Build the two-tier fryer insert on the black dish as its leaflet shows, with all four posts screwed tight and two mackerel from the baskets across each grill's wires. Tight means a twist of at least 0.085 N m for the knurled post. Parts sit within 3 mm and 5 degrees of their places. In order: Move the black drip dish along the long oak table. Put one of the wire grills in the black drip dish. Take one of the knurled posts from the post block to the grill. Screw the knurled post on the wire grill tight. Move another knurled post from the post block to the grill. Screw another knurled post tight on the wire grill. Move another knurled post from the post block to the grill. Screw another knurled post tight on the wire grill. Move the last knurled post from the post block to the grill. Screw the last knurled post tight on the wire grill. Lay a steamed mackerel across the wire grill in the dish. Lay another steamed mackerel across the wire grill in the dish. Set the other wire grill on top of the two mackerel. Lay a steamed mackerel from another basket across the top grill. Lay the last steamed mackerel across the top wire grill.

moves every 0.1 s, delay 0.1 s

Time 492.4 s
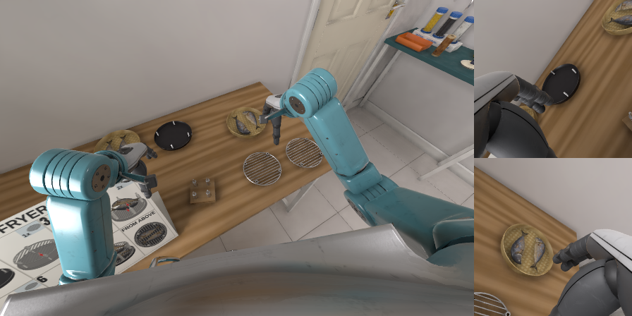C557 R526605346500600500483500599096t515488623i521606624m504606625e576599285 L442608306500600500517500401096t515512623i521394624m504394625e428612236

hold
Le487497502
Le466492505
Le453486507
Le452481509
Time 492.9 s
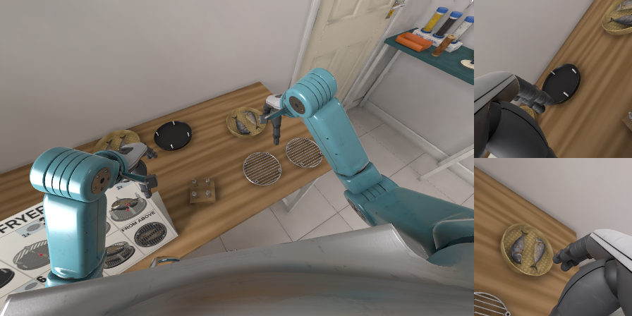C557 R526605346500600500483500599096t515488623i521606624m504606625e576599285 L442608306500600500517500401096t515512623i521394624m504394625e422610237

Le454477510
Le456474511
Le459471512
Le463469513
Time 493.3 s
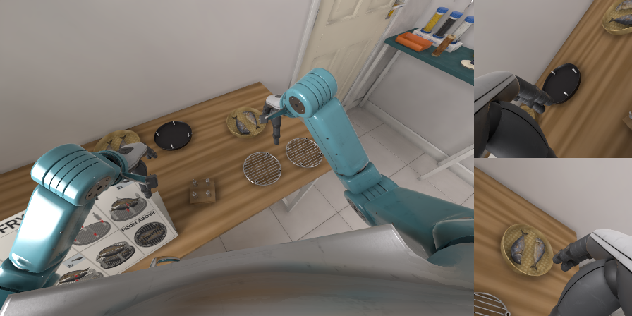C557 R526605346500600500483500599096t515488623i521606624m504606625e576599285 L442608306499600500517500401096t515512623i521394624m504394625e402601241

Le467467513
Le470466513
Le474465513
Le478465513
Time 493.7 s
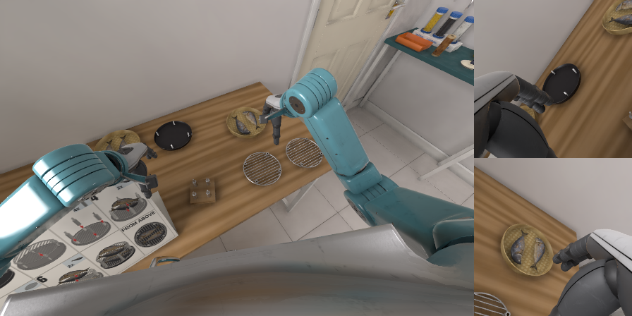C557 R526605346500600500483500599096t515488623i521606624m504606625e576599285 L442608306499600500517500401096t515512623i521394624m504394625e388587246

Le481465513
Le484466513
Le487467512
Le490468512
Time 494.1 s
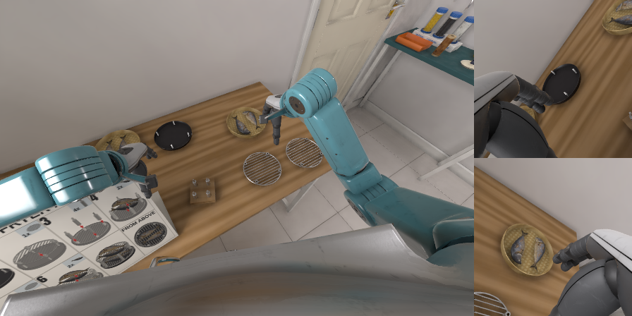C557 R526605346500600500483500599096t515488623i521606624m504606625e576599285 L442608306500600500517500401096t515512623i521394624m504394625e380573252

Le494477508
hold
hold
hold
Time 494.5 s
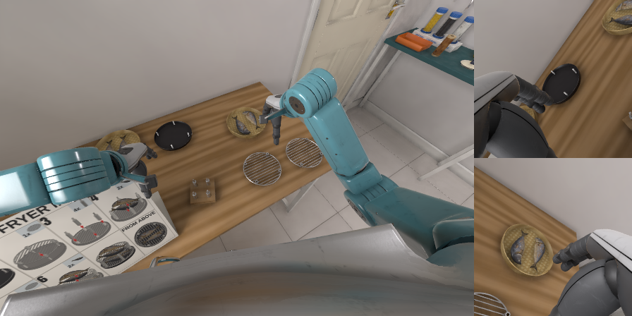C557 R526605346500600500483500599096t515488623i521606624m504606625e576599285 L442608306500600500517500401096t515512623i521394624m504394625e377564256

Re508495504
Re522485511
Re530476516
Re531471517
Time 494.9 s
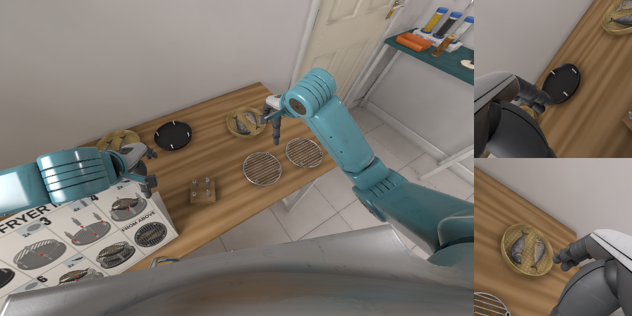C557 R526605346500600500483500599096t515488623i521606624m504606625e580596287 L442608306500600500517500401096t515512623i521394624m504394625e377564255

Re528469516
Re525468515
Re522467515
Re519466514
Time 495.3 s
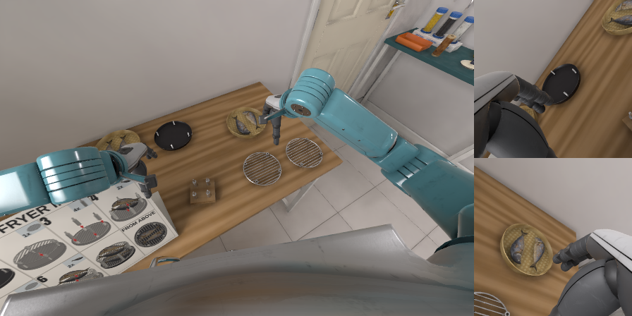C557 R526605346500600500483500599096t515488623i521606624m504606625e592583294 L442608306500600500517500401096t515512623i521394624m504394625e377564255

Re516466513
Re513466511
Re510466510
Re507467510
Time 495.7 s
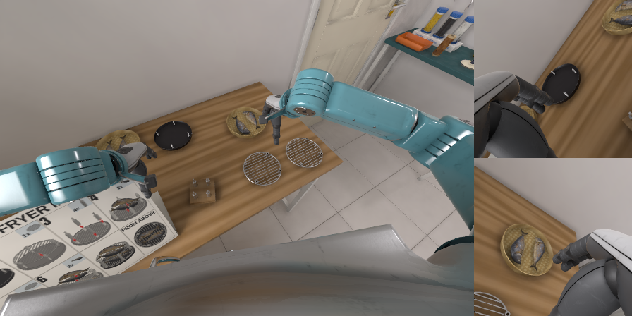C557 R526605346500600500483500599096t515488623i521606624m504606625e599569299 L442608306500600500517500401096t515512623i521394624m504394625e377564255

Re505479506
hold
hold
hold
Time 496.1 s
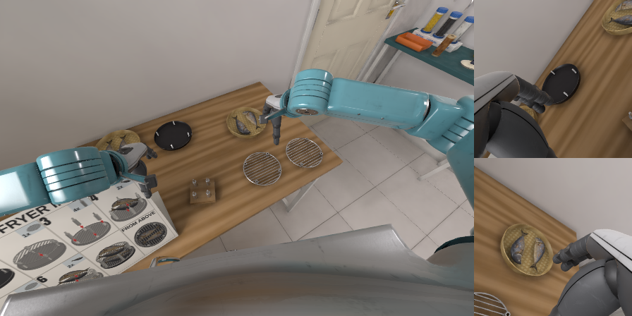C557 R526605346500600500483500599096t515488623i521606624m504606625e601560302 L442608306500600500517500401096t515512623i521394624m504394625e377564255

hold
R500504500e500502501 L500499500e499500502
R500508500e500506501 Le499503503
R500509500e500509501 L500501500e499505503
R500506500e500507501 Le500505503
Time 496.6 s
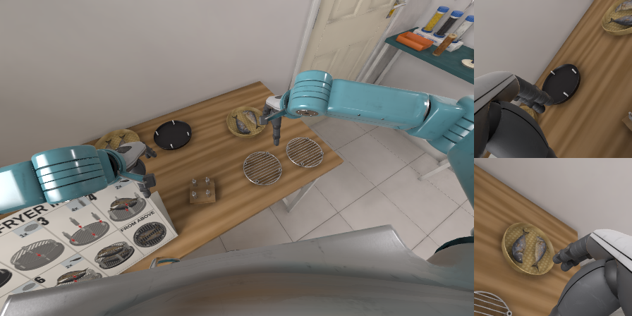C557 R526605345500600500483500599096t515488623i521606624m504606625e601559302 L442606306500600500517500401096t515512623i521394624m504394625e377562256

R500502500
hold
hold
hold
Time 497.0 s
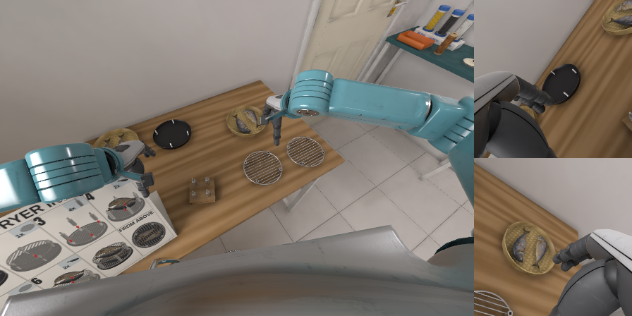C557 R526605345500600500483500599096t515488623i521606624m504606625e601560302 L442605305500600500517500401096t515512623i521394624m504394625e377562256

hold
Li499500500m500504500
Li498500500m500524497
Li496500500m501551480
Li495500500m502555456
Lm501535456
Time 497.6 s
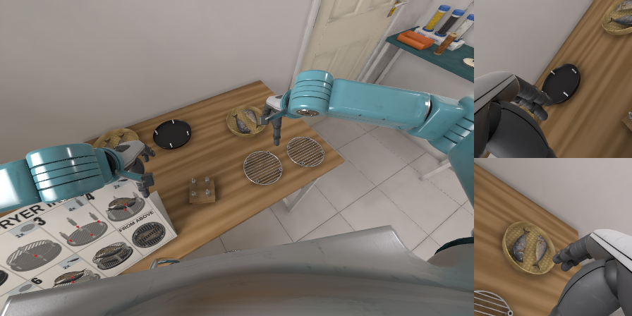C557 R526605345500600500483500599096t515488623i521606624m504606625e601560302 L442605305500600500517500401089t515512623i519394624m505420621e377562256

Lm501513473
hold
Lm501501495
hold
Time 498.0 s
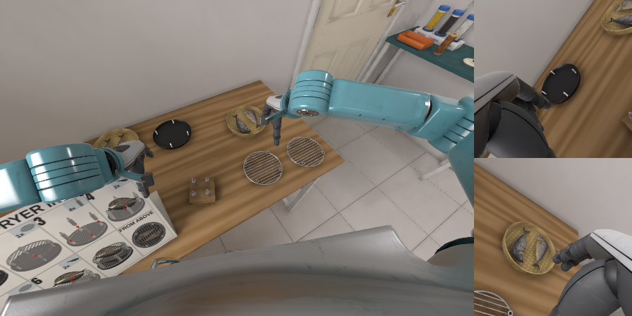C557 R526605345500600500483500599096t515488623i521606624m504606625e601560302 L442605305500600500517500401071t515512623i515396624m506456579e377562256

Ri499500500m500496500
Ri497500500m500476497 Lm500500499
Ri496500500m501449480
Ri495500500m502445456
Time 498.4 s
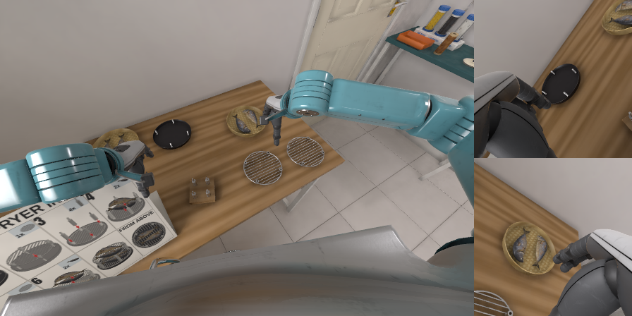C557 R526605345500600500483500599096t515488623i520606624m504599625e601560302 L442605305500600500517500401071t515512623i515396624m507456575e377562256

Rm502465456
Rm501487473
hold
Rm500499495
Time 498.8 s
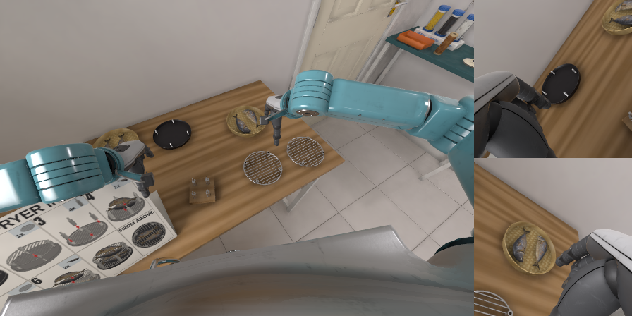C557 R526605345500600500483500599072t515488623i515605624m506545580e601560302 L442605305500600500517500401071t515512623i515396624m506456575e377562256

hold
hold
hold
hold
hold
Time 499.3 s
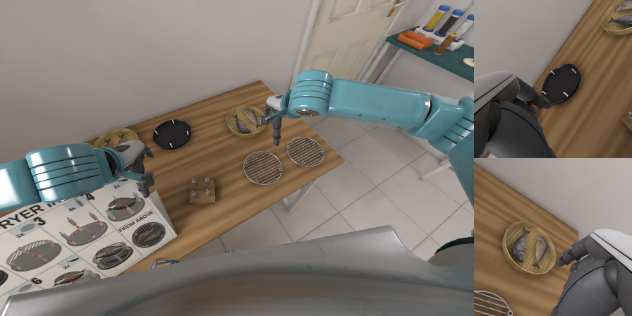C557 R526605345500600500483500599072t515488623i515605624m506544575e601560302 L442605305500600500517500401071t515512623i515396624m506456575e377562256

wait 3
L494495510502503500500t500499501i500503501
L487489521505506501500
L479482532508510501500t500494502i500506502m500500498
L474478540511513500500t500497501i500501500m500500499
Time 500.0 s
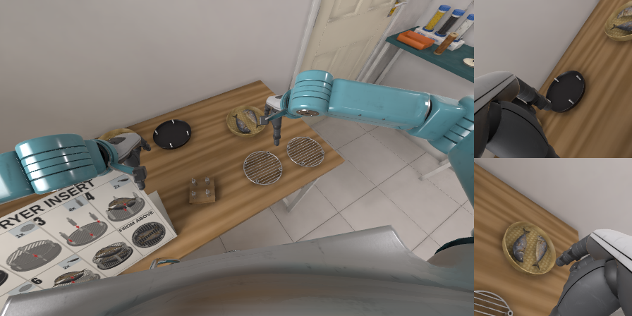C557 R526605345500600500483500599072t515488623i515605624m506544575e601560302 L439603310499600503513503401069t515512623i515399625m506456575e375560254

L470475546512514500500t500496501i500502500
L468473545513515499500t500494502i500505501m500500498
L467472533513516498500t499500500i500498500m500500501
L466473516513515498500
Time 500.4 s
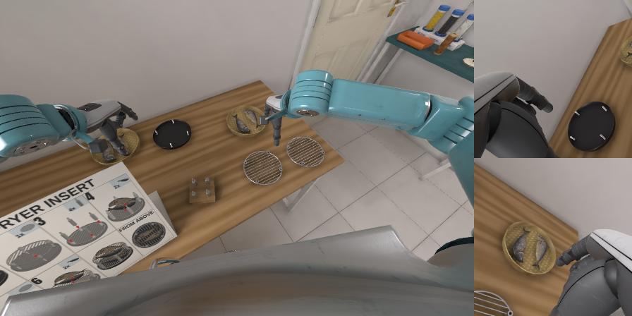C557 R526605345500600500483500599072t515488623i515605624m506544575e601560302 L426591330503598521490521403060t515505625i516404626m506456573e370553246

L466475492513514497500t500502499
L468477475512513497500
L475481472509511497500
L483487478506507498500t500501500
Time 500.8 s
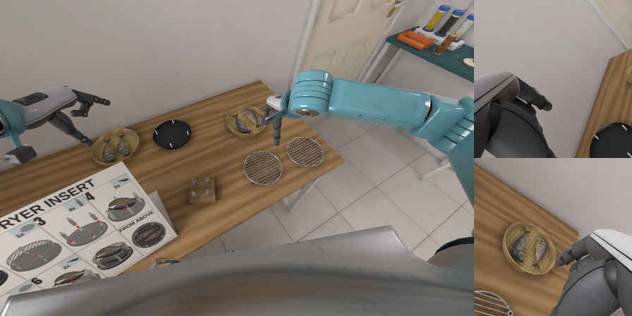C557 R526605345500600500483500599072t515488623i515605624m506544575e602560302 L412580326511592537472538412064t515507624i516400625m506456574e365544227

L491494489503504499500
hold
hold
hold
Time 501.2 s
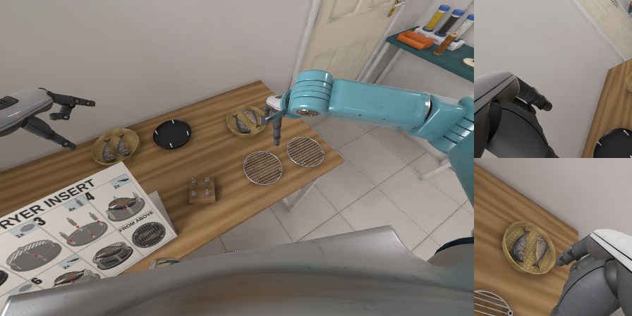C557 R526605345500600500483500599072t515488623i515605624m506544575e601560302 L409578322515591540468542415065t515508624i516400625m506456574e365539217

hold
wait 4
B504504497
B513513491
B524524484
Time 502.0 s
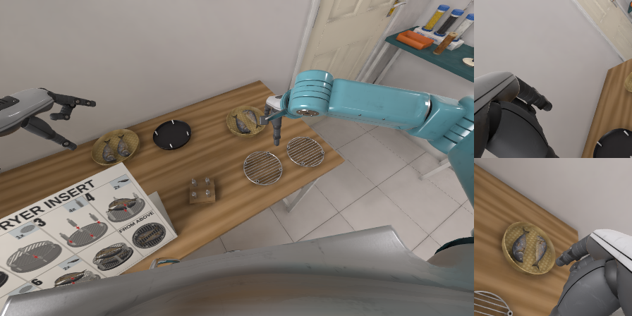C557 R525605345500600500483500599072t515488623i515605624m506544575e601560302 L409578322514591540468542415064t515508624i516400625m506456574e365539217

B532531479
B534532478
B530528481
B519518487
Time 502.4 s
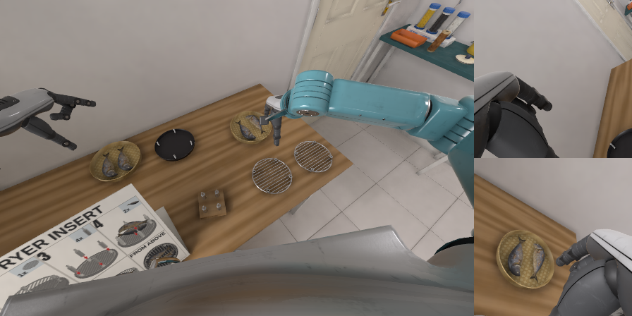C557 R526605345500600500483500599072t515488623i515605624m506544575e603560301 L409578322515591539468542415064t515508624i516400625m506456574e367539214

hold
hold
B500500500
hold
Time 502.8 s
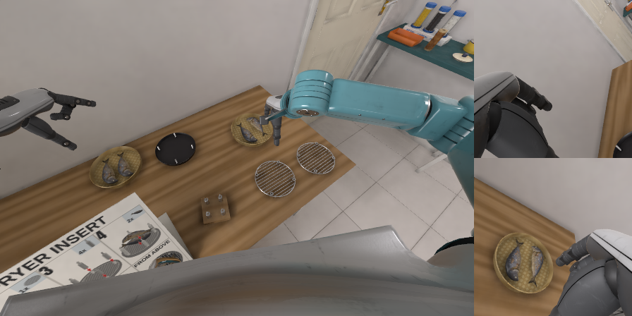C557 R526605345500600500483500599072t515488623i515605624m506544575e601560302 L409578322515591540468542415064t515508624i516400625m506456574e364539218

hold
hold
hold
hold
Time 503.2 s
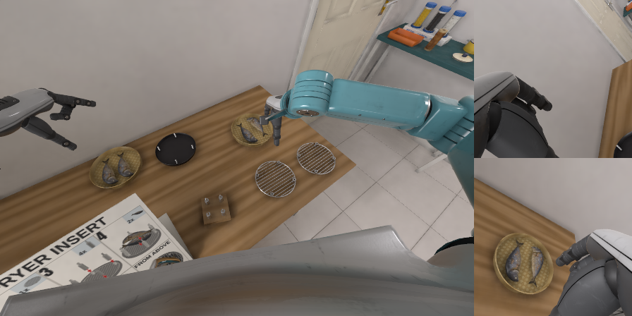C557 R526605345500600500483500599072t515488623i515605624m506544575e601560302 L409578322515591539468542415064t515508624i516400625m506456574e365539217

hold
hold
hold
hold
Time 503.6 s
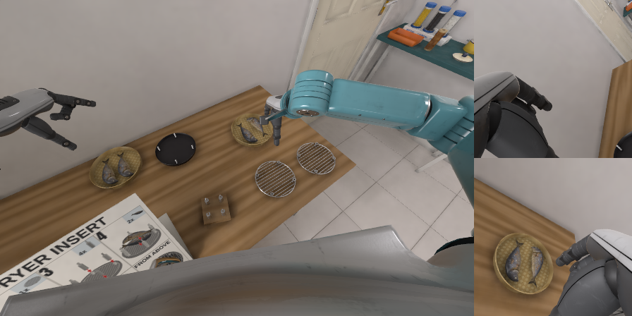C557 R526605345500600500483500599072t515488623i515605624m506544575e601560302 L409578322515591539468542415064t515508624i516400625m506456574e365539217

hold
R489505503500501502500t500505501i500496501 L499510509497499499500
R477511506500502503500t500504501i500492502m500500499 L499520519495498498500
R463519510499503505500t500501500i500497501 L498533531492497497500
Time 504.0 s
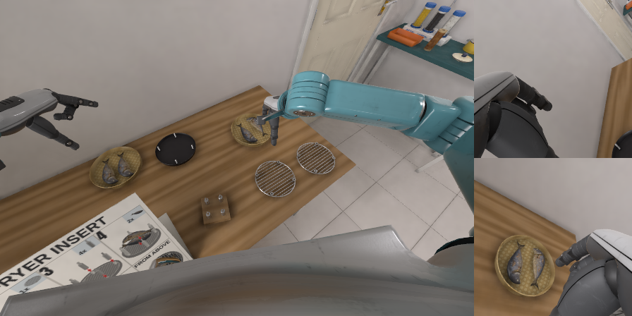C557 R523606346498600500484500599068t515490624i515603624m506544575e600561303 L409581325515592537469540414065t515508624i516400625m506456574e365540219

R453523512499504507500t500501500 L497542538490496497500
R447526513499505508500 L497547543489496496500
R445527513500505509500e453520509 L497548545489495496500
R444528514500506509500e451518506 L497549545489494495500
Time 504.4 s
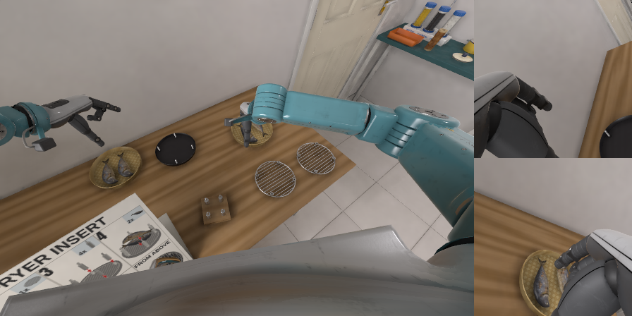C557 R502616351489599498490501600066t515492624i515602625m506544574e584569307 L408598340519595524476528407065t515508624i516400625m506456574e367550237

R444528514501506509500e449518501 L497549545489494495500
R444527513501505509500e449517497 L496548545489494495500
R445526513501505509500e448514494 L496547543490494495500
R448525513501505508500e448511491 L502546532490493494500
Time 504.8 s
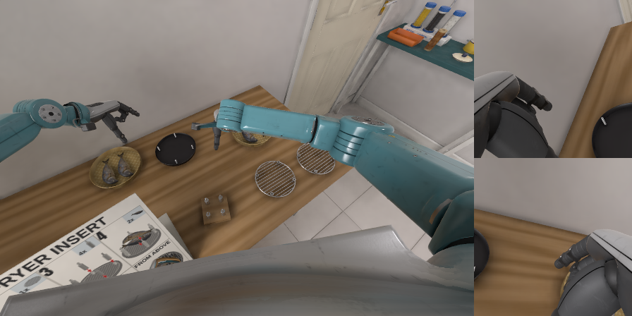C557 R478628356476597499498500600065t515492624i515602625m506544574e563576308 L407619359526596509485514402065t515508624i516400625m506456574e378561258

R451524512501504508500e448507489 L508544519491493494500
R461519509501504507500e457503489 L512536505493494496500
R473513506501503505500e468498492 L512525496495496497500
R486506503e483497496 L507513495
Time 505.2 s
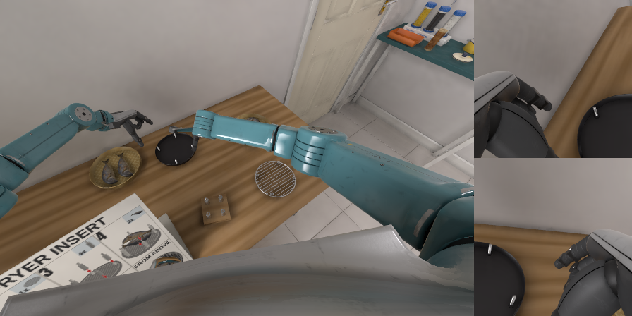C557 R459637361467594501504500600065t515492624i515602625m506544574e541579304 L411636364533594500494502400065t515508624i516400625m506456574e392570272

Re495499499
R500500501
hold
hold
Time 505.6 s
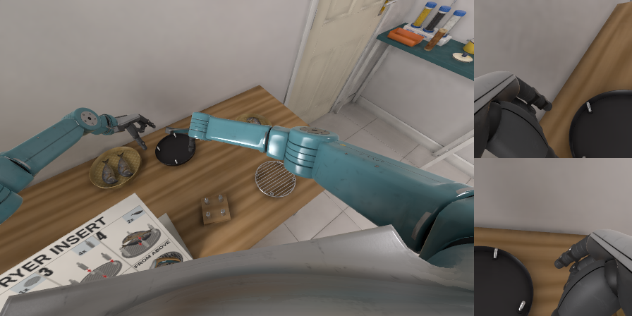C557 R457638361466594502505500600065t515492624i515602625m506544574e537578303 L413638363534594499495501400065t515508624i516400625m506456574e393571272

hold
R499502500e498510494 L501502500e502507499
R498507500e493531481 L501507501e507525496
R499513500e488545471 L501513500e512538494
R502514501e484542468 L499513500e513538494
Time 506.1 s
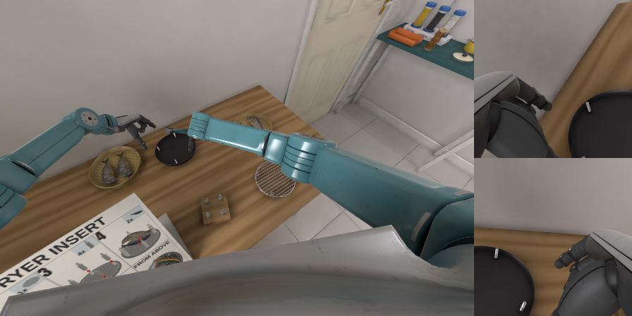C557 R456638361466594502504500600065t515492624i515602625m506544574e535583300 L413638363534594499495501400065t515508624i516400625m506456574e394574271

Re482528471 L498506500e513527496
R501502500 Le509513498
hold
hold
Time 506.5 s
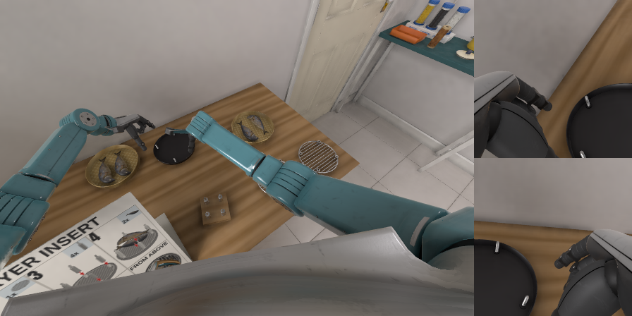C557 R457638360466594501505500600065t515492624i515602625m506544574e530591288 L413637362534594499495501400065t515508624i516400625m506456574e399583268

hold
R498510500501500500500 L499511500
R497520500e497497501 L498521500499499500500
R498526500e497495504 L499527501
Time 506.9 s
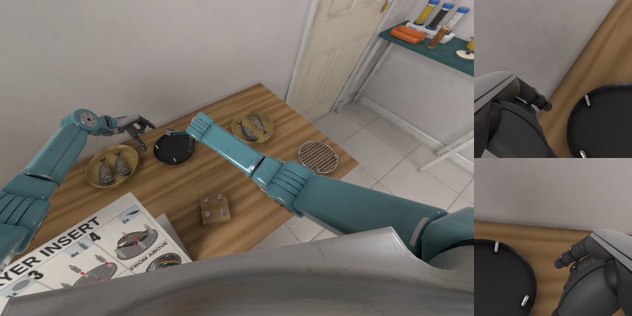C557 R457639360466594502505499600065t515492624i515602625m506544574e529591288 L412639362534594499495501400065t515508624i516400625m506456574e400583269

R499527501e496493505 L499527502
R499522501e495493504 L499523500
R499516500e494494502 L500516500
R497508500e493493502 L504508500
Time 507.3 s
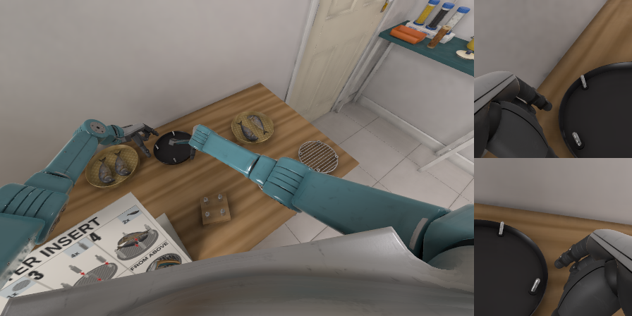C557 R456650360466594503505499600065t515492624i515602625m506544574e527588290 L412650362534594498496500400065t515508624i516400625m506456574e406583273

R494503500t500505500i500496500e492491502 L507503500t500498500i499502500
R493499500t500507500i500493500e491491502 L507501499t500496500i499504500
R494499500i500494500e492492502 L506500499t500496500i500504500
R494499500t500504501e492492502 L505499500t500496500i500504500
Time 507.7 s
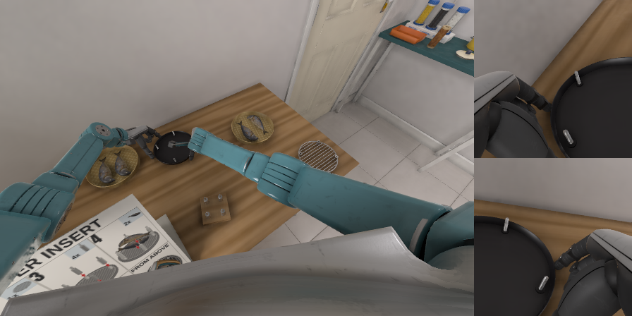C557 R454652360466594503505499600059t515497624i515597625m506544574e524585290 L414653362534594499496500400061t515505625i515402626m506456574e407584273

R495500500t500503500i500498500e493493502 L505500500t501500500i500502500
R496500500t501503501e494494501 L504500500t501497501i501504501m500500499
R496498500t503504501i501497501e497496501 L504499500t501492502i501507502m500500497
R497492500e504500503 L504494500t502492501
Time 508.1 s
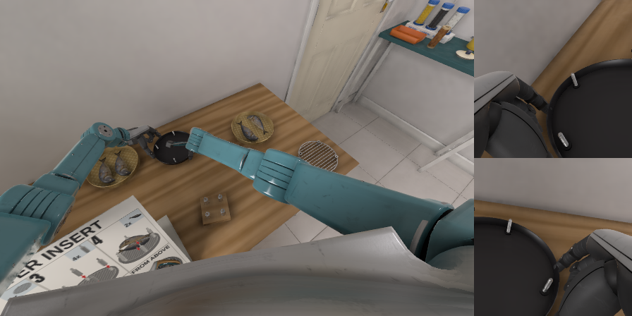C557 R453652361466594503505499600057t513497624i514595625m506544574e521582291 L415652362534594499496500400059t513504624i514404625m506456574e407585272

R497485500t505505501i502497501e512501507 L504487500i502507501m500500497
R496475499t504503501e517500512 L503477499m500500497
R496468498t503506501i501494501m500500499e519495516 L503469499t503494501m500500497
R496464498t503509501i501491501m500500497e518490518 L503465500t503493501i502508501m500500497
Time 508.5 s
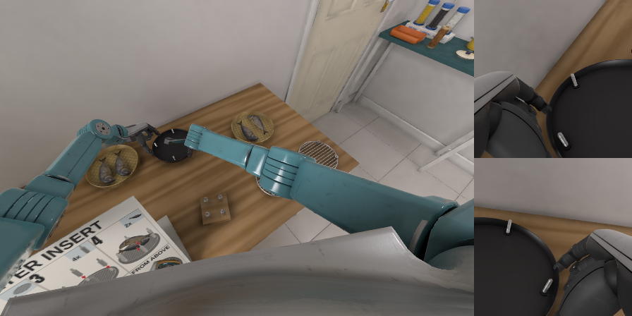C557 R453647361467594503505499600056t512498624i514595625m506544574e526583294 L415647362533594499496500400056t512502625i513404625m506456570e404585270

R497465499e515485518 L504465500
R497469499m500500497e511484516 L504469500m500500497
R497474498m500500497e508485513 L504475500
R497484498e504490508 L503485500
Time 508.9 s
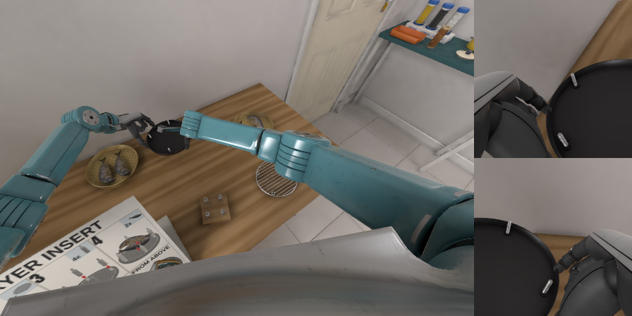C557 R453634361466594503505498600054t511499624i513593625m506544571e533578302 L416634362533594499496500400056t512501625i513405625m506456567e398582267

Rm500500497 Lm500500497
hold
Rm500500497
Rt504506501i502494501m500500497
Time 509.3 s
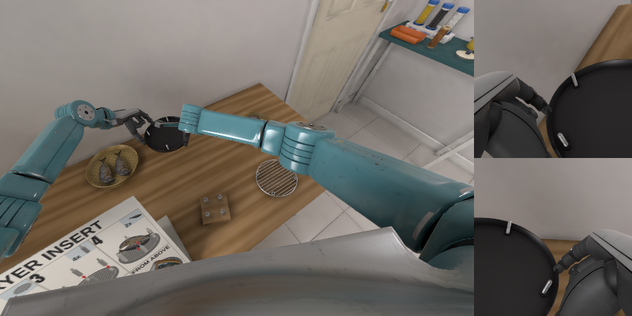C557 R453630361467594503505499600053t511500624i513592625m506544567e534575304 L416630362533594499496500400055t512501625i513405625m506456564e397581267

Le495494501
Rm500501498 L504498501e490488502
Le488484502
Le489484502
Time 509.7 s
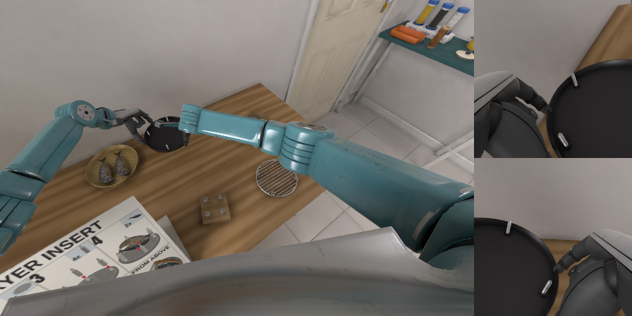C557 R453630361467594503505499600053t511500624i513592625m506544564e534575304 L416630362533594499496500400055t511501625i513405625m506456563e395579267

Rt504507501i502493501 Le490483503
Rm500500499 Le492483504
L503499500e493483504
R496498498 Le494483505
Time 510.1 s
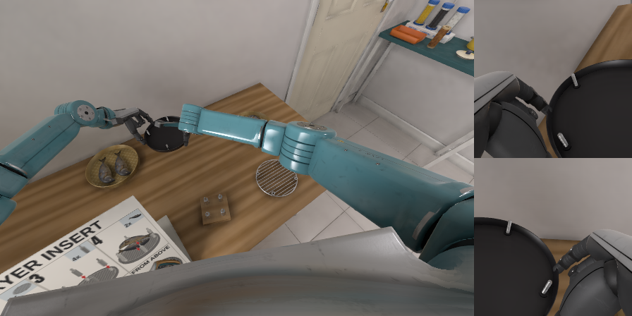C557 R453630361467594503505499600053t511500624i514592626m506545564e534575304 L416630362533594499496500400055t511501625i513405625m506456563e391572268

Le495484505
Le496483505
Le497484506
hold
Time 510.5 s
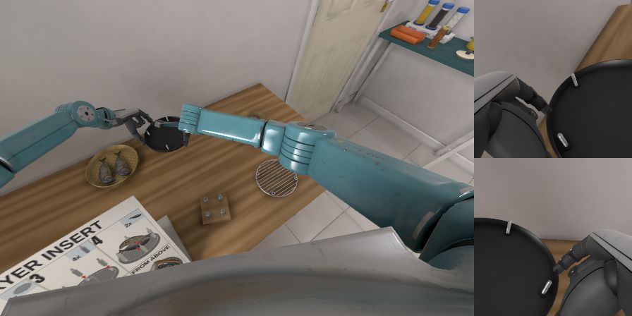C557 R453630361467594503505499600053t511500624i514592626m506545563e534575304 L416630362533594499496500400055t511501625i513405625m506456563e388565270

hold
hold
R508495501501498501500e513498506 L514496500501499499500
R520493503501496501500e528498510 L527494500501497499500
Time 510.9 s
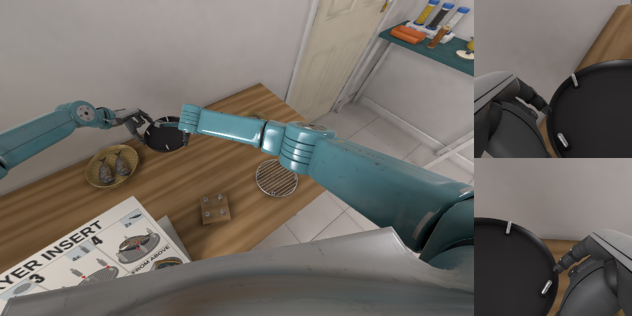C557 R453630361467594503505499600053t511500624i514592626m506545563e534575304 L415630362533594499496500400055t511501625i513405625m506456563e388563271

R531491506501494501500e539499512 L538491501501496500500
R537490507500493501500e544498510 L544489501501495500500
R540489508500493501500e546496508 L547489501500494499500
R540488508499493501500e545494506 L548489501500494499500
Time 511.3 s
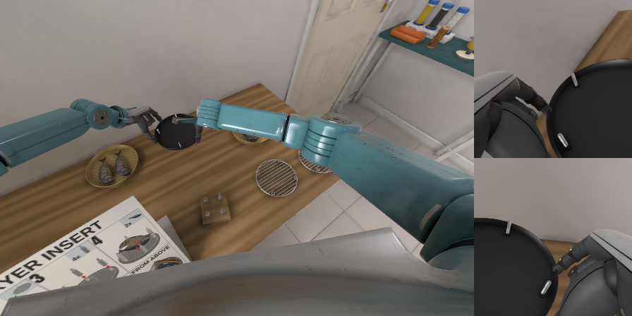C557 R465628363466594502499498600053t511501624i514592626m506545563e549575308 L428628363533594502502501400055t511501624i513405625m506456563e388560273

R540489508499493500500e543493504 L548489501500494499500
R540488508500493500500e541491502 L548488502500494499500
R540488508500493501500e540489499 L548488502500494499500
R540488508500492501500 L548488501501494499500
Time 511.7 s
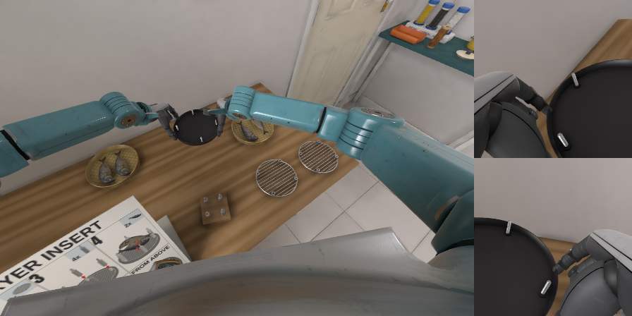C557 R481624367467594499491498600052t511501624i514592626m506545563e568572310 L444624363533594504510501401055t511501624i513406625m506456563e393560278

R539488508500492501500 L548488501501494499500
R539489507499493501500 L548488501500494499500e528501518
R539489507499493501500 L549488501500494499500e531499519
R539488507500492501500 L549488501500493500500e535500518
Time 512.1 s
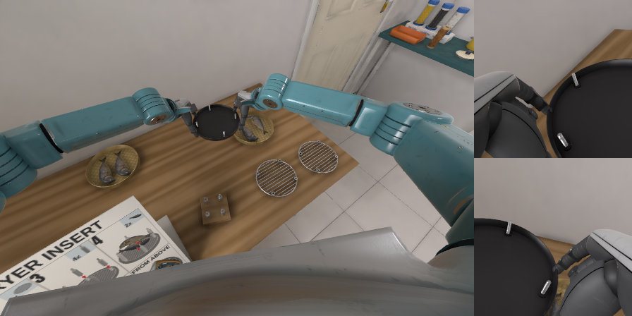C557 R502620371467594495481498598052t511501624i514592626m506545563e583567308 L465620364533594507521500402055t511501624i513406625m506456563e403562284

R539488507500492500500 L549488501500493500500e537501516
R539489507500493500500 L549488502501494499500e539500515
R538489507500493501500 L548488502501494499500e541499513
R538489507500492501500 L548488501501494499500e544497512
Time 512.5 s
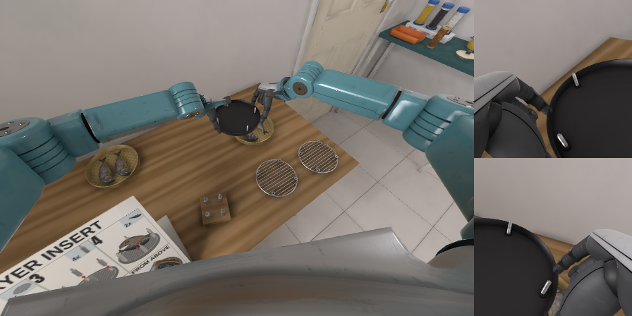C557 R519615375467594492471499596052t511501624i513592626m506545563e595561305 L483616364532594510530500405055t510501624i513406625m506456563e418562291

R538489507500492500500 L548488501500494499500
R536490507499493500500 L547489501500494500500
R529491505499494501500 L540490502501495500500
R521493503500495501500 L531492501501496499500
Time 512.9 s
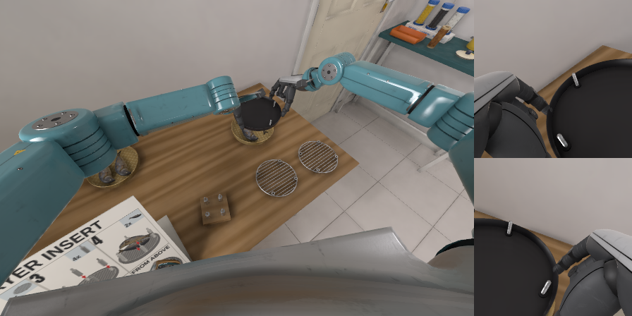C557 R537611379468594488463499593052t511502625i513592626m506545563e601558302 L502612365531594513539500408055t510501624i513406625m506456563e436561295

R509496500 L518494500
R501498499t504504501i502495501m500500501
hold
hold
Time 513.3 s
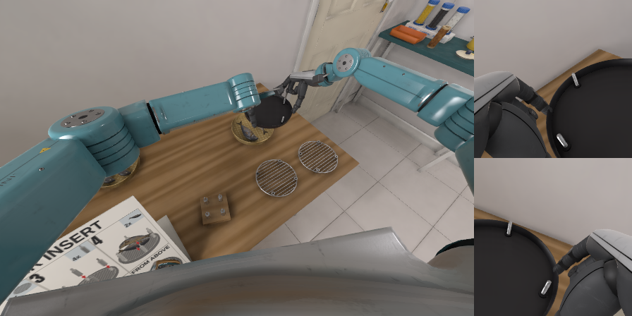C557 R544610380468594488460499591052t511502624i513592626m506545563e603558301 L509610365530594514542500409055t510501624i513406625m506456563e444560295

Rt504505501i502494501
Rm500500499 B499494506
B498484516
R497500498 L504498501 B496473528
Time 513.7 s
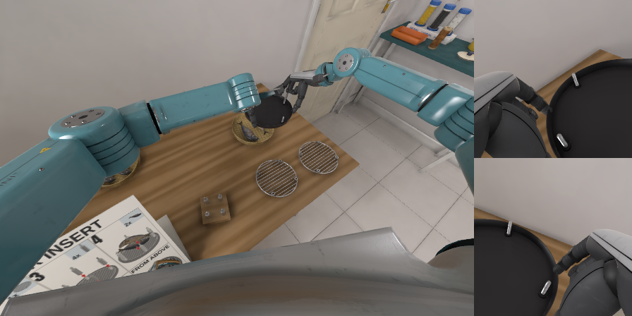C557 R544609380469594488460499591052t511502625i513592626m506545563e603558300 L510610365530594514542500409055t510501624i513406625m506456563e444560295

B495463539
B494454549
B493447556
B493441562
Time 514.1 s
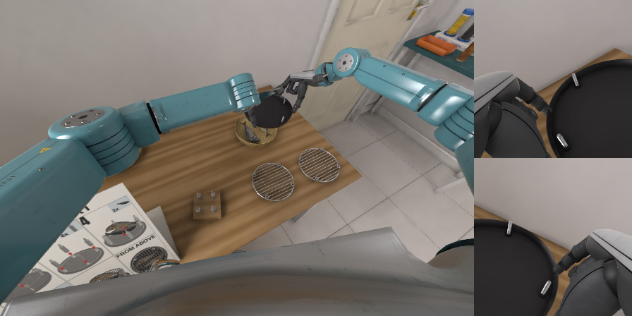C557 R544610380469594487460499591052t511502625i513592626m506545563e602558299 L509610365530594514542500409055t510501624i513406625m506456563e443560296

B493437566
B493435568
B493435568
B494438566
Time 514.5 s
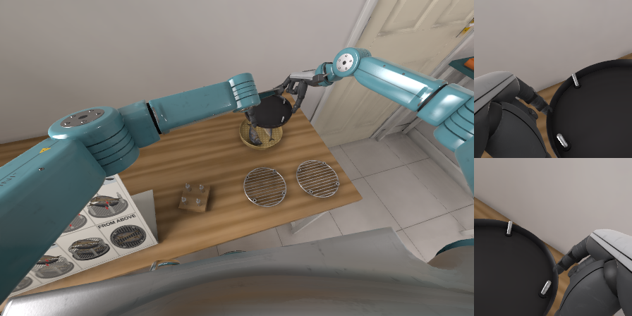C557 R544610380469594487460499591052t511502625i513592626m506545563e601558299 L509610365530594514542500409055t510501624i513406625m506456563e442560297

B494442561
B494448554
B494456547
B495465538
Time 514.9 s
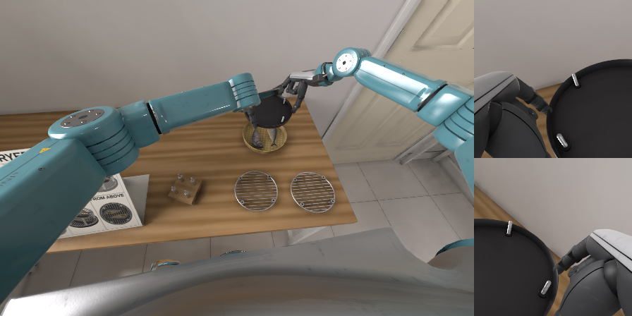C557 R543610380468594487460499591052t511502625i513592626m506545563e602558299 L509610365530594514542500409055t510501624i513406625m506456563e442560296

B496475527
B498486515
hold
hold
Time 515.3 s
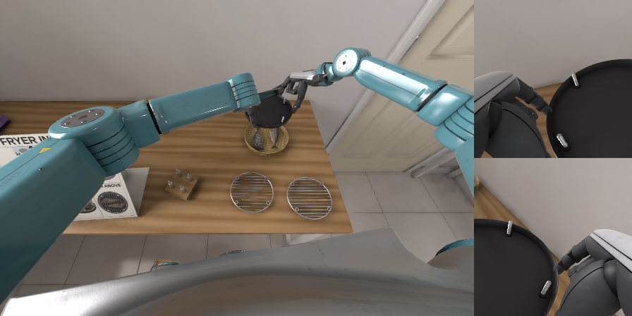C557 R543610380468594487460499591052t511502625i513592626m506545563e602558301 L509610365530594514542500409055t510501624i513406625m506456563e443560295

hold
hold
hold
hold
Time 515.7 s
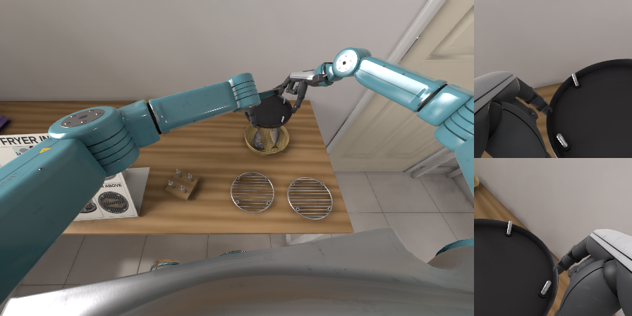C557 R544610380468594487460499591052t511502625i513592626m506545563e603558301 L509610365530594514542500409055t510501624i513406625m506456563e444560295

hold
R484506493500498500500 L494504496502500499500
R472513488501496499500 L485511491503500498500
R461519485500495500500 L476518487502499498500
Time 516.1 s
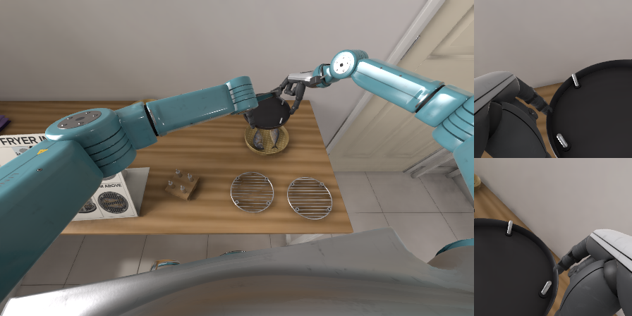C557 R542611380469594488459498591052t511502625i513592626m506545563e602558301 L508611364530594515542501409055t510501624i513406625m506456563e442561295

R457522483499495501500 L471521484501498498500
R455525482499495501500 L469523482500497499500e467513491
R455525482499495501500 L468523482500497499500e469511490
R454524482499495501500 L468522483500497499500e470511488
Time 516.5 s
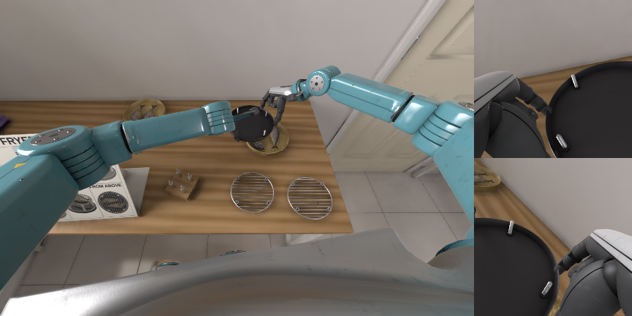C557 R526621373470594486454499589052t510502625i512592626m506545563e597563303 L493622357531594517546501411055t509501624i512406625m506456563e428567291

R454524481499495501500 L468522483500497500500e472511486
R454525481499494501500 L468523482500497500500e473511485
R455525481499494501500 L469523483500497499500e474510484
R456526481499495501500 L469523484500497499500
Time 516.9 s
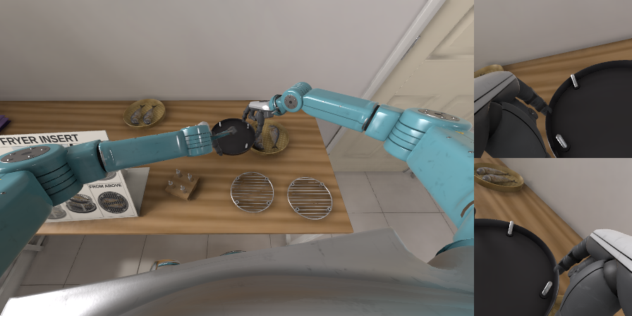C557 R509631367471594483449499586052t510502625i512592626m506545563e588569305 L478632349529594518551501414055t509501624i512406625m506456563e415572285

R459525482499495501500 L472523485500497499500
R470525486 L483523491
R483523491 L495521497
R491514494 L503512501501500500500
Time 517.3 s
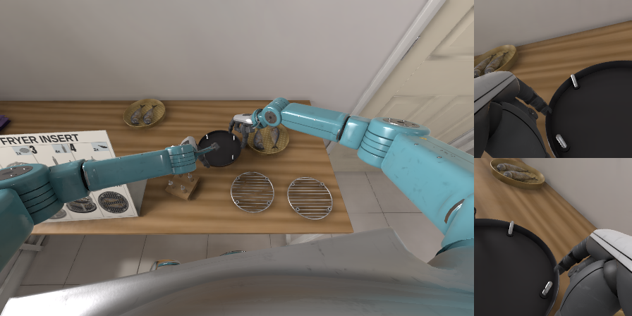C557 R498642363472594482446500584052t510502625i512592626m506545563e578575306 L467643343529594519555500416055t509501624i512406625m506456563e406576278

hold
hold
hold
R494506495500498501500 L505504503
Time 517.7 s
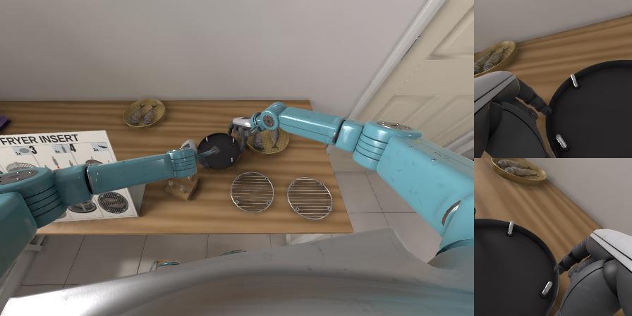C557 R497645363472594482445500584052t509502625i512592626m506545563e576577306 L466645343528594519555500417055t509501624i512406625m506456563e407578277

R494513495e494504499 L505510503502501499500e506503501
R494515495500499502500 L505512502
R494512495 L505510503
R494509495 L505507502
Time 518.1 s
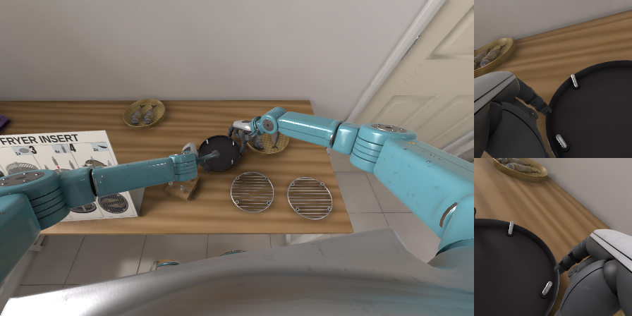C557 R497649363471594483446498584052t510502625i512592626m506545563e574578305 L466650343528594520555501416055t509501624i512406625m506456563e408580277

R493506495 L505504502
L505501503
R494501495
hold
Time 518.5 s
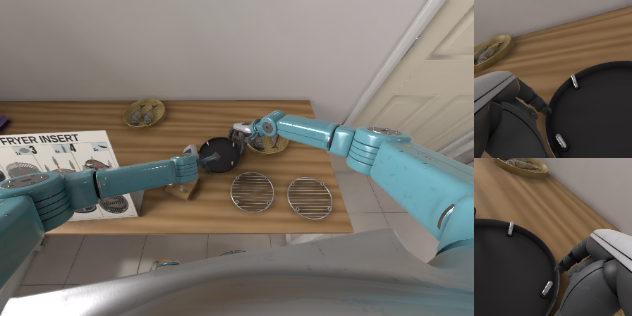C557 R497652363471594483446499584052t510502625i512592626m506545563e573580305 L466652343528594520555501416055t509501624i512406625m506456563e409581277

L505499502
Li503507501m500499500
R494500496t505502501i503497501m500499502 L504499502t506496501i503503501m500500502
R495500497t505495501i503504501m500499506 L503499501t506502501i503497501m500500506
R497500498t505491500i503508500m500497509 L501499500t506506500i503493500
R500500499t505492499i503508499m500499508 L499499499t506506500i503494500m500500506
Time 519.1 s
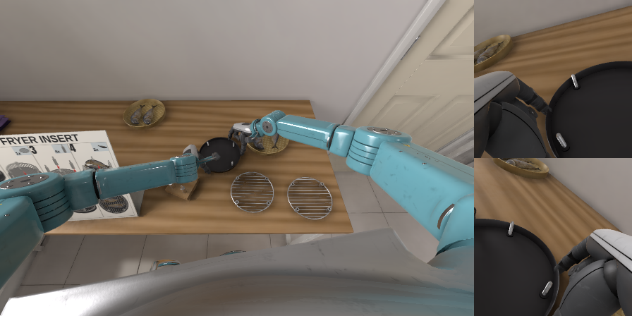C557 R497652363471594482445499584056t510498625i512596626m506544567e573580305 L466652343528594520555501416058t510503624i513403626m506456567e408581276

R503500501t505494499i503505499m500500506 L497499498t506505500i503496500m500500506
R504498502t503498500i502502500 L495497497i502498500
R505489503t501504501i501497501m500501500 L495489497i501500500
R504479503t500509502i500492502m500500497 L495479498t499499500i499501500
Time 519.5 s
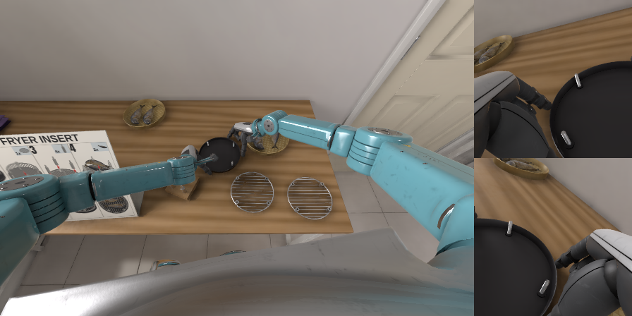C557 R498651363470594482445498583065t516492624i515602625m506543574e573580304 L465651342529594520554501416067t516509624i516398625m506456573e407581275

R503469502t499500500i499500500m500500501 L497469499e489484504
R501463500 L499464499e490481506
R500467500i500505499 L500468500i500497499e492484505
R500476500 L500476500e495489504
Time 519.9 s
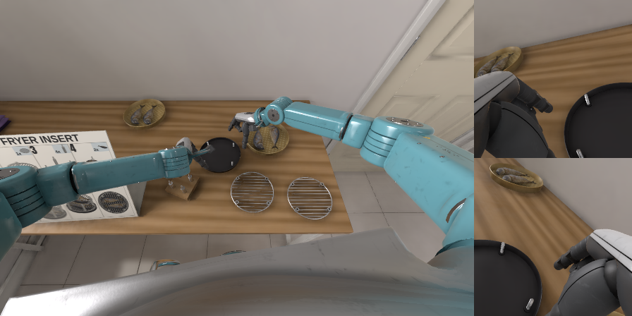C557 R499638364470594482445498583063t515494625i515600625m506543574e579574306 L464638342529594521554502416063t515508624i515403626m506456574e402575276

R500487500 L499487500
hold
hold
hold
R506501490500503499500 L504492497500502500500
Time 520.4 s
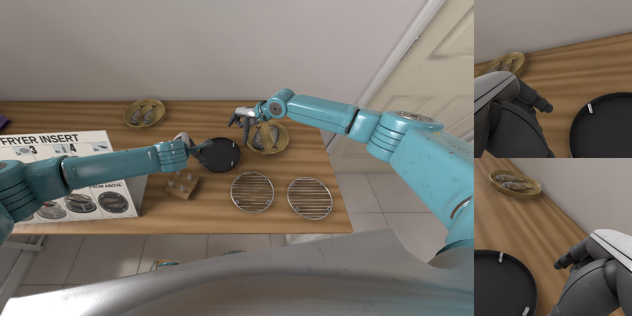C557 R499633364470594482445498583064t515493624i515600626m506543575e581572307 L464633341529594520554501416063t515508624i515403626m506456574e400572277

R514501478500506499500 L509485492500505500500
R523501465500510500500 L522488479500512501500
R528501456499513500500 L536496466500519500500e501500501
R531502450499516500500 L544500459500524500500e505502503
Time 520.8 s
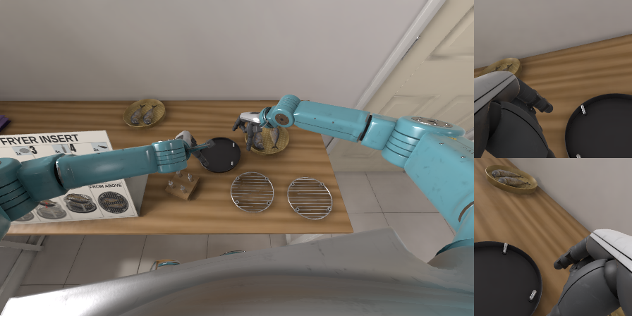C557 R503633358470594484450499586064t515493624i515600626m506543575e591572302 L467629339530594519550502413063t515508624i515403626m506456574e400571277

R533501448500517500500 L546500458499525500500e508502504
R534501447500517500500 L544501459499524500500e511504505
R533501447499516500500 L538503464499521500500e511504505
R531502449499516500500 L524511478499514500500e509507502
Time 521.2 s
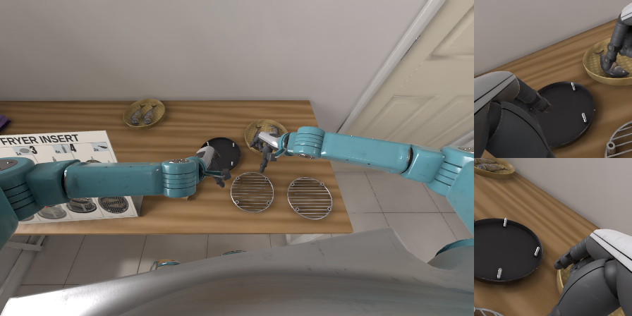C557 R518634334467594492474499597064t515493624i515600626m506543575e608576287 L487629319534594506514501401063t515508624i515403626m506456574e403572279

R528502454499514500500 L510517491e505508498
R522502465499511500500 L502513498500501499500
R515501476499507500500
R508501487499504500500 L499501501500500500500
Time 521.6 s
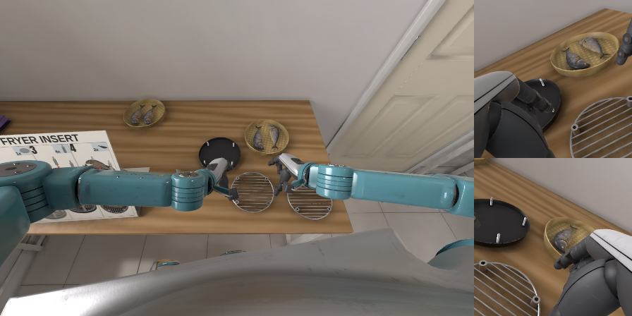C557 R530634316465594499494499600064t515493624i515600626m506543575e618575273 L494634313535594501501501400063t515508624i515403626m506456574e406575279

hold
hold
hold
hold
R500510500 L500510500
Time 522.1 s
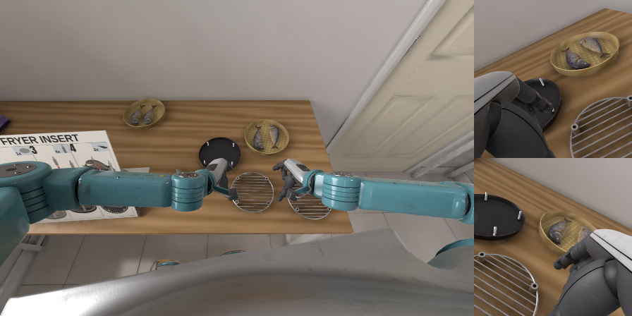C557 R532634312465594499498500600064t515493624i515600626m506543575e620574271 L494634313535594501501501400063t515508624i515403626m506456574e406575279

R501521500 L501520500
R501529499 L502529500
R501532499e494511498 L502532500e507514494
R501529500 L501529499e506511495
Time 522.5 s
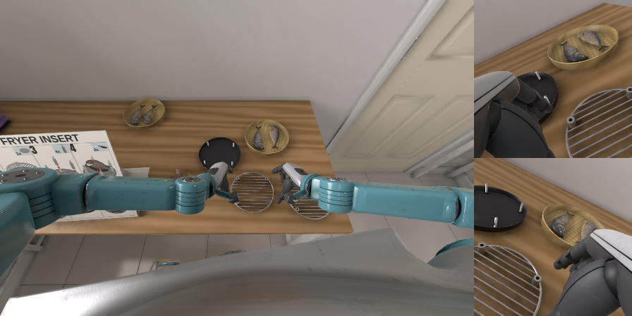C557 R533642312465594499498500600064t515493624i515600626m506543575e618577269 L494642313534594501501501400063t515508624i515403626m506456574e407579277

R500523500 L500523499e505509495
R500516499 L499516500
R499510500 L500510500
R497505501 L503505500
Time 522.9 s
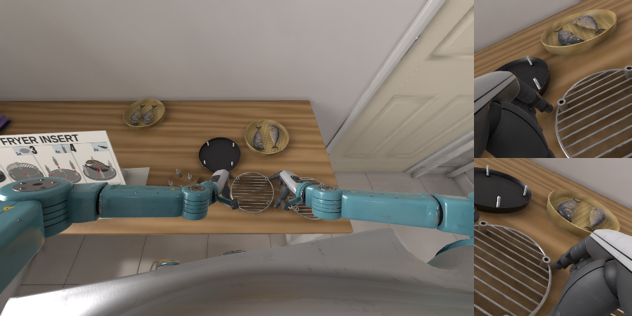C557 R533652312465594499498500600064t515493624i515600626m506543575e616581269 L494652313535594501501501400063t515508624i515403626m506456574e410583275

R495502500t500502500i500500499 L506502500t500496500i500498499
R494500500t500504500i500498500 L507501500t500494500i500500499
R494500500t500505500 L506501500t500493500i500500499
R494501500t500505500i500504499 L506501500t500496501i500495499
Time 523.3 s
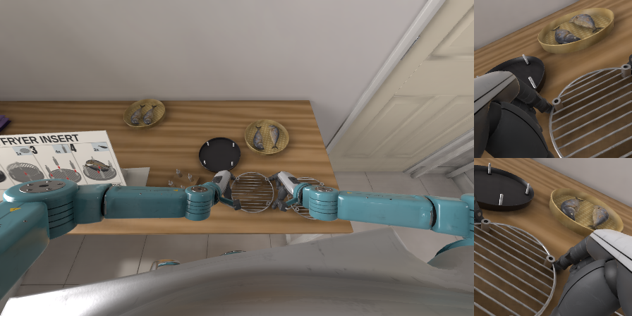C557 R531653312465594499498500600062t515493624i515598626m506543575e614583269 L496653313535594501501501400062t515507624i515404626m506456574e411584275

R494501499t500506500 L506501500t503494502i501497500m500500499
R495501499t501504501i501502500m500500499 Lm500500497
R496501500i502498501m500500497
Rt503503501 L503501500i500502501m500500497
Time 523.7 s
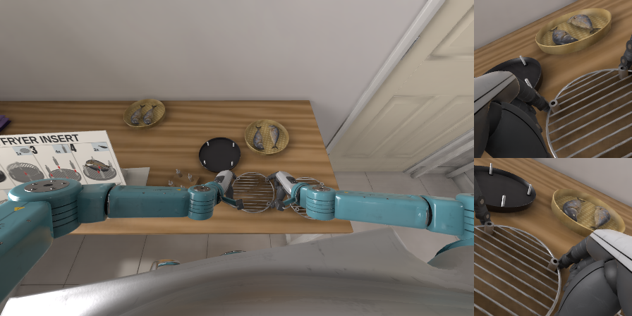C557 R530653312466594499498500600062t513495624i513602625m506543575e613583270 L497653313534594501501500400064t512507624i514401626m506456573e413585276

R497500499i502496501m500500497
R497495499m500500497 L503496500
R497488499 L502489500
R497478500 L502478501e496491507
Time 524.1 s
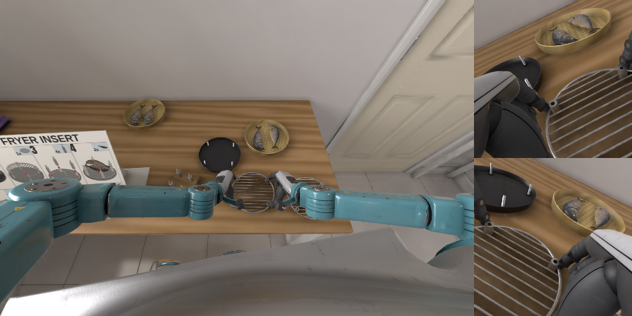C557 R530653312466594499498501600062t513495624i513601625m506543571e614583269 L498653313534594500501500400063t512507624i514401626m507456570e413585276

R497471499 L502470500e495486509
R498471499 L503470500e496486508
R497474499 L503474500
R497484499 L502484500
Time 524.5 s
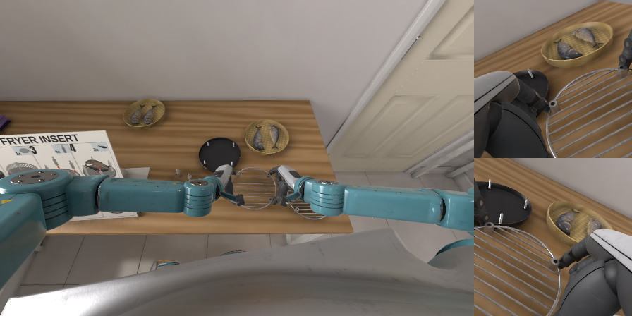C557 R530642312466594499498500600062t513495624i513602625m506543569e616579271 L498642313534594501501501400063t512507624i514401626m507456570e411580278

L502493500
hold
hold
R491499507501500500500 L496498508
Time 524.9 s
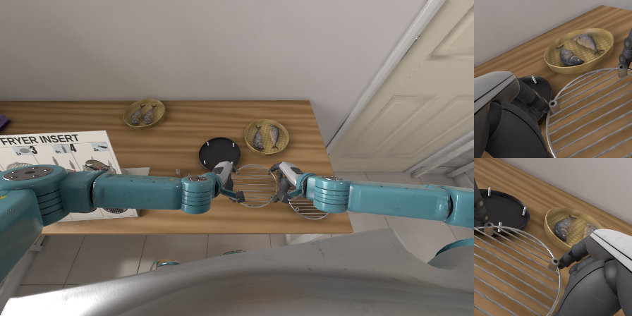C557 R530638312466594499498500600062t513495624i513602625m506543569e617578271 L497639313534594501501501400063t512507624i514401626m507456570e410578279

R484499516 L489499517501501499500
R477500524 L482499526
R473500528500501501500e475514521 L478499531500502500500e487484504
R471500530e472513523 L477499533e489482505
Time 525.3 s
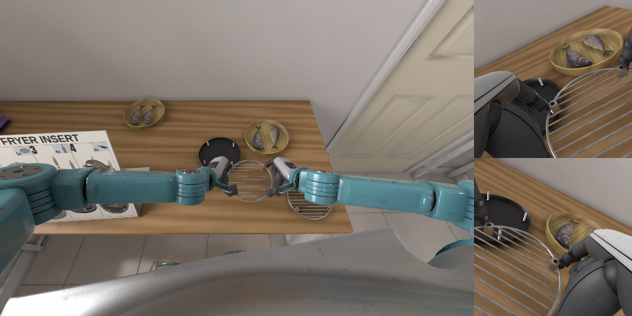C557 R525639318466594500499499600062t513495624i513602625m506543569e612582275 L493639319534594502500502400063t512507624i513401626m507456570e406576279

R471499530500501501500e471512522 L477499534e490483504
R471499530500501501500e470510521 L477499534499502499500
R471499530500501501500 L476498534
R470499531500501501500 L477498534500502500500
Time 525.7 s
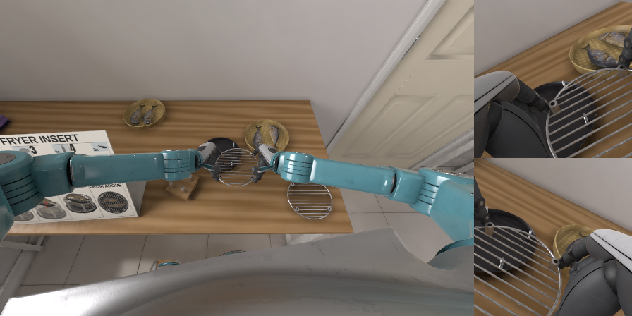C557 R514639331466594501501500600062t513495624i513602624m506543569e600586284 L482639333534594500498501400063t511507624i513401626m507456570e402569280

R470499530500501501500 L477499534
R471499530500501501500 L477499533500501500500
R473500528 L479499531500501499500
R479504520500500501500 L486504523500501499500e507490508
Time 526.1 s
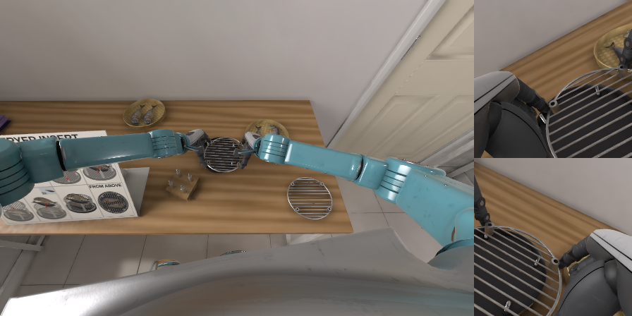C557 R503639344465594501504501600062t513496624i513602624m506543569e587589292 L471639347533594499495500400063t511507624i514401626m507456570e401563282

R487508510 L494508513
R493507503 L500505505
Re498499502
hold
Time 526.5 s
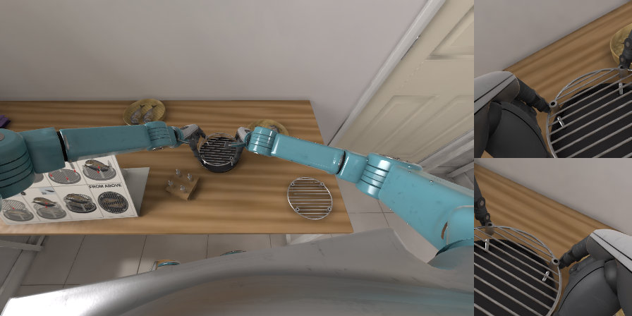C557 R498642350465594501505501600062t513496624i513602624m506543569e580590294 L466642353534594498494500400063t511507624i514401626m507456570e403561285

hold
R497504501500497501500 L504504500500498500500
R497509503500495501500 L504508500500496500500
R497509502 L504508500
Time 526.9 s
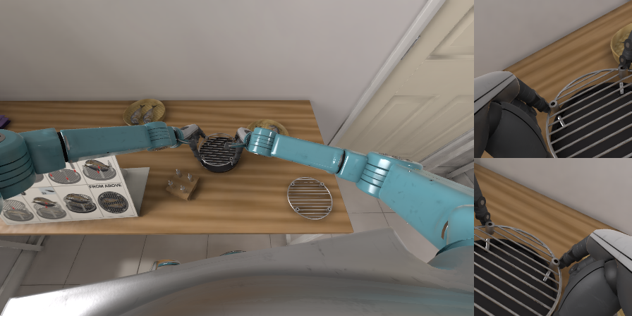C557 R498642351465594501503501600062t513496624i513602624m506543569e580589295 L466642354533594499495500400063t511507624i514401626m507456570e404562284

R497506500 L504506500
R497505499 L504505500
R497506499 L504505500
R497507498 L504506500
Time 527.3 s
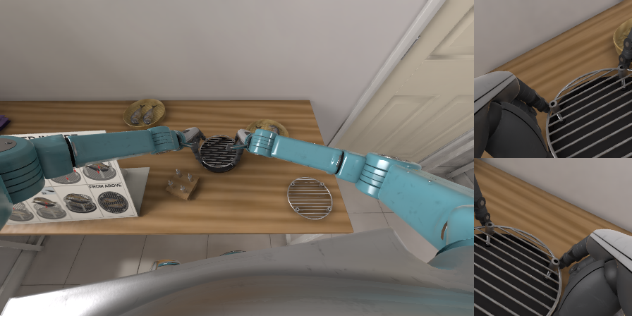C557 R498646352465594500501501600062t513496624i513602624m506543569e580589294 L466646354533594500498500400063t511507624i514401626m507456570e405565284

R496507498 L504507500
hold
L503500500
hold
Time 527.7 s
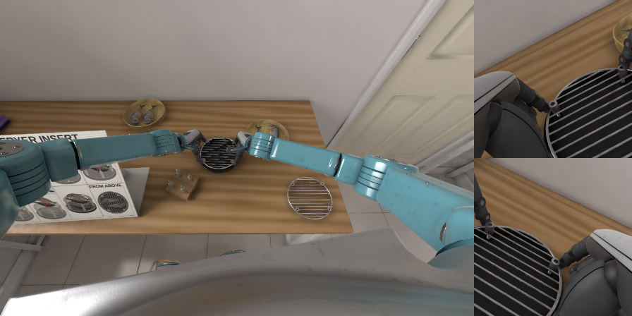C557 R498649352465594500501501600062t513496624i513602624m506543569e579590294 L466648353533594500498500400063t511507624i514401626m507456570e406567284

hold
R497500499501499501500t502502501i501497502 L504499500t505496501i501501500m500500499
Rt501501500i501499500 L504499500501500499500t501499500i501500500m500500499
R498499499501499500500t500499500i501500500 L503499500t500501500i500499500m500500501
R499498499t500499500i500501500 L501499499t500501500i500498499m500500501
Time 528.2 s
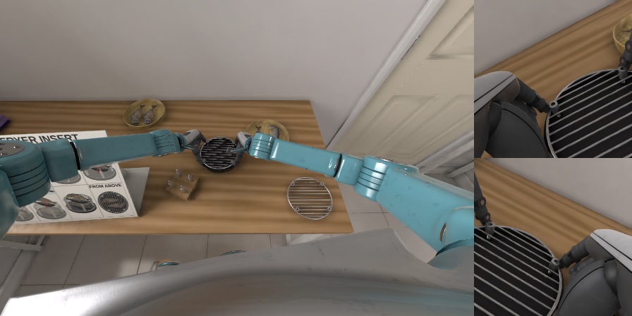C557 R498649351465594500501500600062t513495624i513602625m506543569e579591293 L466648354533594500498501400064t511508623i514402626m507456569e406567283

R501499499t501498500i501504499 L499499500t501501500i500497499
R503500499t501498500 L497500500t501501500i500496499
R505500499t501494499i501506498m500500501 L495500500t501502500
R506498500t501495499i501503499m500500503 L494498500t502503500i501495499m500500501
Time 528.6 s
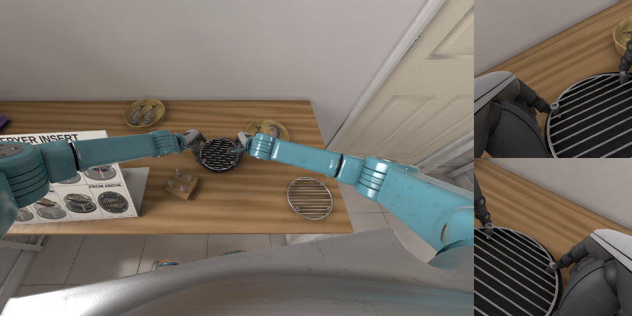C557 R498648351465594500500500600066t513493624i513604624m506543569e580591293 L466648354534594501498501400066t511510623i513402626m507456570e405567283

R505490500i501500500m500500504 L494490500t503501500m500500502
R504480500t501500500 L495480499t503500500i501498499m500500503
R503470499e509488507 L497470499i501498499
R502465499t501500500m500500501e508485510 L498466499500500499500t502500500i501497499m500500502
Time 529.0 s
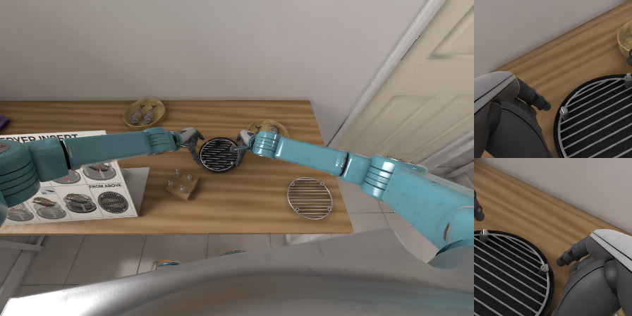C557 R500644351465594501500499600071t514488623i514605624m506543573e583589293 L463644353534594501498501400069t513512623i514398625m506456572e402564282

R500469499t501500500i501500500 L500470499
R500477500500500499500 L500478499e494483502
R499487500 L500487500499500500500
hold
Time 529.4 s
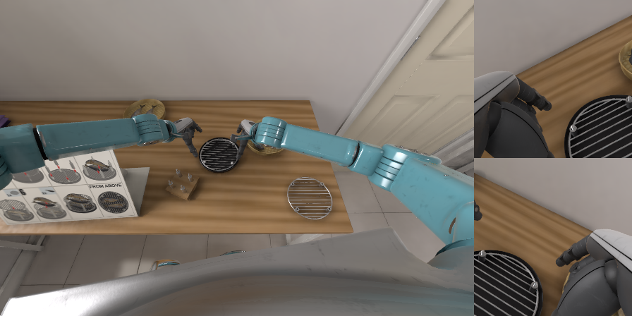C557 R501632351465594501500499600070t515489623i515605624m506543574e586584297 L463632353535594501498502400069t515512623i515399625m506456574e398556283

hold
R500500500
hold
hold
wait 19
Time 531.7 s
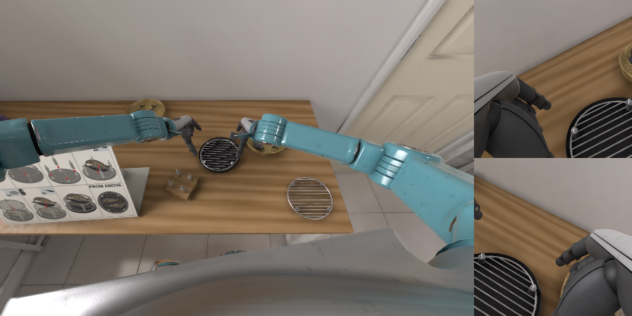C557 R501630351466594501500499600070t515489623i515605624m506543574e585584297 L463630353535594500498501400070t515512623i515397625m506456574e398555283

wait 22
Ri502500500m500500507
Ri504500500m499505525
Rt500499500i507501501m499529545
Ri506501500m500553542
Rm501553525
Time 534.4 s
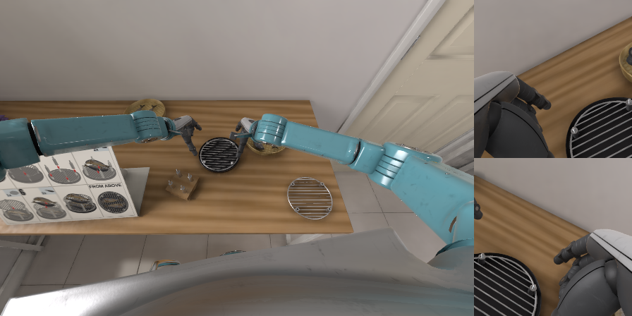C557 R501630351466594501500499600078t515488623i521606624m504556611e585584297 L463630353535594500498501400070t515512623i515397625m506456574e398555283

Ri502500500m502535506
Rm501518500
hold
hold
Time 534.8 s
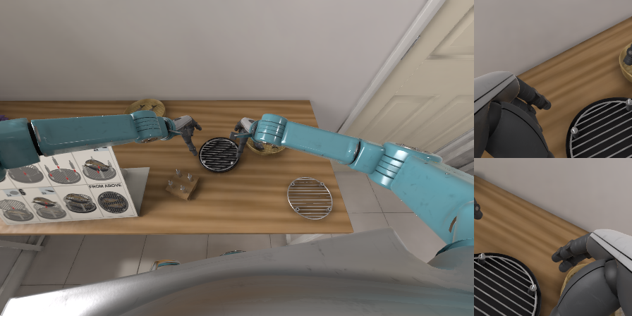C557 R501630351466594501500499600096t515488623i524606624m506604625e585584297 L463630353535594500498501400070t515512623i515397625m506456574e398555283

hold
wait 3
Le497513494
Le496522489
Le497525488
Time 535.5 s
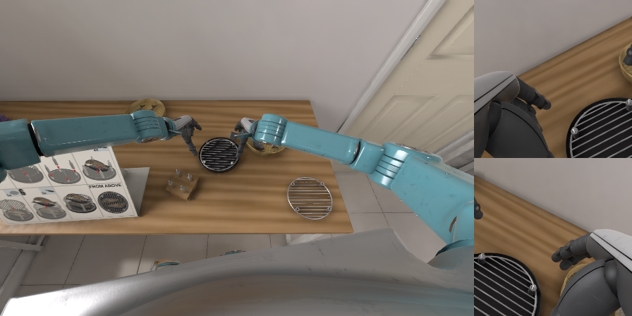C557 R501630351466594501500499600096t515488623i524606624m506606625e585584297 L463630353535594500498501400070t515512623i515397625m506456574e397557282

Le499524488
Le500525488
Le502525488
Le504525488
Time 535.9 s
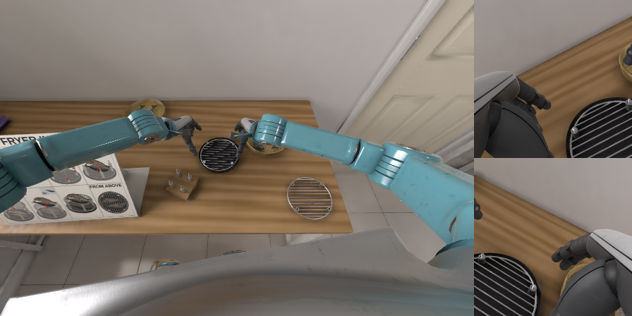C557 R501631351466594501500499600096t515488623i524606624m506606625e585584297 L463631353535594500498501400070t515512623i515397625m506456574e397567277

Le506525488
Le507522490
hold
hold
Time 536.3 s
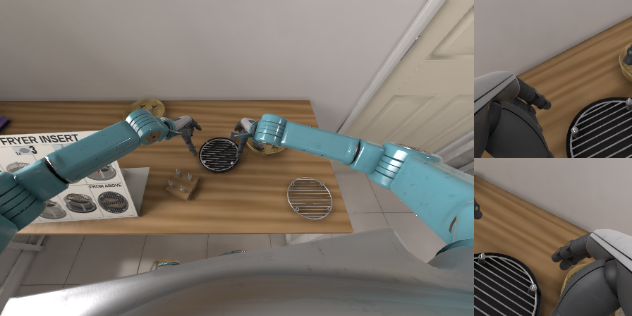C557 R501631351466594501500499600096t515488623i524606624m506606625e585584297 L463631353535594500498501400070t515512623i515397625m506456574e399577273

hold
hold
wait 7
R495500496500494499500t500504501i500491501m500496500 L500488500
R489499492500486498500t500509501i500486501m500490500 L499474500
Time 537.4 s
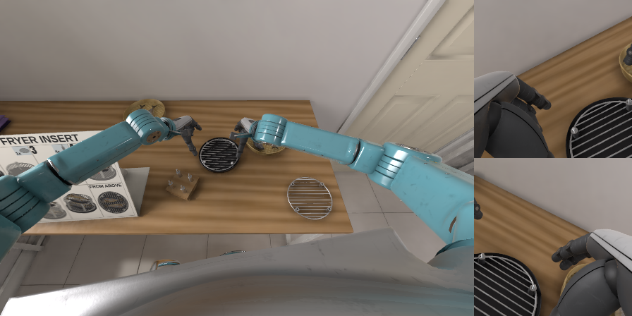C557 R501631351466594501500499600096t515488623i524606624m506606625e585584297 L463631353535594500498501400070t515512623i515397625m506456574e399578272

R482499488500478496500t500512501i500485501m500488500 L499458500
R476499484501472495500t500513500i500487500m500488500 L500447500
R472499481502467495500t500512500i500487500m500488500 L500440500
R471499479502465495500t500513500i500487500m500488500 L500437499500500500500
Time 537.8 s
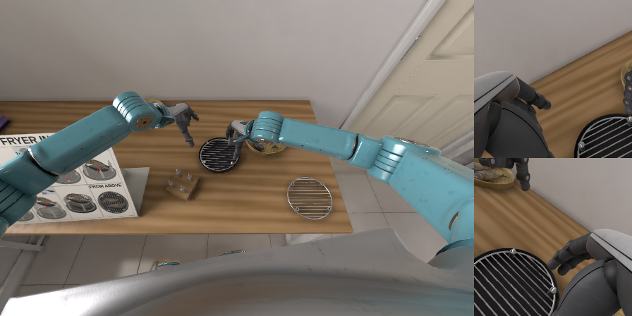C557 R494630345472596492471499596076t515500624i524589625m506594625e584581300 L463614353535594500498501400070t515512623i515397625m506456574e396572274

R471499479503464495500t500514500i500487500m500488500e483482517 L499436500
R470498478504464495500t500512500i500488500m500488500e479482518 L498438499
R471498478505464496500t500510500i500489500m500488500e476484516 L492445494501502501500
R471499477505464497500t500509500i500496500m500488500 L483456488504503503500
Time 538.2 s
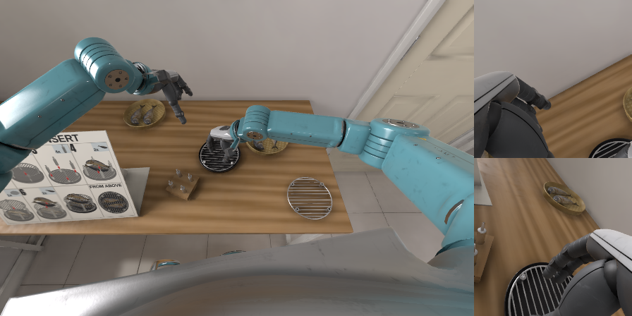C557 R482630336486598485427500568045t515516624i524573625m506579625e576574307 L462587353535594501498501400070t515512623i515397625m506456574e394561278

R471498478506464497500t500509500i500497500m500495500 L468472478508506506500
R470499477506464498500t500503500m500495500 L455488470511508508500e459491458
R470499477506464499500t500503500m500497500 L448496465513508508500
R472499477506465500500i500499500 L447499464514508508500
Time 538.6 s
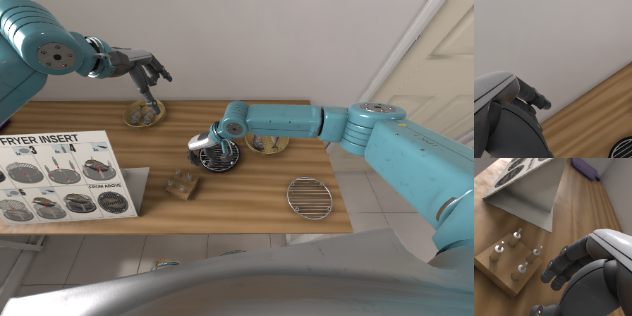C557 R470630327497599489402499522028t515525624i524567625m506569625e564570311 L450574344527596509490512401070t515512623i515397625m506456574e382554269

R474498479506467500500t500506499i500496500m500497499 L447499463514508508500
R477499481505470501500t500501500i500499500m500499500 L448499464514508507500
R482500485504477501500t500501500i500501500 L450499465513507506500
R488500489503484501500i500502500 L454499469512506505500
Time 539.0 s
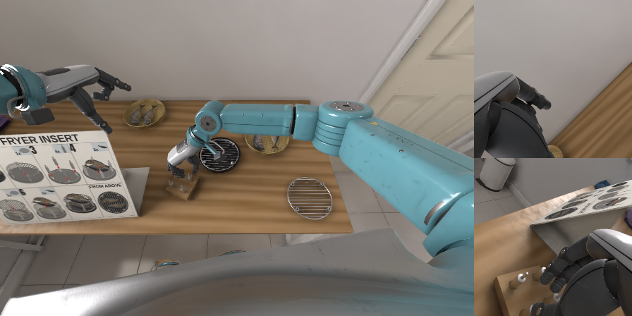C557 R459629318500600497404499474021t515528624i524564625m506565625e549569311 L427574330518595527477531408070t515512623i515397625m506456574e367549238

R494499495502491501500m500501500 L464499476509504503500
L475500484506503502500
L488500492503502501500
hold
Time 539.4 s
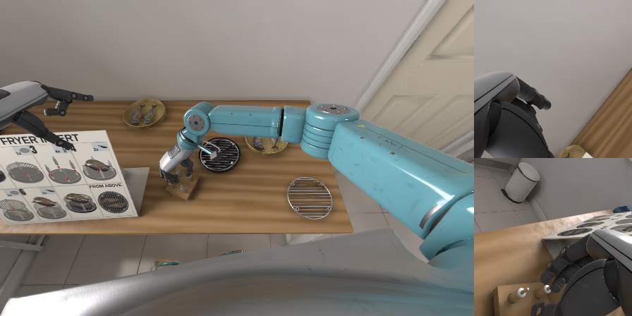C557 R455629315499600500409499459024t515528624i524566625m506566625e544570310 L411573319515591539469542415070t515512623i515397625m506456574e365537215

L499500500500500500500
hold
L500500500
hold
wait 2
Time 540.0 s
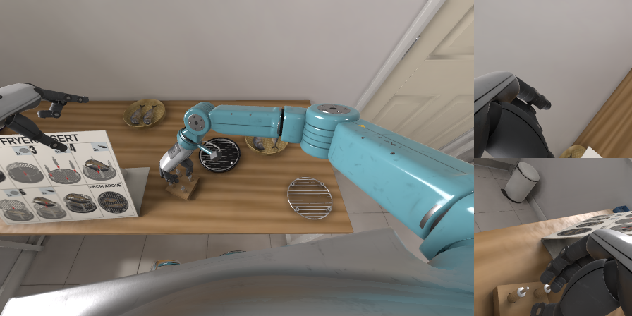C557 R456629315499600500409499459024t515528624i524566625m506567625e545570310 L410573319515590540468543415070t515512623i515397625m506456574e365536213

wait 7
R499501498
R498505491
R497510485
R497515485
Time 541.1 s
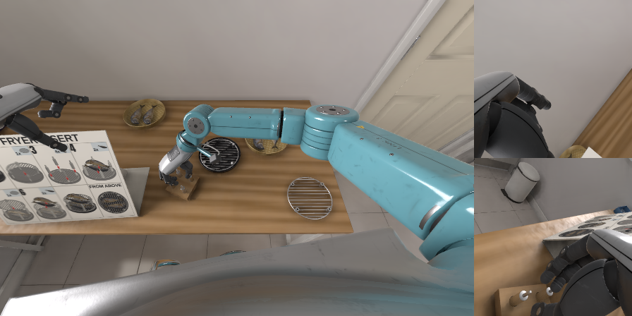C557 R455630313499600500409499459024t515528624i524566625m506567625e544570310 L410573319515590540468543415070t515512623i515397625m506456574e365536214

R497518489
R498520494
R500521498
R500520499
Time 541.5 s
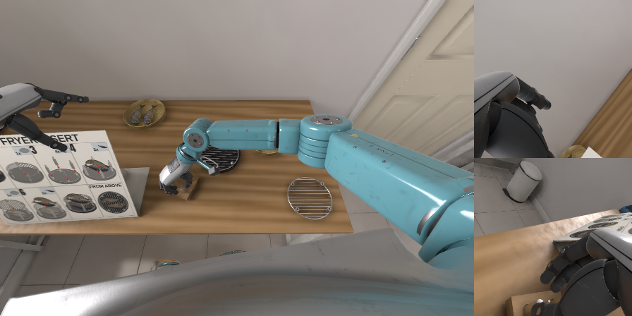C557 R454638309500600500409500459024t515528624i524566625m506567625e543574307 L410573319515590540468543415070t515512623i515397625m506456574e365536214

R500517500e495505496
R500510500
R500504500
R500501500
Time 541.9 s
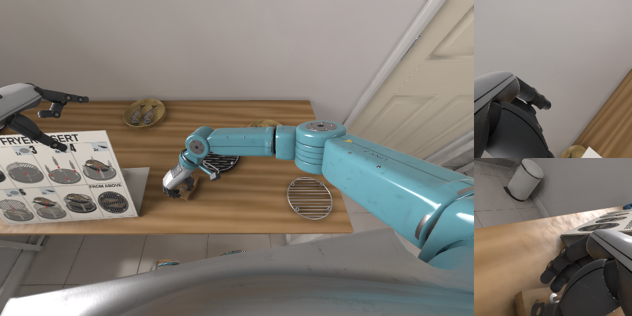C557 R454644309499600500409499459024t515528624i524566625m506567625e542577305 L410573319515590540468543415070t515512623i515397625m506456574e365536214

Rt500503500i500497500m500497500
Rt500505500i500495500m500495500
hold
Rt500504500i500495500m500495500
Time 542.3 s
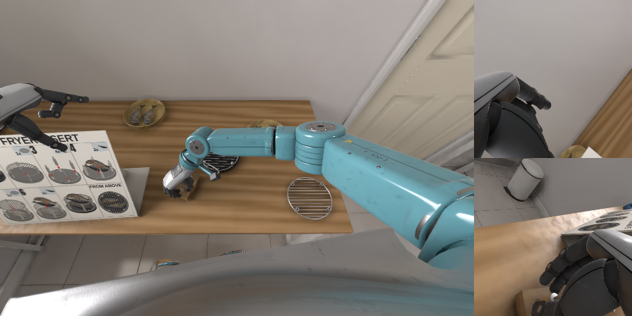C557 R454644309499600500409499459017t515531624i524563625m506563625e542577305 L410573319515590540468543415070t515512623i515397625m506456574e365536214

Rt500504500i500495500m500495500
Rt500504500i500495500m500495500
Rt500504500i500495500m500495500
Rt500502500i500495500m500499500
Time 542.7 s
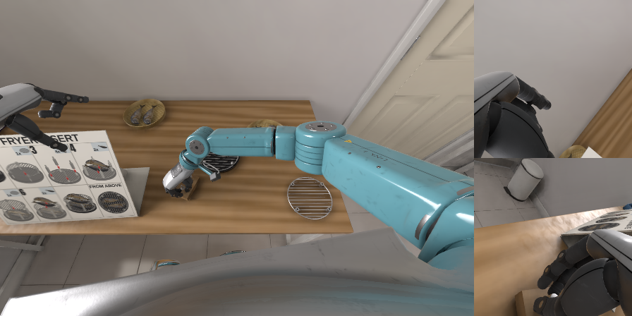C557 R454644309499600500409499459008t516535625i524557625m506558626e542577305 L410573319515590540468543415070t515512623i515397625m506456574e365536214

Rt500499500i500494500
Rt500502499i500499499m500498499
Rt500506498i499499499m500495498
Rt500511497i499498499m500494498
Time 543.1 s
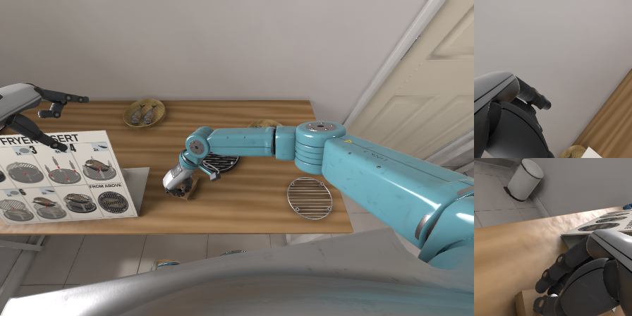C557 R454644309499600500409499459005t516535624i524552625m506558626e542577305 L410573319515590540468543415070t515512623i515397625m506456574e365536214

Rt500511497i499497499m499494498
Rm499494497
Rt499505499i500500499
Rt499501500i500502501m500495498
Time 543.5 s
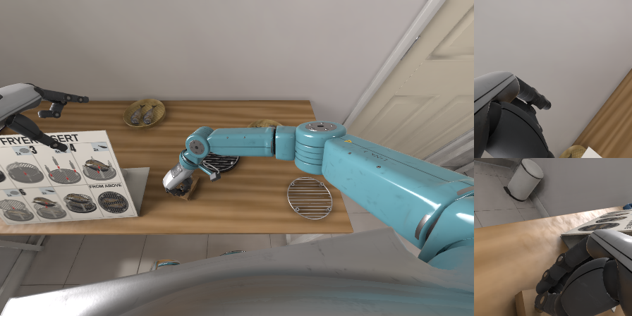C557 R454644309499600500409499459000t517539624i523550624m506558626e542577305 L410573319515590540468543415070t515512623i515397625m506456574e365536214

Rt498502499
hold
hold
hold
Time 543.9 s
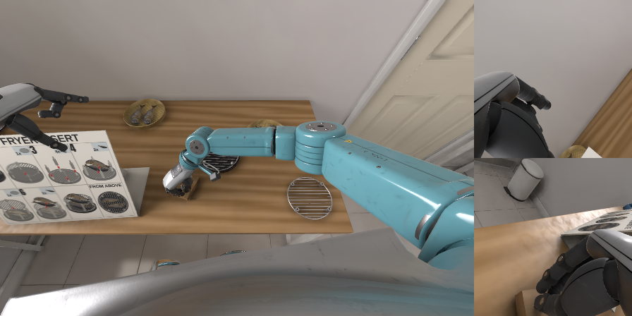C557 R454644309499600500409499459003t516537624i523552625m506557626e542577305 L410573319515590540468543415070t515512623i515397625m506456574e365536214

hold
hold
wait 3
R500488500
R500474500
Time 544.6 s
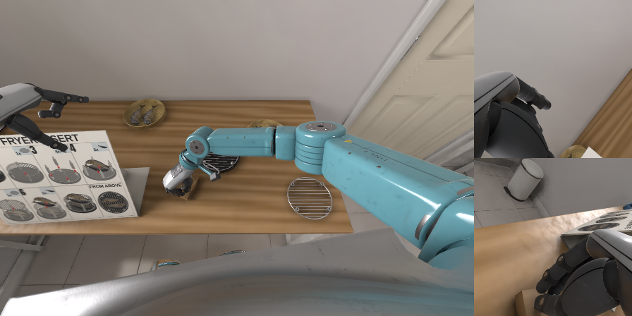C557 R454644309500600500409499459002t516537624i523552625m506556625e542577305 L410573319515590540468543415070t515512623i515397625m506456574e365536214

R502461502500499500500t500503499i500499499
R505457502500498500500t501503499
R516464507500495500500t500501501i501498500m500497501
R528476513499491499500
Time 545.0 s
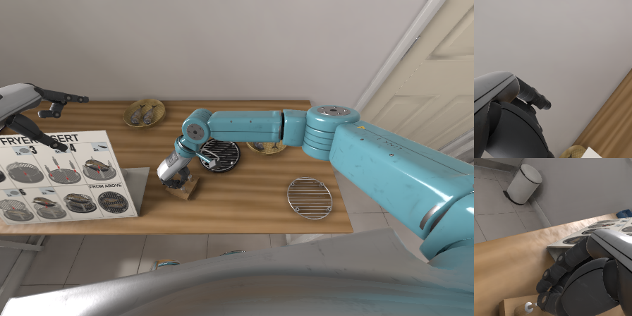C557 R456628310499600500410499457000t515541623i523552625m506553624e545571310 L410573319515590540468543415070t515512623i515397625m506456574e365536214

R540488519499487499500e525491507
R546496522500484500500i499500500m501500500e528494505
R549500524500483500500t501504499i499498500m500498499e527496503
R535501517499488500500t501508497i499496499m500496498
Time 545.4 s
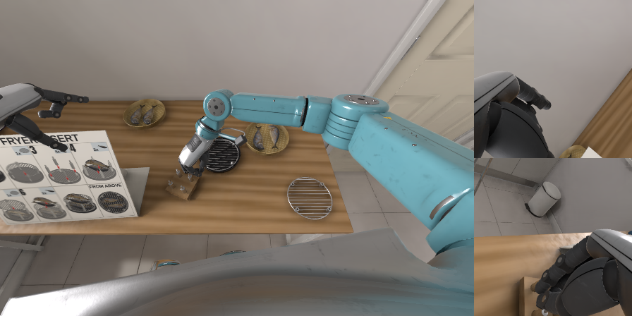C557 R473623318499600500420500440000t515540624i524551625m507551625e556567313 L410573319515590540468543415070t515512623i515397625m506456574e365536214

R515500507t501510497i499494498m499495498 L500500500
R502501501500499499500t500503499i500498499m500498499
hold
hold
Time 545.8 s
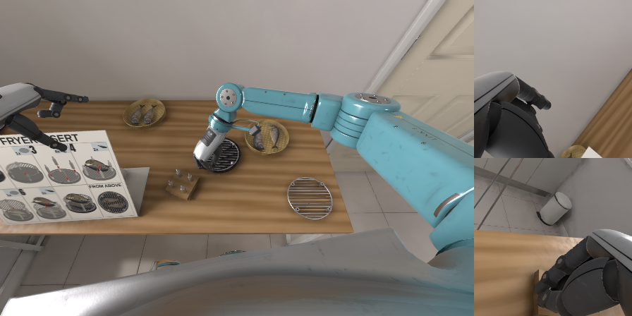C557 R479623321500600500425500434000t515542624i524550625m506550625e561566313 L410573319515590540468543415070t515512623i515397625m506456574e365536214

hold
R500500500
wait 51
R492502499500503500500t500502499m499499499
R483505497500506500500t500497500i500504500m500504500
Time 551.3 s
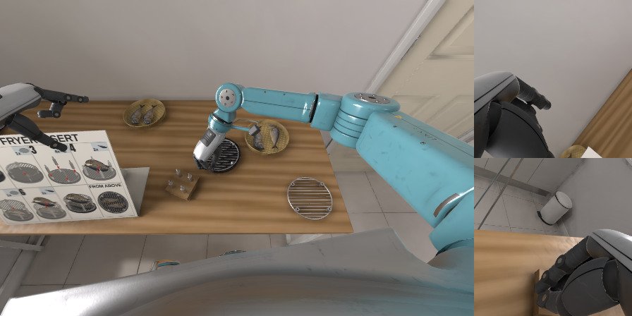C557 R479623321500600500424500434000t515541624i524550625m507550625e560566313 L410573319515590540468543415070t515512623i515397625m506456574e365536214

R473508495500510500500t500490501i500511501m500512501
R466510495500513500500t500487500i501513500m500515500
R463510494501514500500t500489500i500512500m500512500
R466510494501513500500
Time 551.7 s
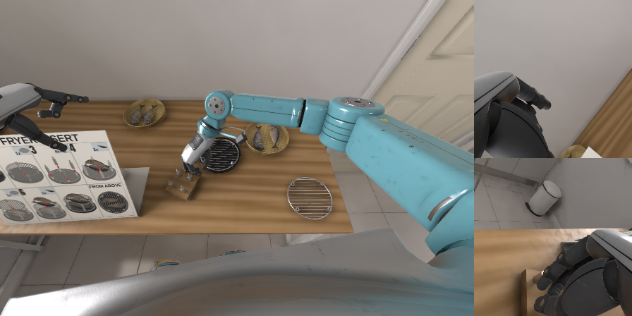C557 R469626319500600499416500445011t515534624i524559626m507560625e553568312 L410573319515590540468543415070t515512623i515397625m506456574e365536214

R473508495500511501500
R481505497500508501500e487500498
R490502499i500501500
hold
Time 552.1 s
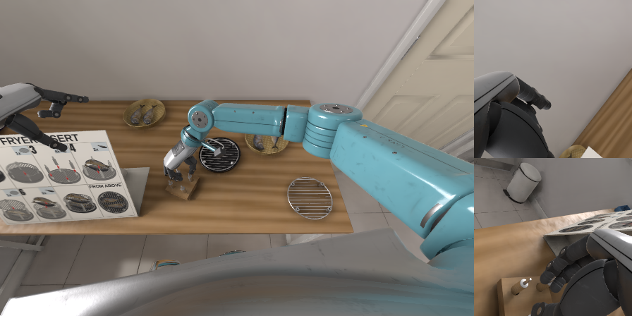C557 R457630317500600499409500459023t515528624i524566625m506566625e545569310 L410573319515590540468543415070t515512623i515397625m506456574e365536214

hold
hold
hold
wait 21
R497505492
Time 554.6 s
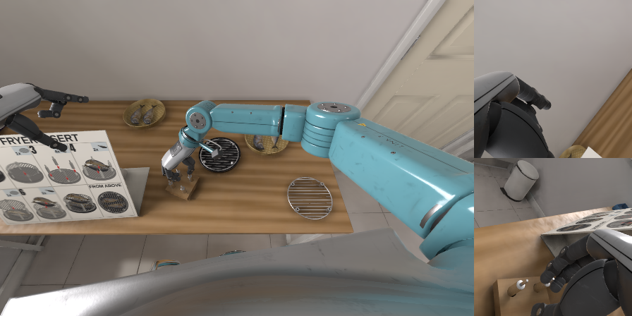C557 R456630317500600500408500460024t515527624i524566625m506566625e545569310 L410573319515590540468543415070t515512623i515397625m506456574e365536214

R495511484500501500500
R495515483
R497517489
R498520494
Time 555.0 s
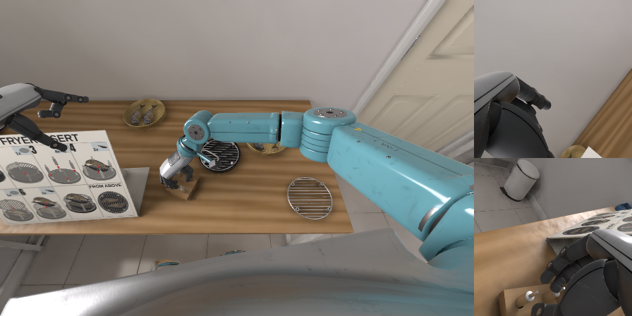C557 R455634312500600500408500461024t515527624i524566625m506566625e544571309 L410573319515590540468543415070t515512623i515397625m506456574e365536214

R499521498
R500520499
R500517500
R500511500
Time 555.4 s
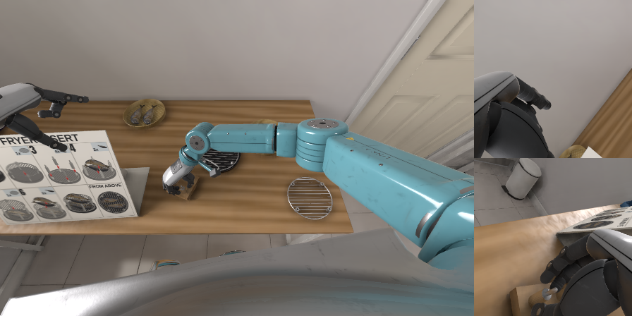C557 R454643310500600500408500461024t515527624i524566625m506566625e542576306 L410573319515590540468543415070t515512623i515397625m506456574e365536214

hold
hold
Rt500502500i500497500m500498500
Rt500504500i500495500m500496500
Rm500496500
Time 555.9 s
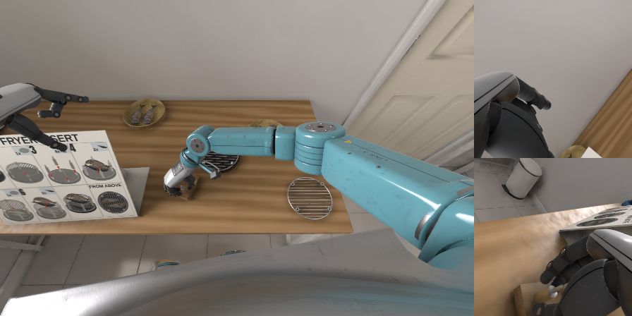C557 R454645311500600500408500461022t515528624i524565625m506565625e542577305 L410573319515590540468543415070t515512623i515397625m506456574e365536214

Rt500503500i500495500m500495500
Rt500503500i500495500m500495500
Rt500503500i500495500m500495500
Rt500503500i500495500m500495500
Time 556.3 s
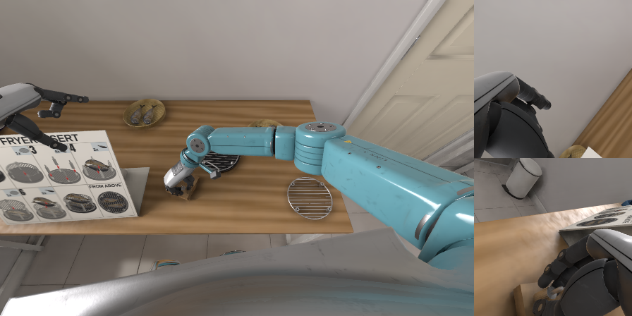C557 R454645311500600500408500461012t515532624i524559625m506560625e542577305 L410573319515590540468543415070t515512623i515397625m506456574e365536214

Rt500503500i500495500m500495500
Rt500499500i500494500m500501500
Rt500501499i499499499m500499499
Rt500506498i499499498m500497498
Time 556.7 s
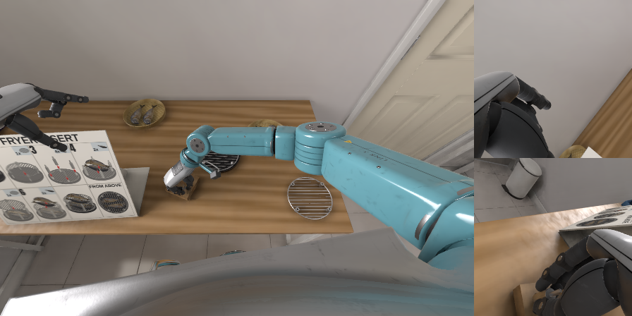C557 R454645311500600500408500461008t515532624i525554626m507557626e542577305 L410573319515590540468543415070t515512623i515397625m506456574e365536214

Rt501509498i499499499m500495499
Rm500496499
R500500500i499497499
Rt500506499
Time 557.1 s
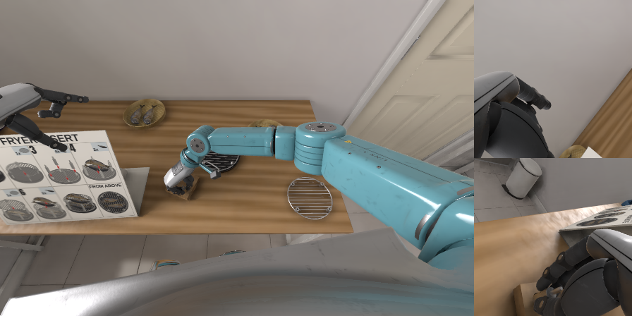C557 R454645311500600500408500461006t516535624i524555626m507557626e542577305 L410573319515590540468543415070t515512623i515397625m506456574e365536214

hold
hold
hold
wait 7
R500488500
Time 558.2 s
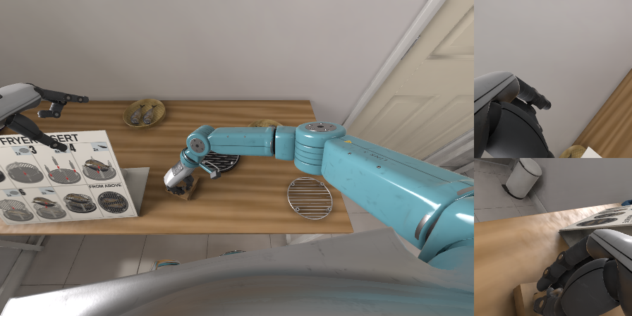C557 R454645311500600500408500461006t515534624i524555625m507557626e542577305 L410573319515590540468543415070t515512623i515397625m506456574e365536214

R500474500
R502461501e509478514
R506457502500498500500
R516463507500494500500m499495497
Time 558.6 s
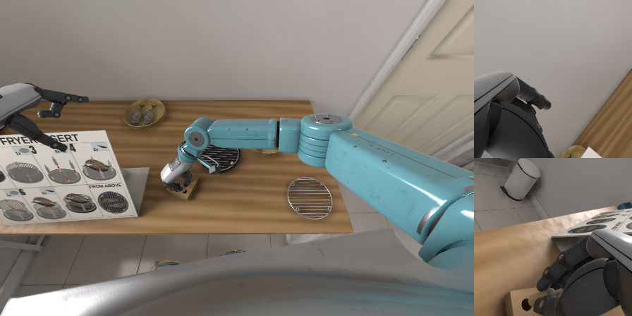C557 R455635311500600500408500461006t515534624i524555625m507557626e544572309 L410573319515590540468543415070t515512623i515397625m506456574e365536214

R528476513500491499500t501508497m499494497
R540488519500487499500t501509497
R547496522499484500500
R550499523499483500500i499496499
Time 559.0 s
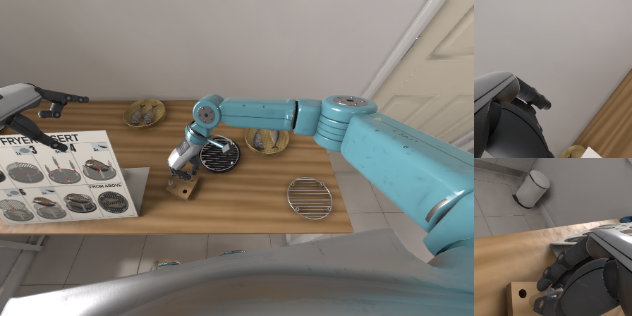C557 R466624316500600501414501450006t516535624i524555625m506557625e553567313 L410573319515590540468543415070t515512623i515397625m506456574e365536214

R550500523500483500500t500509497e524495502
R550500523500483500500e521493502
R550500523500483499500e518494502
R551500523500483499500e515494501
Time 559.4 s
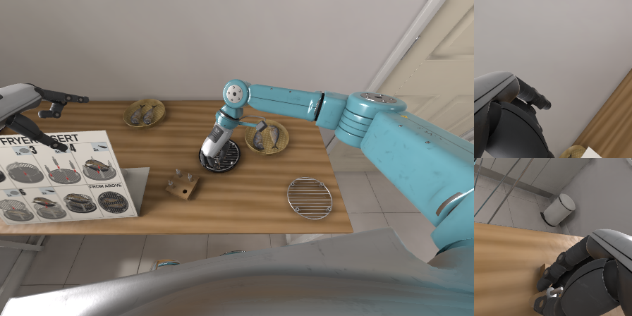C557 R487624326499600500429500430006t516535624i524555625m506557625e564565313 L410573319515590540468543415070t515512623i515397625m506456574e365536214

R551500523500483499500e512493502
R550499523500483499500
R550500523500483499500
R549500523500483499500
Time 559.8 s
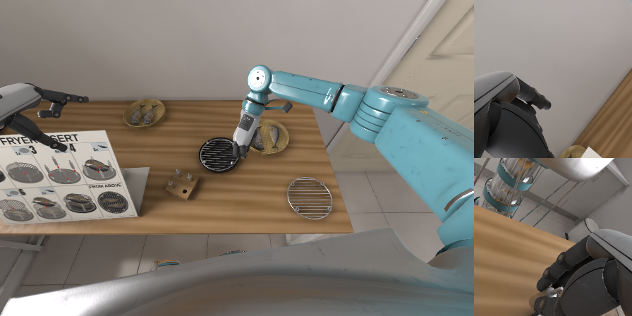C557 R508623335499600501448500414006t515535624i524555625m506557625e570563314 L410573319515590540468543415070t515512623i515397625m506456574e365536214

R547500522500484499500
R538500517500487499500
R527500512500491499500
R514501507500495499500
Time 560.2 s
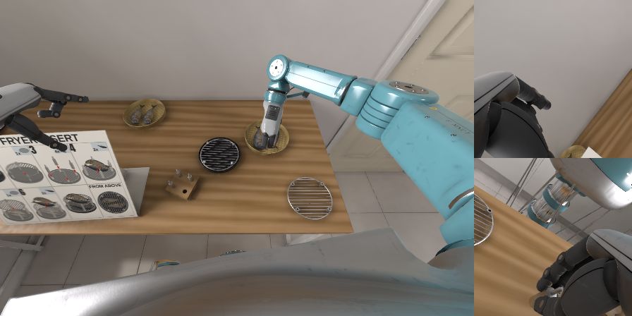C557 R527623344499600500469500405006t515535624i524555625m506557625e572560314 L410573319515590540468543415070t515512623i515397625m506456574e365536213

Rt499507498i500497499m500495498
Rt499505498i500498499m500496498
hold
hold
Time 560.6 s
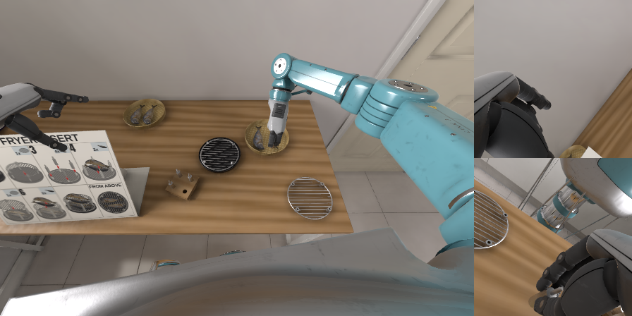C557 R531623346500600500473500404006t515535624i524555625m506557625e571560314 L410573319515590540468543415070t515512623i515397625m506456574e365536213

hold
hold
hold
B501501501
B506505510
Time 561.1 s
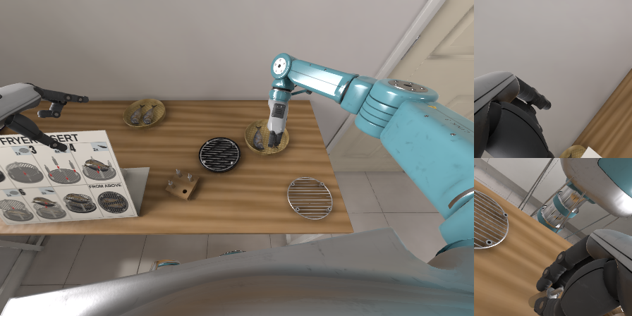C557 R531623346500600500473500404006t515534624i524554625m506557625e571560314 L410573319515590540468543415070t515512623i515397625m506456574e365536214

B514514527
B523524544
B530530556
B533533561
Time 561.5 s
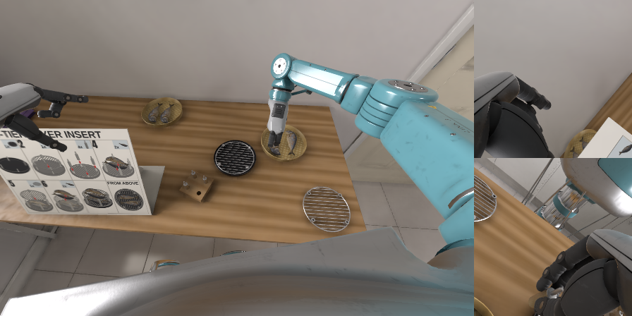C557 R530623346500600500473500404006t515534624i524554625m506557625e575560311 L410573319515590540468543415070t515512623i515397625m506456574e367536215

B531532559
B526527549
B518518534
B508508516
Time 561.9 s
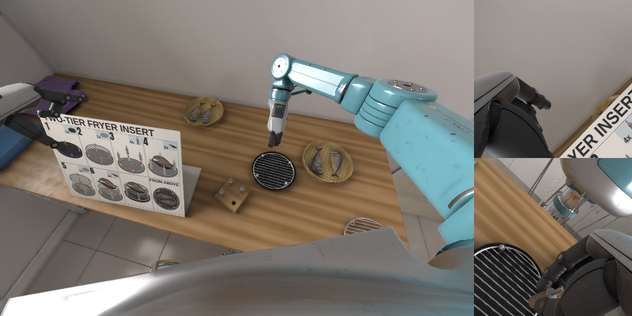C557 R531623346500600500473500404006t515534624i524554625m506557625e574560312 L410573319516590540468543415070t515512623i515397625m506456574e367536214

hold
hold
hold
hold
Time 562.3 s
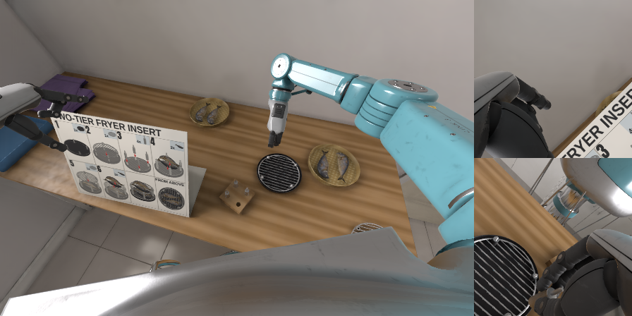C557 R531623346500600500473500404006t515534624i524554625m506557625e570560315 L410573319515590540468543415070t515512623i515397625m506456574e365536214

hold
hold
hold
hold
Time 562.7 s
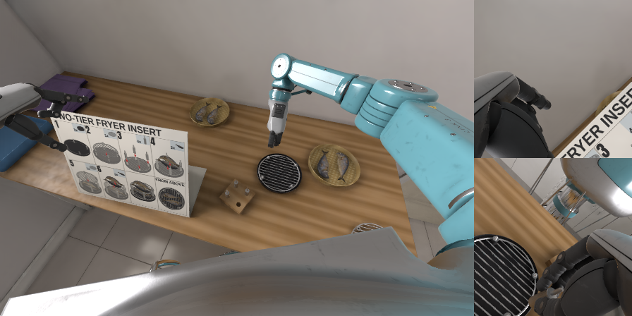C557 R531623346500600500473500404006t515534624i524554625m506557625e571560314 L410573319515590540468543415070t515512623i515397625m506456574e365536214

hold
hold
hold
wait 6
R500508500
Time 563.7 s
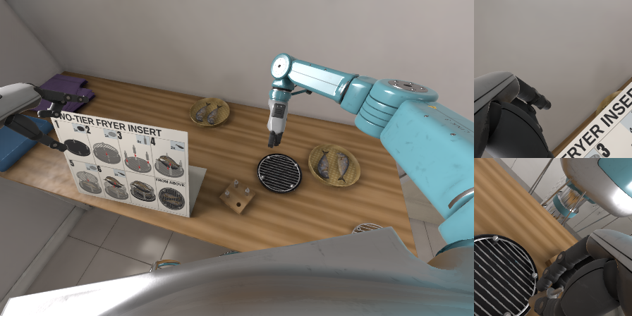C557 R531623346500600500473500404006t515534624i524554625m506557625e571560314 L410573319515590540468543415070t515512623i515397625m506456574e365536213

R500516501t501506499
R499523502
R499526502
R499523501
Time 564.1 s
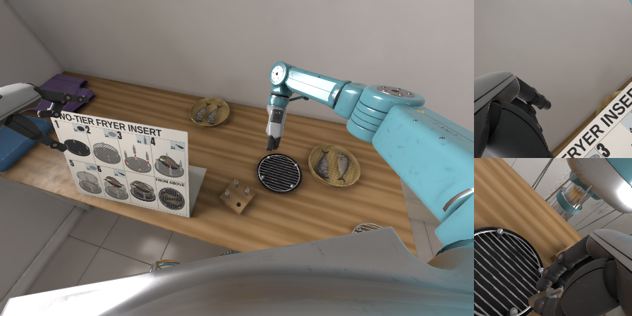C557 R530630346500600500473500404006t515534624i524555625m506557625e568563314 L410573319515590540468543415070t515512623i515397625m506456574e365536213

R500517501
R500509501
hold
hold
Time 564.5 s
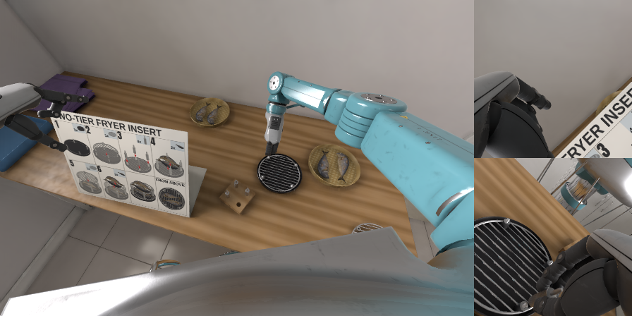C557 R530637347500600500473500404006t516534624i524555625m506557625e563566313 L410573319515590540468543415070t515512623i515397625m506456574e365536213

hold
hold
hold
hold
R500500500
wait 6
R501502500
R501504501
R501505501
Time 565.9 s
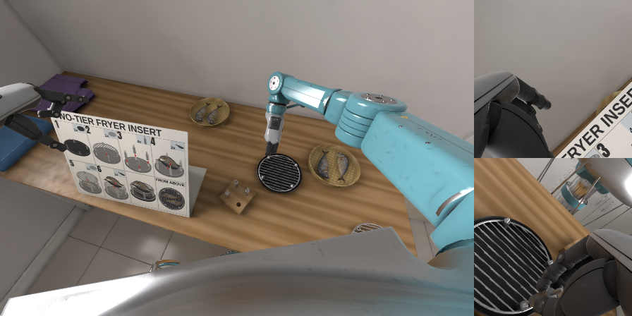C557 R531637347500600500473500404006t516534624i524555625m506557625e563566313 L410573319515590540468543415070t515512623i515397625m506456574e365536213

R500505500
R500505500
R500504500
R500504500
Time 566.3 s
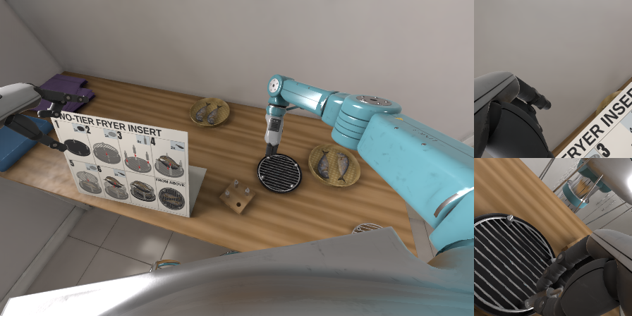C557 R531639347500600500473500404006t516534624i524555625m506557625e561567313 L410573319515590540468543415070t515512623i515397625m506456574e365536213

R500504500t499506498i500499500
R500504500
R500504500
hold
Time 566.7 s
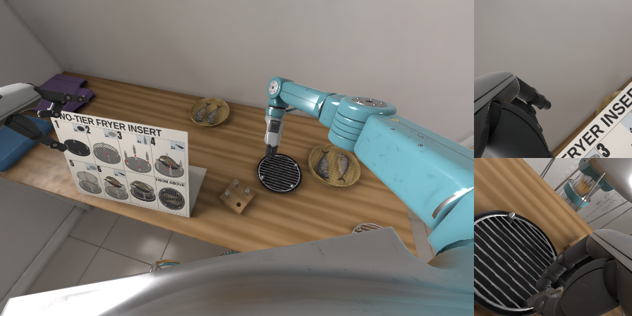C557 R531641347500600500473500404006t515535624i524555625m506557625e560568312 L410573319515590540468543415070t515512623i515397625m506456574e365536213

hold
Rt500506498i499497499m499495498
hold
hold
Rt499505499i499498499
hold
hold
Rt500507498
Rt500508498i500497499m500495498
Rt500509497i499496499
Rm500494497
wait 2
Rt499506498i500497499m500495498
Rt499505498i500498499m500496498
R500500500500505500500t499506498
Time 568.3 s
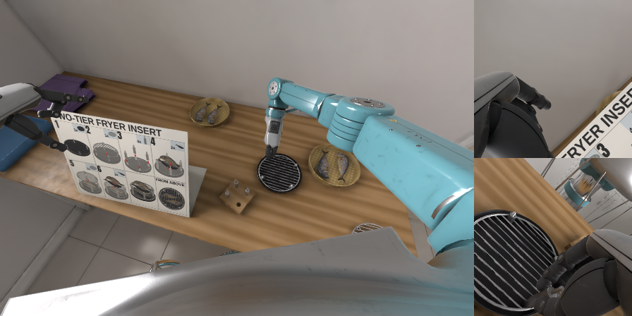C557 R531641347500600500473500404005t515535624i524555625m506556625e559568312 L410573319515590540468543415070t515512623i515397625m506456574e365536214

R500501501500524500500t499505498
R501501501500543500500e552505492
R502500501500553500500t500506499
R502500501500555501500t500507499m500495498
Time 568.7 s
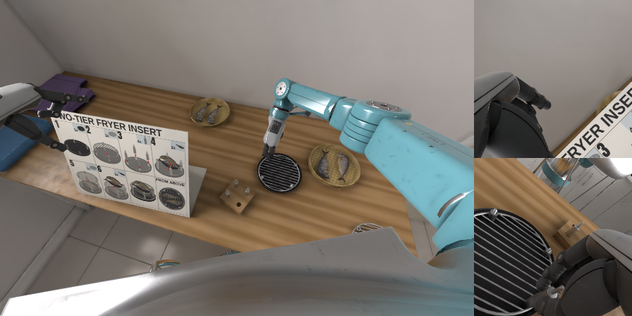C557 R531641347501600500444501417006t514535623i524555625m506557625e570569311 L410573319515590540468543415070t515512623i515397625m506456574e365536214

R502500501500555501500t501508498i499497499m500494497
R502501501500554501500m500493497e551498474
R502501501500550501500
R502501500500545500500
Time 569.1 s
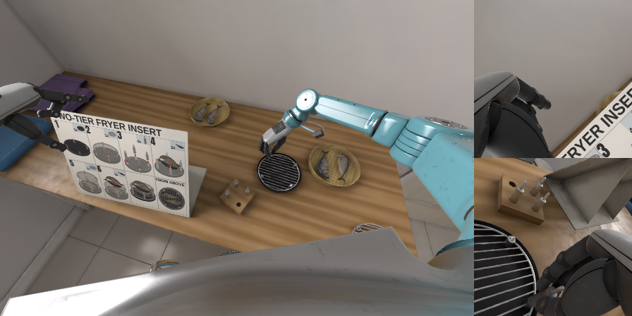C557 R531641347501600500402501482005t514536624i524555625m506557625e594570302 L410573319515590540468543415070t515512623i515397625m506456574e365536214

R502501499500541500500
R502501499500538501500
R502501499500536501500e512504487
R501501499500536500500
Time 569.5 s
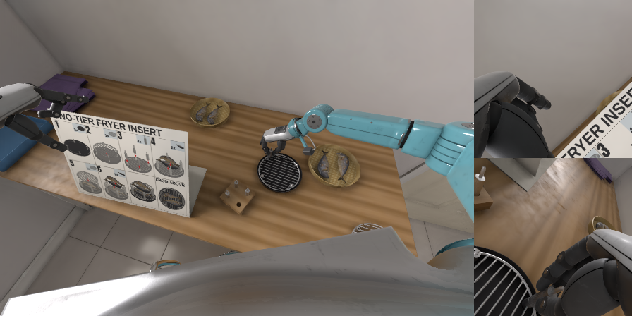C557 R531641347501600500409501542005t514536624i524555625m506557625e604568296 L410573319515590540468543415070t515512623i515397625m506456574e365536214

R501501499500539500500
R501501499501541500500
R501501499501545500500
R501501500501551500500
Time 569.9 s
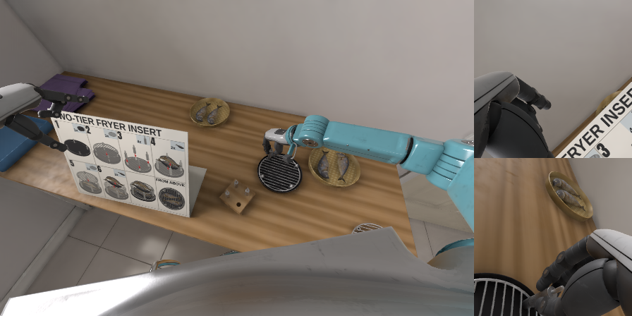C557 R531641347500600499445501583005t514536624i524554625m506557625e605575290 L410573319515590540468543415070t515512623i515397625m506456574e365536214

R501500500501554500500t502508498e469530500
R501500500500555499500
R501500499500556499500
R500500499500556499500e448522507
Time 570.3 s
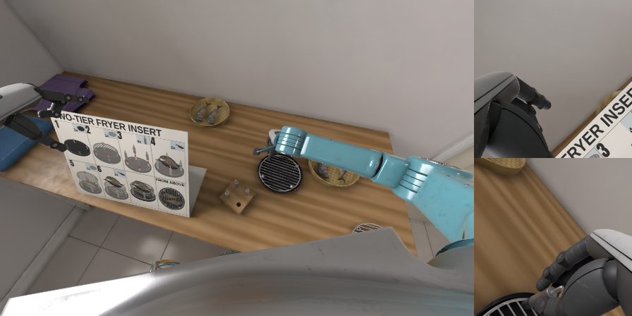C557 R532641347499600500517500599005t515535624i524555625m506557625e594587289 L410573319515590540468543415070t515512623i515397625m506456574e365536214

R500500499500555499500
R499500499500554499500
R497501498500545499500e465489522
R498501498500532499500e485471532
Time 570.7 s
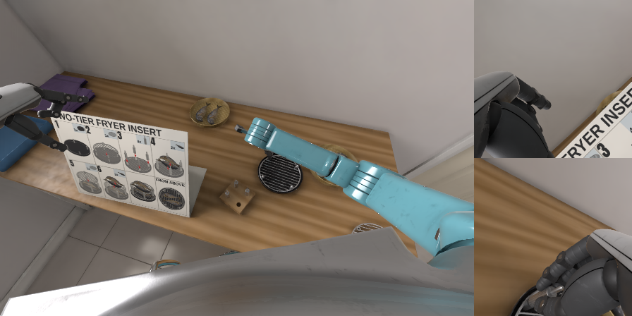C557 R532641347499600500582501557005t515535624i524555625m506557625e572595291 L410573319515590540468543415070t515512623i515397625m506456574e365536213

R503500500500524499500e493470529
R503500500499522499500e491477521
R502500500499521499500e489482516
R501500500500517500500t501505499i499498500m500497499e490487510
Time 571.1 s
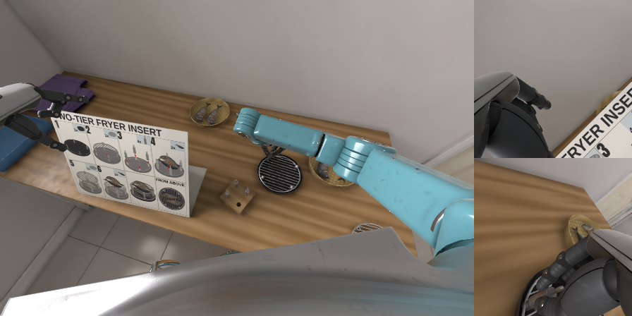C557 R531641346499600501598500520005t515535624i524554625m506556625e567584303 L410573319515590540468543415070t515512623i515397625m506456574e365536214

R500500500500510500500t500501500i500499500m500499500
R500500500499505500500t500499500i500501500m500501500
R500501500499503500500t500499500i500502500m500502500
R500501500500492500500t500498500i500503500m500502500
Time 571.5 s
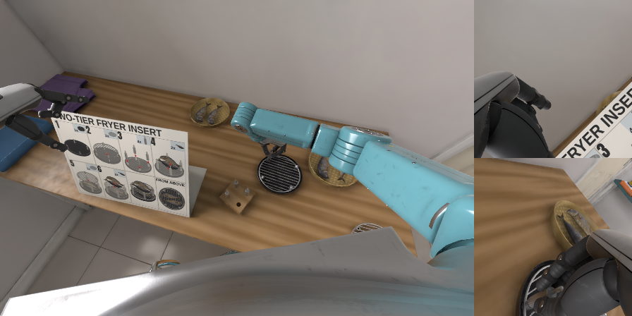C557 R531642346500600500600500502007t515534624i524555626m506557626e564581305 L410573319515590540468543415070t515512623i515397625m506456574e365536214

R500500500501469500500t500498500i500503500m500503500e523494502
R500500500500452500500t500497500i500503500m500503500
R501500500500446500500t500499500
R500500500500445500500i500504500m500502500e543483498
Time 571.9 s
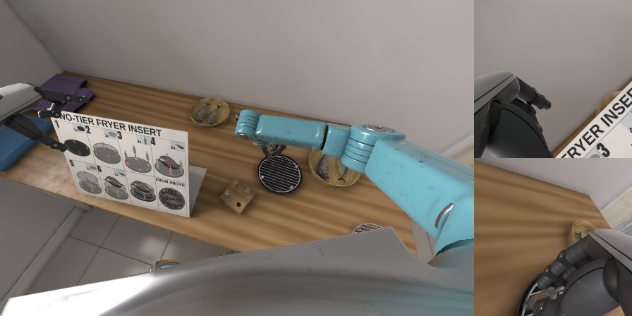C557 R531642347500600500592500539013t515532624i524558625m506560625e572578306 L410573319515590540468543415070t515512623i515397625m506456574e365536214

R500499500500445500500
R500500500499446500500
R500500501500446501500e541477491
R500499501500446501500
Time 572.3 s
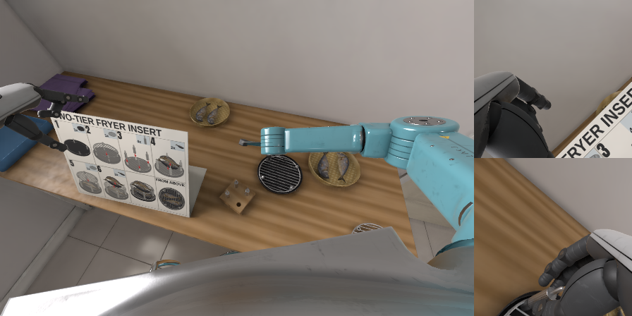C557 R531642346501600500535500594016t515531624i524562625m506562625e590571304 L410573319515590540468543415070t515512623i515397625m506456574e365536213

R500499501500445501500
R500500501499446501500e522473495
R501500500499447501500
R500499501500454501500
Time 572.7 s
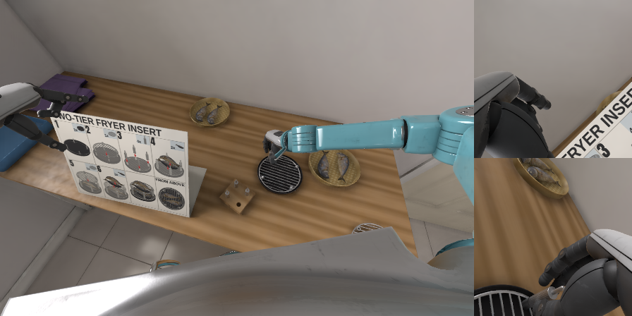C557 R531642346501600500466500594016t515531624i524562625m506562625e603560300 L410573319515590540468543415070t515512623i515397625m506456574e365536213

R500498504501471501500e491471514
R500498504500485501500e488479513
R500499502499490500500e490483510
R499500500499490500500
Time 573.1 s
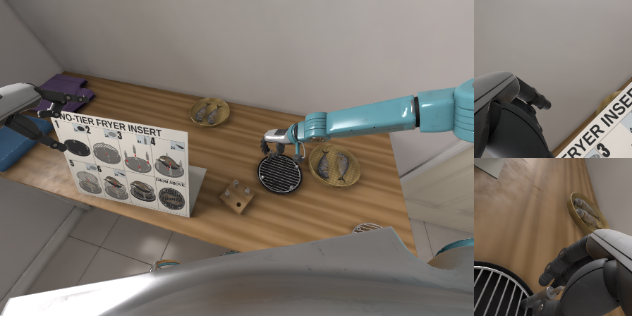C557 R531642346500600500420500560016t515531624i524562625m506562625e601549305 L410573319515590540468543415070t515512623i515397625m506456574e365536213

R499500500500490500500e485481511
R499500503501492500500e496499502
R500500502501491500500e512521490
R502500500500490500500e515525487
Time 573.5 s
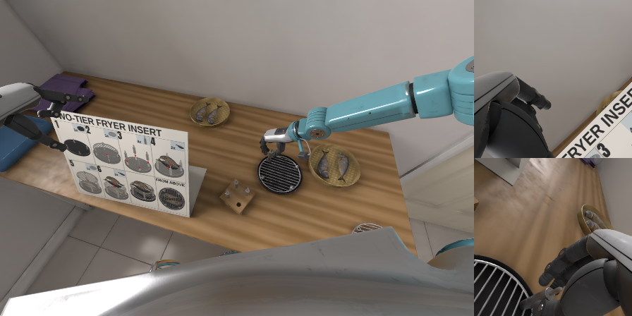C557 R531642347500600500413500549017t515530625i524562625m506562625e597544308 L410573319515590540468543415070t515512623i515397625m506456574e365536213

R502500499499489500500
R500500500500489500500
R500500500500487500500
R500500500500477500500e499526493
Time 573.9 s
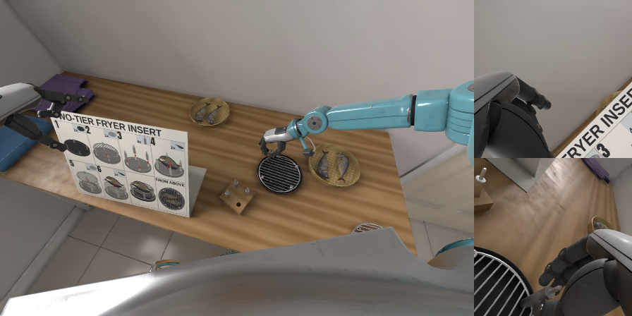C557 R531642347500600500406500535016t515531624i524562625m506562625e601553304 L410573319515590540468543415070t515512623i515397625m506456574e365536213

R501500500500467500500
R501501500500460500500
R499499501501452500500
R499500500500447500500
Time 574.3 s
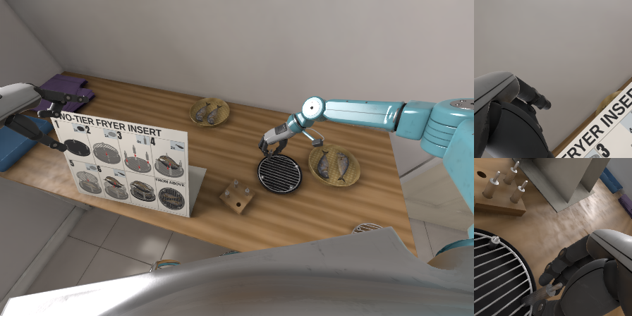C557 R532641347500600500400500492016t515531624i524562625m506562625e597562304 L410573319515590540468543415070t515512623i515397625m506456574e365536214

R499500500500445500500
R499500501500445499500
R500500501501445499500
R500499501501453499500
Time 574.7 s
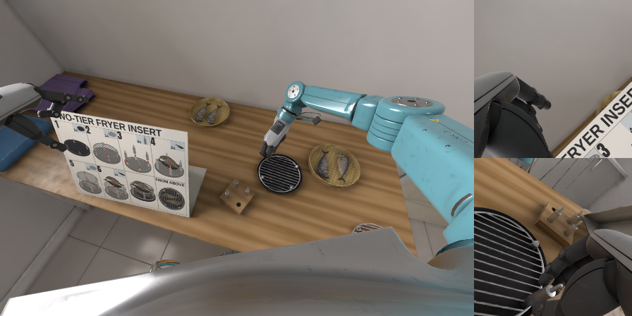C557 R531642347499600500435499424016t515531624i524562625m506562625e575566311 L410573319515590540468543415070t515512623i515397625m506456574e365536213

R500499501501473498500
hold
hold
R501500501
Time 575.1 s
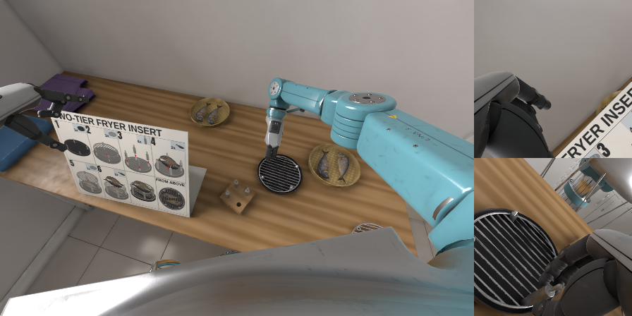C557 R531641347499600500473499404016t515531624i524562625m506562625e560566313 L410573319515590540468543415070t515512623i515397625m506456574e365536214

hold
hold
hold
hold
R501500500
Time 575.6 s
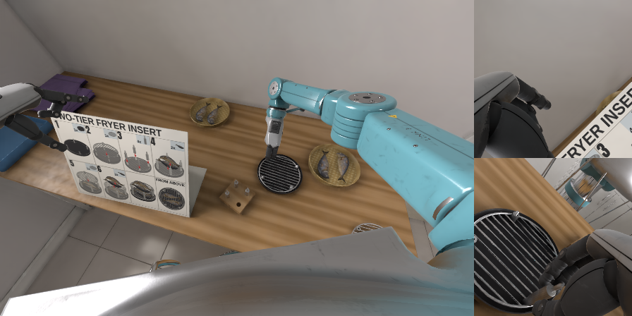C557 R531641347500600500473500404016t515531624i524562625m506562625e560566313 L410573319515590540468543415070t515512623i515397625m506456574e365536214

hold
hold
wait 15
R502500500t500502500i500498500m500498500
R503500499t500506500i500495500m500495500
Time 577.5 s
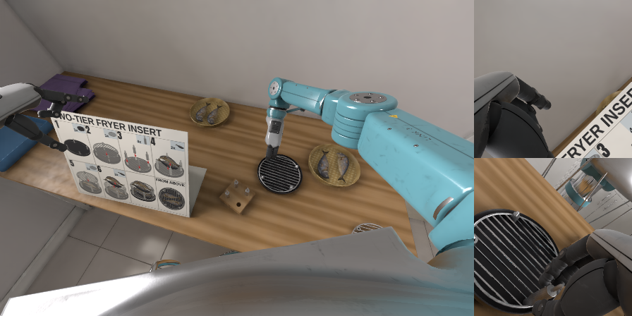C557 R532641347500600500473500404016t515531624i524562625m506562625e560566313 L410573319515590540468543415070t515512623i515397625m506456574e365536214

Ri500495500m500495500
R501500500500501500500t500505500i500494500m500500499
R500500500500502500500t500500499i500494500
R500500500500505500500t500499500i499494500
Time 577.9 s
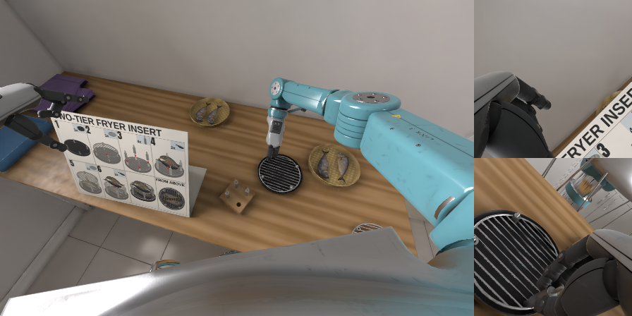C557 R532641347500600500472500404008t515535625i524556626m506560625e561566313 L410573319515590540468543415070t515512623i515397625m506456574e365536214

R500501500500523500500t500503499i499499499m500498500e525498499
R500501500500543500500t501508498i499498498m500496499
R501500500500552500500
R501499500500554501500t501508498i499497499m500495498e562497482
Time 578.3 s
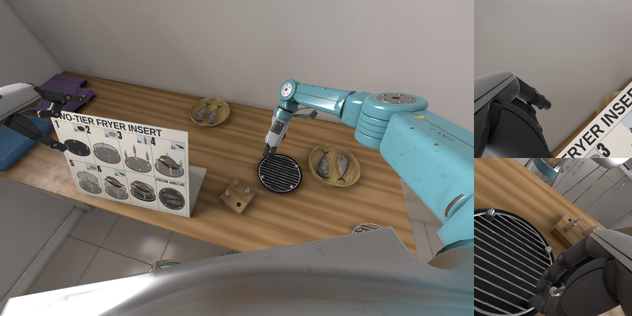C557 R532642347501600501435501424005t515537624i524554625m507561625e572565312 L410573319515590540468543415070t515512623i515397625m506456574e365536213

R501499500500555501500
R500499499500554501500t501508498i499496499m499494498
R500499499500547501500t501509497m499493497e537489482
R500500499500540501500e525483490
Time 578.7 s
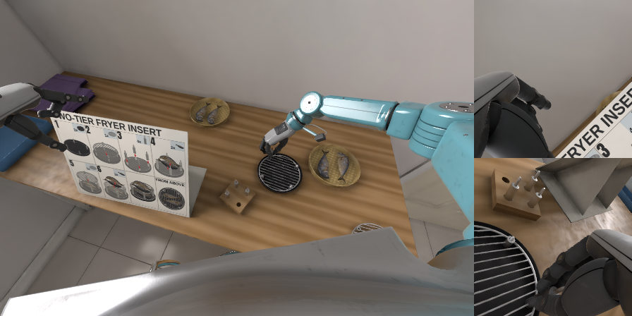C557 R533641346501600500400501491004t515537624i523553625m506561625e595563304 L410573319515590540468543415070t515512623i515397625m506456574e365536213

R500500500501536501500t501510497
R500500500501531501500
R500499499500526501500
R500499499499523501500e506497496
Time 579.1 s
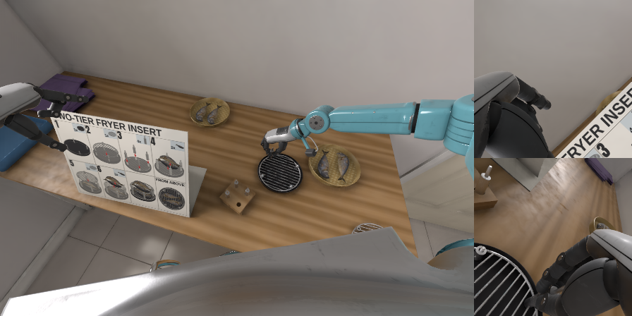C557 R533641346501600501408501539004t515538624i524553625m506560625e603556302 L410573319515590540468543415070t515512623i515397625m506456574e365536214

R499500499499523501500
R499500499500525500500
R500500499500532500500
R500500500500539500500
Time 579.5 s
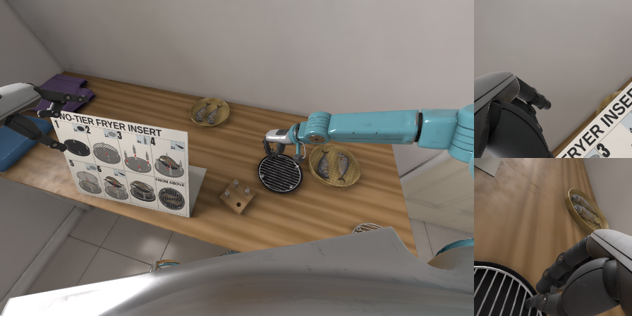C557 R532642346500600499427501568003t515538624i523552625m506561625e606559299 L410573319515590540468543415070t515512623i515397625m506456574e365536213

R500500501501546500500
R500499501501551500500
R500499501501554500500e473526506
R500500501500555499500
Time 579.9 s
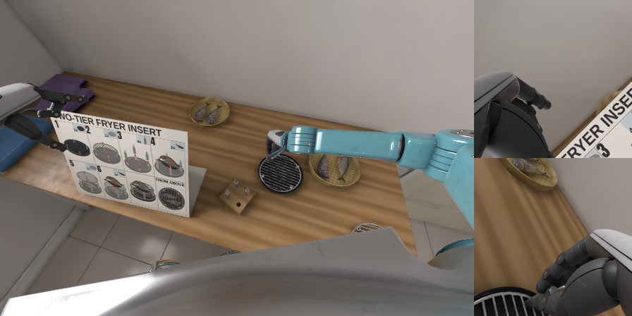C557 R532641346499600500486500599003t515538624i524552625m506561625e603571295 L410573319515590540468543415070t515512623i515397625m506456574e365536213

R500500501500555499500
R499499500500555499500e454523509
R499499499500555499500
R499500499499555499500
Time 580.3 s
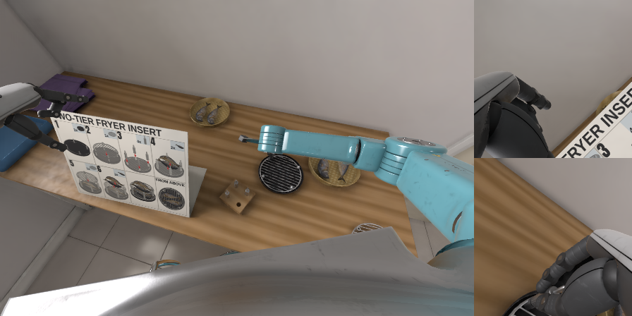C557 R532641347499600501561500579003t515538624i523552625m506561625e587581299 L410573319515590540468543415070t515512623i515397625m506456574e365536213

R500500498499554499500e452510507
R499500498499554499500t501508497i500499499m500492497e459489517
R499499499499541499500t500504499i500499500m500496499e472480519
R500499500499521500500t500499500i500501500m499500500
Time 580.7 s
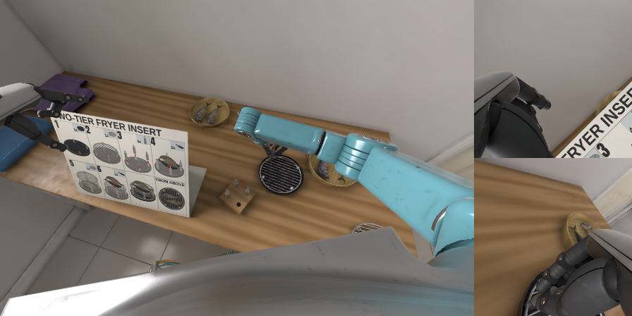C557 R532642347500600501599500513004t515538624i524552625m506561625e568584303 L410573319515590540468543415070t515512623i515397625m506456574e365536213

R500499499499507500500t500499500m500501500
R500499499500502500500t500499500i500502500m500502500
R500500500500488500500t500498500i500503500m500502500e509495502
R500500500500465500500t500497500i500504500m500503500
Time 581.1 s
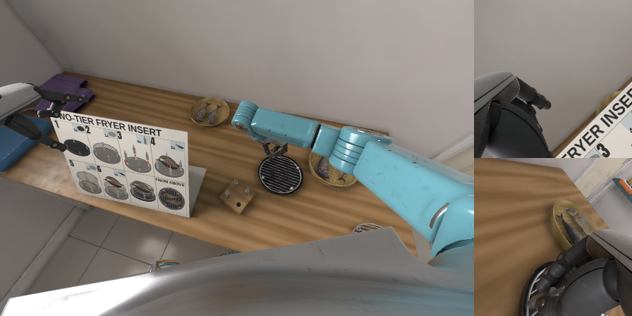C557 R532641347500600500600500503007t514536624i524554625m506563626e564581305 L410573319515590540468543415070t515512623i515397625m506456574e365536213

R501500500500450500500t500497500i500504500m500503500
R501500499500446500500t500497500i500506501m500501500e542486498
R500500500500446500500m500499500
R500500500499445500500t501498500m500497500
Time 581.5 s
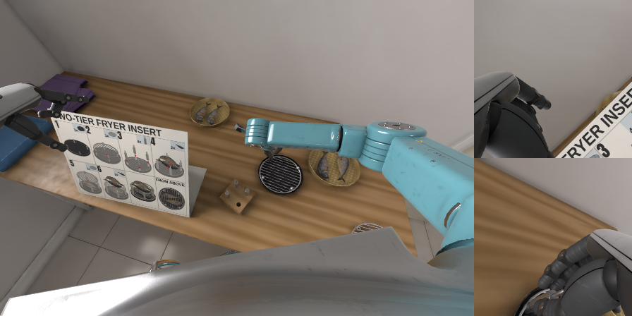C557 R532642347500600501573500568015t515532624i524560625m506565626e578577305 L410573319515590540468543415070t515512623i515397625m506456574e365536214

R501501499499445500500i500501500e543478492
R501500500500445501500
R500500501500446501500
R500499501500446501500e530475491
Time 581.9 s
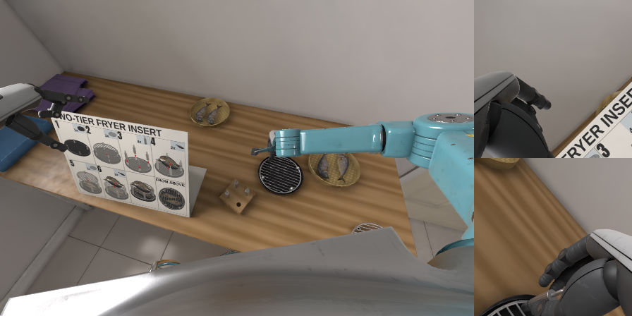C557 R532642346500600500502500600016t516531625i524561625m506563626e595568302 L410573319515590540468543415070t515512623i515397625m506456574e365536214

R500500500500446501500t499501500
R501500500499446501500e507466507
R501499502500457501500
R500497505501474501500i500501500
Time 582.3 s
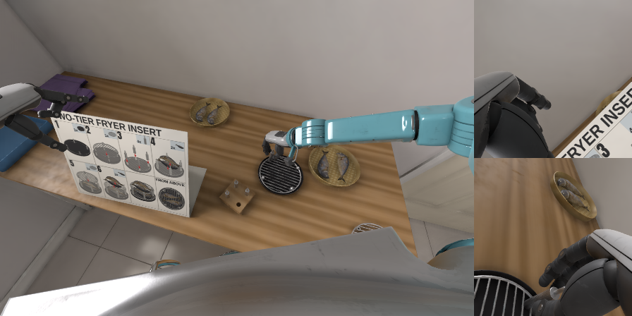C557 R532642346501600500431501572016t515531625i524562625m506563626e604556301 L410573319515590540468543415070t515512623i515397625m506456574e365536214

R499499502500486501500
R500499501499490501500
R499500500499490500500e485481512
R499500502500491499500e486484510
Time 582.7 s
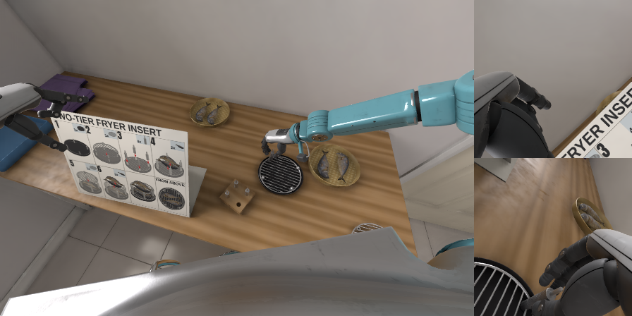C557 R532642346499600500416500555017t515531625i524562625m506563626e600547306 L410573319515590540468543415070t515512623i515397625m506456574e365536214

R499500503501492499500e501505499
R501499502501491500500t500501499e515524488
R503500499499489500500
R502499499499489500500
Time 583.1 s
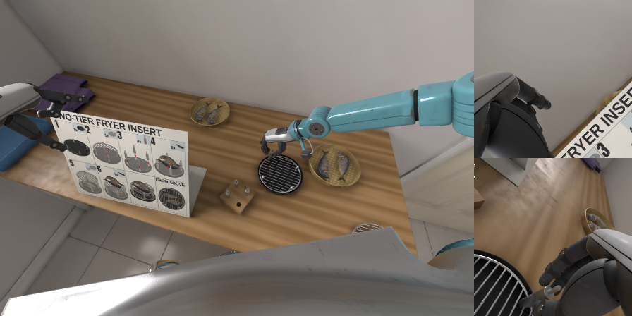C557 R532641347500600500410500543016t515531624i524562625m506563626e600548306 L410573319515590540468543415070t515512623i515397625m506456574e365536213

R499500500500490500500e503514494
R499501500501484500500
R500501500500473500500e497529493
R500500500500465500500
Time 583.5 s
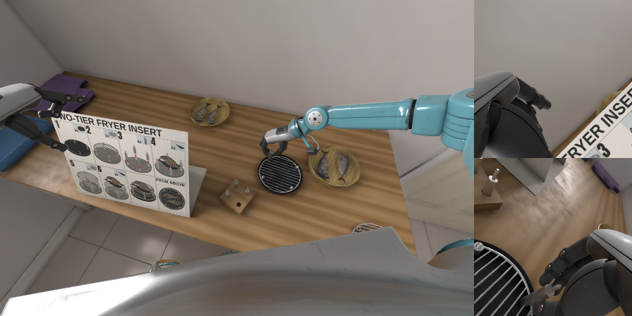C557 R532642347501600500403501523016t515531624i524562625m506563626e601555303 L410573319515590540468543415070t515512623i515397625m506456574e365536214

R501500500500458500500
R499499501500450500500t500500501
R499500500500446500500
R500500500500445500500
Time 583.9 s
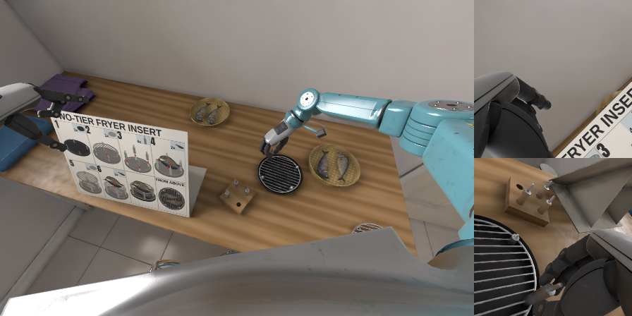C557 R532641347500600500409500459016t515531624i524562625m506563626e592564306 L410573319515590540468543415070t515512623i515397625m506456574e365536214

R500500501500445499500
R500500500501445499500
R500499501501458499500
R501499501500480498500
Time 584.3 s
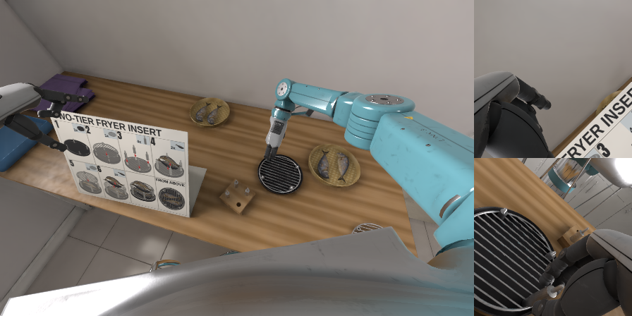C557 R532642346498600500464499407016t515531625i524562625m506563626e567566313 L410573319515590540468543415070t515512623i515397625m506456574e365536213

hold
hold
R500500501501500499500
hold
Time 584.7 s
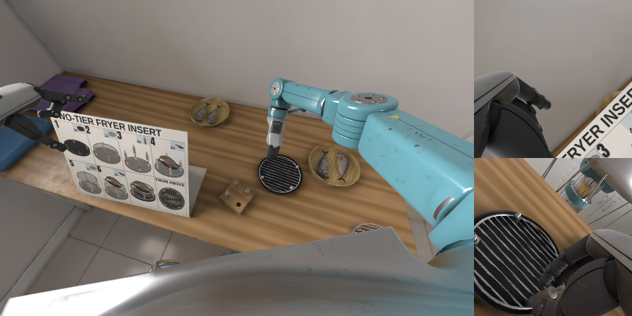C557 R532641346500600499473499404016t515531625i524562625m506563626e560566313 L410573319515590540468543415070t515512623i515397625m506456574e365536213

hold
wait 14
R501500500t500505500i500496500m501495500
R502500500t500506500i500495500m501494500
Rt500506500i500495500m500494500
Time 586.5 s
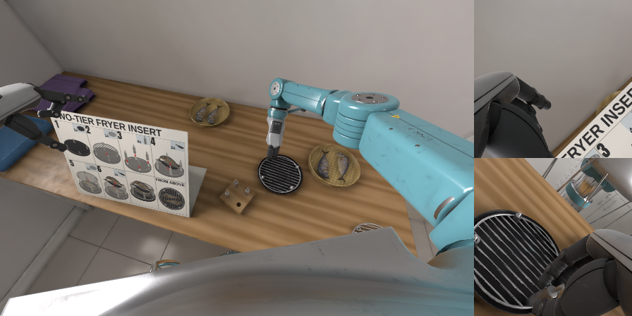C557 R533641347500600500473500404012t515533625i524561626m506561626e561566313 L410573319515590540468543415070t515512623i515397625m506456574e365536213

R501500500500501500500t500504500i500494500m500500499
R500500500500502500500t500501499i500494500
R500500500500505500500i500494500e506497501
R500500500500523500500t501507498i499499499m500495499e527497499
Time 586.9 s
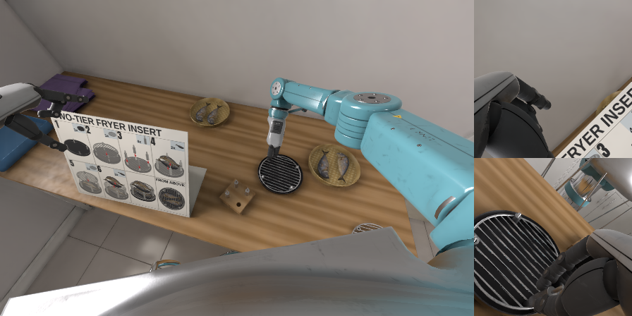C557 R533641347500600500471500404007t515535625i524555626m507560626e562566313 L410573319515590540468543415070t515512623i515397625m506456574e365536213

R501500500500543500500t501511497i499498498m499493498
R501500500500552501500t501512497
R501500500500554501500i499497498m499493497e561497481
R500500500500555501500t501511497i499496498m500492497
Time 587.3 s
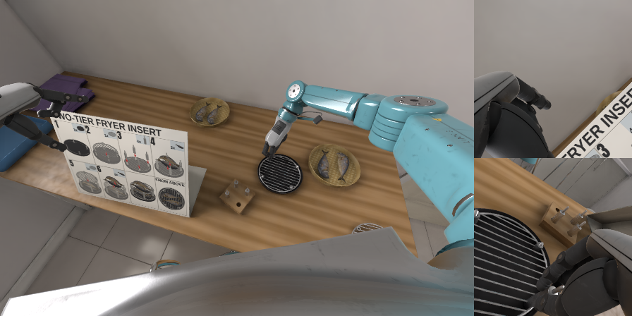C557 R533641347501600500422501437005t515538624i524555625m506559626e579565311 L410573319515590540468543415070t515512623i515397625m506456574e365536213

R500500499500554501500i499495498
R500500499500548501500e537489482
R501500500500541501500
R501500500500536500500e516480496
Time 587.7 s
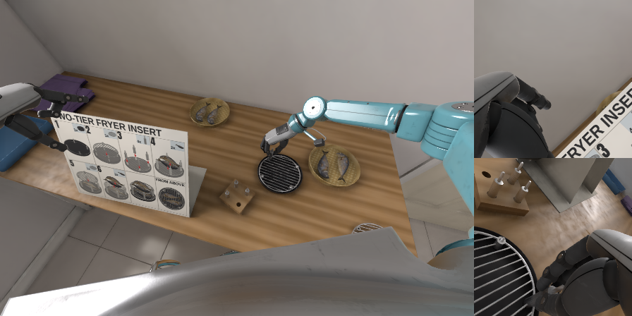C557 R533642346501600500400501506004t515538625i524555625m507559626e599562302 L410573319515590540468543415070t515512623i515397625m506456574e365536214

R500500500500531500500
R500500499500526501500
R500500499500523501500e506501495
R499500499500523501500
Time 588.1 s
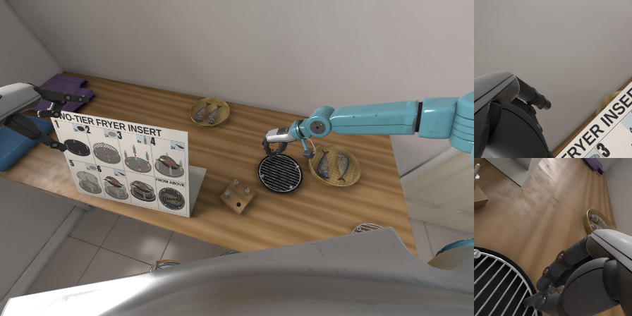C557 R533641346501600500412500547004t515538625i524555625m507559626e604554302 L410573319515590540468543415070t515512623i515397625m506456574e365536213

R499500499500526500500
R499501499500532500500
R500500500500538500500
R500500501500545500500
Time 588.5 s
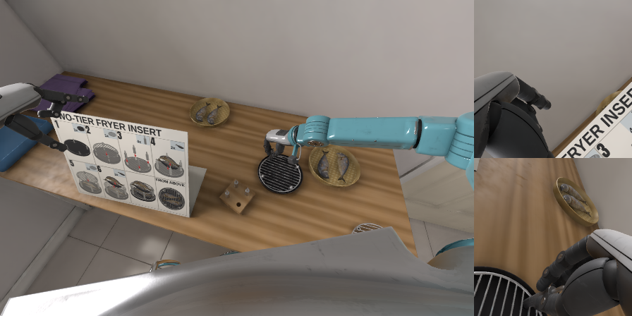C557 R533641346500600500438500578004t515538625i524554625m507559626e606562297 L410573319515590540468543415070t515512623i515397625m506456574e365536213

R500500501500551500500e482527500
R500500501501554500500
R500500501501555500500
R500500500500555499500e458525510
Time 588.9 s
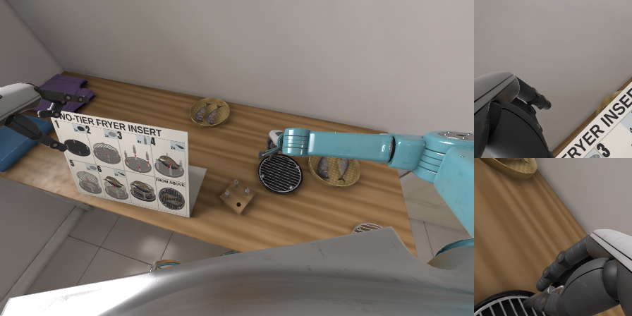C557 R532642346499600500506500600004t515537625i524554625m507559626e600573296 L410573319515590540468543415070t515512623i515397625m506456574e365536214

R500500500499555499500
R499500500499555499500
R499500499500555499500e451517507
R500500498499555499500t502512496i499497499m499491496e453509508
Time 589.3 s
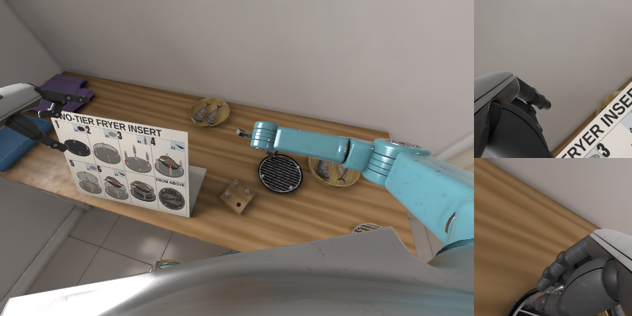C557 R532642347499600501576500565004t515537625i524554625m507559626e582583299 L410573319515590540468543415070t515512623i515397625m506456574e365536214

R500500498499554500500t502511496e459491516
R499500498499541500500t501505499i499499500m500496499e472482518
R500500499500521499500t499500500i500499500m501500500
R500500499499507500500t499499500i500501500m500501500
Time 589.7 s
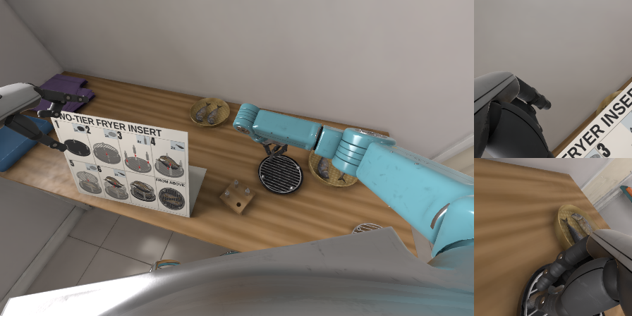C557 R532641347500600501600500505005t515537625i524555625m506560626e566581305 L410573319515590540468543415070t515512623i515397625m506456574e365536213

R500500499499502500500t500498500i500502500m500502500
R500500500500488500500t500498500i500503500m500502500e509496502
R500500500500465500500t500497500i500503500m500504500
R501500500500450500500t500495500i500506500m500504499
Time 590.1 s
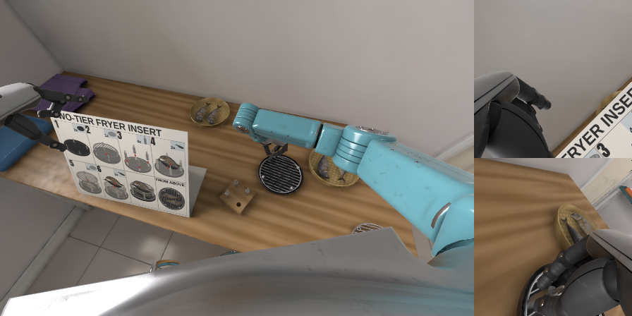C557 R532641347500600500599500515010t515535625i524557625m507562627e566580305 L410573319515590540468543415070t515512623i515397625m506456574e365536213

R501500500500446500500t500496499i500504500m500502499e542485498
R500500500500445500500i500503500m500499499
R500500500500445500500
R500500500500446500500e543478492
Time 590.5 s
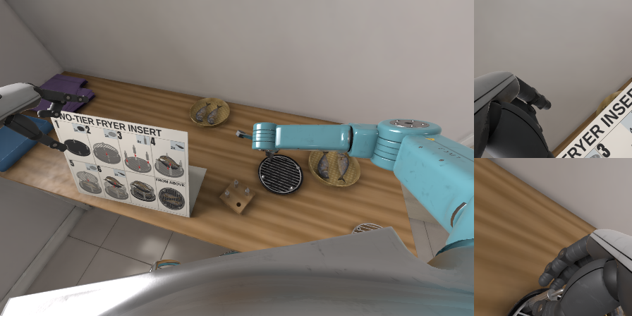C557 R532642347500600500558500582017t515531624i524562625m507564625e582575305 L410573319515590540468543415070t515512623i515397625m506456574e365536213

R500499500500446501500t500501500m500499500
R500500500499446501500
R501500500499445501500e531474490
R501500501499446501500
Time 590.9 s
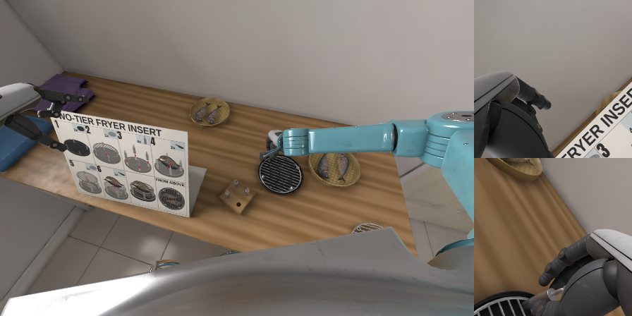C557 R532642346501600500492500600017t515531624i524562625m507563625e599566301 L410573319515590540468543415070t515512623i515397625m506456574e365536213

R500499501500449501500e508467506
R500499502500458501500
R501498504500474501500
R500498503500486501500
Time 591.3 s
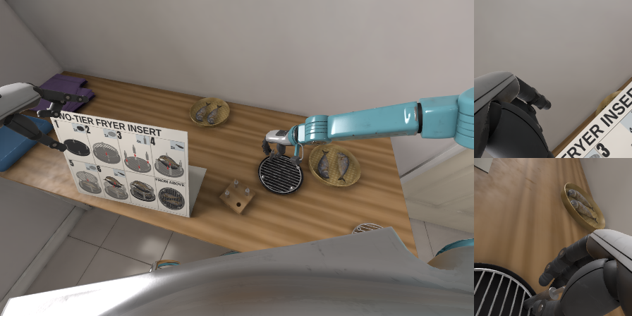C557 R533642346501600500424501565016t515531624i524562625m507563625e603552302 L410573319515590540468543415070t515512623i515397625m506456574e365536213

R500499501500490501500e490486509
R499500500499490500500e486484511
R499500501500491500500
R500500504501492499500e495497503
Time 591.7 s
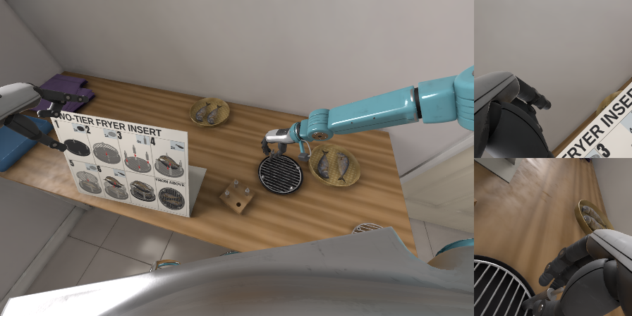C557 R532642346500600500415500552016t515531624i524562625m507563625e599545307 L410573319515590540468543415070t515512623i515397625m506456574e365536213

R501500502500491499500e510517492
R501500499499489500500
R501500499500489501500
R499499500501490501500
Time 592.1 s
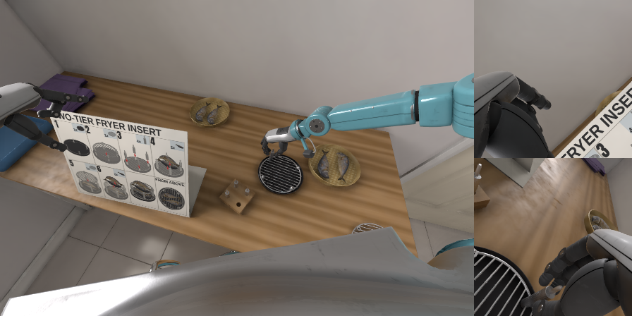C557 R533641347500600500408500540016t515531624i524562625m507563625e600548305 L410573319515590540468543415070t515512623i515397625m506456574e365536213

R500500500500486500500e503519493
R500500500500474499500e498529493
R501500500500465500500
R500501500500458500500
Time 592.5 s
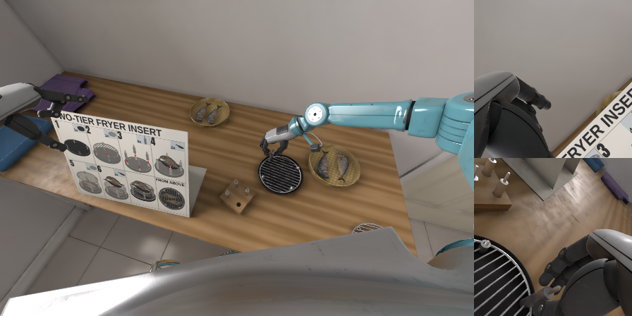C557 R533642347501600500401501512016t515531624i524562625m507563625e601557303 L410573319515590540468543415070t515512623i515397625m506456574e365536214

R500500501500451500500
R500500500500446500500
R500500500500445500500
R500500500501445499500
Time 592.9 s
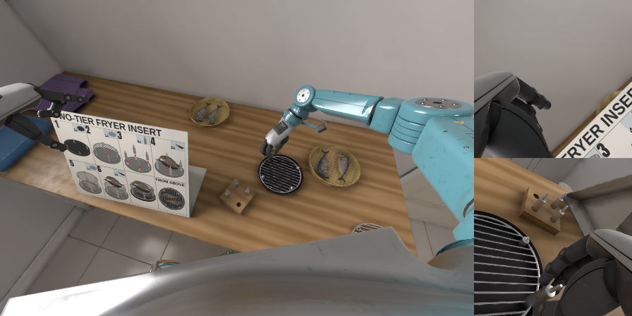C557 R533642346499600500417499444016t515531624i524562625m507563625e587564308 L410573319515590540468543415070t515512623i515397625m506456574e365536213

R500499501501444499500
R500499501500456498500
R500499501500478498500
hold
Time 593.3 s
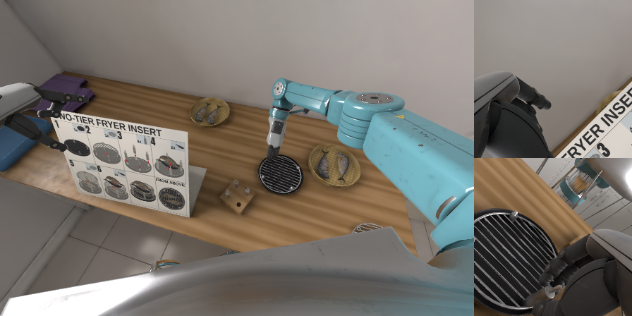C557 R533641346499600499471499404016t515531624i524562625m507563625e563566313 L410573319515590540468543415070t515512623i515397625m506456574e365536213

hold
hold
hold
hold
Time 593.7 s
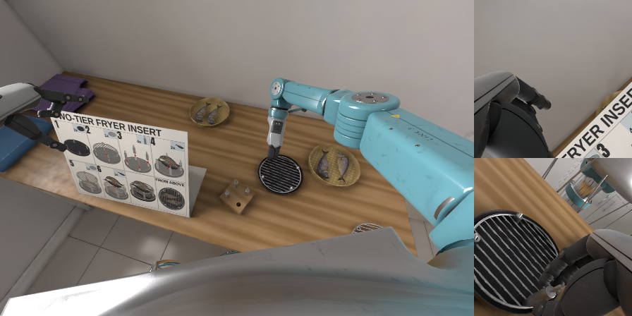C557 R533641347500600500473499404016t515531624i524562625m507563625e561566313 L410573319515590540468543415070t515512623i515397625m506456574e365536213

R499500501
hold
hold
hold
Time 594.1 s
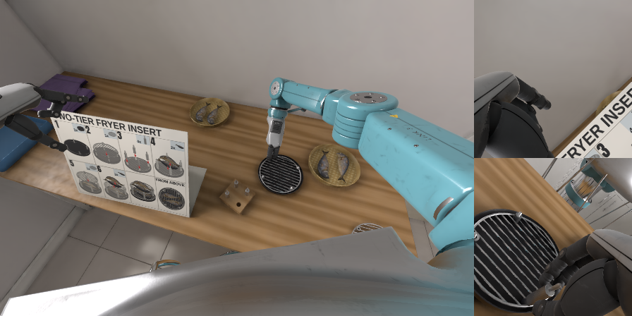C557 R532641347500600500473500404016t515531624i524562625m507563625e560566313 L410573319515590540468543415070t515512623i515397625m506456574e365536213

hold
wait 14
R503500499t500502500i500498500m500498500
R505501498t500504500i500496500m500495500
R504501499t500504500i500495500m500495500
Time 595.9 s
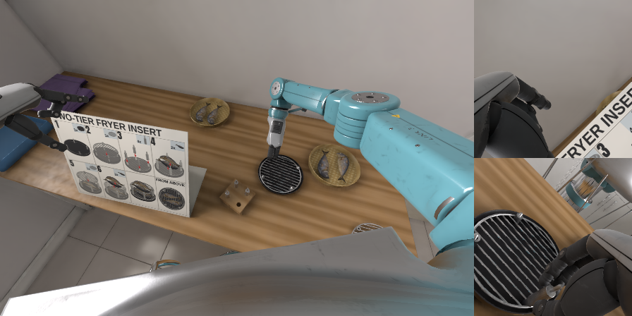C557 R533641347500600500473500404014t515532624i524561625m507562625e561566313 L410573319515590540468543415070t515512623i515397625m506456574e365536213

R501500500500501500500t500504500i499495500m500499500
R501500501500502500500t500504500i499495500m500501500
R501500500500505500500t500499500i500495500e506496501
R501501500500523500500i500495500
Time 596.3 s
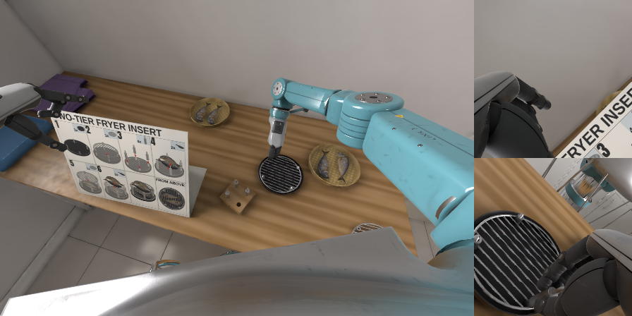C557 R534642346500600500471500404008t515536625i524556626m507561626e563566313 L410573319515590540468543415070t515512623i515397625m506456574e365536213

R500501500500542500500t500503499i500499499m500498499
R500500500500552500500t501507498i499498498m500496498
R500499500500555500500t501511497i499498498m499494497e562496481
R500499499500555501500t501511497i499497499m499493498
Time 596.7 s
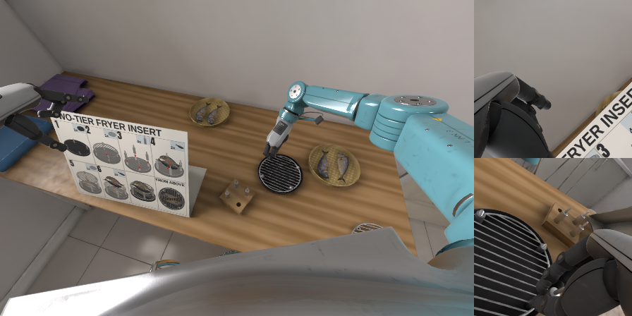C557 R534642346501600500422501437005t515537624i524553624m507561625e579565310 L410573319515590540468543415070t515512623i515397625m506456574e365536213

R500499500501554501500t501509497
R500499500501548501500e537488482
R500499500500541501500m500493497e525482490
R500500500500536501500t500508498
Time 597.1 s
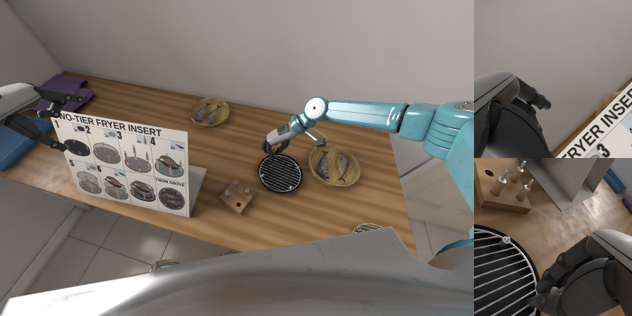C557 R534642346501600500400501506003t516538624i523552624m506561626e599562302 L410573319515590540468543415070t515512623i515397625m506456574e365536214

R499499500501530501500
R499499499501525501500
R499500499500522501500
R499500499499522501500
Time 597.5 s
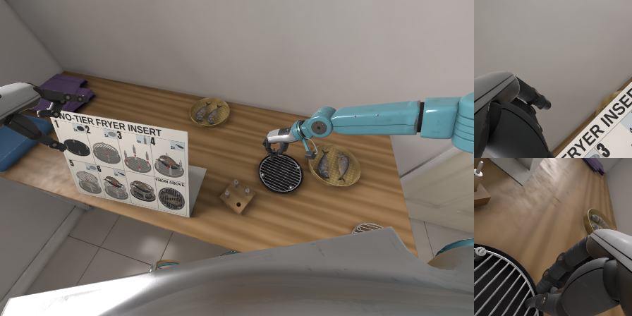C557 R534642346501600501411500546003t515538624i523551624m506561626e604554301 L410573319515590540468543415070t515512623i515397625m506456574e365536213

R499500499499523501500
R500500499500530500500
R500500500500538499500
R501500501501544500500
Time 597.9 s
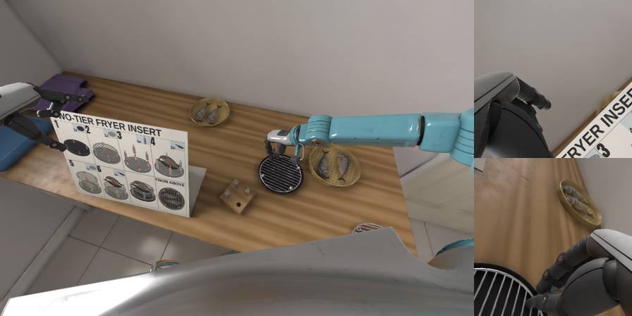C557 R534642345500600499435501576003t515538624i523551624m506561626e607559297 L410573319515590540468543415070t515512623i515397625m506456574e365536213

R500499501501550500500
R500499501500554500500e475527504
R499500501500555500500
R499500501500555499500
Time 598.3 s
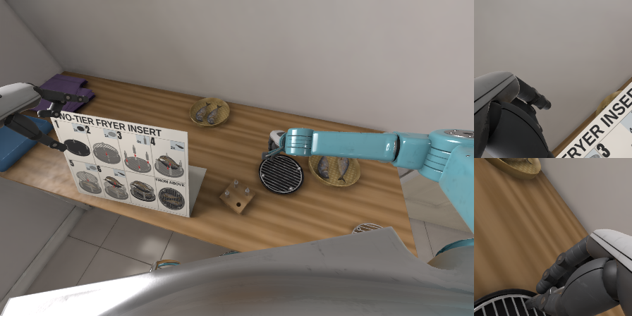C557 R533642346499600500502500600003t515538624i523551624m506561626e601572296 L410573319515590540468543415070t515512623i515397625m506456574e365536213

R500500500500555499500t500509497i500499500m500492497e455524511
R500499499500555499500
R500499499500555499500
R499500499499555499500e451513506
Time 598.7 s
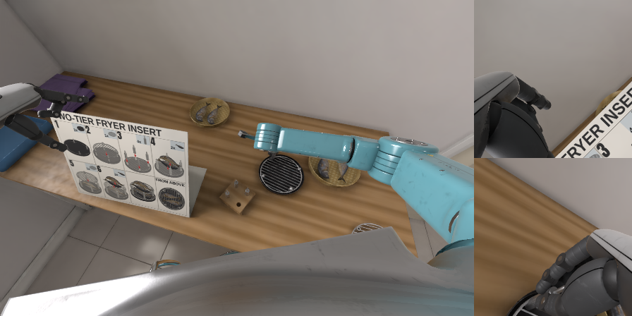C557 R533642347499600501573500568003t515538624i523551625m507561626e584582299 L410573319515590540468543415070t515512623i515397625m506456574e365536213

R499501498498555500500e456497513
R499499498499545499500t500505498m499495498e468485517
R500499499499525499500t500501500i499500500m500499500
R500499499500509500500t500499500i500501500m500501500e494494505
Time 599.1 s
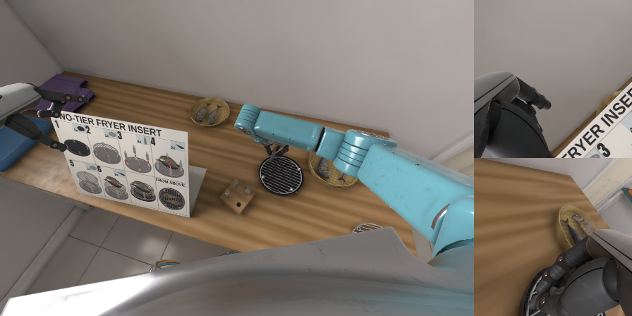C557 R533642346500600500600500506003t515538624i523551624m507561626e567582304 L410573319515590540468543415070t515512623i515397625m506456574e365536213

R500499499500503500500t500499500i500502500m500502500
R500500500500491500500t500498500i501503500m500502500
R500500500499470500500t500498500i500503500m500503500
R501499500500452500500t500495500i500509501m500504500e536490500
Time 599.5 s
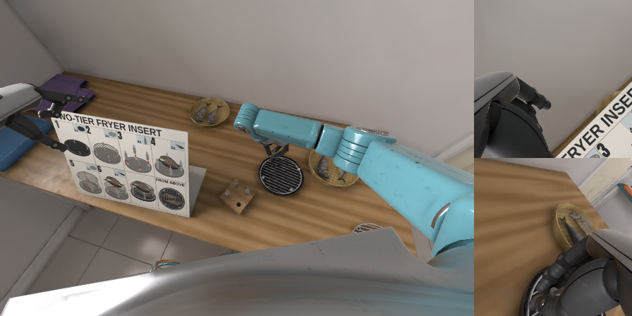C557 R533642346500600500599500512008t515536624i524553624m507564626e566580305 L410573319515590540468543415070t515512623i515397625m506456574e365536213

R501499499500446500500m500502499
R501500499500445500500m500499499
R500500500500445500500m500497499e544480495
R500499500500446500500i500501500m500497500
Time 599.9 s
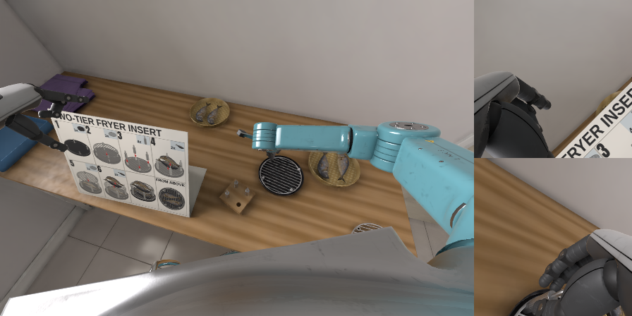C557 R533642346500600500561500579017t515531624i523562625m507565625e583575304 L410573319515590540468543415070t515512623i515397625m506456574e365536214

R501499500499446500500
R501499501499446501500e538475488
R501499501500445501500
R501499501500446501500e523472494
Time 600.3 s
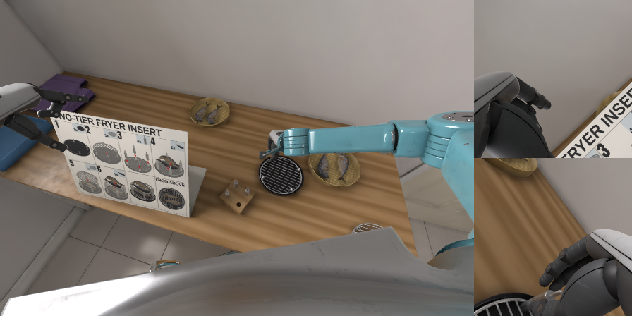C557 R533641346501600500496500600017t515530625i523562625m507563626e599566301 L410573319515590540468543415070t515512623i515397625m506456574e365536214

R500499501499448501500
R500498502499455501500
R500498503500471502500e493471513
R500498503501485501500
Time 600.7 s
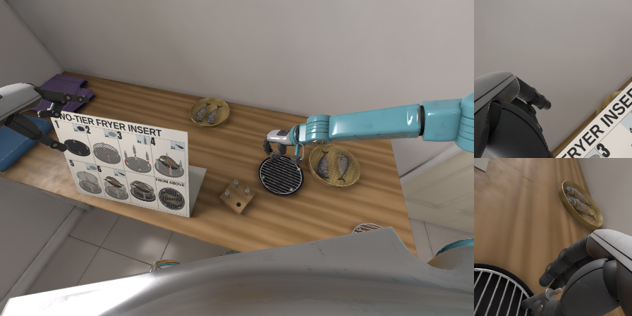C557 R533641346501600500425501566017t515531624i523562625m507563626e605554301 L410573319515590540468543415070t515512623i515397625m506456574e365536213

R500499502500491500500
R500500501499492500500
R499500500499491501500
R500500501500492500500e483480512
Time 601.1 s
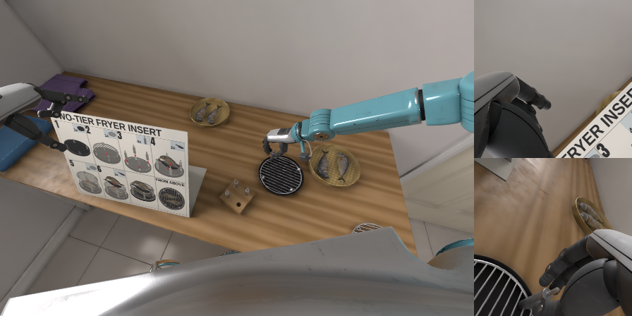C557 R533641346500600500416500554017t515531624i523562625m507563626e601546306 L410573319515590540468543415070t515512623i515397625m506456574e365536214

R501500504501493499500e494495504
R501500502500492499500e507511495
R500500499500491500500
R500499498500490501500t500501500
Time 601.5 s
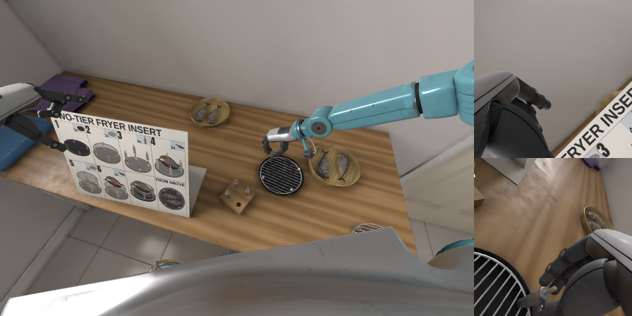C557 R534641347500600500410500544017t515530624i523562625m507563626e598543307 L410573319515590540468543415070t515512623i515397625m506456574e365536213

R500499499500491500500
R500500500500491500500
R500500501500483500500
R501500500500471500500
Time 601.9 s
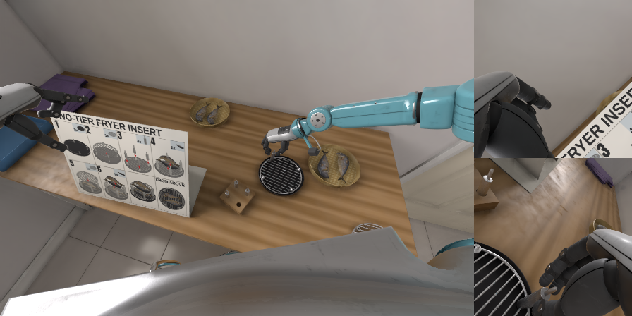C557 R534641346500600500405500530017t515531625i523562625m507563626e602550304 L410573319515590540468543415070t515512623i515397625m506456574e365536213

R501500500500463500500
R500500500500456500500e473515512
R499499500500450500500
R499499500500446500500
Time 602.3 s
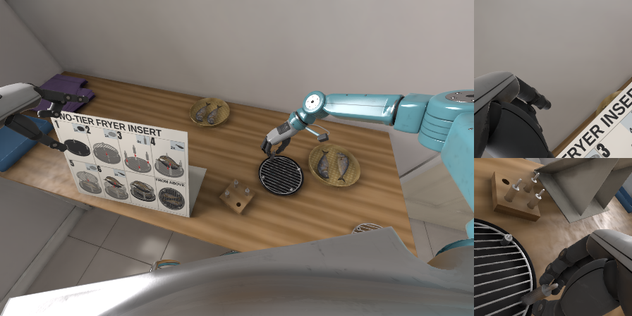C557 R534641347500600500403500474016t515531625i523562625m507563626e596559305 L410573319515590540468543415070t515512623i515397625m506456574e365536214

R500500500500445499500e443506520
R501500500500445499500
R501499501501446499500
R501499501501462499500
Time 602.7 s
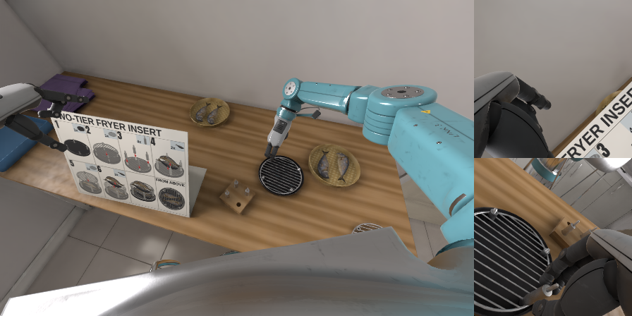C557 R534640346498600500451499413016t515531625i523562625m507563626e574562313 L410573319515590540468543415070t515512623i515397625m506456574e365536213

R500499501500484498500
hold
hold
hold
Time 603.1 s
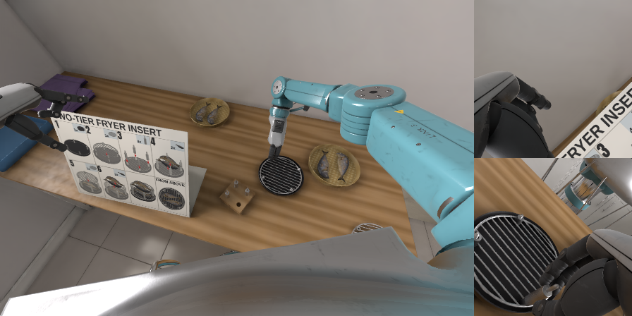C557 R534640346499600499473499404016t515531625i523563625m507563626e563563314 L410573319515590540468543415070t515512623i515397625m506456574e365536214

hold
hold
hold
Ri501500500
hold
hold
hold
Ri499500500
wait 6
Ri501499500
hold
R502500499
R504500498t500502500i500498500m500498500
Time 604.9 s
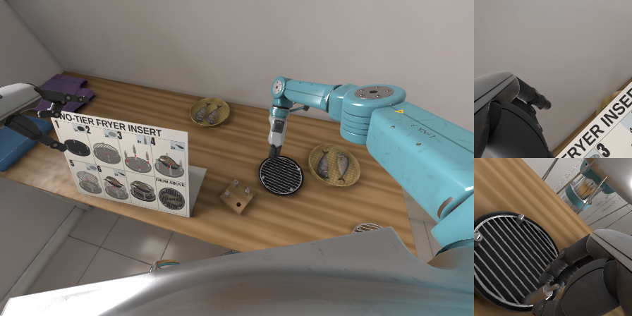C557 R534640346500600500473500404016t515531625i524563626m507563626e563563314 L410573319515590540468543415070t515512623i515397625m506456574e365536214

R503500498t500505500i499494500m500494500
R501500499t500505500m500497500
Rt500505500i500494500m500500499
Ri500494500
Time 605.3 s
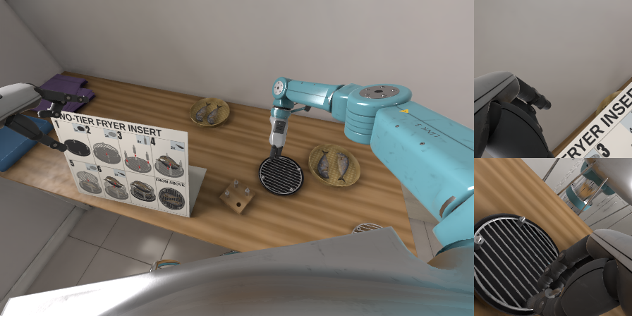C557 R535640346500600500473500404009t515535625i524558626m507560626e565563314 L410573319515590540468543415070t515512623i515397625m506456574e365536214

Rt500500499i500494500
Rt500505498i499497498m500495499
Rt501511496i499496497m499492498
Rt502517494i498495496m499490496
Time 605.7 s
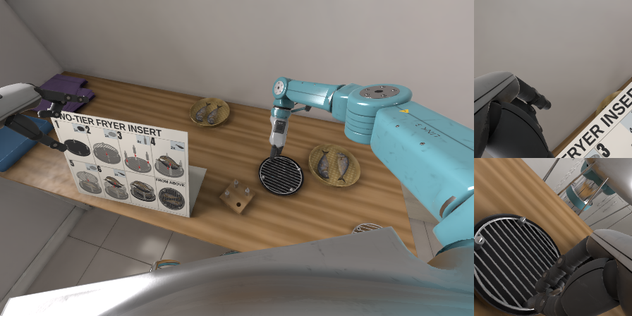C557 R535640346500600500473500404006t515536624i524553626m507561625e565563314 L410573319515590540468543415070t515512623i515397625m506456574e365536214

R500500500501515500500i499496498m499491496
R500500500501536500500t501512496i499498499m500493497e539495496
R501500500500549500500t501512496m500492497
R501500500500552501500t501514495i499496499m500490496
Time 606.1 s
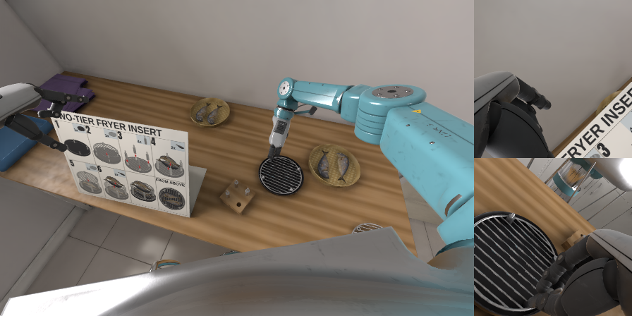C557 R535640346500600501451501413003t516539624i524552624m506561625e573562313 L410573319515590540468543415070t515512623i515397625m506456574e365536214

R501500500500553501500t501515494i499495498e555493481
R501500500500553500500t501515494m499489495
R501500500500551501500
R500500499500547501500e531483486
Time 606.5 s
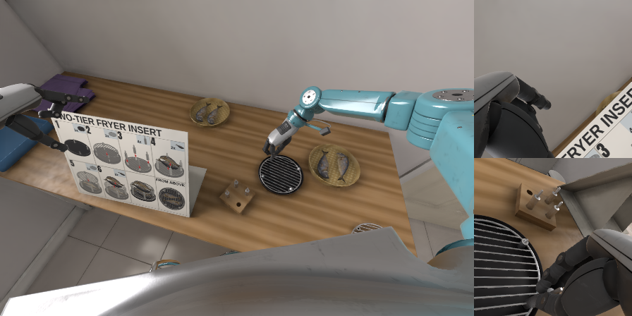C557 R535641346501600500404501471002t516539624i524552624m507561625e594559306 L410573319515590540468543415070t515512623i515397625m506456574e365536214

R500500500500541501500
R500500500500529501500
R500500500500519501500
R500500500500515500500
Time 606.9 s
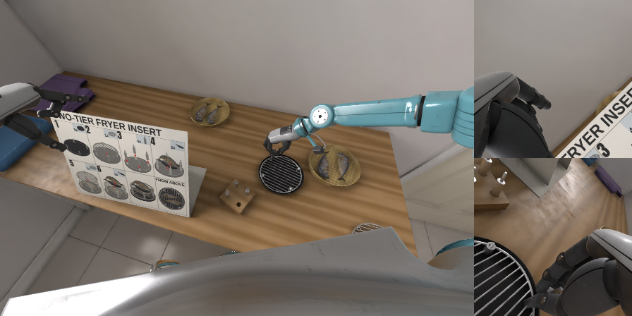C557 R535640346500600500404500528001t516539623i523551624m506560625e603552303 L410573319515590540468543415070t515512623i515397625m506456574e365536213

R500500500500514500500t500511496i499499500m500491496
R500501499499514500500t499510497i499500500m500491497e494485506
R499501498499514500500
R499501498499515500500
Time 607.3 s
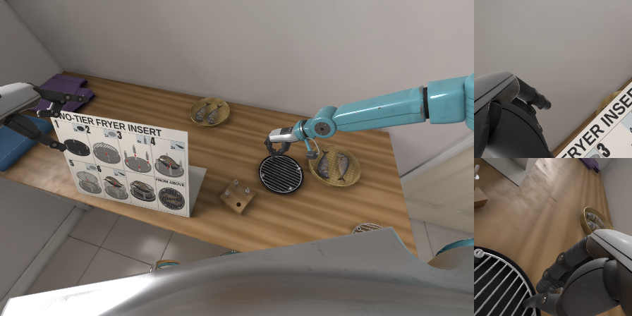C557 R535640346500600500412500548002t515539624i523552624m506561625e601545305 L410573319515590540468543415070t515512623i515397625m506456574e365536213

R500502498500522500500t501512496i500498500m500490496
R501503499500531500500t501514495i500497499m500489495
R502503501500537499500t501515494m500488495
R502504501500544499500m499487494e495528493
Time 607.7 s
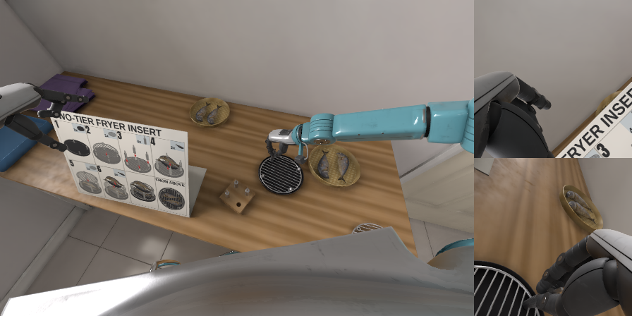C557 R534640345500600500431500572002t515539624i523551624m506561626e607556299 L410573319515590540468543415070t515512623i515397625m506456574e365536214

R502504501500550500500e485527501
R502505500500553500500e477527506
R502505500500554499500e469528509
R503506500500554499500e462527510
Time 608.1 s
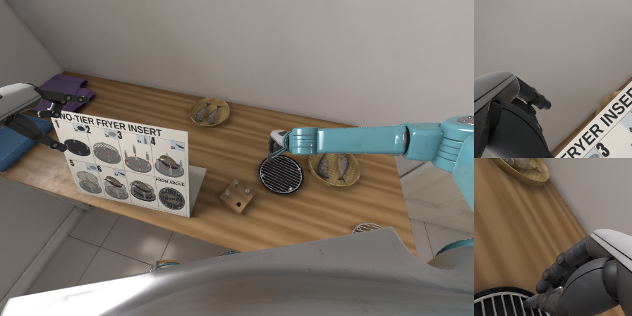C557 R534640346499600500492500600001t515539624i523551624m506561625e602567298 L410573319515590540468543415070t515512623i515397625m506456574e365536214

R503507499499554499500e459523511
R503507498498554499500e457519511
R503507498498554499500e457518508
R503507497498553499500e457517504
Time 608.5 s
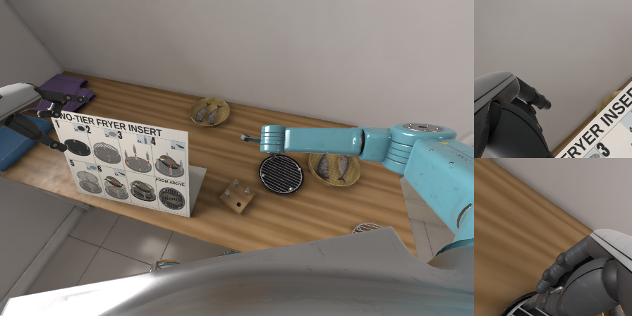C557 R534641347499600501564500577001t515539623i523551624m506560625e586575303 L410573319515590540468543415070t515512623i515397625m506456574e365536214

R503506496498550499500e461515501
R503506495498532499500
R502506495498513499500i500501500
hold
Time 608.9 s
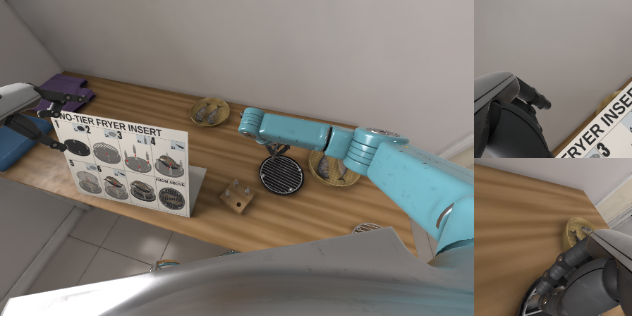C557 R534641347500600502598500522001t513540623i523549623m506561625e571580304 L410573319515590540468543415070t515512623i515397625m506456574e365536213

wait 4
Rt504514495i500501501m500486494
Rt504512496m500488495
Rt501505498m500495498
Rt499500500i500500499m499500500
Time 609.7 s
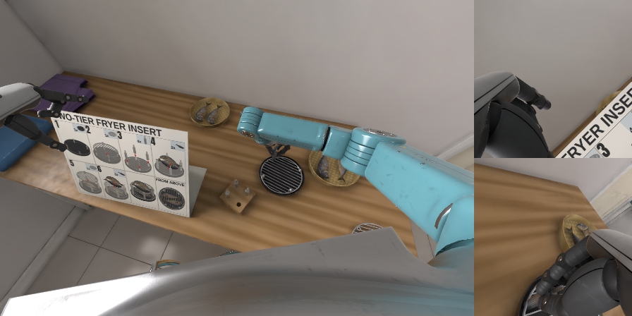C557 R534641346500600502598499520001t513540623i523550624m507562625e570581305 L410573319515590540468543415070t515512623i515397625m506456574e365536214

Rt500499500i500501500m499501500
Rt500498500i500503500m499501500
Rt500498500i500504501m500502500
Rt500495500i501508501m500504500
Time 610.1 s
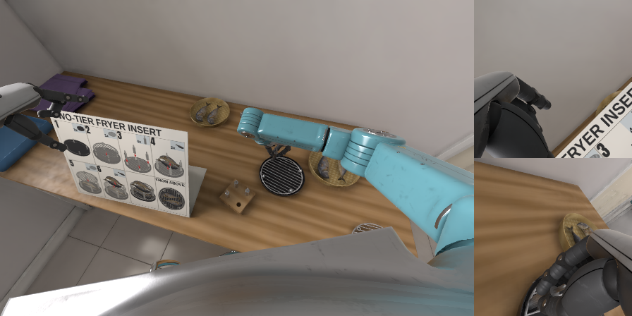C557 R534642346500600501598500520004t512538623i523550623m506564626e570581304 L410573319515590540468543415070t515512623i515397625m506456574e365536213

Rt501493501i502514502m501505500
Rt502494501i501516502m501505500
Rt502495501i500514502m501501500
R500500500500498500500i500504501m500498500
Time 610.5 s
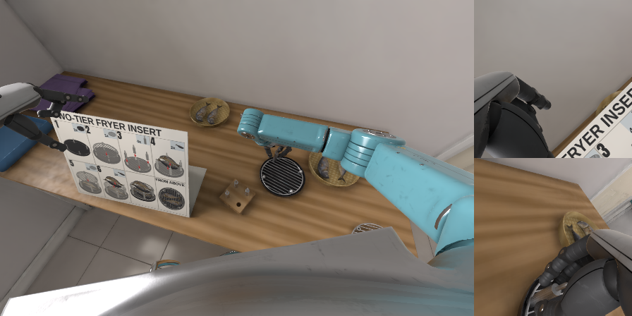C557 R535642345500600500598500520021t514531624i524565625m507569626e570581304 L410573319515590540468543415070t515512623i515397625m506456574e365536213

R500499501500483500500i500498500m500495499
R500498501500464500500t501499500m500496500
R501498500500454500500e537485498
R501498499500451500500m500499500
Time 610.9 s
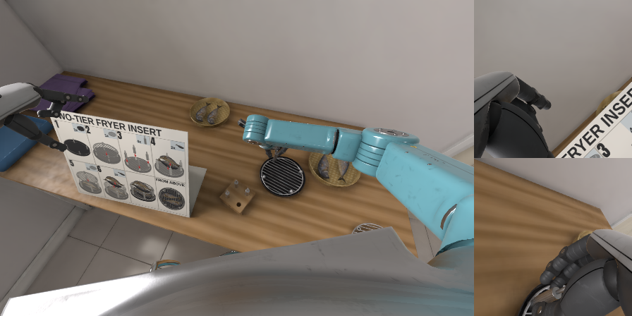C557 R535642346500600500586500552021t515529624i524565625m507565625e576580304 L410573319515590540468543415070t515512623i515397625m506456574e365536213

R500497499499450500500
R500498499499450500500e541479492
R501497500500451501500
R501497500500452501500
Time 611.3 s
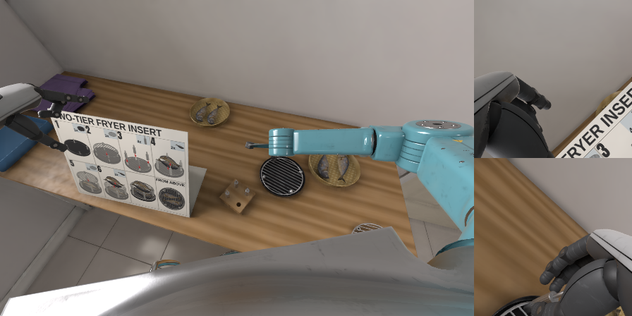C557 R535641345501600500529500596021t515529624i524565625m507565625e592572302 L410573319515590540468543415070t515512623i515397625m506456574e365536214

R501498500500467501500
R500499500500486501500
hold
hold
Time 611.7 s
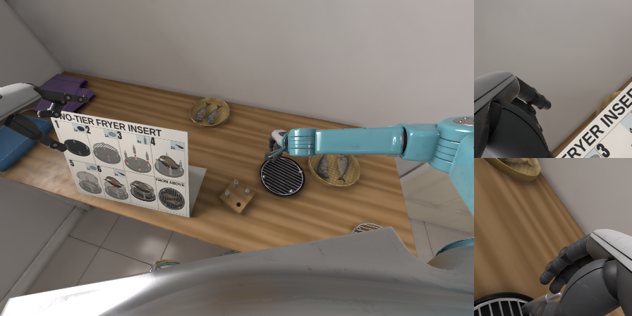C557 R535640345500600500490500599021t515529624i524565625m507565625e603566298 L410573319515590540468543415070t515512623i515397625m506456574e365536213

hold
hold
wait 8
R500488500t500498500i500501500m500502500e502491503
R500476500
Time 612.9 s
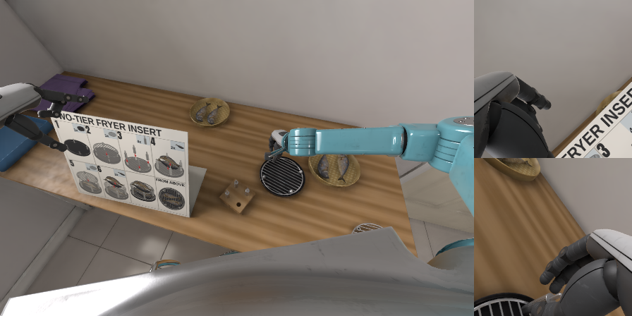C557 R535640345500600500490500600021t515529624i524565625m507565625e603566298 L410573319515590540468543415070t515512623i515397625m506456574e365536214

R501471500t500499500
R500475500i500501500
R500485500
hold
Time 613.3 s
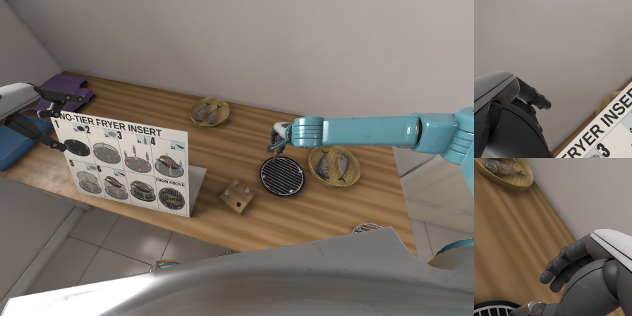C557 R535630345500600500490500600024t515527624i524566625m507567625e605561299 L410573319515590540468543415070t515512623i515397625m506456574e365536214

hold
hold
R500500500
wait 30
R503507499
R505514497
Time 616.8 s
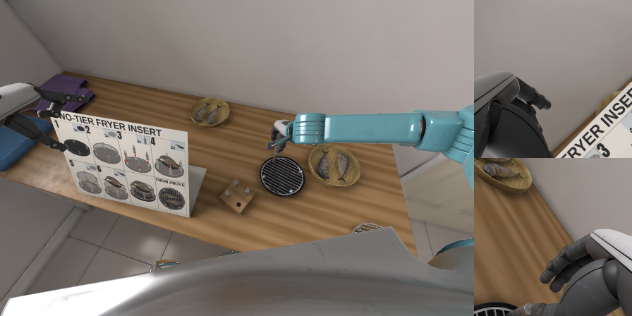C557 R535628345500600500490500600024t515527624i524566625m507567625e605560299 L410573319515590540468543415070t515512623i515397625m506456574e365536213

R504519497
R501520499
R500520500
R500517500
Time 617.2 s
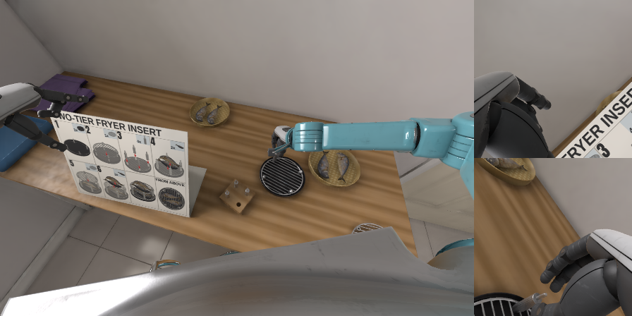C557 R536635344500600500490500600024t515527624i524566625m507567625e605563297 L410573319515590540468543415070t515512623i515397625m506456574e365536214

R501510500
R500504500
hold
hold
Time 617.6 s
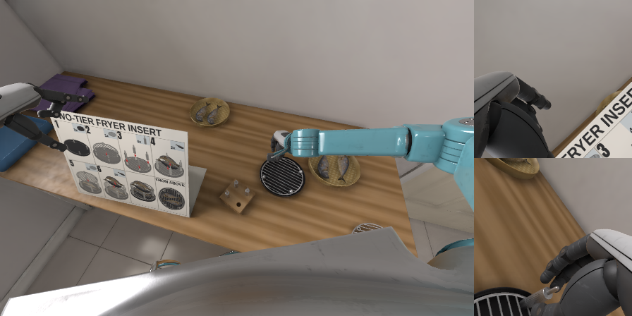C557 R536640344500600500491500600024t515527624i524566625m507567625e604566297 L410573319515590540468543415070t515512623i515397625m506456574e365536213

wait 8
Rt500502500i500499500m500498500
Rm500499500
R500499499t501509498i499497499m500496499
Rt500502500i500497500m500497500
R500500500t500505499i499498500m500497499
Rt499498501i500501501m500499501
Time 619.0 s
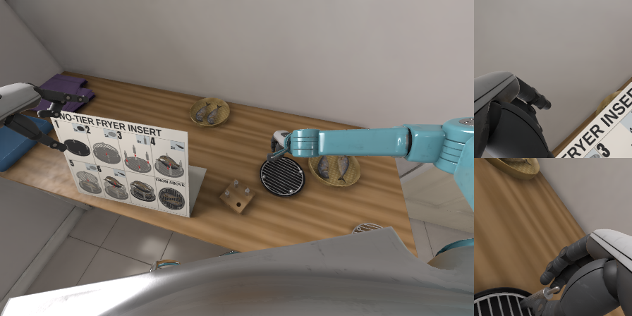C557 R536640344500600500490500600015t516533623i524564625m507563625e604565297 L410573319515590540468543415070t515512623i515397625m506456574e365536213

Rt500501500i500501500m500499500
Rt501506498i500497499m500496499
Rt500503500i500496500m500496500
Rt500502501m500496501
Rt499495502i500497501m500501501
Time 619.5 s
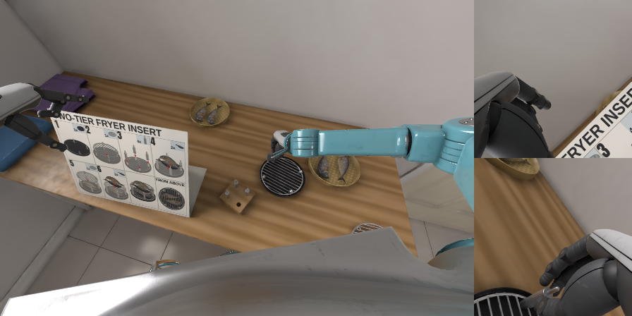C557 R536640344500600500490500600010t516536623i523562625m507560625e604566297 L410573319515590540468543415070t515512623i515397625m506456574e365536213

Rt500496500i500496500
Rt500497500i500495500
Ri500494500
Rt500508498i500497498m500496498
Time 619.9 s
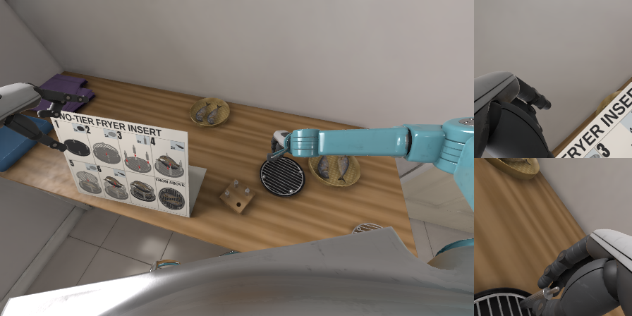C557 R536640344500600500490500600013t515532624i524558626m507561626e604566297 L410573319515590540468543415070t515512623i515397625m506456574e365536213

Rt501516496i499494497m499492497
Rt502522492i498492495m499489495
Rt501513496i498495498m499494498
R500500500500503500500t501511496
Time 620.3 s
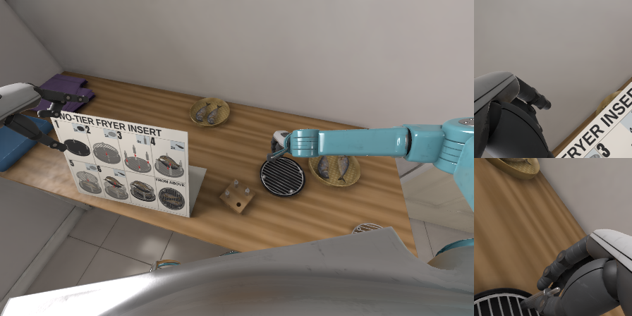C557 R536640344500600500490500600005t515537623i524555624m506558625e604566297 L410573319515590540468543415070t515512623i515397625m506456574e365536213

R500501501500521500500m500494497e486507507
R499502501500543500500i499494498
R499503501500554500500t502512496m500493497e459524514
R500505500500557500500t504515495m499491496
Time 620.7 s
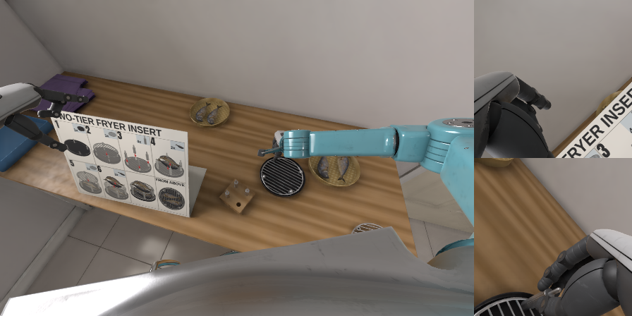C557 R536640345499600500521500598005t513537623i523554624m506559625e598569300 L410573319515590540468543415070t515512623i515397625m506456574e365536214

R500506499500558499500t507516494i499495498m499489495
R500506499499558499500t508517494e452521506
R500506499499557500500i499498499m500488495e455515504
R501505498499555500500t508516494m500487494e460507505
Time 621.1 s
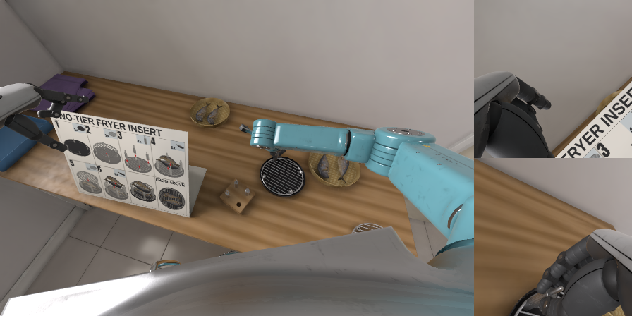C557 R536641345499600501586500550002t511538623i523551623m506560625e579579303 L410573319515590540468543415070t515512623i515397625m506456574e365536214

R501504497499537500500e474501505
R500504497499515500500i500502501m498485493e490500503
hold
hold
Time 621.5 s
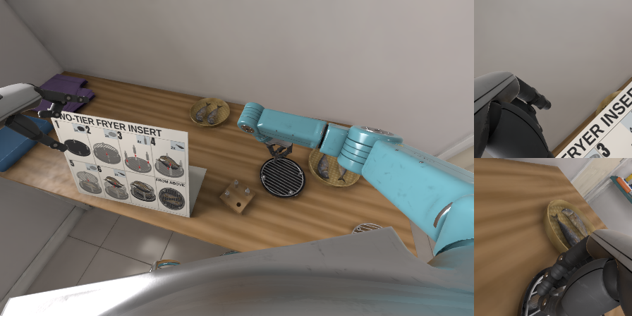C557 R536641345500600501600500499001t513539623i522548622m507561625e569580305 L410573319515590540468543415070t515512623i515397625m506456574e365536214

R500503499500500500500
R500503499
Rt504513495i500499500
hold
Rt502510497m500489496
Rt501504499i500501500m500496499
Rt500499500m500501500
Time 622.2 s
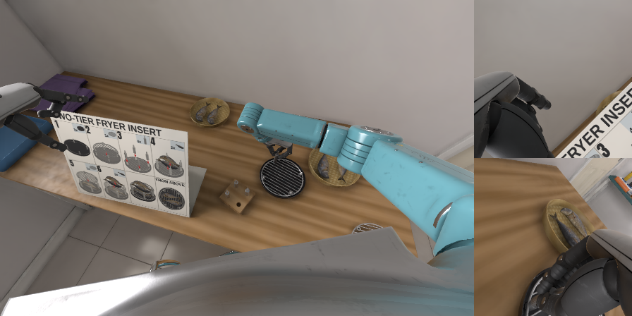C557 R536641345501600501600500499001t515539623i522549622m505561625e568580305 L410573319515590540468543415070t515512623i515397625m506456574e365536214

Ri500502500m500501500
Rt500498500i500503501m500502500
Rt500498500i500504501m500502500
Rt500497500i500506501m500503500
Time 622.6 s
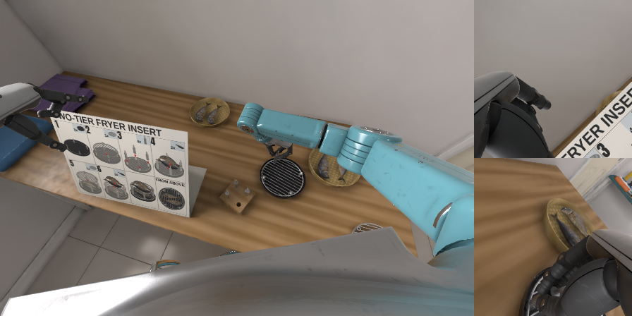C557 R536642345500600501600500499004t515537623i522550622m505564625e568580305 L410573319515590540468543415070t515512623i515397625m506456574e365536213

Ri500506501m500503500
Ri501506501
Rm500500499
R500500500500497500500m500498500
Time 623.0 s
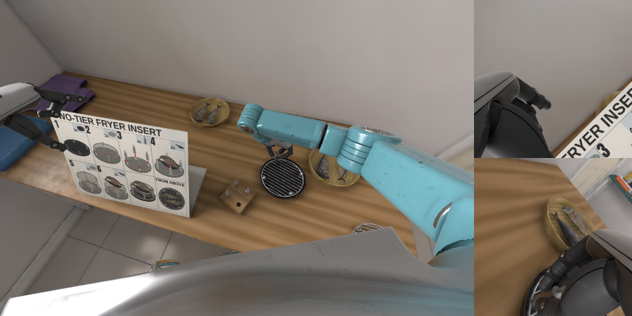C557 R536642345500600500600500499011t515535623i522556623m505567625e568580305 L410573319515590540468543415070t515512623i515397625m506456574e365536213

R500500500500480500500i500499500m500497500
R500499500500462500500t500497501i500503501m501498500
R500498500500452500500t500496501i500504501e535487499
R500498500500450500500t500496501i501505501m501500500
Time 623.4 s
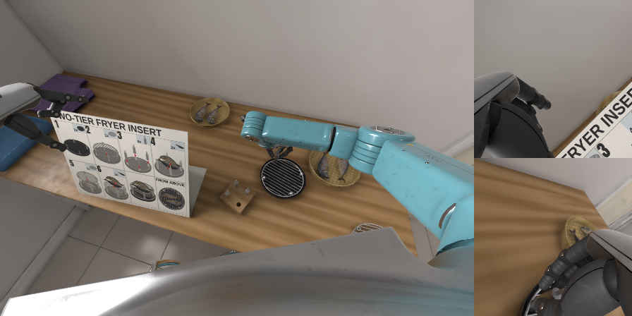C557 R536642345500600500593500536012t515534623i523558624m505564625e574579305 L410573319515590540468543415070t515512623i515397625m506456574e365536213

R501498500500451500500t500497501i501504501
R501498500500451500500i501503501e539480494
R500498499499451500500t500498500i500503501
R500498500499451501500m500501500
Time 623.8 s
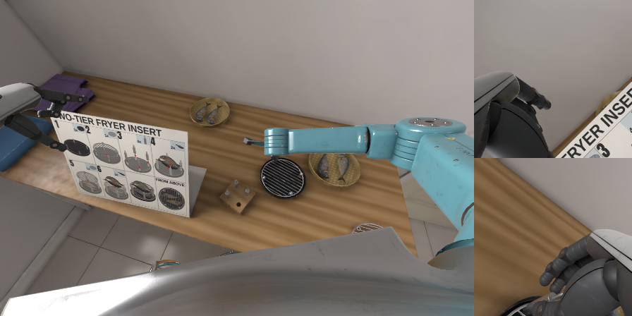C557 R536641345501600501545499589019t515530624i524563625m506564625e590572303 L410573319515590540468543415070t515512623i515397625m506456574e365536213

R501498500500451501500e535477487
R501498500500451501500
R500498500500451501500
R501498501500455501500
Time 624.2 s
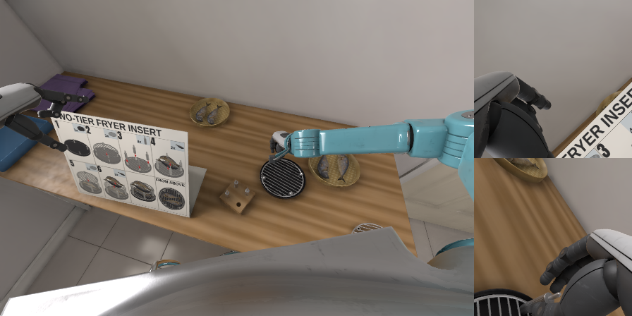C557 R536641344501600500475500597021t515529624i523564625m506565625e604563299 L410573319515590540468543415070t515512623i515397625m506456574e365536214

R501498502500472501500e507482501
R500499503500490501500
hold
R500499501500500500500
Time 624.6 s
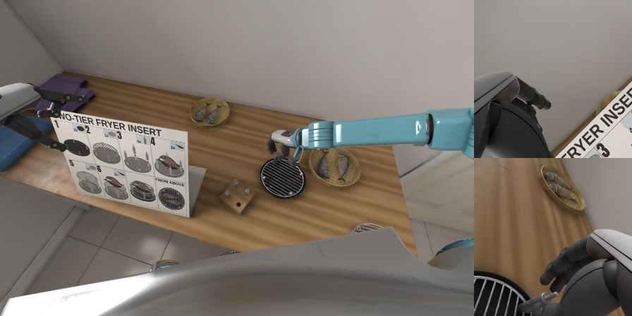C557 R536640344500600500443500582021t515528624i523565625m506565625e608556298 L410573319515590540468543415070t515512623i515397625m506456574e365536213

hold
hold
Rt501501501
Rt501502501
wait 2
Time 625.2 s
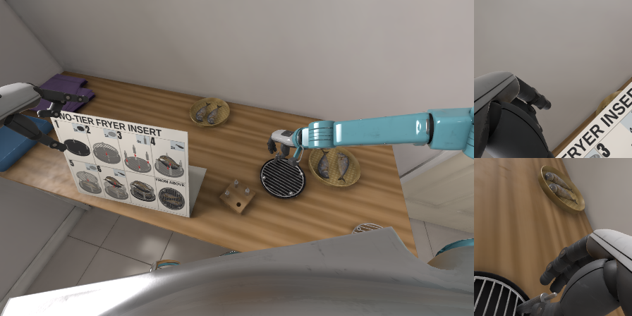C557 R536640344500600501443500582022t515528625i523565625m506565625e608556298 L410573319515590540468543415070t515512623i515397625m506456574e365536213

hold
Rt500502499
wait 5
R500488500t500501499i500502500m500501500
R500476500
R500472500t500500499
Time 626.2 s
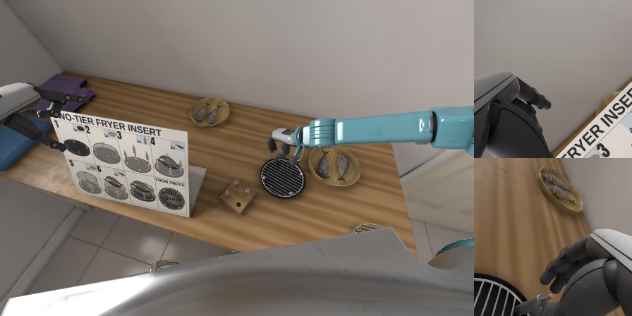C557 R536636344500600501444499583021t515529624i523565625m506565625e609555297 L410573319515590540468543415070t515512623i515397625m506456574e365536213

R500476500t500498500
R500485500
hold
hold
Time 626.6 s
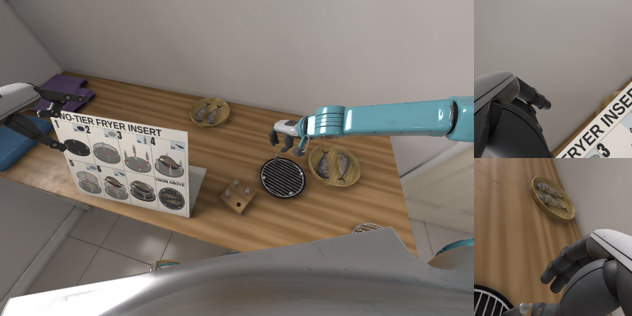C557 R536628344500600501443499582023t515528624i523566625m506566625e611550297 L410573319515590540468543415070t515512623i515397625m506456574e365536213

hold
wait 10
R502506497
R504513494
R504518496
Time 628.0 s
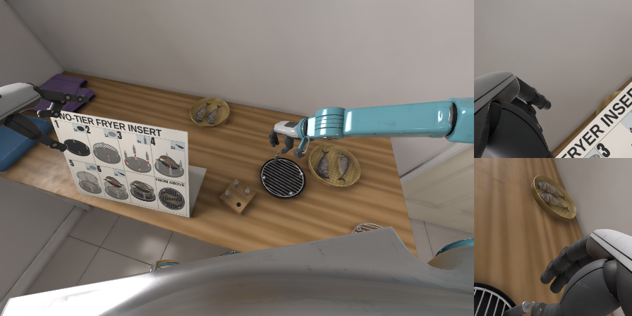C557 R537629344500600501443500582023t515528624i523566625m506566625e611550296 L410573319515590540468543415070t515512623i515397625m506456574e365536213

R502520499
R500520500
R499518500
R500511500
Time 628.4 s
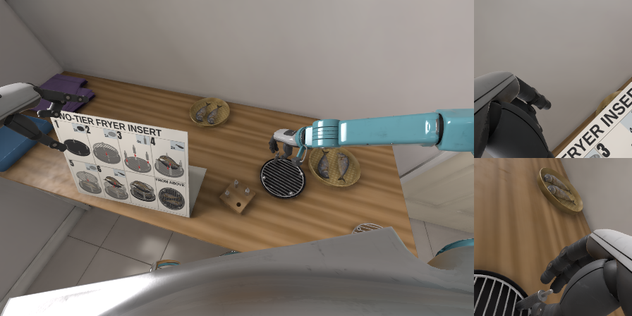C557 R537638343500600500443500582023t515528624i523566625m506566625e610555296 L410573319515590540468543415070t515512623i515397625m506456574e365536213

hold
R500500500
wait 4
R500500499
hold
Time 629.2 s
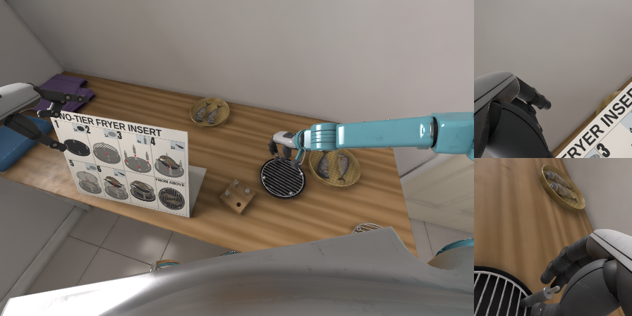C557 R537640343500600501443500582023t515528624i523566625m506566625e610556296 L410573319515590540468543415070t515512623i515397625m506456574e365536213

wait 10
Rt500503500i500496500m500497500
Ri500498500m500498500
R500500501t500500501
Rt500501500i500499500m500499500
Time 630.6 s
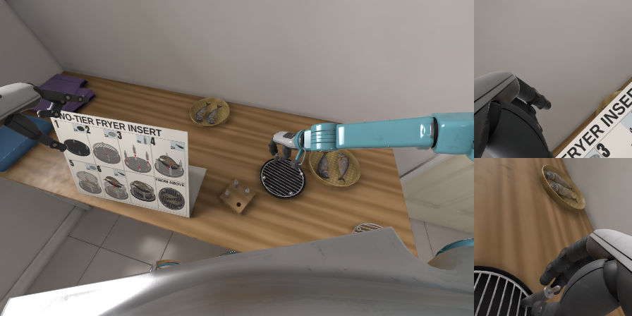C557 R537640342500600501443500582019t515530624i523564625m506564625e610556296 L410573319515590540468543415070t515512623i515397625m506456574e365536213

Rt500508498i500495499m500496499
Rt500502500i500499500m500499500
Rt500505499i500498499m500497499
Rt500500501i500498500m500497500
Rt500502501i500497501m500496501
Rt500502501
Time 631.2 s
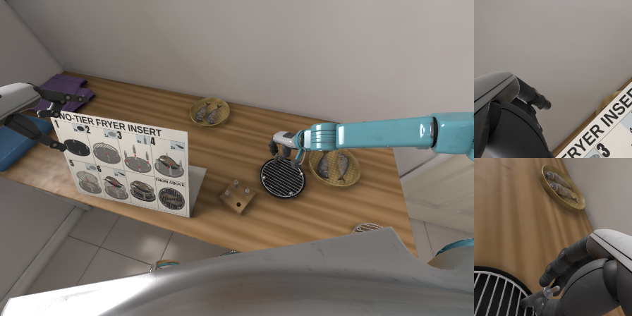C557 R537640343500600501443500582011t515534624i524561625m506560625e610556296 L410573319515590540468543415070t515512623i515397625m506456574e365536213

Rt500504500i500496500m500501500
Rt500505500i500493500
Rt500503499i500497499m500497499
Rt501510497i499495498m500493498
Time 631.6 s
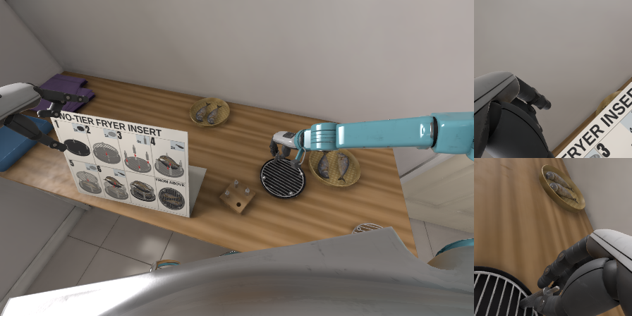C557 R537640343500600501443500582008t515536625i524558626m506560625e610556296 L410573319515590540468543415070t515512623i515397625m506456574e365536213

Rt501513495i498494497m500492498
hold
R500500500499509500500i499493497m500493497e498502501
R500501500499528500500
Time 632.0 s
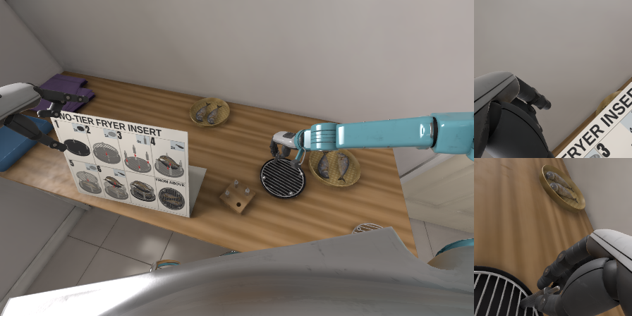C557 R537640343500600500443500582005t515537624i524557626m506558625e610556296 L410573319515590540468543415070t515512623i515397625m506456574e365536213

R499502500500543500500t502512496e486521504
R499502499501549500500t503515495i498494498m499492497
R500503500500550500500t505516494i498494498m499490496
R500504500500550500500t507518493i498494498m499489495e466523514
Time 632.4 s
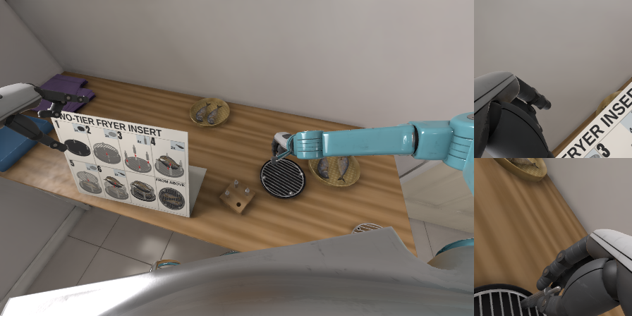C557 R537641343500600500493500600004t512538624i524555625m506559626e604564298 L410573319515590540468543415070t515512623i515397625m506456574e365536214

R500504500500550499500t509517494e462521514
R501505500500551499500t511516494m500488494e460522511
R501505499499551500500m500487494e460521507
R501506499499550500500e461520504
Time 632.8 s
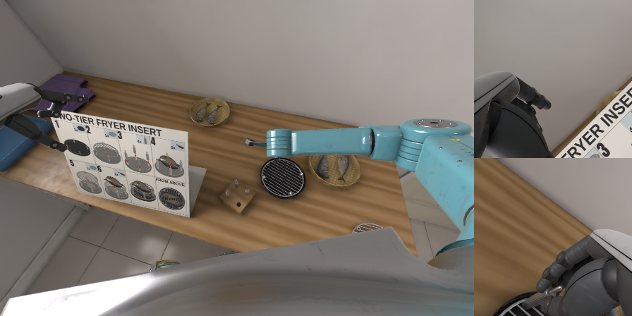C557 R537641343499600501561500579001t508539623i524552624m506559626e590573303 L410573319515590540468543415070t515512623i515397625m506456574e365536214

R501506499499550499500t515516494i499498499m498485493e462518502
R501505498499550499500e464514502
R501505497499541500500t517516495i500502501e473506503
R501504498499522500500e486501502
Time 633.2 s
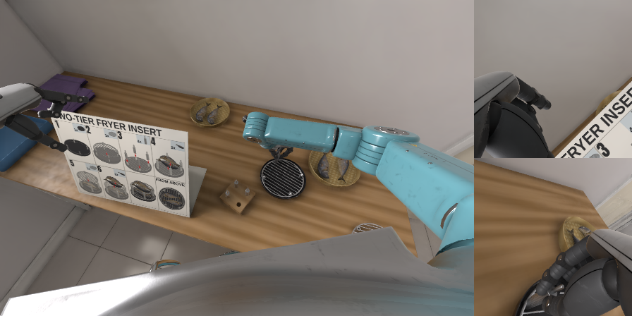C557 R537641344500600501598500519000t510540623i523549622m505561626e574579305 L410573319515590540468543415070t515512623i515397625m506456574e365536214

R500503498499507500500t505514495
Rt501511495i499498499
hold
R499502499t498512495
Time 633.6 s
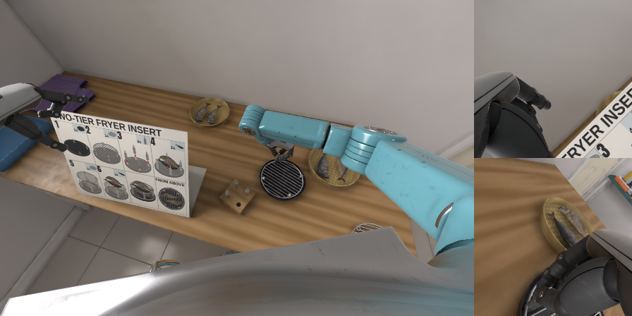C557 R537642343501600501600499499000t522542623i524553624m505558625e570580305 L410573319515590540468543415070t515512623i515397625m506456574e365536214

hold
Rt497512495i499495498
hold
Rt498507498i499497499m501493497
Rt500501500i499500500m500499500
Rt500499500i500501500m500501500
Rt500499500i500502500m499501500
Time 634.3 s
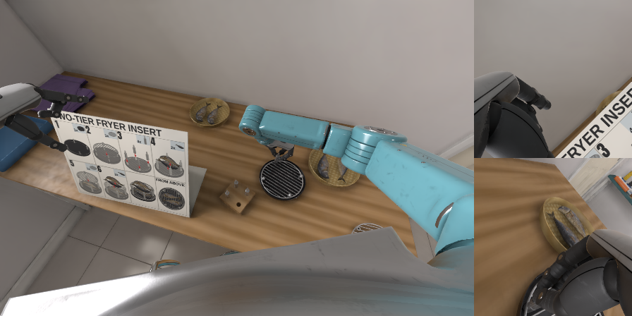C557 R537642343500600501600500499000t522540623i523553624m505558625e570580305 L410573319515590540468543415070t515512623i515397625m506456574e365536214

Rt500498500i500502500m500502500
Rt500497500i500503500m500502500
Rt497492500i501509500m500506499
Rt495491501i501511501m501507500
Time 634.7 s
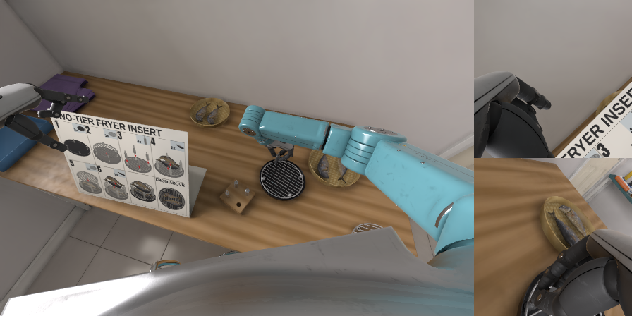C557 R537642343500600500600500499004t522538623i523555624m505560625e570580305 L410573319515590540468543415070t515512623i515397625m506456574e365536214

Rt495493501m501504500
Rt496496501i500503501m502500501
R500500500500490500500
R500499501500468500500
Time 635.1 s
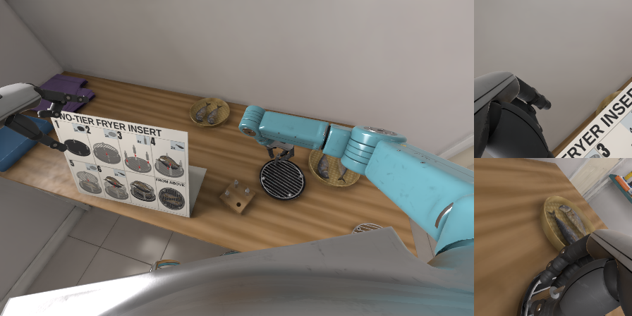C557 R537642343500600500600500501021t517530624i524565625m506565625e570580305 L410573319515590540468543415070t515512623i515397625m506456574e365536213

R501497500500450500500e535486500
R501497499500444500500t499500500
R501498499500443500500
R501497500500443500500e544476492
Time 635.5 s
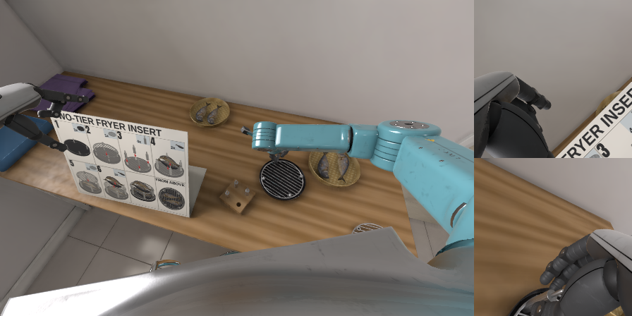C557 R537641343500600500575500566021t516529625i524565625m507564626e582575305 L410573319515590540468543415070t515512623i515397625m506456574e365536213

R501497500500444500500
R500497500499444501500
R500498499499454501500e532478487
R501498500500476501500
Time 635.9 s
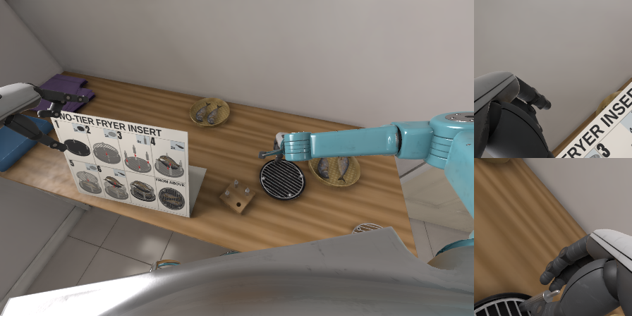C557 R537640343501600500503500600021t515529625i524565625m507564626e600565300 L410573319515590540468543415070t515512623i515397625m506456574e365536213

R500499501500493501500
hold
hold
hold
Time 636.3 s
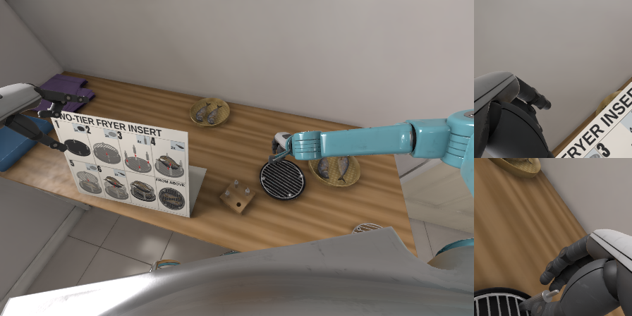C557 R537640342500600500490500600021t515529625i524565625m507564626e604562298 L410573319515590540468543415070t515512623i515397625m506456574e365536214

hold
R501501501
hold
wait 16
R499500498t500502500i500498500m500498500
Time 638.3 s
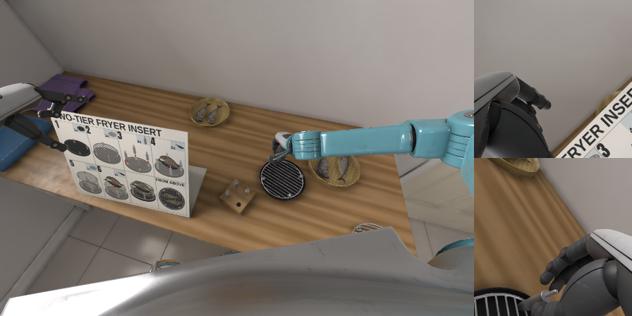C557 R537640343500600500491500600021t515529625i524565625m507564626e604562298 L410573319515590540468543415070t515512623i515397625m506456574e365536214

R499499496t500504499i500499500m500498499
R500499496t501511497i499496499m499495498
Rt500505500i500496500m500495500
hold
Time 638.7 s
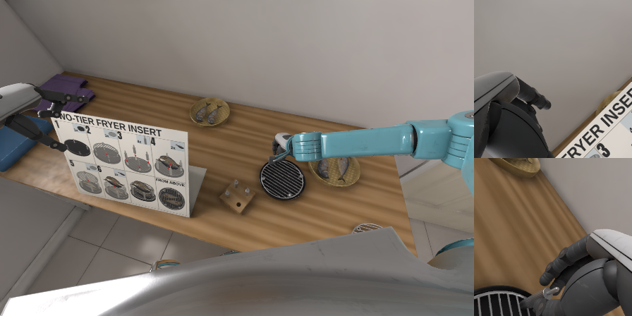C557 R537640342500600500491500600011t516535623i523562625m506561624e605562298 L410573319515590540468543415070t515512623i515397625m506456574e365536214

Rt499495501i501497501m500497501
Ri500496500m500502500
Ri500495500
Rt500498500i500494500
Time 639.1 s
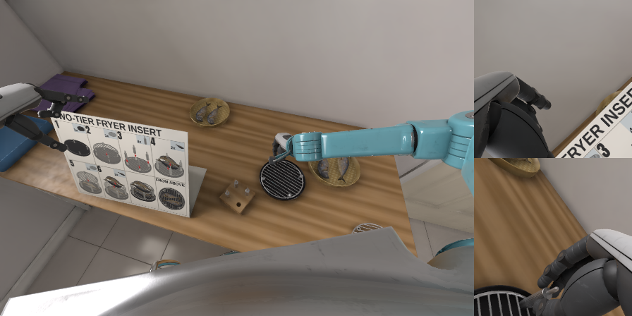C557 R537640342500600500491500600012t515532624i524558626m506560626e605562298 L410573319515590540468543415070t515512623i515397625m506456574e365536213

Rt501508498i499496498m500495498
Rt502516496i498494497m499490497
Rt502521493i497492496m499488496
R500500500t501515495i498494497m499492497
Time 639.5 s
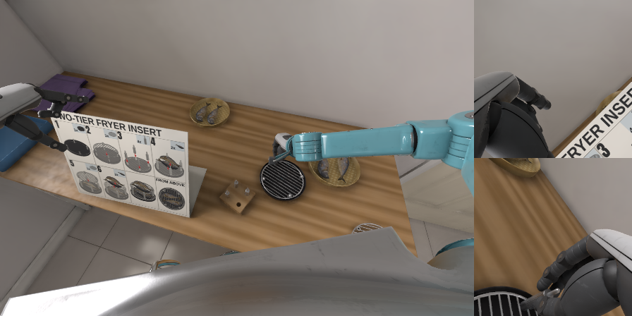C557 R537640341500600500491500600005t516536623i523555625m506558625e605562298 L410573319515590540468543415070t515512623i515397625m506456574e365536213

R500500500500504500500t501511496i499495498m500493497
R500502501500523500500
R499503501500544500500e469520513
R499504500500555500500t502512496
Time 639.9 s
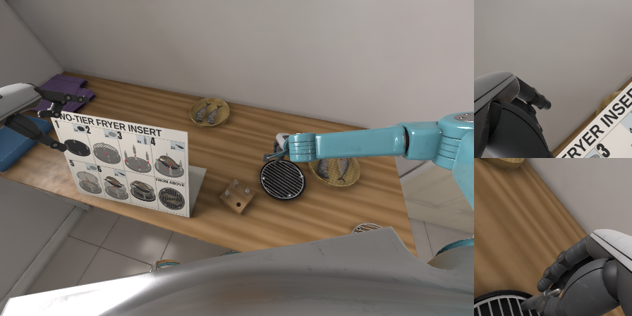C557 R537640342499600500513500599005t514536623i523554624m506558625e602564299 L410573319515590540468543415070t515512623i515397625m506456574e365536214

R499505500500557499500t503515495m499491496
R499506499500558499500t505516494i499497499m499489495e454525510
R500507499499558500500t506517494m499488494e455521507
R500506499499558500500m500486494e458519503
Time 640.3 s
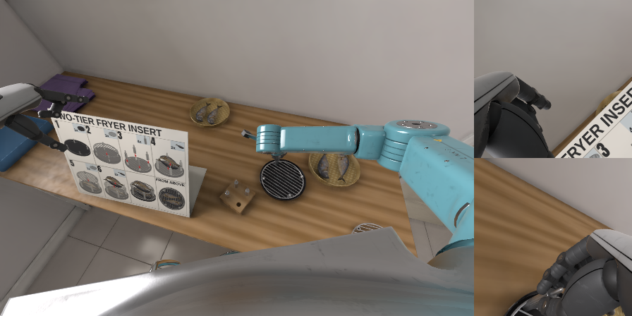C557 R537641342499600501582500557002t512538623i522550623m506560625e585574304 L410573319515590540468543415070t515512623i515397625m506456574e365536214

R500505498499554500500e463513502
R500504497499534499500i501502501m499484493e477506502
R499504497499513499500
Ri501505502m498483492
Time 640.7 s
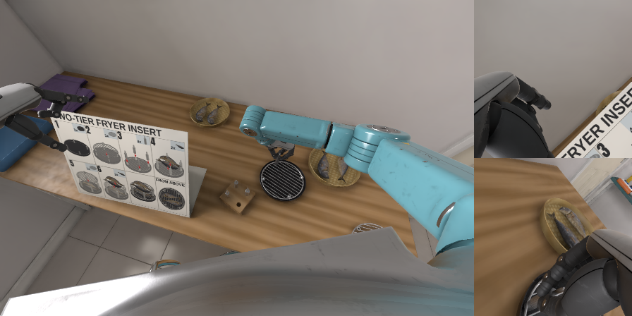C557 R537641342500600500600500500000t513539623i522547622m507561626e572579305 L410573319515590540468543415070t515512623i515397625m506456574e365536213

hold
R500504498500500501500
hold
hold
hold
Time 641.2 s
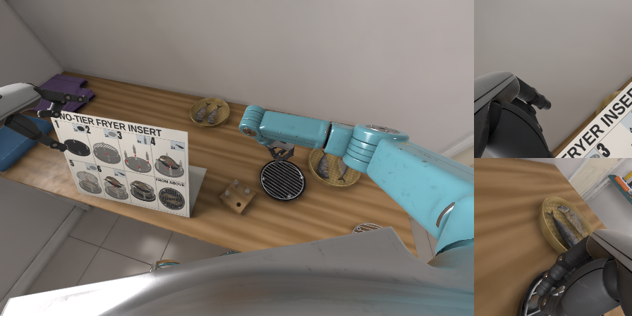C557 R537641342500600501600500499000t514539622i522548622m507561626e571579305 L410573319515590540468543415070t515512623i515397625m506456574e365536214

Rt504512496m499486494
Rt502504499i500501501m500495498
Rt500499500i500501500m500501500
Rt500499500i500502500
Rt500498500i500503500m500501500
Rt500498500i501504501m500502500
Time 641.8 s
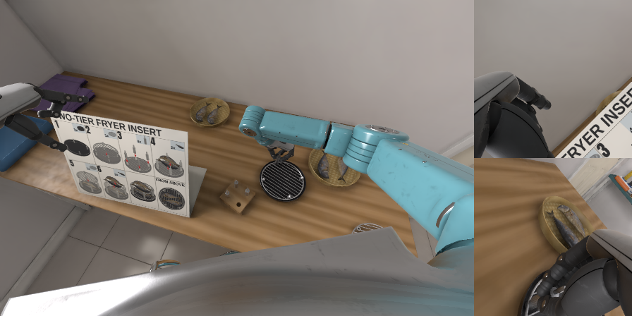C557 R537642342500600500600500499003t513537623i522547621m507563626e571579305 L410573319515590540468543415070t515512623i515397625m506456574e365536213

Rt500495500i501509502m500504499
Rt501495501i502515503
Rt502495501i502518504
Rt502496501i501516503m500499500
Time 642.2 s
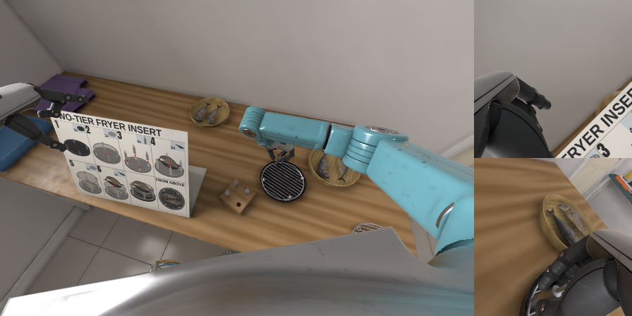C557 R537642342500600500600500499015t514533623i523559623m507567625e571579305 L410573319515590540468543415070t515512623i515397625m506456574e365536213

R500499500500498500500i500504501
R500499501500479500500i500498500m500498500
R500498501500457500500
R501497500500446500500i500498500e537483499
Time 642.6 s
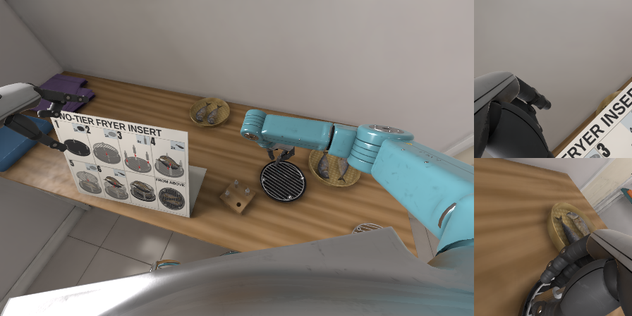C557 R537642342500600500598500520021t515530624i524566625m507565625e573579305 L410573319515590540468543415070t515512623i515397625m506456574e365536213

R501497499500444500500
R500498499500443500500
R500498499500443500500e543475491
R500497499500443500500
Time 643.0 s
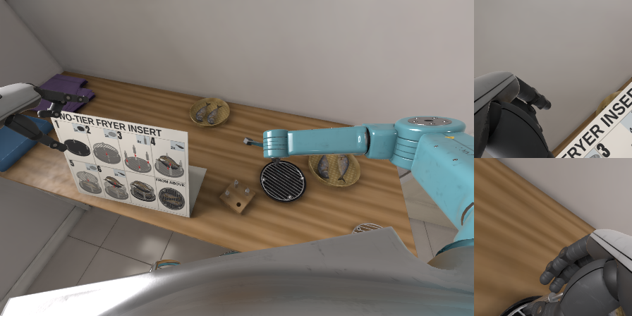C557 R537641342500600500560500580020t515529624i524565625m507565625e589571304 L410573319515590540468543415070t515512623i515397625m506456574e365536213

R501497500499446501500
R501498500500465501500
R500499501500486501500
R499500501
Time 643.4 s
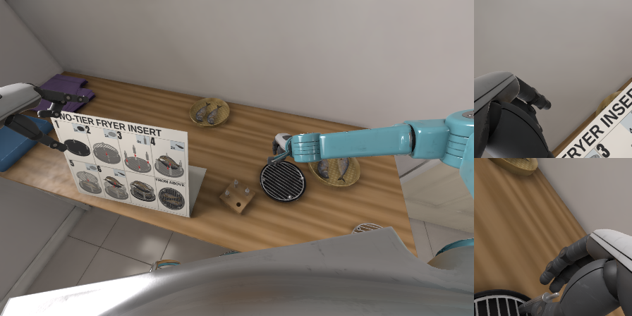C557 R537640341500600501491499600021t515529624i524565625m507565625e604562299 L410573319515590540468543415070t515512623i515397625m506456574e365536214

hold
hold
hold
hold
Rt500500501
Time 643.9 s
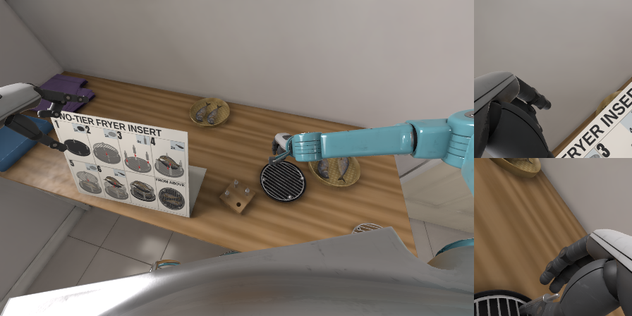C557 R537640341500600500490500600021t515529624i524565625m507565625e605562298 L410573319515590540468543415070t515512623i515397625m506456574e365536214

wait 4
Rt500500499
hold
R500496500t500499499i500501500m500501500
R500485500e503490502
R500475500t500499500
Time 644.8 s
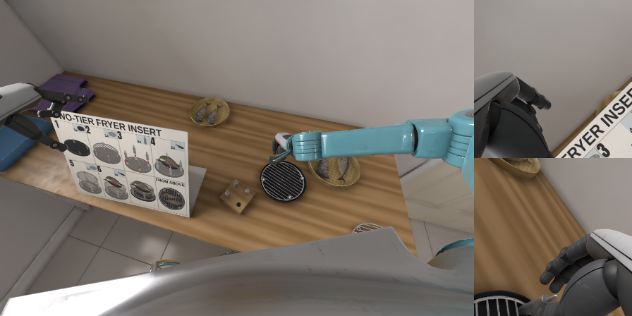C557 R537639341500600500490500600022t515528624i524565625m507566625e605562298 L410573319515590540468543415070t515512623i515397625m506456574e365536213

R500473500
R500477500
R501488500
R500496500
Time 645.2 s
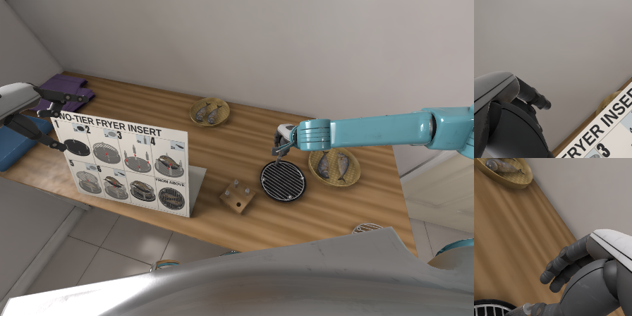C557 R537628341500600500491500600023t515527624i524566625m507566625e607556298 L410573319515590540468543415070t515512623i515397625m506456574e365536213

hold
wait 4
R499501500
hold
hold
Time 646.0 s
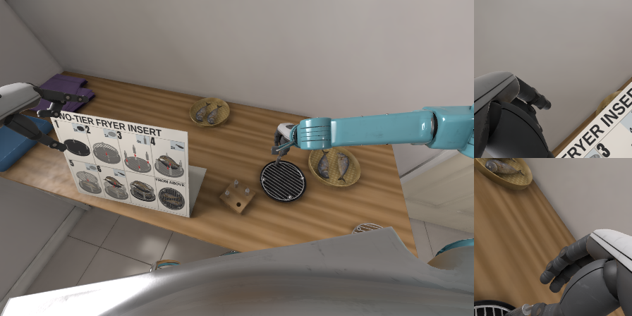C557 R537628341500600500490500600023t515527624i524566625m507566625e607556298 L410573319515590540468543415070t515512623i515397625m506456574e365536213

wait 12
R502506497
R504513494
R503518495
R501520498
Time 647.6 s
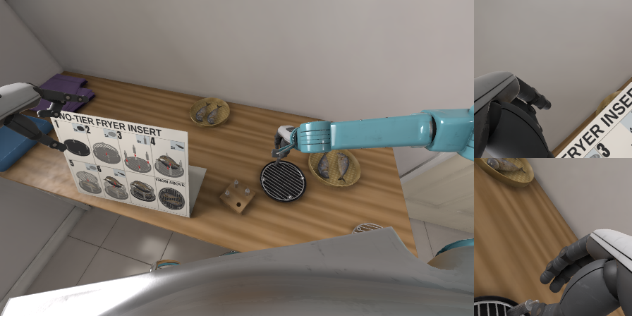C557 R538631340500600500490500600023t515527624i524566625m507566625e607557298 L410573319515590540468543415070t515512623i515397625m506456574e365536213

R500520500
R500518500e495506501
R500511500
R500504500
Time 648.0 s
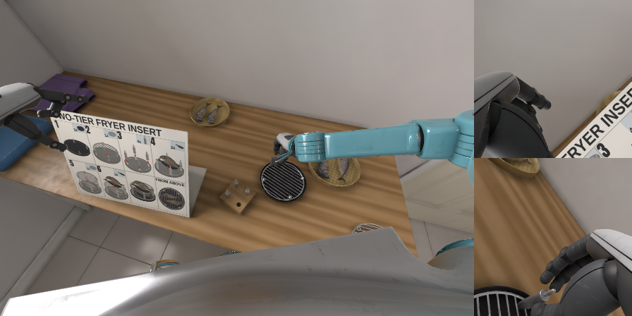C557 R538639340500600500491500600023t515527624i524566625m507566625e606561298 L410573319515590540468543415070t515512623i515397625m506456574e365536213

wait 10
Rt500501500i500498500m500498500
Ri500499500m499499500
Rt501507499i499496499m499496499
Rt500503500i500498500m500498500
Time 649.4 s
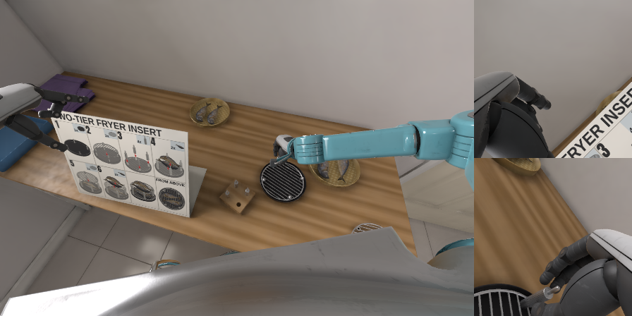C557 R538640340500600500490500600021t515528624i524565625m506565625e605561298 L410573319515590540468543415070t515512623i515397625m506456574e365536214

R500499500t500505499i500497499m500497499
Rt499498501i500501501m500500501
Rt500501500i500499500m500499500
Rt501507498i499497499m500496499
Rt500502500i500497500m500496500
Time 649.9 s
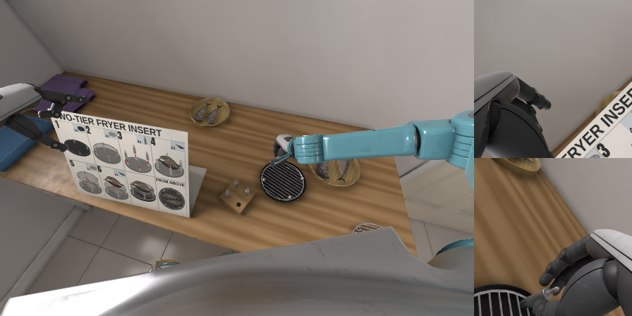C557 R538640340500600500490500600016t515531624i524563625m506563625e606561298 L410573319515590540468543415070t515512623i515397625m506456574e365536214

Rt500502501i500497501m500496501
Rt499495502i501498501m500501501
Rt500496501i500495500
Rt500497500i500494500
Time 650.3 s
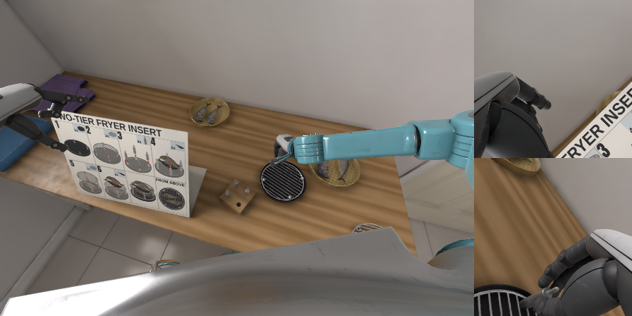C557 R538640340500600500490500600010t515534624i524559626m506559626e606561298 L410573319515590540468543415070t515512623i515397625m506456574e365536214

Rt500503499i500498499m500498499
Rt501512497i499495498m500494498
Rt501519494i498492496m500491496
Rt502519493i498492496m499491496
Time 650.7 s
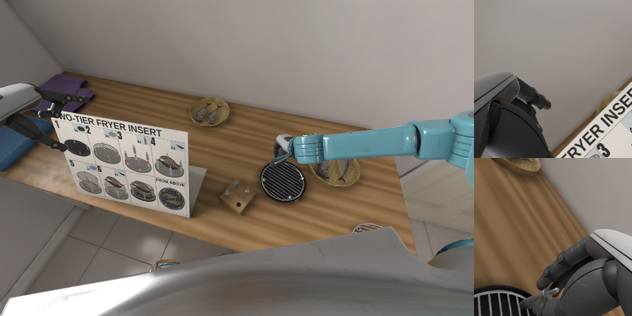C557 R538640340500600500490500600008t515535624i524556625m506559625e606561298 L410573319515590540468543415070t515512623i515397625m506456574e365536214

Rt501512496i498494497m499494497
R500500501500502500500
R500501501500519500500
R500502501500541500500e473519512
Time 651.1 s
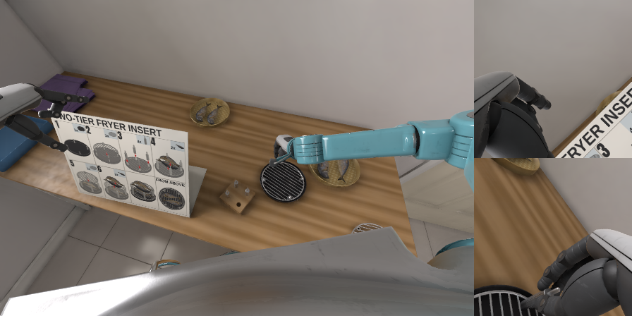C557 R538640340500600500495500600005t515537623i523555624m506558625e605562298 L410573319515590540468543415070t515512623i515397625m506456574e365536214

R500504500500553500500t502512496m500493497
R500505500500557499500t504514495i499494498m500491496e457526514
R500506500500558499500t505516494m500490496e456525511
R500506499500558499500t507517494m500489495e457523506
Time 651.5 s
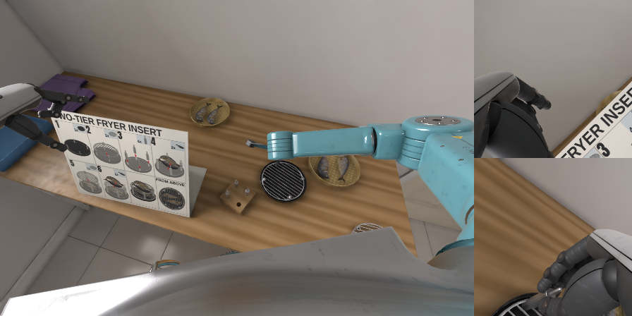C557 R538641341499600500565500576003t511538623i523552623m506559625e592570303 L410573319515590540468543415070t515512623i515397625m506456574e365536214

R501506498499558500500t508517494m499488495e460521502
R501506498499556500500t510517494i500499500m499487494e463516502
R501505497499539499500e476509502
R500504497499517499500t510515494i500502501m500485493e489504500
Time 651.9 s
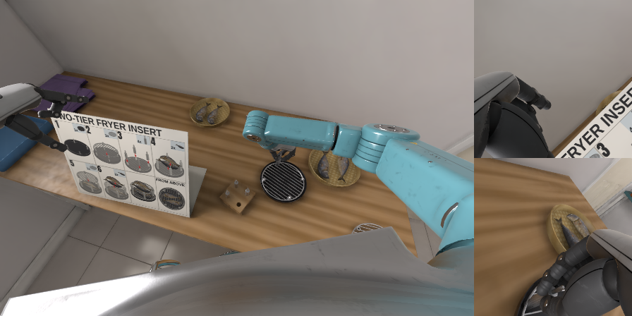C557 R538641341500600501600500506000t511539622i523548622m506561625e575578305 L410573319515590540468543415070t515512623i515397625m506456574e365536214

Re497502499
hold
hold
Ri500503502m498486494
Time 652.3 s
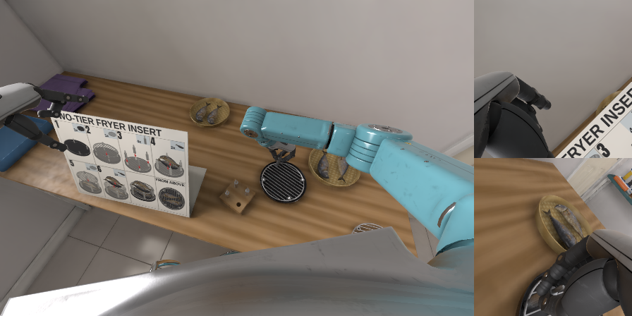C557 R538641341501600500600500499000t514540622i522548622m507562626e572579305 L410573319515590540468543415070t515512623i515397625m506456574e365536214

hold
R500504498t503514495m498483492
Rt502511496i500502501m499485493
Rt501505499i500501500m500494498
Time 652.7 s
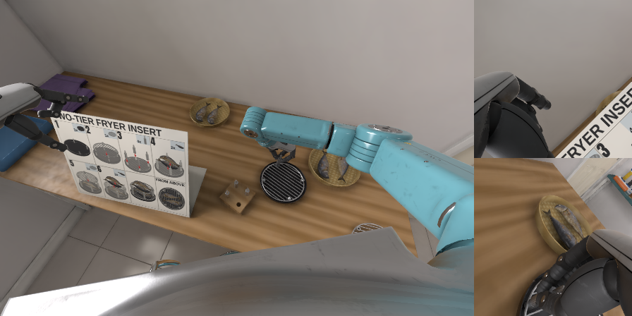C557 R538641341501600500600499499000t517540622i522550623m505561625e572579305 L410573319515590540468543415070t515512623i515397625m506456574e365536213

Rt501500500i500499500m501501501
Rt501499500i500500499m501502501
Rt501499500i500502500m501502500
Rt501498499i500503500m500502499
Rt500496500i500507501m500504500
Rt500494501i501513502m500504500
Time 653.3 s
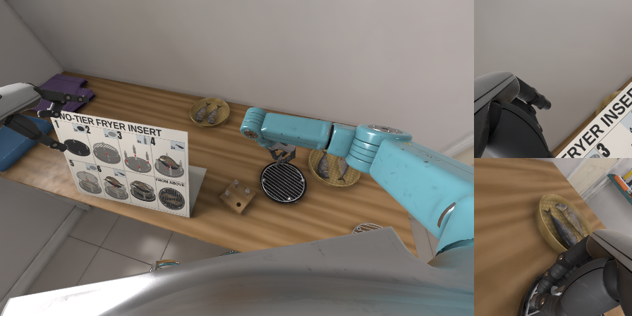C557 R538642340500600500600500499004t516538623i522550623m506564626e572579305 L410573319515590540468543415070t515512623i515397625m506456574e365536213

Rt499494501i501516502m501503499
Rt499495501i501515502m501500499
R500500501500499500500t499496501i501505501m500497500
R500499501500481501500i500499501
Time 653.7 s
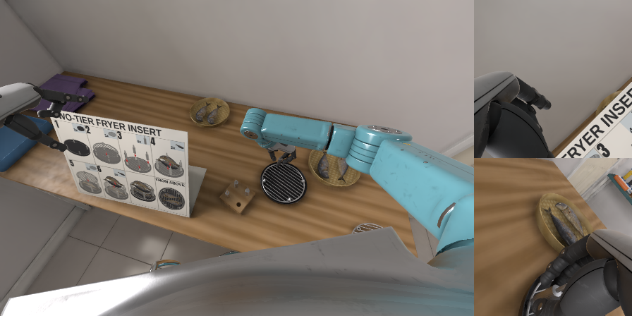C557 R538642340500600500600500499020t516532624i523566625m507568625e572579305 L410573319515590540468543415070t515512623i515397625m506456574e365536213

R501498501500459501500
R501497499500446500500e536482499
R501497499500443500500i500499500
R500497499500444500500
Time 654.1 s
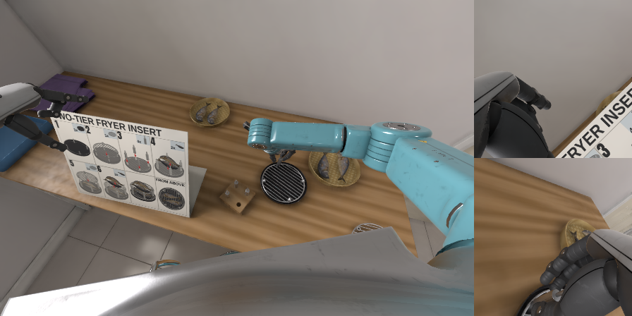C557 R538642340500600500588500547021t515529624i523565626m506565626e581575305 L410573319515590540468543415070t515512623i515397625m506456574e365536213

R500498499500444500500e542476491
R500498500500443500500
R501497500500445501500e539473485
R501497500500462501500
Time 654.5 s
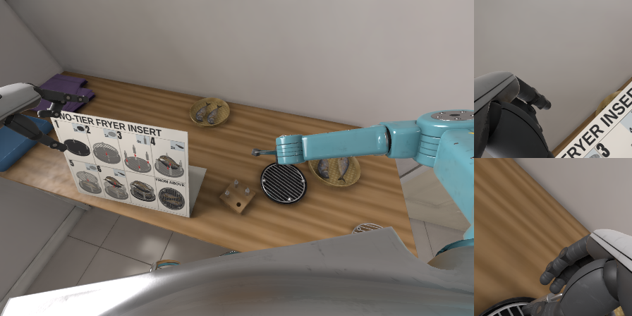C557 R538641340501600500524500597021t515529624i524565626m506565626e599565301 L410573319515590540468543415070t515512623i515397625m506456574e365536213

R501498500500484501500
hold
hold
R500500501
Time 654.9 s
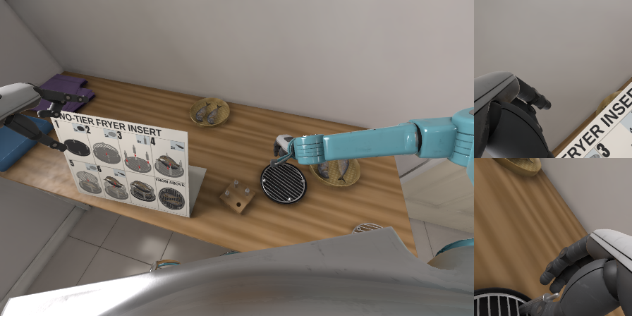C557 R538640340500600500490500599021t515529624i524565626m506565626e606560298 L410573319515590540468543415070t515512623i515397625m506456574e365536213

hold
hold
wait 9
R500488500t500499500i500501500m500501500
R500476500
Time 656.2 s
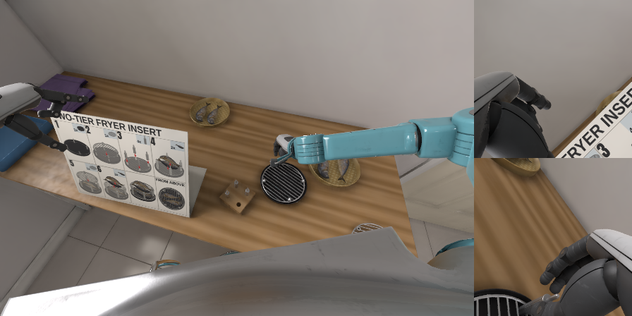C557 R538640340500600500490500600021t515529624i524565626m506565626e605560298 L410573319515590540468543415070t515512623i515397625m506456574e365536213

R500472500
R500476500t500499500m500501500
R500486500
R500494500
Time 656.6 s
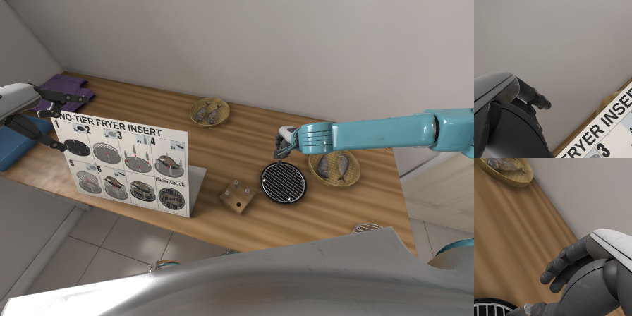C557 R538629340500600500490500600023t515528624i524566626m506566626e608556298 L410573319515590540468543415070t515512623i515397625m506456574e365536214

hold
R500500500
hold
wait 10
R502507497
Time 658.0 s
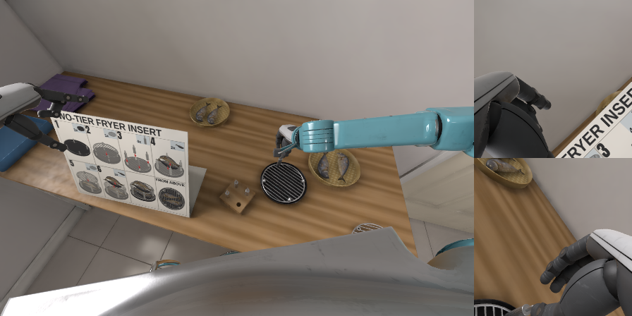C557 R538628340500600500490500600024t515527624i524566626m506566626e608555298 L410573319515590540468543415070t515512623i515397625m506456574e365536213

R504514494
R503519495e499506499
R501519498e496506501
R500520500
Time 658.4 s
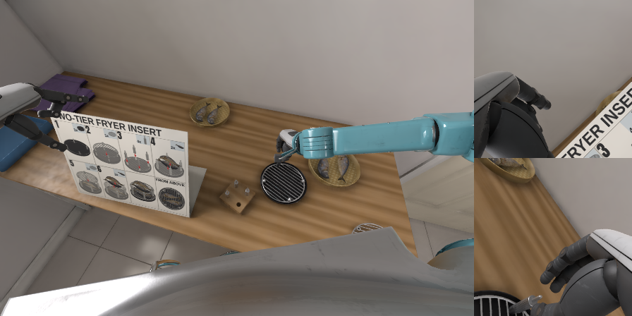C557 R539633338500600500490500600024t515527624i524566626m506566626e608557297 L410573319515590540468543415070t515512623i515397625m506456574e365536214

R500518500
R500511500
hold
hold
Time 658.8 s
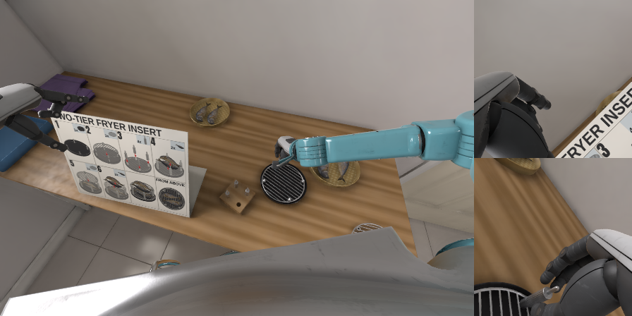C557 R539640338500600500490500600024t515527624i524566626m506566626e606561297 L410573319515590540468543415070t515512623i515397625m506456574e365536214

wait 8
Rt500501500i500499500m500499500
Rt500502500i500498500
Rt501508499i500496499m500496499
Rt500503500i500498500m500497500
Rt500506499i500496499m500496499
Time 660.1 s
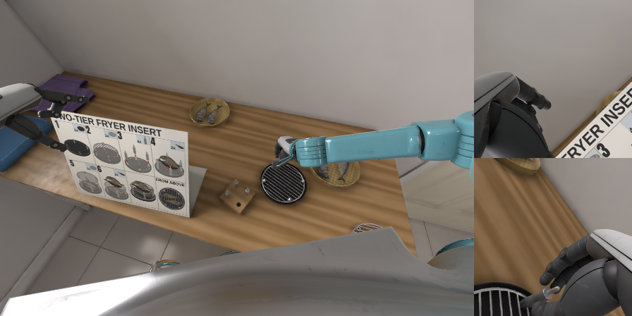C557 R539640338500600500490500600017t516531624i524563625m506564625e606561297 L410573319515590540468543415070t515512623i515397625m506456574e365536214

Rt500510497i499494499m500495498
Rt500503500i500496500m500495500
Rt500499501i500497501
Ri500501500m500501500
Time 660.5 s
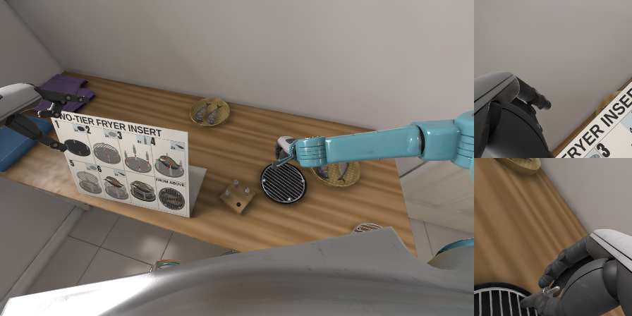C557 R539640338500600500490500600009t515536624i523559625m506559625e606561297 L410573319515590540468543415070t515512623i515397625m506456574e365536214

Rt501508497i499497498m500499498
Rt501512495i499495497m500496497
R500501500500515500500t500506498i500498499m500498499
R500502501500537500500t500506498i500497499m500497499e476517512
R499503501500552500500t501507498i499496499
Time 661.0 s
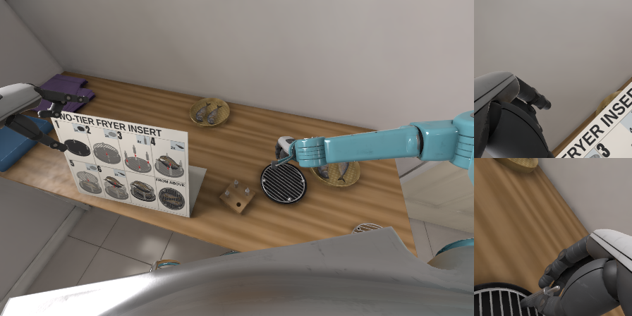C557 R539640338500600500498500600006t515537623i523558624m506559624e605562298 L410573319515590540468543415070t515512623i515397625m506456574e365536214

R499504500500557500500t502510497i499495499m500495499e458526515
R500505500500558499500t504512496m500494498e456525512
R500506500499557499500t505514495i499496499m499493497e457524508
R500505500499557499500t506515494i499496498m499492496e460522503
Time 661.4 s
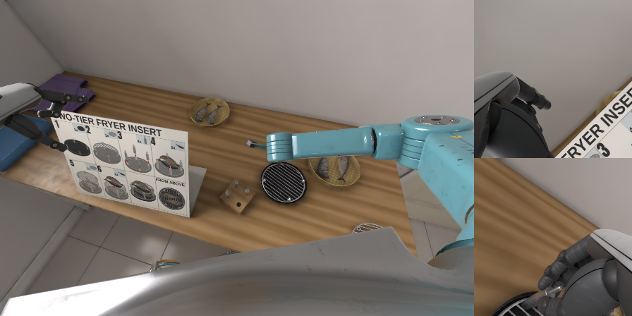C557 R539641339499600501570500572005t512538623i523556624m507559624e589572304 L410573319515590540468543415070t515512623i515397625m506456574e365536214

R501505499499558500500t507516494i499495498m499490496e463518502
R501504498500544499500t508515495i499496499e474510501
R501503497500521499500m500489495
hold
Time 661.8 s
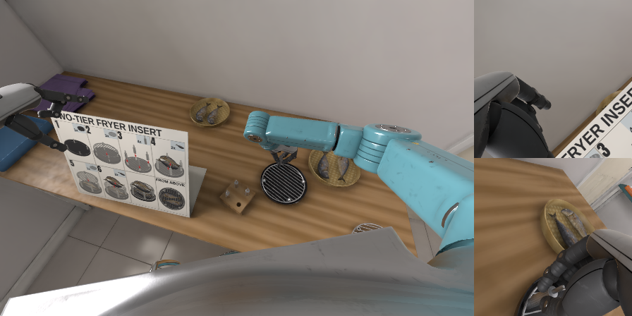C557 R539642339500600501600500503003t511539622i523553623m506560625e575578305 L410573319515590540468543415070t515512623i515397625m506456574e365536213

Rt510516495m499487495
hold
hold
hold
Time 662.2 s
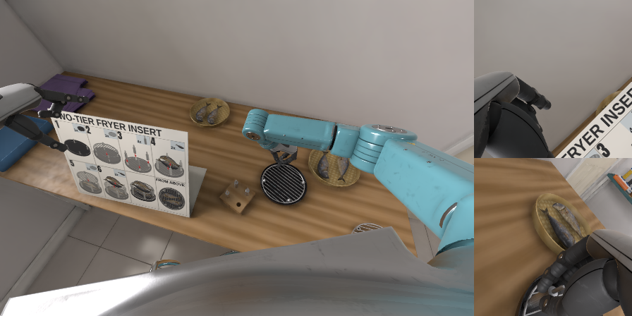C557 R539642339500600501600500499002t511539623i523553623m506560625e574578305 L410573319515590540468543415070t515512623i515397625m506456574e365536214

hold
R500504499t510515494m500487494
Rt503508497i500499500m500493497
Rt494499500i500501500m500500501
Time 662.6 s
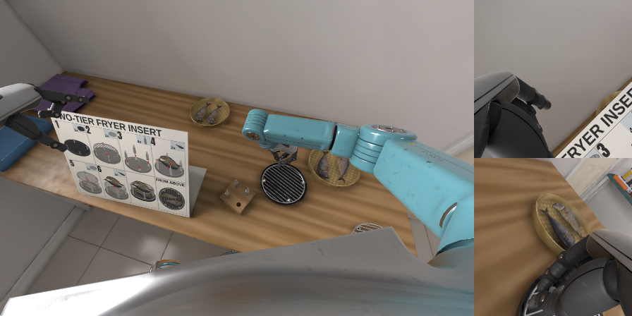C557 R539642339500600501600500499000t519541623i523552623m505560625e574578305 L410573319515590540468543415070t515512623i515397625m506456574e365536214

Rt492497500i500502500m500502500
Rt493497500i500503500m500502500
Rt496498500i500503501m500502500
Rt498498500i500504501m500503500
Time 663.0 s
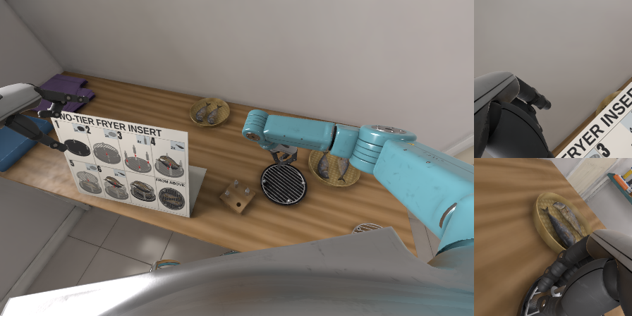C557 R539642339500600501600500499006t513537623i523554623m505562625e574579305 L410573319515590540468543415070t515512623i515397625m506456574e365536213

Rt500493500i501508501m501505500
Rt502493501i501510502m501503500
Ri501509502m501500500
Ri500504501
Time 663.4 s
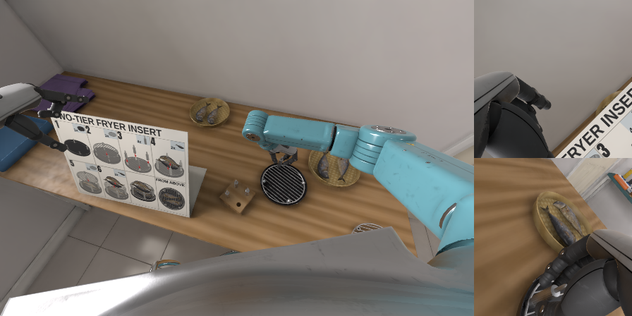C557 R539643338500600500600500499019t513531624i524563625m506566625e574579305 L410573319515590540468543415070t515512623i515397625m506456574e365536214

R500499500500487500500t501499500i499500500
R500498500500465500500i500499500
R501497500500449500500e531484500
R501498500500444500500
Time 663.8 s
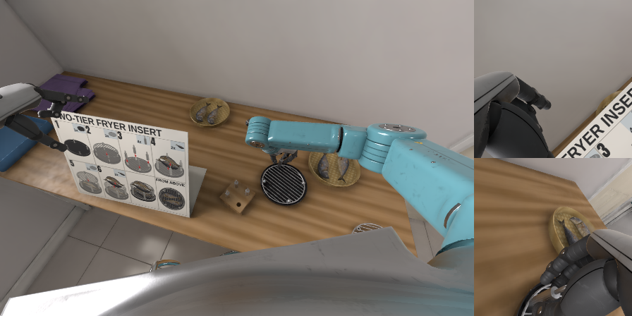C557 R539642339500600500595500532021t514529624i524565625m506565625e578577305 L410573319515590540468543415070t515512623i515397625m506456574e365536213

R501498500500444500500e539477495
R500497499499444500500
R500497499499443500500
R501497500500443501500e541473484
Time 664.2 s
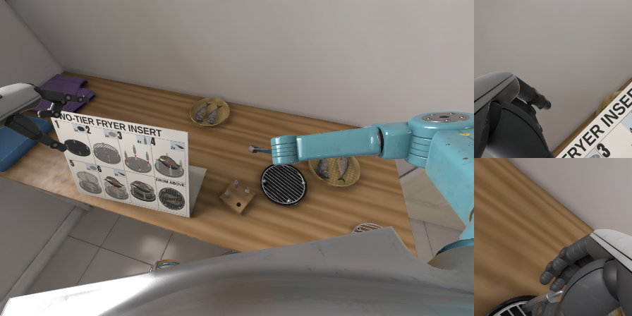C557 R539641338500600500540500591021t515529624i524565626m506565625e594568303 L410573319515590540468543415070t515512623i515397625m506456574e365536213

R501498500500456501500
R501498500500478501500
hold
hold
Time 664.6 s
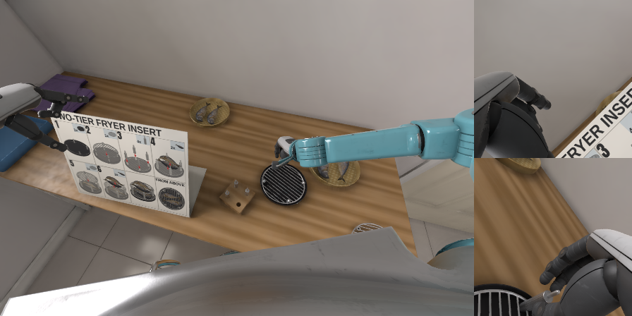C557 R539640338500600500490500599021t515529624i524565626m506565625e606560298 L410573319515590540468543415070t515512623i515397625m506456574e365536214

hold
hold
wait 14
R501501498t501501500i500498500m500498500
R502501497t501502500m500499500
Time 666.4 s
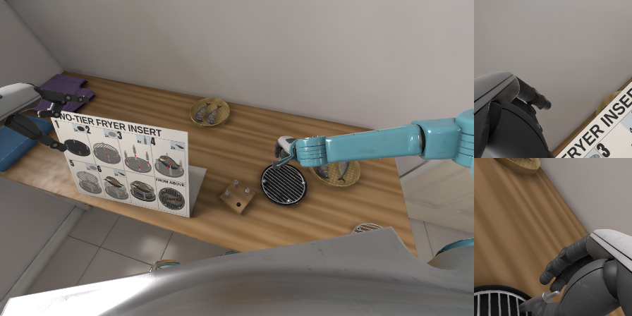C557 R539640338500600500491500600021t515529624i524565626m506565625e606560298 L410573319515590540468543415070t515512623i515397625m506456574e365536214

R502500497t501509498i499495498m500496498
Rt500503500i500495500m501496500
Rt500502500i500496500
Rt500500501i500497501m500497501
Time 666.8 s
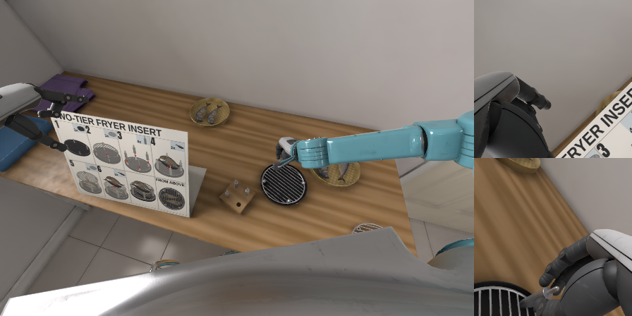C557 R540640337500600500491500600011t516535623i524560625m506561624e607560297 L410573319515590540468543415070t515512623i515397625m506456574e365536214

Rt500502501i500495500m500496500
Ri500495500m500495500
Rt500504500i500500499m500499500
Rt500505499i499496499m500498499
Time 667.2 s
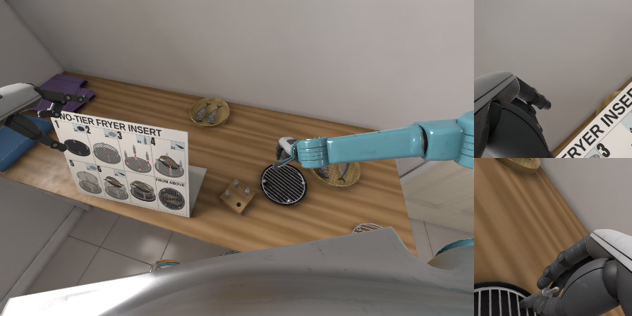C557 R540640337500600500491500600008t515534625i524557626m507558626e607560297 L410573319515590540468543415070t515512623i515397625m506456574e365536213

Rt501512496i498493498m499495497
Rt502519492i498488496m499490495
Rt502519492m499490495
R500501500500504500500t502519492i497488495m499489495
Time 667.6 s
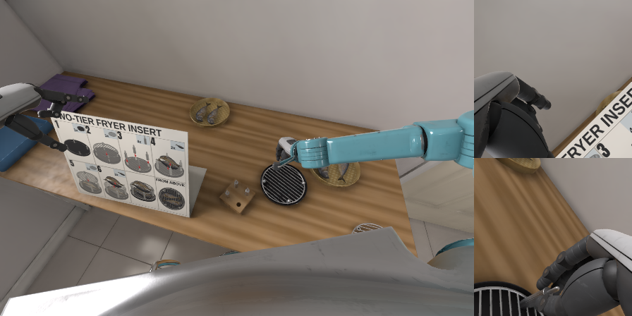C557 R540640337500600500491500600004t515537624i524556626m506557625e607560297 L410573319515590540468543415070t515512623i515397625m506456574e365536213

R499502500500523500500i497489496
R499503501500544500500e470520515
R499504500500555500500t504519493
R500505500500557499500e457526514
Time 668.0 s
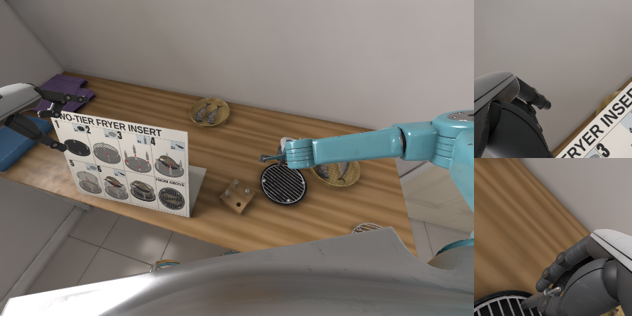C557 R540641338499600500532500595003t512537623i524553625m505557625e601564300 L410573319515590540468543415070t515512623i515397625m506456574e365536214

R500506500499558499500t508519493i498493497e457525510
R501507499499558500500e459524506
R501507499499558500500t513518493i498497498m500487494e463522502
R501506499499554499500e467517501
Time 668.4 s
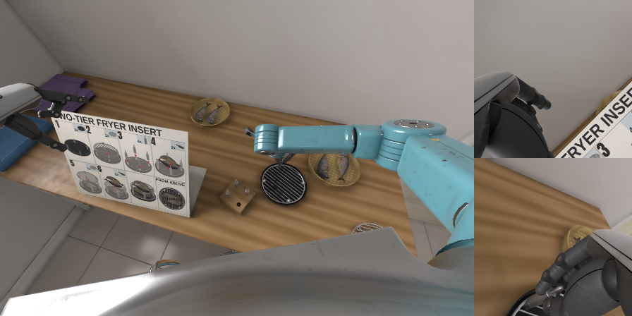C557 R539641338499600501592501539000t507541622i524549623m505559626e584574305 L410573319515590540468543415070t515512623i515397625m506456574e365536214

R501505498499534499500t516516495m500485493e479510500
R501505497499513500500e493504499
Rt519515495i500500501m500483492
R501505498500501500500
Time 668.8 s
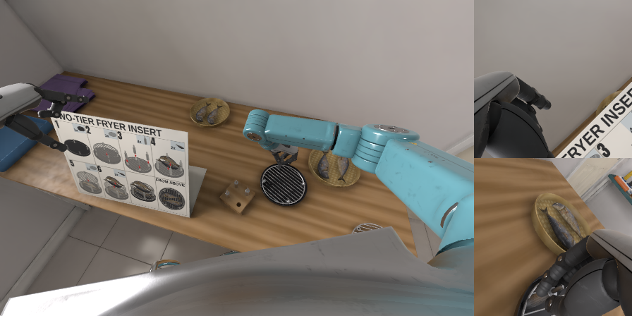C557 R539641338500600500600500500000t505542621i523548622m506560626e575578305 L410573319515590540468543415070t515512623i515397625m506456574e365536214

Rt520514494i499500500m499485493
hold
Ri499499499m498484492
Rm500482491
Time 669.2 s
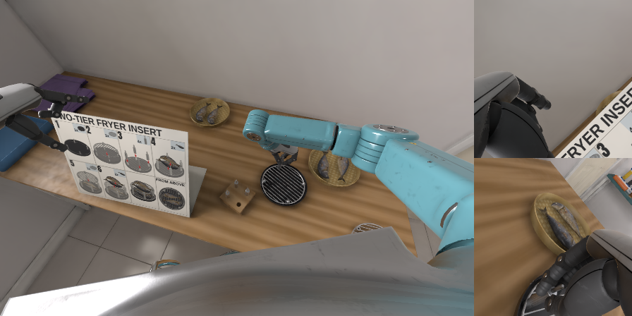C557 R539641338500600500600500499000t506543621i523548623m505560626e575578305 L410573319515590540468543415070t515512623i515397625m506456574e365536214

hold
Rt513513496m500483492
Rt507506499i499499500m499492497
Rt499500500i499500500m499500500
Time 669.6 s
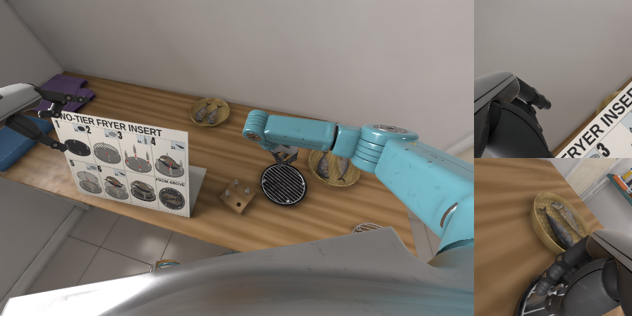C557 R539641338501600500600499499000t506543621i524548623m506560626e575578305 L410573319515590540468543415070t515512623i515397625m506456574e365536214

Rt500499500i500502500m499501500
Rt501498500i500503500m499502500
Rt502498500i501504500m499501499
Rt502496500i501506501m500503499
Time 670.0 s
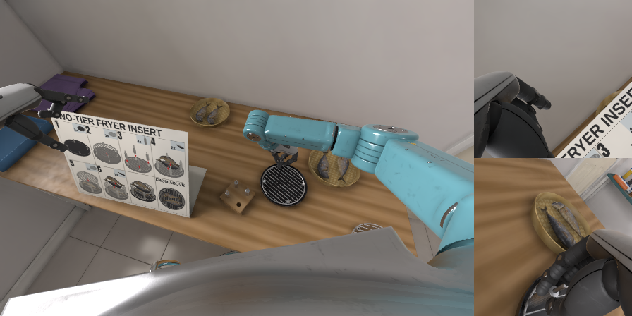C557 R539642338500600500600500499000t504540621i523548622m505563626e575578305 L410573319515590540468543415070t515512623i515397625m506456574e365536214

Rt506489502i502516503m501507499
Rt508488502i502519503m501507499
Rt507491502i501519502m501504499
Ri499506501m501499500
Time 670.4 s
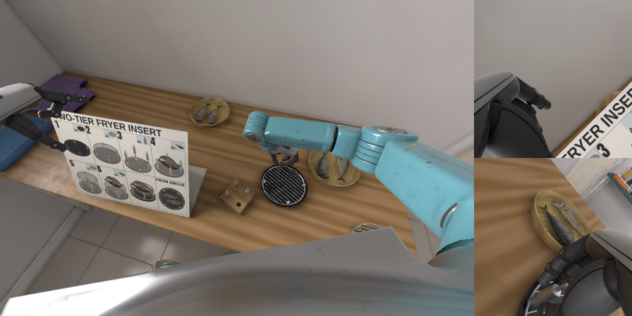C557 R540643337500600500600500499022t511530623i525565625m505569625e575579305 L410573319515590540468543415070t515512623i515397625m506456574e365536214

R500494500t502499501i499499500m501497500e502494504
R500486500i499496500e504485508
R500478501t501500501m500498500e505477512
R500473500e505472513
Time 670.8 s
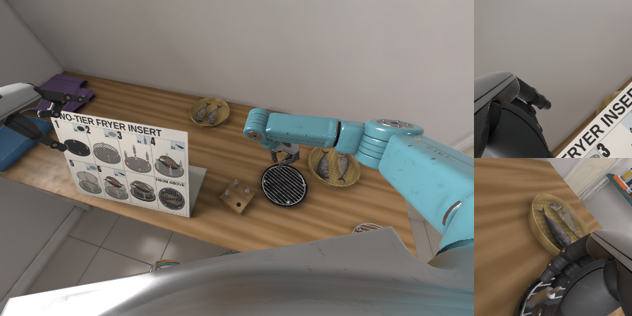C557 R540639337500600500600500499024t514528624i524567625m506567625e576576306 L410573319515590540468543415070t515512623i515397625m506456574e365536213

R500474500t501500500e505474511
R500479500e503479508
R500488500e501488505
hold
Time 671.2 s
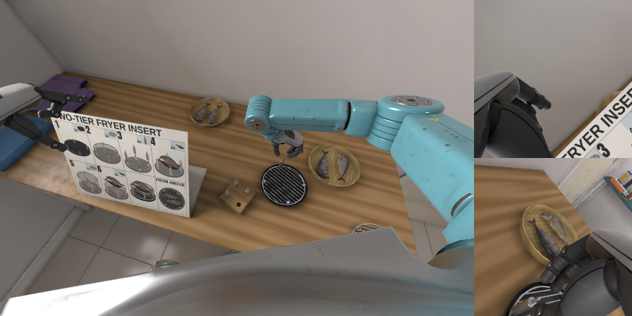C557 R540629337500600501600500499024t515528624i524567625m506566625e578565311 L410573319515590540468543415070t515512623i515397625m506456574e365536214

hold
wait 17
Lt509494502i501494498m500500503
Lt539471500i503482492m499497521
Lt558441486i507473486m497462549
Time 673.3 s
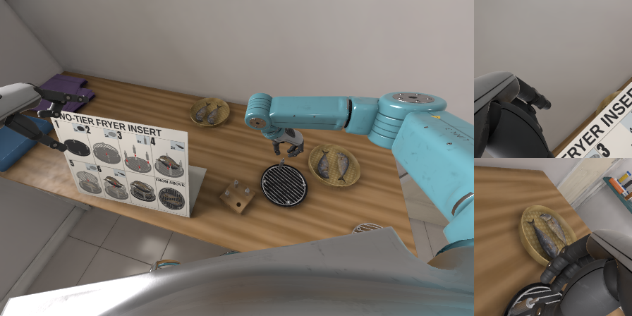C557 R540628337500600500600500499024t515528624i524567625m506566625e578564311 L410573319515590540468543415069t517511623i515396624m506456574e365536213

Lt549417465i509470479m497409537
Lt508412453i508476479m499400508
Lt481437463
Lt481470482i502494494m501479489
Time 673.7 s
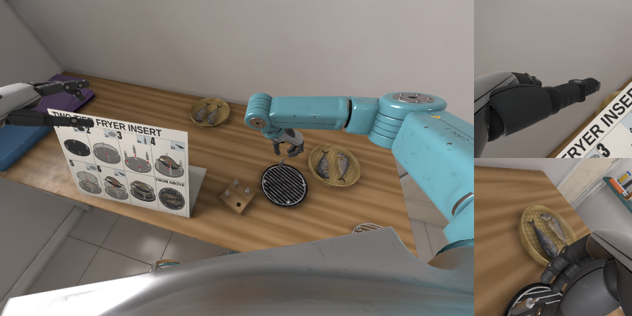C557 R540628337500600500600500499024t515528624i524567625m506566625e578564311 L410573319515590540468543415043t581429593i524363604m503377623e365536213

Lt489492496i499504504m501497497
Lt496507506i493527522m500524513
Lt492522512i490558530m500575508
Lt483536511i493582520m501593478
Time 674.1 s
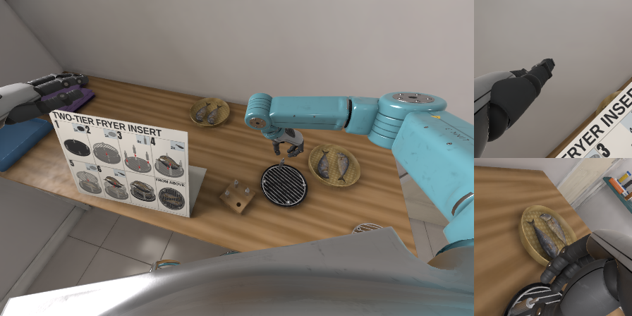C557 R540628337500600500600500499024t515528624i524567625m506566625e578564311 L410573319515590540468543415022t558400578i524365606m504360613e365536213

Lt471544500i498568506m502572453
Lt473535494i501540497m502530461
Lt481522494
Lt492509497m500502493
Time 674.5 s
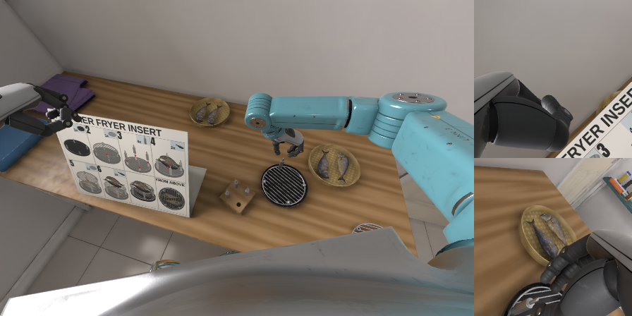C557 R540628337500600500600500499024t515528624i524567625m506566625e578564311 L410573319515590540468543415000t532444585i517447626m506455582e365536213

Lt497503499i500505499
R500500500500495500500e502495501 L509499500500504501500t498502499i500503499
R500500500500488500500e504488503 L522499501501509503500
R501499500500480500500 L538497502503516505500t498502499i500502500
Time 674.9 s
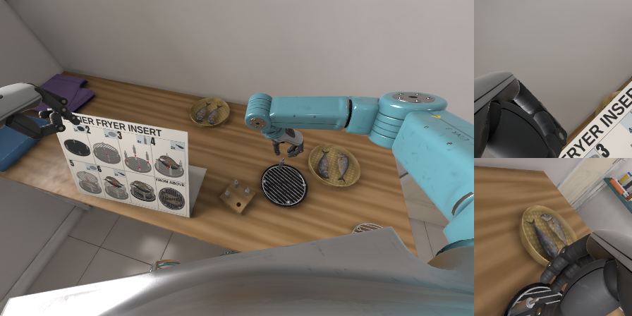C557 R540628337500600500600500502024t515528624i524567625m506566625e578564311 L411573319516590540466543416000t524454582i517451625m506457575e365536214

R501500500500472500500 L551496502504521507500t498501499i500501500
R501500500500467500500e517488498 L559497502505524507500
R501500500500464500500 L563498501506526507500
R501500499500463500500 L564500499507526506500
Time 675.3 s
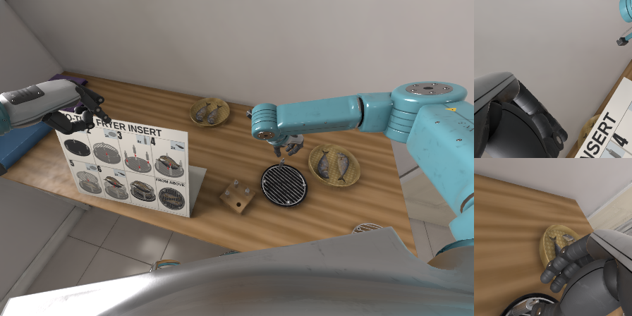C557 R540628338500600500592500539024t515528624i524567625m506566625e583559312 L431572320519590540441542432000t521456581i517453624m506457575e365545227

R501500499500463500500e525487493 L564504498507525505500
R501500499500463500500 L563509496507523504500
R501500500500463500500 L562513494507521503500e523522545
R502500500500463500500 L561516492506519502500e525521541
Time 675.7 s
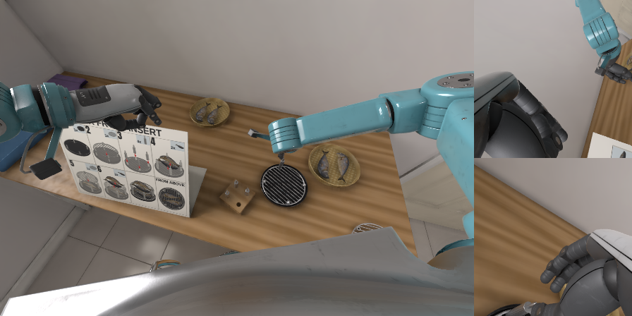C557 R540628337500600500558499581024t515528624i524567625m506566625e593553309 L459573319526588540417542462000t521455580i517452624m506457575e371556248

R502500499499463501500 L560519492506517501500
R501500499499463501500 L559524492505514500500
R501500500500463500500 L557528492504511500500
R501500500500463500500 L554533493502507500500
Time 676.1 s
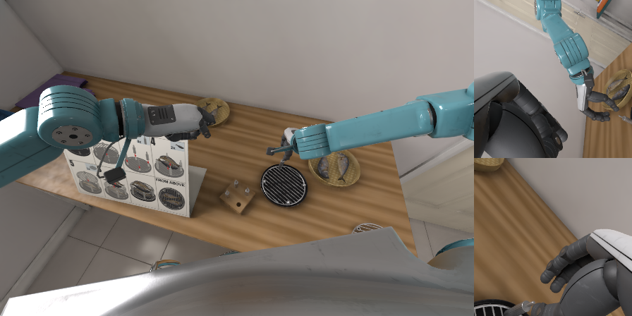C557 R541628337500600500507500600024t515528624i524567625m506566625e605548302 L485581316534585540410542488000t521455580i517452624m506457575e384566264

R501499500500463501500 L552537494501503500500
R502500500500465501500 L550540495500500500500
R502500500500468500500e511491490 L548543496499497500500
R501500500500474500500 L547545497499496500500
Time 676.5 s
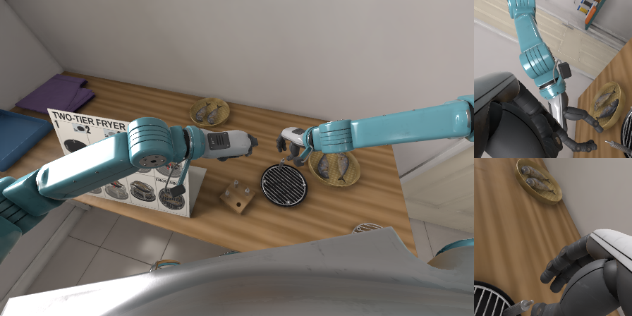C557 R541628337500600500455500589024t515528624i524567625m506566625e613544295 L508597313537584539409542495000t521455580i517452624m506457575e402581272

R500500500500481501500e503495497 L547545496499496499500
R500500500500489501500 L546545496499495499500
L545547496499495500500
R500500500499499500500 L535549497499496500500
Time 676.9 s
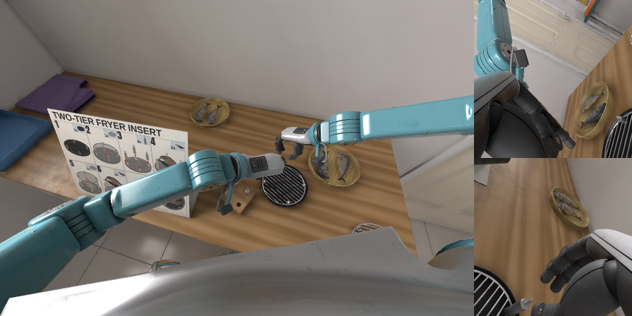C557 R541628337499600501431499572024t515528624i524567625m506566625e615542294 L528616312535585540410542489000t521455580i517452624m506457575e422595269

L522551498
L509545500
L502535500
L498521501
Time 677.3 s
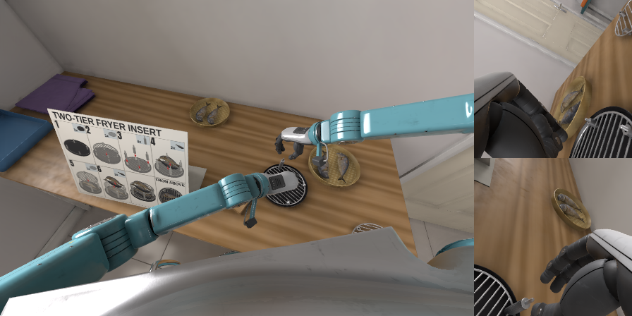C557 R541628337499600500430500571024t515528624i524567625m506566625e615541294 L539635311534585540410542486000t521455580i517452624m506457575e435602262

hold
L499502500
hold
hold
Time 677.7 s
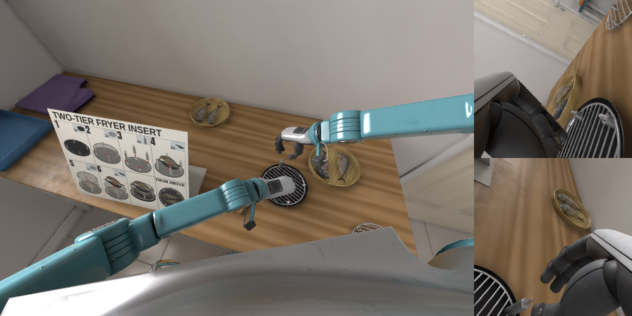C557 R541628337499600500430500571024t515528624i524567625m506566625e615541294 L539641311534585540410542486000t521455580i517452624m506457575e435603261

R500504499 L500506500
R500510498 L499514500
R500513497 L499518499
R500514498 L500517499
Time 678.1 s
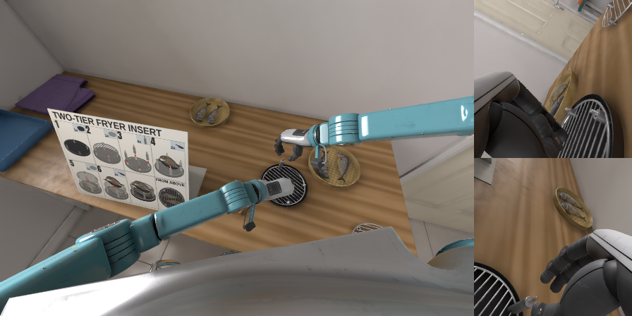C557 R541631336500600500430500571024t515528624i524567625m506566625e614543294 L539645311533585540410542486000t521455580i517452624m506457575e436603261

R500515500 L500514500
R500515500 L500510500
R500514500 L500507500
R500513500 L500507500
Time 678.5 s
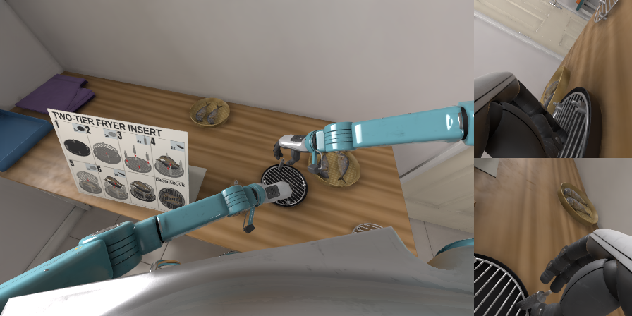C557 R541637336500600500430500571024t515528624i524567625m506566625e613547295 L539650311534585540411542486000t521455580i517453624m506457575e437604260

R500509501 L500507500
Li500498501
L499507500
R501500500 Li499497501
hold
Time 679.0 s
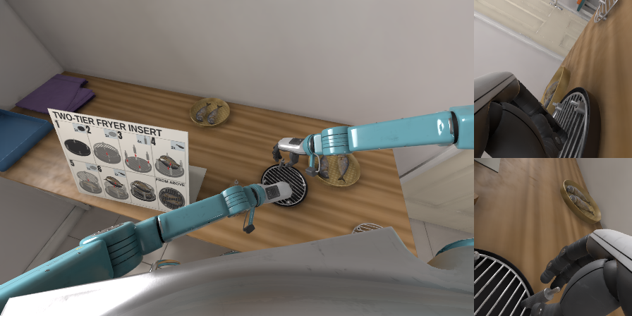C557 R541640336499600500430500571024t515528624i524567625m506566625e612549296 L539650311534585541411543486000t521456580i518454624m506457575e437604260

Li499497501
Li499496501
R501500501
hold
Li499495502
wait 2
Rt500503500i500497500m500497500 Li499496501
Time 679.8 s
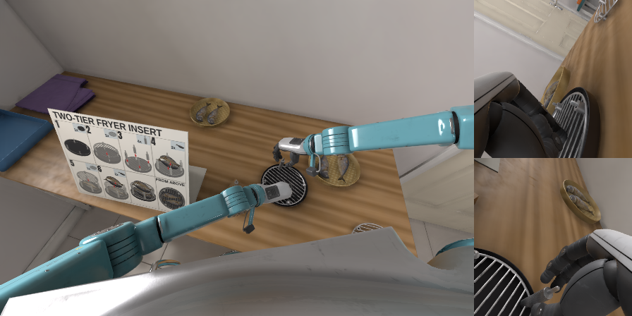C557 R542640336500600500430500571024t515528624i524567625m506566625e613549295 L539650311534585541411543486000t521456580i517453624m506457575e437604260

Ri500499500m500499500 Li500497501
R501501500t500499500i500501500
Rt500501500i499500500m500499500 Li499496501
Rt501508498i499496499m500496499 Li499497501
Rt500502500i500498500m500498500 Li499496501
Rt500504499i500499500m500498500
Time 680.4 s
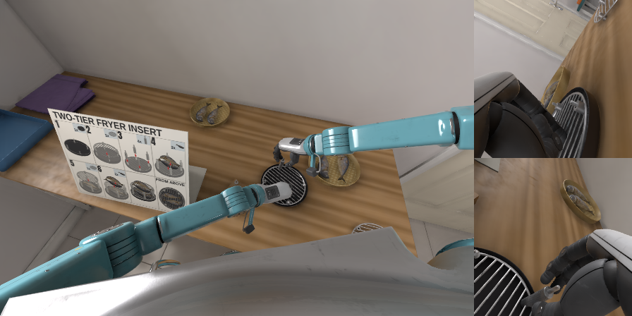C557 R542640336499600500430500571018t515531624i523565625m506564625e613549295 L539650311534585541411543486000t521456580i517453624m506457575e437604260

Rt499496501i501502501m500501501 Li499495502
Rt500502501i500497501m500496501 Li499496502
Rm500496500
Rt500504500i500494500m500495500 Li500498501
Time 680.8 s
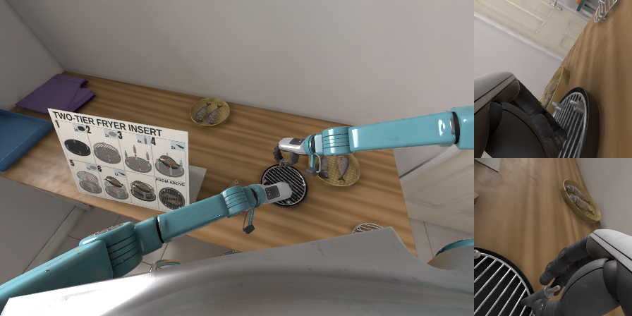C557 R542640336500600500430500571014t515533624i524563626m506561626e613549295 L539650311534585541411543486000t521456580i517453624m506457575e437604260

Rt500505500i500493500m500499500
Rt500505500i500493500 Li499497501
Ri500498499m500500499 Li499495501
Rt500506498i499495498m500494498
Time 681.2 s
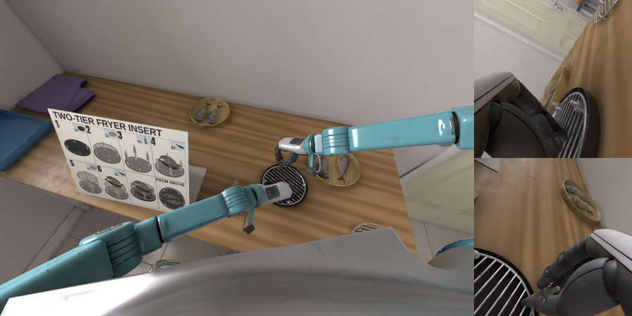C557 R542640336499600500430500571007t515537625i524557627m506560626e613549295 L539650311534585541411543486000t521456580i517453624m506457575e437604260

Rt501513495i498492497m500490496 Li499494501
Rt502519491i497488495m499487494
Li499493501
R500501500500507499500i498490496m499489495
R500502500500527499500 Li499493502
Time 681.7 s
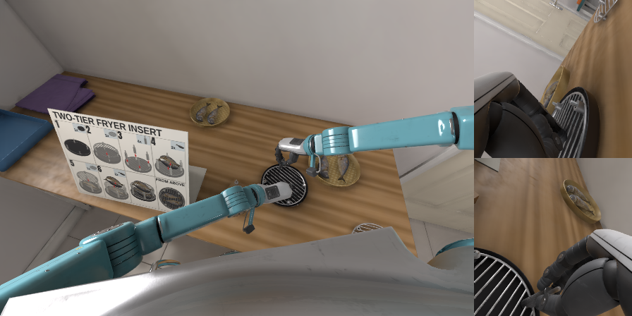C557 R542640336500600500431500572004t515538624i523556625m506558625e613549295 L539650311534585541411543486000t521456580i517453624m506457575e437604260

R500503500500547500500e494528498 Li499492502
R500504501500556501500
R500505501500558500500
R501506501500558500500t508519493i498495498m499488494e464530517
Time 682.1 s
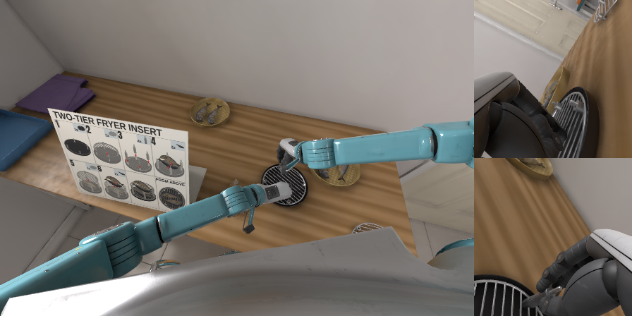C557 R541641336499600500490500599002t510539623i524553624m506559626e610559295 L539650311534585541411543486000t521456580i517452625m506457575e437604260

R502507501500558499500e459528518
R502506501500558499500t513518494i499498499m499486494e457527515
R502506500499551499500e463523510
R502505499499530499500t517516494i500501500m500485493
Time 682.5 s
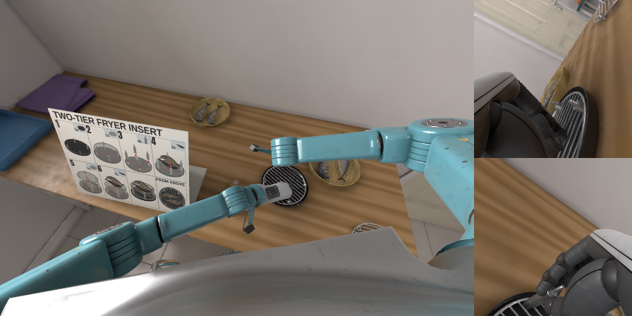C557 R541641337499600501566500575000t506542621i523549623m506560626e595570302 L539650311534585541411543486000t521456580i517451625m506457575e437604260

R503505499499511499500
Rt518514495m500483492
Rt519514495m499485493
Rt512509497i500501501m499490496
Rt503502499i500501500m499497499
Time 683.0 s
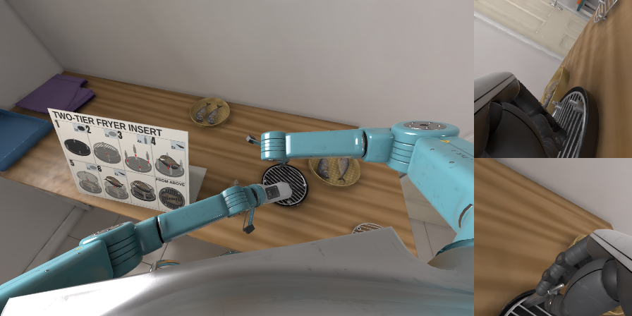C557 R541641337500600501578499563000t506543621i523548622m507562626e589574303 L539650311534585541411543486000t521456580i517451625m506457575e437604260

Rt500499500m500501500
Rt500499500i500502500m500501500
Rt501498500i500503501m500502500
Rt501498500i500504501m500502500
Rt503491501i502512502m500505499 Li499494502
R502503499t506489503i502517503m500505499
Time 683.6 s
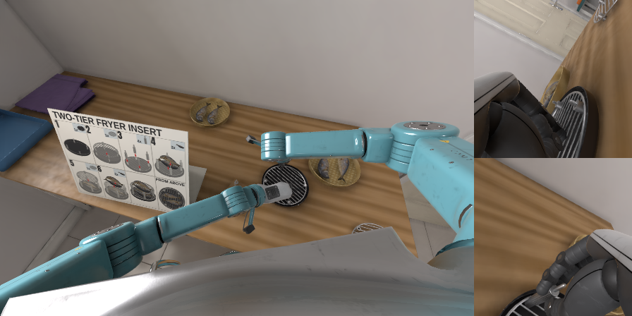C557 R541642336500600501578500562002t506540621i523549622m506565627e589574303 L539650310534585541411543486000t521456580i517451625m506457575e437604260

Rt507490502i502520503m500504498 Li499496501
Rt506494502i500517503 Li499496501
R500498501i499506501m500498500
R500491501i499498500m500497500 Li499497501
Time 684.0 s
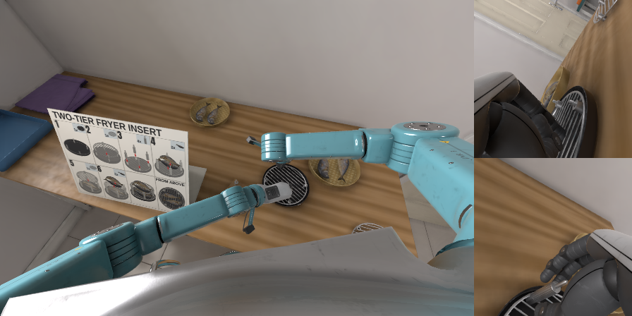C557 R541642336500600500578500562026t513529624i525570625m507570625e589574303 L539650310534585541411543486000t521456580i517449626m506457575e437604260

R500482501t501499500i499494499 L500504501
R501475500i500496500m500498500 L500497501i499498500
R500473501i500498500 L500488501i500499500
R500477500 L500479501i500501500
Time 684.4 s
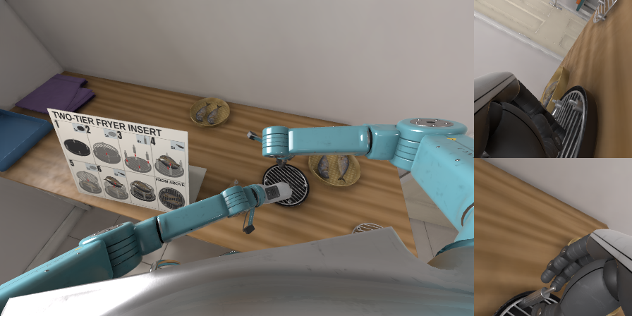C557 R541635336500600500578500562025t514527624i524567625m507567625e590571303 L539650310534585540410542486000t521456580i516447626m506457575e437604260

R500484500 L500476501i500502499
R500492500 L500480500i500502500
L500486500
L500493500
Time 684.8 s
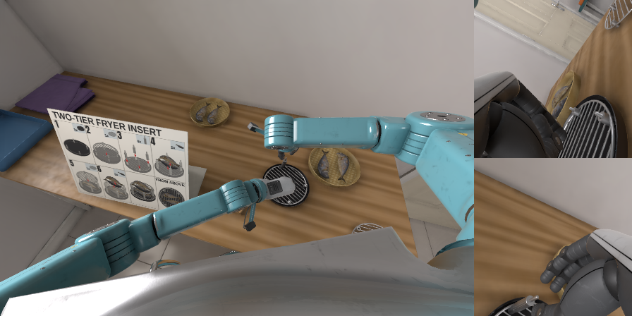C557 R541628336500600500578500562024t515527624i524567625m506567625e591569304 L539641310534585540410542486000t521456580i517451625m506457575e435603261

hold
L500500500
R500500500
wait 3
R499500499
hold
hold
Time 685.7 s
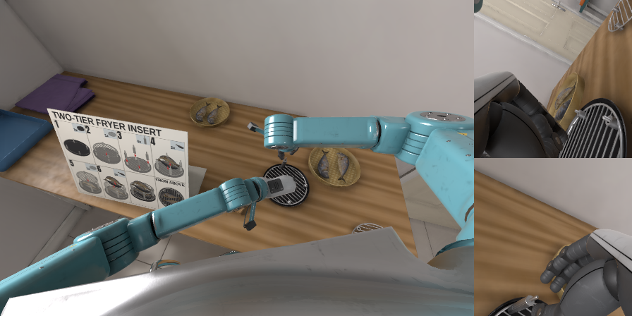C557 R541628336500600500578500562024t515527624i524567625m506567625e591569304 L539639310534585540410542486000t521456580i517453624m506457575e435603261

hold
L500488500
L498475500
L488469497499501501500
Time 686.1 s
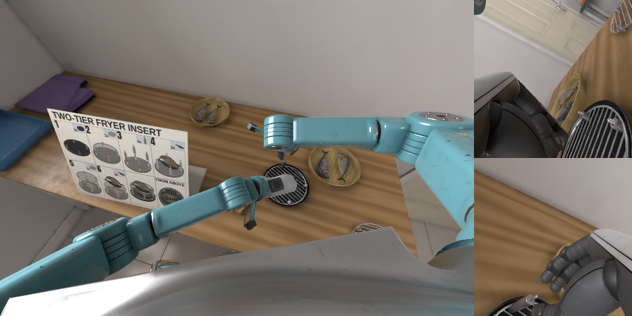C557 R541628336500600500578500562024t515527624i524567625m506567625e591569304 L539635310534585540410542486000t521456580i517453624m506457575e434603261

L475471494498503502500
L458481490497506503500
L445491487495508504500
L438497485495508505500
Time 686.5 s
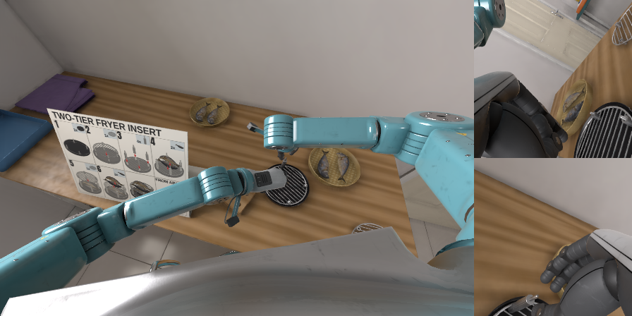C557 R541628336500600500578500562024t515527624i524567625m506567625e591569304 L526626307533587536408539490000t521456580i517453624m506457575e423598265

L437498484495508505500
L437498484495509506500
L437497484495509506500
L437497485495508506500
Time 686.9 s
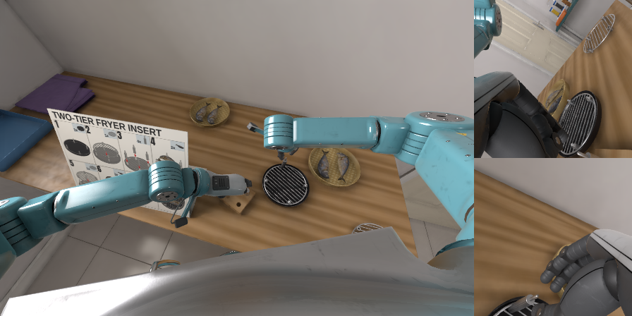C557 R541628336500600500578500562024t515527624i524567625m506567625e591569304 L499624300529592526405531499000t521456580i517453624m506457575e397584265

L437498485495508506500
L437498485495508506500
L437497485495508506500
L437497484495508506500
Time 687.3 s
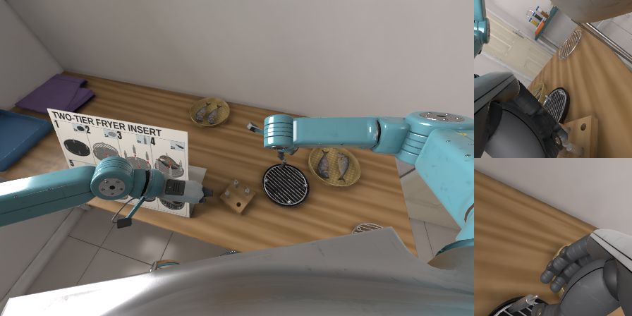C557 R541628336500600500578500562024t515527624i524567625m506567625e591569304 L472623293524596517403523508000t521456580i517453624m506457575e379566257

L438498484496508506500
L438498485496507506500
L437498485496507507500
L437498484496508507500
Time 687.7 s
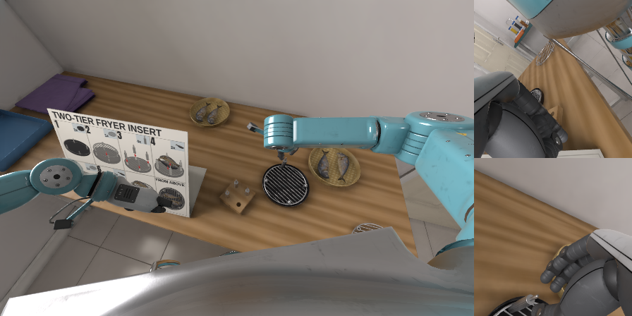C557 R541628336500600500578500562024t515527624i524567625m506567625e591569304 L446622286517598510403515517000t521456580i517453624m506457575e369556241

L437498484496508507500
L437498485496507507500
L437498485497507507500
L440498485497506507500
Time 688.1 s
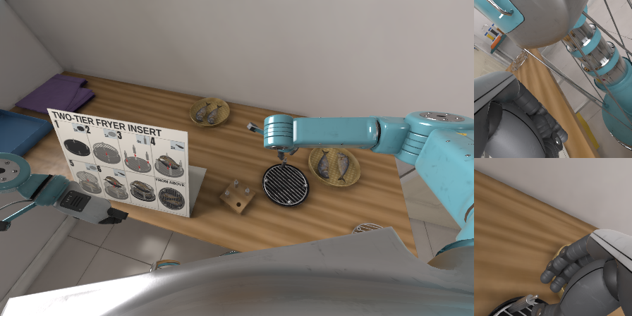C557 R541628336500600500578500562024t515527624i524567625m506567625e591569304 L419621278509600504404507527000t521456580i517453624m506457575e366549229

L445498486497506506500
L457499489498505505500
L469500493499503504500
L484500497
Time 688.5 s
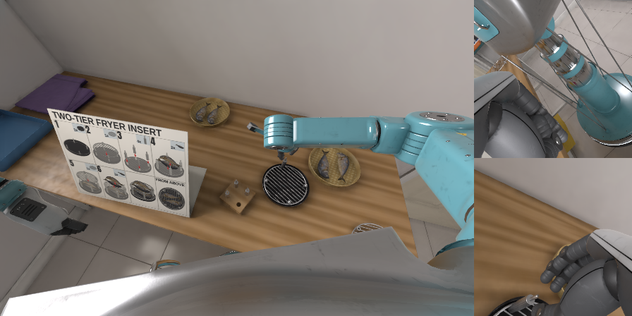C557 R541628336500600500578500562024t515527624i524567625m506567625e591569304 L399620273502600501406501534000t521456580i517453624m506457575e365544222

L494500499
hold
hold
B499499500
B497492498
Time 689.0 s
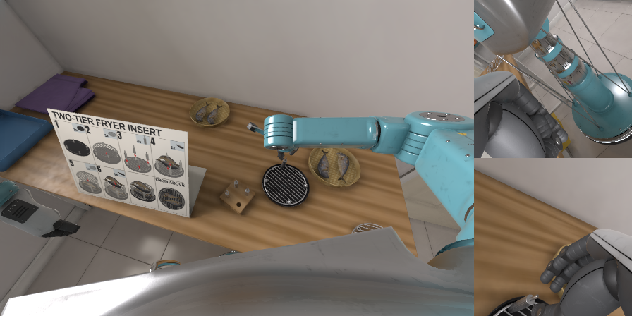C557 R541628336500600500578500562024t515527624i524567625m506567625e591569304 L396620272500600500406500535000t521456580i517453624m506457575e365544221

B493480494
B488467491
B483455488
B480448486
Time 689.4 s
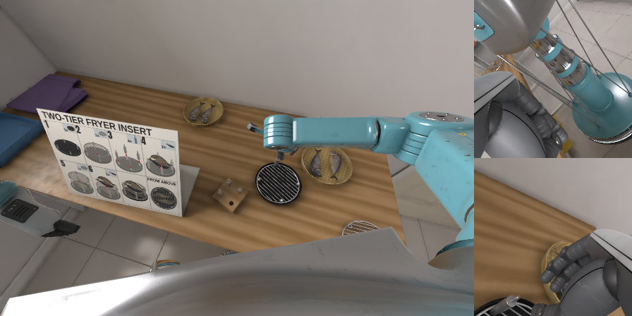C557 R541628336500600500578500562024t515527624i524567625m506567625e592569304 L396620272501600500406500535000t521456580i517453624m506457575e366544221

B480445485
B481447486
B482453487
B485462489
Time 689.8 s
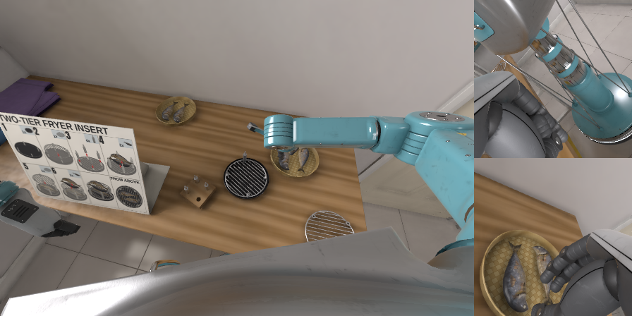C557 R541628336500600500578500562024t515527624i524567625m506567625e591569304 L396620272500600500406500535000t521456580i517453624m506457575e365544221

B490473493
B496487497
hold
hold
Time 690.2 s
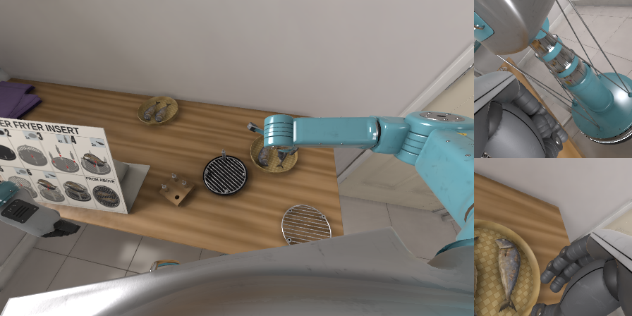C557 R541628336500600500578500562024t515527624i524567625m506567625e590569304 L396620272500600500406500535000t521456580i517453624m506457575e364544221

hold
hold
hold
hold
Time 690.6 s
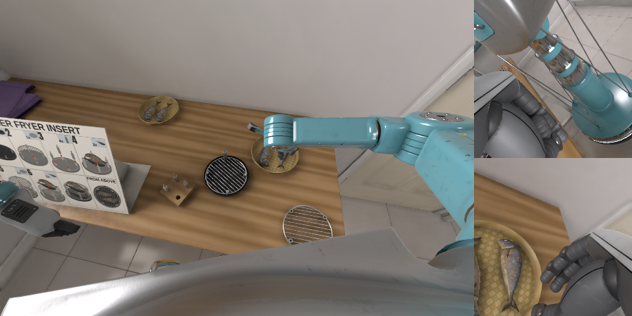C557 R541628336500600500578500562024t515527624i524567625m506567625e591569304 L396620272500600500406500535000t521456580i517453624m506457575e365544221

hold
hold
R493500499500493500500
R483500497500484500500
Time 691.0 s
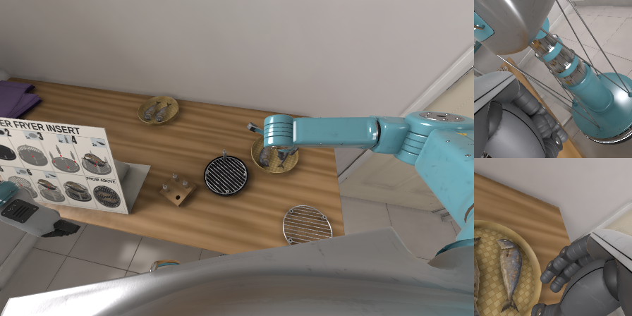C557 R541628336500600500578500562024t515527624i524567625m506567625e591569304 L396620272500600500406500535000t521456580i517453624m506457575e365544221

R473499495500475500500
R466499494500469500500
R462499493500464500500e493493507
R460499492500462500500e493491507
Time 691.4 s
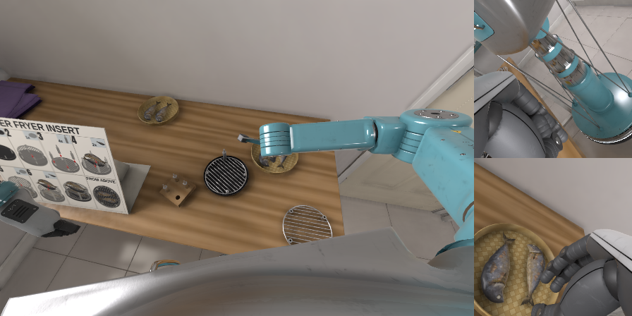C557 R531628334500600500553500585024t515527624i524567625m506567625e589568306 L396620272500600500406500535000t521456580i517453624m506457575e365544221

R459498493500461501500e495491506
R458499493500461501500e493491506
R459499492500462501500e492491507
R459499493500462501500e492490507
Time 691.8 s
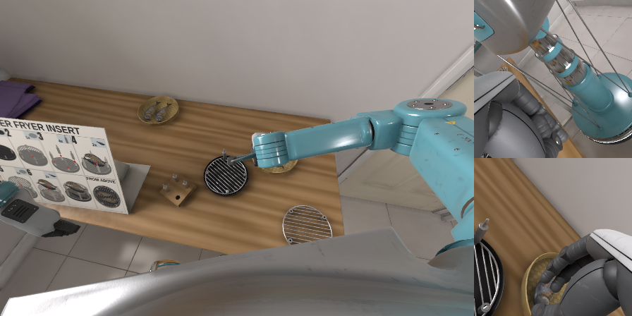C557 R513628331500600500499500600024t515527624i524567625m507567625e585565309 L396620272500600500406500535000t521456580i517453624m506457575e365544221

R459499493499461500500
R459499493499461500500
R459498493500461501500
R459499493500461501500e479483511
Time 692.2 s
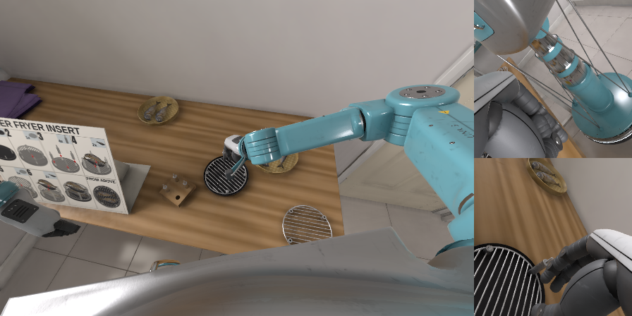C557 R496627327501600500445500584024t515527624i524567625m507567625e580561312 L396620272500600500406500535000t521456580i517453624m506457575e365544221

R459499493499462501500
R459499493499462500500
R462498494499465501500
R465498494499468501500
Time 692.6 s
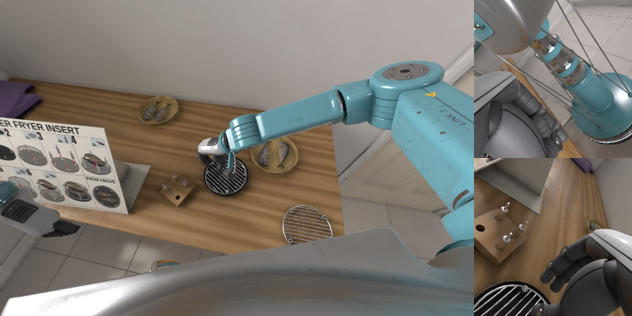C557 R479627324501600500409501541024t515527624i524567625m507567625e569553316 L396620272500600500406500535000t521456580i517453624m506457575e365544221

R468498495500470501500
R469498497501471500500e468505498
R472500497500474500500e476524494
R482507495499482501500
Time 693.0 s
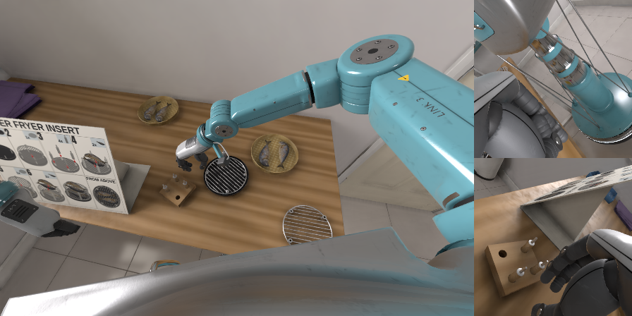C557 R464626322501600501400501497024t515527624i524567625m507567625e553547318 L396620272500600500406500535000t521456580i517453624m506457575e365544221

R491511497500491501500
R497508499500496500500
R499503500500499500500
hold
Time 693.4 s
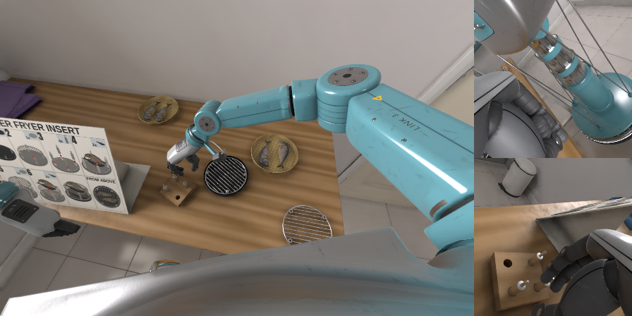C557 R459629321500600500402500479024t515527624i524567625m507567625e548556316 L396620272500600500406500535000t521456580i517453624m506457575e365544221

hold
R496505493
R492510486500499500500
R492514485
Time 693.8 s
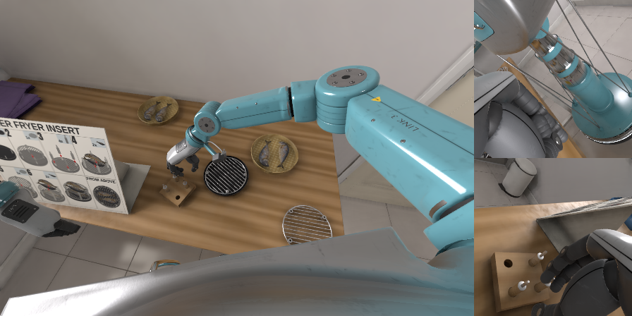C557 R458630320500600500402500480024t515527624i524567625m507567625e547556315 L396620272500600500406500535000t521456580i517453624m506457575e365544221

R494517490
R497520495
R499521498
R500520500
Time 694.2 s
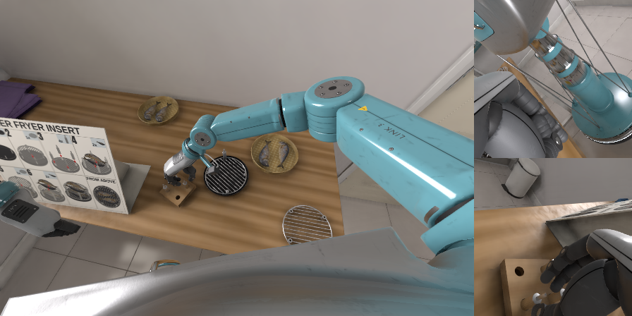C557 R456637315500600500402500479024t515527624i524567625m507567625e544561313 L396620272500600500406500535000t521456580i517453624m506457575e365544221

R500518500e496509496
R500510500
R500504500
hold
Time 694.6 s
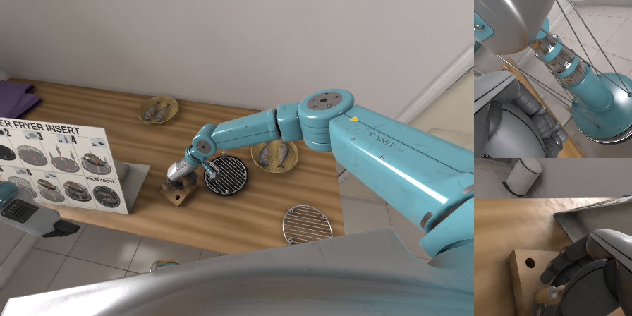C557 R456644315500600500402500479024t515527624i524567625m507567625e542565312 L396620272500600500406500535000t521456580i517453624m506457575e365544221

Rt501504500i500495500m500495500
hold
Ri500495500m500495500
Rt500504500i500495500m500495500
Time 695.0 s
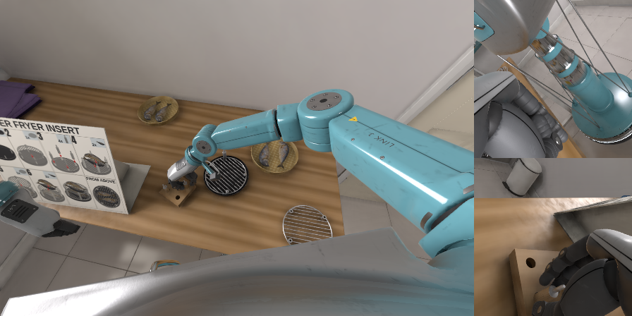C557 R456644315500600500402500479017t515530624i524562625m507563625e542565312 L396620272500600500406500535000t521456580i517453624m506457575e365544221

Ri500495500m500495500
Rt500503500i500495500m500495500
Rt500504500i500495500m500495500
Rt500499500i500495500m500500499
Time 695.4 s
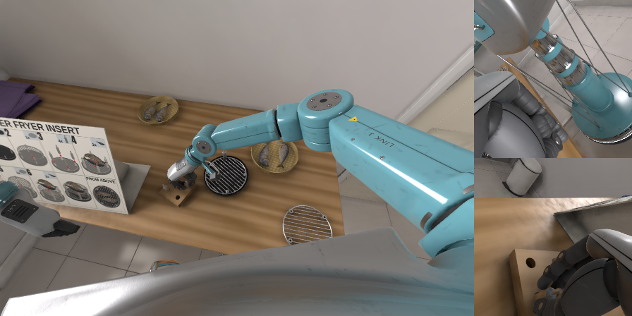C557 R456644315500600500402500479009t515533624i524557626m507558626e542565312 L396620272500600500406500535000t521456580i517453624m506457575e365544221

Ri500494500m500501499
Rt500504499i499499499m500497499
Rt501509498i499499499m500495499
hold
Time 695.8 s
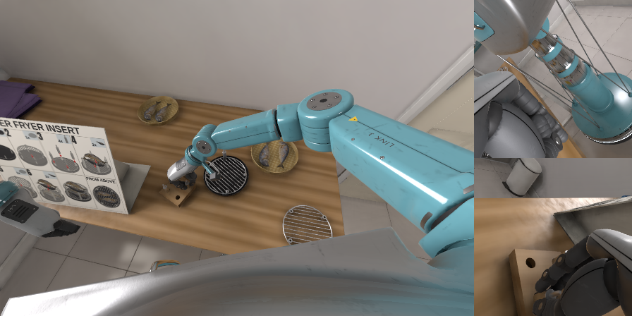C557 R456644315500600500402500479008t515533624i524554626m507557625e542565312 L396620272500600500406500535000t521456580i517453624m506457575e365544221

Ri499498499
Rt500507498i499497499m499495498
Rm499494498
hold
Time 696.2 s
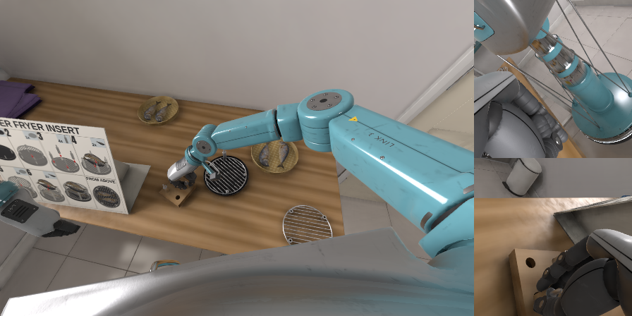C557 R456644315500600500402500479006t515535624i524555626m506557626e542565312 L396620272500600500406500535000t521456580i517453624m506457575e365544221

hold
R500487500
R500474500
R500460500
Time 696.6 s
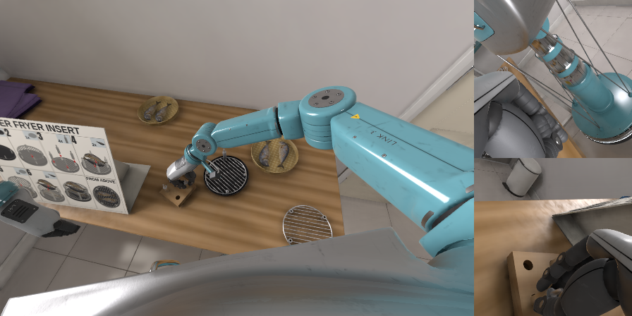C557 R456641315500600500402500479006t515535624i524555626m506557626e542564312 L396620272500600500406500535000t521456580i517453624m506457575e365544221

R501453497500499500500
R502457489500494500500e508471508
R504468477500489500500t500508498m500494497e505479505
R506483463500482500500t500509497i499496498e503491502
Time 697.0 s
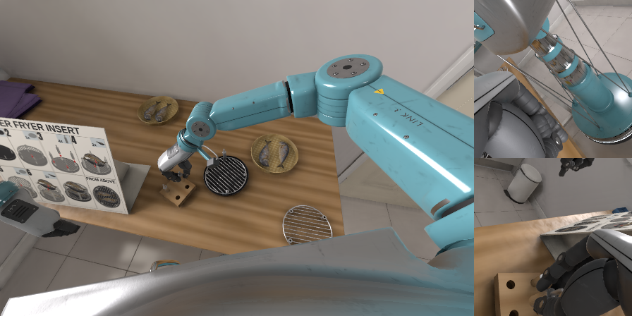C557 R456623312500600500404500473006t515535624i524555626m506557626e546552316 L396620272500600500406500535000t521456580i517453624m506457575e365544221

R509493454499477500500t500510497m500493496e501501500 L502500501500499500500
R514499455499474500500t500508498m500494497 L510501506499495500500
R520500462500473500500t500509498 L520501513497489499500
R529500475500473499500t500510497m499493497 L533502521495481498500
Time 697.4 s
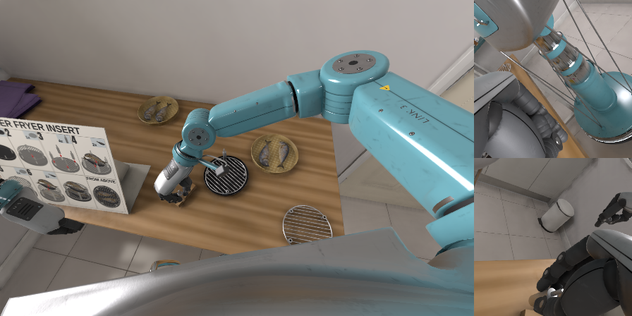C557 R461620294499600500418500443006t515534624i523554625m507557626e547550317 L399620274500600499405501530000t521456580i517453624m506457575e365544222

R537500487499474499500 L543503528494476497500
R544500500499474500500e525504501 L549504531494473496500
R550501508499473500500e528501501 L551504533495471495500
R553500513500473499500 L552504533495470494500
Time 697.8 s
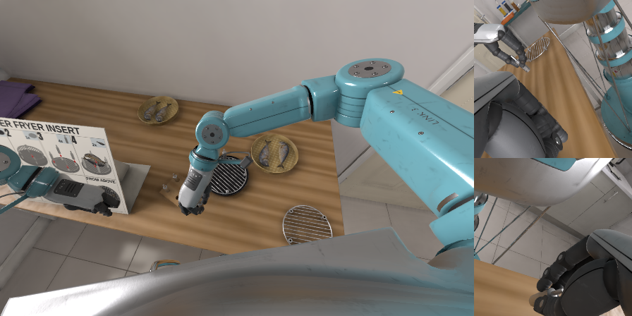C557 R478620290499600500446500416005t515535624i524554625m506557626e555553317 L417622286506599491400506495000t521456580i517453624m506457575e366549229

R554500514500474499500 L552504533495470493500
R551501517500474499500 L552504532497470493500
R547501519500473499500e517495499 L552504532498471493500e509512525
R536500523500475499500e506493501 L549504530498473493500
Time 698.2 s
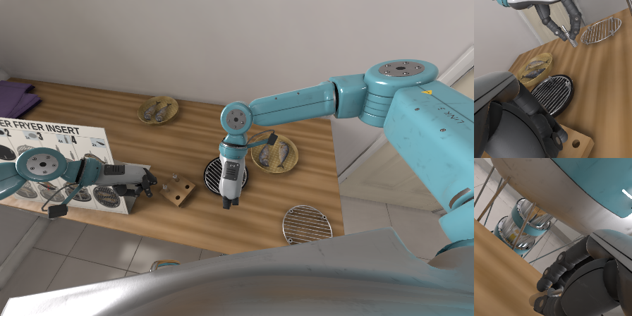C557 R500621296499600500482500402005t515535624i524554625m506557626e567553316 L439623299519598490413513453000t521456580i517453624m506457575e368556239

R525500528500477499500e497494501 L545503528499475493500e512517523
R514501533500478499500e486497502 L544503526500476493500e516529516
R505500537500479499500e477497503 L543503525501476493500e522543509
R499501540501479499500e469498503 L543504525501476493500e529553505
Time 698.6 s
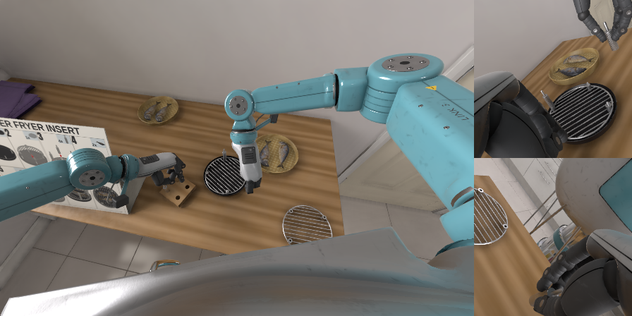C557 R509621308499600499516500401005t515535624i524554625m506557626e567551317 L459625311531595497437518425000t521456580i517453624m506457575e374564249

R495504544501478499500t499509497m500492496e463500501 L544505527502475493500
R494510544501479499500e459504498 L543510527503475494500
R495523532501485499500e465512494 L530522520503481496500
R497534518501492500500e474518493 L516533511502489498500
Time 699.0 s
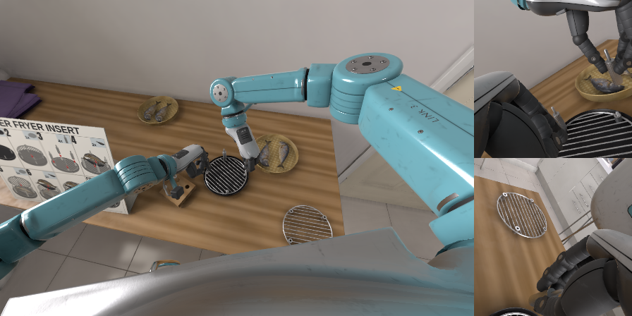C557 R507623325500600499545499411006t515535624i523554625m507557626e553551317 L478628322539591510467524409000t521456580i517453624m506457575e390587252

R499534507i500497499 L506533504501495499500
R500527503 L501526501
R500514501 L499514500
L500505500
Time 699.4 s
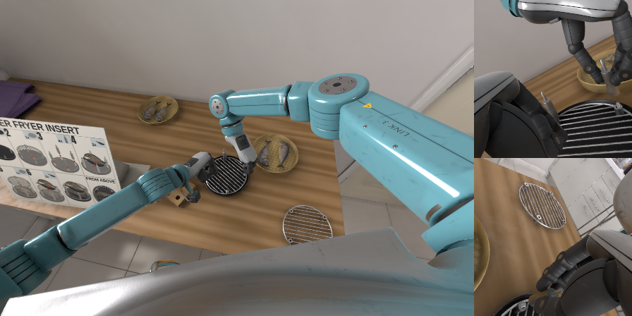C557 R507636328500600499548499413006t515535624i524554625m507557626e545559314 L480640324540591514473526407000t521456580i517453624m506457575e399596248

hold
hold
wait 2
R500500501
R499500501
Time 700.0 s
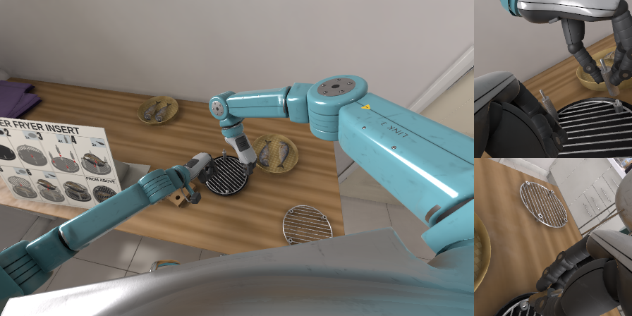C557 R507636328500600500548500412005t515535624i524554625m507557626e545559314 L480640324540591514473526407000t521456580i517453624m506457575e399596248

hold
hold
hold
R501502500 L501504502
R502505500501500501500 L501508504
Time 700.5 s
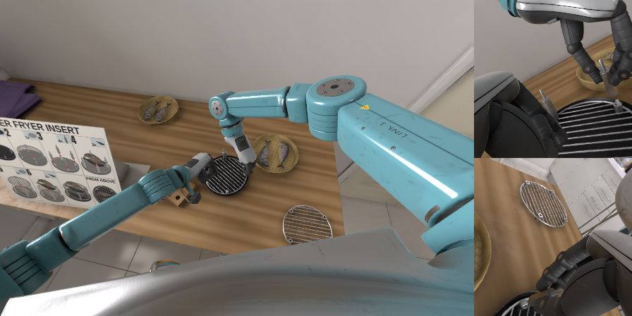C557 R506636328500600500548500412005t515535624i524554625m507557626e544559314 L480640324540591514473526407000t521456580i517453624m506457575e399596248

R502506500 L502510504
R501505499t500509497i499498499m499491495 L502511503
R500505499 L501510502
R500504500 L500509502
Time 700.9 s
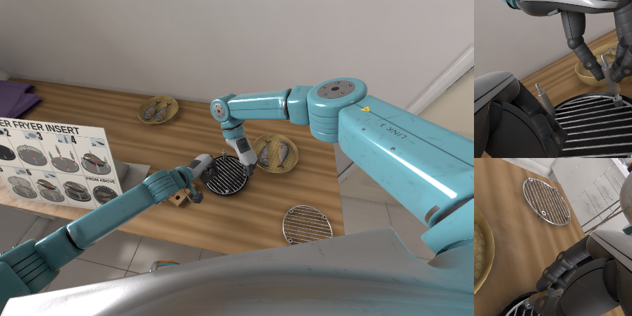C557 R507639328499600501548501412006t515535624i524554625m507557625e545560314 L481645326540591514473526407000t521456580i517453624m506457575e401597249

R500504500 L500507501
R500504500 L501506500
R500504500 L500506500
R500503500 L500505500
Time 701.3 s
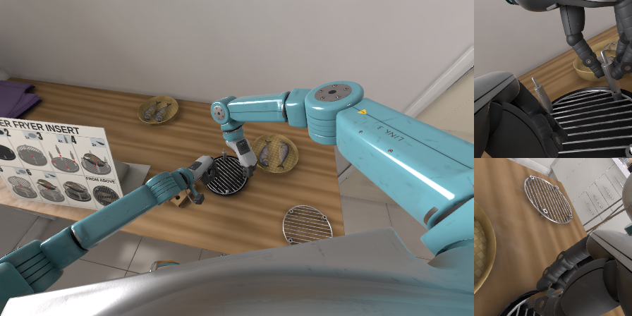C557 R507640328499600501548501412006t515535624i524554625m507556625e544562313 L481648326540591514473526407000t521456580i517453624m506457575e402598249

R500502500 L500505500
L500505500
L500506500
L500508499
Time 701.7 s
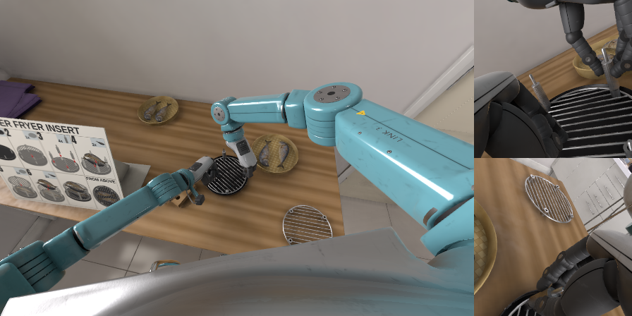C557 R507641328499600501548501412005t515535624i524554625m507556625e544562313 L481649327540590514473526407000t521456580i517454624m506457575e403599249

L499509499
Rt500507498i500499500m499493497
Rt499506498m499494497
Li499497501
R500500501500503500500t500508498 Li499496501
R499501501499522499500t500509498i499498499m500493497
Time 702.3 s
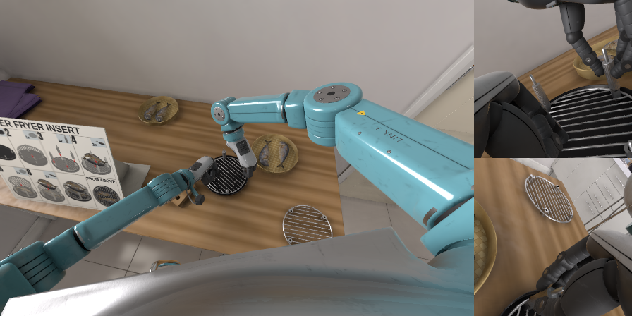C557 R507641328499600501548501412006t515534624i524555625m506556625e544562313 L481649327540590515474527407000t521456580i518455624m506457575e403599249

R499501501499542499500t499506499i499499500m500495498e521504502
R499501501499552500500m500494497 Li499495502
R499501502500555500500t499507498i499498499 Li499496501
R499501502500555500500t499508498i499496499m500493497e552501499 Li499495502
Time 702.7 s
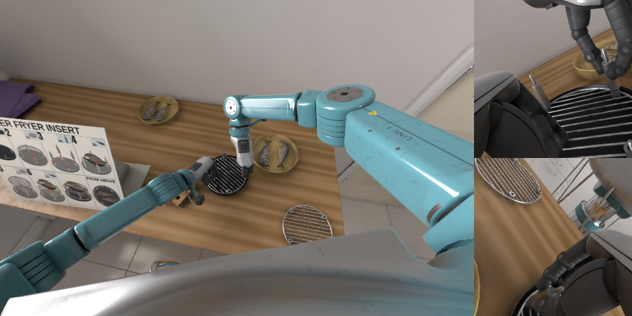C557 R507641328500600501500501400006t515535624i524555626m506556625e552564314 L481649327540590515474527407000t521456580i518455624m506457575e403599249

R499501502500555501500 Li499494502
R500501503500555501500t499509497e554496493
R500501504500554501500 Li499493502
R500501504500550501500
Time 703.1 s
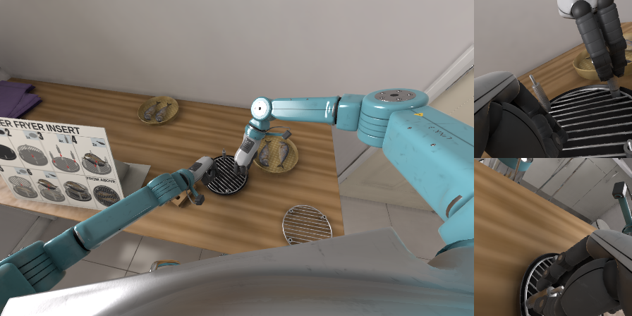C557 R507641328501600500428501430006t515535624i524555626m507556625e574563313 L481649327540590515474527407000t521456580i517454624m506457575e403599249

R500501504500545501500e528483495
R500501503500539501500e516475501 Li499493502
R501501503501532501500
R501501502500526501500e504485502 Li499492502
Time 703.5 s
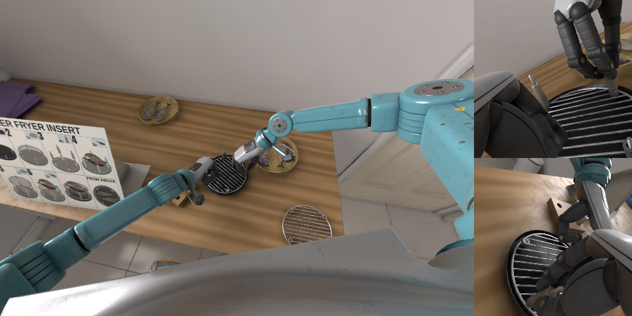C557 R507641329501600500401501489005t515535624i524555626m507556625e587557311 L481649327540590515474527407000t521456580i517453624m506457575e403599249

R501501501500522500500e508502496
R500501501500522500500e515520488 Li498492502
R500501501500528500500t500507498i500498499e519537479
R501501501500536500500t500508498 Li498491502
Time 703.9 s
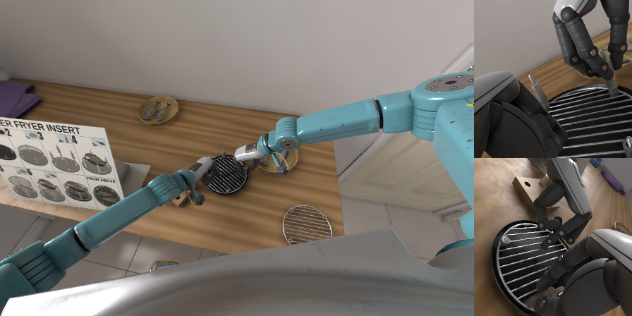C557 R507641329500600500403500524005t515535624i524554626m507556625e591557309 L481649327540590515473527407000t521456580i518453624m506457575e403599249

R502501502500543500500t501509497m499492496
R502501502500549500500
R502501502501554500500i499497499 Li498490502
R502501502501555500500e472535491
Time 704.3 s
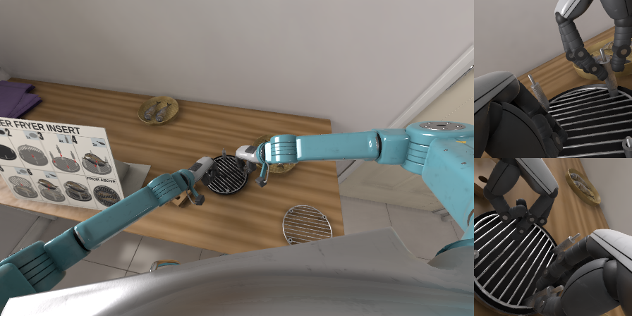C557 R507641329500600499433501575005t516535624i524555626m507556625e593574300 L481649327541590515473527407000t521456580i517453624m506457575e403599249

R502501501501555500500
R502501501500555499500e456528495 Li498490502
R502501500500555499500
R502500500500554499500
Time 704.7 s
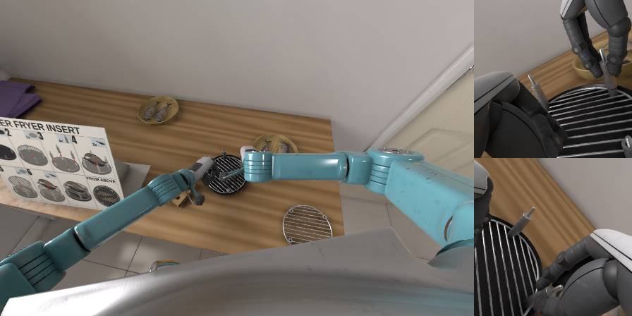C557 R507641329499600500508500600005t516535624i524555626m506555625e579588297 L482649327541590515473527407000t521456580i517452625m506457575e403599249

R502501499500549499500t499506498i499497499m500496498e456510497 Li498490502
R502501499500531499500t500502500i500499500m500499500e473498505
R502500499500513499500t500499500i500501500m500501500e490493508 Li498490502
Rt500499500i500502500m500502500
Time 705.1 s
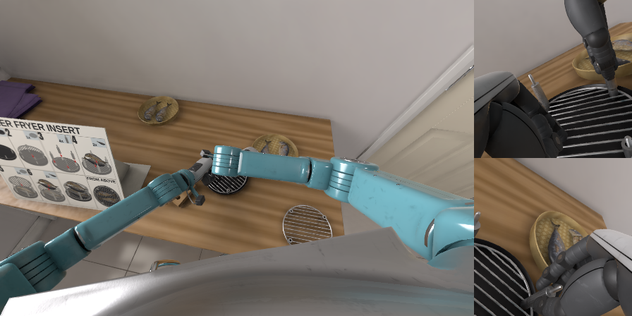C557 R508642329499600500568500574006t516534624i525555626m507555625e562593295 L482650327541590515473527407000t521456580i517452625m506457575e404599249

R501501500499496500500t499498500i500502500m500503500e504493507
R500501501499476500500i500502499m500503500e520487510
R499501501500456500500t500497499i499502499m500503500 Li498490502
R500500501500446500500t500498500i499502500
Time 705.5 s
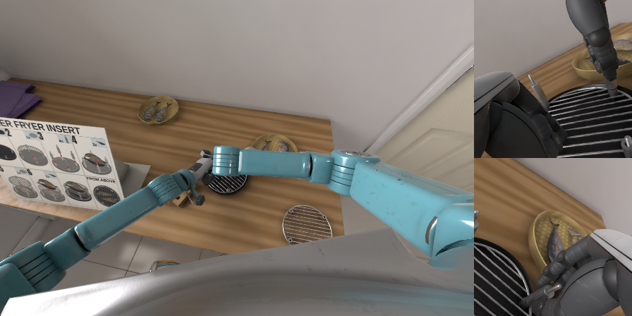C557 R508642329500600500560500580011t516532624i525558626m507558625e565589299 L482650327541590515473527407000t521456580i517452625m506457575e404599249

R500500500500445500500t500500499i500503500m500503500e547474508 Li498489502
R499500500499445500500t500501500i500501500 Li498489502
R499500500499444500500i500502500e541468505
R500500501499444501500m500501500 Li498488502
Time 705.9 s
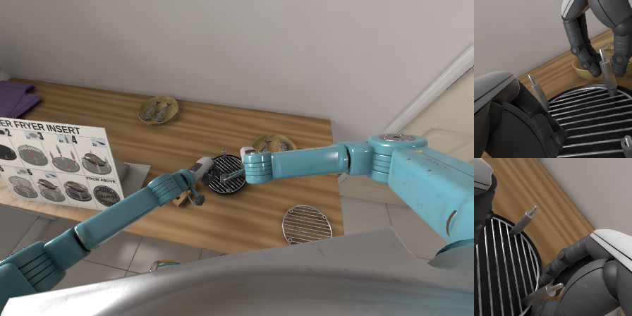C557 R508642329501600500486500599015t516531624i524561625m507561625e583579302 L481649327541590515473527408000t521456580i517451625m506457575e403599249

R500500501499445501500t499500500e525463508 Li498488502
R500500500499447501500t499500501 Li498488502
R499499500499451501500 Li498488502
R499499502499463501500e485456521
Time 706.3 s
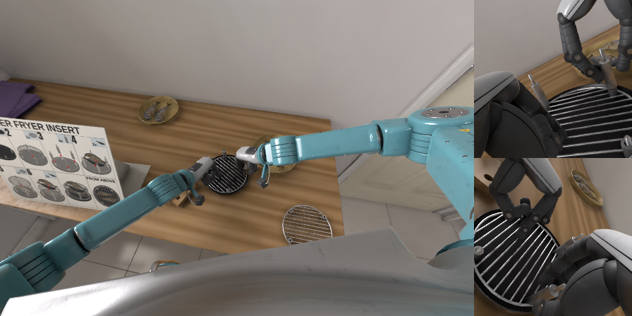C557 R508642328501600500419501559016t516531624i524562626m507562625e593564305 L481649327541590515473527407000t521456580i517451625m506457575e403599249

R499498502500477501500
R500499501500485501500
R500500500499487500500
R501500504500488499500e483481509 Li499492501
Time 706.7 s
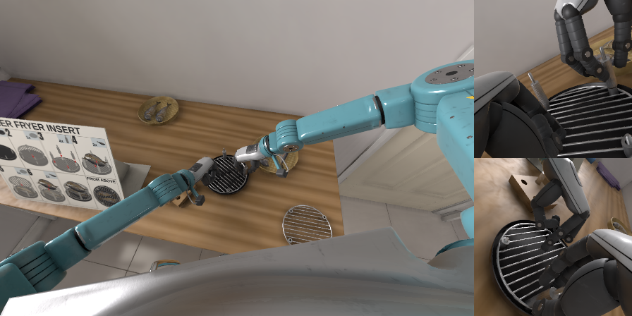C557 R507642328500600500402500522016t515531625i524563626m507562625e587550312 L481650327540590515473527407000t521456580i516448626m506457575e404599249

R500500504500488500500e499503500 Li499493501
R499501499499487500500e508518495
R500500499500486500500 Li499494501
R500500500500481500500e509528491
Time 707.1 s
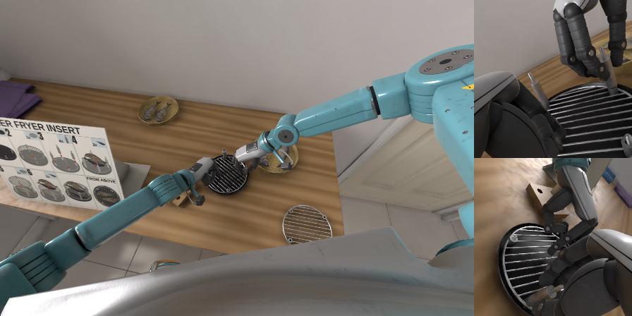C557 R507641329500600500400500504016t515531625i524563626m507562625e584548314 L481650327540590515473527407000t521456580i517448626m506457575e403599249

R499500501500469500500e501538490 Li499494501
R501501501500460500500
R500501500500452500500 Li499495501
R499500500500447500500
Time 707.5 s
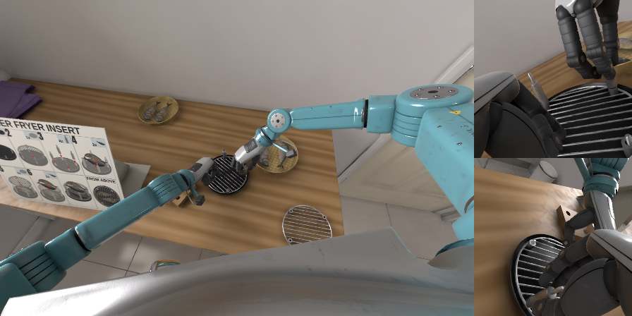C557 R507641329500600500407500463016t515531625i524563626m507562625e584561311 L481650327540590515473527407000t521456580i517449626m506457575e403599249

R499500500500445500500
R499500501500445499500e443500508 Li499495501
R499500501500445499500
R499500501501445499500
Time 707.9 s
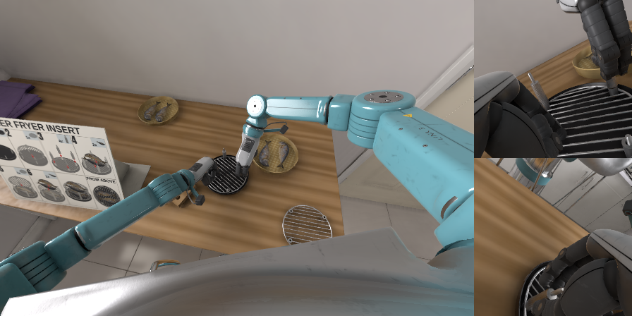C557 R507641328499600500460499408016t515531625i524563626m507562625e564565314 L481650327540590515473527407000t521456580i517449625m506457575e403599249

R500500501501445499500e451495497
R500500502502447499500t500500499 Li499495501
R500500502501464499500
R501501502501485498500
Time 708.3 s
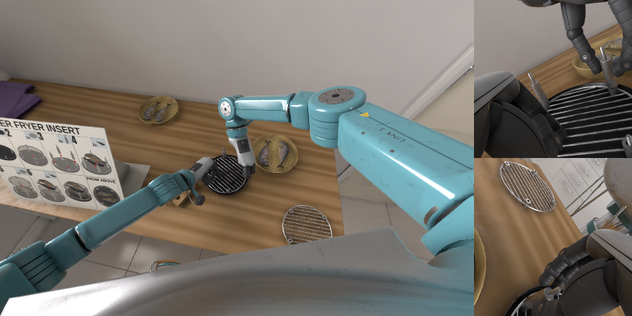C557 R507641328498600499537500407016t515531625i524563626m507562625e545563313 L481650327540590515473527407000t521456580i517450625m506457575e404599249

hold
hold
R499500501
hold
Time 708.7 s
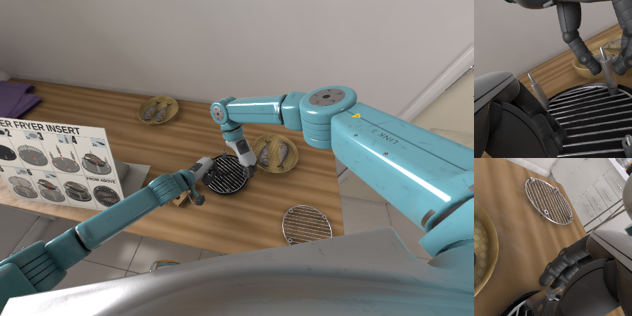C557 R507641329500600499549499413016t515531624i524563626m507562625e542563312 L481650327540590515473527407000t521456580i517450625m506457575e404599249

R500500502t500504501i500494500m500496501
R502500504
R502500504t500504500i499494500m500495500
R501500502500501500500t500506500i499494500m500494500
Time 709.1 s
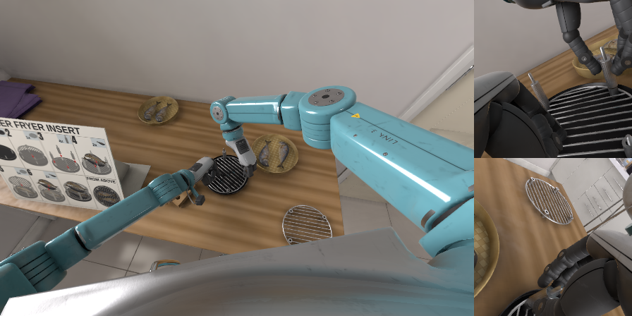C557 R507641329500600500549500413011t516533625i524559626m507560626e542563312 L481650327540590515473527407000t521456580i517450625m506457575e404599249

R500500501t500506499i500494499m500499499
R500500501500502500500t500502499i500498499m500497498
R500501502500512500500t500506497i499498498m499496497
R500501501500532500500t500507497i499498499m499493497e519501503
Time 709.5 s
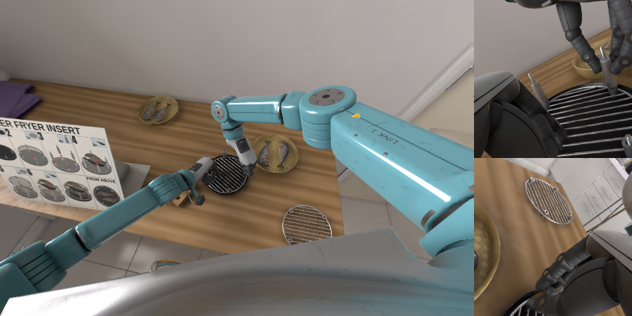C557 R507641330500600500547500412006t516536625i524554626m507560626e542563312 L481650327540590515473527407000t521456580i517450625m506457575e404599249

R501500501501547500500
R500500501500553501500t501507498i499497499
R500500501500554501500t501508498i499496499m500492497e553501501
R500500501500555501500
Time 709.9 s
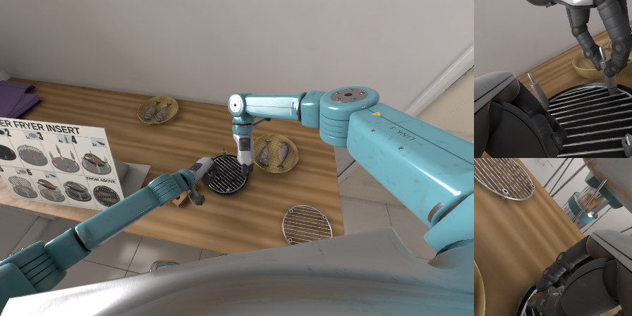C557 R508641330500600500490500400005t515537624i524554625m506560626e555564314 L481650327540590515473527407000t521456580i517450625m506457575e403599249

R500500501500555500500t500508497i499496498
R500500501500555501500t500509497m500492497e553496491
R500500501500552501500i499496498
R500500501500547501500 Li499496500
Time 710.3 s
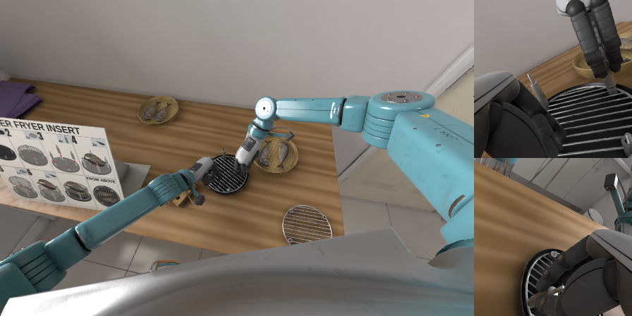C557 R508641330501600500422501437004t516537624i524554625m506559626e577564312 L481650327540590515473527407000t521456580i517449625m506457575e403599249

R500500501500542501500e525481497
R500500501500536501500
R501500501500529501500
R501500500500525501500e506490500
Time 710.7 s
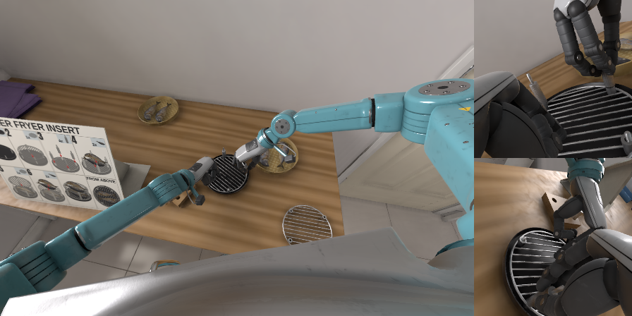C557 R508641330501600500400501494004t516537624i524554625m507559626e588557310 L481650327540590515473527407000t521456580i517449625m506457575e403599249

R500500499500523500500 Li499497500
R500500499500525500500
R500500499500532500500
R500500500500538500500
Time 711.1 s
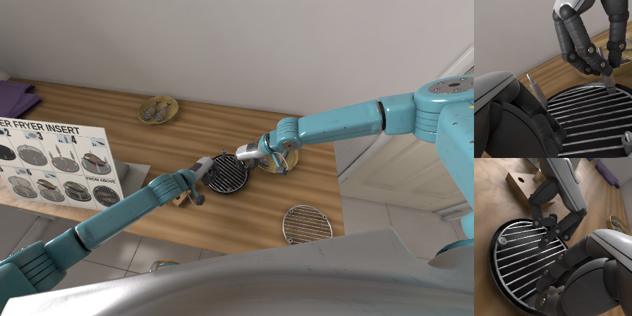C557 R508641329500600500405500530004t515537624i524554625m507559626e592557308 L482650327540590515474527407000t521456580i517450625m506457575e404599248

R501500500500544500500
R501500501501550500500
R501500501501554500500e478536489
R501500500501555500500
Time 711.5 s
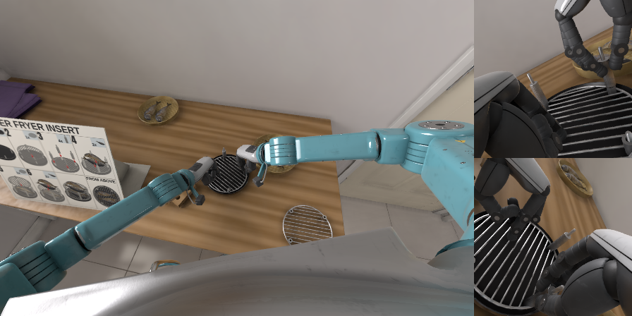C557 R507641329500600499440501580004t516537624i524554625m507559626e593574301 L482650327540590515473527407000t521456580i517450625m506457575e404599249

R501500500501555499500
R501500500500555499500e453528496
R501500500500555499500
R501500500500554499500
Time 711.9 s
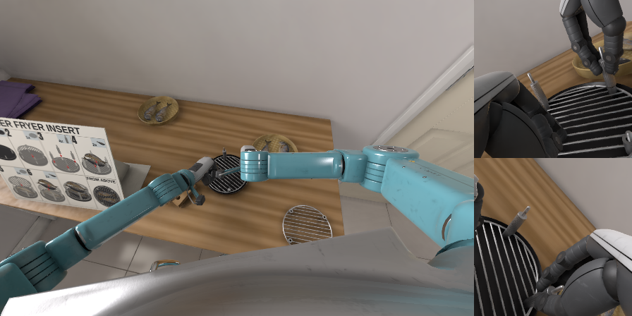C557 R507641329499600500516501599004t516537624i524554625m507559626e577587298 L482650327541590515473527407000t521456580i517450625m506457575e404599249

R501500499500542499500t500505498i499498499m499496498e461512494
R501500499500522499500t500501500i500501500m500501500
R501500500500508499500t500499500e493497503
R501500500500503499500t500499500i500502500m500502500e499494506
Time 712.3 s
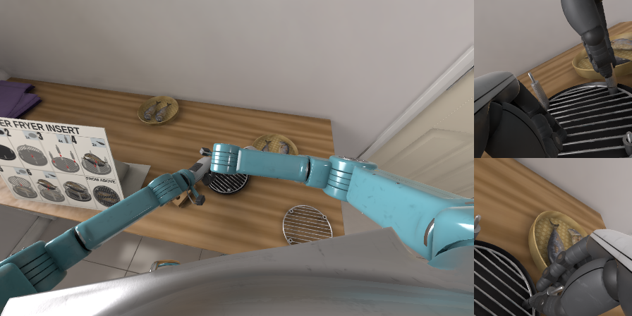C557 R507641329499600500568500573006t516536624i524554625m506559626e561593295 L482650327541590515473527407000t521456580i517450625m506457575e404599248

R501500500500489500500t500498500i500502500m500502500e511491508
R500500501500466500500t500498500i500503500m500503500
R500500500500450500500t500496500i500504500m500503500e544481510
R500500500500445500500i500503500
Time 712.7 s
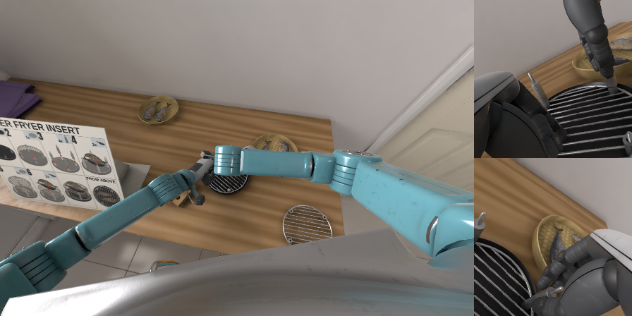C557 R507641329500600500561500579010t516534624i524557625m507561626e566589298 L482650327541590515473527407000t521456580i517450625m506457575e404599248

R500500500499444500500t500499500i500501500
R500500500499444500500t499500500i500502500e545469505
R500500499499444501500i500502500m500499499
R500500499499444501500
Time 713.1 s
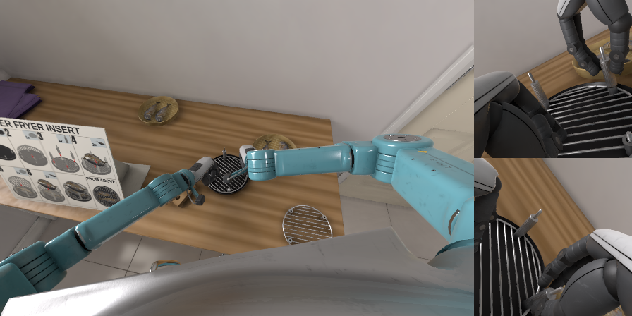C557 R507641330501600500478500598016t516531624i524560625m507564626e585579301 L482650327541590515473527407000t521456580i517450625m506457575e403599249

R500500500499446501500e519463510 Li499495501
R499499500500450501500i499501500
R499499500500455501500
R499498500499466501500e484458521
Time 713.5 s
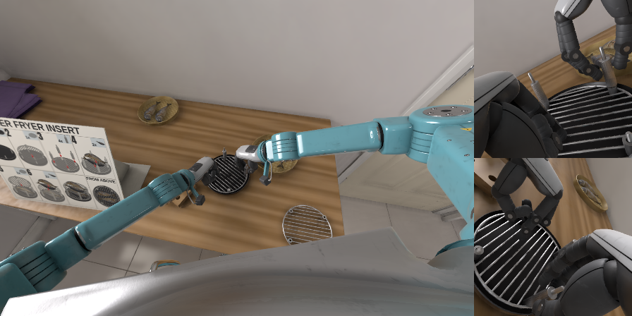C557 R507642329501600500416501555016t515531624i524562625m507563625e593564305 L482650327541590515473527407000t521456580i517450625m506457575e403599248

R500498502499477501500
R500499502500482501500
R501500502500484500500e485482509
R500499502500484500500
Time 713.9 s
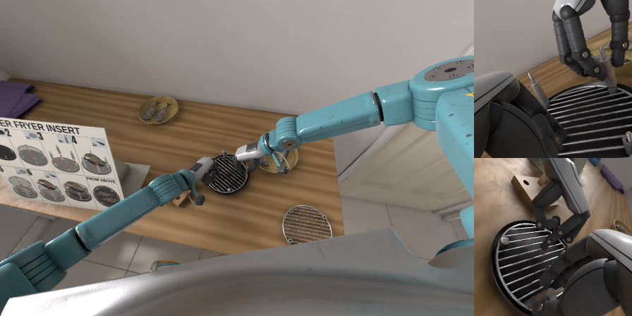C557 R507641329500600500402500517016t515531624i523562625m507563625e586549313 L482650327540590515473527407000t521456580i517450625m506457575e404599249

R499500500500483500500
R499500500500478500500e507530491
R500501500500468500500
R501501500500459500500
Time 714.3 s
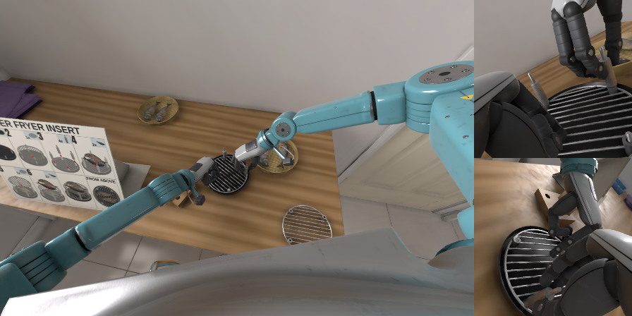C557 R507641330501600500400501491016t515531624i523562625m507563625e586554312 L481650327540590515473527407000t521456580i517450625m506457575e403599249

R500500501500452500500
R499500501500447500500
R499500500500445500500e447505510
R499500500500445499500
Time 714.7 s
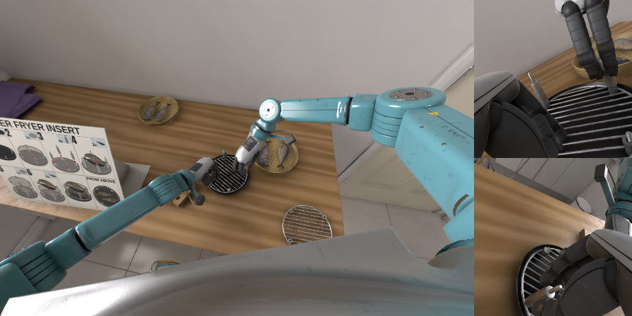C557 R508641330500600500421500439016t515531624i523562625m507563625e575563313 L482650327540590515473527407000t521456580i517450625m506457575e404599249

R500500502501445499500
R500501501501445499500
R501501501501445499500e450495497
R500500502501447498500
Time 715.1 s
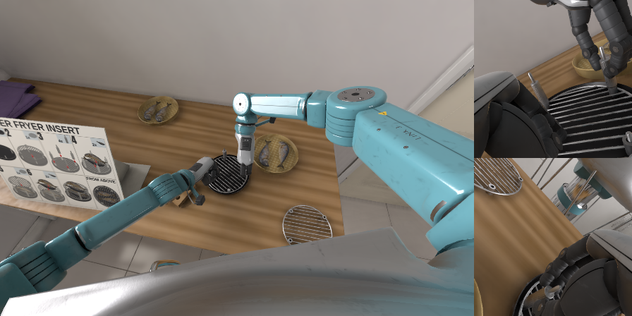C557 R507641329498600499499499400016t515531624i523562625m507563625e553564314 L482650327540590515473527407000t521456580i517450625m506457575e404599248

R500499503501464498500
R501500502501485499500
hold
hold
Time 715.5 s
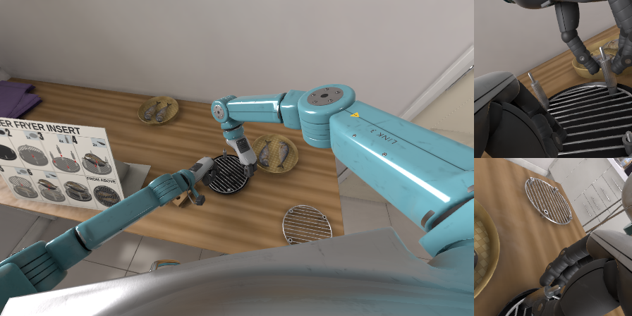C557 R507641330499600499549499413016t515531624i523562625m507563625e542563312 L482650327541590515473527407000t521456580i517450625m506457575e404599249

hold
hold
R501501502t500505500i500496500m500495500
R502501503
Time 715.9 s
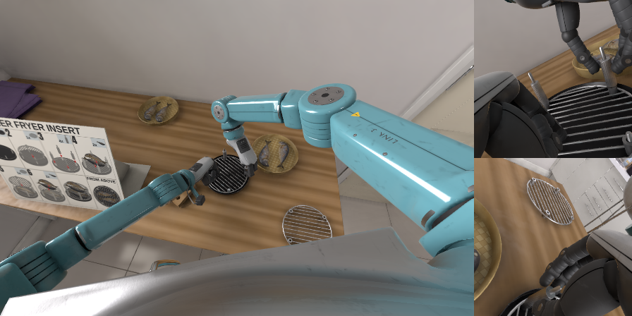C557 R508641330500600500549500413016t515531624i523562625m507563625e542562313 L482650327541590515473527407000t521456580i517450625m506457575e404599249

Rt500505500m500495500
R500501501501501500500t500505500i500496500m499500500
R500501501501502500500t499500500m500501500
R500501501500506500500i500496500
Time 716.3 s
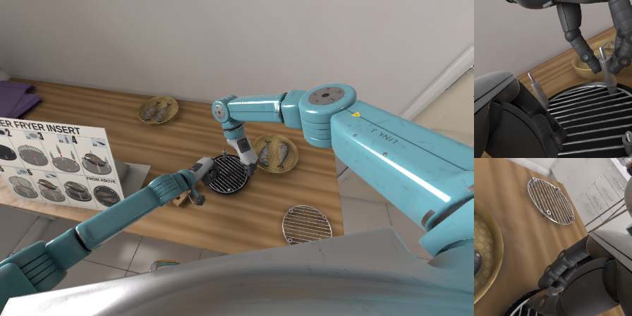C557 R508641330500600500548500412008t515536625i523558625m506560626e542563313 L482650327541590515473527407000t521456580i517450625m506457575e404599249

R500501501499523500500i500495500
R500501501500542500500t500506499i500499500m500497499e527502505
R501500501500552500500t501510497i499498498m499495498
R500500501500554500500t501513496i499497498m499493497
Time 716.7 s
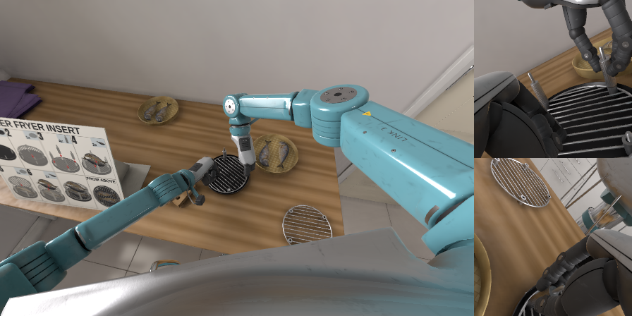C557 R508641330500600501508501400006t515537625i524555626m507561626e547563313 L482650327541590515473527407000t521456580i517450625m506457575e404599249

R500500500500554501500t501510497e554500500
R499500500500554501500
R499500500500555501500
R499500501500554501500e550493490
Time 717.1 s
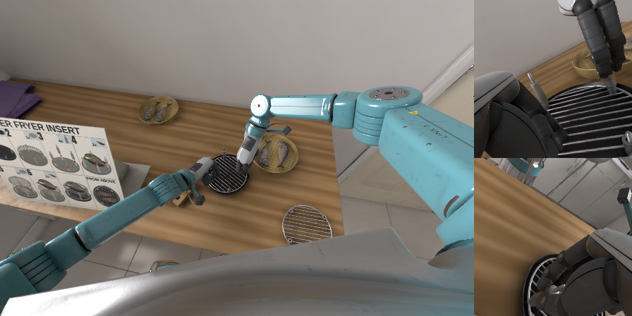C557 R508642330501600500434501425004t515539624i524555625m506561625e569563314 L481650327540590515473527407000t521456580i517450625m506457575e403599249

R499499501500549501500
R499500502500544501500e527482496
R499500501500538501500
R500500501500530501500
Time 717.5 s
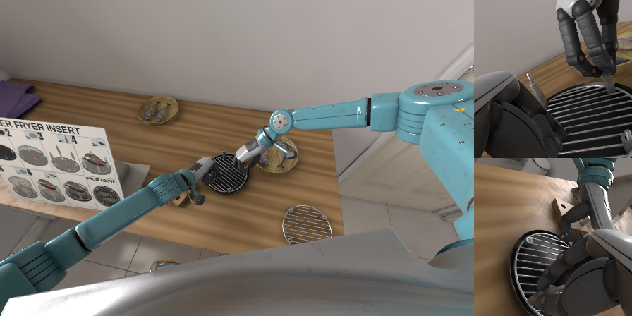C557 R508642330501600500401501484004t515539624i524555625m506561625e586559311 L481650327540590515473527407000t521456580i517449625m506457575e403599249

R500500501500523501500
R500500500499520500500e501488502
R499500500499520500500 Li499497500
R499500499499522500500t500507498i499497499
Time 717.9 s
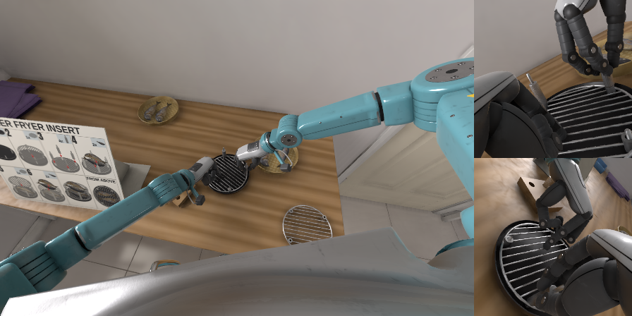C557 R508642330500600500402500518004t515539624i524555625m506561626e588551312 L482650327541590515473527407000t521456580i517449625m506457575e404599249

R500500500500529500500t500506498i499498499m500495498
R500500501501537500500
R500500501501544500500t500508497m500494497
R500500502501550500500t500509497i499497499m500493497e492538486
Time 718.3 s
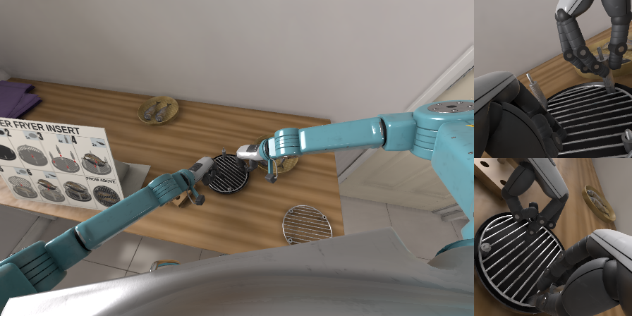C557 R508642329500600499420500560005t514539624i524556625m506561626e594564305 L481650327541590515473527407000t521456580i517449625m506457575e403599249

R501500502501554500500
R501500502501555500500
R501500501500555500500e461529496
R502500501500555499500
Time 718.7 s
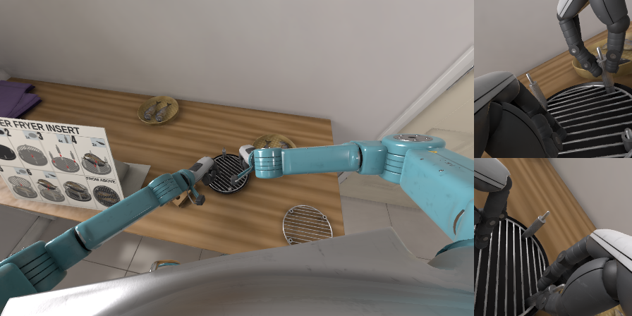C557 R507641330499600500484500599005t515539624i524556625m506561626e587579300 L482650327541590515473527407000t521456580i517449625m506457575e404599249

R502500501500554499500 Li499498500
R502500500500554499500e451521493
R502500499500545498500t500505498i500498499m500496498
R502500499500525498500t500501500i500501500m500499500
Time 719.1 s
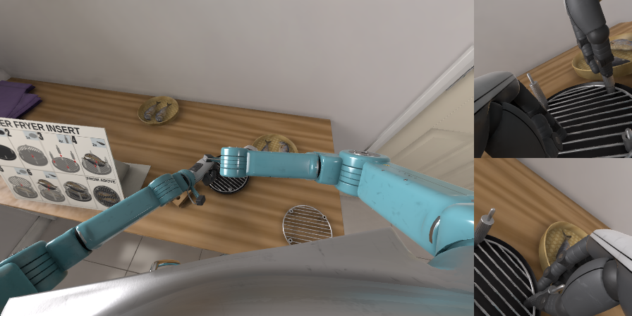C557 R507642330499600500559501581005t515538624i523556625m506561625e567590297 L482650327541590515473527407000t521456580i517449625m506457575e404599248

R502500499500509499500t500499500m500501500
Rt500499500i500502500m500502500
R501500500499491499500t499499499i500502500m500503500
R500501500499469499500t499499499i500503500m500504500
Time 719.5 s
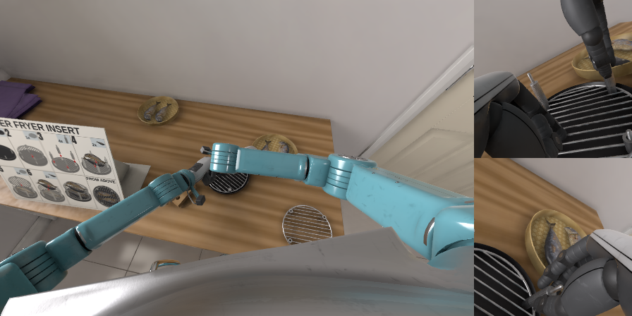C557 R508641330500600501569500572010t516535625i524558625m506562625e561592296 L482650327541590515473527407000t521456580i517449625m506457575e404599249

R500501501500452500500t499498499i499504500e543482510
R500500500500445500500i500503500m500501500
R500500500499444500500t500499500i500501500m500498500 Li500498500
R500500499499444500500m500498500e546470505
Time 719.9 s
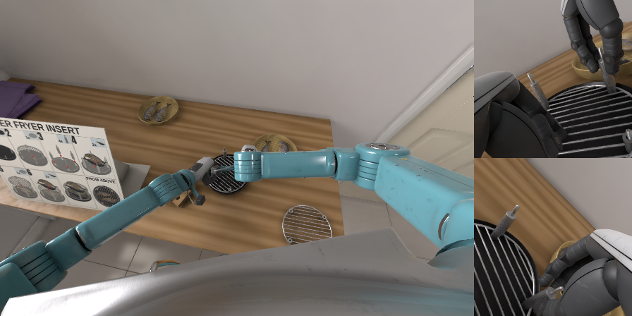C557 R508641330500600501510499600015t515533624i524562625m506565625e575586299 L482650327541590515473527407000t521456580i517449625m506457575e404599249

R500501499499444500500
R500501499499443500500
R500500499499446501500t500499500e521462510
R500499500499451501500i500501500 Li499499500
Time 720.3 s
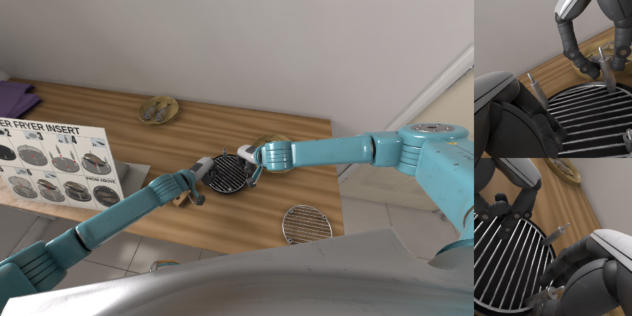C557 R508642330501600501435500576014t515533624i524561625m506563625e592573301 L482650327541590515473527407000t521456580i517449625m506457575e404599249

R500499500499455501500
R499499501499464501500t500499500
R499498502499474501500
R500499502499480500500e481471515
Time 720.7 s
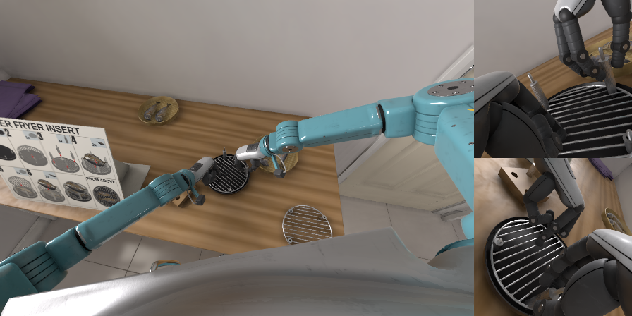C557 R508642330500600500404500527016t515531624i524562625m506563625e591557309 L482650327541590515473527407000t521456580i517450625m506457575e404599249

R501500503500482500500
R500500501500481500500e500510498
R499500500500478500500e506526492
R500500500500470500500e499533492
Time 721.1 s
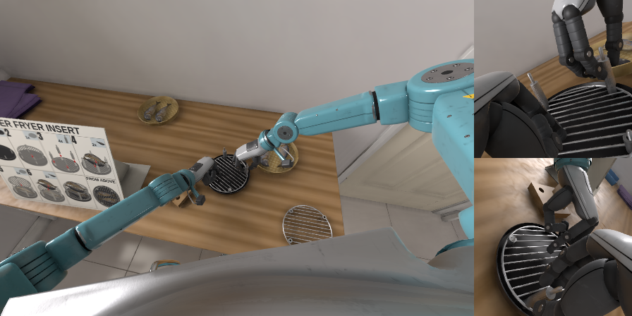C557 R508641330501600500400501499016t515531624i524562625m506563625e586551312 L482650327541590515473527407000t521456580i517450625m506457575e404599248

R500500500500461500500
R500500500500453501500
R499500501500448500500
R499500501500446500500e448504511
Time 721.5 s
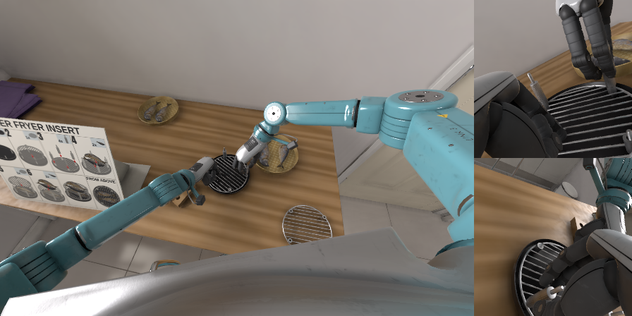C557 R508641330500600500418500443016t515531624i524562625m506563625e581563311 L482650327541590515473527407000t521456580i517450625m506457575e404599249

R499500500500445499500 Li499498500
R500500501501445499500
R500500501501445499500
R500500502501444499500e448495498
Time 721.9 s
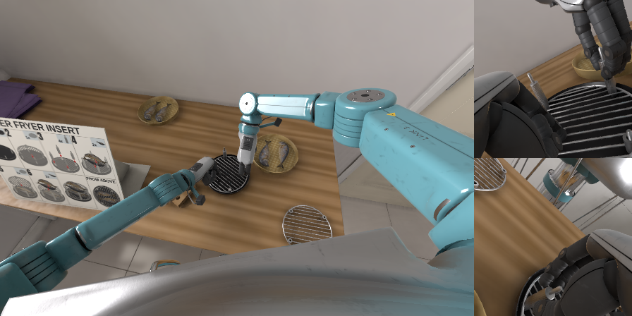C557 R508641330498600500483499401016t515531624i524562625m506563625e559565314 L482650327541590515473527407000t521456580i517450625m506457575e404599249

R500500502501444498500
R501500502502459498500
R501500502502480499500
hold
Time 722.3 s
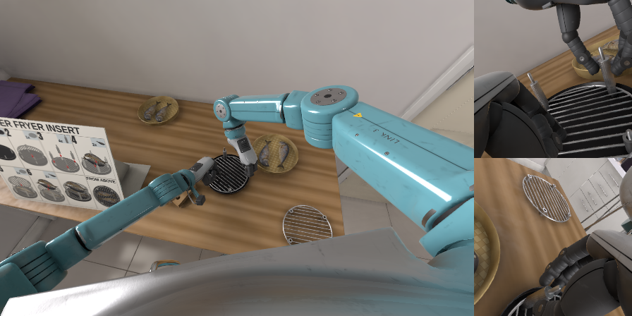C557 R508641330499600499547500412016t515531624i524562625m506563625e543563313 L482650327541590515473527407000t521456580i517449625m506457575e404599249

hold
Rm500499500
R501501503t500504500i500496500m500495500
R502501504m500495500
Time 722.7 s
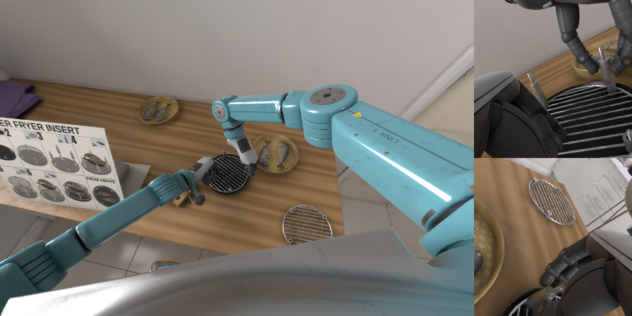C557 R508641330499600500549500413016t515531624i524562625m506563625e542563312 L482650327541590515473527407000t521456580i517449625m506457575e404599249

R501501503500501500500t500504500i500496500m500495500
Rt500504500i500496500m500500499
R500500501500502500500t500504500i500496500m500500499
R501500501500506499500t500504500i500495500
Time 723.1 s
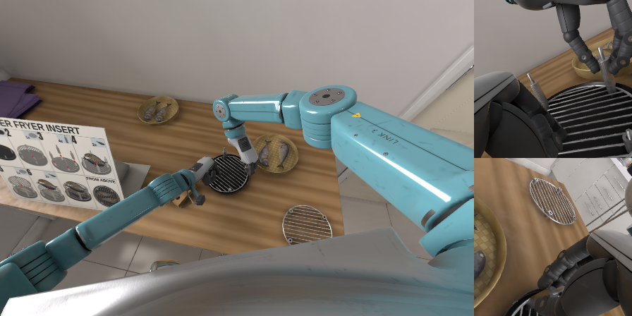C557 R508641331499600500548500412008t515536624i524557625m506561626e542563312 L482650327541590515473527407000t521456580i517449625m506457575e404599249

R501501501500523500500t500499500i500495500
R500501501500542500500i500495500e526502504
R501501500500552500500t501505499i499499499m500497499
R500500500500554500500t501509497i499498498m500495498
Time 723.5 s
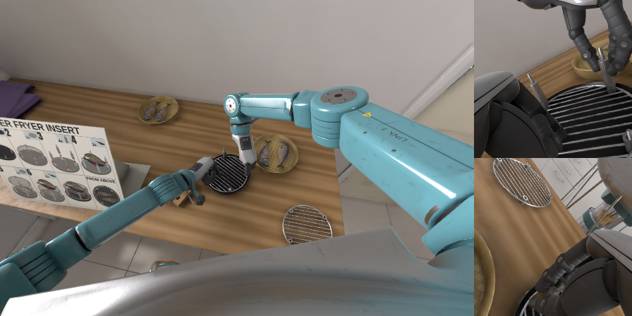C557 R509641331500600500508500400006t515536624i524553626m507562626e547564313 L482650327541590515473527407000t521456580i517449625m506457575e403599249

R499500501500555501500t501512496i499498498m499493497e554500499
R499500501500555501500t501509497
R499499500500554501500i499497499
R500499500500553501500e552494490
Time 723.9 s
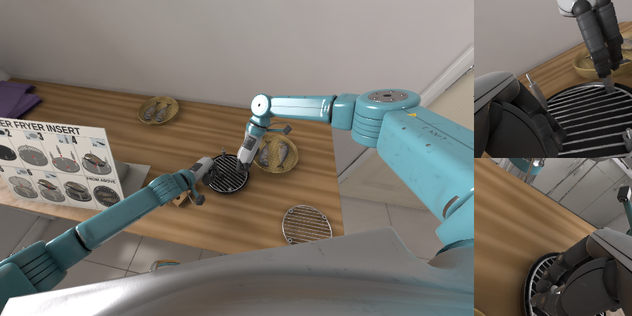C557 R509642331501600500434501425003t516539624i524552625m506562626e569564313 L481650327541590515473527407000t521456580i517450625m506457575e404599249

R500499501500550501500t500508498
R500500501500547501500e531481495
R500500501500540501500 L498506498
R500500501501531501500
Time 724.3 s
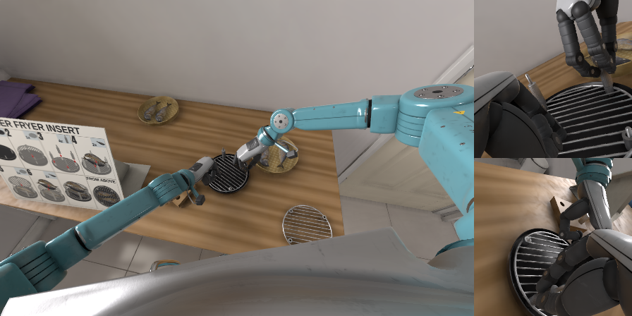C557 R509642331501600500401501486002t516540624i524553625m506562626e587560310 L482650327541590515473527407000t521456580i517449625m506457575e404599249

R500500501501524500500
R500500500500522500500e506496498
R500500500500522500500
R500500499500527500500t499507498 Li499499500
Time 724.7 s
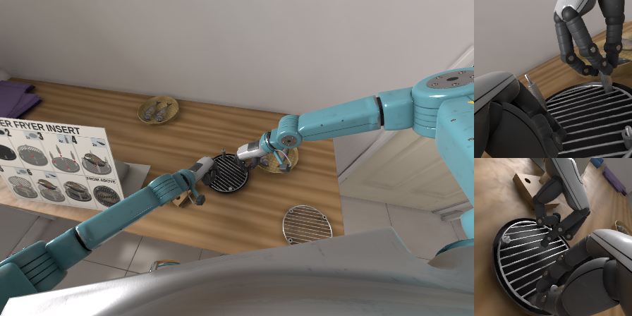C557 R509642330500600500403501522002t516540624i524552625m506562626e589554310 L482650327541590515473527407000t521456580i517449625m506457575e404599248

R500500500500534500500m500492497
R501500501500539500500t499507497
R501500501501545500500
R501500501501551500500m500491497e486535488
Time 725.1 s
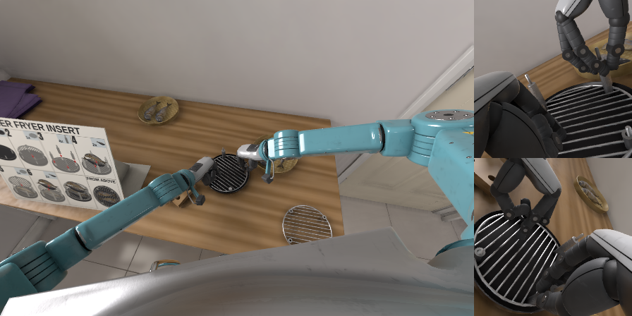C557 R508642330500600499425501566002t515540624i524552625m506563626e595567303 L482650327541590515473527407000t521456580i517449625m506457575e404599249

R501500501501554500500
R502500501501555499500 Li500500499
R502500501500555499500e458529497
R502500500500555499500
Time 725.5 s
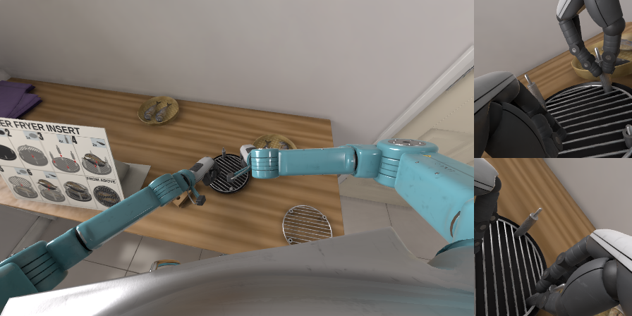C557 R508642330499600500494500600002t515540624i524552625m506562626e585582299 L482650327541590515473527408000t521456580i517449625m506457575e404599249

R502500500500555498500
R502500499499553498500t499507498m500494498e452517493
R502500498499536498500t500503499i500499500m500498499
R502500498500515498500t500501500i500501500m500501500
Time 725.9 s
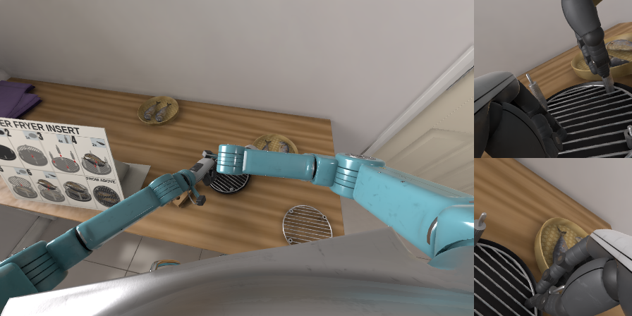C557 R508642331499600500564501577003t515538624i523551624m506561626e565591296 L482650327541590515473527408000t521456580i517450625m506457575e404599248

R502500499500505499500t500499500i500502500m500502500
R502500499499500499500i500503500m500503500 Li499499500
R502500499499481499500t500499499i500504500m500503500
R501500499499459499500t500497499i500505500m500504500
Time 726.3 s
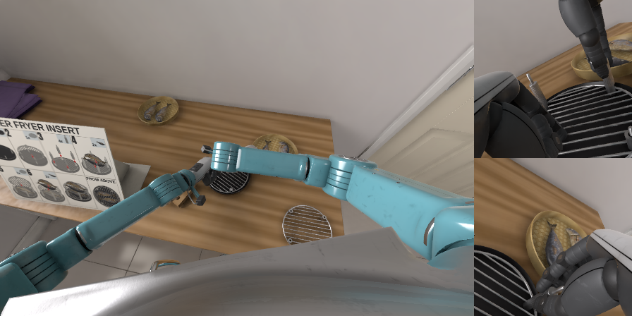C557 R508642331499600500568500574008t516536625i524553624m506564626e561592296 L482650327541590515473527408000t521456580i517450625m506457575e404599248

R501500499500447499500t499497499i500505500m500502500e548479510
R500500499500444499500m500499500
R500500499499443499500i500501500
R499500499499443500500e544469504
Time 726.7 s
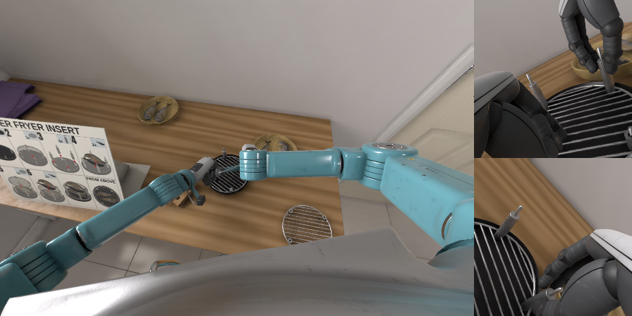C557 R508641331500600501500499600015t516532624i524559624m506565626e578585299 L482650327541590515473527408000t521456580i517450625m506457575e404599249

R500500499499443500500t499501500i500499500
R500500498499444500500
R499499499499449500500e514462513
R499499499499454500500t500501500
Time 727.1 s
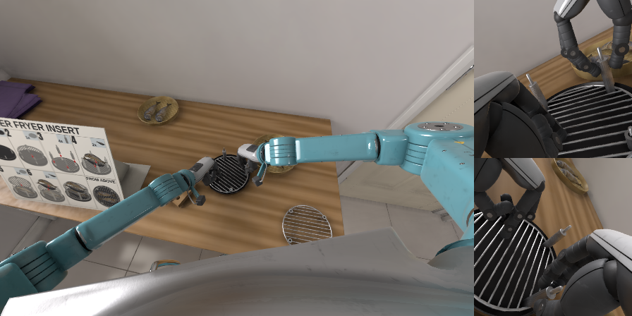C557 R508641331501600501435500576014t515532624i524558624m506564626e593572301 L482650327541590515473527408000t521456580i517450625m506457575e404599249

R499499500499460501500t501500500i500501500
R500499500499468501500i500503501m500499500
R500499502499475500500t500499501i500504501 Li499498500
R500499503500478500500e488488509
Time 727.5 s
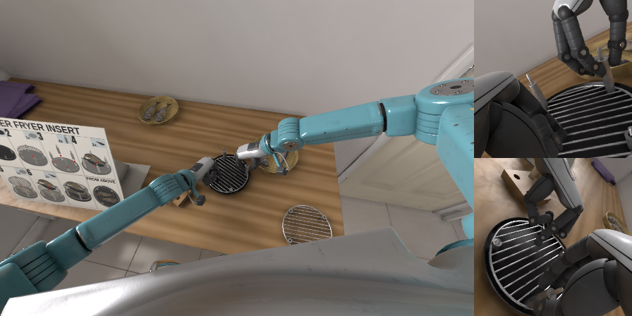C557 R508641330500600500403500524014t515533624i524560625m506564626e591556309 L482650327541590515473527407000t521456580i517450625m506457575e404599249

R499499502500478500500t500499500e497510499
R500500500499475500500t500499500i500501500e500525494
R500500500500466500500e492528495
R500500500500458500500m500499499
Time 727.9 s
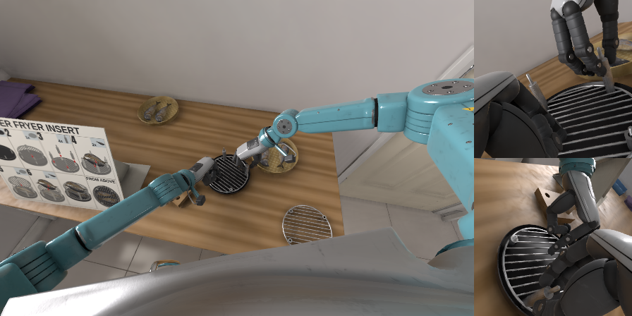C557 R509641331500600500401500489016t515531624i524562625m506563626e589557310 L482650327541590515473527407000t521456580i517450625m506457575e403599249

R499499500500451500500 Li499498500
R499499500500447500500
R499500501500445500500
R500500501500445499500e442498509 Li499497500
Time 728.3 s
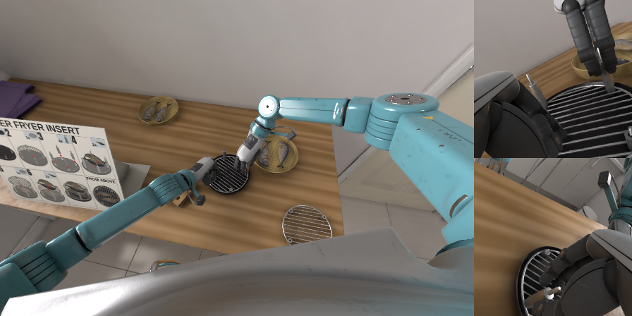C557 R508641331499600500433499426016t515531624i524562625m506562625e576565311 L482650327541590515473527407000t521456580i517450625m506457575e404599248

R500500501501445499500
R500499502501444499500
R500500502501444499500
R500499502502446499500e462492498
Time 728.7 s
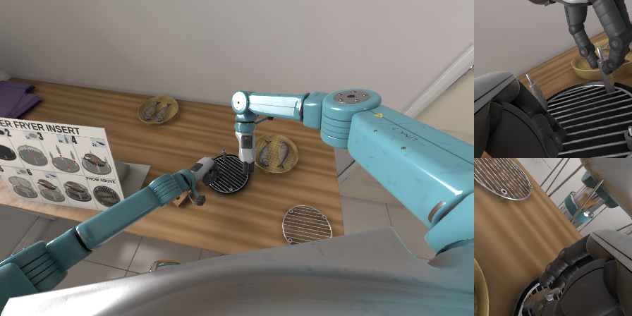C557 R508640331498600499507499400016t515531624i524562625m506562625e553565313 L482650327541590515473527407000t521456580i517450625m506457575e404599249

R500499502502463499500
R501500502501484498500
hold
hold
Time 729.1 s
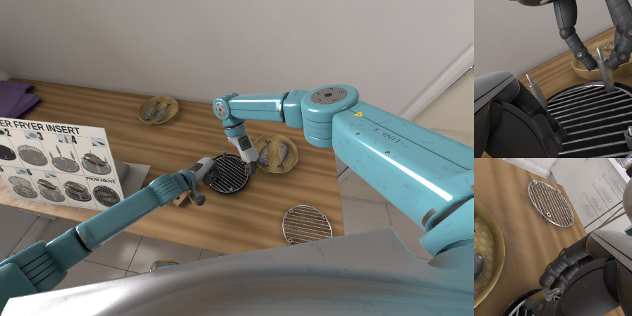C557 R509640331500600499549499413016t515531624i524562625m506562625e542563313 L482650327541590515473527407000t521456580i517450625m506457575e404599249

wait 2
R500500502
Rt500503500i500498500m500498500
Rt500505500i500495500m500496500
R500500501t500505500
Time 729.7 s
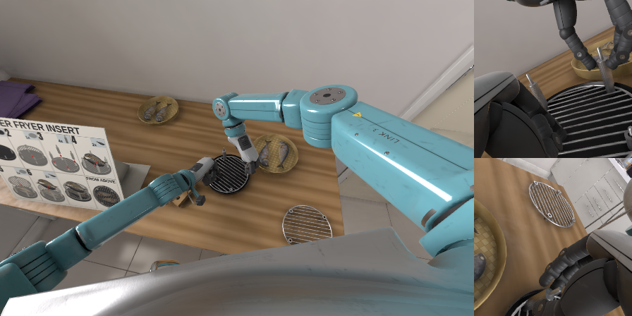C557 R509640332500600500549500413015t515531624i524562625m506562625e542563312 L482650327541590515473527407000t521456580i517450625m506457575e404599249

Rt500505500i500495500m500501500
Rt500505500i500495500m500501500 Li499497500
Rt500500499i500495500
Ri500494500
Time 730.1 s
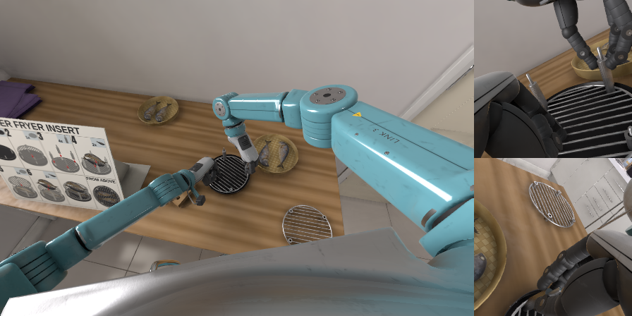C557 R509640332500600500549500413008t515536625i524556626m506562625e542563312 L482650327541590515473527407000t521456580i517450625m506457575e404599249

Rt501508498i499497499m500497499
Rt501515496i498495497m500494497
Rt501515496m500494497
R500500500500503500500t501513496
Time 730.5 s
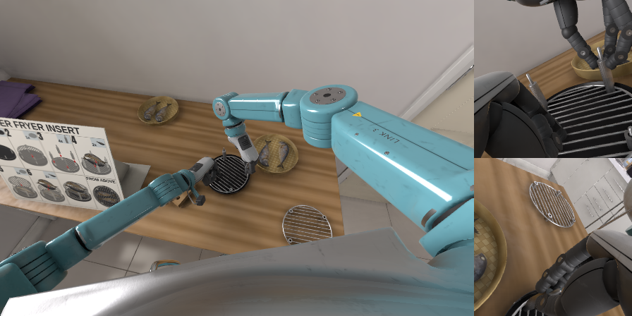C557 R509640332500600500549500413004t515538624i524553625m506561625e542563312 L482650327541590515473527407000t521456580i517450625m506457575e404599249

R500500500500521500500i499495498m499493497
R500500500500541500500
R501500500500551501500t501513495m500492497e539502505
R500500500500552501500 Li498496500
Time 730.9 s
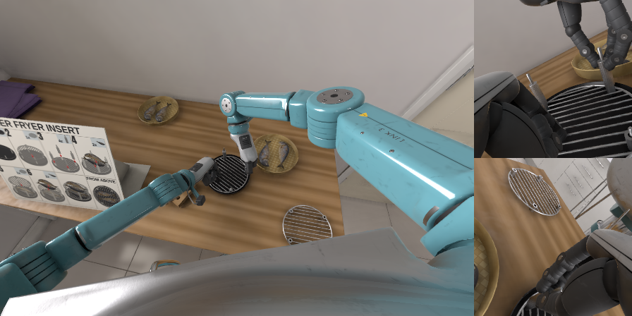C557 R509640332500600500521500402002t515540624i523552625m506562625e547564313 L482650327541590515473527407000t521456580i517450625m506457575e404599249

R500500500500552500500t501513495m500491496
R500500500500553500500t501515494i499495498m499489496e555501496
R500500501500553501500t501516494
R500500501500552501500
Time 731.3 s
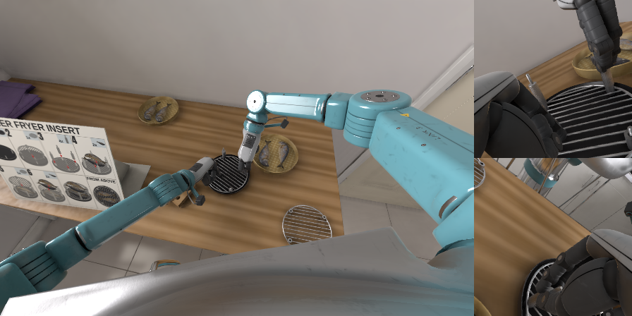C557 R509640332501600501447501416002t515540624i524552624m506562625e568565313 L482650327541590515473527407000t521456580i517450625m506457575e404599249

R500501501500552500500m500489495e545493489
R500502501500551500500e535484493
R500502501500542501500 Li499497500
R500502502500532501500e512482500
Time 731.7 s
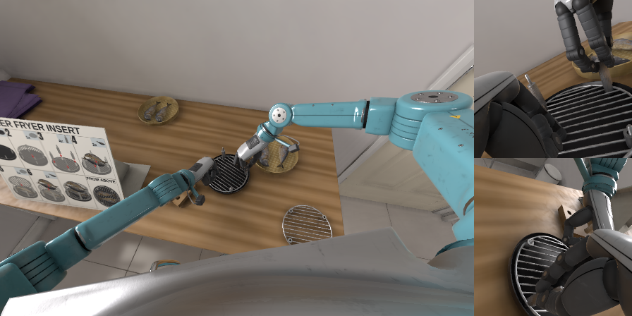C557 R509640331501600500403501476001t516541624i524551624m506562625e587561309 L482650327540590515473527407000t521456580i517449625m506457575e403599249

R500503502500527500500e505486502
R501503501500526500500e507499497
R501503501500527500500
R501504501500529499500
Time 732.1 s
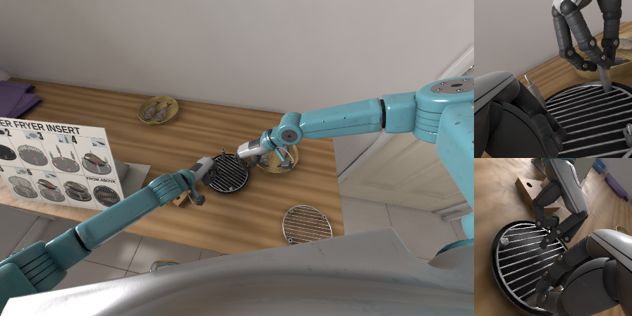C557 R509640331500600500402500519001t516541624i524551624m507562625e592556309 L482650327541590515473527407000t521456580i517449625m506457575e404599249

R501504502500530499500i499497499m499488495
R501505502501536499500
R502506502501545498500
R502506503500551498500 Li499498500
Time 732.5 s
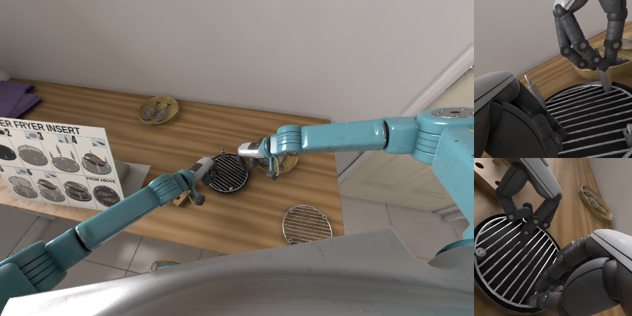C557 R508640331499600499420500560001t515541624i524551624m506562625e596568302 L482650327540590515473527407000t521456580i517449625m506457575e404599249

R503507503500553499500e473535492
R503507503501554498500e465532495
R504507504501555498500i499500500e457530495
R505507504500555498500e453528494 Li499499500
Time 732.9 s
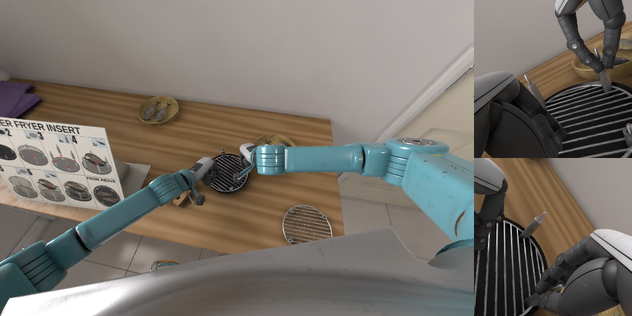C557 R508641331498600500481500598000t513541624i523549624m506562625e586582299 L482650327540590515473527407000t521456580i517449626m506457575e404599249

R505506503499554498500e451524493
R506506502499543497500e461517494
R506506501499522497500t508516494i501504502m499486494
Li499500500
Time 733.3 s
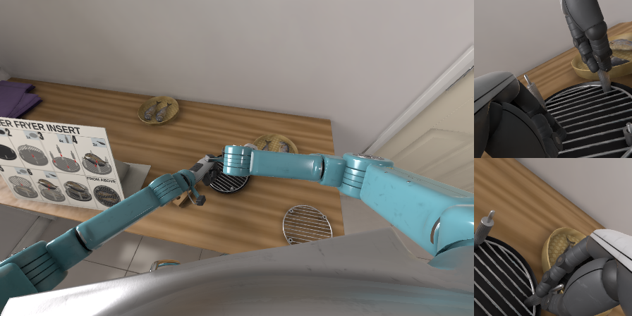C557 R507641331498600500550501586000t509542623i522547623m506563625e568591296 L482650327541590515473527408000t521456580i517449625m506457575e404599249

R507506500500502498500
Li499500499
Rt510515494i500505501 Li500502499
Rt505508498i500502501m500493497
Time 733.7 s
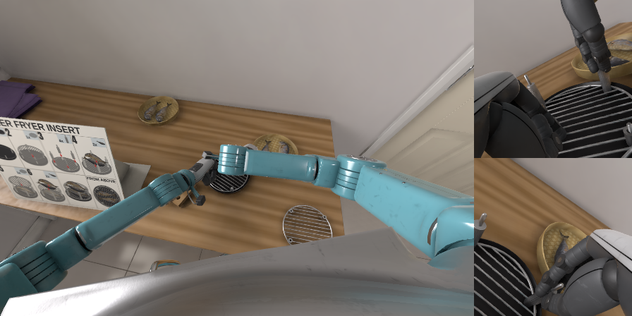C557 R507641331498600501555500584000t510542623i523547623m506562625e566592296 L482650327541590515473527408000t521456580i517448626m506457575e404599249

Rt500499500i500500501m500499500
Ri500501500m500501500
Rt500499500i501503500m500502500
Rt501499500i501505501m500503500
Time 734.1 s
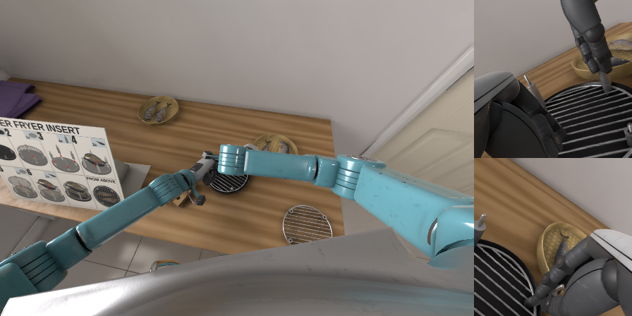C557 R507641331498600501555500583000t509539623i522545622m506563625e566592296 L482650327541590515473527408000t521456580i517450625m506457575e404599249

Rt501498500i501507502m500503500
Rt503491500i503517503m500506500
Rt505489501i503522504m501504500
Rt504492501i501525504m501501500 Li499500500
Rt503497501i500523503m501497500
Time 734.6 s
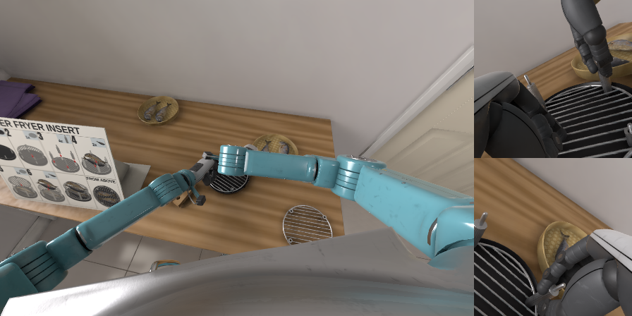C557 R507642331498600501555500583014t512532624i524553622m506569625e566592295 L482650327541590515473527408000t521456580i517450625m506457575e404599249

R501500500499489499500i499506501m500496500
R500499501499470499500i500496500 Li500501499
R501498501500456499500i500492500m500498500e541481507 Li500502499
R501498500500450500500
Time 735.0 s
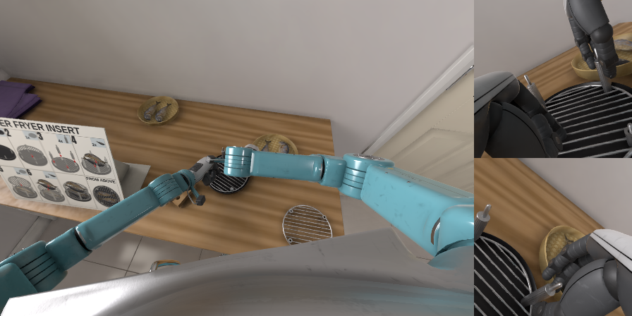C557 R509642332500600500538500592024t515529625i524571626m506566625e572590296 L482650327541590515473527407000t521456580i517449625m506457575e404599249

R500498499500449500500i500497500 Li500501499
R500497500500450500500e539471504 Li500501499
R500497500499450500500 Li500500499
R501498500499450500500
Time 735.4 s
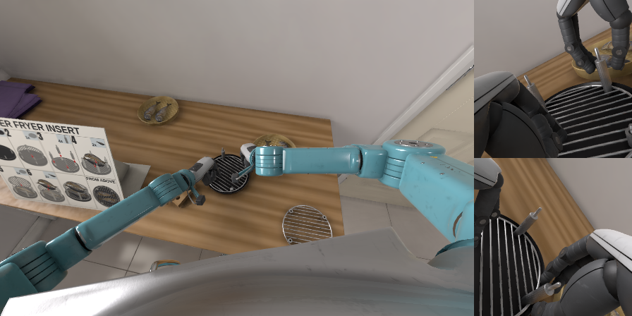C557 R509641331500600500467500594021t515529625i524565626m507565625e589580298 L482650327541590515473527407000t521456580i517451625m506457575e404599249

R501498501500461501500e515471508 Li499499499
R500498502500481501500
hold
R499500500500499500500 Li499498500
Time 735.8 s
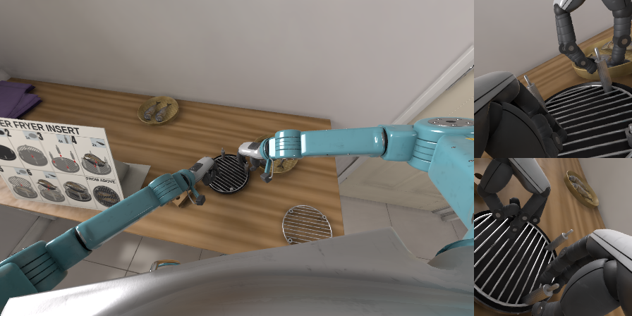C557 R509640331500600500424500565021t515529625i524565626m507565625e596569301 L482650327541590515473527407000t521456580i517451625m506457575e404599248

R500500501 Li499498500
Li499498500
Rt501503499i500498499m500499499 Li499498500
R498501500t501507498i500496499m500496499 Li499498500
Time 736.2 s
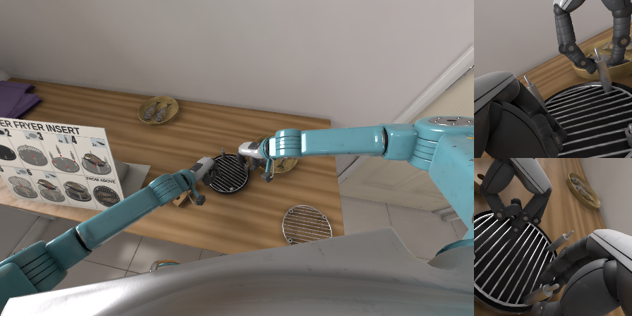C557 R509640331500600500423500564021t515529625i524565626m507565625e596569301 L482650327541590515473527407000t521456580i517451625m506457575e404599249

R497501500t500505500i500495500m500495500 Li499497500
Li499497500
Ri500497501m500496501 Li499497500
Rt500503500i500495500m499500500 Li499497500
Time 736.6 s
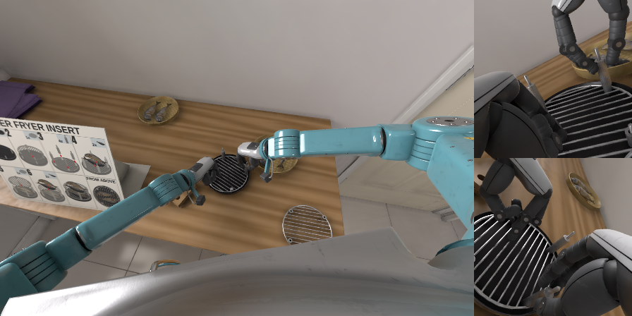C557 R508640331500600500423500564011t515534624i524560625m507561625e595569301 L482650327541590515473527407000t521456580i517450625m506457575e404599249

Rt500504500i500495500m500501500 Li499497500
Rt500504500i500497499 Li499497500
Rt500502499i499497499m500497499 Li499497500
Rt501509497i498495498m500494498 Li499496500
Rt502515494i498491497m499491496 Li499496500
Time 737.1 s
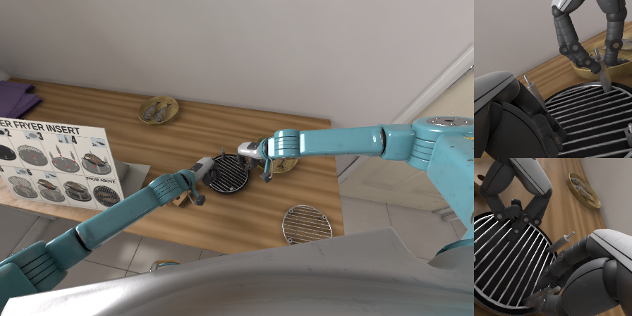C557 R508640331500600500423500564007t515536624i524557626m506560625e595569301 L482650327541590515473527407000t521456580i517450625m506457575e404599249

Rt502513495i498492497m500493497 Li499496500
R500501500499512500500t502513495 Li499496500
R500503501499534500500 Li499496500
R500504501500551500500 Li499496500
R500505501501558500500t503515495i499493498m499492497e465536493 Li499496500
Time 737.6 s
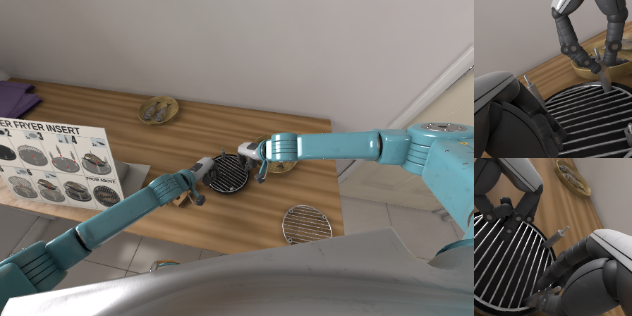C557 R508640331500600499439500579005t514538624i523555625m507560625e594574300 L482650327541590515473527407000t521456580i517450625m506457575e404599249

R501506501500559499500t505517494i499493497m499490496e456532496
R502506501500558499500t508518493i498493497m499488495e450530495 Li499497500
R502507501500558499500t510518493i498496498e447527492 Li499497500
R503506501500558499500e446521491 Li499497500
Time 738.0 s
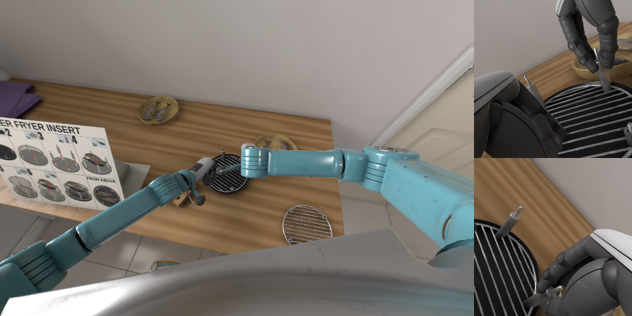C557 R508641332498600500517500598001t509539623i523551623m507560625e577588298 L482650327541590515473527407000t521456580i517449625m506457575e404599249

R503506500499546498500t513517494i499499500 Li499497500
R504505499499524498500t515517494m499486494 Li499497500
Li499497500
Li499497500
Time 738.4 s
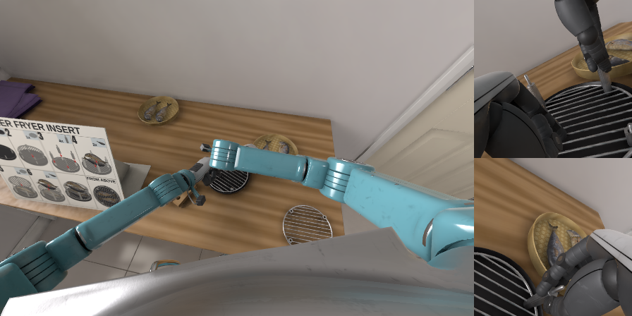C557 R507641332499600500571500570000t507541622i522548622m507561626e560593295 L482650327541590514473527407000t521456580i517449625m506457575e404599249

Rt517517494i500502501m498485493 Li499497500
Li499497500
Rt509509498i500501500m499492497 Li499497500
Rt500499500i500499500m501500500 Li499497500
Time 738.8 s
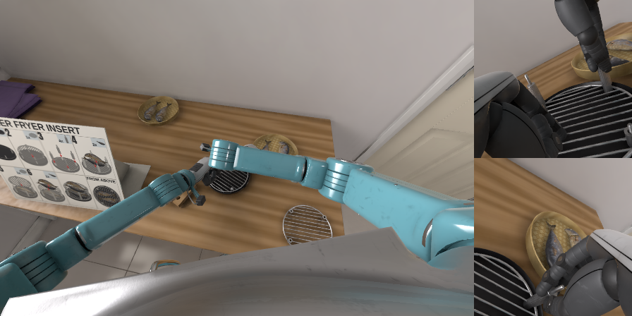C557 R507641332499600501572500570000t507541622i523548623m506561626e560594295 L482650327541590515473527407000t521456580i517449625m506457575e404599249

Ri500501500m501501500
Rt500498500i500502500m501502500
Rt501498500i500504500m501502500 Li499497500
Rt501498500i501505501m501503500
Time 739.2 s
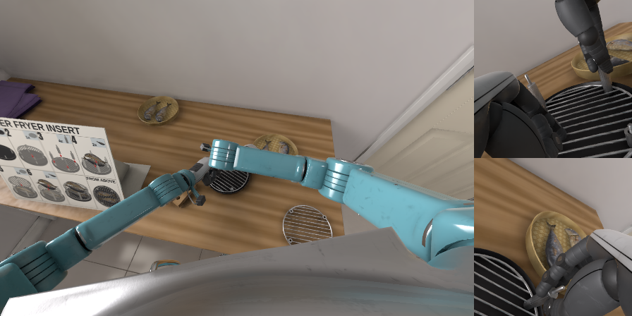C557 R507641332499600501572500570001t505538622i522547622m507562626e560594294 L482650327541590514473527407000t521456580i517449625m506457575e404599248

Rt505492501i502515503m500506500 Li499498500
Rt508491502i503520504m499504500
Rt507493502i502523505m499501500 Li499498500
Ri500517503m499497500 Li499498500
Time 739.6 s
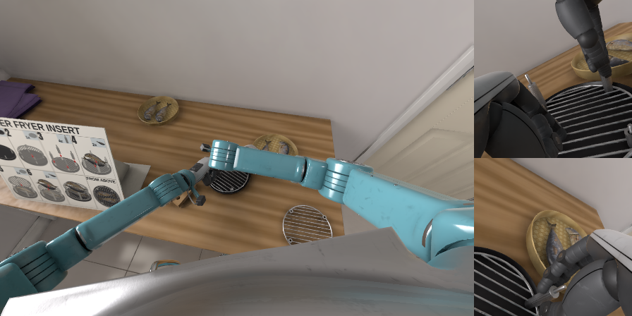C557 R508642331500600500572500569015t510532623i524557623m507568626e560594294 L482650327541590514473527408000t521456580i517449625m506457575e404599249

R499500500500487500500t502499501i499502501
R499499501500465500500i499495499
R500498501500449500500i500493499e548482509
R501497501500443500500
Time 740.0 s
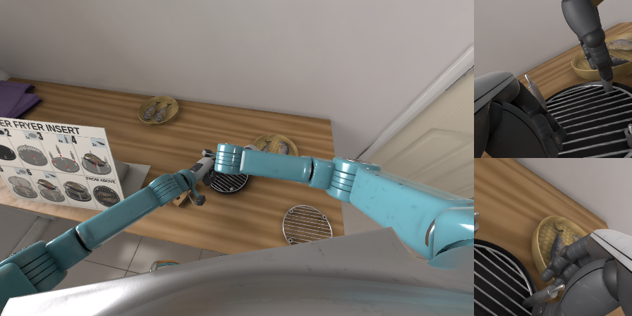C557 R508642331500600500554500584023t514528625i524569626m506565626e566593295 L482650327541590515473527407000t521456580i517449625m506457575e404599249

R500497500499443500500
R500498499499443500500e548469506
R500498500499442501500
R500497500499442501500
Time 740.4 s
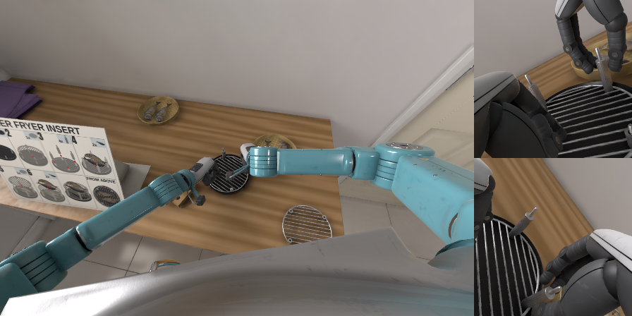C557 R508641331501600500475500597021t514528625i524565625m506565626e586582298 L482650327541590515473527407000t521456580i517450625m506457575e404599249

R500496501500455501500e519467509
R500497502500478501500 Li499497500
R500499501499494501500 Li499497500
Li499497500
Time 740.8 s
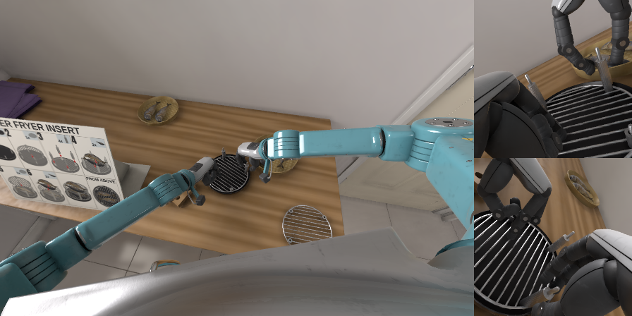C557 R508640331501600501424500565021t514528625i524565625m506565626e595569301 L482650327541590515473527407000t521456580i517450625m506457575e404599248

Li499497500
Rt501503499m500499499 Li499497500
R500500500t501507499i499498500m500497499 Li499497500
Rt501503500m500497500 Li499497500
Rt500504500i500496500m500496500 Li499497500
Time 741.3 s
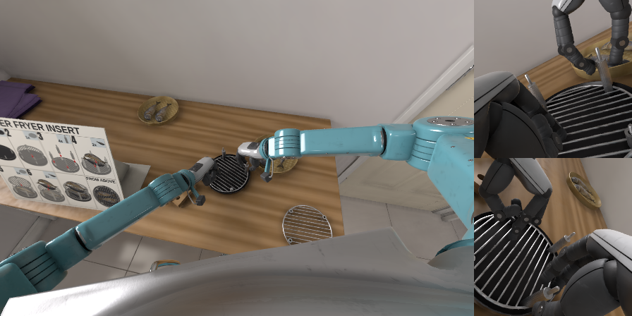C557 R509640331500600500423500564018t515531624i524564625m506564625e596569301 L482650327541590515473527407000t521456580i517449625m506457575e404599249

Rt500503500i500496500m500496500 Li499497500
Rt500504500i500496500m500495500 Li499497500
Rt500504500i500496500m500495500 Li499497500
Rt500504500i500496500m501500500 Li499497500
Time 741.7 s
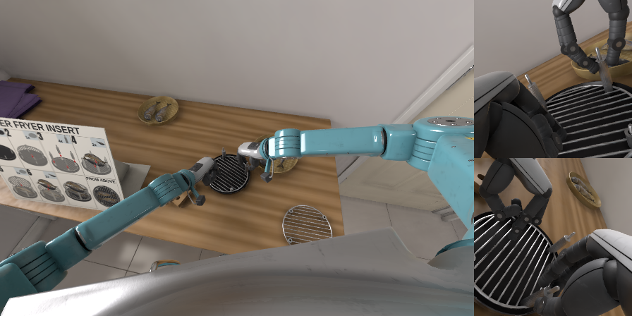C557 R509640331500600500423500564009t515535624i524560625m506559625e596569301 L482650327541590515473527407000t521456580i517449625m506457575e404599249

Rt500504499i500499500m500498499 Li499497500
Rt501511496i499496498m500494497 Li499497500
Rt502518493i498493497m499490496 Li499497500
Rt501514495i499494498m499492497 Li499497500
R499501500500512500500i499493498m499492496 Li499497500
R499502500500534500500 Li499497500
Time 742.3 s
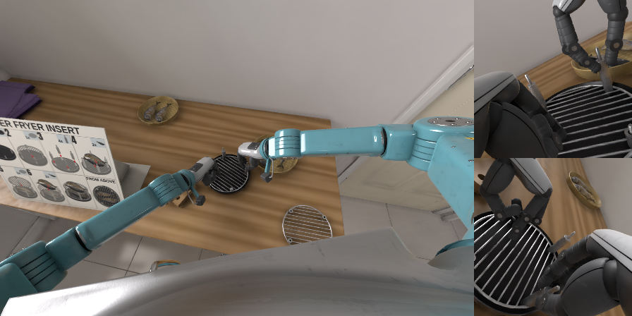C557 R509640331500600500423500564005t515538624i523558625m506558625e596569301 L482650327541590515473527407000t521456580i517449625m506457575e404599249

R499504500500551500500t502515495 Li499497500
R499505500500557500500t503517493i498493497m500491496e465536493 Li499497500
R500505501500558500500t506519493i498493497m500490496e456532496 Li499498500
R500507501500558499500t508519493m500488495e450530495 Li499498500
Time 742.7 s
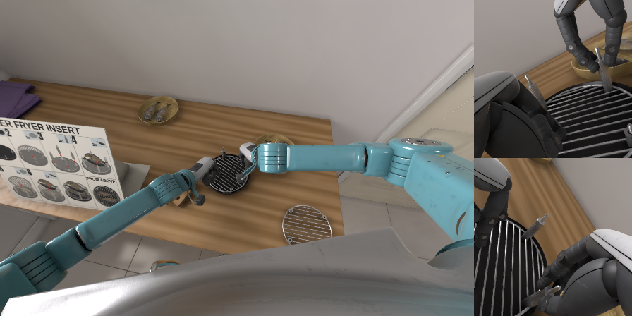C557 R508640331499600499476500597003t511538624i524556624m506558625e587582298 L482650327541590515473527407000t521456580i517449625m506457575e404599249

R501507501500559499500t510519493e446527492 Li499498500
R502506500500559499500t513519493i499496499e445522490 Li499498500
R502506499499546498500 Li499498500
R503506499499523498500t517518493i499499499m499486493 Li499498500
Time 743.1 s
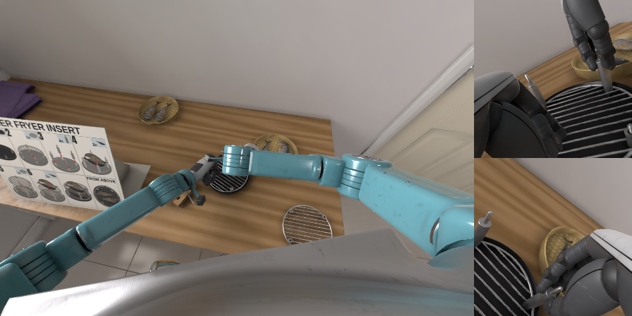C557 R508641332498600501556500583000t506540622i523552623m506559626e566592295 L482650327541590515473527407000t521456580i517449625m506457575e404599249

Rt519517494i499500500m499485493 Li499498500
R503505498 Li499498500
Rt520516494m499484492 Li499498500
Rt511508498m499492496 Li499498500
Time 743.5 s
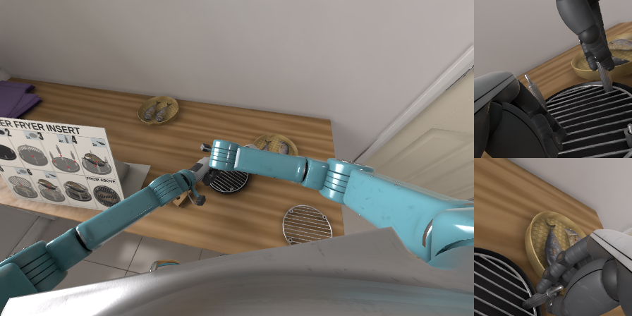C557 R508641331499600501571500570000t505542622i523551623m506559626e560594294 L482650327541590515473527407000t521456580i517449625m506457575e404599249

Rt499500500i500500499m500499500 Li499498500
Rt500499500i500501500m500501500 Li499498500
Rt501498500i500502500m501502500 Li499498500
Rt502498500i500504501m500502500 Li499498500
Rt502497500i500505501m500502500 Li499498500
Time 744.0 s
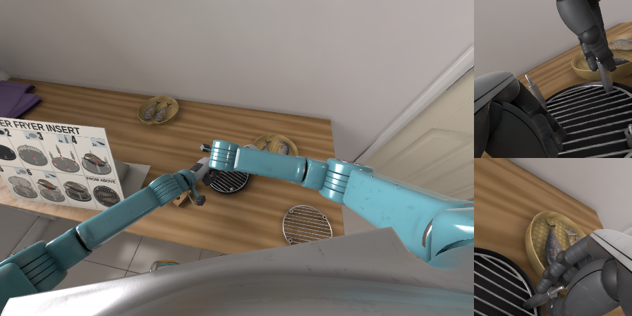C557 R508641331500600501571500570000t503540622i523550622m506561626e560594294 L482650327541590515473527407000t521456580i517449625m506457575e404599248

Rt506489501i501514502m500507499 Li499498500
Rt510487502i501518503m500506499 Li499498500
Rt509490502i501518502m500503499 Li499498500
Rt506496502i500507502 Li499498500
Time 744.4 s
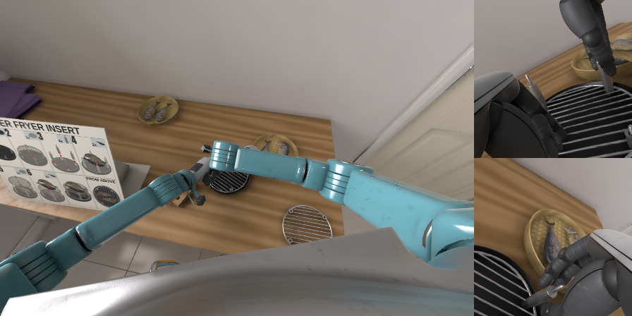C557 R508642331500600500572500570018t509531623i524563624m506567625e560594294 L482650327541590515473527407000t521456580i517450625m506457575e404599248

R498496501i500499501e502489511 Li499498500
R499488501i499495500e504474525 Li499498500
R500480502e505464532 Li499498500
R501474501e504459531
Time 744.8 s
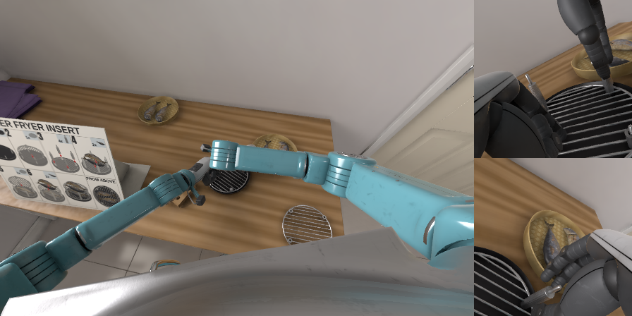C557 R508640331500600500571500570025t514527624i524568626m506567625e561589299 L482650327541590515473527407000t521456580i517450625m506457575e404599249

R500473500e502462525
R501478500e501471518
R500486500e500482511 L496500499i499497500
L496489499i499497500
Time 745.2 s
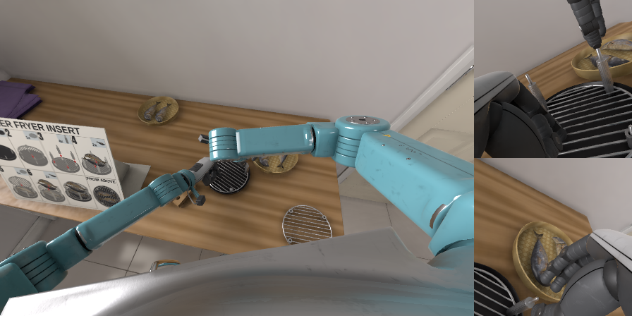C557 R508630331500600501572500570024t515527625i524566625m506567625e562574309 L482650327541590515473527407000t521456580i517450625m506457575e404599249

L498473500i499497500
L500459500i500499500
L500459500i500501500
R500500500 L500468500e491489508
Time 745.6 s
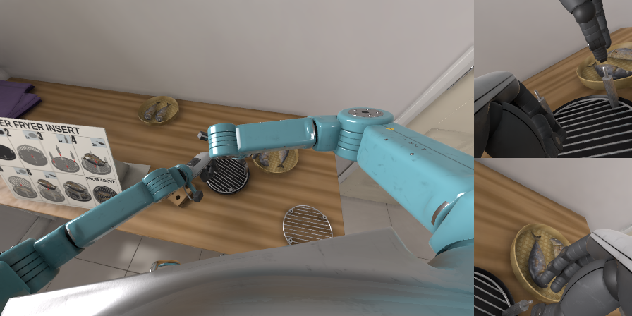C557 R509628331500600500572500570024t515527625i524566625m506567625e562572310 L481640326540591514474526407000t521456580i517451625m506457575e400596250

L500480500e494492507
L500491500
hold
hold
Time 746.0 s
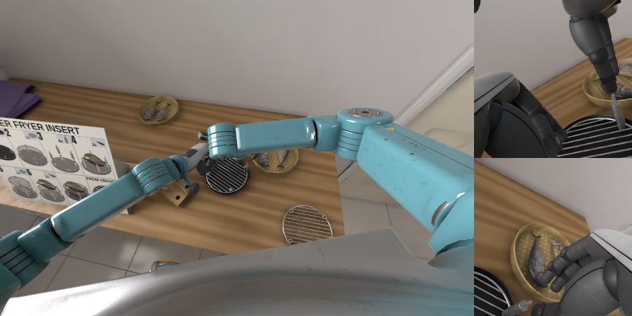C557 R508628331500600500572500570024t515527625i524566625m506567625e562572310 L481630326540591514474526407000t521456580i517452625m506457575e398593252

hold
Lt500500502i500497501
Lt499502518i499483504m500499511
Lt497519538i501464504m499485534
Lt496542541i502457501m499463547
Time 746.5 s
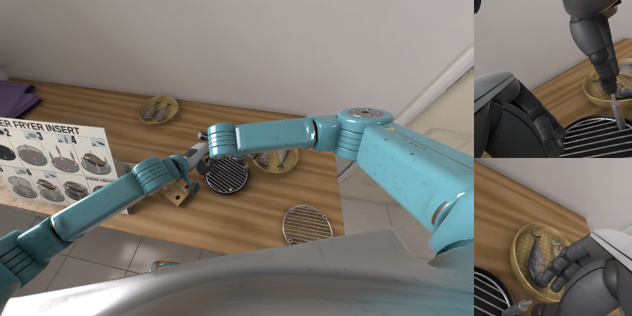C557 R508628331500600500572500570024t515527625i524566625m506567625e562572310 L481630326540591514473526407000t520456591i517442627m506457581e398593252

Lt496552525i505464498m501442537
Li506474495m502456517
Lm502472502
Lt499508498m501488499
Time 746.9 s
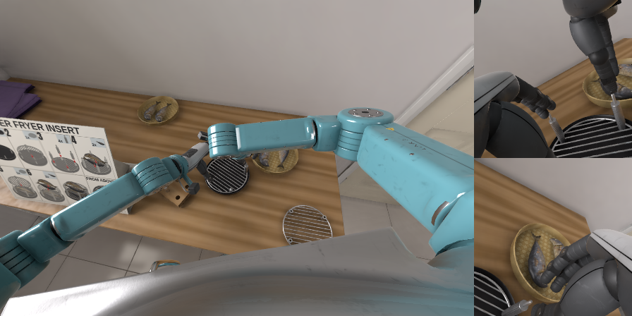C557 R509628331500600500572500570024t515527625i524566625m506567625e562572310 L481630326540591514473526407090t516507624i522400626m506403626e398593252

hold
Li501498499
Lt500501500
hold
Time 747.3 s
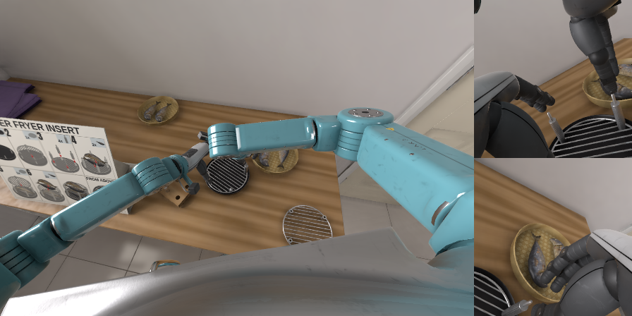C557 R509628331500600500572500570024t515527625i524566625m506567625e562572310 L481630326540591514473526407096t515512623i523397625m507394625e398593252

hold
Rt506503500i501506501m500501501
Rt531516496i502526500m501512503
Rt548535483i503553491m500545502
Rt545551467i502561479m499573486
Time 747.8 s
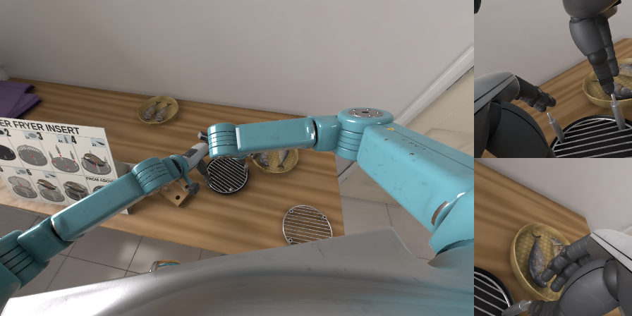C557 R509628331500600500572500570026t524531625i525574626m506570626e562572310 L481630326540591514473526407096t515512623i524399626m507394625e398593252

Rt518558457i501549473m498568476
Rt491548462i500526480m498537480
Rt487527479i500509492m499512490
Rt492509493i498497504m499504496
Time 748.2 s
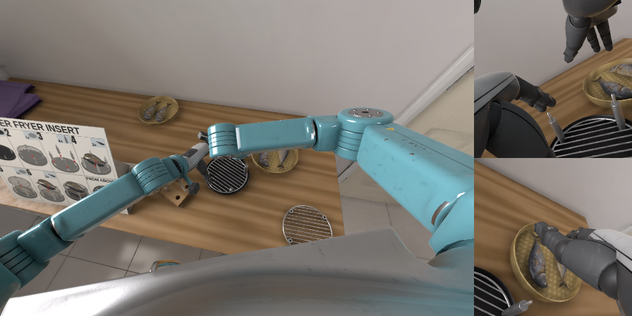C557 R508628331500600500572500570034t567593582i527639602m505646609e562572310 L481630326540591514473526407096t515512623i524399626m507394625e398593252

Rt499492506i493476519m499477514
Rt494477513i490444528m499429515
Rt483463512i492421519m501402482
Rt471455501i497435507m503423453
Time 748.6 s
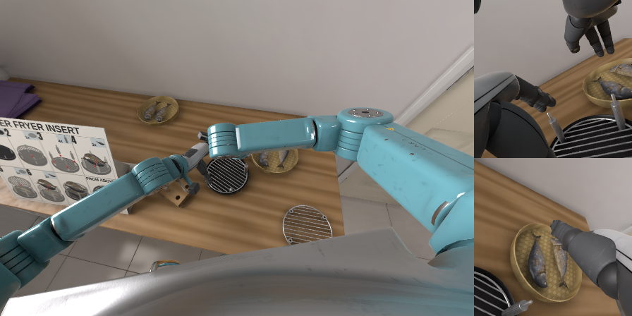C557 R508628331500600500572500570009t556594583i520617619m504621623e562572310 L481630326540591514473526407096t515512623i524399626m507394625e398593252

Rt473463495i501463498m502465454
Rt482477494i501488498
Rt490488498i500496499m500499493
Rt497497498 Li500498499m500501500
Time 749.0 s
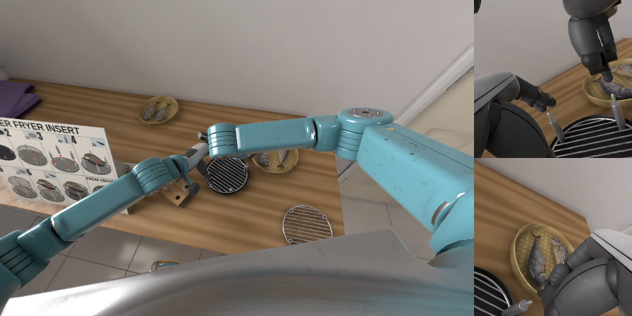C557 R508628331500600500572500570000t526549583i517554626m506544577e562572310 L481630326540591514473526407096t515512623i524399626m507394625e398593252

Rt497497498i500495498 L499495499500499501500t500494501i500503499m500507500
Rt498499498 L496487498500498501500t500489501i500508499m500512500
L483486492498494504500t500489501i500508499m500513500
Ri500499500 L467493484496488508500t500488500i500510499m500513500
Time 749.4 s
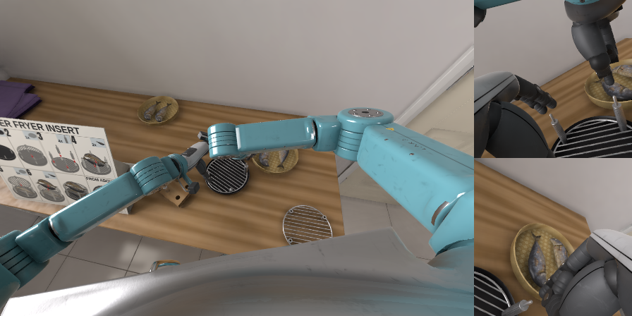C557 R508628331500600500572500570000t522545581i517549625m506544574e562572310 L481629326539591514474526407094t515509624i523401626m507398625e397593252

L455498479494484511500t500488500i500512500m500512500
L449500477493482513500t500488500i500513500m500512500e481490481
R499500499501496500500 L447500476492481513500t500488500i500513500m500512500e480487484
R498500498502489498500e501488506 L447500476491481512500t500489500i500512500m500512500
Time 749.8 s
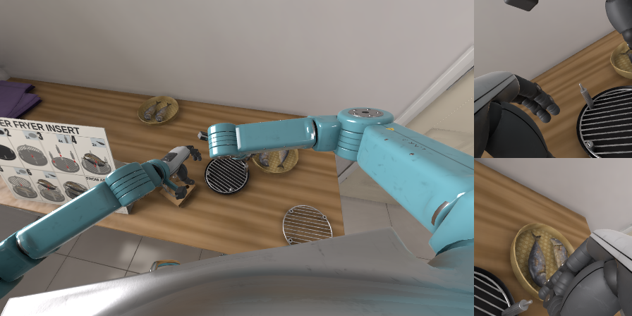C557 R508628331500600500572500570000t521545580i517548625m506544574e562572310 L463626318522597514492516402060t515492624i523417625m507416625e390590245

R496499496504480497500e501476511 L449500478490483512500t500490500i500512500m500512500
R495498494506471496500e504473511 L452501480490485511500t500490500i500506500m500510500
R495499492507466496500e508479507 L464505485492488508500t500491500i500504500m500505500
R494499492508464497500e513483505 L480511491t500500499i500501500m500501500
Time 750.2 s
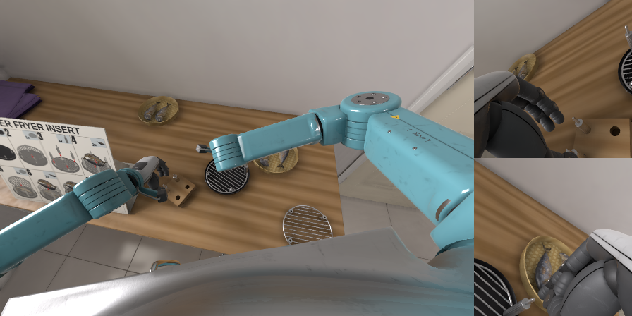C557 R507628329503600506550493587000t521545580i517548624m506544574e563565314 L441626308504600504515504401033t515479624i523431625m507431625e383584239

R494499492508463498500e518487502 L492511497498498502500t500497499i500505500m500503499
R495499492508462499500e524489500 L498506499499499501500t500497500i500502500m500501500
R495498491509462501500e527487499 Lt500496500i501500500m500501500
R495499492509462502500e529484499 Lt500500501i500499500
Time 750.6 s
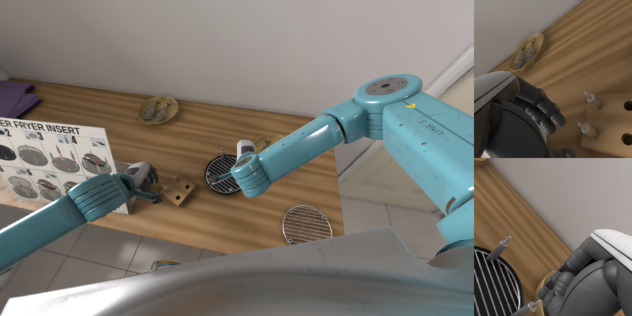C557 R504627327500598520497480598000t521545580i517548624m506544574e570559315 L435630306500600500521500402025t515475624i523435625m507434625e381583237

R495499492508462503500e538492492 Lt500499500i500501500
R496499493507462505500e550502483 Lt500496499i500503499m500502499
R497500494507463506500e550504479 Lt500499500i500500501m500500501
R497502495507464507500e539500481 Li500499500
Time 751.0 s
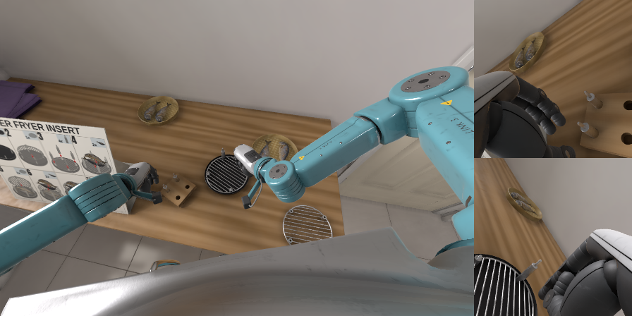C557 R502627323482595527447468579000t521545580i517548624m506544574e586555312 L435630306500600500521500402023t515473624i524435625m507434625e382584237

R497512496505471506500 Lm500499501
R499528498502482504500
R500534499500491502500
R500530500
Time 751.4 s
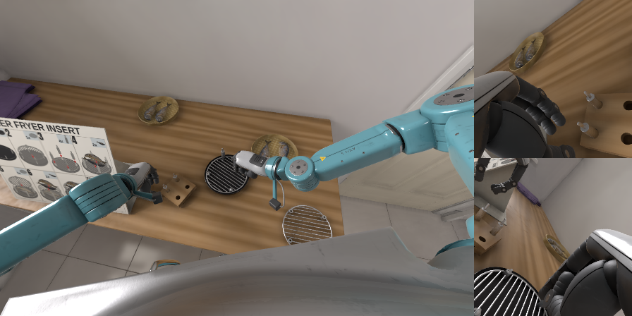C557 R500632321465591523423458548000t521544580i517548624m506544574e596559305 L435630306500600500521500402024t515473624i524434625m507434626e382584237

R500519500
R500509501e497505500
R500502501
hold
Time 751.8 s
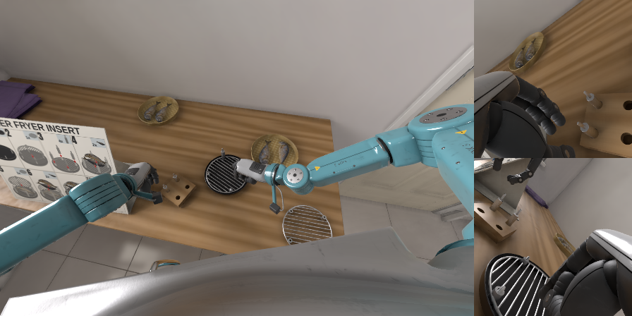C557 R500641321464591522422458546000t521544580i517548624m506544574e595566303 L435630306500600500521500402024t515473624i524434625m507434626e381584237

hold
L503503505
L507508512
L509513514500501500500
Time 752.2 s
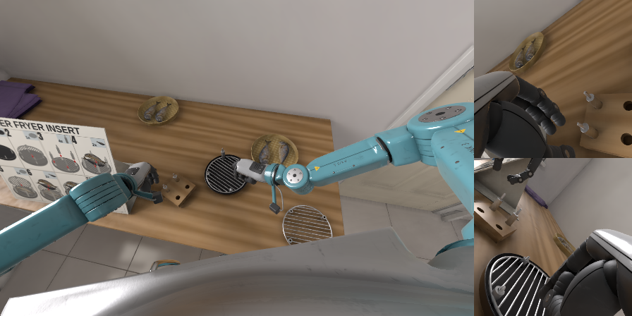C557 R500641321464591522422458546000t521544580i517548624m506544574e595565304 L436630307500600500521500402024t515473624i524434625m507434626e382584237

L508516511
L504518507
L502520503
L500521500
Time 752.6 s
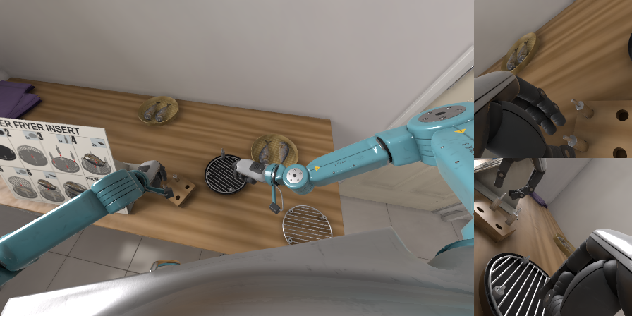C557 R500641321464591522422458546000t521544580i517548624m506544574e595565303 L439636311500600500520500402024t515473624i524434625m507434626e386588240

L500520499
L500513500
L500505500
L500501500
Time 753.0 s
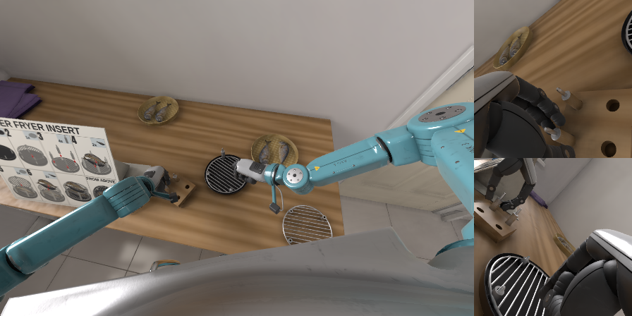C557 R500641321464591522422458546000t521544580i517548624m506544574e595565303 L439644311500600500520500402024t515473624i524434625m507434626e388591239

Lt500499500i500499500m500502499
Lt500495500i500504500m500506499
hold
Lt500495500m500505500
Lt500496500i500504500m500504500
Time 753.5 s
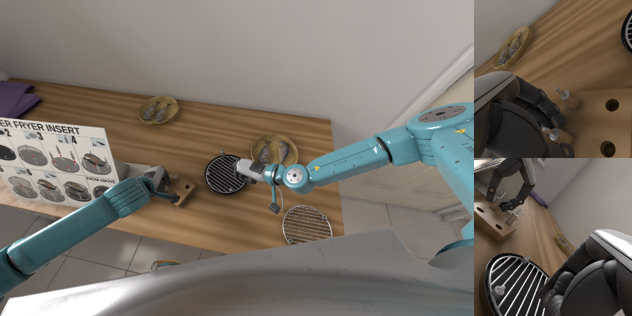C557 R500641321464591522422458546000t521544580i517548624m506544574e595565303 L439644311500600500520500402017t515469624i524436625m507438625e388591238

Lt500496500i500504500m500504500
Lt500496500i500504500m500505500
Lt500499500i500504500m499500500
Lt500501500i500504500m500499500
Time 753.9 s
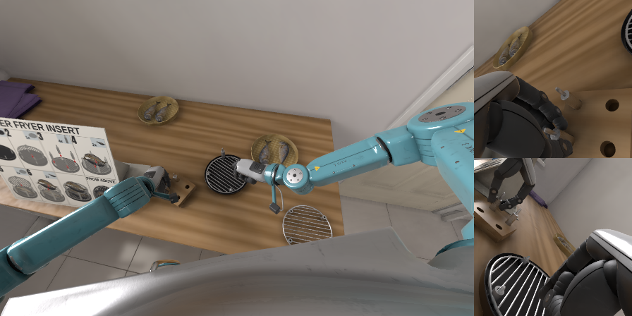C557 R500641321464591522422458546000t521544580i517548624m506544574e595565303 L439644311500600500520500402009t515466625i524441625m507442625e388591238

Li500505500
Lt500496499i500500499m500502500
Lt501491498i499501499m500504499
Lt501492498i499499499m500503499
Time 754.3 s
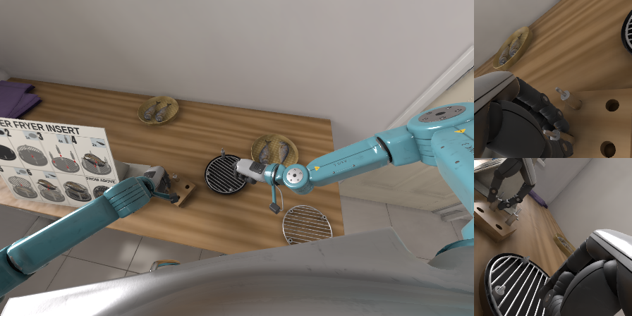C557 R500641321464591522422458546000t521544580i517548624m506544574e595565303 L439644311500600500520500402009t515467625i524444625m507442625e388591239

Li499502499m500503498
Lt500493498m500504498
Li500504499
hold
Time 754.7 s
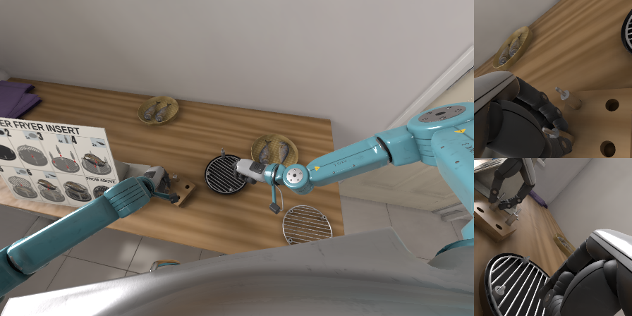C557 R500641321464591522422458546000t521544580i517548624m506544574e595565303 L439644311500600500520500402007t516464624i523442625m507442625e388591238

hold
L500492500
L500480500
L500466501
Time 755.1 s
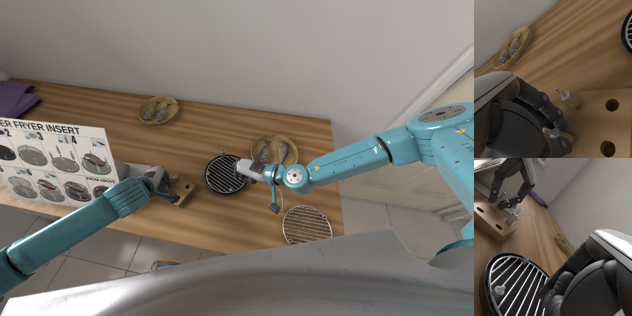C557 R500641321464591522422458546000t521544580i517548624m506544574e595565303 L439643311500600500520500402006t516464624i524443625m507442625e388590239

L500455501
L502455505500496500500t500493498m499505498e499492519
L505464514500491500500t500492497i499503499e510499528
L510477525500484500500t501490497m499506498e526508536
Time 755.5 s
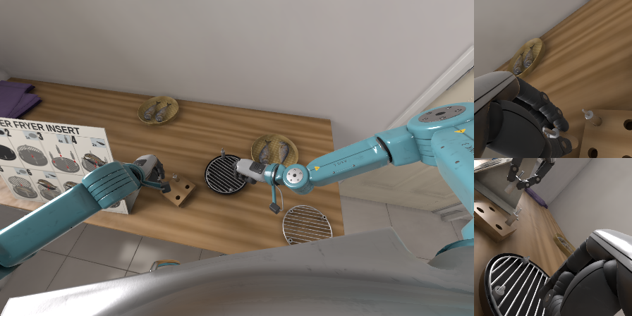C557 R500641321464591522422458546000t521544580i517548624m506544574e595565303 L439629312500600500521500402006t515464624i524443625m507442625e386587243

L514489535499477500500i499504499
L516497540500473500500t500492498i499503499
L517500541500473501500t500491497i499504498m500506497
L518500538500472501500
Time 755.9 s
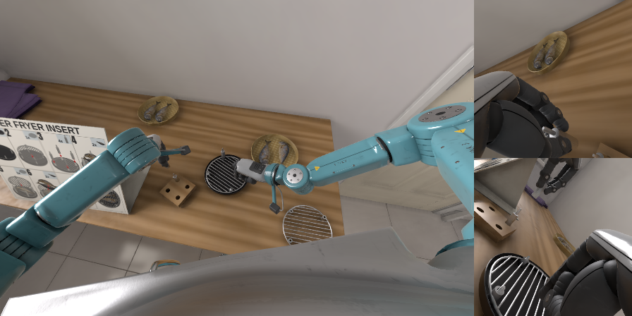C557 R500641321464591522422458546000t521544580i517548624m506544574e595565303 L444620325501600500551500414006t516464624i524443625m506442626e401591259

L519500533501472500500i499504499
L521500522501475500500e533483533
L523500510501480500500e508458541
L517500503501481501500e499447541
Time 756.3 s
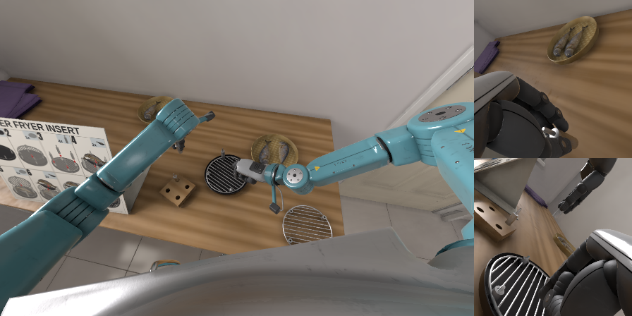C557 R500641321464591522422458546000t521544580i517548624m506544574e595565303 L452621339501600499580499440005t516464624i524443625m506443625e420589275

L518500495500479500500e508448536
L526500485499476499500e521452531
L531501478499474500500e531461524
L531504476500474500500e535475515
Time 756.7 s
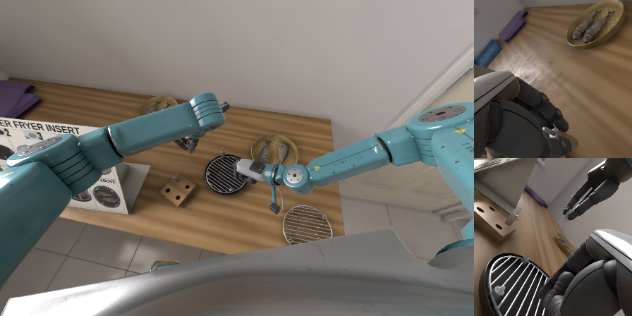C557 R500641321464591522422458546000t521544580i517548624m506544574e595565303 L462621337500600500594500467005t516464624i524443625m506443625e424568290

L525514480500479499500e530490507
L516529487499487499500e523505500
R500500500 L508535494499494500500e516516495
L504531498e510519493
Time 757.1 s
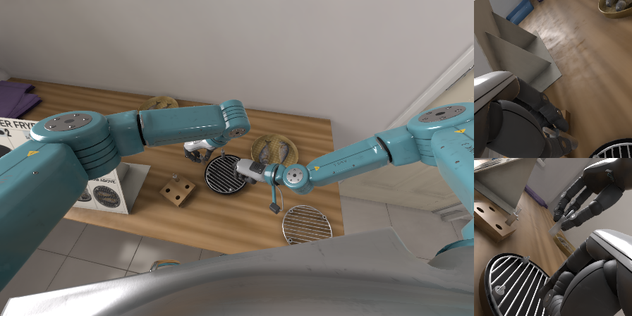C557 R500641321464591522422458546000t521544580i517548624m506544574e595565303 L472627329500600500600500496005t516464624i524443625m506443625e437563294

L501521499e505513495
L500509500500500499500
L500502500t500492498i499503499m500505498
Lt499494498i500502499m500504498
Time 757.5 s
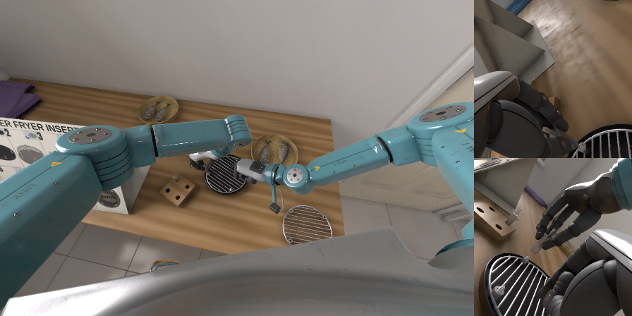C557 R500641321464591522422458546000t521544580i517548624m506544574e595565303 L473636328500600500600500498005t516464624i524443625m506443625e440568292

hold
R499502500 L500501500
R498505501 L499503500
R498508502 L499505500e501507497
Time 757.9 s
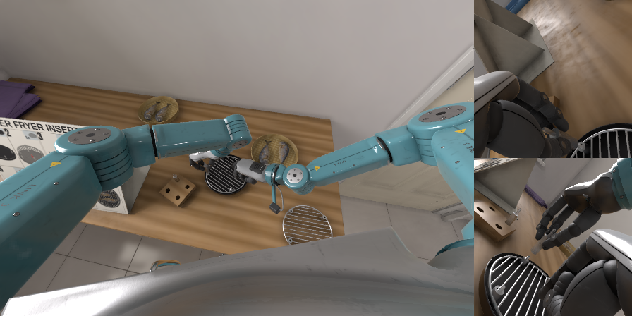C557 R500641321464591522422458547000t521544580i517548624m506544574e595565303 L473636328500600500600500498006t515464624i524443625m507442625e440568292

R498510502 L499506501e502510496
R498510501 L500505500e502508496
R499509501 L501504500e502504498
R499508500 L500504500
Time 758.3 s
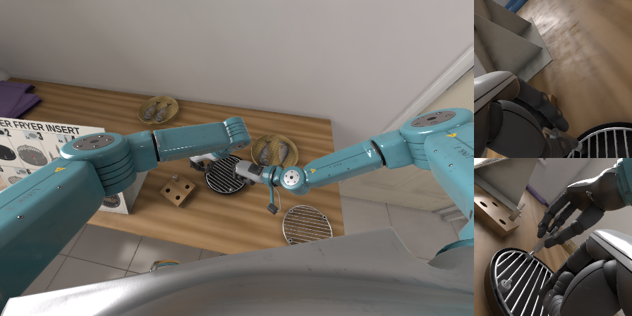C557 R499645322464591522422458547000t521544580i517548624m506544574e594568303 L472639328500600500600500498006t515464624i524443625m507442625e440571291

R500507500 L500504500
R500505500 L500504500
R500505500 L500504500
R500505500 L500503500
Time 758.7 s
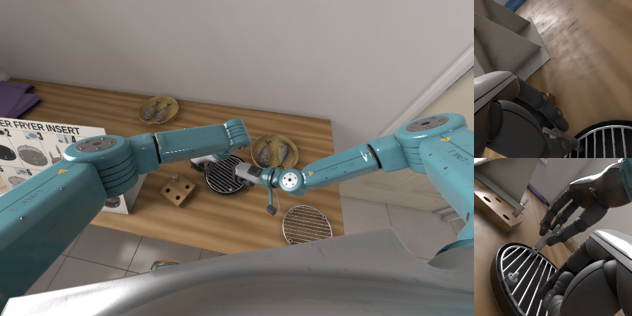C557 R499648322464591522422458546000t521544580i517548624m506544574e593571302 L472641329500600500600500498006t515464624i524443625m507442625e441572290

R500505501
R500506500 Lt501492498m499505498
R500507500 Lt501491498i499503500
Lt501490497i499503499m500506497
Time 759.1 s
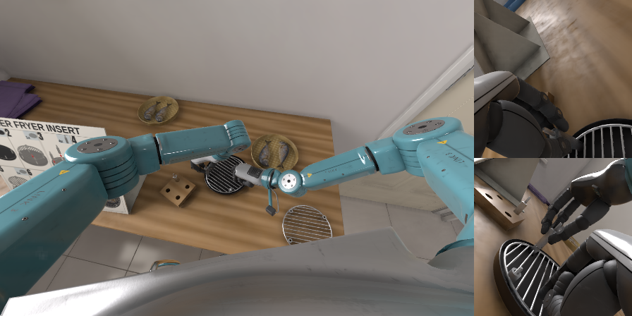C557 R499650322463590522422457546000t521544580i517547624m506544574e592572302 L472641329500600500600500498006t515464624i524444625m506443625e441572290

hold
R500507500 Li499504498
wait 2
Ri500501500 L500501500500523500500
L500501500500546500500e469489504
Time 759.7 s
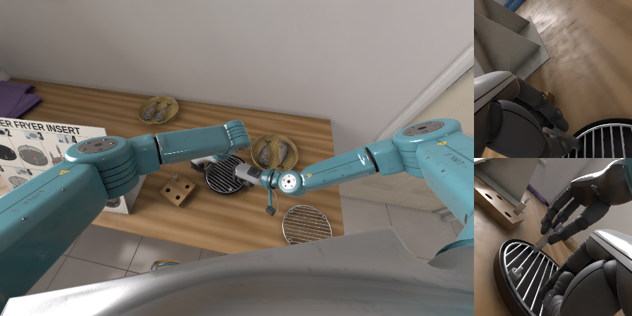C557 R498650322463590522423457546000t521544580i517547624m506544574e592573302 L472641329500600500600500498005t516464624i524444625m507443625e441572291

Ri500499500 L500501500500555500500
Ri500503501 L500501500500556500500e461480503
L500501499500556500500
Ri500501500 L499501499499556500500e460475498
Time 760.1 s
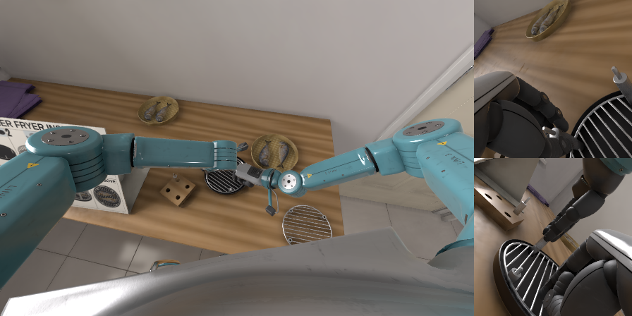C557 R498650322463590522423457546000t521544580i517547624m506544574e592573302 L472641329500600501573501432005t516464624i524444625m507443625e426566292

Ri499502501 L499501499499556500500
Ri500501500 L499501499499556500500e464473494
Ri499503501 L499501499499556499500
Ri500502500 L499501499499556499500
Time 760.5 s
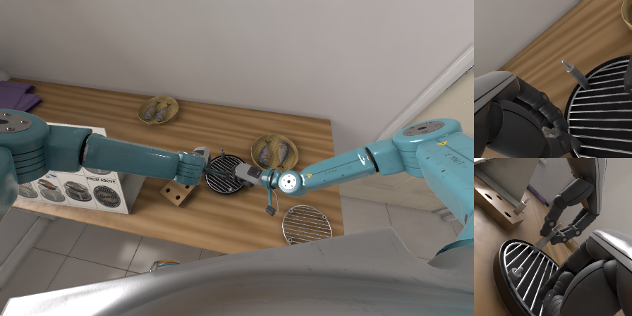C557 R498650322463590522423457546000t521544580i517548624m506544574e593573302 L472641328499600501499501400005t516463624i524443625m507442625e410556290

Ri499504501 L499502499499556499500
L499502499499554500500t499492498
Ri500501500 L499501500500545500500
Ri499505502 L500501501500535499500
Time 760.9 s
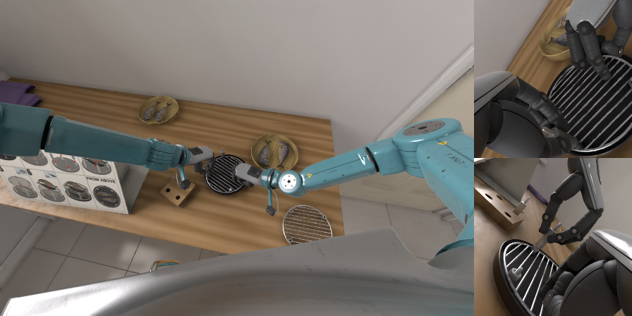C557 R498650322463590522423457546000t521544580i517548624m506544574e593572302 L472641328499600501426500432005t515463624i524443625m507442625e406543290

Ri499504501 L500501501499530499500e523488509
Ri500497499 L500500501499533500500e517500506
Ri501495498 L500501501499542501500e513513504
Ri501494498 L500501501500551501500e514527504
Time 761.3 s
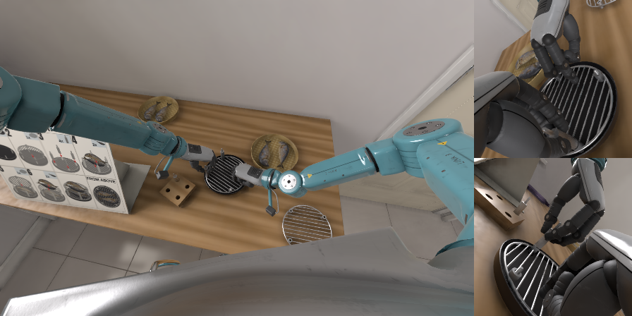C557 R498650322463590522423457546000t521544580i517549624m506544574e592573301 L472641328501600501403501477006t515464624i524444625m507442625e415538294

Ri501494498 L500501501500556501500t501491497i499503499e520537503
Ri500497499 L499501501500550501500t501494498i499502499m499504498e525537502
Ri501496498 L498501501499529500500t500498500i500501500m500501500
Ri501494498 L499501501499511500500t500501500i500499500m500499500e507512499
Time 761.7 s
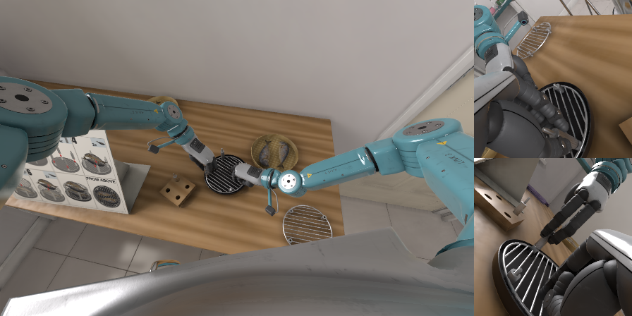C557 R498650322463590522423457546000t521544580i517547624m506544574e592573301 L472641328500600501413500549006t515464624i524443625m507442625e423551295

L499501501500503500500t500502500i500499500m501499500
Ri501493497 L499502500500495500500t500502500i500498500m500498500e491503497
R502508499i502491495 L500501500500473501500t500503500i500498500m500497500e469497492
Ri502491495 L500501501501453500500t500503500i500497500m500497500
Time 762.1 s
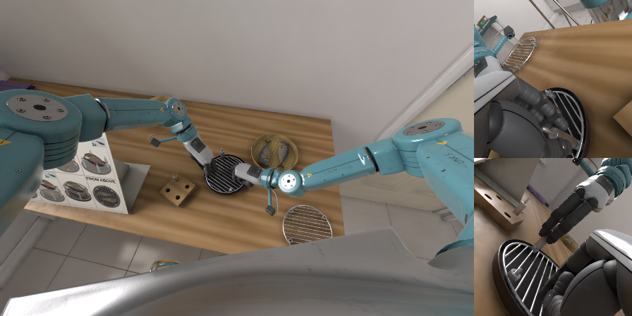C557 R498649322463590522423457546000t521544580i517546624m506544574e592572301 L471641328500600500417500556010t515466624i524442625m507440625e424554295

Ri501492496 L501499502501444499500i500499500
Ri501493497 L501498501500447499500m500499499
Ri501492497 L502497501500463499500
Ri502491496 L501498501501478499500m500501500
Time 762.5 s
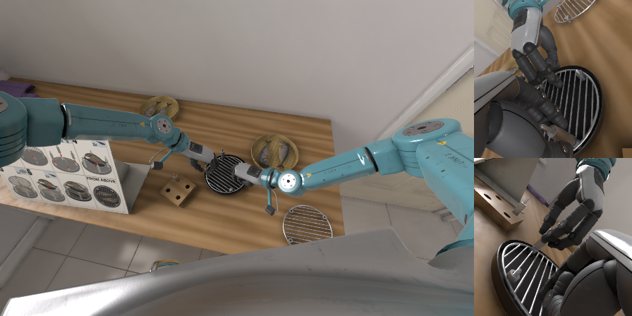C557 R498649323463590523423456546000t521544580i518545623m506544574e593573302 L471642328499600500401499488015t515468624i524439625m507437625e410546292

Ri501489495 L500500501500485499500
Ri501487493 L500500500500486499500
Ri500490495 L501500500500486500500
Ri501493496 L501500500500486500500
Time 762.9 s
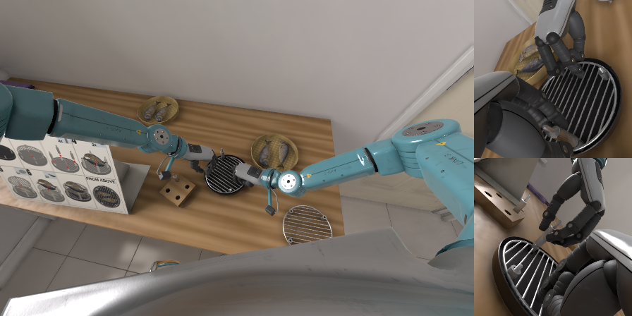C557 R498650323463590522423457546000t521544580i520539621m506544574e592573301 L472641328500600500408500462014t515468624i524440625m507438625e411540292

Ri501496498 L501499500500486500500
L500499500500484500500t500501500i500499500e503496501
Ri501497498 L501500501501469500500e498502499
Ri501498499 L500502500500452500500i500498500e494514498
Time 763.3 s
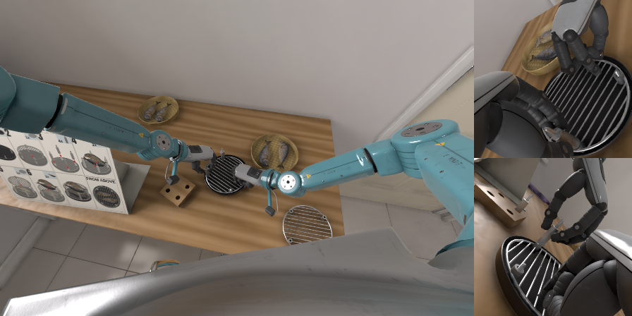C557 R498651322463590522422457546000t521544580i519537620m506544574e592573301 L472641329501600500418501443014t515468624i524440625m507438625e414536294

L499502499499444500500m500499500e489532495
Ri500499500 L500501499500443500500e489550491
Ri500499499 L499500499500443501500e503550494
Ri500499499 L499500499500443500500
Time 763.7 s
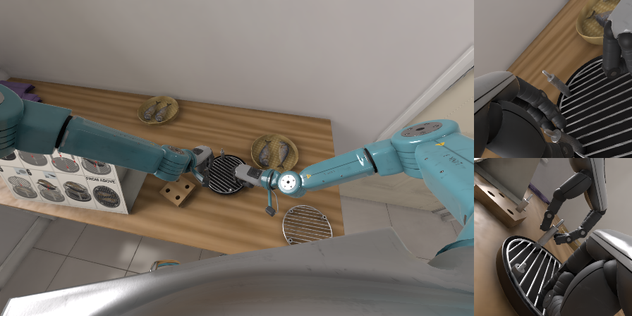C557 R499651322463591522422458546000t521544580i519538620m506544574e592573301 L472641329500600500479500402017t515470624i524438625m507437625e411548292

L501500500500443500500e534530504
Ri500501500 L502500501501443500500
L502500501501442500500e541525502
L502500501501442500500
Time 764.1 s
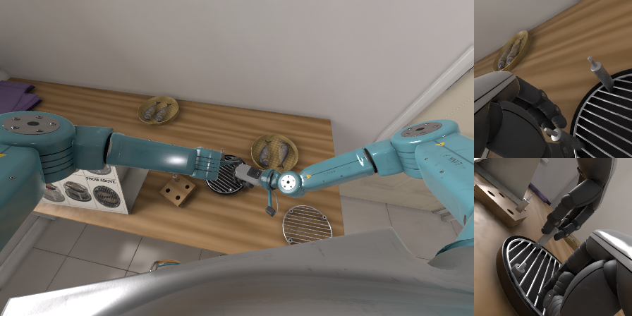C557 R499651322463591522422458546000t521544580i519538620m506544574e592573301 L472641328500600499558499419017t515470624i524438625m507437625e422562292

L502500501501443501500
Ri500499500 L501500501501447501500
L500500500500466500500e523514493
L500501499500487500500
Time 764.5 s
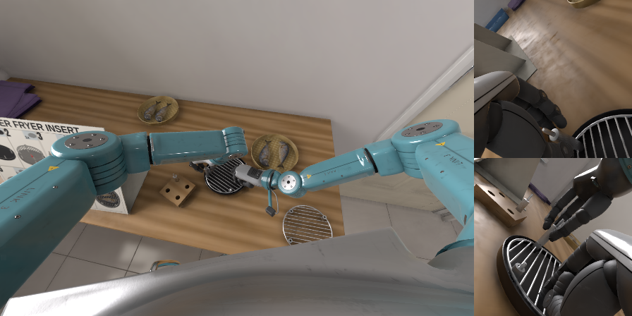C557 R499651322464591522422458546000t521544580i519539620m506544574e592573301 L472641328500600500599500487017t515470624i524438625m507437625e438571291

hold
hold
L500500501
hold
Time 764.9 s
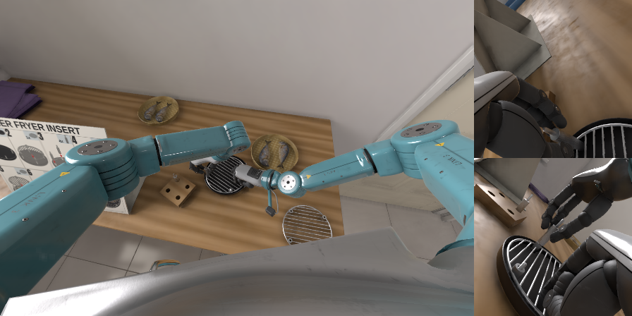C557 R499651322463591522422458546000t521544580i519539620m506544574e592573301 L472642328500600500600500499017t515470624i524438625m507437625e440573290

L500500501
L500500502
hold
hold
hold
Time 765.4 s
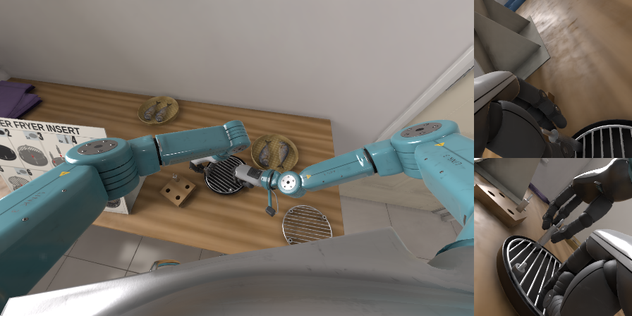C557 R499651322464591522422458546000t521544580i519539620m506544574e592573301 L472642329500600500600500498017t515470624i524438625m507437625e441573290

Ri499500500 L500499499t500494500i500504500m500505500
L500499497
L500499498500501500500i500504500m500505500
L500500499t500500499i500504500m500505500
Ri499500500 L500500500500501500500i500504500m500505500
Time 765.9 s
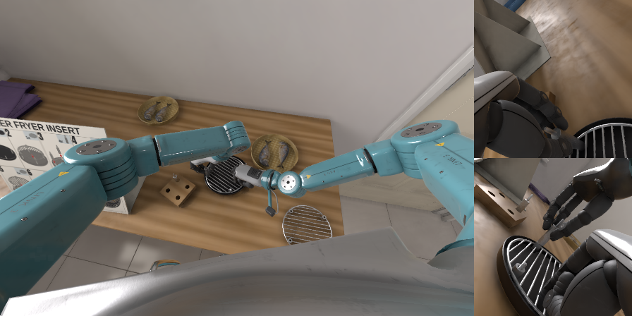C557 R499651322463591522422458546000t521544580i519539620m506544574e592573301 L472641328500600500600500498009t515466625i524441625m507442625e440573290

Ri499501500 L500500500500505500500t500497499i499500500m499500500
L500500500500524500500t501492499i499500500m499501499
L500500500500544500500t501488498i499502499m499502498e470489504
L499500500500554500500t501488497i499505498m500504498
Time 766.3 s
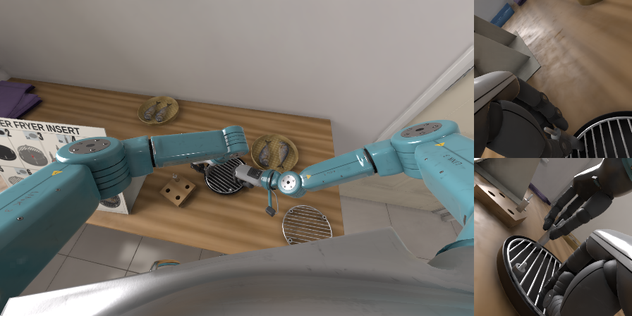C557 R499651322463591521422458546000t521544580i519539620m506544574e592573301 L472641328500600500597500474007t516465624i523441626m506443625e437573290

L499500499500556500500t500490497m500504498e460479503
Ri500499500 L499500500500556500500t500490497i499507498m500505498
L499500500500556500500e460474498
L499500500499556500500
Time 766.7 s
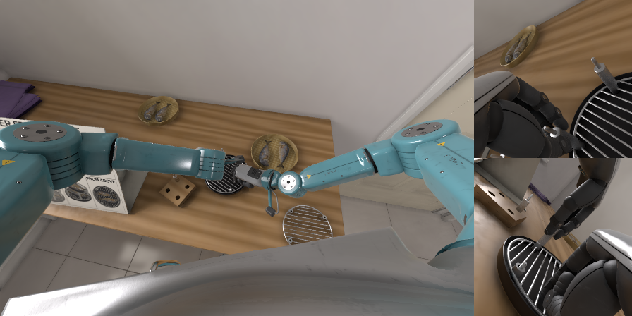C557 R499651322463591522422458546000t521544580i519539620m506544574e592573301 L472641328500600500547501412005t516463624i524442626m506444625e421564291

L500500500499556500500e465473493
L500500500500556499500e471472494
L500500500499556499500
L500501499499556500500
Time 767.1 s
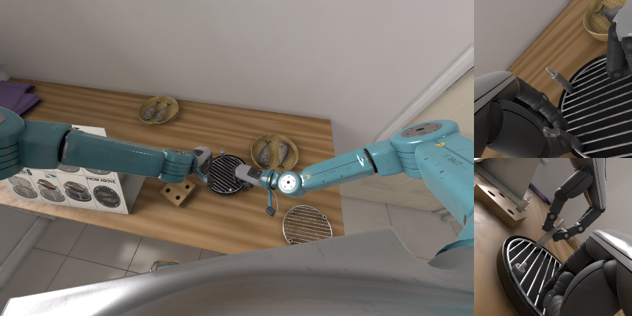C557 R499651322464591522422458546000t521544580i519539620m506544574e592573301 L472641328499600500467500405005t515463624i524442626m506444625e407553289

L500501499500553499500
Ri499501500 L500500500500541499500
L501500500499527500500
L501500501500520500500
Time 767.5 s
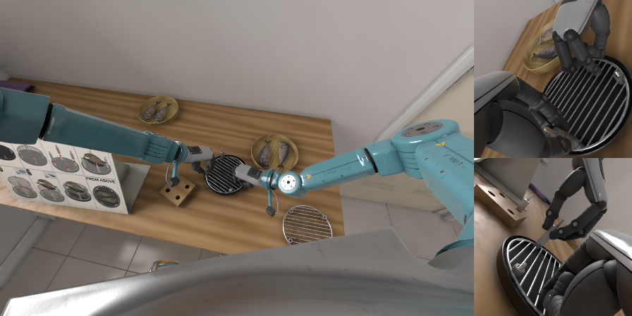C557 R499651322464591522422458546000t521544580i519539620m506544574e592573301 L472641328500600501415500447005t515463624i524442626m506444625e408540291

L501500500500518499500e513495505
L500500500499518500500t499490497e509499503
L501500500499522501500
L501500500500536500500e511510503
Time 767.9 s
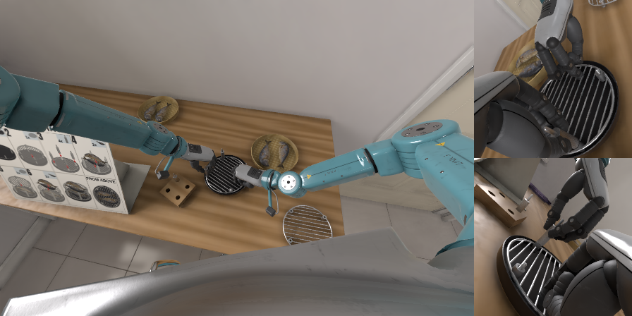C557 R499651322464591522422458546000t521544580i519539620m506544574e592573301 L472641328500600500404500472005t515464625i524443626m506444625e415537294

L502500500500549499500e513525503
Ri499500500 L501500500500554500500e517536503
Ri500499500 L500500500500550501500t500492498i499503499m500503499e523537502
L500500500500532501500t500498500i500501500m500501500
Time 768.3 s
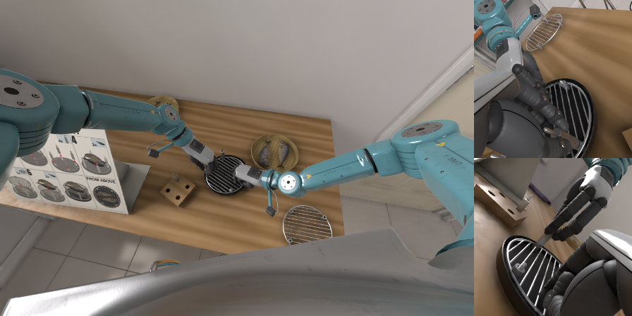C557 R499651322464591522422458546000t521544580i519539620m506544574e592573301 L472641328501600500405500532005t515464625i524443625m506444625e421546295

L500500500500513500500t500501500i500499500m500499500e508512500
L500501500500504500500t500502500i500499500m500499500
L499501500500496500500i500498500m500498500e491505497
Ri499500500 L500501499500475500500t500503500i500498500m500497500e468503491
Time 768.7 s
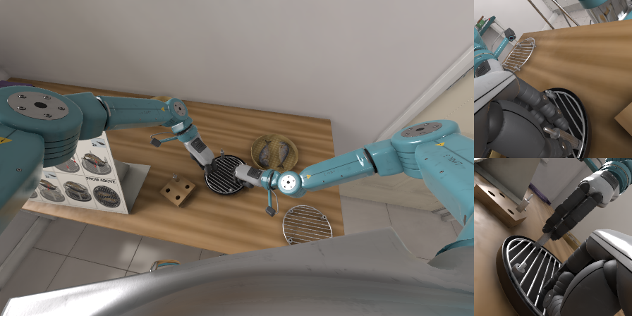C557 R499651322464591522422458546000t521544580i519538620m506544574e592573301 L472641328500600500419500558009t515466625i524441626m506443626e425553295

Ri500501500 L499501500500455500500t500504500i500496500m500495500
L500499501501445499500m500495500
Ri499501500 L501498501500446499500m500496499
L502498500500461499500t501500500m500499500
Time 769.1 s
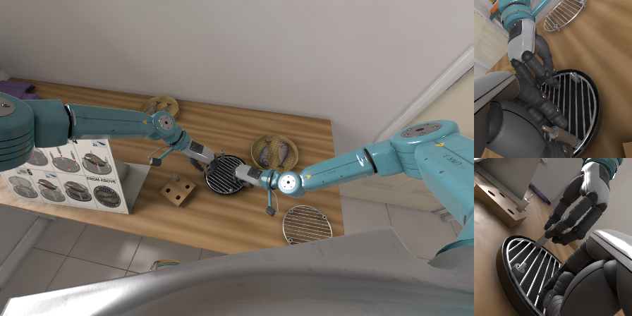C557 R499652322464591522422458546000t521544580i519538620m506544574e592573301 L472642328499600500400499499017t514469625i524438626m506437625e411550292

L500499500500478499500
L500500500500486499500
L500500500500487500500
Ri500499500 L501500500500487500500
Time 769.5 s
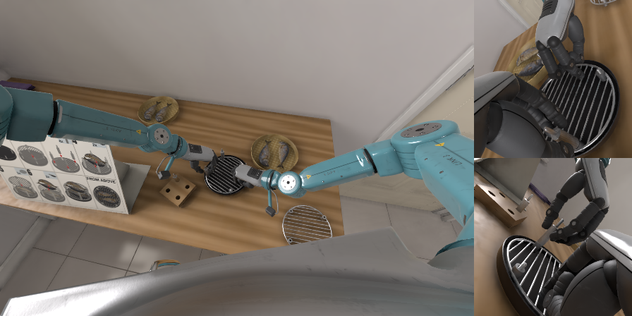C557 R499652322464591522422458546000t521544580i519539620m506544574e592573301 L472641328500600500406500465017t515469625i524437626m506437625e410542292

L501499500500487500500
L500499500500487500500
L500499501501487500500e502496501
L501500501501478500500
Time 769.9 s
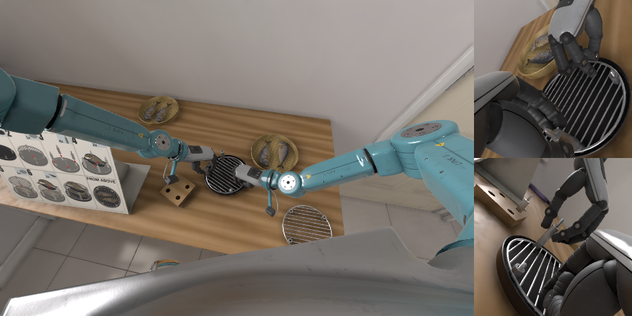C557 R499652322464591522422458546000t521544580i519538620m506544574e592573301 L472641328500600500415500448017t515469625i524437626m506437625e414536294

L500501500500460500500e497507499
L500501500500447500500e490523496
Ri500501500 L499501498499443500500t500499499e486544492
L499501499499443500500e495554491
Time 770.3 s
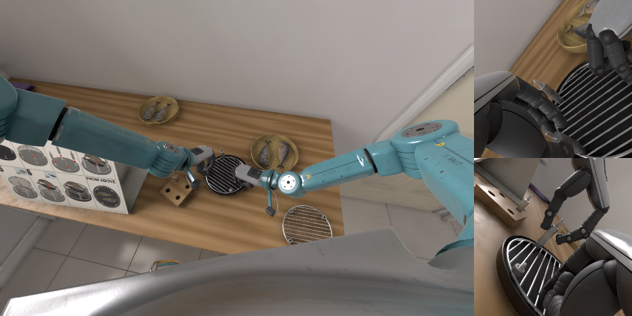C557 R499651322464591522422458546000t521544580i519538620m506544574e592573301 L472641328500600501460501408017t515470625i524437626m506437625e412540293

Ri499501500 L498500500500443500500
L500500500500443500500
L501500501501443500500e538528505
L501500501501443500500
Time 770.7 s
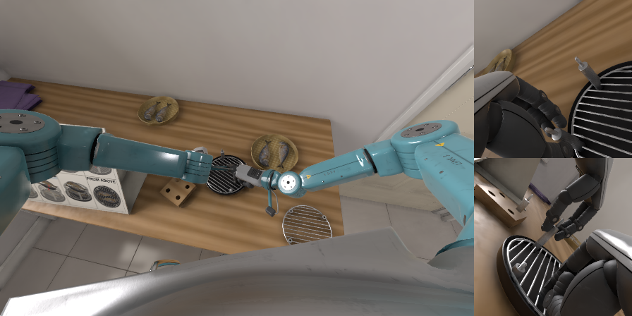C557 R499652322464591522422458546000t521544580i519539620m506544574e592573301 L472641328500600499540499408017t515469624i524437626m506437625e416559291

Ri500499500 L502500501501442500500e542524501
L501500501501442500500
L502500502501443501500
L501501500500456501500e531519493
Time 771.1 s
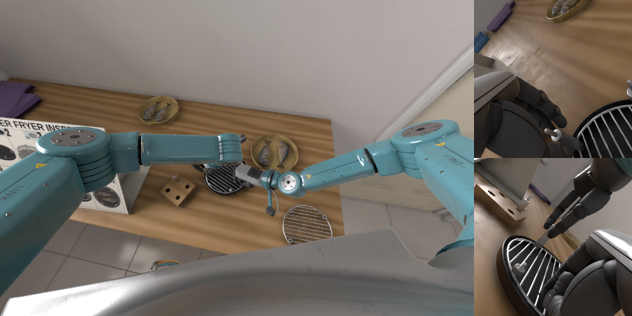C557 R499651322464591522422458546000t521544580i519539620m506544574e592573301 L472641328501600500591499459017t515469624i524437626m506437625e432568292

L500501499500478501500
hold
hold
hold
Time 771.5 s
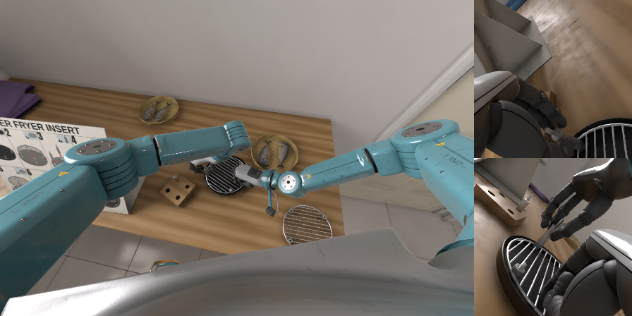C557 R499651322464591522422458546000t521544580i519538620m506544574e592573301 L472641328500600500600500498017t515469624i524437626m506437625e440573290

hold
Ri500501500 Lt500498501i500504500m500503500
L501500500t500496501i500507500m500505500
Lt500495500m500505500
L501500500500501500500t500493500i500507500m500506500
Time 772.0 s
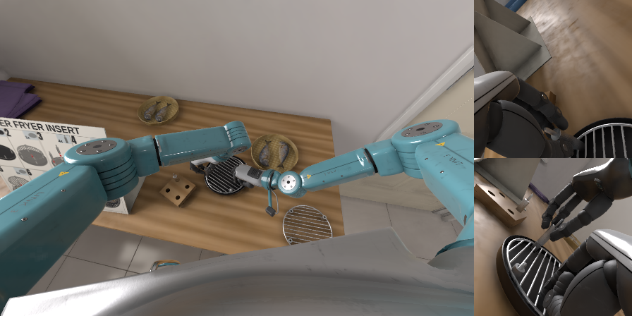C557 R499651322464591522422458546000t521544580i519539620m506544574e592573301 L472641328500600500600500498011t515467625i524441626m506440626e440573290

Lt500497499i500502499m500506499
Ri499500500 L500501500500505499500i499504498m500501499
Ri500499500 L500501500500524499500t500494498i499505498m500502499
L500500501500544500500t501490497i498507498m500503498
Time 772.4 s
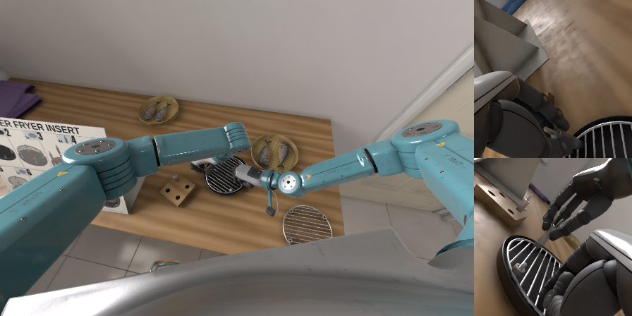C557 R499651322464591522422458546000t521544580i519539620m506544574e592573301 L472641328500600500600500490007t515465625i524443626m506443625e439573290

L500500500500554500500e463484503
L500500500500556500500t501490497m500504498
L500500500500555500500t501489496i499507498m500504498e460476500
L499500499500555500500t501488496
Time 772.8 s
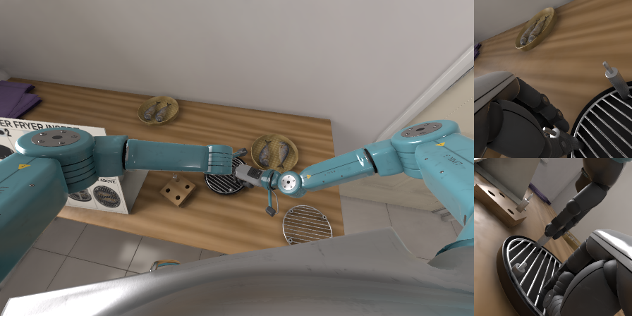C557 R499651322464591522422458546000t521544580i519538620m506544574e592573301 L472641328500600500564500423005t515464625i524444626m506444625e425568291

L499500500499555500500e461474496
L500500500499555500500m500505498e465472495
L500500500499556499500
L500500500499556499500
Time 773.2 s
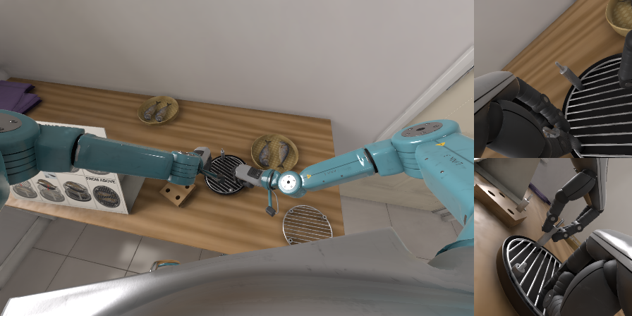C557 R499651322464591521422458546000t521544580i519538620m506544574e592573301 L472641327499600500487500401005t515464624i525444626m507443625e410557289

Ri500501500 L500501500499556499500
L500501500500553499500
Ri499501501 L500500500500540499500
L500500500500526500500
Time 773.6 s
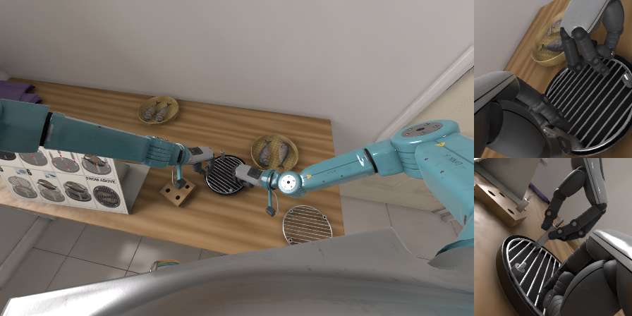C557 R499651322464591522422458546000t521544580i519538620m506544574e592573301 L472641328500600501421500439005t515464624i525444626m507443625e406544290

L501500501500519500500
L501499501500517500500t501490497i498506498m499504498e515493506
L501500500499517500500t501492498i498505498
Ri499501500 L500500500499519500500
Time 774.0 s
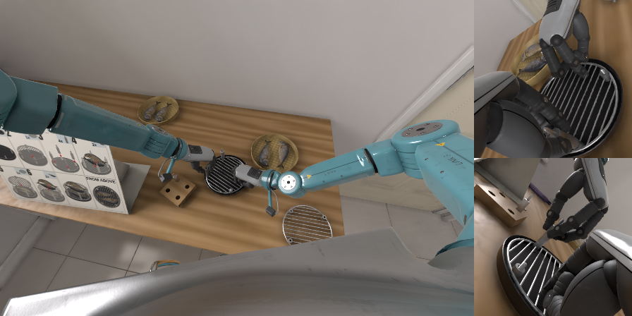C557 R499651322464591521422458546000t521544580i519539621m506544574e592573301 L472641328500600501407500464005t515464624i525444626m506444625e414537294

L501500501500531500500m500503499e510508503
Ri499503501 L502500501500545500500e512521503
L501500500500553500500t501490497e516532503
L500500500500554500500e523538502
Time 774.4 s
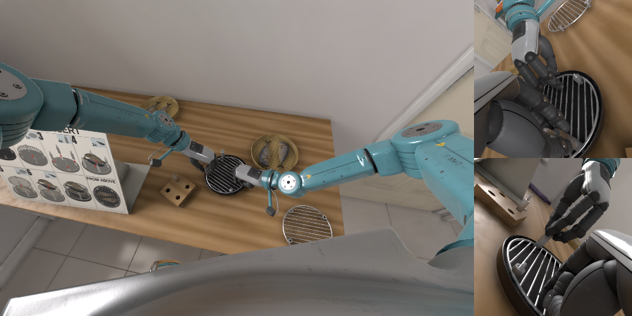C557 R499651322464591522422458546000t521544580i519539620m506544574e592573301 L472641328500600500401500516005t516465625i524444626m506444625e418541295

L500500500500538501500t500496499i500502499m500501499e520530501
L500500500500517501500t500501500i500499500m500499500
L500500500500505500500t500502500
Lt500502500i499498500m500498500e498505499
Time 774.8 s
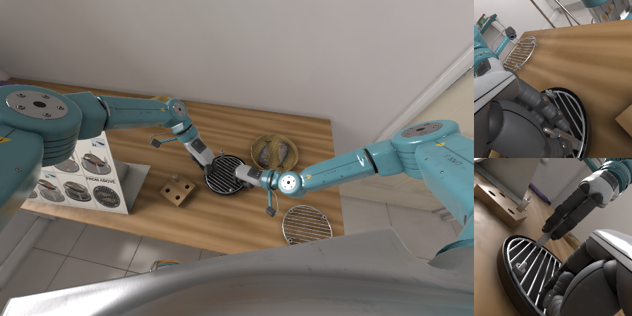C557 R499651322464591521422458546000t521544580i519540621m506544574e592573301 L472641328500600500418500558007t516466625i525443626m506443625e425552296

L500501500500483500500t500502500i500498500m500498500e476504493
L500501500500459500500t500504500i500495500m500495500e455497487
L500499501501446500500i500495500m500495500
L501498501501444499500t500501500
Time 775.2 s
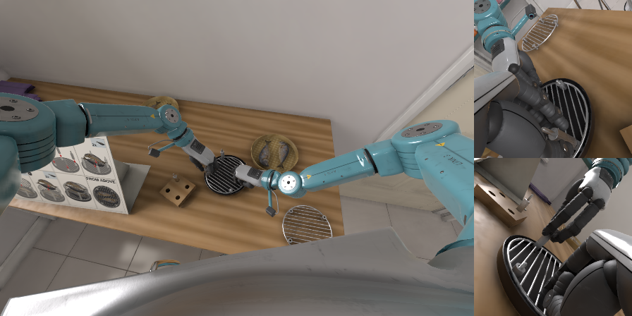C557 R499651322464591521422458546000t521544580i519539620m506544574e592573301 L472642328499600500403499524014t515469625i524440626m506439625e416553293

L501499500500457498500m500499500
L501499500500473498500
L500500500500483500500i500500499
L500500500500486500500
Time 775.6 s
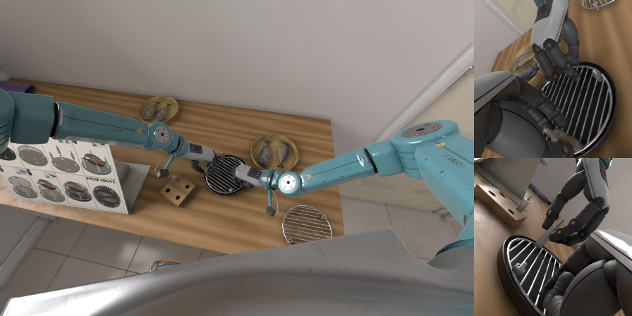C557 R499652322464591521422458546000t521544580i519539620m506544574e592573301 L472641328500600500405500470017t515469625i524437626m506437625e409543291

Ri499502501 L500500500500487500500
L500500500500487500500
L501500500500487500500
L501499501501487499500e505495502
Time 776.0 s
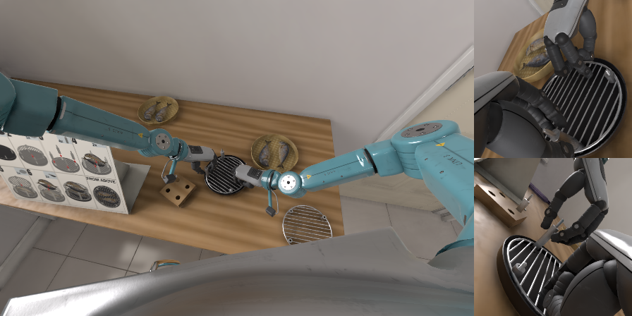C557 R499651322464591521422458546000t521544580i519539620m506544574e592573301 L472641328500600500412500452017t515469625i524437625m506437625e413538293

L500499501501479500500e500498500
L500500501500462500500e497506499
L500501500499449500500t500499499e490521496
L500501499499444500500t500499499e487541493
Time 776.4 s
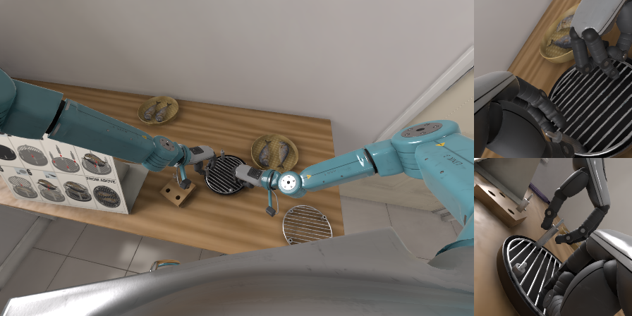C557 R499651322464591522422458546000t521544580i519539620m506544574e592573301 L473641328501600501440501420017t515470625i524437625m506437625e414537294

L499501498499443500500e495553492
L498501499500443500500
L499500500500443500500
L501500501501442500500e537529504
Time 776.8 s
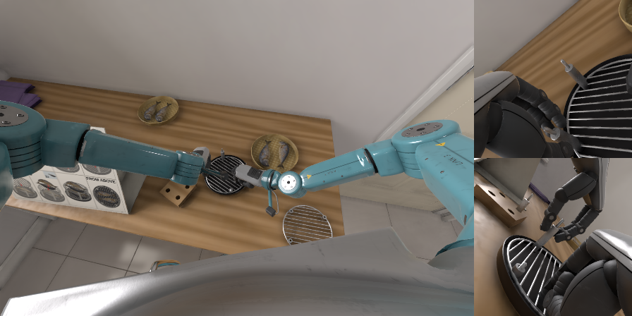C557 R499651322464591522422458546000t521544580i519539621m506544574e592573301 L472641328500600499518499402016t515469624i524437625m506437625e413554291

L502500501501442500500
L502500501501443501500
L501500501501443501500e541521498
L501500501501442500500
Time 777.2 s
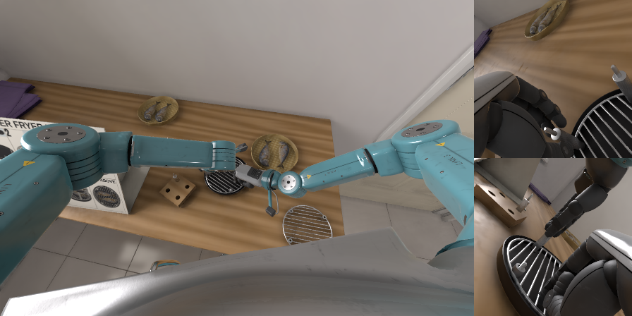C557 R499651322464591522422458546000t521544580i519539621m506544574e592573301 L472641327500600499585500447016t515469624i524437625m506437625e428566292

L501500501501453500500e531519493
L500501499500476501500
hold
L500500501501500500500
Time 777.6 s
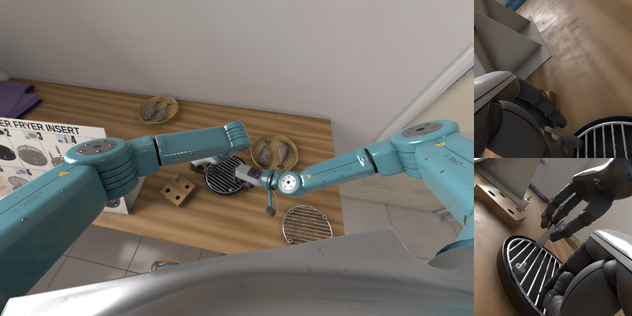C557 R499651322464591522422458546000t521544580i519539621m506544574e592573301 L472641327500600499600500498016t515469624i524437625m506437625e440573290

hold
hold
L500500501500500500500t500496500i500504500m500505500
L500500502
Li500504500m500505500
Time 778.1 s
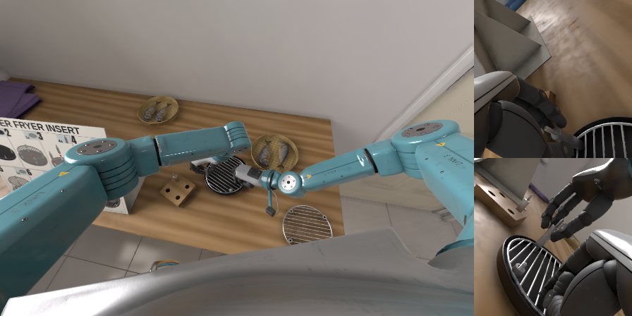C557 R499651322464591522422458546000t521544580i519539621m506544574e592573301 L472641328500600500600500498015t515468624i524438625m506438625e440573290

L500501500500501500500t500496500i500504500m500505500
L500500500500502500500t500501500i500504500m501500500
L500500500500506500500i500504500
L500501501500524500500t500497499i499500500m500502499
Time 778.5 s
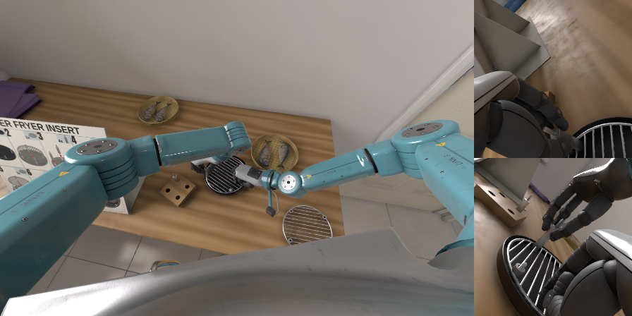C557 R499651322464591522422458546000t521544580i519539621m506544574e592573301 L472641328500600500600500497008t515465624i524442625m506443626e440573290

L500501501500544500500t500492498i499502499m499505498
L500500500500554500500t501490497i499503498m499506497e462484503
L500500499500555500500t500490497i499505498m500506498
L500500499500555500500e459477500
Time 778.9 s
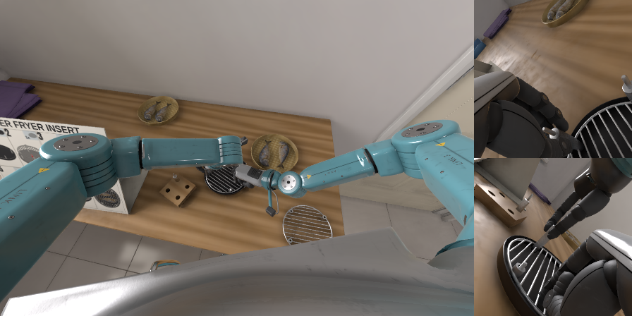C557 R499651322464591522422458546000t521544580i519540621m506544574e592573301 L472641328500600500584501446006t516464624i524443625m506443625e430570291

L499500499499555500500
L499500499499555500500e461473496
L500500500499556499500
L500500500499556499500e470471494
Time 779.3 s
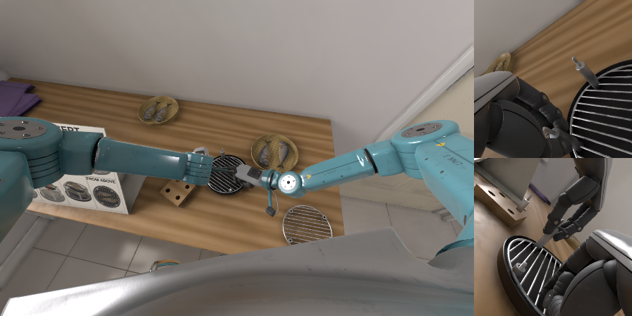C557 R499651322464591522422458546000t521544580i519540621m506544574e592573301 L472641328499600501518501402006t516464624i524443625m507443626e413560290

L500500499499555499500
L500501499499555500500
L500501500500553499500
L500500501500541499500
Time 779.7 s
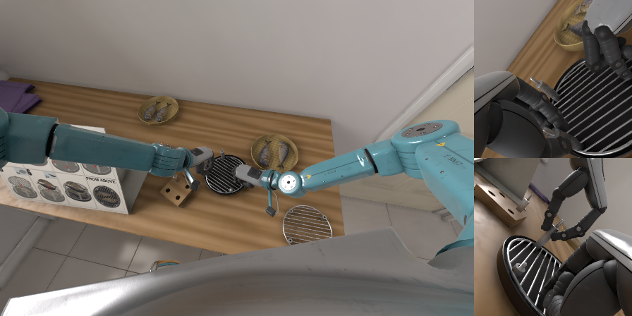C557 R499651322464591522422458546000t521544580i519539621m506544574e592573301 L472641328499600500440499420006t516464624i524443625m507443626e405547289

L500500501499526500500
L501499501499519500500t498491497m499506497
L501499501500518499500t498493498i499503499m499505498e515494506
L501500500500518500500e509499503
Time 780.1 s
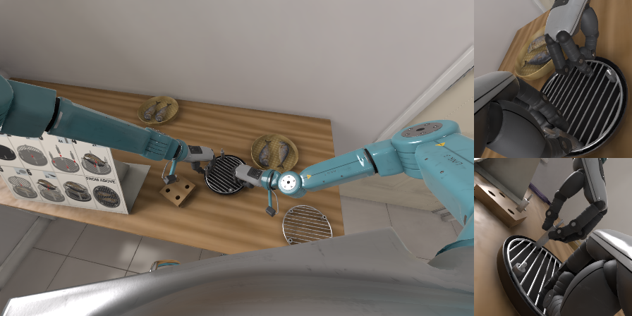C557 R499651322464591522422458546000t521544580i519540621m506544574e592573301 L472641328500600500411500455006t516464624i524443625m506443626e413537293

L500500500500519500500m500504498
L501500500500532500500e510509503
L502500500500547500500e514522504
L501500500500554501500t499490497m500505498e517533503
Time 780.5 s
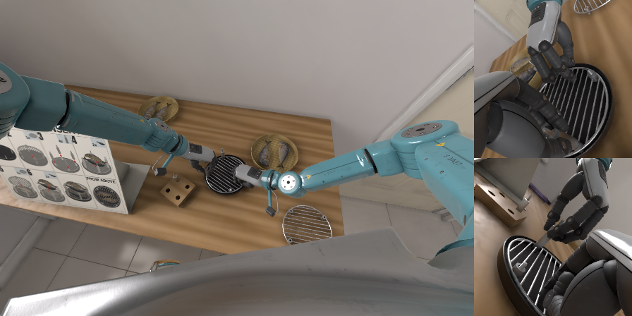C557 R499651322464591522422458546000t521544580i519540621m506544574e592573301 L472642328501600501401501489006t515465624i523444625m506444625e417539295

L501500500500553501500t499492497i500502499m500504498e524538502
L500500500499536500500t500497499i500501499m500501499
L500500500499515500500t500501500i500499500m500499500e510515500
L500500500500504500500t500502500i500499500m500499500
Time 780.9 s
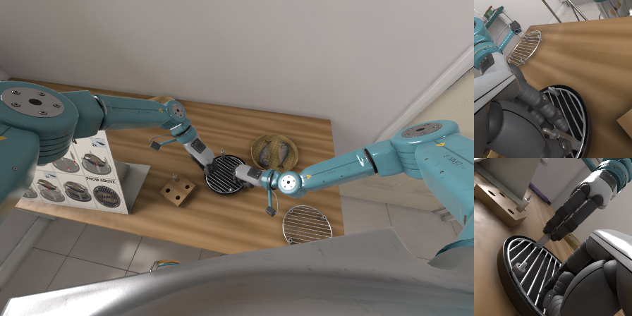C557 R499651322464591521422458546000t521544580i519540621m506544574e592573301 L472642328500600500416500555006t515465624i524443625m506444625e425552296

L500500500500500500500t500502500i500498500m500498500e496504498
L500501500500481500500t500502500i500497500m500497500e474502492
L500501500500458500500t500503500i500497500m500497500e454495487
L500499501501445500500t500502500
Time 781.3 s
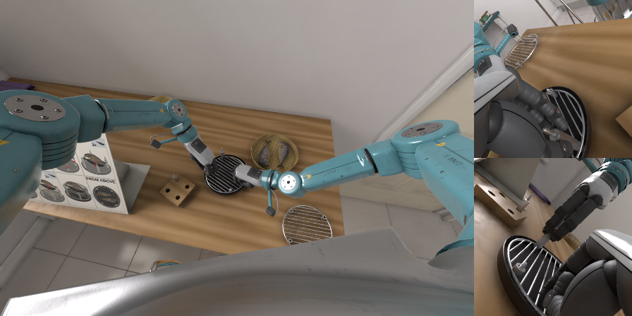C557 R499651322463591521422458546000t521544580i519540621m506544574e592573301 L472642328499600500413500549011t515467624i524441625m506441625e421554294

L501498501501445499500t500501500
L502498500500459499500i500499500m500498500
L501499500500475499500
L500500500500485499500i500499501
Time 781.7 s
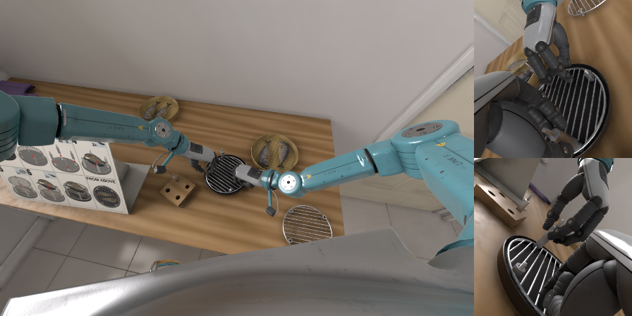C557 R499651322464591522422458546000t521544580i519540621m506544574e592573301 L472641328499600500402499480015t515469624i524439625m506439625e409545291

Ri500501500 L500500500500487499500
L500500500500487500500i500499500
L500500500500488500500
Ri500500501 L500500500500488500500
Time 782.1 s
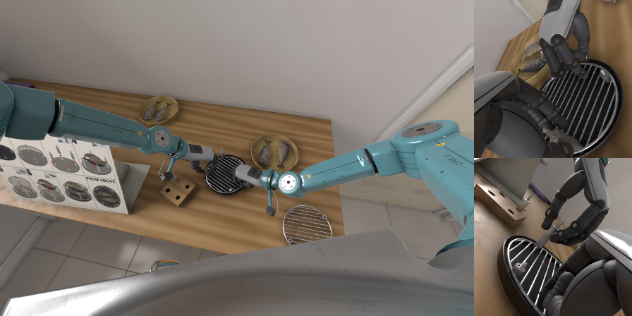C557 R499651322464591522422458546000t521544580i519540620m506544574e592573301 L472641328500600500409500459016t515469624i524438626m506438625e411539293

L500499500501488500500e508491503
Ri500499500 L501500500501485500500e503496501
Ri500500499 L501500501500469500500e500502500
L500501500499453500500e495514498
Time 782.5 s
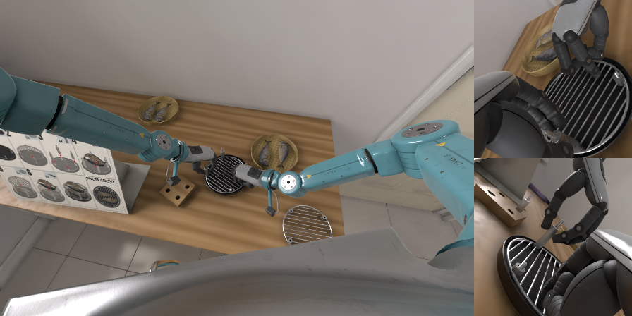C557 R499651322464591522422458546000t521544580i519540621m506544574e592573301 L472641328501600501418501442017t515469624i524437625m506438625e414536294

Ri499501500 L499501499499445500500e488533494
L500501499500443500500e489551491
L498500499500443501500e504551494
L498500500500443500500
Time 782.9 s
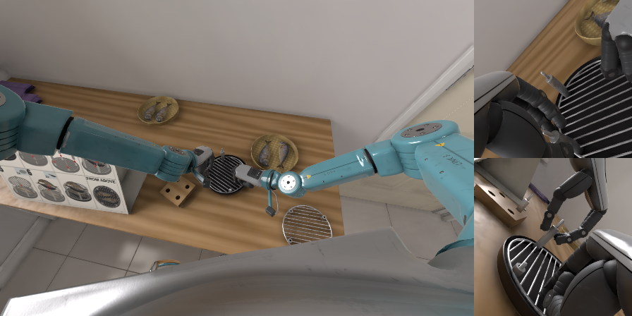C557 R499651322464591522422458546000t521544580i519540620m506544574e592573301 L473641328500600500479500402017t515470624i524437625m506438625e411548292

L501500501500443500500e534531503
Ri499500500 L502500501501442500500
Ri500499500 L502500501501442500500e541525501
L501500500501442500500
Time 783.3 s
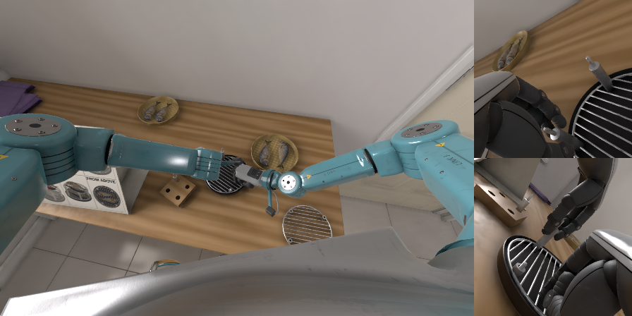C557 R499652322464591522422458546000t521544580i519540620m506544574e592573301 L472642328500600499558499419017t515469624i524437625m506438625e422563292

L501500501501443501500
L501500501501447501500
L501500500500466501500
Ri500501500 Le508507496
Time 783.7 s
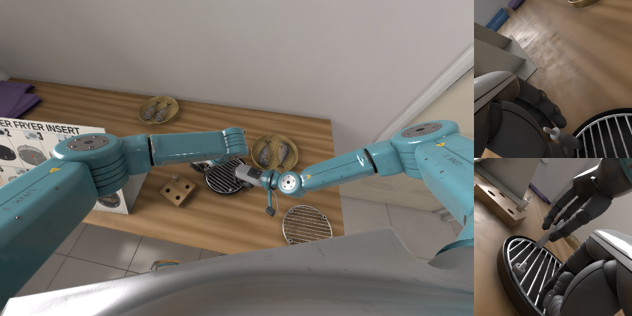C557 R499651322464591522422458546000t521544580i519539621m506544574e592573301 L472641328500600500599500487017t515469624i524437625m506438625e438572290

hold
hold
L500501500501500500500t500497500i500502500m500503500
Lt500495500i500504500m500505500
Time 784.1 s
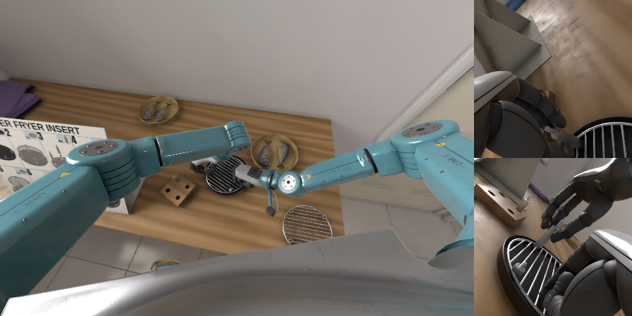C557 R499651322464591522422458546000t521544580i519539620m506544574e592573301 L472641328500600499600500498017t515469624i524437625m506438625e441574290

L499500501m500505500
Lt500496500i500504500m500505500
Ri499500500 Lt499500500i500504500m500505500
Li500504500m500501500
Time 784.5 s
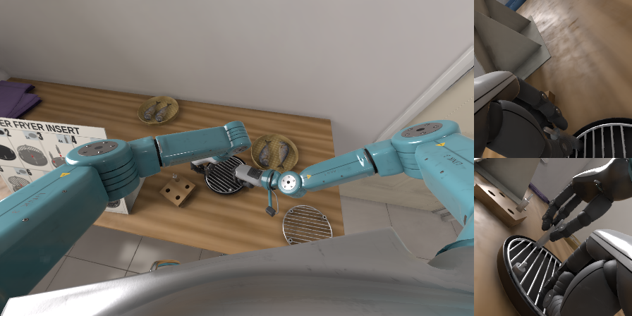C557 R499651322464591522422458546000t521544580i519540620m506544574e592573301 L472641328500600500600500499008t515466625i524441625m506443626e440574290

Ri500499500 Lt501496499i500500499m500501499
Lt501491498i499501499m500503498
Lt502488496i499502498m500505497
Li499504499
hold
L500500500500501500500t501490497m500505498
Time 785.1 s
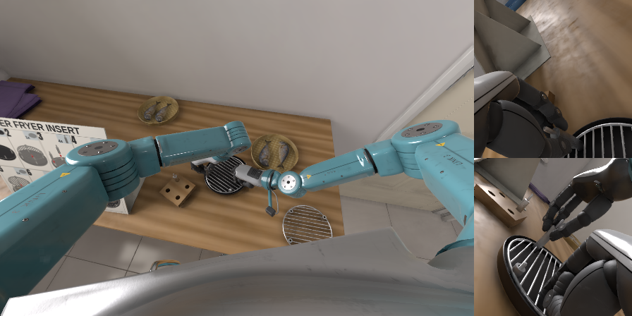C557 R499651322464591522422458546000t521544580i519539621m506544574e592573301 L472641328500600500600500499006t515464624i524442625m506444625e440574290

hold
Ri499500500 L500500500500502500500
Ri499501500 L500500500500506500500
L500500501500524500500
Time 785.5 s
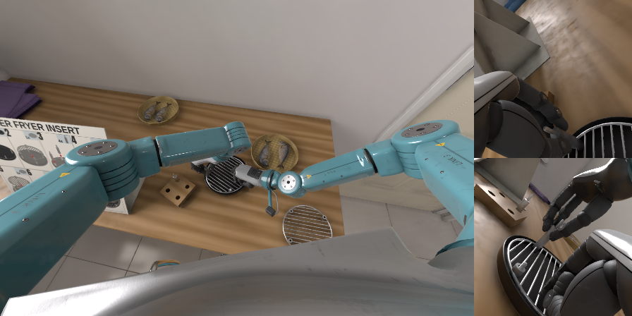C557 R499651322464591522422458546000t521544580i519539621m506544574e592573301 L472641328500600500600500497006t515464624i524442625m507444625e440574290

L499500501500543500500e469489504
L499500500500553500500
L499500499499555500500e460479502
L500500499499556500500
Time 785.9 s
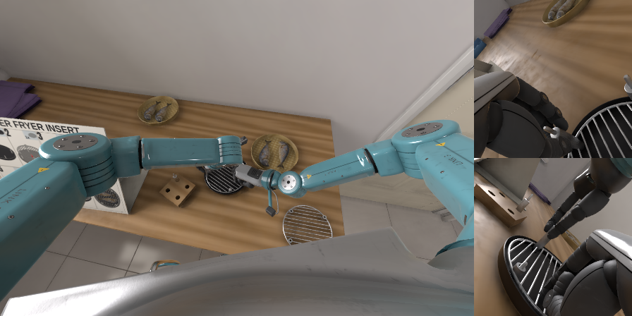C557 R499651322464591522422458546000t521544580i519540621m506544574e592573301 L472641328500600501584501446006t516464624i524442625m507444625e429570291

L500500499500556500500e460475498
L500500499500556499500
Ri500499500 L500500500499555499500e464473494
L500500499499555500500
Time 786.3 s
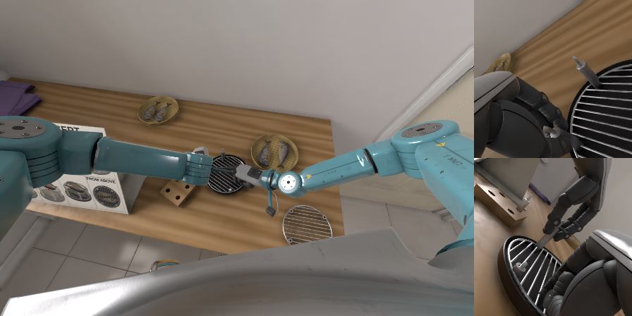C557 R499651322464591522422458546000t521544580i519540621m506544574e592573301 L472641328499600501518501402005t516464624i524442625m507444625e413560290

L500500499499556500500
L500501499499556500500
L501501500499553499500
Ri499501500 L501500501500540499500
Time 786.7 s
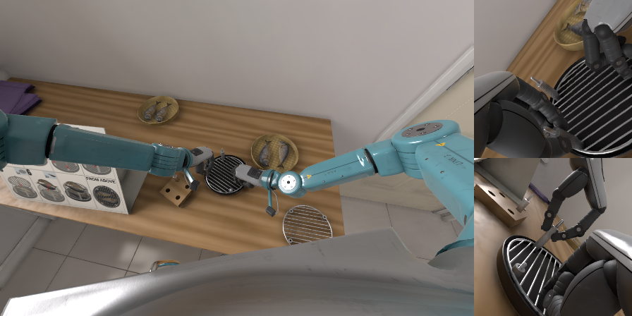C557 R499651322464591522422458546000t521544580i519539620m506544574e592573301 L472641328499600500440500420005t516464624i524442625m507444625e404548289

L501500501500526499500
Ri499502501 L501500501500519500500
L501499501500517500500e515493506
L501500500499517500500t499491497i499505498
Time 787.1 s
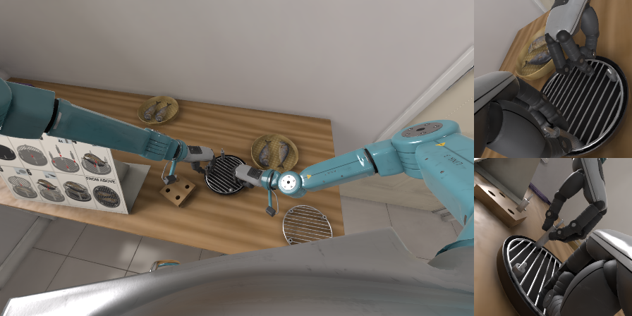C557 R499651322464591522422458546000t521544580i519539620m506544574e592573301 L472641328500600501411500455005t516464624i524442625m507444625e413538293

L500500499499518500500
L501500500500529500500e510507503
Ri499502501 L502500500500544500500e511520503
Ri499503501 L501500500500553500500e516532503
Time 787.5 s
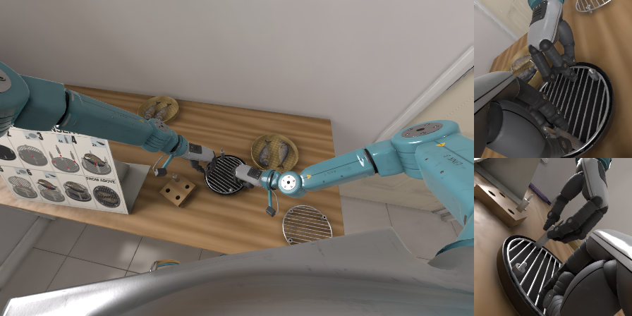C557 R499651322464591521422458546000t521544580i519539621m506544574e592573301 L472642328500600500402500479006t516464624i524442625m507445625e417538295

L501500501500554501500i500504499m500504498e524538502
Ri499504501 L500500501500539501500t500496499i500502500m500502500e521531501
L499500500500519500500t500501500i499500500m500499500
L499500500500506500500i499499500
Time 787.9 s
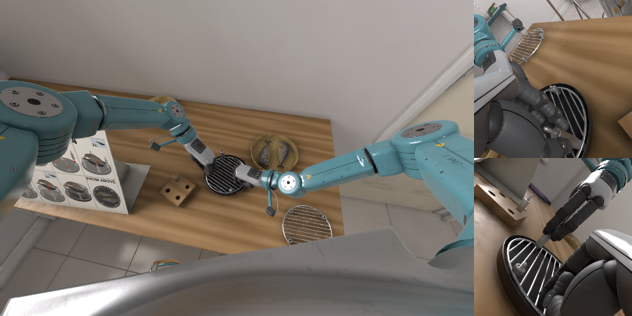C557 R499651322464591521422458546000t521544580i519540620m506544574e592573301 L472642328500600500415500553006t516464624i524442625m507445625e424552295

Lt500502500i500498500m500498500e499505499
L500501500500485500500t500502500i500498500m500498500e479505494
L500500500500462500500t500503500i500497500m500497500e457498488
Ri499501501 L500499501500447500500i500498500
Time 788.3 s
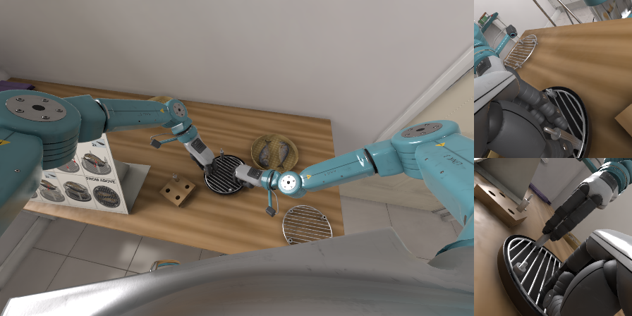C557 R499651322463591521422458546000t521544580i519541621m506544574e592573301 L472642328500600500414500551010t516467624i524440625m507443626e422554294

L501497501501444499500t500501500i500500499
Ri499500500 L501498500500456499500m500497500
Ri500499499 L501498500500473499500i500499500m500497500
Ri500498499 L500500500500484499500
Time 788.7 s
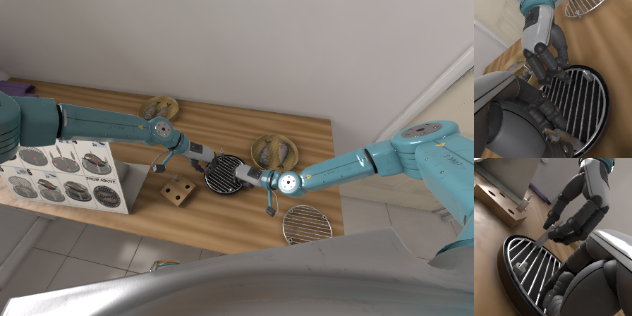C557 R499651322464591522422458546000t521544580i519541621m506544574e592573301 L472641328499600500402499482014t516469624i523439624m507440625e409545291

L500500500500487500500
Ri500498499 L500500500500488500500
Ri500497499 L501500500500488500500
L500500500500488500500
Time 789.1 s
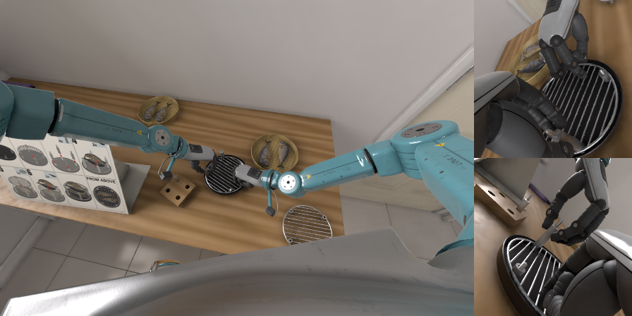C557 R499651322464591522422458546000t521544580i519540621m506544574e592573301 L472641328500600500408500461016t516469624i523438625m507438625e411540292

L500499500501488500500
L501499501501488500500e503495501
L501499501500478500500e500499500
L500500500500460500500t499500500e494507498
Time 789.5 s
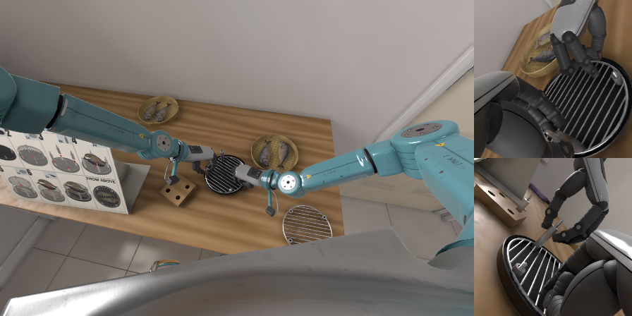C557 R499651322464591522422458546000t521544580i519539621m506544574e592573301 L472641328500600501416501445016t516469625i523438625m507438625e414536294

Ri500498499 L500500499500448500500e490523496
Ri500499499 L500500499499444500500t500498500e486542492
L499500499499443500500e496553492
Ri500499499 L499500499500443500500
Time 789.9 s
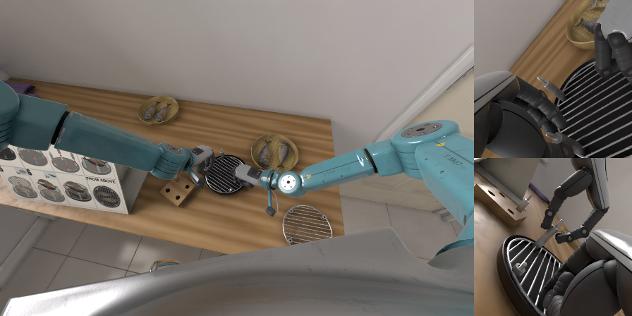C557 R499651322464591522422458546000t521544580i519539621m506544574e592573301 L473641328500600500469500405017t515470625i523438625m507438625e411545292

L501499500501443500500
L501499501501442500500e538528504
L501499501501442500500t500501500
L501499501501443500500e541523501
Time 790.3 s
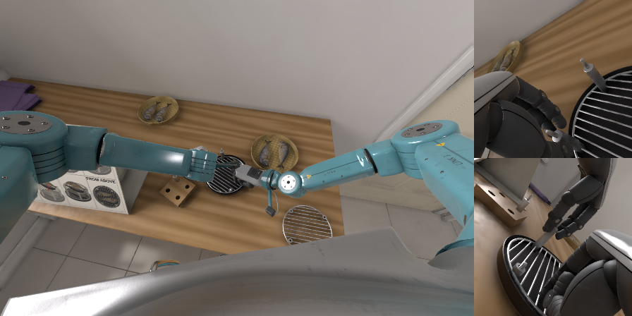C557 R499651322464591522422458546000t521544580i519540620m506544574e592573301 L472641328500600499550499413015t515468625i523438625m507438625e420561292

L501500501501443500500
Ri500498499 L502499502501443500500
L501499500500455501500e531518493
L500500499500478501500
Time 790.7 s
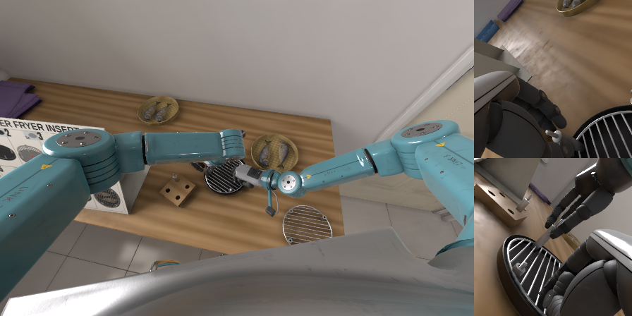C557 R499651322464591522422458546000t521544580i519540620m506544574e592573301 L472640328501600500598499479016t515469625i523438625m507438625e436570291

Ri500497499
hold
L500500501500500500500
hold
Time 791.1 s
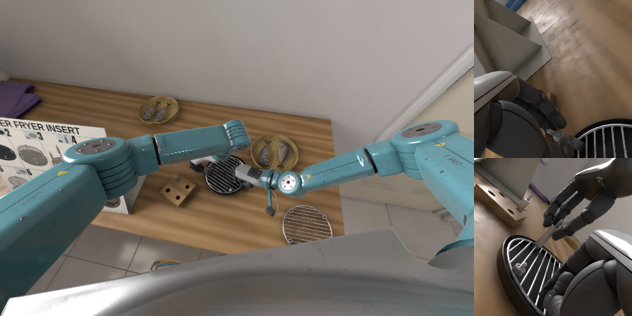C557 R499651322464591522422458546000t521544580i519539621m506544574e592573301 L472640328500600500600500498016t515469625i523438625m507438625e440573290

L500500500
Ri500498499
Ri500499499
hold
L501501499
hold
L500500500
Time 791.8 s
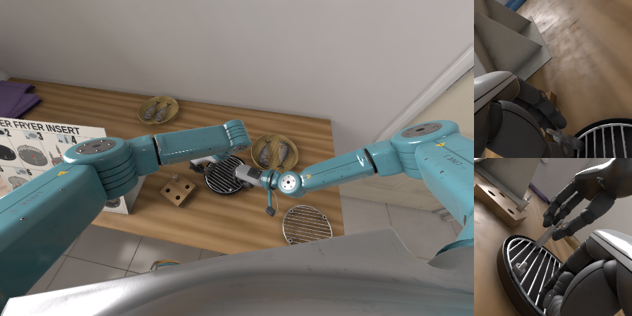C557 R499651322464591522422458546000t521544580i519539620m506544574e592573301 L472640328500600500600500498016t515469625i523438625m507438625e440573290

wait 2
L500499500
L499499500t500496500i500502501m500503500
Ri500498499 Lt500494500i500504501m500505500
Lt500494500i500505500m500505500
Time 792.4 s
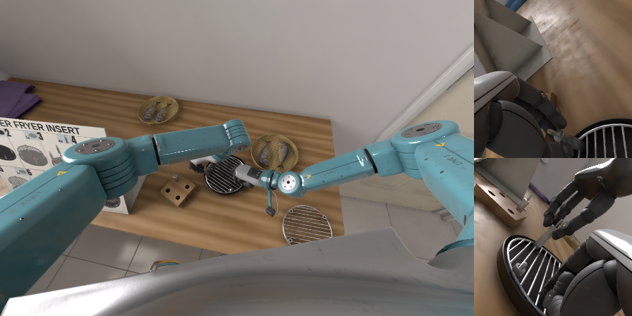C557 R499651322464591522422458546000t521544580i519540620m506544574e592573301 L472640328500600500600500498014t515468625i524438626m507439626e440573290

Lt500494500i500507500m500506500
Lt500500499i500507499m500506499
L500500500t501494498i500503499m500502499
Ri500497499 Lt501486495i499505497m499504497
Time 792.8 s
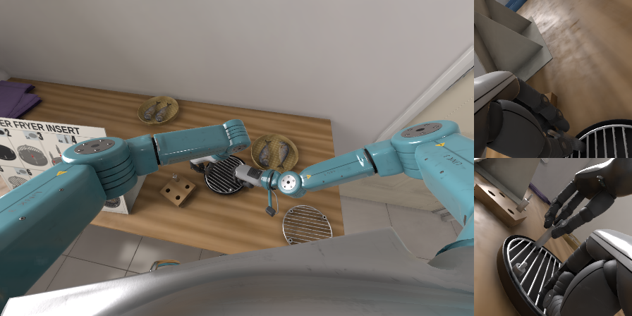C557 R499651322464591522422458546000t521544580i519539620m506544574e592573301 L472640328500600500600500499007t515466625i524444626m507444626e440573290

Lt502479493i498506497m499506496
L500500500500504500500t502479493i498508497m499508496
L500499500501522500500t502481493i498509497
Ri500498499 L499499500501541500500
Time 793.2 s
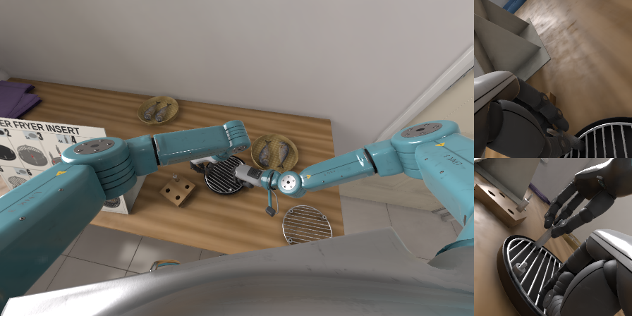C557 R499651322464591521422458546000t521544580i519539621m506544574e592573301 L472640328500600500600500492004t515463624i524443626m506444625e439573290

L499499500500551500500i498510496e464484504
Ri500499499 L499500500500554500500
L499500500500554500500e461477501
Ri500500499 L499500499499554500500
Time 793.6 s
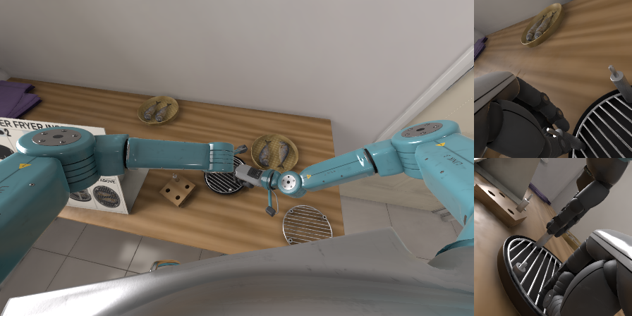C557 R499651322464591521422458546000t521544580i519540621m506544574e592573301 L472640328500600501568501427004t515463624i525444625m506444625e426567291

L499501500499554500500e462476495
L500502500500554500500
Ri500499500 L500503500500555500500e469475493
L500504499499555500500
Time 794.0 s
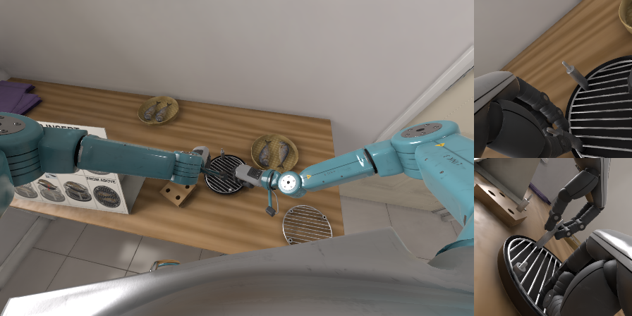C557 R499652322464591522422458546000t521544580i519540620m506544574e592573301 L472640328499600501497501400003t516462624i525443626m506445624e410558289

Ri500498500 L500504499499554500500
Ri500498499 L501505499499552499500t498483494i497511496m500504498
L501505499499540499500
L502504499499526500500t495484494i497512495m501502499
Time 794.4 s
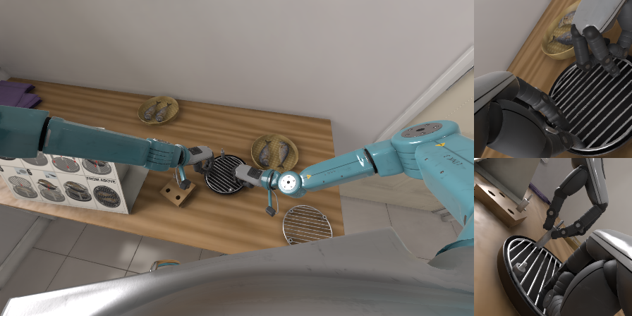C557 R499651322464591522422458546000t521544580i519539620m506544574e592573301 L471641328500600501429500430001t520461624i525442626m505448623e404546289

L502504499499519500500
L502505499499517500500t493486494i496513495m501501500
L502505499499517500500
L502504499500518500500t491486494m500500501e515498506
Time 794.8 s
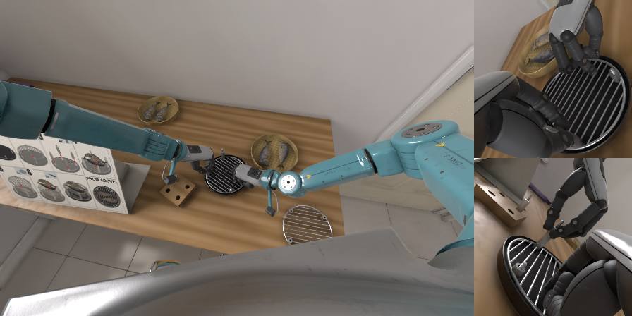C557 R499651322464591522422458546000t521544580i519539620m506544574e592573301 L471641328500600501412500452000t521460623i525441626m506449623e411538292

L503504499500528499500e513505505
L503505499499543500500t489486494i497515494m501498501e515516505
L502505498499552501500e515528504
L501505498499554502500e518537502
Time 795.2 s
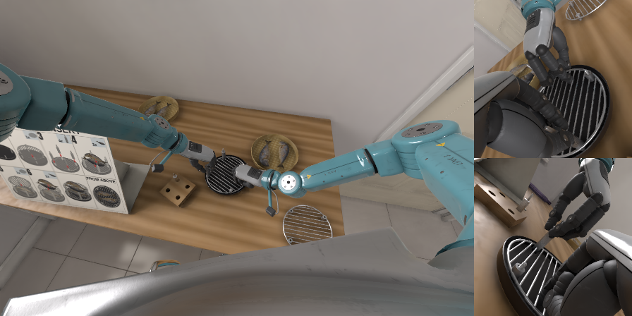C557 R499651322464591522422458546000t521544580i519538619m506544574e592573301 L472641328501600501400501499000t522460623i523441626m505451622e416539295

L499505498499539501500t488486494i498514495m501496502e517530501
Ri500501501 L499505497499517501500e510515500
hold
Li497516494
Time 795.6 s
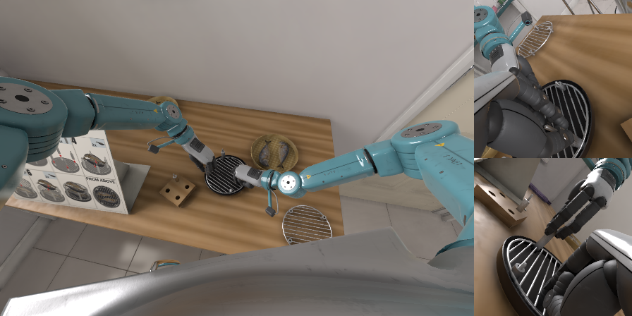C557 R499652322464591521422458546000t521544580i519538620m506544574e592574301 L472641329500600500409500541000t523458623i524440626m505452622e421549295

Ri500501501
Ri500502501 Lt493490496i497515494
Lt494495498i499507498m500498501
Ri500501500 Lt499500500i500499500m500499500
Lt499501500
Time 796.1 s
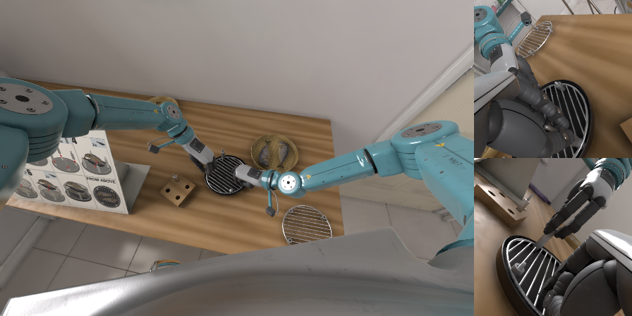C557 R499652322464591522422458547000t521544580i519538620m506544574e592574301 L472641329500600500409500541000t523459623i525441626m505452621e421549295

Ri499503501 Lt499502500i499498500m500497501
L501503498500501500500t499502500i499498500m500496501
Ri499500501 Lt499504500i499496500m500493502
L501502499t495509501i499495499m501484504
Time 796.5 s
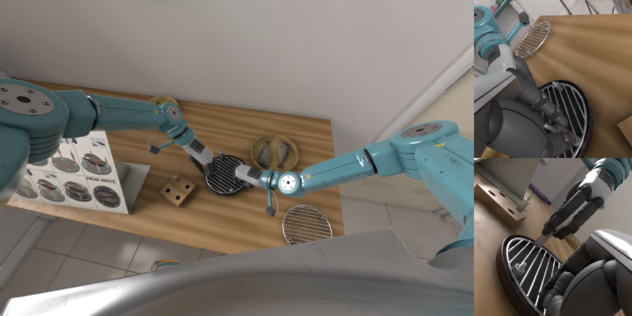C557 R499652322464591521422458546000t521544580i519539620m506544574e592574301 L471642328500600500409500542002t523461623i524437626m505452620e422550295

Lt493510501m501481505
Ri500499499 Lt494507501i500499499m502482504
Ri500500499 L500500501500499500500i500501500m501494502
L500499500500485500500t498501500m500502500e483498496
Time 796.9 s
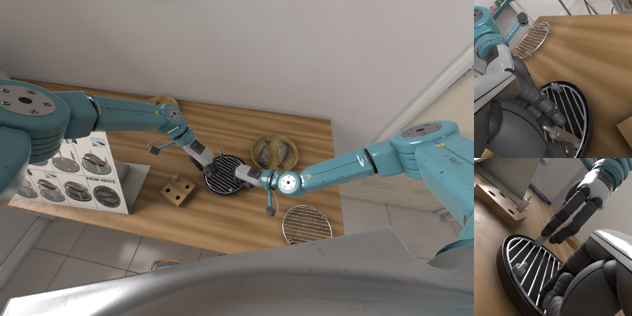C557 R499652322464591522422458546000t521544580i519540621m506544574e592573301 L472642328500600500409500543023t517471624i524434625m507431626e422550295

Ri498505502 L500498500500464500500e466492491
Ri498505502 L500496500500452500500t499500500i500501500
L501495500500449499500
L501496500500455499500
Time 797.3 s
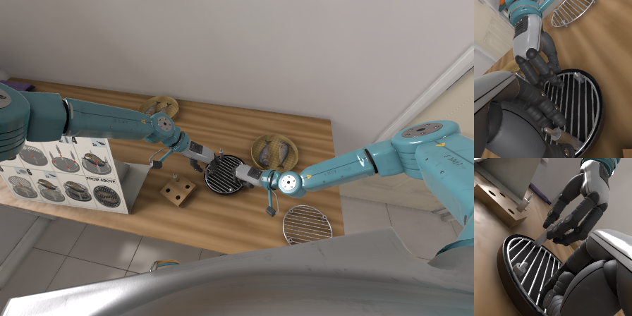C557 R499651322464591522422458546000t521544580i518542622m506544574e593573301 L472641328499600500400499492021t516471624i524435625m506435625e412546293

Ri499502501 L500497500500463499500
L500498501501468500500e511481504
L499499501501474501500
Ri499500500 L499500500500486501500e503497501
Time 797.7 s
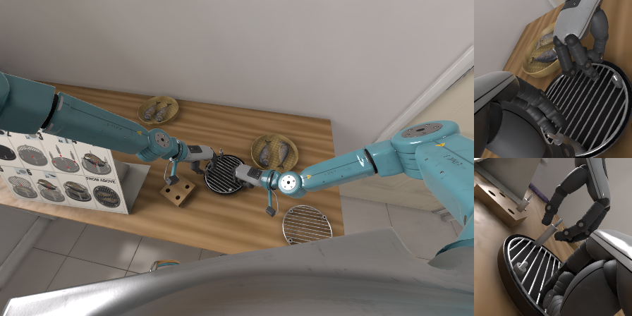C557 R499651322464591522422458546000t521544580i518542622m506544574e592573301 L472640328500600500419500441021t516471624i524435625m506435625e413535293

hold
hold
Ri500499500
hold
Ri500499499 L499500500t500496499i500503499m500503499
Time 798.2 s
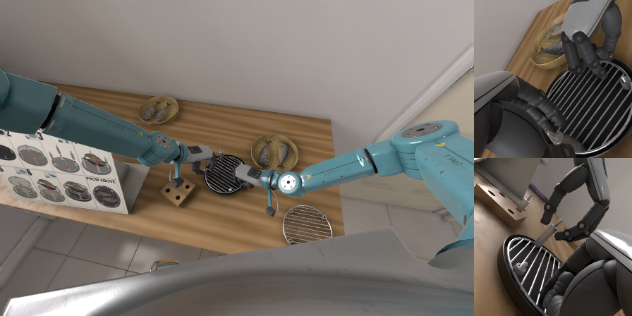C557 R499651322464591522422458546000t521544580i518541622m506544574e592573301 L472640327500600500424500435021t516471624i524435625m506435625e414534294

L498501500t499500500i500501500m500501500
Lt500496500i500504500m500505500
hold
Li500505500m500505500
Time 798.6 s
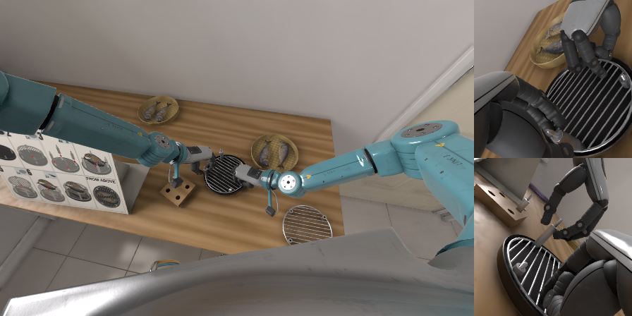C557 R499651322464591522422458546000t521544580i519541621m506544574e592573301 L471640327500600500423500436016t515469624i524438625m506438625e413535293

Lt500497500i500505500m500505500
Ri500498500 Lt500497500i500505500m500505500
Ri500498499 Lt500497500i500505500m500503500
Ri500497499 L500500500t500499499i500501499
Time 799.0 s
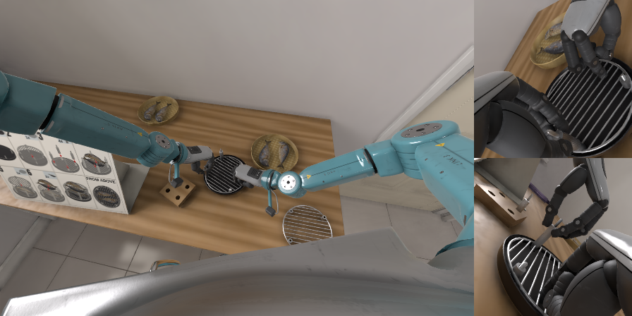C557 R499651322464591522422458546000t521544580i518541622m506544574e592573301 L471640328500600500423500436008t516466624i524443626m506443626e413535293

Lt500491497i499504498m500505497
Lt501484494i498507496m499508495
L500500500500509500500t501483494i498508497
L501501501500530500500m499508496
Ri500498499 L501502501500548500500t501488496i499506498m500506497
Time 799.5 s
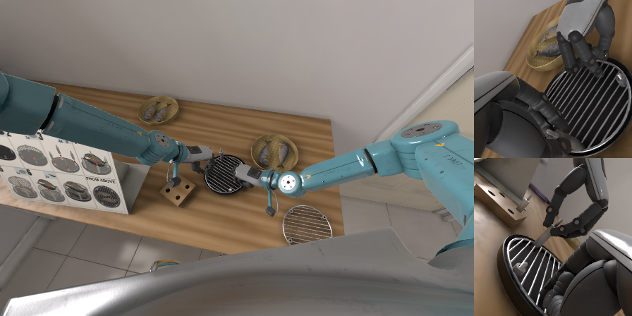C557 R499651322464591522422458546000t521544580i519540621m506544574e592573301 L472640327500600500417500444005t516464623i524444625m505444624e413535293

Ri500499499 L500503500500556500500t501486495i499507497m500506497e501529500
L500505500500557500500t498484495i498509497m500506498e509539501
Ri500501500 L500506500500557500500t496483494i498510496e522544502
L499506499500557501500t494484494i497511496e538542505
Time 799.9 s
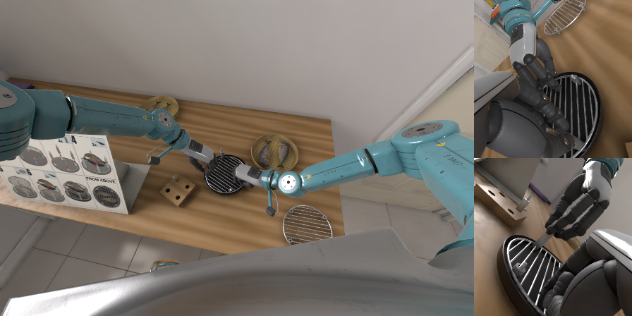C557 R499651322464591522422458546000t521544580i519540621m506544574e592573301 L472640328500600501402500521001t521462623i524443625m505448623e414546293

L499507499500557501500t492486494i497512495
L500506499499549501500t490488495i497513495
Ri500499500 L500505498499528501500t488489495m501500500
hold
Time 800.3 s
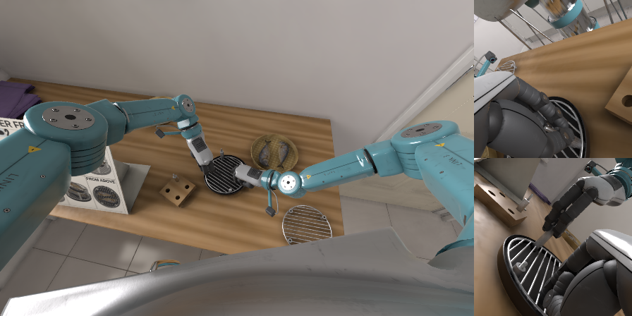C557 R499652322463591522422458546000t521544580i519540621m506544574e592574301 L471641328500600500441500581000t525458621i524442625m505452622e432559295

Lt486490496i497514495m501497502
Ri500499499 Lt485491496
R500500500
Lt491495498i498509497m500498501
Lt498499500i500501500m500499500
Lt500501500i500499500
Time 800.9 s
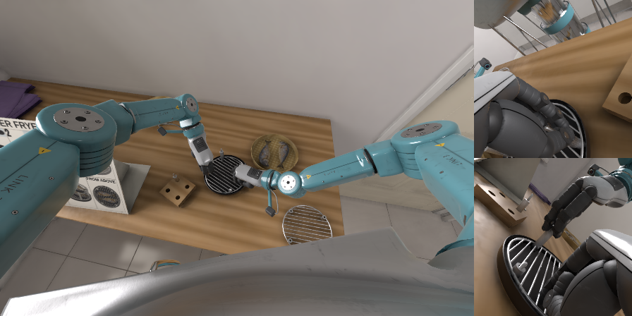C557 R499651322464591522422458546000t521544580i519540621m506544574e592574301 L472641328500600500444500583000t525458621i524443626m505452622e436560295

Lt499502500i500498500m500498500
Ri500498499 Lt499502500i500498500m500497501
Lt498503500i500498499m500495501
Ri500497499 Lt495509501i500494499m500486503
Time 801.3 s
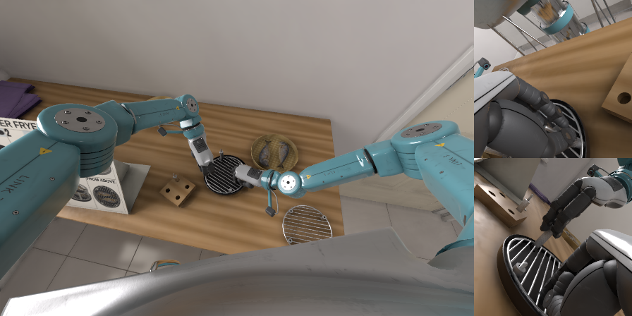C557 R499651322464591522422458546000t521544580i519540621m506544574e592574301 L471642328500600500444500583000t526460621i525440626m505453620e436560295

L500502499t491512502i499494499m501482504
Ri501497498 Lt491510503i499495500m501480505
Lt494504501i499499500m502485503
L501500500500491500500t497501501i500501500m501498501
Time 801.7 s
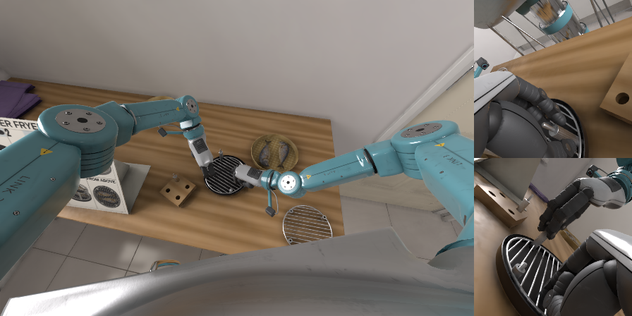C557 R499651322464591522422458546000t521544580i519539621m506544574e592573301 L471642328500600500444500583020t519470623i524434625m506435624e436560295

Ri500495498 L500499500501470500500m500504500
Ri500497499 L499498500501452500500m500506500
Ri500496499 L499497499500444499500e438484487
Ri500498499 L500496499500442499500
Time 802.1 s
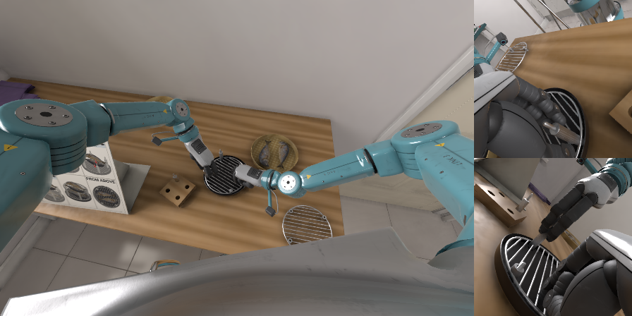C557 R499651322464591522422458547000t521544580i520538620m506544574e592573301 L471642328499600501417499556022t516471624i524435625m506434625e422556294

L501495500500442499500
Ri502495497 L502497500500449499500
Ri501497499 L501498500500464498500
Ri500498499 L501498499501478499500
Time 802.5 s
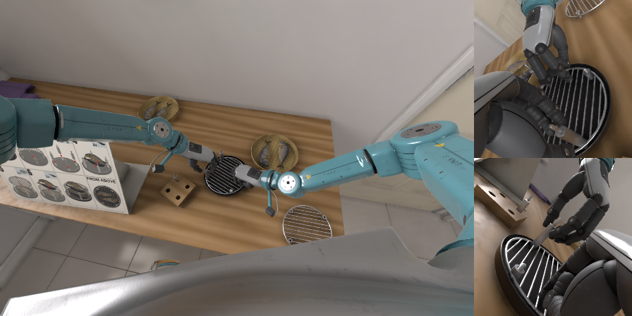C557 R499652322464591522422458546000t521544580i519538620m506544574e592574301 L472641328499600500402499479021t516471624i524435625m507435626e408545291

Ri501498499 L500499499500484500500
Ri500499499 L500499500500486499500
Ri500498499 L500499501500485499500e507492503
Ri500499500 L499500500500485500500e503494501
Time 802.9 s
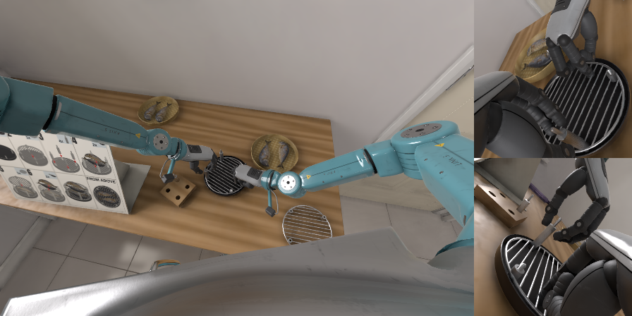C557 R499652322463591521422458546000t521544580i519538620m506544574e592574301 L472640328501600500412500452021t516471624i524435625m507435626e412536293

Ri499501500 L499501499500485502500e503497501
Ri500499499 L499500500500490501500
Ri498502500 L500500500
Ri498502500 L500500500500499500500
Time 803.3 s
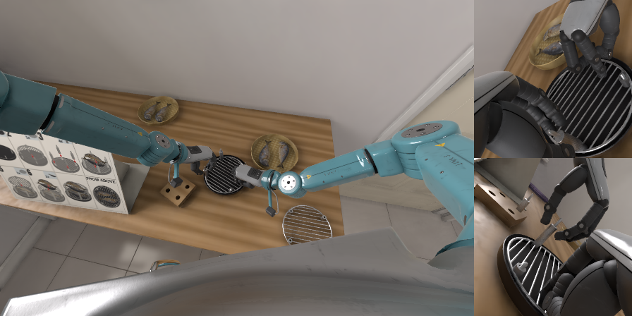C557 R499651322464591522422458546000t521543581i518541622m506544574e592573301 L471640328500600500423500436021t516471624i524435625m507435626e413535293

Ri497504501
hold
Lt499499500m500502500
Ri498502500 L500500499t500498499
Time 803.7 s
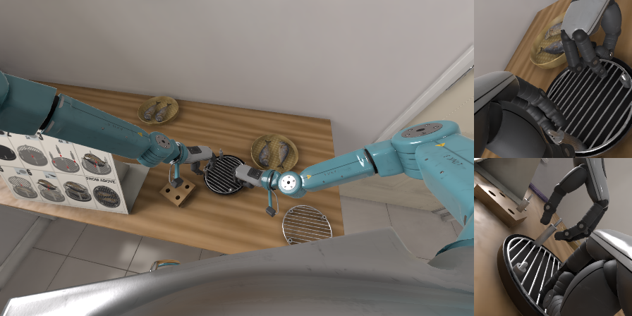C557 R499651322464591522422458546000t521544580i518542622m506544574e592573301 L471640328500600500423500436021t516471624i524435625m507435626e413535293

Ri498501500 Lt500493498i499503499m500504498
L500500499t500497500i500503500m500504500
Ri498502501 Lt500498501i500503501m500505500
Ri498501500 Lt500499501i500502501
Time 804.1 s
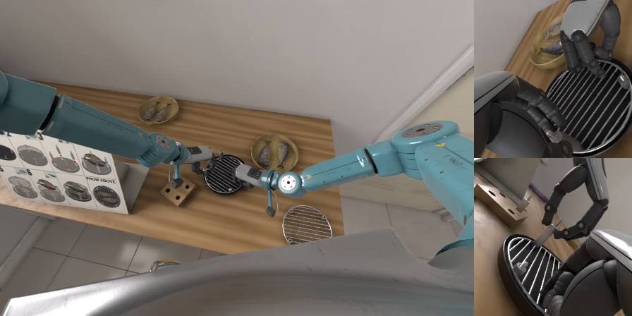C557 R499651322464591522422458546000t521544580i518542621m506544574e592573301 L471640327500600500423500436014t516467623i524437624m507439624e413535293

Ri498500500 Lt500497500i500504500m500505500
Lt500496500i500506500m500500499
Ri499499500 Lt500496500m500499500
Ri499498499 L500500499t500501500i500505500
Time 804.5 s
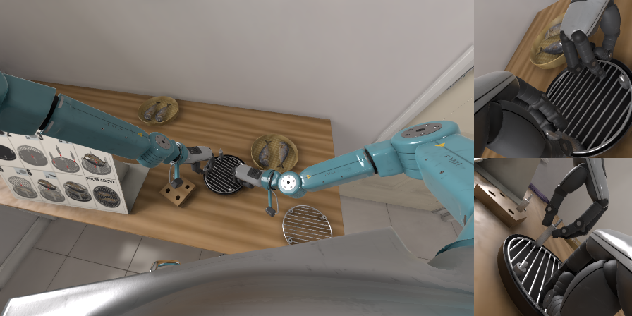C557 R499651322464591522422458546000t521544580i518542621m506544574e592574301 L471640327500600500423500436010t516466624i524440625m507442626e413535293

Ri500497499 Li500506500
Ri500497498 Lt500498500m500501500
Ri500497498 Lt500490497i499504498m500505498
Ri500497498 L500500500t501486496i498504497m499506497
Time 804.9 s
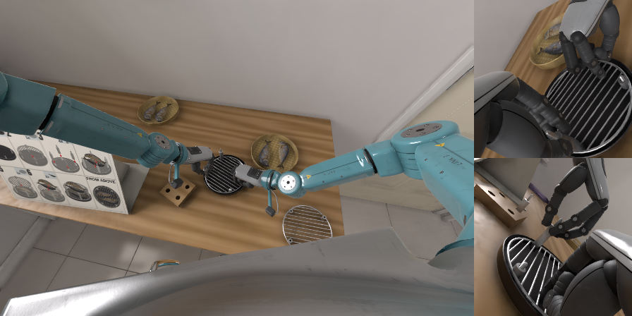C557 R499651322463591522422458546000t521544580i518541621m506544574e592574301 L471640327500600500423500436008t515466625i524446626m507440626e413535293

Ri500496499 L500500500500501500500t501485495i498505497m499507497
Ri500496499 L501501501500519500500i498506497m499507497
Ri501496498 L501502501500541500500
Ri501496498 L500503501500554500500t501486495m500508497
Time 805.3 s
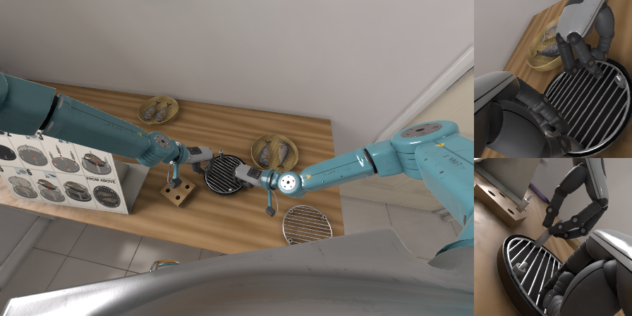C557 R499651322464591522422458546000t521544580i519540621m506544574e592574301 L472640327500600500417500444004t515463624i523447625m506441625e413535293

Ri500497498 L500504500500557500500t500484494i499506498m500508497e505533501
Ri500499499 L500505500500557500500t498482493i498508497m500508497e513543501
Ri500499499 L499506500500557501500t496481493i498509497e526548502
Ri499500500 L499507499499557501500t493482493i498510496m500506497e544542504
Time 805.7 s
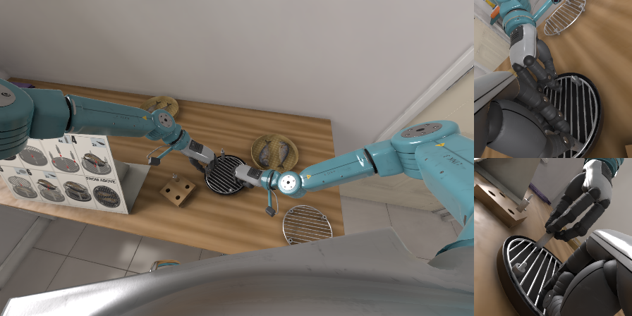C557 R499651322464591522422458546000t521544580i519538620m506544574e592573301 L472640328500600501402500521001t522461624i524446625m505444624e415547293

L499507498499556501500t490484493e559530505
L499506497499539501500t487486494i497512495m501504498
L499505497499517501500
Lt492486494i497510496m501503498
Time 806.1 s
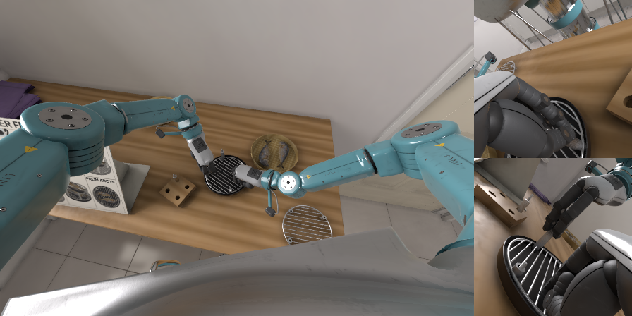C557 R498651321463591521422458546000t521544580i519539621m506544574e592573301 L472641328501600500441500581000t526456622i525445625m505448623e433559295

Ri499500500
hold
hold
R500499501500506500500i499500500e496499502
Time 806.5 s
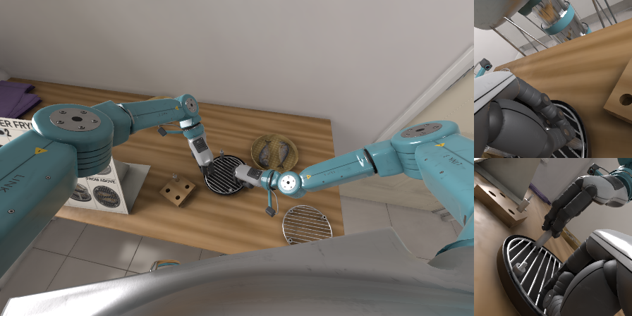C557 R499651322463591521422458546000t521544580i519539621m506544574e592574301 L472641328501600500444501583000t527456622i525445626m505448622e435560295

R500499501500512500500
R500499500500517500500i499501500
R500498499500519500500
R501497500500519500500e491511498
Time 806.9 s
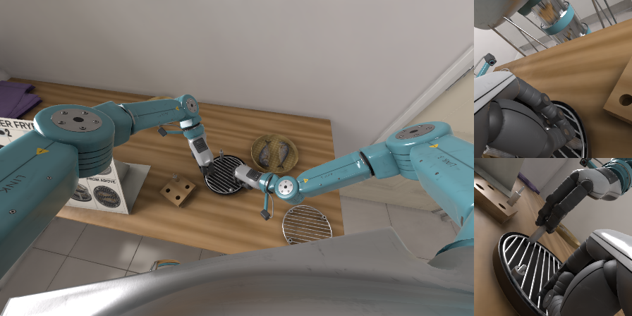C557 R499652322467591526430458558000t521544580i519540621m506544574e590575301 L472641328500600500444501583000t527456622i525445626m505448622e435560295

R501497501501519500500
R501497501501519500500
R502497501500518500500
R503497502500507500500i499500500
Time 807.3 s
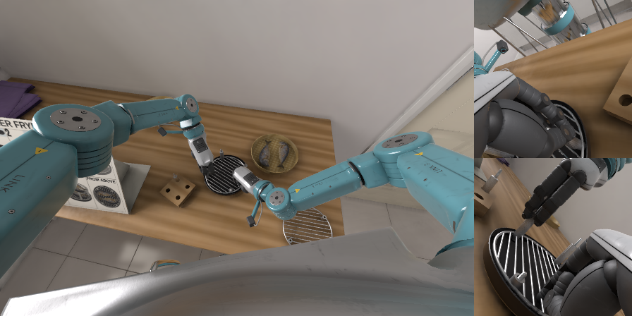C557 R499651322475591534447458574000t521544580i519540621m506544574e586581299 L472641328501600500444501583000t527456622i525445626m505448622e435560295

R503497503501495500500i499500500e505491505
R502497504501487500500
R502496504501484500500
R501496503500483500500i499500500
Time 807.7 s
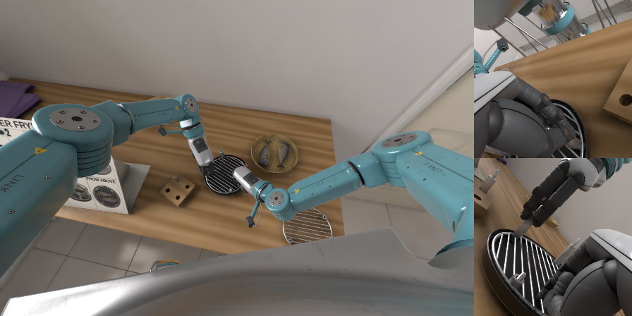C557 R499650321473591533444458571000t521544580i519539621m506544574e587579300 L472641328501600500444501583000t527456622i525445626m505448622e435560295

R501496502500482500500
R500495502500482500500
R500495501500483500500
R500496500500489500500e504490503
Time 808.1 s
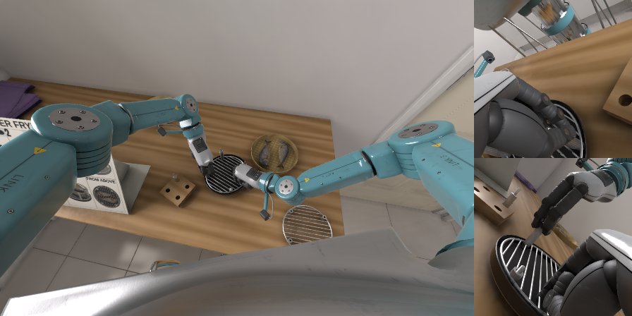C557 R499649322466591525427458554000t521544580i519539620m506544574e592573301 L472641328501600500444501583000t528456622i525445626m505448622e435560295

hold
R500498500500499500500
hold
hold
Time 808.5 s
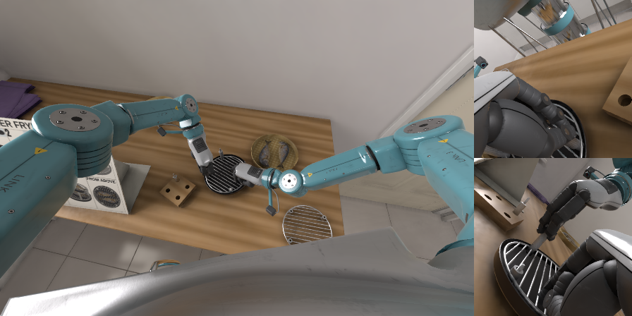C557 R499649322464591522422458547000t521544580i519540621m506544574e593571302 L471641328501600500444501583000t528456622i525445626m505448622e435560295

R500498500500508500500
R500498499500518500500
R500499498500526500500i499501500
R501499499500530500500e483521496
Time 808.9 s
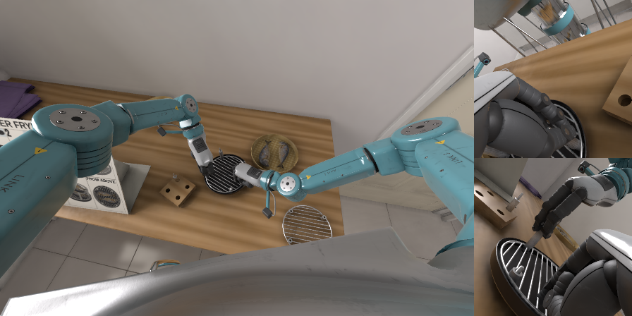C557 R499649322466590526429457555000t521544580i519539621m506544574e591573302 L471641328500600500444501583000t528456622i525445626m505448621e435560295

R501500499500532500500
R502500500500532500500i499501501
R501501498499528499500i499505503e476524490
R501501498500522499500i499506503
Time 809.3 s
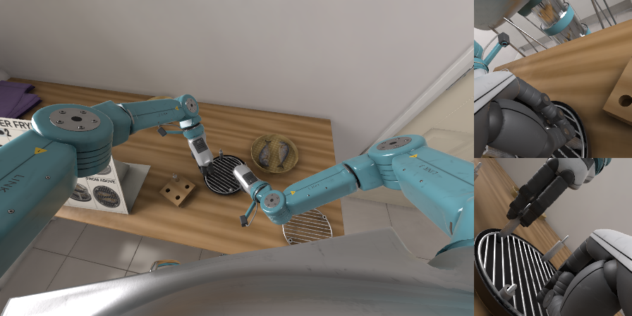C557 R499648322480590538460457581000t521544580i519541621m506544574e583583299 L472641327500600500444501583000t527455622i525445626m505448622e435560295

R500501499500507500500i499506502
R500501500500491500500
R500500502500479500500e518481510
R500501502500473500500i500498500
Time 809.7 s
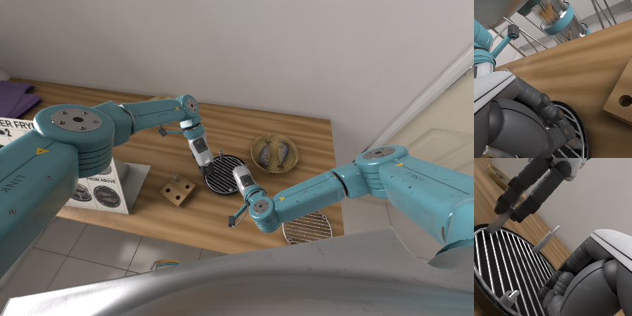C557 R500649322485591540469458585000t521544580i517547624m506544574e580586297 L472641328500600500444501583000t527455622i525445626m505448622e435560295

R499500501500469500500
R499500501500467500500i500498500e521472509
R500500501500469500500i500501501
R500501501499474500500
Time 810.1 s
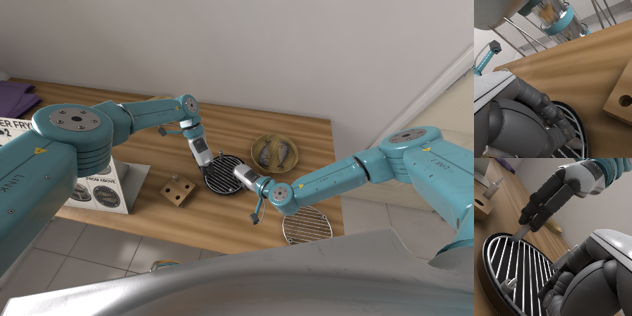C557 R499648322470590531437457565000t521544580i517546624m506544574e589576301 L472641328500600500444500583000t527455622i525445626m505448622e435560295

R500501500499491500500
R501500500499511500500e495504500
R500500499500524500500
R501500499500530500500e483522495
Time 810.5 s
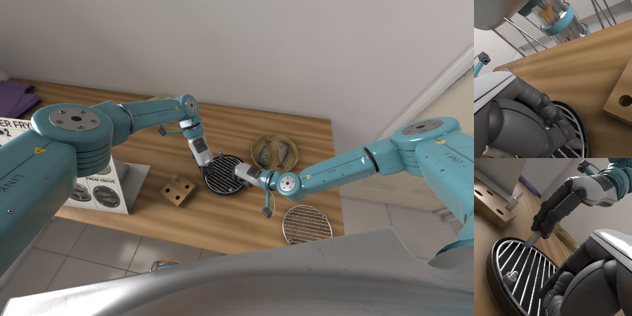C557 R499648322466591526429458556000t521544580i517548624m506544574e591573302 L472641327500600500444500583000t527455622i525445626m505448622e435560295

R501501498500532500500
R500501499500532500500
R500500499500528499500e474524491
R500500499500522499500
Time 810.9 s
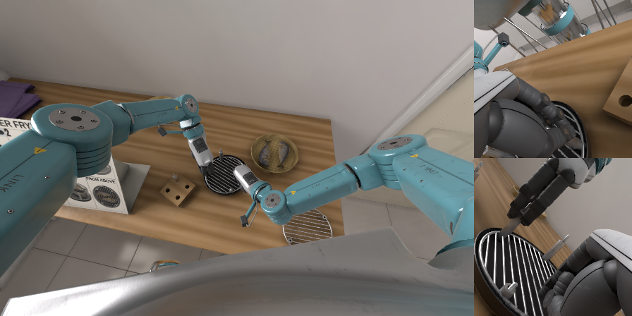C557 R500648322480591538460458581000t521544580i517548624m506544574e584583299 L472641327500600499444501583000t527455622i525445626m505448622e435560295

R500500500501507500500
R500501500501492500500
R500500501500479500500e519481509
R500500502500472500500
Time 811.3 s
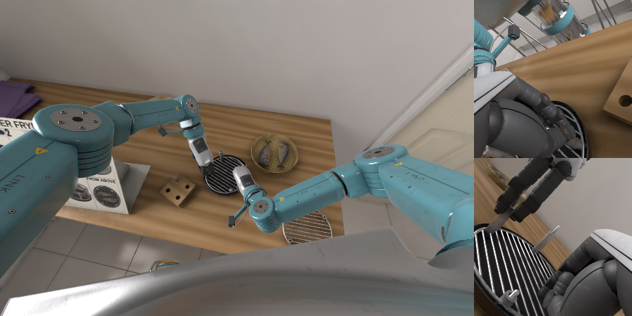C557 R500648322485590540470457585000t521544580i517548624m506544574e580586297 L472641328500600500444501583000t527455622i525445626m505448622e435560295

R499500502500469500500
R499500501500468500500e520472509
R500500501499469500500
R500500501499473500500
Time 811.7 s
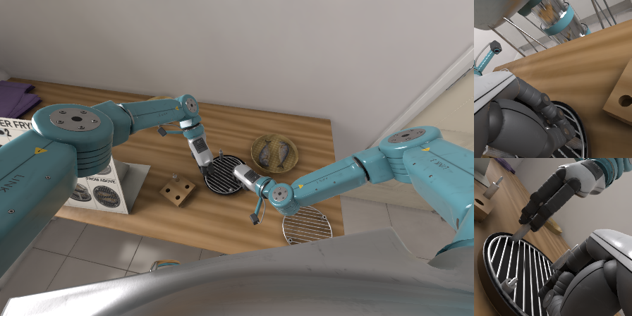C557 R499648322470590531437457565000t521544580i517548624m506544574e589576301 L472641328500600500444500583000t527455622i525445626m505448622e435560295

R500500500499483500500
hold
R500500501
R500500501500500500500
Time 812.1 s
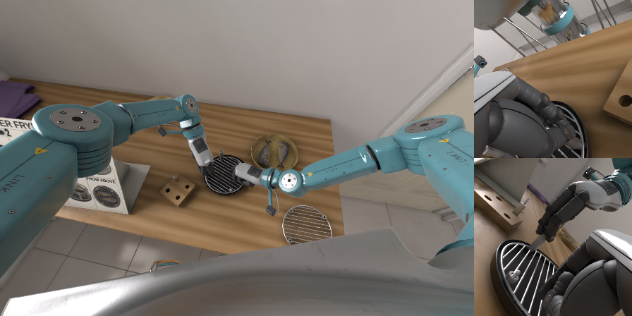C557 R499648322464591522422458547000t521544580i517548624m506544574e593571302 L472641328500600500444500583000t527455622i525445626m505448622e435560295

Lt493488495i496511496m500503499
R500491500 Lt493492497i497507497m501500500
R500480500e503484506 Lt492505501i499499499m501493502
R500471501e505477508 L500498500t491516503i501491500m501487503
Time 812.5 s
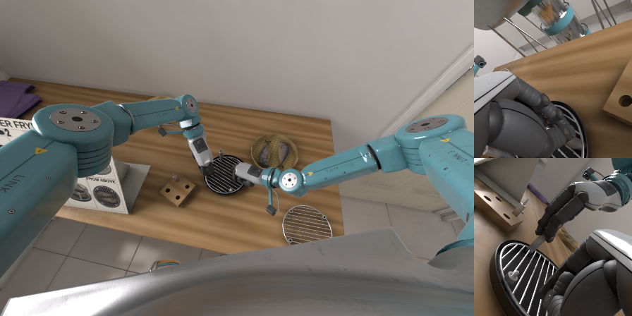C557 R499647322464591522422458547000t521544580i517548624m506544574e593570302 L472641328500600499444501583000t528455622i525444626m505448622e435560295

R500467500e506474508 L500490499t490518503i501490500m501485504
R500468500 L500479499501500500500t488517502i500492499m501485503
R500473500 L500472500t494507501i498496500m500494501
R500484500 L500474500t497501500i498499500m500499500
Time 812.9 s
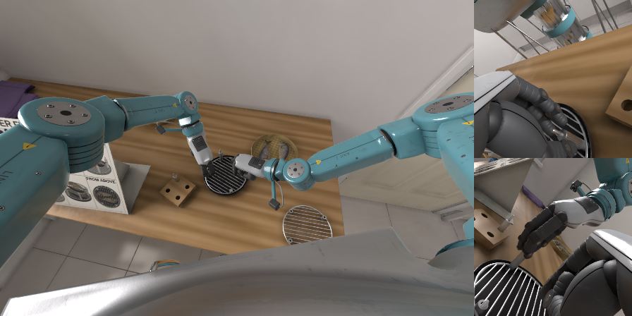C557 R499634322464591522422458547000t521544580i517548624m506544574e596560305 L472637327500600500444500583023t518472624i526434625m506434625e432556296

R500494499 L501481500m500502500
L501489500i500501500
hold
hold
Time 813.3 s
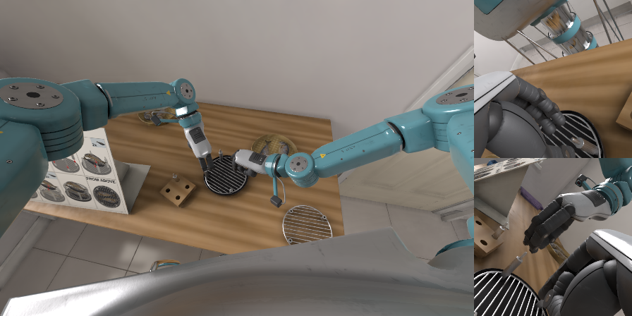C557 R499630322464591522422458547000t521544580i517548624m506544574e596557306 L472628327500600501444499583025t515473624i524433625m506433625e428550296

hold
hold
Le497509498
Le494516496
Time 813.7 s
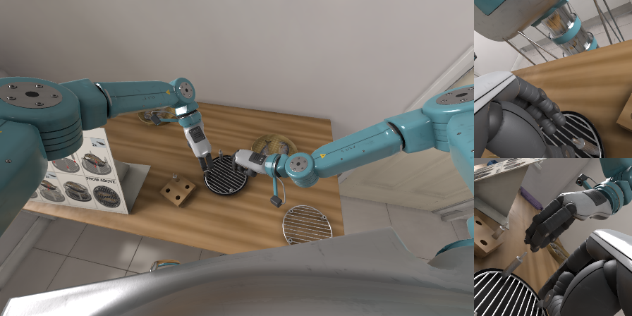C557 R499630322464591522422458547000t521544580i517548624m506544574e596557306 L472628327500600500444500583024t515473624i524434625m507433625e428550296

Le494518495
Le496517496
Le497517495
Le498517495
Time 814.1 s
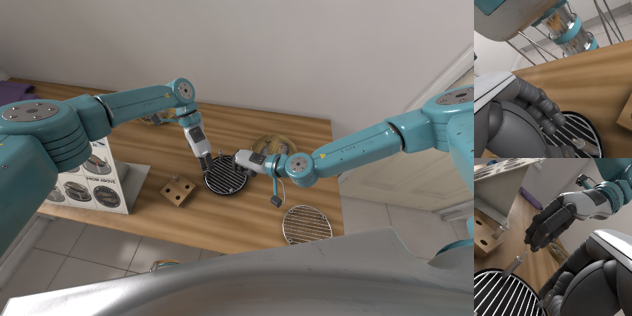C557 R499630322464591522422458547000t521544580i517548624m506544574e596557306 L472628327500600500444500583024t515473624i524434625m507433625e426557295

Le500517495
Le501516495
hold
L500500500
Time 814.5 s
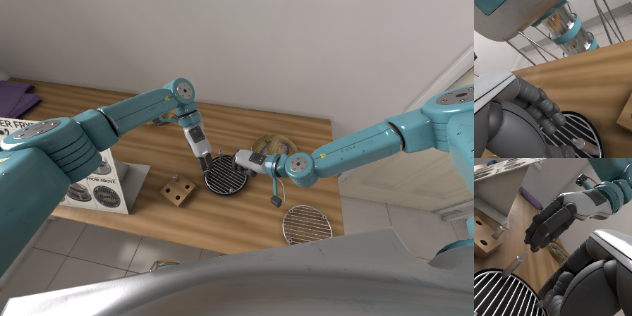C557 R499630322464591522422458547000t521544580i517548624m506544574e596557306 L472628327500600500444500583024t515473624i524434625m507433625e425564292

hold
hold
L500492496505500493500
L500485492509498486500
R499500500 L498482489509493483500
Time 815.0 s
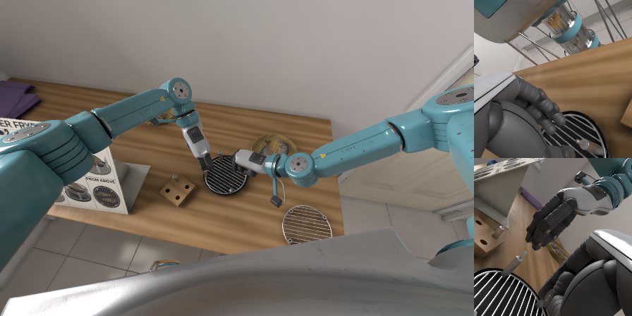C557 R499630322464591522422458547000t521544580i517548624m506544574e596557305 L472626326506600505444499583024t515473624i524434625m507433625e422564291

L498483489507488482500
L497483490504483480500
L496484491502479479500
L494486491499476480500
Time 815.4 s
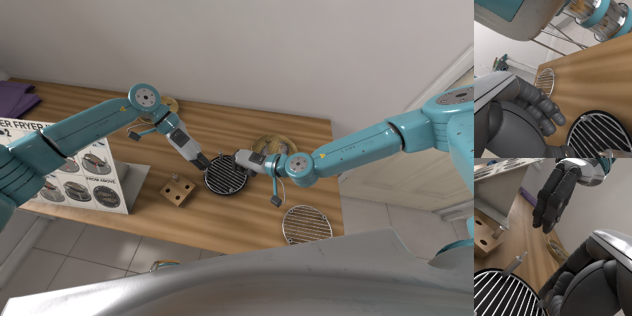C557 R499630322464591522422458547000t521544580i517548624m506544574e596557306 L472618323530594518429509570024t515473624i524434625m507433625e402567281

L494488490497473480500
L494490491495470480500
L493492492492468481500
L491494492489467483500
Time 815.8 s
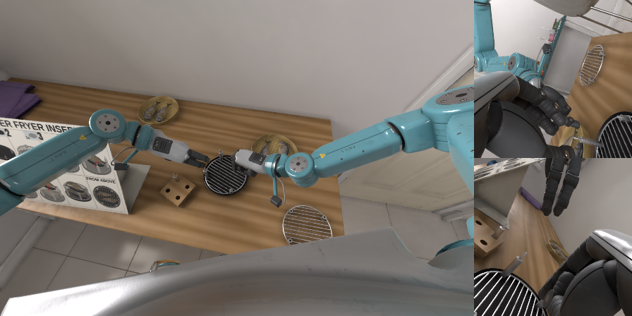C557 R499630322464591522422458547000t521544580i517548624m506544574e596557306 L470613319545584530413534535024t515473624i524434625m507433625e387573263

L490496493488466484500
L489499494487466486500
L489501496486467488500
L492502498489476492500
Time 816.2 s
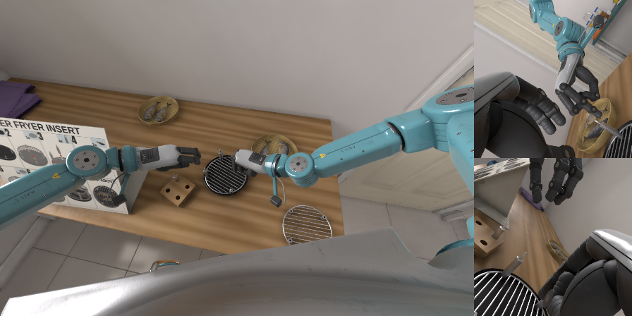C557 R499630322464591522422458547000t521544580i517548624m506544574e596557306 L466612317546581538418554483024t515473624i524434625m507433625e378573246

L496501499494486495500
L499501500496491497500
L498501499495492498500e494466520
L497500499495492498500e496462523
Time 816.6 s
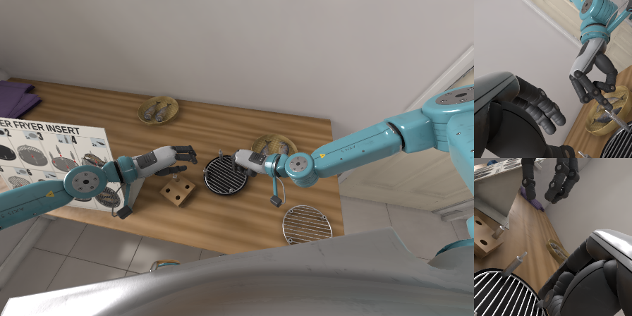C557 R499630322464591522422458547000t521544580i517548624m506544574e596557306 L464612316543581539428557460024t515473624i524434625m507433625e373566245

L494501500496492499500e498468518
L495503499496492499500e500480512
L493504499493488498500e501485509
L490506499488480497500e501483510
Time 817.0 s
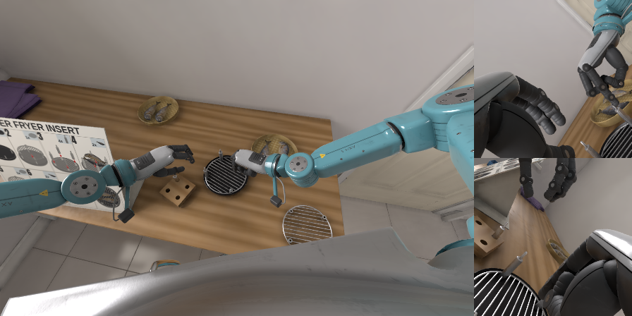C557 R499630322464591522422458547000t521544580i517548624m506544574e596557306 L462613316540583539436556448024t515473624i524434625m507433625e372553252

L486509500484474498500e502488509
L484513500483472500500e502499505
L483514500483473501500
L483514500484475503500
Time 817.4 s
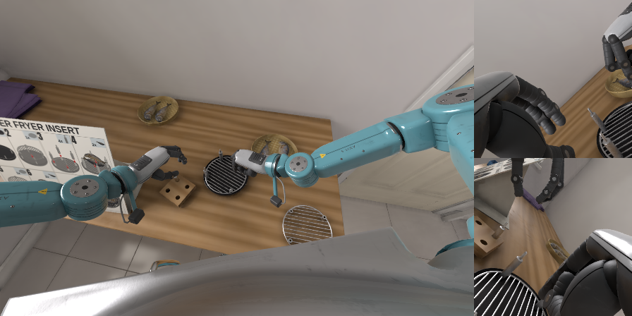C557 R499630322464591522422458547000t521544580i517548624m506544574e596557306 L455617316529590533463542417024t515473624i524434625m507433625e373549255

L484514501484476504500
L485514502485477505500
L486513503486479506500
L486513503487481507500
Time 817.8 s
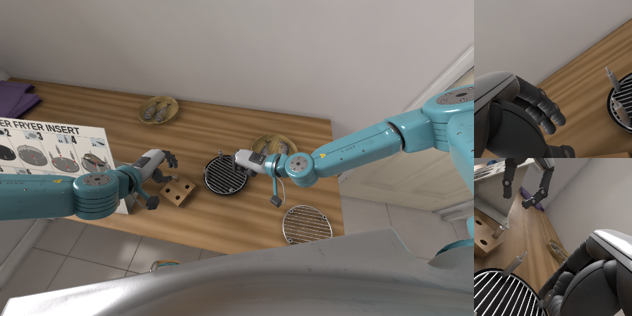C557 R499630322464591522422458547000t521544580i517548624m506544574e596557306 L448623316515597519493520402024t515473624i524434625m507433625e376548261

L487513502487482507500e516495523
L488512502488484507500
L491509502490487506500
L495504501494493504500
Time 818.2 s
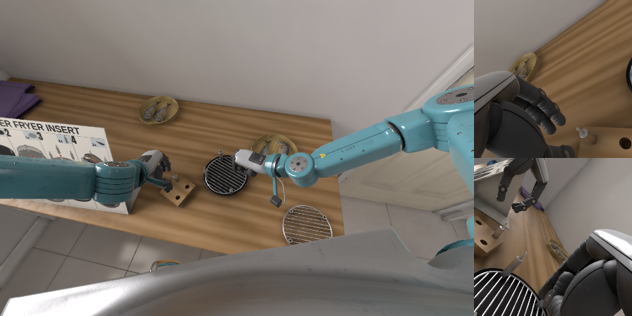C557 R499630322464591522422458547000t521544580i517548624m506544574e596557306 L442629316502600503516503401024t515473624i524434625m507433625e382547270

hold
hold
hold
L506506507
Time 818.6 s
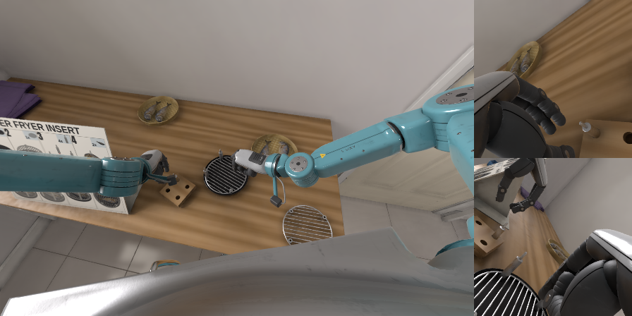C557 R499630322464591522422458547000t521544580i517548624m506544574e596557306 L441629316500600500520500402024t515473624i524434625m507433625e384546273

L510511513
L510515513
L507517510
L504520505
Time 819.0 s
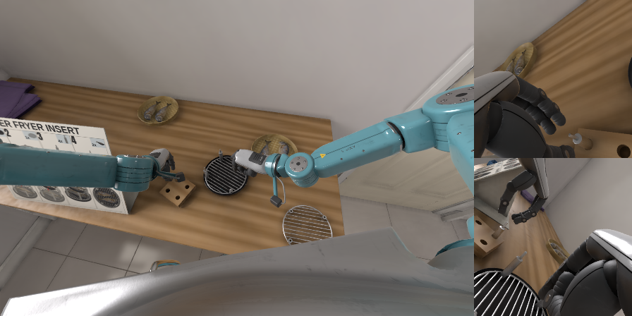C557 R499630322464591522422458547000t521544580i517548624m506544574e596557306 L444634320499600500520500402024t515473624i524434625m507433625e388549276

L502521502e507512503
L500520500e506510502
L500517500e504509501
L500511499
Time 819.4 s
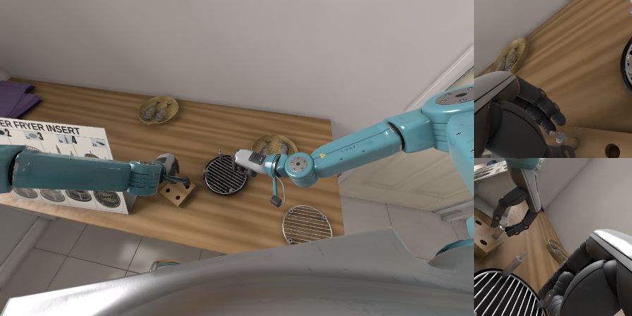C557 R499630322464591522422458547000t521544580i517548624m506544574e596557306 L445643322500600500520500402024t515473624i524434625m507433625e391555278

hold
hold
Lt500497500i500503500m500503500
Lt500495500i500505500m500505500
Li500505500m500506500
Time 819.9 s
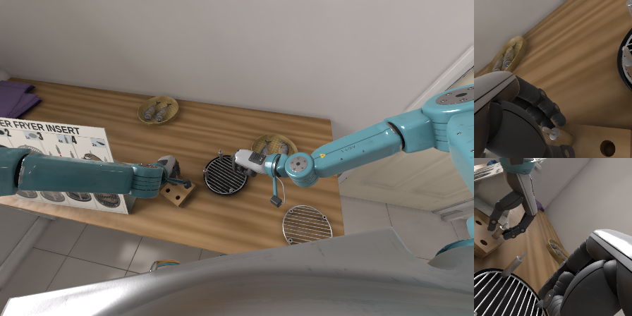C557 R499630322464591522422458547000t521544580i517548624m506544574e596557306 L445645321500600500520500402023t515472624i524434625m507434626e392556278

Lt500496500i500505500m500506500
Lt500496500i500505500m500506500
Lt500496500i500505500m500506500
Lt500496500i500506500m500506500
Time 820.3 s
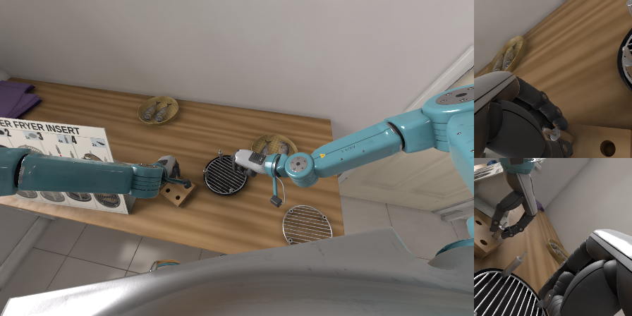C557 R499630322464591522422458547000t521544580i517548624m506544574e596557306 L445645321500600500520500402010t515466624i524441626m507442626e392556278

Lt500501500i500506500m500501500
L500500500t500497499i499502499m500502498
Lt501492497i499502498m499504497
Lt501489497
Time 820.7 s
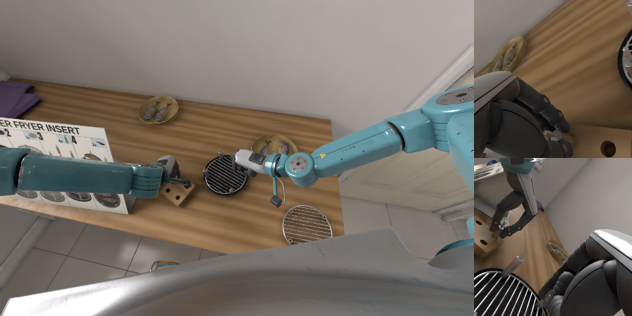C557 R499630322464591522422458547000t521544580i517548624m506544574e596557306 L445644321500600500520500402008t515467625i524445626m507444625e392556278

hold
Lt501492498i499503499
Li499504499
hold
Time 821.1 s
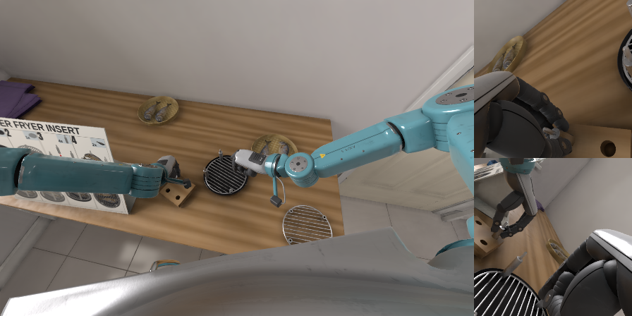C557 R499630322464591522422458547000t521544580i517548624m506544574e596557306 L445645321500600500520500402006t515465624i524443625m506444625e392556278

R500499500 L500498500
R499493502500498500500 L500488500
R499488505500494500500 L500475500
R496490513500484501500 L500462501e492476499
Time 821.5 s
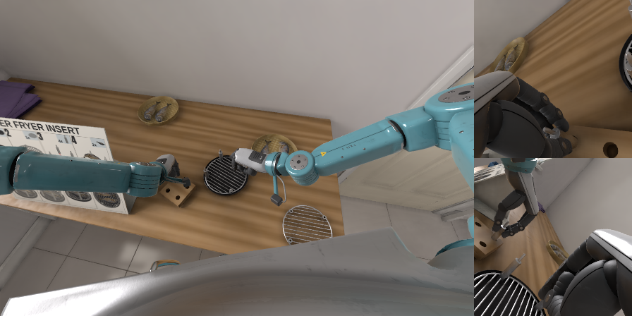C557 R498628322463591521421458545000t521544580i517548624m506544574e597556306 L445641321500600500520500402006t515465624i524444626m506444625e391555278

R494495521500474501500 L502455500500499500500e493471500
R494500527500469499500 L509459498500495500500e502478505
R496502528500469498500 L518469496500491500500t500491497i499505498m500505498e512488512
R496505527500469499500 L531481494500485500500t500490497i499506498e530500524
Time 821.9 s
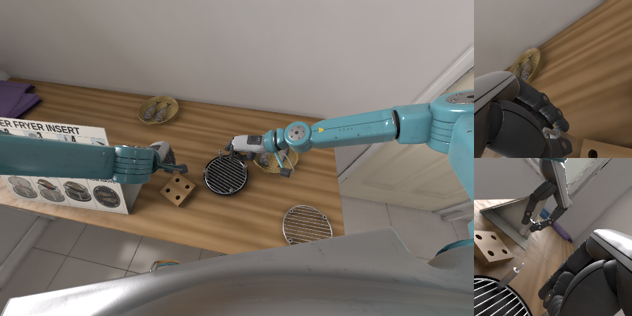C557 R496626331459591506410458513000t521544580i517548624m506544574e598558305 L448624321500600501525501403006t515465624i524444626m506444625e389545278

R495508524499470500500 L543492492499480500500t500492497i499505498e547512532
R495518517499478501500 L551499490499476500500t500491497e560520533
R497529509500488501500 L553500489500475500500t500490497i498505498e567523528
R500531502 L554500488500475500500
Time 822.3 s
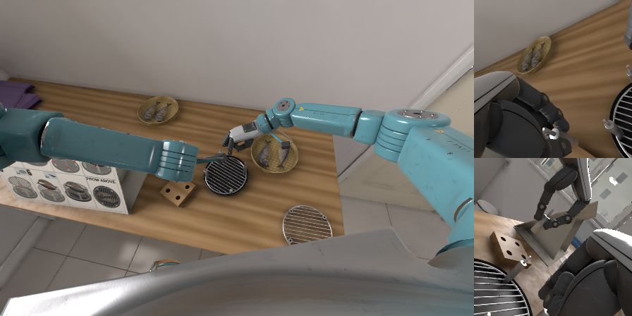C557 R494632339458590490412457480000t521544580i517548624m506544574e583570307 L466621317500600500553500415005t515465624i524444625m506444625e407549289

R501525500500499499500 L553500488500475500500
R500514501 L550503489500476501500
R500506501 L545508490500479501500
R500501500 L533519493500485500500
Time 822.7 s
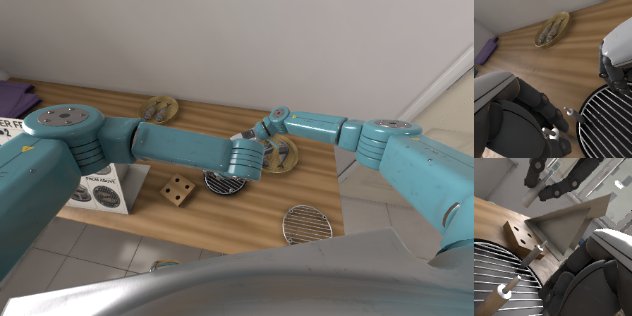C557 R494641339459590489412457478000t521544580i517548624m506544574e576576306 L488621313500600500579500439005t515465624i524444625m506444625e434559295

L518532496501492499500e523530487
L507534499501497499500e509532485
L501529500e503526487
L500517500e500515492
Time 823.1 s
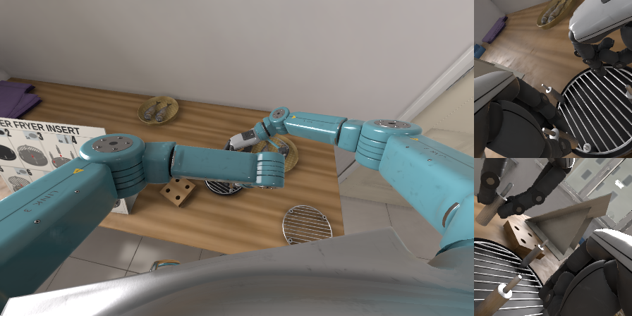C557 R494641339459591490412458478000t521544580i517548624m506544574e576576306 L495634311500600500586500449005t515465624i524444625m506444625e447571290

Lt500492498i499504499
Lt500493498m500504499
L499500500500500500500
Lt500493498
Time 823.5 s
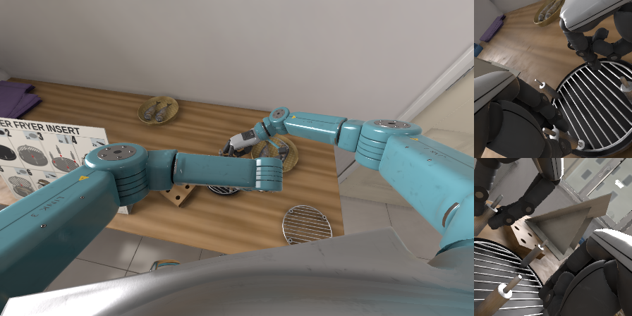C557 R494641339459591490412458478000t521544580i517548624m506544574e576576306 L495637311500600500586500448006t515465624i524444625m506444626e447575288

R498502500 L498502501
R497506501 L497504502e497506498
R496509501 L497506502e498509496
R496510500 L499505501e499509495
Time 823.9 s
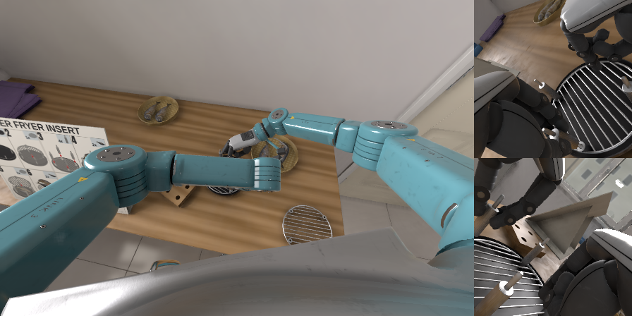C557 R493642340459591490412458478000t521544580i517548624m506544574e574576306 L494638312500600500586500448006t515465624i524444626m506444626e446576288

R497510500 L500504500e500507495
R499510501 L500504500e500507495
R499508501 L500504501e500507496
R500506500 L500505500e501507496
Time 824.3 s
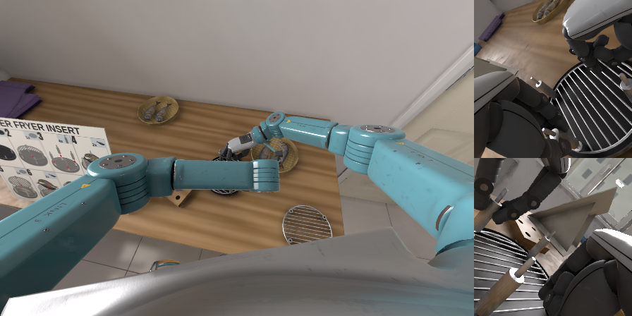C557 R492647340459591490412458478000t521544580i517548624m506544574e570579305 L494640312500600500586500448006t515465624i524444626m506444626e446579286

R500505500 L500505499e501505496
R500504500 L500505499t500492498m500504498
R499504500 L500506499t500491497i499505498m500505497
R500504501 Lt500490497
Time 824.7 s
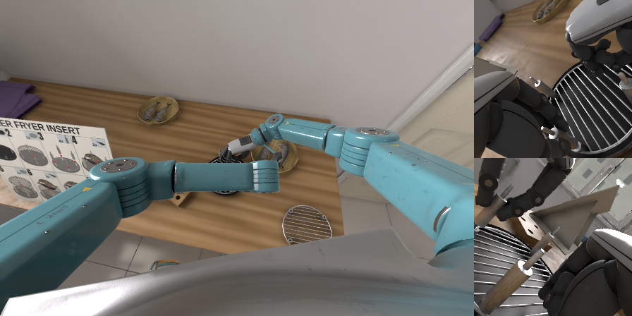C557 R492649340459591490412458478000t521544580i517548624m506544574e568580305 L494640312500600501586500449005t515465624i524444625m506444625e446581285

R500504501 Lm500505498
R500503500
R500504500i500501500
hold
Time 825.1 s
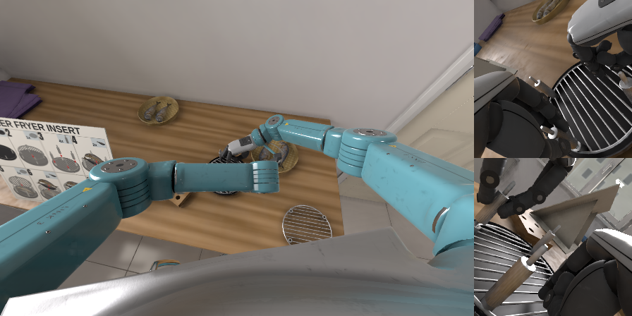C557 R492650340459591490412457478000t521544580i517548624m506544574e567581305 L494641312500600501586501449005t514464624i524444625m506444625e446581285

Ri499502501
Ri499503501
hold
Ri499500500 L501503500499509500500e494504498
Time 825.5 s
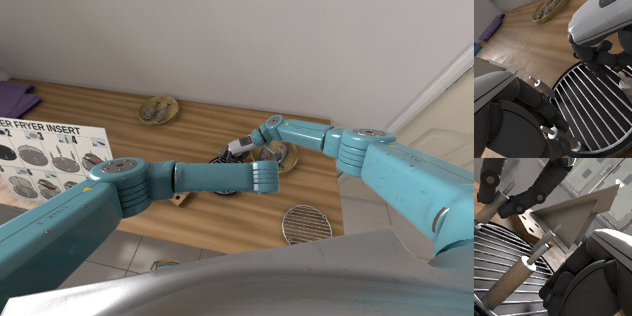C557 R492650340459590489412457478000t521544580i517549625m506544574e567581305 L494641312500600501586501449005t514464624i524444625m506444625e446581285

Ri499502501 L501502500499521500500e485507497
Ri499501500 L500502500500527500500e479506497
Ri500498499 L499499501500529500500t501491497m500504498
L499499501500529500500t501490497m500505498
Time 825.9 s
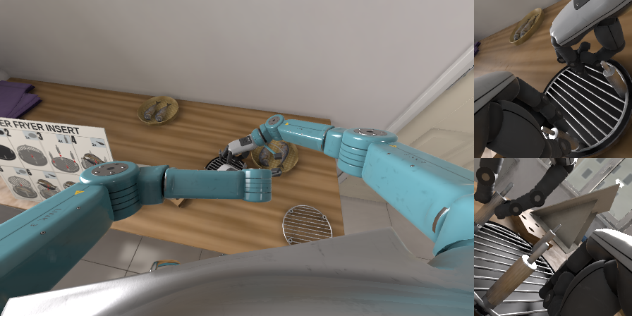C557 R492650340459590489412457478000t521544580i517549625m506544574e568581305 L494641312500600500567500426005t514465624i524444625m507444625e441583284

L498500500500528500500
L499500499500528499500
L499500498500528499500m499505498
L500500498500528500500e478484505
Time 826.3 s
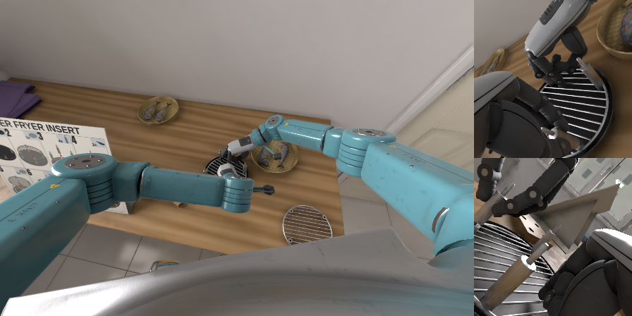C557 R491650340459590489412457478000t521544580i517547624m506544574e567581305 L494641312500600501530501405005t515465624i524444625m507444626e431579286

L501500498500527500500
L502500499499509500500
L502500500499487500500
L503500501499475500500t501491497e522513498
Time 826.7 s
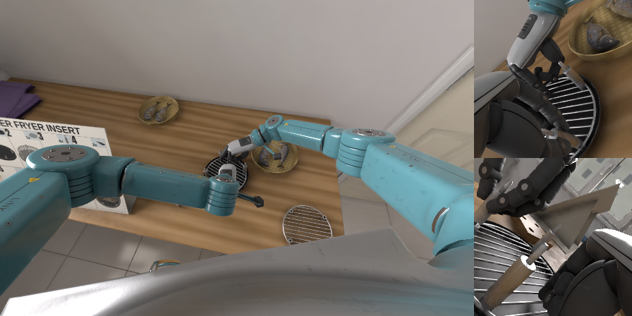C557 R492650340459590489412457478000t521544580i517547624m506544574e567581305 L494641311500600500508501400005t515465624i524444625m506444626e424574287

L502500501500471500500t501490497
L501500502500471500500
L500500502500471500500
Ri500501500 L499500502500471500500
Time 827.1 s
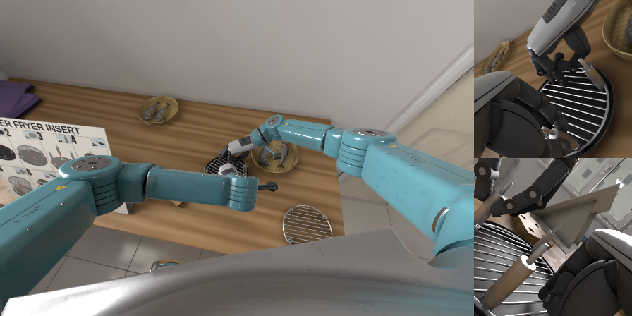C557 R491649340459590489412457478000t521544580i517547624m506544574e567581305 L495641312500600500547500412005t515465624i524444625m506444626e433580285

L498500501501471500500
L498500500500472500500
L499500499500473500500e521495503
L500501499500481501500e515487508
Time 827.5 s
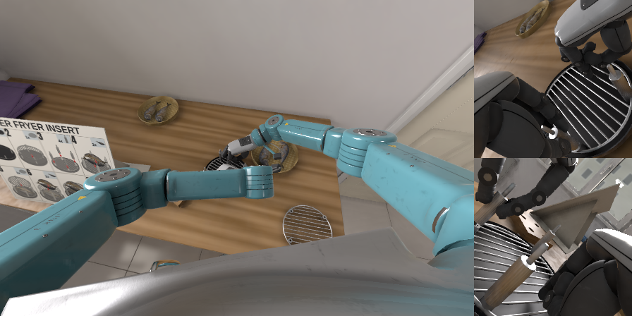C557 R491649340459590490412457478000t521544580i517547624m506544574e567581305 L494641312501600499579499439005t515465624i524444625m506444626e442585282

Ri499501501 L500500500501492501500
L500501500t500494499i499504499m500503499
Ri499502501 L500502500
Ri499500500 Lt500493498
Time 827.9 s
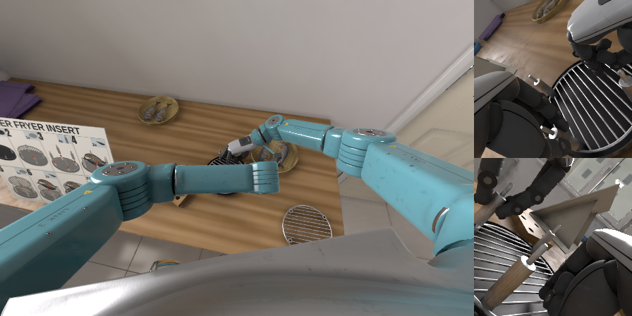C557 R492649340459590490412457478000t521544580i517549625m506544574e567581305 L494641312500600501586501449006t514465624i524444625m506444626e446583284

Ri500501500
Ri499500500
Ri499500500
Ri500501500 L500500500499501500500
Ri499500500 L500501500499518500500
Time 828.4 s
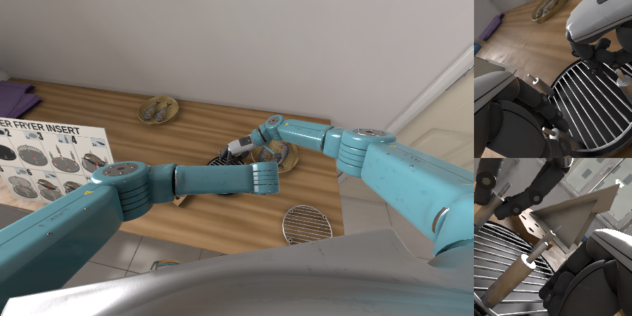C557 R492650340459590489412457478000t521544580i517549625m506544574e567581305 L494641312500600501586501448006t514465624i524444625m506444626e446583284

Ri500499500 L500501501500539500500
Ri500501500 L500500500500551500500
Ri500499500 L500500500500554500500t501491497m500504498
L500501500499554500500t501490497i499505498e457473510
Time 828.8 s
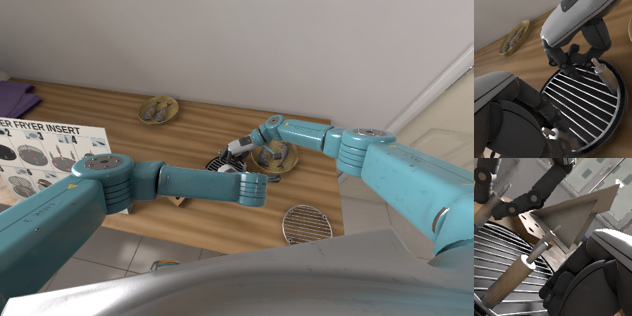C557 R492650340459590490412457478000t521544580i517549625m506544574e567581305 L494641312499600500553501415006t514465624i524444625m506444626e437579287

L499500499499554499500t501489497
L499500499499555499500e462466506
Ri500498499 L500500499499555500500m500505498
L500501500499554500500t500491497e479461506
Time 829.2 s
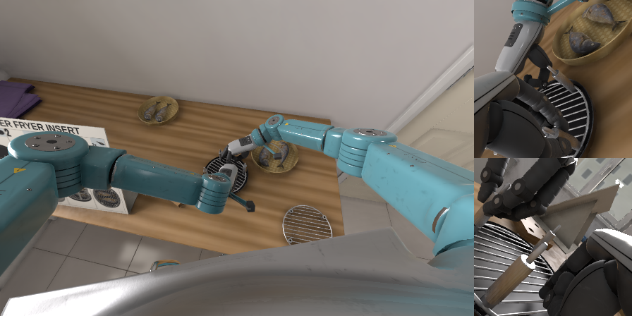C557 R492649340459590489412457478000t521544580i517549625m506544574e567581305 L494641312499600500476500403005t515464624i524444625m506444626e419566290

Ri500498499 L500501499499554499500
L500501499499555499500e514448515
Ri500497499 L500501499499554499500
L500500499499543500500
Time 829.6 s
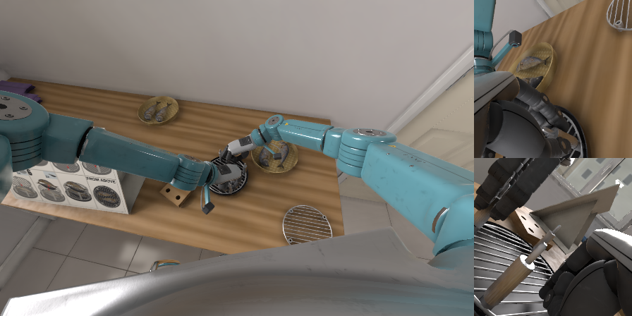C557 R492649340459590489412457478000t521544580i517548624m506544574e567581305 L494642312500600501413500450005t514464624i524444625m506444626e417548294

Ri500496499 L500500500499531500500
Ri501495498 L500500500499524500500e522489503
Ri500496499 L500500500500522500500
R501503500i500497499 L500500499500524500500e509504501
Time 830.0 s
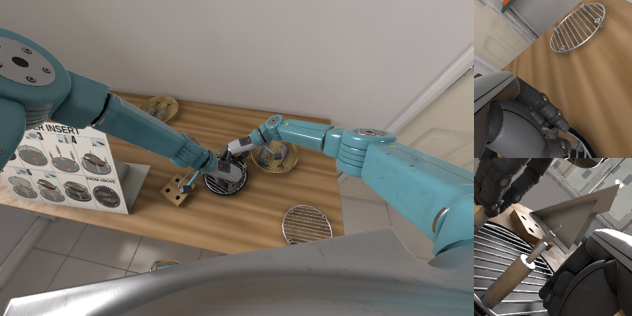C557 R491649340459590489412457478000t521544580i517549625m506544574e567581305 L494641312500600501400500496005t515464624i524444625m506444626e431536298

Ri500498499 L501500499500536500500e511513501
Ri500497499 L501500499499547500500e514525501
L500500500500553501500e518533499
Ri500499500 L500500500500554501500e522538496
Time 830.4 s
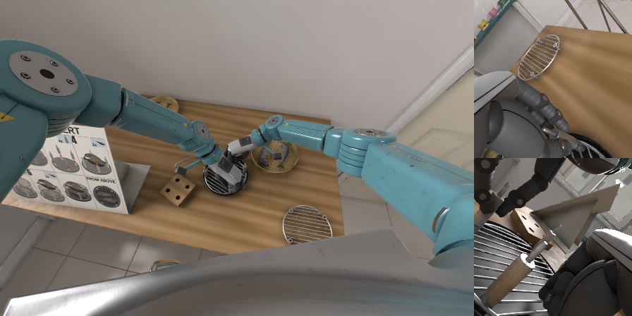C557 R492649340459590489412457478000t521544580i517547624m506544574e568581305 L494641312501600500413501549005t514465624i524445625m506445626e436541298

Ri500498499 L500500501500554501500e531538493
L500500501500554500500e538534491
L500500501500555500500e542529488
Ri500499500 L500501501501551500500t501492498i499504499m500503499e538523487
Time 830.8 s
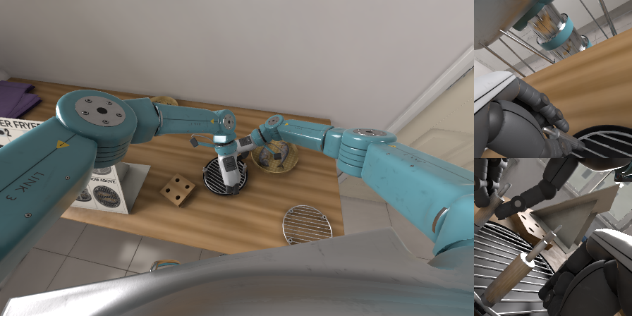C557 R492650340459590489412457478000t521544580i517547624m506544574e567581305 L493641312500600500474500597005t515465624i524444625m506444626e448557296

L500501501501533501500t500497499i500501499m500501499
L500500501500514501500t500501500i500499500m500499500e510506495
L500500501500504500500t500502500i500499500m500499500
L500501501500498500500t500502500i500498500m500498500
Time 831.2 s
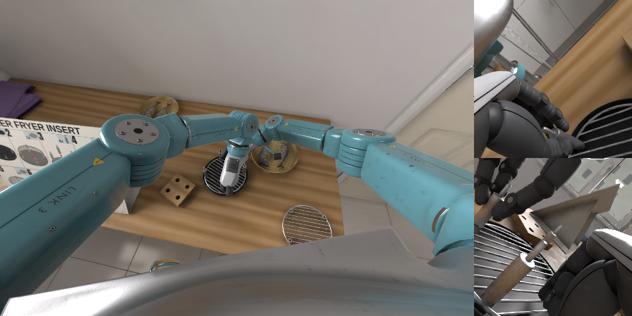C557 R491650340459590490412457478000t521544580i517548624m506544574e567581305 L493641312500600500524500597007t515466624i524443625m506444626e458563292

L501501500500479500500t500503500i500498500m500497500e481511500
L501501499500458500500t500503500i500496500m500496500e458521499
L499500501501447500500t500502500
L499499501501445500500i500497500m500496500
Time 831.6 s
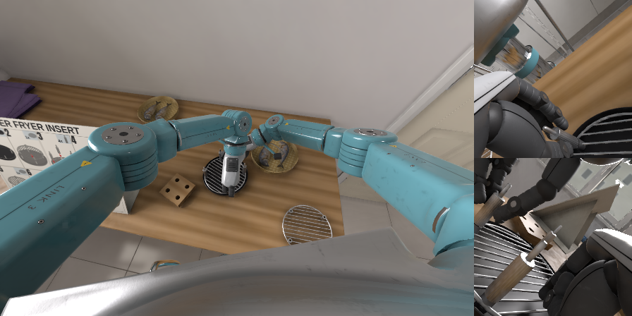C557 R492649340459590489412457478000t521544580i517548625m506544574e567581305 L494642312500600500495500600013t515469624i524441625m506440626e450567292

L501499500500445499500m500498500e440511491
L501500500499445499500
L500500500500445499500
Ri500499500 L500500499500446499500
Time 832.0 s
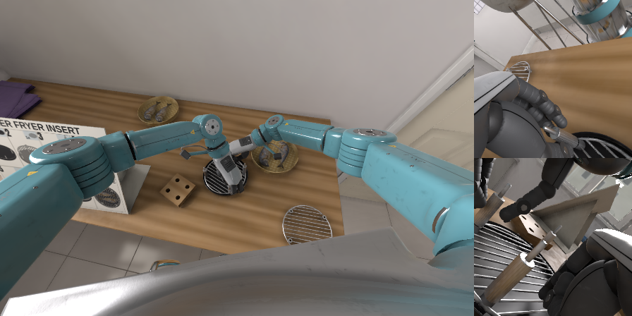C557 R492650340459590489412457478000t521544580i517548624m506544574e567581305 L493642312499600501424499565017t515469624i524438625m506437626e426572289

L501500499500449498500
L501500498500454498500e471509482
L502499498500462498500e481522477
L502499499500471499500e492532473
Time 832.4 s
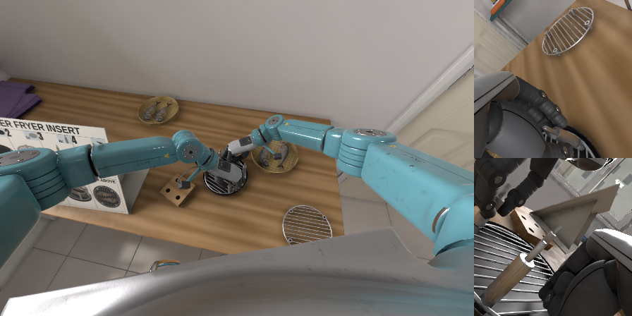C557 R492649340459590489412457478000t521544580i517548625m506544574e567581305 L493642312499600500400499497017t515469624i524438625m506437626e409573282

L503499500500478499500e504547463
L502500500501481499500e518559451
L500501500501481500500t501499500e529558446
L499501500500480501500t501498500e538549448
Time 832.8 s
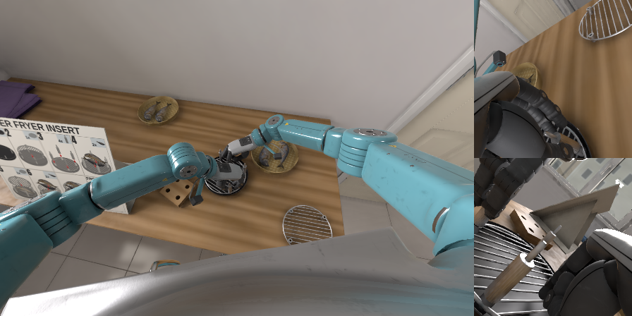C557 R492649340459590489412457478000t521544580i517548625m506544574e568581305 L494641312501600500408501462018t514471625i524438625m506437626e410592267

L501500501500474501500e556545441
L499501501500472500500e564536441
L498502499500481500500
L499501499500493501500
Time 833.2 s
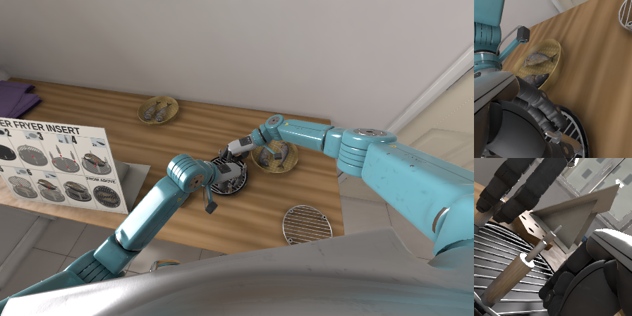C557 R492649340459590489412457478000t521544580i517548625m506544574e567581305 L494641312501600500427501431017t515470625i524438625m506437626e431610243

Ri500498499 Le506501498
L502500500
Ri500497499
hold
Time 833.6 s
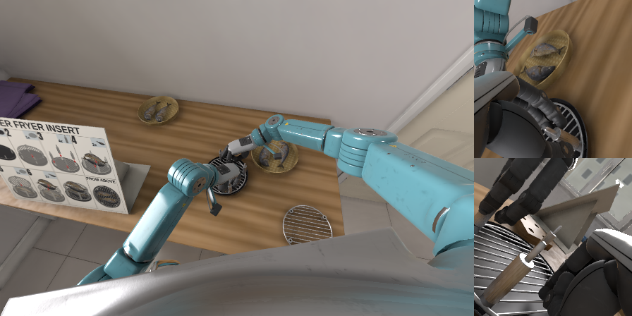C557 R492649340459590489412457478000t521544580i517548625m506544574e568581305 L493641312500600500432500427016t515469625i524438625m506437626e435612240

hold
Ri500498499 L500499500t500494500i500505500m500506500
L500499499
L500500499500501500500i500505500m500506500
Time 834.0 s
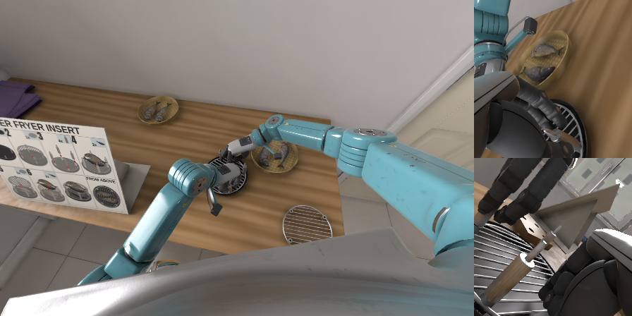C557 R492649340459590489412457478000t521544580i517547624m506544574e568581305 L494641312500600500432500427014t515468625i524438625m506438626e435612240

Ri499500500 Lt500500499i500506500m500506499
Ri499500500 L501500500500501501500i500506500m500501499
Ri500501500 L501500500500505501500t500497499i499501499m500502499
Ri500499500 L500500500500523500500t501491498i499501499m500503498
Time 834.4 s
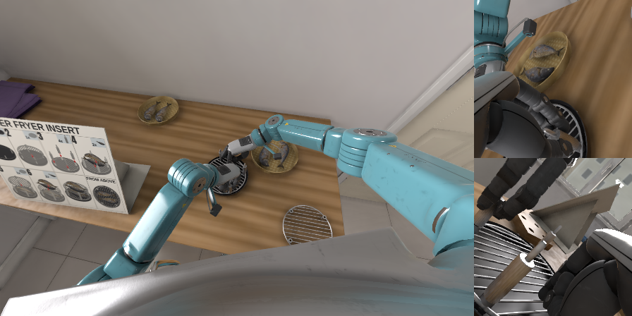C557 R492649340459590489412457478000t521544580i517547624m506544574e567581305 L494641312500600500431500428008t515467625i525445626m507443626e435612240

L499501500500543500500t501487497i499501499m500505498
Ri499500500 L500500501499552500500t501490497
Ri500499500 L500500501499554500500t500490498i499504499m499506498e482472553
L500500501499554499500t500490497i499505498
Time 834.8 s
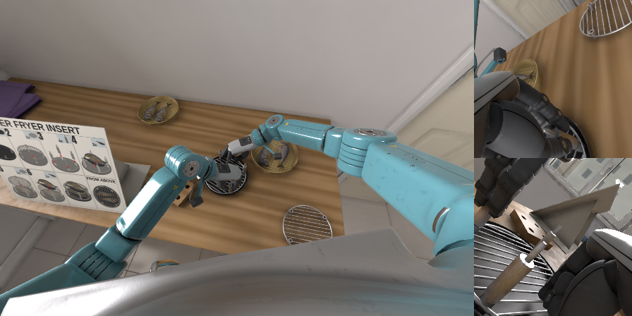C557 R492649340459590489412457478000t521544580i517548624m506544574e568581305 L494641312499600500404499472006t516464624i524444626m507443626e428607252

Ri500499500 L499500501499553500500t500488496
L501500501499554500500m500506497
L501500501500554500500t499489496
L501500500500554499500e534465537
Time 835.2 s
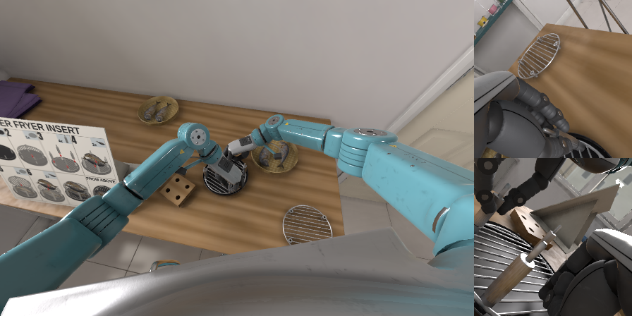C557 R492649340459590489412457478000t521544580i517548624m506544574e568581305 L493641312499600500412499548005t516464624i524444625m506444626e430594272

L502500500500554500500e536458536
L502500500500554501500e540455531
L501500500500554501500e545462520
L501500501500554500500
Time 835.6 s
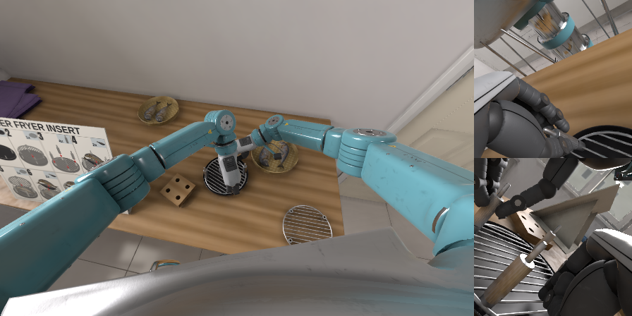C557 R492650340459590489412457478000t521544580i517547624m506544574e567581305 L494641312500600500473500596005t516465624i524445625m506444625e445578287

L501500500500554500500
Ri500501500 L501500500500554501500
L501500500501554501500
L501500499501554500500e502499500
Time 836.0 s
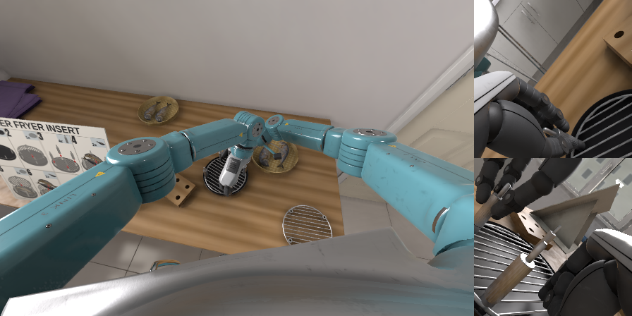C557 R492650340459590489412457478000t521544580i517547624m506544574e567581305 L494641312500600500549500587005t516464624i524444625m506444626e461570288

Ri499502501 L500500499500551500500t498492498i499503499m500505498e495504500
L501500500500533501500t499497499i500501499m500502499
L501500500500514500500t500501500i500499500m500499500
Ri500501500 L501500500500504500500i500499500m500498500
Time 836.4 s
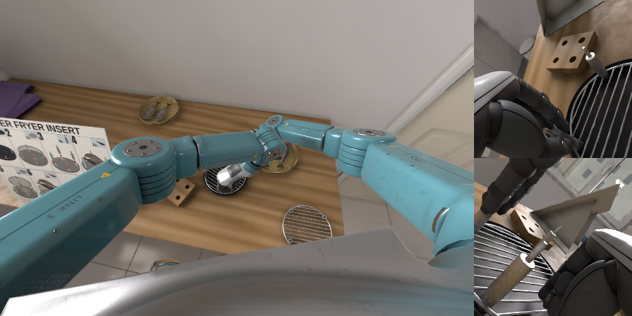C557 R492650340459590489412457478000t521544580i517548624m506544574e567581305 L494641312500600500593500537006t516465625i524444625m507444626e460571288

L500500500500498500500t500502500i500498500m500498500
Ri500501500 L500500500500479500500t500502500i500498500m500497500
L500500500500459500500t500504500i500496500m500496500
L500501500500449500500t500503500
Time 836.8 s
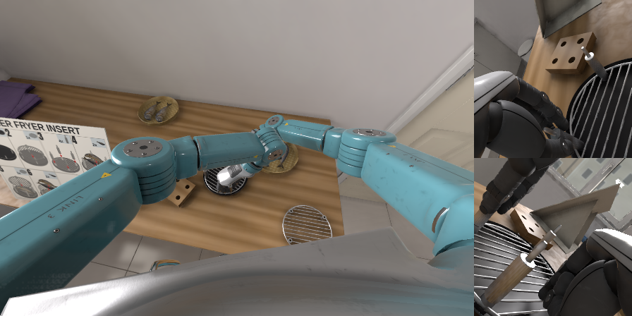C557 R492650340459590489412457478000t521544580i517547624m506544574e567581305 L494641312500600500589500545010t516467625i525442625m507441626e461571288

L500501500500447500500t499501500i500497500m500497500
L499500500500447500500e480502505
L499500500500447500500i499499500e466502508
L499500501500447500500
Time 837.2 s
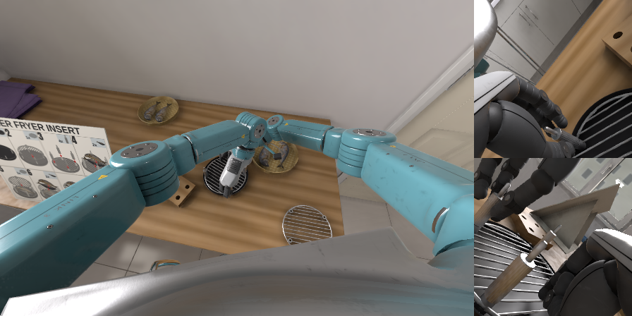C557 R492650340459590490412457478000t521544580i517547624m506544574e567581305 L494641312500600500533500594016t516469625i524438625m507437626e459572288

Ri499502501 L499500501500447499500e448507502
L499500500500447499500m500501500
Ri499504501 L499500499500447499500
Ri499503500 L500501499500447499500
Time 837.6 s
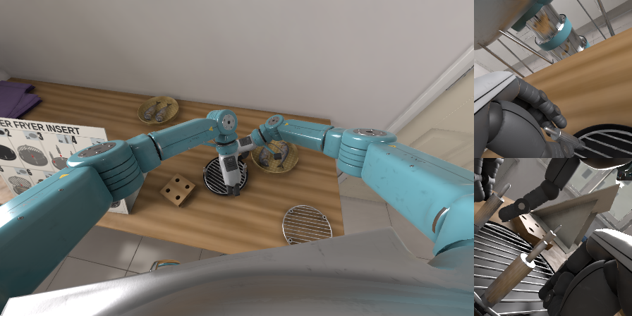C557 R492650340459590489412457478000t521544580i517548625m506544574e567581305 L494641312499600500457499590016t515469625i524438625m507437626e439575289

L499500499500447499500
Ri499504501 L499500499500447499500e453515475
Ri499503500 L499500499500447499500
Ri499504501 L500500499500448499500e470519470
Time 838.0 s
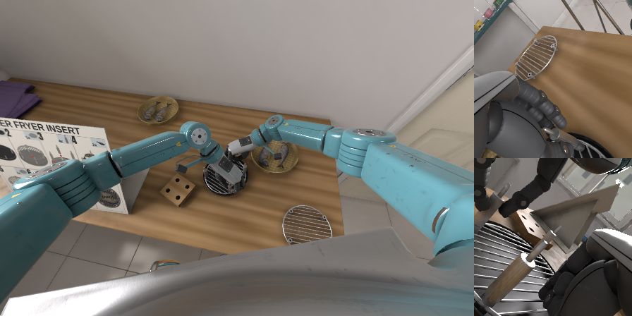C557 R492650340459590489412457478000t521544580i517548624m506544574e567581305 L493641312499600500406499533016t515469625i523438625m507438626e417581281

Ri499505501 L501499498501452499500e486532462
L501499499501468499500
L500500500501486499500
Ri499504500
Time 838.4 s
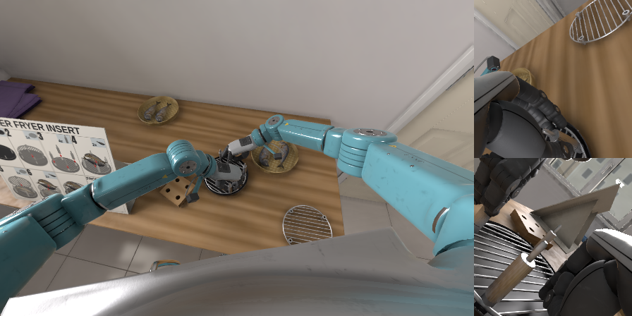C557 R492650340459591490412458478000t521544580i517548625m506544574e567581305 L494641312500600500405500470016t515469625i523438625m507438626e410590268

hold
L500500500
Ri499505501
Ri499505501 Lt500494500i500505500m500506500
Ri499506501 L500501500e504505497
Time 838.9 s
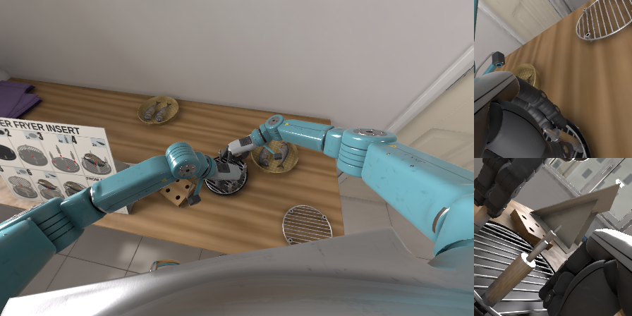C557 R492650340459591489412457478000t521544580i517548625m506544574e567581305 L493641312500600500406501467016t515469625i523438625m507438626e409591267

Ri499506501 Li500505500m500506500e504506496
Ri499506501 Lt500500499i500505500
Ri499507501 Lt500500499i500505500m500501499
Ri499507501 Lt500494498i500501499m500503498
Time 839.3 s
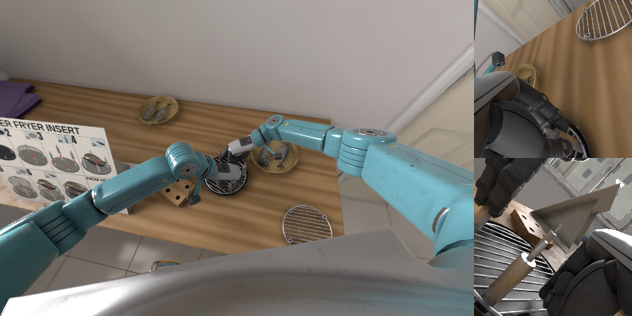C557 R492650340459591489412458478000t521544580i517549625m506544574e567581305 L494641312500600500406501467008t515466625i524443626m507443626e410592266

Ri499507501 Lt501489497i499502498m499505497
Ri499507501
Lt501491498
Ri499506501 L500500500500501500500e503503498
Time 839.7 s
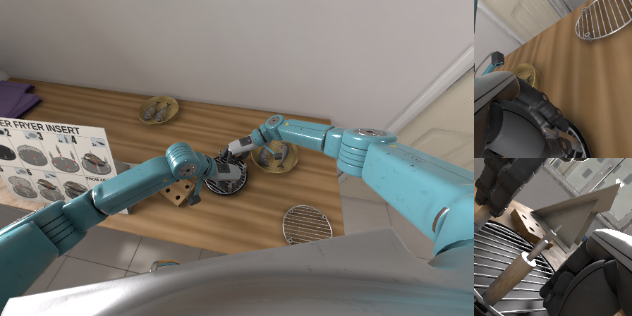C557 R492650340459591490412458478000t521544580i517551625m506544574e568581305 L493641311500600500406500467006t515464624i524443625m506443625e410592266

L500500500500502500500m500504499e504504497
L501500500500502500500i499504499
L501500500500511500500
Ri499505501 L500500500500531501500
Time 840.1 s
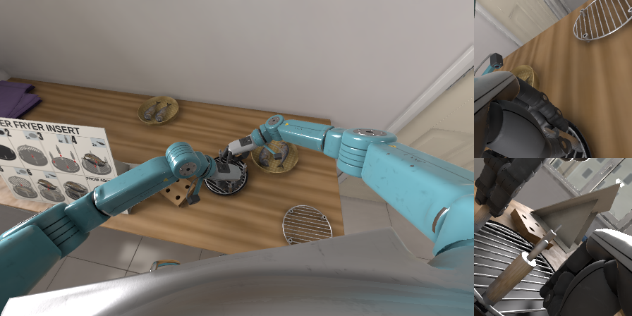C557 R492650340459591490412458478000t521544580i517551625m506544574e567581305 L494641312500600500404500471006t515464624i523443625m506443626e411593265

L500501500499547501500
L500501500499553500500t500491497m500504498
Ri499504500 L501500500500554499500t500490497m500505498
L501500500500554500500t499489497i499505498
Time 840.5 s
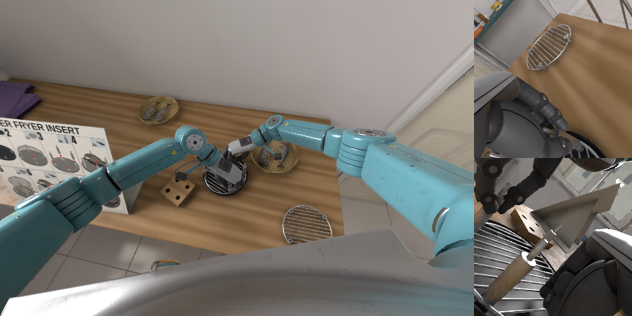C557 R492650340459591490412458478000t521544580i517551625m506544574e567581305 L493641312500600500407500536006t516464624i523443625m506444625e417587276

Ri499503500 L501500500500554500500
Ri499503500 L501501500500555500500e553475523
L501501500500555500500e555472519
L501500500500554501500
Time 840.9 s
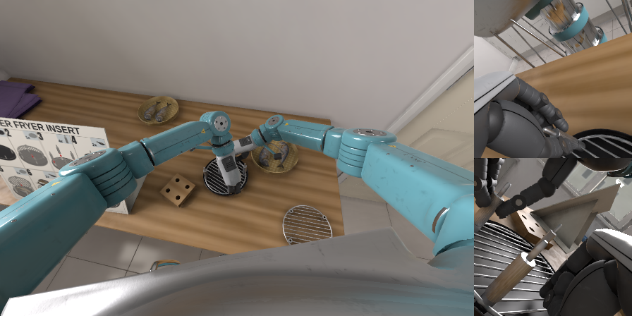C557 R492650340459591489412458478000t521544580i517550625m506544574e567581305 L494641312501600500461500592005t516465625i523444625m506444625e437578287

Ri499503500 L501500500501554501500
L501501500501554500500
L501501500501554500500
L501500500501554501500
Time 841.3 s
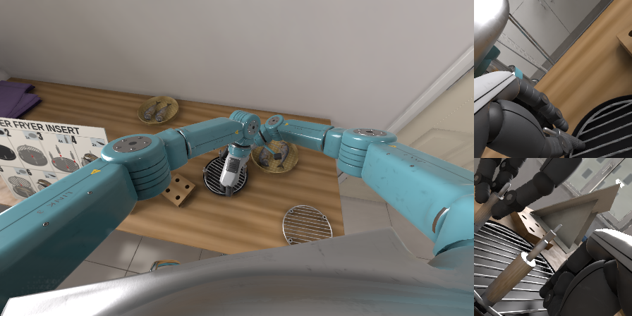C557 R492650340459591489412457478000t521544580i517550625m506544574e567581305 L494641312501600500537500593005t516464625i523443625m506444626e457570289

L501501499500554501500e507503496
L500501499500555501500e496510496
L500501499501555500500e486512498
Ri499503500 L501501499501554500500e480513498
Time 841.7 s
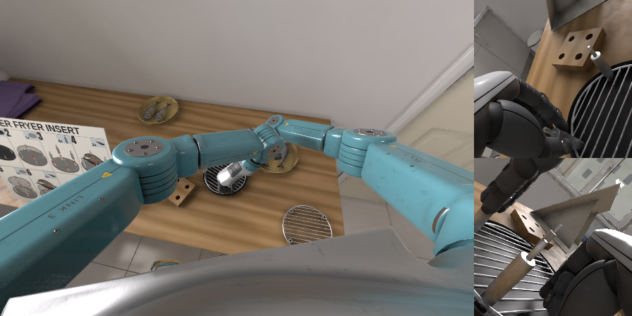C557 R492650340459590489412457478000t521544580i517550625m506544574e567581305 L494641312500600499592501538005t516464625i523443625m506444626e461570288

L501501499501544500500t499494498i500503499m500503499e480512499
L501501500500525499500t500499500i500501500m500501500
Ri499504500 L500500500500510499500t500501500i500499500m500499500
Ri499504500 Lt500502500i499498500m500498500e498504498
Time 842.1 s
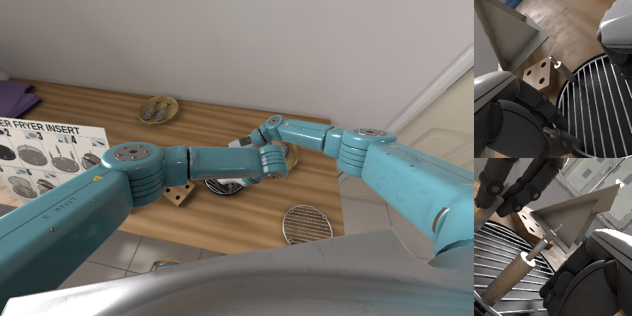C557 R492650340459590489412457478000t521544580i517550625m506544574e568581305 L494641311500600499599500489006t516464625i524443625m506444626e454574288

Ri499504500 L501501500501491500500t499502500i499498500m500498500
L500501501501470500500t500503500i500498500m500497500
L500501501500453500500t499504500i500495500m500494500e519500495
L500500500500446500500t499503499m500495499
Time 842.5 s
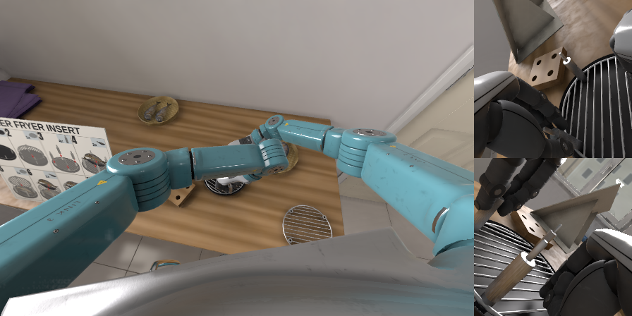C557 R492650340459591490412458478000t521544580i517550625m506544574e567581305 L494641312500600500599500515012t516468625i523440625m506441626e456576286

L500500500500446500500t499501499i500499500m500497499e512491502
L500500499500446500500e504488505
L500499501501446500500e493491507
L499500501500446500500e480497507
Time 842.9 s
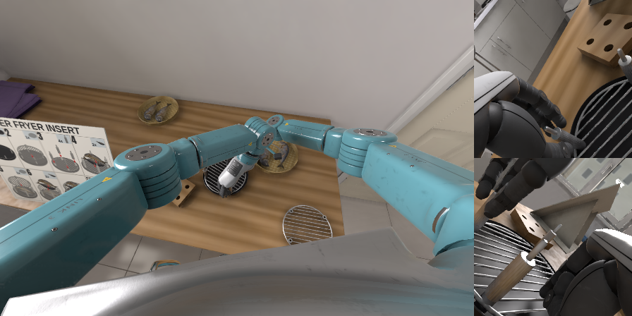C557 R492650340459591489412458478000t521544580i517550625m506544574e567581305 L494641311500600500558500582017t515469624i523437625m506437625e462573287

L499501501500445499500e466502508
L499500501500445499500
L499499501500446500500e446506502
L499500500500446500500m500501500
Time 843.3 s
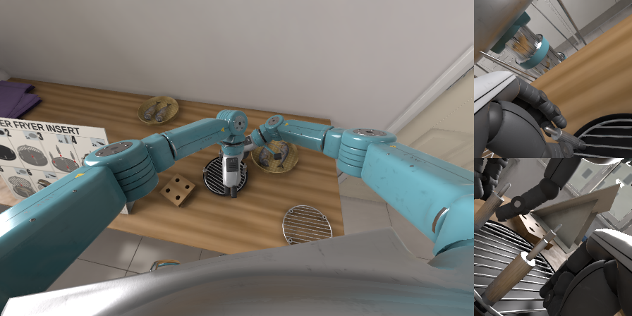C557 R492650340459591489412457478000t521544580i517550625m506544574e567581305 L494641312500600500481500598017t515469624i523438625m506437625e449573289

L499501499500445499500
L499501499500445499500
L499500499500446499500e448517476
L499500500501446499500
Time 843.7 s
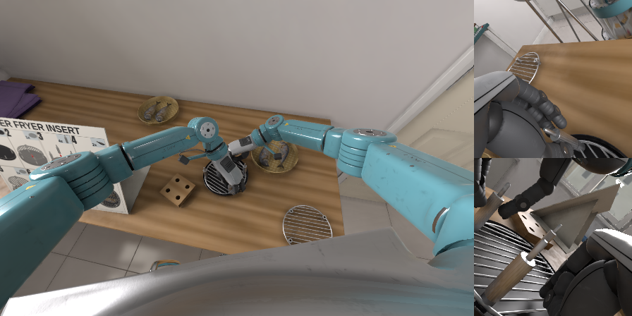C557 R492650340459591490412458478000t521544580i517550625m506544574e568581305 L494641312499600500416499555016t515469624i523438625m506438625e426578285

L499500499501446499500e461517470
L500499498501446499500e477530461
L501499499501456499500e492536459
L500499501501476499500
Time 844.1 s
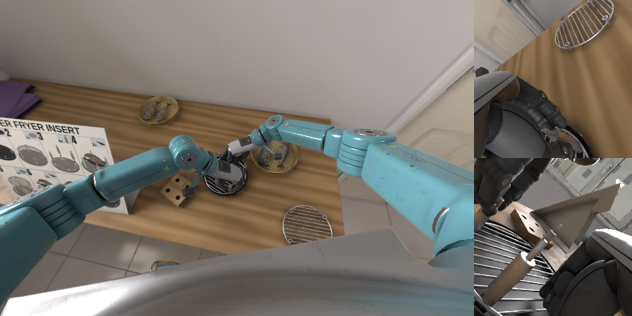C557 R492650340459591490412458478000t521544580i517550625m506544574e567581305 L494641311499600499402499480016t515469624i523438625m506438625e411587273

hold
L500500500501499500500
hold
hold
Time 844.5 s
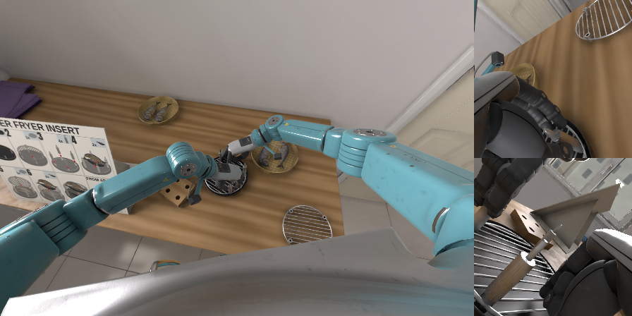C557 R492650340459591489412457478000t521544580i517550625m506544574e567581305 L494641311500600500406500467016t515469624i523438625m506438625e410592267

Lt500496500i500505500m500504500
L499501499e502505495
L499501499500501500500i500505500m500505500e504507494
L500500499500502500500t500497500i500506500m500505500e504506495
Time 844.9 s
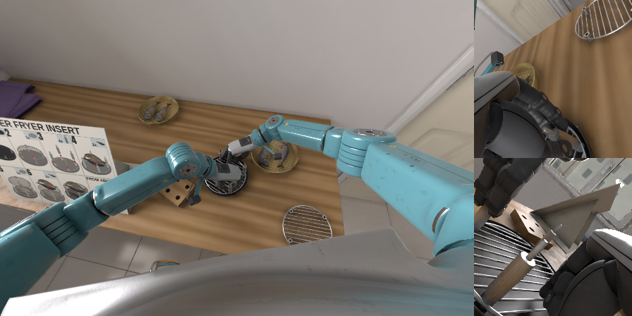C557 R492650340459591489412457478000t521544580i517550625m506544574e567581305 L493641311500600500406500467010t515466624i523442626m506441625e411593266

Lt500499500i500506500m500499500
L500500500500505500500t500498499i500502499m500501499
L500501500500523500500t501494498i499502498m500503498
L500501501500542501500t501493498
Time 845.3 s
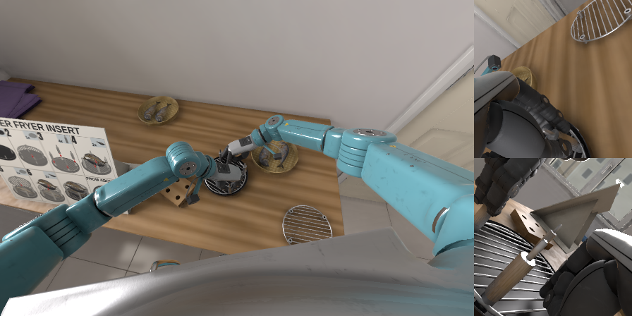C557 R492650340459591490412458478000t521544580i517550625m506544574e567581305 L494641311500600500403500475007t515466624i524445626m506441625e412594265

L500500501500552500500
L500500501500554500500t500493498i499503499m500503499
L500500501500554500500m500504499
L501500501500554500500t499492497i499504498m500504498
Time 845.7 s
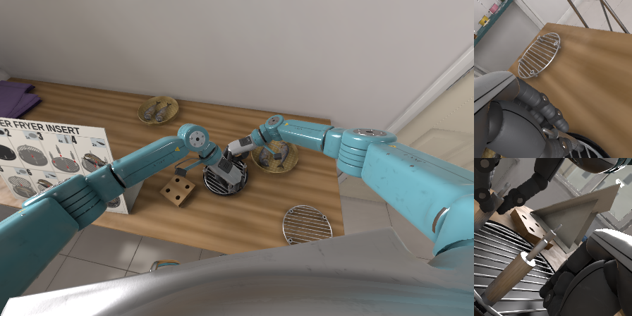C557 R492650340459591490412458478000t521544580i517550625m506544574e567581305 L493642311500600501412500547006t516464624i523444625m506443625e420586277

L501500500499554500500
L501500500500554501500e554471523
L501500500500554501500i500503499m500503499
L501499500501555501500
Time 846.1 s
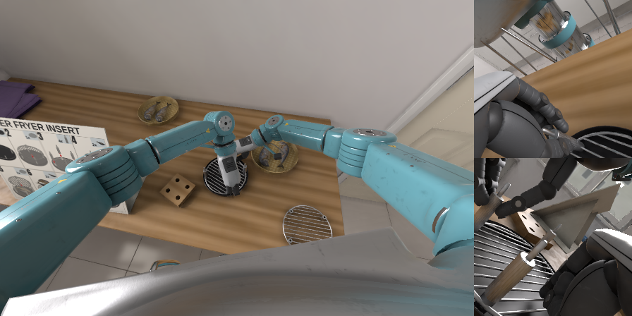C557 R492650340459591489412458478000t521544580i517550625m506544574e567581305 L493642311500600500471500596006t516465623i523445625m506443624e440577288

L501499500500555501500
L501500500500554501500
L501500499501554501500
L501500499501555500500e509498498
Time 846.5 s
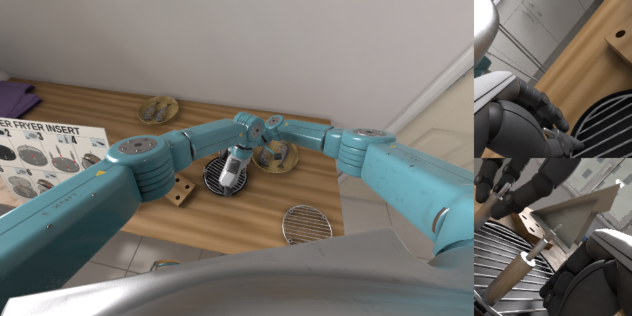C557 R492650340459590489412457478000t521544580i517550625m506544574e567581305 L494642312500600500548500588006t516465623i524445625m506443625e459570289

L501500499500555501500e499504498
L501500498500554501500e491511498
L501500499500554500500e483514498
L501500499501551500500t498494498i499502499m500502499e479514497
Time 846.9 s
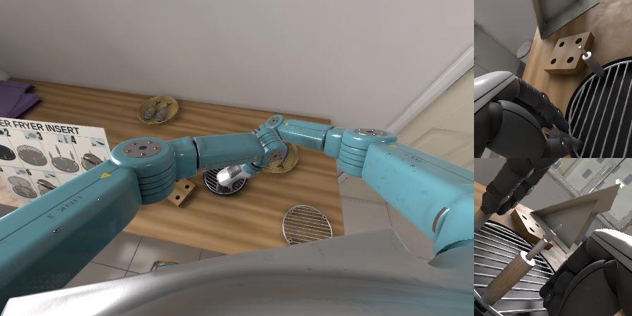C557 R492650340459590489412457478000t521544580i517550625m506544574e567581305 L494641311500600499596500528006t517465623i524444625m506443625e460571288

L501500499501534500500t499498500i500501500m500501500
L501500499501514500500t500501500i500499500m500499500
L501500499501504500500t500502500i500499500m500499500
L500500500500499499500t500502500i500498500m500498500
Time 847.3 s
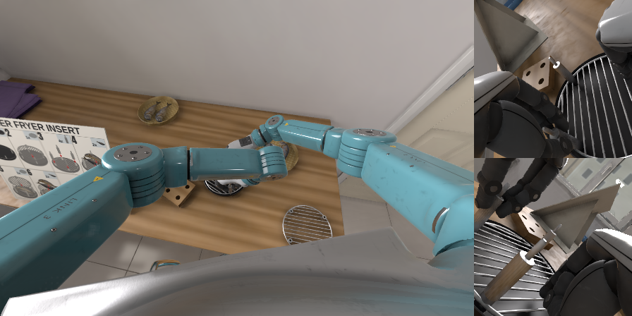C557 R492650340459591489412457478000t521544580i517550625m506544574e567581305 L494642311499600500599501487008t517465624i524443625m506442625e454574288

L500500500500479499500t500502500m500498500
L500500500500458500500t500501500
L500500500500448500500i500499500
L499500500500446500500e515495499
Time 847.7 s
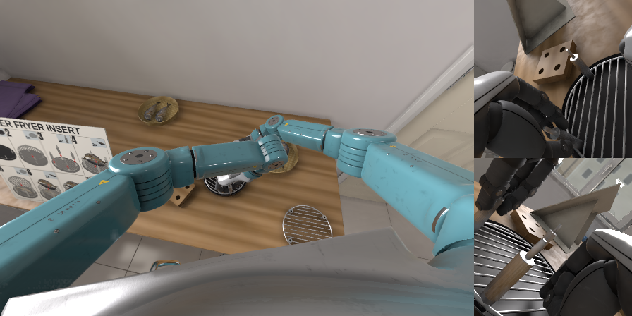C557 R492650340459591489412457478000t521544580i517550625m506544574e567581305 L494641311500600500596500527012t516467624i524441625m506440625e457575286

L499501500500445500500e508489504
L500500501500445500500e498490507
L500500501500446500500t500499500e485495508
L499499501500446500500
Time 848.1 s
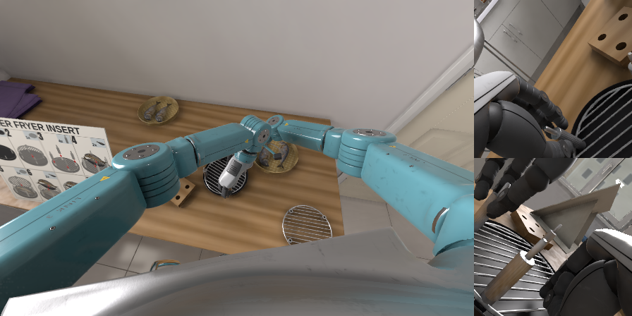C557 R492650340459590489412457478000t521544580i517550625m506544574e567581305 L494642311500600500547500588012t516467624i524441625m506440625e461572287

L499500500500446500500e459504506
L499500500500446500500
L499500500500446500500
L499501500500445499500
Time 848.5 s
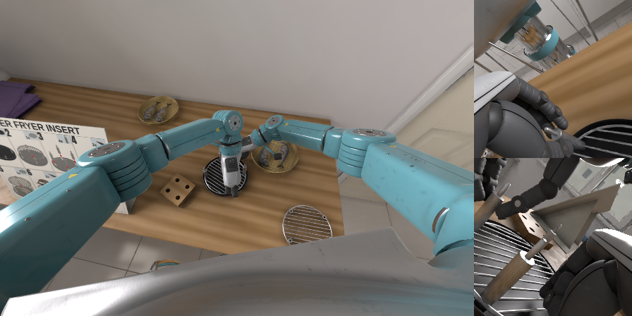C557 R492650340459591489412457478000t521544580i517550625m506544574e567581305 L494641311499600500470499595012t516467624i524441625m506440625e446574289

L498500500500445499500
L499500499500446499500
L499500499501446499500e452517473
L499500499501445499500
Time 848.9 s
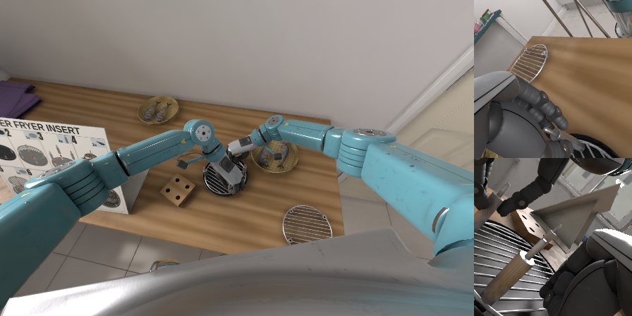C557 R492650340459591489412457478000t521544580i517550625m506544574e567581305 L494642311499600500410499544012t516467624i524441625m506440625e423581283

L500500498501446499500e469521467
L501499499501450499500t500501500i500498500m500498500e487532460
L500499500501468499500t499501500
L500499500501487499500
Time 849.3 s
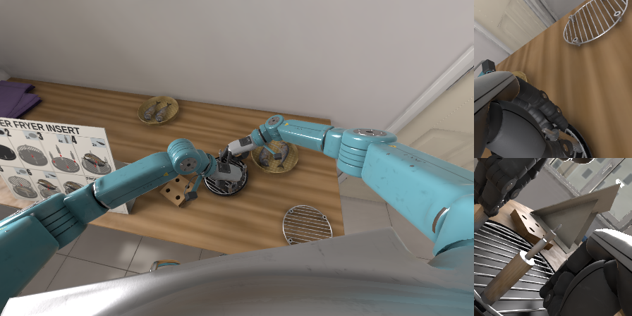C557 R492650340459591489412458478000t521544580i517550625m506544574e567581305 L494642311500600499404500472013t516467624i524440625m506439625e411590269

Lt499501500i500499500
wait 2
Li500499500
L499501500t500501501
L499501499
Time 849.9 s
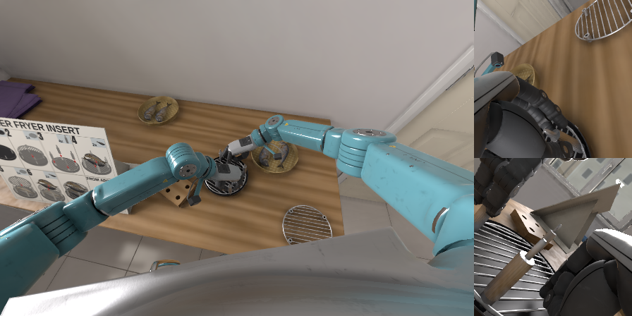C557 R492650340459591489412457478000t521544580i517550625m506544574e567581305 L494641311500600500406500467015t515468624i524438625m506438625e410593266

hold
hold
hold
Lt500494500i499504500m500505500e503503498
L500500501
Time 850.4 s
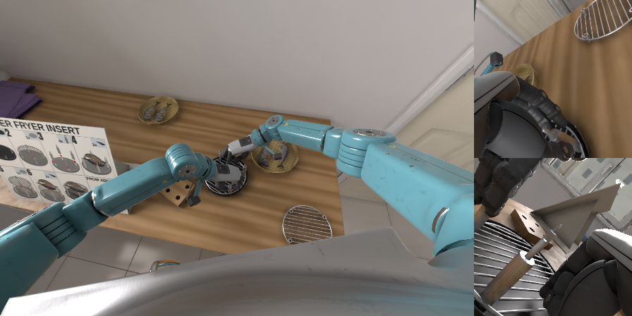C557 R492650340459591489412457478000t521544580i517550625m506544574e567581305 L493642311500600500405500467016t515469625i524438625m506438625e410593266

Lt500494500i500505500m500505500e504504497
Ri500504500 Lt500498500i500505500m500500499
Lt500499499i500505500
Li500505500m500499500
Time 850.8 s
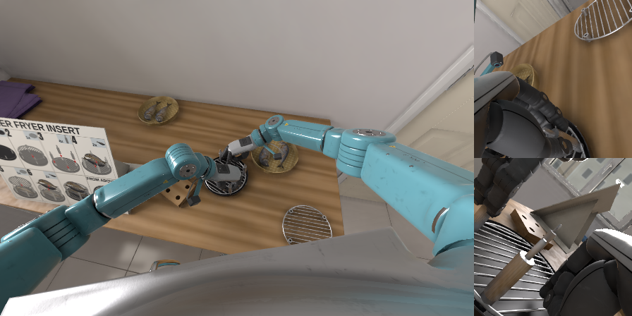C557 R492650340459591489412458478000t521544580i517550625m506544574e567581305 L493642311500600500405500467008t515465625i524442625m506441626e411594264

Ri499504500 Lt500494498i499501499m500503499
Lt500489497i499502498m500505499
Lt500492498i499500499m500503499
L500499500500501500500t500492498i499502499m500503499e503503499
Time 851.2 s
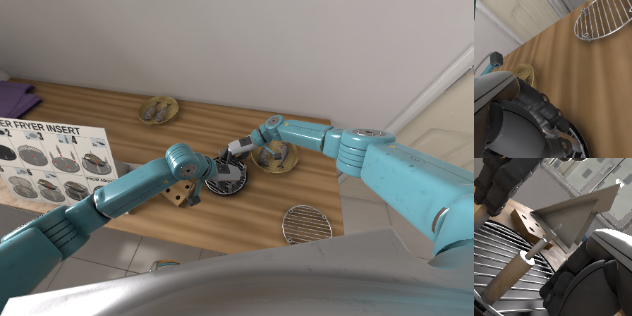C557 R492650340459591489412457478000t521544580i517550625m506544574e567581305 L493642311500600500405500467006t516464624i524444625m507442625e411594264

Ri499504500 L501499500500502500500t500492498i499503499e503504498
Lt500491498m500504499
L500500501500513500500
L500500501500534501500
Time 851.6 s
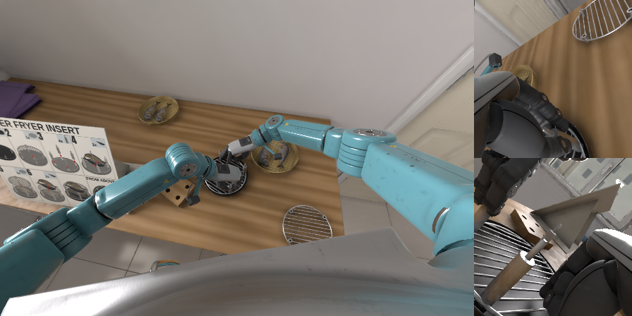C557 R492650340459591489412457478000t521544580i517550625m506544574e567581305 L493641311500600500405500469006t515464625i523443625m507441625e412595264

L500500501500548501500t500491497i500504499m499505498
L501500501500553500500t500490497
L501500501499554499500t500489496i499505498
L501500501499555500500m500505498
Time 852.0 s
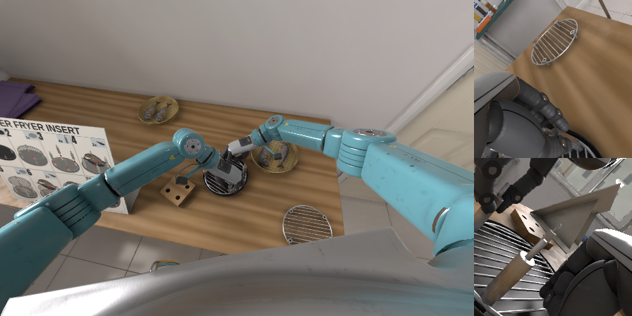C557 R492650340459591489412458478000t521544580i517550625m506544574e567581305 L493642311499600501404499529005t516463625i524444625m506442625e418588275

L501500501500555500500
L502500500500555500500e551473524
L501500500500554501500e553470520
L501500500500554501500
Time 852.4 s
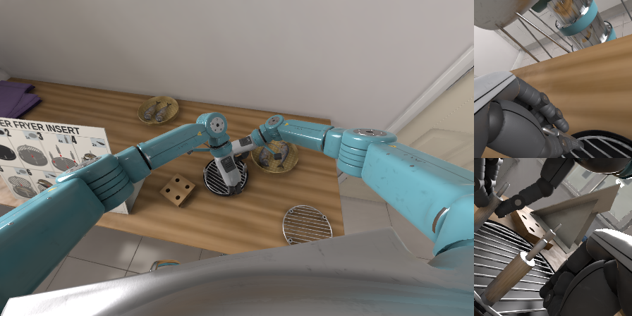C557 R492650340459591489412458478000t521544580i517550625m506544574e568581305 L494642311501600500454500589005t516464625i524444625m506443625e437578287

L501500500500554501500
L501500499500554501500
L501500499500555501500
L501500499500555501500
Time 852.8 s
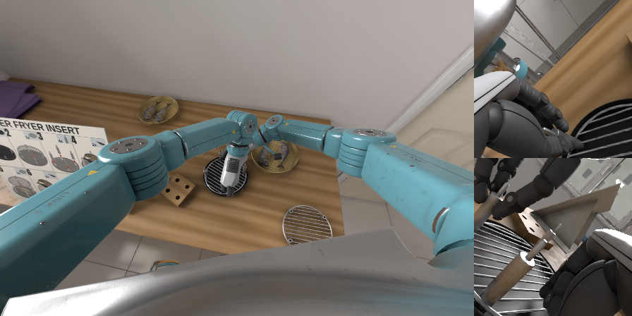C557 R492650340459590489412457478000t521544580i517550625m506544574e567581305 L494642312501600500530500596005t517464625i524444625m506443625e457570289

L500500499500555501500t498489496e505502497
L500500499500554500500e494509497
L500500499500554500500e486512498
L500500499500554501500e480513498
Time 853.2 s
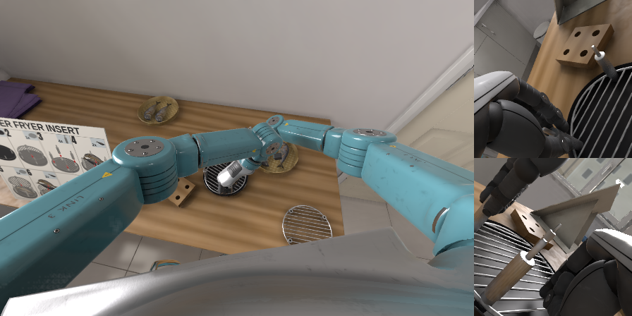C557 R492650340459590489412457478000t521544580i517551625m506544574e567581305 L494642312501600500589500546005t517463624i524444625m506443625e461571288

L500500498501543501500t499494499i500502500m500502499e481511499
L500500499501523500500t501500500i500501500m500501500
L499500499500508500500t500501500i500499500m500499500e495504499
L500500500500503500500t499502500i500498500m500498500
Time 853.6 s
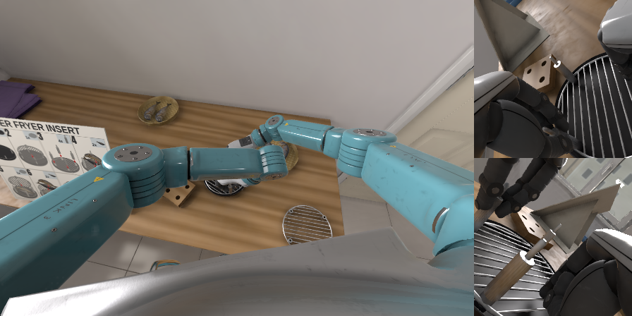C557 R492650340459591489412457478000t521544580i517550625m506544574e567581305 L494642311500600500599500489006t517464625i524443625m506442625e454574288

L500500500500490500500t499502500i500498500m500497500
L499500500500468500500t499503500i500497500m500497500
L499500500500451500500i499497500m500497500e519499496
L500500500500446500500t500502500
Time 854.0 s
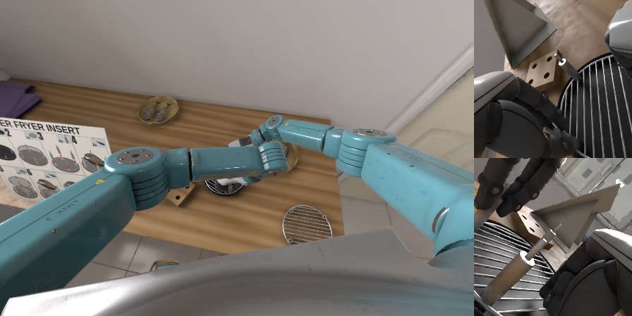C557 R492650340459591489412458478000t521544580i517550625m506544574e567581305 L494641311500600500600500507011t517467625i524441625m506439625e456576286

L500499500500446500500t499501500i500498500e511490502
L499499499500446500500e502489506
L500498501501445500500
L499499501500445500500
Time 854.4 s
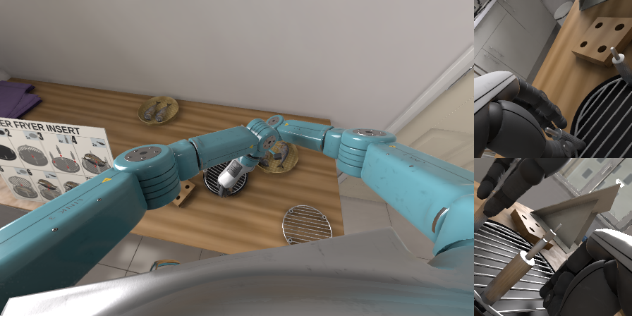C557 R492650340459591489412458478000t521544580i517551625m506544574e567581305 L494641311500600500564500577015t516468625i524438625m506437625e461573287

L499500501499446500500
L499499501500446500500
L499499500500446500500e451524492
L499499500500446500500
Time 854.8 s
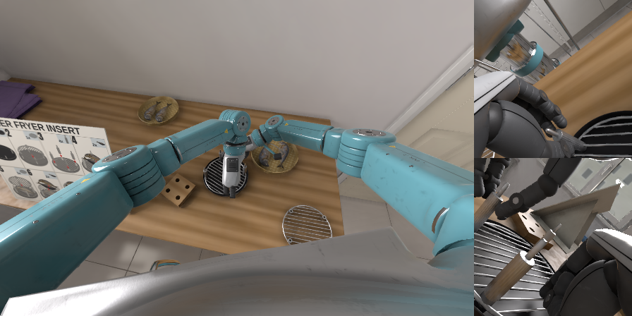C557 R492650340459590489412457478000t521544580i517551625m506544574e567581305 L494641311500600500489500599016t516468625i524438625m506437625e449577287

L499500500500445499500
L499500500500445499500
L499500500500446500500t499501500
L500499500501446500500e464523465
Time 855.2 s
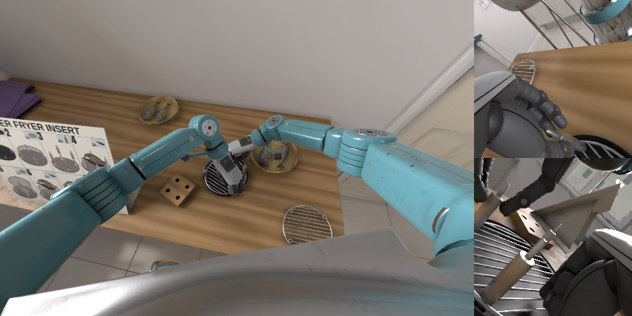C557 R492650340459591489412457478000t521544580i517550625m506544574e567581305 L494640311499600500421500561016t516468625i524438625m506437625e428587279

L500499499501445499500
Ri500504500 L500500499500445499500
L500499499500458499500
Ri500504500 L500499500501479499500
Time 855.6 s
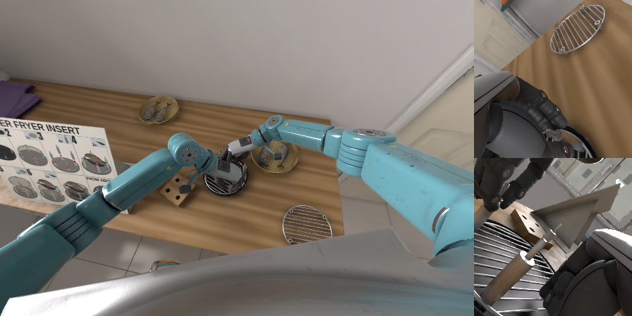C557 R492650340459591489412458478000t521544580i517550625m506544574e567581305 L493640311499600500401499485016t515469625i524438625m506437625e416596265

Ri499504500
Ri499503500
hold
L501501500
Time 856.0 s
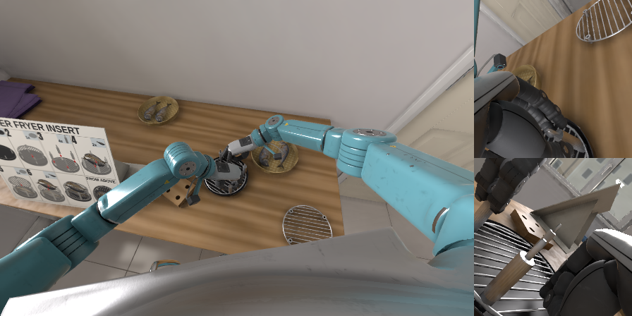C557 R492650340459591489412457478000t521544580i517550625m506544574e567581305 L493640311500600500406500467016t515469625i524438625m506437625e415598261

L501501499
Lt500493500i500505500m500505500
L501500500
Ri499504500 Lt500493500i500505500m500505500
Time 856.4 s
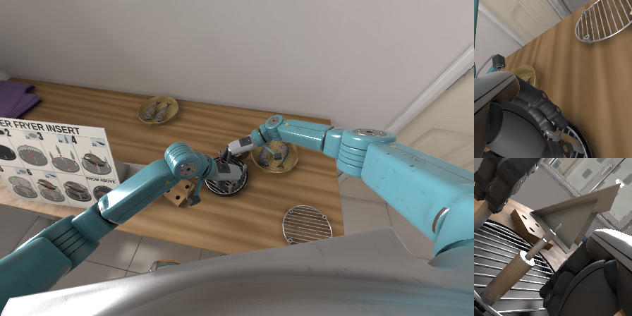C557 R492650340459591489412457478000t521544580i517550625m506544574e567581305 L494640311500600500405500468012t515467625i524440626m506440626e415599261

Lt500498499i500505500m500506500
Ri499504500 Li500505500m500501500
Li500506500m500500499
Lt500492498i499502499m500504498
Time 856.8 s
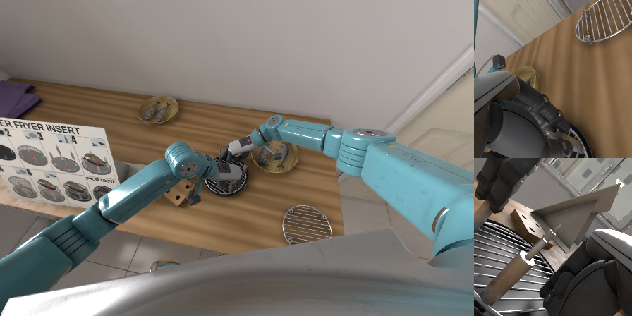C557 R492650340459591489412457478000t521544580i517550625m506544574e567581305 L494640311500600500405500468007t515466625i524445626m506442626e415599261

Lt501485496i498503498m500507497
Lt501482495i498504497m500509497
L500500500t501484495
L500500500500511500500i499506498
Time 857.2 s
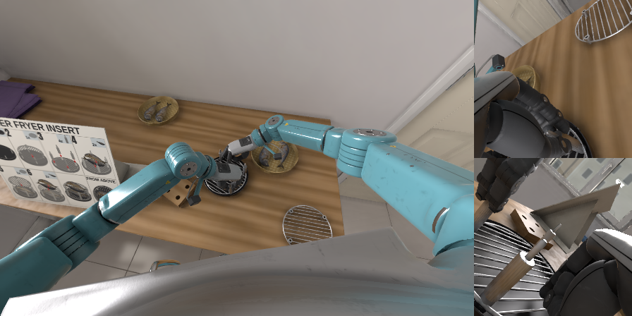C557 R492650340459591489412458478000t521544580i517550625m506544574e567581305 L494640311500600500405500468005t515464625i524445625m507443626e415599261

L500500500499531501500
L500500501499546501500
L501500501500551500500t501484495m499509496
L501501500500552499500t501482493i498506497m499510495
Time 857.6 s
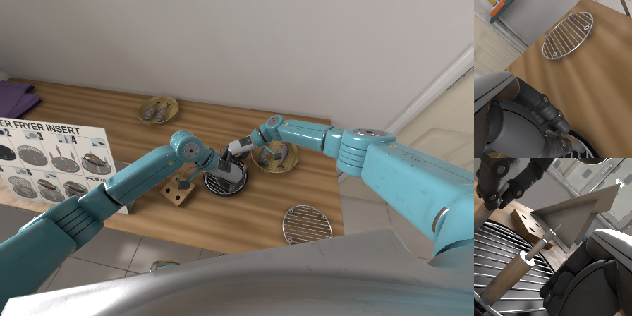C557 R492650340459591489412457478000t521544580i517550625m506544574e567581305 L494640311499600500401499515004t516464625i524446625m507443626e417593269

L501502500500552500500t501480493i498507497
L501502501500552500500t501479492i498507497m499510495
L501503500500553500500
L502503499500553501500e549469524
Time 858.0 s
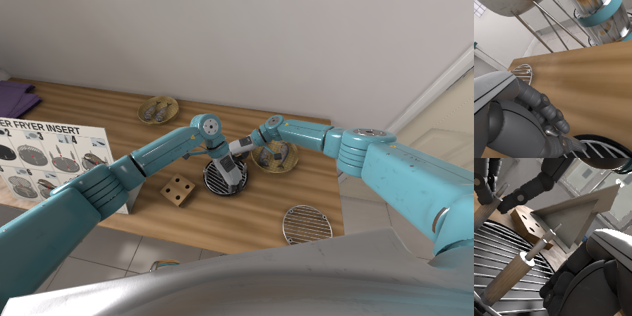C557 R492650340459591489412458478000t521544580i517550625m506544574e567581305 L494640311501600500439500579004t517464625i524446625m507444625e431584282

L502504499500552501500e550466520
L501505500500552501500t498479492m499508496
L501505500500552501500
L501506499501552501500
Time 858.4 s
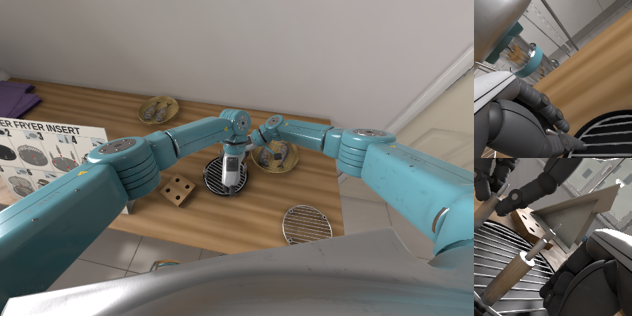C557 R492650340459591489412458478000t521544580i517550625m506544574e567581305 L494641312501600500510500599003t519463625i524445625m506445625e451572290

L501507499501552500500t495481493i498509497
L500507499500553500500e514502495
L500507499500553501500t491482493i497511496m500506498e504508495
L500507499501552501500e494512496
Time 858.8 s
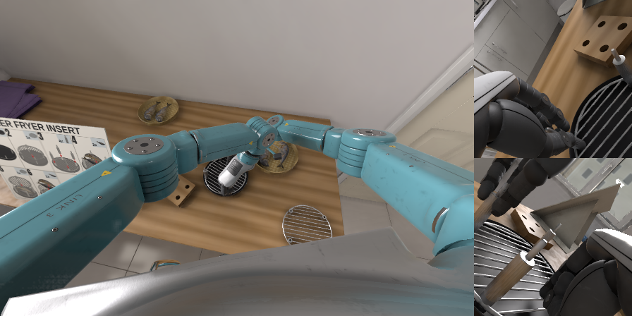C557 R492650340459591490412457478000t521544580i517551625m506544574e567581305 L494641311501600499576500565001t523461624i525444626m505447624e462569289

L499507499501552500500t488484493i497512495m501504499e485514497
L499506499500541500500t486485494m501502500e485513497
L500506499500521500500e492509497
L500505500t492486495i497510496m500502499
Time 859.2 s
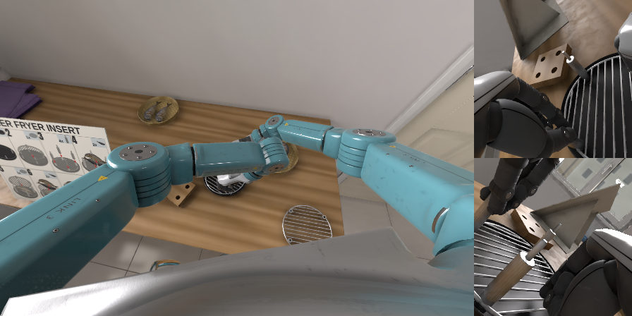C557 R492650340459591490412458478000t521544580i517550625m506544574e567581305 L494641311500600499600500507000t526458623i524443626m506451623e457573288

hold
hold
Lt494490496i498510496m500501499
Lt493500499i499503498m501494501
Lt491511501i500496499m501487502
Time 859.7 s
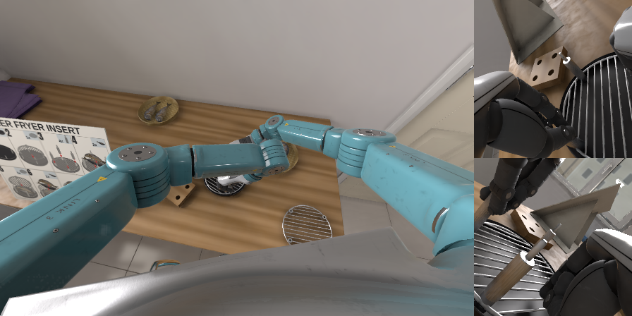C557 R492650340459591490412458478000t521544580i517550625m506544574e567581305 L494641311500600499600500505000t527457623i524443626m505451622e457574288

Lt490515502i500493500m501484504
Lt489515502i500493500m501483504
Lt491509501
Lt496503500i500499500m500498500
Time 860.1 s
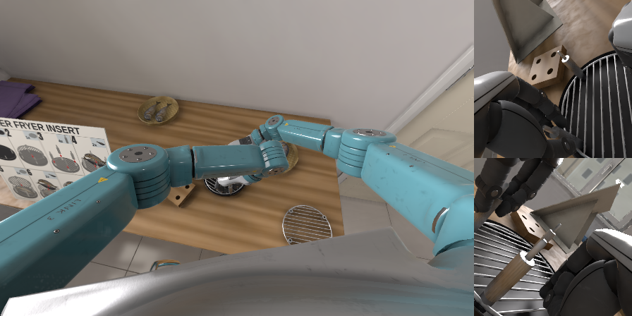C557 R492650340459590489412457478000t521544580i517550625m506544574e567581305 L494642311500600499600500505018t518470624i524436625m506437625e457574287

Lt499499500m500501500
L500500501501489500500m500502500
L500499501501469500500
L500498500500454500500
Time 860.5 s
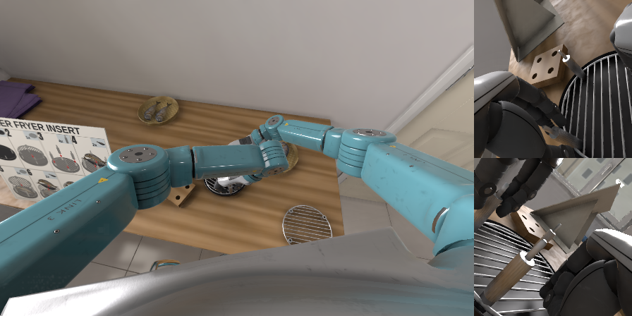C557 R492650340459591489412458478000t521544580i517550625m506544574e567581305 L494642311500600500599500511022t514472624i524435625m506435625e457575287

L500498500499449500500e511495500
L500498500500448500500e503491504
L500497501501448500500e493492507
L499497501500449500500e482495508
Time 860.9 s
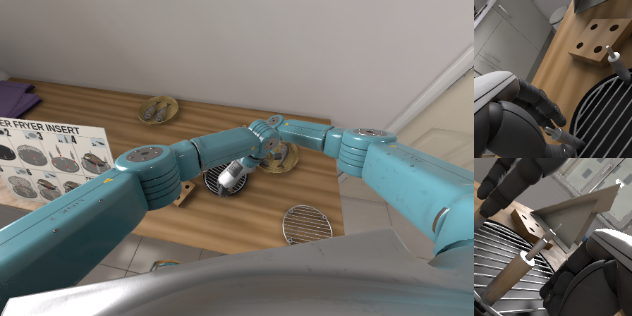C557 R492650340459590489412457478000t521544580i517550625m506544574e567581305 L494641311500600500568500573021t515471624i524435625m506435625e462573287

L499497501500449499500e470499509
L499498501500460499500
L499499501500480500500e483499503
L500500500499495500500
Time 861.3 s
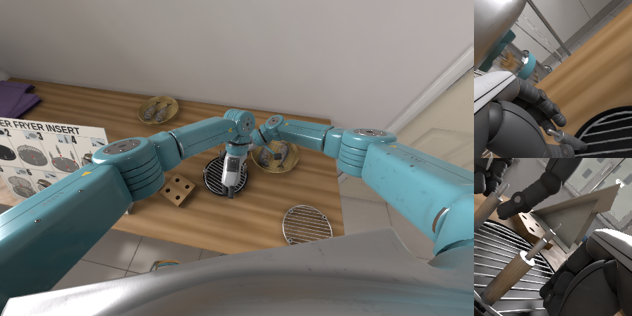C557 R492650340459591489412458478000t521544580i517550625m506544574e567581305 L494640311500600500505500600021t515471624i524435625m506435625e452572289

hold
hold
Ri500503500 Lt501498500i500501500m500501500
Lt501492498i499504499m500504499
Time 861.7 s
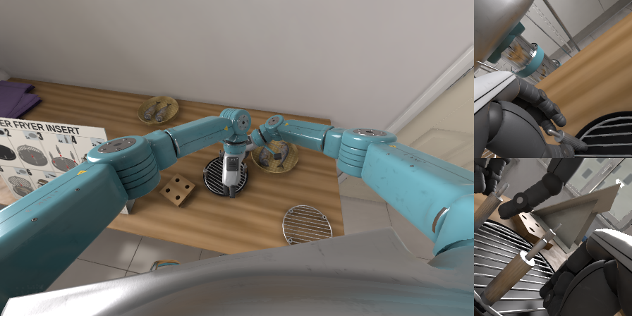C557 R492650340459591489412457478000t521544580i517550625m506544574e567581305 L494640311500600500500500600021t515471624i524435625m506435625e451572290

L500500499t500498500i500501500m500501500
Ri499504500 Lt501492498i500504499m500504499
Ri499504500 Lt501489497i499506499m500505498
Ri499504500 Lt502483494i499508497m499508497
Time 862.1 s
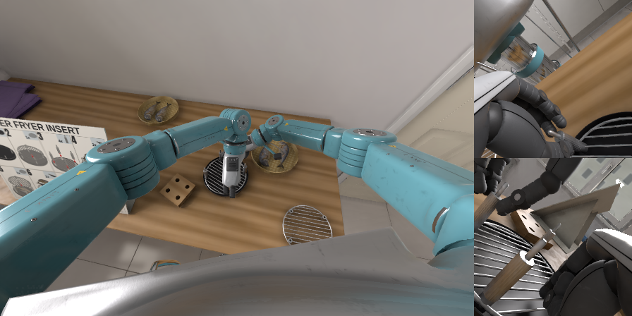C557 R492650340459591489412457478000t521544580i517550625m506544574e567581305 L494640311500600500500500600013t515467624i524439625m506439625e450572290

Lt502484494i499506498
L501500499500500500500t502483494i499506498m500505498
L501501499500512500500
L501502499500534500500i499507498
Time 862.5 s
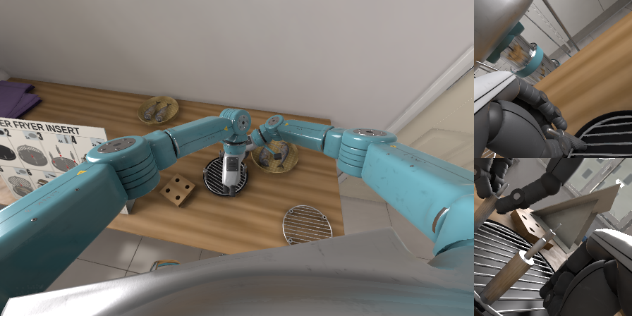C557 R492650340459590489412457478000t521544580i517550625m506544574e567581305 L494640311500600500502500600005t516463623i523442624m506444623e451572290

L501504498500551500500t501484494i499508498
L500505499500557500500t499484494
L500506499500558500500i499509497m500501500e511501496
L499507499500558501500t495486495i498510496e499511495
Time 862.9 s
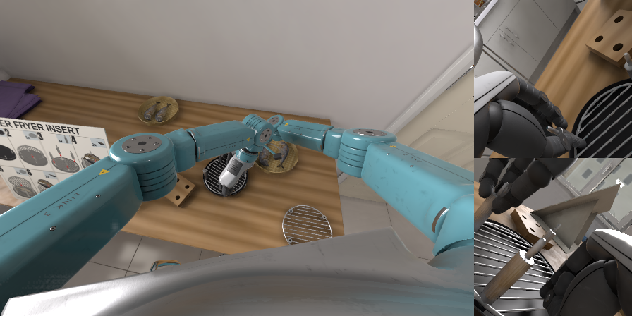C557 R492650340459590489412457478000t521544580i517551625m506544574e567581305 L494641311500600500567500574003t521461622i524441625m506447621e461569289

L499507499500558501500e489515496
L498506499500558500500t491488496i498511496m500497503e480518496
Ri500503500 L498505499500546500500e480516496
Ri500503500 L499505500500523500500t489490496i498513495m501495504e489510497
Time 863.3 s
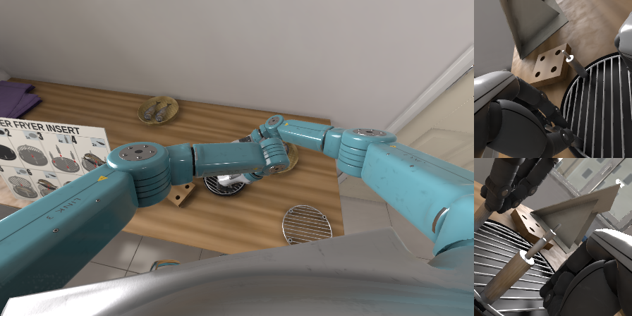C557 R492650340459591490412458478000t521544580i517551625m506544574e567581305 L495641311500600500600500501000t524458622i524440625m505450620e457573288

Ri500503500
Ri499503500 Lt486492496m501493504
hold
Lt493496499i499507498m500497502
Lt500499500i500500501m500499500
Lt500501500i500499500
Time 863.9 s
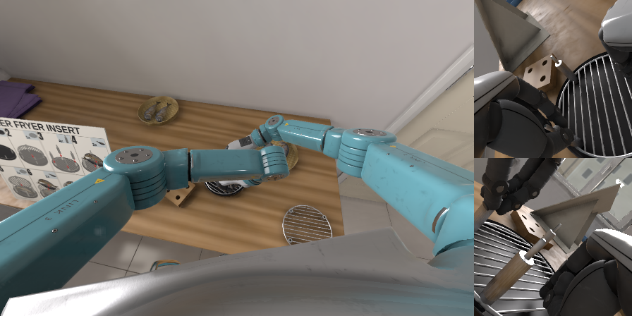C557 R492650340459591490412457478000t521544580i517550625m506544574e567581305 L495641311500600500600500490000t524458622i524440625m505451620e455575287

Lt500502500i500498500m500497501
Lt499502500i500498499m500496501
Lt499502500i500497500m500495502
Lt499503500i500497500m500494502
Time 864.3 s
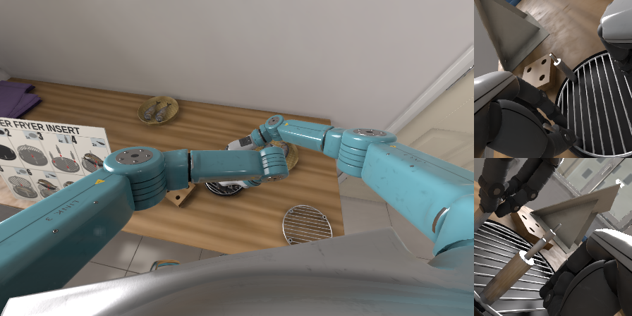C557 R492650340459591489412457478000t521544580i517550625m506544574e567581305 L495642311500600500599500490001t525460622i524437625m505450619e455576287

Lm500494502
Lt499501500i500501500m500494502
hold
L499500501500488500500
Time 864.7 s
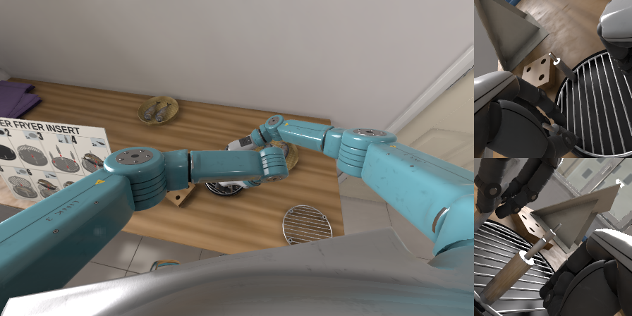C557 R492650340459591489412457478000t521544580i517550625m506544574e567581305 L495642311500600500599500490008t524463622i524435625m505445620e455576287

L499498501500466500500
L500498501500449500500m501501500e519497496
L500498500499444500500t500499500m500503499e516490501
L500497500500443500500e508488505
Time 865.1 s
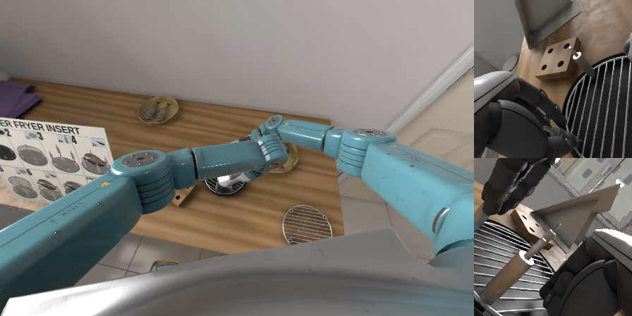C557 R492650340459591489412457478000t521544580i517550625m506544574e567581305 L494642311500600500595500532009t524463622i524437625m505443621e459576286

L499497501500443500500e497490506
L499497501500444500500e484493508
L499497501500444500500t501497499e469498509
L499498500500456500500e468500508
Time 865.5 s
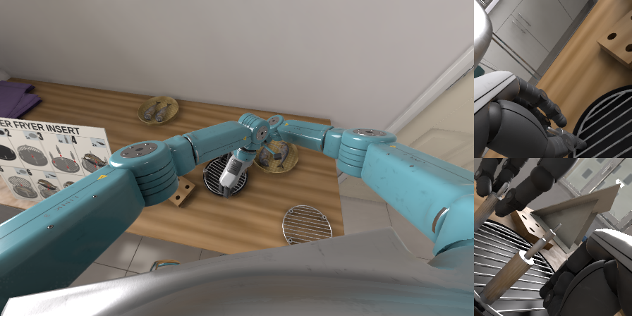C557 R492650340459590489412457478000t521544580i517550625m506544574e567581305 L494641311500600500539500592008t524464623i524437625m505445620e459572288

L499499500500478499500
Ri499504500 L500500500500494499500t500497499
hold
Lt500497499
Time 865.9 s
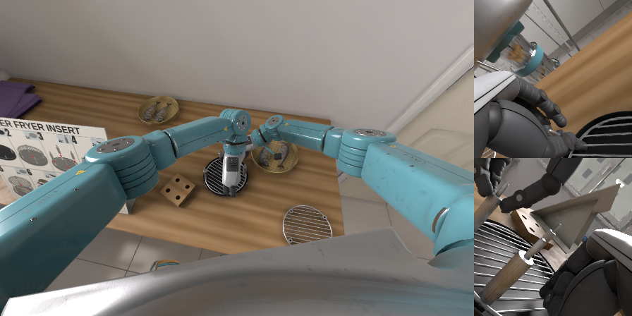C557 R492650340459591489412457478000t521544580i517550625m506544574e567581305 L494640311500600500499500600007t524463622i524437625m505445620e450572290

L500500499t493506502i500501500m501493504
Lt491507503m501491505
Lt491506502i500505500m501497504
L500500500
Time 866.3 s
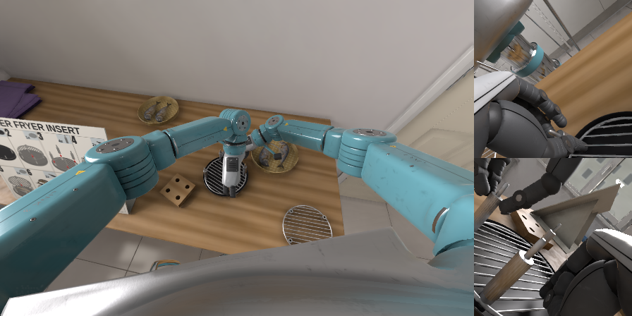C557 R492650340459591489412457478000t521544580i517550625m506544574e567581305 L494640311500600500500500600014t520467624i524437625m506440624e450572290

Li500505500m500505500
Li500505500m500505500
Li500505500m500505500
Li499505500m500505500
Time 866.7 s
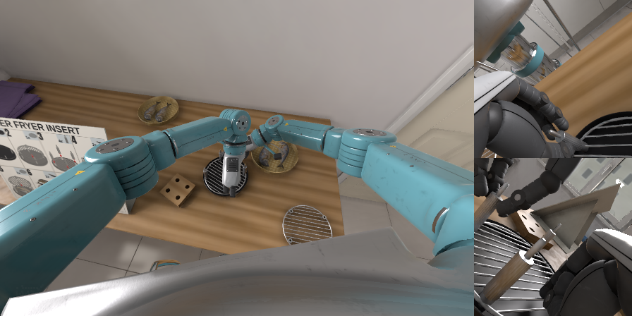C557 R492650340459591489412457478000t521544580i517550625m506544574e567581305 L494640311500600500500500600012t515470625i524443625m506442625e450572290

Li499500500m500505500
Lt500495499i499503499m500501499
Lt501487496i498507497m500504497
Lt502480493i498511496m499507495
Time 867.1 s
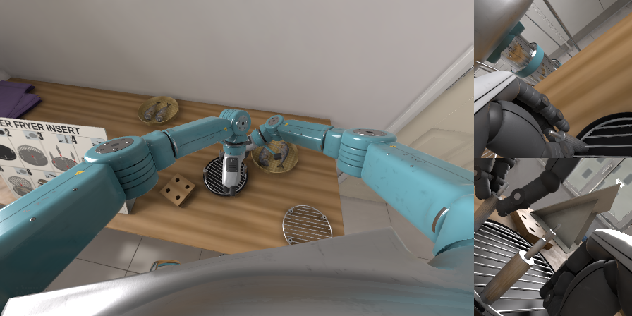C557 R492650340459591489412458478000t521544580i517550625m506544574e567581305 L494640311500600500500500600008t515468624i524444626m506446625e450572290

Lt502484495i498510496
Lt502484495i498511496m499508496
L500500500500513500500i497511496m500506497
Ri500503500 L500502500500535500500t502483495
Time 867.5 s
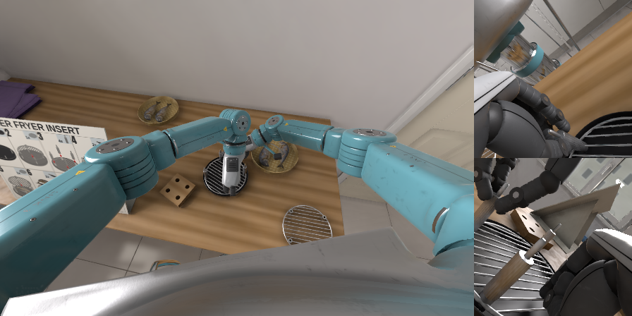C557 R492650340459591489412457478000t521544580i517550625m506544574e567581305 L494640311500600500502500600003t515465624i525445626m505449624e450572290

L501503500500551500500t502483494i496511495
L501504500500556501500t500482493i497513494m500504498
L500506499500557501500i497515494m500503499e512503495
Ri499503500 L500507499500558500500t496484494m500501500e499511495
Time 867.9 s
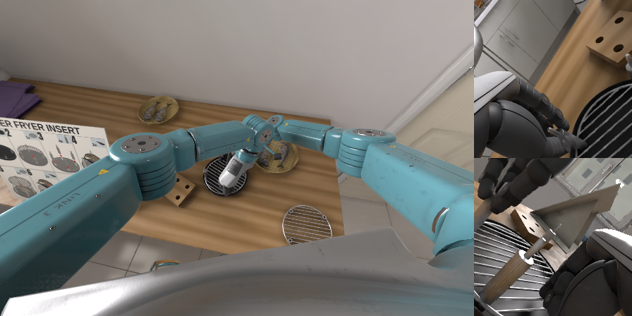C557 R492650340459591490412457478000t521544580i517550625m506544574e567581305 L494641311500600500567500574000t520463623i525444626m506452622e461569289

Ri499503500 L500506499499558500500i495515494e489514496
Ri499503500 L499506499499558500500t496485494i495511495m500502499e481517497
L499505499500545500500e481516497
L500505499500522500500e489509497
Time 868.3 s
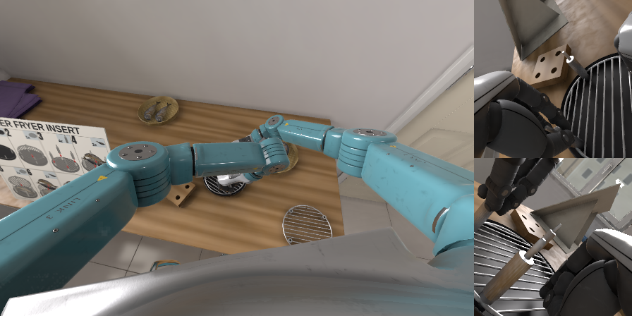C557 R492650340459590490412457478000t521544580i517550625m506544574e567581305 L494641311500600500600500501000t524459622i525443626m505456620e457573288

Lt493489496i497515495m500498501
hold
hold
Lt496495499i497506498m500499501
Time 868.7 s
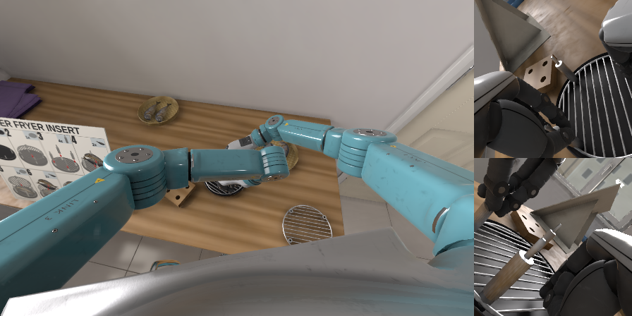C557 R492650340459590489412457478000t521544580i517550625m506544574e567581305 L494641311499600501600501490000t525458621i526444626m505456620e455575287

Lt500501500i499499500m500501500
Lt500502500i499498500m500499500
Lt499502500i499498500m500498500
Lt499503500i499498500m500496501
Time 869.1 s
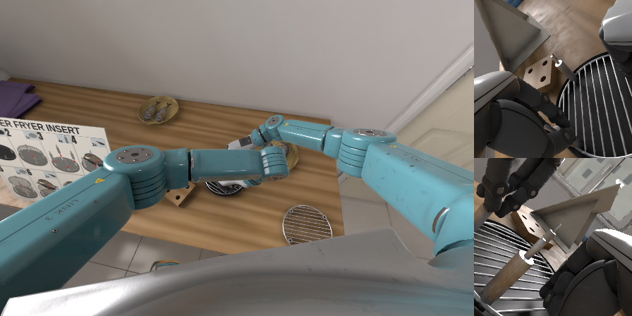C557 R492650340459591489412457478000t521544580i517550625m506544574e567581305 L494641311499600500599501490000t526459621i526441627m505457619e455575287

Lt499503500i499497499m500495501
Lt495511501i500490499m500482504
Lt492513502i500491498m501477505
Lt492510503i499494499m502475506
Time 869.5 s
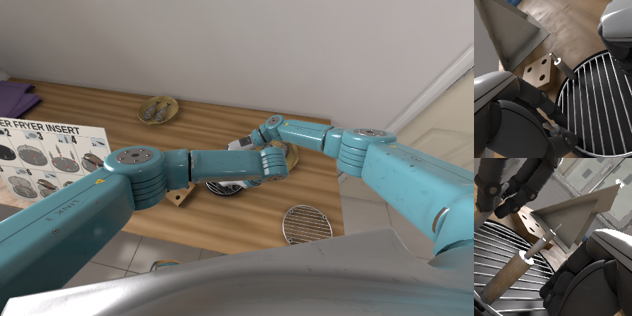C557 R492650340459591489412457478000t521544580i517550625m506544574e567581305 L494642310500600500599500490011t523466622i525435626m505446621e455575287

Lt495504502i499500500m502487504
L500496500t497500501i499502501m501499502
L500488500m500505500
L500480501i500502500e495486508
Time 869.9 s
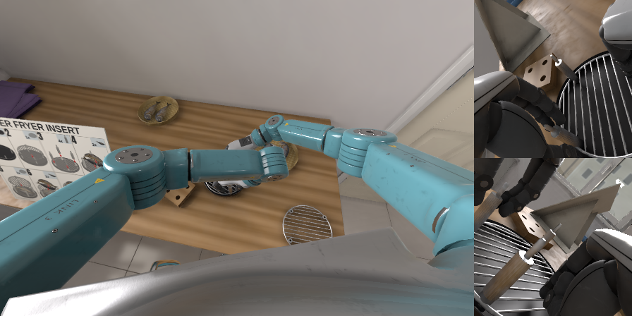C557 R492650340459591489412457478000t521544580i517550625m506544574e567581305 L494641310500600500600500490026t516473624i524432626m507430626e455575287

L499474500t499500500e495476513
L499474500e496474512
L500479500e498479509
R500495500 L500487501e499487505
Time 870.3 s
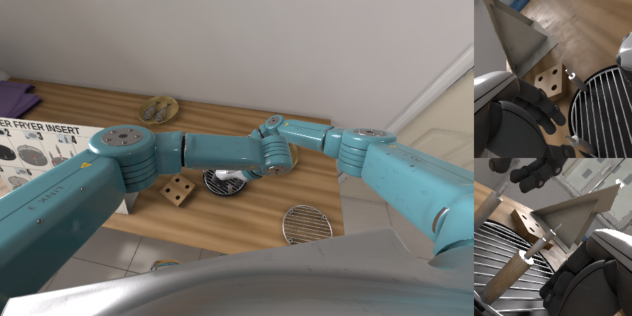C557 R492650340459591489412457478000t521544580i517550625m506544574e567581305 L494631311500600500600500490024t515473624i524434626m507434625e453567292

R500484501i499504500 L500494500
R500470501i500502500
R501460499i500499500 L500500500500501500500
R500460499i500499500
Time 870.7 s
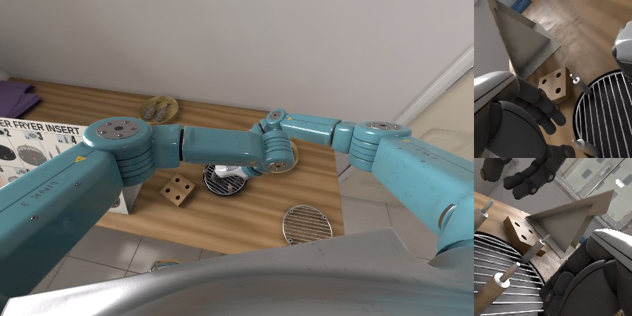C557 R492641340459591490412458478000t521544580i517549625m506544574e572577306 L494628310500600500600500490024t515473624i524434626m507434625e453564293

R500467500
R500479500
R500491500
hold
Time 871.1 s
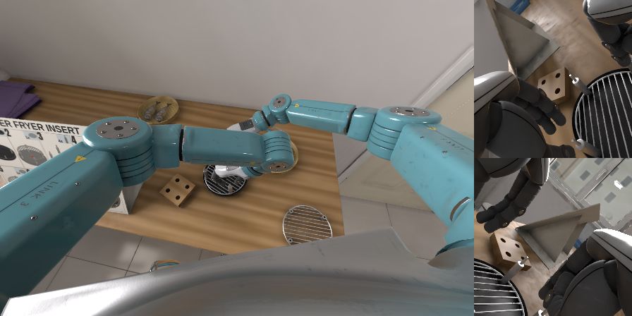C557 R492629340459591490412458478000t521544580i517548625m506544574e580570308 L494628311500600500599500489024t515473624i524434626m507434625e453564293

hold
hold
R500500500
hold
L501500501
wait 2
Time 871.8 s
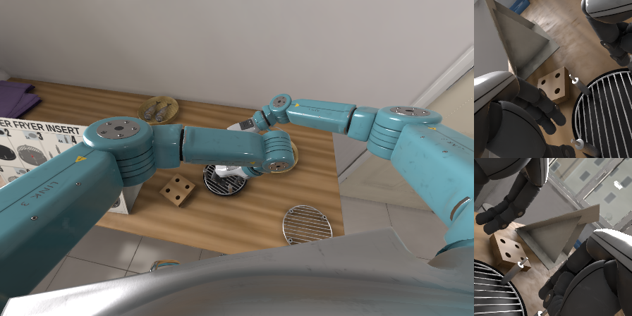C557 R492629340459591490412458478000t521544580i517548625m506544574e580570308 L494628311500600500599500489024t515473624i524434626m507434625e453564293

hold
Rt500500503i500503501m500500501
Rt499498518i499517504m500501512
Rt497481538i501535504m499514535
Rt495458540i503546500m499537546
Rt495448525i506537497m501557537
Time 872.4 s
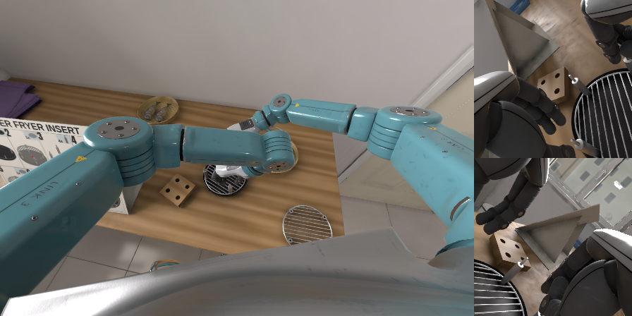C557 R492629340459591490412458478000t520542599i516564628m506545589e580570308 L494628311500600500599500489024t515473624i524434626m507434625e453564293

Rt497462508i506525496m502549517
Rt499479498i504516496m501529502
Rm500511499
hold
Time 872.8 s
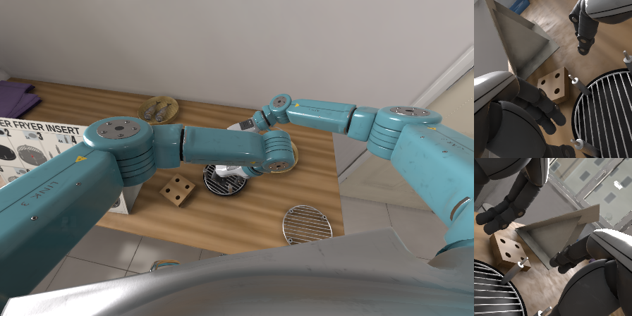C557 R492629340459591490412458478095t515491624i523601626m506602626e580570308 L494628311500600500599500489024t515473624i524434626m507434625e453564293

Rm500502500
Rt500499500
hold
Rt500502501i501499500m500499500
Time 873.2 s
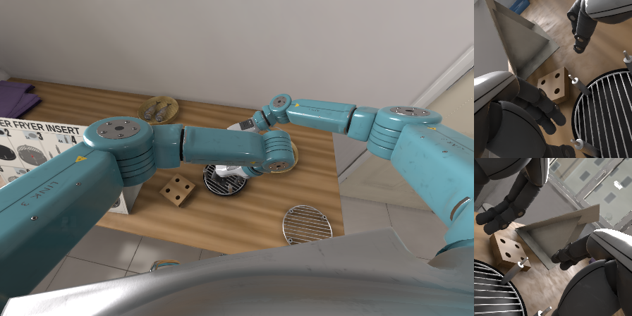C557 R492629340459591490412458478096t515487623i523604625m506606625e580570308 L494628311500600500599500489024t515473624i524434626m507434625e453564293

R503497501500501500500t500512501i501494500m500493500 L497497498499500495500
R509491503501502498500i500489500m500488500 L492493494498502488500
R522490509501504495500t500511500i500491499m500488500 L488490492497500483500
R537494515501508492500t500510500i500490500m500488500 L487490491495495482500e454493503
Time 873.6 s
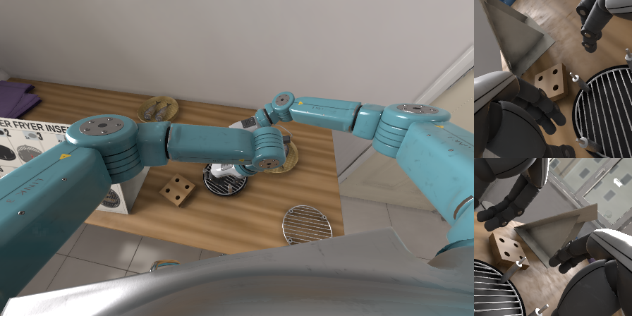C557 R495627341461592491411460479083t515498624i524595625m506597625e582568308 L493626309511599498599489488024t515473624i524434626m507434625e447563294

R549499519501511490500t500513500i500488500m500488500 L486491491493490481500e454487501
R555500521502511489500t500513500i500487500m500488500 L486491491492486480500e452488498
R556499521501512488500t500502500i500499500m500499500 L485492491491482479500e450498491
R556500521500512487500t500505500i500499500m500498500 L484493491490478479500
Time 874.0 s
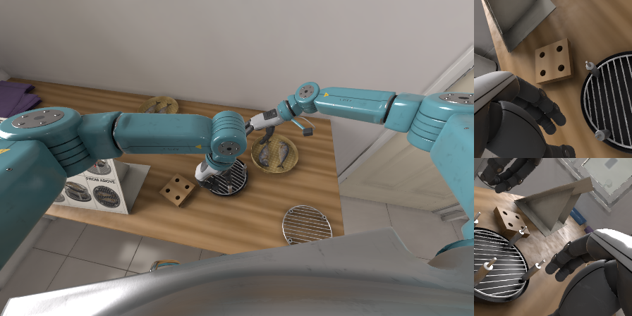C557 R516626349474597498404474493055t515512624i524581625m506583625e593560306 L488622305539592494592461506024t515473624i524434626m507434625e427559294

R556499523500512488500t500503500i500497500m500496500 L483493490488474479500
R556500522499512488500t500503500i500496500m500497500 L483493489486470478500
R552502520499511488500t500504500i500496500m500497500 L483494490485467478500e452522461
R544505518499509490500t500500501i500499500m501500500 L483495490484464478500
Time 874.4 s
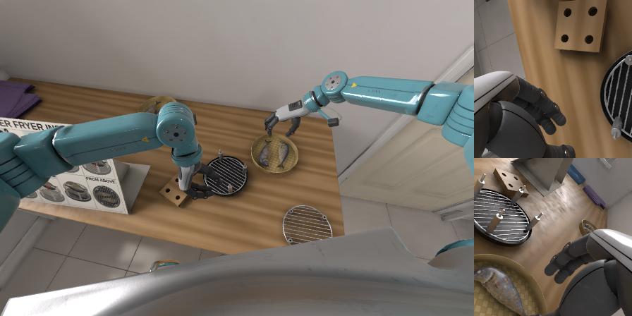C557 R540626359491600501401491511051t515514624i524580625m506581625e602553303 L482618301568574502564440548024t515473624i524434626m507434625e405564284

R530511513499506493500t500504500i500498500m500498500 L483496490482461478500
R514519506t500499500i501500500m500498500 L484496490480459478500
R503516501i501500500 L484497491479459478500
R500507500i500501500 L485497492478459479500
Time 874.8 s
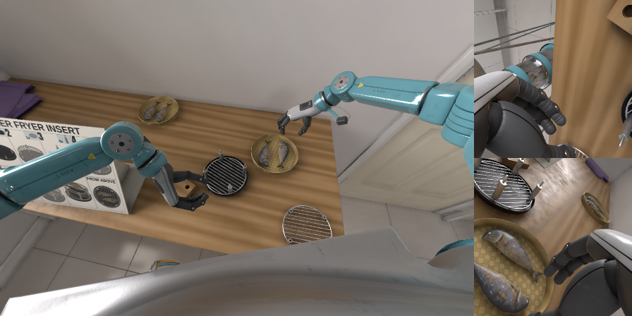C557 R552632363500600500402500518047t515516625i524578625m506579625e602554303 L476616298579553529505447585024t515473624i524434626m507434625e387572264

L486497492477459481500
L486497493476459483500
L486498495476460484500
L487498497476462484500
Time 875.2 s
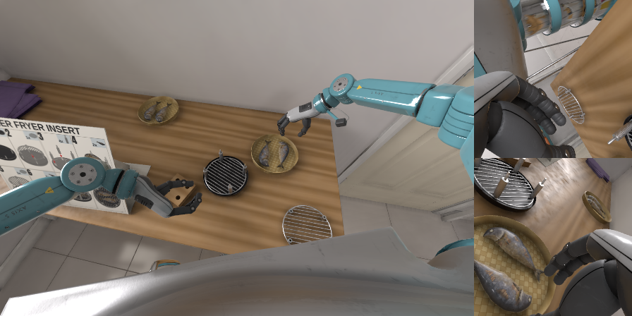C557 R551633363500600500402500518049t515515624i524579625m506579625e601555303 L469614296566549558442484580024t515473624i524434626m507434625e376573243

L487499498476463485500
L487499499476464487500
L490500500481471490500
L494500501488481493500
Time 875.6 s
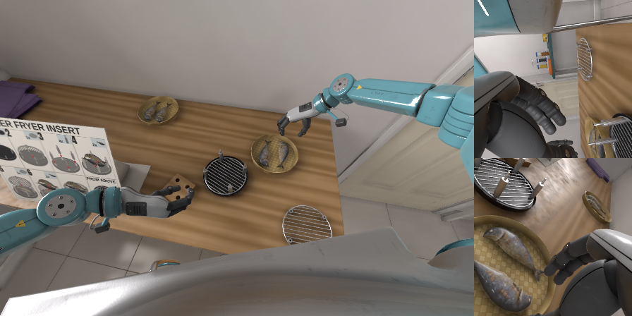C557 R551633363500600500402500518049t515515624i524579625m506579625e601555303 L462614296542561568410521537024t515473624i524434626m507434625e371568229

R500501500 L496500501492488495500e496491501
L496500501494491497500e496490503
L497500501494491497500
L498500500493491497500
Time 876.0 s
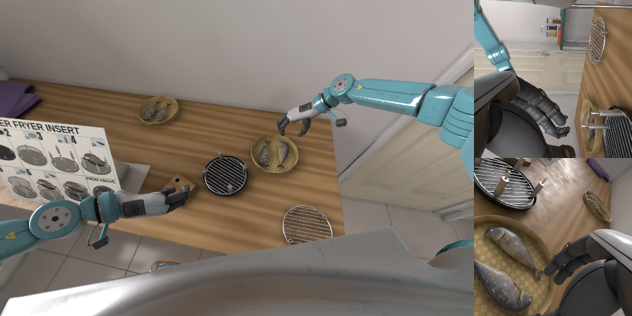C557 R551633363500600500402500518049t515515624i524579625m506579625e602555303 L460614296533566567406530517024t515473624i524434626m507434625e369563228

L497500500493491497500e496481515
L495500502492488496500
L493501503489484495500
L492502502487482495500
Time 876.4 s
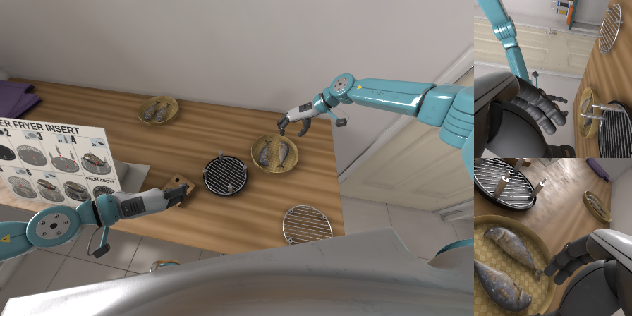C557 R551633363500600500402500518049t515515624i524579625m506579625e601554303 L458614296527572564407537497024t515473624i524434626m507434625e368556233

L491503503486480495500
L489504504484476494500
L487504505482474493500e501494508
L487504505482473494500
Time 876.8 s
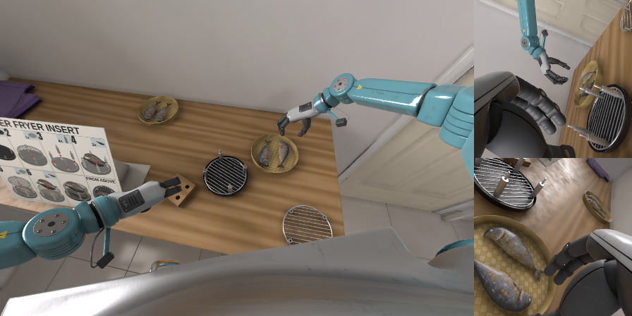C557 R551633363500600500402500518049t515515624i524579625m506579625e602554303 L453616298514584553418540459024t515473624i524434626m507434625e367552236

L488505506483474495500
L488506506484476495500
L488505507485477495500
L488505507486477497500
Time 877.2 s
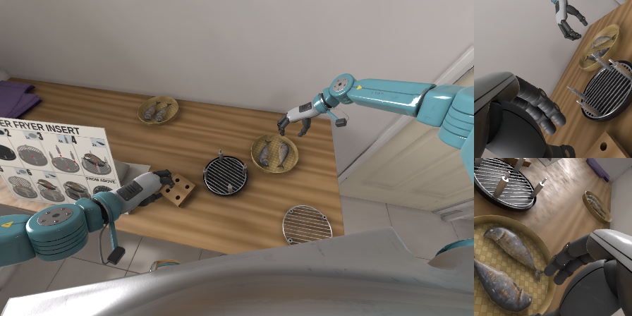C557 R551633363500600500402500518049t515515624i524579625m506579625e601555303 L447619299505594534443531424024t515473624i524434626m507434625e368551241

L489505506487478498500
L489505506488480498500
L489505506489481498500e505498515
L490505506489482499500
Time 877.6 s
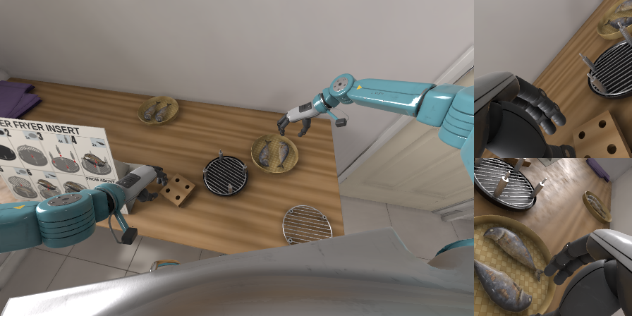C557 R551633363500600500402500518049t515515624i524579625m506579625e601554303 L442621301501599517471516406024t515473624i524434626m507434625e370552246

L491505506490483500500
L491504506490484500500
L493503504492487500500
hold
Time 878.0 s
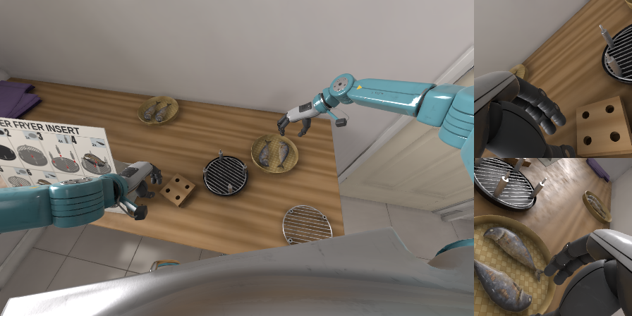C557 R551633363500600500402500518049t515515624i524579625m506579625e601554303 L438623303500600502495502400024t515473624i524434626m507434625e372551252

hold
hold
R496508494500501500500
R493518489
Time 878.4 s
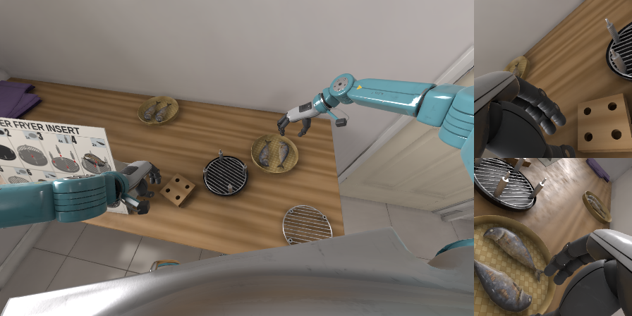C557 R551633363500600500402500518049t515515624i524579625m506579625e601554303 L438624303500600500498500400024t515473624i524434626m507434625e372551254

R492524487
R492525488 L500500501
R494524492
R498522496
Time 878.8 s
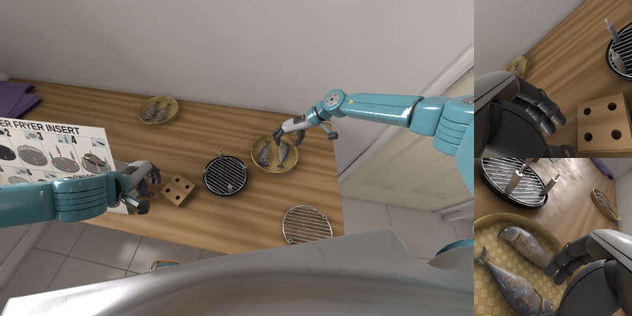C557 R548643358500600500402500519049t515515624i524579625m506579625e601558302 L438624303500600500498500400024t515473624i524434626m507434625e372551254

R500520499
R500517500
R500510500
R500504500
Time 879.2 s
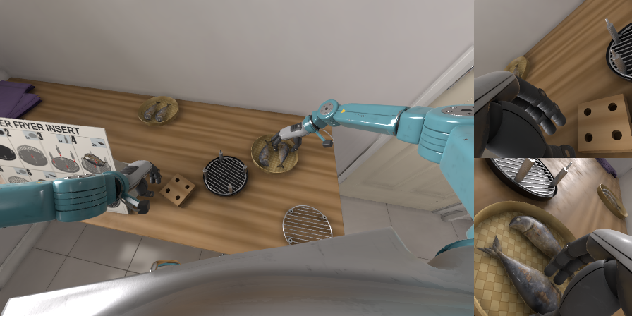C557 R548651357500600500402500519049t515515624i524579625m506579625e598564302 L438624303500600500498500400024t515473624i524434626m507434625e373551254

hold
Rt500503500i500497500m500497500
Rt500505500i500495500m500495500
Ri500495500
Rt500505500i500495500m500495500
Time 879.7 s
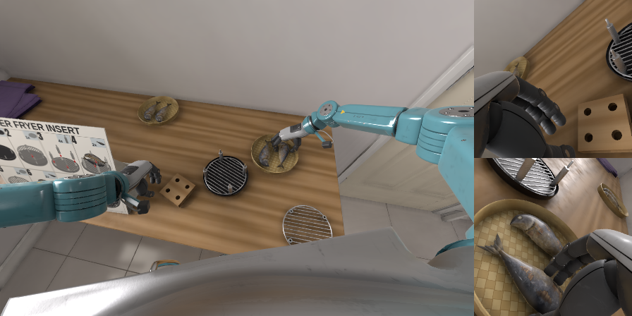C557 R548651357500600500402500519045t515516625i524577625m506576625e598564302 L438624303500600500498500400024t515473624i524434626m507434625e373551254

Rt500504500i500495500m500495500
Rt500501500i500498500m500495500
Rt500503500m500499500
Rt500507499i500498499m500499499
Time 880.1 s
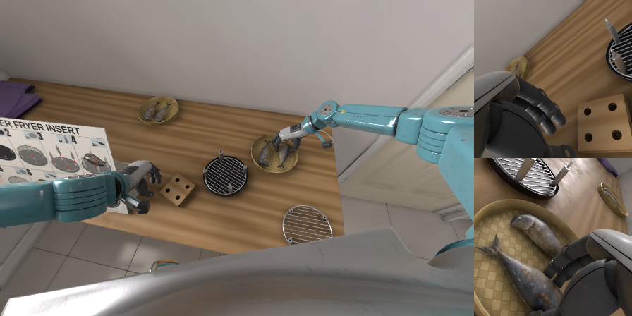C557 R548651357500600500402500519039t515518625i524572626m506572626e598564302 L438624303500600500498500400024t515473624i524434626m507434625e373551254

Rt500508499
Rt500509499i499496500m500497499
Ri499496500m500496499
Rt501508499
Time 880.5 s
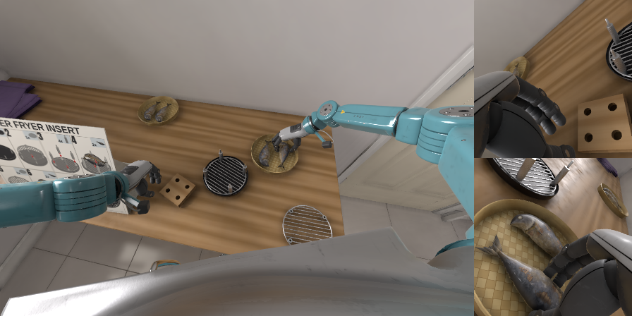C557 R548651357500600500402500519038t515519625i524573626m506572625e598564302 L438624303500600500498500400024t515473624i524434626m507434625e372551254

hold
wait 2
Re501506497
Re502512493
R500500500e502516491
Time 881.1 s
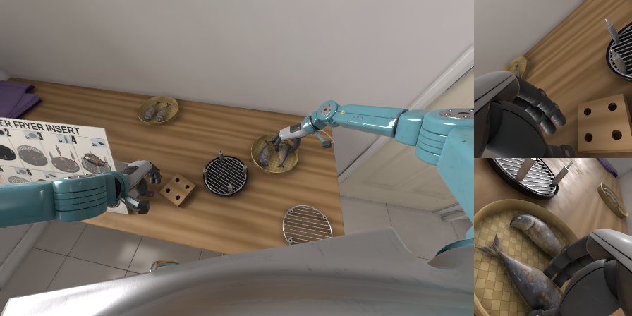C557 R548651357500600500402500519038t515519625i524572626m506572625e598565302 L438624303500600500498500400024t515473624i524434626m507434625e373551254

Re501516491
Re499516491
Re498517491
Re497517491
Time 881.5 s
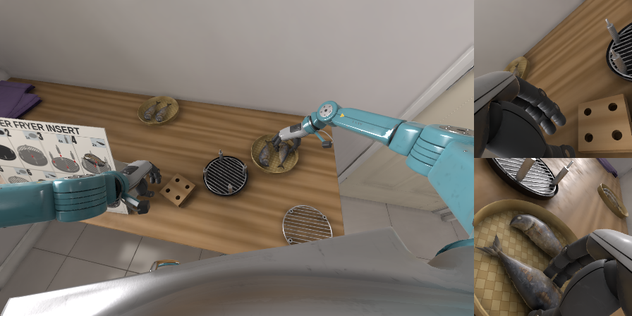C557 R548651357500600500402500519038t515519625i524572626m506572625e598572298 L438624303500600500498500400024t515473624i524434626m507434625e373551254

Re496517491
Re495517491
Re493517492
Re492517492
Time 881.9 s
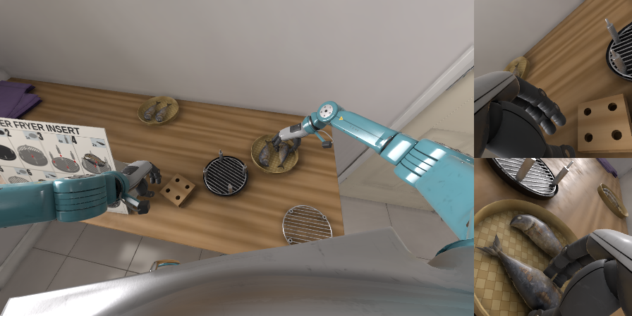C557 R548651357500600500402500519038t515519625i524572626m506572625e596579294 L438624303500600500498500400024t515473624i524434626m507434625e373551254

Re490517492
Re488518492
Re486517492
Re485516493
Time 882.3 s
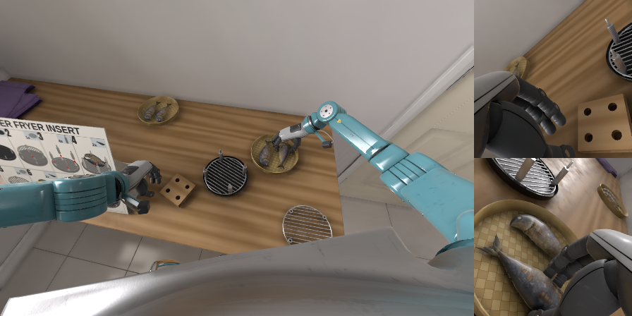C557 R548651357499600500402499519038t515519625i524572626m506572625e592586291 L438624303500600500498500400024t515473624i524434626m507434625e373551254

Re483515494
Re482515495
R500493500e488510496
R500482500e499503498
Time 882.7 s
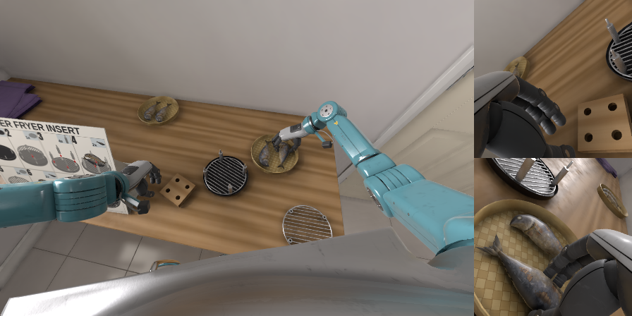C557 R548651357499600500402499519038t515519625i524572626m506572625e585593288 L438624303500600500498500400024t515473624i524434626m507434625e373551254

R500468501e507497500
R500457500
R497454498
R492457496500502500500
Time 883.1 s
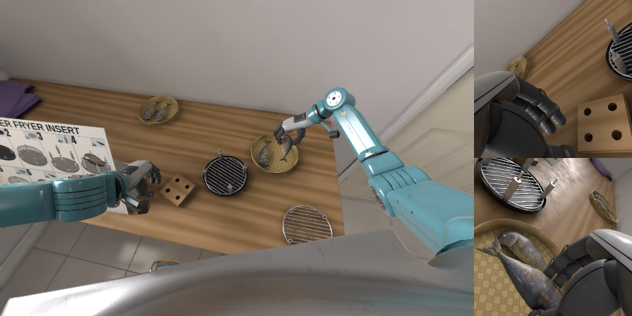C557 R548636357500600500402500519038t515519625i524572626m506572625e587592287 L438624303500600500498500400024t515473624i524434626m507434625e372551254

R482468490500504500500
R470482484499507500500
R461493478499509500500
R456497476500510501500e485518485
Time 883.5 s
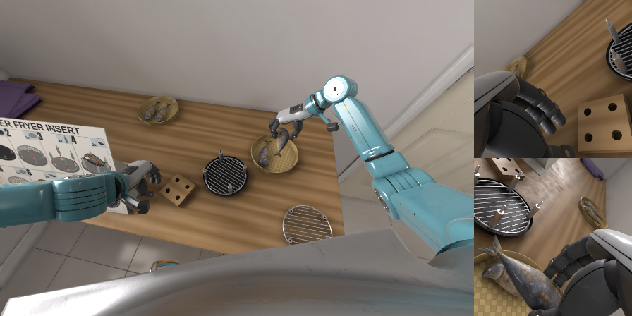C557 R538625352500600500404500527038t515519625i524572626m506572625e589593286 L438624303500600500498500400024t515473624i524434626m507434625e372551254

R454500474500510501500
R454500474500510501500
R454500474500510500500
R454500475500511500500
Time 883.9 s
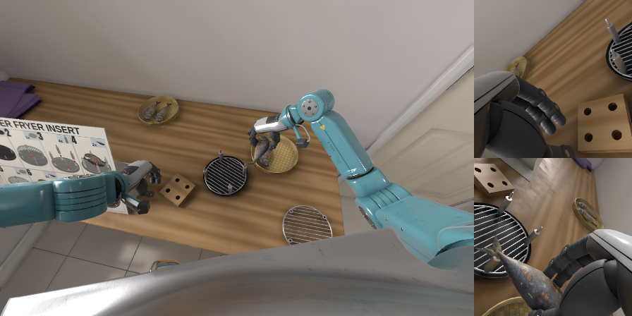C557 R519625341500600500409500541038t515519625i524572626m506572625e582600280 L438624303500600500498500400024t515473624i524434626m507434625e373551254

R455500476500510500500
R457500476500510501500
R468505482500507501500
R483512490500504500500
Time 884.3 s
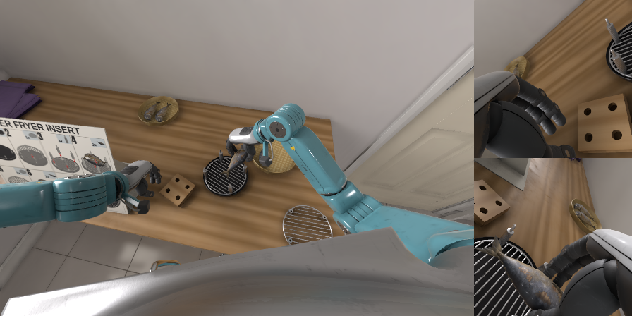C557 R501625331500600500416499554038t515519625i524572626m506572625e570606275 L438624303500600500498500400024t515473624i524434626m507434625e373551254

R495513497
hold
hold
hold
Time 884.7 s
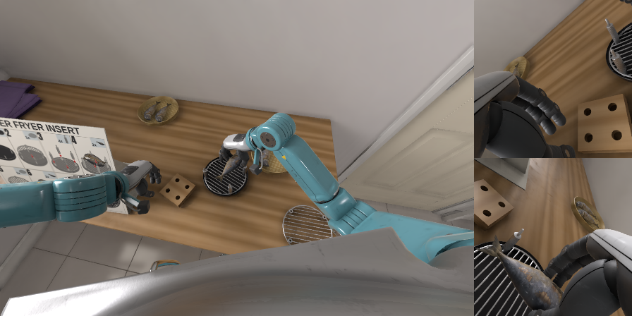C557 R498629330500600500417500556038t515519625i524572626m506572625e567607272 L438624303500600500498500400024t515473624i524434626m507434625e372551254

R500509500
R499519499
R500527499
R500530500
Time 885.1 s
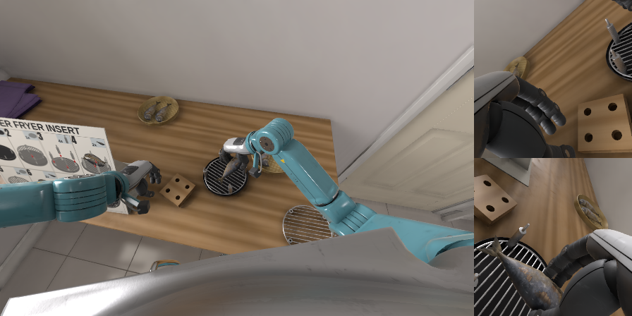C557 R498634329500600500417500556038t515519625i524572626m506572625e567608271 L438624303500600500498500400024t515473624i524434626m507434625e372551254

R500531500
R500527500
R500519500
R500511500
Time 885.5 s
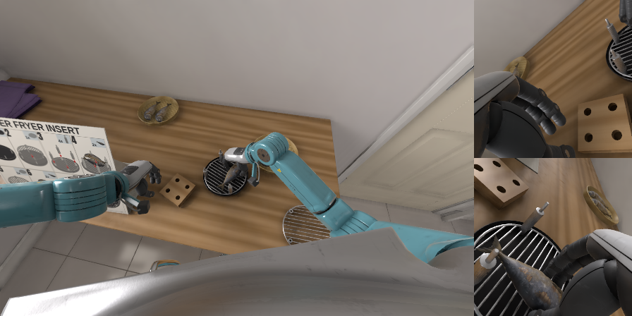C557 R498646329500600500417500556038t515519625i524572626m506572625e568609267 L438624303500600500498500400024t515473624i524434626m507434625e373551254

R500505500
hold
hold
R500500499t500506499i500497499m500498500
Rt500502500i500499500m500499500
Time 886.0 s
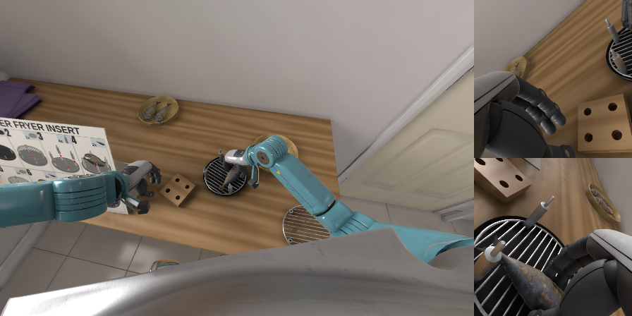C557 R498648329500600500417500556038t515519625i524572626m506572625e568610266 L438624303500600500498500400024t515473624i524434626m507434625e373551254

R500500500t500499500i500501500m500501500
Rt500499500i500501500m500501500
Rt500498500i500502500m500502500
Ri500502500m500502500
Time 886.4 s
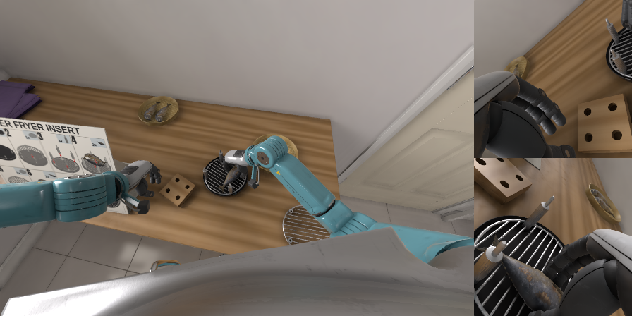C557 R498648329500600500417500556041t515518625i524574626m506573625e568610266 L438624303500600500498500400024t515473624i524434626m507434625e373551254

hold
Ri500502500
Rt500501500i500501500
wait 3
R500499500
R500495500e502499503
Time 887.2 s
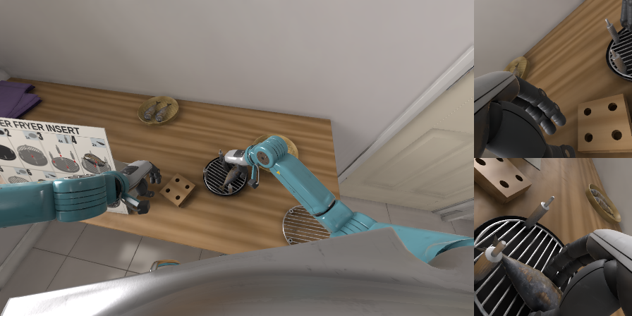C557 R498648329500600500417500556043t515517625i524576626m506575625e568610266 L438624303500600500498500400024t515473624i524434626m507434625e373551254

R500490500e503498505
R500484500
R500478500
R500470500
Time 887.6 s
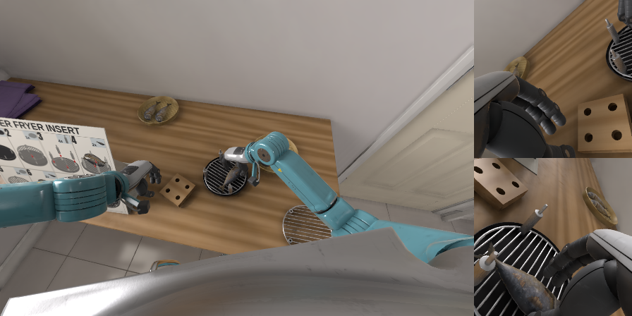C557 R498643329500600500417500556043t515517625i524576626m506575625e568609267 L438624303500600500498500400024t515473624i524434626m507434625e372551254

R501464501
R505465503
R510472505
R514483507
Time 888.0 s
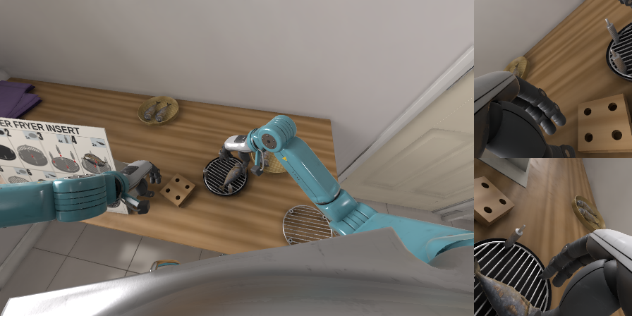C557 R499629330500600501417499556043t515518625i524576626m506575625e568608271 L438624303500600500498500400024t515473624i524434626m507434625e373551254

R515492508
R510497505
R504499502
hold
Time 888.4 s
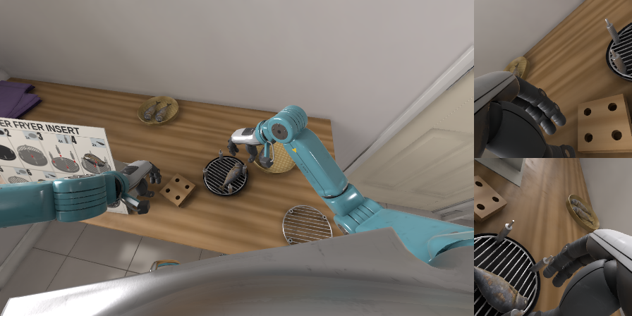C557 R504625332500600500417500556043t515517625i524576626m506575625e570606274 L438624303500600500498500400024t515473624i524434626m507434625e372551254

R500501500
hold
hold
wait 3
R509501509500497500500t500497500i500503500m500504500
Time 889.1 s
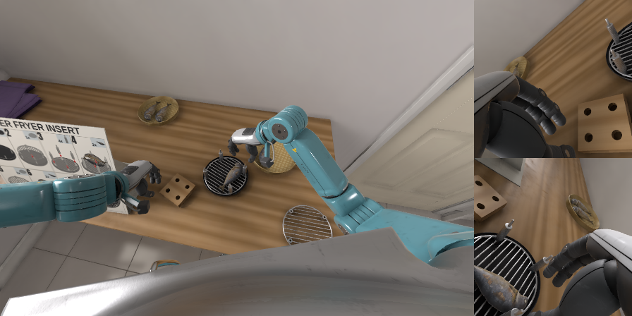C557 R504626332500600500417500556043t515517625i524576626m506575625e571606274 L438624303500600500498500400024t515473624i524434626m507434625e373551254

R519501520500494500500
R529500533500489500500m500503500
R537501541499486500500
R542501546500484500500
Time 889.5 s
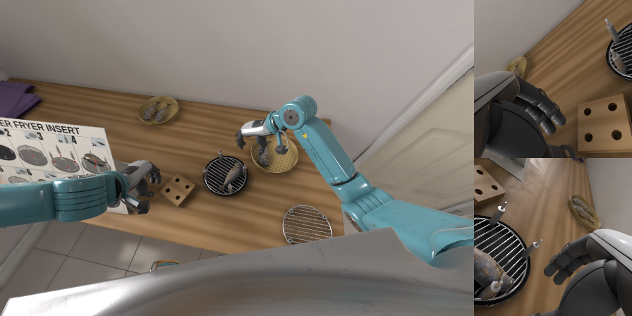C557 R513626343500600500411500545049t515515625i524579626m506579626e575603279 L438624303500600500498500400024t515473624i524434626m507434625e372551254

R543501548500484500500
R541502545500485500500
R535506538500487500500
R521515522501492500500
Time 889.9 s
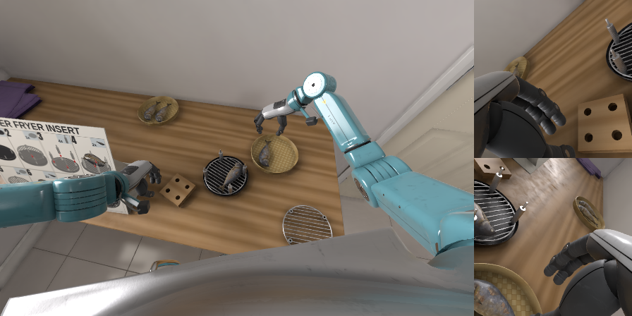C557 R531627362500600499403500524049t515515625i524579626m506579626e579592292 L438624303500600500498500400024t515473624i524434626m507434625e372551254

R508520508
R501515501 L500500499
hold
R500501500
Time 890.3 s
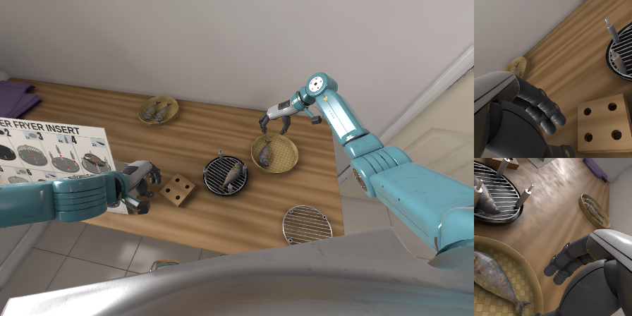C557 R534633366499600500402499520049t515515625i524579626m506579626e578588297 L438624303500600500498500400024t515473624i524434626m507434625e373551254

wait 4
R500499500
hold
hold
hold
R496505492
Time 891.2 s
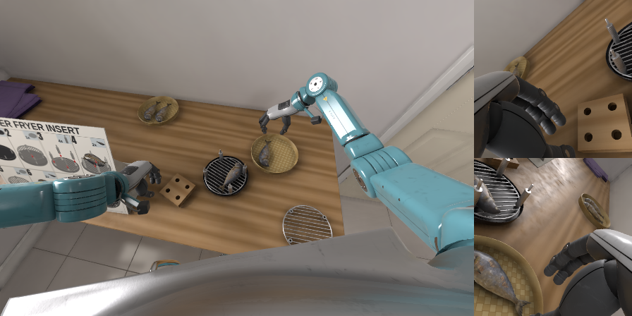C557 R534633366500600500402500520049t515515625i524579626m506579626e578588296 L438624303500600500498500400024t515473624i524434626m507434625e372551254

R491510482
R488515473
R486517470
R487519474
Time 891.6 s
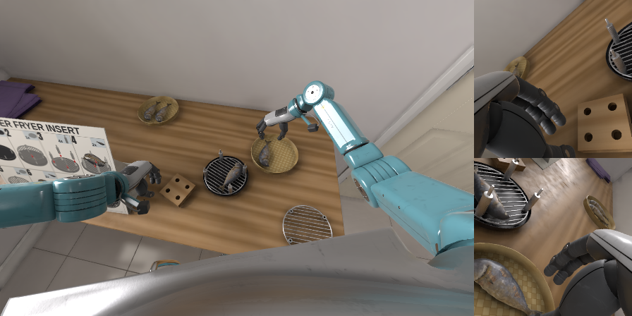C557 R531636359500600500402500520049t515515625i524579626m506579626e579593291 L438624303500600500498500400024t515473624i524434626m507434625e372551254

R490519481
R495519488
R498519495
R499519499
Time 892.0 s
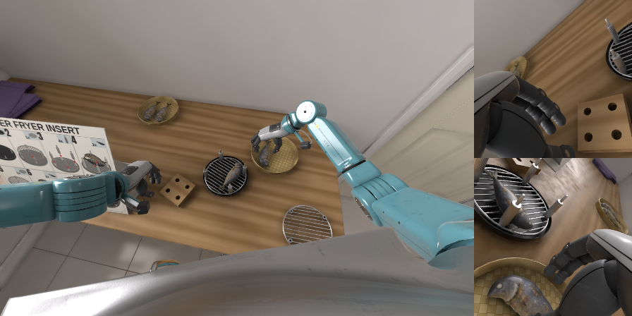C557 R527644351500600500402500520049t515515625i524579626m506579626e580598284 L438624303500600500498500400024t515473624i524434626m507434625e372551254

R500518500
R500511500
hold
hold
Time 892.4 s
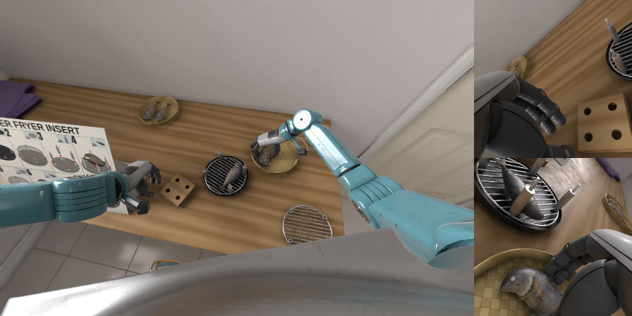C557 R527651350500600500402500520049t515515625i524579626m506579626e578599283 L438624303500600500498500400024t515473624i524434626m507434625e372551254

Rt500504500i500497500m500497500
Rt500506500i500495500m500495500
Rt500506500i500494500m500495500
Rt500506500i500494500m500495500
Rt500500499i500499500m500495500
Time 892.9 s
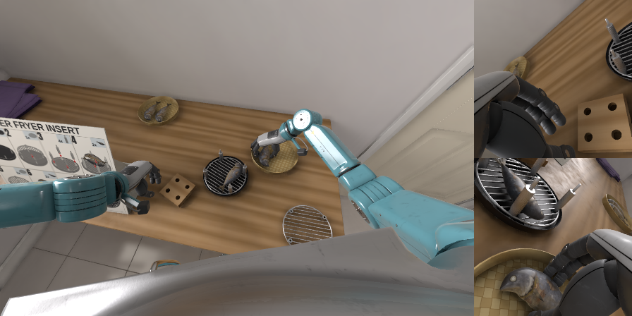C557 R527651350500600500402500520041t515519625i524575626m506575626e578599283 L438624303500600500498500400024t515473624i524434626m507434625e372551254

Rm500495500
Rt500504499i500497499m500499499
Rt501509499i499495499m500499499
Rt501510499m500499499
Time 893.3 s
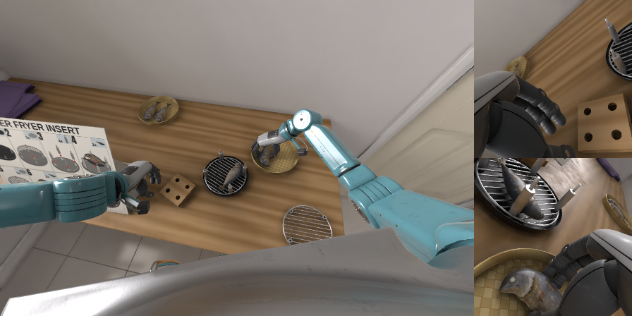C557 R527651350500600500402500520039t515518624i524573626m506571626e578599283 L438624303500600500498500400024t515473624i524434626m507434625e372551254

Rm500498499
Ri500495499m500497499
hold
hold
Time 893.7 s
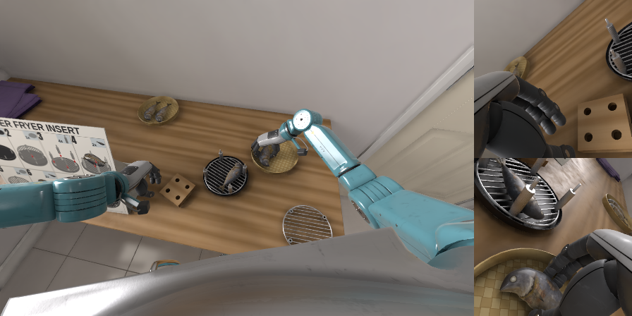C557 R527651350500600500402500520037t515520624i524573625m506572625e578599283 L438624303500600500498500400024t515473624i524434626m507434625e372551254

R500487500
R500473500
R501460500
R499452499
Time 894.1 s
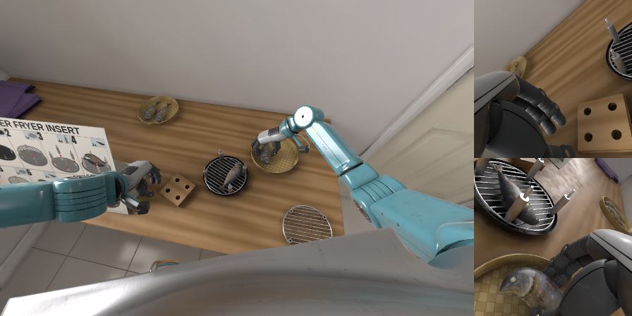C557 R527646350500600501402500520037t515520624i524573625m506572625e580598284 L438624303500600500498500400024t515473624i524434626m507434625e372551254

R493454497499501500500
R483462493499504500500e495499504
R470477486500507500500
R458489480500510500500
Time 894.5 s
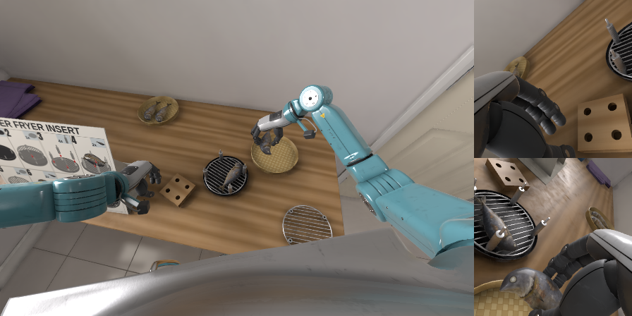C557 R524627349500600500403500522037t515520624i524573625m506572625e581596286 L438624303500600500498500400024t515473624i524434626m507434625e372551254

R452497477500512500500
R450500477500512501500
R450500476500512501500
R450500476500512500500
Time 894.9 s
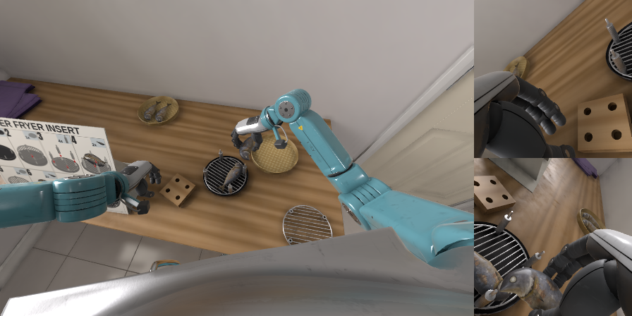C557 R505625340500600500407500538037t515520624i524573625m506572625e572601283 L438624303500600500498500400024t515473624i524434626m507434625e372551254

R451500477500512500500e460510486
R455501479500511500500e452511477
R470508486500507500500e465509477
R486514493500504500500
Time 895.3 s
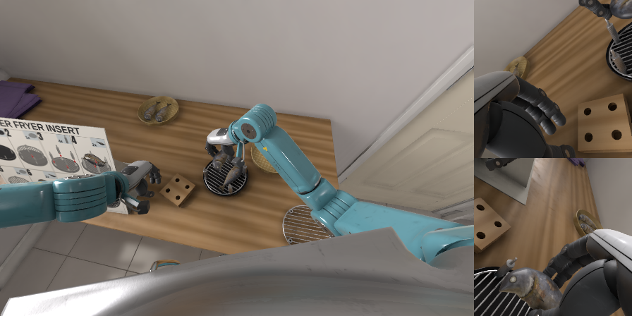C557 R484625330500600500415500553037t515520624i524573625m506572625e554606276 L438624303500600500498500400024t515473624i524434626m507434625e372551254

R496511498
hold
hold
hold
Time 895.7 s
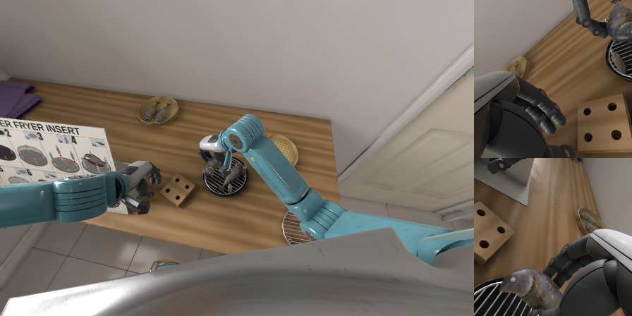C557 R480629328500600500417500556037t515520624i524573625m506572625e550607272 L438624303500600500498500400024t515473624i524434626m507434625e372551254

R500509500
R500520500
R500528500
R500531500
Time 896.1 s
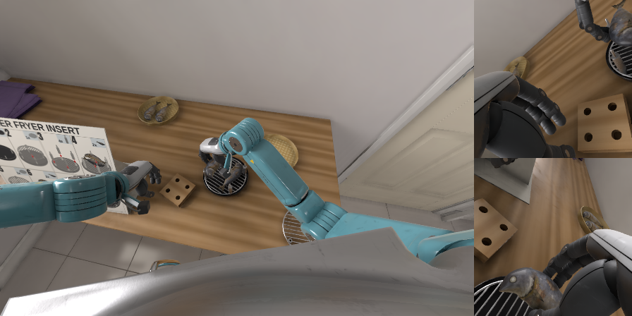C557 R480633328500600500417500556037t515520624i524573625m506572625e551608271 L438624303500600500498500400024t515473624i524434626m507434625e372551254

R500530499
R500526500
R500519500
R500512500
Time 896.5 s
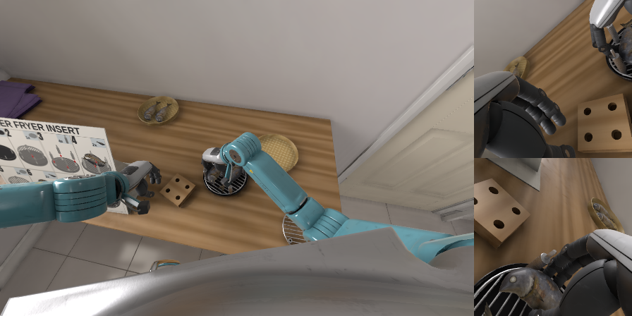C557 R480645328500600500417500556037t515520624i524573625m506572625e552609268 L438624303500600500498500400024t515473624i524434626m507434625e373551254

R500505500
hold
R500500500
hold
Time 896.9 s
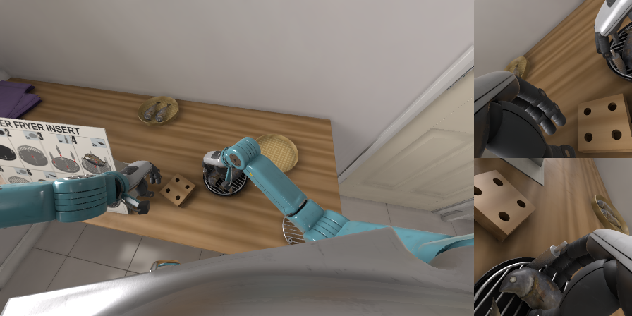C557 R480648328500600500417500556037t515520624i524573625m506572625e552610267 L438624303500600500498500400024t515473624i524434626m507434625e373551254

Rt501506500i499496500m500498500
Rt500502500i500499500m500499500
Rt500499500i500501500m500501500
Rt500499500i500501500m500501500
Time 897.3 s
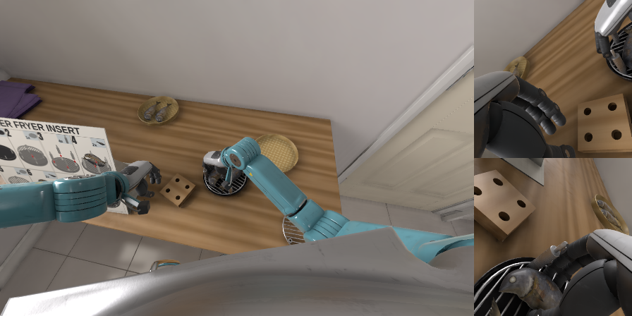C557 R480648328500600500417500556038t515519625i524573626m506572625e552610267 L438624303500600500498500400024t515473624i524434626m507434625e373551254

Rt500498500i500502500m500502500
hold
hold
Rm500502500
hold
Rt500501500
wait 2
R499499500
R499495500
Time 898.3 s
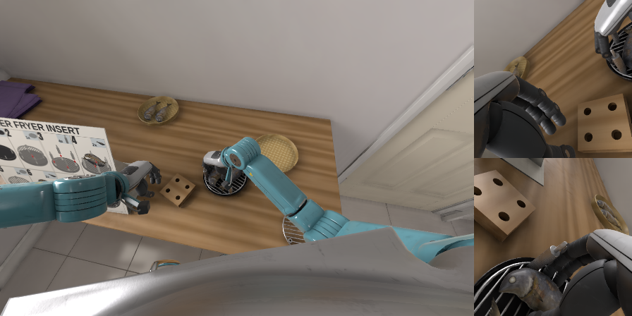C557 R480648328500600500417500556042t515518625i524575626m506576625e552610267 L438624303500600500498500400024t515473624i524434626m507434625e373551254

R500490500
R501484500
R500478500
R500469500e499497510
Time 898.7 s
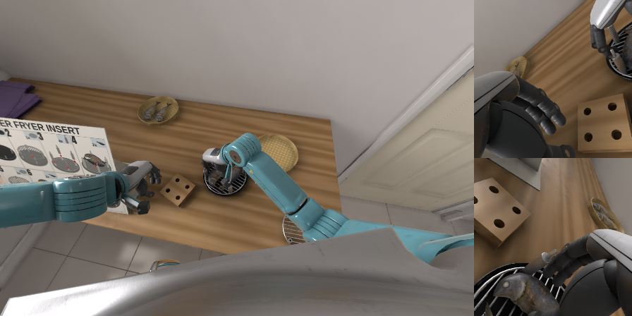C557 R480643328500600500417500556042t515518625i524576626m506576625e552609267 L438624303500600500498500400024t515473624i524434626m507434625e372551254

R501463501
R507466506
R513474512
R521484520
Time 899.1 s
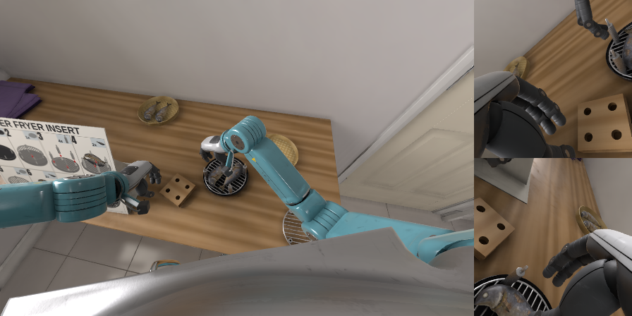C557 R482629330500600500417500556042t515518625i524576626m506576625e551608272 L438624303500600500498500400024t515473624i524434626m507434625e373551254

R526492524
R524497521
R517498515
R509499508
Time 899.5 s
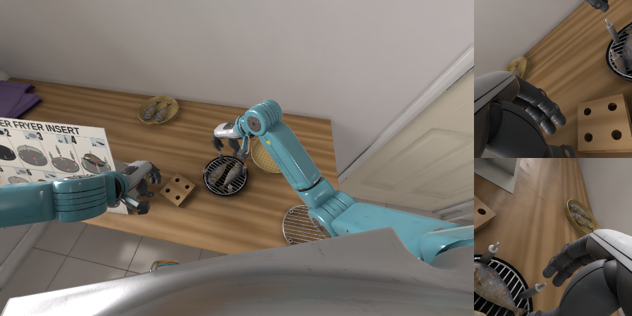C557 R492626338500600500417500556042t515518625i524576626m506576625e556605277 L438624303500600500498500400024t515473624i524434626m507434625e372551253

hold
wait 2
Lt500501500i500498500
Lt500509502i499488502m499508494
Lt500523502i496474502m498521476
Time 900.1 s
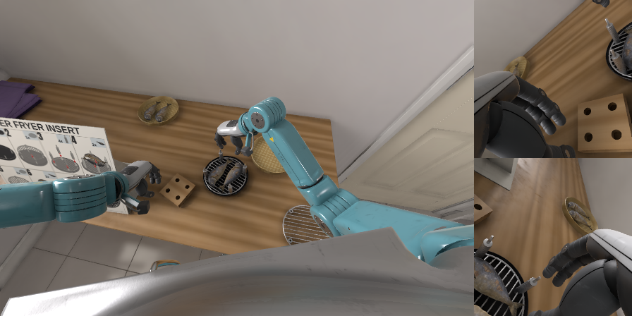C557 R493625340500600500417500556042t515518625i524576626m506576625e557605278 L438624303500600500498500400024t515473624i524434626m507434625e372551254

Lt500533500i493467499m499522460
Lt500531497i493473496m500513459
Li498485496m500502477
Li497494498m501501490
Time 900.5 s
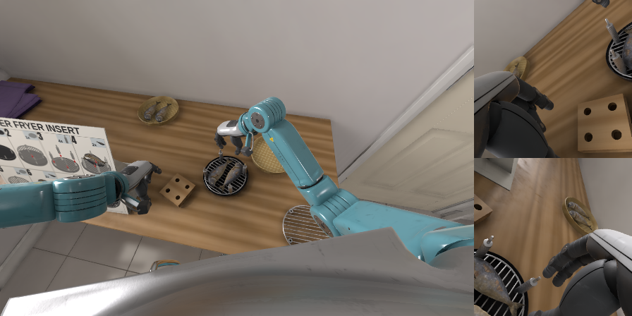C557 R493625340500600500417500556042t515518625i524576626m506576625e557605278 L438624303500600500498500400065t515507625i517397625m505457582e372551254

Lm501500495
hold
hold
hold
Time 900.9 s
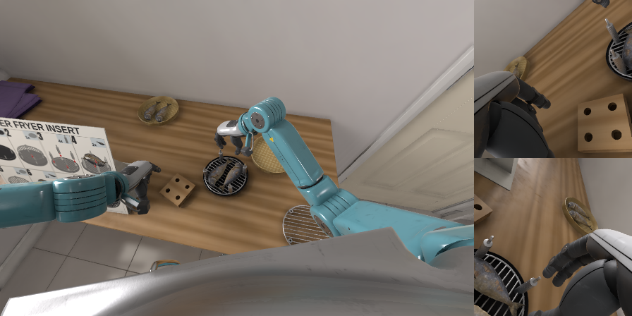C557 R493625340500600500417500556042t515518625i524576626m506576625e557605278 L438624303500600500498500400071t515512623i515395624m506457574e372551254

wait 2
Rt500499500i499502500m500499500
Rt500493501i498509501m499490495
Rt500482501i495520501m498477480
Rt500474499i493522499m499471461
Rt500477497i494520497m501479456
Ri496512497m501491474
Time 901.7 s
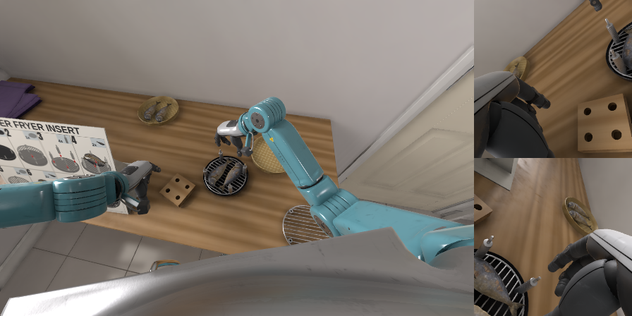C557 R493625340500600500417500556056t515502626i520594627m505552605e557605278 L438624303500600500498500400071t515512623i515395624m506457574e372551254

Rm501498490
Rm500500495
Rm500500496
hold
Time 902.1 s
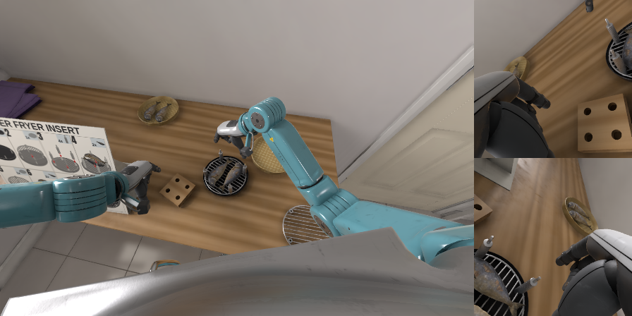C557 R493625340500600500417500556071t515489623i516606624m506543577e557605278 L438624303500600500498500400071t515512623i515395624m506457574e372551254

hold
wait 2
R510495504505496506500t500504502i499495502 Lt500494501i500501500
R520490508510493512500t500508502i499496501m500500499 Lt500492502i500504501m500500498
R527489509513492515500t501504501i500499500m501500500 Lt500496501i500503501m499500500
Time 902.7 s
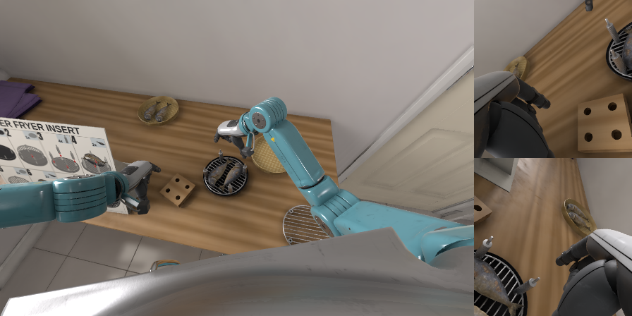C557 R494625341497600503416496554070t515489623i516605624m506543574e559605278 L438624303500600500498500400070t515511623i515396624m506457574e373551254

R528489508514493516500t500501500i500499500 Lm500500501
R528490507514496517500 Lm500500501
R528491507513498518500t500499500 Lt500501500
R529491507513502519500m499500500
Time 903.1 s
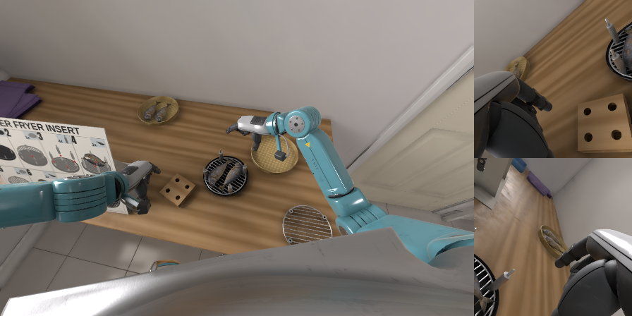C557 R505620345473594521416467543064t515493624i515602625m507543574e573608269 L438624303500600500498500400064t515507624i515400626m506457574e372551253

R530492506513506520500
R530493504512511521500
R529495503510515522500
R528496502508520523500e489507458
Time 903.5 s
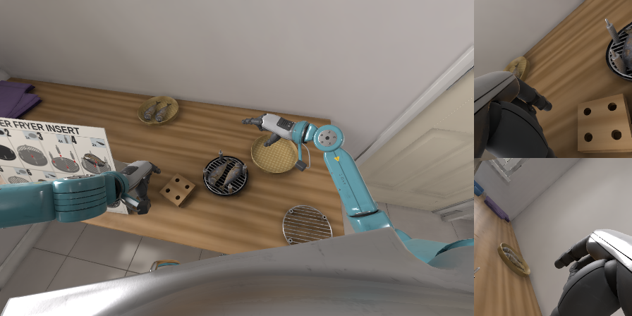C557 R517615348450577540433437539065t515493624i515601625m506543574e580610256 L438624303500600500498500400065t515508624i515399625m506457574e372551253

R528498501506523523500e489505459
R527499499503526521500e491502461
R526500498500528519500e490501464
R524500496496528517500e499497470
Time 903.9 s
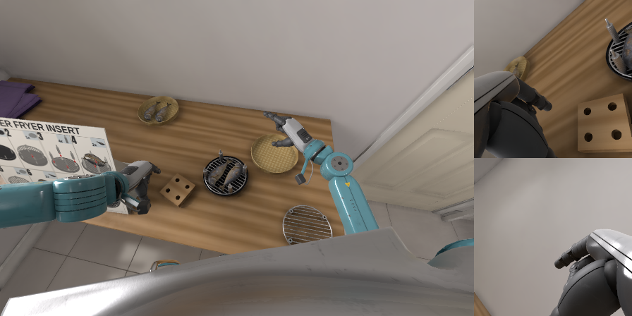C557 R529613349446555564472417548065t515493624i515601625m506543574e576612239 L438624303500600500498500400065t515508624i515399625m506457574e372551254

R522499496493526515500e522492483 L502500501
R520499496491523512500e545485499 L511500503500499498500
R520503495487521509500e544485507 L522500506500498497500
R521503494485518507500e534487509 L536500510500497496500
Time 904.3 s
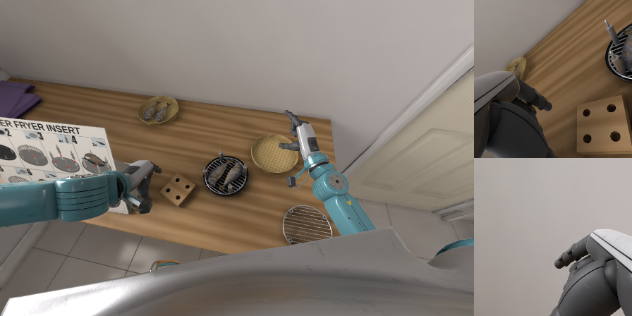C557 R539612349461552576510420559065t515493624i515601625m506543574e585608232 L440624304501600500498500400065t515508624i515399625m506457574e374552255

R521504493482514505500e528488510 L549501513500497495500e532514542
R520505493480510502500 L558500515500497494500e540517545
R520505492479505501500 L562500515501496493500e545518541
R519506491480501499500 L563500515501496493500e548519536
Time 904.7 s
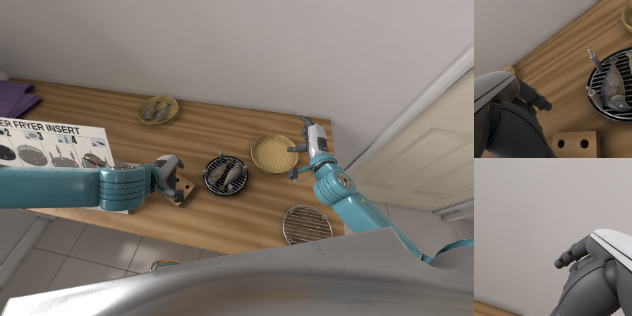C557 R548614345473568569530438573065t515493624i515601625m506543574e599602236 L459624309508600500503500400065t515508624i515399625m506457574e386557271

R518506491480497498500 L563500515501497493500e550518531
R517507491480493497500 L562500515501497493500e551517525
R517506492481490496500 L562500516501496492500e552515520
R516507492483488496500 L563500516501496492500e553514515
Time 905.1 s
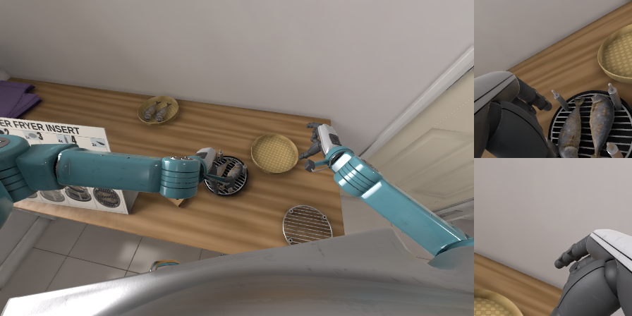C557 R556618340473585545526461589065t515493624i515601625m506543574e614590244 L486624316518598501508500400065t515508624i515399625m506457574e407565285

R515508492483486497500 L563500516502496492500e554513511
R514507492484484499500 L560500515502497493500e552511507
R513507493485483500500 L556500514502497494500e549512501
R512507493487483502500 L544500511501498495500e539516494
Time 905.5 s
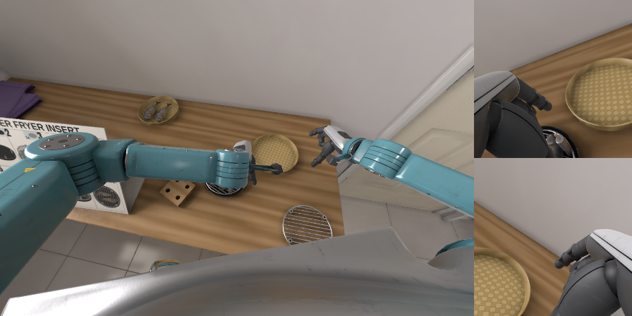C557 R562621336471594517505483598065t515493624i515601625m506543574e628568254 L513624322528596504514500401065t515508624i515399625m506457574e430570291

R512506494488484504500 L531500508501498496500e527517491
R508503496492489504500 L516500505501499497500e514512493
L506500502
R500500500
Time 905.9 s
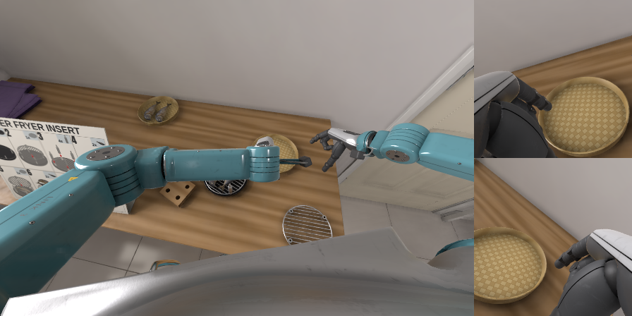C557 R567624333467594495484499599065t515493624i515601625m506543574e631552260 L528624326533594505517500401065t515508624i515399625m506457574e443576288

hold
hold
B496504493
B489512479
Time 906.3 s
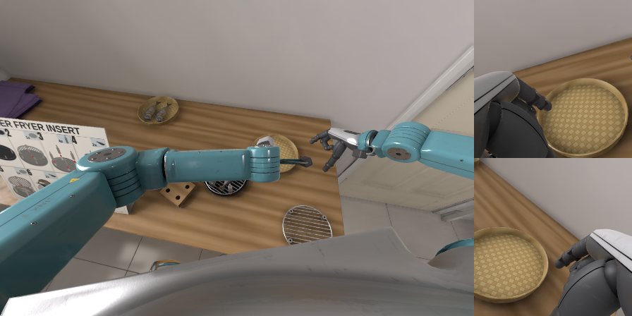C557 R567624333466594495483499599065t515493624i515601625m506543574e631552260 L528624326534594506516500401065t515508624i515399625m506457574e443576288

B481522462
B474531448
B469536438
B467538434
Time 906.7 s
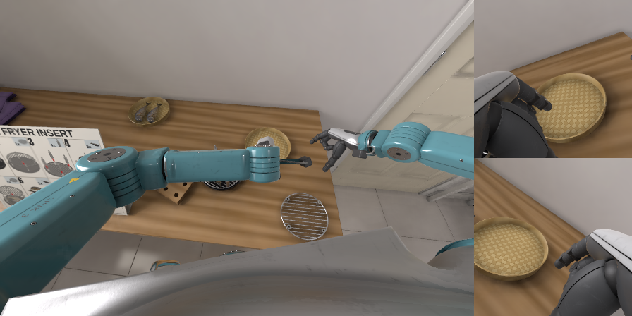C557 R567624333466594495483500599065t515493624i515601625m506543574e631552260 L528624326534594506516500401065t515508624i515399625m506457574e443576288

B468537436
B472534443
L499501501 B478527455
B485517470
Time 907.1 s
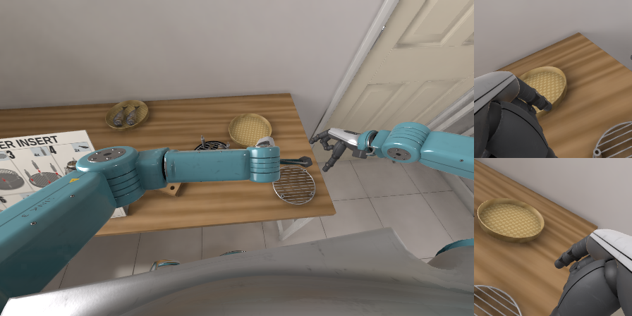C557 R567624333466594495483499599065t515493624i515601625m506543574e631552261 L528624326534594506516500401065t515508624i515399625m506457574e443577289

B494507487
hold
hold
hold
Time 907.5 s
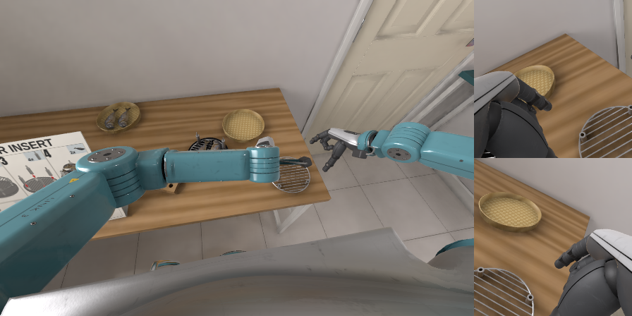C557 R567624333466594495483499599065t515493624i515601625m506543574e631552260 L528624326534594506516500401065t515508624i515399625m506457574e443577288

hold
hold
hold
R501511500 L501511501e502510494
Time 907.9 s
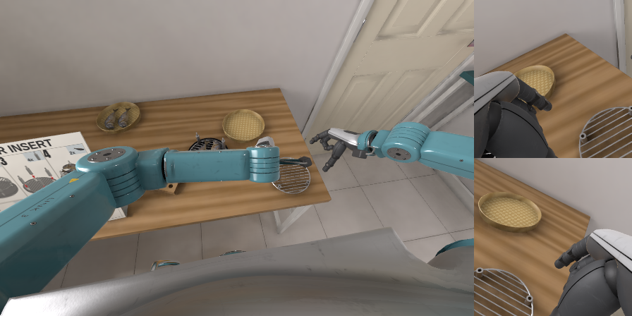C557 R567624333466594495483499599065t515493624i515601625m506543574e631552260 L528624326534594506516500401065t515508624i515399625m506457574e443577288

R502522500 L501522501e504519488
R503532500 L503532500
R504537501 L504537501e508521484
R503540501 L503540501e510522481
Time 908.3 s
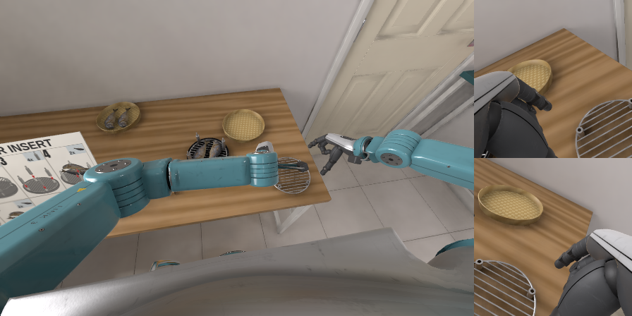C557 R568632333466594494483500599065t515493624i515601625m506543574e630559259 L529632326534594506516500401065t515508624i515399625m506457574e445582284

R503538501 L502538500e509518483
R502532501 L501532500
R501526501 L501526500
R500517501 L500518500e505510489
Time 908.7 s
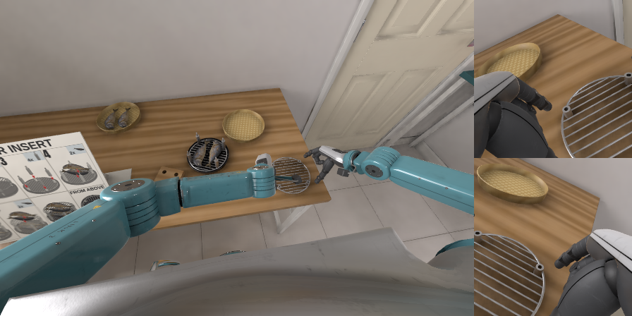C557 R569648333466594494483500599065t515493624i515601625m506543574e626570259 L530648327533594506516500401065t515508624i515399625m506457574e449590278

R499511499 L500511500e504509490
R497505499 L503505500
R495502499t500504500i500495500 L506502501t500497500i500501500
R494502499t500506500i500493500 L507502501t500495500i500503500
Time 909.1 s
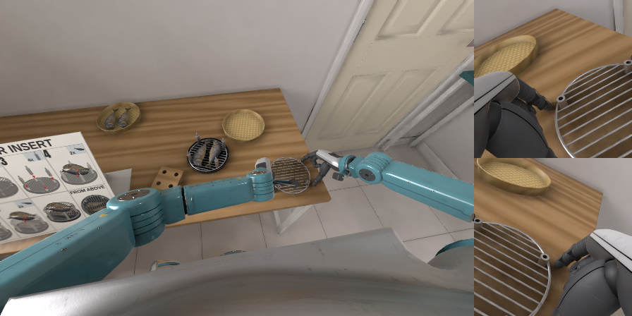C557 R569653333466594495483500599065t515492624i515601625m506543574e624574259 L530653327534594506516500401065t515508624i515399625m506457574e451593274

R494502499i500493500 L506502501t501494501i500503500
R494502499t500508501 L505502501t501493500
R495503499i500494501m500500499 L505502501t501492501i500499499
R496503499t502507501m500500497 Lt501495501i501496499
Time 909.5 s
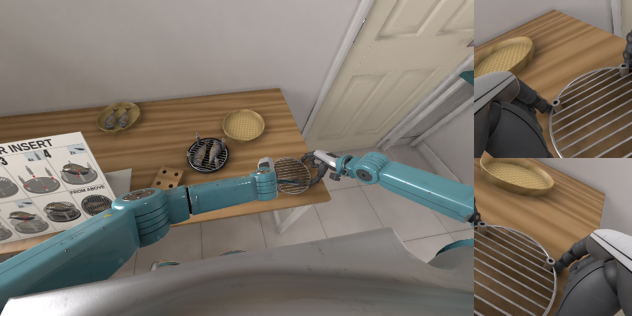C557 R566653333467594494483500599060t514494624i515595625m506543574e623575259 L533653328534594506516500401061t515507624i515404627m506457574e454592274

Lt501495502i501497500m500500497
R497503499m500500497 L503503500t502495502
L503502500m500500497
R497499499 L502499500i501501500m500500497
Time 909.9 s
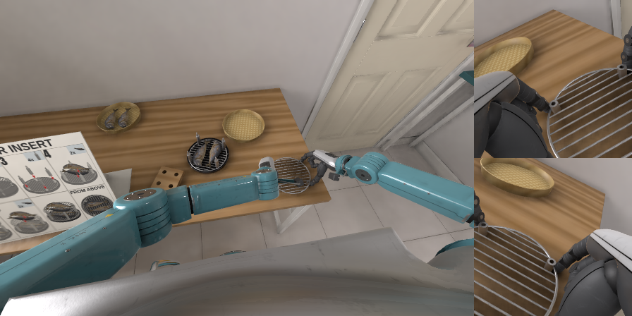C557 R566653333467594495483500599060t513494623i514595625m506543571e623576258 L533653328534594505516500401062t513506624i514401626m506456572e454592274

R497495499 L502495500
R497488499m500500499 L502488500
R497482498 L502481500
R498478499 L502477500t505497501i500502501
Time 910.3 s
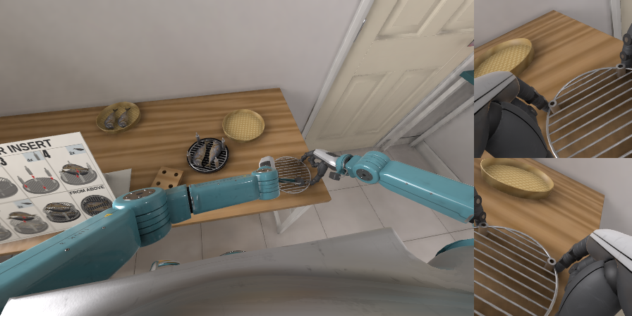C557 R566650333467594495483500599058t513496624i514595625m506543570e624575258 L533651327533594505516500401062t512505624i514401625m506456569e453592274

R498476499 L502475500
R498478499 L502476501e497493508
R497481499 L502480500e498493508
R497489499 L502488500
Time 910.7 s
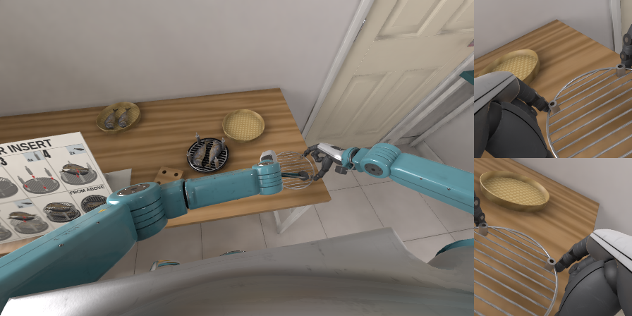C557 R566641333467594495483499599058t513496624i514595625m506543569e627569258 L533641327533594506516500401062t512505624i514401626m506456569e451590277

hold
hold
hold
R498487499t504504501 L502487500501500500500
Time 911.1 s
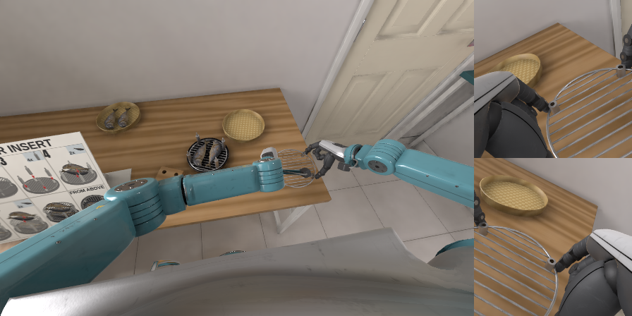C557 R566639333467594495483500599058t512496624i514595625m506543569e627567258 L533639327533594506516500401062t512506624i514401626m506456569e451589278

R497476499501500501500 L501475500
R491471500501501501500 L495470502501501499500
R482474502500502500500 L486473506501502499500e482487513
R470483504499504500500 L474482511500504500500e470486513
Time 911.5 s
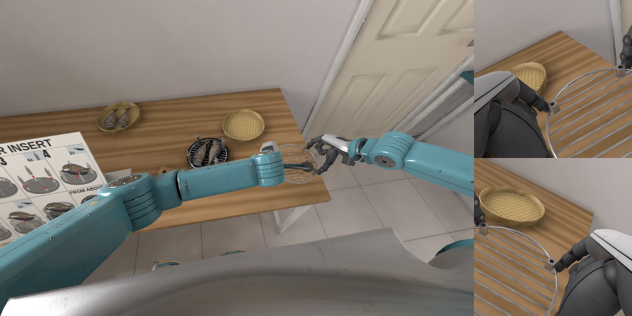C557 R564630333466594496484498599059t513496624i514595625m506543569e629562258 L531630328534594506515501401062t512506624i513401626m506456569e449587280

R461493506499506501500 L464492514500505500500e462490509
R456498507500506501500 L459497515500506499500
R454498507500506501500 L458498516500506499500
R454499507500507500500 L458498516499506500500
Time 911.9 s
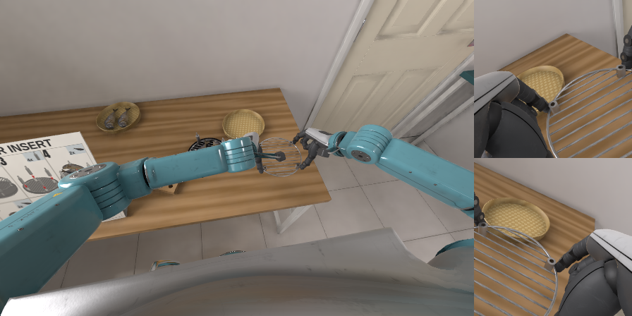C557 R549627336466594498492499600058t513496624i514595625m506543569e622576261 L516627334534594504508501400062t512506624i514401626m506456569e433583283

R454499507500507500500 L458499516499506500500
R454499508500506501500 L458499516500507499500e462486497
R453499508500506501500 L458498516500507499500
R453499507500506500500 L458498515500506500500
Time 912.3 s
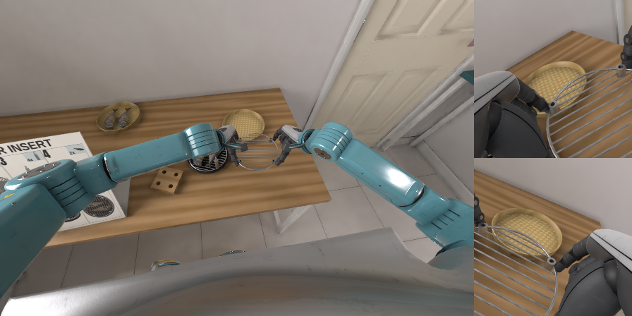C557 R530627340466594501502499600058t513496624i514595625m506543569e605592268 L497627340534594500498501400062t512506624i514401626m506456569e417579282

R454498507500507500500 L459498515500506500500
R454499507500507501500 L459499516500507499500
R454499508500506501500e454510517 L459499516500507499500
R453499508500506500500e454506517 L459499515500506499500
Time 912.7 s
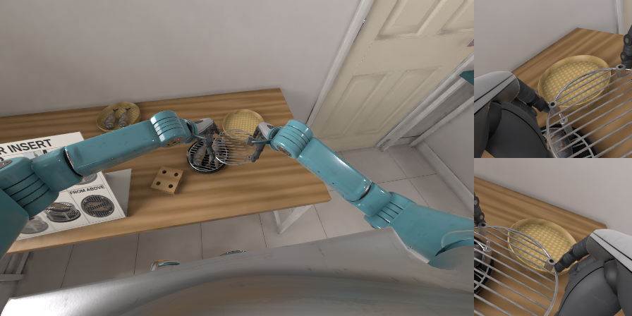C557 R512627343466594504511500599059t513496624i514595625m506543569e586601275 L479627347534594497489501401062t512506624i514401626m506456569e404573279

R454499508500507500500 L460498515500506499500
R454499507500507501500 L460498515500506500500
R456499507500506501500 L462499515500506500500
R467503505501504501500 L473503511500505499500
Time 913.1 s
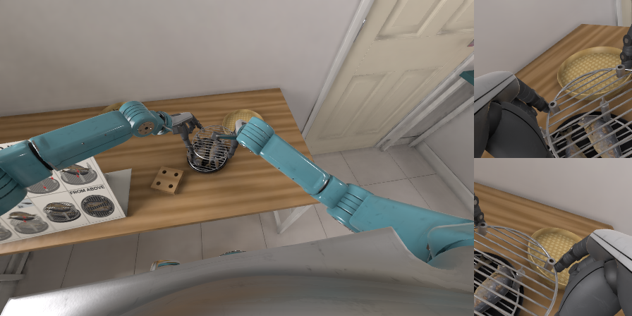C557 R493627346467594507520500598059t513496624i514595625m506543569e566603281 L461627353533594494480501402062t512506624i513401626m506456569e396567277

R480507503501503501500 L485507506
R490506501 L495506503500501500500
Le501497502
hold
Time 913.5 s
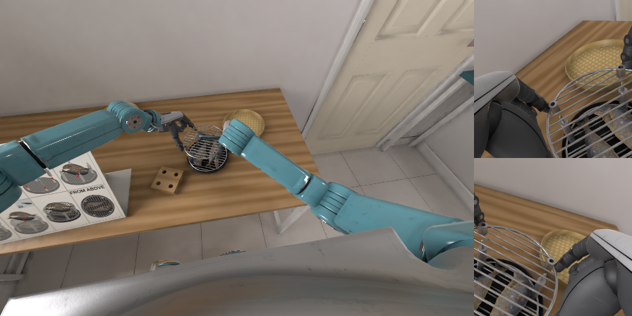C557 R486629348467594509524499597058t513496624i514595625m506543569e557603282 L454629356533594492476500403062t512506624i514401626m506456569e395566276

hold
R499504500 L504503499
R500509499 L504507499500500500500
R499509499 L504508499
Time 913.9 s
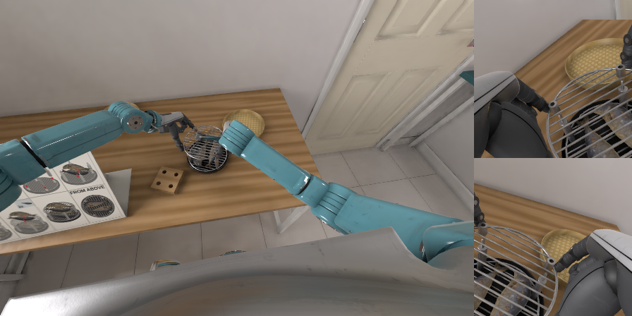C557 R486631348467594509524499597058t513496624i514595625m506543569e557603281 L454631356533594492476500403062t512506624i513401626m506456569e395566277

R499507500500501501500 L503507500
R498507500 L503507500
R498508500500500501500 L504507499
R498508500 L503508499
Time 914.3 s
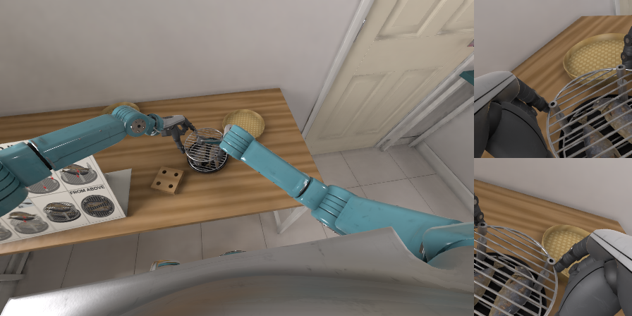C557 R486634348467594509524500597058t513496624i514595625m506543569e557604280 L454634356532594492476500403062t512506624i514401626m506456569e396568277

R499507500 L503508499
R499504500 L504505500
hold
R498500499
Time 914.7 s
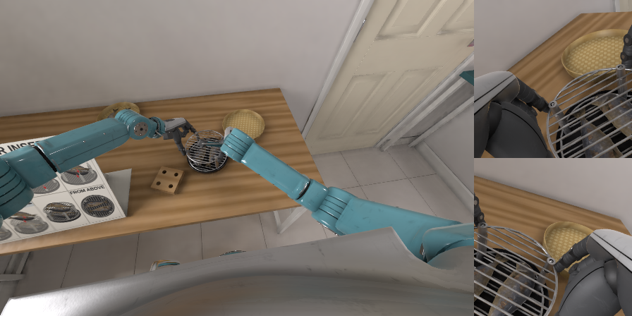C557 R487637348467594509524500597058t513496624i514595625m506543569e557604279 L454637356532594493476500403062t512506624i514401626m506456569e397569277

hold
Ri501496501 Lt503497501
Rt501501500i500499500 L503499499t501499500i500501500
R498499500501500500500t500499500i500501500 L502499499501500499500t500501500i500499500
R499499499t500498500i500501500 Lt501501500i500498500
R501499499t501498500i501502500e504500502 L500500500t501502500i501496499
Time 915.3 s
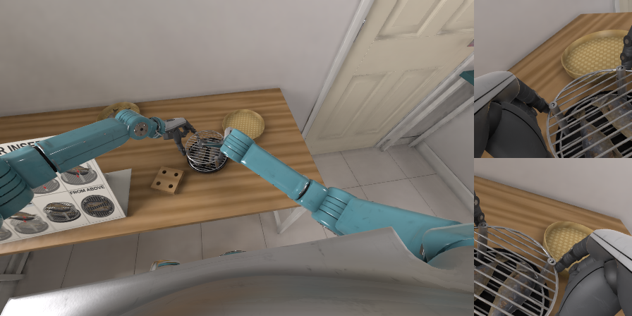C557 R486637348467594509524499597060t512495623i513596625m506543569e557605279 L455637356532594493476501403062t511507624i513402626m506456569e397569276

R504500499t501498500i501502500 L498500501t501502500
R505500500t501495500i501506500m500500501 L496499501t501502500
R506500499t502494499i501508499m500500503 L494499501t501502500m500500501
R505498498t502497500i501505499m500500504 L494498501t502502500i501499500m500500503
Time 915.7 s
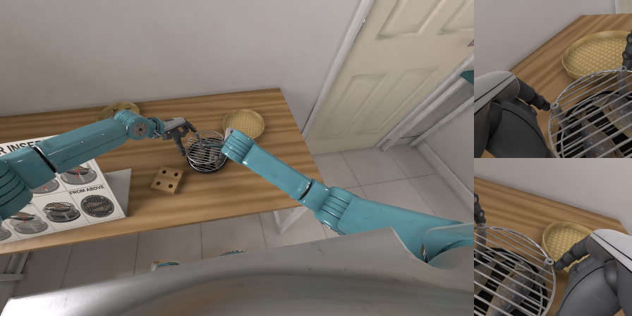C557 R487636347467594510524499597065t513492623i514600625m506543570e559604279 L454636356533594493476502403067t512509624i514398625m506456569e397569276

R505491498 L495491501t503501500i501498500m500500504
R504481499 L496481501t502501500
R502471500m500500501 L497471501499500500500i501498499m500500502
R500466500499500500500 L498467501t501500500
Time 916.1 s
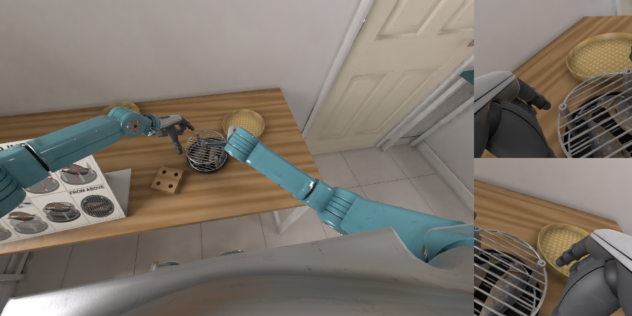C557 R489632347467594510524499597071t515488623i515605624m506543573e560604279 L452632356533594493476502403069t514511623i515398625m506457573e395567276

R499470500 L499471500m500500501e493483502
R500478500 L499478500
R500488501 L500488500
hold
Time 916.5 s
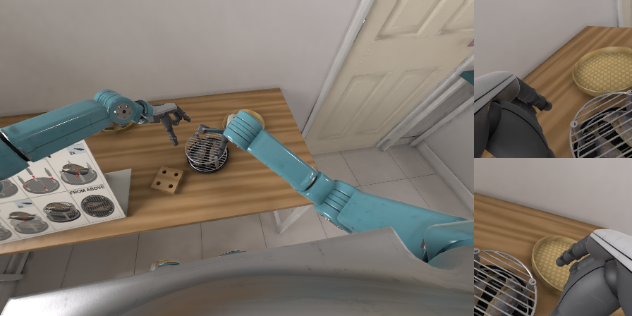C557 R490621347467594509524499597071t515489623i515605624m506543574e559602283 L451621356533594493476501403068t515511623i516399625m506457574e392561276

hold
hold
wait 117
Li500496499m500500501
Lt500501500i502496499m499499512
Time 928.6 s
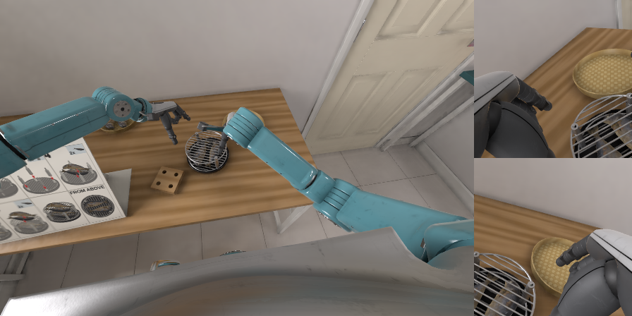C557 R489620347467594509524499597071t515489623i515605624m506543574e559602283 L451620356533594493476501403068t515511623i516399625m506457574e392561276

Li505496499m498486535
Li507497500m499463547
Li506498500m501442537
Lm502455517
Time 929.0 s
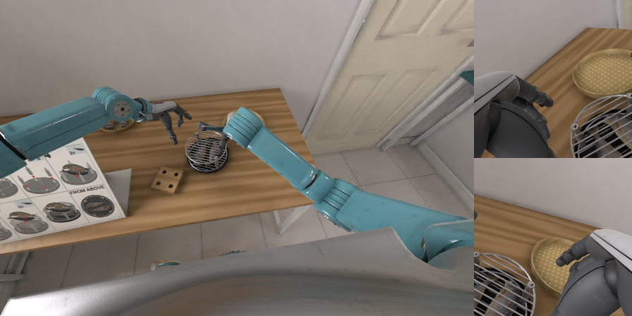C557 R489620347467594509524499597071t515489623i515605624m506543574e559602283 L451620356533594493476501403081t515512623i521395625m504435617e392561276

Lm502472502
Lm501488499
hold
Lm500497500
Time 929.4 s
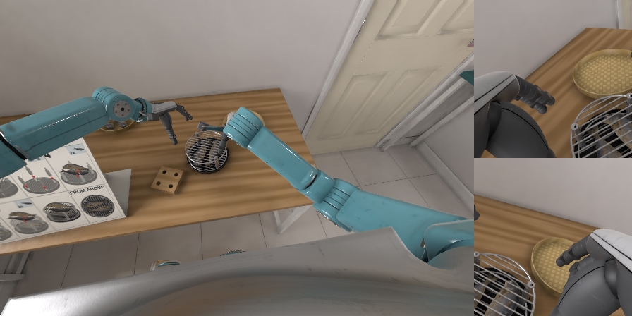C557 R489620347467594509524499597071t515489623i515605624m506543574e559602283 L451620356533594493476501403096t515512623i523396625m507395625e392561276

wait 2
B500502497
B501509489
B501520477
B502531464
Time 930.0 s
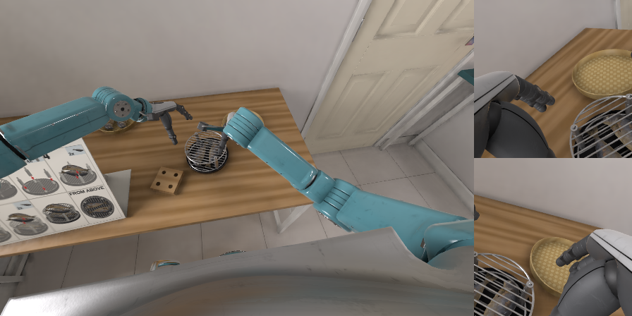C557 R489620347466594509524499597071t515489623i515605624m506543574e558602283 L451620356533594493476501403096t515512623i523396625m507394625e391561276

B503540453
B504547444
B505553437
B506558430
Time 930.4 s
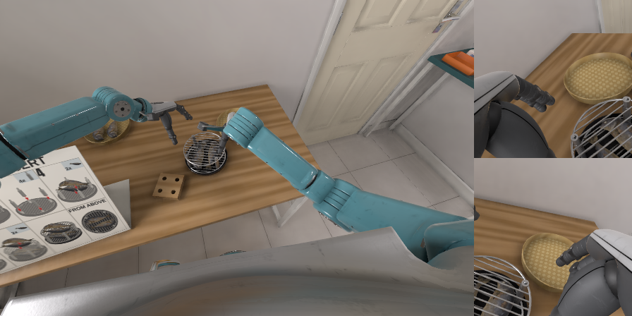C557 R489619347466594509524499597071t515489623i515605624m506543574e558602283 L451620356533594493476501403096t515512623i523396625m507394625e391561276

B506562426
B506564425
B506563425
B506561427
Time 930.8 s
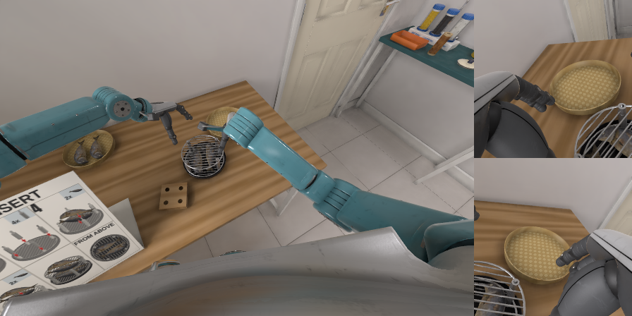C557 R489619347466594509524499597071t515489623i515605624m506543574e559602284 L451620357533594493476501403096t515512623i523396625m507394625e392561276

B506557432
B505551438
B504545446
B503537456
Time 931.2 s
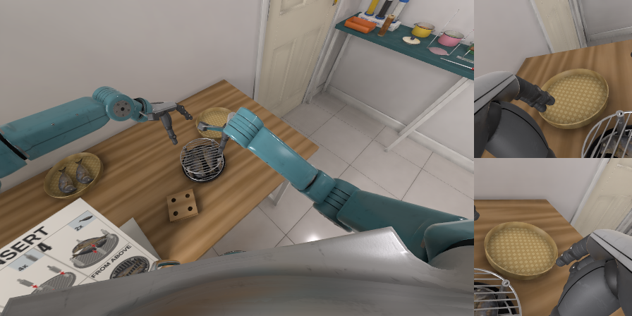C557 R490619347467594509524499597071t515489623i515605624m506543574e559602283 L451620356533594492476501403096t515512623i523396625m507394625e392561276

B502527467
B501517479
B500507491
hold
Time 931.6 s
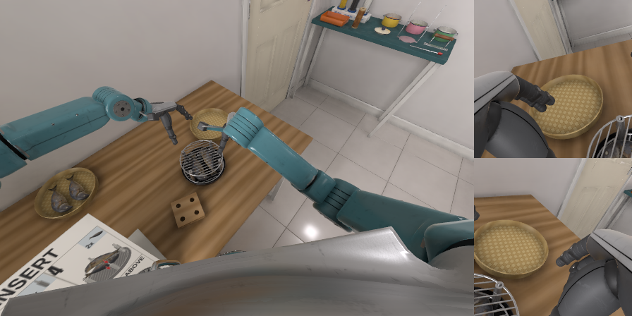C557 R490620347467594509524499597071t515489623i515605624m506543574e559602283 L451620356533594492476501403096t515512623i523396625m507394625e392561276

hold
hold
hold
R510499498500498498500e512497504 L490500496500493502500t500494501i500502501m500502500
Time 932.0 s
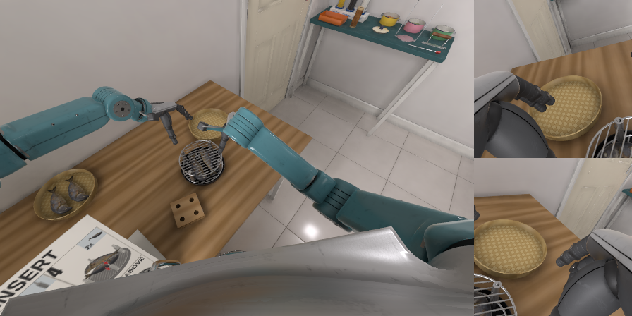C557 R489620347467594509524499597071t515489623i515605624m506543574e558602283 L451620356533594493476501403096t515512623i523396625m507394625e391561276

R522498497499497497500e523496504 L480501492500485505500t500489501i500508501m500508500
R533498495499496495500 L468501488500477508500t500485501i500512501m500512500
R538498494498494494500 L459501486500470509500t500487500i500511500m500512500
R540497494498494493500 L452500485499466510500t500488500i500509499m500512500
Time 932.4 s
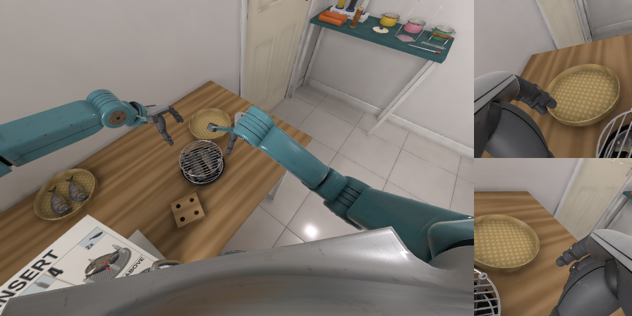C557 R498619346470595507520499598071t515489623i515605624m506543574e566601284 L443620354527596498495500400084t515501624i523404626m507401625e387560272

R541497494499494493500 L450500484498464511500t500488500i500509499m500512500
R541498494499494493500 L450502483496463511500t500493500i500510500m500512500
R541498493498494493500e538489495 L450503482495462509500t500496500i501500500m500501500
R541497493499494493500 L450504481494462507500t500494499i500501500m500500499e498499498
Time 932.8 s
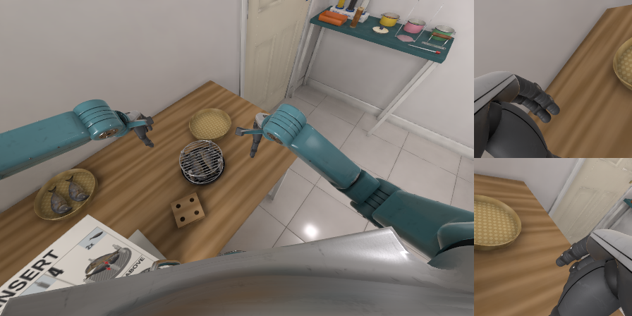C557 R516618343480598503511499599071t515489623i515605624m506543574e581599282 L422620347511599506545500411056t515487624i523416625m507416625e382560265

R541497494499494493500 L449505479494462505500t500498500i500504500m500504500e498498499
R541498494499494494500 L450506476495462504500i500504500m500504500
R541497494499494494500 L450507473496462502500i500501500m500501500
R540497493500494493500 L451508471497461501500i500501500m499500500
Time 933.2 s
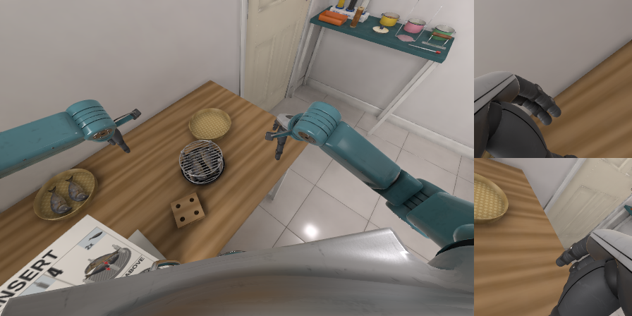C557 R533617340489599501502500600071t515489623i515605624m506543574e597593278 L400622338501600503586500448050t515484624i524420625m507419625e381560263

R538497493500494493500 L451509470498461500500t500495500i500502500m500502500
R532498495500495494500 L452510469498461500500t500501500m500502500e495501491
R524499497500496496500 L453510467499461500500t500498500e495500491
R513500498 L456510464499462501500t500503500e495501489
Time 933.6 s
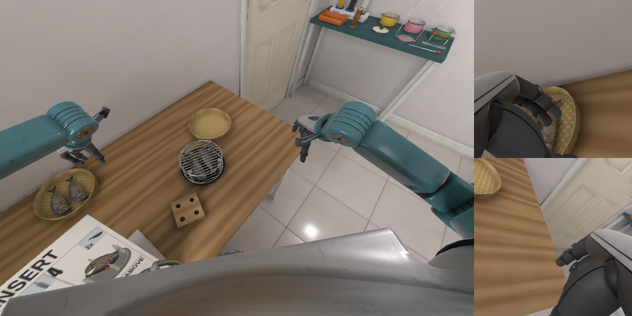C557 R550616337498600500494500600071t515489623i515605624m506543574e611584272 L379626325501600500600499503047t515483624i524421625m506421625e378562259

L460511460499462500500
R500500500 L466512459500464500500
L472511460500468500500
L479508467499475501500
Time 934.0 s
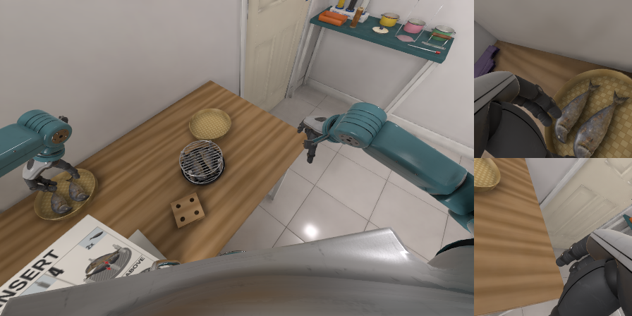C557 R553616337500600500492500600071t515489623i515605624m506543574e614582270 L362631309501600501583499556049t515485624i524421625m506421625e376563253

L485506477499482500500
L493503489500491500500
hold
hold
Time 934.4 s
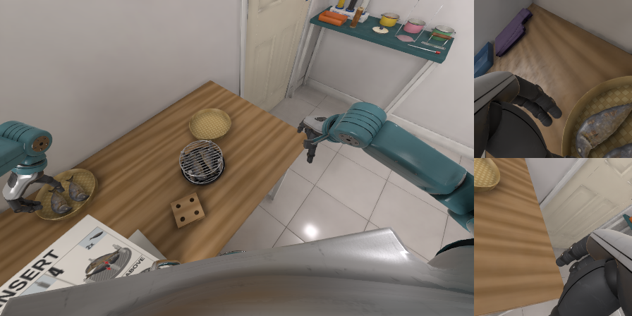C557 R553616337500600500492500600071t515489623i515605624m506543574e614582270 L355633299500600500564500576049t515485624i524421625m506421625e374563249

hold
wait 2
R501500500
hold
hold
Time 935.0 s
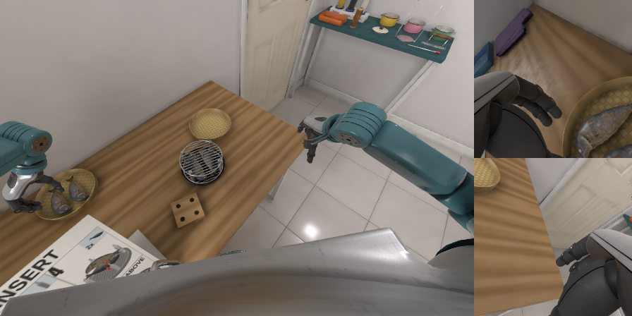C557 R553616337500600500492500600071t515489623i515605624m506543574e614582270 L355633299500600500565500576049t515485624i524421625m506421625e374563249

hold
L492508501
L483517501
L480523502
L481525502
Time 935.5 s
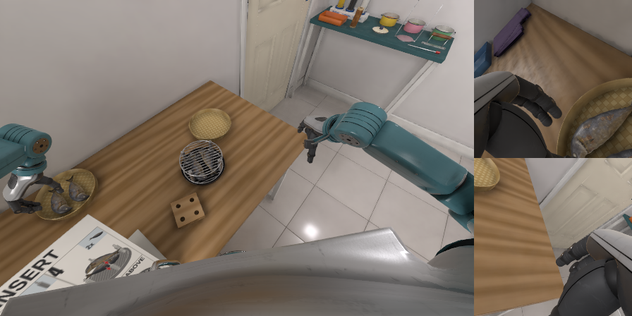C557 R553616337500600500492500600071t515489623i515605624m506543574e614582270 L352636299500600500565500576049t515485624i524421625m506421625e375565250

L488524501
L495522500
L498520500
L499518500
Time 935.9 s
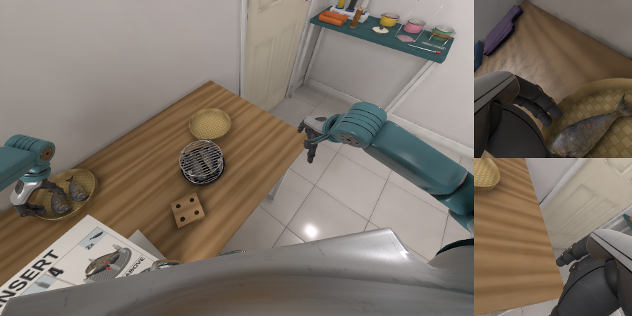C557 R553616337500600500492500600071t515489623i515605624m506543574e614582270 L347647299500600500565500576049t515485624i524421625m506421625e379569254

L500511500
L501505500500501500500
Lt500495500i500505500m500504501
Lm500504501
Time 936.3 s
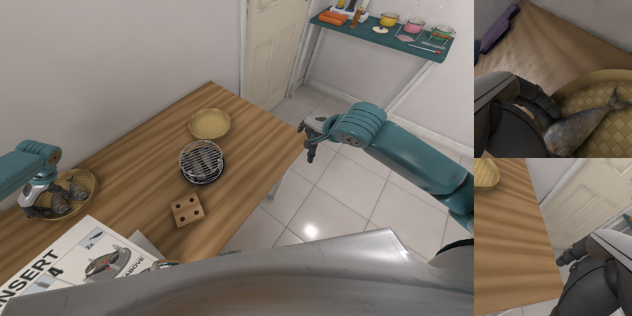C557 R553616337500600500492500600071t515489623i515605624m506543574e614582270 L346651300500600500565501576049t515485624i524421625m507422625e381571256

Lt500495500i500505500m500505500
Lt500495500i500505500m500506500
Lt500496500i500505500m500506500
Lt500501500i500505500m500500499
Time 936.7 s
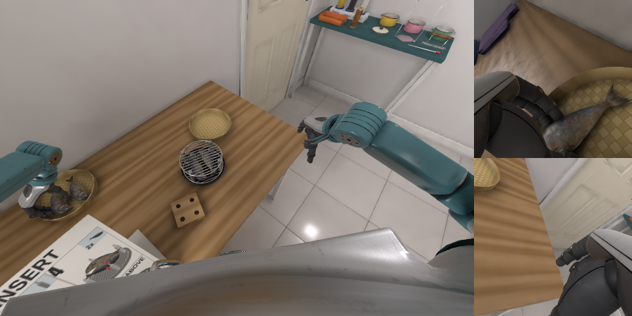C557 R553616337500600500492500600071t515489623i515605624m506543574e614582270 L346652299500600500565500576039t515481625i524427626m507426626e381572256

Lt500496499i500501499m500502499
Lt501492499i500502499m500503499
hold
hold
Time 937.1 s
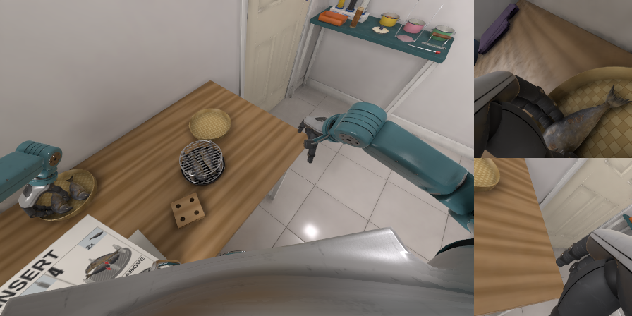C557 R553616337500600500492500600071t515489623i515605624m506543574e614582270 L347652299500600500565500576038t515481624i524429625m507427625e381572256

Li499503500
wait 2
L500488500
L500475500e488485493
L502464502500501500500e485480491
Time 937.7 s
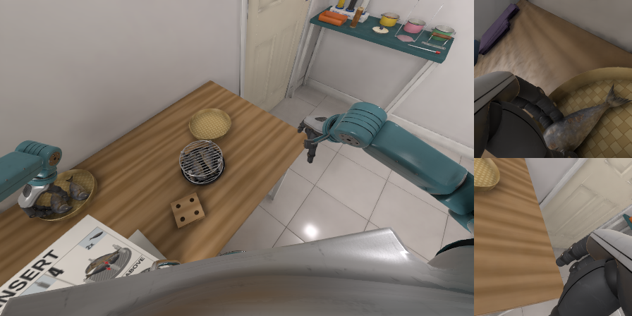C557 R553616337500600500492500600071t515489623i515605624m506543574e614582270 L347650299500600500565500576037t515480625i523428626m507427625e380571255

L506460504500505500500e486480490
L514467512500512499500
L522478518500520499500
L529487523500526500500
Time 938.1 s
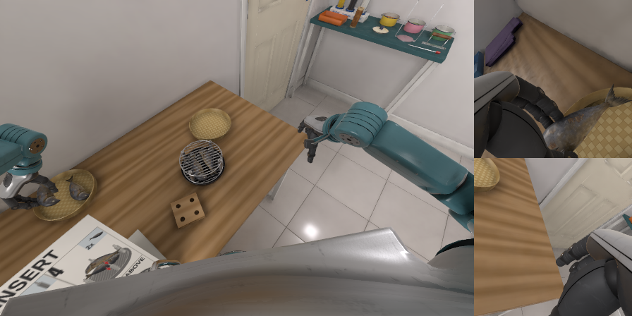C557 R553616337500600500492500600071t515489623i515605624m506543574e614582270 L349635302500600500572500570037t516480625i523428626m507427625e375563251

L532491526500528500500
L533493526500529500500
L533493525500529500500
L533493523500529500500
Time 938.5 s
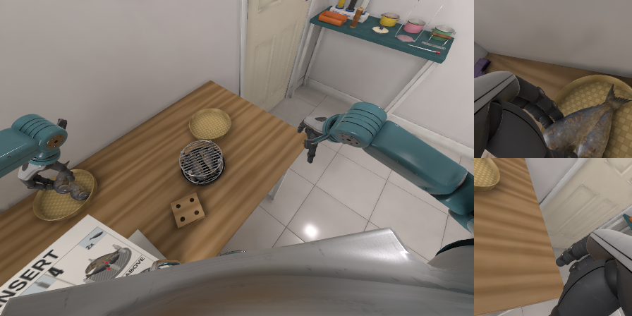C557 R553616337500600500492500600071t515489623i515605624m506543574e614582270 L362630312500600500593500536037t516480625i523428626m507427625e375562252

L532493521500529500500
L532493519500530499500e499495503
L532493517500529499500e499494503
L531494515500529500500e499495501
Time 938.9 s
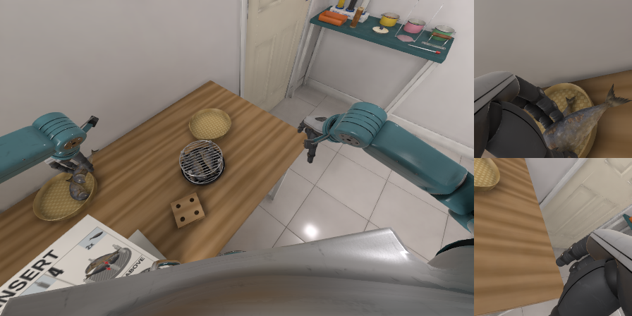C557 R553616337500600500492500600071t515489623i515605624m506543574e614582270 L376627321500600500600500493037t516480625i523428626m507427625e375561254

L531494513500529500500
L531494512500529500500
L531494511500529499500t499493499
L531495511500529499500
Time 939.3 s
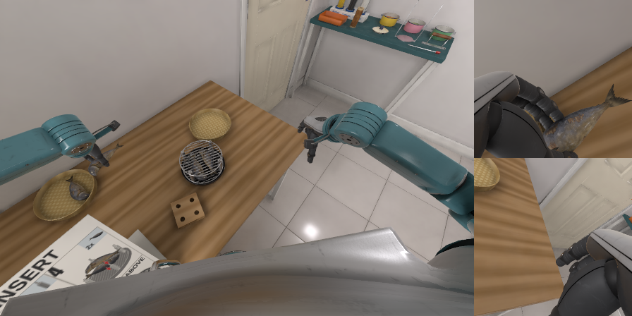C557 R553616337500600500492500600071t515489623i515605624m506543574e614582270 L390625327499600500588501452037t516480625i523428626m507427625e375559254

L530495511500529499500
L531495511500529500500
L531495510500529500500e499495502
L532495510501530499500e500494504
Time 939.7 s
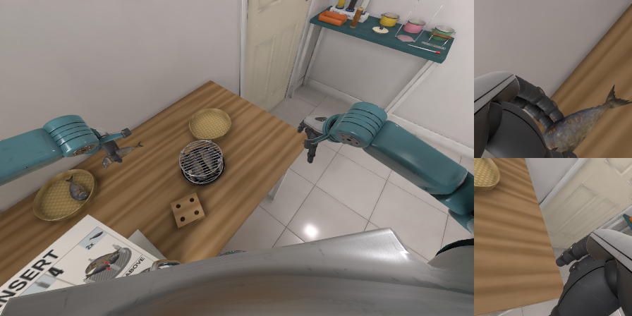C557 R553616337500600500492500600071t515489623i515605624m506543574e614582270 L403622332499600499560500420037t514480624i523428626m507427626e375559254

R500500500 L532494510501529499500
L533496510500529499500
L534497510500529500500
L536498509500529500500
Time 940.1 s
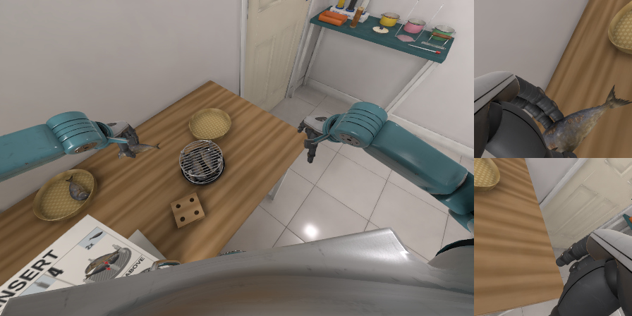C557 R553616337500600500492500600071t515489623i515605624m506543574e614582270 L417620336500600500520500402037t514480624i523428626m507427626e375557257

L538498508500529500500
L539500508500529499500
L541501508500530499500e513496521
L542502508500530500500t501493499i500503499m499504499e516495524
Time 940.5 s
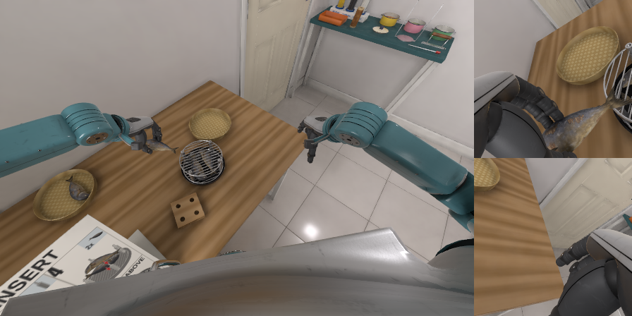C557 R553616337500600500492500600071t515489623i515605624m506543574e614582270 L433620340500600500477500403037t514480624i523428626m507427626e379557263

L543501508500529500500
L544502507500529500500
L544503506500529500500
L543503506500529500500
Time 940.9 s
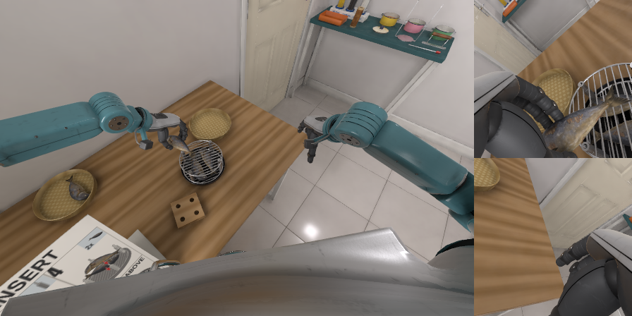C557 R553616337500600500492500600071t515489623i515605624m506543574e614582270 L451621343500600500438500421037t515480625i524428625m506427626e387555274

L540502506500527500500
L533502505501522499500
L523501503501515499500
L512501501500508500500
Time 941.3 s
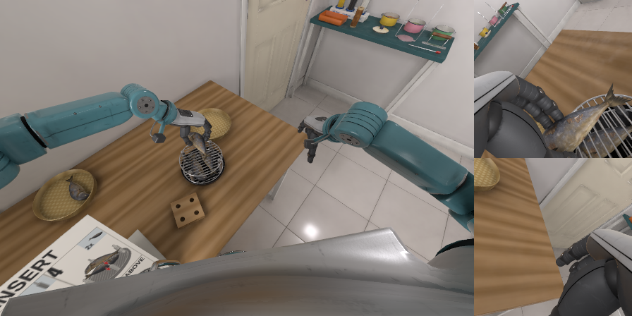C557 R553616337500600500492500600071t515489623i515605624m506543574e614582270 L468622346500600500413500450037t515480625i524428625m506427626e400558283

L504500500500503500500
L500500500
hold
L499501500
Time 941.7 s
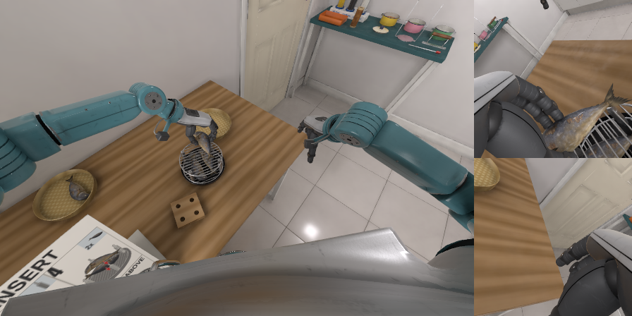C557 R553616337500600500492500600071t515489623i515605624m506543574e614582270 L471622346500600500410500457037t515480625i524428625m506427626e403559285

L499509500
L499518501500501500500
L500524501e507509501
L501525500
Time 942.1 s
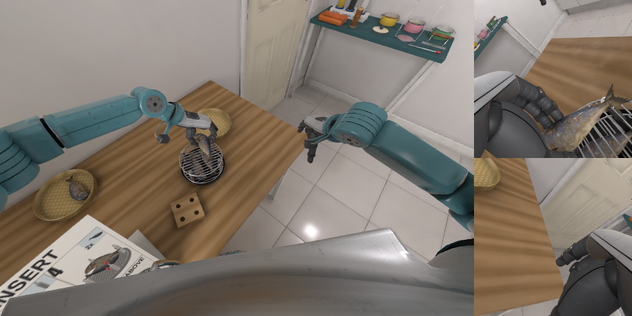C557 R553616337500600500492500600071t515489623i515605624m506543574e614582270 L470626346500600500410500457037t515480625i524428625m506427626e403561285

L501519500
L500512499
L499505500
L500502500
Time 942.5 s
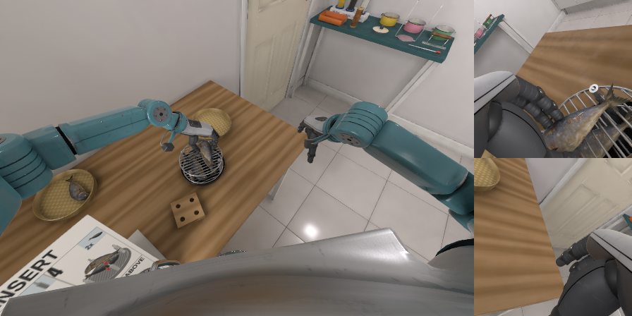C557 R553616337500600500492500600071t515489623i515605624m506543574e614582270 L471634346500600500410500457037t515480625i524428625m506427626e406565285

hold
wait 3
Lt501495499m500503499
Lt500498500i500501500m500501500
Lt500501500i500499500m500499500
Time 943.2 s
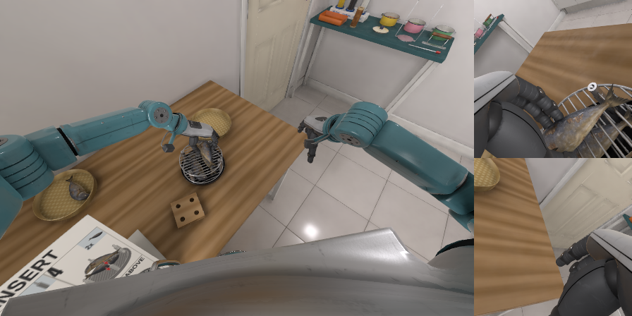C557 R553616337500600500492500600071t515489623i515605624m506543574e614582270 L471634346500600500410500457037t515480624i524428625m506427625e406565284

Lt500501500i500498500m500498500
Lt500502500i500498500m500498500
Li500498500m500498500
hold
hold
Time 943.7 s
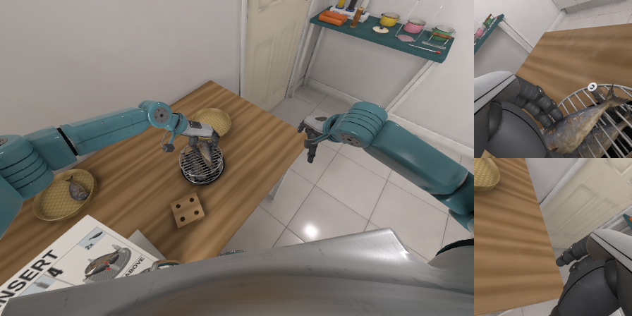C557 R553616337500600500492500600071t515489623i515605624m506543574e614582270 L471634346500600500410500457043t515483625i524425625m506424626e406565284

Lt500499500i500499500
hold
L500499500
L500495500
L500489500
L499481500
L498474501
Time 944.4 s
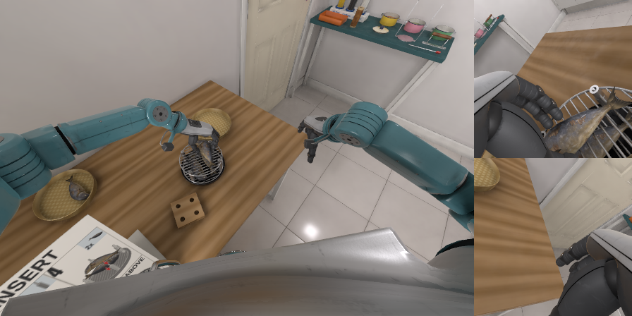C557 R553616337500600500492500600071t515489623i515605624m506543574e614582270 L471632346500600500410500457042t515482625i524425625m506424626e405564285

L492470506
L486468510
L484474511
L486482509
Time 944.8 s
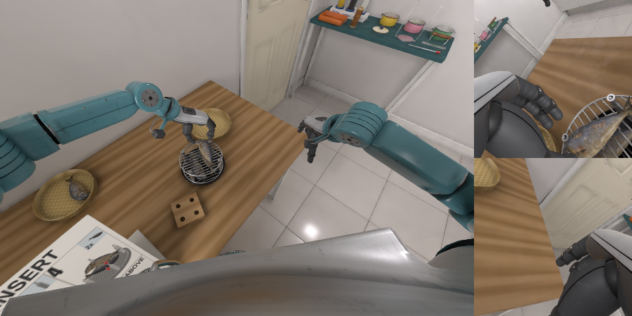C557 R553616337500600500492500600071t515489623i515605624m506543574e614582270 L467620348500600500410500457042t515482625i524425625m506424626e402558285

L492491505
hold
hold
hold
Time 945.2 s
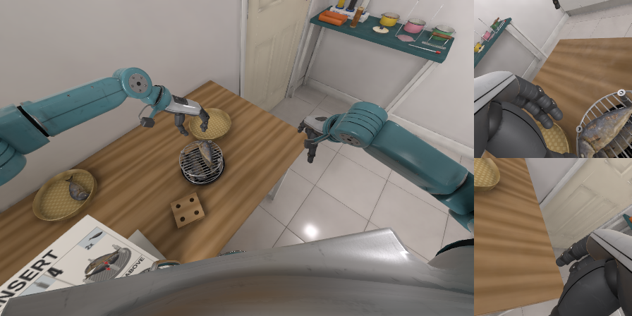C557 R553616337500600500492500600071t515489623i515605624m506543574e614582270 L464615351500600500410500457042t515482625i524425625m506424626e401556285

hold
L491501499500492500500t500502500i500497500m500498500
L481502497500483501500t500503500m500497500e480491488
L469503493500473501500i500497500e471487482
L461503491500466500500
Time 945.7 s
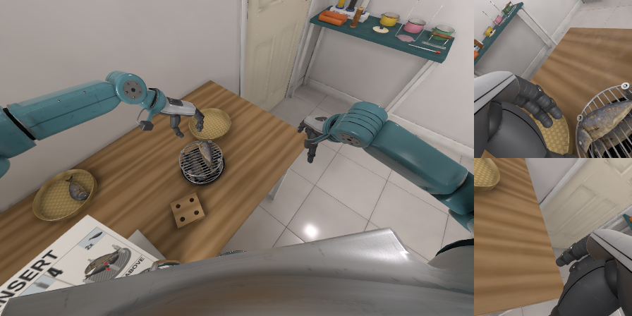C557 R553616337500600500492500600071t515489623i515605624m506543574e614582270 L458616350499600500418500443046t515484625i524422625m506422626e397555283

L456504490500462499500
L454504491500460499500
L454504491500458500500
L454503491500458500500
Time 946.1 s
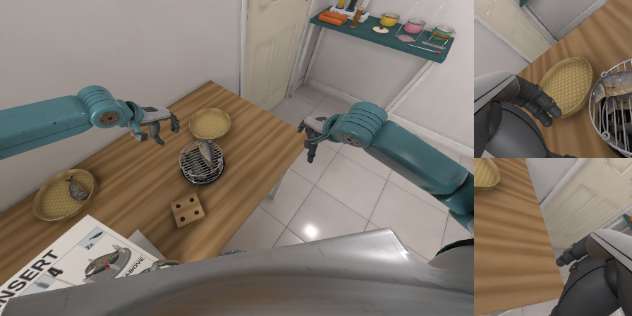C557 R553616337500600500492500600071t515489623i515605624m506543574e614582270 L439617346500600500461500408048t515485625i524421625m506421626e384552272

L454504491500458500500
L454505490500458500500
L456506489500458500500e494504489
L457506488500458500500e497503494
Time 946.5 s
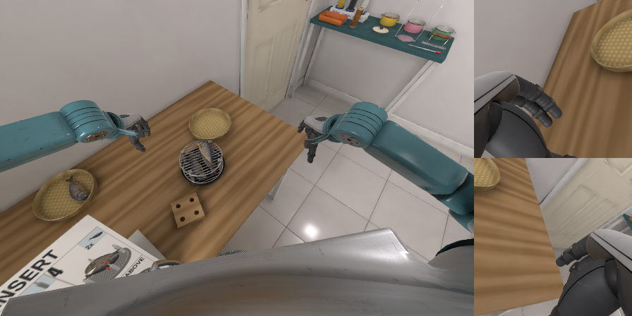C557 R553616337500600500492500600071t515489623i515605624m506543574e614582270 L420619342500600500521500402048t515485625i524421625m506421626e379555263

L459507486499458500500e499504497
L460508485499458501500e502506500
L462509485499458501500e503507501
L464510484499458500500e504507503
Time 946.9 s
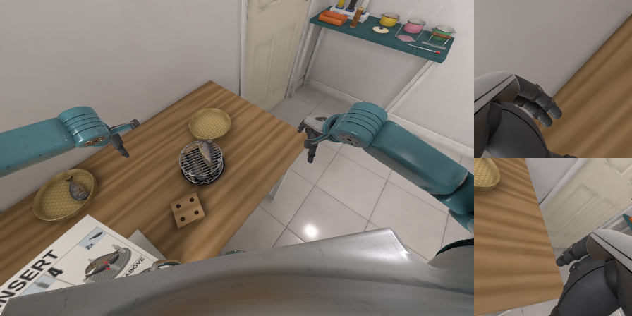C557 R553616337500600500492500600071t515489623i515605624m506543574e614582270 L402622336500600501574500433048t515485625i524421625m506421626e378557261

L464511483499458500500e504507503
L464510483499459501500
L465510481499459501500
L466510479500458500500
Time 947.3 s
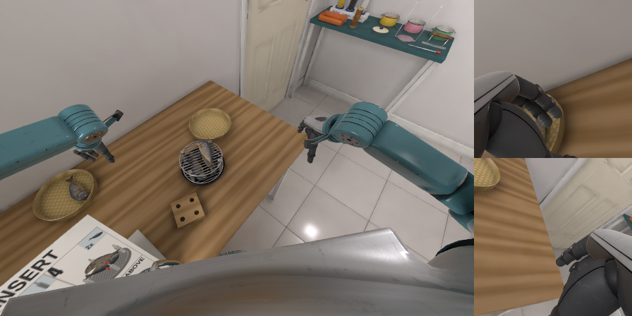C557 R553616337500600500492500600071t515489623i515605624m506543574e614582270 L387626328500600500599500487048t515485625i524421625m506421626e379560262

L466510475500458500500
L467510472500459500500e500504498
L470509471499462500500
L473508472499465500500
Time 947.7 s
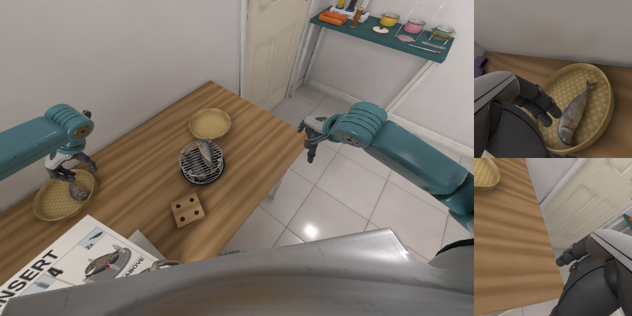C557 R553616337500600500492500600071t515489623i515605624m506543574e614582270 L374630319501600501592499540048t515485625i524421625m506421626e380563261

L480507477500472500500
L486505484500481501500
L493502492500491501500
L498501497
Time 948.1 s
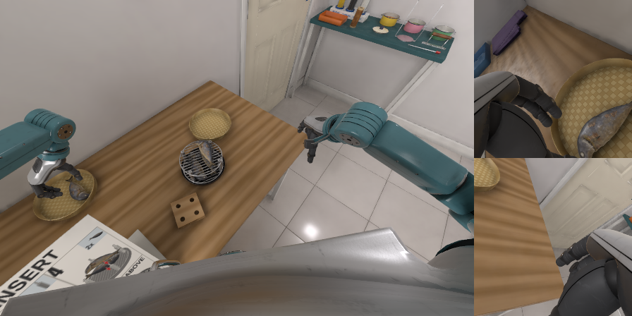C557 R553616337500600500492500600071t515489623i515605624m506543574e614582270 L365633309500600500566500575048t515485625i524421625m506421626e379564259

L500500500500500500500
L500500500
L499501501
L493508502499498500500
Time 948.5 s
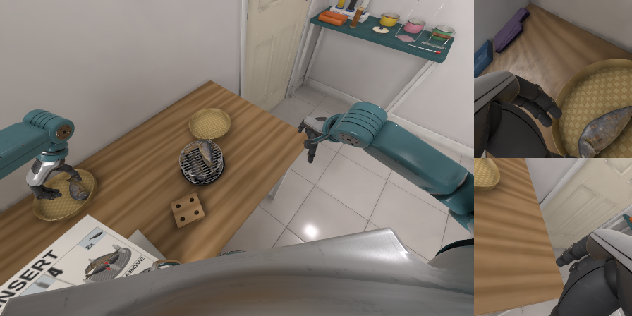C557 R553616337500600500492500600071t515489623i515605624m506543574e614582270 L365633308500600500565500576048t515485625i524421625m506421626e379565258

L486517504499497500500
L483523505500496500500
L484525504501496500500
L490523503
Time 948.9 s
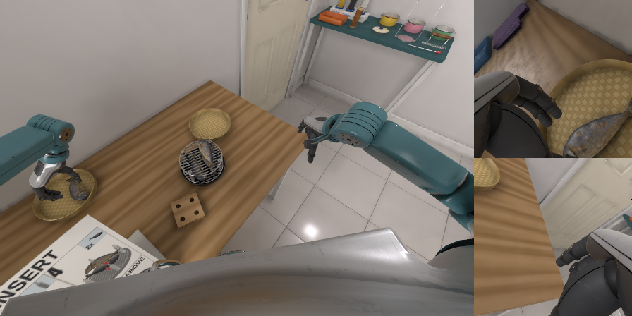C557 R553616337500600500492500600071t515489623i515605624m506543574e614582270 L359640310500600500562500579048t515485625i524421625m506421626e383567262

L496521502
L499520501
L499518500
L500511500
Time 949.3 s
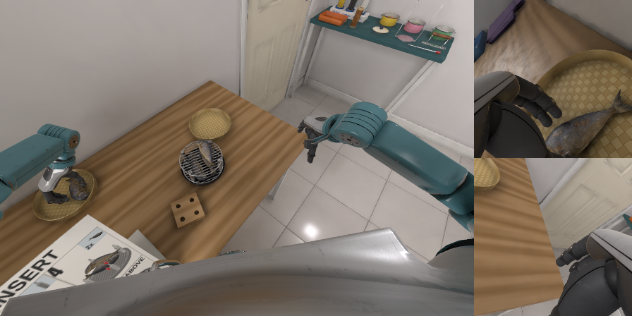C557 R553616337500600500492500600071t515489623i515605624m506543574e614582270 L357649311500600500561500579048t515485625i524421625m506421626e388571266

L500504500
hold
Lt500496500i500503500m501503500
Lt500494500i500505500m500505500
Li500505500m500505500
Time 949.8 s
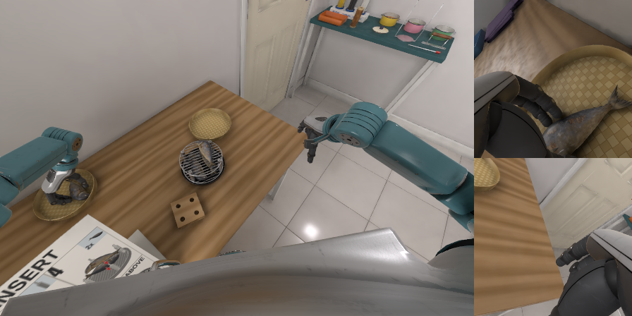C557 R553616337500600500492500600071t515489623i515605624m506543574e614582270 L357651311500600500561500579047t515484625i524422625m506421626e390573267

Lt500495500i500505500m500505500
Lt500500499i500505500m500502500
Lt500499500i500501500m500501500
Lt500495499i500501500m500502499
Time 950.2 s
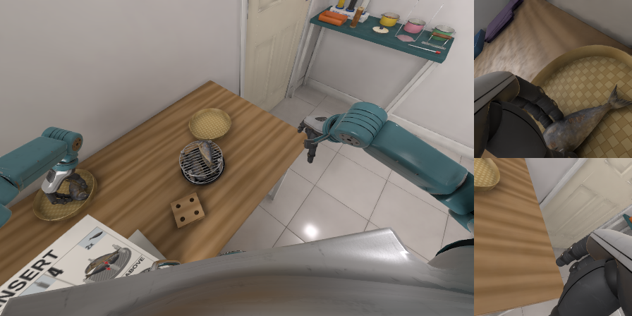C557 R553616337500600500492500600071t515489623i515605624m506543574e614582270 L357651311500600500561500579039t515481625i524428626m506425626e390573267

Lt501491499i500501500m500503499
hold
Li499503499m500504499
Li499504499
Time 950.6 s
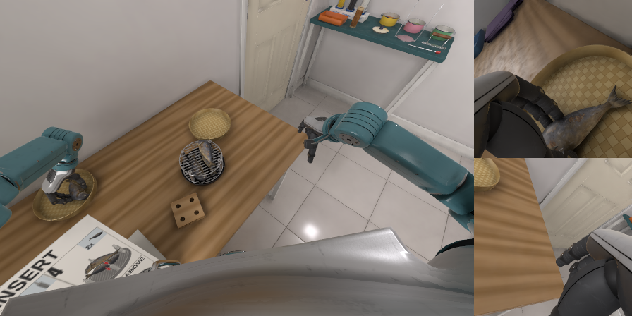C557 R553616337500600500492500600071t515489623i515605624m506543574e614582270 L357651311500600500561500579038t515479624i524427626m506426625e390573267

hold
Lt500493499
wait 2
L500489500
L500477500
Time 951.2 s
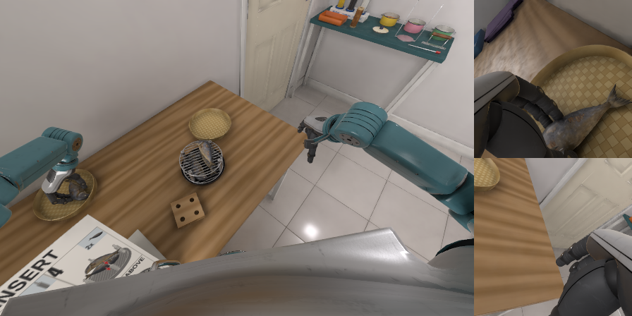C557 R553616337500600500492500600071t515489623i515605624m506543574e614582270 L357651310500600500561500579037t515479624i524427625m506426625e390573267

L502465501500501500500e482482491
L506460504500503500500e483480492
L516465511499510500500e490484497
L527474519499516500500
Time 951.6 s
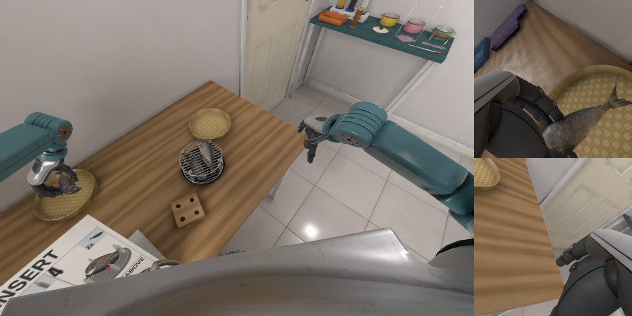C557 R553616337500600500492500600071t515489623i515605624m506543574e614582270 L359636312500600501564500577037t515479624i524427625m506426625e383566263

L536482525500521500500
L540486528500524500500
L542488529500524499500
L542489529500523499500
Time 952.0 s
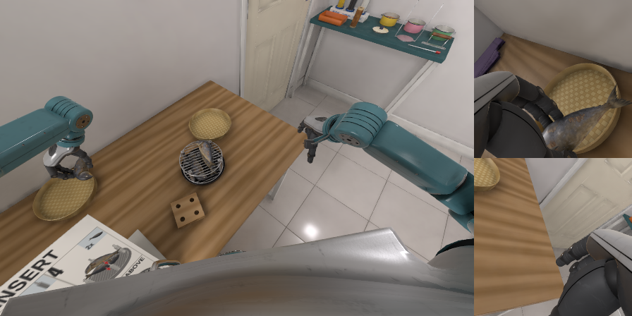C557 R553616337500600500492500600071t515489623i515605624m506543574e614582270 L374629323500600500585500553037t515479624i524427625m506426625e384564266

L542491528500522500500e514496518
L542491528500521500500
L543492528500519500500
L543493528500518500500
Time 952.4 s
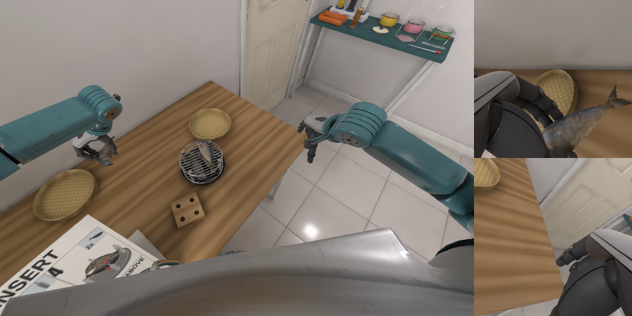C557 R553616337500600500492500600071t515489623i515605624m506543574e614582270 L392625335500600500597500523037t515479624i524427625m506426625e390562273

L543494528500516500500
L544495527500515499500
L544495527500514499500e529495521
L544495527501514500500e531494520
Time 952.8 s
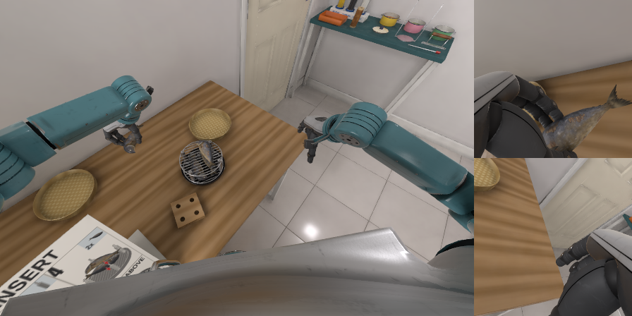C557 R553616337500600500492500600071t515489623i515605624m506543574e614582270 L411622346500600499600500500037t515479624i524427625m506426625e400562282

L543495526501514500500e532496518
L540496524501513500500e531498515
L531497519500510500500e526497512
L522497514500507500500
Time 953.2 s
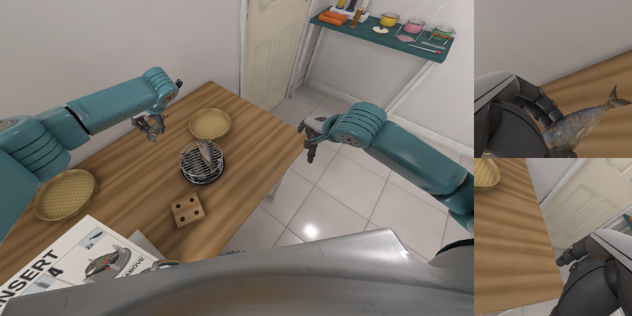C557 R553616337500600500492500600071t515489623i515605624m506543574e614582270 L426621356500600500598500482037t515479624i524427625m506426625e414560290

L512498507
hold
hold
L499500500
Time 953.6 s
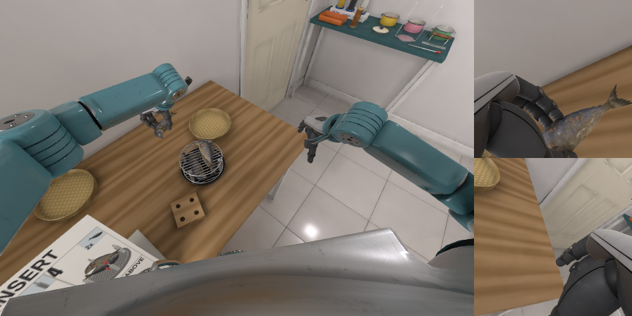C557 R553615337500600500492500600071t515489623i515605624m506543574e614582270 L433620360500600500597500476037t515479624i524427625m506426625e420559292

B500499501
B500495504
B499487511
B499478519
B498470527
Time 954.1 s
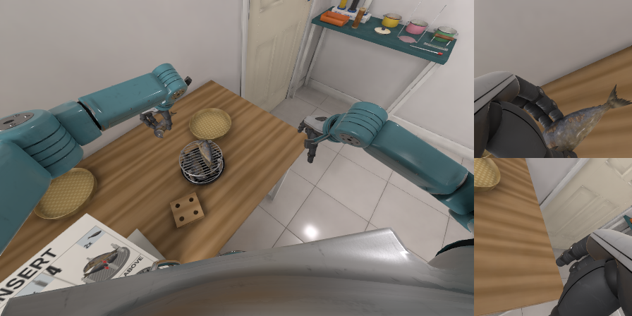C557 R553615337500600500492500600071t515489623i515605624m506543574e615582270 L433620360500600500597500476037t515479624i524427625m506426625e420559292

B498462535
B498454542
B498447547
B498442551
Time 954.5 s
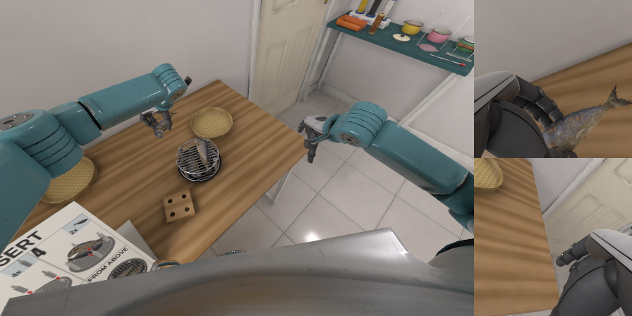C557 R553615337500600500492500600071t515489623i515605624m506543574e615582271 L433620360500600500597500476037t515479624i524427625m506426625e420559292

B499438555
B499435559
B499433561
B498432562
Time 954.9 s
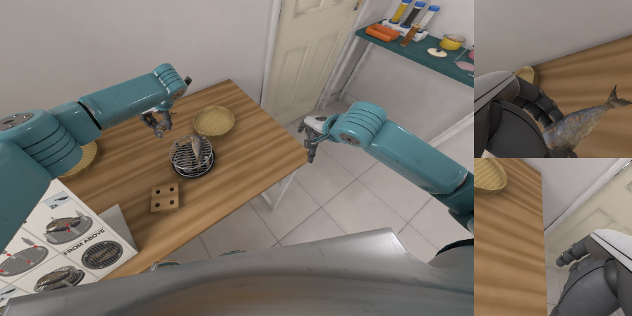C557 R553615337500600500492500600071t515489623i515605624m506543574e614582271 L433620360500600500597500476037t515479624i524427625m506426625e419560292

B498431562
B499433561
B499436558
B498439555
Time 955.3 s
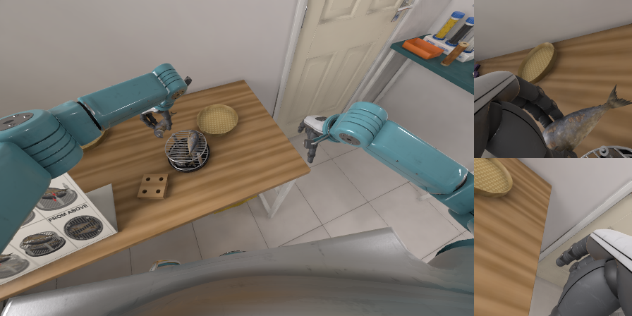C557 R553615337500600500492500600071t515489623i515605624m506543574e614582271 L432620360500600500597500476037t515479624i524427625m506426625e419560292

B498444551
B498450545
B498456539
B499464533
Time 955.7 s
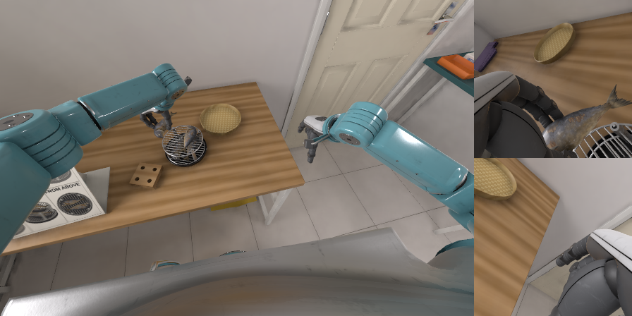C557 R553616337500600500492500600071t515489623i515605624m506543574e614582271 L432620360500600500597500476037t515479624i524427625m506426625e419559292

B499472526
B499481518
B499489509
hold
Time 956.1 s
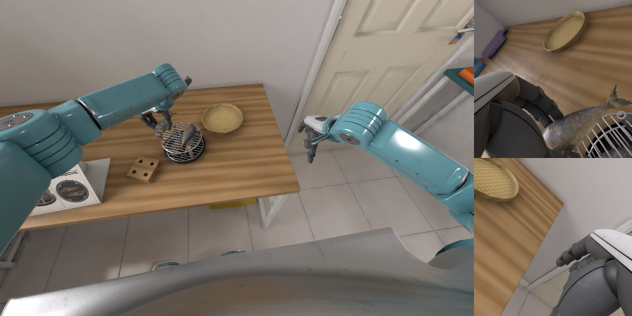C557 R553616337500600500492500600071t515489623i515605624m506543574e614582270 L432620360500600500597500476037t515479624i524427625m506426625e419559292

hold
hold
hold
hold
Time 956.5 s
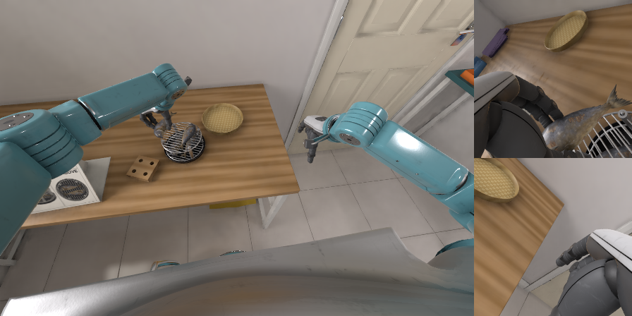C557 R553615337500600500492500600071t515489623i515605624m506543574e614582270 L433620360500600500597500476037t515479624i524427625m506426625e420559292

L507504500500501500500
L513509500500502500500
L512516500500502500500
L508521500500502500500
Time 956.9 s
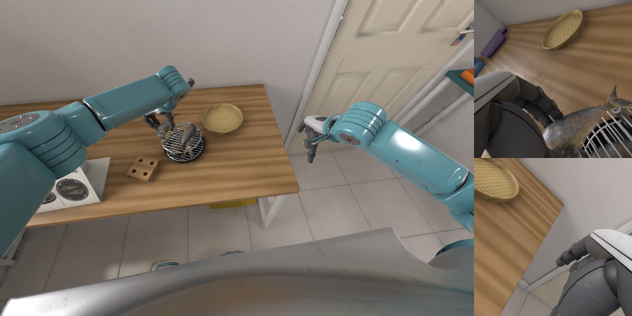C557 R553616337500600500492500600071t515489623i515605624m506543574e614582270 L435622360500600500597500475037t515479624i524427625m506426625e421561292

L503524500
L501523500
L500518500
L500511500
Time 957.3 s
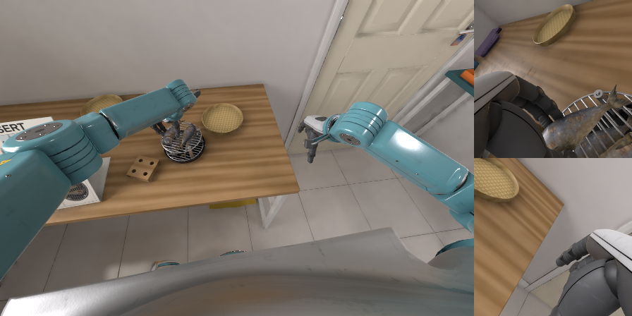C557 R553616337500600500492500600071t515489623i515605624m506543574e614582270 L437631360500600499596500473037t515479624i524427625m506426625e426565292

L500505500
hold
L500500500
hold
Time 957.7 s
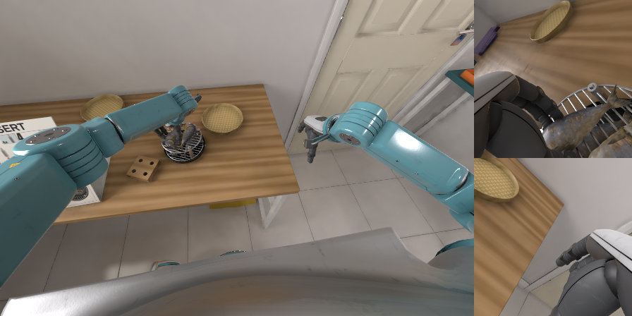C557 R553616337500600500492500600071t515489623i515605624m506543574e614582270 L437634360500600500596500473037t515479624i524427625m506426625e427567291

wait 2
Lt499495499i500502500m500502500
Lt500498500i500501500m500501500
Lt500501500i500499500m500499500
Lt500502500i500499500m500499500
Lt500502500i500498500m500498500
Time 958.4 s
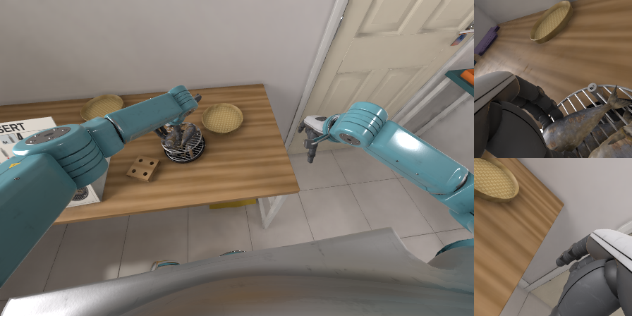C557 R553616337500600500492500600071t515489623i515605624m506543574e614582270 L437634360500600500596500473040t515480625i524426625m506425626e427567291

hold
hold
Lm500501500
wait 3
L499495500
L499489500
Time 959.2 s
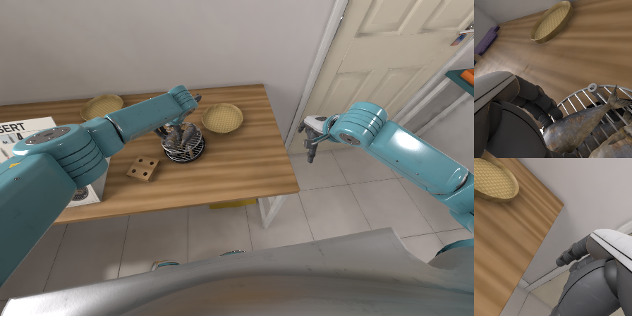C557 R553616337500600500492500600071t515489623i515605624m506543574e614582270 L437634360500600500596500473042t515482625i524425625m506424626e427567291

L500481500
L501475498
L503469491e483485501
L505469483
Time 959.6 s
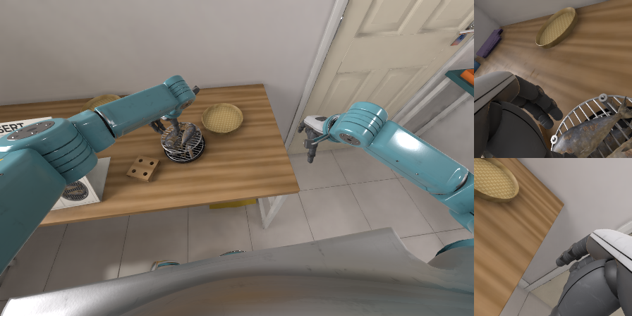C557 R553616337500600500492500600071t515489623i515605624m506543574e614582270 L437625359500600500596500473042t515482625i524425625m506425626e423564292

L504474481
L504483483
L502491490
L501497497
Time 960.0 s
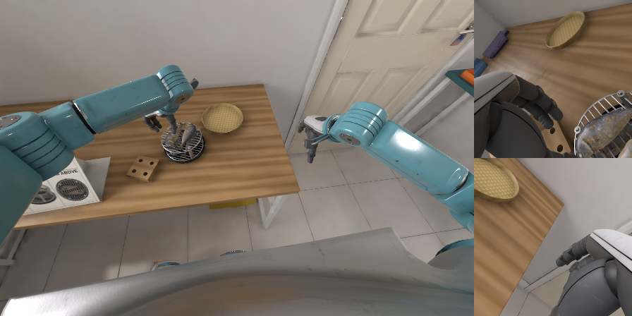C557 R553616337500600500492500600071t515489623i515605624m506543574e614582270 L439615352500600500596500473042t515482625i524425625m506425626e416560291

hold
hold
L499500493500505500500t500502500i500498500m500498500
L498499486500512500500t500508500i500492500m500492500
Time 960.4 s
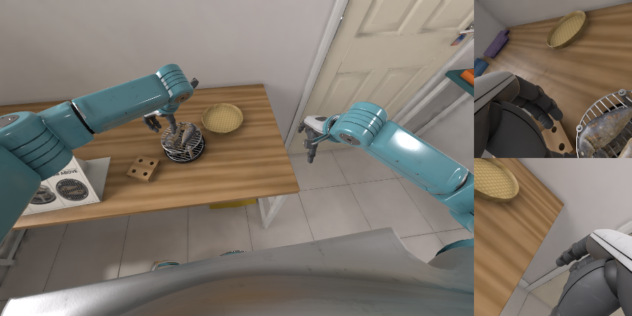C557 R553616337500600500492500600071t515489623i515605624m506543574e614582270 L439615351500600500596500473042t515482625i524425625m506425626e415559291

L497498479500518500500t500513500i500487500m500487500
L497497475500522500500t500513500i500487500m500487500
L496497472500524500500e464493481
L496497471499524500500
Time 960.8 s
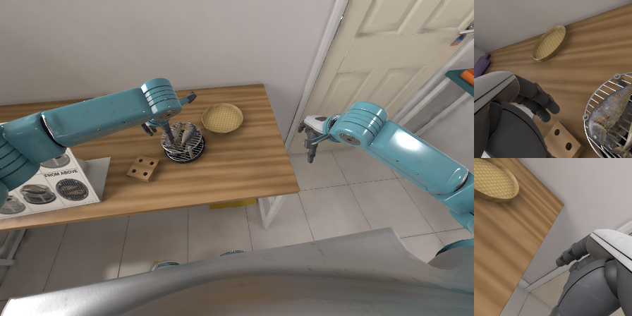C557 R553616337500600500492500600071t515489623i515605624m506543574e614582270 L438614342500600501585501447068t515494625i524411626m506411626e404559285

L496497471499524500500
L497497471499525499500
L497497471499524499500
L496497473499522500500
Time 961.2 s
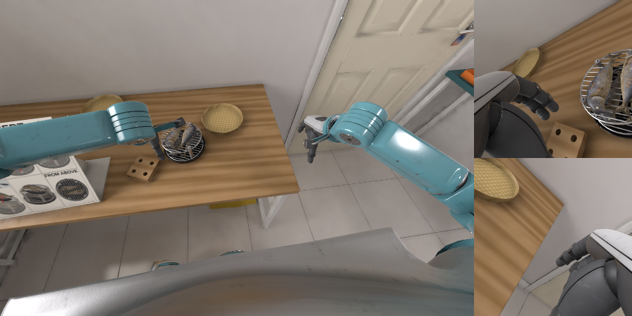C557 R553616337500600500492500600071t515489623i515605624m506543574e614582270 L437613331500600500564500423072t515497625i524410626m506409626e389556276

L497498479500518500500
L498499485500513500500
L499499492499507500500
Le497495498
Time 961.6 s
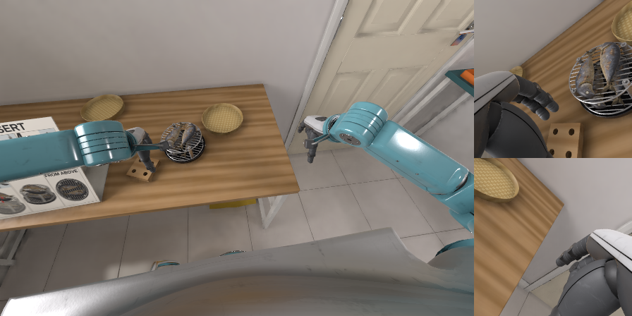C557 R553616337500600500492500600071t515489623i515605624m506543574e614582270 L435612321499600500540501408072t515497625i524410626m506409626e381554266

hold
hold
hold
hold
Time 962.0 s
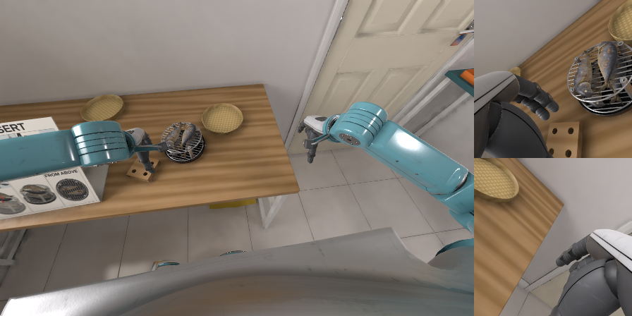C557 R553616337500600500492500600071t515489623i515605624m506543574e614582270 L435612321500600499539500408072t515497625i524410626m506409626e380553266

hold
hold
hold
hold
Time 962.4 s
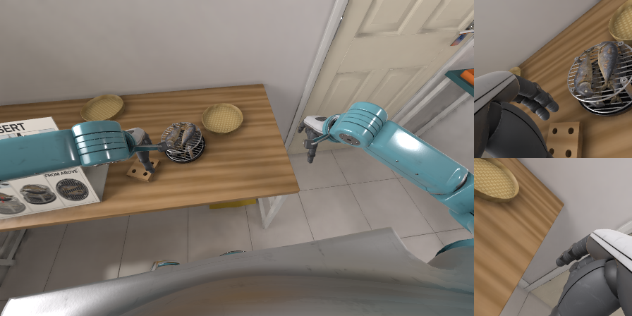C557 R553616337500600500492500600071t515489623i515605624m506543574e614582270 L435612321500600499539500408072t515497625i524410626m506409626e380553266

hold
hold
hold
hold
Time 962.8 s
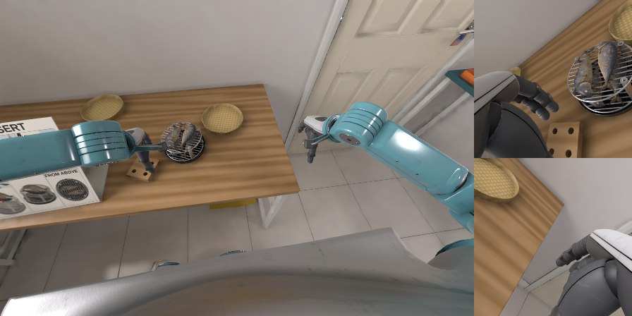C557 R553616337500600500492500600071t515489623i515605624m506543574e614582270 L435612321500600499539500408072t515497625i524410626m506409626e380553266

done
